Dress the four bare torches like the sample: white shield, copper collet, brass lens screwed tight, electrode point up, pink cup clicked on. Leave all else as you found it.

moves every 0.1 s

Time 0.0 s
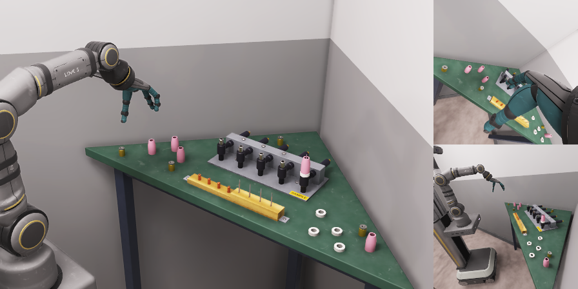C530 R450666582500600500569500573080t513490603i518589604m503590605e391625495

R501500500
B502496502
B507486507
B514472513
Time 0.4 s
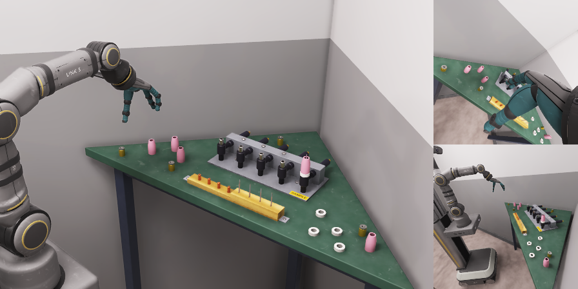C530 R452666582501600500568500574080t513490603i518589604m503590605e393625495

B521460519
B526451523
B528448525
B527449525
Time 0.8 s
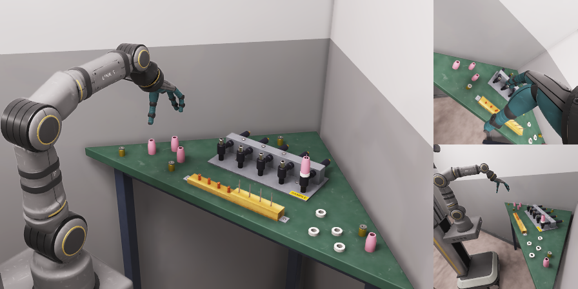C530 R468666580500600500563500578080t513490603i518589604m503590605e413625490

B523455522
B518464518
B512477512
hold
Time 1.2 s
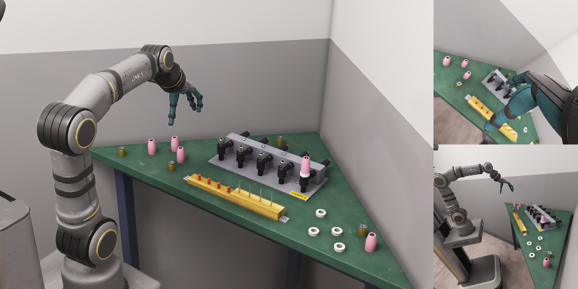C530 R479666579500600500559500581080t513490603i518589604m503590605e430625487

hold
hold
hold
hold
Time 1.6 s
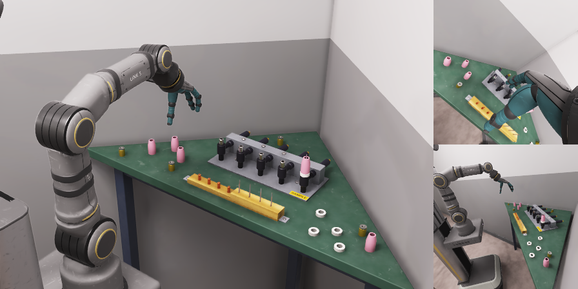C530 R478666580500600500559500581080t513490603i518589604m503590605e430625487

hold
hold
hold
hold
Ri501500500m501500500
Ri502500500
Rm502500500
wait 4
R509501498500501500500t500503501i500494501m500497500
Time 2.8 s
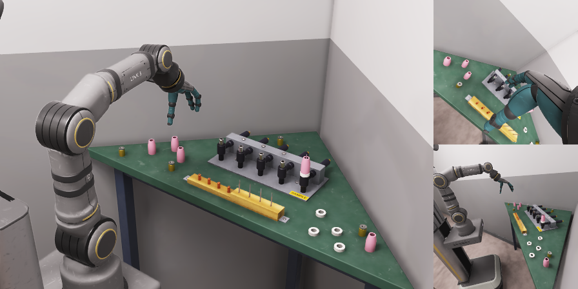C530 R478666580500600500559500581080t513490603i520589604m506590605e430625487

R517502495t500508501i500488501m500491500
R529504492500502500500t500511501i500486501m500488500
R538508489500503500500t500512500i500489500m500488500
R548513487500504500500t500511500i500496500m500488500
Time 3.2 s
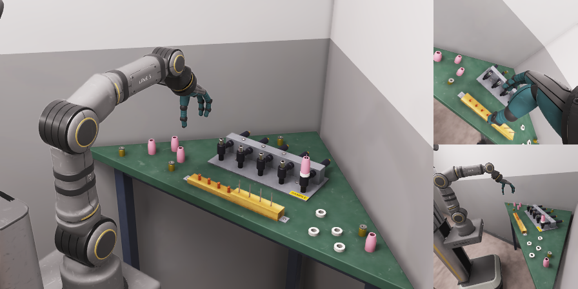C530 R487667577500600500561500579060t513502605i520573606m505576605e431625488

R555518485500505500500t500504500i500496500m500495500
R560523483500505500500t500505500i500497500m500495500
R563527482500506500500t500510500i500496500
R564530482500506500500t500502500i500499500
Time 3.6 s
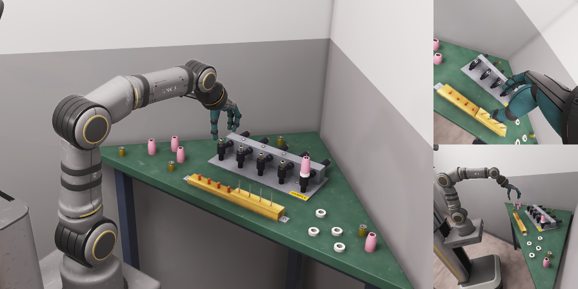C530 R507675572500600500566500575047t513511605i520570606m505570605e436626493

R563532482500506500500t500506500i500496500m500496500
R562534482500506500500t500498500i501500500m500499500
R562535482500506499500
R561536482500506499500i500502500m500502500
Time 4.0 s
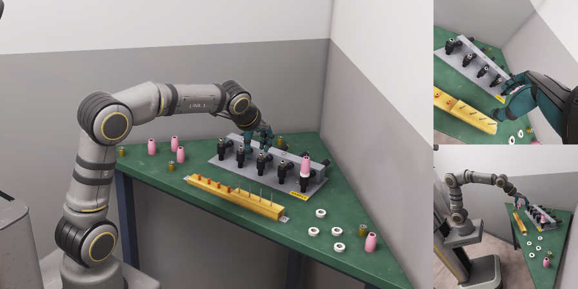C530 R527686566499600500571501571046t513510605i520569606m505569605e445628501

R560538482500506499500m500501500
R559539483500506500500
R558540483500506500500
R557540484500506500500
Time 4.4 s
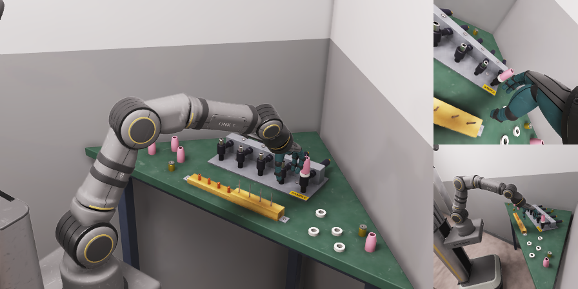C530 R547699560499600500575501566047t513510605i520570606m505569605e459634508

R554539484501506499500
R548536486501505499500
R540532488500504499500
R531526491500503499500
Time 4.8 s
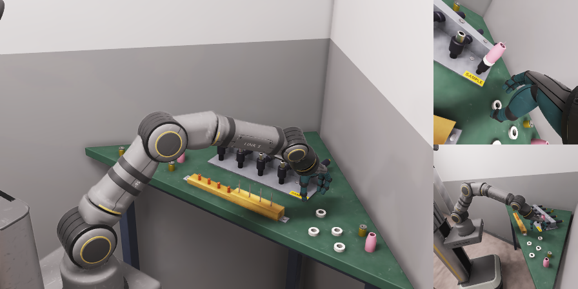C530 R563711556500600500579501562047t513510605i520570606m505569605e472644511

R523520494500503500500
R514512496
hold
hold
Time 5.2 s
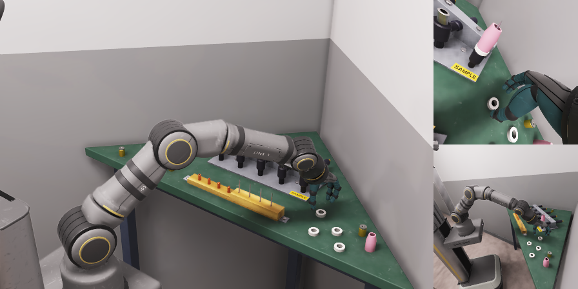C530 R567715554499600500580500560047t513510605i520570606m505569605e477649512

hold
R500500500
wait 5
R500509499t500506500i500495500m500494500
R500518499500500499500t500511500i500489500m500489500
R500522499t500512500i500488500m500488500
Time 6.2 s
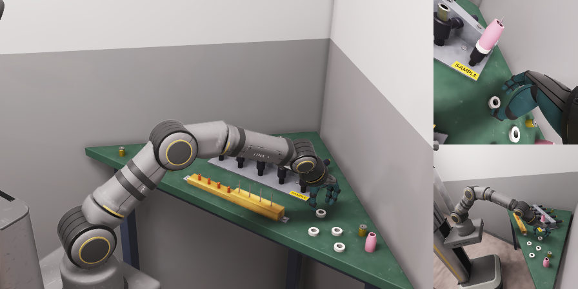C530 R567717554499600500580500560042t513512605i520567606m505567605e477649512

R500517500t500502500i500499500m500499500
R499510500t500506499i500497499m500497499
Rt500503500i500496500m500497500
Rt500503499i500496499m500497499
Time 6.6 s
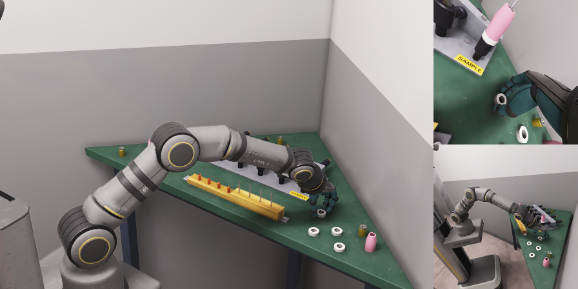C530 R567722554500600500580500560024t513521604i520559605m505558605e478650512

Rt500501500i500499500m500499500
Rt500502500i500499500m500499500
Rt500504499i500498500m500498500
R499496500
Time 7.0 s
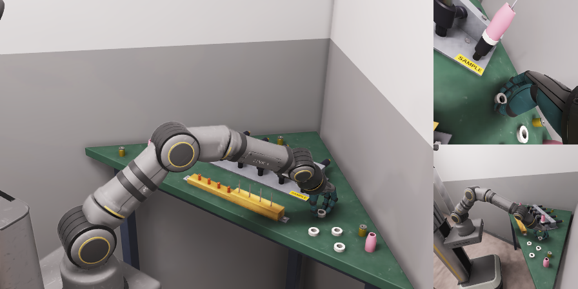C530 R567722554500600500580500560022t513523604i520557605m505557605e478650512

R497489500500499500500m500498499
R491479501500498500500
R484471503500497500500t500503500
R475465508500496500500
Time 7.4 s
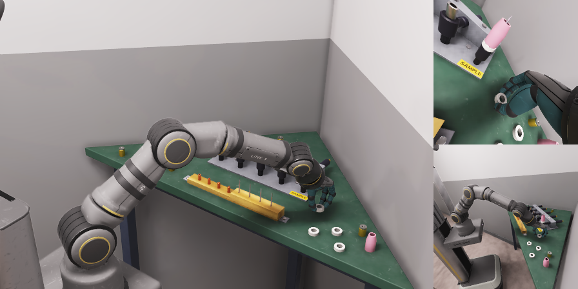C530 R565717554501600500579500561021t513523604i520556605m505557605e475647511

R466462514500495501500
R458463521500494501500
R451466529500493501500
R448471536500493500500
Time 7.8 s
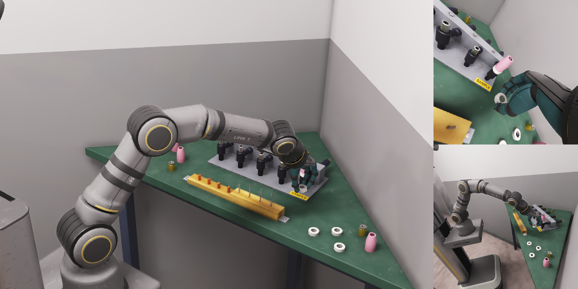C530 R552705560500600500575500566021t513523604i520556605m505557605e465638510

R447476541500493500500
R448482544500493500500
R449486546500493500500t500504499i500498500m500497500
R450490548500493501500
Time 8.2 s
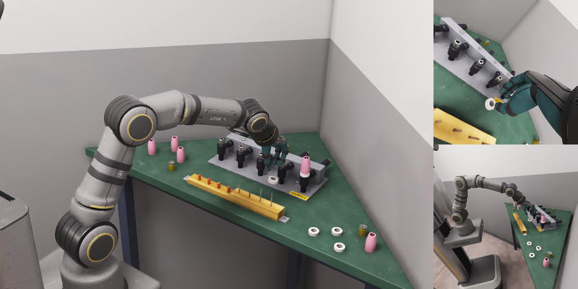C530 R535698574501600500570499572017t513525604i520555605m505555605e455634511

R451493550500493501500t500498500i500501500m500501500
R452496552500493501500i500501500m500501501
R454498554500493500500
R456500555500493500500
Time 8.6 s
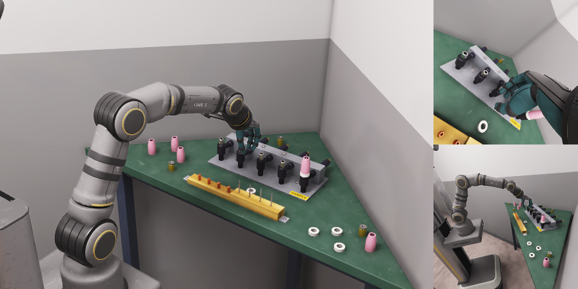C530 R518696591500600500564500577019t513524604i520556605m505556605e450633515

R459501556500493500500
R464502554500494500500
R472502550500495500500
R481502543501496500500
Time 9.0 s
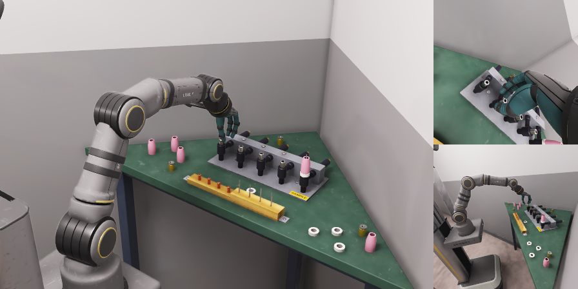C530 R506697610500600499558500582020t513523604i520556605m505556606e449637523

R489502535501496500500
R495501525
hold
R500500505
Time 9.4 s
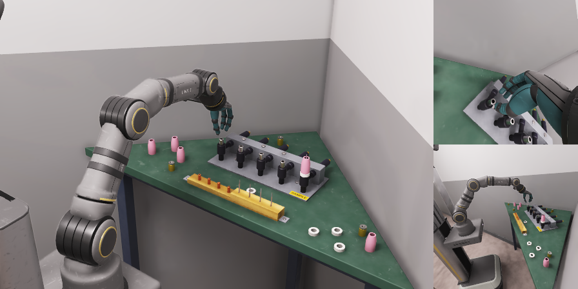C530 R503697619500600500555500583020t513523604i520556605m505556606e450642529

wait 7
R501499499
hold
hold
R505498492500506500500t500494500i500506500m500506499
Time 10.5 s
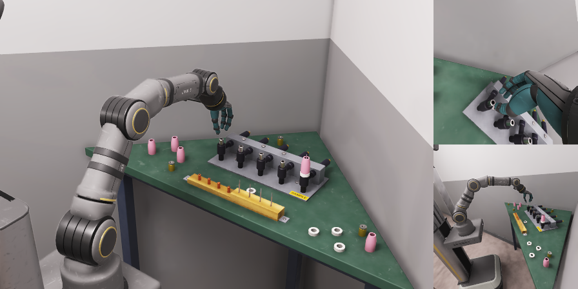C530 R503697619500600500555500584020t513523604i520556605m505556606e450642529

R509498484500512500500t500488500i500511500m500511499
R512498476500519500500t500487500i500513500m500513500
R514500472500522500500
R515503470500524500500
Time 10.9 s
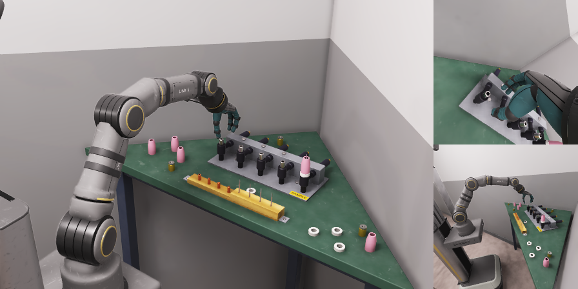C530 R506697613500600500569500573044t513511604i520568605m505568605e447640527

R516506469500525500500
R516507469500525500500
R516509470499525500500
R515510470499525500500
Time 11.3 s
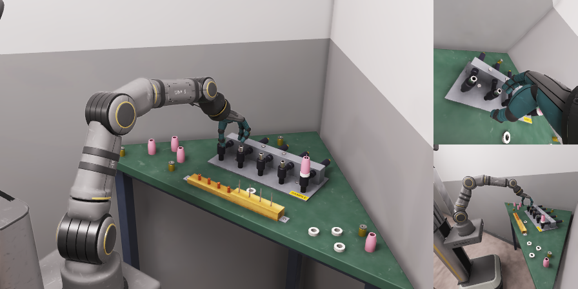C530 R511699603500600500586500550047t513509604i520570605m505569605e443638526

R515511470499525500500
R515511470500524500500
R515512471500524500500
R515513471500524500500e493506509
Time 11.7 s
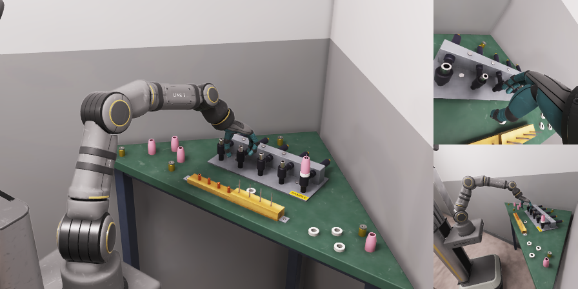C530 R516703593500600500597500524047t513509604i520570605m505569605e441638527

R515514472500525500500e494508511
R514515472500525500500
R514516472499525500500
R513515475499523500500
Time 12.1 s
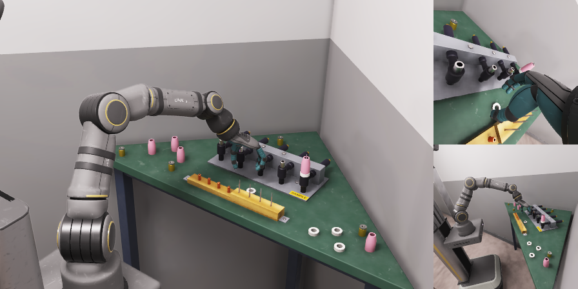C530 R521708584500600500600500496047t513509604i520570605m505569605e439641530

R511514478499520500500
R508510485500513500500
R504505492500507500500
hold
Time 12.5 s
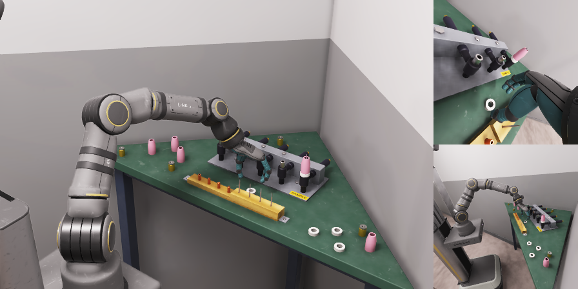C530 R524712578500600500598500478047t513509604i520570605m505569605e440643533

hold
hold
hold
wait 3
R500514500t500507500i500494500m500494500
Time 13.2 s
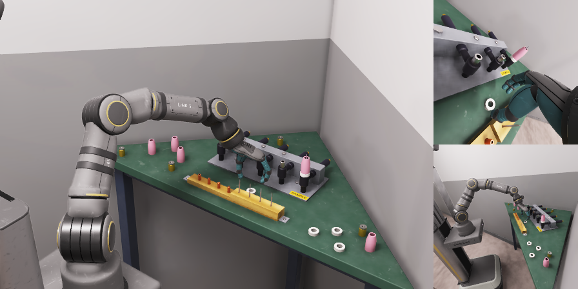C530 R524712578500600500597500477047t513509604i520570605m505569605e440643533

R500527500t500512500i500489500m500489500
R500532500t500512500i500488500m500488500
R501526500t500502500i500499500m500499499
R501516499t500504500i500498500m500498499
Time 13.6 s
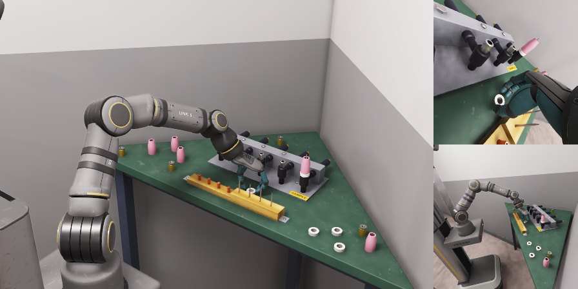C530 R523721578500600500597500477028t513519604i520560605m505560605e440646536

Rt500502500i500497500m500497500
Rt500503500
Ri500498500m500499500
R500500500t500505499i499497499m500498499
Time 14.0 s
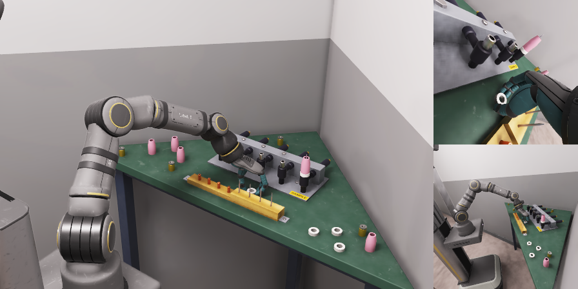C530 R524723578500600500597500477023t513522604i520557605m505557605e440646536

Rt500506499
R500495500
R500487500i500498500
R499478504500497500500
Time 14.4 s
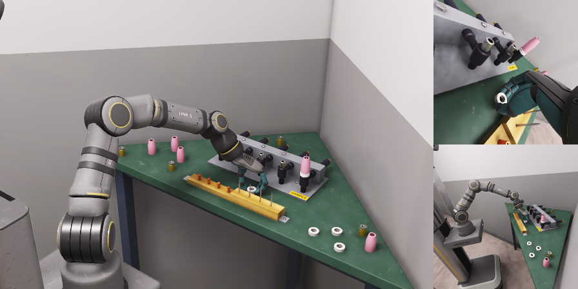C530 R523720578500600500597500477021t513523604i520557605m505557605e440646536

R495472512500491500500i500497500
R490469521500484500500m500497499
R486469529500479500500
R484470533500477500500
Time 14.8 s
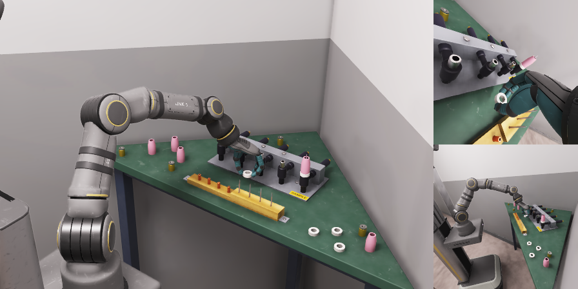C530 R520711585500600500600500495020t513523604i520556605m505556605e439642532

R483472536500476500500
R482475538500476500500
R481477539501476500500
R480480540501476500500
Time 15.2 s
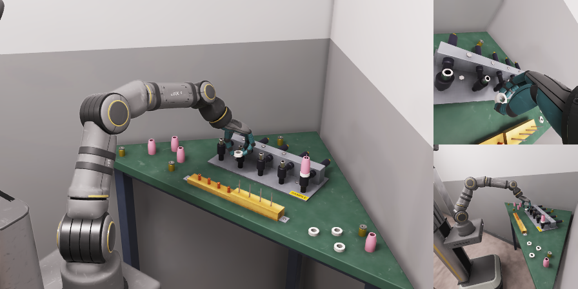C530 R514702598500600500597500522020t513523604i520556605m505556605e440640530

R480482541501476500500
R480485542500476500500
R481489542500477500500
R482493538500479500500
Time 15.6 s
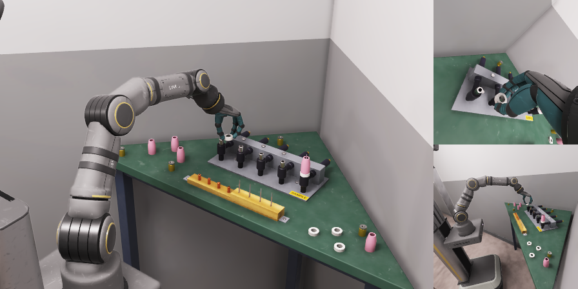C530 R507698612500600499588500548020t513523604i520556605m505556605e442642532

R485497532501482501500
R489500522501487501500
R494501513
hold
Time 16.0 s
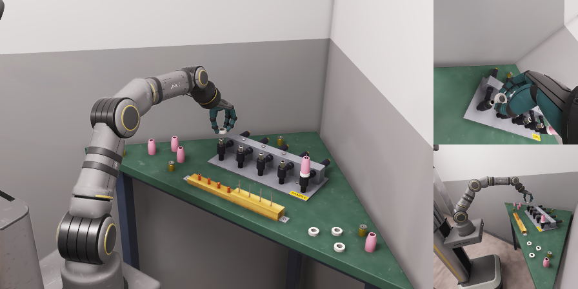C530 R503697619500600500580500560020t513523604i520556605m505556605e444645534

hold
hold
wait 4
R500508499
R500515499
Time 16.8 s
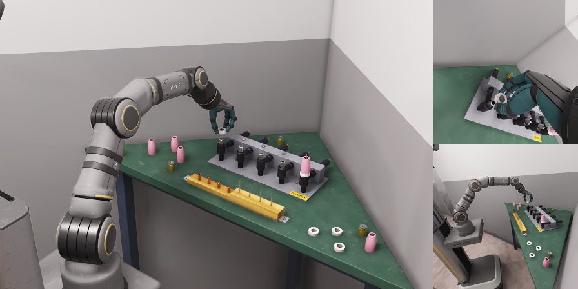C530 R503699620500600500580500560020t513523604i520556605m505556605e444645534

R500517500
R500513500
R500510499
R500507498t501504499m500498500
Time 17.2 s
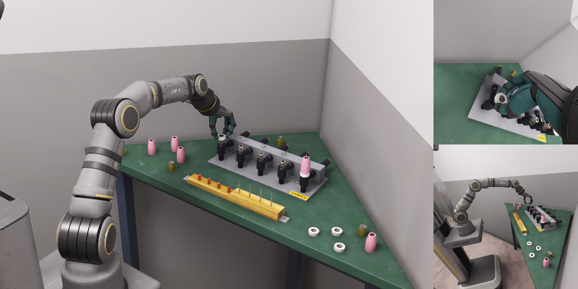C530 R503703620500600500580500560020t513523604i520556605m505556605e444645535

R500504499
R500502499
hold
Rt500503499
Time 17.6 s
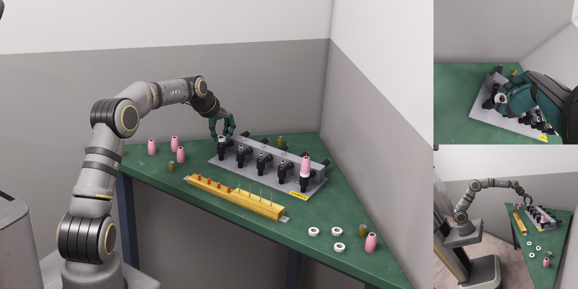C530 R503704619500600500580500560020t513523604i520556605m505556605e444645535

Rm500499500
Rt500503500
R501502500501500500500m500498499
R501506499502500501500t500504499
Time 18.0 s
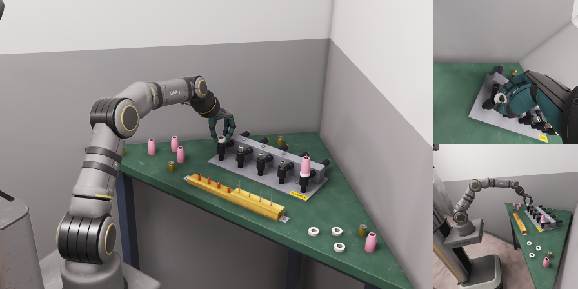C530 R503705619500600501580500560021t513523605i520556605m505556605e444645535

R501509499503500501500t500504499
R501509499t500503499i500498499m500499500
Rt500502500
R501503500
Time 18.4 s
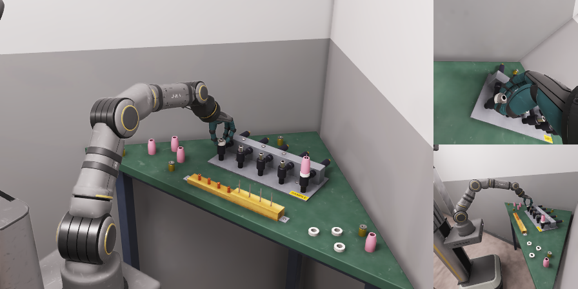C530 R503707619499600503580499560021t513522604i520556605m505557605e444645534

Rt500504499
Rt500505499
Rm500498500
hold
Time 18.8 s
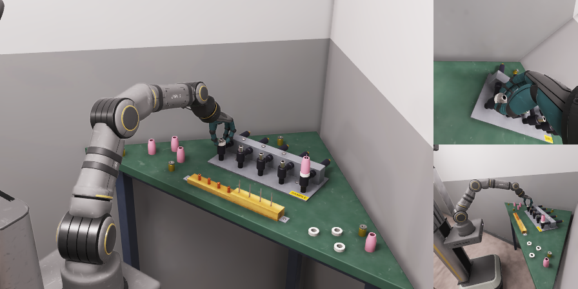C530 R503707619499600503580499560020t513523604i520556605m505556605e444645535

Rt500503500
Rt500501500i500499500m500500499
R501500499500499500500t500499500i500501500m500501500
Rt500499500i500502500m500502500
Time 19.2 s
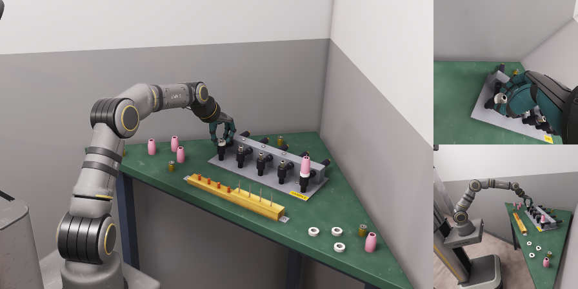C530 R503707619499600503580499560022t513522605i520556605m506557605e444645535

R501498499t500498500i500502500m500502500
R501490499t500497500i500503500m500503500
R502482497t500494500i500506500m500506500
R509478487t500489500i500511500m500511500
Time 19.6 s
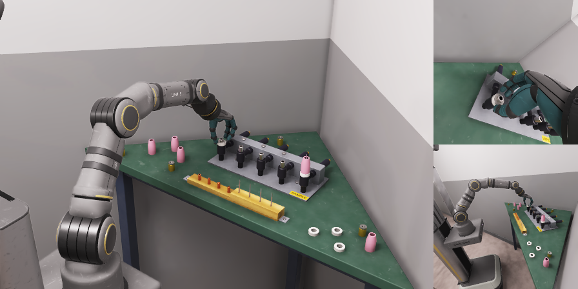C530 R503704619499600503580499561031t512518605i520561605m506562605e444645534

R517477475t500490500
R527481460
R535484449
R539489443499500500500
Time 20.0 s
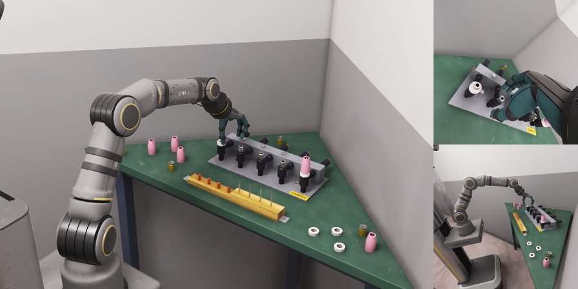C530 R512698606499600503579499561047t512509605i520569605m506570605e446639526

R541493440
R542497439
R542500438499501500500
R542503438
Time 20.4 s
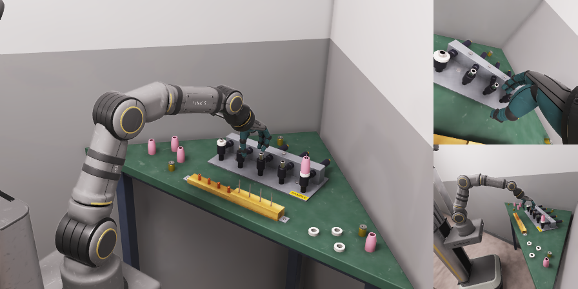C530 R526697586499600502580499560047t512509605i520569605m506570605e450634517

R541506438
R542508438
R542510439499500499500
R542513439
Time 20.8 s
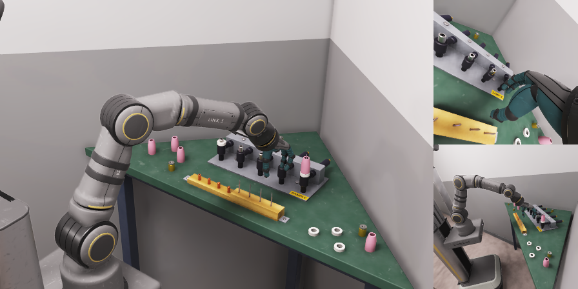C530 R540700565500600502580499560047t512509605i520569605m506570605e454633510

R541516440
R540520441499500500500
R538522444
R533525451
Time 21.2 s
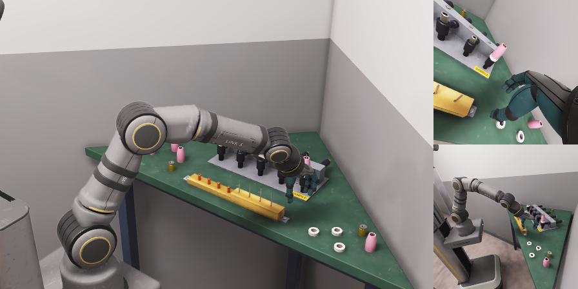C530 R553706546500600501580500560047t512509605i520569605m506570605e462635505

R528526459
R521525469
R514521479
R508514488
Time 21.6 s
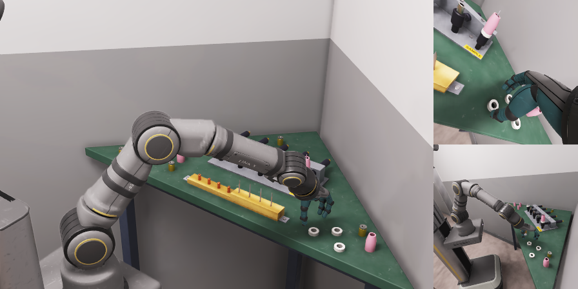C530 R560714536500600501580500560047t512509605i520569605m506570605e469639502

R504507495
hold
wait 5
R500500500499500500500
R500501500t500503500i500497500m500497500
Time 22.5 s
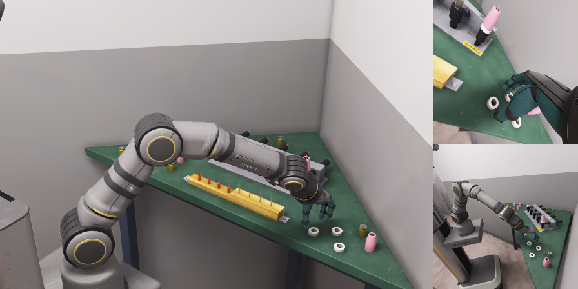C530 R560716535500600501580500560047t512509605i520569605m506570605e471640501

R499509500t500509500i500491500m500491500
R499517500t500512500i500488500m500488500
R499520500t500505500i500495500m500494500
R499517500500501500500t501505499i499498500m500498499
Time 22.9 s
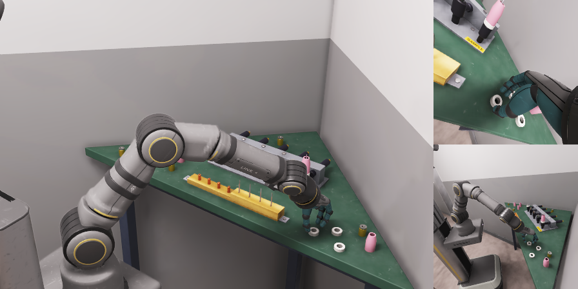C530 R560720535500600500580500560028t512518605i520559605m506560605e472640501

R500511501t500501500i500498500m500498500
R500505501t500500499i500499500m500499500
Rt500504500i500498500m500497500
Rt500502500i500498500
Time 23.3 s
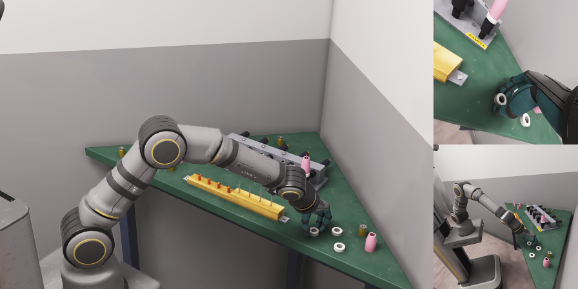C530 R560723535500600500580500560026t513520604i520558605m506558605e473641501

Rt500501500i500499500m500499500
Rt500504499i500497499m500497499
hold
hold
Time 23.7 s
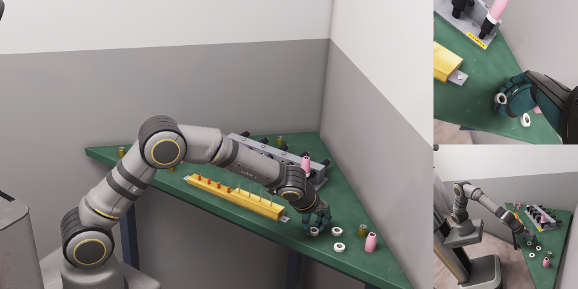C530 R560723535500600500580500560021t513522604i520556605m506556605e472641501

hold
R499500501
hold
Ri499498500
R500500500
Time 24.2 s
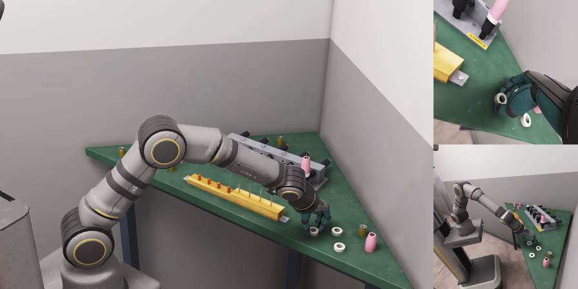C530 R560723535500600500580500560021t513522604i520556605m506556605e472641501

hold
hold
R498495504500499500500
R495490510
R489485520500498500500
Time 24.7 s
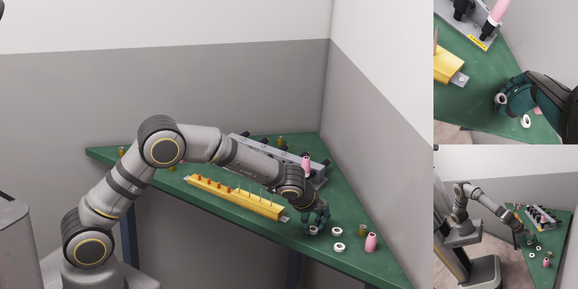C530 R559721536500600500580500560021t513522604i520556605m506556605e472641502

R484484529500497500500
R478482539500496500500
R474479546500495500500
R470477552500495500500
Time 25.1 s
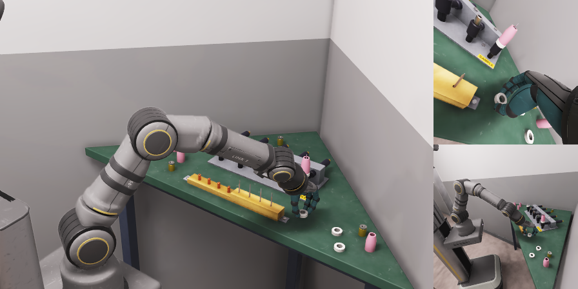C530 R553716548500600500577500563021t513522604i520556605m506556605e467638505

R468476555500494500500
R467477556500494500500
R467478557500494500500
R468478557500494500500
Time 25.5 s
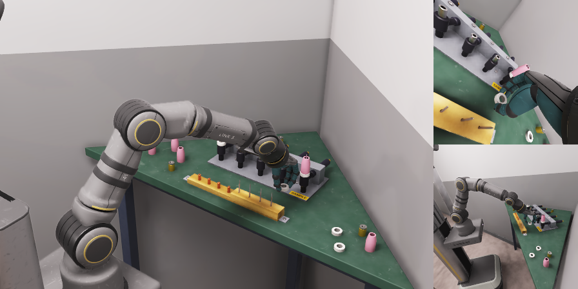C530 R542708566500600500573500568021t513522604i520556605m506556605e460636510

R467479558500494500500
R467480558501494500500
R467482558501494500500
R467484557501494500500
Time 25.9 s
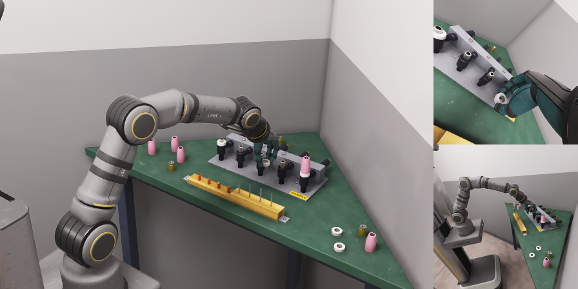C530 R531701585500600500568500573021t513522604i520556605m506556605e456636516

R468487555500494500500
R471491550500495500500
R474494544500496500500
R480498535500497501500e495510520
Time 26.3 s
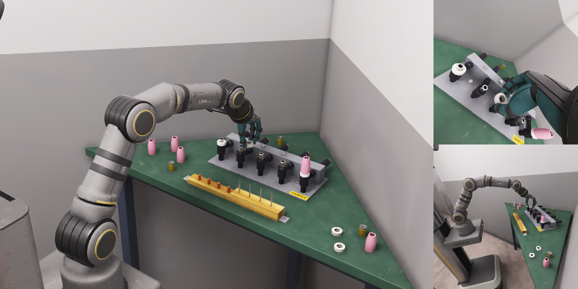C530 R521698603500600500564500577021t513522604i520556605m506556605e454640523

R485499527500497500500e496509516
R491501516
hold
R499500502501500500500
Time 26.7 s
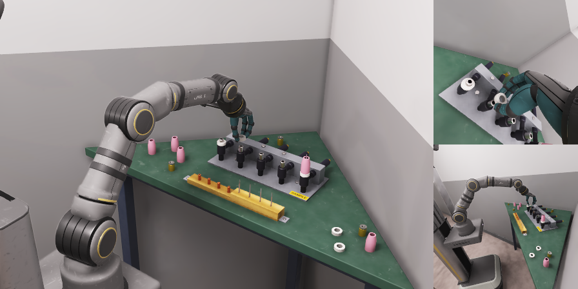C530 R517698610500600499562500579021t513522604i520556605m506556605e453642527

hold
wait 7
R501499499
hold
hold
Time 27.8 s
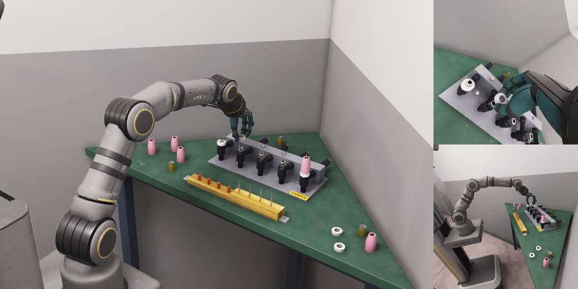C530 R517698610500600500562500579021t513522604i520556605m506556605e453642527

R501507499
R502514498
R502517498
R501513499
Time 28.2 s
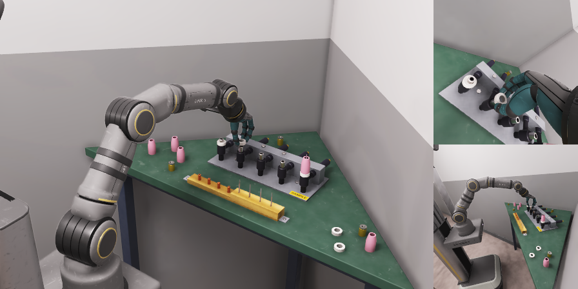C530 R517702609500600500562500579021t513522604i520556605m506556605e453642527

R500509499
R500507499
R500505499
hold
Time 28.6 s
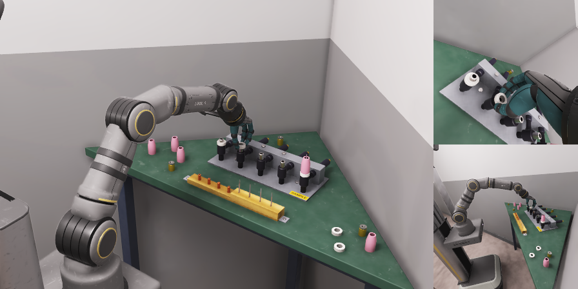C530 R517704609500600500562500579021t513522604i520556605m506556605e454642528

hold
hold
R501504499501500500500
R501508499502500500500
R501510499
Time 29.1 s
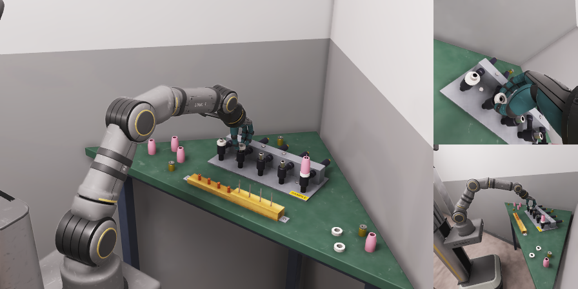C530 R517705609500600501562499579021t513522604i520556605m506556605e454642528

R501508500
hold
R500502500
hold
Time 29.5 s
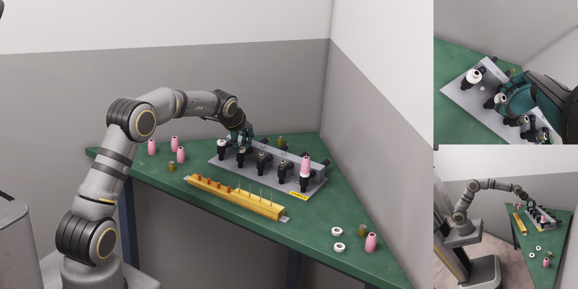C530 R517707609500600502562498579021t513522604i520556605m506556605e454643528

hold
hold
R500500500500501500500t500502500i500499500m500499500
Rt501500500i500499500m500499500
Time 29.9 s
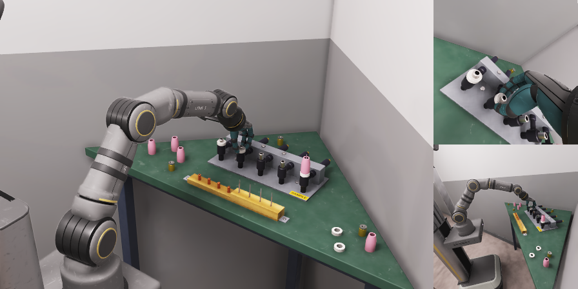C530 R517708609500600502562498578021t513522604i520556605m506556605e454643528

R501499499t500499500i500501500m500501500
R501497499t500498500i500502500m500502500
R501491499500501500500t500498500i500503500m500503500
R500484497t500497500i500503500m500503500
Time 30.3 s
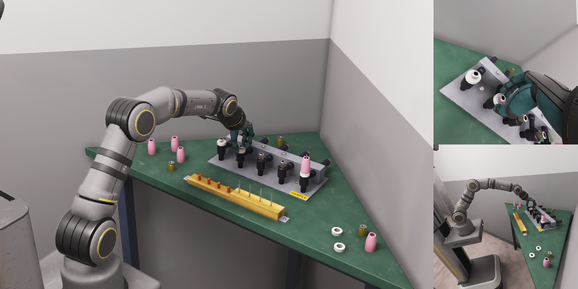C530 R517706609500600502563498578026t513520604i520559605m506558605e454642528

R501477487t500491500i500509500m500509500
R503474474500501500500t500490500i500510500m500510500
R510477459500503500500
R517482449500504500500i500504500m500504500
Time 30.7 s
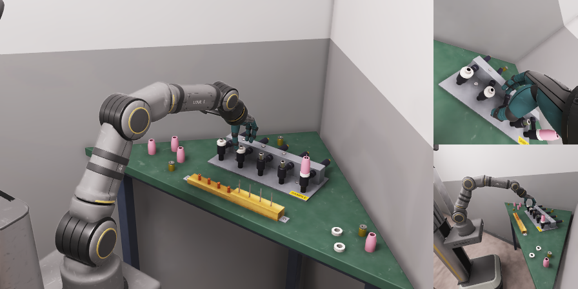C530 R518699602501600502564498577044t513511604i520568605m506568605e452638522

R525489442499505500500t500498500m500502500
R531496439499505500500
R535502439499505501500
R538507440499505501500
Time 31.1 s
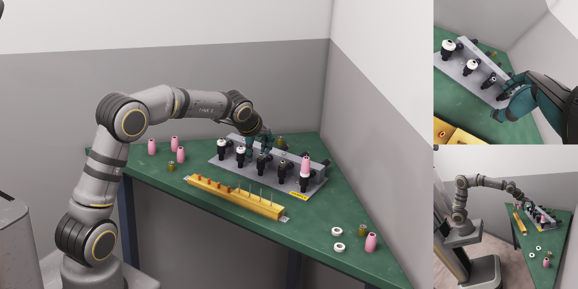C530 R529697580500600502569499573047t513509604i520569605m506569605e452633513

R540510442499505501500
R542512443499505500500
R543514445500505500500
R544516446500505500500
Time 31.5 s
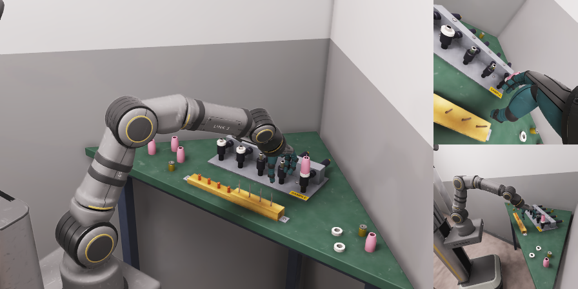C530 R543701562500600501573499569047t513509604i520569605m506569605e457633508

R546518448500506500500
R547520450499506500500
R548521454499505500500
R548522458499505500500
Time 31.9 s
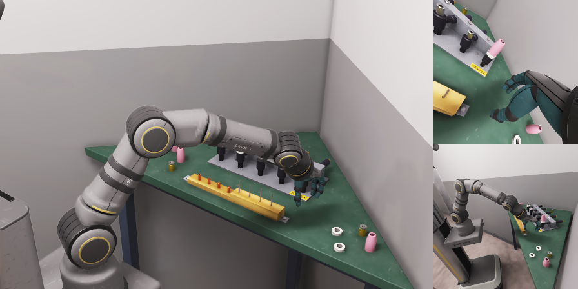C530 R558708545500600500577500564047t513509604i520569605m506569605e467638506

R546521464500504500500
R541519472500504499500
R534516481500503499500
R527513489500503499500
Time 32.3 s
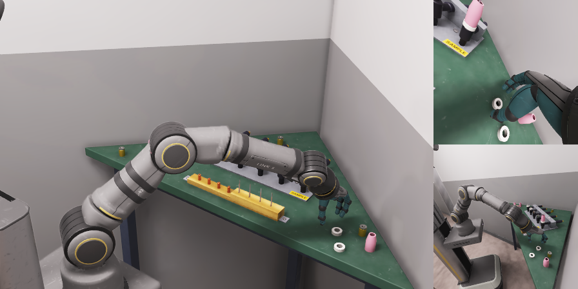C530 R570714537500600500579500561047t513509604i520569605m506569605e477646504

R517508495
hold
hold
hold
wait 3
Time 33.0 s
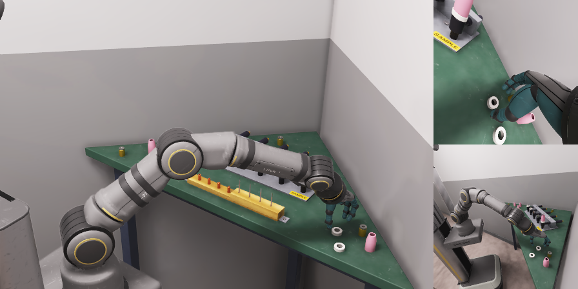C530 R575716535500600500580500560047t513509604i520569605m506569605e481650504

hold
hold
R500500501
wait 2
R500509500t500507500i500494500m500495500
R500517500t500512500i500489500m500489500
R500521500t500512500i500488500m500488500
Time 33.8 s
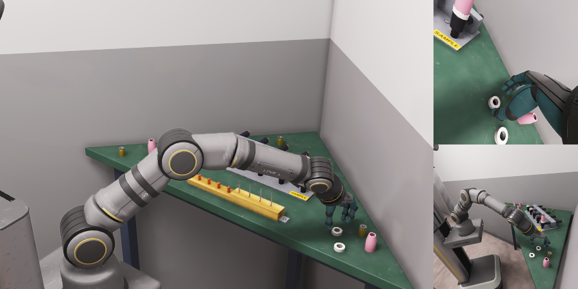C530 R575718535500600500580500560037t513514604i520564605m506565605e481650504

R499517500t500502500i500499500m500499500
R499510500t500504499i500498499m500499499
Rt500502500i500497500m500497500
hold
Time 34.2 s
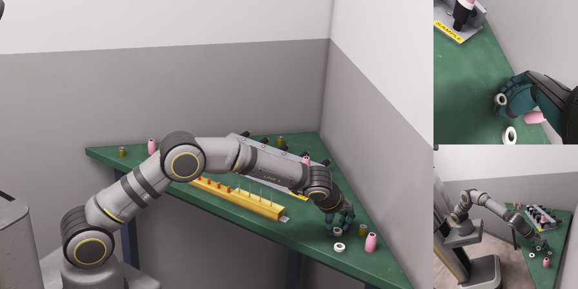C530 R574722536500600500580500560025t513521604i520558605m506560605e482651504

Rt500502501
Rt500503500m500499500
Rt500505499i500498499m500499499
R498498502t500506498i500497499m500497499
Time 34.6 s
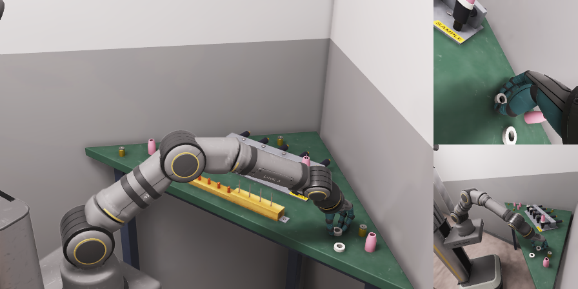C530 R574722536500600500580500560021t513523604i520556605m506557605e482651504

R493494504499499500500t500505499
R483490509499498500500
R472488515500497500500
R463486524500496501500
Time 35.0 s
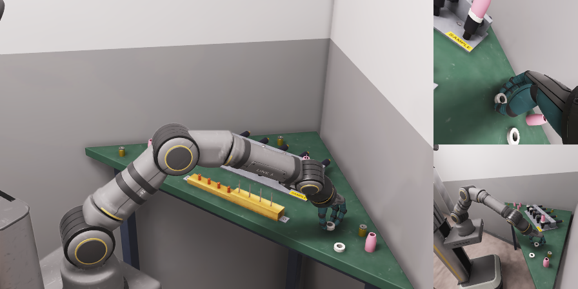C530 R568720539501600500579500561020t513523604i520555605m506557605e478647505

R456483533500495501500
R453479541500494501500
R452477547500493500500
R454475551500493500500
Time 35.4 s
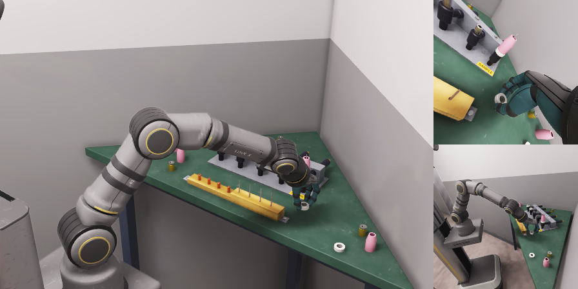C530 R553713552500600500574500567020t513523604i520555605m506557605e468639507

R457475554500493500500
R461475556500493501500
R464475558500493501500e480497518
R467476560500494501500
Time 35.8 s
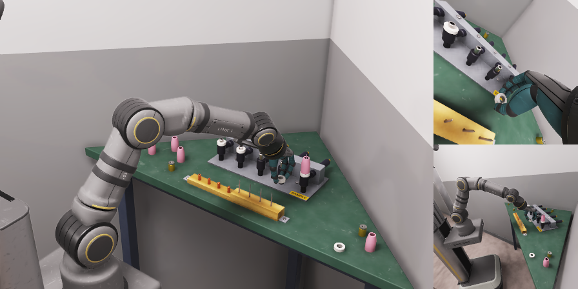C530 R540705571500600500569500572020t513523604i520555605m506557605e460636511

R471477562500494500500
R476481561500494500500
R483486556500494500500
R489490548
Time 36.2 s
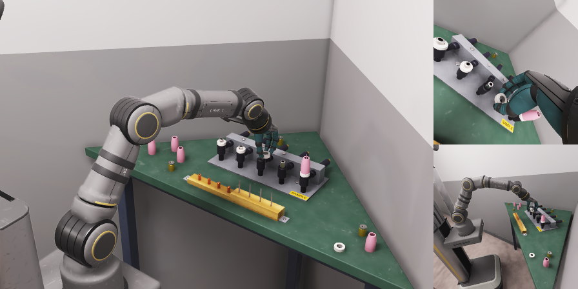C530 R532698591500600499564501577020t513523604i520555605m506557605e457639519

R494494538501496500500
R497497527
hold
R500499506
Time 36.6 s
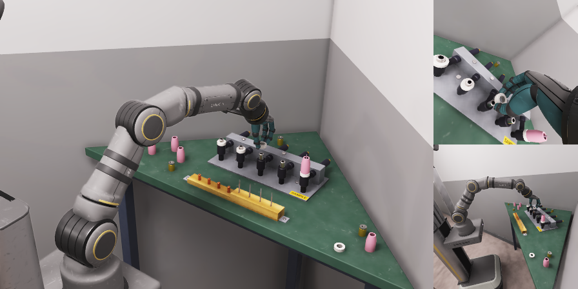C530 R531698599500600500562500579020t513523604i520555605m506557605e459643524

hold
Rt501505499
hold
hold
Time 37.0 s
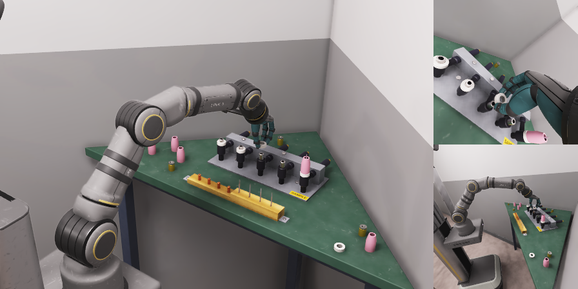C530 R531697599500600500562500579020t513523604i520555605m506557605e459643525

hold
R501500499
hold
hold
R501499499
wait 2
R500508499
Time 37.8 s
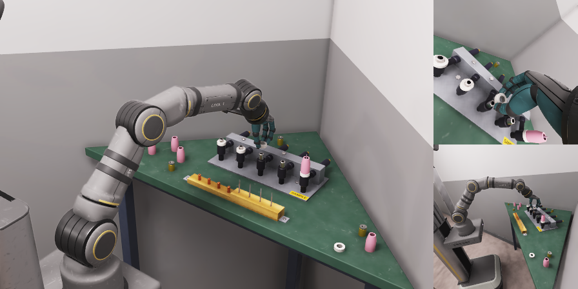C530 R531697599500600500562500579020t513523604i520555605m506557605e459643524

R500516499
R500518499
R501514499
R500509499
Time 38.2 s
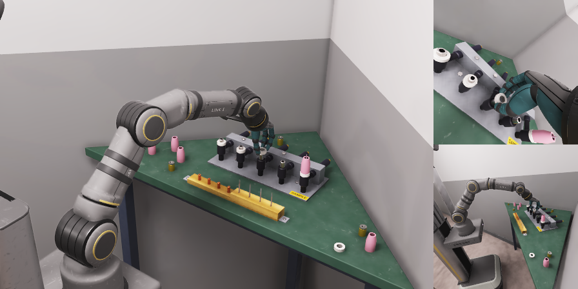C530 R531703599500600500562500579020t513523604i520555605m506557605e460643525

R500507499
hold
hold
hold
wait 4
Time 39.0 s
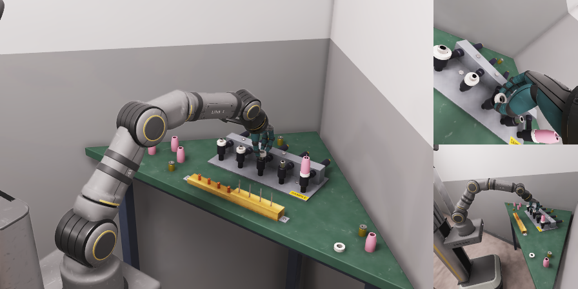C530 R531704599500600500562500579020t513523604i520555605m506557605e460644525

R500505500497500498500
R500509501495500496500
R500510501
R500508501
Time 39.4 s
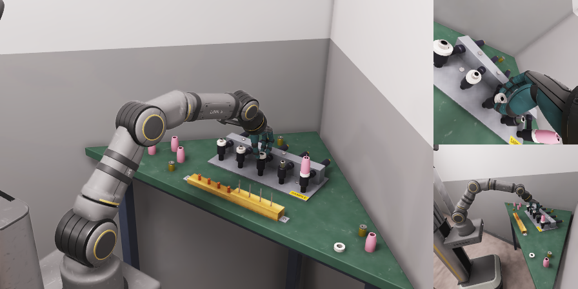C530 R531706599503600496562501579020t513523604i520555605m506557605e459644526

R500505500499500499500
hold
hold
hold
R501500500500501500500t500503500i500499500m500499500
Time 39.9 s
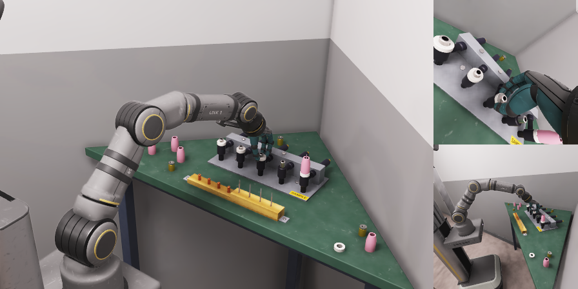C530 R531708599504600496562501579020t513523604i520555605m506557605e459645527

Rt500499500i500499500m500499500
R500499500i500501500m500501500
R500498499t500498500i500502500m500502500
R500491499500501500500t500498500i500503500m500503500
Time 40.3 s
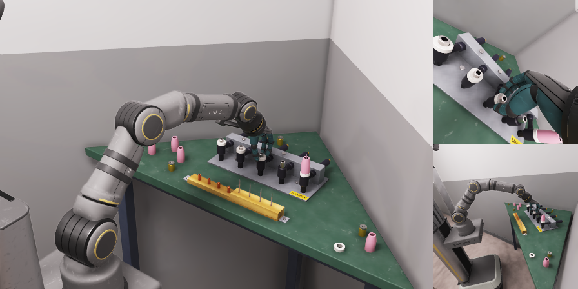C530 R531707599504600495563501578024t513521605i520557605m506558605e459645527

R500484497t500497500i500503500m500503500
R499477489t500492500i500509500m500508500
R498476476501501501500t500489500i500511500m500510500
R502477461501502501500
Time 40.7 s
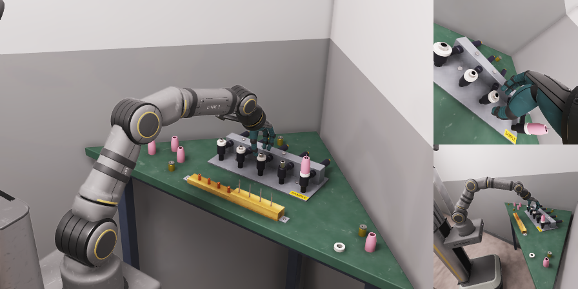C530 R531700594503600496563501577041t513513605i520566605m506567605e457642524

R507482449501504501500
R514488441501505501500
R519495437500505501500
R523501436500505501500
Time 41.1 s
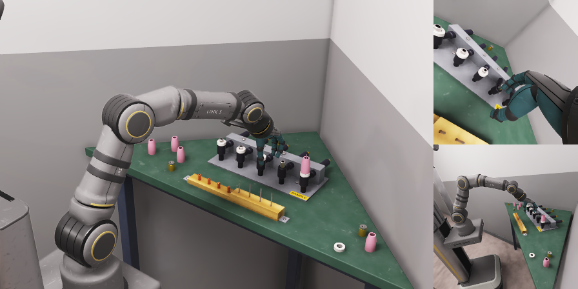C530 R535697575502600497567501574047t513509605i520569605m506569605e455635514

R526506436500505501500
R529510437501505501500
R531512438501505501500
R532515440501506501500
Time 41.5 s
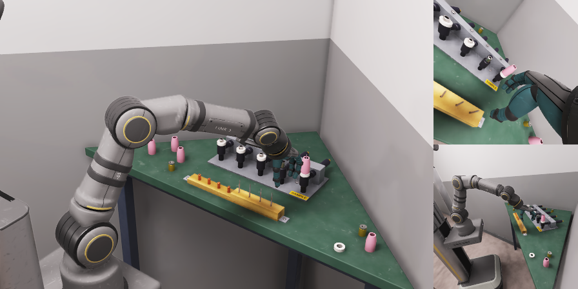C530 R545700554501600498572501570047t513509605i520569605m506569605e457633507

R533517442500506501500
R535519444500506500500
R537520446501505500500
R539521448501505500500
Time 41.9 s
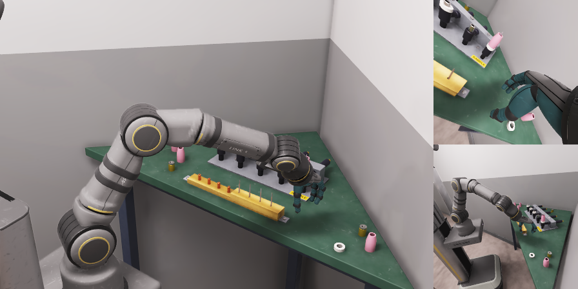C530 R556706536500600499576501565047t513509605i520569605m506569605e464635503

R540522452501505500500
R538521460501504500500
R535519468501504500500
R529516478
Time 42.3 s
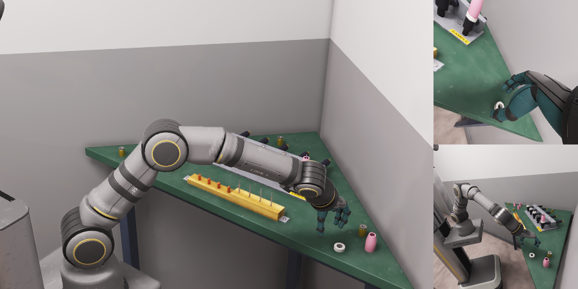C530 R569713523500600500579500561047t513509605i520569605m506569605e474642500

R523513486500503500500
R515508493
hold
hold
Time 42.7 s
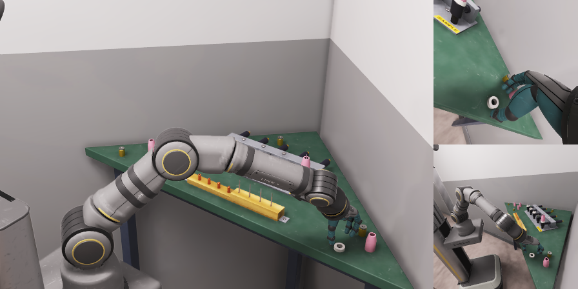C530 R574716520500600500580500560047t513509605i520569605m506569605e479647499

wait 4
R500500501
hold
hold
R500499501
hold
hold
hold
R500509500t500504500i500497500m500497500
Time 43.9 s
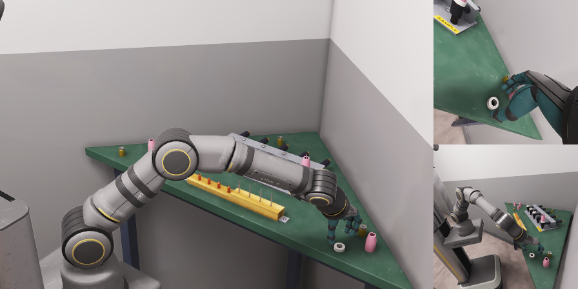C530 R574716520500600500580500560047t513509605i520569605m506569605e479647500

R499518500t500510500i500491500m500492500
R499522500t500513500i500488500m500488500
R500518500t500502500i499500500m500499500
R500510501t500505499i499498500m499498500
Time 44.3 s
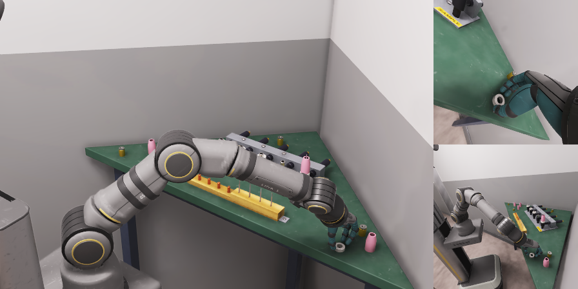C530 R573721520500600500580500560029t513519605i520560605m506561605e481648499

Rt500503500i500496500m500496500
Rt500502500i500498500m500498500
Rt500504499i500497499m500497499
R500500500t500505499i500497499m500497499
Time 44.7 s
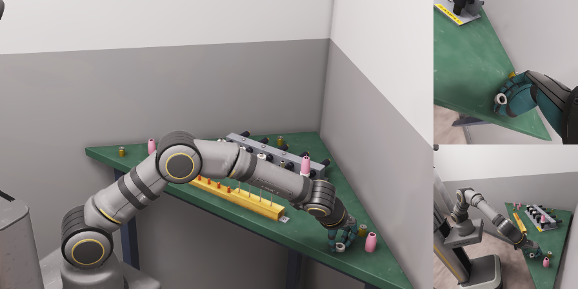C530 R573723521500600500580500560025t513521604i520559605m506559605e481649499

Ri500497500
hold
R497497502
R493494505500499500500t500503500m500498500
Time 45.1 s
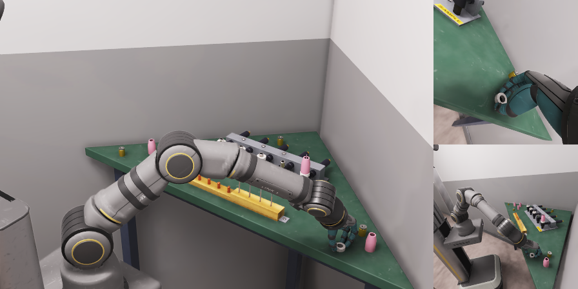C530 R573722521500600500580500560021t513523604i520557605m506557605e481648499

R485489511500498500500i500498500
R477486519500497500500t500504499e481483508
R470483529500496500500t500505499i500497499m500497499
R465479538500495500500
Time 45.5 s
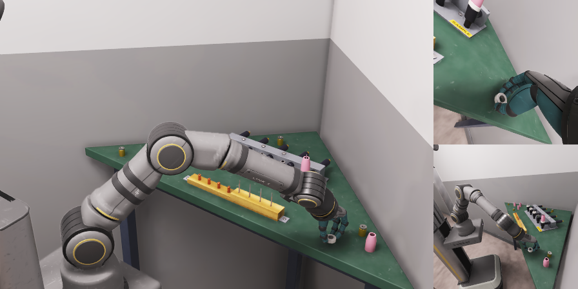C530 R567718526500600500579500562020t513524604i520556605m506557605e475643501

R463475547500494500500m500496499
R464471552500493501500i499498500
R468470556500493501500
R471470558500493501500
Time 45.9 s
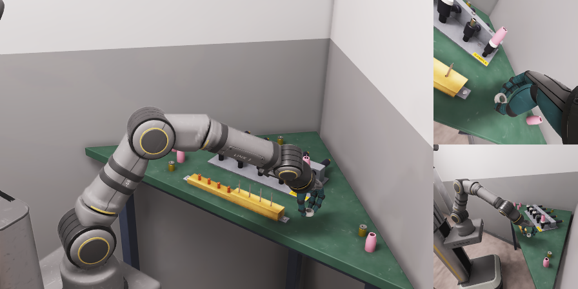C530 R555710542500600500574500567020t513523604i520556605m506557605e466637505

R474471561500493500500
R477472563500493500500t501503500m500498500
R481475565500494500500i500499500
R485479566500494500500t501502500m500499500
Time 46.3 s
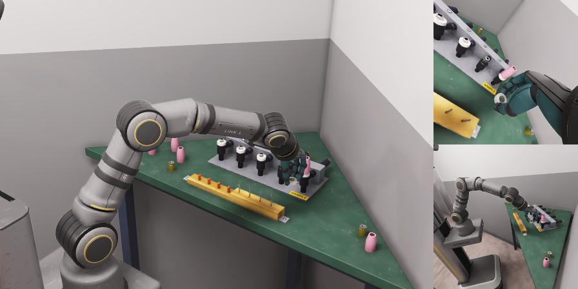C530 R547700563500600500568500573021t513523605i520556605m506557605e462637510

R490485563500494500500
R495491558500494500500t500502499
R499498548501495500500t499501499
R502502538i500499500
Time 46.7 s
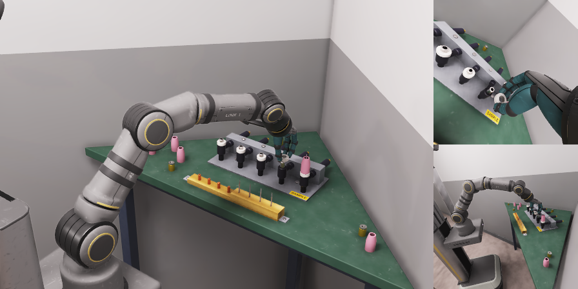C530 R544697582500600499563501577021t513522605i520556606m506557606e464642519

R503504525501498500500
Rt500502500
R501501505
Rt501503500
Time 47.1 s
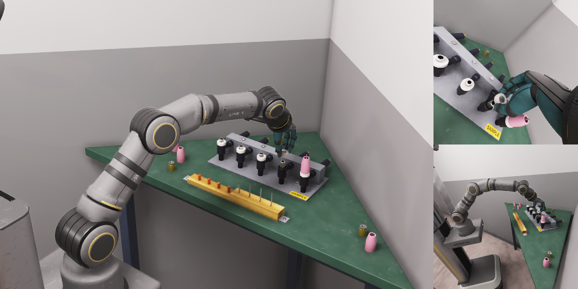C530 R545698589500600500562500578021t513522604i520556606m506557606e467646522

Rt501502500
hold
hold
Rt500501500
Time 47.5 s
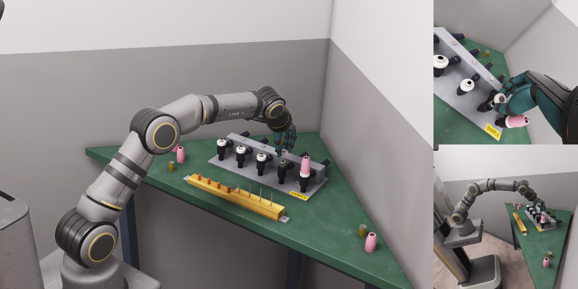C530 R545698589500600500562500578021t513522605i520556606m506557606e467646522

hold
R501500499
hold
hold
hold
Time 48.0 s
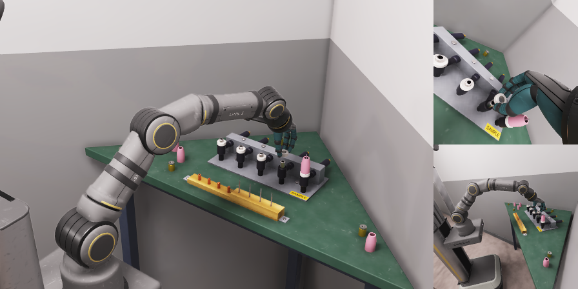C530 R545698589500600500562500578022t513522605i520556606m506557605e467646522

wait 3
R500507500
R500514500
R500516500
R500513499
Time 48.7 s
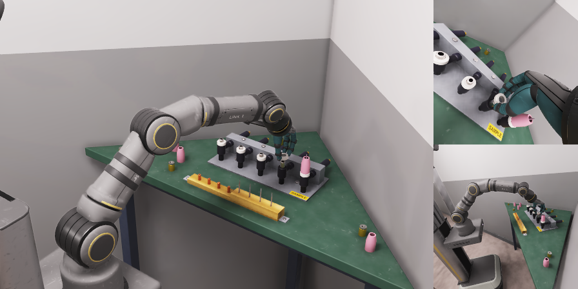C530 R545701589500600500562500578022t513522605i520556606m506557605e467647522

R500509499
R499507499t499501500
R499505499
hold
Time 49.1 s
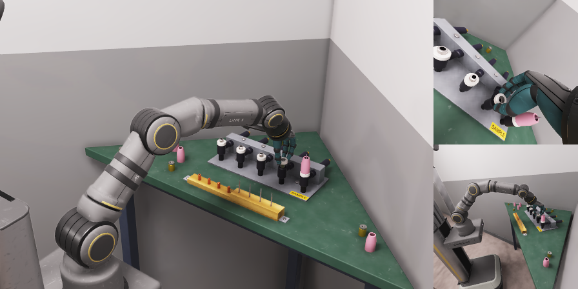C530 R545704589500600500562500578022t513521605i520556606m506557605e467647522

hold
hold
R501504500
R501508500499500499500
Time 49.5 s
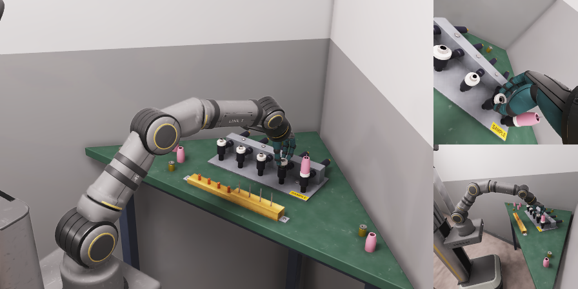C530 R545705589500600500562500578022t513521605i520556606m506557605e467647522

R501510500
R500508500t501502499i500500499
hold
R500502500
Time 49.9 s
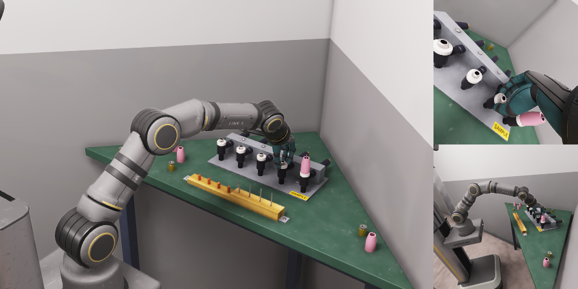C530 R545707589501600499562500578022t513522605i520556605m506557605e467647523

hold
Rt500506499i500498500m500498499
hold
Rt500506499
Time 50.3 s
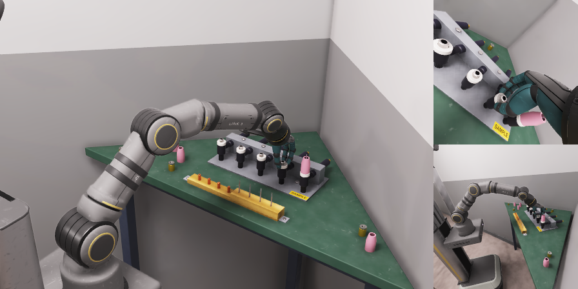C530 R545707589501600499562500578020t513523604i520556605m506557605e467647523

Rt500502500i500499500m500499500
R500500500500501500500t500499500i500500499m500499500
R500499500t500498500i500501500m500501500
Rt500498500i500502500m500502500
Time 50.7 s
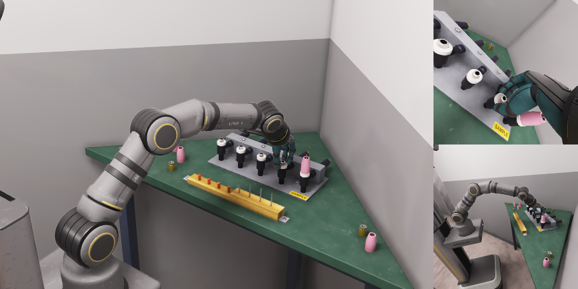C530 R545707589501600499563500578023t513521605i520557605m506557605e467647523

R500496500t500498500i500503500m500503500
R500491500t500497500i500504500m500504500
R500482500t500491500i500509500m500508500
R501473500500499500500t500486500i500514500m500513500
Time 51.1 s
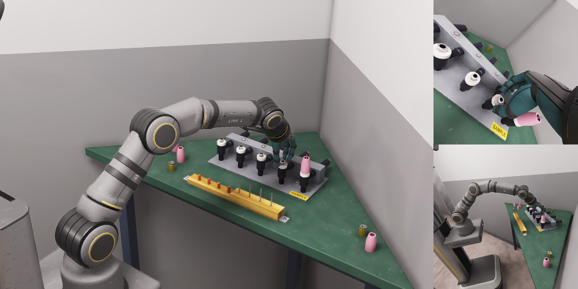C530 R545704589501600499563500578035t513516605i521563605m506564605e467647523

R501472500t500487500m500512500
R501481499
hold
hold
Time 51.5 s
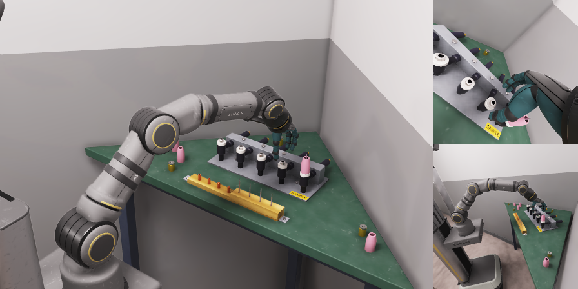C530 R545698589501600499562500578055t513505605i521573605m506574605e466646522

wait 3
Rt500498500i499503501m499496499
Rt500494500i497508501m498481492
Rt500488500i495513500m499469476
Rt500487499i495512498m500469466
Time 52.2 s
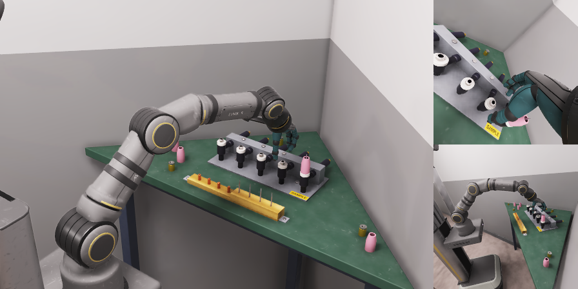C530 R545698589501600499562500578056t513499605i518582606m502554596e466646522

Rt500491498i495507498m503482467
Rm502494481
Rt500498499m500498494
Rm500500497
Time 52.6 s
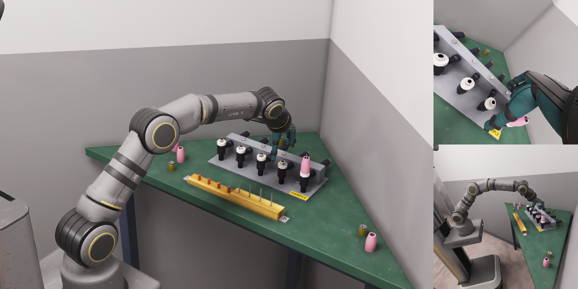C530 R545698589501600499562500578059t513490603i513588604m506537564e466646522

hold
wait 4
R494498500500499500500t500510502i500496501
R488498500t500515502i500490501
R479497500500498500500t500516501i500488501
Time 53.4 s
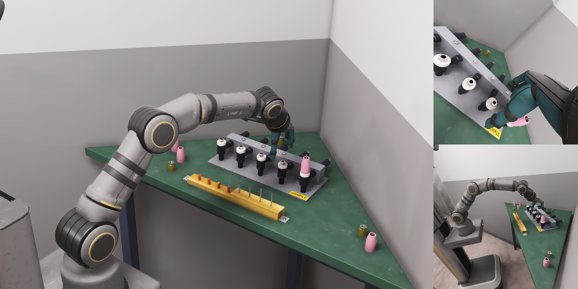C530 R544698589501600499562500579054t513494604i513584605m506537563e465645522

R473499500500498501500t500512500i500491499
R466500500500497501500t500510499i500492499
R460502501500497501500t500512500i500490500
R455505501500496500500t500513500i500488500
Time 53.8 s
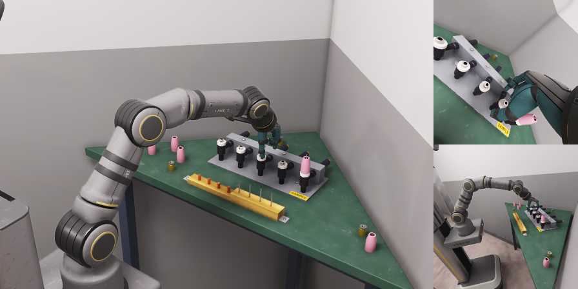C530 R533698589500600499559500581029t513512604i513570605m506537563e459639519

R450507500500495500500i500488500
R447510500500495500500t500501500i500497500m500500499
R446512500500495501500t500504499i500495499m500500497
R447514501500495501500t500501500i500497500m499500500
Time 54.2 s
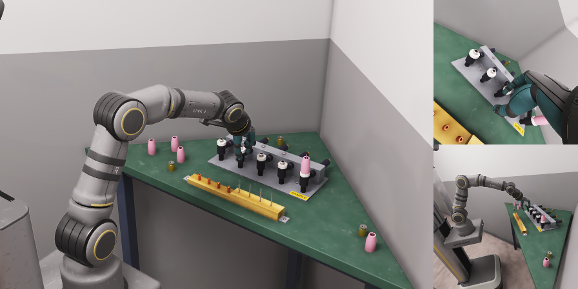C530 R518700589501600500555500583017t513519605i513561605m506537562e450633513

R448515501500495501500t500502499i500496499m500499500
R451515500500496501500t499500500i500499500m500500501
R454515500500496501500t500501500i500498500
R461515500500496500500t500504500i500496500m500500498
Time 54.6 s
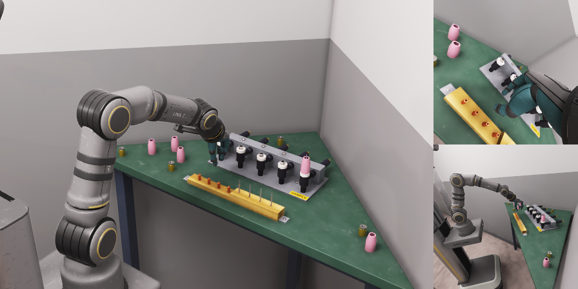C530 R499706589500600500551500586013t513521604i513557605m505537562e443629508

R467514501t500500501i499500500m500500501
R474512500500498500500m500500501
R480510500500498501500t500498500i500502500
R488506500
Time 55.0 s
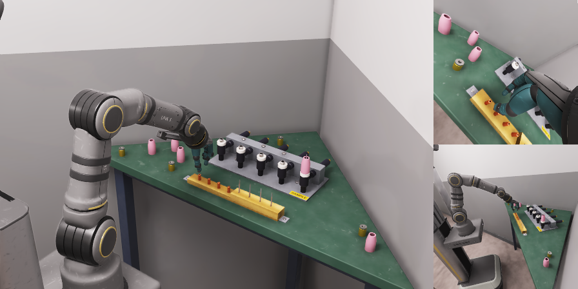C530 R489710589500600500548500588012t513522605i513557605m505537562e440628506

R494503500
hold
hold
R501500500
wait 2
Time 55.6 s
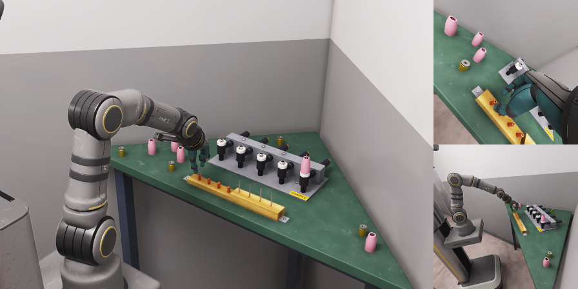C530 R488711589500600500547500588013t513521604i513557605m505537562e440628506

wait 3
R501509500t500505500i500496500
R501517500i500491500
R501520500i500496500
R501516500t500504500i500496500
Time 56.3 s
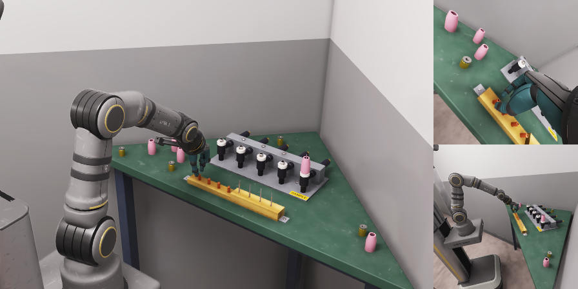C530 R488715589500600500547500588005t513526604i513551605m505537562e441629508

R500510500t500503500i501497500
Rt499504500i500497500
Rt500502499
Rt500502499i500498499m500500498
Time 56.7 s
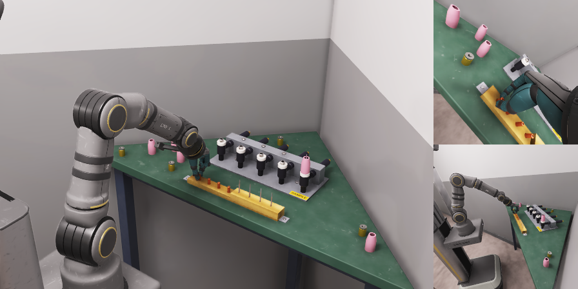C530 R488718589500600500547500588001t513529604i513549605m505537562e442629509

Rt501500500i500499500m499500500
Rt500501500i500498500m500500499
R501495500m500500499
R501488500m500500498
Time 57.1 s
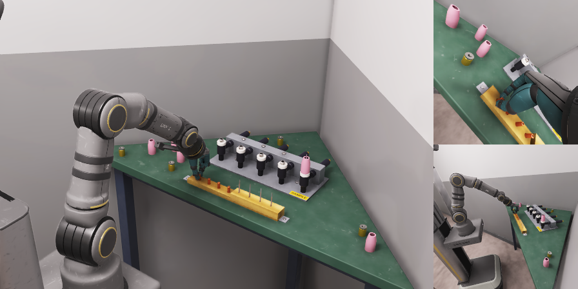C530 R488717589500600500547500588000t513529604i513548605m505537561e442629509

R503481505499500500500t500502500
R508478515498501500500
R514475527497502501500i500498499m500500499
R520472537497503502500t500503499
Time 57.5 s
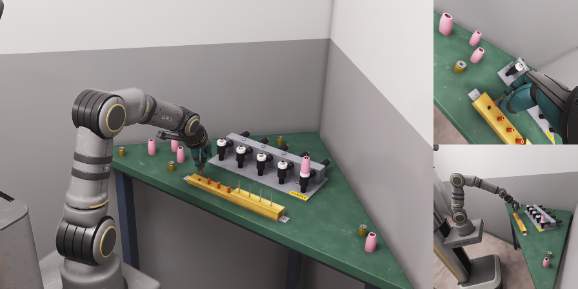C530 R489712592500600499548501588000t513530604i513547605m505537560e442630510

R523468544496504502500e508517537
R525466547496504502500
R524469547496504502500t500502500
R523474544497504502500
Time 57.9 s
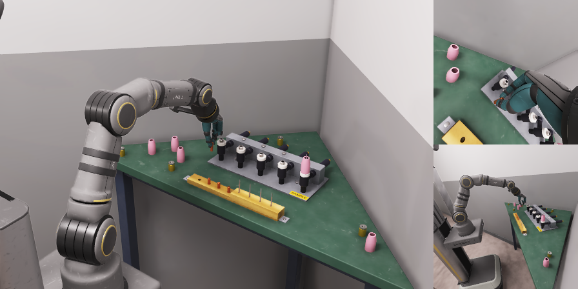C530 R497700608496600493552508585000t513530604i513547605m505537559e445637523

R520481538498503502500
R517489531499502501500
R511495522499501501500
R507498512
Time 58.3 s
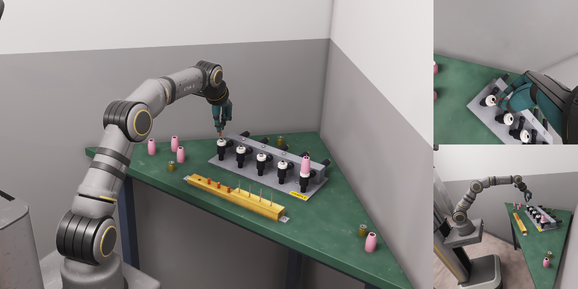C530 R503696619494599491554511583000t513530605i513547605m505537559e451647534

hold
hold
hold
hold
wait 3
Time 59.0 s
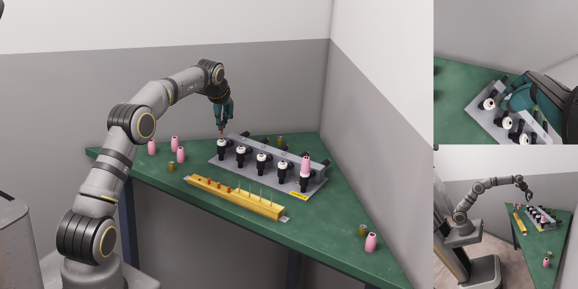C530 R504696620494599490554511583000t513530605i513547605m505537559e452649535

R500504499
R500509499
R500511499
R500509499
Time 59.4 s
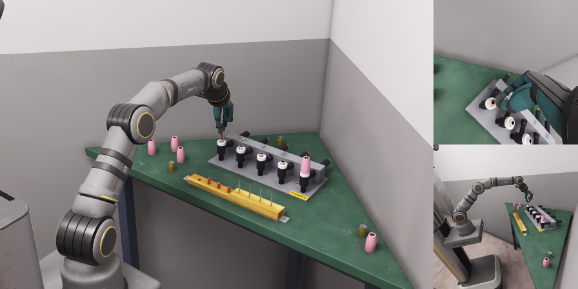C530 R503698620494599491554511583000t513530605i513547605m505537559e452649535

R500507500
R500506500
R501504500
R501502500
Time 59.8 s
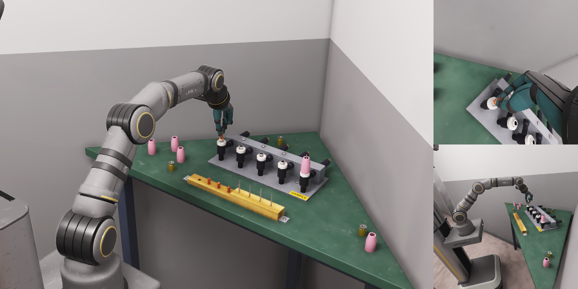C530 R503700620494599491554511583000t513530605i513547605m505537559e452649536

hold
hold
hold
R499504498505500497500
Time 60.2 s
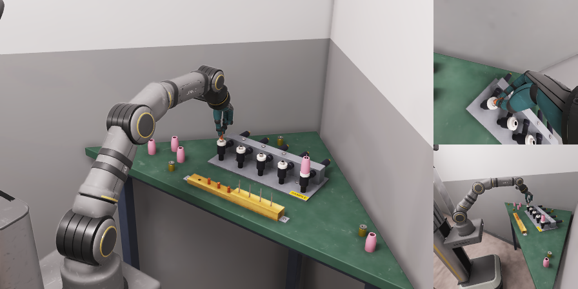C530 R504700620494599491554511583000t513530605i513547605m505537559e452649536

R498508496508500494500
R498509496508500494500
R499507497
R500505499
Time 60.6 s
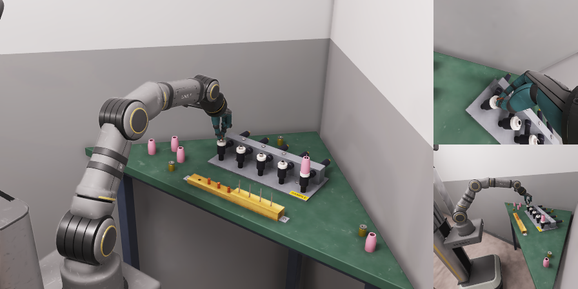C530 R503703620500600498555502584000t513530605i513547605m505537559e449645532

hold
hold
hold
Ri500499500
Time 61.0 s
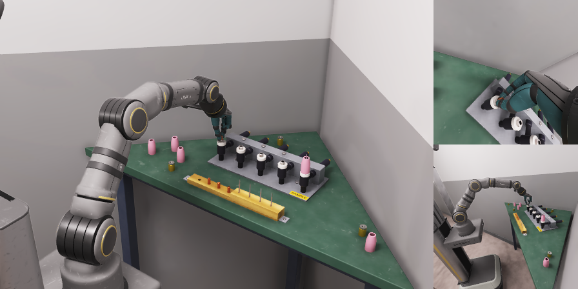C530 R503704620500600498555501584000t513530605i513547605m505537559e449644532

R501499499500499500500t500501500
Rt500499500i500501500
R501497499t500498500
R500492498t500498500i500502500
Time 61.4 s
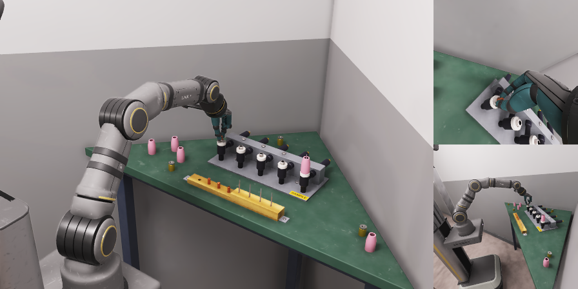C530 R503703620500600498554501584001t513529605i513548605m505537559e449644532

R499487495t500497500i499503500
R497487484t500494500i499506500m500500501
R494491472t500493500i499507500m500500502
R491500459501500500500t500495500i500506500
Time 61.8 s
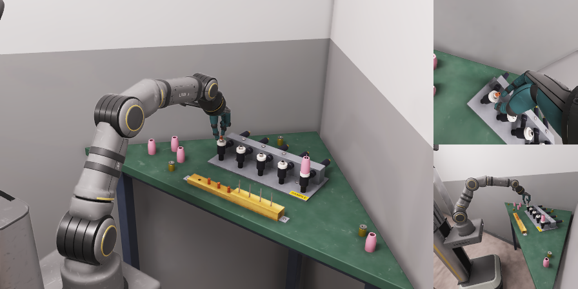C530 R502700614500600499554501584010t513523605i513554605m505537561e448641528

R488510451i500504500
R487519446m500500501
R487524446
R488524450
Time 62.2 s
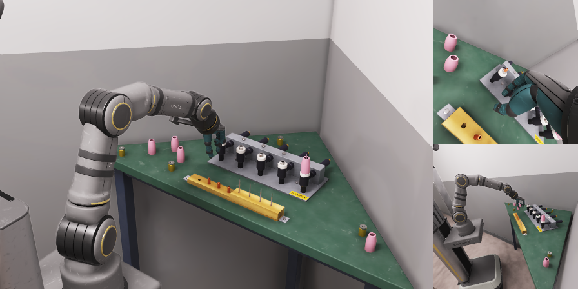C530 R498706597500600500554500584012t513522605i513557605m505537562e443632515

R490521456500501500500
R492516464
R494510471
R496506482
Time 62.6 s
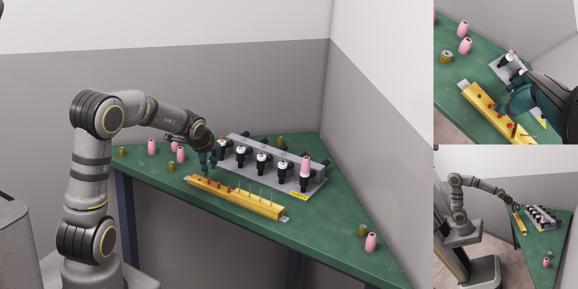C530 R495711585501600500555499584012t513522605i513557605m505537562e441628506

R498502491
hold
hold
hold
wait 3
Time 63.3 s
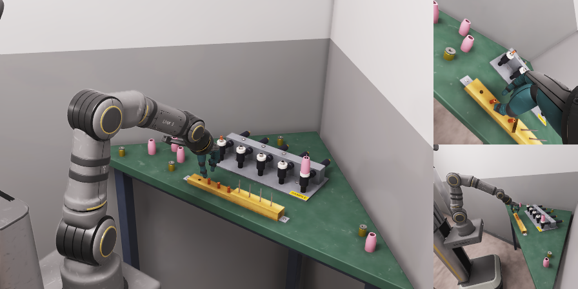C530 R494711584500600500555500584012t513522605i513557605m505537562e440628505

R501509501t500506500i500496500
R501517502
R501520502t500506500i500496500
R501516502t500505500i500496500
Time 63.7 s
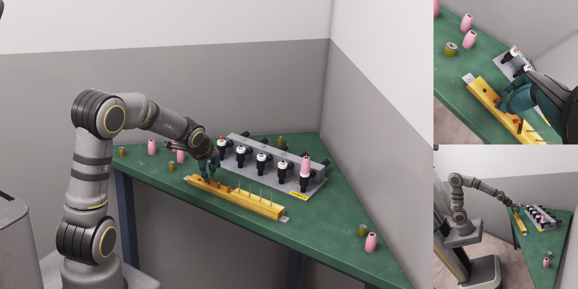C530 R495716584500600500555500584005t513527605i513553605m505537562e441629507

R501509501i500496500
Rt500501500i500499500
Rt500503499i500497499m500500499
Rt500501500i500498500m500500501
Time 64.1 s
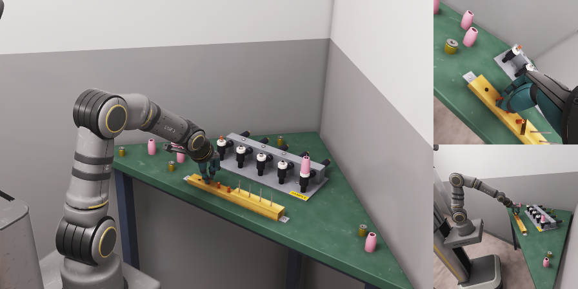C530 R495718584500600500555500584000t513530604i513550605m505537562e442629508

Rt500503499m500499500
Rm500500499
R500496500t500503499i500498499m500500498
R500488500i500497499m500500498
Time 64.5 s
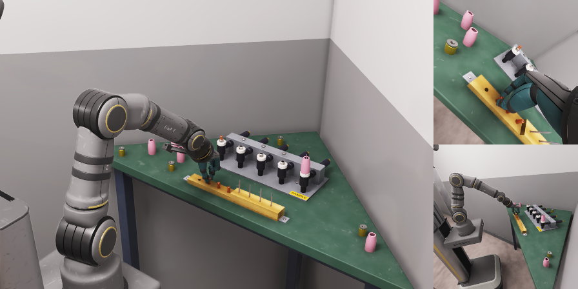C530 R495717584500600500555500584000t513532604i513549605m505537561e442629508

R505481504m500500498
R512478512499500501500
R521475522498500502500
R529471531497500503500
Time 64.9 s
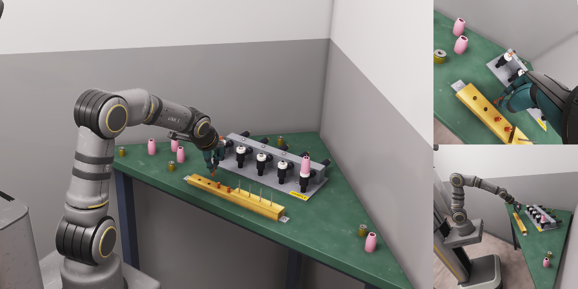C530 R499710589499600498555502584000t513532604i513549605m505537559e442629509

R533468536496500503500
R536466539496500503500
R535469538496500502500
R533474536497500502500
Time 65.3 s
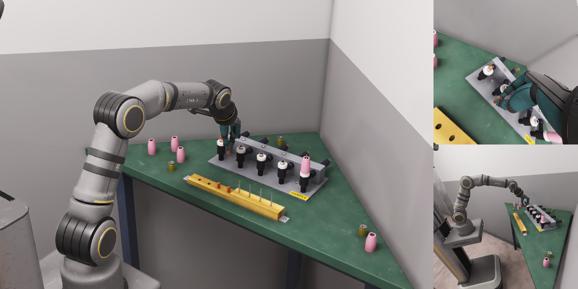C530 R510699601495600493554508583000t513532604i513549605m505537559e449636520

R529482531498500501500
R524490526498500501500
R517495519
hold
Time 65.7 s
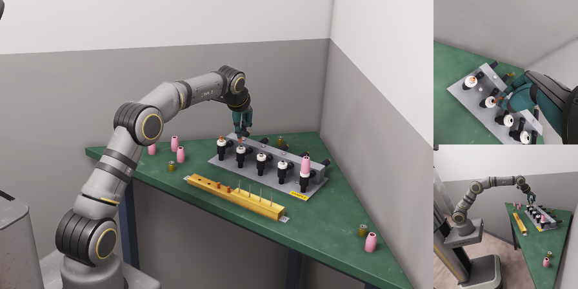C530 R517696609494599490554511583000t513532604i513549605m505537559e457646530

R504499504
hold
R501499500
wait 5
R500504499
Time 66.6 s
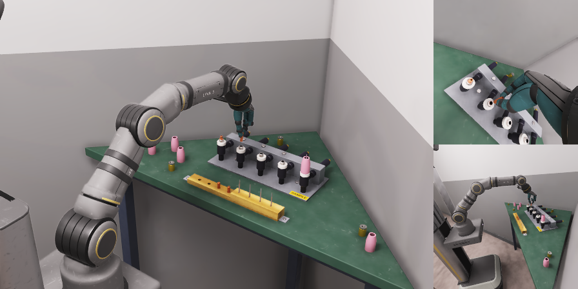C530 R518696610494599491554511583000t513532604i513549605m505537559e458648531

R500509499
R500511499
R500509499
R501508500
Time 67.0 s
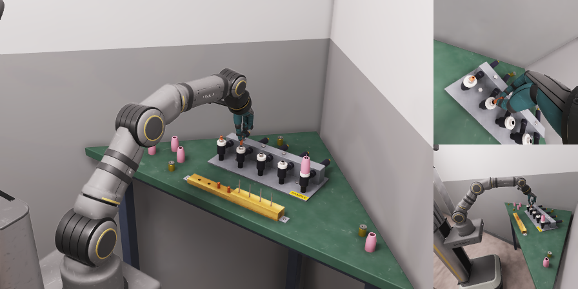C530 R518698610494599491554511583000t513532604i513549605m505537559e458648531

R501506500
R501505500
hold
hold
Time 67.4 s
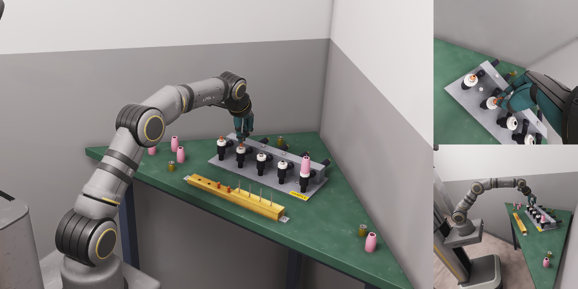C530 R518700610494599491554511583000t513532604i513549605m505537559e458648531

hold
R499504497507500496500
R497507495513500493500
R497508494513500493500
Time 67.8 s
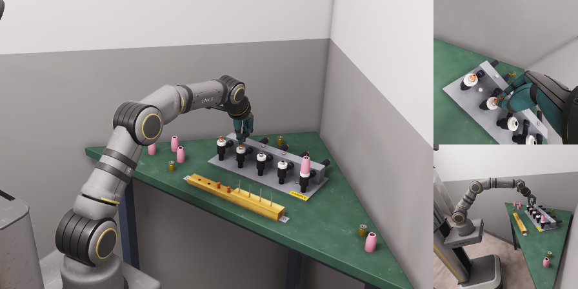C530 R518702610498600497555504584000t513531604i513548605m505537559e456645529

R498508496
hold
hold
hold
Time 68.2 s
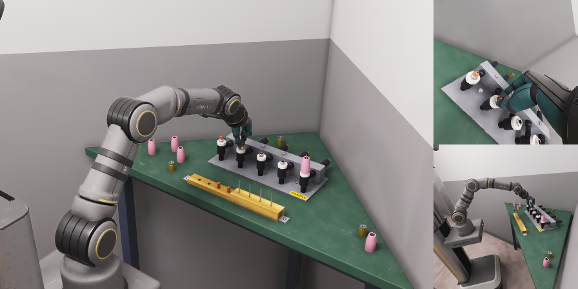C530 R517704609501600504555496584000t513531604i513548605m505537559e455642526

hold
Rt500501500i500499500
R500500500500499500500t501500500i500499500
R500499500t500499500i500501500
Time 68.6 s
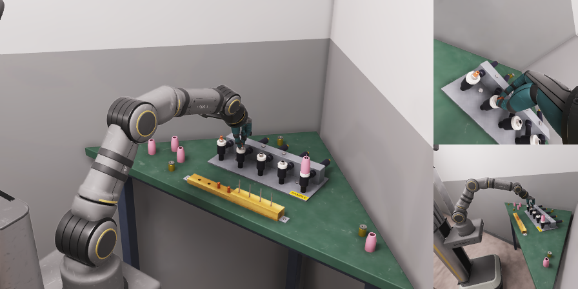C530 R517704609501600504554496584000t513531604i513549605m505537559e455642526

R500497499t500498500i500502500
R499491497t500497500i500503500
R497486492t500497500i500503500
R490488480t500493500i500507500m500500501
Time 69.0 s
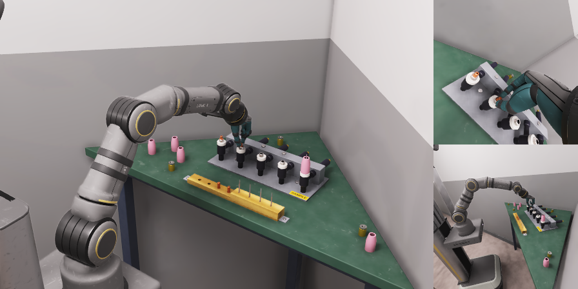C530 R517702608501600504554496584003t513528604i513551605m505537559e454641525

R483495467499501501500m500500502
R476508455498501501500t500495500i499504500
R473520449t500497500i499502500m500500502
R472527450498501501500
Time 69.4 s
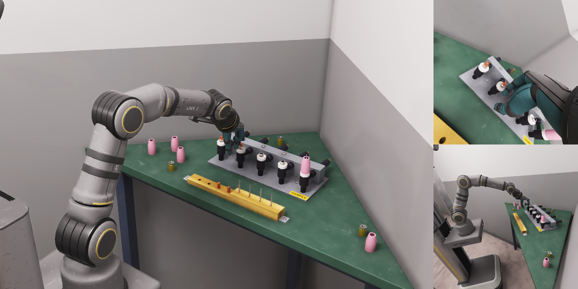C530 R510703596501600503555497584011t513522604i513557605m505537561e448633515

R475527454498500501500
R479521461498500501500
R484515469498500501500
R490508480
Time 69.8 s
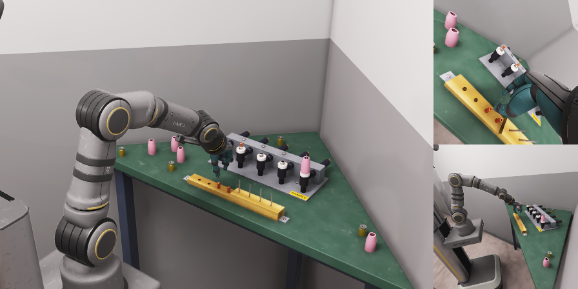C530 R502710582500600501555499584013t513522604i513557605m505537562e444629506

hold
hold
hold
hold
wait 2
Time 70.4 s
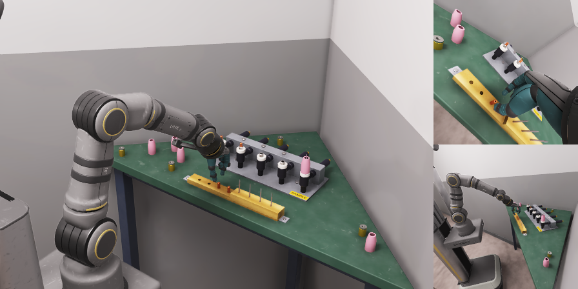C530 R501711579500600500555500584013t513522604i513557605m505537562e443628504

hold
R501509500t500505500i500495500
R501517501
R501520501t500505500i500495500
R501516500t500504500i501494500
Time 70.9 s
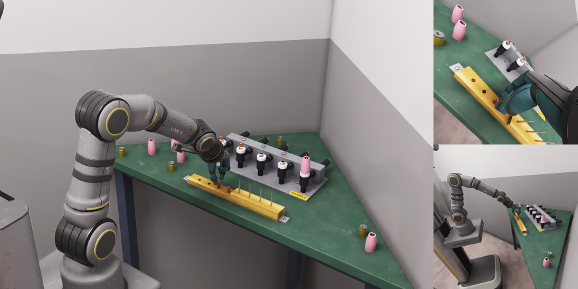C530 R501715579500600500555500584006t513526604i513553605m505537562e444629506

R501509500t500504500
Rt499500500i500498500
Rt500502499i500497499m500500499
Rt500501500i500499500m500500501
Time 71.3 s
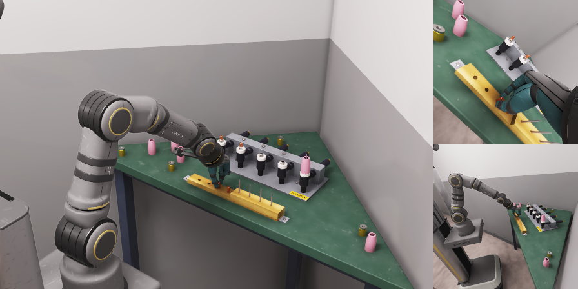C530 R501718580500600500555500584001t513528604i513549605m505537562e445629507

Rt500502499i500497499m500499500
Rm500500499
R500496500m500500498
R500488500m500500498
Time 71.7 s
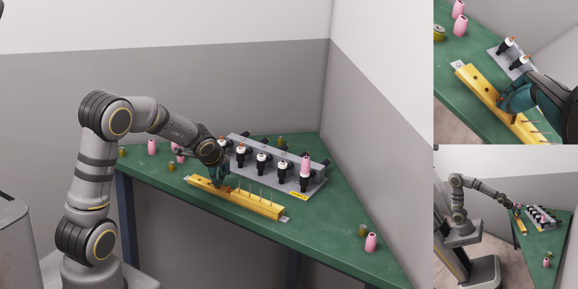C530 R501718579500600500555500584000t513529604i514547605m505537561e445629507

R506481503t500502500i500499500m500500498
R516477510499501501500
R528475518497502502500e507507519
R537471524496503502500
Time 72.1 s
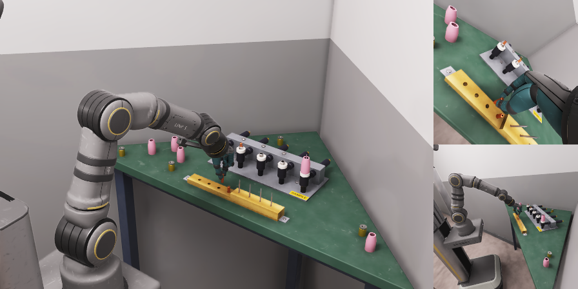C530 R505711582499600499556501583000t513530604i513547605m505537559e445630508

R543468529496504502500
R547466530496504502500
R547469530496504503500
R544474528497504502500
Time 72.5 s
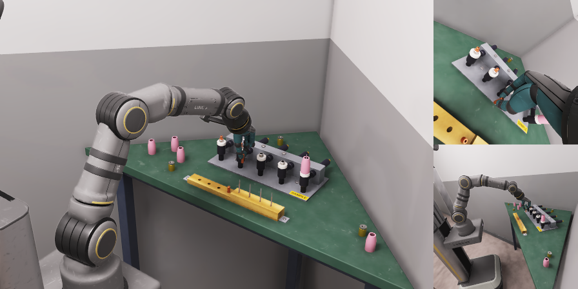C530 R520700592496600494559508580000t513530604i513547605m505537559e452636520

R537482525498503502500
R531490520499502501500
R522495514499501501500
R512498508500501500500
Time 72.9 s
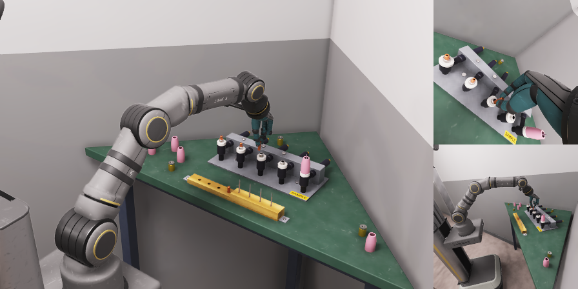C530 R531696599493599491561511578000t513530604i513547605m505537559e462647528

hold
hold
hold
hold
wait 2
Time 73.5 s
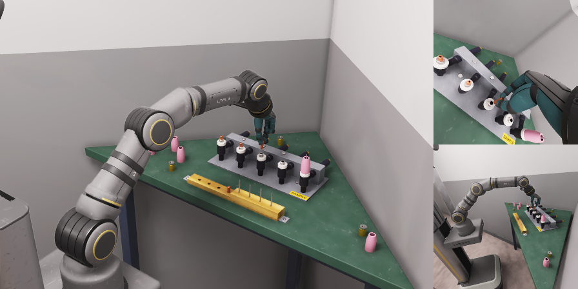C530 R532696600493599492562511578000t513530604i513547605m505537559e463649529

R501504500
R501509500
R500511500
R500510500
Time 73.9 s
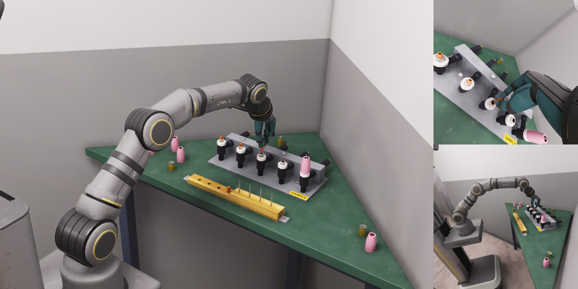C530 R532698600493599492562511578000t513530604i513547605m505537559e463649529

R500508500i500498499
R501507500
hold
hold
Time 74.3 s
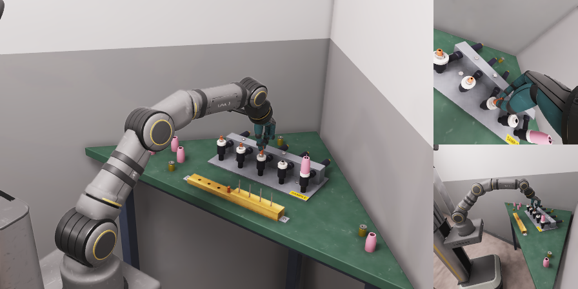C530 R532701600493599492562511578000t513530604i514547605m505537559e463649529

R500500500
hold
hold
R499503498506500495500
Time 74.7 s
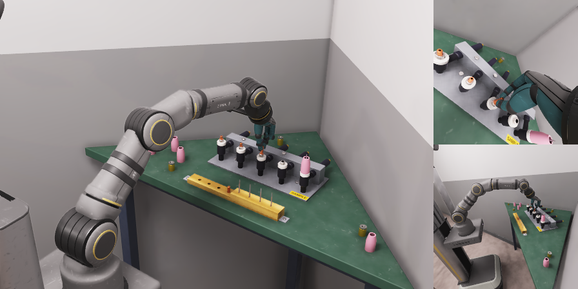C530 R532701600493599492562511578000t513530604i514547605m505537559e463649529

R497507496511500491500
R496508495511500491500
R497508496
hold
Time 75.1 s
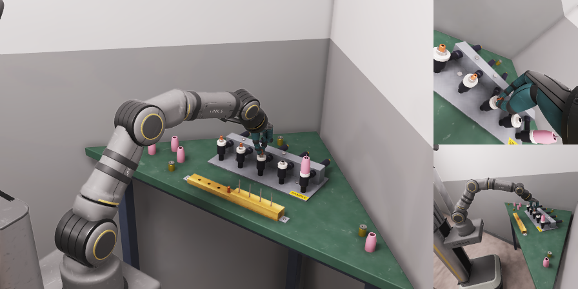C530 R531703599502600502562497578000t513530604i514547605m505537559e459643525

hold
hold
hold
Rt500501500i500499500
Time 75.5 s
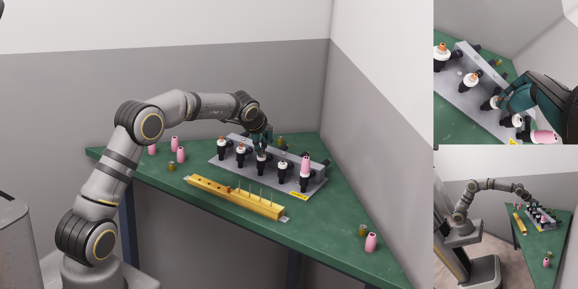C530 R531704599502600502562497578000t513530604i514547605m505537559e459643525

R500500500500501500500t500499500i500499500
R500499500i500501500
R500498499t500498500i500502500
R498492497t500498500i500503500
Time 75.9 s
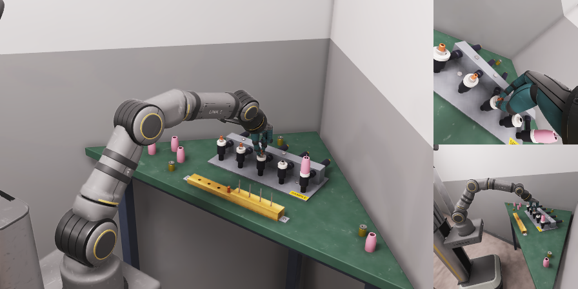C530 R531704599502600502563497578001t513528604i514548605m505537559e458642525

R495488493t500497500i499504500
R485489483t500494500i499508500m500500502
R474495472499500501500
R464504461
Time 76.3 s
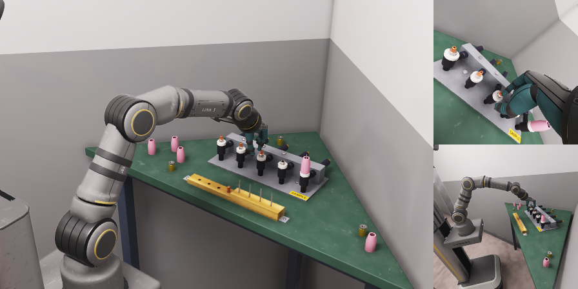C530 R527701595502600502563497578009t512523604i513555605m505537561e455638520

R458513456498499501500m500500502
R459520456498499502500i500501500
R463523461
R471523469
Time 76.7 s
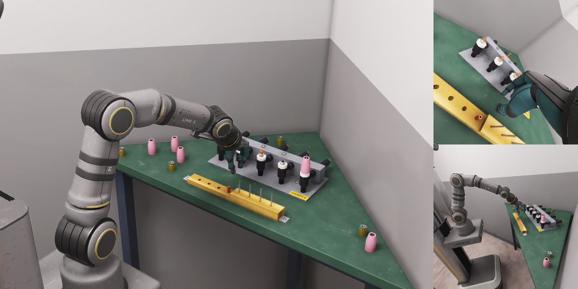C530 R512707579501600501562499578012t512522604i513557605m505537562e446630509

R479520477
R488513486
hold
R499502498
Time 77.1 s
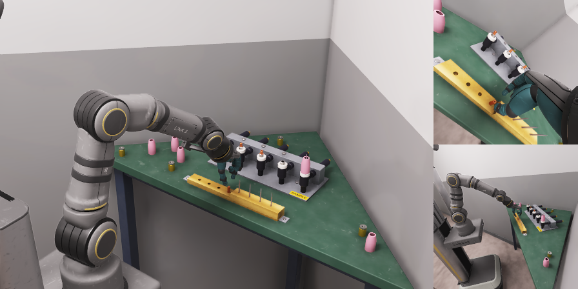C530 R508711574500600501562499578012t512522604i513557605m505537562e443628504

hold
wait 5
R500509500t500504500i500496500
R500517500
R500520500t500504500
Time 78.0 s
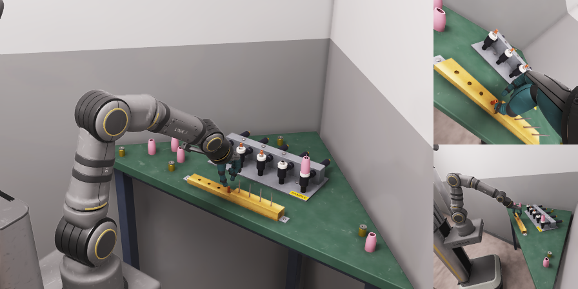C530 R508713574500600500562500578008t513524604i513554605m505537562e444628505

R501516500t500504500i500496500
R501509500i500496500
Rt500503500i500496500
R500501500t500501500i500499500
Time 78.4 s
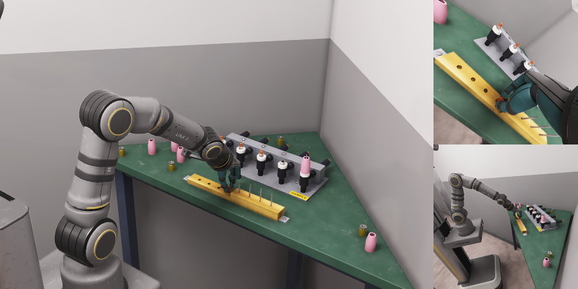C530 R508718574500600500562500578002t513528604i513550605m505537562e446629507

Rt500502500i500498500m500500498
R500500500t500501500i500500501m499500500
Rt500502499i500498499m500500499
Rt500501500i500499500m500500501
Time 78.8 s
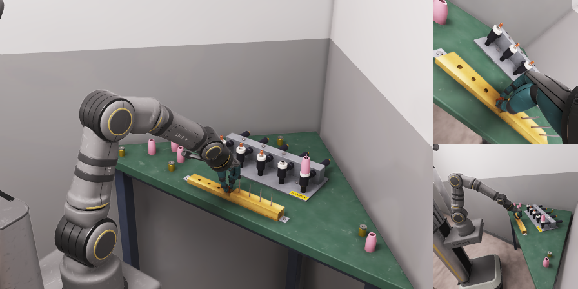C530 R508718574500600500562500578001t513530604i513549606m505537562e446629507

Rt500502500i500496499m501500500
Rm500500499
Rm500500498
Rt500503499
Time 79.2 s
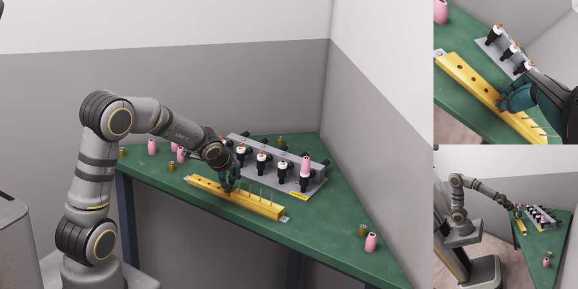C530 R508718574500600500562500578000t513530604i513547605m505537561e446629507

Rt500502499m500500498
Ri500498500m500500499
hold
Ri500498499
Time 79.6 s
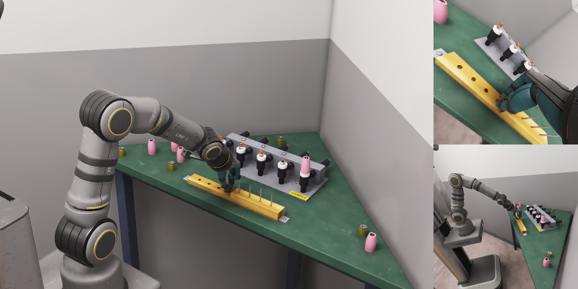C530 R508718574500600500562500578000t513530604i513547606m505537559e446629507

R501495500
R501487500
R507478503499500501500
R518473507498501501500
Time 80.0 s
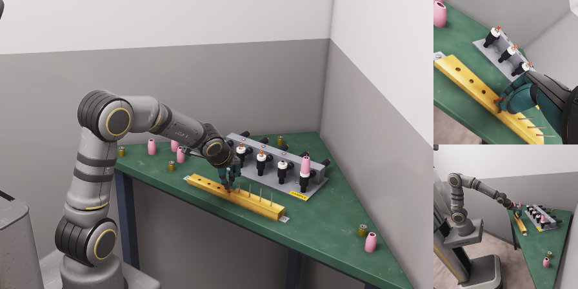C530 R508714575500600500562500578000t513530604i513547605m505537559e445629506

R533470513497502502500t501503500
R545468517497503502500
R553467521497504503500
R559468522496504503500
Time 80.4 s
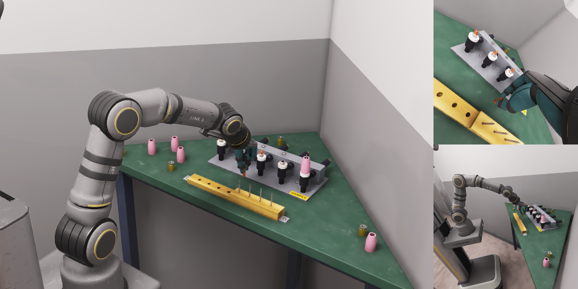C530 R521704580497600497564504577000t513530605i513547605m505537559e450632512

R558472523497504503500t500502500
R555478521497504502500t500501500
R547486518498503502500i500499500
R538493515498502501500
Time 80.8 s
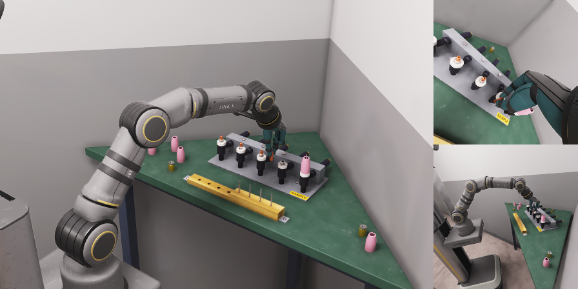C530 R539696587493599492567510573000t513530605i513547605m505537559e463644523

R527497511m500500501
R515499506500501500500t500501499
hold
hold
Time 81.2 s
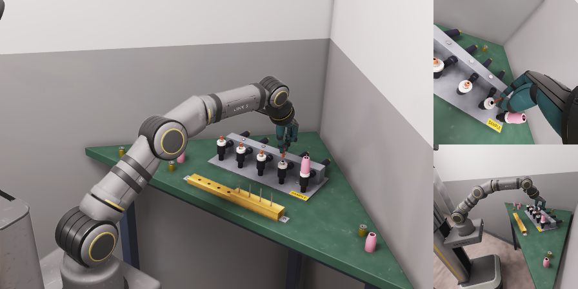C530 R546696589492599492568512572000t513530604i513548606m505537560e470653526

hold
Rm500500501
hold
Rt501502500
Rm500500499
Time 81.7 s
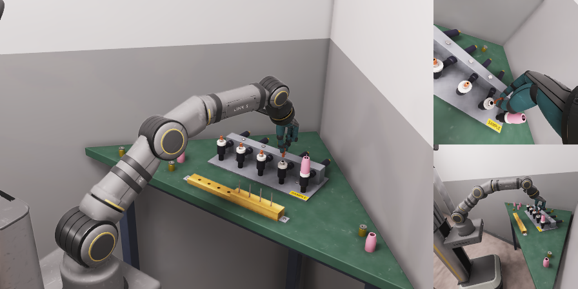C530 R546696589492599492568511572000t513530604i513548606m505537561e470653526

hold
hold
R500504500t500501500
R500508500
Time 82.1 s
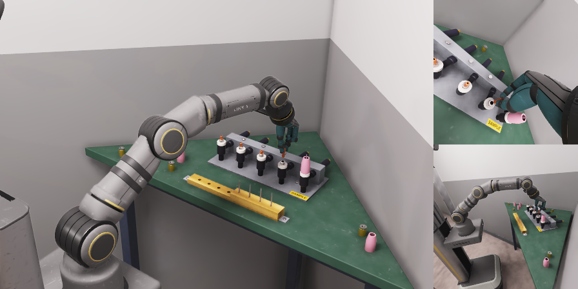C530 R546696589492599492568511572000t513530605i513548606m506537560e470653526

R500510500
R501509500m500500501
R501508500
R501506501
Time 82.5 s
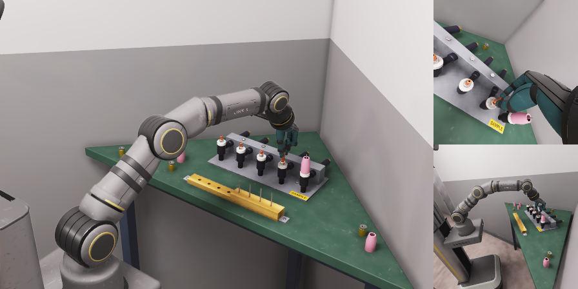C530 R546700589492599492568511572000t513530605i513548606m506537561e470653527

R501504501
hold
hold
hold
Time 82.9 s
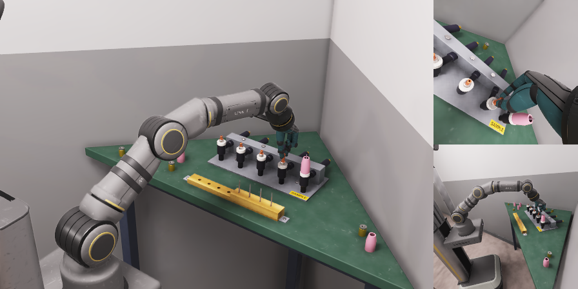C530 R546700590492599492568511572000t513530605i513548606m506537561e470653527

R498504497506500495500
R496508495511500490500
R495509495511500490500
R497507497
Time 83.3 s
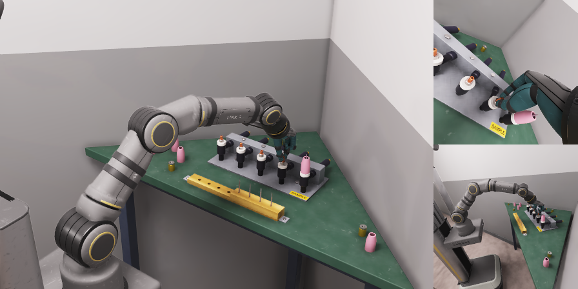C530 R545703589501600502569498573000t513530605i513548606m506537561e466646523

R499505499
hold
hold
hold
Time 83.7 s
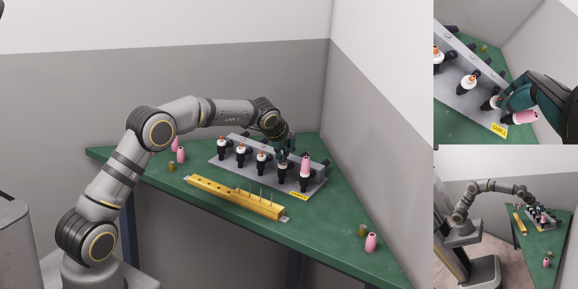C530 R545704589502600503569497573000t513530605i513548606m506537561e465645522

Rt500501500i500499500
R501499500500501500500t500501500
Rt500499500i500501500
R500498500t500498500
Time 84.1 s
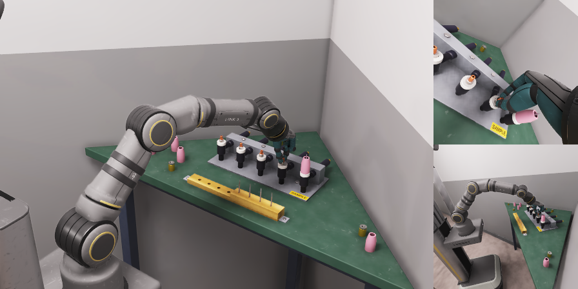C530 R545703589502600503569497572001t513529605i513548606m506537561e465645523

R500494500t500497500i500502500
R500488499t500497500i499503500e497499502
R500480499t500493500i499508500
R500476500500499500500t500489500i499513500m500500501
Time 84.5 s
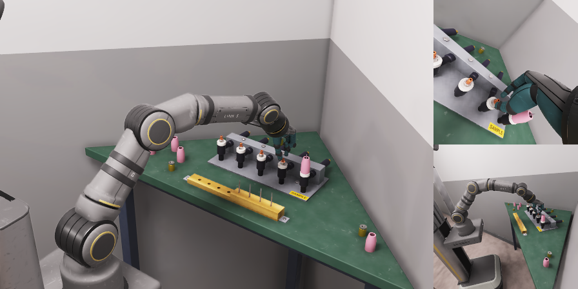C530 R545699589502600503569497572008t513524605i513553606m506537561e464645523

R500481500t500485500i500516500
R500489500
hold
hold
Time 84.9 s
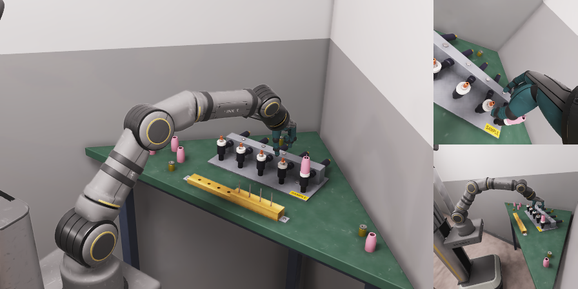C530 R545696589502600503569497573028t512511605i513567606m506537562e464644523

hold
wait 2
R499500499 B501500500
R498500498 B503499500
R496500497 B505498500
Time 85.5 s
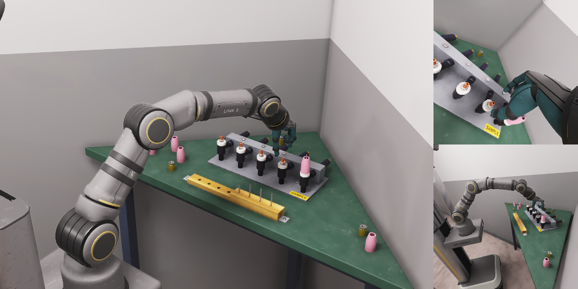C530 R545696589502600503569497573028t512511605i513567606m506537562e464644523

R495500496 B506498500
R493500495 B507497500
R491499494 B508497500
R490500493 B509496500
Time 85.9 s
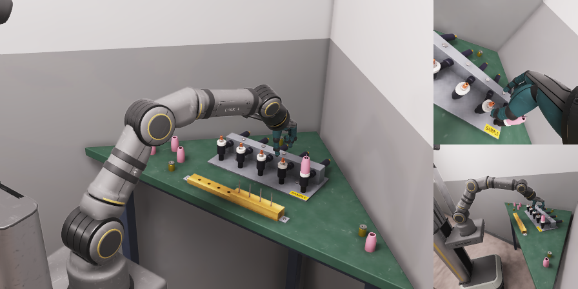C530 R545696589502600503569497573028t513511605i513567606m506537562e464642523

R489499492 B511496500
R488500491 B512496501
R487500491 B513495501
R485500490 B513495500
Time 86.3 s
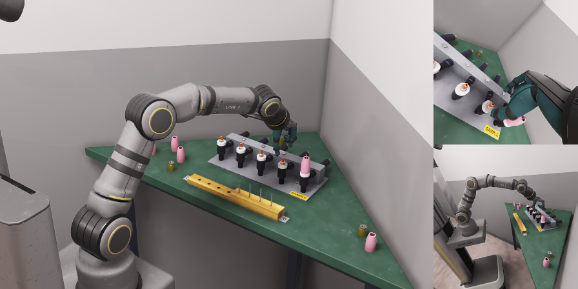C530 R545696589502600503568496573028t513511605i513567606m506537562e465638523

R484500489 B514495500
R483500488 B515495500
R483499489 B516494501
R483499488 B516493500
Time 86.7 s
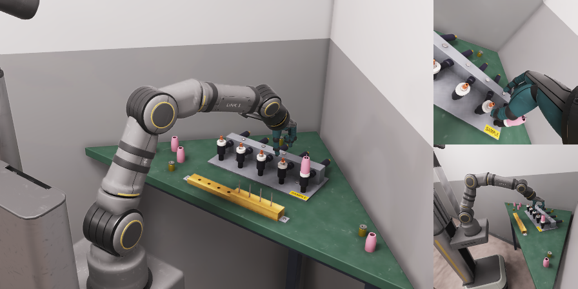C530 R545696589502600503568496573028t513511605i513567606m506537562e466634523

R483499488 B516493500
R482500487 B516494500
R482500488 B516494501
R482500488 B516494501
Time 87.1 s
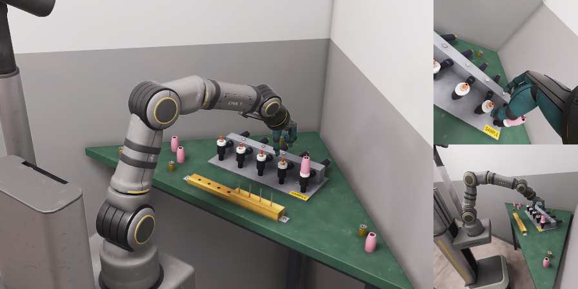C530 R545696589502600503568496573028t513511605i513567606m506537562e467631522

R483500488 B516494500
R483500488 B515495500
R484500489 B515495500
R484499489 B514495501
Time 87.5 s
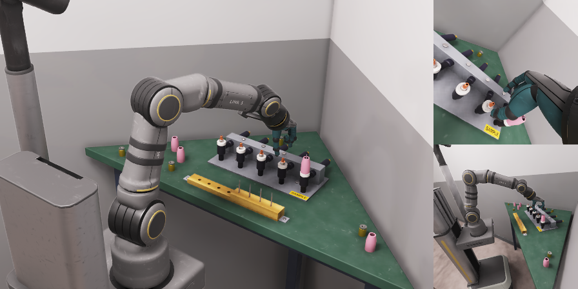C530 R545696589502600503568496573028t513511605i513567606m506537562e469628520

R485499490 B513495500
R486499491 B512495500
R487500491 B511495500
R489500492 B510496501
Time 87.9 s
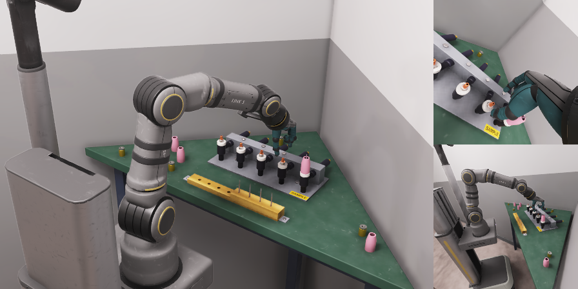C530 R545696589502600503568496573028t513511605i513567606m506537562e471627519

R490500493 B509497500
R491500494 B508497500
R493500496 B506498500
R495500496 B504498500
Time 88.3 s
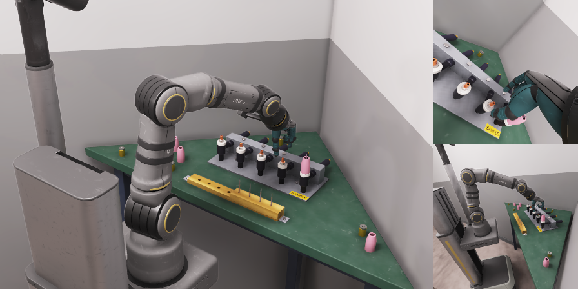C530 R545696589502600503568497573028t513511605i513567606m506537562e472626518

R496499497 B503499500
hold
hold
hold
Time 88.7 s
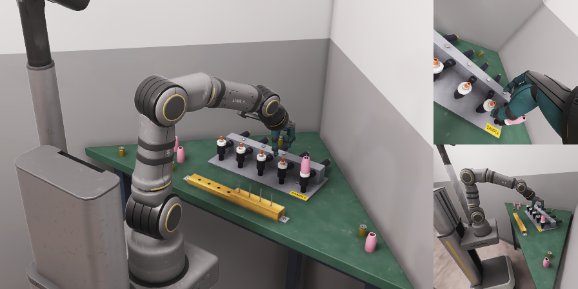C530 R544695589502600503568497573028t513511605i513567606m506537562e472626517

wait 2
Ri500501500m500500501
Rt500496500i501506500m499500508
Rt500488500i504513500m499507525
Rt500482499i504516500m499531539
Rt500483498i505514499m501550533
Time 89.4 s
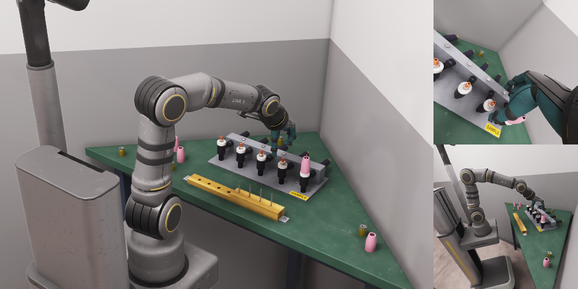C530 R544695589502600503568497573048t512500605i516580606m504543588e472626517

Ri503508498m501545517
Ri503504499m501524503
Rm500510500
hold
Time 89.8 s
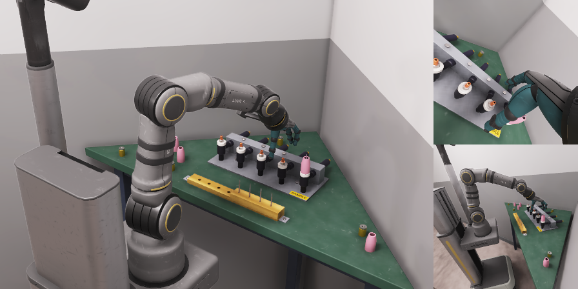C530 R544696589502600503568497573080t512490603i520587605m505587605e472626517

Rm500503500
hold
hold
R496500506t500509501i500495501m500495500
R492500512t500515501i500489501m500490500
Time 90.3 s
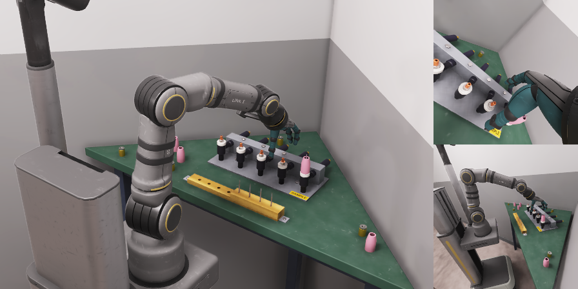C530 R544696589502600503568497573079t513494604i520585605m505587605e472626517

R484500521t500515501i500488500m500488500
R477500527t500513500i500489500m500488500
R466501533t500506500i500489500m500488500
R457502536t500506500i500495500m500489500
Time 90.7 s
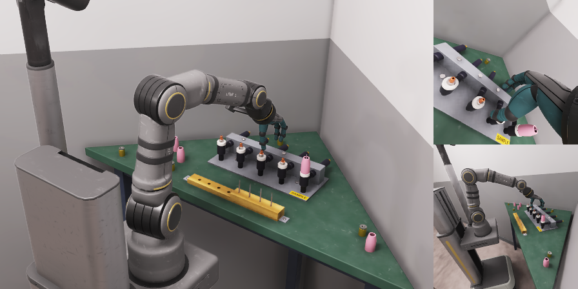C530 R535696598502600503568497573050t513509604i520570606m505571605e471626518

R448502536t500505500i500496500m500495500
R442503534499500501500t500502500i500500499m500500499
R437503530t500503500i500498500m500500499
R434505526t500501500i500498500m500498500
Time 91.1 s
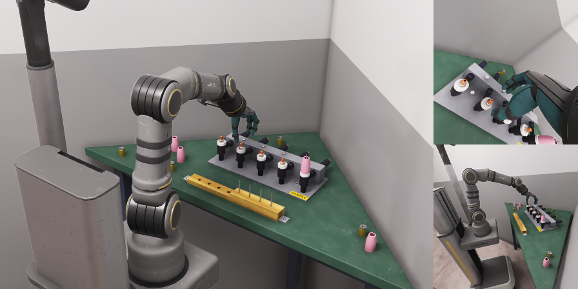C530 R516697609502600501568498573043t513512604i520568605m505568605e469626520

R433505523t500502500m500499500
R432506520t500502500m500499500
R432507517t500501500
R431508515500500501500t500502500i500499500m500499500
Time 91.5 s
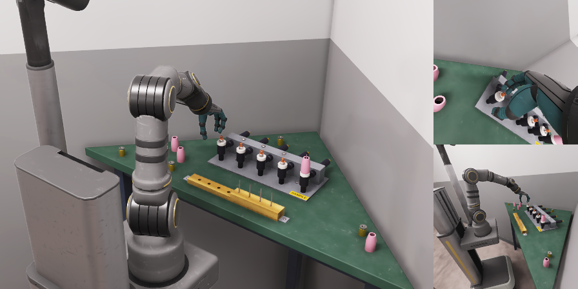C530 R493699616502600501568498573040t513514604i520567605m505567605e467626521

R431508514t500499500
R430508513499500501500i500499500
R430510511
R430511510
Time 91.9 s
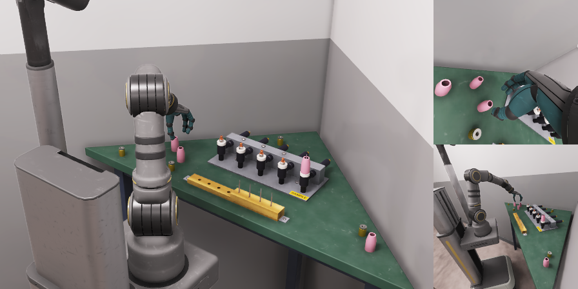C530 R469702620501600501568499573040t513513604i520566605m505566605e464627525

R431512510
R432513510
R433515510
R436516510500500501500
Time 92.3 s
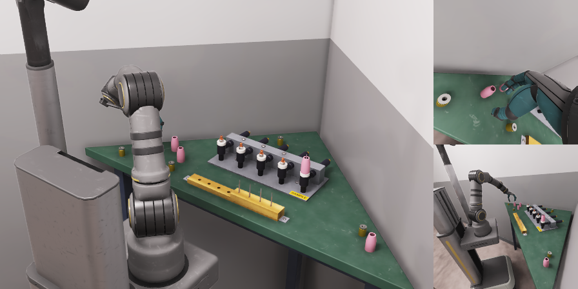C530 R446707624501600500568499573040t512513604i520566605m505566605e459630534

R443516509
R452515509
R463513508
R473510507
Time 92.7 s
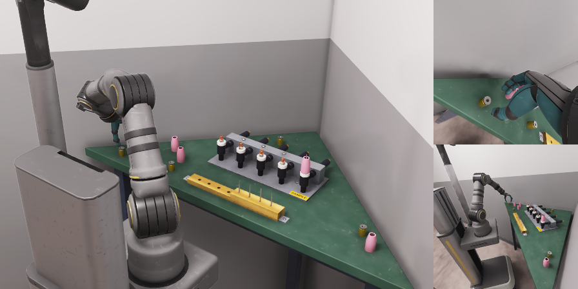C530 R431711626501600500568500573040t512513604i520566605m505566605e453635543

R485506504
R493502502
hold
hold
hold
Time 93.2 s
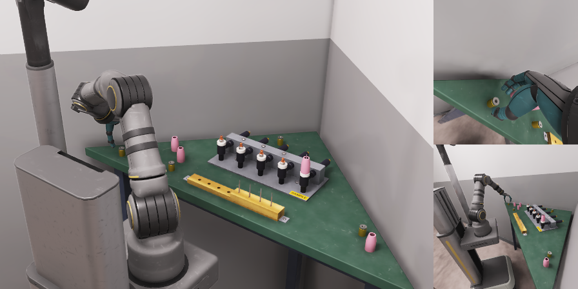C530 R427713627500600500568500573040t512513604i520566605m505566605e451637545

hold
hold
R502500500
hold
hold
R502499500
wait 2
R501510500499500500500t500505500i500494500m500495501
R502519501t500511500i500489500m500490501
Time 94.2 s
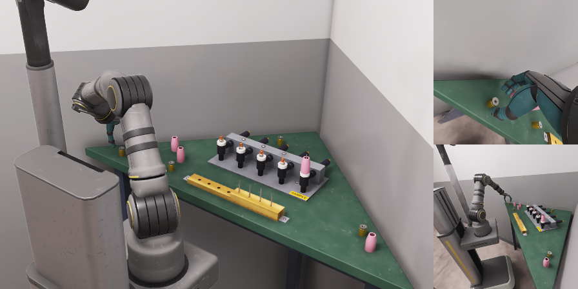C530 R428713627500600500568500573039t513514605i520565605m505565605e451637545

R502523501t500512500i500488500m500488500
R502519500t500501500i500499500m500499500
R501511499t501505499i500497499m500497499
Rt500503500i500496500m500496500
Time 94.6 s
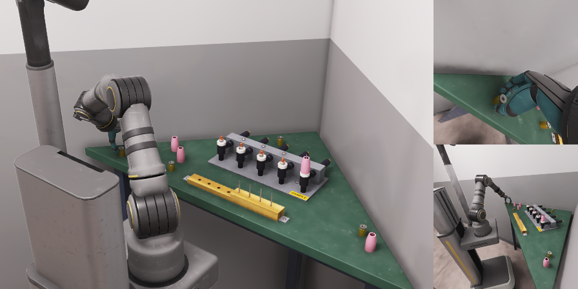C530 R428720628500600500568500573023t513522604i520557605m505558605e450638547

Ri500495500
R501500500t500499500i500501500m500499500
Rt500505499i500498499m500498499
Rt501509498i499496499m500496499
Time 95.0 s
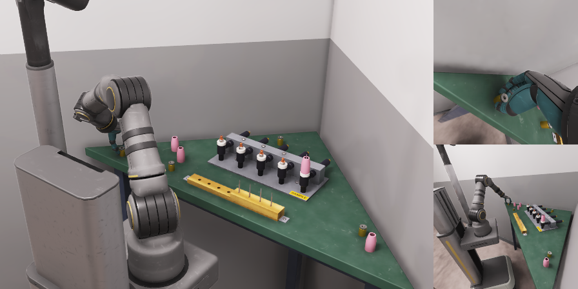C530 R428720628500600500568500573014t513526604i520553605m505553605e450639548

R503496500500498501500t500501500i500499500m500499500
R507489499500494501500t500500499
R513483499500488500500t500504499i500498500m500498499
R519478498500483500500t501507498i500497499
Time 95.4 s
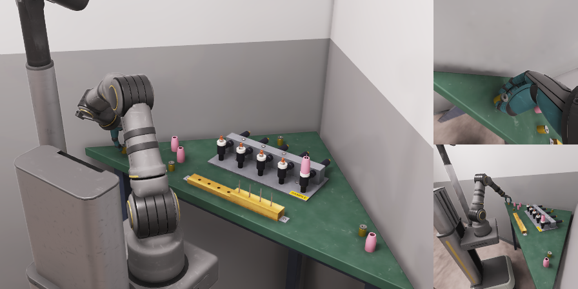C530 R430717627500600499562500578012t513527604i520553605m505552605e452637545

R524478497500479500500m500497499
R527478497500477501500t500506499i499496499m500496499
R529480497500476501500i499497499
R530481497500476500500
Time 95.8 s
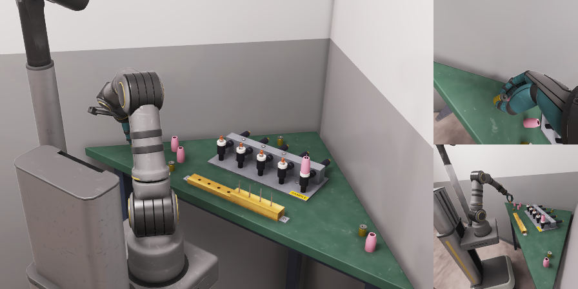C530 R437711627500600499543501590011t513528604i520552605m505552605e459631537

R530482497500476500500
R531483496500476500500t500504498i500498499m500498499
R532484496500476500500t500503499i500499500m500499499
R533485497500476500500t500502499
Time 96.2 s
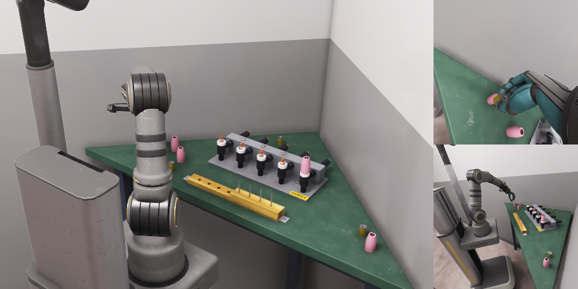C530 R449705625500600499513501599012t513527604i520552605m505552605e464628529

R533487497500476500500t500505499i499498499m500498499
R533487497500475500500t501506499i499496499m500497499
R533488497500475500500
R534489497501475500500t501506498
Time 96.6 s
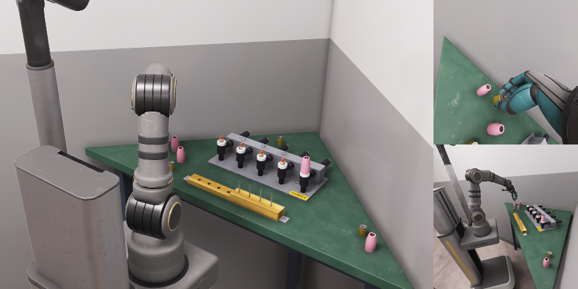C530 R459701624500600499486501599011t513528604i520552605m505551605e467627526

R533489497501475501500
R533490497501475501500t500505498i500498499
R533491497500475501500t500504499
R534492497500475500500t500506499i499497499
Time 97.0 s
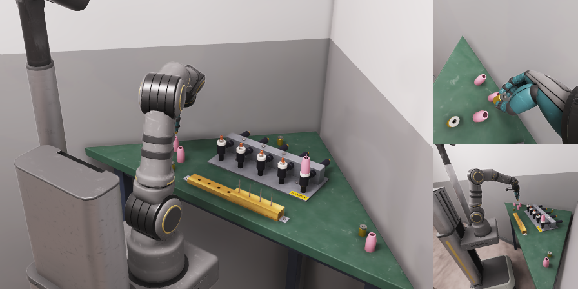C530 R470698623500600499459501591012t513527604i520552605m505551605e471628527

R534492496500475500500
R535493496501475500500
R535494496501475500500
R535495496500476500500
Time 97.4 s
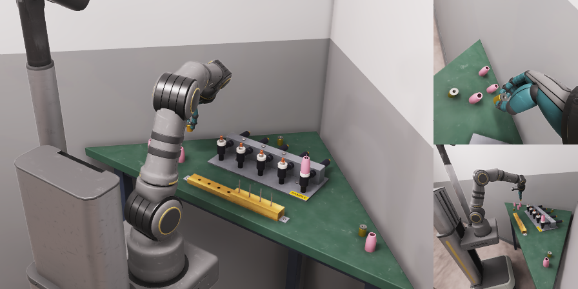C530 R481696622500600500434500575011t513528604i519552605m505551605e478630531

R535496496500476500500t500504499i500498500m500498500
R535497496500476500500t500503499m500499500
R535498496500476500500t500502499
R534500496500476500500t500501499i500499499
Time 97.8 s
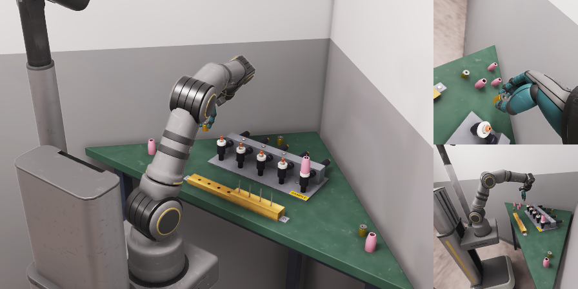C530 R493695621500600500416500555012t513527604i520552605m505552605e487635537

R533501496500477500500t500501500m500499500
R530502496500479501500i500499500
R524502497500484500500t500506499i500497500m500498499
Rt501507498m500497498
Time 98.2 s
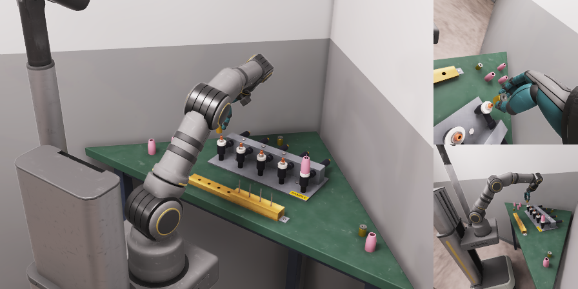C530 R502695620500600500406500534012t513527604i520552605m505552605e494642543

Rt501506498
Rt500504499m500498499
Rt500502499i499498499m500498500
Rt500502500m500499500
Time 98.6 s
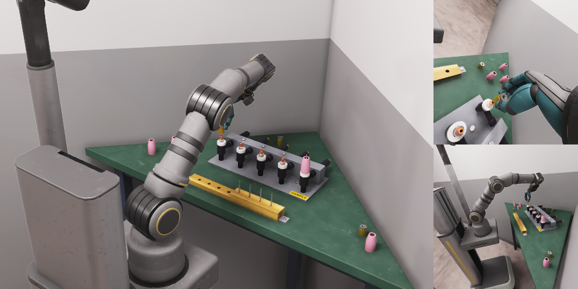C530 R503695620500600500406500533012t513527604i520552605m506552605e495643544

Rt500502500
Ri500499500
hold
R499499500t500502499
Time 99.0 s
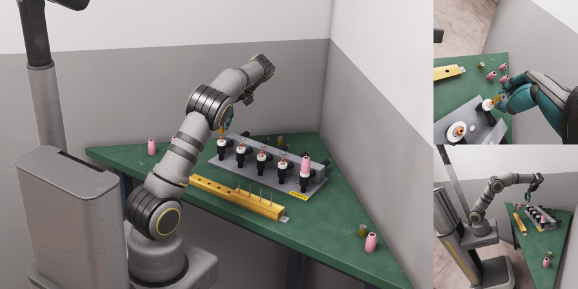C530 R503695620500600500406500533013t513527605i520552605m506552605e495643544

hold
hold
R500500500
hold
Rt501503500
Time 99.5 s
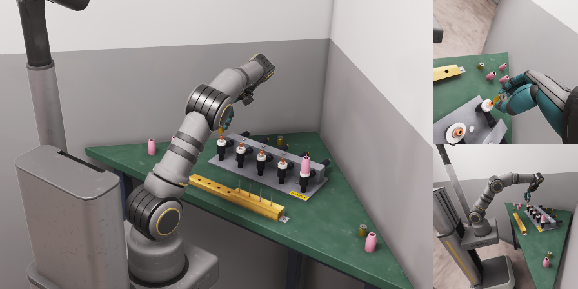C530 R503695620500600500406500533013t513526604i520552605m506552605e495643544

hold
hold
hold
Rt500502499
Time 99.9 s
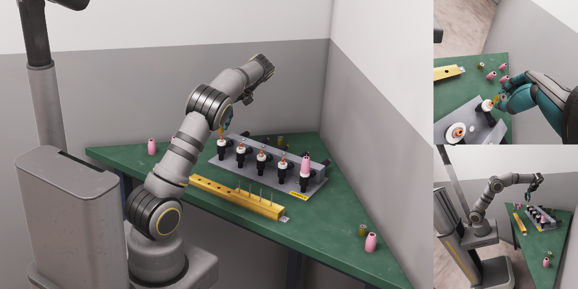C530 R503695620500600500406500533012t513527605i520552605m506552605e495643544

hold
hold
R502506499t500501500
R502513499
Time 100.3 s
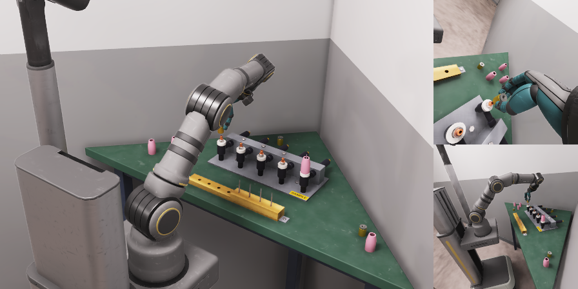C530 R503696620500600500406500533013t513526604i520552605m506552605e495643544

R502516499
R502514500
R501511500
R501509500
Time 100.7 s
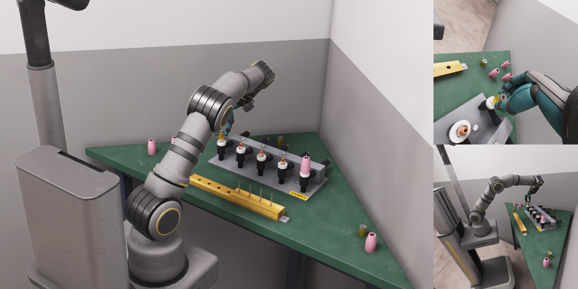C530 R503701620500600500406500533013t513526605i520552605m506551605e496644544

R501506499
hold
hold
hold
R500500499500505500500t500506498i500498499m500498499
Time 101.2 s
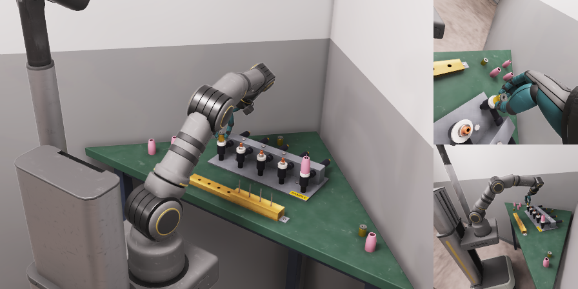C530 R503702620500600500406500533013t513526605i520552605m506551605e496644544

R500500499500513500500t500508498i499497499m500497499
R499500499500530500500t500508498
R499500500500547500500t501511497i499496499m500496499
R499500500500559500500i499495499m499495499
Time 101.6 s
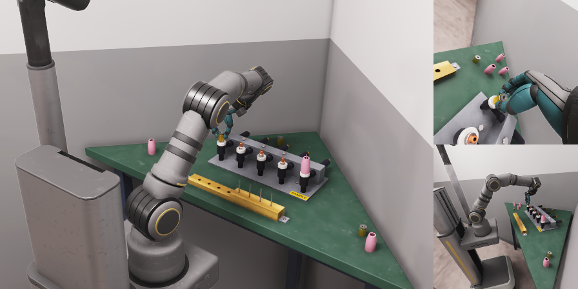C530 R503702620500600500418500557011t513527605i520551605m506550605e492638539

R500500499500564500500i500496499m499496499
R500500499500566500500t501510497i500497499m500497499
R500500499500565500500t501508497i500499499m500498499
R500500499500561500500t501506498m500499499
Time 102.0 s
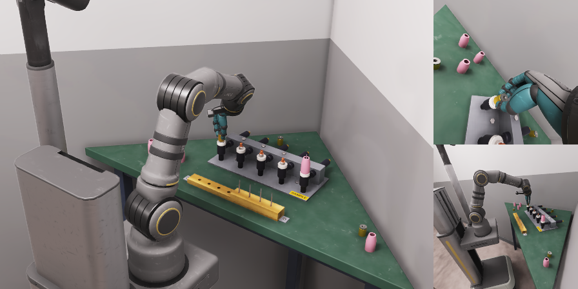C530 R503703619500600499478501598011t512528604i520551605m505551605e479630529

R500500500500556500500
R500500500501552499500t502507498i499496499m500496498
R499500501501550499500t502512496i499493498m500493497e480498500
R499500501501550499500t502517494i498490497m500490496
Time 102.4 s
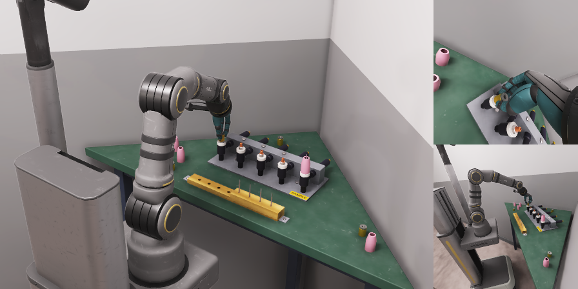C530 R503703619499600499539501592010t513528604i520552605m505551605e471627526

R500499501500552499500t502518494
R501499501500556499500t502517494
R501499501500561498500t502516494
R501499501500564498500t502514495i498492497m499492497
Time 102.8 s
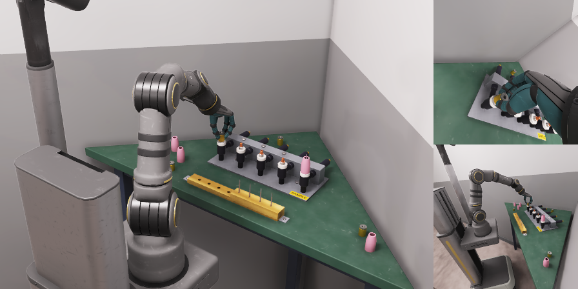C530 R503703619498600499585502552010t513529604i520551605m506551605e468629531

R501499501500566498500t502512496i499493498m499494498
R501499501500555498500t502511496i499494498
R501499500500535498500t501511497i499495499
Rt501510497m500496499
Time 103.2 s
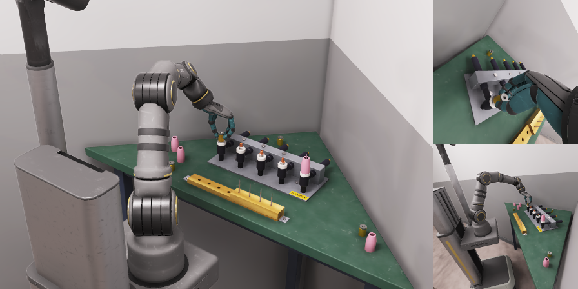C530 R503703620500600500600500491010t513528604i520551605m505551605e465635544

Ri499496499
Rt501509498m500497499
Rt501507498i500497499m500498499
Rt501506498
Rt500505498i500498499m500499499
Rt500504499i499499500
R502500500t500506498i499498499
Rt501510498i499496499m500496499
Rt501512497i499495499
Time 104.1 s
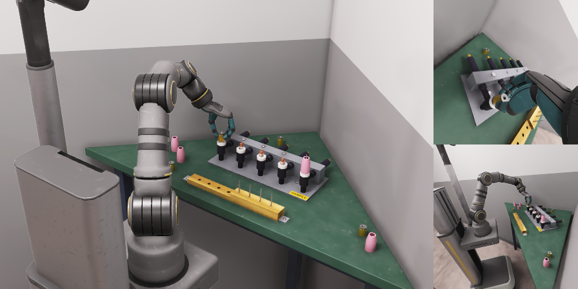C530 R503703620500600500599500486011t513527604i520551605m505550605e465635545

Rt501513496i499495498m500495498
Rt501511496m500496498
Rt501508497i500497499m500498499
R502500499500500501500t501506499i500498500m500499500
Rt500502500i500499500
R501500499500499501500t500500501i499500500m500501500
R501500500500496500500t500499500i500501500
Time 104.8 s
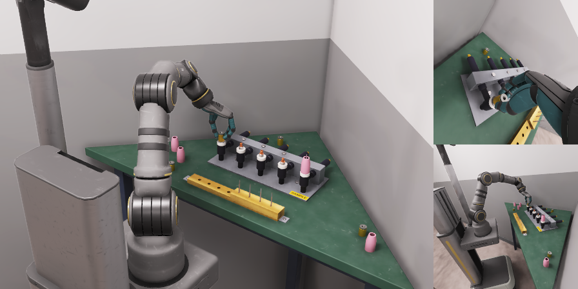C530 R503702619500600500599500487013t512525605i520551605m505550605e465635545

R501501500500491500500i500503500m500503500
R501500500500474500500t500498499i500503500m500503500
R501500499500456500500t500497499i500504500m500504500
R501499499500442500500i500502500
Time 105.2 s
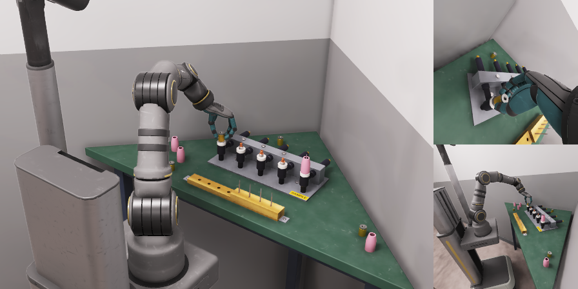C530 R503703620500600500599500511018t512523604i520554605m505554605e466632540

R500499499500437500500
R500499499500439500500m500501500
R500500499501443501500i500501500m500501500
R501499500501448501500
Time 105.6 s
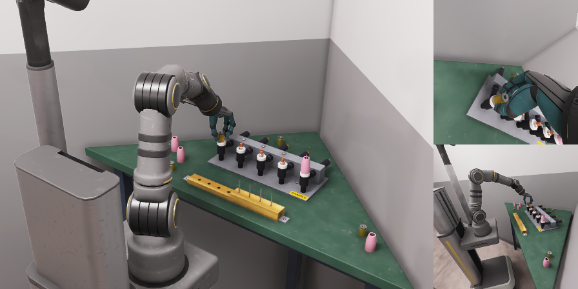C530 R503703619499600499569502572021t512522604i520555605m505556605e469628528

R502499500501452500500
R503499501501453500500
R502499501501451500500
R501499501501446500500
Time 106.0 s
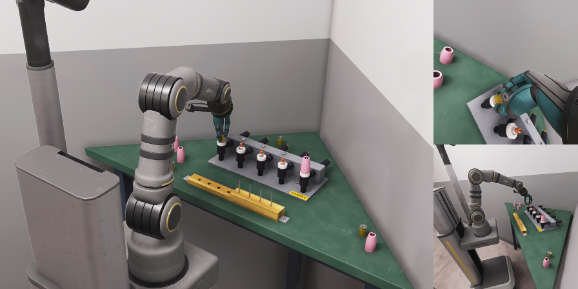C530 R503703619500600498528502596022t512522604i520556605m505556605e472628526

R501498501502441501500
R500498502502436501500
R500498501502434502500
R500499501501433501500
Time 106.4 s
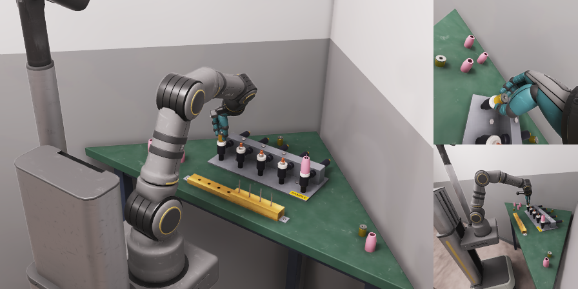C530 R503703620500600499453501588022t512522604i520556605m505556605e482632533

R501500500501433501500
R501500499501434501500
R501500499500434501500
R501500499500442501500
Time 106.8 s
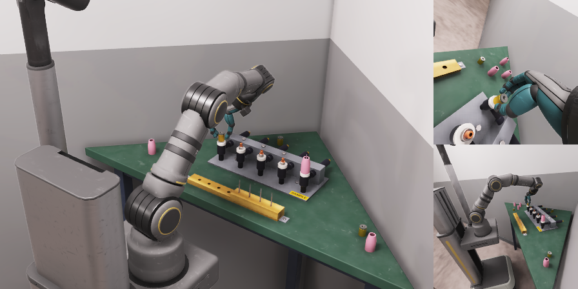C530 R503703620500600500405500531022t512522604i520556605m505556605e494644546

R501500499500462500500
R501500499500482500500
hold
hold
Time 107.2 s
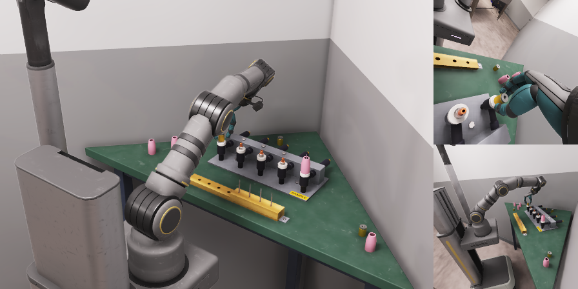C530 R503703620500600500400500498022t512522604i520556605m505556605e496651553

hold
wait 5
R500499499500502500500t500504500i500496500m500496500
R500499499500508500500
R500499500500526500500i500496500m500495500
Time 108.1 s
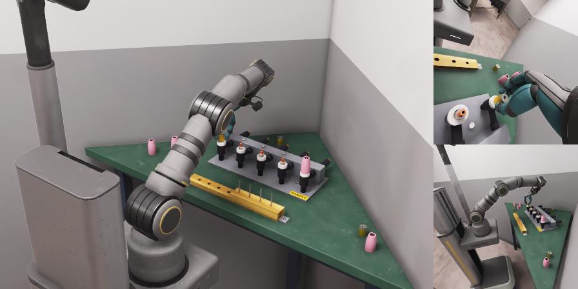C530 R503703619500600500400500501017t512524604i520554605m505554605e496651552

R500499500500544500500t500503500
R500499499500558500500t501507498i500497499m500497499
R500499499500564500500t502518494i499491497m500493496
R500499499500566500500t504527488i498487495m500488494
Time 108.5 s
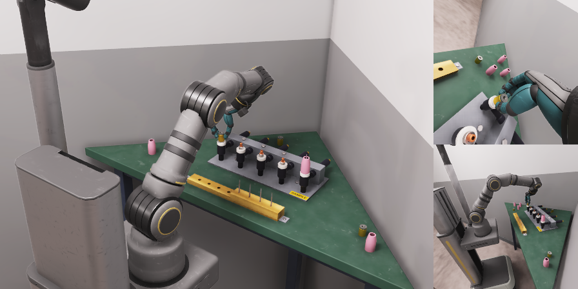C530 R503703620500600500416500555011t512527604i520551605m505550604e491639541

R500499499500567500500t504525490i498489496m500490495
R500499499500567500500i498489496m499489495
R500499499500566500500t504522491i498490496m499490496
R500500499500561499500t503519493i498491497m499492497
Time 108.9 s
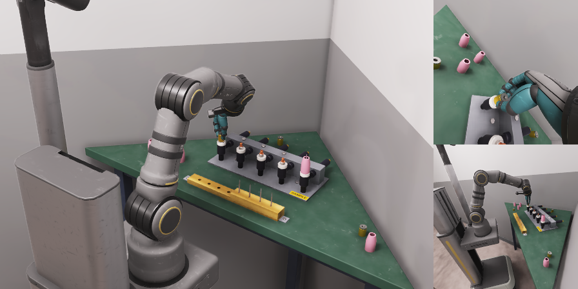C530 R503703619500600499478501598009t512528604i520550605m505550604e478630530

R500500499500556499500t502513496i499493498m500494498
R499500500500551500500t502510497i499494498m500495498
R499500500500549500500t502508497i499494498m500495498
R499500501500550500500t502506498i499495498m500496498e484500506
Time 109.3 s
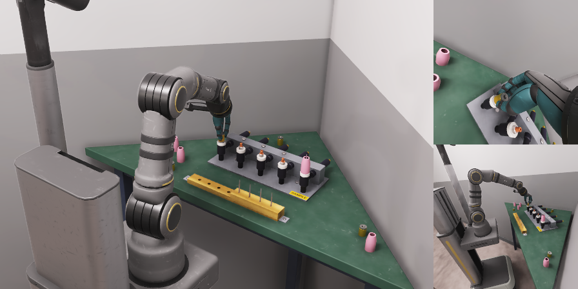C530 R503703619499600499533501595010t512528604i521551605m505551605e471627526

R500499501500552499500t501505499
R500499501500556498500t501507498i498493498m500494498
R501499501500561497500t502512496i498491497m500492497
R501499501500564497500t502513495
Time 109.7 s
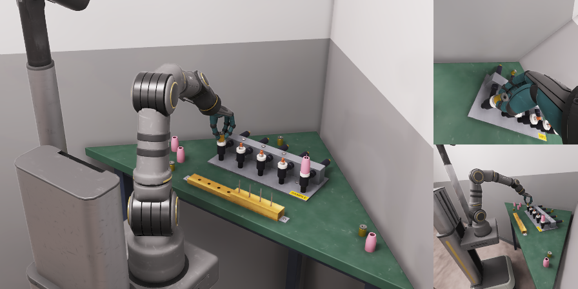C530 R503703619498600499585502552010t512528604i520551605m505551605e467629532

R501499501499566498500
R500499500499555498500t502513496i498493498m500494498
R500499500499535498500t502513496
Rm500495498
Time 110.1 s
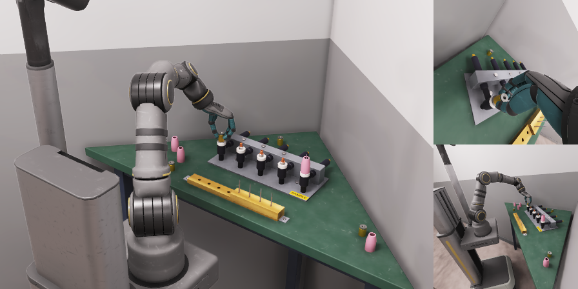C530 R503703619499600500600501491010t512527604i520551605m505550605e464635545

Rt502512496i499494498
R501499500500501500500t502510497m499496498
Rt502509497i499495498
Rt501507498i499496499m500497499
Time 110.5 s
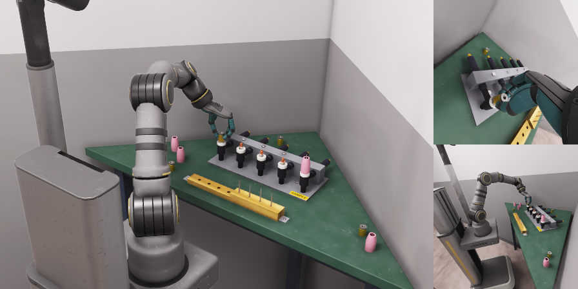C530 R503703619500600500599500487010t513527604i520551605m505550605e463635546

Rt500502500i500499500m501499500
R501499500500499500500t500499500i500501500m501501500
R501499500500496500500t500499500i500501500m500501500
R500500500500491500500t500499500i500502500m500502500
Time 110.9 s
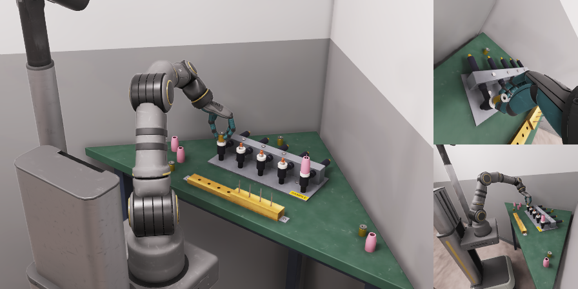C530 R503703620500600500599500488014t512525604i520552605m506551605e463635545

R501500500500473501500t500498500i500503500m500503500
R501500499500453501500t500497500i500503500m500503500
R501499499500438501500t500498500
R500499499501433500500i500502500m500503500
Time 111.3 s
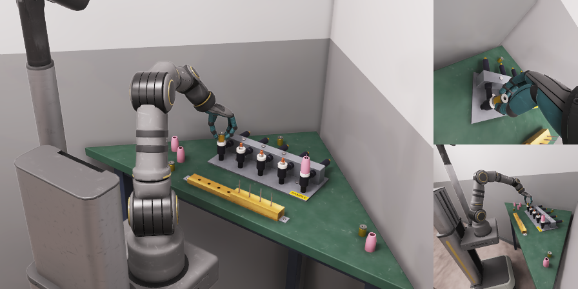C530 R503703620499600499595501531019t512523604i520555605m506555605e465630536

R500499499501437500500m500502500
R500499499501442500500
R501499500501447500500t500499500
R502499500501450500500
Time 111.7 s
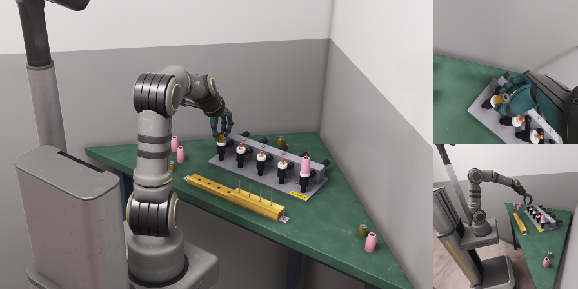C530 R502703619499600499554502584021t512523604i520556605m506556605e469627527

R503499501501450500500e520502498
R502499501501448500500
R502498501501443501500
R500498501501437501500
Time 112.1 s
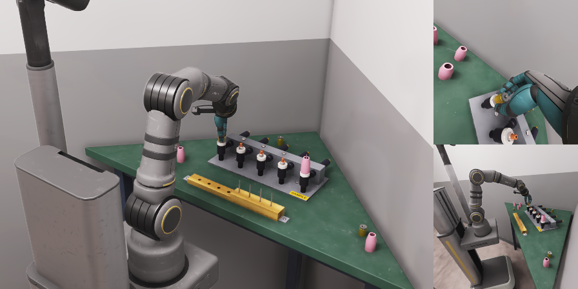C530 R503703619501600498499502600021t512522604i520556605m506556605e476628527

R500498502502433502500
R500499501502431502500
R501499500501430502500
R501500500501430501500
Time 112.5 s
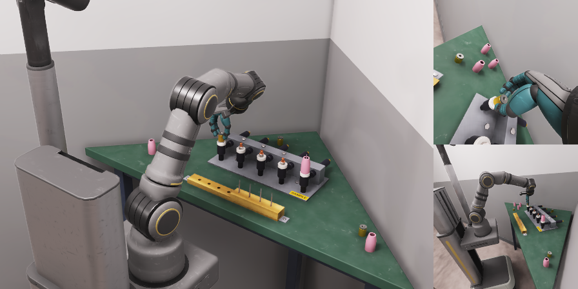C530 R503702620500600500429500570021t512522604i520556605m506556605e489636536

R501500499500436501500
R501501499500457501500
hold
R501500499500493500500
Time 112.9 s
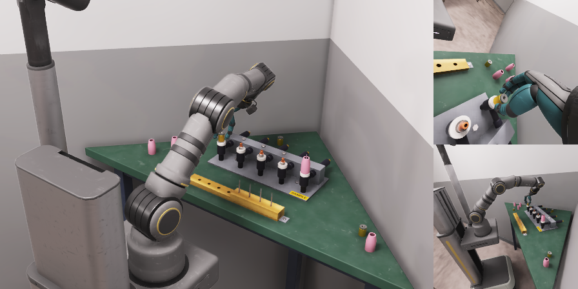C530 R503703620499600500402499521021t512522604i520556605m506556605e497647547

hold
hold
R500499500500503500500t501501500i500499500m500499500
R500499499500509500500t501505500i500495500m500495500
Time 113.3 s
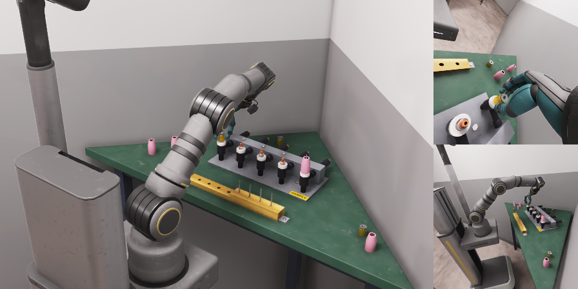C530 R503703620500600500402500520021t512522604i520556605m506556605e497647547

R500499499500527500500
R500499499500547500500i500496500m500496500
R500499500500562500500t500503499i500499499m500499499
R500500499499568500500t501512496i499495498m499496497
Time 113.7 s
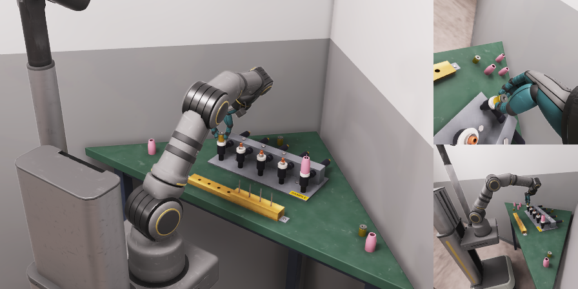C530 R503703620500600500419500559014t512525604i520551605m506552605e492638539

R501500499499569500500t502521492i498492497m499492496
R501499499500569500500t503523491i498491497m499491496
R500499500501565499500t504524490i498489496m500490496
R500499500501559499500t503523490m500490495
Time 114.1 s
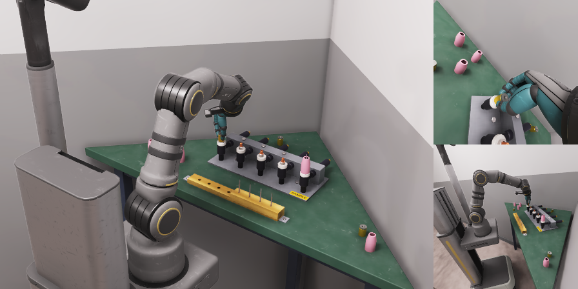C530 R503703619500600499485501599009t512529603i519551605m505551604e478629528

R500499500500554499500i499487495m500488495
R500499500500550500500t502520492i499488496m500489496e477496497
R500499500500549500500t502517493i499490496m500491496
R500499500500550499500t502515495i498492497m500492497
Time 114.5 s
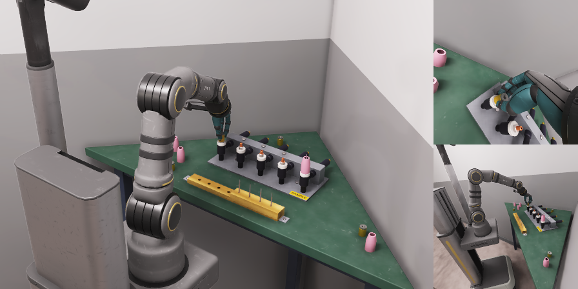C530 R503703619499600499543502590009t512529603i521551605m506551605e470627526

R500499501500552499500t502512496i498494498m499493497
R501499501500558498500t502510497m499494498
R501499501500564498500t502509497
R502499500500568498500
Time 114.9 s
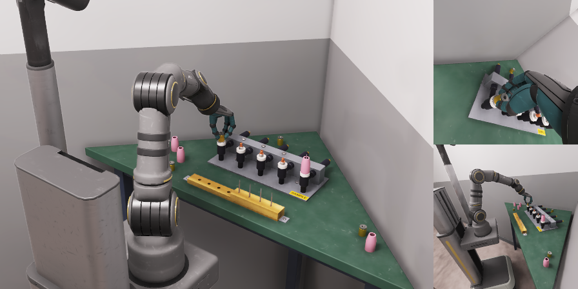C530 R503703619498600499588502547010t513528604i520551605m505551605e467629533

R501499500500566498500
R501499500499548498500t501511497
hold
Rt501514496i499493498m500494498
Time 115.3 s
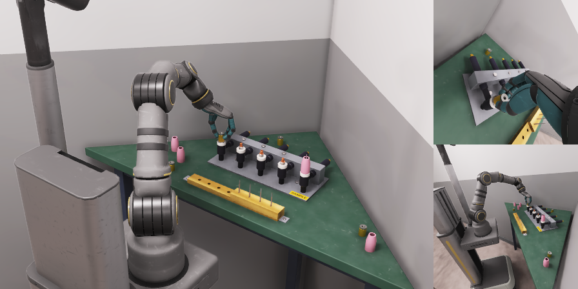C530 R503703620500600500599500488010t513527604i520550605m505550605e464635545

R500499499500502500500
Rt501512496
Rt501510497i499495498m500495498
Rt500505499i499497499m500497499
R501499500500499500500t499500500i500499500m500499500
R501499500500498500500t500499500i500501500m500501500
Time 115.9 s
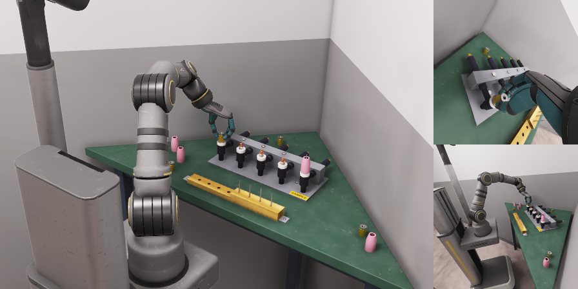C530 R503703620500600500599500487011t512527604i520551605m505551605e464635546

R501499499500495500500t500499500i500501500m500502500
R501500499500483500500t500498500i500502500m500502500
R501500499500463500500t500498500i500503500m500503500
R501500499500445501500t500497500i500503500m500503500
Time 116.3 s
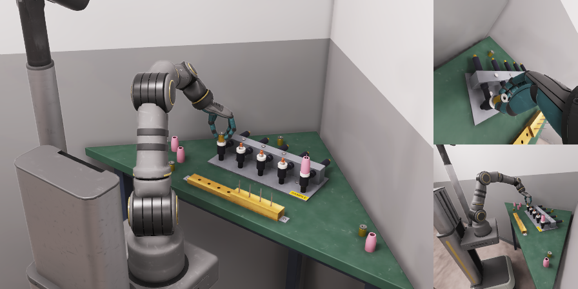C530 R503703620500600499600500504016t512524605i520553605m505553605e465633542

R500499499500434501500
R500499499501434501500m500502500
R500499500501439500500i500501500
R501499500501445500500
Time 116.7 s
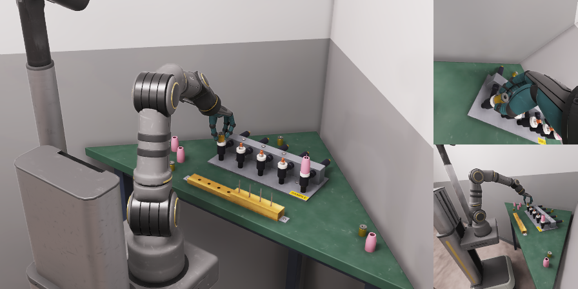C530 R503703619499600499571502570020t512522605i520555605m505556605e468628529

R502499500501449500500
R502499500501451500500e516500495
R502499501501449500500
R502498501502446501500i500501500
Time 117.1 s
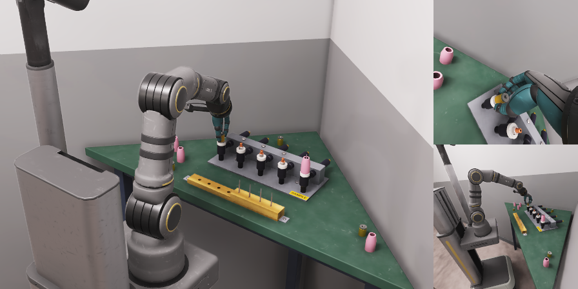C530 R503703619500600498522502598021t512522605i520556605m505556605e472628526

R501498502502440501500e534510513
R500498502502435502500
R500498501501432502500
R501499500501430502500
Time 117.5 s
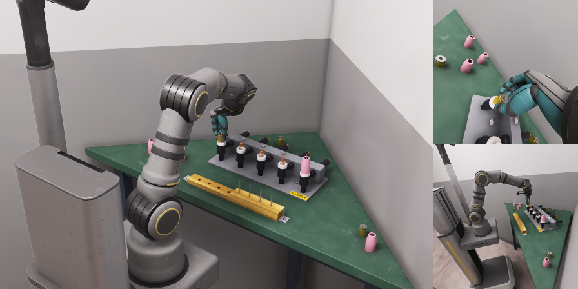C530 R503703620500600499453501588021t512522605i520557605m505556605e484632532

R501500499501430501500
R501500499501431501500
R501500499500446501500
R502501499500468500500
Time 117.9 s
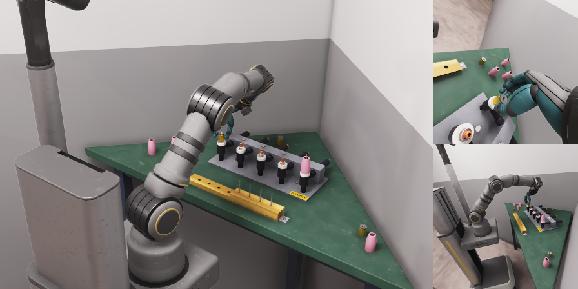C530 R503703620500600500405500531021t512522605i520557605m505556605e497644544

R501500499
R501500499500497500500
hold
hold
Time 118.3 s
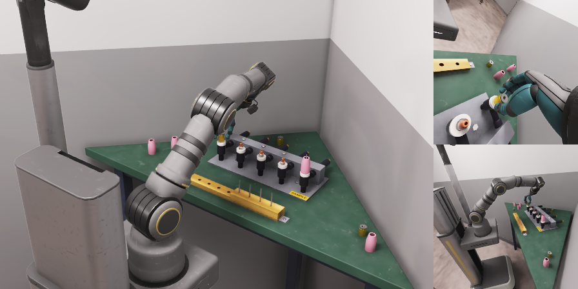C530 R503703619500600500402500520021t512522605i520557605m505556605e498647547

R500499500500503500500t500504500i500496500m500496500
R500499500500509500500t500505500i500495500m500495500
R500499500500527500500
R500499500500547500500t501505499i499498500m500498499
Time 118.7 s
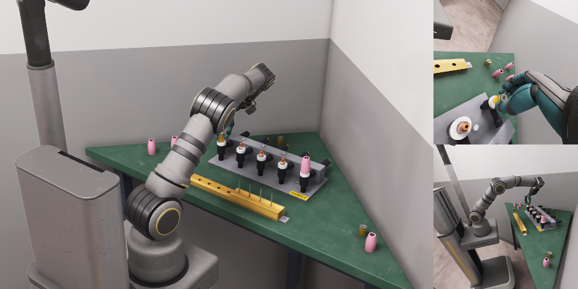C530 R503703620500600500404500530014t512525605i521553605m505552605e497645545

R500499499500561500500t502512496i499496498m500496497
R500499499500568500500t502513495i499496498m500496497
R500500499500570500500t502515495i499495498m500496498
R500499499500570500500t503519493i499493498m500494498
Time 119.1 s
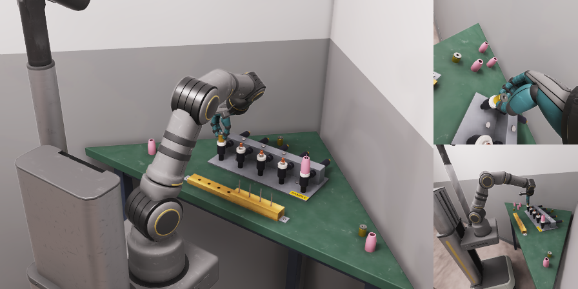C530 R503703620500600499448501586011t512527604i520552604m505550603e486633532

R499499499500565500500t504523490i498490496m500492496
R499499499500560499500m500491496
R499499500500555499500t504521491i498489496m499490496
R499499500501552500500t504520492e475496497
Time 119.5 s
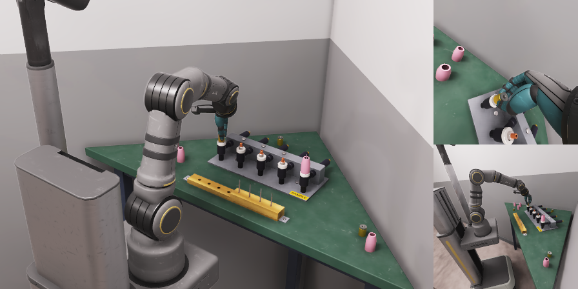C530 R503703619500600498518502598009t512530603i520552605m505551604e474628526

R499499501501550500500t503519492
R499499501501550500500t503518493m500492497
R500499502500553499500t503516494i499490497m501493497
R500499502500559498500t503515495
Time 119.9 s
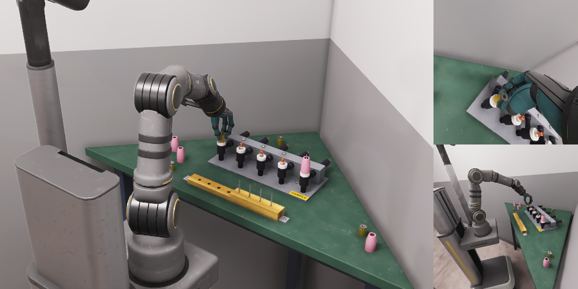C530 R503703619498600499568502573009t512529603i520552605m505550604e468628528

R500498502500564498500t503514495i498491497
R500498502500568498500t503513496i498492498m500495498
R500498501500565498500t503512496i498494498
R500499501500546498500t503512496m499496498
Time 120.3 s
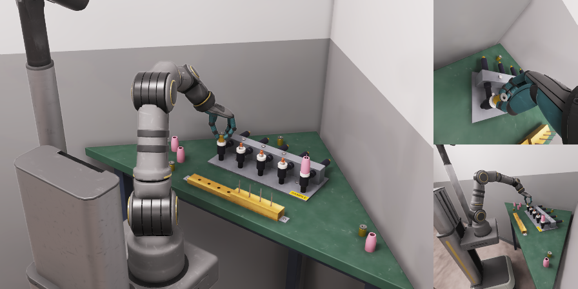C530 R503703619499600500600501508010t511528604i520551605m506550604e465632541

Rt503511497i499496499
Rt503510497m500497499
hold
hold
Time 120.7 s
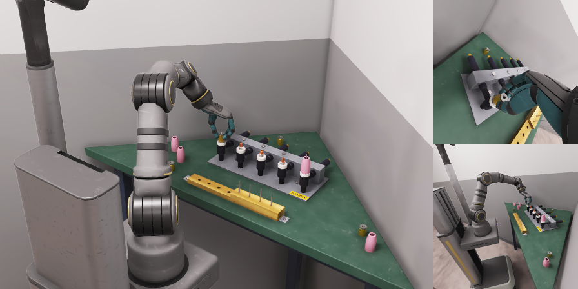C530 R503703619500600500599500487010t512528604i520552605m505550604e465635545

Rt502507498i500496499m500498499
R501499500500499500500t501502500i500499500m500499500
R501499500500496500500t500499500i500501500m500501500
R501499500500491500500t500499500i500502500
R501499500500473501500t500498500i500502500m500502500
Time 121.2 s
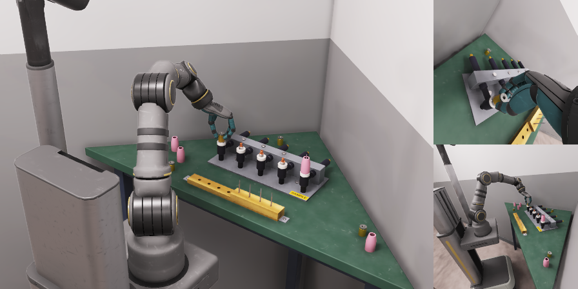C530 R503703619500600500600500493014t511526604i520554605m505551605e465635544

R501499500500454501500t500498500i500503500m500503500
R501499500500440501500t500497500m500503500
R501500499500435500500i500501500m500503500
R500500499501439500500t501498500
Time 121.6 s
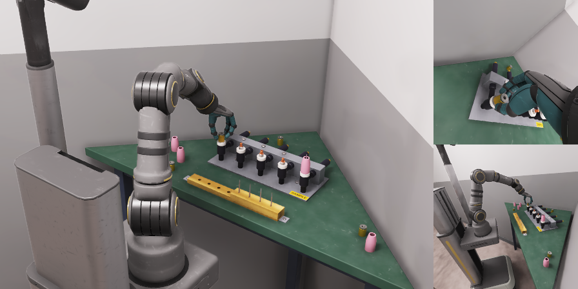C530 R503703619499600499583501555020t511523604i520556605m505555605e467629533

R501499499501444500500m500502500
R501499500501449500500i500501500
R502499501501452500500
R502499501501452500500
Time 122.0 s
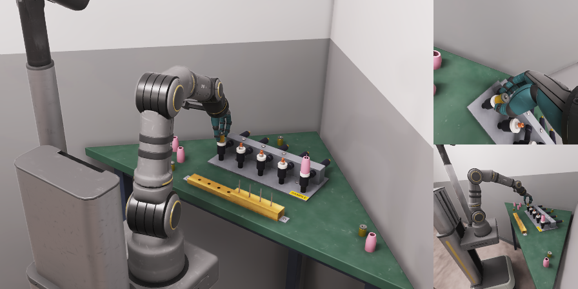C530 R503703619499600499539502592021t512522604i520557605m505556605e470627526

R502499501501450500500e520503503
R501498501501446500500
R501498501502441501500
R500498501502436501500
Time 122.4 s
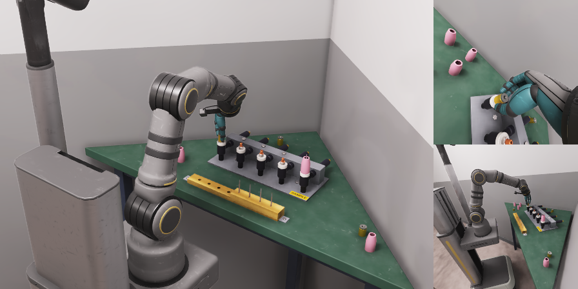C530 R503703619500600498478502598021t512522604i520557605m505556605e477629528

R500499501502433501500
R500499501501431501500
R501500500500431501500
R502500499500437501500
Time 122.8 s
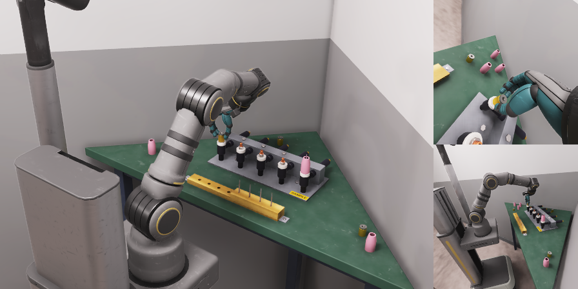C530 R503702620500600500416501554021t512522604i520557605m505556605e490637539

R502501499500456501500
R501500499
hold
R500499499500498500500
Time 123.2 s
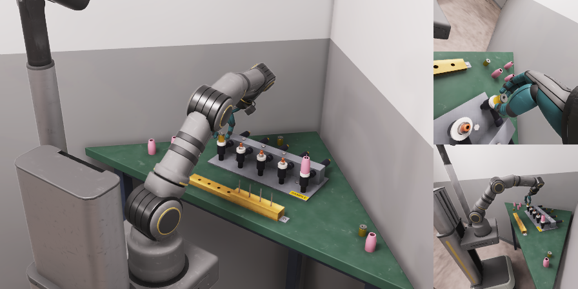C530 R503703620500600500404500528021t512522604i520557605m505556605e496645546

hold
hold
R500500500500501500500t500501500
R500500500500503500500t500505500i500495500m500496500
R500499500500509500500
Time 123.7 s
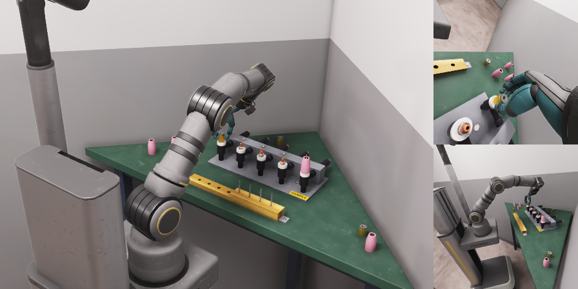C530 R503703620500600500404500528019t512523604i520556605m505556605e496645546

R500499500500526500500i500495500
R500499499500545500500t501503499i500499500m500500499
R500499499500560500500t502512496i499496498m500497498
R500499499500566500500t503519493i499493497m500493497
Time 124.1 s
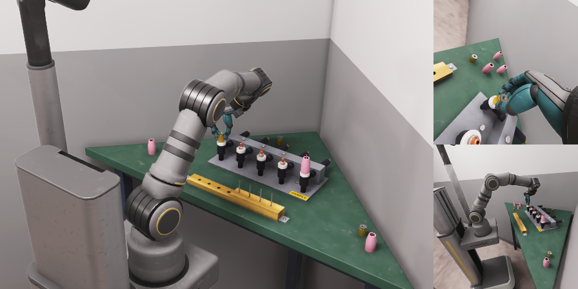C530 R503703620500600500423500564013t512526604i520552605m505552604e490637538

R500499499500568500500t503522491i499491496m500492497
R500499500500568500500t503525489i498490496m499491496
R500499499500563499500i498490496
R500499500500558499500i498489496m499490496
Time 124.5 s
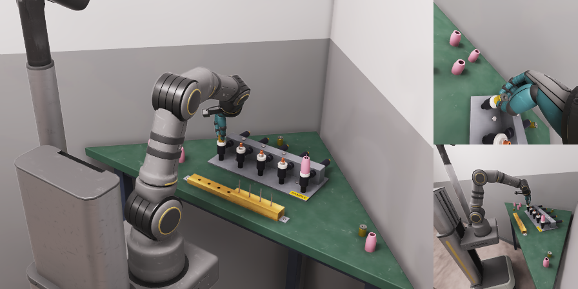C530 R503703619500600499490501599009t512529603i520551604m505551603e477629528

R500499500501553499500t504523490
R500499501501549500500t503521491i498489496m500491496
R500499501501549500500t503519492
R500499501500550500500t503517494i498490497m501492497e486502510
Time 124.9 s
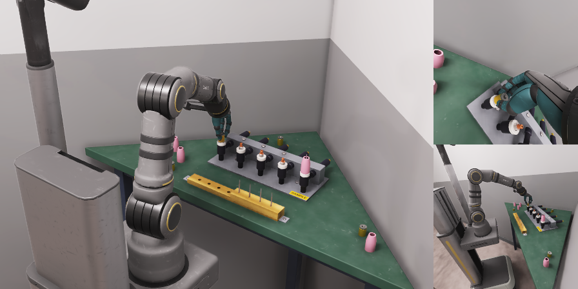C530 R503703619499600499547501588009t512530603i520551605m504551604e470627526

R501499501500554499500t502515494i498491497
R501499501500559498500t502515495m500493497
R501499501500564498500t502514495i499492497m500493497
R502498501499567498500t502513496
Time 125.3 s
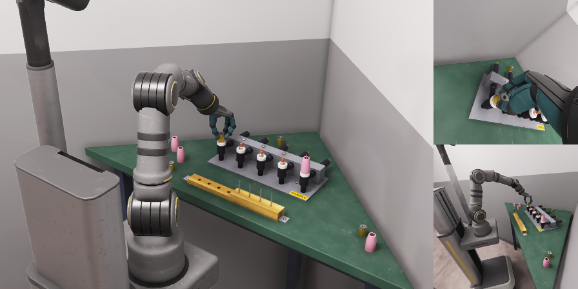C530 R503703619498600500591502542010t512529604i520551605m505551604e467629533

R501499500499562498500i499493498m500495498
R501499500499542498500
R501499500500522499500i498495498
Rt502513495i499495498
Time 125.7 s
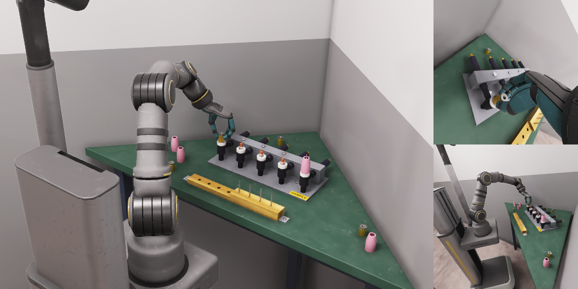C530 R503703620500600500599500488010t512528604i520551605m505551604e464635545

Rt502512496m500496498
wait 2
Rt501505498i499498499m500498499
R501499499500499500500t500499500i500501500m500500501
R501499499500497500500i500501500m500501500
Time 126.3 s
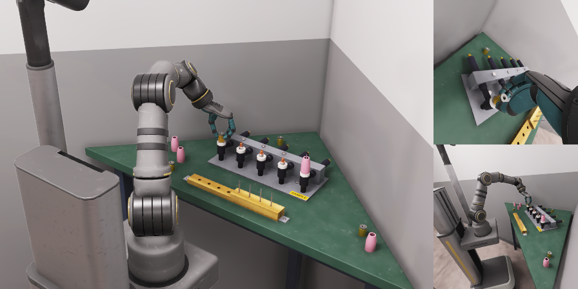C530 R503703620500600500599500487013t512526604i520552604m505552604e464635545

R501499499500494500500t500499500i500502500m500502500
R501499500500479500500t500499500i500502500m500503500
R501500500500459500500t500498500i500503500
R501499500500443500500i500501500m500501500
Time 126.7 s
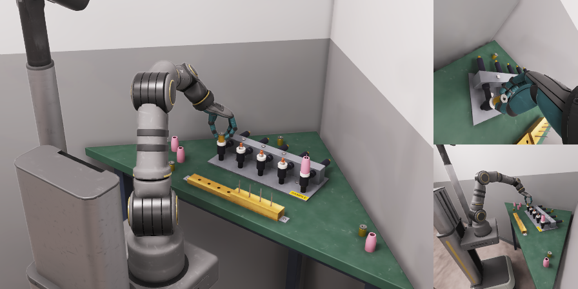C530 R503703620500600500599500515017t512524604i520554604m505554604e465633541

R500500499500435501500
R500499499500437500500
R500499499500442500500t500499500m500501500
R501499499501448500500i500501501
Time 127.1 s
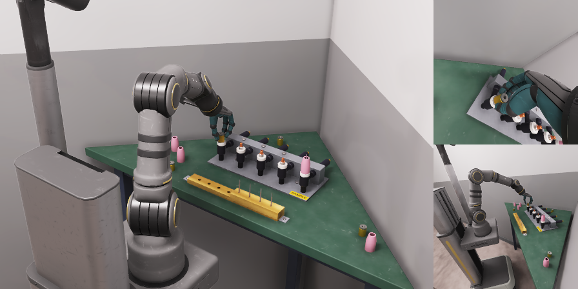C530 R503703619499600499565501576018t512524604i520554604m505555604e468628528

R501499500501451500500t501498500i500502501m500502501
R502499500501452500500
R502499501501450500500e519502502
R502499501501447500500
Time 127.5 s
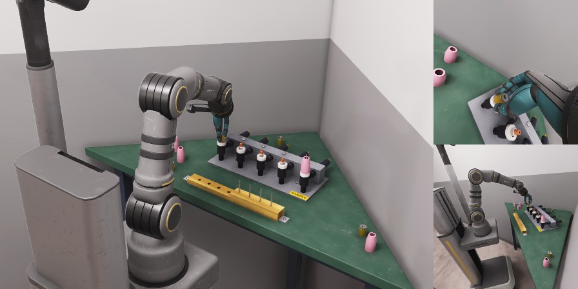C530 R503703619500600498515502599021t513522604i520556605m505556605e472628526

R501498502501442501500
R500498502501437502500
R500498501501433502500
R500499500502432502500
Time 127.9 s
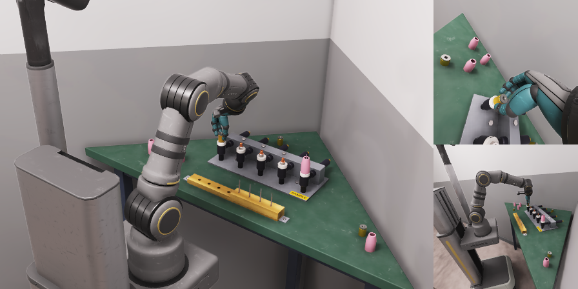C530 R503703620500600499447501585021t513522604i520556605m505556605e483631532

R500500500501431501500
R501500499501431501500m500501500
R501500499500432501500
R501500499500434501500
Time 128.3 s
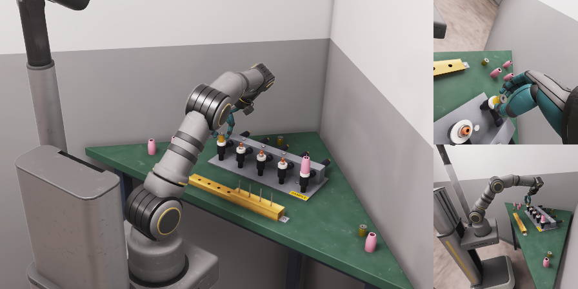C530 R503702620500600500402500522022t513522604i520556605m505557605e495644545

R501500499500450501500
R501500499500471500500
hold
hold
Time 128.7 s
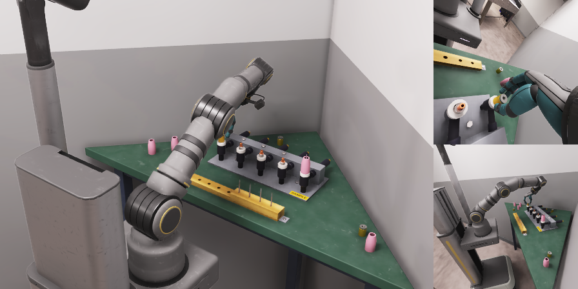C530 R503703619500600500401500487022t513522604i520556605m505557605e497654555

hold
R501500500500503500500t500501500i500498500m500499500
R501500500500509500500t500505500i500495500m500495500
R500499500500527500500
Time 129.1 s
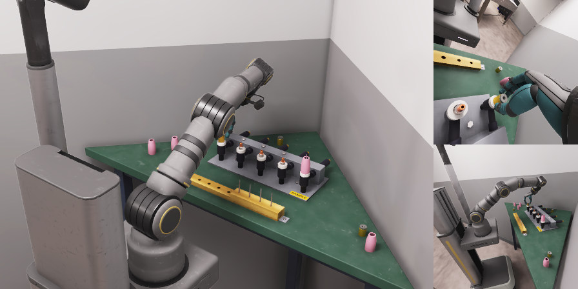C530 R503703620500600500400500493017t513524604i520553606m505554605e497654554

R500499499500546500500m500495500
R500499499500560500500t500503499i499498499m500499499
R500499499500566500500t501512496i499494498m500495498
R500499499500568500500t503521492i498490496m500492496
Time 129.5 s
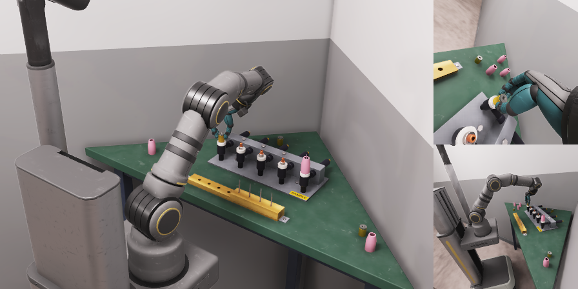C530 R503703620500600499417500555011t512526604i520550605m505550604e493641542

R501499499500569500500t503522491i498489496m500491496
R500499499500569500500m500493496
R500499499500568500500t503521492m499492496
R500499499500563499500t503520493
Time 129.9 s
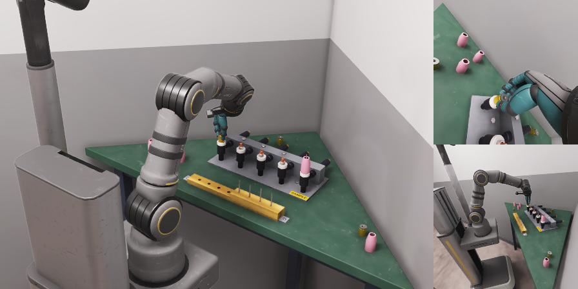C530 R503703619500600499481501598010t512528603i520550605m505551604e480630530

R500499499500558499500t503517494i499490497m499492497
R500499500501553499500t503515495i499491498m500493498
R500499500501549500500t503512496i499492498m500494498
R499499501501549500500t503509497i498493497m500495498
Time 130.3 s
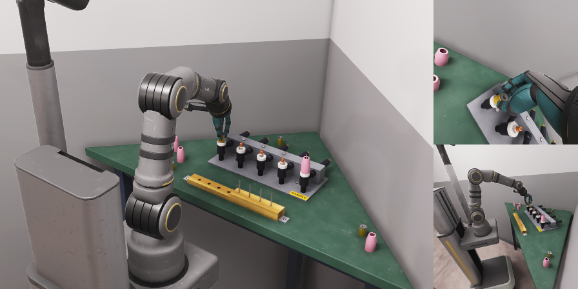C530 R503703619499600499540501591009t511529603i521551606m505551605e471627526

R500499501500550499500t503506498i498494497m500496498e486502510
R501499501500554499500t504503500i498496499m501498499
R501498501500559498500t504504499i498495498m501496498
R502498500499564498500t504509497i498493498m500493497
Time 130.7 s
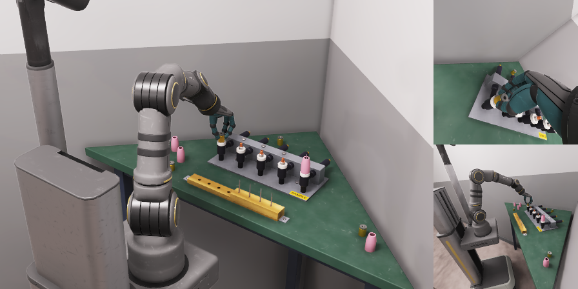C530 R503703620498600500586502551011t512527604i520550605m506553605e468628530

R502499500499568498500t503510497
R502499499499563498500t503511497m499492497
R501499498499543498500t503512496
R500499499t504511497m500495498
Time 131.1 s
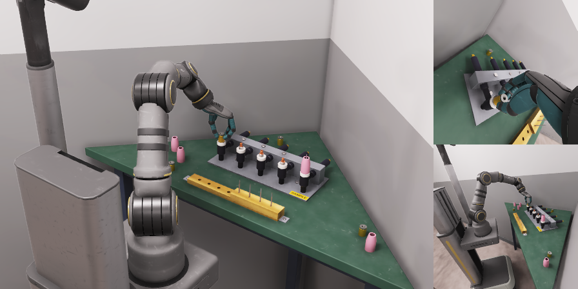C530 R503703620499600500599501490010t510527604i520550605m505550604e465634544

Rt506511497i499495498
hold
Rt506510497
R501499499500500500500t506509497m500496498
Rt502504499i499498499m500498499
Rt500499500i500501500m499500500
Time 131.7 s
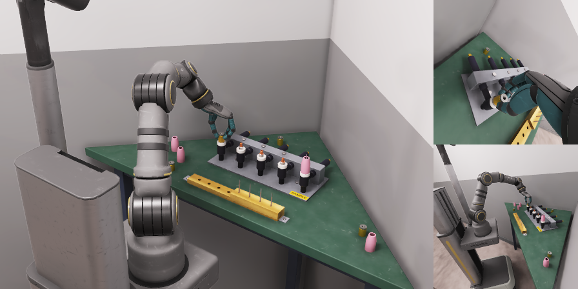C530 R503703620500600500599500487011t510527604i520550605m505551604e465635545

R500499500500498500500t500499500i500501500m500501500
R500499500500495500500t500499500i500501500m500502500
R500499500500482500500t500498500i500502500m500503500
R501499500500466500500t500497500i500503500m500504500
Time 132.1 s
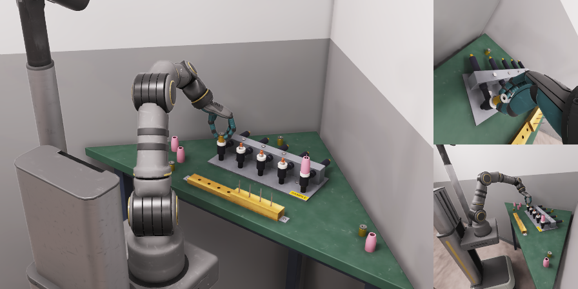C530 R503703620500600500600500493015t510525604i520553605m505553604e465634544

R501499500500452500500
R501500499500445500500t501498500i500502500
R500500499500443501500t502499500i500502500
R500500499500443501500t502499500
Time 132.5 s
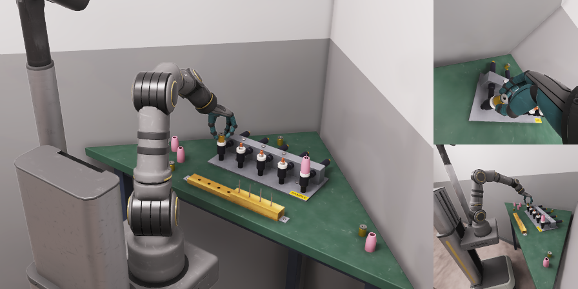C530 R503703620500600499587501549020t510522604i520555605m505556604e467629532

R500499499501446501500t502500500
R501499500501449500500
R502498500501454500500m500501500
R503498501501456500500
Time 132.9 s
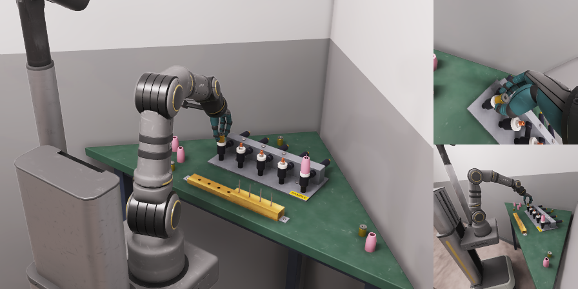C530 R502703619499600498545502589021t512522604i520556605m505556604e470627526

R502498501502467500500m500501501
R501499501502480500500
R500499501501491500500
hold
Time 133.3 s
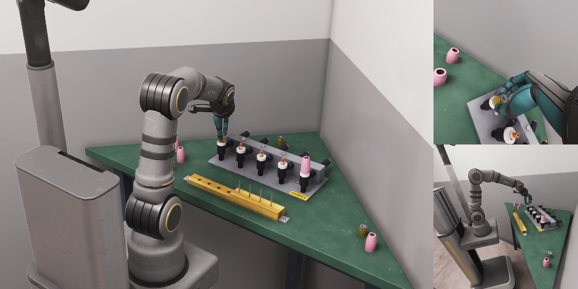C530 R503703620500600500517500599022t512522604i520556605m505557605e472628526

hold
hold
R501500499500501500500t501503501i500497501m500496500
R501500500500503500500t501504501i500496501m500495500
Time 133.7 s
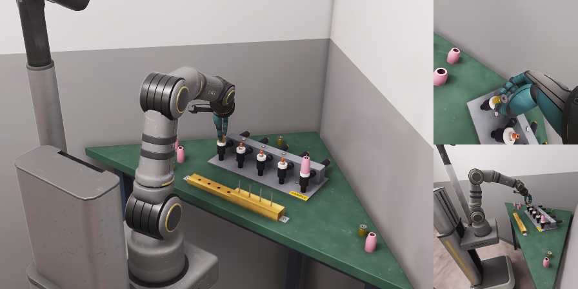C530 R503703620500600500517500599019t512523604i520555606m505555606e472628526

R501500500500507500500i500495500m500494500
R500500500500513500500t500505500i500494500m500494500
R500500499500524500500t500505499i499496499m500498499
R500500499499535500500t502517494i498492497m500494496
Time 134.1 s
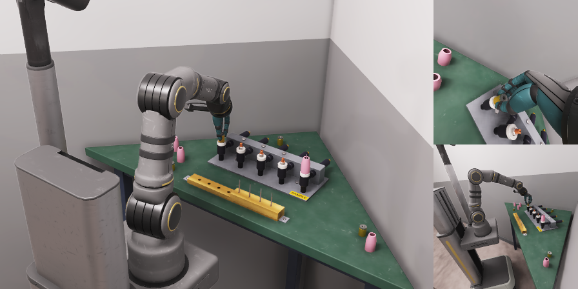C530 R503703619500600499534501594012t512527605i520551606m505552606e471627526

R500500500499543500500t503526488i497487494m499489493
R501499500500548499500t504522490i498488495
R502499501501549499500t506522490i498487495m499486494
R502498500501546498500t508525488i497486494m500485493
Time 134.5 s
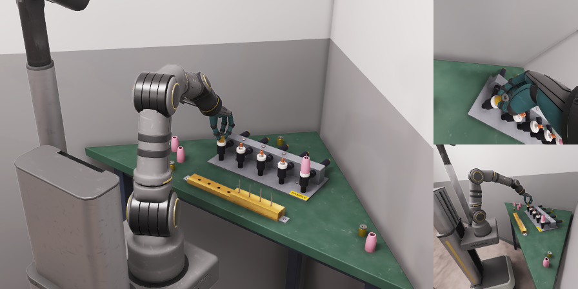C530 R502703620499600499577501564008t509530603i521548605m504552605e468628529

R503498500501535499500t509525488
Ri497488495m500484492
R503498499500509500500t510524490m499484493
R503498498500503500500t511523490i498490496m499485493
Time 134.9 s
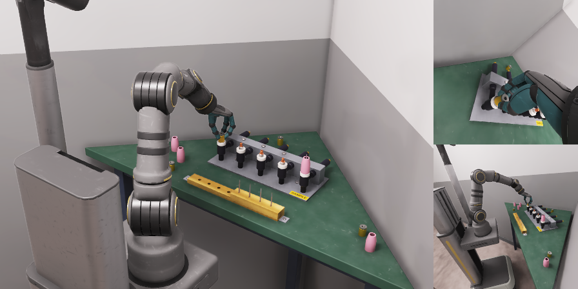C530 R502703620500600500589500545007t508529603i520547604m504552605e467629533

Rt511522491i498492497m499486494
Rt511520492m501488494
Rt507513496i498495498m500492497
R502499499500501500500t501503499i499498499m500498499
R502499499500502500500t499500500i499500500m499500500
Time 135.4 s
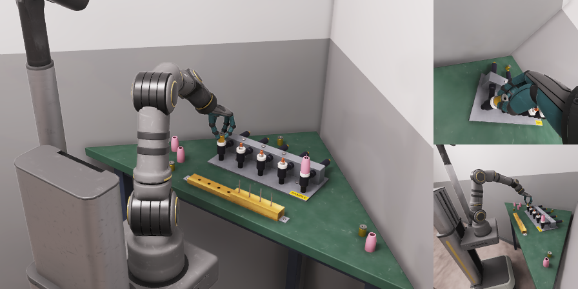C530 R503703620500600500590500544009t509528604i521548605m505552605e467629533

R502498499t499499500i500501500m499501500
R501496499t500499500i500501500m499502500
R500489499t500499499i500502499m500503500
R496484498t502494500i500507500m500507500
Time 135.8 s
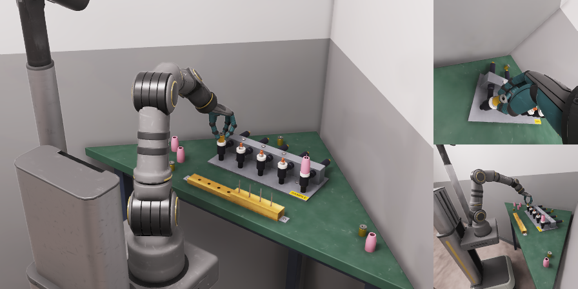C530 R503702620500600500590500543014t508526604i521551605m504554605e467629533

R483483494t503488500i501515500m501512500
R469488489500500501500t504488501i499516500m501511500
R455499484500501501500i499509500m501506500
R447510481500502500500
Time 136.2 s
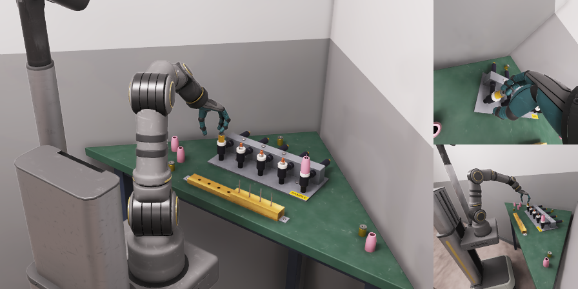C530 R495697617500600500591500542039t511514605i521566605m505565605e465628528

R443521480500503500500t501499500
R445527480500503500500
R451530482
R459528485499502500500
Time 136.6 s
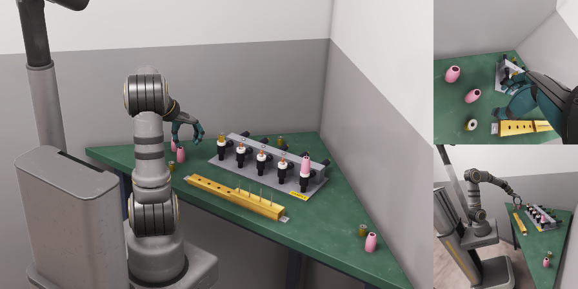C530 R476705610500600500592500540040t512513605i521566605m505565605e463627526

R469524488499502501500
R478519492
R488511495500501501500
R495505498
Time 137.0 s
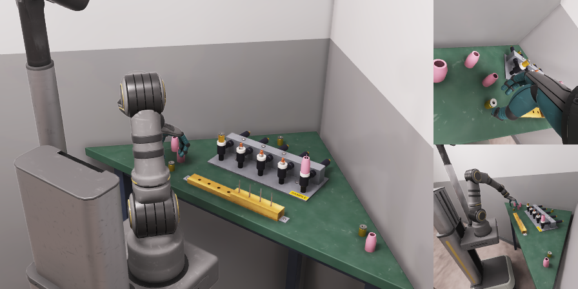C530 R467712607500600500593500538040t512513605i521566605m505565605e461628528

hold
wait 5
R502500500
hold
hold
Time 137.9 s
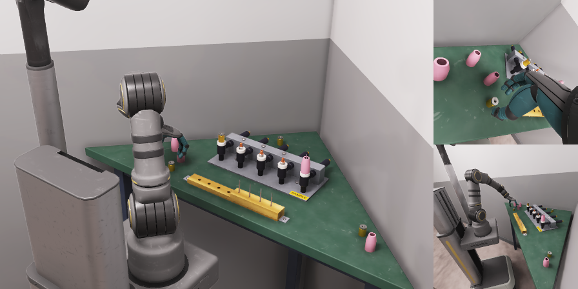C530 R467713607500600500593500538040t512513605i521566605m505565605e461628528

hold
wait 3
R500510501t500506500i499494500m500494500
R500519501t500512500i499489500m500489500
R500523501t500512500i500488500m500488500
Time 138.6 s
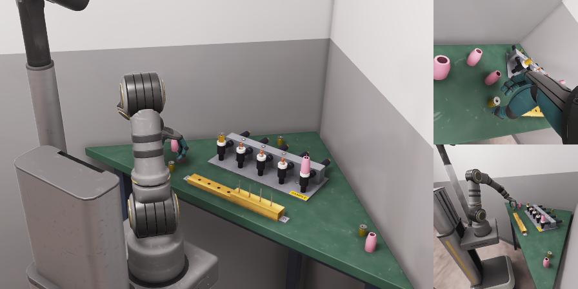C530 R467715607500600500593500538030t512518605i520561605m505560605e460628529

R501519500t500502500i500499500m500499500
R501511500t501506498i500497499m500497498
Rt500503500i500497500m500497500
Rt500502500i500497500m500497500
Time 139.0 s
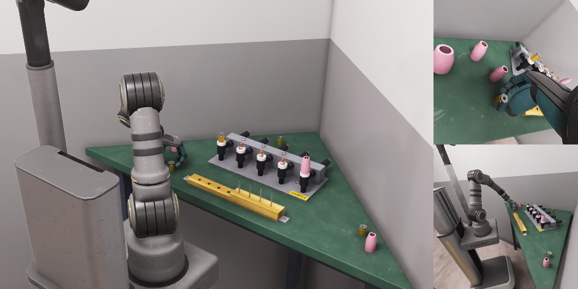C530 R467720607500600500593500538016t513526604i520555605m505554605e460629532

Rt500504499i500497500m500497500
Rt500499500i500501500m501500500
Rt500503499i500499499m500498499
R502496500500499500500t501507498i499497499m500497498
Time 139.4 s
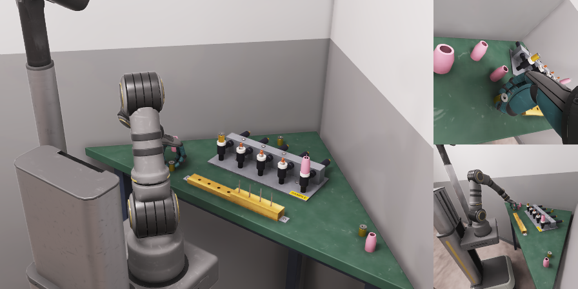C530 R467720607500600500593500538014t513526604i520553605m506553605e460629532

R503488500500498500500t500505499i500498500m499498499
R507479501500494500500t500503500
R512470503500490500500i500498500
R519464507500486500500t500503499m500498500
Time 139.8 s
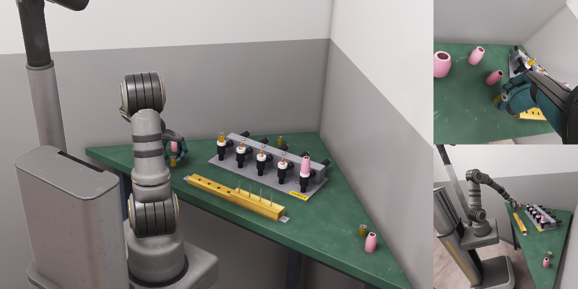C530 R468715608500600500590500543012t513527604i520553605m505552604e461628528

R528459510500482500500t500504499i499497499m500497500
R536458514500480500500t500505499
R543459517501478500500
R549462518501477500500
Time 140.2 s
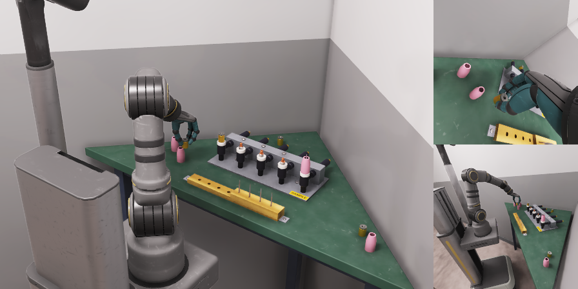C530 R478702612500600499579501561012t513527604i520552605m505552605e464626521

R553466518501477500500t500504499
R556471517500477500500t500503499i500498500m500499499
R559477516500477499500
R561484510500476499500i500499500
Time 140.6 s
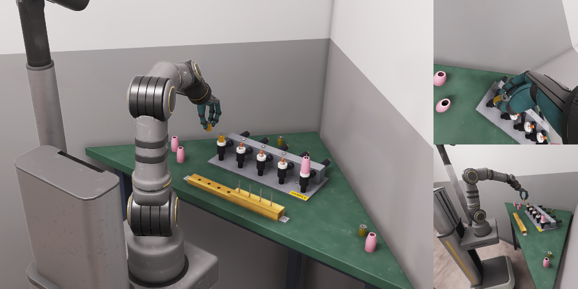C530 R496692618499600499560501580012t513527604i520552605m505552605e467626521

R561492502501477499500t500502500
R554501491501478499500
R540510481501480500500t500503499
R525515476501484500500t500503499m500499500
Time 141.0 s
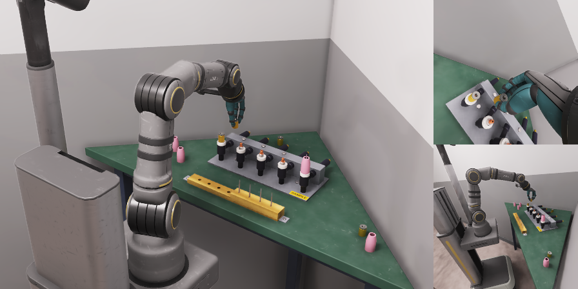C530 R514691616500600500539501592013t512527605i520552605m505552605e470627524

R512515476501487500500t500502499
R505511482500491500500
R501507489
Rt500504499i500498499m500498499
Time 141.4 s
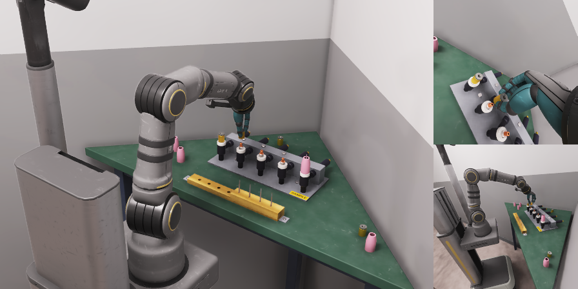C530 R517695610500600500527500596013t512527604i520552605m505552605e471627521

Rt500505499i500497499m500497499
Rt500506498
Rt500507498i499497499m500497499
hold
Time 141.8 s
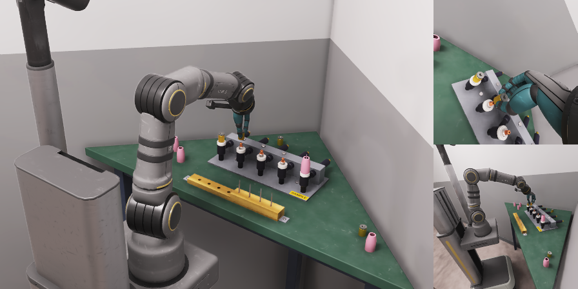C530 R517695609500600500527500596011t512528604i520552605m505552605e471627521

Rt500506499
hold
Ri500496499
Rt501505498i500497499
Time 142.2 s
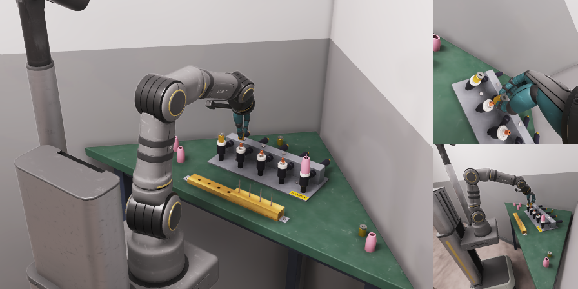C530 R517695609500600500527500596011t512528604i520552605m505552605e471627521

R501499500t501504499i500498500m500498500
Rt501503499
Rt500502500i499499500
Rm500499499
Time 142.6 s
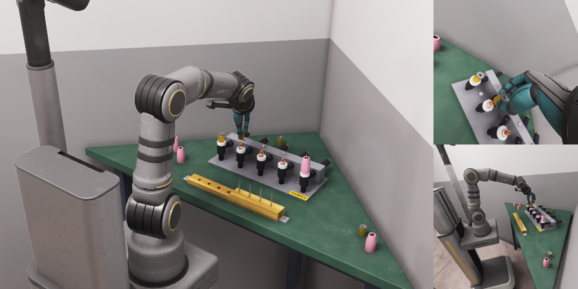C530 R517695610500600500527500596012t512527604i520552605m505552606e471627521

Rt500502500
R501501500t500502500i500499500
R501508499
R501514499t500501499
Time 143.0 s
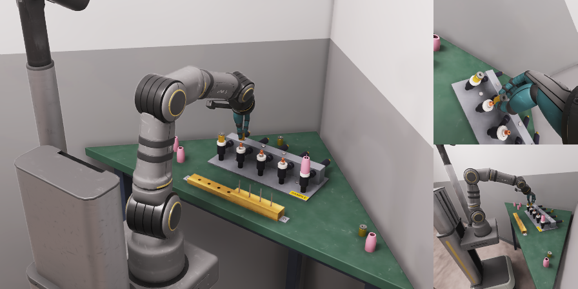C530 R517696609500600500527500596013t512526605i520552606m505552605e471627522

R501516499m500499500
R501514499i500500499
R501512499
R501510499t500503500
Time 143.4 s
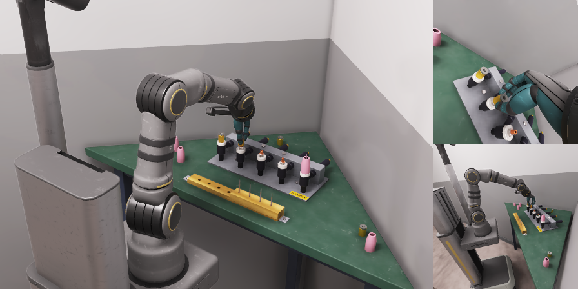C530 R517701609500600500527500596013t512526604i520552605m505552605e472627523

Rt501506499i500498500m500498499
Rt501509498i500496500m500496499
Rt501508498
Rt500505498i499497499m500498499
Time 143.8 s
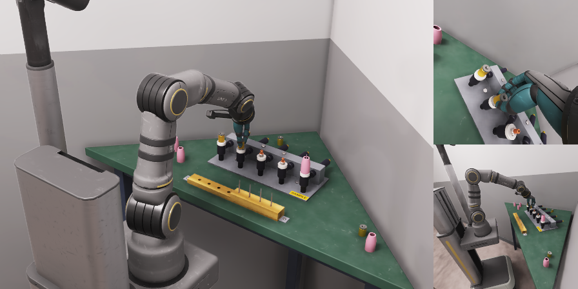C530 R517702609500600500527500596012t513527604i520552605m505551605e472627523

Rt500504499i499498499
Rt500503499m500499499
R501500500500503500500t500502500i500499500m500499500
R500500501500508500500t500503500
R500501501500518500500t501508498i499496499m500497499
R500501501499528500500t501512496i499495498m500495498
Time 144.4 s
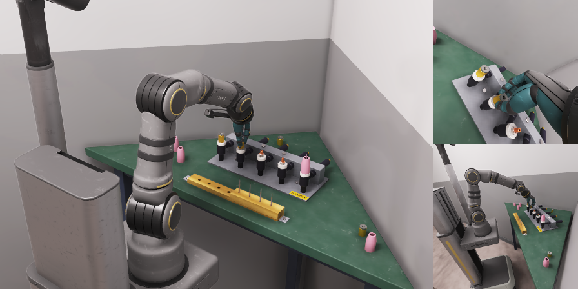C530 R517702609500600500535500594012t512527605i520552605m505551605e471627523

R500501501500537500500t501508498i499497499m500497499
R500500501500543500500t501506498
R501500501501546499500
R501500501500552499500
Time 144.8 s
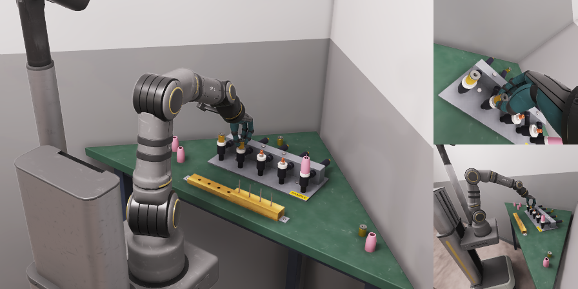C530 R517702609499600499572501570011t512528604i520552605m505551605e469627523

R501500501500560499500t501507498i500497499e489508532
R502500501500567499500t501508498i500496499m500496498
R501499501500570498500t502509497
R501499500499571498500t502510497
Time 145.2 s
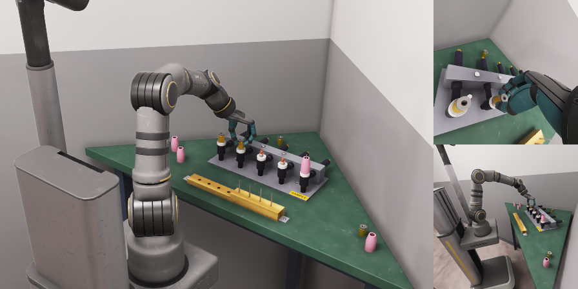C530 R517702609499600500600501506011t512527604i520550605m505550605e466630535

R501500500499571499500t502510497i499498499
R501500500499570500500
R501500500500569500500
R500500500500554500500t503512497
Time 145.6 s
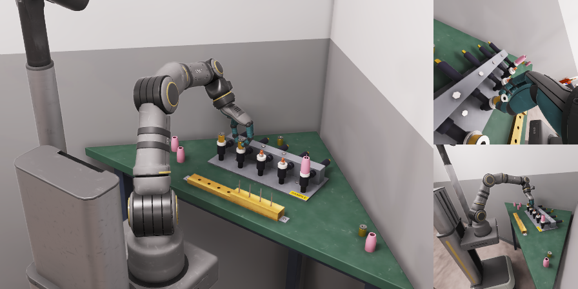C530 R517702609500600500573500432011t512527604i519551605m505551605e466642554

R500500500499533500500t503513496i500497499m500496498
Ri500496499m500495498
hold
hold
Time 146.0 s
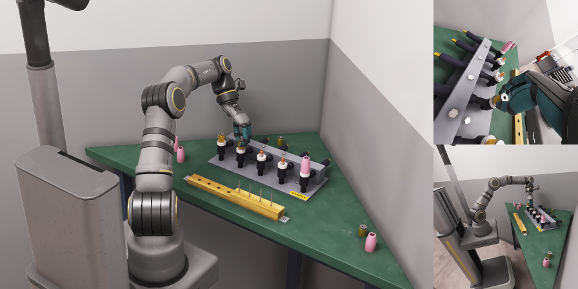C530 R517702610501600500551499414010t512528604i520551605m506551605e468648560

Rt502511497
Rt502507498i499497499m500496499
R501501499501499501500t500502500i500499500m500499500
R501501499501498501500t500499500i500501500m500501500
R501501499500496501500t500499500i500502500m500502500
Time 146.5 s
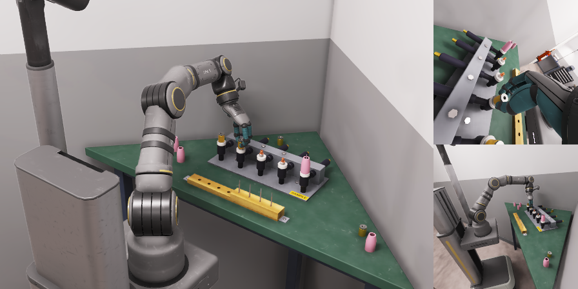C530 R517703609501600500552500415013t512526605i520552605m506552605e468647560

R501501500500488501500t500499500i500503500m500503500
R501500500500470501500t500498500i500503500m500503500
R501499499500451501500t501497500m500503500
R500499499500439500500
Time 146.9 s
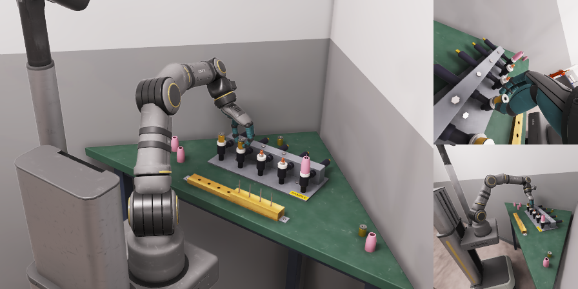C530 R517703609500600500579500439019t512523605i520555605m506556605e466642554

R500499499500434500500i500501500
R499500500500433500500
R500500500500433500500i500501500
R500500500500433500500
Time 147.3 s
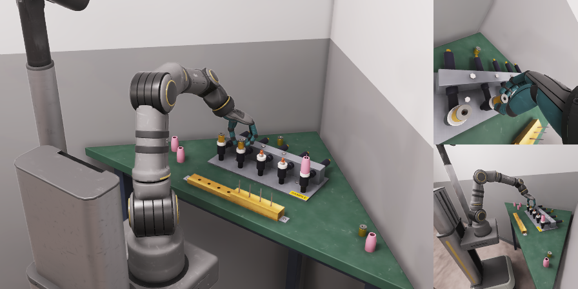C530 R517703609500600499599500511021t513523605i520556605m506556605e465631537

R500500500501435500500i500501500
R500500500501440501500
R500499500501446501500
R501499500501451500500
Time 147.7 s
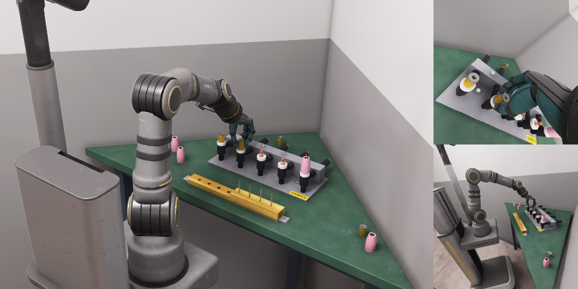C530 R517703609499600499570502571021t513523605i520556605m506556605e469627524

R502498500501455499500
R503499500501455499500
R502499501501454500500
R501499501501451500500
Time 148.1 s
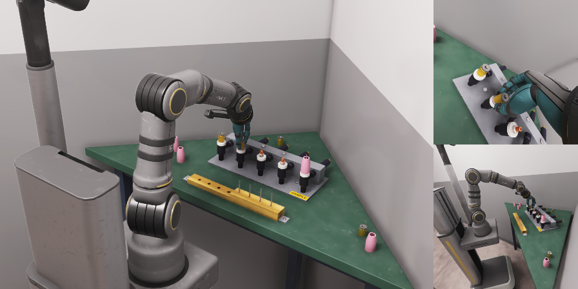C530 R517703609500600498526502596021t513523605i520556605m506556605e471627523

R500499502501445500500
R500498502502439500500
R501499502502434501500
R501499501501433501500
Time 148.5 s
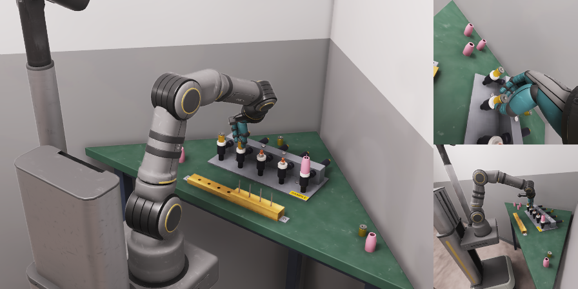C530 R517703610500600499459501591021t513523605i520556605m506556605e478630531

R501500500501432501500
R500500499500432501500
R501500498500433501500
R501500499500438501500
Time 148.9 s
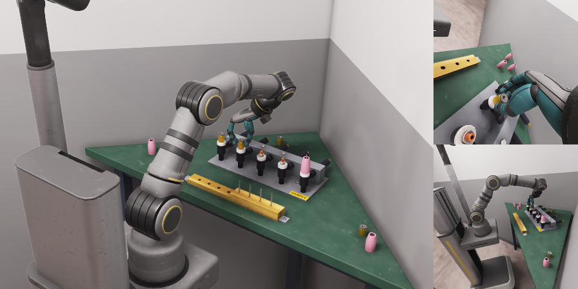C530 R517703610500600500407500536021t513523605i520556605m506556605e490641544

R501500499500457501500
hold
R500499499500492500500
hold
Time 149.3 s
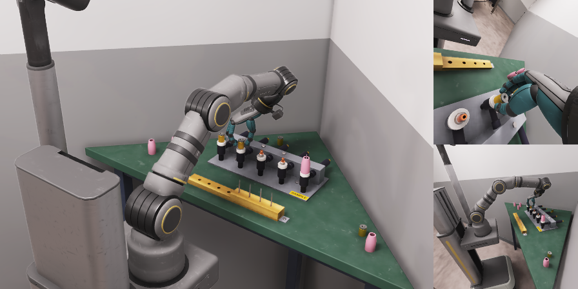C530 R517703609500600500400500508021t513523605i520556605m506556605e495648550

hold
R500499500500501500500t500501500m500499500
R500499500500503500500t500505500i500496500m500495500
R500500500500509500500
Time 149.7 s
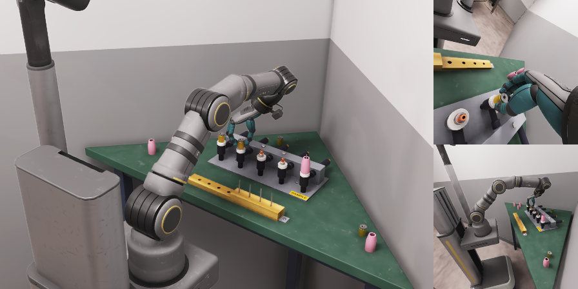C530 R517703609500600500400500509017t513525605i520555605m506554605e494648550

R500500500500528500500i500496500e487481487
R500500499500548500500t500503499i499500500m500499499
R500499499500563500500t501509497i499498499m499497498
R500499499500570500500t502512496i499497499m499496498
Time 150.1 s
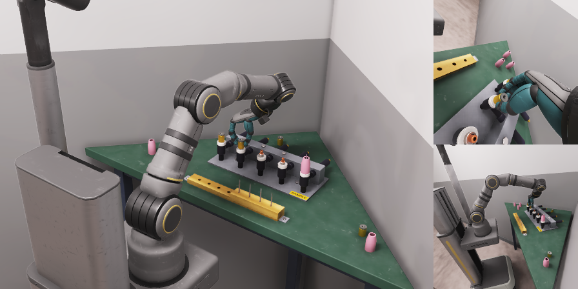C530 R517703610500600500419501558012t512527604i520553605m505551604e489640544

R500499499500572500500t502513495i499496498m500496498
R499499499500572500500t503517494i499493498m500494498
R499499500501570500500t503519492i499492497m500493497
R499499500500567500500t504524490i499489497m499491496
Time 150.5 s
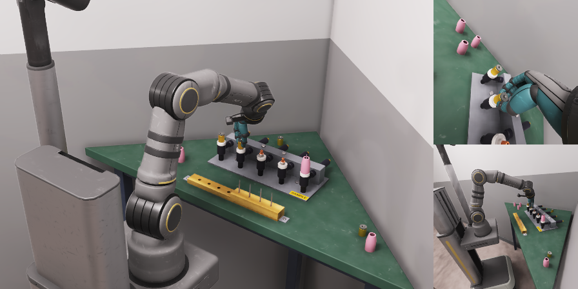C530 R518703609500600499487501599009t511528603i520552604m505550604e477630530

R499499500501560500500i499490497
R499499501501552499500t504522491
R499499501501546499500t505519493
R498498502501543499500t505515494i498492497m501495498
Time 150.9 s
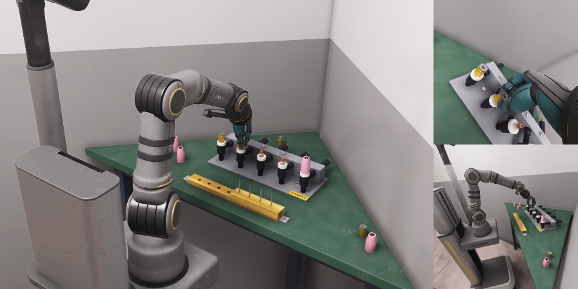C530 R517703609499600499546501589007t511530603i521552605m504548603e471627523

R499498503501543500500t504512496i498494498m501497499
R499498503500547499500t504509497i498495498m501498499
R499498504500553499500t503508498
R500498504500561498500t503507498m500499500
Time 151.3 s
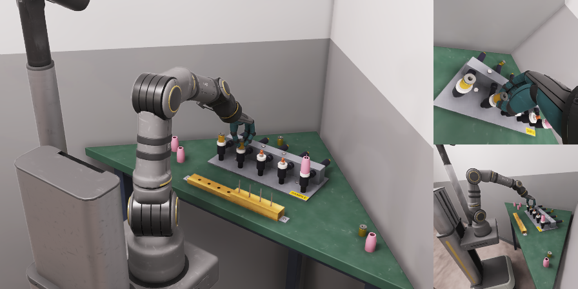C530 R517703608498600499586502552010t512529604i520553605m505549604e468627525

R500498503501566498500t502508497i499494498
R501498503501570498500t503511496m500498499
R501498502500571498500t503512496
R501499502500572498500t503514495i499494498m500496498e494534562
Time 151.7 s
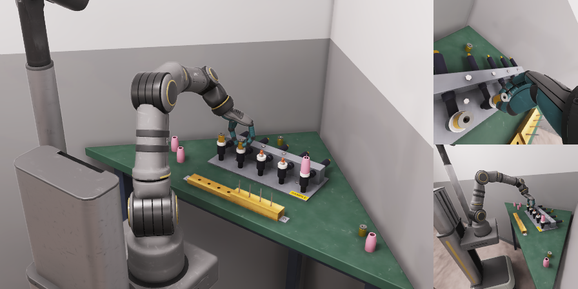C530 R517703609499600500597501475010t511528604i520552604m505549604e466632540

R501499502499572499500t504516495i499493499m500495498
R501499502499560499500t504516494i499493498
R502499501499538500500
Rt504514496i499494498
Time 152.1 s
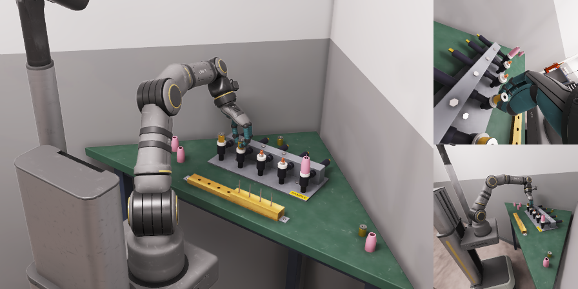C530 R517703609500600500564500424009t511528604i520552605m505550605e466644556

R502499500t504512496i499495498m500496498
Rt504511497
Rt504510497i499496498
Rt503507498i499497499m500498499
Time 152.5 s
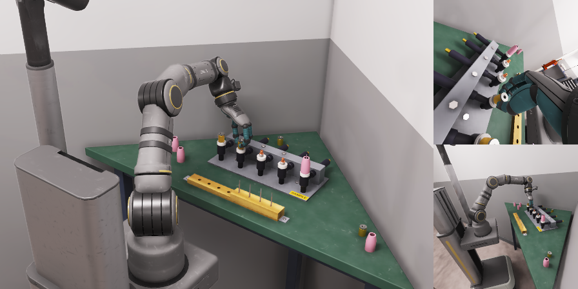C530 R517703609499600500563500422010t511528604i520552604m505550604e467645557

Rt501502500i500499500m500499500
R502499500500499499500t500499500i500500501m500501500
R502499500500496499500t500499500i500501500m500502500
R502499500500490500500t500499500i500502500m500502500
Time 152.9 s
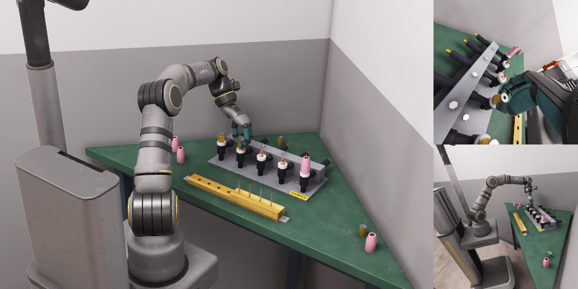C530 R517703609500600500564500424014t510526604i520553605m505552605e467644557

R502499500500473500500t500498500i500503500m500503500
R501499500500455500500t500498500m500503500
R501499499500441500500t501498499i500501500
R500499499500435500500
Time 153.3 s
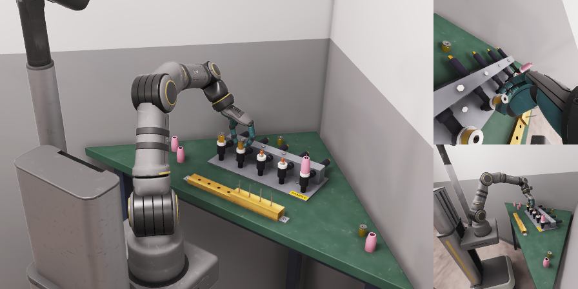C530 R517703609500600500593500464019t511523604i520555605m505555605e464637548

R500500500500433500500
R500500500500433500500
R500500500500434501500
R499500500500436501500t500500501m500501500
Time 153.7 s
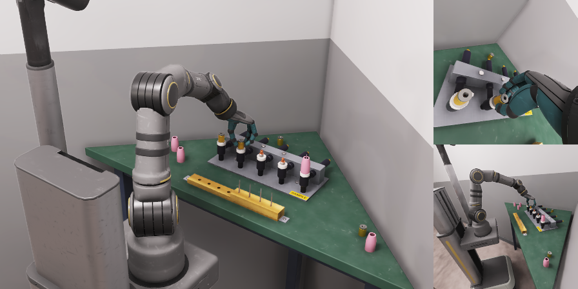C530 R517703609499600499592501539019t511523603i520555605m505555605e467628531

R500499500501442500500t501499501i500501500
R501499500501449500500m501501500
R502499500501454500500m501501500
R502499500501457500500
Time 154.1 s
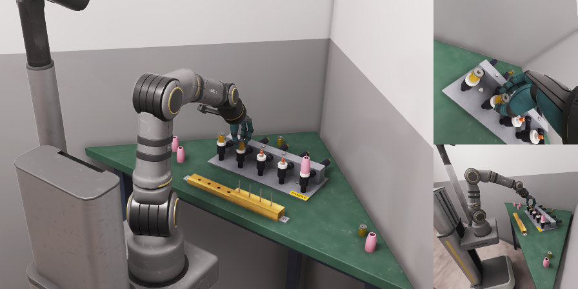C530 R517703609499600499555502584021t512522604i520556605m505556605e469627523

R502499500501455500500t501500500
R502498501501451500500
R501499501501446500500
R500498502502441500500
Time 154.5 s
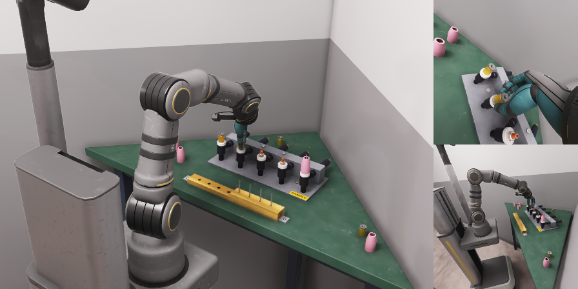C530 R517703609500600498502502600021t513522604i520556605m506556605e473628526

R500498502502437501500
R501499502502434501500
R501500501501433501500
R501500500501432501500
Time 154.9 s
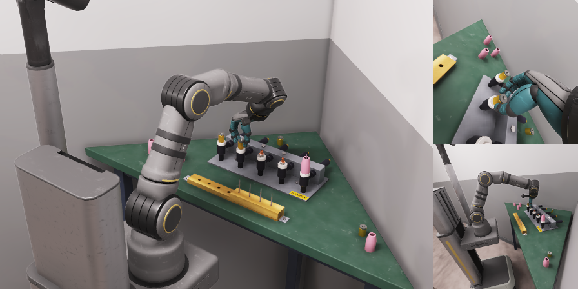C530 R517703610501600500434501575021t513522604i520556605m506556605e483633537

R500500499500433501500e531537541
R500500499500433501500
R500500499500437501500
R500500499500454501500
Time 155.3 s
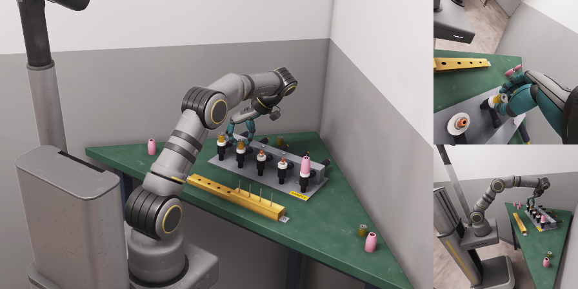C530 R517703610500600500400500509021t513522604i520556605m506556605e493646550

hold
hold
hold
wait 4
R500499499
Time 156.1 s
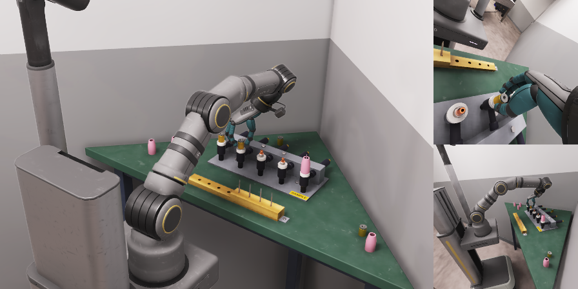C530 R517703609500600500400500496021t513522604i520556605m506556605e495651553

hold
hold
hold
R500500500500503500500t500503500i500498500m500498500
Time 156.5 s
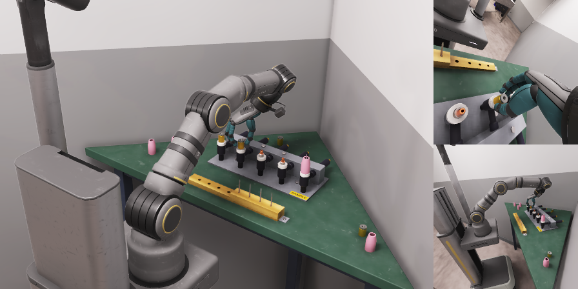C530 R517703609500600500400500496021t513522604i520556605m506556605e495650553

R500500500500508500500t500505500i500496500m500496500
R500499500500527500500i500496500
R500499500500546499500t500503499i499499500m500499500
R500499499500561499500t501514495i499495498m499496498
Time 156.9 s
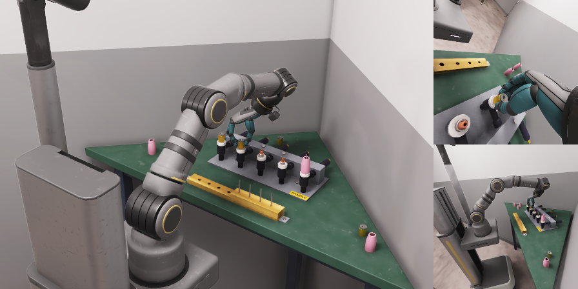C530 R517703610500600500404500529015t512525604i520553605m506553605e493645549

R500499499500567500500t503524490i498490496m499491495
R500499499501569500500t504529486i498488495m499488494
R499498500501569500500t505528486i498488495
R499498500500569500500t506529486i498486495m500489495
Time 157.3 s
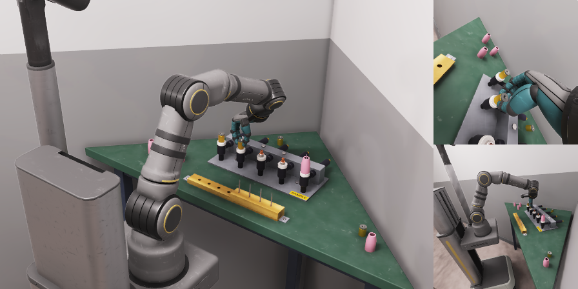C530 R517703609501600499453501588009t511529603i519551604m505550603e482633536

R499498500500568500500
R499499500500562500500t505526488i498487496m500490496
R499499500501555500500t505523490i498489496m499491496
R499499500501549500500t504517493i498492497m499493497
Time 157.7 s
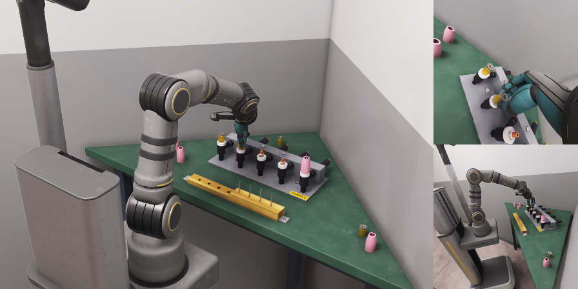C530 R517703609500600499521501598009t511529603i520551605m505551604e473627525

R499499501501546500500t504514495i498494497m500495498
R499499501500544500500t504510497i499495498m501496499
R499499502500544499500i499493498
R500499502500545499500t503513496i499491498m500495498
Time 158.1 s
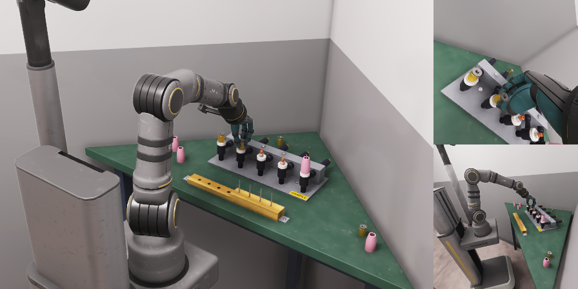C530 R517703609499600499567502575010t512529603i520553605m505552604e469627522

R500499502500551498500t503515495i498490497m500493497
R501499502500559498500t503514495i498491497
R501498502500565498500m500494497e488512542
R501498502500568498500t504513495i499492497
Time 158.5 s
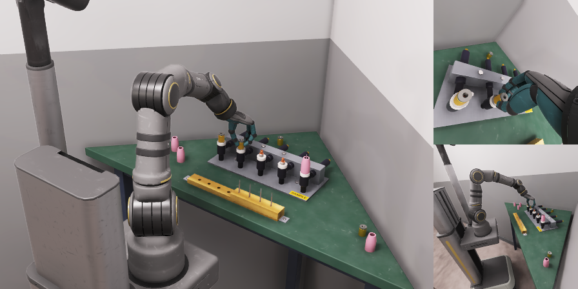C530 R517703609499600500598501517010t511528604i520552605m505551604e467628530

R501498501499569498500m500495498
R501498501499569499500i499493498
R501498501499570499500t504515495
R501499501499569499500
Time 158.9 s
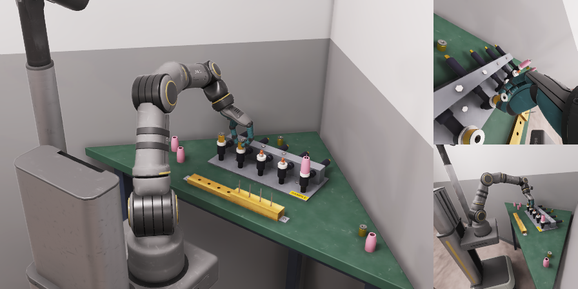C530 R517703609499600500581501442010t512528604i520551605m506551604e465637549

R501499501499555499500
R501499500499534500500
Rt504513496
Rt504512496i498494498m499496499
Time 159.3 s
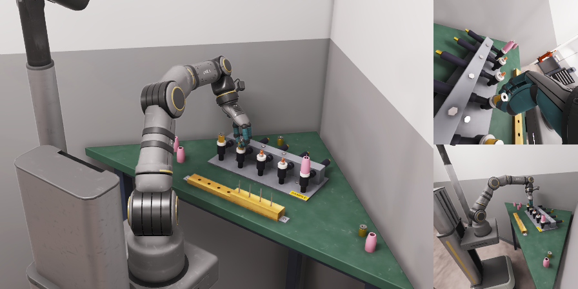C530 R517703609500600500553500415010t512528604i520551605m506551604e468647559

hold
Rt503511496i499495498m500497499
R501499500t502508498i500496499m500498499
R501499500500499500500t500502500i500499500m500499500
R501499500500498500500t500499500i500501500m500501500
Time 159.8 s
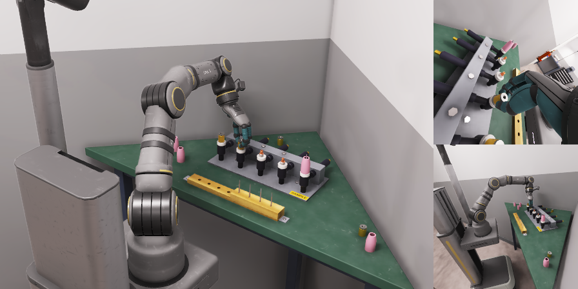C530 R517703609500600500553500415011t512527604i520552605m505551604e468647560

R501499500500496500500t500499500m500501500
R501499500500489500500t500498500i500502500m500502500
R501499500500471500500t500498500i500503500m500503500
R501499499500452500500t500498500
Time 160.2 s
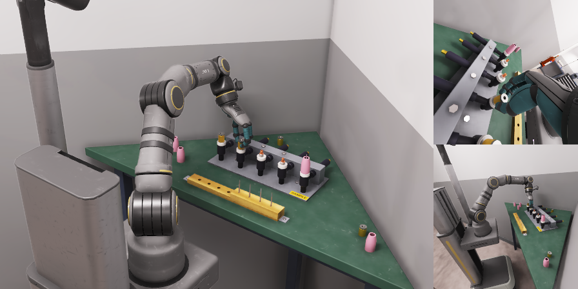C530 R517703610500600500563500422016t512525604i520554605m505553605e467645557

R500499499500438500500i500501500
R500500499500432500500t500498500i500501500m500501500
R499500500500430500500m500501500
R500500500500429500500t501499500m500502500
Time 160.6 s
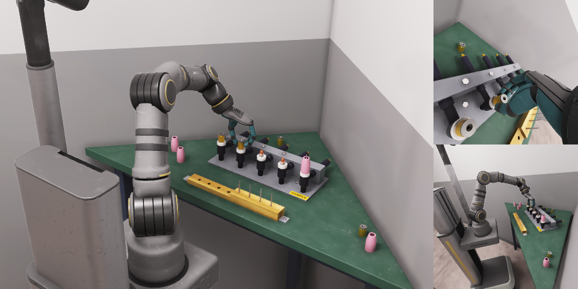C530 R517703609500600499599500485020t512523604i520556605m505555605e465632541

R499500500501430501500t501499500
R499500499501432501500
R500500499501439501500
R501499500501446500500
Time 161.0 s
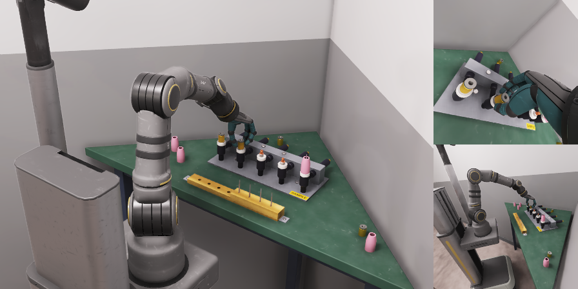C530 R516703609499600499581502559021t513522604i520556605m505556605e468627525

R502499500501453500500
R503499501501456499500
R503499500501456499500
R502498501501453500500
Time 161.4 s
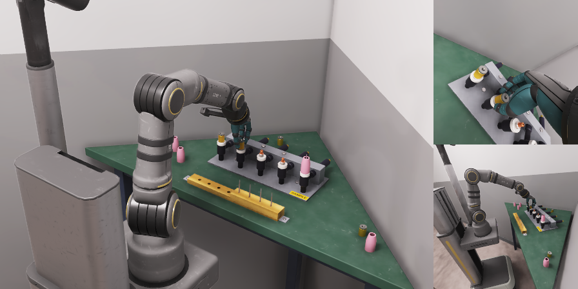C530 R517703609500600499540501591021t513522604i520556605m505557605e470627523

R501498501501449500500
R500498502501442501500
R500499502502436501500
R501499502502432501500
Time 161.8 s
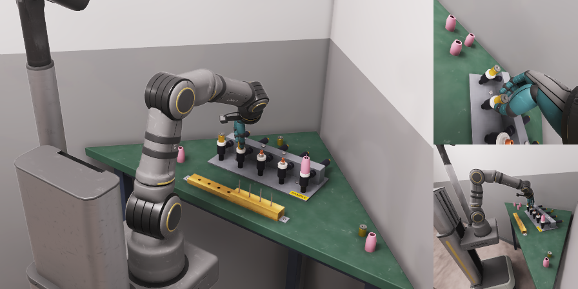C530 R517703609500600498489502599021t513522604i520556605m505557605e477629530

R501500501502430501500
R501500500501430501500
R500500499500429501500e533538542
R500500498500430501500
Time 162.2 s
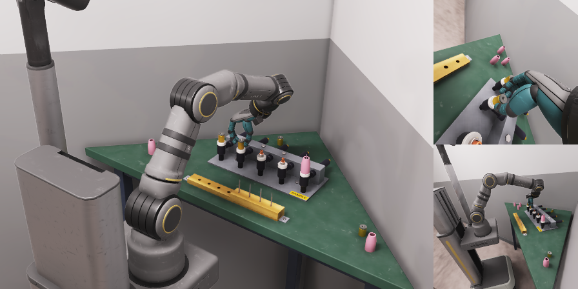C530 R517703610500600500415500553021t513522604i520556605m505557605e489639543

R500500499500431501500
R500500499500448501500
hold
R501499499500489500500
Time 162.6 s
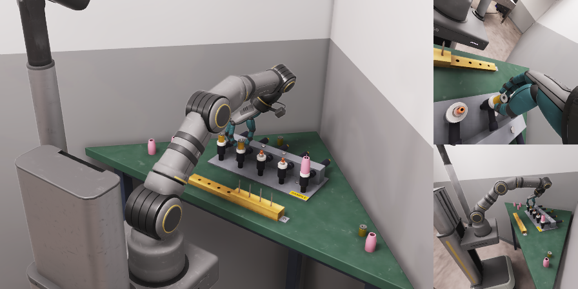C530 R517703609500600500400500492021t513522604i520556605m505557605e495651553

hold
hold
hold
R500499500500503500500t500504500i500496500m500497500
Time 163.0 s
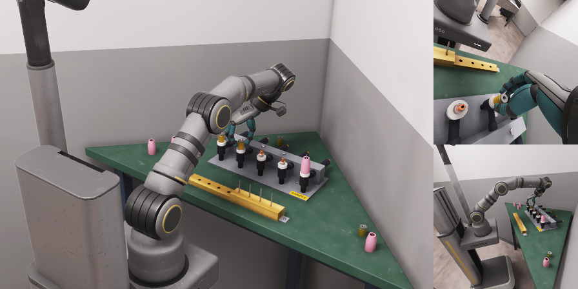C530 R517703609500600500401500489021t513522604i520556605m505556605e495652554

R500499500500509500500t500505500m500496500
R500500500500528500500i500495500
R500500500500548500500t500501500i500499500m500501500
R500499499500563500500t501508498i499497499m500498499
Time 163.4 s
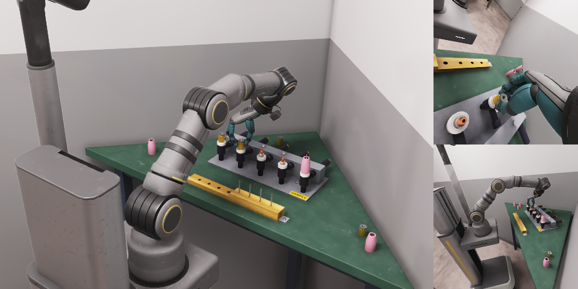C530 R517703610500600500403500523015t512525605i520552605m505554605e493646550

R500499499500569500500t502518493i499493497m500493497e468458461
R500499499500571500500t503526489i498489496m500489496
R499499499500571500500
R499498499500571500500t505524490i498488496m499492497
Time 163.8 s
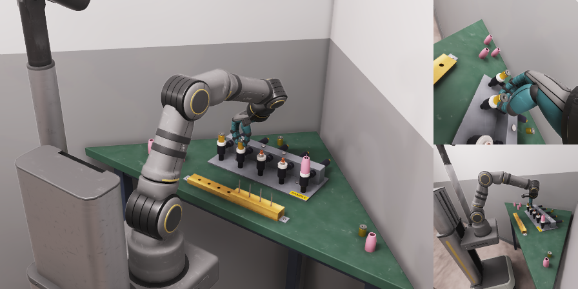C530 R517703609500600499450501587009t510528603i519551605m505550603e483633537

R499499499500570500500m499493497
R499499499501564500500t506521492i499489496
R499499500501558499500t506517494i499491497m500495498
R499499500500551499500t506512496i499493498m500497499
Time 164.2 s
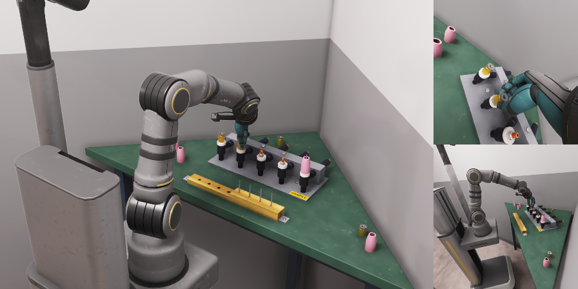C530 R517703609500600499521501598009t510529603i521551605m504550604e473627525

R499499501500547500500t506509497i498494498m501498499
R499499501501545500500t505506498i498495498m501499499
R499499502501545499500
R499498502501546499500t503507498i499492498m500497499
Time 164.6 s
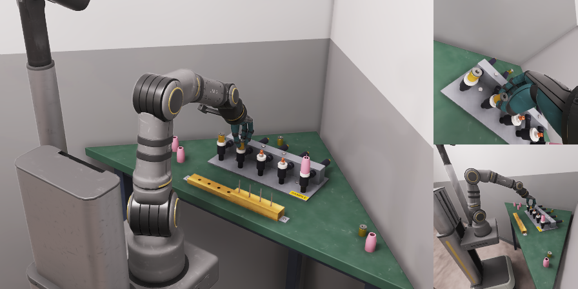C530 R517703609499600499567501574011t512528604i520553605m505551604e469627523

R500498502500551498500t503513496i499489497m499494498
R500498502500559498500t504518494i498487496m499492497
R500498502499566498500t504517494
R501498502500570498500t504516494i498489496m500495498
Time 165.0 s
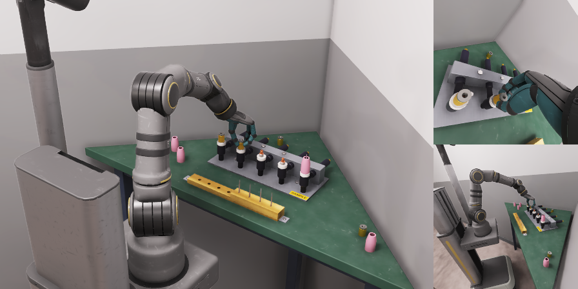C530 R517703609499600500599501517009t512528604i520552605m504549604e467628531

R501498502499571498500t504513495i499492497m501497498e489526559
R501499502499571499500t504512496i499493497m501498499
R500499501499571499500t504511497m500499500
R500499501500571499500t504511497i499494498
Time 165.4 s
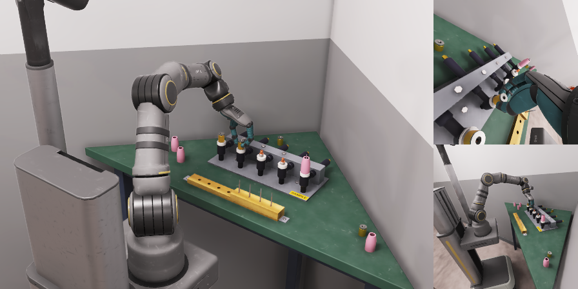C530 R517703609499600500580501440010t511527604i520551605m505550604e465638550

R500499501499559499500m500498499
R501499501499537500500
R501499500499517500500
Rt505509497
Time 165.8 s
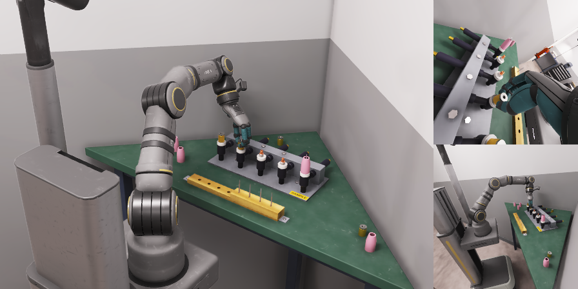C530 R517703609500600500548500412010t512528604i520552605m505550604e468648560

hold
hold
Rt503507498i499495498m500498499
R502498500500499500500t501503500i500498500m500499500
R502498500500496500500t499500500i500501500m500501500
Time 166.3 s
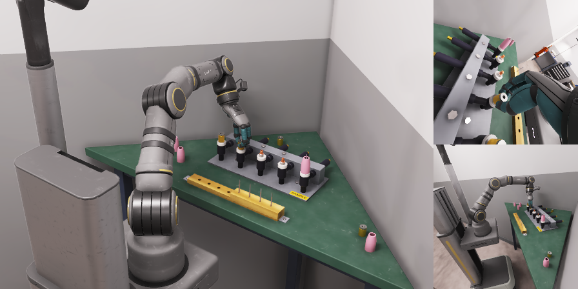C530 R517703609500600500547500412011t512527604i520552605m505550604e469648561

R502499500500490500500t500499500i500501500m500502500
R502499500500473500500t500498500i500502500m500503500
R501499500500455500500t501498500i500503500m500503500
R500499500500442500500t501498500m500503500
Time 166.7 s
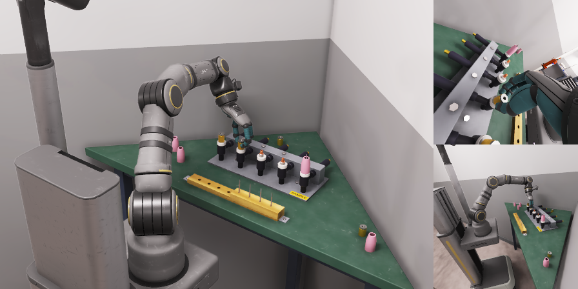C530 R517703609500600500567500426016t512525604i521554605m505553604e466643556

R500499500500436500500m500501500
R500500500500434500500t500498500m500501501
R500500500500433500500i500501500m500501501
R499500499500433500500m500502501
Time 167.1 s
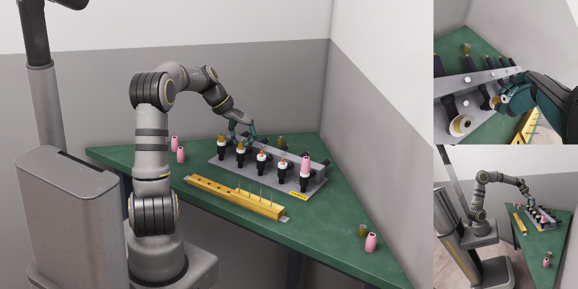C530 R517703609500600500598500482019t512523604i521556605m505555605e465632539

R499500499500434500500
R500499499501439500500
R500499500501443500500
R501499500501449500500
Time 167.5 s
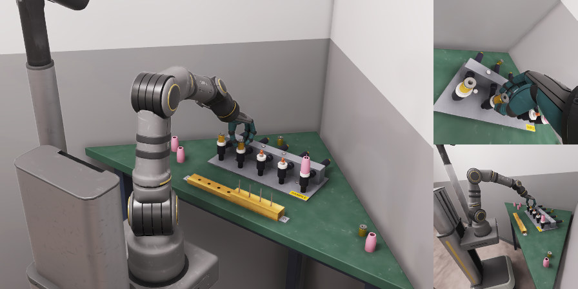C530 R517703609499600499580501560021t512522604i521557605m505556605e468627525

R502499500501453500500
R503499500500455500500
R502499501500455500500
R501499501501453500500
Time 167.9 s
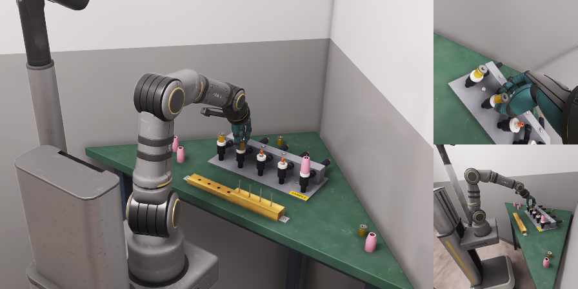C530 R517703609499600498539502592021t512522604i521557605m505556605e471627523

R501499502502447500500
R501498502502441500500
R500498502502435501500
R500499501502433501500
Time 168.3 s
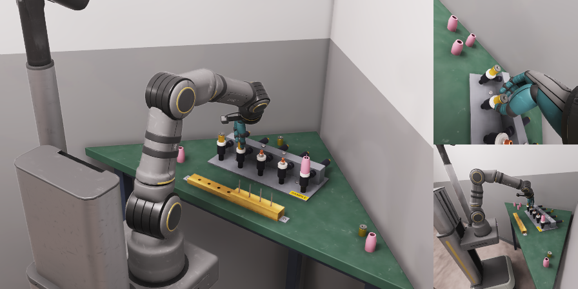C530 R517703609500600499477501597021t512522604i521557605m505556605e477629530

R500500500501433501500
R501500500501433501500
R501500500500433501500e531537541
R501500499500434501500
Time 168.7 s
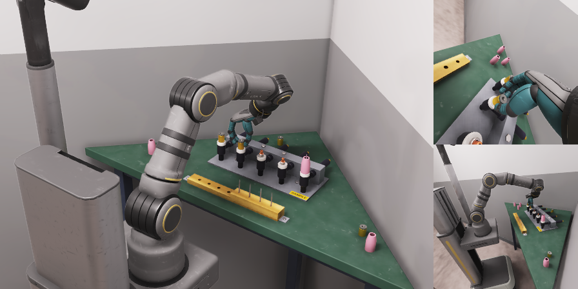C530 R517703610500600500416500554021t512522604i521557605m505556605e488639543

R500500499500434500500
R500500499500439500500
R500500499500457500500
hold
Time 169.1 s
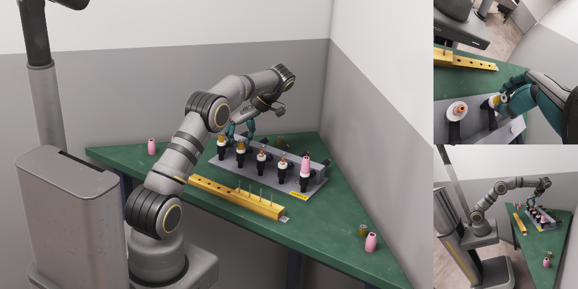C530 R517703609500600500401500487021t512522604i521557605m505556605e495652554

hold
hold
hold
R501499500500503500500t501504500i499497500m500497500
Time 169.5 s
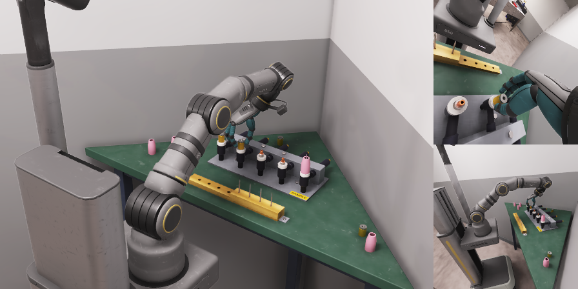C530 R517703609500600500402500481021t512522604i521557605m505556605e495653555

R501499500500509500500t501505500i499495500m500495500
R501499500500527500500i500495500
R500499499500546500500t501509498i500496499m500496499
R500499499500560500500t502518493i499493497m500493496
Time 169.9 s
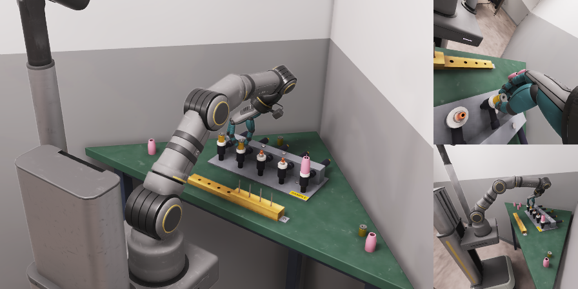C530 R517703610501600500401501514012t512527604i520552605m505551605e494648551

R500499499500566500500t502519493i498492497
R499499499500568500500i498492497m499493497e467461462
R499498499500569500500t504519493i498490497
R499498500501569500500
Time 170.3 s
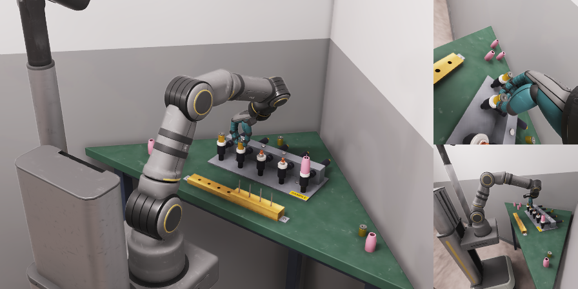C530 R517703609501600499439501579010t511528604i519551605m505549604e484635539

R499499500501568500500i499491497
R499499500501566500500t504517494i499492497m500496498
R499499499500564500500t503514495i499494498m501498499
R499499500500558500500t503512496
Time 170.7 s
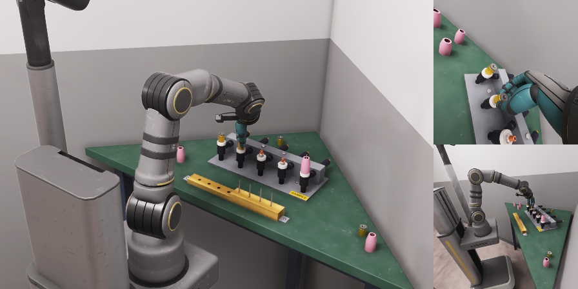C530 R517703609500600498511502599010t512529604i520552605m505551604e474628527

R499499501501551500500t503511497i499494498
R499499501501545499500i499493498
R499499502501543499500i499492498m500495499
R499499502500544499500
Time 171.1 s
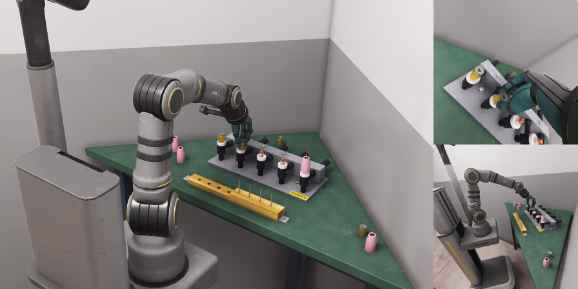C530 R517703609499600499555501584010t512529604i520552605m506551604e470627523

R499499502500550499500
R500499502500557499500t504508498i499495499m499497499
R501499502500563498500t504506499i499496499m499497499
R501499501500567498500t504504499i499497499m500498499
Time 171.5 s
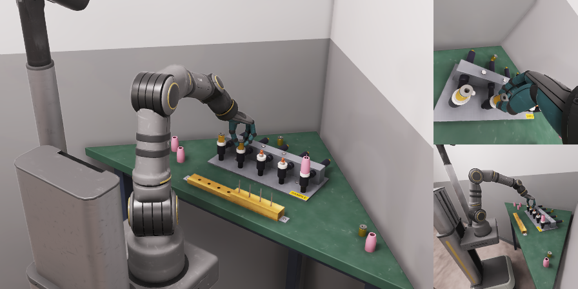C530 R517703609498600500596502528011t511528604i520551605m505552605e467628529

R501499501499569498500t504503499i499498499m500499499
R501499500499569498500t504503499i500499499
R501499500499569499500t503503499
R500499500499565499500t503507498i500498499m500498499
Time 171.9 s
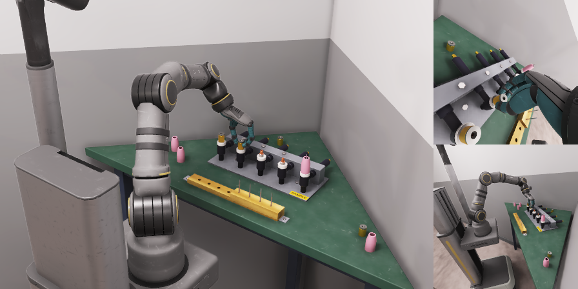C530 R517703609500600500587501451012t513526604i520551605m505552605e465636546

R500500500499546499500t503512497i499496499m500496499
R500500500499525500500t503517494i499494498m500494497
Rt503517494i498493498m500492497
Rt504515495
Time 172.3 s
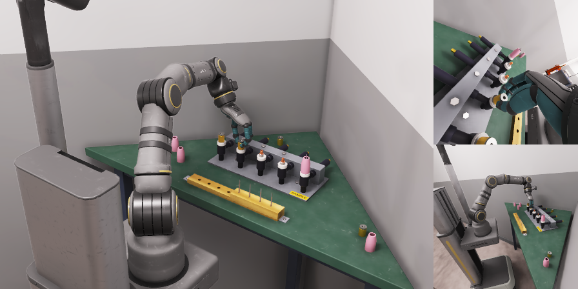C530 R517703609500600500568500427010t512528604i520551605m505551604e466643556

Rm500493497
Rt504514496m499494498
Rt504512496i499494498
Rt503509498i499496499m500496499
Rt501503499i500499499m501499499
Rt500499500i500501500m501501500
R501500500500498500500t500499500i500501500m500501500
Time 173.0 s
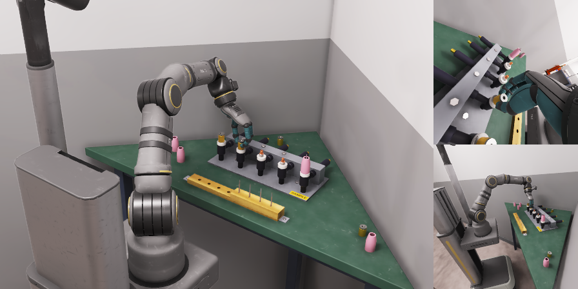C530 R517703609500600500568500427012t512527604i520552605m506552605e467643556

R501500500500493500500t500499500i500502500m500502500
R501499500500477500500t500498500i500503500m500503500
R501499500500461500500t501497500i500503500m500503500
R500499499501449500500i500501500
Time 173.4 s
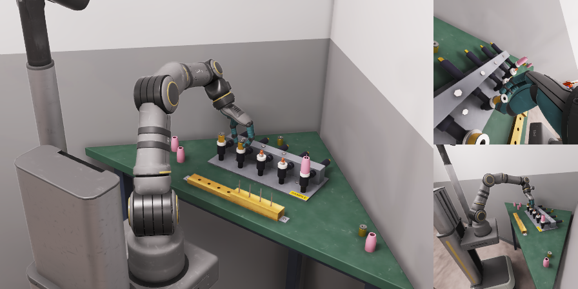C530 R517703610500600500586500449018t512524605i520555605m506555605e465639551

R500500499501444500500t501498500i500501500
R500500499500442500500m500501500
R500500500500442500500i500501500
R500499500500442500500t500499500
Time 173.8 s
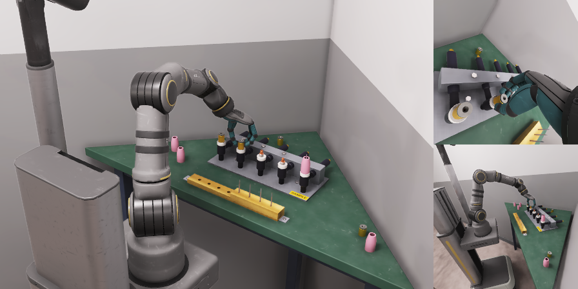C530 R517703609500600499599500513020t512523604i520556605m506556605e466630536

R500499500501443500500
R500499500501445501500
R501500500500449500500
R502499500501463500500
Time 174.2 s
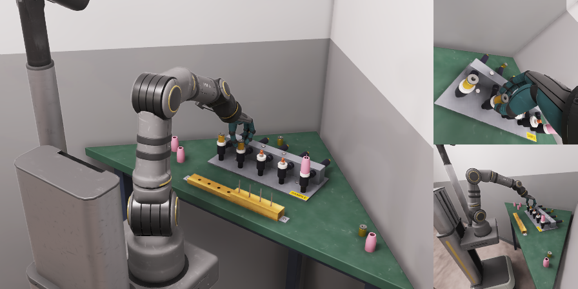C530 R517703609499600499573501568021t512522604i520556605m506556605e468627525

R502498500501479499500
hold
hold
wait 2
R501500500500501500500t500505500i500497500m500495500
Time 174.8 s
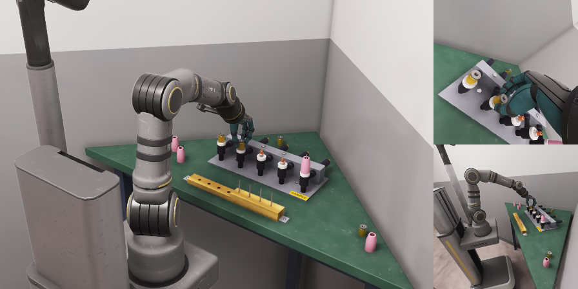C530 R517703609500600500565500576021t512522604i520556605m506556605e469627523

R501500500500503500500
R501500500500507500500t500505500i500497500m500495500
R500500500500514500500i500496500m500496500
R500500500500526500500t501500500m499500500
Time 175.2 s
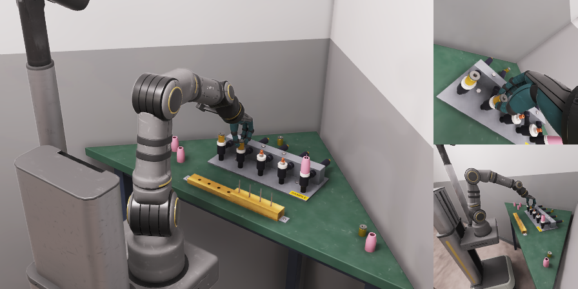C530 R517703609500600500570500571014t512526605i520552605m506552606e469627523

R501500500500539500500i500496501
R501500500500547500500t502515495i499495498m499492496
R501500500500551499500t503528488i498489495m500485493e490509533
R501499500500549499500t504531485i497487493m500484492
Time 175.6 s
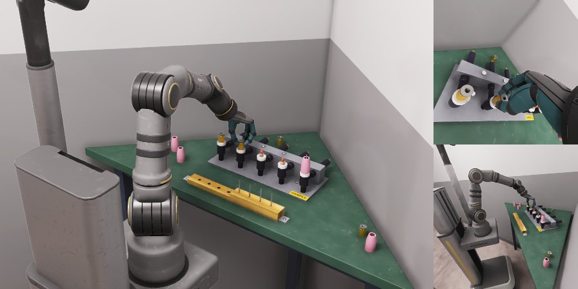C530 R517703609499600500595501531009t512528604i520550605m505551605e467628530

R501499500500543499500t504523490i498491496m499488495
R501499500500530500500i498493497
Rt507522491m497487494
Rt508523490m499486493
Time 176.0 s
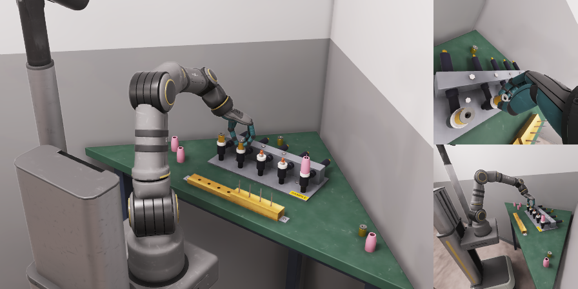C530 R517703610500600500600500494008t509529604i520549604m505552605e465631539

Rt509525489i498491497m500486493
Rt510527487i498490496m500485492
Rt510526488
Rt505514495i499495498m499492496
R501499500500499500500t499500500i499500500m499500500
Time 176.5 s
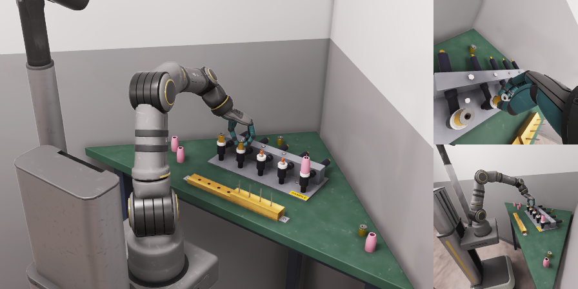C530 R517703610500600500600500491009t509529604i521549604m505552605e465632539

Rt499499500i499501500m499501500
R501498499t500499500i500502500m500502500
R501494499500499500500t501499500i500502500m500502500
R501487500500498500500t501498500i500503500m500503500
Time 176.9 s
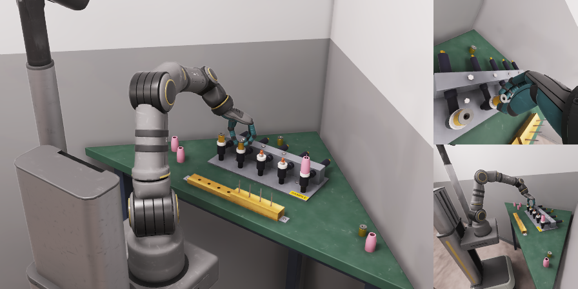C530 R517702609500600500600500493014t509526604i520552605m505554605e465631539

R507484506500494500500t502491500i500510500m500508500
R516485517500488500500t503484500i500514501m500511500
R526490527500482500500t503488500i500511501
R531494534500478500500t502494500m501505500
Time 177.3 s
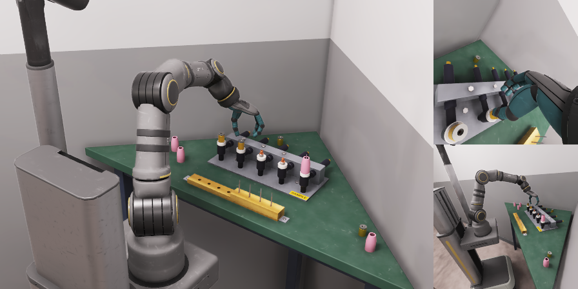C530 R522697615500600499600500507039t512513604i520565605m505565605e466632540

R534498537501476500500
R535501538501476500500
R535505537501476500500
R535509537501476500500
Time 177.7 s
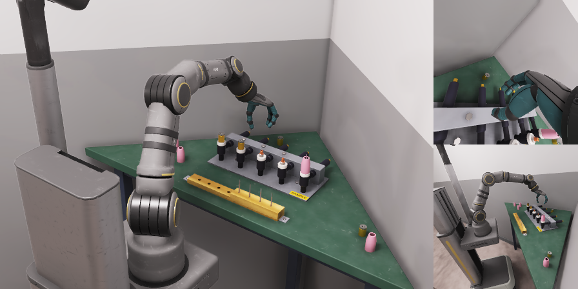C530 R532697626500600499595500530040t512512604i520566606m506565605e472637547

R534514536501475500500
R533519535501475500500
R531524533501476500500
R528528529501477500500
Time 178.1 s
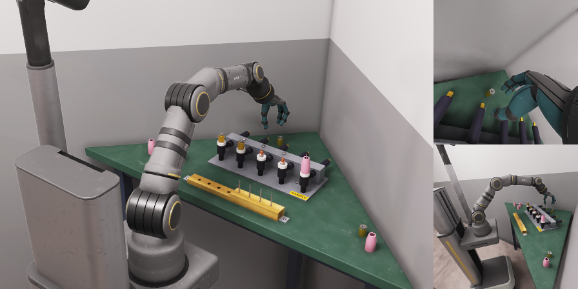C530 R544704639500600499581500558040t512513604i520566606m506565605e483645555

R523529524501479500500
R517526518501483500500
R511519512501488500500
R506511506
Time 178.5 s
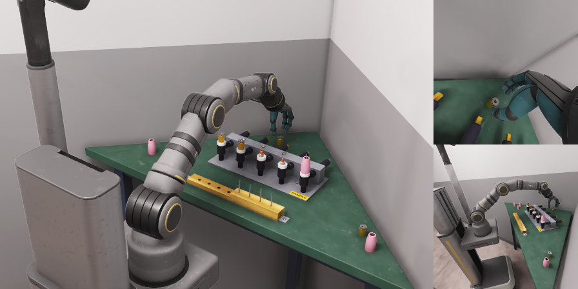C530 R549712645500600499569500572040t512513604i520566606m506565605e492654558

hold
R501501500
hold
hold
hold
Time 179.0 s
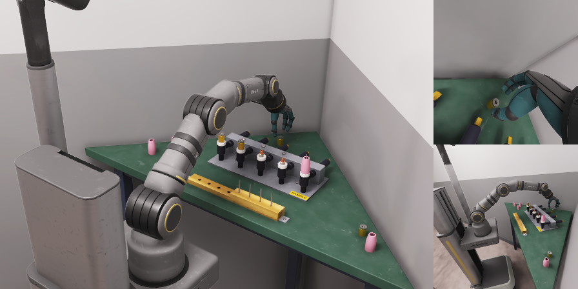C530 R549713646500600500568500573040t512513604i520566606m506565605e493655558

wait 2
R500510499t501506500i500494500m500494500
R500519499t501512500i500488500m500488500
R500523499t500512500i500488500m500488500
R501518499t500509500i500494499m500494499
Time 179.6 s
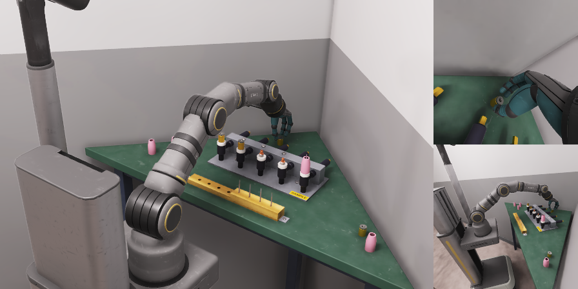C530 R549718645500600500568500573021t513522604i520556606m506556606e493656559

R501510499t500503500i500496499m500496499
Rt500502500i500498500m500498500
Rt500501499i499497500m500498500
R500500500t501506498i499496499m500496499
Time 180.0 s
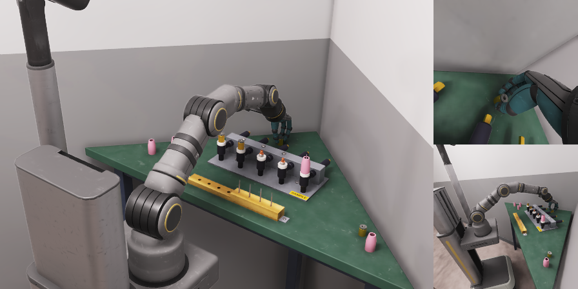C530 R549720645500600500568500573014t513525604i520552605m506553605e493656559

R500500500
Rt500506498i500496499m499496498
R499496498500498500500
R498489494500495500500
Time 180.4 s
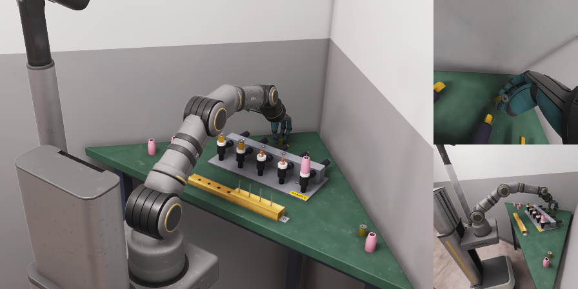C530 R549720645500600500568500573012t513526603i520550605m505551605e493656559

R496481487500491500500m500497499
R493474479500486500500i499498499
R489471472500482501500
R486470466500478501500
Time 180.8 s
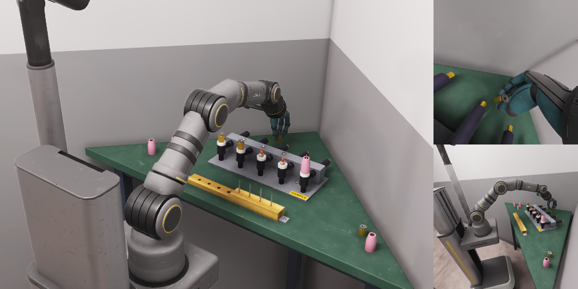C530 R547713640500600500558500582012t513526603i520550605m505551605e494648552

R485470462500476500500
R484471460500476500500
R484473459500476500500
R483475458500476501500
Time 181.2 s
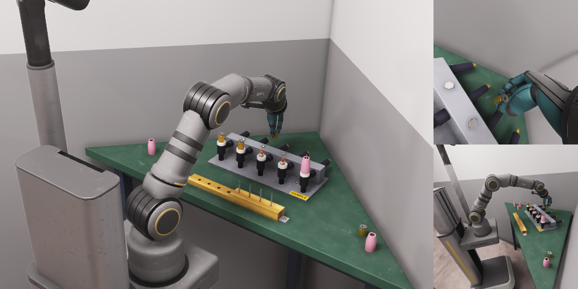C530 R542704627501600500534500594012t513526603i520550605m505551605e494638537

R483478456500475501500
R482480456500475501500
R482483455500476501500
R483486456500477501500
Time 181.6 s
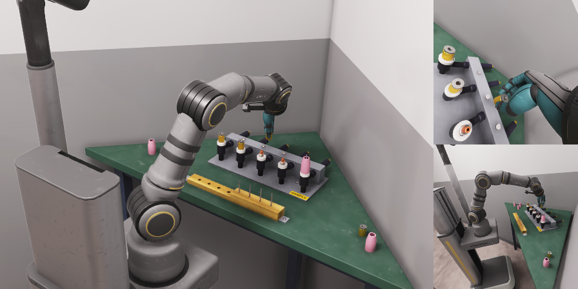C530 R536697612501600500507500600012t513526603i520550605m505551605e491633525

R485491460499479501500
R487496466499482501500
R490499476500487501500
R494500486
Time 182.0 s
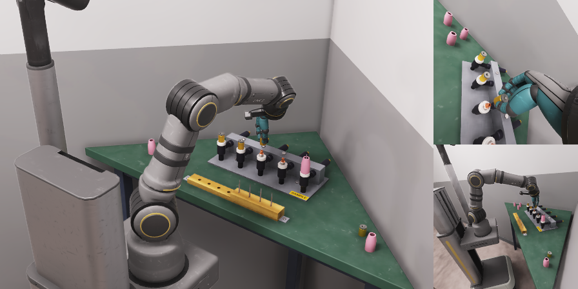C530 R531695600500600500485500599012t513526603i520550605m505551605e487630519

hold
hold
hold
hold
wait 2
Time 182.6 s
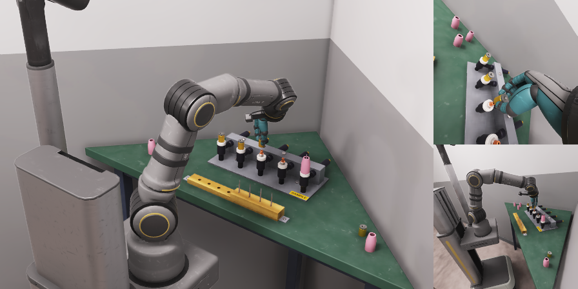C530 R531695599500600500483500598012t513526603i520550605m505551605e486629519

R501508500
R501515500
R501518500
R501515500
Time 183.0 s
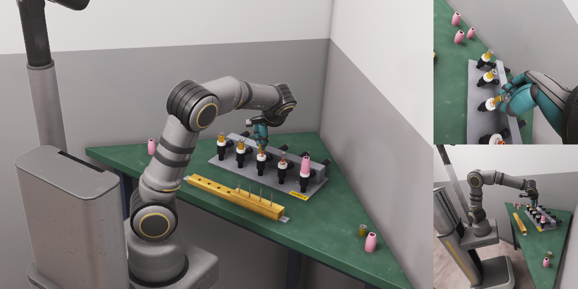C530 R531700599500600500483500598012t513526603i520550605m505551605e487630519

R501512500
R501509500
R500506499
hold
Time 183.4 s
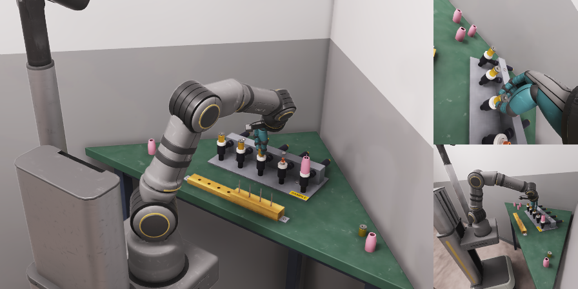C530 R531703599500600500483499599012t513526603i520551605m505551605e489630519

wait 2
R501500500
Rt500508499i499495499m500496499
R501500500499505500500t501517495i498491497m500491496
R501500500499513500500t502526489i498486495m499487494
R501501500499530500500t502523490i498488495m499488494
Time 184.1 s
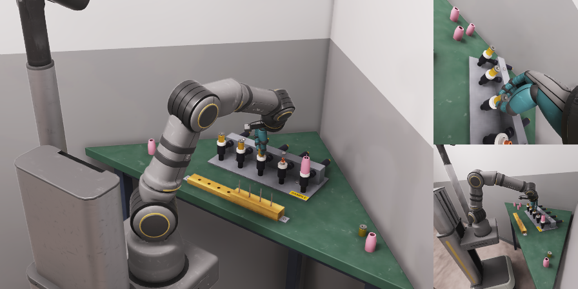C530 R531703599500600500488500599010t512528604i520549605m505550605e487630519

R501501500500546500500t501520492i498489496m500489495
R501501500500553499500t501517494i498492497m501490496
R501501500500552499500t500513496i498493498m501492497
R500501500500548500500t500511497i498494498m500493498
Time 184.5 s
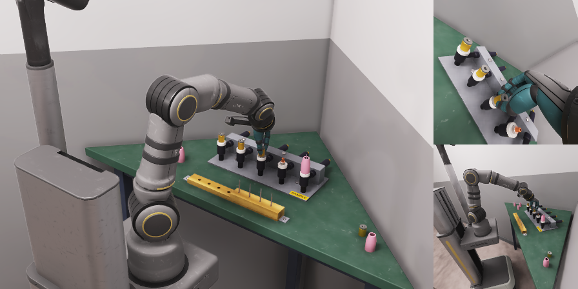C530 R531703599500600499540501592010t512528604i520550605m506551605e476627519

R500501500500545500500t500507498i498495498m499495498
R500501500500545500500t500505499i499496499m499496499
R501501500500548500500t501503499i500497499
R501501500500552499500
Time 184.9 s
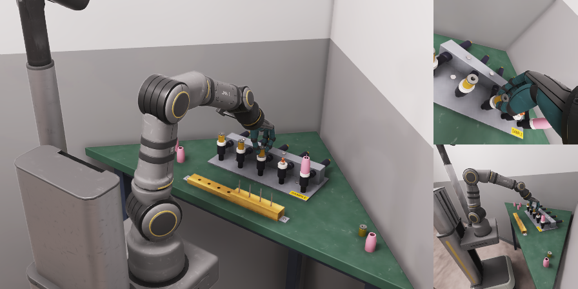C530 R531703599499600499580501559011t511527604i520550605m505551605e473626520

R502501499500558499500
R502500500500562498500t501505499i499496499m500495498
R501500500499565498500t501507498i498495498m500494497
R501500500499566499500t501509498
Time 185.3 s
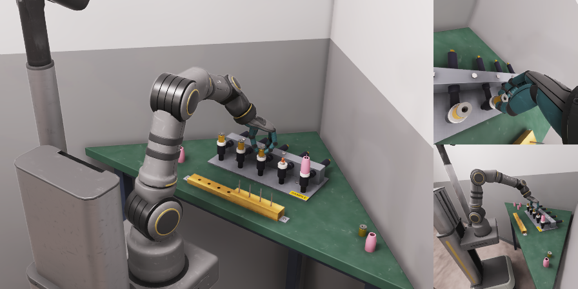C530 R531703599499600500600501496011t512526604i520549605m505550605e479629528

R500500499499566499500m500495498
R500500499499566499500t502510497i499495499
R500501499499565500500e526536544
R500501500499557500500t502509497
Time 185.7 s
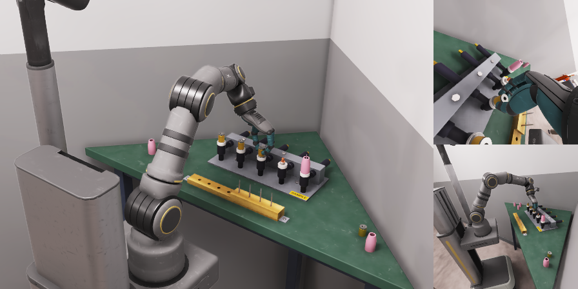C530 R531703599500600501570501428011t512527604i520550605m505550605e487638543

R500500500499538500500t501507498i499496498
Rt501506498m500496498
Ri500496499
Rt501508498m500495498
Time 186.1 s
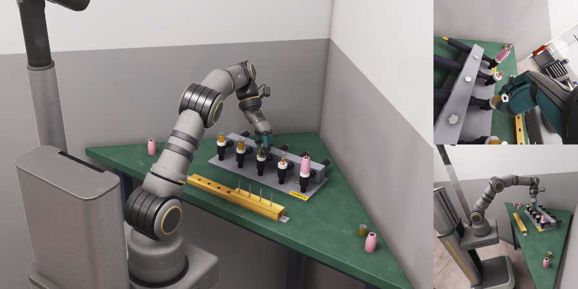C530 R531703599500600500542500409011t512526604i520550605m505550605e491645549

R500500500t502512497i499493498m500493497
Rt501510498i499494498m500494498
Rt500504499i499498499m500498499
R500500500500499500500t500499500i500501500m499500500
R500500500500497500500t500498500i500502500m500501500
R500500500500493500500t500498500i500502500m500502500
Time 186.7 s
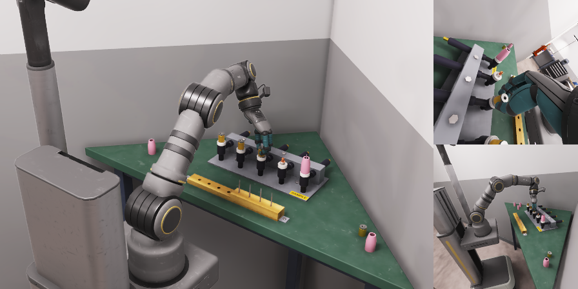C530 R531703599500600500543500410013t512525604i521551605m505552605e490644549

R501500500500477500500t500497500i500502500m500502500
R501500499500458500500i500503500m500503500
R501499499500443500500t500499500
R500499499500436500500i500503500m500503500
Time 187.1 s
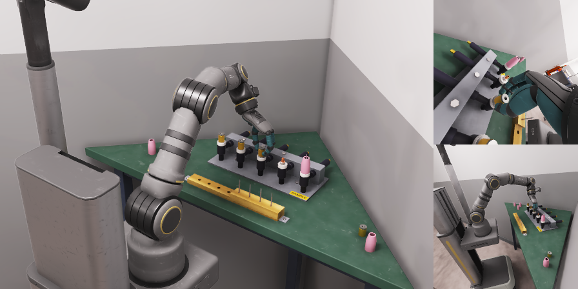C530 R531703599500600500574500433019t512523604i521554605m505555605e487638542

R500499499500434500500
R499499499500433500500t501499500
R499500499500433501500
R500500500500433501500
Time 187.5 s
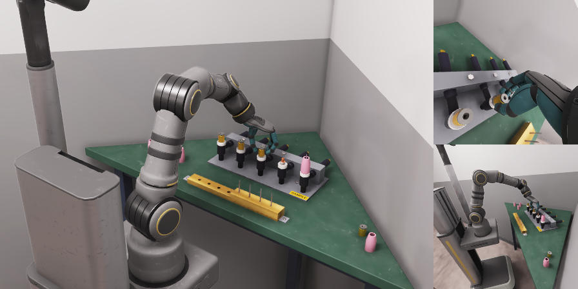C530 R531703599500600499600500503021t513523604i521556605m505557605e478629527

R500500500501438501500
R501499500501445500500
R502498500502451499500
R503498501501454499500
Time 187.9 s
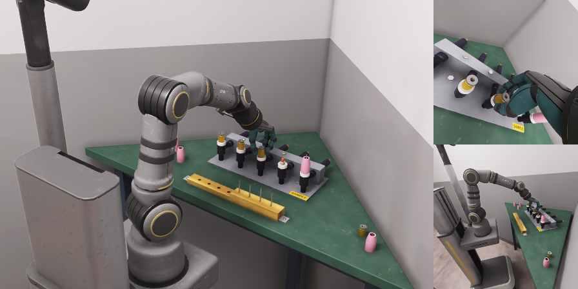C530 R530703599499600499577502564021t513522604i521556605m505557605e473627520

R503499501501454499500
R502499501501452500500
R501499501501449500500
R501498502502444500500e538508500
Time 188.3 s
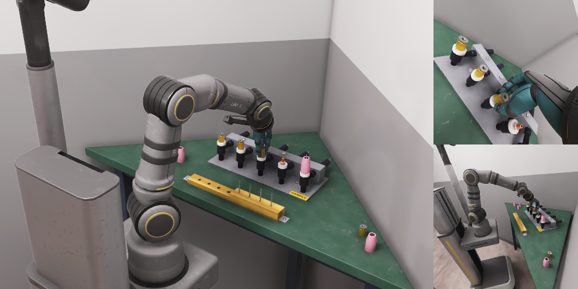C530 R531703598500600498534502594022t513522604i521556605m505557605e477627519

R500499502502438500500
R501498501502434501500
R501499500501433501500
R501500500501433500500
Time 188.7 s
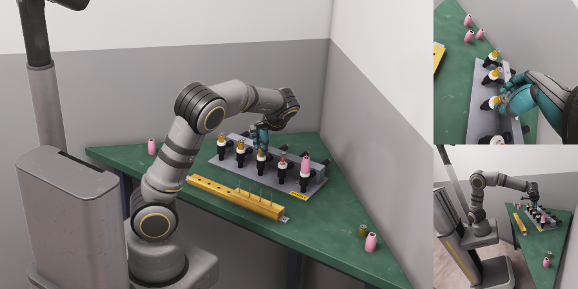C530 R531702599500600500463500593022t513522604i521556605m505557605e494633521

R501501500501433500500
R501501499500433500500
R500500499500435500500
R501500499499453500500
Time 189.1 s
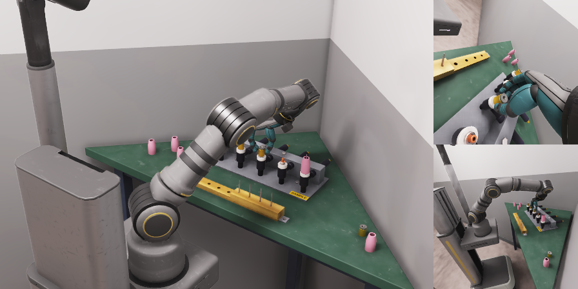C530 R531703599500600500409500541022t513522604i521556605m505557605e509646530

R500500500499474501500
hold
hold
hold
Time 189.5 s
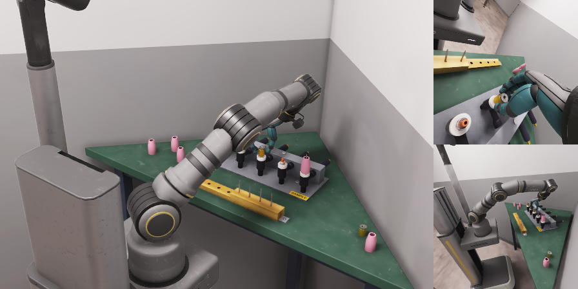C530 R531703599500600500402500519022t513522604i521556605m505557605e511651535

hold
R500499500500503500500t500505500i499495500m500495500
R500499500500508499500
R500499499500526499500m500495500
R500500499500545499500t500503499i500498499m500499499
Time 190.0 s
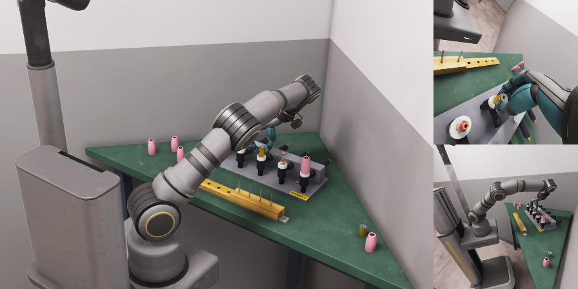C530 R531703599500600499404500528014t513525604i520552606m505552605e510649533

R500499499500559500500t501512496i499495498m500495497
R500500499500565500500t503520492i499491496m499492495
R500499500501566500500t503522491i498490496m499491496
R500499500501567500500t503523490i498489496
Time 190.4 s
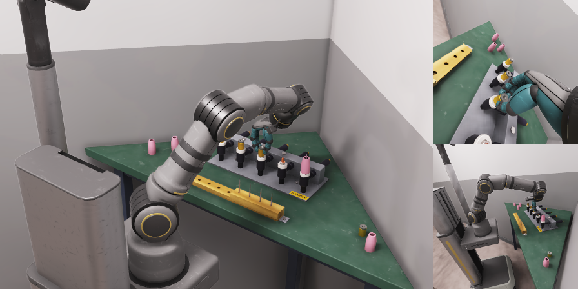C530 R531703599500600499444501583010t512527603i520550604m505550603e499636522

R500499500500567500500t504524490m500491496
R500499500500566500500t504523490m500492496
R500500500500561500500t503521491i499490496
R500500500500556500500t503519493i499491497m500494497
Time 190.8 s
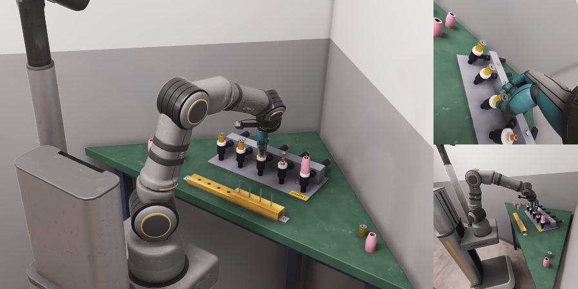C530 R531703599500600499516501599009t513528603i520551605m504550604e481628519

R500500500500551500500t502516494i499492497
R500499501500547500500t502515495m500494498
R499499501500545499500t502512495i498492497m501495498
R500499502500545499500t502512496
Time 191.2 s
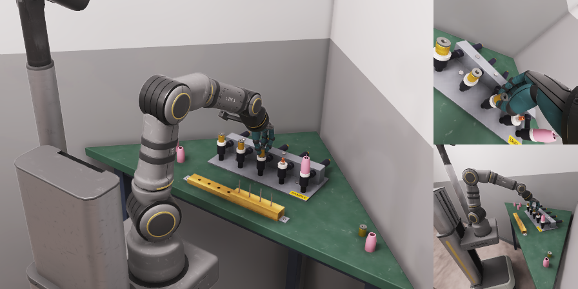C530 R531703598499600499567502574009t513529603i520552605m505550604e473626519

R500499502500548499500t502511496
R500499502500554499500t502513495i498491497
R501499502500561498500t502515495i498490497m500494498
R501499502500565498500t502516494m500493497
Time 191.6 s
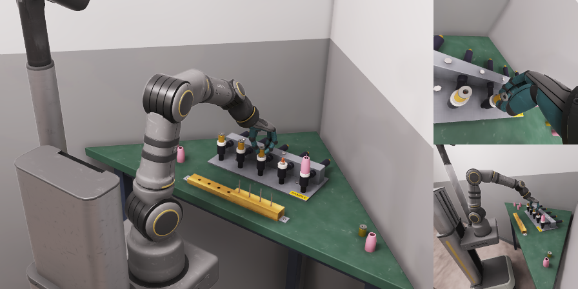C530 R531703598498600499594502533010t513529603i520552605m505551604e475627524

R501499502500567498500
R501499502499567498500e530524545
R501499501499567499500t503516494i498491497m499494497
R502499501499567499500t503515495i498492497m499495498
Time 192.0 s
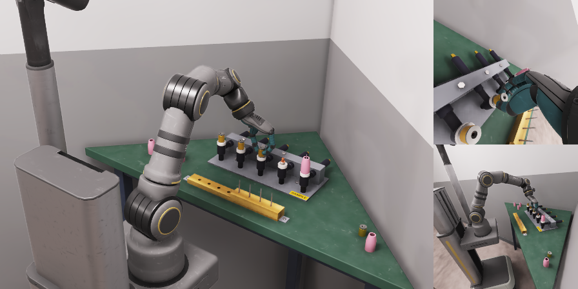C530 R531703599499600500587501450010t512528603i520551605m505550604e484634537

R501499501499562499500t503514495
R501499500499543499500t503513496i499493498
R501499500499523500500m501496498
Rt503512496
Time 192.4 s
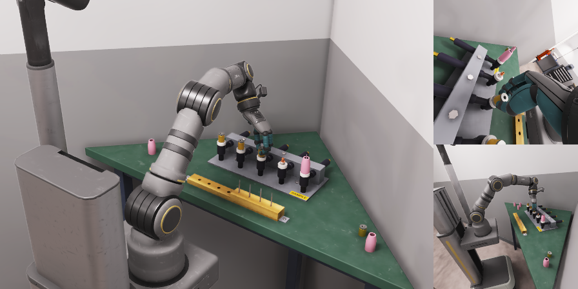C530 R531703599500600500547500412010t512528604i520551605m505550604e490643548

hold
Rt503510496i498494497m500496498
Rt502509497i498494498
R501499500500499500500t501505499i499497499m500498499
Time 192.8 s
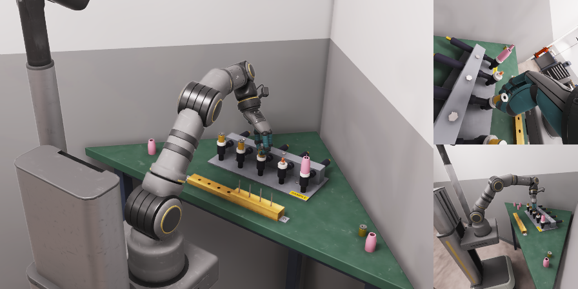C530 R531703599500600500545500411011t512527604i520551605m505550604e490643549

R501499500t500501500i501500500m500501500
R501499500500497500500t500499500i501501500
R501499500500494500500t500499500i500502500m500502500
R501499500500481500500t500498500i500502500m500502500
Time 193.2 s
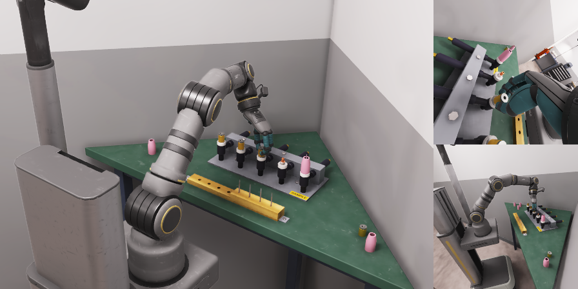C530 R531703599500600500547500412014t512526604i520552605m505552604e490643548

R501499500500462500500t500498500i500503500m500503500
R501500499500446500500
R500499499500437500500i500502500
R500499499500434500500t501499500m500501500
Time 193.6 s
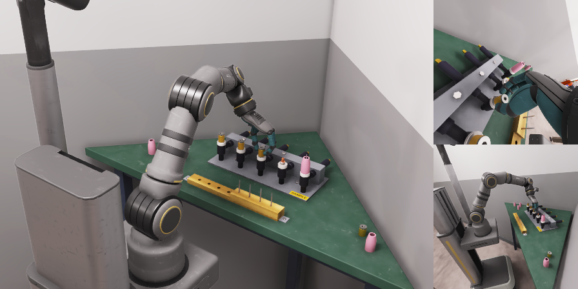C530 R531703599500600500585500447019t512524604i520555605m505555604e484635539

R499499499500434500500t501499500i500501500
R499500499500434500500
R499500500500434500500
R500500500500437500500t500499500m500501500
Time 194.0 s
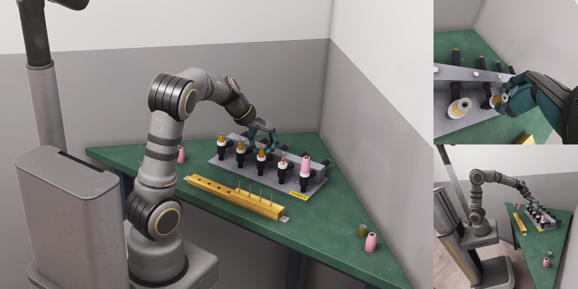C530 R531703599499600499598501521020t513523604i520556605m505556604e476628524

R501499500501444500500m500501501
R502499500501450500500
R503498501501454500500
R503499501501455499500
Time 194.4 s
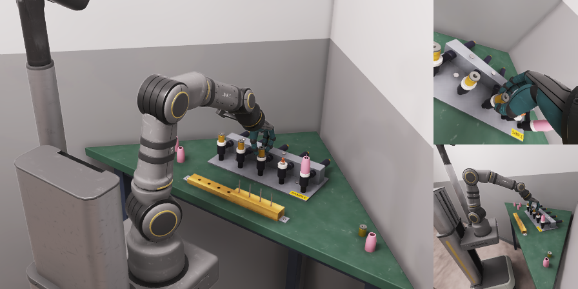C530 R530703599499600499573502569021t513522604i520556605m505557605e473626519

R502499501501452499500
R501499501501448500500
R501498502501443500500e539510500
R501498502502438501500
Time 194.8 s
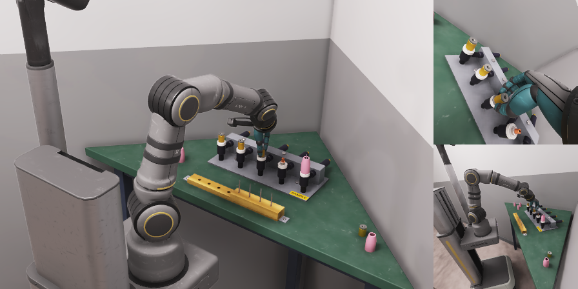C530 R531703599500600498518502598021t513522604i520556605m505557605e480628520

R501498501502435501500
R501499500502433501500
R500500500501433500500
R501501500501433500500
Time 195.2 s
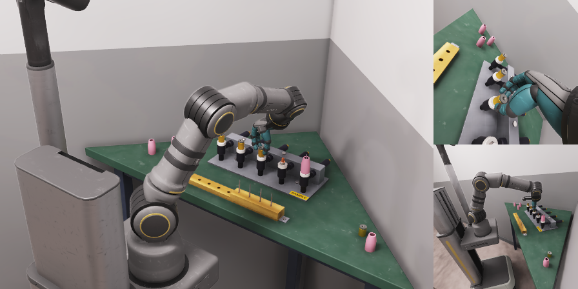C530 R531702599500600500446500584021t513522604i520556605m505557605e499636522

R500500500500433500500
R501501499500435500500
R501500499499451500500
R501500499499472501500
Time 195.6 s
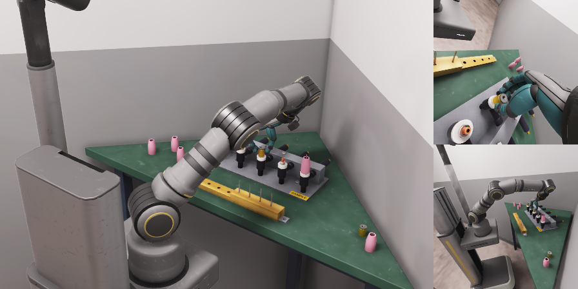C530 R531703599500600501404500526021t513522604i520556605m505557605e511649533

hold
hold
hold
R500500500
R500500500500501500500t500503501i500497501m500495500
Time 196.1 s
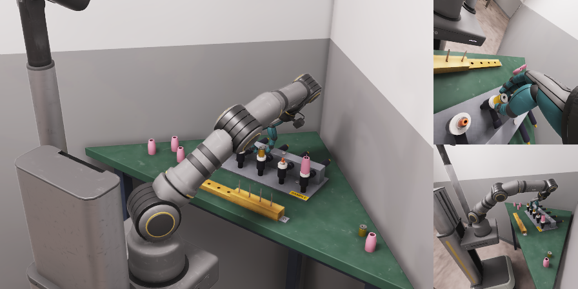C530 R531703599500600500401500517021t513522604i520556605m505557605e512652535

R500500500500504500500t500504501i500496501
R500500500500513499500i500495500m500495500
R500499500500532499500t500503499i499497499m500498499
R500499500500550500500t500503500m500499500
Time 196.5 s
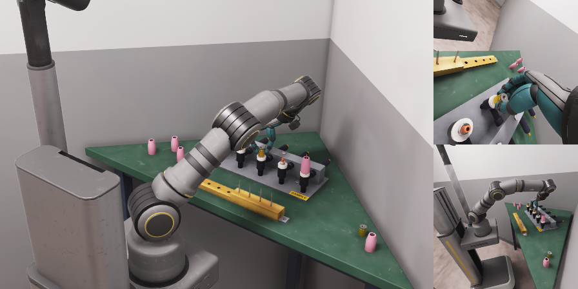C530 R531703599500600500407501537014t512525605i520552605m505551605e510649532

R500499499500562500500i500499500
R500499499500566500500t501504499i500498500m500499500
R500499499500567500500t502509497i500496499m500497498
R500500499500567500500t502510497m500496498
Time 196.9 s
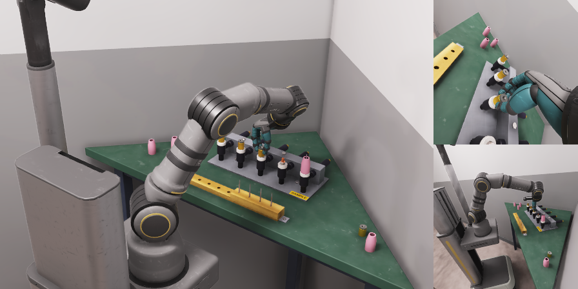C530 R531703599500600499457501590011t512526605i520551605m505550605e498635521

R500500500500567500500t501507498m500498499
R500500500501564499500i499498499
R500499500501558499500
R500499500501552499500i499497499
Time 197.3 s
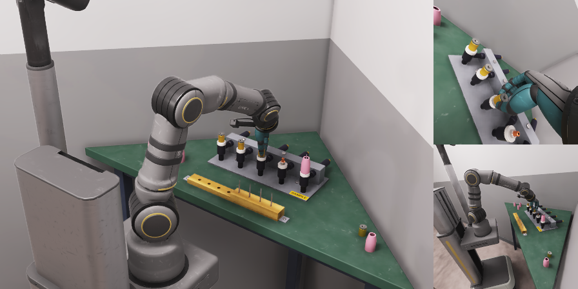C530 R531703599500600499528501596011t512527604i520551605m505551605e480628519

R500499500500548500500t502507498m500497499
R499499501500545500500t502509498i499495499m500496499
R499499501500545500500i499494498m500495498
R500499501500546499500
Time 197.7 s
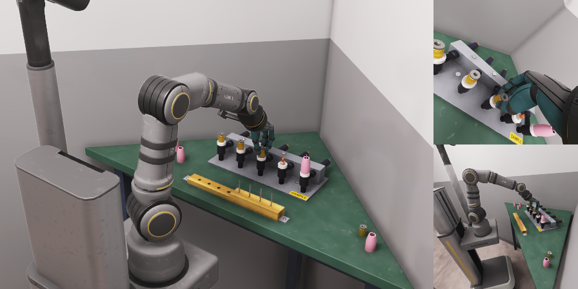C530 R531703599498600500572501569011t512528604i520552605m506551605e473626519

R500500501500549499500t501506498i499496499m500496499
R501499501500555498500t501504499m500497499
R501499501499561498500t501503499i499497499
R501499501499566498500
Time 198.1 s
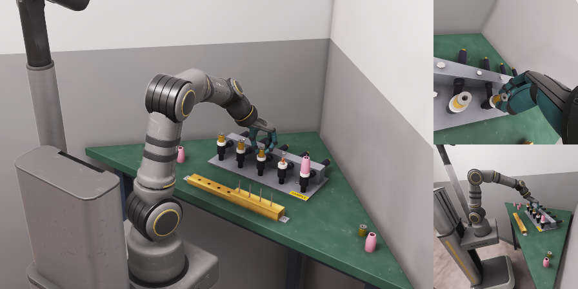C530 R531703599498600500599501513012t512527604i520552605m506551605e476628524

R501499501499568498500
R501499501499568499500t501505499
R501499501499567499500t501507498i500496499
R501499500499567500500t501508498m499497499e528535547
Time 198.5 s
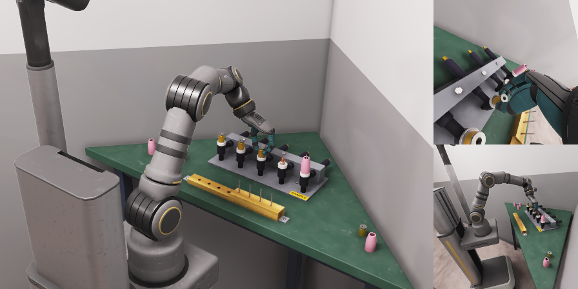C530 R531703599500600501580501440012t511526604i520551605m506551605e484635538

R500499500498561500500m499496499
R500500500498542500500
Rt502507498
Rt502506499i500498500m500497499
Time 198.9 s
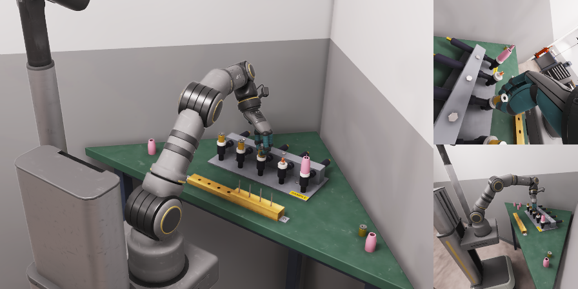C530 R531703599500600500545500411011t511527604i520550605m505550605e490643548

R500499500t502505499m500498499
Rt502504499i499499500
Rt502503499m500499499
Rt501501500i500499500m500499500
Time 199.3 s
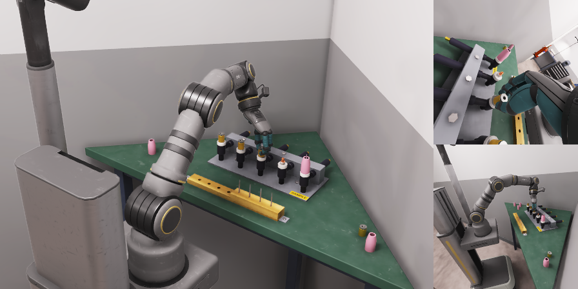C530 R531703599500600500545500411012t512526605i520551606m505551605e490644549

R501500500500499500500t499500500i501500500m500500501
R501500500500497500500t499499500i501501500m500501500
R501500500500494500500t500498500i500502500m500502500
R501499500500480500500t500498500i500503500m500503500
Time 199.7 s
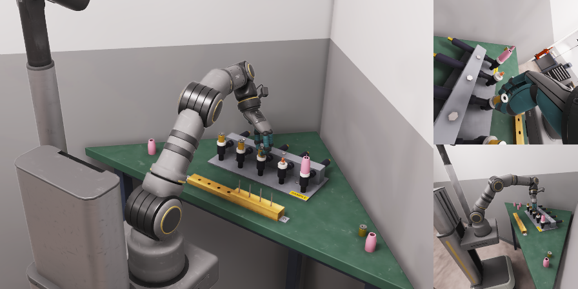C530 R531703599500600500549500413015t511524605i521553606m505553606e490643548

R501499500500460500500t500496500i500504500m500504500
R500499499500444501500i500504500m500504500
R500499499500436500500t501498500
R499499499500434500500t501500500
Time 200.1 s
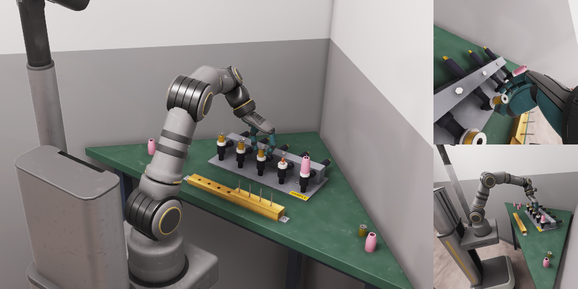C530 R531703599500600500590500456023t512521605i521557606m505557606e485635538

R500499499500433500500
R499500499500433500500
R500500500500433501500t501500500i499500500
R500500500501438501500
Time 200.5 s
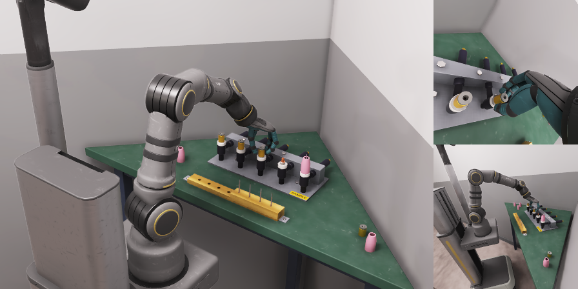C530 R531703599499600499595501531022t512522605i520557606m505557606e476628524

R501499501501445500500
R502499500502451500500
R502498500501454499500
R503499500501454499500
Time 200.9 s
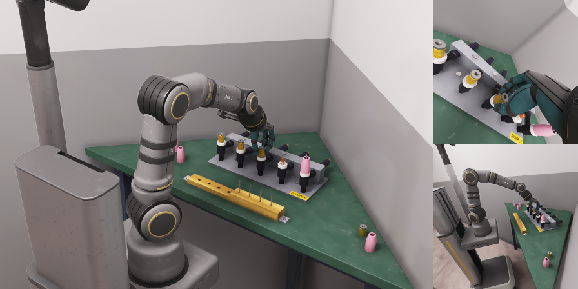C530 R531703598499600499563501578022t513522605i520557606m505557606e473626519

R502499501501451499500
R501499502501447500500
R501498502502441500500e541509500
R500498502502437501500
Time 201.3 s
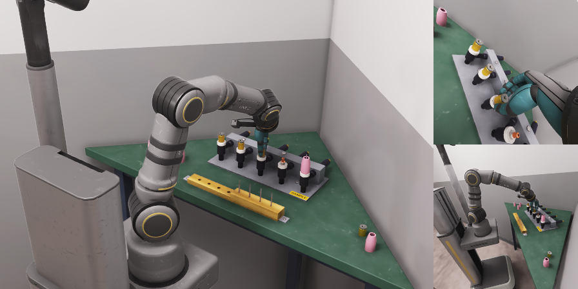C530 R531703599500600498516502599022t513522605i520557606m505557606e480628519

R501498501502434501500
R501499501501433501500
R501500500501433500500
R501501499500433500500
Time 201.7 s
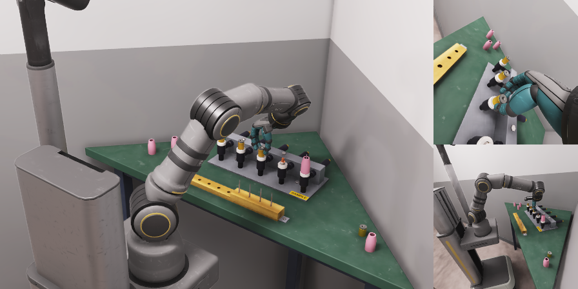C530 R531702599500600500443500583022t513522605i520557606m505557606e499636522

R500501499500433500500
R501501499500435500500
R501500499500453501500
R501500499499474501500
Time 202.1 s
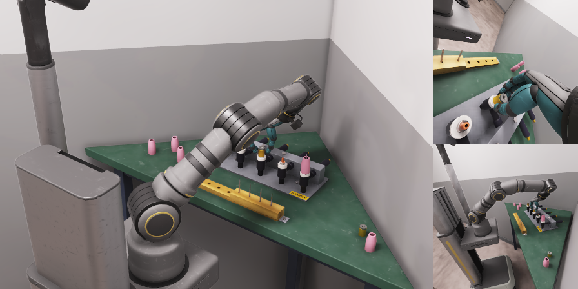C530 R531703599500600500402500520022t513522605i520557606m505557606e511650533

hold
hold
hold
hold
R500499500500503500500t500506500i500494500m501494500
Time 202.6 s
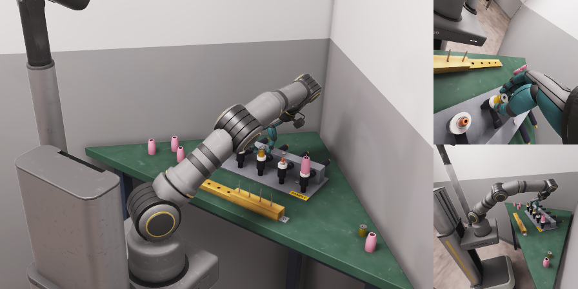C530 R531703599500600499401500516022t513522605i520557606m505557606e512652535

R500499500500509500500t501510498i500494499m500494498
R500499500500526499500t500502500i500497500m500497500
R500499500500545499500t500505499i500497499m500497499
R499499500500559500500t501513496i499493498m500494498
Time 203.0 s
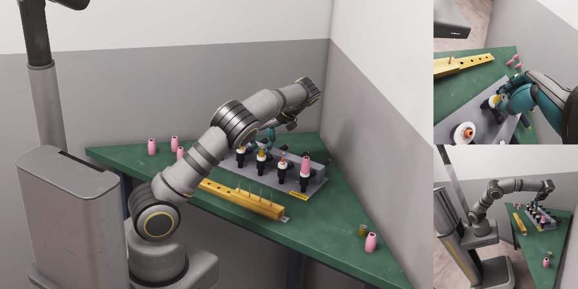C530 R531703599501600499412501547013t512526605i520552605m505551605e509647530

R499499500501565500500t502520492i499489496m500490495
R500500500501567500500t503518493i499492497m500493496
R500500500500568500500t503516495i499493498m499494498
R500499499500568500500t503515495i498494498m499495498
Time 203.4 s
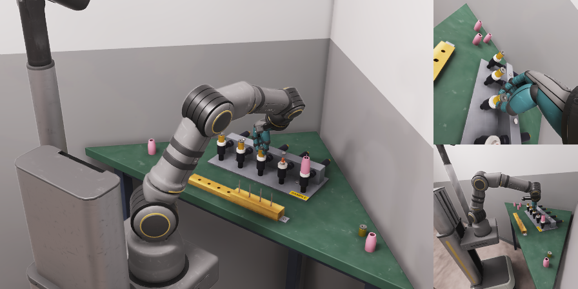C530 R531703599500600499469501595010t512527604i520550605m505549604e495633521

R500499500500566500500
R500499500500561500500t503512497i499495499m500496499
R500499500500554499500t502511497i499495499m500497499
R500500500500549499500t502509498i499496499
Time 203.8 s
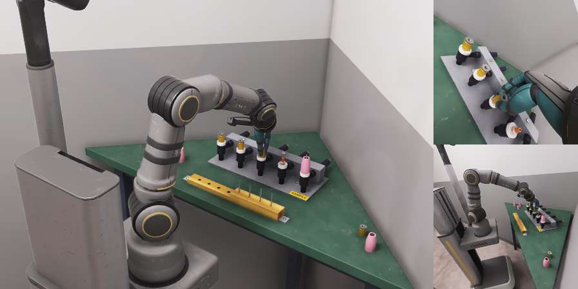C530 R531703599500600499537501593010t513528604i520551606m505550605e478627519

R499500501500546499500t501507498m500498499
R499500501501544500500t501504499i500497499m500499500
R500500501501545500500t501503499i500497499
R500500501500546499500t501502499
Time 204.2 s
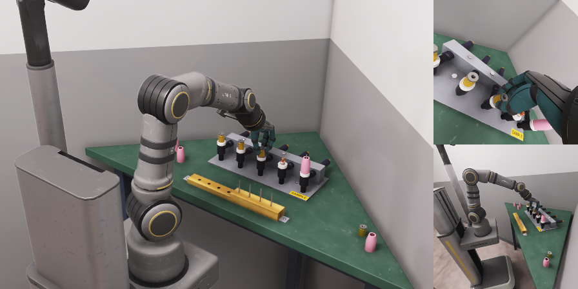C530 R531703599498600500578501562011t512527604i520552606m505551605e473626519

R501500501499552499500
R501499501499559498500t501504499m500497499
R501499501499565498500t502507498i499495498m500496498
R501499501499567498500t502511497i499494498m500495498
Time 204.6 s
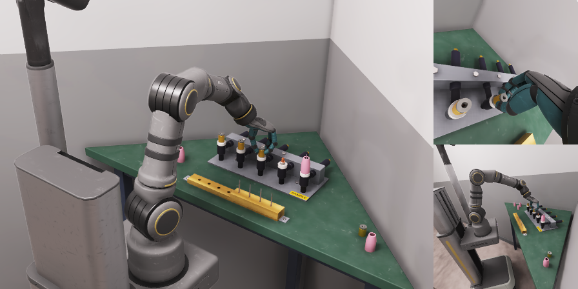C530 R531703599499600500599501510011t512527604i520551605m505551605e477628526

R501499501499568499500i499494498m500495498e531524544
R501499501499568499500t502513496i499494498m500495498
R501499500499568499500
R501499500499567499500t503511497i499495499
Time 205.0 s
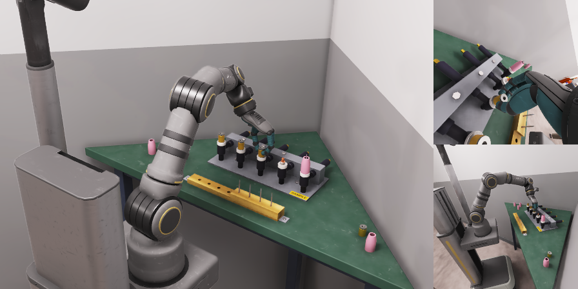C530 R531703599500600501572501431010t512527604i520550605m505550605e486636540

R500499500498550500500i499496499m500496498
R500499500498529500500t503510497
Rt503508498i499497499m500497499
Rt503507498
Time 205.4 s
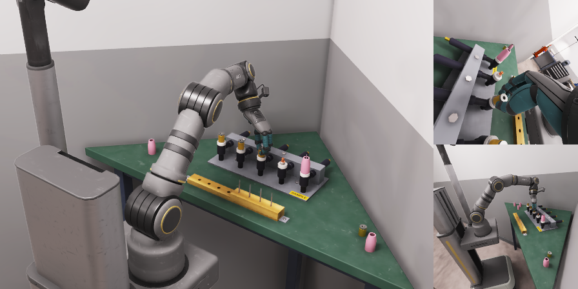C530 R531703599500600500544500410011t513527604i520551605m505551605e490644549

hold
Rt502506499m500497499
Rt501504499i500498499m500498499
Rt500501500i500499500m500499500
R501500500501498500500t500499500i500501500m500501500
R501500500501496500500t500499500i500502500m500502500
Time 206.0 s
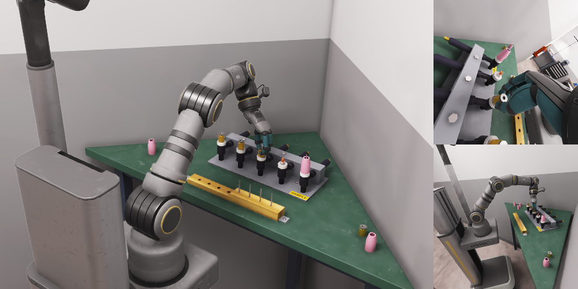C530 R531703599500600500544500410013t513526605i520552605m505551606e490644549

R501500500500486500500t500498500i500502500m500503500
R501500500500467501500t500497500i500503500m500503500
R501499500500449500500t500497500i500503500m500503500
R500499499500438500500i500503500m500503500
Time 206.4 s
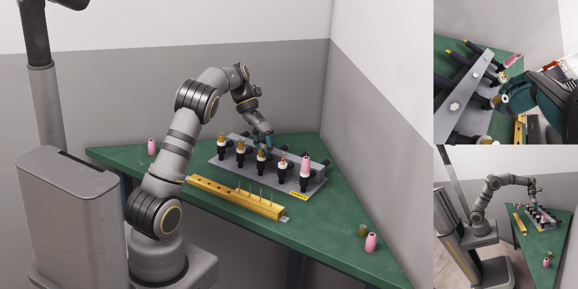C530 R531703599500600500569500427019t512523605i520555605m505555605e487639544

R500499499500434500500
R499499499500433500500
R499499499500432500500
R499500500500432500500
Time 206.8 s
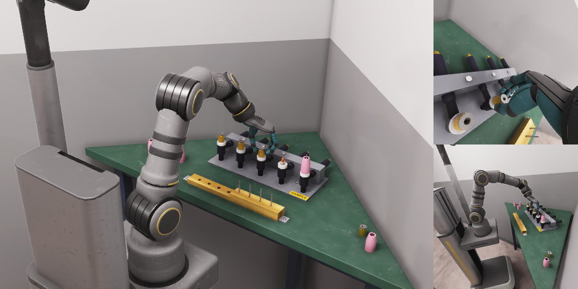C530 R531703599500600500600500495022t512522605i520557605m505557605e479629529

R500500500500434501500
R501500500501441500500
R502498500502448500500
R502498500502453499500
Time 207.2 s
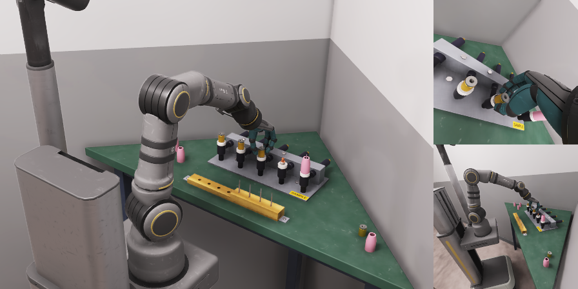C530 R530703599499600499579502561022t512522605i520557605m505557605e473627520

R503498501501455499500
R502499501501453499500
R502499502501449500500
R501499502501444500500e537508499
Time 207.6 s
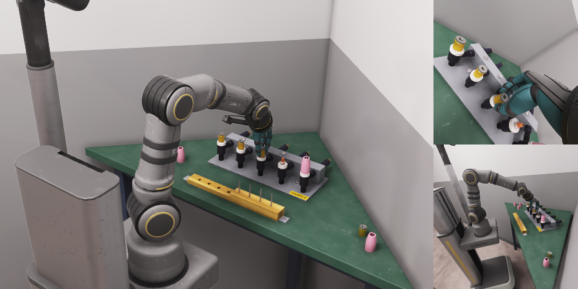C530 R531703599500600499537501593022t512522605i520557605m505557605e476627519

R500499502501438500500
R501498501502434500500
R501498500502432501500
R501499500501431501500
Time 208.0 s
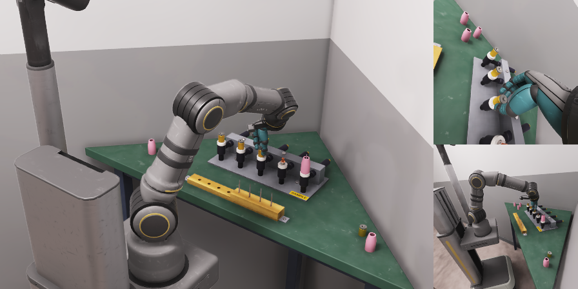C530 R531702599500600500466500594022t512522605i520557605m505557605e493632520

R501500499500432501500
R501501499500432500500
R501501499500432500500
R501501499500442500500
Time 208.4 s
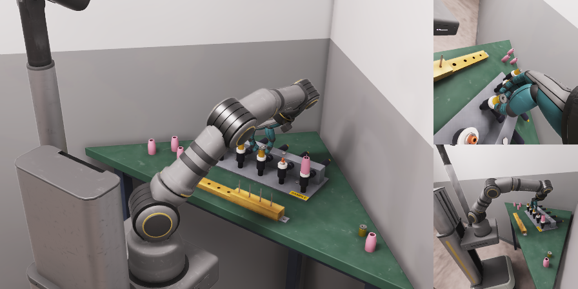C530 R531702599500600500409500542022t512522605i520557605m505557605e509646529

R500501499499463500500
hold
hold
R500499500
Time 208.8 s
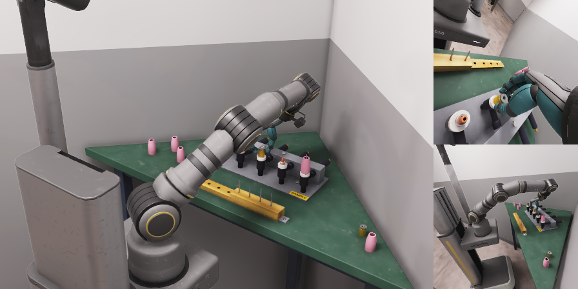C530 R531703599500600500401500511022t512522605i520557605m505557605e512653536

hold
hold
R500499500500503500500t500503500i500498500m500497500
R500499500500509500500t500506500i500495500m500495500
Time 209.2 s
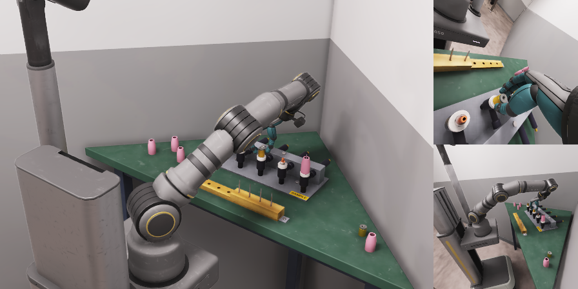C530 R531703599500600500401500512021t512522605i520556605m505556605e512653536

R500499500500527500500t500505500i500495500m500495500
R500500500500546500500t501510497i499495498m500495498
R500500499500560500500t502520493i498492497m499492496
R500499499501566500500t502513496i499496499m500496498
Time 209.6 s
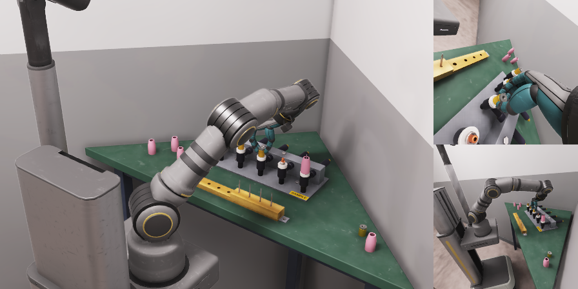C530 R531703599501600499419501559010t511528604i519552605m505550604e508644528

R499499499501568500500t503514495i499494498m500496498
R499499500500569500500t504517494i499493498m500496498
R499499500500569500500i499492497m500495498
R499499500500568500500t504516495i499493498
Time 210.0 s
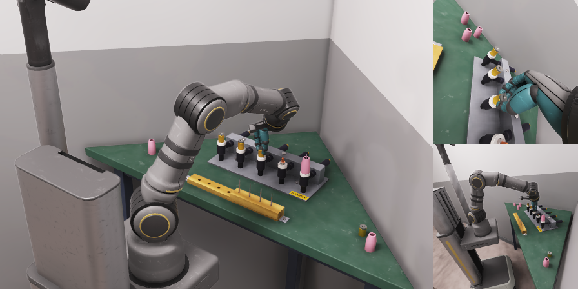C530 R531703599500600499485501599010t511528604i520551605m505550604e491631520

R499499500501563500500t503515495
R499500500501558500500t504514495i499494498m500496498
R499500500500552500500t504513496m500496499
R499499501500547500500t504511497i499495499m500496499
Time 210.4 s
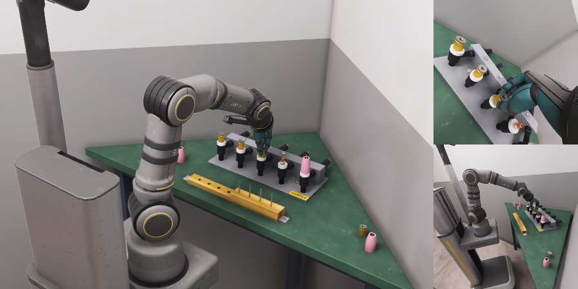C530 R531703598499600499549501587010t511529604i520552605m506551605e476627519

R499499501500545500500t504510497
R499499502500545499500t504509497
R500500502500547499500t504508498i499496499m499497499
R501500501500553498500t504506499
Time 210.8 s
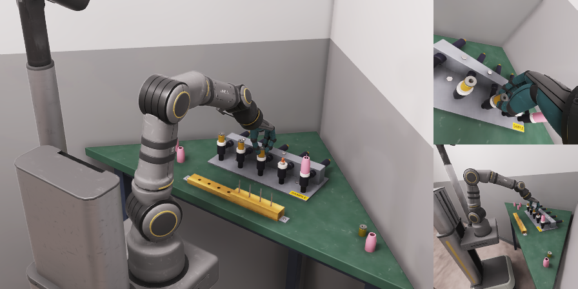C530 R531703599498600499586502551011t511528604i520552605m505552605e473627520

R502499501500560498500
R502499501499566498500t504505499i500497499
R502499500499569498500t504504499i500498499m500497499
R502499500499569498500
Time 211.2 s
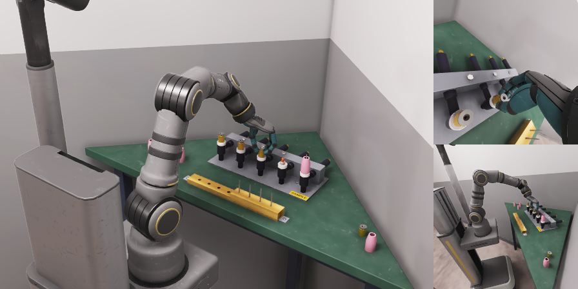C530 R531703599499600500598501480011t511527605i520551605m505551605e480630529

R501499500499569498500t504504499i499499500e530530547
R501499501499569499500t504505499
R501500500499568500500t503506498
R500500500499551500500
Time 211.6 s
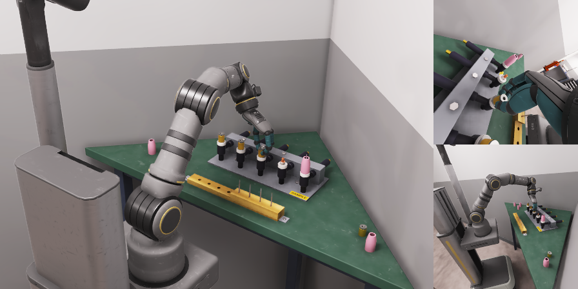C530 R531703599500600501555501417012t513526605i519551605m505551605e489640544

R500500499499530500500
Rt502507498
Rt502508498i500497499m500496498
hold
Rt501508498i500498499
Rt501505499m500499500
R501499500500499500500t500501500i499500500m500500501
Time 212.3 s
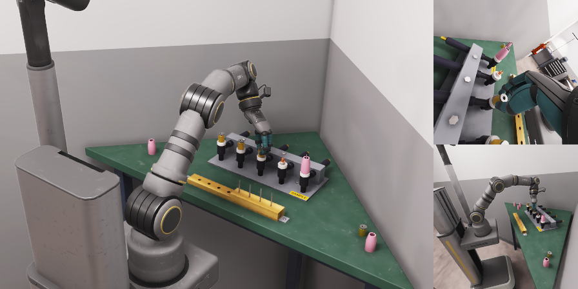C530 R531703599500600500541500409012t513526604i520551605m505551605e491645549

R501499500500498500500t500499500i500501500m500501500
R501500500500496500500t500499500i500502501m500502500
R501500500500488500500t501498499i500503500m500502499
R501500500500470500500t501497500i500503500m500503500
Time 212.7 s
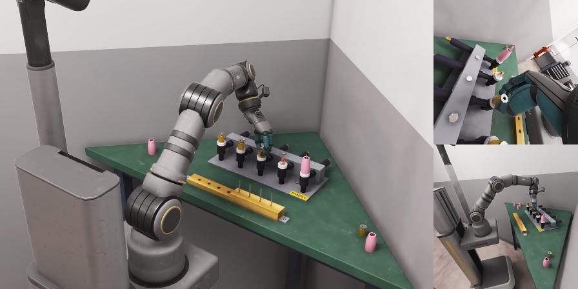C530 R531703599500600500548500412016t513524604i520554605m505553605e491644549

R500499500500453500500i500503500
R500499499500441500500t500498500m500502500
R500499499500437500500m500502500
R500499499500436500500i500501500
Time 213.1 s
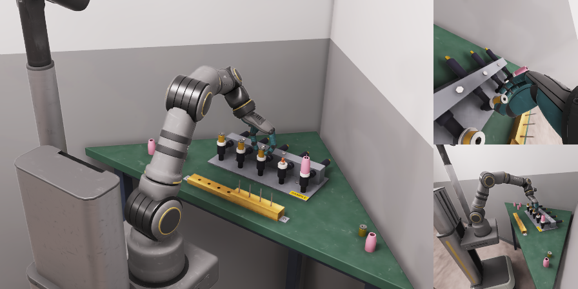C530 R531703599500600500591500459021t513522604i520556606m505556605e484634538

R500499500500435500500
R500500500500435500500
R500500500500443500500
R500499500501462500500
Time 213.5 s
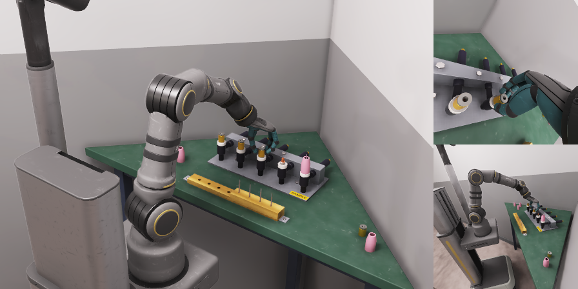C530 R531703599500600499596500528022t513522604i520557606m505556605e476628524

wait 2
R501500501500499500500
R501500500
hold
Rt500501500i500498500m500499500
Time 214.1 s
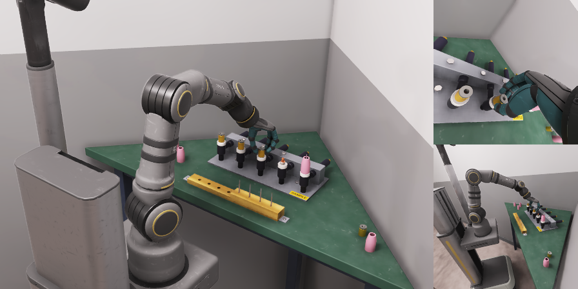C530 R531703599500600500593500537022t513522604i520557606m505556605e474627522

R501500500500501500500t500504500i500494500m500496500
R501500500500502500500
R501500500500506500500t500504500i500494500m500495500
R500499500500512500500t500499500m501495500
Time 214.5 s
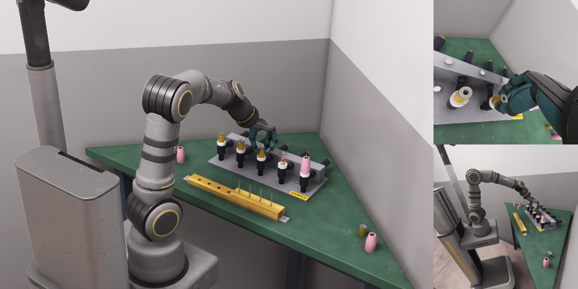C530 R531703599500600500594500535014t513525604i520551606m505552605e474627522

R500500500500524500500t500503499i500497499m500499499
R500500500500536500500t501515495i499493497m500495497
R500500500500546500500t502519493i498490496m499493496e522511526
R501499500500550500500t503521492i497489496m499491496
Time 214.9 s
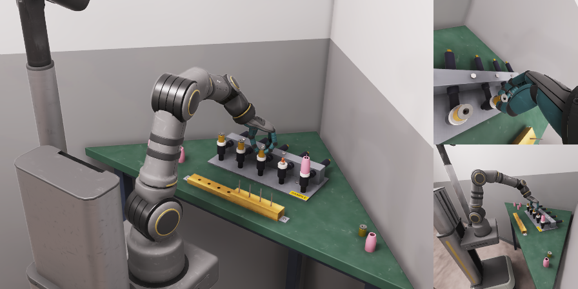C530 R531703599500600500600500493010t511528603i520549605m505551604e478629527

R501499500500549500500t504524490i497487495m499489495
R501499499500545500500t506524490
R501499499499532499500i498489495
R500499498499518500500t508525488i498489495m500487493
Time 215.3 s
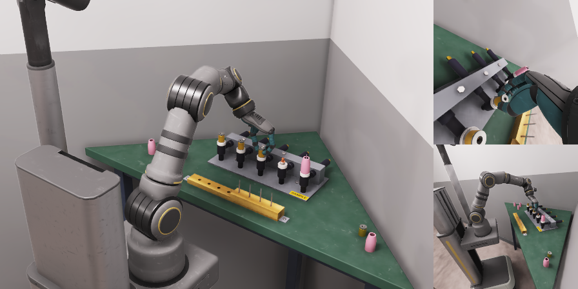C530 R531703600500600500586500449008t508528603i520546604m504551605e485634537

Rt510528487i497488495m500484493
R500499498500502500500t510529486i497487494m500483492
Rt510527487m501484492
Rt510525489i497488495m502486493
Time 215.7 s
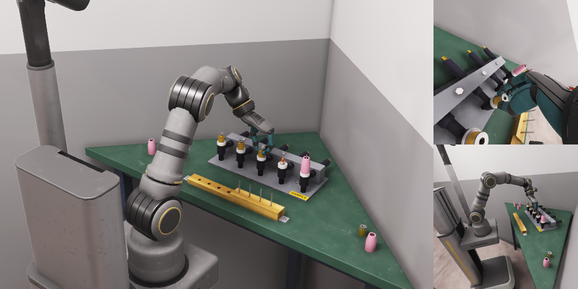C530 R531703599500600499584499446007t510529603i522546604m506551605e486635539

Rt509522491i496490496m500488495
Rt505514496i497494498m498492497
Rt500503499i499498499m499498499
R501499499500499501500t499500500i500500499m500501500
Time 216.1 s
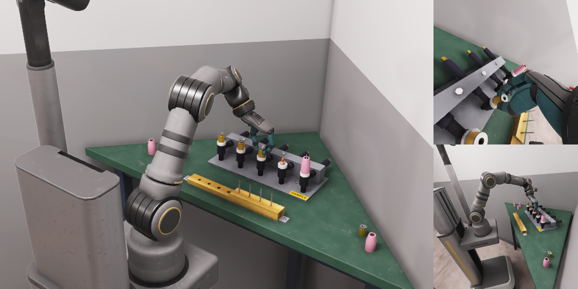C530 R531703599500600500584500446009t509527604i522547605m505552605e486635539

Rt500499500i500501500m500501500
R501496499500499500500t501499500i500502500m500502500
R501489499500498500500t501498500i500502500m500502500
R506482500500495500500t502493500i501510500m500507500
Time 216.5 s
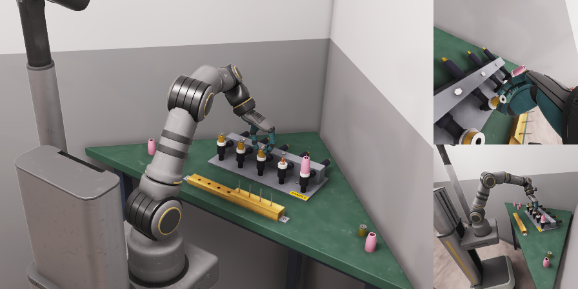C530 R531701599500600500585500448014t509524604i522549605m505554605e485635538

R517478503500490500500t503487500i500517500m500512500
R529477504500484500500t503488500
R538476501500479500500t502493500i498509500
R543477495500477500500i498503500
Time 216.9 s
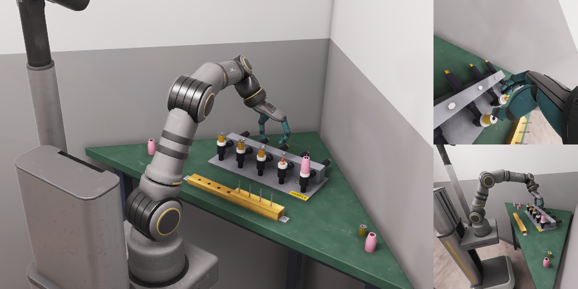C530 R540693600500600499593500464039t512513604i522565605m505565605e486634536

R545479488501476500500
R544482480501476500500
R541486472501476500500
R538491466500476499500
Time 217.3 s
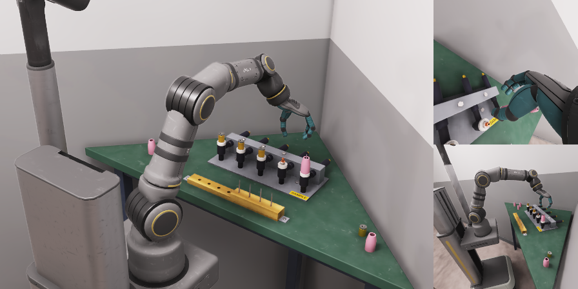C530 R555688593499600500600501491040t512513604i521566605m505566605e486632529

R534496461500476499500
R531499458500475500500
R527502455500475500500i499500501
R525505454500475500500
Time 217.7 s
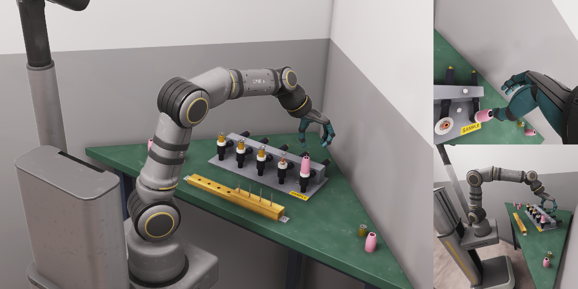C530 R565688580499600500598501520040t512513604i520566606m505566605e483629521

R523508453500476500500i499500500
R522510453500476500500
R521512453500476500500
R520514454500475499500
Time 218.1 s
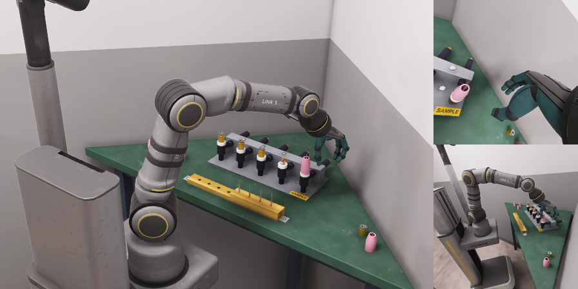C530 R572691564499600500589501545040t512513604i520566605m505566605e482628515

R520516455500475499500e515504481
R519518455500475499500e521506478
R519520456500475500500
R520522457500475500500
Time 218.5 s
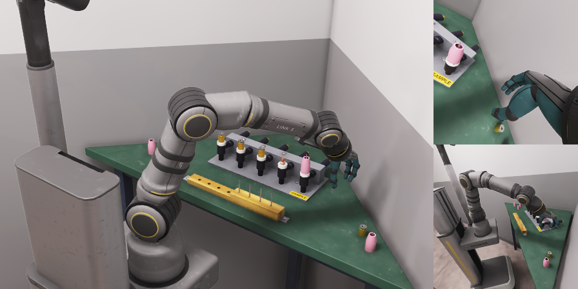C530 R578697549500600500573500569040t512513604i520566605m505566605e488629509

R521525460500475500500
R522528463500476500500
R523530469500477500500
R522529476500479500500
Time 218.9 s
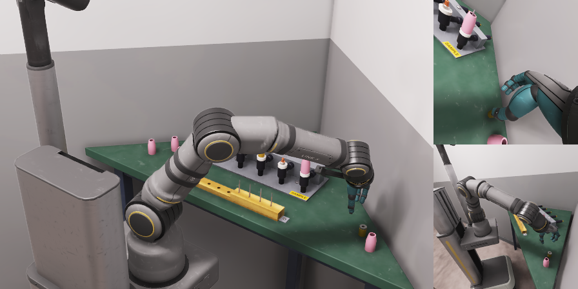C530 R586706537499600500551500586040t512513604i520566605m505566605e500636500

R520526485500483499500
R515520492500487499500
R509512497
hold
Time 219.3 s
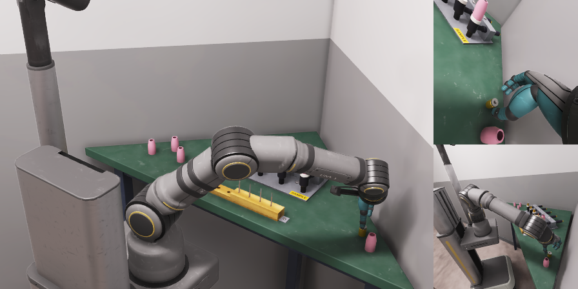C530 R590713534500600500539500592040t512513604i520566605m505566605e509644496

hold
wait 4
R500499502
hold
hold
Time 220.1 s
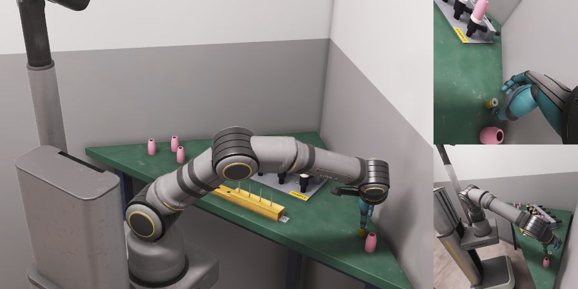C530 R590713534500600500539500592040t512513604i520566605m505566605e509645496

hold
R500500500
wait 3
R499510500t500503500i500497500m500497500
R498520499t500509500i500492500m500491500
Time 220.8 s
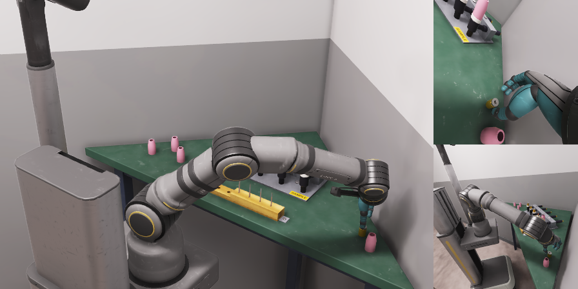C530 R590714534500600500539500592038t512514604i520564605m505564605e509645496

R499524499t500512500i500488500m500488500
R500519499t500511500i500489500m500492500
R500511500t500503501i500495500m500494500
Rt500502501i500497500
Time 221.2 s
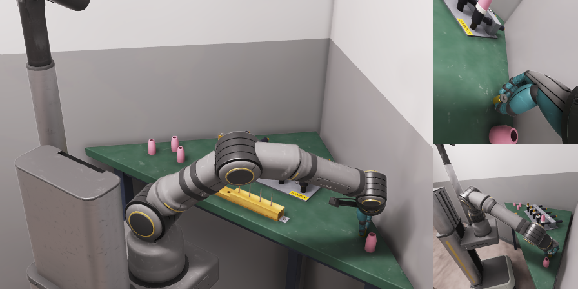C530 R590720534500600500539500592017t512524605i520553605m505553606e510647495

Rt500499500
Rt501505498i500496499m500497498
R500500501t500503500i500499500m500500499
Rt500502500
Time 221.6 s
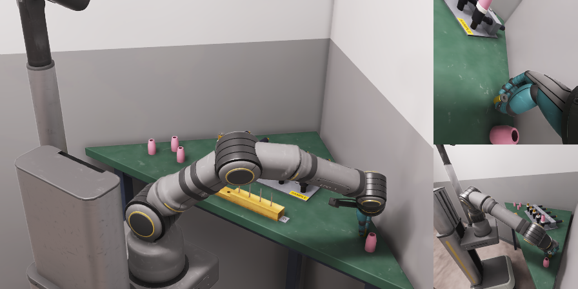C530 R590721534500600500539500592014t512525605i520552605m505552605e511647495

R497498502500499500500t500502500i500499500m500499500
R492494503500497500500t501506498i499496499m500496499
R484490507500492500500t501505498
R474489512500487501500i500497499
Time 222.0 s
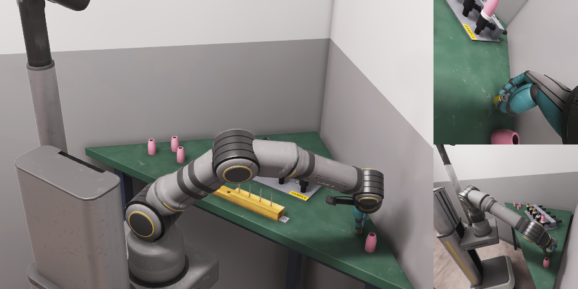C530 R587719535500600500534500594012t513526604i519551605m505551605e509645495

R466487518500482501500t500503499m500498500
R460485524500479501500t500504499i500497499
R458482529500477500500t500506499m500497499
R458480532500476500500
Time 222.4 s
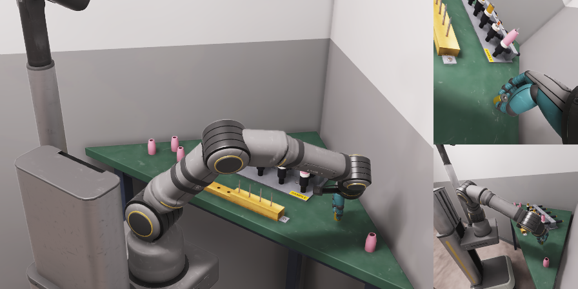C530 R574714543500600500511500599012t512526604i520551605m506551605e504641496

R460479534500476500500t501505499
R462478536500476501500t501504499m500498499
R464478538500476501500t501503500i500499500m500499500
R466478539500476501500t500502500
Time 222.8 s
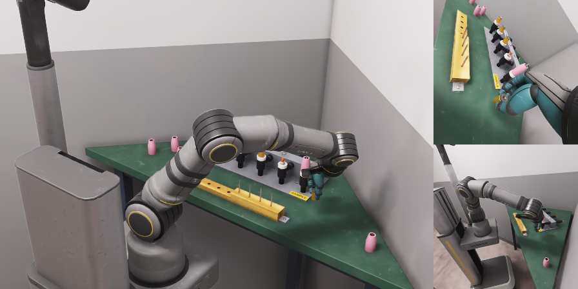C530 R561706555500600500483500599012t513526605i520551605m506551605e500637500

R468478541500475500500
R470478542500476500500t500502500
R472479544500476500500
R474481546500476501500t500501500m500499500
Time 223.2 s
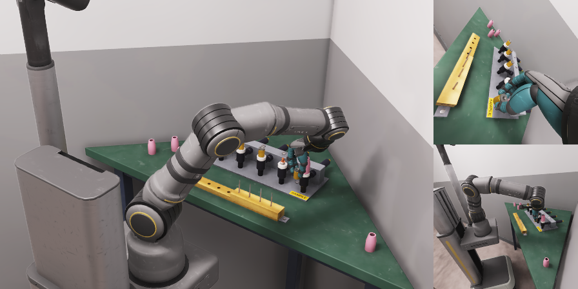C530 R551699569500600499457501590013t513525605i520551605m506551605e501636504

R478484547501476501500t500501499i499499500
R483488547501478501500
R488492542500481500500
R493497536500484500500
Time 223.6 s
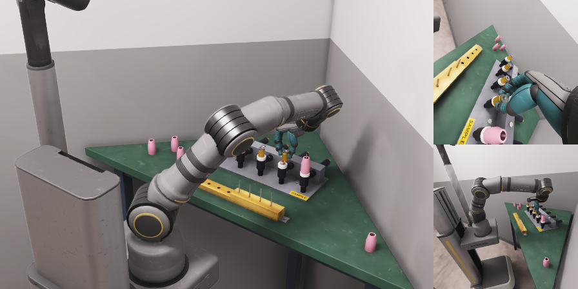C530 R545695584500600500435500576013t513525604i520551606m506551606e507641512

R497499526500489500500
hold
R500500505
R500500501
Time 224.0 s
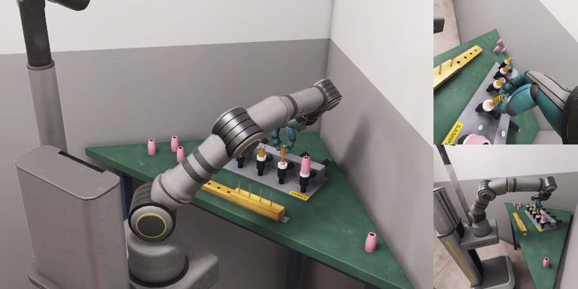C530 R545695589500600500430500571013t513525604i520551606m506551606e511644517

hold
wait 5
R500507500
R501513500
R501516500
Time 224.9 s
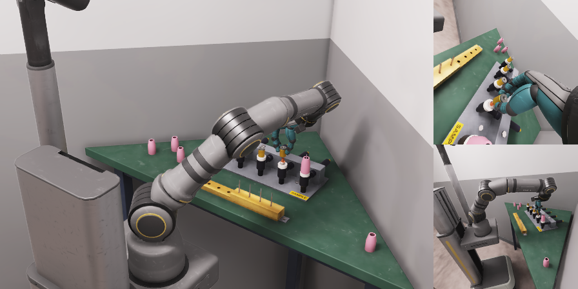C530 R545697589500600500430500571013t513525604i520551606m506551606e511645517

R501514500
R500512500
R501509500
R501506500
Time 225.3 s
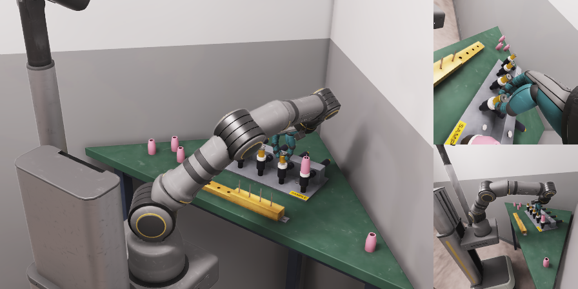C530 R545701589500600500430500571013t513525604i520551606m506551606e512645517

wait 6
R500501499
hold
hold
hold
R501500500500505500500t501505499i500498499m499498499
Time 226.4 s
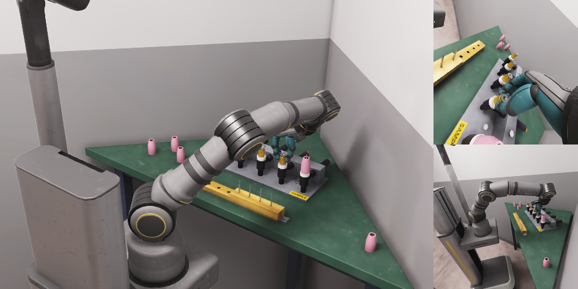C530 R545703589500600500430500572013t512525604i520551606m506551606e512646516

R500500499500514500500t501509498i500496499m499496498e493492490
R500500500500532500500t501508498i500497499
R500499500500550500500t501508498i499496499
R500500500500563500500
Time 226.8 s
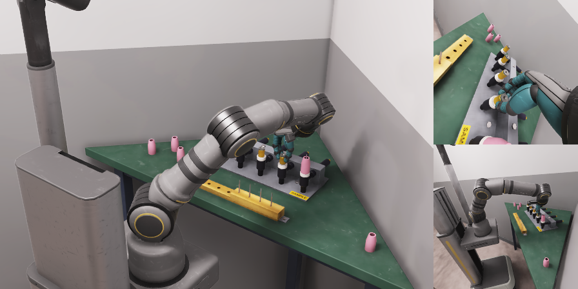C530 R545703589500600500454500589011t513526604i520550605m505550605e506640512

R500500500500569500500
R500500499500571500500
R500501499500570499500
R500500499500562499500t501506499i500497499
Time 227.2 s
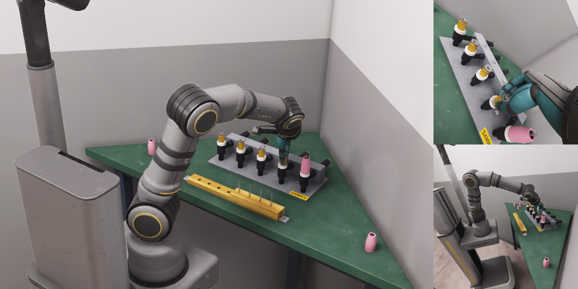C530 R545703589499600499532501595011t512527604i520551606m505551605e485629514

R500500499500554499500
R500500500500547500500t501504499
R500500500500545500500t500503499i499497499m500496499
R500500500500545500500t500502499m500497499
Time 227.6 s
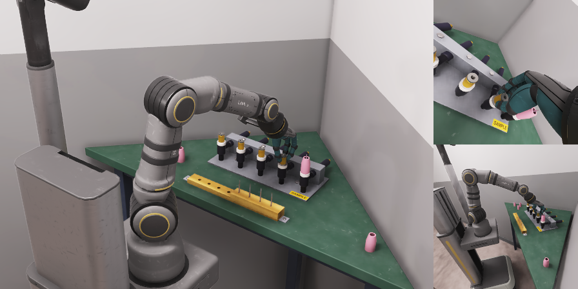C530 R545703588499600500579501561011t513527604i520552606m505551605e476627518

R500500500499552499500
R501500500499559499500t500503499i499495498m500496498
R502499500499566498500t500505499i499493498m500494498
R502499500499570498500t500508498i499492497m500493497
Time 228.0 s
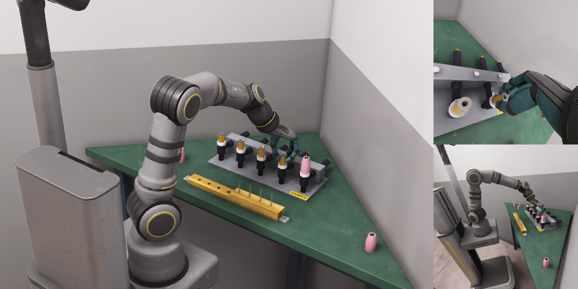C530 R545703588498600501600502503011t513527604i520552605m505551605e480628523

R501499500498571498500t501511497i499492497m500493497
R500499500498571499500t501511497i499494498
R500500500498571499500t501510497m500496498
R500500500499569499500t501509497i499496499
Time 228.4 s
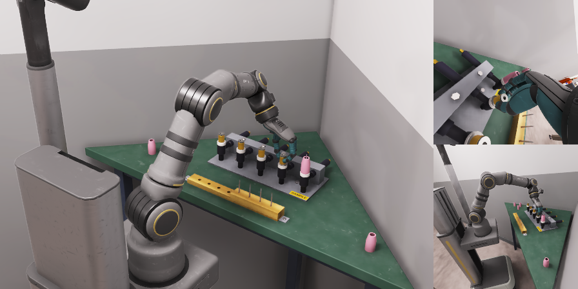C530 R545703589499600501570501429010t512527604i520550605m505550605e491637537

R500500500498550500500t501508498
R500499499499528500500t501507498
R500499499i499496499m500496499
hold
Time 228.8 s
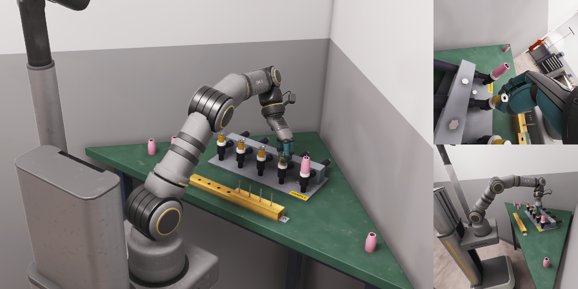C530 R545703589500600500533500405011t512526604i520550605m505550605e497644545

Rm500497499
Rt501506498i499497499
Rt500504499i500498499m500498499
R500500500500499500500t500501500i500499500m500499500
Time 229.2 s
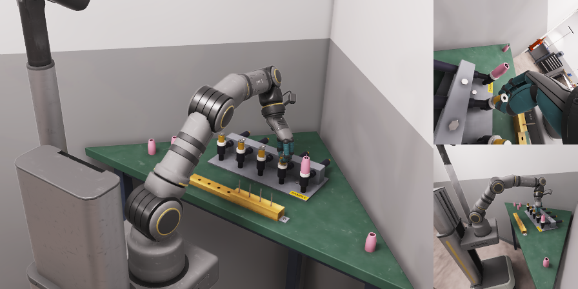C530 R545703588500600500532500405011t512526604i520550605m505550605e497644545

R500500500500498500500t500499500i500501500m500501500
R500500500500495500500t500499500i500502500m500502500
R500500500500485500500t500498500i500503500m500503500
R501500500500466500500t500497500i500503500m500503500
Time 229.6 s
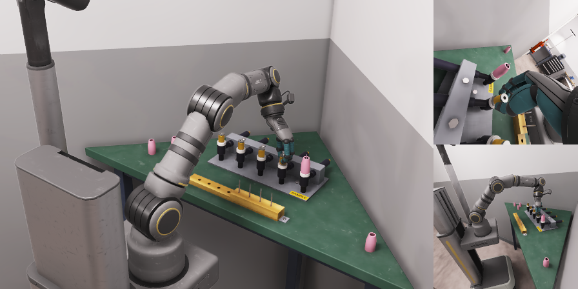C530 R545703589500600500538500408015t512524604i520552605m506552605e496643544

R501500499500449500500i500503500m500503500e480471467
R500499499500438500500i500503500m500504500
R500499499500434500500m500503500
R499499500500433500500
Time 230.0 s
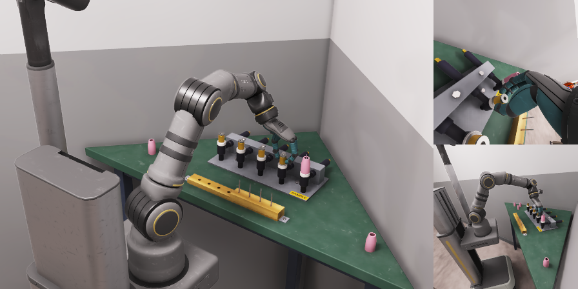C530 R545703589500600500585500448021t512522604i520556605m506556605e488634532

R499500500500433500500
R499500500500433500500
R500500500501436500500
R501499500501443500500
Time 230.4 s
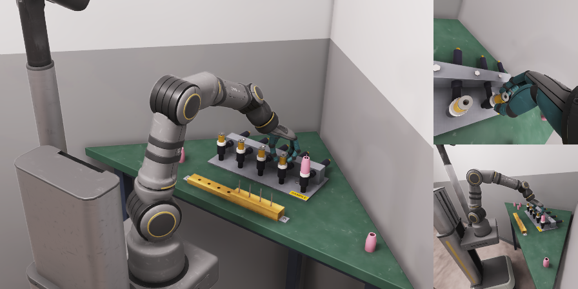C530 R544703588499600499598501522022t512522604i520556605m506557605e478627521

R502498500501449500500
R503498500501453500500
R503499500501454499500
R502499501501450499500
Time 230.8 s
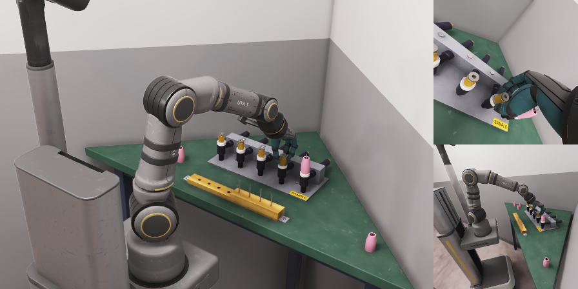C530 R545703588499600499571502571022t512522604i520556605m506557605e476627518

R501499502501443500500e536508487
R501498502502437500500
R501498501502434500500
R501498501502432500500
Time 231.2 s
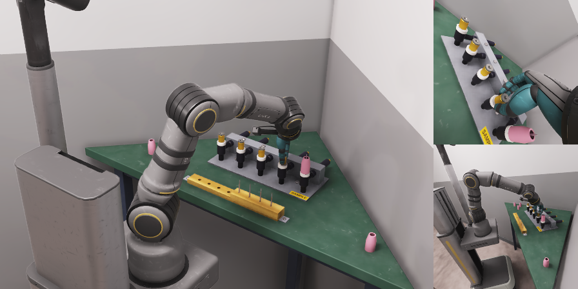C530 R545703588500600499511501599022t512522604i520556605m506557605e490630513

R501499500501432500500
R501500500501433501500
R501501499500433501500
R501501499500433500500
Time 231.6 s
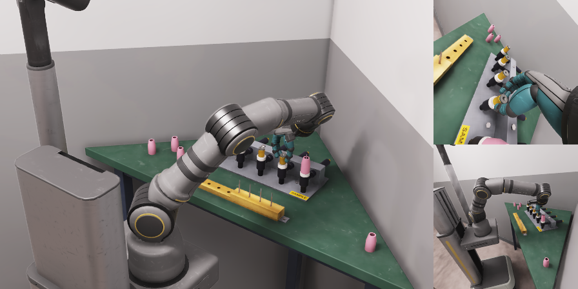C530 R545702589500600500438500579022t512522604i520556605m506557605e509643515

R501501499500435500500
R500501499500451500500
R499501499499472501500
R499500499499489500500
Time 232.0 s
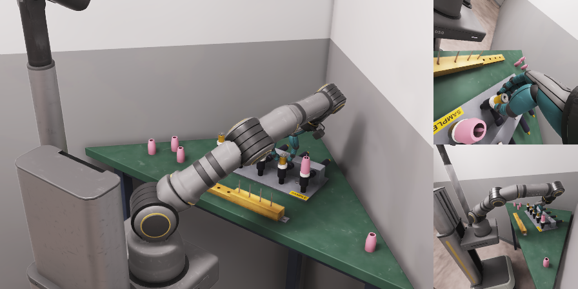C530 R545703589500600501404500529022t512522604i520556605m506557605e518656527

hold
hold
hold
R500499501500503500500t500505500i500495500m500495500
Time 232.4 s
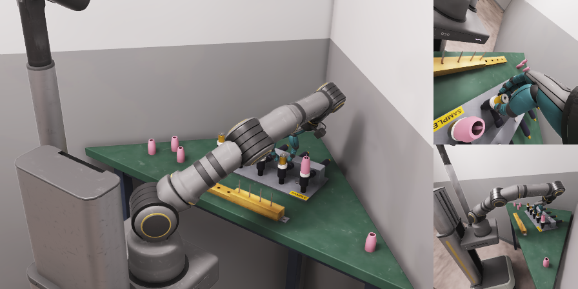C530 R545703588500600500404500527022t512522604i520556605m506557605e518656527

R500499501500509500500
R500499500500527500500t500503500i500497500m500497500
R500499500500546500500t501509497i499496498m500496498
R500499499500560500500t502519493i498492497m499493496
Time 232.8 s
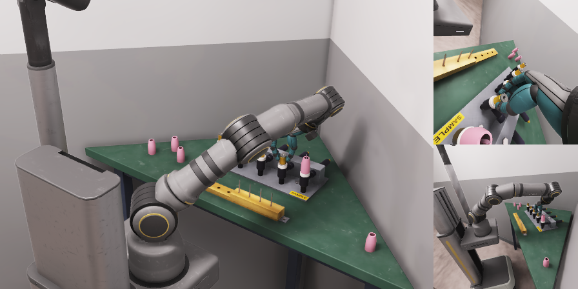C530 R545703589500600500413500549014t512525604i520552605m506552605e516651522

R500500499500566500500t503520492i498492497m499492496
R499499500500568500500t503523491i498490496m499491496
R499499500500569500500t504524490i498489496m500491496
R499499500500569500500i499488496m500490496
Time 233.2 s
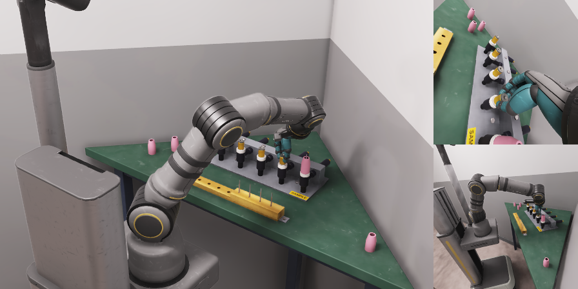C530 R545703588500600499481501598010t512528604i519551604m505550604e501636513

R500500500500568500500t503523490m500491496
R500500500500565500500t503521492i499490497m500492497
R500500500500561500500t502517493i498492497m500493497
R500500500500555500500t502514495i498494498m500494498
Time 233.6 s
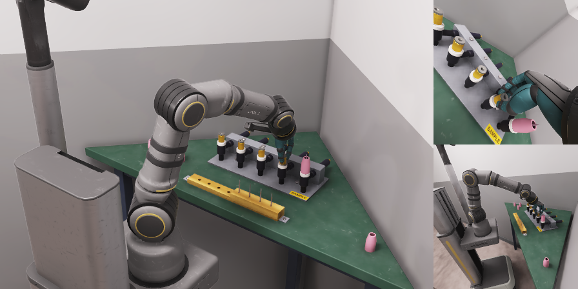C530 R545703588499600499552501585010t512529604i520551605m505551604e482628516

R500500500501549500500t502511496i498495498m500496498
R499500501501547499500t502509497
R500500501500547499500
R501499501499549499500t501510497i499492498m500494498
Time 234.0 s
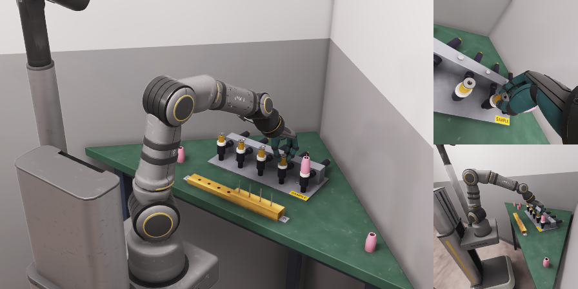C530 R545703588498600500589501546010t512529603i520552605m505552604e475627518

R501499501499555499500t502514495i499490497m500492497
R501499501499562499500t502517494i498489496m500491496
R501499501499566498500
R501499500499568498500t502516495i498490497m500492497
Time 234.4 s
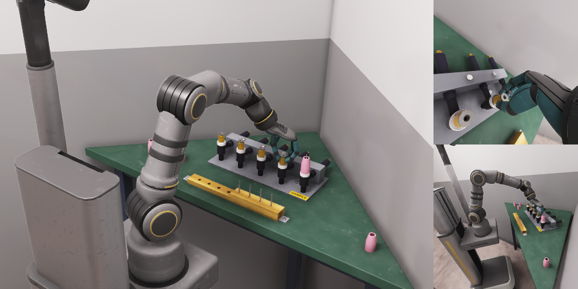C530 R545703589499600501598501478010t512528604i520551605m505551604e482629525

R501499500499569499500t502515494i499491497m500493497
R501499500499569499500t502515495i499492498m499494498
R501500500499569500500t502513495i499494498m499496498
R500500500498565500500t502512496i498495498
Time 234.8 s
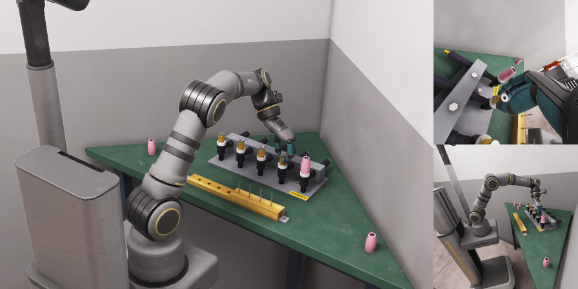C530 R545703589500600501553501415010t512527604i520550605m505550604e492638539

R500500499498547500500t502510497i499496498m500498499
Rt502509497
R500499499t502511497
Rt502513496i499495498m500496498
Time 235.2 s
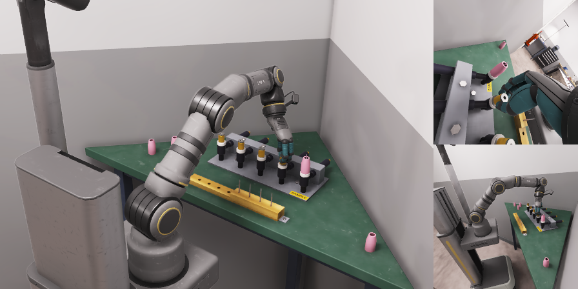C530 R545703589500600500525500403011t512527604i520550604m505550604e497646546

Rt503515495i498494498m500495498
Ri498493498
Rt501508498i499497499m500498499
Rt499500500i501500500m500501500
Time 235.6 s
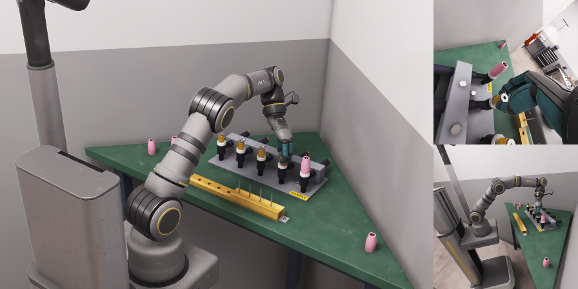C530 R545703589500600500524500403011t512527604i520551605m505550604e497646546

R500499499500497501500t500499500i501501500
R500499499500495500500t500499500i500502500m500502500e501497495
R500500500500483500500t500498500i500502500m500502500
R501500500500464500500i500503500m500503500
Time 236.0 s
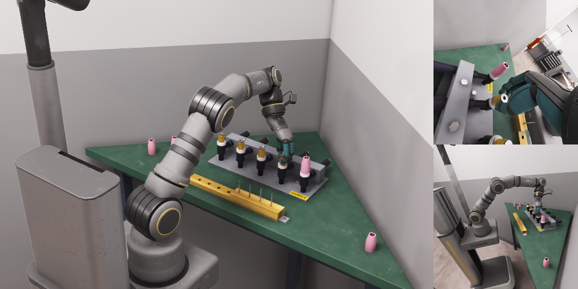C530 R545703589500600500535500406016t512524604i520553605m505553604e497645545

R501500500500447500500t500498500i500501500
R500499499500438500500i500501500
R499499499500435500500i500501500m500502501
R499499499500434500500t501499500i500502500
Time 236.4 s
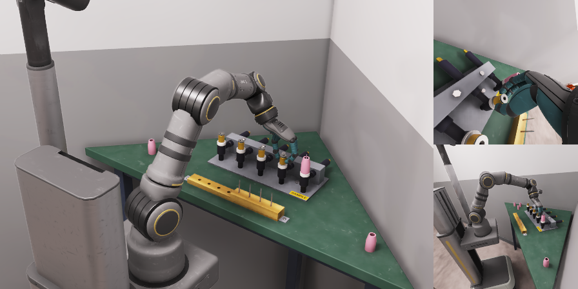C530 R545703589500600500587500450019t512523604i521554605m505555605e489634534

R499499500500433501500
R500500500500433501500m500501500
R500500500501436501500
R500500500501442500500
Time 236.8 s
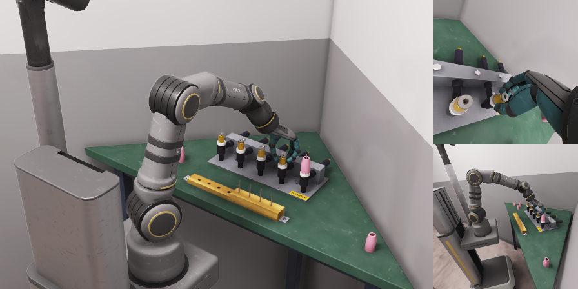C530 R545703588498600499597502523021t512522604i520556605m505556605e478628522

R501499500501447499500
R502499501501452499500
R503499500501453499500
R503499500501452499500
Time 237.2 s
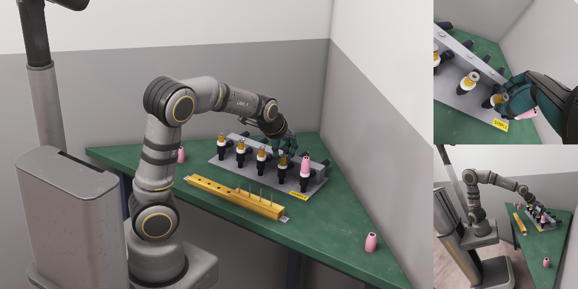C530 R545703588499600499570502571021t512522604i520556605m505556605e476627518

R502498501501448500500e527505489
R501498502502442500500
R501498502502438500500
R500498501502434500500
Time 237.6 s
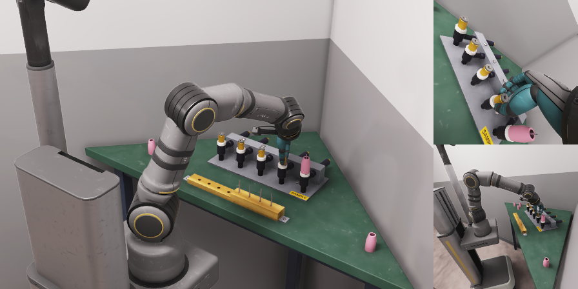C530 R545703588500600499512501599021t512522604i520556605m505556605e487629514

R500499501502433500500
R501499500501433500500
R501500500500433500500
R501501499500434500500
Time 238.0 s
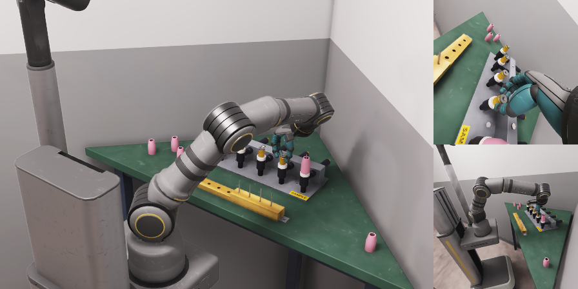C530 R545702589501600500439500580021t512522604i520556605m505556605e506640515

R501502499500435501500
R501501499499451501500
R500501499499472501500
hold
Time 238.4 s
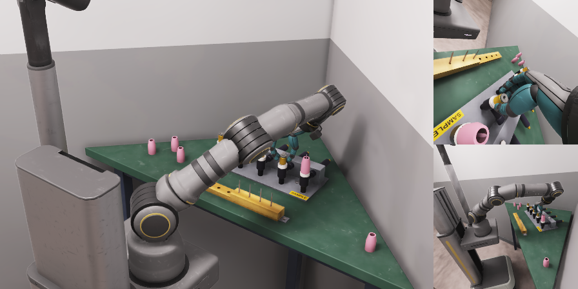C530 R545703589500600500408500539021t512522604i520556605m505556605e517653525

hold
R500499500
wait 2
R500500500500503500500t500504500i500497500m501496500
R500500500500509500500t500505500
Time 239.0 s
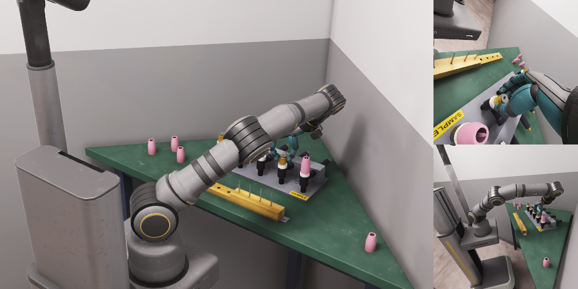C530 R545703588499600500408500539020t513523604i520555605m505556605e517653525

R500499500500527499500i500497500m500496500
R500499500500547499500i499500500m500499499
R499499500500562500500t501513496i499496499m499495498
R500500499500569500500t503524490i498490496m499490495
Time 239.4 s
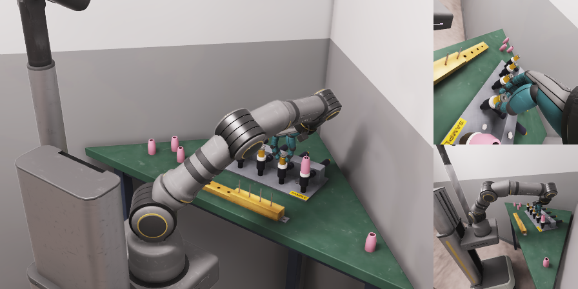C530 R545703589500600500432501573013t512526604i520553605m505552604e510644517

R500500500500571500500t504527488i498489496m499489495
R499500500500572500500i498489496m500489495
R499500500500572500500
R500500500500571500500t503523490i499490497m500490496
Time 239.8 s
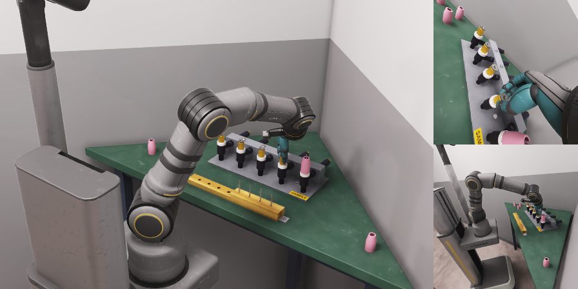C530 R545703588500600499507501600009t512529604i519551604m505551604e491631514

R499500500500563500500t503521491i499491497m500491496
R499500500501555499500t502518493i499492498m500492497
R499500501501548499500t502516494i498493498m500493497
R499500501500545500500t502514495i498494498
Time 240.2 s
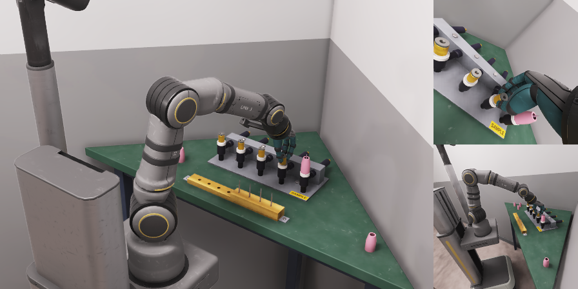C530 R545703588500600499568501573010t512529604i520552605m506551604e477627517

R500500501500545500500t502512496m499494498
R500500501500550500500t501510497i499494498
R501500501500557499500t501511496m499492497
R502500501499564498500t501512496i499493498
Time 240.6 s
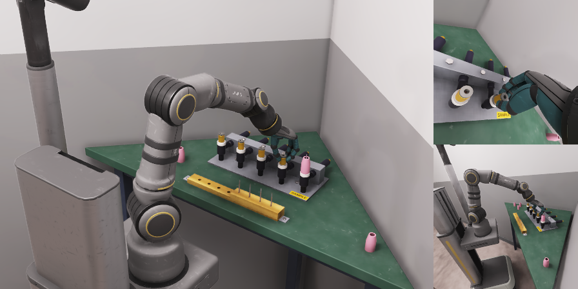C530 R545703588498600500597502526010t512529604i520552605m505552604e477627520

R502499501499568498500
R502499500499571498500t501514495i499492498
R501499500499572499500i499494498
R501500500498572499500t502514495m500495498
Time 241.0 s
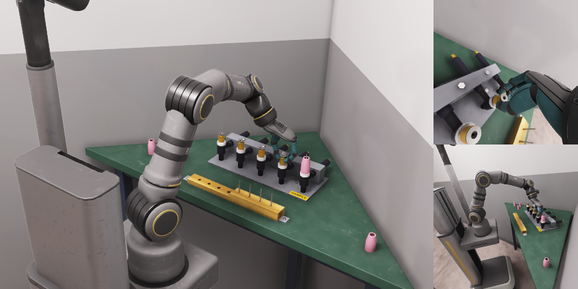C530 R545703589499600501586501450010t512528604i520551605m504550604e487633532

R501500500498570500500t502513496
R500500499498553500500i499496499
R500499499499531500500t502513496
Rt502512496m501496498
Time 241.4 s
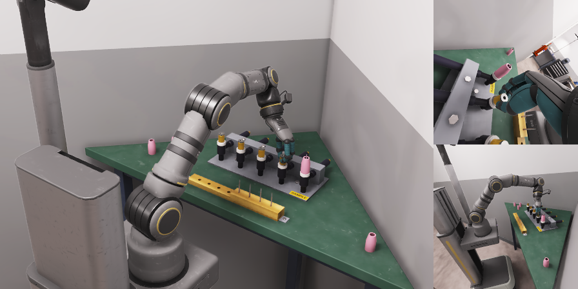C530 R545703589500600501539501408010t512528604i520551605m504550604e495643544

hold
Rt501511497i499496499
Rt501510497i499497499m500496499
Rt500506498i500498499m500498499
Rt500501500i500499500m500499500
R501500499500498500500t500499500i500501500m500501500
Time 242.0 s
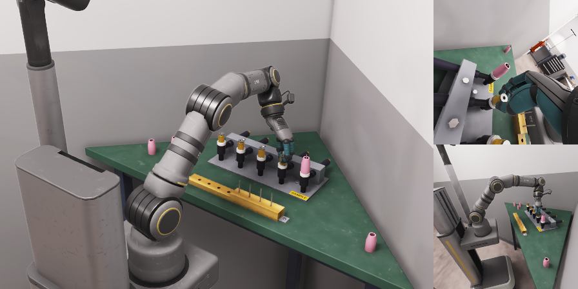C530 R545703589500600500536500407012t512526604i520551605m506551604e495644544

R501500500500495500500t500499500i500502500m500502500
R500500500500486500500t500499500i500503500m500502500
R500499500500466500500t500498500i500503500m500503500
R500499499500448500500e479470467
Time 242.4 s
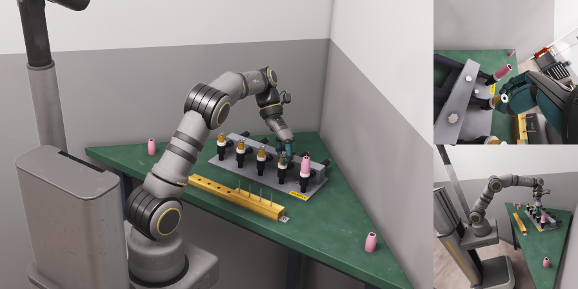C530 R545703589500600500549500413016t512524605i520554605m506553605e493641542

R500499499500435500500t500498500m500502500
R500499500500431500500i500501500m500502500
R500500500500429500500t501499500
R499500500500431500500i500501501m500502501
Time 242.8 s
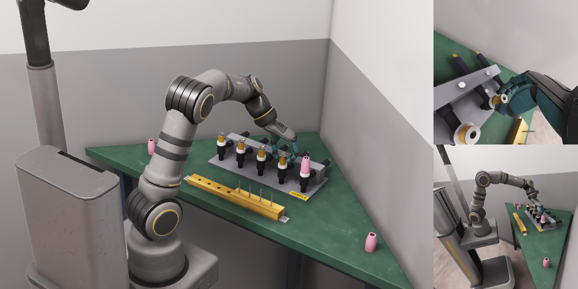C530 R545703589499600500596501471020t512523605i520555605m506555605e484631528

R499500500500434500500
R499500500501438500500i500501500
R501499500501444500500
R502498500502449499500
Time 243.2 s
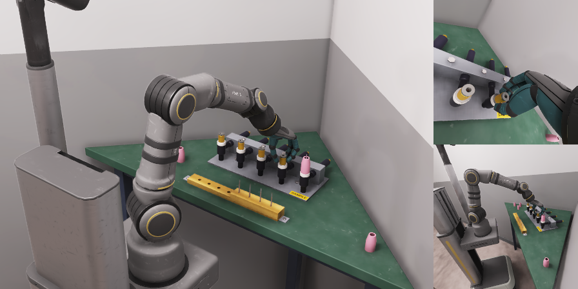C530 R544703588499600499594502535021t513522605i520556605m506557606e476627519

R503498500501453499500
R503499500501454499500
R503499501501452500500
R502499502501444500500e537509489
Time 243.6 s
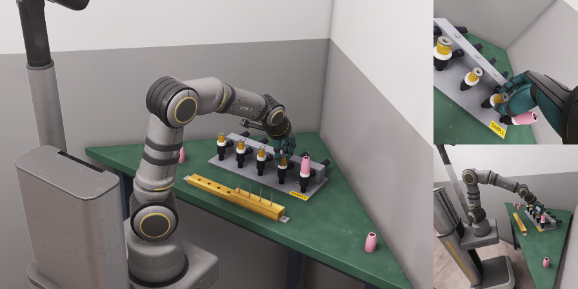C530 R545703588499600499556502583021t513522605i520557605m506557606e478627517

R501498502502436500500
R501498501502431500500
R500498501502429500500
R501499500501428500500
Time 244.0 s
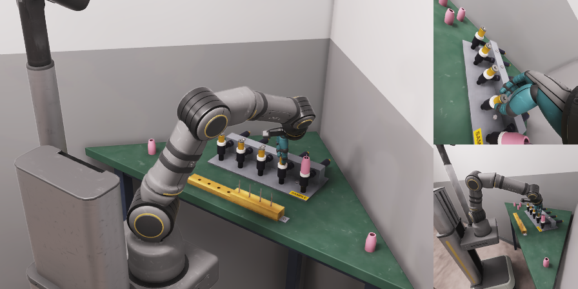C530 R545703589500600499485501599021t513522605i520557605m506557606e496633514

R501500500501429500500
R501501499500429501500
R501502499500437501500
R500501499499457501500
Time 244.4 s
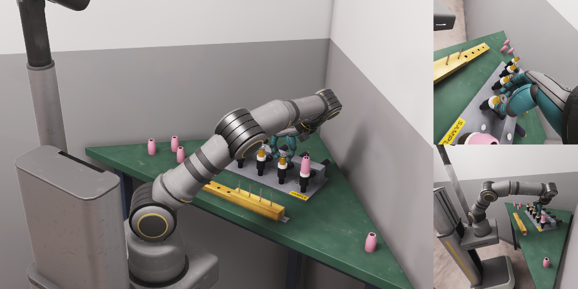C530 R545703589500600501418500558021t513522605i520557605m506557606e514648521

R500501499
hold
hold
R500499500
Rt500501500m500498500
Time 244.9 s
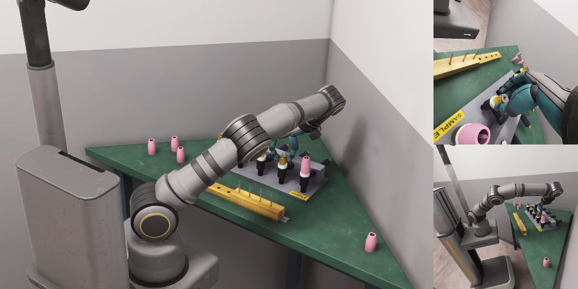C530 R545703588500600500409500541021t513522605i520557605m506557606e516652525

R500499500500502500500t500505500i500496500m500494500
R500499500500505500500
R500499500500521500500i500496500
R500499500500541499500t500504499i500499500m500498499
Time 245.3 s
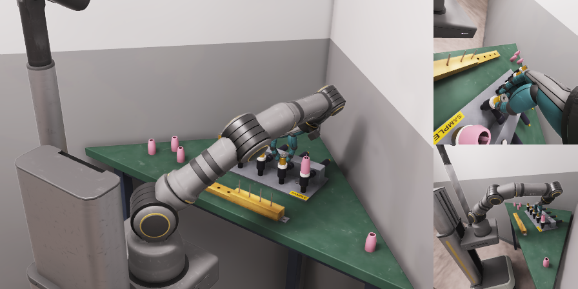C530 R545703589500600500412500548014t513525605i520553605m506552606e515651523

R500500500500558500500t501512496i499497499m499495497
R499500499500567500500t502513496i499496499m499494497
R499500500500570500500t502513495i499496498
R499500500500570500500t502514495i499496498m500494497
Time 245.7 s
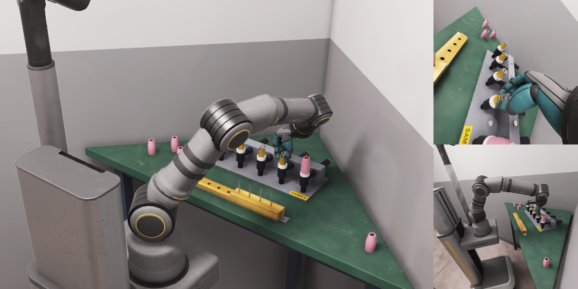C530 R545703588500600499463501593011t512527604i519551605m505551605e502637514

R500500500500570500500t502515495i500495498
R500500500500570500500t502517494m500493497
R500499500500565499500t502520492i499493498m500491496
R500499500500557499500t502519492
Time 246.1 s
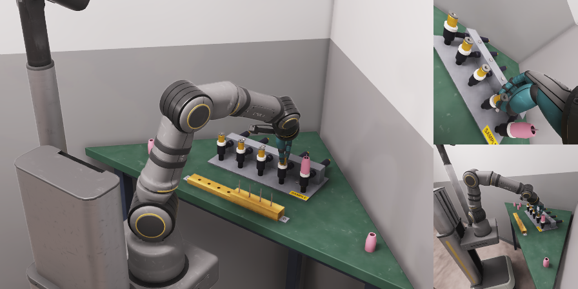C530 R545703588499600499541502591010t513529604i520552604m505551605e482628516

R500499500501549499500t502519493i498492498m499489496
R499499501501545499500t502518493
R500499501501545500500t501516494m499490496
R500500501500549500500t501514495i499492497m500492496
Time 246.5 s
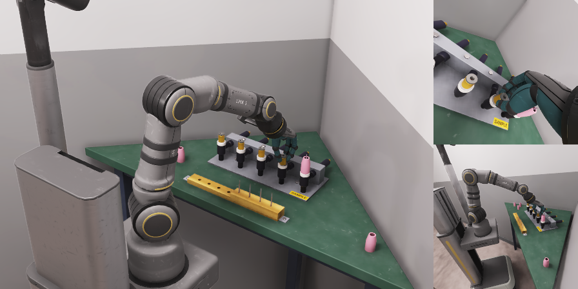C530 R545703588499600500582501557010t513529604i519552605m505551605e475627518

R501500501500555499500t501512496i499493498m500493497
R501499501499562499500t500510497i499494498
R501499501499567498500t500509497
R502499500499569499500m500494498
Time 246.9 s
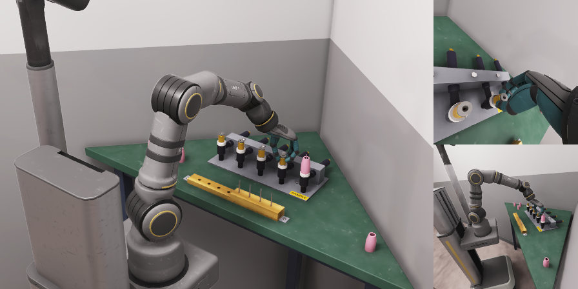C530 R545703588498600500600502503010t513528604i519552605m505551605e480629525

R501499500499570499500i500495499
R501499500499570499500i500496499m500495498
R500499500499570499500
R500500500499556499500i499497499m500496498
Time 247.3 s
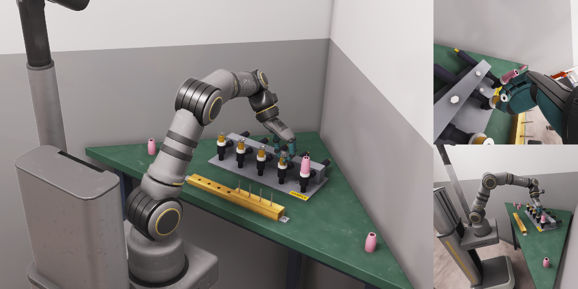C530 R545703589500600501564501424011t512527604i520551605m505550605e491638539

R500500499499534500500t501510497i499498499
Rt501509497
R500499499
R501499499500501500500t501511497i500497499
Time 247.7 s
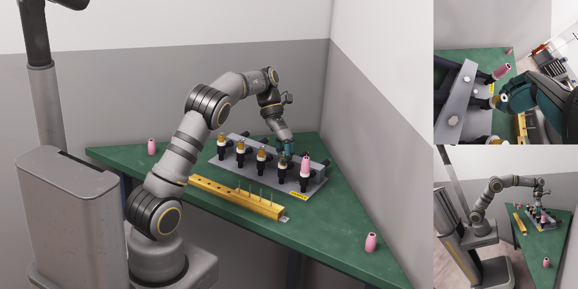C530 R545703589500600500539500408011t512527604i519551605m506550605e495643544

Rt501513496i500496499m499495498
Rt501515495i499495498m499494498
Rt501511497i499496499m500496499
Rt500503500i500499500m500499500
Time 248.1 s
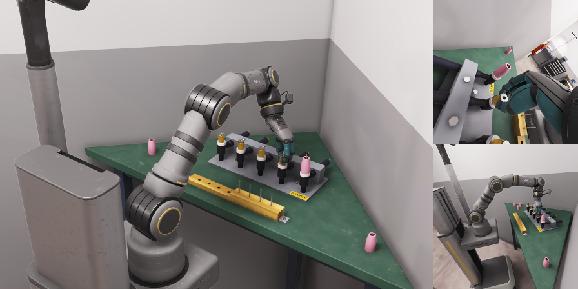C530 R545703589500600500539500408011t512527604i520551605m505550605e495643544

R500499499500498500500t500499500i500501500m501501500
R500499499500496500500t500499500i500502500m500502500
R500500500500489500500t500498500i500503500m500502500
R501500500501472500500t500498499i500503500m500503499
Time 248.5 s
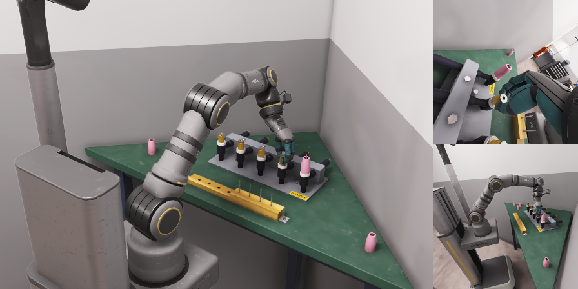C530 R545703589500600500545500411016t512524605i520553605m505552605e494642544

R501500500501453500500i500502500
R500499499500439500500m500503500
R499499499500434500500t500499500
R499499500500432500500m500502501
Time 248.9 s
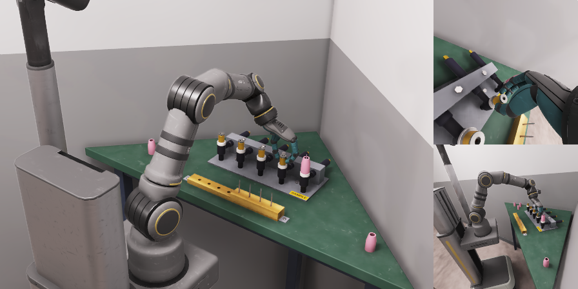C530 R545703588500600500591500458019t512523604i520555605m505555605e486633533

R500499500500433500500t500499501i500501501
R500500500500435500500m500501500
R500500500501437500500i500501500
R500500500501443500500
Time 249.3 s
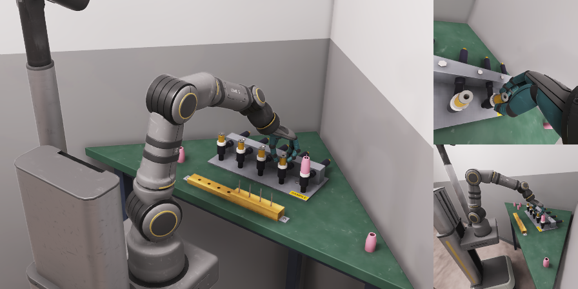C530 R544703588499600499595502531021t512522605i520556605m506556605e477627521

R501498500501449499500i500501500
R502498500501453499500
R503498500501455499500
R503499501501452500500
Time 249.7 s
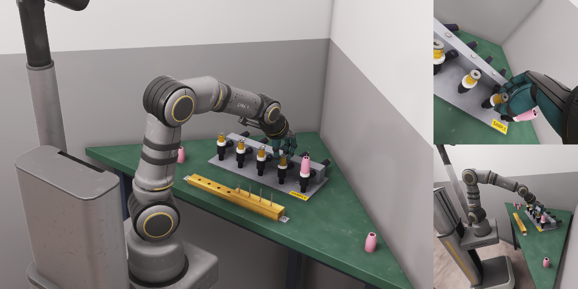C530 R545703588499600499565501576022t512522605i520557605m506556605e476627518

R502499502501445500500e533507492
R501499502501438500500
R501498502502433500500
R500498501502431500500
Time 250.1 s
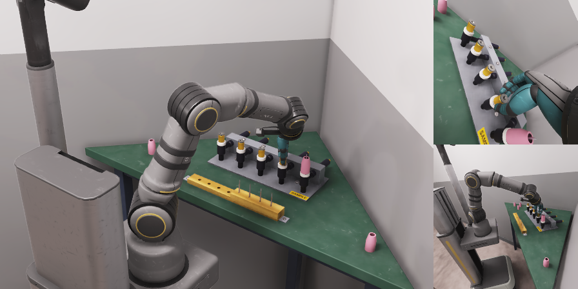C530 R545703589500600499502501600022t512522605i520557605m506556605e488630516

R500499500502431500500
R501500499501432500500
R501500499500432501500
R501501499500441501500
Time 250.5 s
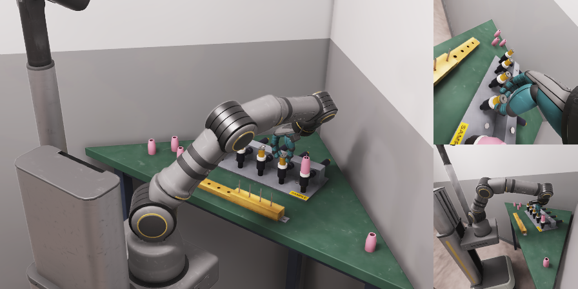C530 R545702589500600500430500572022t512522605i520557605m506556605e507641518

R501501499500461501500
R500501499500481500500
hold
hold
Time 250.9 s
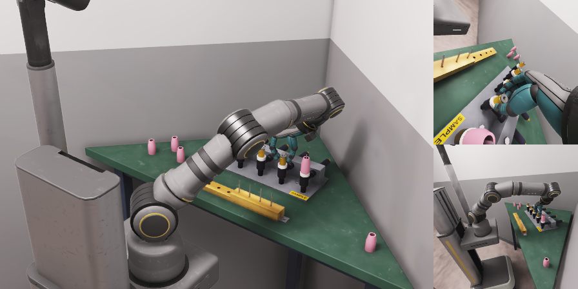C530 R545703588500600500415500552022t512522605i520557605m506556605e513649523

hold
R500499500500503500500t501503500i500498500m500499500
R500499500500509500500t501506500i500495500m500495500
R500499500500527500500i500495500
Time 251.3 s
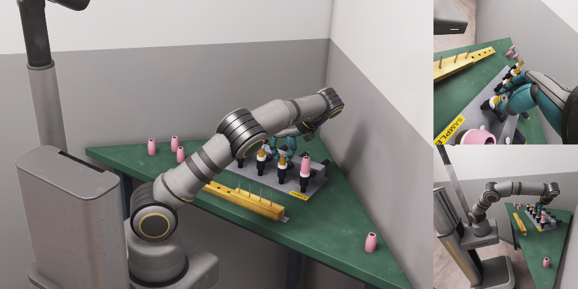C530 R545703588500600500418500557016t513525605i520554606m506554605e513648522

R500499501499547500500t500501500i500499500m499500500
R500499500500561500500t501507498i500498499m500499499
R500500500500568500500t501512496i499496498m500497498
R500500499500569500500t502516495i499494498m500494498
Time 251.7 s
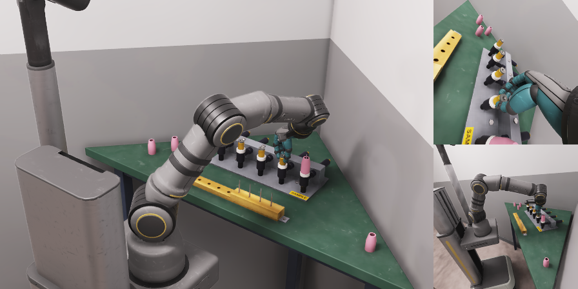C530 R545703588500600500471500596012t512527604i520551604m505552604e501637516

R500500500500569500500t502519493i499493498m500493498
R500500500500566500500t503520492i499492497m499493497
R500500500500563500500t503518493
R500500500500557499500i499491497m500492497
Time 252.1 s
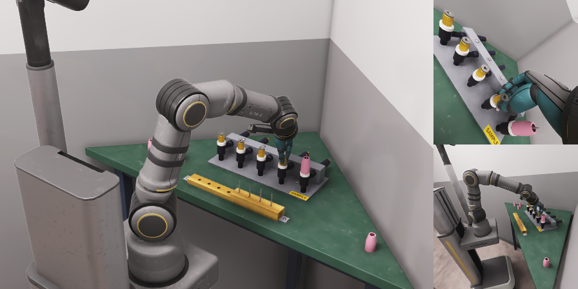C530 R545703588499600499544502590009t511529604i520551604m505552604e482628517

R500499501500551499500t504517494m500492497
R500499501501547499500t505516494
R501499501501546500500t506515495i497492498
R501499500501547500500t506513496i498493498m500492497
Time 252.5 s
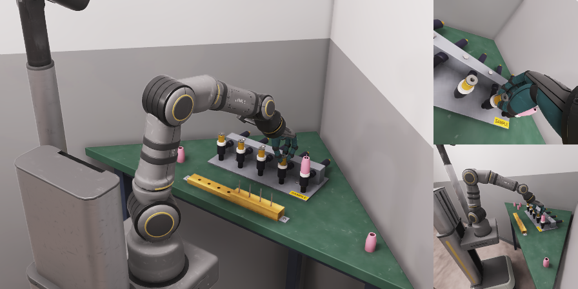C530 R545703588499600499584501554009t509530603i521551605m505552605e475627518

R502499500500554499500t507512496i498494498m500493497
R502499500500561499500t508510497i498495498m500494498
R502499500499567498500t508508498m500495498
R502499500500568498500t509507498i498496499
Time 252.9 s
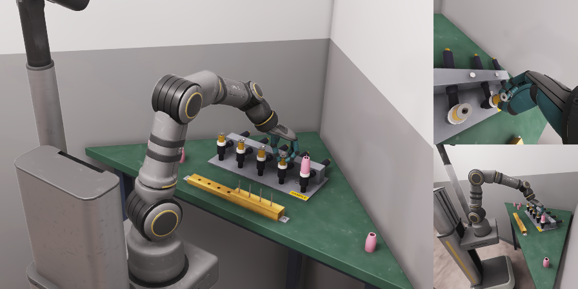C530 R545703588499600500599501489009t509529604i520552605m505550604e479628524

R501499501500551498500m500498499
R501499502500529499500i499495499
R501499501t508508498m500499500
Rm500499500
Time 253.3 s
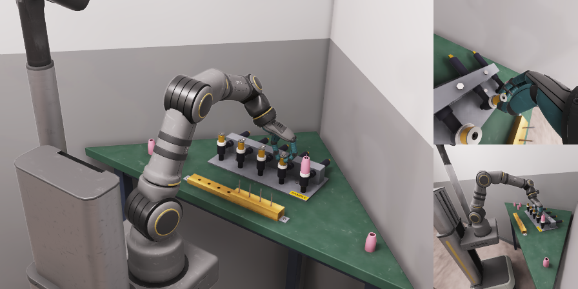C530 R545703588501600500590500456010t510528604i520551605m505551604e485632531

hold
Rt506507498i499497498m500499499
Rt502504499i500498499m500499499
Rt499501500i500500501m500499500
R501500500500499501500t498499500i500501500m500501500
R501500500500497500500t499499500i500502500m500502500
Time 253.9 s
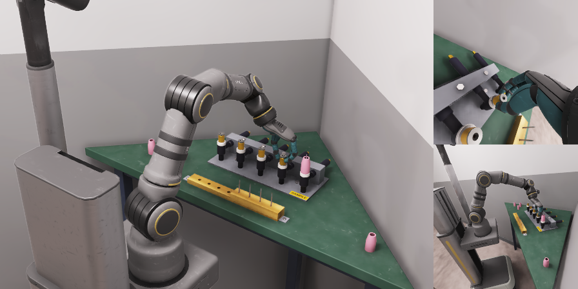C530 R545703589500600500590500456013t511526605i520552606m505551605e485632532

R501500500500486500500t500498500i500503500m500503500
R500500500500465500500t500498499i500503500m500503500
R500500500500446501500t500497499i500503500
R500500499500437501500t500497500
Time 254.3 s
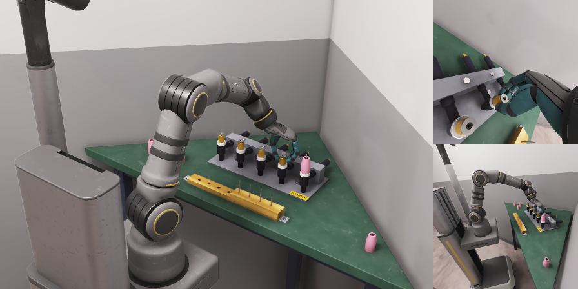C530 R545703589499600500599501486018t511524604i520555605m505555604e481629526

R500500499500436500500t501498500m500501500
R500499500501443499500m500501501
R501498500501449499500t502500500m500501501
R502498500501464499500
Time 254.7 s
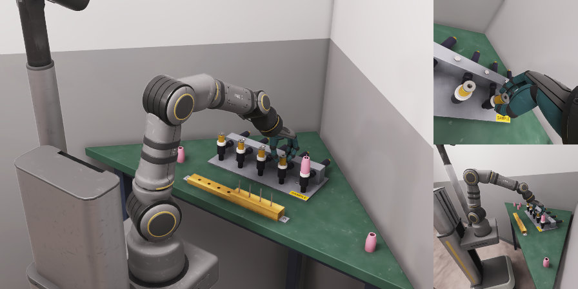C530 R544703589499600499586501551022t512522604i520556605m505556605e475627519

R503498500501479499500m500501500
hold
hold
hold
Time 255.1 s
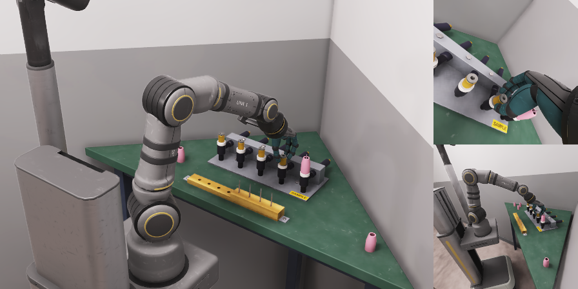C530 R545703589500600500575500566022t513522604i520556605m505557605e475627518

hold
R500500500500501500500t500503500i500496500m500496500
R500500500500502500500t500504500i500495500m500495500
R501500500500507500500i500495500m500495500
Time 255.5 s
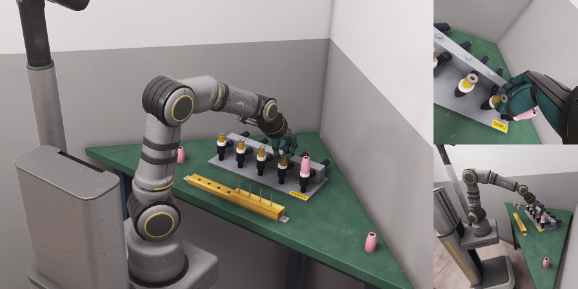C530 R545703589500600500576500565016t513525604i520553605m505553605e475627518

R501500500500513500500t500503500i500495500m500495500
R500501500499526500500t500503500m500496500
R500501500499537500500t500503499i499497499m500498499
R500500500499546500500t502518493i498490496m499491495
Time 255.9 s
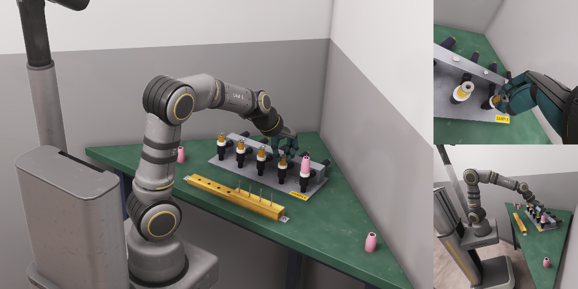C530 R545703589499600500589501546012t512526604i520551606m506552606e475627519

R501500500500549499500t504530486i497484493m499483491
R501499499500538498500t505532483i497483492m499482490
R501499499500524499500t506532482i496483492m498480489
R501499499500521499500t508531484i496486494m497481490
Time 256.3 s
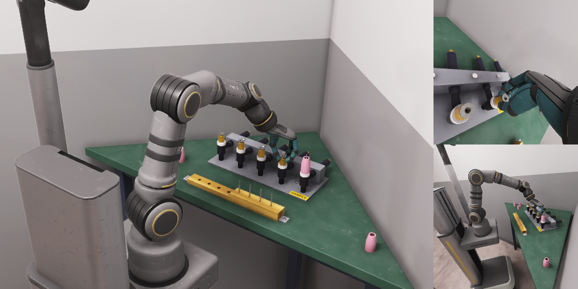C530 R545703589500600500600500501007t508529603i519548604m503551605e478628524

R502499498500525500500t509528486i497487495m501482491
R501499497500523500500t510528486m501483491
Rt510525489i498489495m499486493
R500499498t510521491i498491496m498487494
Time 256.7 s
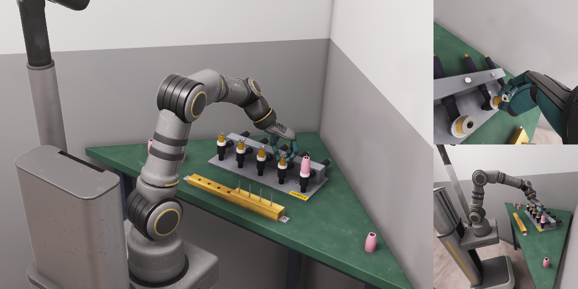C530 R545703589501600500598500479007t508529603i520547605m504550605e481630528

Rt510518493i498493497m499489495
Rt510516494i498493497
Rt510515495m501491496
R501499499500501501500t505509498i498496499m500495498
Rt500501500i500499500m499499500
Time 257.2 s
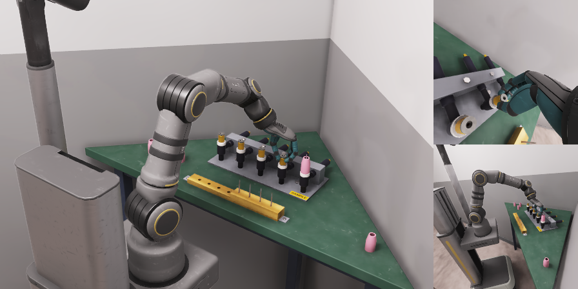C530 R545703589500600500597500478009t509528604i521549605m504550605e481630528

R501499500500502500500t499500500i500500499m499501500
Rt500499500i500501500m500502500
R500496500500501500500t500499500i500502500m500503500
R500491500t501498499i500502500m500503500
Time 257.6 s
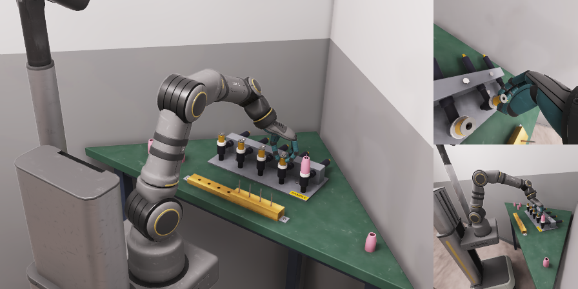C530 R545702589500600500597500476013t508526604i521551605m504552605e482630528

R500484500t502492500i500509500m500508500
R500476500500499500500t503487500i499515500m501513500
R500475500t503487501i499514500m501513500
R500481500m501509500
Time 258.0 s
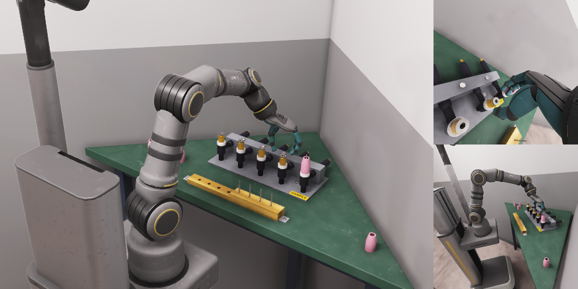C530 R545695589500600500597500477039t511513604i520565605m504565605e480629527

Rm501504500
R501497500t501499500
hold
Rt501500500
hold
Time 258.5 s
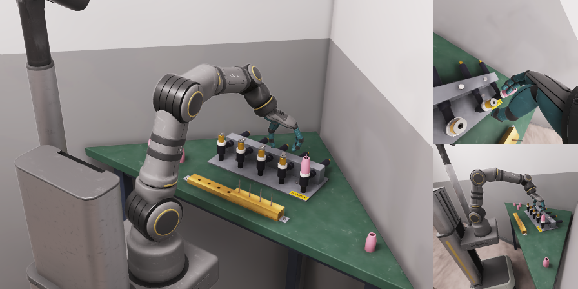C530 R545694589500600500597500477043t512511604i520567605m505567605e480629526

B492500500
B477500500
B461499500
B451499501
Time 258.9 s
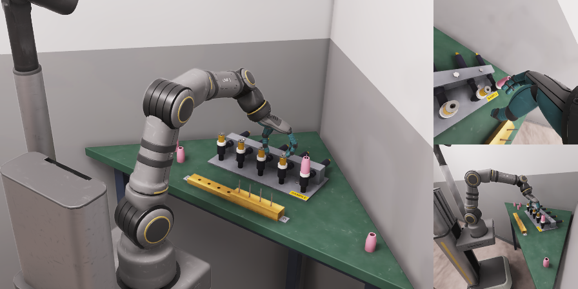C530 R539694580500600500597500477044t513511604i520567605m505568605e475629519

B448499501
B452499500
B463499500
B480500500
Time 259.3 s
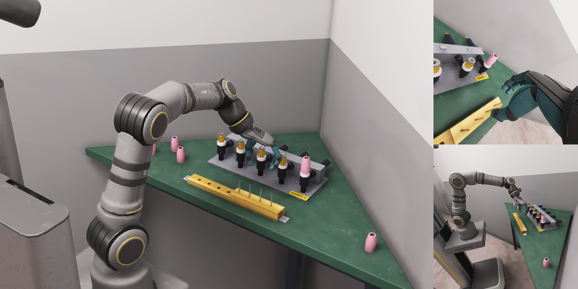C530 R528693564500600501597500477044t513511604i520567605m505568605e463629503

hold
hold
hold
R500499498
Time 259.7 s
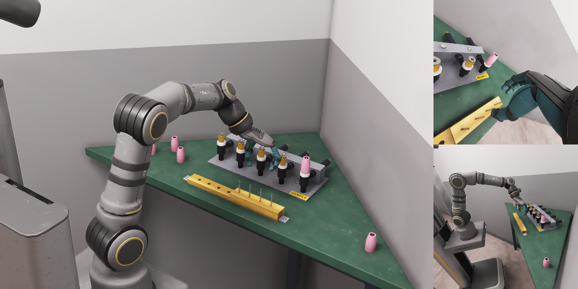C530 R528694565500600500597500477044t513511604i520567605m505568605e463629502

hold
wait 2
Rt500499500i499502500m500499500
Rt500494501i498508501m499490496
Rt500487501i496515501m499478483
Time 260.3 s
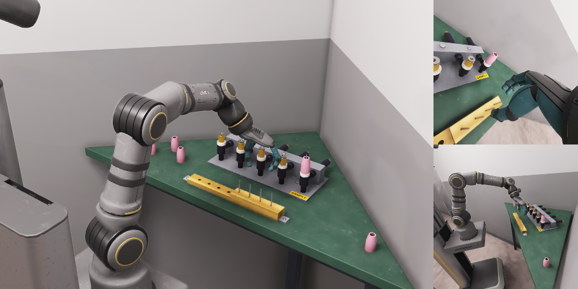C530 R528694565500600500597500477045t512509605i519570606m505565604e463629502

Rt500482499i495517499m500473467
Rt500484498i494513497m501480466
Ri496507498m501491475
hold
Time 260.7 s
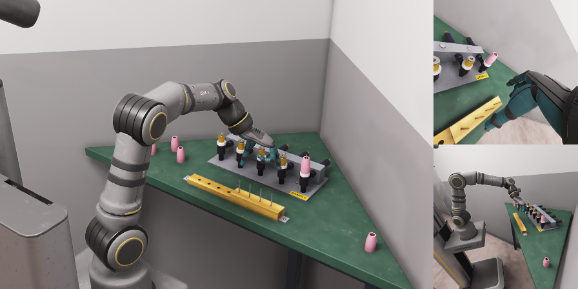C530 R528694565500600500597500477059t512491604i513588604m505537568e463629502

hold
R500500500500499500500t501500500i500498501m500500498
R498501501500494500500t500506501i500490499
R495502502500489499500t500509500i500489497
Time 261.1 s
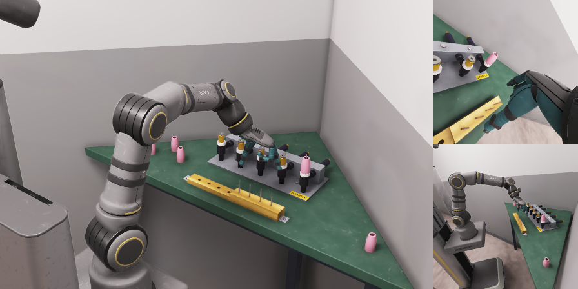C530 R528694565500600500598500479057t513491604i513585605m505537563e462629502

R493504503500484499500t500512495i500489492
R492504503500482498500t500513488i500489487
R492506503500482498500t500511487i500490490
R493506502500482498500t500511491i501490495
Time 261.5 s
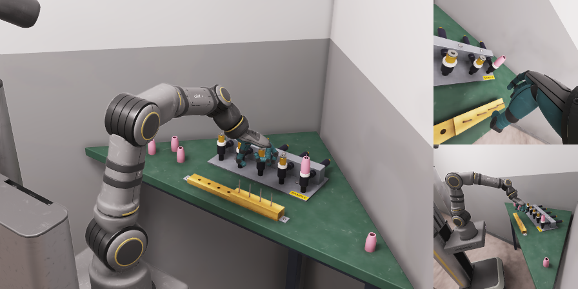C530 R525695566502600500600498498032t513507595i513568593m505537562e459627499

R493506502500482499500t500511496i501490499
R494506502500482499500t501510499i501489500
R494507502500482499500t502510500i501495500
R494507502500482499500t501505500i500499500
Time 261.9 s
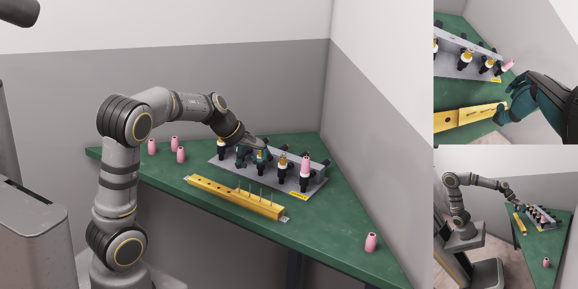C530 R523698566504600501598496518015t514519591i514557592m505537562e456626496

R494507502501482499500t500501499i501495498m500500499
R494507502501482499500t499495500i500498500m501500500
R494507502501482499500t500500499m500500501
R494507502501482498500t500502499i500498499m500500501
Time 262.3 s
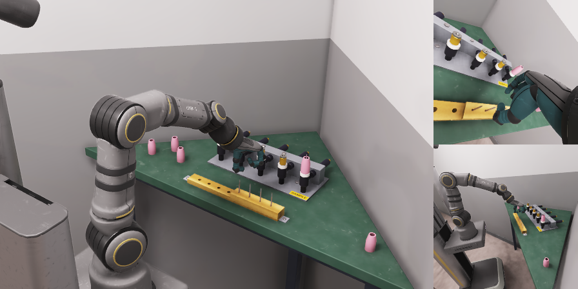C530 R521700567505600502592495538014t514519591i514555591m506537562e453626494

R493507502501482498500t501512496i502490495m500500498
R493506503501482499500t501503500i500500501m500500499
R493506503501482499500t500504500i500497500m500500499
R493506503501481499500t500497502i499506503m500500501
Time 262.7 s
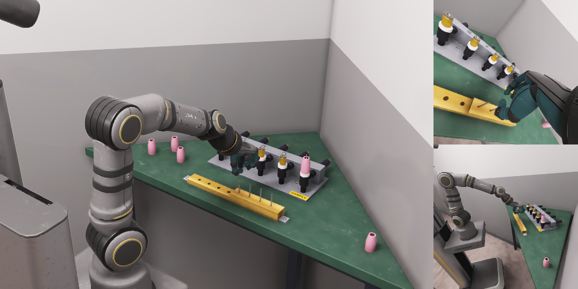C530 R518702568506600504582493557005t515526589i515552591m505537561e452626492

R493505502501481499500
R493504502501483499500
R496502502501488499500i500501500
hold
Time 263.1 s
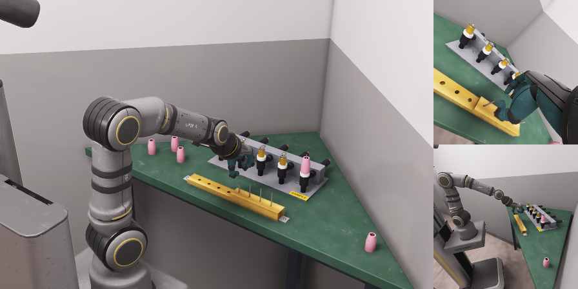C530 R516704569506600507569491571009t514524590i515555592m506537562e451626491

R499501501
hold
hold
hold
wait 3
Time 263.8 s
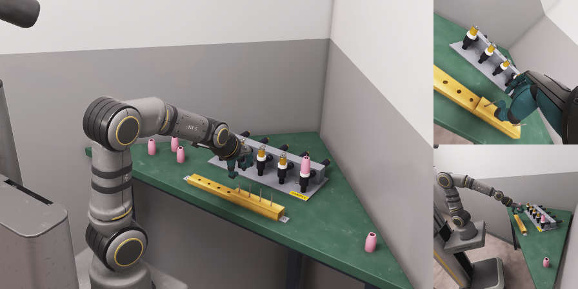C530 R515704569506600507568491573009t514524590i515555592m506537562e451626491

R501514501t500505500i500495500
R502528501
R501533501i500495500
R501527501i501495500
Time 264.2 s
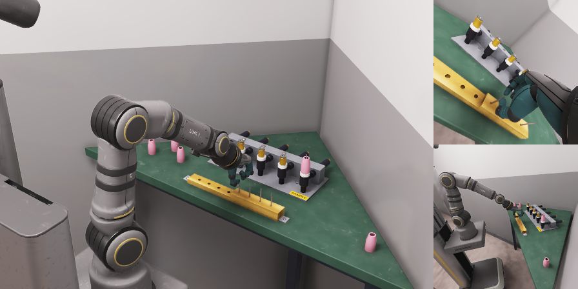C530 R516712569506600507568491573002t514528590i515550592m506537562e454626494

R500516501i501495500
Rt500501500i501495500
Rt500503500i500495500
Rt500504500
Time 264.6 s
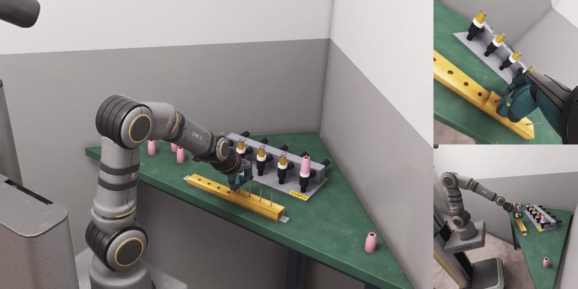C530 R516715569506600507568491573000t514530591i516544592m506536562e456626495

Rt500504500i500497499
Rt500500499i500499499
R500497500t501501499i501497498m500500499
R501490500499500500500t501501498m500500497
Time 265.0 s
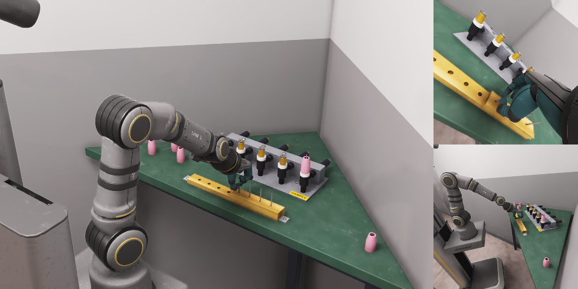C530 R516714569506600507568491573000t515531590i516543592m506537562e456626495

R501487500t501503499
Rt500503499i500497499m500500497
Rm500500497
Rt500502499i500498499
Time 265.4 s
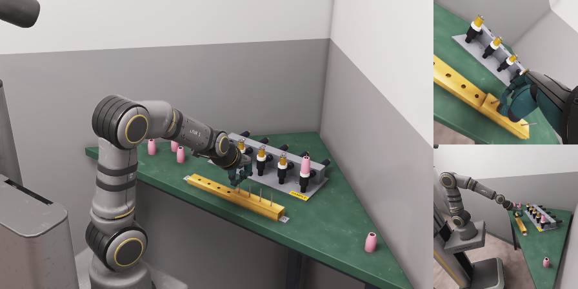C530 R516711569506600506568491573000t515531590i516543592m506537558e455626494

hold
hold
R500492502
R499485505500499500500
R497481517500498500500
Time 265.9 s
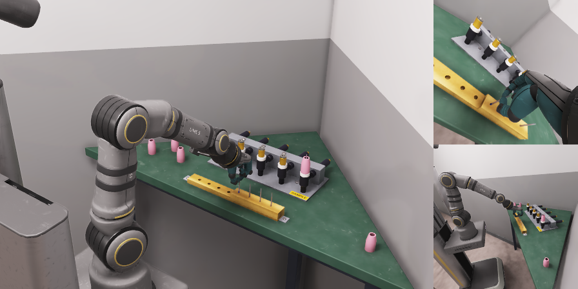C530 R516709570506600506568491573000t515531590i516543592m506537557e454626494

R494480530500497500500
R491478543499496500500
R488475552499495500500
R487472558499494500500
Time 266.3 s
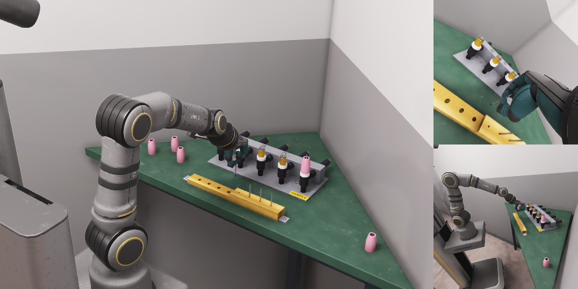C530 R513703580506600506565492575000t515531590i516543592m506537557e456627497

R487470561499493500500
R486471562499493500500
R486473561500494499500
R487479556500495499500
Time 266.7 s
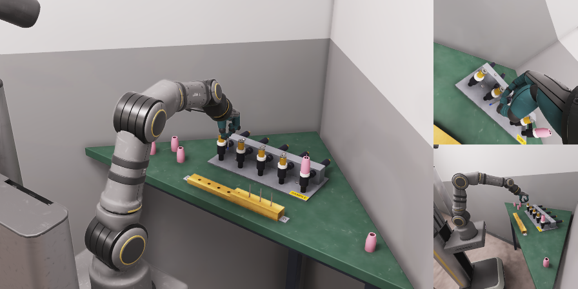C530 R508693602506600504559493581000t515531590i516543592m506537557e463630507

R489484550500495499500
R491491541500496500500
R493496532500497500500
R496499520
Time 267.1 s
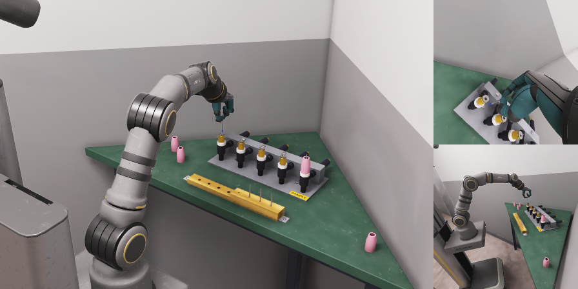C530 R504689617506600504555494583000t515531590i516543592m506537557e466636517

hold
hold
hold
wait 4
R501503501
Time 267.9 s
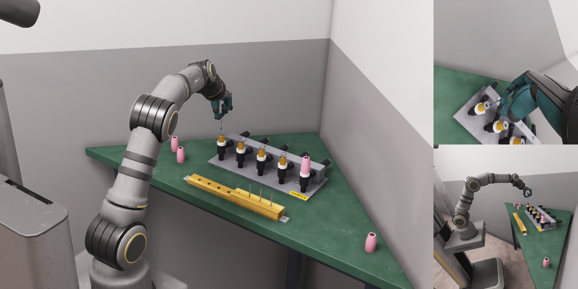C530 R504689620506600504554493584000t515531590i516543592m506537557e467637519

R502507502
R502509502
R501508501
R501507500
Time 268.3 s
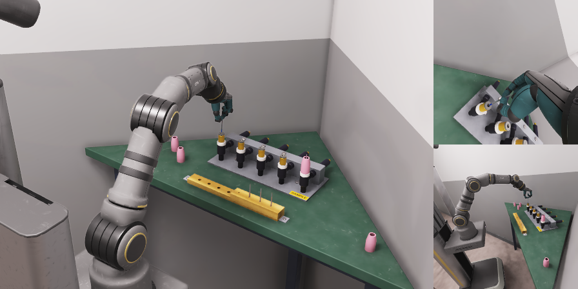C530 R504691620506600504554493584000t515531590i516543592m506537557e467638520

R501506500
hold
hold
hold
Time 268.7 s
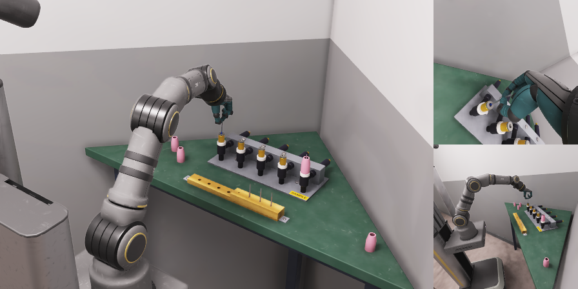C530 R504693621506600504554493584000t515531590i516543592m506537557e467638520

hold
R500508498502500499500
R500515497504499499500
R499519497505499499500
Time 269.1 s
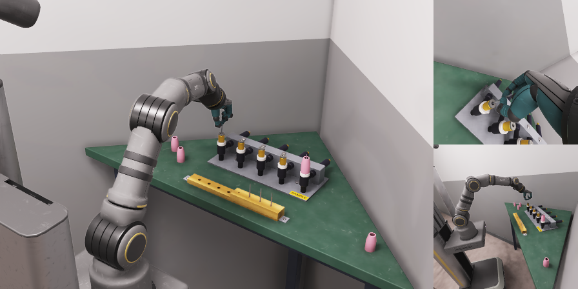C530 R504696620507600507554491584000t515531590i516543592m506537557e467638520

R500517498
R500513500
R501510500
hold
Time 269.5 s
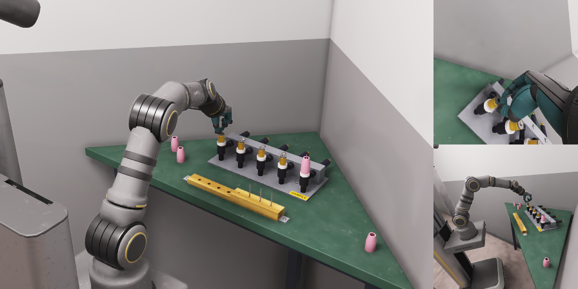C530 R504700620507599509553489584000t515531590i516543592m506537557e467637520

hold
hold
R500500500
hold
hold
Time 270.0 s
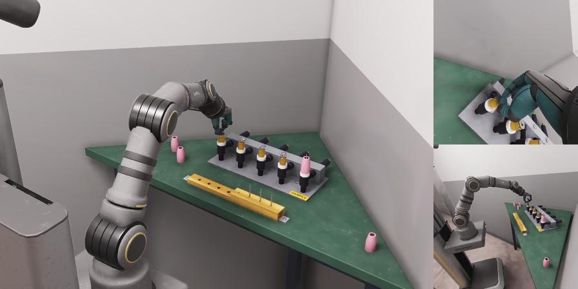C530 R504701620507599509553489584000t515531590i516543592m506537557e467637520

Rt500501500i500499500
R501500500500499500500t500500501i500499500
R501499500t500499500i500501500
R501498499t500498500i500502500
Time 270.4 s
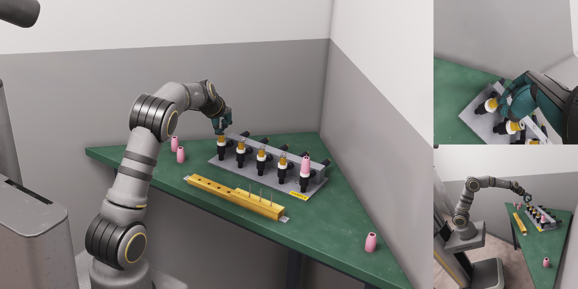C530 R504701620507599509553489584000t514530591i516544592m506537557e467637520

R501492499t500497500i500503500
R501486498t500497500i499503500
R503481492500499500500t500492501i499511500m500500502
R506482482499498500500t500494501
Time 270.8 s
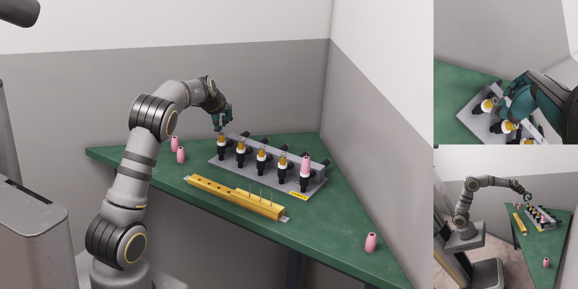C530 R505697619507599509552489584006t514525591i515551592m506537558e467637519

R511488467499496501500t500497500
R516496454500494501500t500500499m500500504
R519505444500493501500
R520510439500492501500i500500499
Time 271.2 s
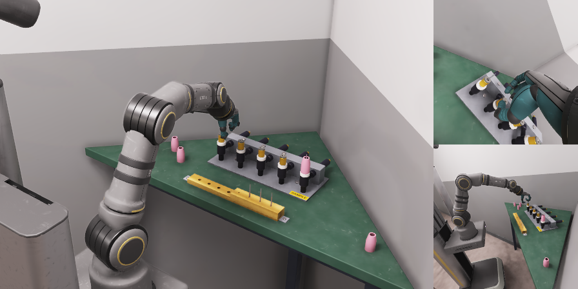C530 R509696604506599509547489588010t514523590i515556592m506536562e466632508

R520513438499492501500
R521514438499492501500
R521515439499492501500e494493469
R521515440499492501500e494495474
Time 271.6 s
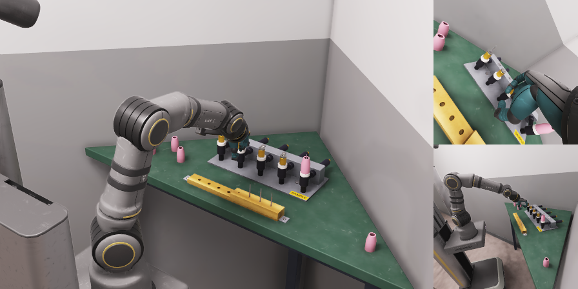C530 R516700584504600509538490592010t514523590i515556591m506536562e464628496

R519513445499493501500
R517510452500494500500
R513506462500495500500
R510503471500496500500
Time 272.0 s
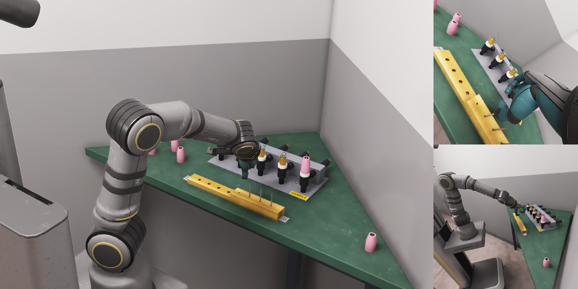C530 R521704568503600509532490594010t514523590i515556591m506536562e461627491

R506501482
hold
R502500497
hold
hold
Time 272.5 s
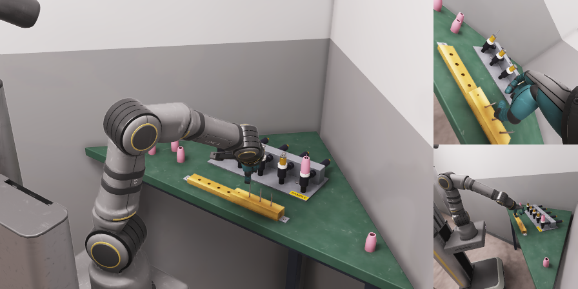C530 R522704565503600509531491595010t514523590i515556591m506536562e460627490

hold
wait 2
R501515500t500505500i500496500
R501528500
R501534499i500496500
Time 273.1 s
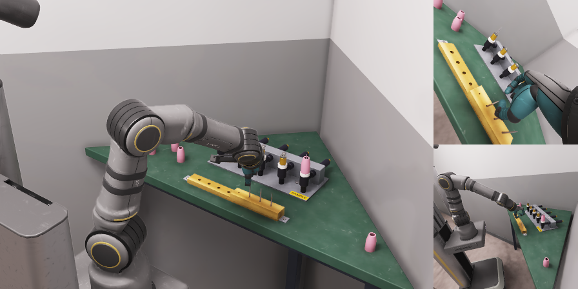C530 R522708565503600509531491595005t514527590i515553591m506536562e463627490

R500528499i500496500
R500516500i500496500
Rt500501500i500496500
R500502500t500502500i500495500
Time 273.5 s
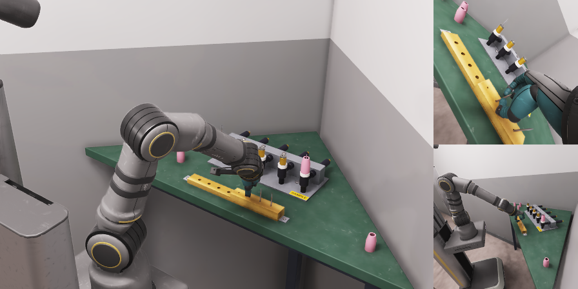C530 R522715565503600509531491595001t514529590i515549591m506536562e468629489

Rt500503500i500495500
Rt500504500i500495500
Rt500504500i500496500
R501499500t500499500i500499500
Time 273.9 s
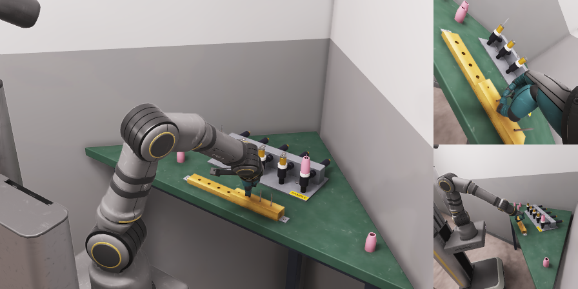C530 R522715565503600509531491595000t514532591i516544592m506536562e468629488

R501493501t501501498i501498498m500500499
R501488501m500500497
R500488500t501504498i501497498
R500493500t500503499m500500497
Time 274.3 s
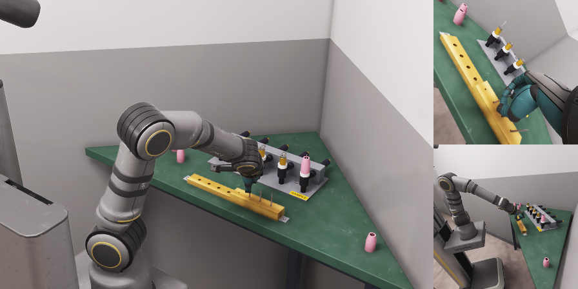C530 R522712565503600509531491595000t515531590i517543591m506537560e466628489

Rt500502500m500500498
Ri500498499m500500498
hold
hold
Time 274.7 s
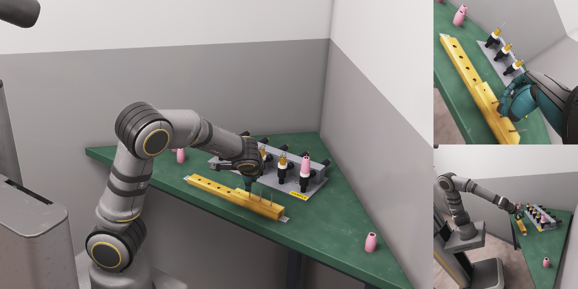C530 R522711565503600509531491595000t515531590i516543591m506537557e466628489

R501493501
R500486504t500503499
R499481514499500500500
R498480526499501500500
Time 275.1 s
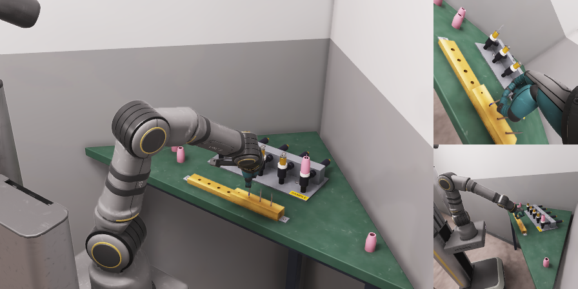C530 R522708566503600509531491595000t515532590i516543591m506537557e464627490

R497479538499502500500
R496475546499503500500
R496472552499503500500
R495470555499503500500
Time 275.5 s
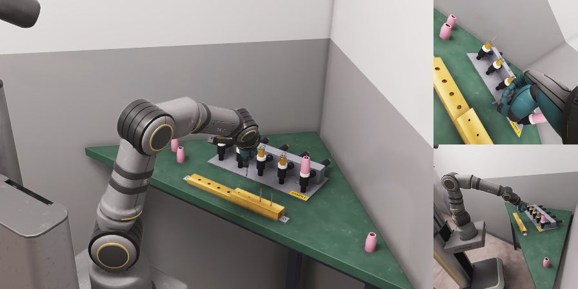C530 R521700580503600507533493594000t514532590i516543591m506537557e467629494

R495471557499504501500
R495473556499504500500
R496478552499504500500
R496484546
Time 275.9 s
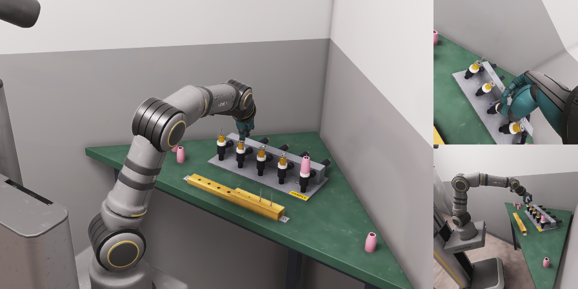C530 R519691598503600505537494593000t514532590i516543591m506537557e472632504

R497491537499502500500
R497496529
R498499518500501500500
hold
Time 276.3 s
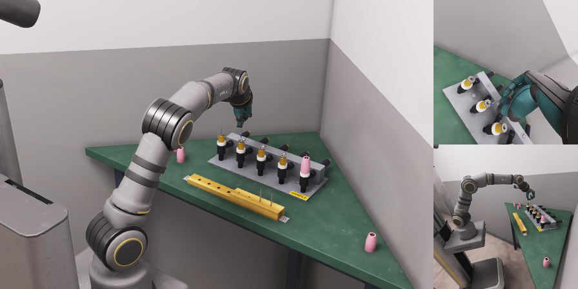C530 R518689609502600504538495592000t514532590i516543591m506537557e475637512

hold
hold
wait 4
R502503500
R503507501
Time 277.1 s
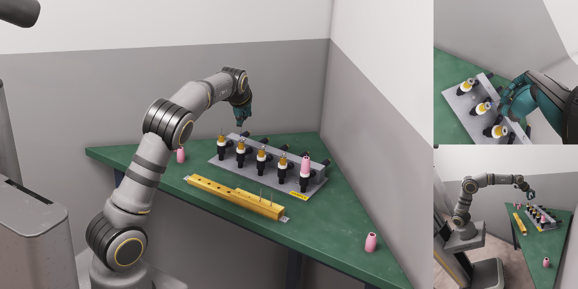C530 R518689610503600504539495592000t514532590i516543591m506537557e475637512

R503509501
R502509501
R501507500
R501506500
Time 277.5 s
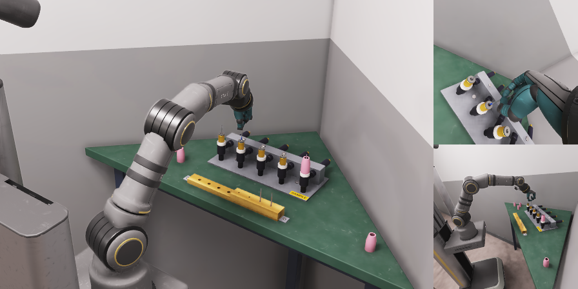C530 R518692610503600504539495592000t514532590i516543591m506537557e476638513

R500504499
hold
hold
R501500500
hold
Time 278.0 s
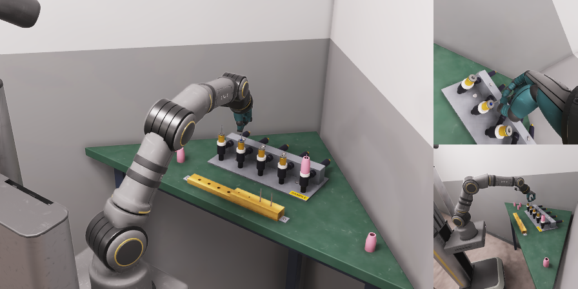C530 R518693610503600504539495592000t514532590i516543591m506537557e476638513

hold
R499507499502500497500
R498514498504500495500
R498518498504500495500
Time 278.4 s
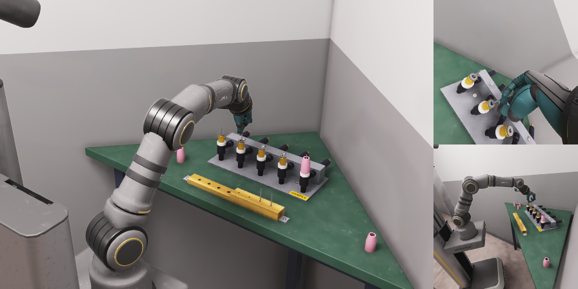C530 R518695610505600506538492592000t514532590i516543591m506537557e475637512

R499517498
R500514499
R500511500t502503499m500500499
hold
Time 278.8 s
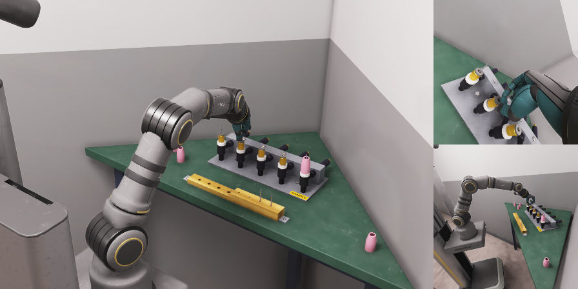C530 R518700610508599508538489592000t515532590i516543591m506537557e475637512

hold
hold
hold
Rt500502499
R501500500500501500500t500501500i500499500
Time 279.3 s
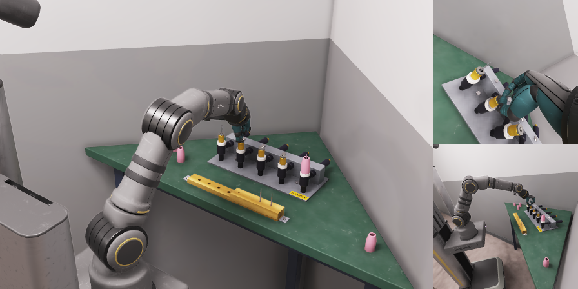C530 R518701610508599508538489592000t515532590i516543591m506537556e475637512

Rt500499500i500501500
hold
R500498499500501500500t500498500i500502500
R500491499t500498500i500502500
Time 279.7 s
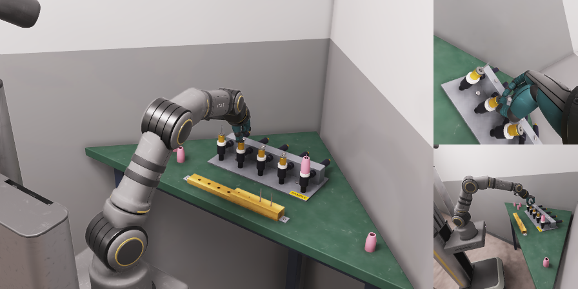C530 R518701610508599508539489591000t515530591i516545592m506537556e474637512

R501484498t500496500i499504500
R503481490500500501500t500492501i499510500m500500503
R506483478t500494500i499509500m500500504
R509491462500499501500t499497500i499506500m500500504
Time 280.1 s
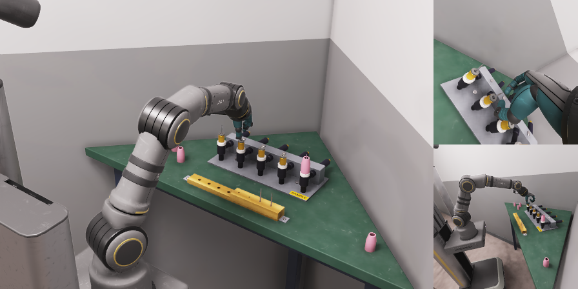C530 R519695606507599508540490591009t515524591i515554592m506536559e473635510

R512500448500499501500m500500503
R514508438500499502500
R515514434
R515516434m499500501
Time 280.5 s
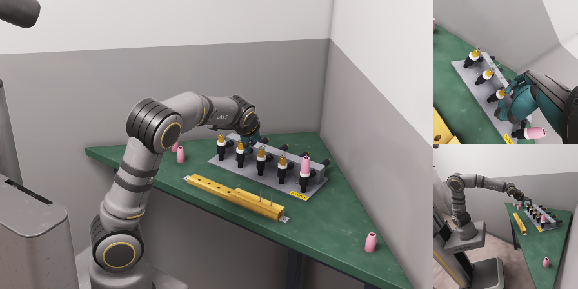C530 R523698586506599509539490592009t514524591i515555592m506536562e470630498

R515517435499500502500
R514516441e489494477
R513513447e490496482
R511509457500500501500e491497488
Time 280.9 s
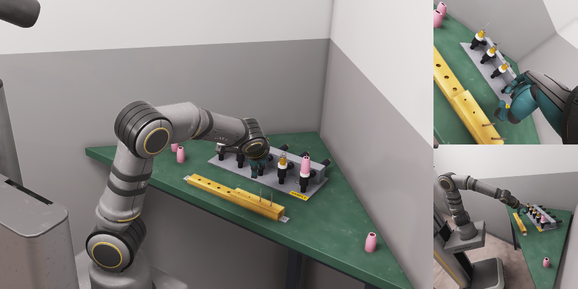C530 R528703567504600508539491592009t514524591i515555592m505536562e465628490

R508505467
R505502480
hold
hold
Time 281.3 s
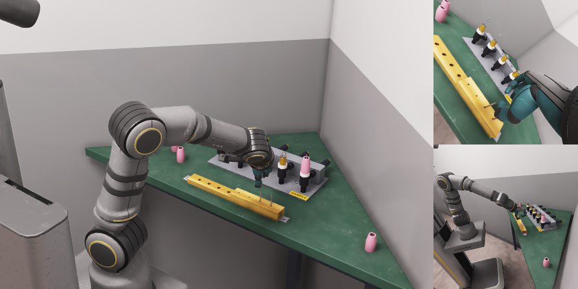C530 R529704560504600509539491592009t514524591i515555592m505536562e463627488

R501500499
hold
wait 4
R500515500t500505500i500495500
R500529501
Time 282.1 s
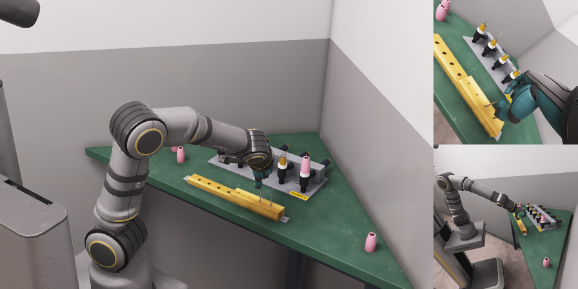C530 R529706560504600508539491592006t514526591i515553592m505536562e463627488

R500534501i500495500
R500528501i501495500
R500517500i501495500
Rt500501500i500495500
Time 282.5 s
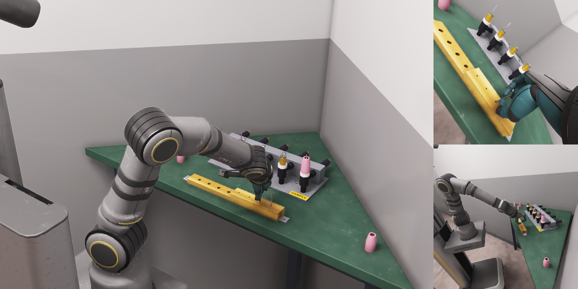C530 R529715560504600508539491592000t514529591i516547592m505536562e470629486

Rt500503500i500495500
Rt500504499i500495499
Rt500504500
Rt500500499i500499499
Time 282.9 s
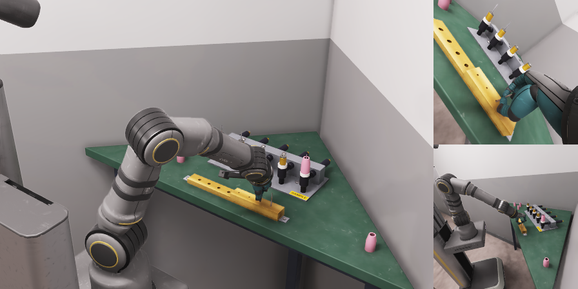C530 R529715560504600508539491592000t514531591i516544592m505536562e471630486

R500496500t501502498i501497498m500500499
R500489500m500500498
R500487500m501500497
R501490500
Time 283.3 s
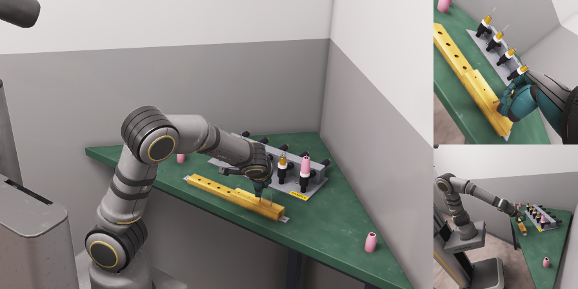C530 R529712560504600508539491592000t515531590i516543591m505536560e469629486

Rm500500497
Rt500502500i500498499
Rm500501498
hold
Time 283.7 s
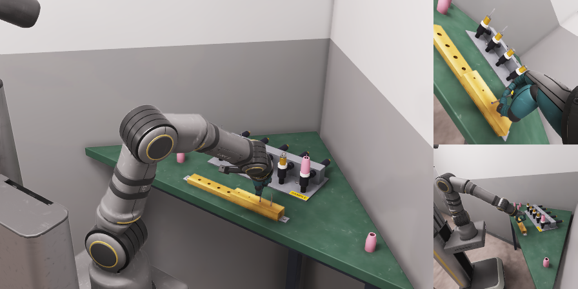C530 R529712560504600508539491592000t515531590i516543591m505537557e468629487

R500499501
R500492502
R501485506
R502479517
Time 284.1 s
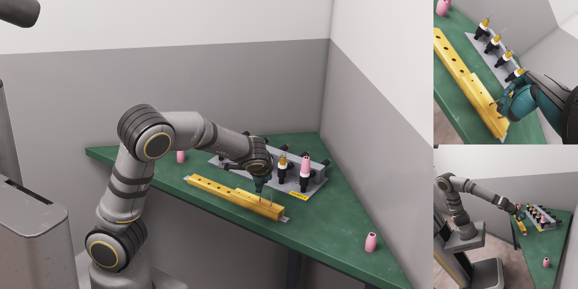C530 R529709560504600508539491592000t515531590i516543591m506537557e467628487

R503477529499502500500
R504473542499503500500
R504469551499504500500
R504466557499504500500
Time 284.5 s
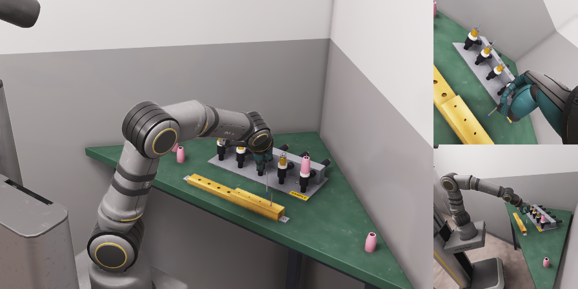C530 R530699574504600507542492591000t515532590i516542591m506537557e469629492

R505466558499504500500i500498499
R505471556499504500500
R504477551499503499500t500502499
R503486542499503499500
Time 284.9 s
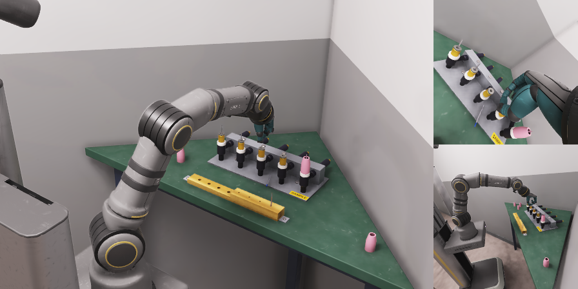C530 R532690592504600505545494589000t515532590i516542591m506537557e475633501

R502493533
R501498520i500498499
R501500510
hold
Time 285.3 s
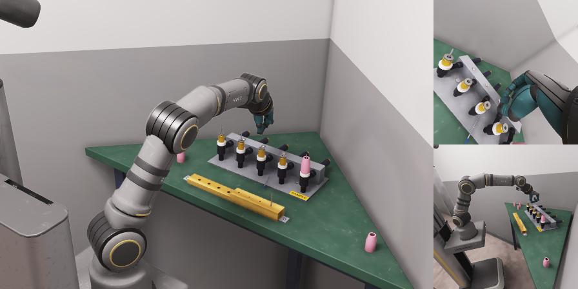C530 R532689599504600505546494588000t515533590i516542591m506537557e478636507

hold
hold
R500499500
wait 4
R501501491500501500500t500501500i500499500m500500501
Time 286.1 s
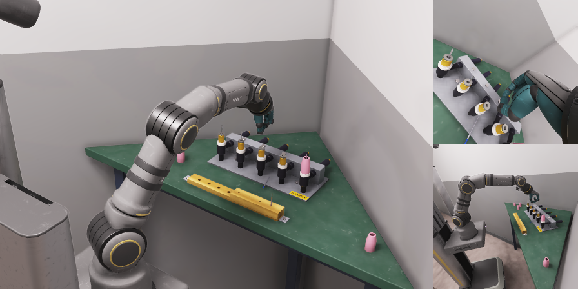C530 R532689599505600505546494588000t515532590i516542591m506537557e478636507

R502502482t500497500i499505500m500499503
R503505470501502500500t500492502i499511501m500500504
R504509461501502501500t500492500i498512500m500500504
R504515451501503501500m500500503
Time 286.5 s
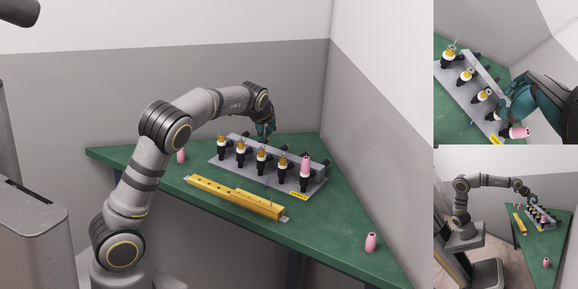C530 R533691589505600506548493587006t514526591i515553591m506537561e475633502

R505519444501503501500
R505522439501503500500
R506523438501504500500t500499500
R505522442
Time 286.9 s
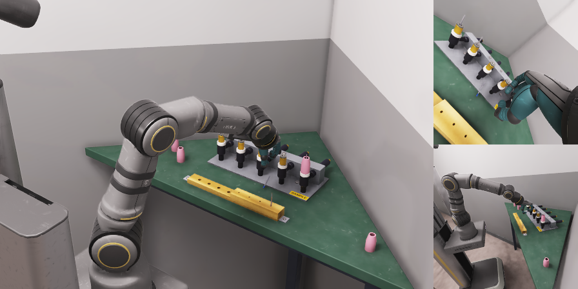C530 R535698570505600507552491585009t514524590i514555591m506536562e468629493

R505520449500503500500
R504515459500502500500
R503511468500502500500
R502507480
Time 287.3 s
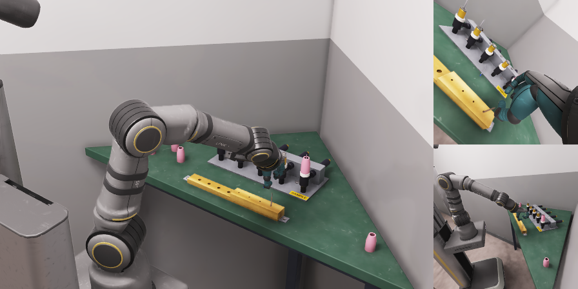C530 R536703556505600508554491584009t514524590i514555591m506536562e463627490

hold
hold
hold
hold
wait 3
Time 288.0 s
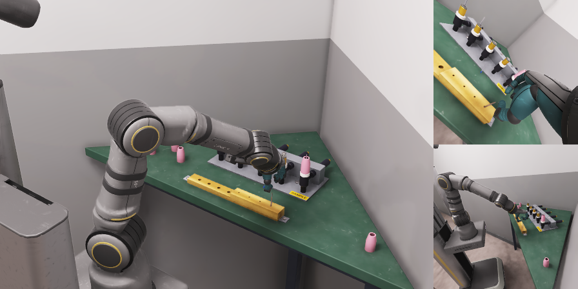C530 R536704555505600507554491584009t514524590i514555591m506536562e462627490

R500515501t500505500i500495500
R500528501
R499533501
R500527500i500495500
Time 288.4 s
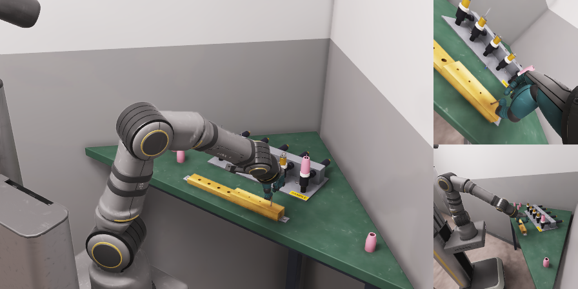C530 R536712555505600507554491584002t514528590i515550591m506536562e466628489

R500516500i500495500
Rt500501500i501495500
Rt500503500i501495500
Rt500504500i500496500
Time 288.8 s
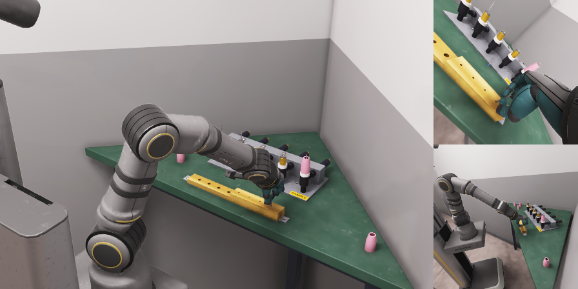C530 R536715555505600507554491584000t515530590i516544592m506536562e469629488

R500500500t500504500i500497500
Rt500499500i500499500
R500496500t501501499i501498498m500500499
R501490500m500500498
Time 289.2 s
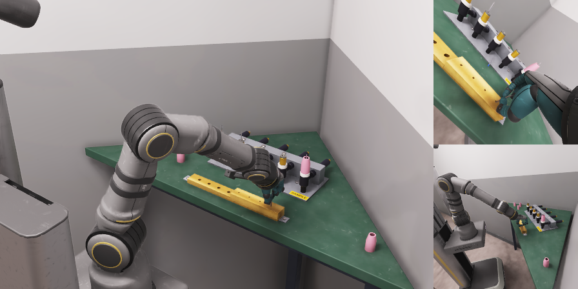C530 R536714555505600507554491584000t515531590i516543592m506536562e469629488

R501487500t500503498i500497498m500500497
Rt500503499
Rt500502499m500500498
R500499500500500501500m500500498
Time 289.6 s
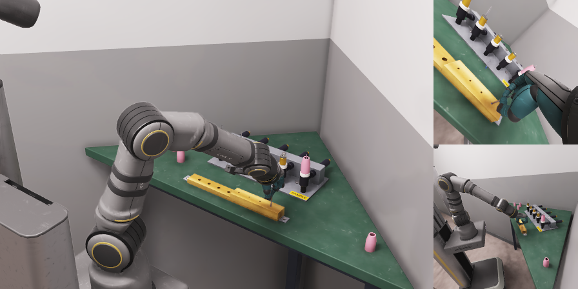C530 R536711555505600507554491584000t515531590i516543591m506537559e466628489

hold
hold
R500493501
R500486504
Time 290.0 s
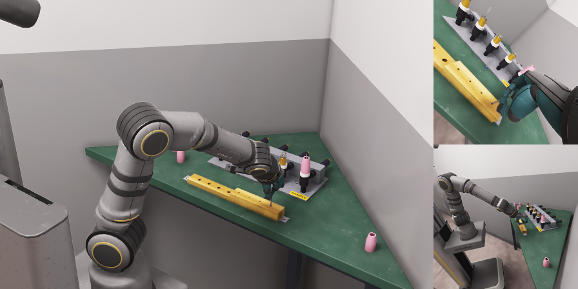C530 R536710555504600507554491584000t515531590i516543591m506537558e466628489

R500481514
R499481526
R498478538
R496475546499500499500
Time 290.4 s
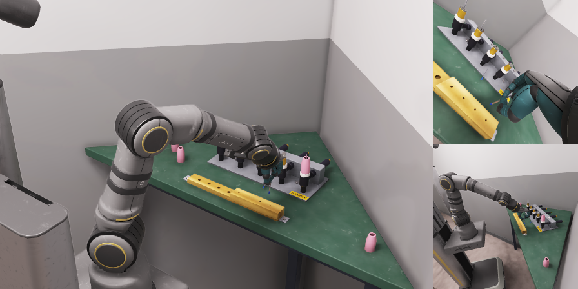C530 R535704563504600507554492584000t515531590i516543591m506537558e466628491

R496471552
R495470555
R496470556499500500500
R496473555
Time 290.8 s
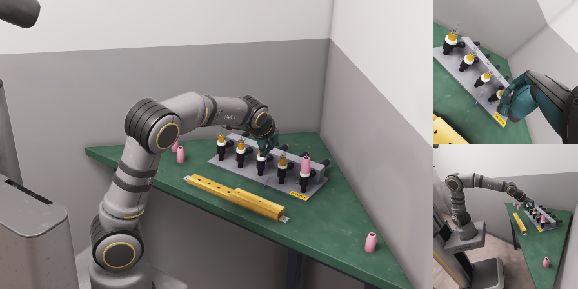C530 R533694581505600506554493584000t515531590i516543591m506537558e469630497

R496478551
R496484545499501499500
R496491537
R497496529
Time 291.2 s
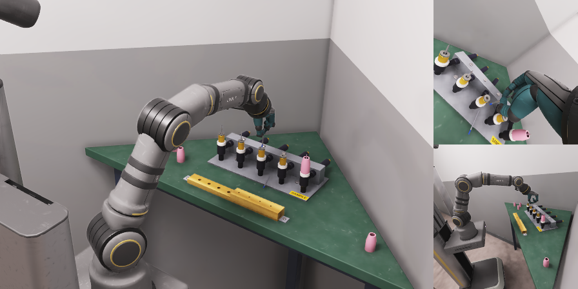C530 R532689596505600504554494584000t515531590i516543591m506537558e474634505

R499499518
hold
hold
hold
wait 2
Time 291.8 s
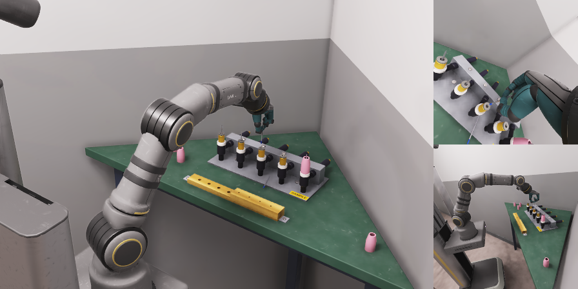C530 R532689599506600505554493584000t515531590i516543591m506537558e475635509

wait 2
R502504500
R503507501
R503509501
R502509500
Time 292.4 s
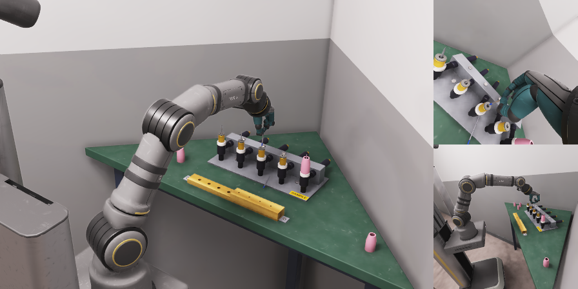C530 R532691600506600505554493584000t515531590i516543591m506537558e476636509

R501508500
R500507499
R500504500
hold
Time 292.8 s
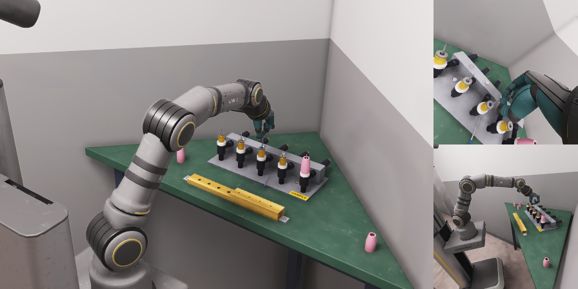C530 R532693600506600505554493584000t515531590i516543591m506537558e476636509

hold
R499508499501500497500
R498515499502500494500
R497519499
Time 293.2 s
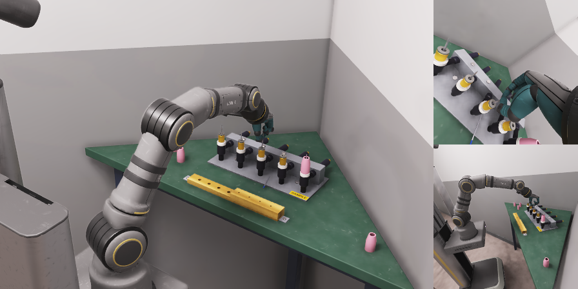C530 R532696600509599506554490584000t515531590i516543591m506537558e475635509

R498517499
R499514499501500499500
R501510499
R501506500
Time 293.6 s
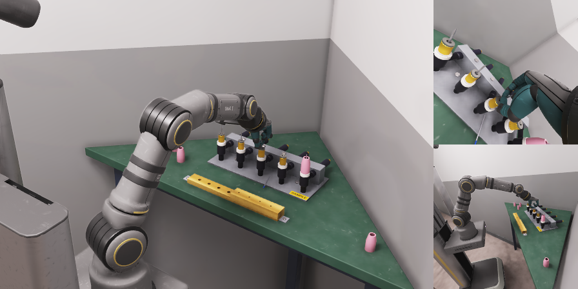C530 R532701599511599507554488583000t515531590i516543591m506537558e474635509

hold
hold
hold
R500500500500499500500t500501500i500499500
Rt500501500i500499500
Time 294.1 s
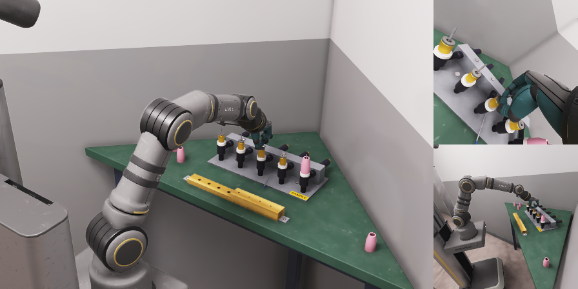C530 R532701600511599507554488584000t515531590i516543591m506537558e474635509

Rt500499500i500501500
R501498499500499500500t500498500i500502500
R501492499t500497500i500503500
R501485499500498500500t500497500i499503500
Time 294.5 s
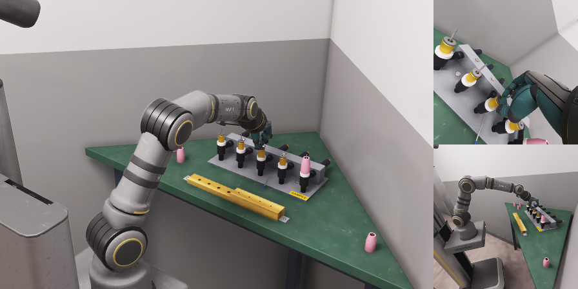C530 R532700599511599507553488584000t515529590i516545592m506537558e475635509

R499482499499493499500t500492501i499510500m500500502
R498483497498486499500t500494501i499509500m500500503
R496488491497480498500t500497500i499507500m500499503e512500482
R493493486497477498500m499500503e513500477
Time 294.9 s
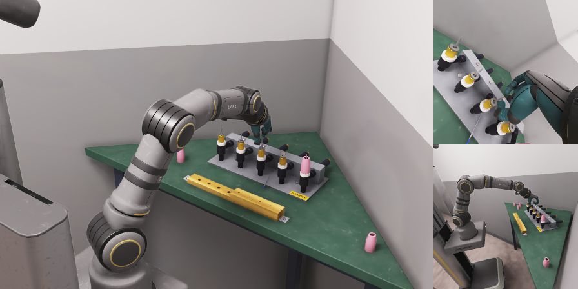C530 R531695598512599506542489590009t514523591i515554592m506536560e476635506

R491499482497476497500
R491503481498475497500
R492507481498475497500
R493509482498475497500
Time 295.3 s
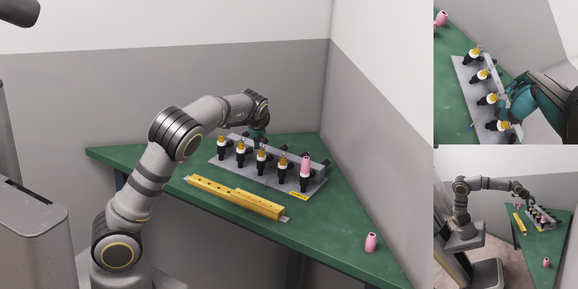C530 R528696592513599507515491599009t514524591i514555592m505536562e480635498

R494511483498475496500
R495513484498475496500
R496515485499475496500
R497517487499475496500
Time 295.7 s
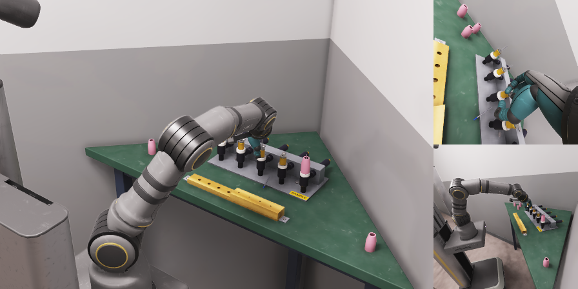C530 R526700587516598509486493599009t514524591i514555592m505536562e486638492

R498518488499475496500
R500519489499475496500
R501519490500476496500
R503520491500476496500
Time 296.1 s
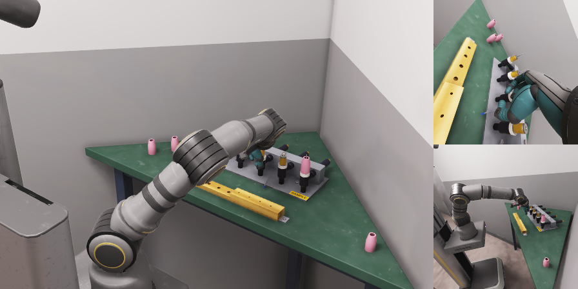C530 R526705584517598512461495592009t514524591i514555592m505536562e493643489

R503520493500476496500
R505521495500475496500
R507520498501475496500
R510519500501475496500
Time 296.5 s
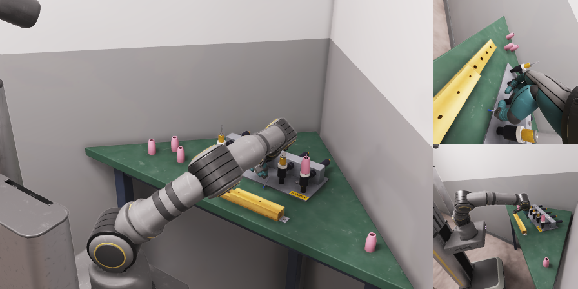C530 R527713582518597519434498575009t514524591i514555592m505536562e500651489

R512517503501476496500
R513514506501477497500
R509509505501484498500
R505505503
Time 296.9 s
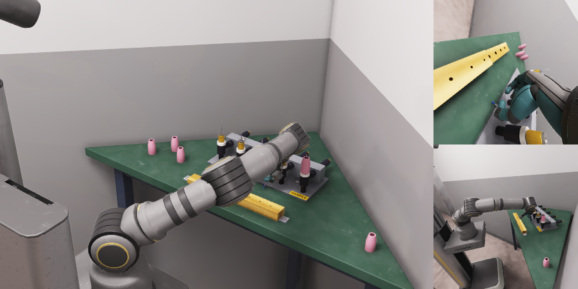C530 R531717583516596524418499557009t514524591i514555592m505536562e506660495

hold
hold
hold
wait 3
R502507502t500501500i500499500
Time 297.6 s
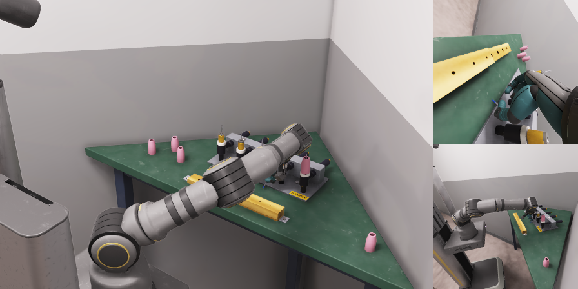C530 R532718583516596525416500554009t514524591i514555592m505536562e506661495

R504514504t500503499i500497499m500500499
R504517505t500501500i500499500m500500501
R503516505t500502499i500497499m500500499
R502511503m500500498
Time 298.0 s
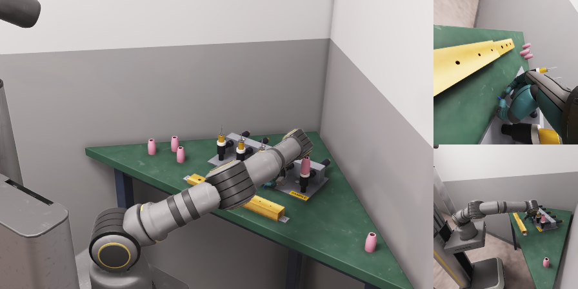C530 R533723585515596525416500554006t515526590i515553591m505536561e507664497

R502508502t500502499
R501504501t500499500i500500501m500500502
Rt500501500i500498500m500500501
Rt500499501i500500501m500501502
Rt500500501
Ri500501500
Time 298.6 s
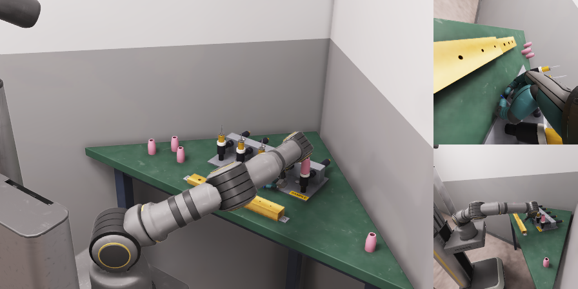C530 R533725585516596525416500554005t515526590i515553592m505537562e507665498

Rm500500501
Rt500505500i500495500
hold
Ri501495500
Rt500503500i501494499
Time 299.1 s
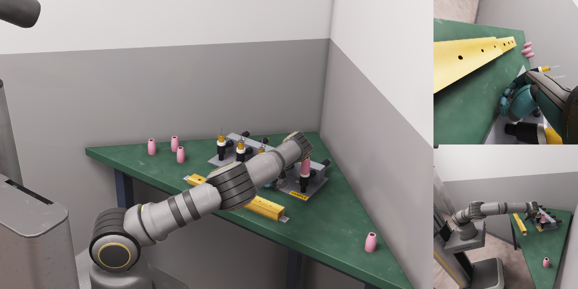C530 R533725585516596525416500554000t515531590i515548592m505536562e507665498

Ri501494499
Rt500502500
Rt500503500
Rt500500499i500499500
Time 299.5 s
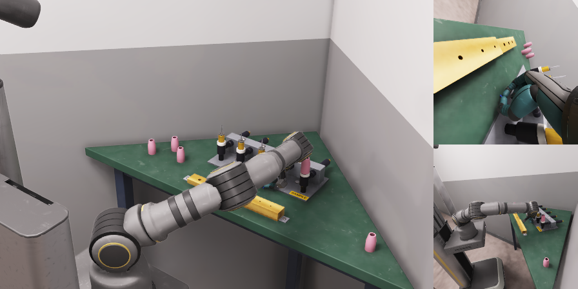C530 R533725585516596525416500554000t514532591i516544592m505536562e507665498

Rt500502498i500497498m500500498
Rt501503498m500500497
Rt501504498i501496497
Ri501496498m500500497
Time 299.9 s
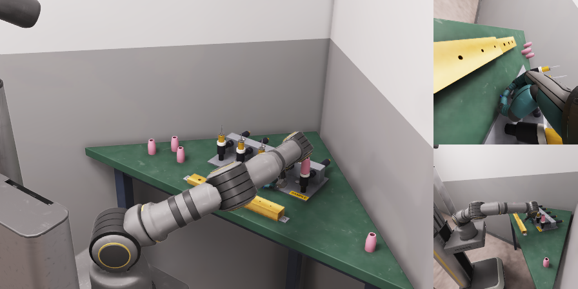C530 R533725585516596525416500554000t514532590i516543592m505537560e507665498

hold
Rm500500497
hold
hold
R499500499m500500498
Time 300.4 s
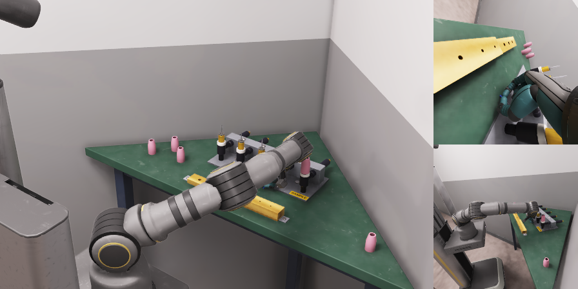C530 R533725585516596525416500554000t515532590i516543592m505537557e507665498

R498500498
R497500495500501500500
R495499493
R494499492500503500500
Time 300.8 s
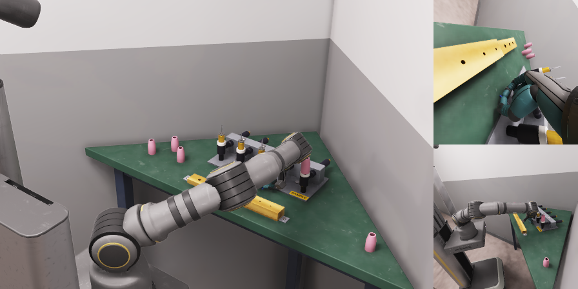C530 R532725584516596525416500554000t515532590i516543592m505537555e507664496

R493499493500504500500
R495500495500504500500
R497500497
hold
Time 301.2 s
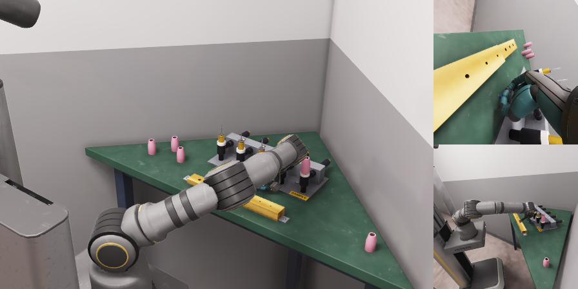C530 R530725582517596524418500557000t515532590i516543592m505537555e506662493

hold
hold
R498500499500502500500
R495500498500505500500
R492499497500509500500
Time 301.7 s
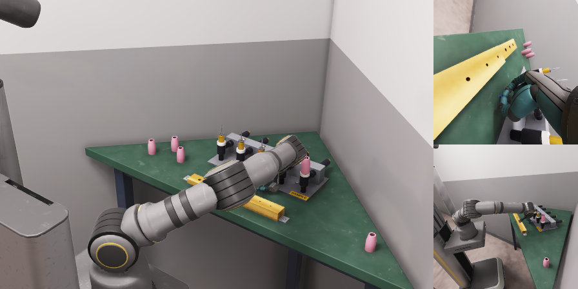C530 R530725582517596524419500559000t515532590i516543592m505537555e506661492

R491499498500513500500
R490499499500516500500
R489500500500519500500
R489500502500521500500
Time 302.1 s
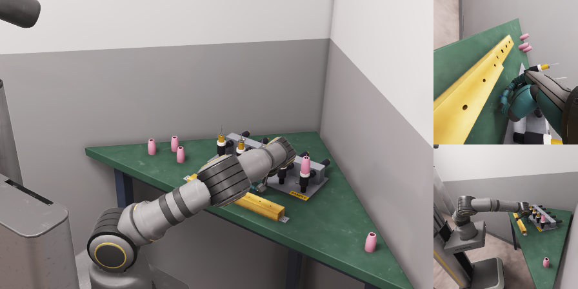C530 R527725581521596521431500572000t515532590i516543592m505537555e503655489

R489500503500522500500
R490500504500522500500
R490500505500522500500
R490500506500522500500
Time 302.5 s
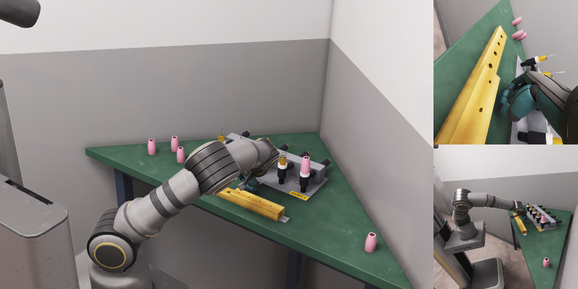C530 R523725582526596514451500587000t515532590i516543592m505537555e497647489

R491499506500522500500
R491499506500523500500
R492500506500524500500
R491500507500524500500
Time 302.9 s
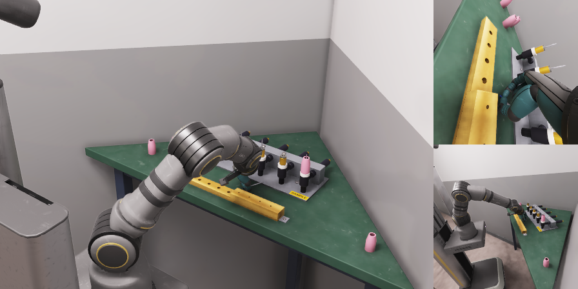C530 R520725584529596507476500597000t515532590i516543592m505537555e488640494

R492500507500524500500
R492500507500523500500
R492500507500523500500
R492500507500523500500
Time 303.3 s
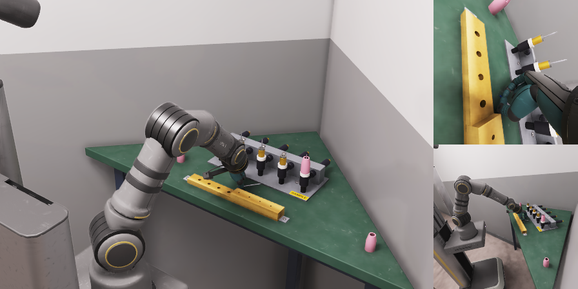C530 R517726586529596499502500600000t515532590i516543592m505537555e476634504

R491499508500523500500
R491499509500523500500
R490499509500523499500
R490499509500522499500e456505529
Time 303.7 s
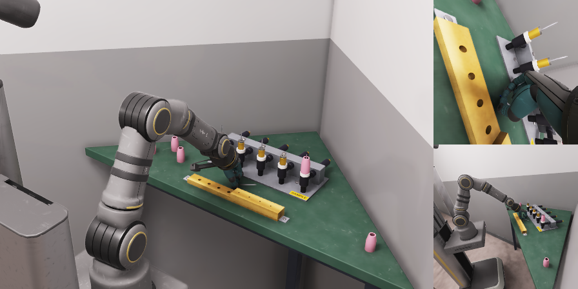C530 R514726588527596492529500596000t515532590i516543592m505537555e462633514

R490499510500521499500e459508526
R490499510499520499500e464510523
R490500509499519499500
R490500508500516499500
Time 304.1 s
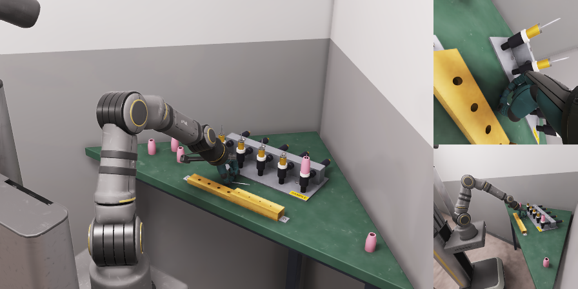C530 R510726591525596485550501587000t515532590i516543592m505537555e449636522

R492500507500513499500
R494499505500510499500
R495500504500507500500
R497500502500504500500
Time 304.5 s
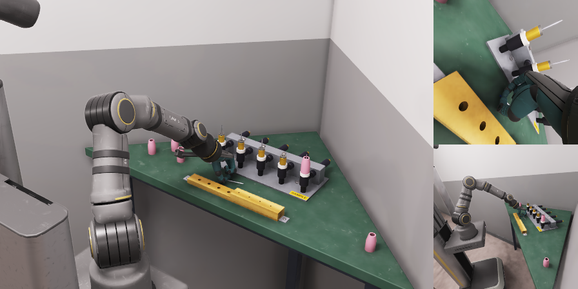C530 R508726593523596482561500579000t515532590i516543592m505537555e443639526

hold
hold
hold
Rt500503499i500497498m500501499
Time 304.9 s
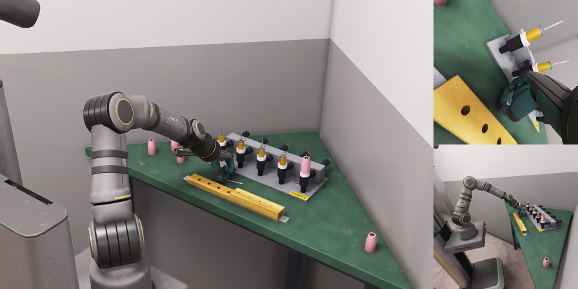C530 R507726593523596482562500578000t515532590i516543592m505537555e442639526

R501500500500499500500t500501499i500499499m500500499
R501499500t500499500i500501500m500499500
R501498500500499501500t500498500m500499501
R502491499502498503500t500497500i500502500m500500501
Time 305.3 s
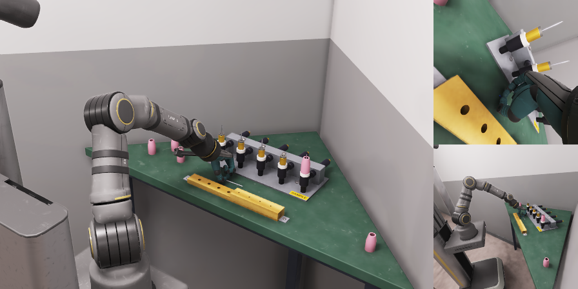C530 R507725593523596482561500579000t514531590i516544592m505536555e443639526

R504485497505496507500t500493500i499509500m500500504
R510480494508493511500t500492500i499511500m500500505
R515479491510490515500t500495500i499509500m500500505
R519479490510488516500m500500504
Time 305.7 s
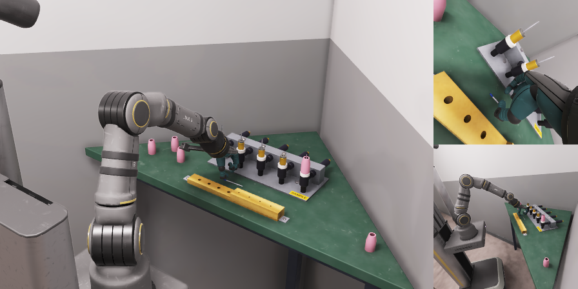C530 R510720592511599491555501584009t514524590i515554592m505536560e452634518

R520480490510487516500
R515485493508490511500
R509491496m500501501
hold
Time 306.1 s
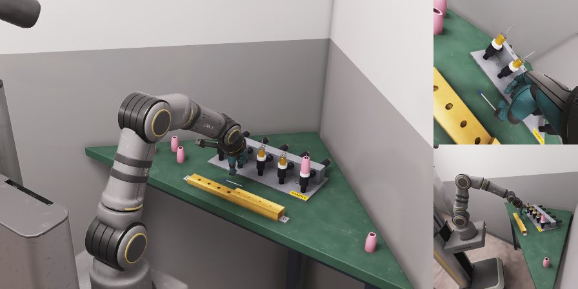C530 R514715590500600500546500589009t514524590i515555592m505536562e464632510

R501499500
hold
hold
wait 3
R500513498500506500500t500501500i499499500
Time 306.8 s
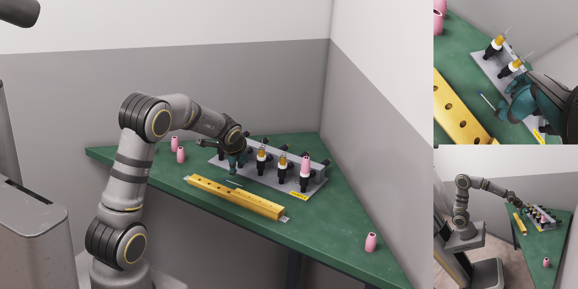C530 R514715590500600500546500589010t514524590i515555592m505537562e464632510

R499525496500512500500t500503499i500497499m500500498
R499530496500511500500t500501500i500499500m500499500
R500526497500507500500t500502499i500497499m500500499
R501517499t500500501i500499500m500500501
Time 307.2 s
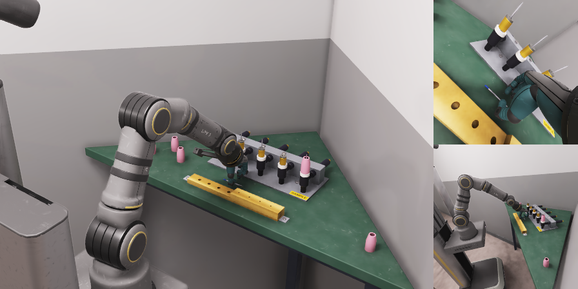C530 R514724589500600500555500583006t514526590i515553591m505536562e463633513

R500511499t500501500
R500506500t500503499i500497499m500500498
Rt500499500i500499500m500500501
Rt500502499i500497499m500500499
Rt500499501i500502501m500500502
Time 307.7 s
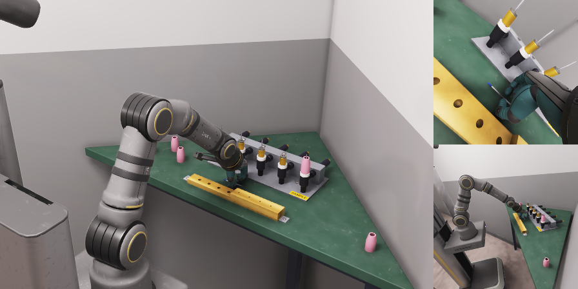C530 R514726589500600500555500583004t514527590i515552591m505536562e464634514

Rm500500501
hold
Rt500504500i500496501
Ri500496501
Rt500504500i500496500
Rt500503500i500495500
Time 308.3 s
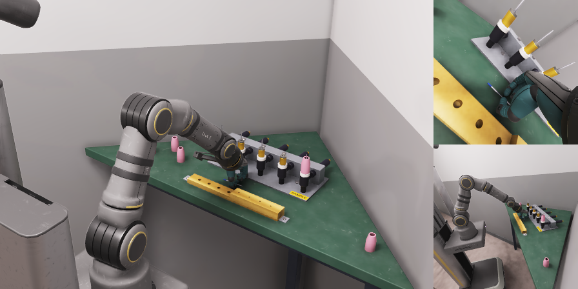C530 R514726589500600500555500583000t515531590i515548591m505536562e464634514

Rt500503500
Ri500496500
Rt500503500i500496500
Rt500503500
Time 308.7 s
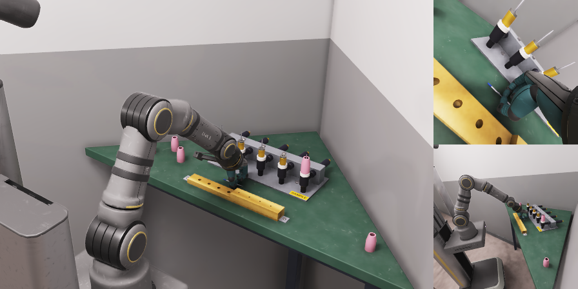C530 R514726589500600500555500583000t514533591i516544592m505536562e464634514

Rt500500499i500499500
Rt501503498i501498498m500500498
Ri501497498m500500497
Rt501504498
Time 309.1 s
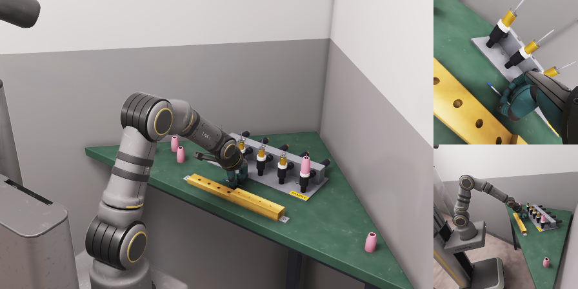C530 R514726589500600500556500583000t515533590i516544591m505536560e464634514

Rt500504498m500500497
Rm500500497
R500500500
R500496500m500500497
R500492500
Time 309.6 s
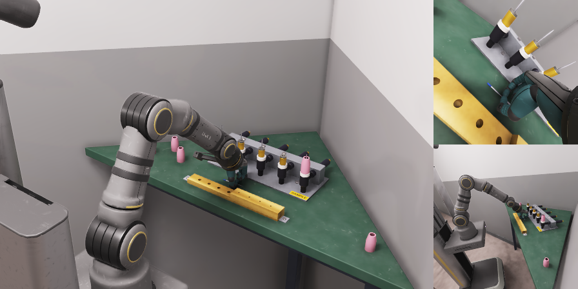C530 R514726589500600500555500583000t515533590i516544591m505536557e464634514

R501489500
R501488500
R501488499i500496498m500501499
R501488500
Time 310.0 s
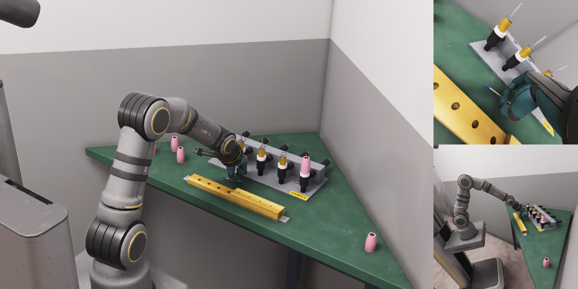C530 R514723589500600500555500583000t515533590i516544591m505536555e463633513

hold
R500495500
hold
hold
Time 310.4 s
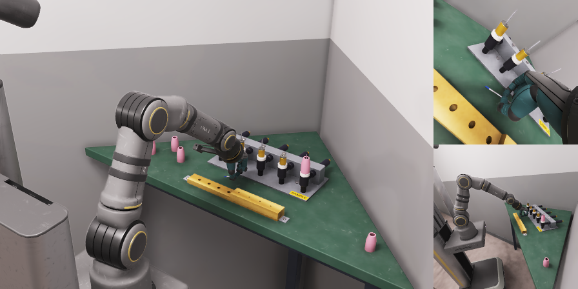C530 R514720589500600500555500583000t514533590i516544592m505537554e462632512

hold
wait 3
R502495502499498498500
R504489505497496495500
R506479508494493491500
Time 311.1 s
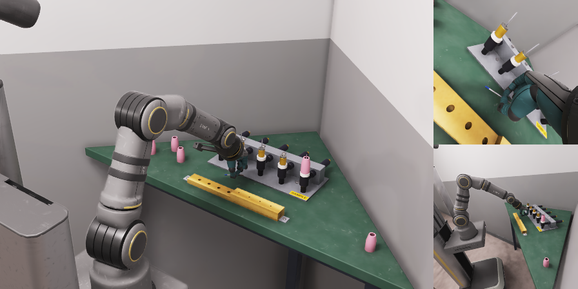C530 R515718590503600498553500585000t514533590i516544592m505537554e462632512

R508472511492490488500
R510466512492488485500
R512462512491487484500
R513460511492486482500
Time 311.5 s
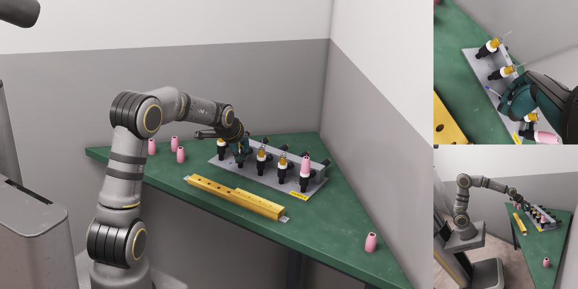C530 R518707593520597490541500591000t514533590i516544592m505537554e459632513

R513459510492486482500
R513460508493486481500
R513460506493486481500
R514460504494486481500
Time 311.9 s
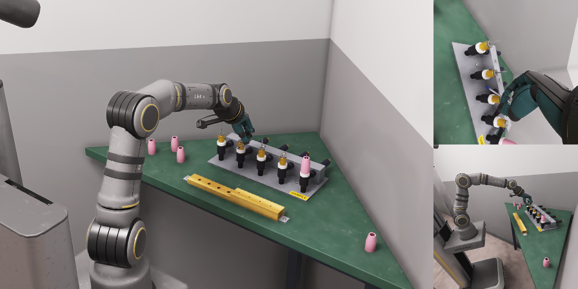C530 R523694596543590488526501597000t514533590i516544592m505537554e458631512

R516460502495486481500
R517461499496486481500
R518462496497486480500
R520464492497486480500
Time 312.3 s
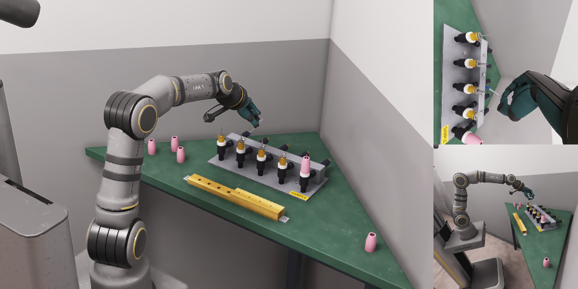C530 R529680596563577492510502599000t514533590i516544592m505537554e457630509

R522467489498486480500
R526475484499486480500
R529485481500486480500
R526500482501487482500
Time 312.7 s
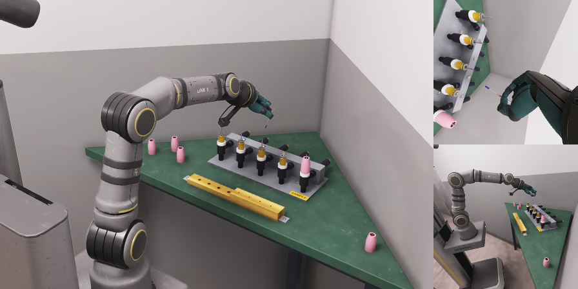C530 R538672591579561503494502600000t514533590i516544592m505537554e457628503

R521513487501489484500
R517523491501490486500
R515531494501490485500
R513536497502489484500e524504496
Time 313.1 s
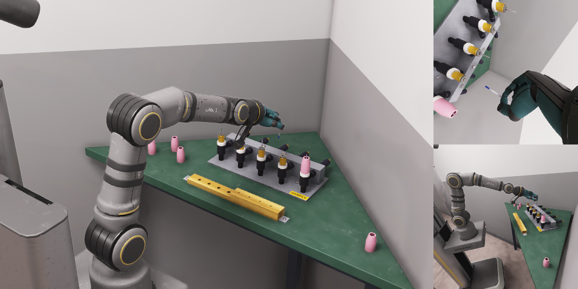C530 R544679588588546514483503598000t514533590i516544592m505537554e460628500

R508534500503489485500
R505528502503491488500
R502517502503494492500
hold
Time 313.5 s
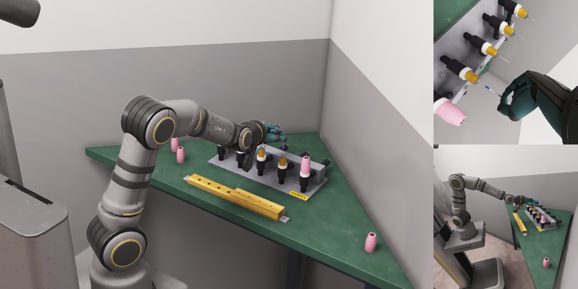C530 R546687589591533524474503596000t514533590i516544592m505537554e467630501

hold
R501500500500499500500
hold
hold
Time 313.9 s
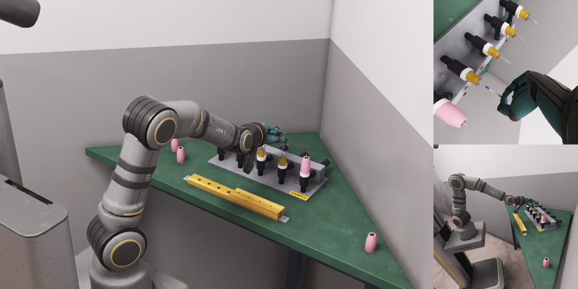C530 R546688589591532525473503596000t514533590i516544592m505537554e468630501

hold
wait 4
R501504500
R501508500
R501510500
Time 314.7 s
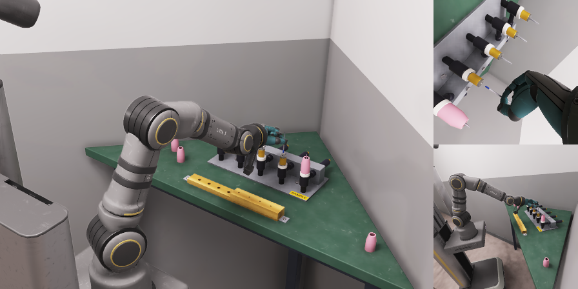C530 R546689589591533525472503596000t514533590i516544592m505537554e468630501

R501509500
R501508500
R501507500
hold
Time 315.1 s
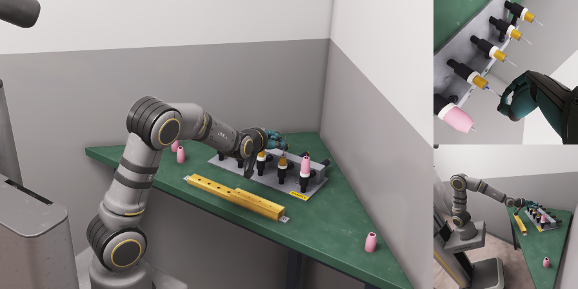C530 R546692589591533525472503596000t514533590i516544592m505537554e469631502

hold
Rt501503499
hold
hold
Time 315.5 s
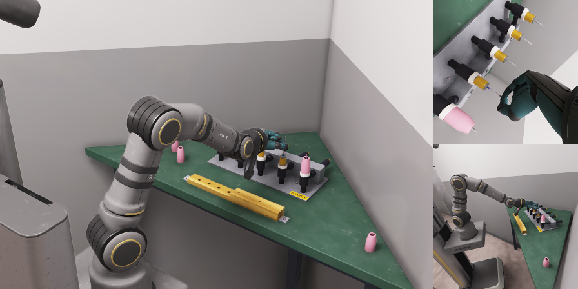C530 R546692589591533525472503596000t515533590i516544592m505537554e469631502

R500506500501500499500
R499512500502500499500
R499517499
R500517499501501499500
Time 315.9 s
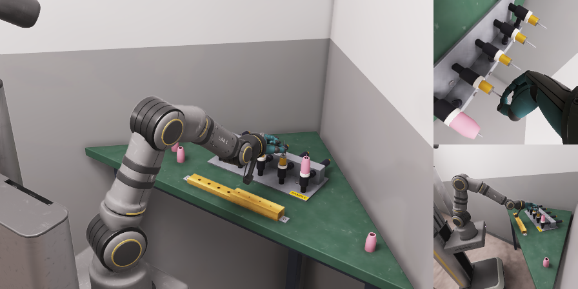C530 R546696589591531526472502596000t515533590i516544592m505537554e471632503

R501513499
R501511500
hold
hold
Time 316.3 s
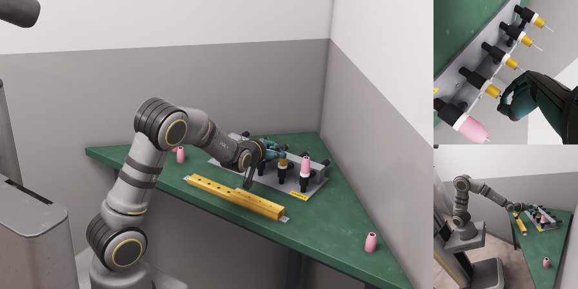C530 R546699589592531525473502596000t515533590i516544592m505537554e472633505

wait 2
R500500500t500501500i500498499
R500500500500501500500t501500500i500499500
R500499500t500499500i500501500
R500498500t500498500i500502500
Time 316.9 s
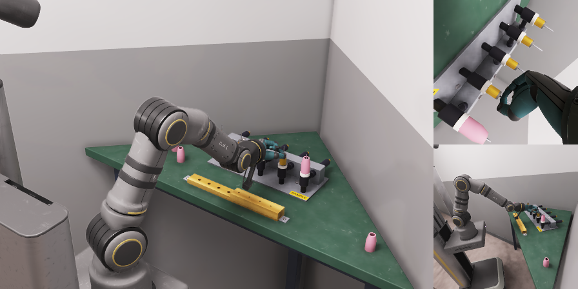C530 R546699589592531524474502597000t515533591i516544592m505537554e472633505

R501493500t500497500i500503500
R501487500t500493500i499508500m500500502
R501473500t500492501i499510500m500500505
R500463499500499500500t500494500i499508500m500499506
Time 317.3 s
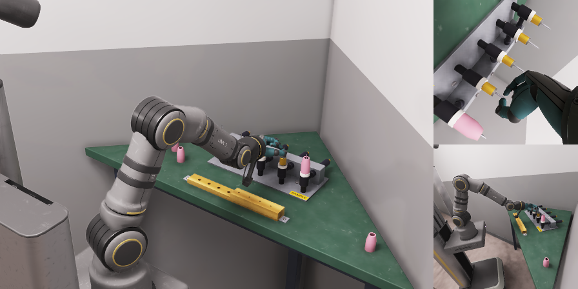C530 R546696589592531524474502597005t515527591i515551592m505537556e470632504

R500467499m500500505
Rm500500503
Rm500500502
hold
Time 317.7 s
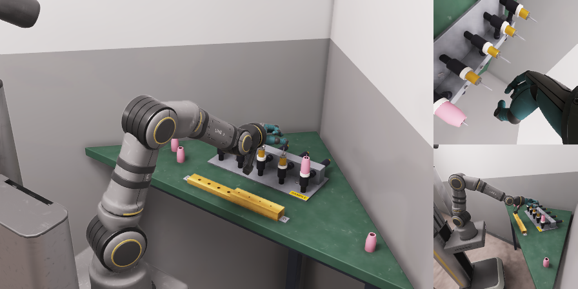C530 R546687589592531525473502596010t515524591i515555592m505537562e467630501

hold
hold
R501500500t500497504i499504505m500500504
Rt500489511i500514512m499503519
Rt500477514i502525513m499521536
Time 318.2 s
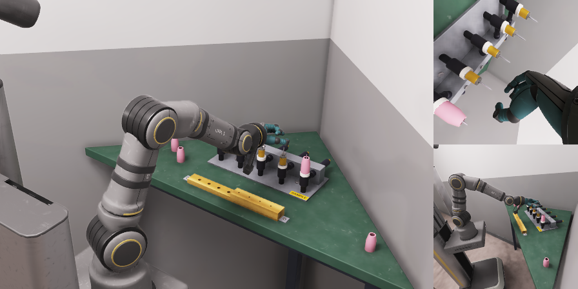C530 R546687589592531525473502596021t515517598i514565601m505537574e467630501

Rt499473509i505526507m499541537
Rt498477502i505518500m501549523
Ri504509498m501532507
Ri502504499m501518500
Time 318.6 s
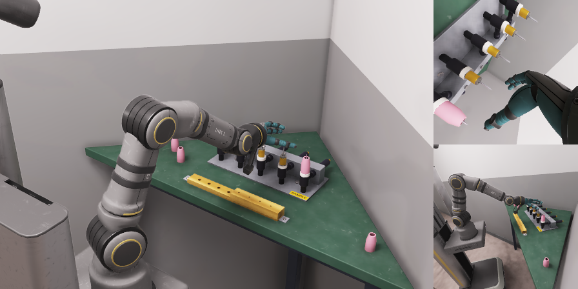C530 R546687589592531525473502596080t513491604i519588604m505585605e467630501

hold
Rt500499500
hold
Rt500502500i500499500m500499500
R501495502500500501500t500510501i500494501m500493500
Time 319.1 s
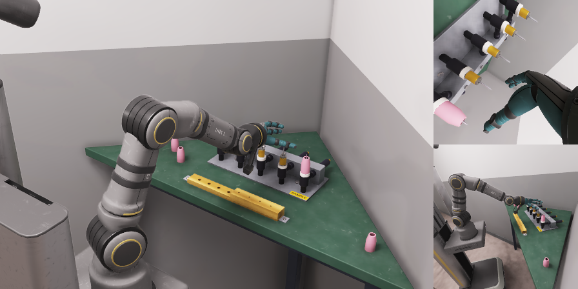C530 R546687589592531525473502596080t513490603i520589604m505590605e467630501

R501488505499501503500t500513501i500489501m500488500
R502483514499504505500i500486501m500487500
R503481526498506508500t500508500i500488500m500488500
R500484535498507510500t500504499i500490500m500493500
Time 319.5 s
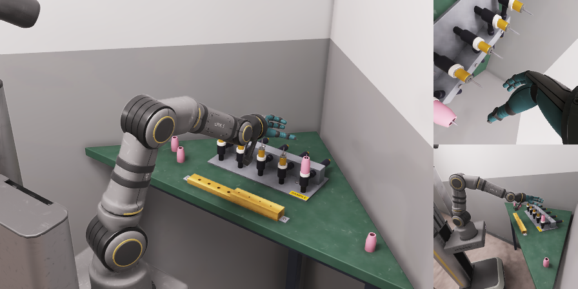C530 R547683593591535521477502597058t513504606i520574606m505575605e467630503

R495486537498507511500t500503498i500496500m500495500
R490488536498507511500t500498500i500499500m500499500
R486487536498507511500t500504500i500497500m500496500
R475485539499508513500i500499500m500498500
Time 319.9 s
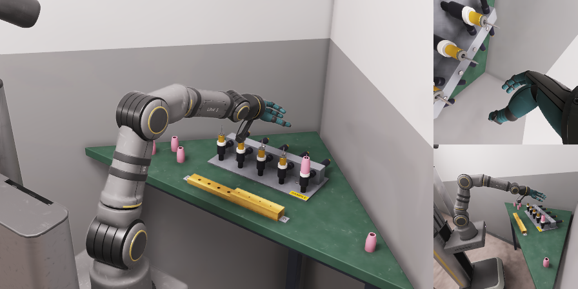C530 R545680604587548513485502599052t513505605i520570605m505571605e461633515

R461484542499511515500t500503500
R446486539500513517500t499500500i500499500e456523539
R436491533500514518500t500504500i500497500m500497500e460521528
R433497523500514519500t499500500i501500500m501500500e465516517
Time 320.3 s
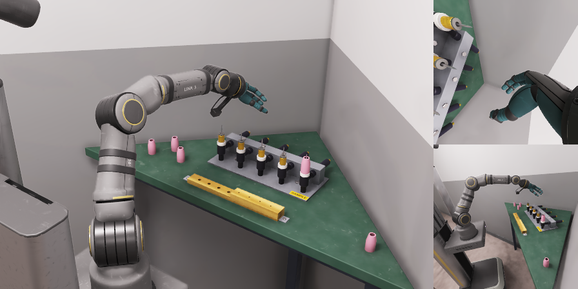C530 R529677617577564502497501600047t513508605i520568605m505569605e447641529

R432503516501514520500t500505500i500499500m500498500
R432508512502515520500t500500499i500502500m500501500
R432511508503515520500
R432514506503514520500t500499500
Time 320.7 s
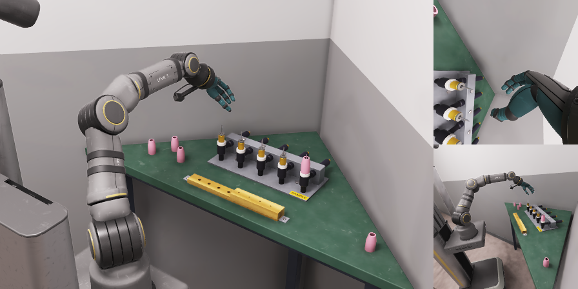C530 R505679622560579492513500599045t513511604i520568606m505568605e437644532

R433516503504514521500
R434519503505514521500
R435522502506514520500
R435525503506514519500
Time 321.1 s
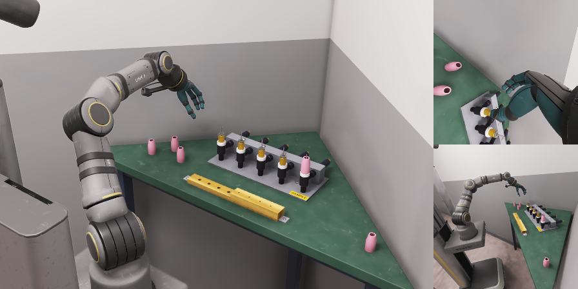C530 R482686623538592488529500596046t513510605i520569605m505569605e429646530

R437527504507514519500e474508495
R441531506508514519500e476510497
R446535509508513518500e478513499
R456536512508512516500
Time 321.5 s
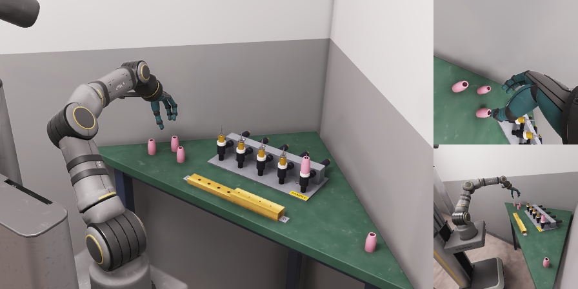C530 R461696625516598492544500590046t513510605i520569605m505569605e420649529

R467535515507510514500
R479530515506508511500
R488524514505506508500
R495514510504504505500
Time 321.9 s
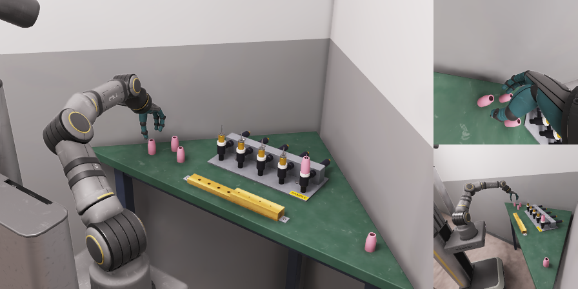C530 R451707630502600498553500585046t513510605i520569605m505569605e418653531

R499507505
hold
hold
hold
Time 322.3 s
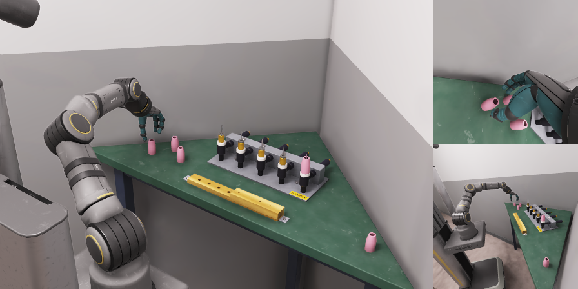C530 R450708631500600500555500584046t513510605i520569605m505569605e418654532

hold
hold
R501499500
hold
hold
hold
R501499499
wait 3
R501513500t500503500i500497500m500497500
R501526500t500508500i500492500m500492500
R501531500t500512500i500488500m500488500
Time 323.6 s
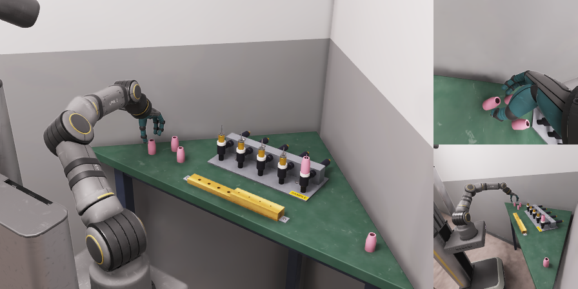C530 R450712631500600500554500584040t513513605i520566606m505566605e418655533

R501526499t500509500i500491500m500491500
R501515499t500504499i500498499m500498499
Ri500497500m500499500
Ri500499500
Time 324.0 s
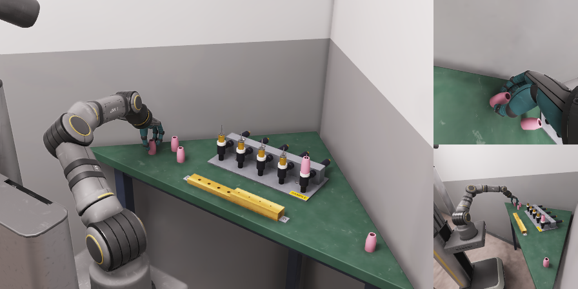C530 R450718631500600500554500584024t513521604i520558605m505558605e417657533

Rt500504500i500497500m500497500
Rt500500501m500499500
Ri500499500
R502496499t500503499i500497499m500499499
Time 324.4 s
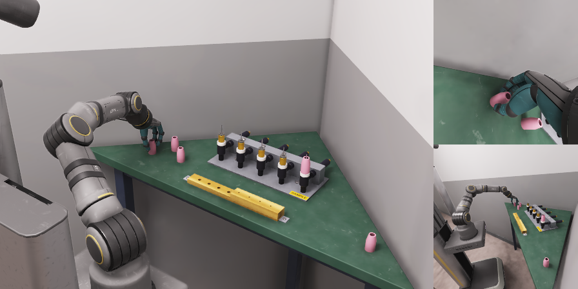C530 R450719631500600500554500584022t513521605i520556605m505557605e417657533

R506490499t501508498i499495499m500496499
R513482497
R521475496t500505499
R530469493i500496499
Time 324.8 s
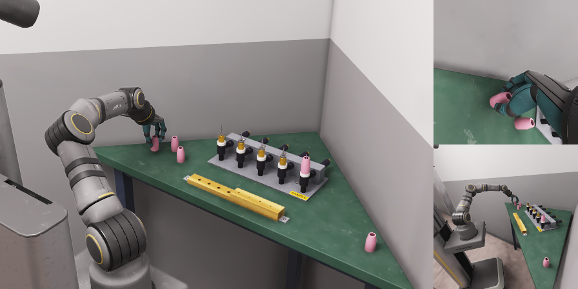C530 R453714631500600500554500584019t513523604i520555605m505555605e419655533

R538463492t500506499
R544459490e521483497
R549457489e524484498
R552458488t501507498i499496499m500497499e526486499
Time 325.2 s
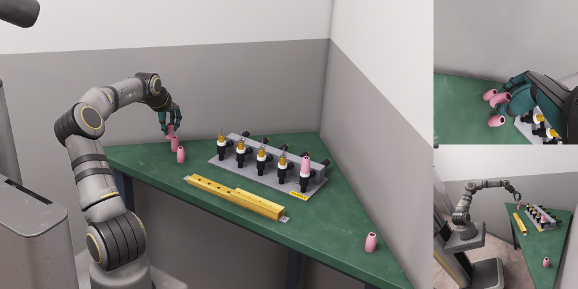C530 R467701628500600500555500584019t512523604i520554605m505555605e425649532

R554458488
R555461488m500496499
R556465487
R555473487
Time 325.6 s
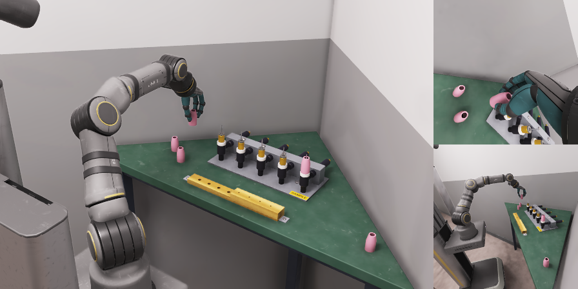C530 R485688624500600500554500584019t512523604i520554605m505555605e435645532

R552481488t501505499m500497499
R544490490m500498499
R536498492
R524502494
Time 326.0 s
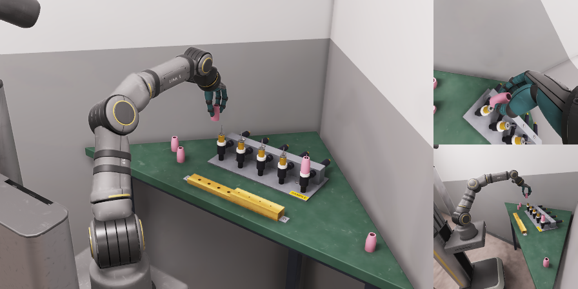C530 R500684621500600500554500584019t512522604i520554605m505555605e444644532

R514503496
hold
hold
hold
hold
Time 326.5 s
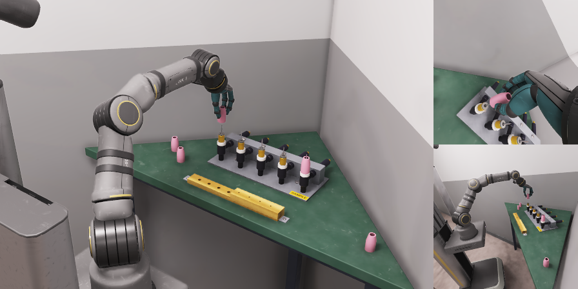C530 R503685620500600500555500584019t512522604i520554605m505555605e446644533

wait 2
R500506500500500498500
R499513500499500496500
R499522500
R499526500e491503503
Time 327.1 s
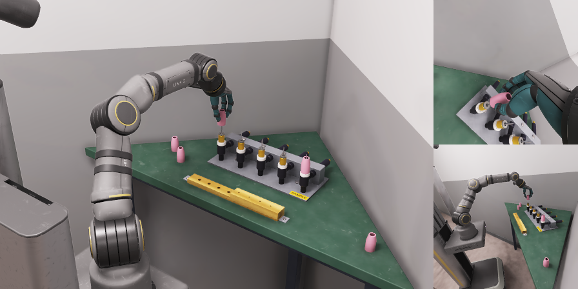C530 R503688620503600500555499584019t512522604i520554605m505555605e444645533

R500524499e493503503
R500519499
R501511499
hold
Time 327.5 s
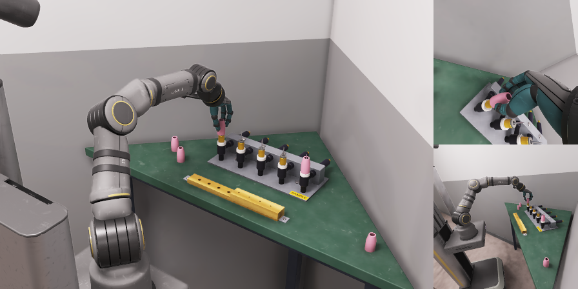C530 R503695620504600499554498584019t512522604i520554605m505555605e442645534

hold
hold
hold
R501504500t502511498i499494499m500495499
R501510500t503518495i499490498m500491497
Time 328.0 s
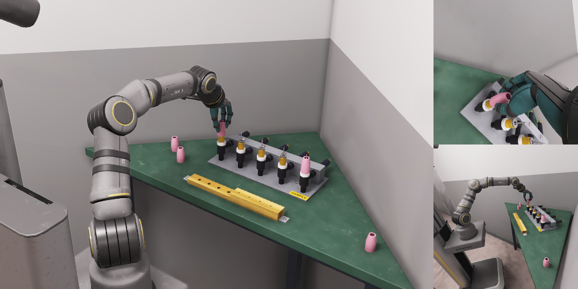C530 R503696620504600499554499584018t513523604i520554605m505554605e442646534

R501515499t503523492i498488496m499489495
R501516499
R500516499t503523492i498487495m499489495
R501516500
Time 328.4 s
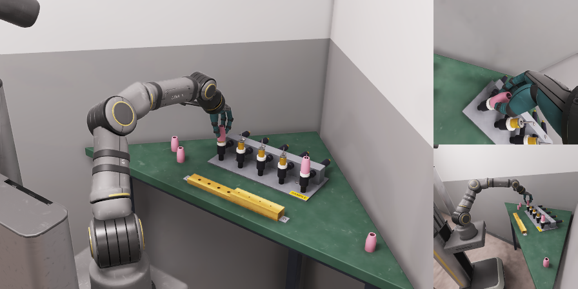C530 R503700620504600500554498584016t513524604i520553605m504553604e442646534

R501517500500500500500t503526490i498486495m500488495
R501518500t503529488i497485495m500487495
Rt504532486i497484494m500486494
R500514500
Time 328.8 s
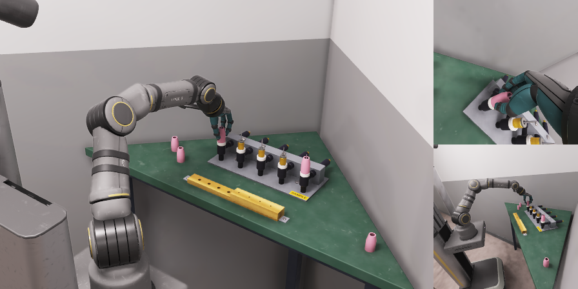C530 R503702620505600501555497584016t513524604i520552605m504552604e442646535

hold
Rt503532485
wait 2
R501505500t501517495i498492498m500493498
R501499500t500500501i500499500m500499500
R501498500t500499500i500501500m500501500
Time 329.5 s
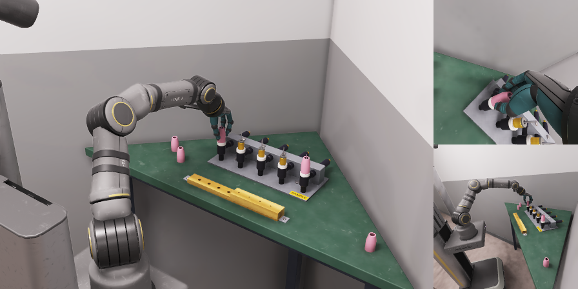C530 R503702620504600500555497584017t513523604i520553605m504553604e442646535

Rt500499500i500501500m500502500
Rt500499499i500502500m500502500
Rt500498500i500503500m500503500
Rt500497500i500504500m500504500
Rt500497500m500503500
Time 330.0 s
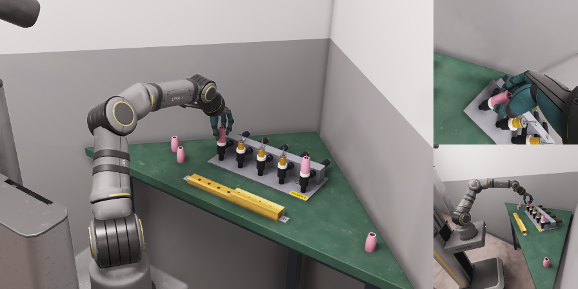C530 R503702620504600500554498584024t513520604i520557605m504557604e442646534

R500495500t500495500i500505500m501506501
R500489500t500491500i500510500m501511501
R500480500m501509501
R501471500500502500500m501506500
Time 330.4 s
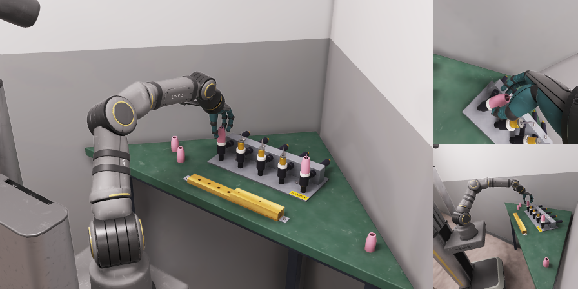C530 R503699620504600500554498584041t513512604i521566605m505566605e442646534

R492472504500504501500i500503500
R475482511500506501500
R458498519500508502500e476514508
R449512524500510501500
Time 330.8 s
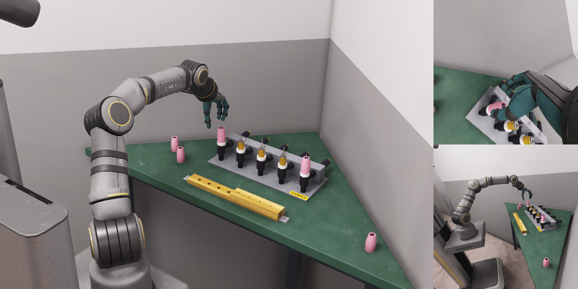C530 R496693623503600500559499581046t513510604i521569605m505568605e439647535

R446521525500510501500
R447526524500510501500
R452528522501510502500
R458527519501509502500
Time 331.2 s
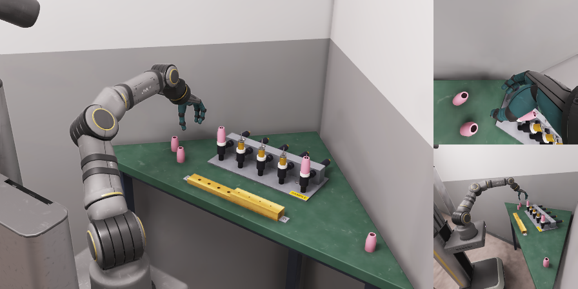C530 R479700631501600499568500573046t513510604i521569605m505568605e430655539

R466525516501507501500
R474520511500506501500
R483515508
hold
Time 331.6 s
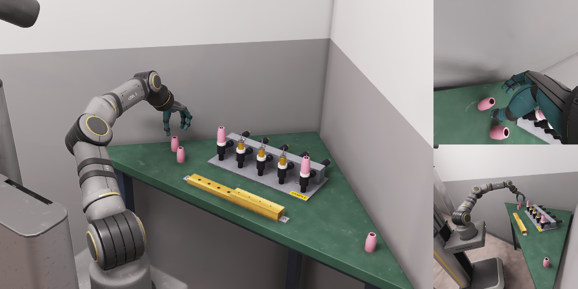C530 R468708636500600500574500568046t513510604i521569605m505568605e426662541

hold
hold
hold
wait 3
R500513499t500506500i499494500m500495500
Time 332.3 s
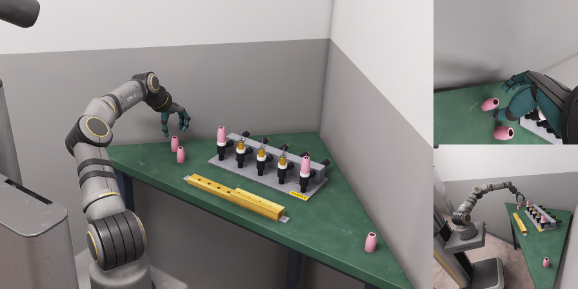C530 R468708636500600500574500567046t513510604i521569605m505568605e426662542

R500526499t500512500i499489500m500489500
R500531499t500512500i500488500m500488500
R501525499t500502500i500499500m500499500
R501515499t500505499i500497499m500498499
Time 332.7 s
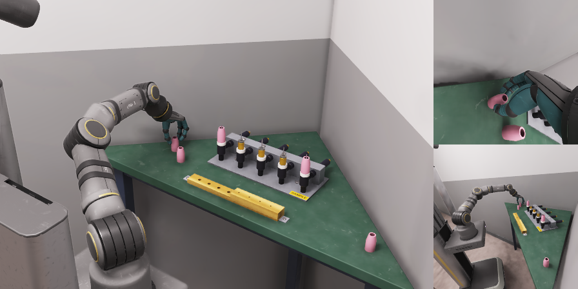C530 R467717636500600500574500567025t513520605i520558606m505558605e425664542

Rt500503500i500496500m500496500
Ri500495500m500496500
Rt500500501i500499500m500499500
Rt500503499i500499499
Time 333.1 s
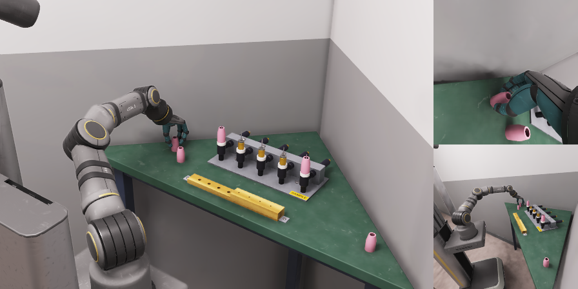C530 R467719636500600500574500567021t513522605i520556606m505556605e424665542

hold
R501495500t500504499i500498500m500499500
R503486499i499497500
R507475497e503492497
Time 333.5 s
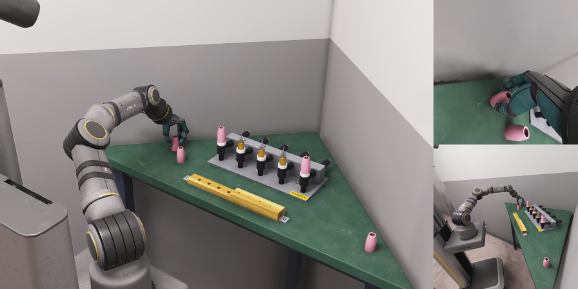C530 R467717636500600500574500567020t513523604i520556605m506557605e425664542

R513465493500499500500e505487495
R521458489500498500500t500504499i500497499m500498500
R530452484t501505499
R539450479500498500500i500496499
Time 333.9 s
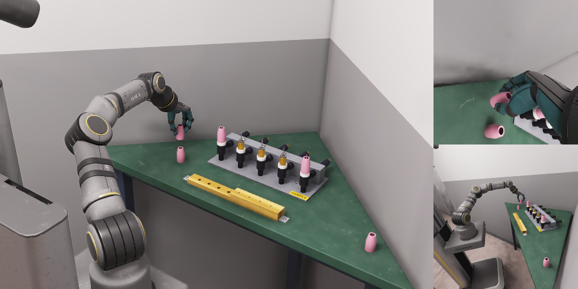C530 R473705633500600500573500568019t513523604i520555605m506556605e427659540

R546450475500498500500m500498499
R551454472500497500500
R555459470t500505499
R557465469500497500500
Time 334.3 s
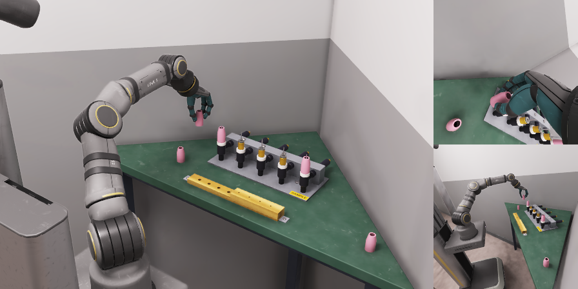C530 R489689624500600500571500570019t513523604i520555605m506555605e435649536

R559471468e527484491
R558480469500498500500e526487493
R554489471500498500500e524491495
R545499476
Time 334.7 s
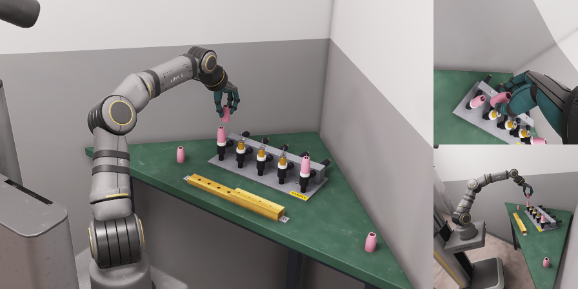C530 R508682614500600500569500572019t513523604i520555605m506555605e443644533

R534508481
R521511488500499500500
R511509494
R505504497
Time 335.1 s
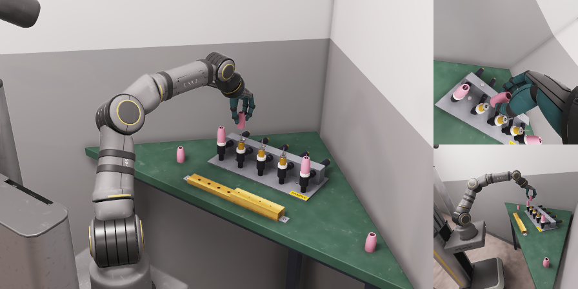C530 R517684609500600500568500573019t513523604i520555605m506555605e447643532

hold
hold
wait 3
R500506500501500500500
R500514499
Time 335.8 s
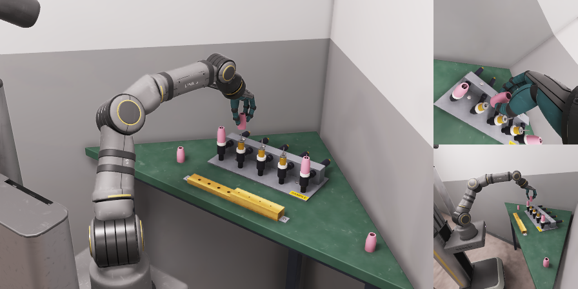C530 R517685609500600500568500573019t513523604i520555605m506555605e447643532

R500522499501500499500
R500526499
R501524499
R500519500t502505499
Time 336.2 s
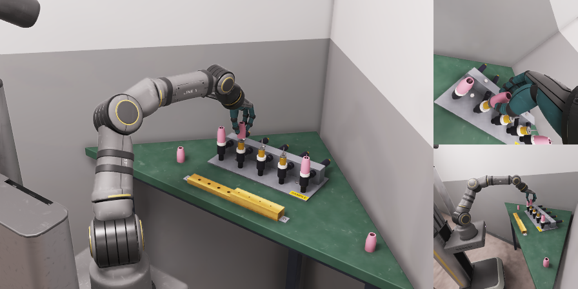C530 R517693609501600501568499573019t513523604i520555605m506555605e446643532

R500511500
R500505500
hold
hold
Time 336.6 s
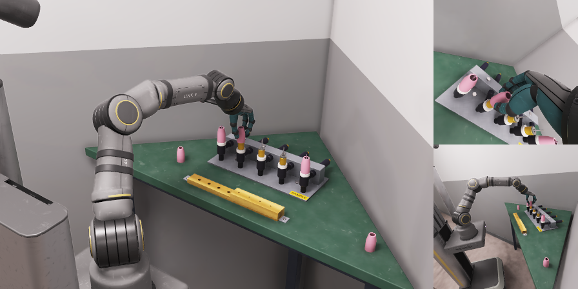C530 R517696609501600501568499573019t514523604i520555605m506555605e446644532

hold
R501505499t500511497i499494498m500496498
R501510499t501519494i498490497m499492497
R501515500t502523492i498488496m499490496
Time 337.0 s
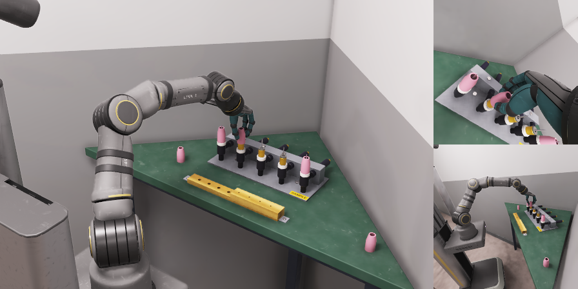C530 R517697609501600501568499573017t513524604i520555605m505555604e446644532

R501516500
R501516500
R500516499
R501517500t503525490i498487496m500490496
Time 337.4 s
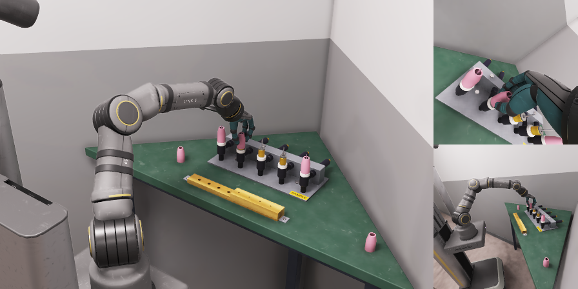C530 R517701609501600501568498573016t513525604i520554605m505554604e446644533

R501517500500500501500t503527488i498485495m500488495
R501514500t503530486i498484494m500487494
Rt503531486i498485495m500487495
hold
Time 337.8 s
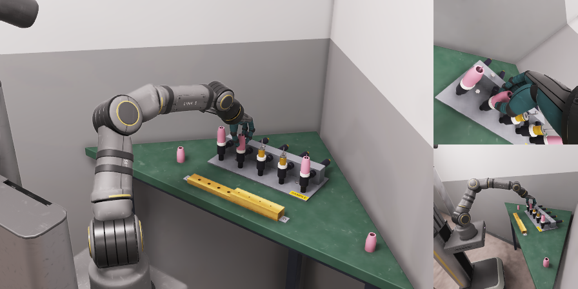C530 R517702609501600503568497573016t513525604i521553605m505554603e446644533

R500513501
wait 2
R500505501t501517495i498493498m500493498e498503503
R500499501t500501500i500500501m500499500
R500497501t500499500i500501500m500501500
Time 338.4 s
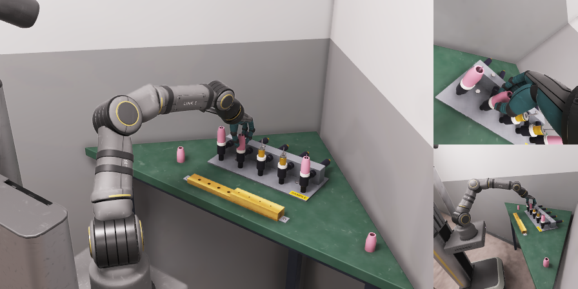C530 R517702609501600502568498573018t513523604i522554605m505554604e445645533

Rt500499500i500501500m500502500
Rt500499499i500502499m500502500
Rt500498500i500503500m500503500
Rt500497500i500503500m500503500
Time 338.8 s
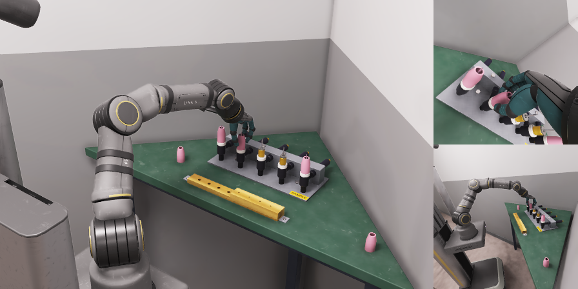C530 R517702609501600501568499573023t513521604i522556605m505557604e445645533

hold
R501496500t500494500i500506500m500506501
R501489500t500490500i499511500m500511501
R500479500500499500500m500509501
R499469500500498500500
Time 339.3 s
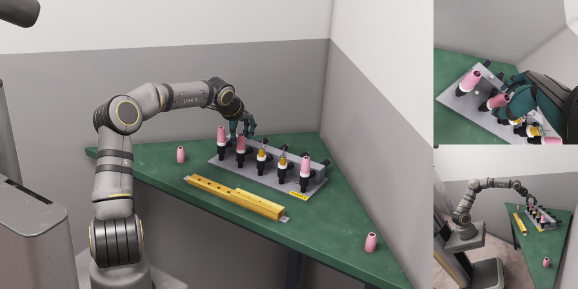C530 R517699610501600501568499573042t513512604i521566605m505567605e445644533

R489466502500495500500i499502500
R473469506500493500500
R455477511499491500500
R443488514499489500500
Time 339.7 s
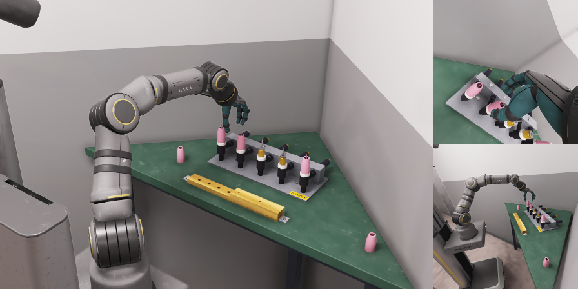C530 R510689611501600501563499578046t513510604i520568605m505568605e443641530

R437499515499489501500e475495489
R436509515500488501500e474498491
R439520515500489501500e476500493
R444529514500489500500
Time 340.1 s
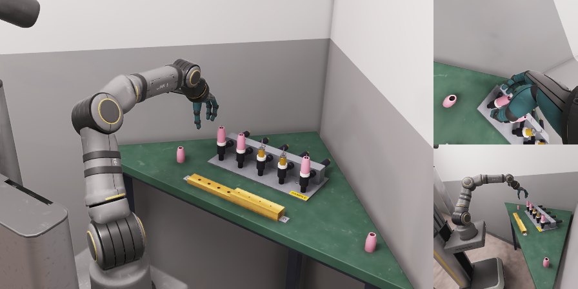C530 R488690616500600501552499585046t513510604i520568605m505568605e435640526

R454536511499490500500
R464539508499490500500
R476536505499492501500
R486531503500494501500
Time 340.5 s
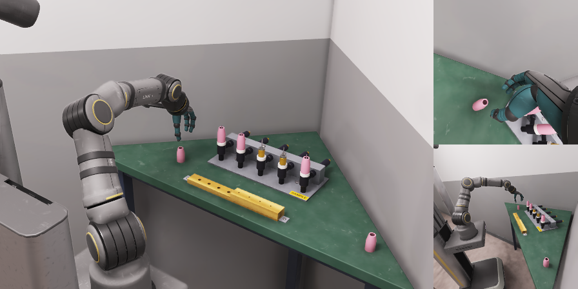C530 R475703620500600500542500591046t513510604i520568605m505568605e431641526

R493522501
R497512500500498500500
R500505500
R501501500
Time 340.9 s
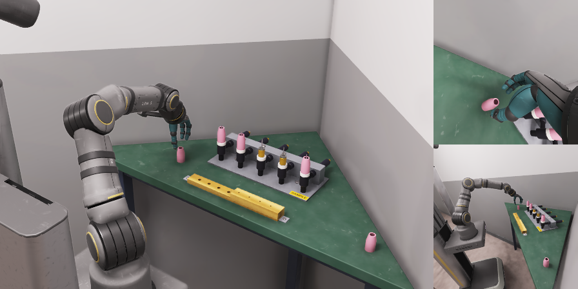C530 R473708620500600500539500592046t513510604i520568605m505568605e431642527

hold
hold
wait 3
R501513499t500507500i500494500m500495500
R501526499t500512500i500489500m500489500
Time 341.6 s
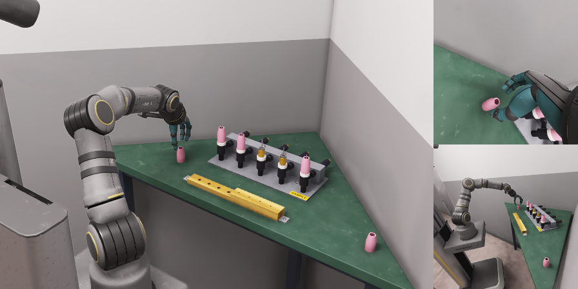C530 R473710620500600500539500592040t513513604i520565605m505566605e432642527

R502531499t500512500i500488500m500489500
R501525499t500501500i500499500m501500500
R501515499t500505499i500498500m500499500
Rt500502500i500497500m500496500
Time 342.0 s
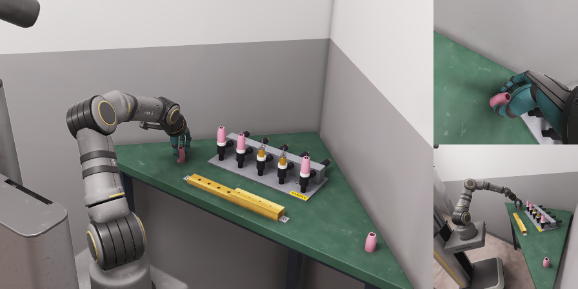C530 R473718620500600500539500592026t513521604i520559605m505560605e432643529

Rt500503500m500496500
Ri500499500
Rt500503500i500498500m500499500
Rt501508498i499497499m500497499
R502498497
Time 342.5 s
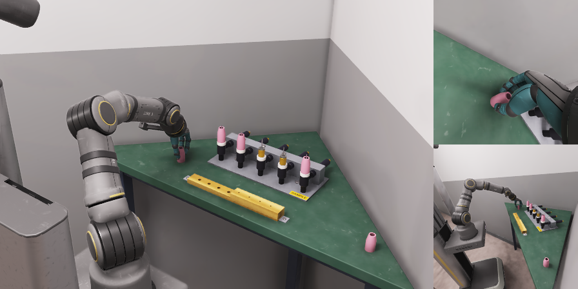C530 R473719620500600500539500592020t513523604i520556605m505556605e432644529

R504494493t500507498i499496499m500496499
R510488487500501500500t500506499i500495499
R516484479500503500500e502488485
R525479473500504500500e504485482
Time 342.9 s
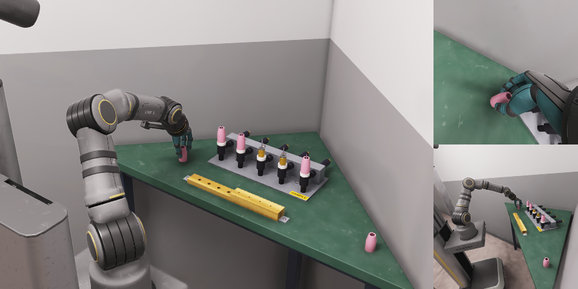C530 R475716616500600500540500592019t513524604i520555605m506555605e433641527

R532474470500505500500
R539468469500506500500
R544464470500507500500
R547461473500507500500
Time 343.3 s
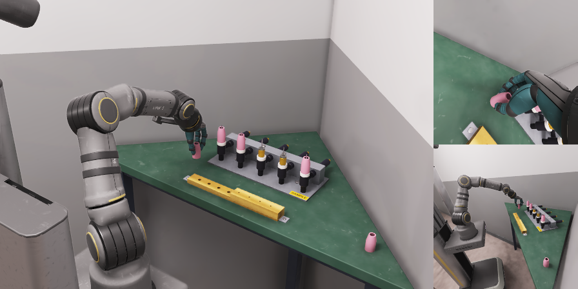C530 R487706607500600500546500589019t513523604i520554605m506555605e436635520

R550460476500507500500
R552461480500507500500
R555462483500507500500
R556465487500506500500e518505512
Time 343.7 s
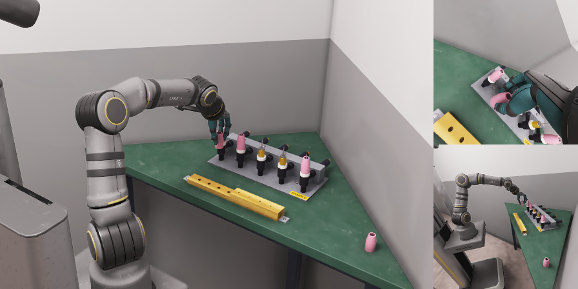C530 R504693600500600500553500585019t513523604i520554605m506555605e442633517

R557469491500506500500
R555476495500506500500
R551485500500506500500
R543493503
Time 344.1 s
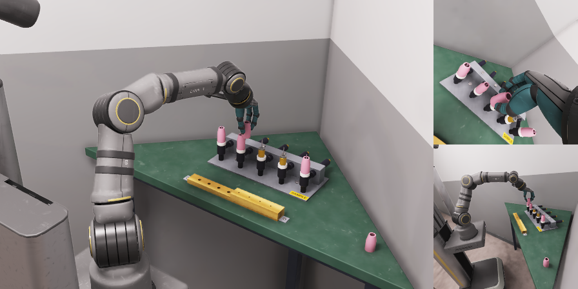C530 R522684597500600500559500581019t513523604i520554605m506555605e449637524

R534500505500503500500
R523502505500502500500
R513502503
hold
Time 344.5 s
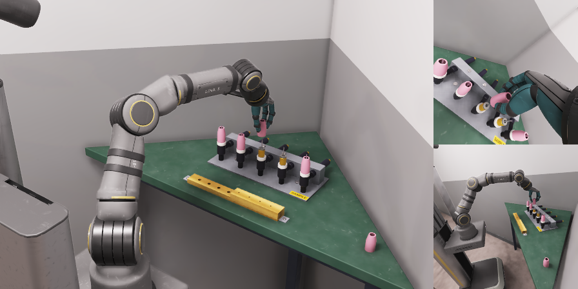C530 R531684599500600500561500579019t513523604i520554605m506555605e456641529

R502500500
hold
hold
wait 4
R500506499499500500500
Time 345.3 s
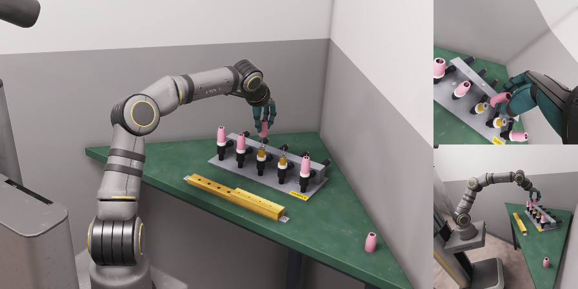C530 R531685599500600500561500579019t513523604i520554605m506555605e456641529

R500513499
R499522499
R500526500499500500500
R500525500
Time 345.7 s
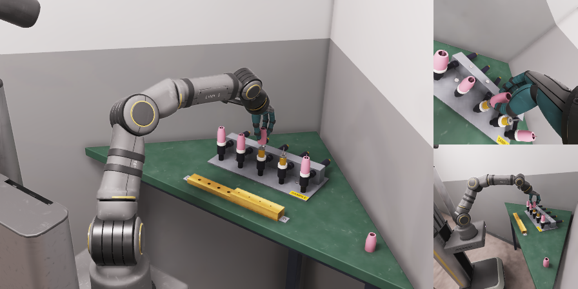C530 R531692599500600499561501579019t513523604i520554605m506555605e455641529

R501519500
R500511499
R500505499t501507498i499497499
hold
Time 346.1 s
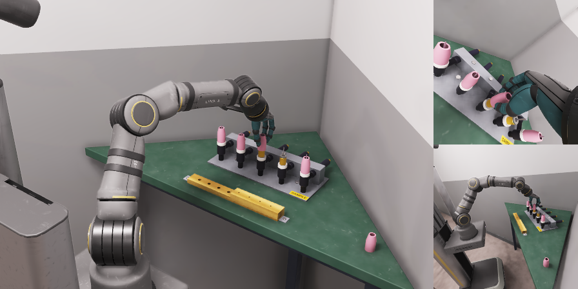C530 R531696599500600498561501579018t513524604i520555605m506555605e455642530

hold
hold
R501505500t502515495i499493498m499494497
R501510500t503525490i498487496m499489495
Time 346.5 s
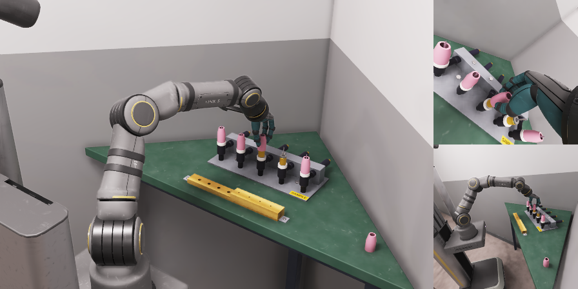C530 R531696599500600498561501579017t513525604i520555605m505555605e455642530

R501515500t504530486i498484494m499486493
R501516499m500486494
R501516499t503529487i497484494
R501516500
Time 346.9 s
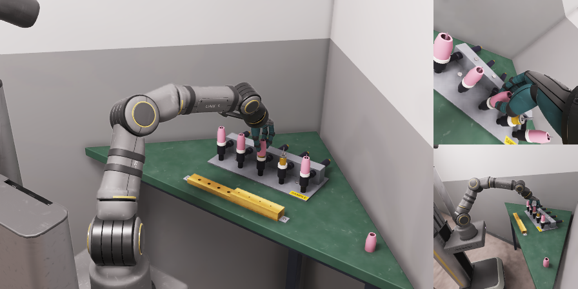C530 R531700599501600499561501579016t513526604i520554605m505555604e455642530

R500518500
R500519500
R501518500
hold
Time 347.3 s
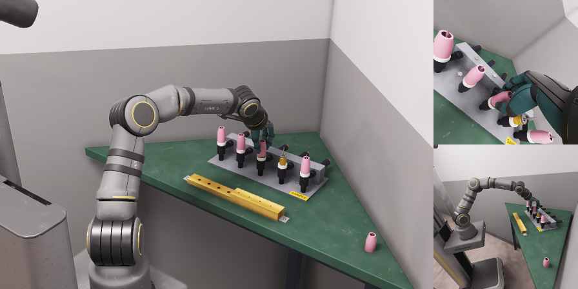C530 R531702599501600500561499579016t513525604i519554605m505554604e455642530

R501516500
hold
hold
R500506500t502516495i499492498m500493498e497503503
R500498500t500501500i500499500m500499500
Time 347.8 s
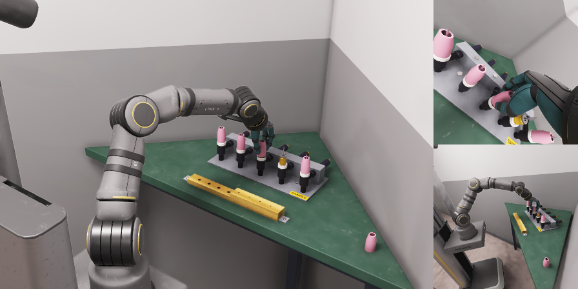C530 R531702599501600500561500579016t513525604i519554605m505554604e455643531

R500497500t500499500i500501500m500501500
Rt500499500i500502500m500502500
Rt500499500i500502500m500502500
R501499499t500498500i500502500m500503500
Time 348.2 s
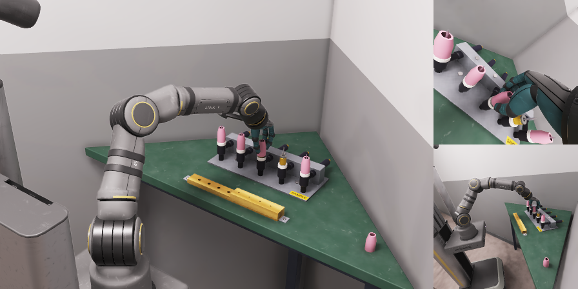C530 R531701599500600498561501579021t513522604i520556605m505556604e455643531

Ri499502500
hold
Rt500498500i500501500m500500501
R500500500t500504500i501497500m500497501
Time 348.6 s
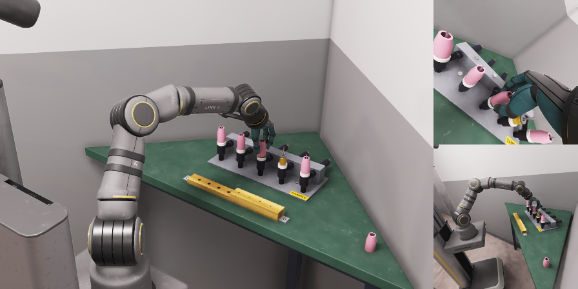C530 R531701599500600498561501579025t513520604i519558605m505558604e455643531

Rm500492501
Rm500496501
Rt500498500i500496500m500501500
Rt501505499i500498500m500497499
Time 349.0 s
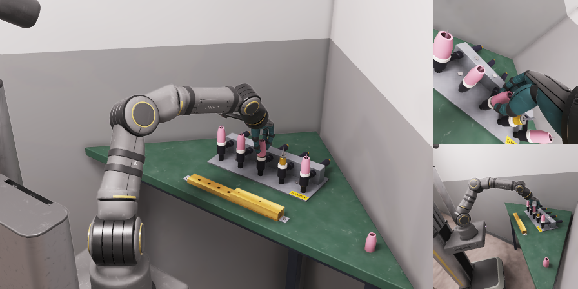C530 R531701599500600498561501579021t513522604i520555605m505556605e455643531

Rt502518494i499493498m500491496
Rt502524492i499491497m499488495
Rt502522492
R501501500i498490497m499488495
R501503500i498490497
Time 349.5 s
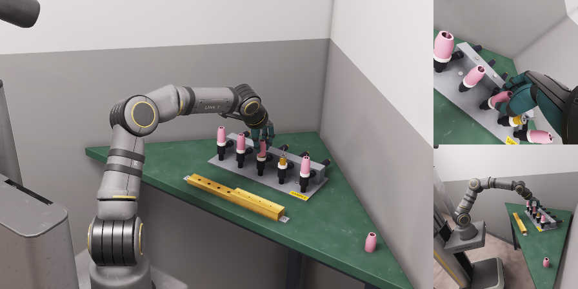C530 R531701599500600498561501579016t513525604i520555605m504554605e455643531

R501506500
R501511500t502523491i499489496
R501515500t503526490i498488496m500487495
R501519500t503528487i498486495m500485493
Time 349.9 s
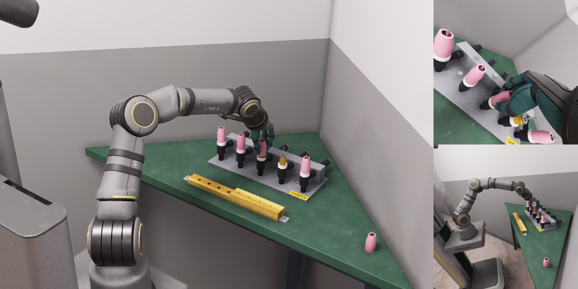C530 R531702599501600499561500579016t513525604i520554605m504553604e455643531

R500520500t504530486
hold
R500516500
hold
hold
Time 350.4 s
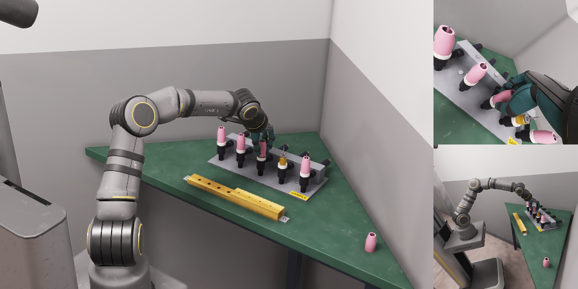C530 R531704599501600500561500579015t513525604i520554604m504553604e455643531

R500506500t502516495i499493498m500492498
R500498500t500501500i500500501m500499500
R500497500t500499500i500501500m500501500
Rt500499500i500501500m500502500
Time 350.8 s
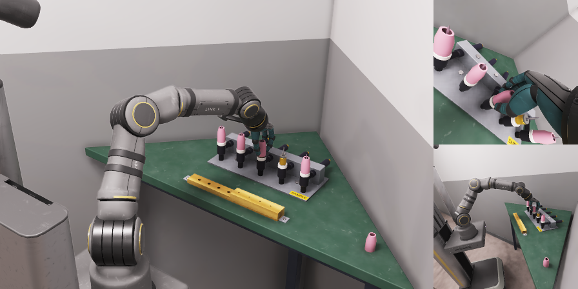C530 R531703599500600499561501579019t513523604i521555605m504555604e455643531

Rt500499500i500502500m500502500
R501499500t500498500i500502500m500503500
Rt500497500i500503500
Ri500502500
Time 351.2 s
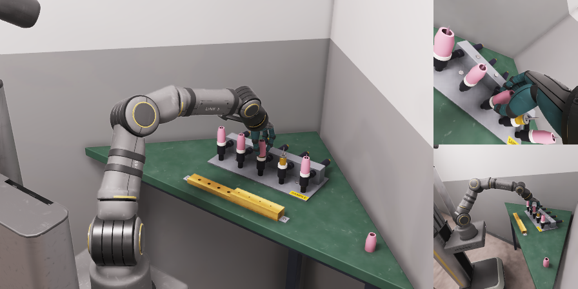C530 R531703599500600498561501579024t512521604i521558605m504558604e455643531

R501495500t500498500i500501500
R500487499501500500500m501501501
R500475499502500500500i499501500m501502501
R500464499
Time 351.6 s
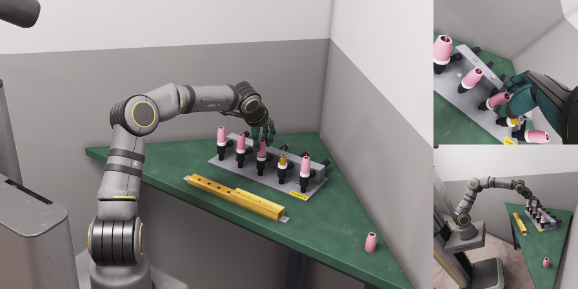C530 R531698599500600500561500579027t512520604i520559605m505559605e455642530

R500465499
R500476499
hold
hold
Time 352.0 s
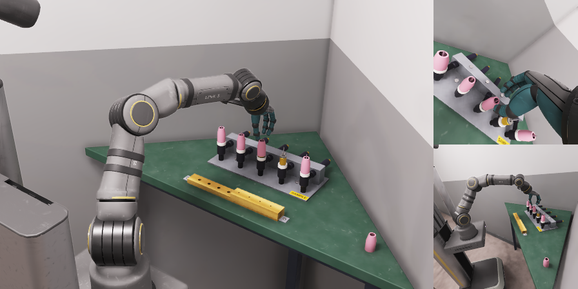C530 R531690599500600500561500579027t512520604i520559605m505560605e455641528

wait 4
R501501500
hold
hold
hold
R500503500t500502500i500498500m500498500
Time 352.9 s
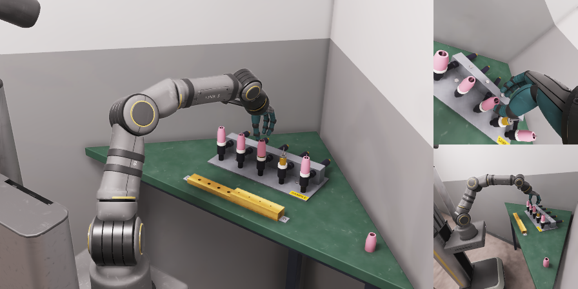C530 R531690599500600500561500579027t512520604i520559605m505560605e455641529

R500506500t500504500i500496500m500496500
R500506500m500495500
R501505500t500503500i500496500m500495500
R501503499t500503500i500496500m500495500
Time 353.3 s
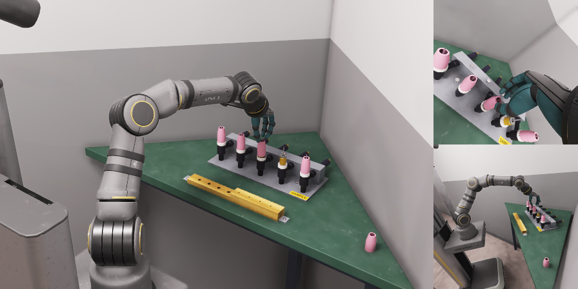C530 R531692599500600500561500579018t513523604i520555605m505554605e455641529

R501503499i500496500m500495500
R500503499t500503500i500496500m500495500
R500503500t500503500i500496500m500496500
R500506500t500503500i500496500
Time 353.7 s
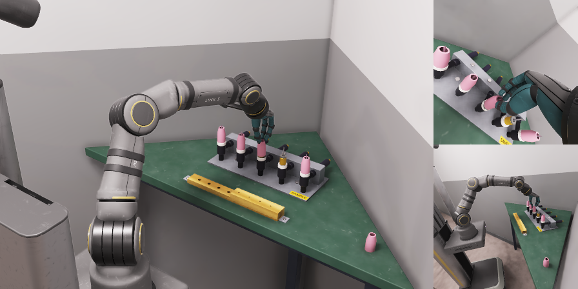C530 R531693599500600500561500579010t513527604i520550605m505549605e455641529

R500509500t500503500i500497500m501500500
R500512500t500503500
R500515499t500501500i500499500m500498500e498504505
R500517499t501505498i499497499m500496498e498504505
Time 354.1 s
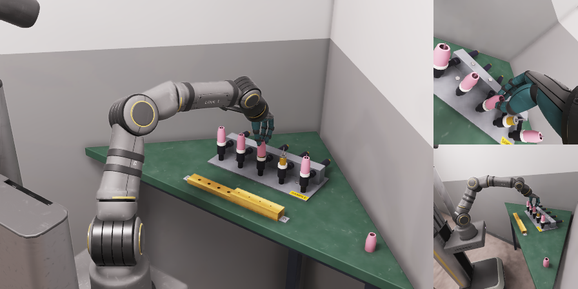C530 R531696599500600501561499579013t512526605i520551606m505551606e455641529

R500516499t501508497i499495498m499494497
R500514499
Rm500494498
hold
hold
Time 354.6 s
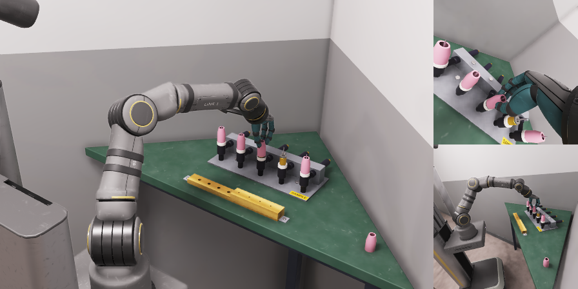C530 R531697599501600501561498579013t512525604i520550605m505551605e455642530

R500501500
R499492500
R500486500
R500482499
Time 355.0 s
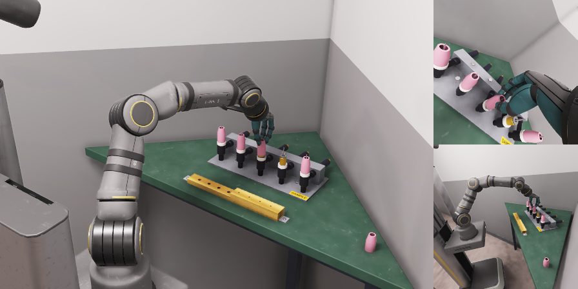C530 R531694599500600500561500579012t512526604i520550605m505551606e455642529

R500485499
R500491499
hold
hold
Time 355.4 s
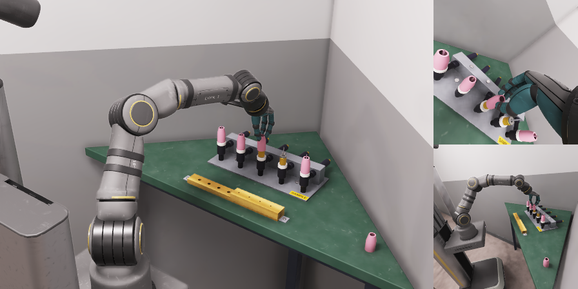C530 R531691599500600500561500579012t512526604i520550605m505551606e455641529

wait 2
R501497499
R501496499
R501502499
R500512499
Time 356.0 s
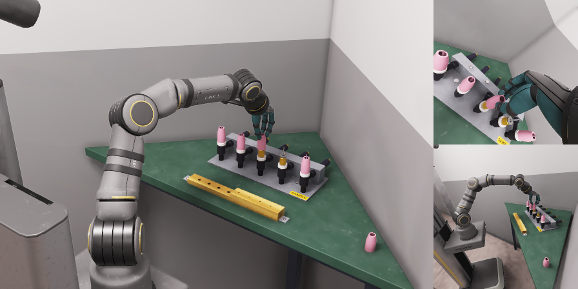C530 R531691599500600500561500579012t512525604i520550605m506551606e455641529

R500520500
R500522500
R500521500
R500519499
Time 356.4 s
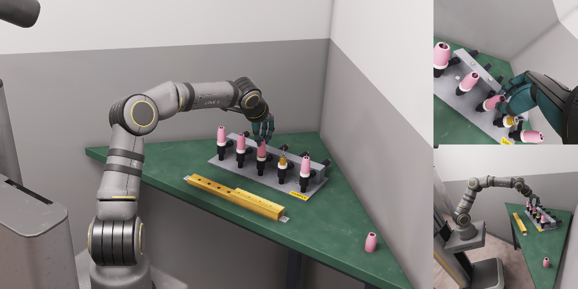C530 R531696599501600501561499579013t512525604i520550605m505551606e455641529

R499518499
hold
hold
hold
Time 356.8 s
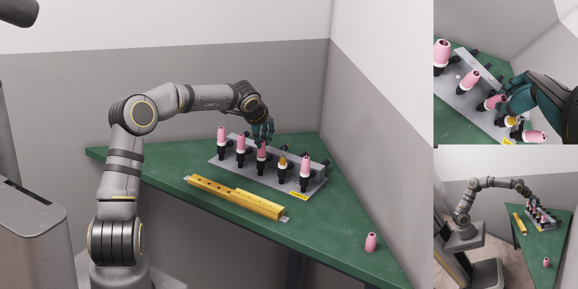C530 R531697599501600501561498579014t512525604i521551605m505552605e455641529

hold
R499501500
R499490500
R499483500
R500479500
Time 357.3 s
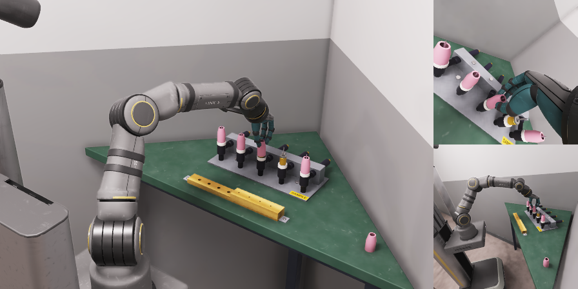C530 R531695599500600500561500579013t512525604i521551605m505552606e455641529

R500483499
hold
hold
hold
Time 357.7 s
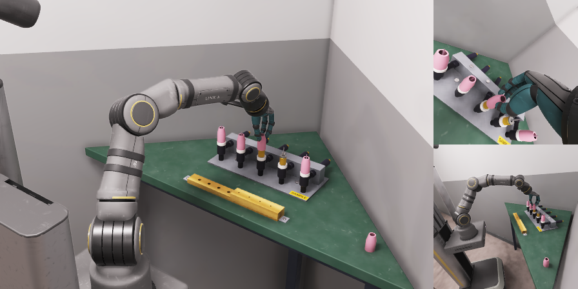C530 R531691599500600500561500579013t512525604i521551605m506552606e455641528

hold
R500497500
R500496500
R500502500
R501512499e498503504
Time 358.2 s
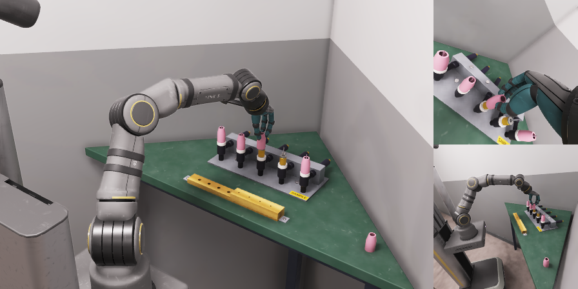C530 R531691599500600500561500579013t512525604i521551605m506551606e455641528

R501521499
R501526499
R501530500
R502529501
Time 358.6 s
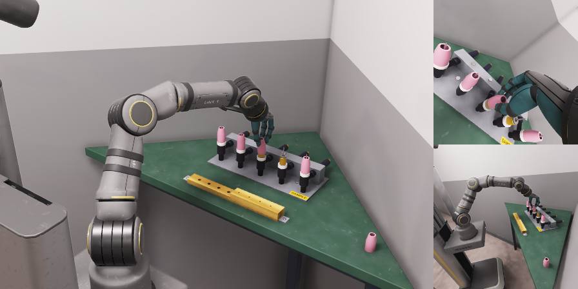C530 R531697599500600500561499579014t511524604i520550605m506552606e455642530

R500517499t503510498m500492497
hold
R500514499
hold
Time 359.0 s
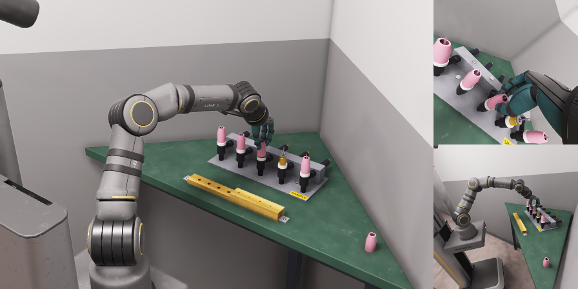C530 R531698599501600501561498579015t511523604i521551605m506552606e455642530

hold
R499499499
R499487499
R500480499
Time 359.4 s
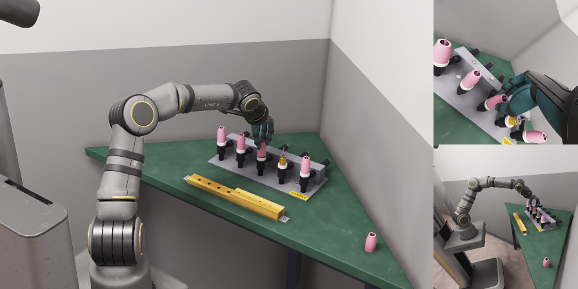C530 R531697599500600500561500579015t511524604i521551605m506553606e455642530

R500477499
R500483499
Rt501511497m499493497
hold
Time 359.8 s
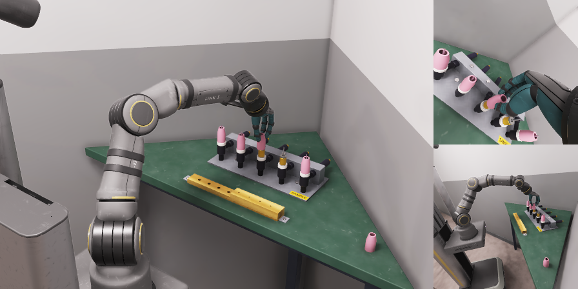C530 R531691599500600500561500579015t512523605i521551605m506552606e455641529

hold
hold
R501502500
R501505500
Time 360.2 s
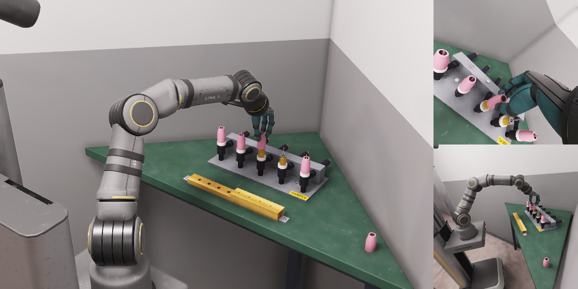C530 R531691599500600500561500579015t512524605i521551605m505552606e455641529

R501508500
R500510500
R500511500
R501510501t500511498
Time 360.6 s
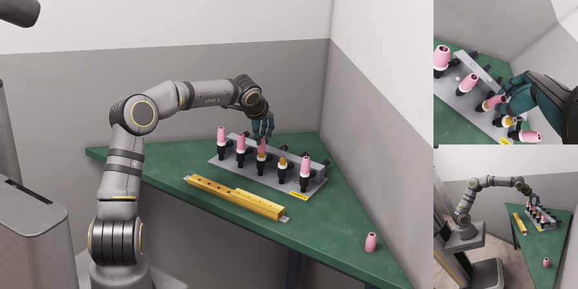C530 R531695599500600500561500579015t512523605i520550605m505551606e455641529

hold
hold
hold
hold
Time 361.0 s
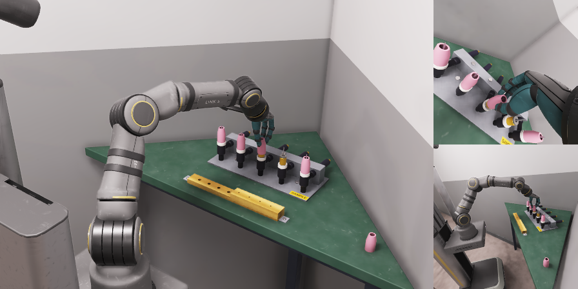C530 R531695599500600500561500579015t511523605i520550605m505552606e455642529

R500501499t502520494i498492498m500490496
R500502499t504530488i497487495m499485493
R500506500t505535483i497484493m499482490
R500509500t506533484i497483492m498480489
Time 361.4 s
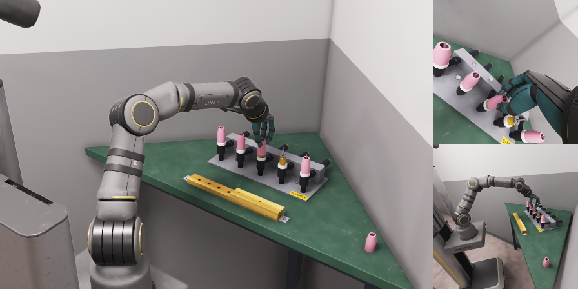C530 R531696599500600500561500579011t509527604i521550605m501551606e455642529

R501512500
R501516499
R499519500t507530486
R498522500t508531485i494484494m497481490
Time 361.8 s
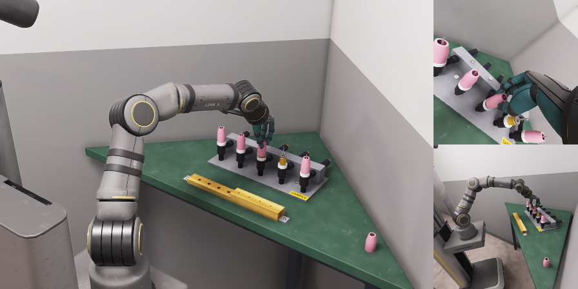C530 R532698599502600501561498579011t507527604i524549605m507553606e455642529

R498522500
hold
R500516500498500502500
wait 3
R500507500t506517494i496493497m497489496
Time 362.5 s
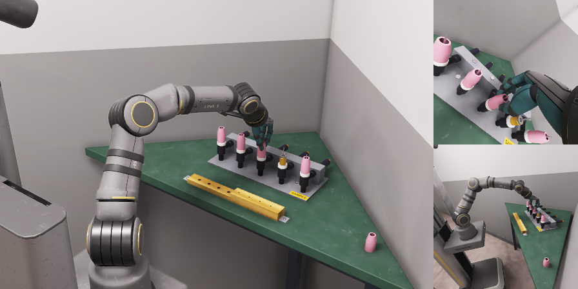C530 R531699599501600502562498579010t505527603i523548605m509553606e455642530

R500501500t501500500i500501500m500499500
R500499499t500499500m500501500
Rt500499500i501502500m501502500
Rt500499500i500502500m501502500
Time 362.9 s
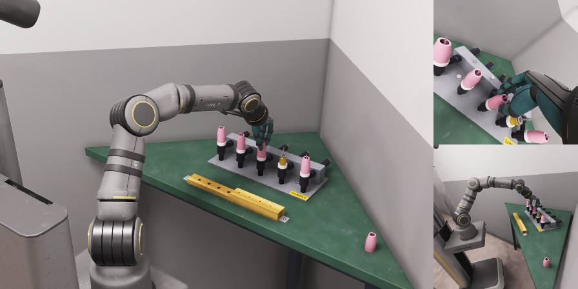C530 R531698599500600500562500579015t505525603i524550605m509556606e455642530

Rt500498500i500503500m501502500
Rt503492501i500510500m499507499
Rt506494501i498512500m498506499
R501500500t506496501i497509500m497503499
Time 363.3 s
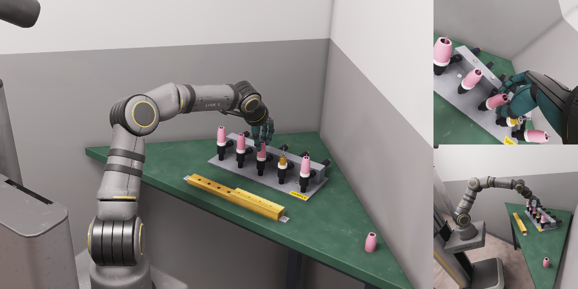C530 R531699599500600500561500579027t507520604i524558605m509561606e455642530

Rt505499500i497502500m497499499
Rt503496500i498502500m498502500
R501500500500499500500t502491500i499507500m499507500
Re499501502
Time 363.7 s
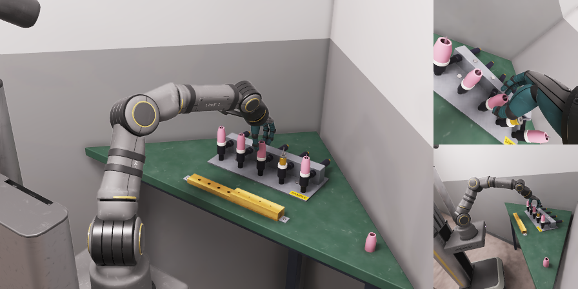C530 R531699599500600500561500579039t512514604i520565605m506566605e455642530

R501499500
R500495500
R500489500
R502480498
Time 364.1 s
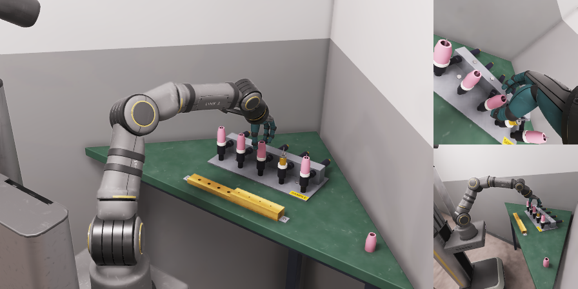C530 R531697599500600500561500579045t513510604i520569605m506568605e455642530

R505472494500499500500
R512470485
R522472472500498500500
R531479459
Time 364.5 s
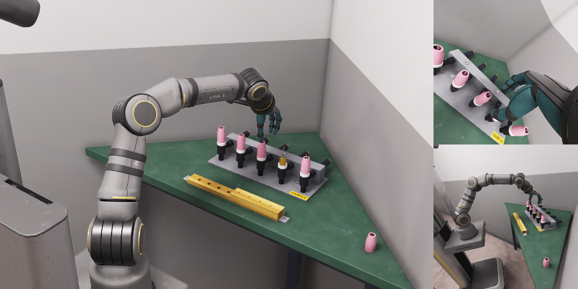C530 R535687593500600500560500580045t513510604i520569605m506568605e457640527

R538488451500498500500e518493484
R541497447500497500500e520496486
R542504446500497500500
R542510446500497500500
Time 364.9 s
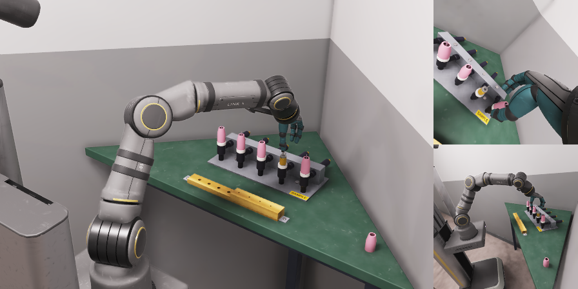C530 R549686576500600500557500582045t513510604i520569605m506568605e464638522

R541514446500497500500
R541517447500497500500
R540519447500497500500
R540521448500497500500
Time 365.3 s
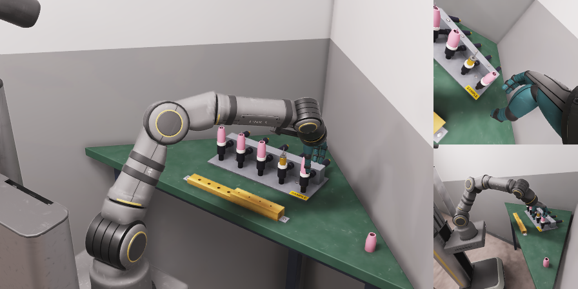C530 R562692559500600500554500584045t513510604i520569605m506568605e473639518

R540523448500497500500e535517492
R540524448500497500500e538520491
R540525448500497500500e539523488
R539524449500497500500e540525484
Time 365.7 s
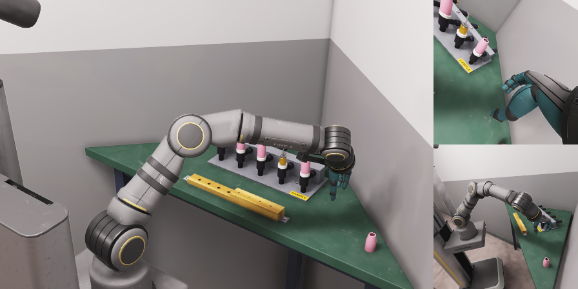C530 R576700541500600500551500586045t513510604i520569605m506568605e485645515

R538523450500497500500
R535521454500497500500
R531518459
R526514466500498499500
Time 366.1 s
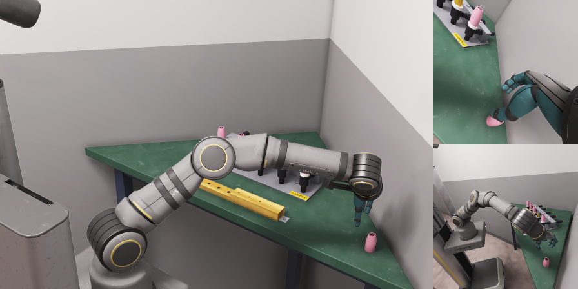C530 R587707526499600500548501588045t513510604i520569605m506568605e498655508

R521509473500498499500
R514505481
hold
R503500496
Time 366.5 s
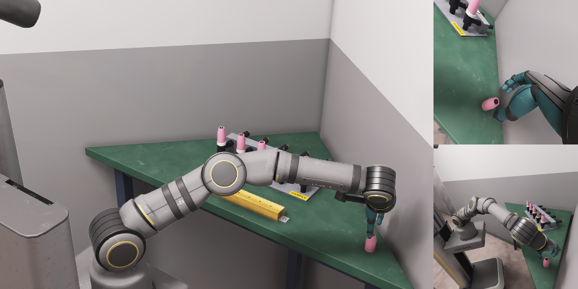C530 R592709520500600500547500588045t513510604i520569605m506568605e504661502

hold
hold
hold
hold
hold
hold
R500499501
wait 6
R499514500t500506500i500494500m499494500
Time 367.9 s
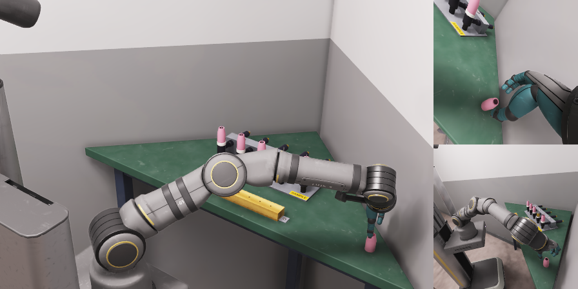C530 R592708520500600500547500588045t513510604i520569605m506568605e504661502

R499526500t500512500i500489500m499489500
R499531500t500512500i500488500m500488500
R500526501t500502500i500499500m500499500
R500515500t500506499i499498500m500498499
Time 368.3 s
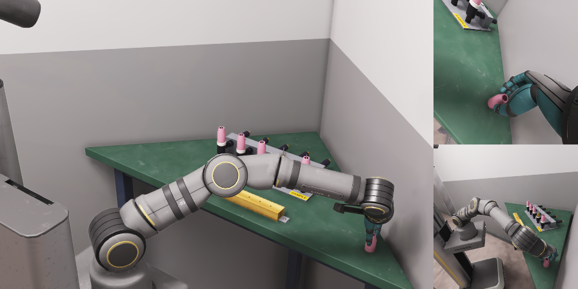C530 R592717520500600500547500588025t513521604i520558605m505558605e505662503

Rt500502500i500496500m500497500
R500502500t500503500i500495500
Rt500501500i500499500m500499500
Rt500506499i499499499m500498499
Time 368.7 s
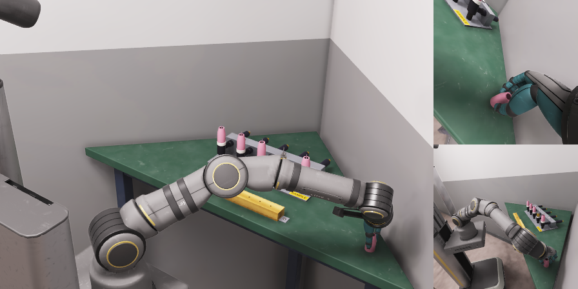C530 R592719520500600500547500588021t513522604i520556605m505556605e505663503

Rt501508498i499498499
R498497502i500497499m500497499
R496491506i500496499m500496499
R491484513
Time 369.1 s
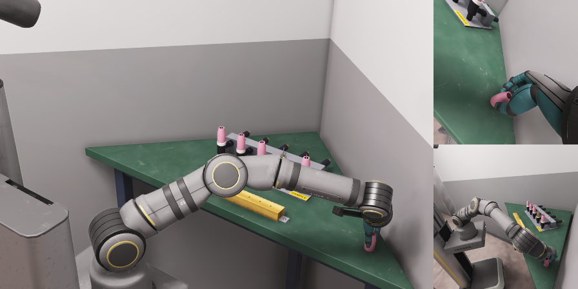C530 R591718521500600500547500588019t513525604i520556605m505556605e504662504

R486478521501501500500
R480474530t500506499e479478520
R475470538500502501500
R471467544
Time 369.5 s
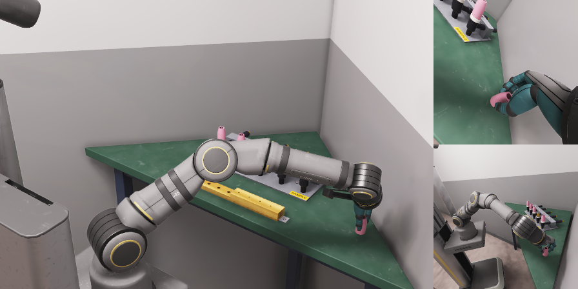C530 R586710529500600500548500588019t513524604i520555605m505556605e498655509

R468466548500502500500
R466466549500502500500
R465466551500502500500
R465467551
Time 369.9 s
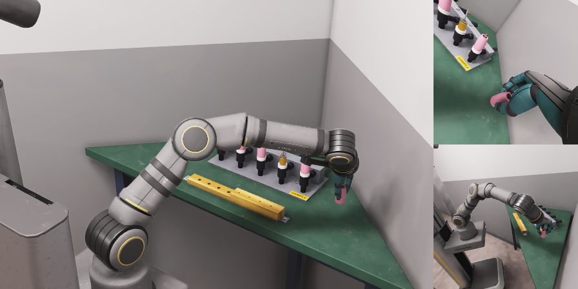C530 R575699546500600500550500587019t513524604i520555605m505556605e486646516

R464469552500502501500
R464471553e469489513
R464473554500502500500e471492514
R463476555500502500500e472494514
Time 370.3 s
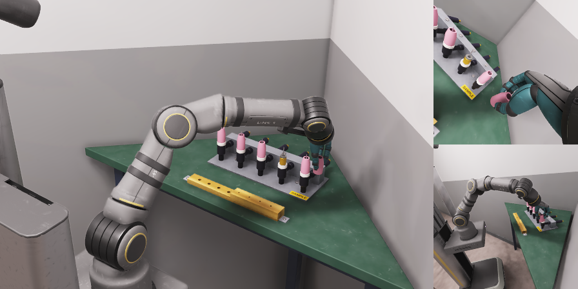C530 R563689563500600500552500586019t513524604i520555605m505556605e476642520

R463480555e475496513
R465485551e478499513
R469492546500501500500
R474498538
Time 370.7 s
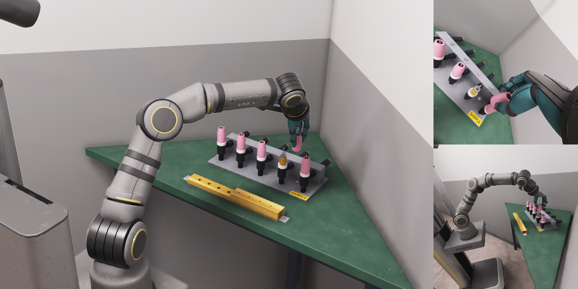C530 R552684579500600500553500585019t513524604i520555605m505556605e468641524

R480502530500501500500
R487503520
R493503511
hold
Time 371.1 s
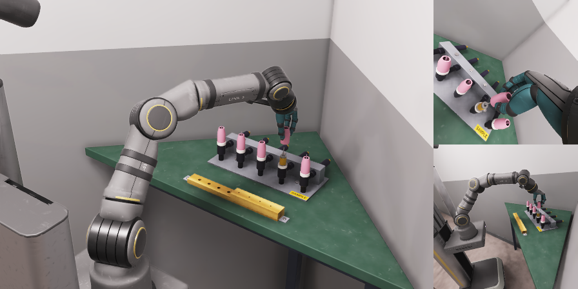C530 R545684589500600500554500584019t513524604i520555605m505556605e466642527

hold
hold
hold
hold
hold
R501499499
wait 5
R500507499499501499500
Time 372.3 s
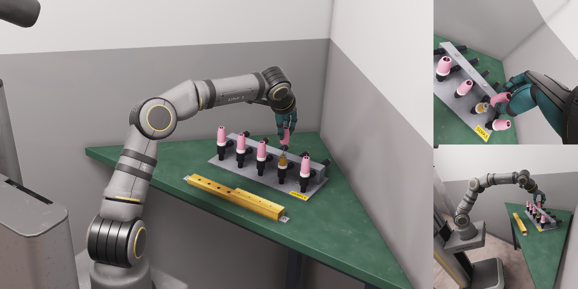C530 R545684589500600500554500584019t513524604i520555605m505556605e466642527

R500515499497501498500
R500523499
R500527499
R500524500t500507498i500497500
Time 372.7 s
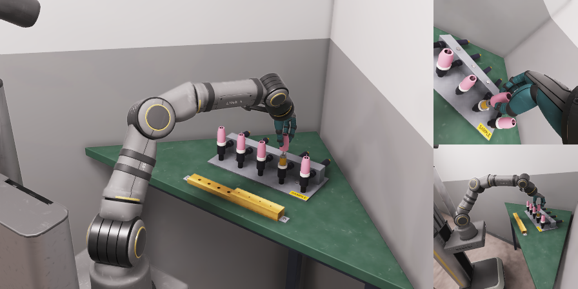C530 R545691588501600497555501584019t513524604i520555605m505556605e464642528

R500519500
R500511500
hold
hold
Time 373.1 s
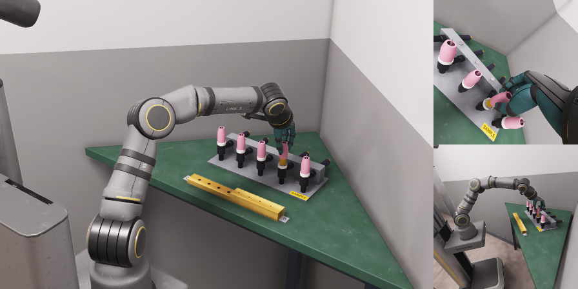C530 R545696589502600497555501584018t513524604i520555605m505556605e464642528

hold
hold
R500505500t501516495i498492498m499492497
R500510500t503528488i498486495m499486494
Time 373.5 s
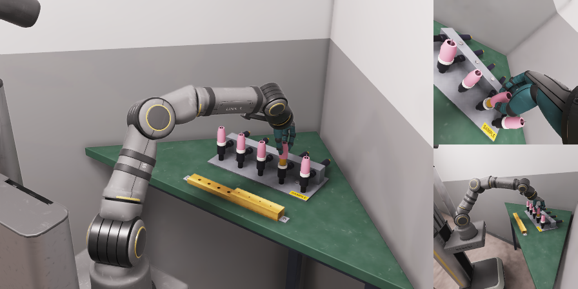C530 R545696588502600497555501584018t513525604i520555605m505556605e464643528

R500515500t504535482i497482493m499482492
R501516500i497482493
R501517499t504535482i497481493m500481491
R501518500
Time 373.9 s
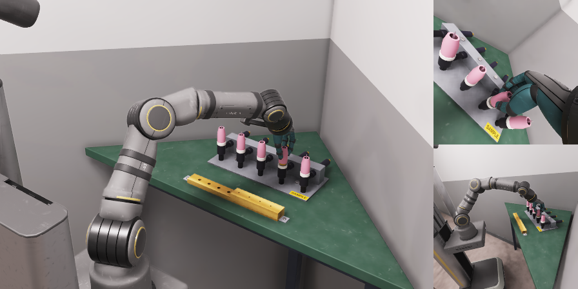C530 R545700588502600497555501584015t513526604i520555605m505555605e465643528

R501520500
R499523500
hold
R500518500i495484494m495482492
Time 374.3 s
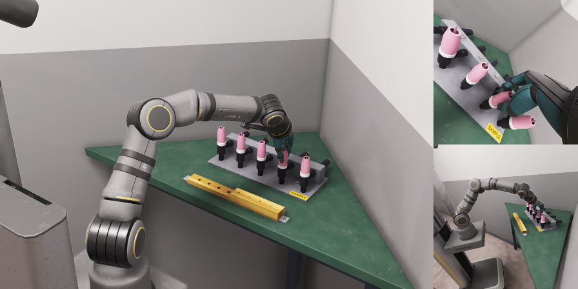C530 R545702589503600499555500584015t509526604i522552605m510556604e465643529

hold
Rt509534483
hold
Rt510535482i497484493m498481492
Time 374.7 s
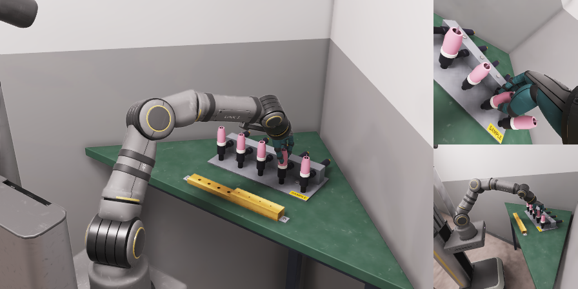C530 R544703589503600499555500584015t507526603i520552605m506556604e465643529

R502510499t505519493i498492497m499490497
R503502499t501500500i500500501m501500500
R503498499t500499500i500501500m502501500
R502497499t500499500i500502500m501502500
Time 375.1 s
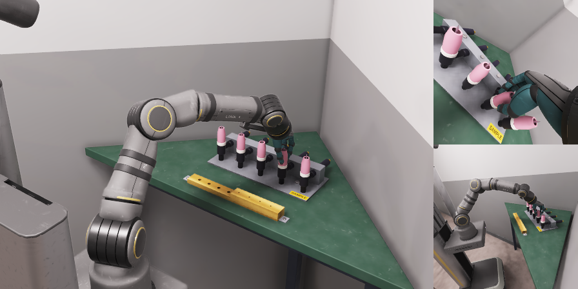C530 R545703589502600498555501584018t507524604i521553605m505556604e465643529

Rt500499500i500502500m501502500
Rt500498500i500503500m500503500
Rt503494500i499505500m500505500
Rt504495500i499506500m500503500
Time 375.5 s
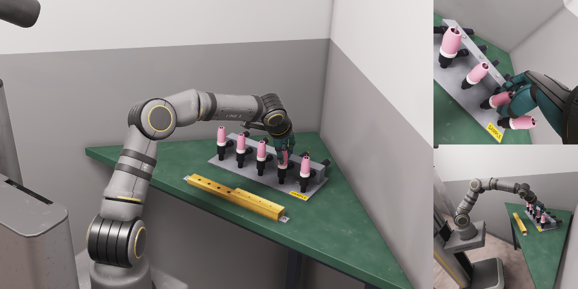C530 R545703589502600497555501584024t507521604i521557605m506560604e465643529

Rt504496501m500502501
Rt503493501i500507501m500506501
R501500500500501500500t502489500i500511500m499512500
R501499500t502485500i500515500m499516500
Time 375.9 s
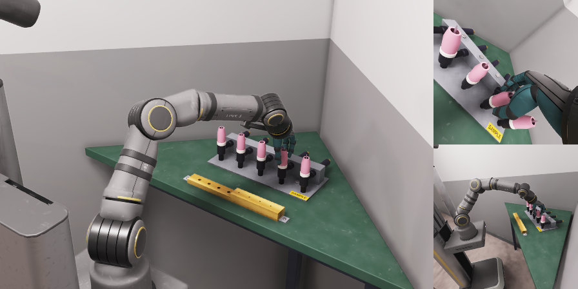C530 R545703588502600497555501584040t511513604i520566606m506567605e465643529

R500498500t501482500i500517500m500518500
R500492500t501482499i499515500m500517500e497501502
R500483500t500486499m500512500
R500471499i500507499
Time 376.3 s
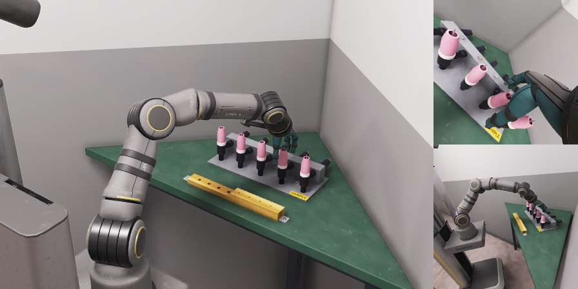C530 R545700589502600497556501583080t513493604i520586605m505588606e464643529

R499461496501501501500
R497452484
R495448472502502501500
R493450463
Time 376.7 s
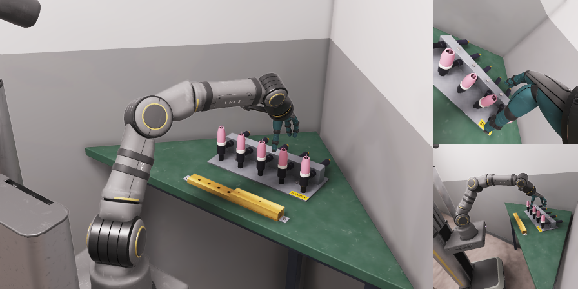C530 R544686585501600498556501583080t512489603i520587605m505590606e463639525

R491457460501502501500
R492469463501502501500
R493479469
R496489480
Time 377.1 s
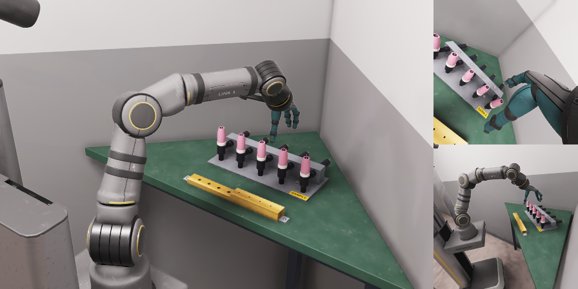C530 R541675574500600500558500581080t512489603i520587605m505590606e458632515

hold
R500499497
hold
hold
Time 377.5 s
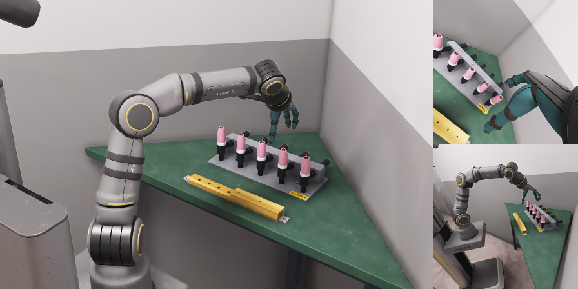C530 R541673570500600500558500581080t512489603i520587605m505590606e458631512

hold
hold
hold
hold
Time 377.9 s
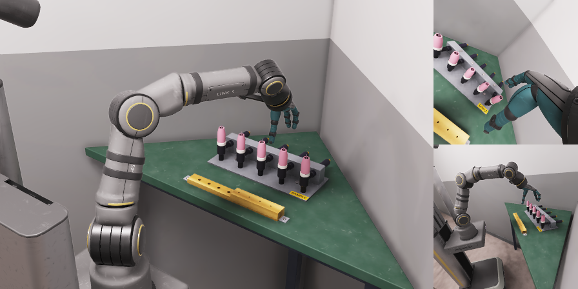C530 R541673570500600500558500581080t512489603i520587605m505590606e458631513

hold
hold
hold
hold
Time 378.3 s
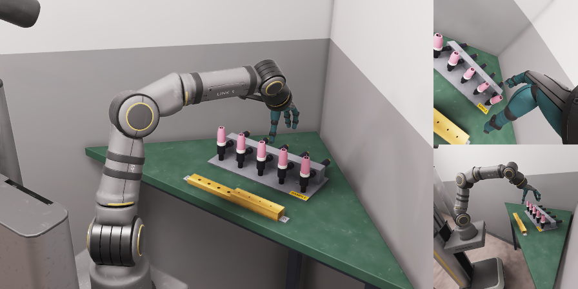C530 R541673570500600500558500581080t512489603i520587605m505590606e458631513

done
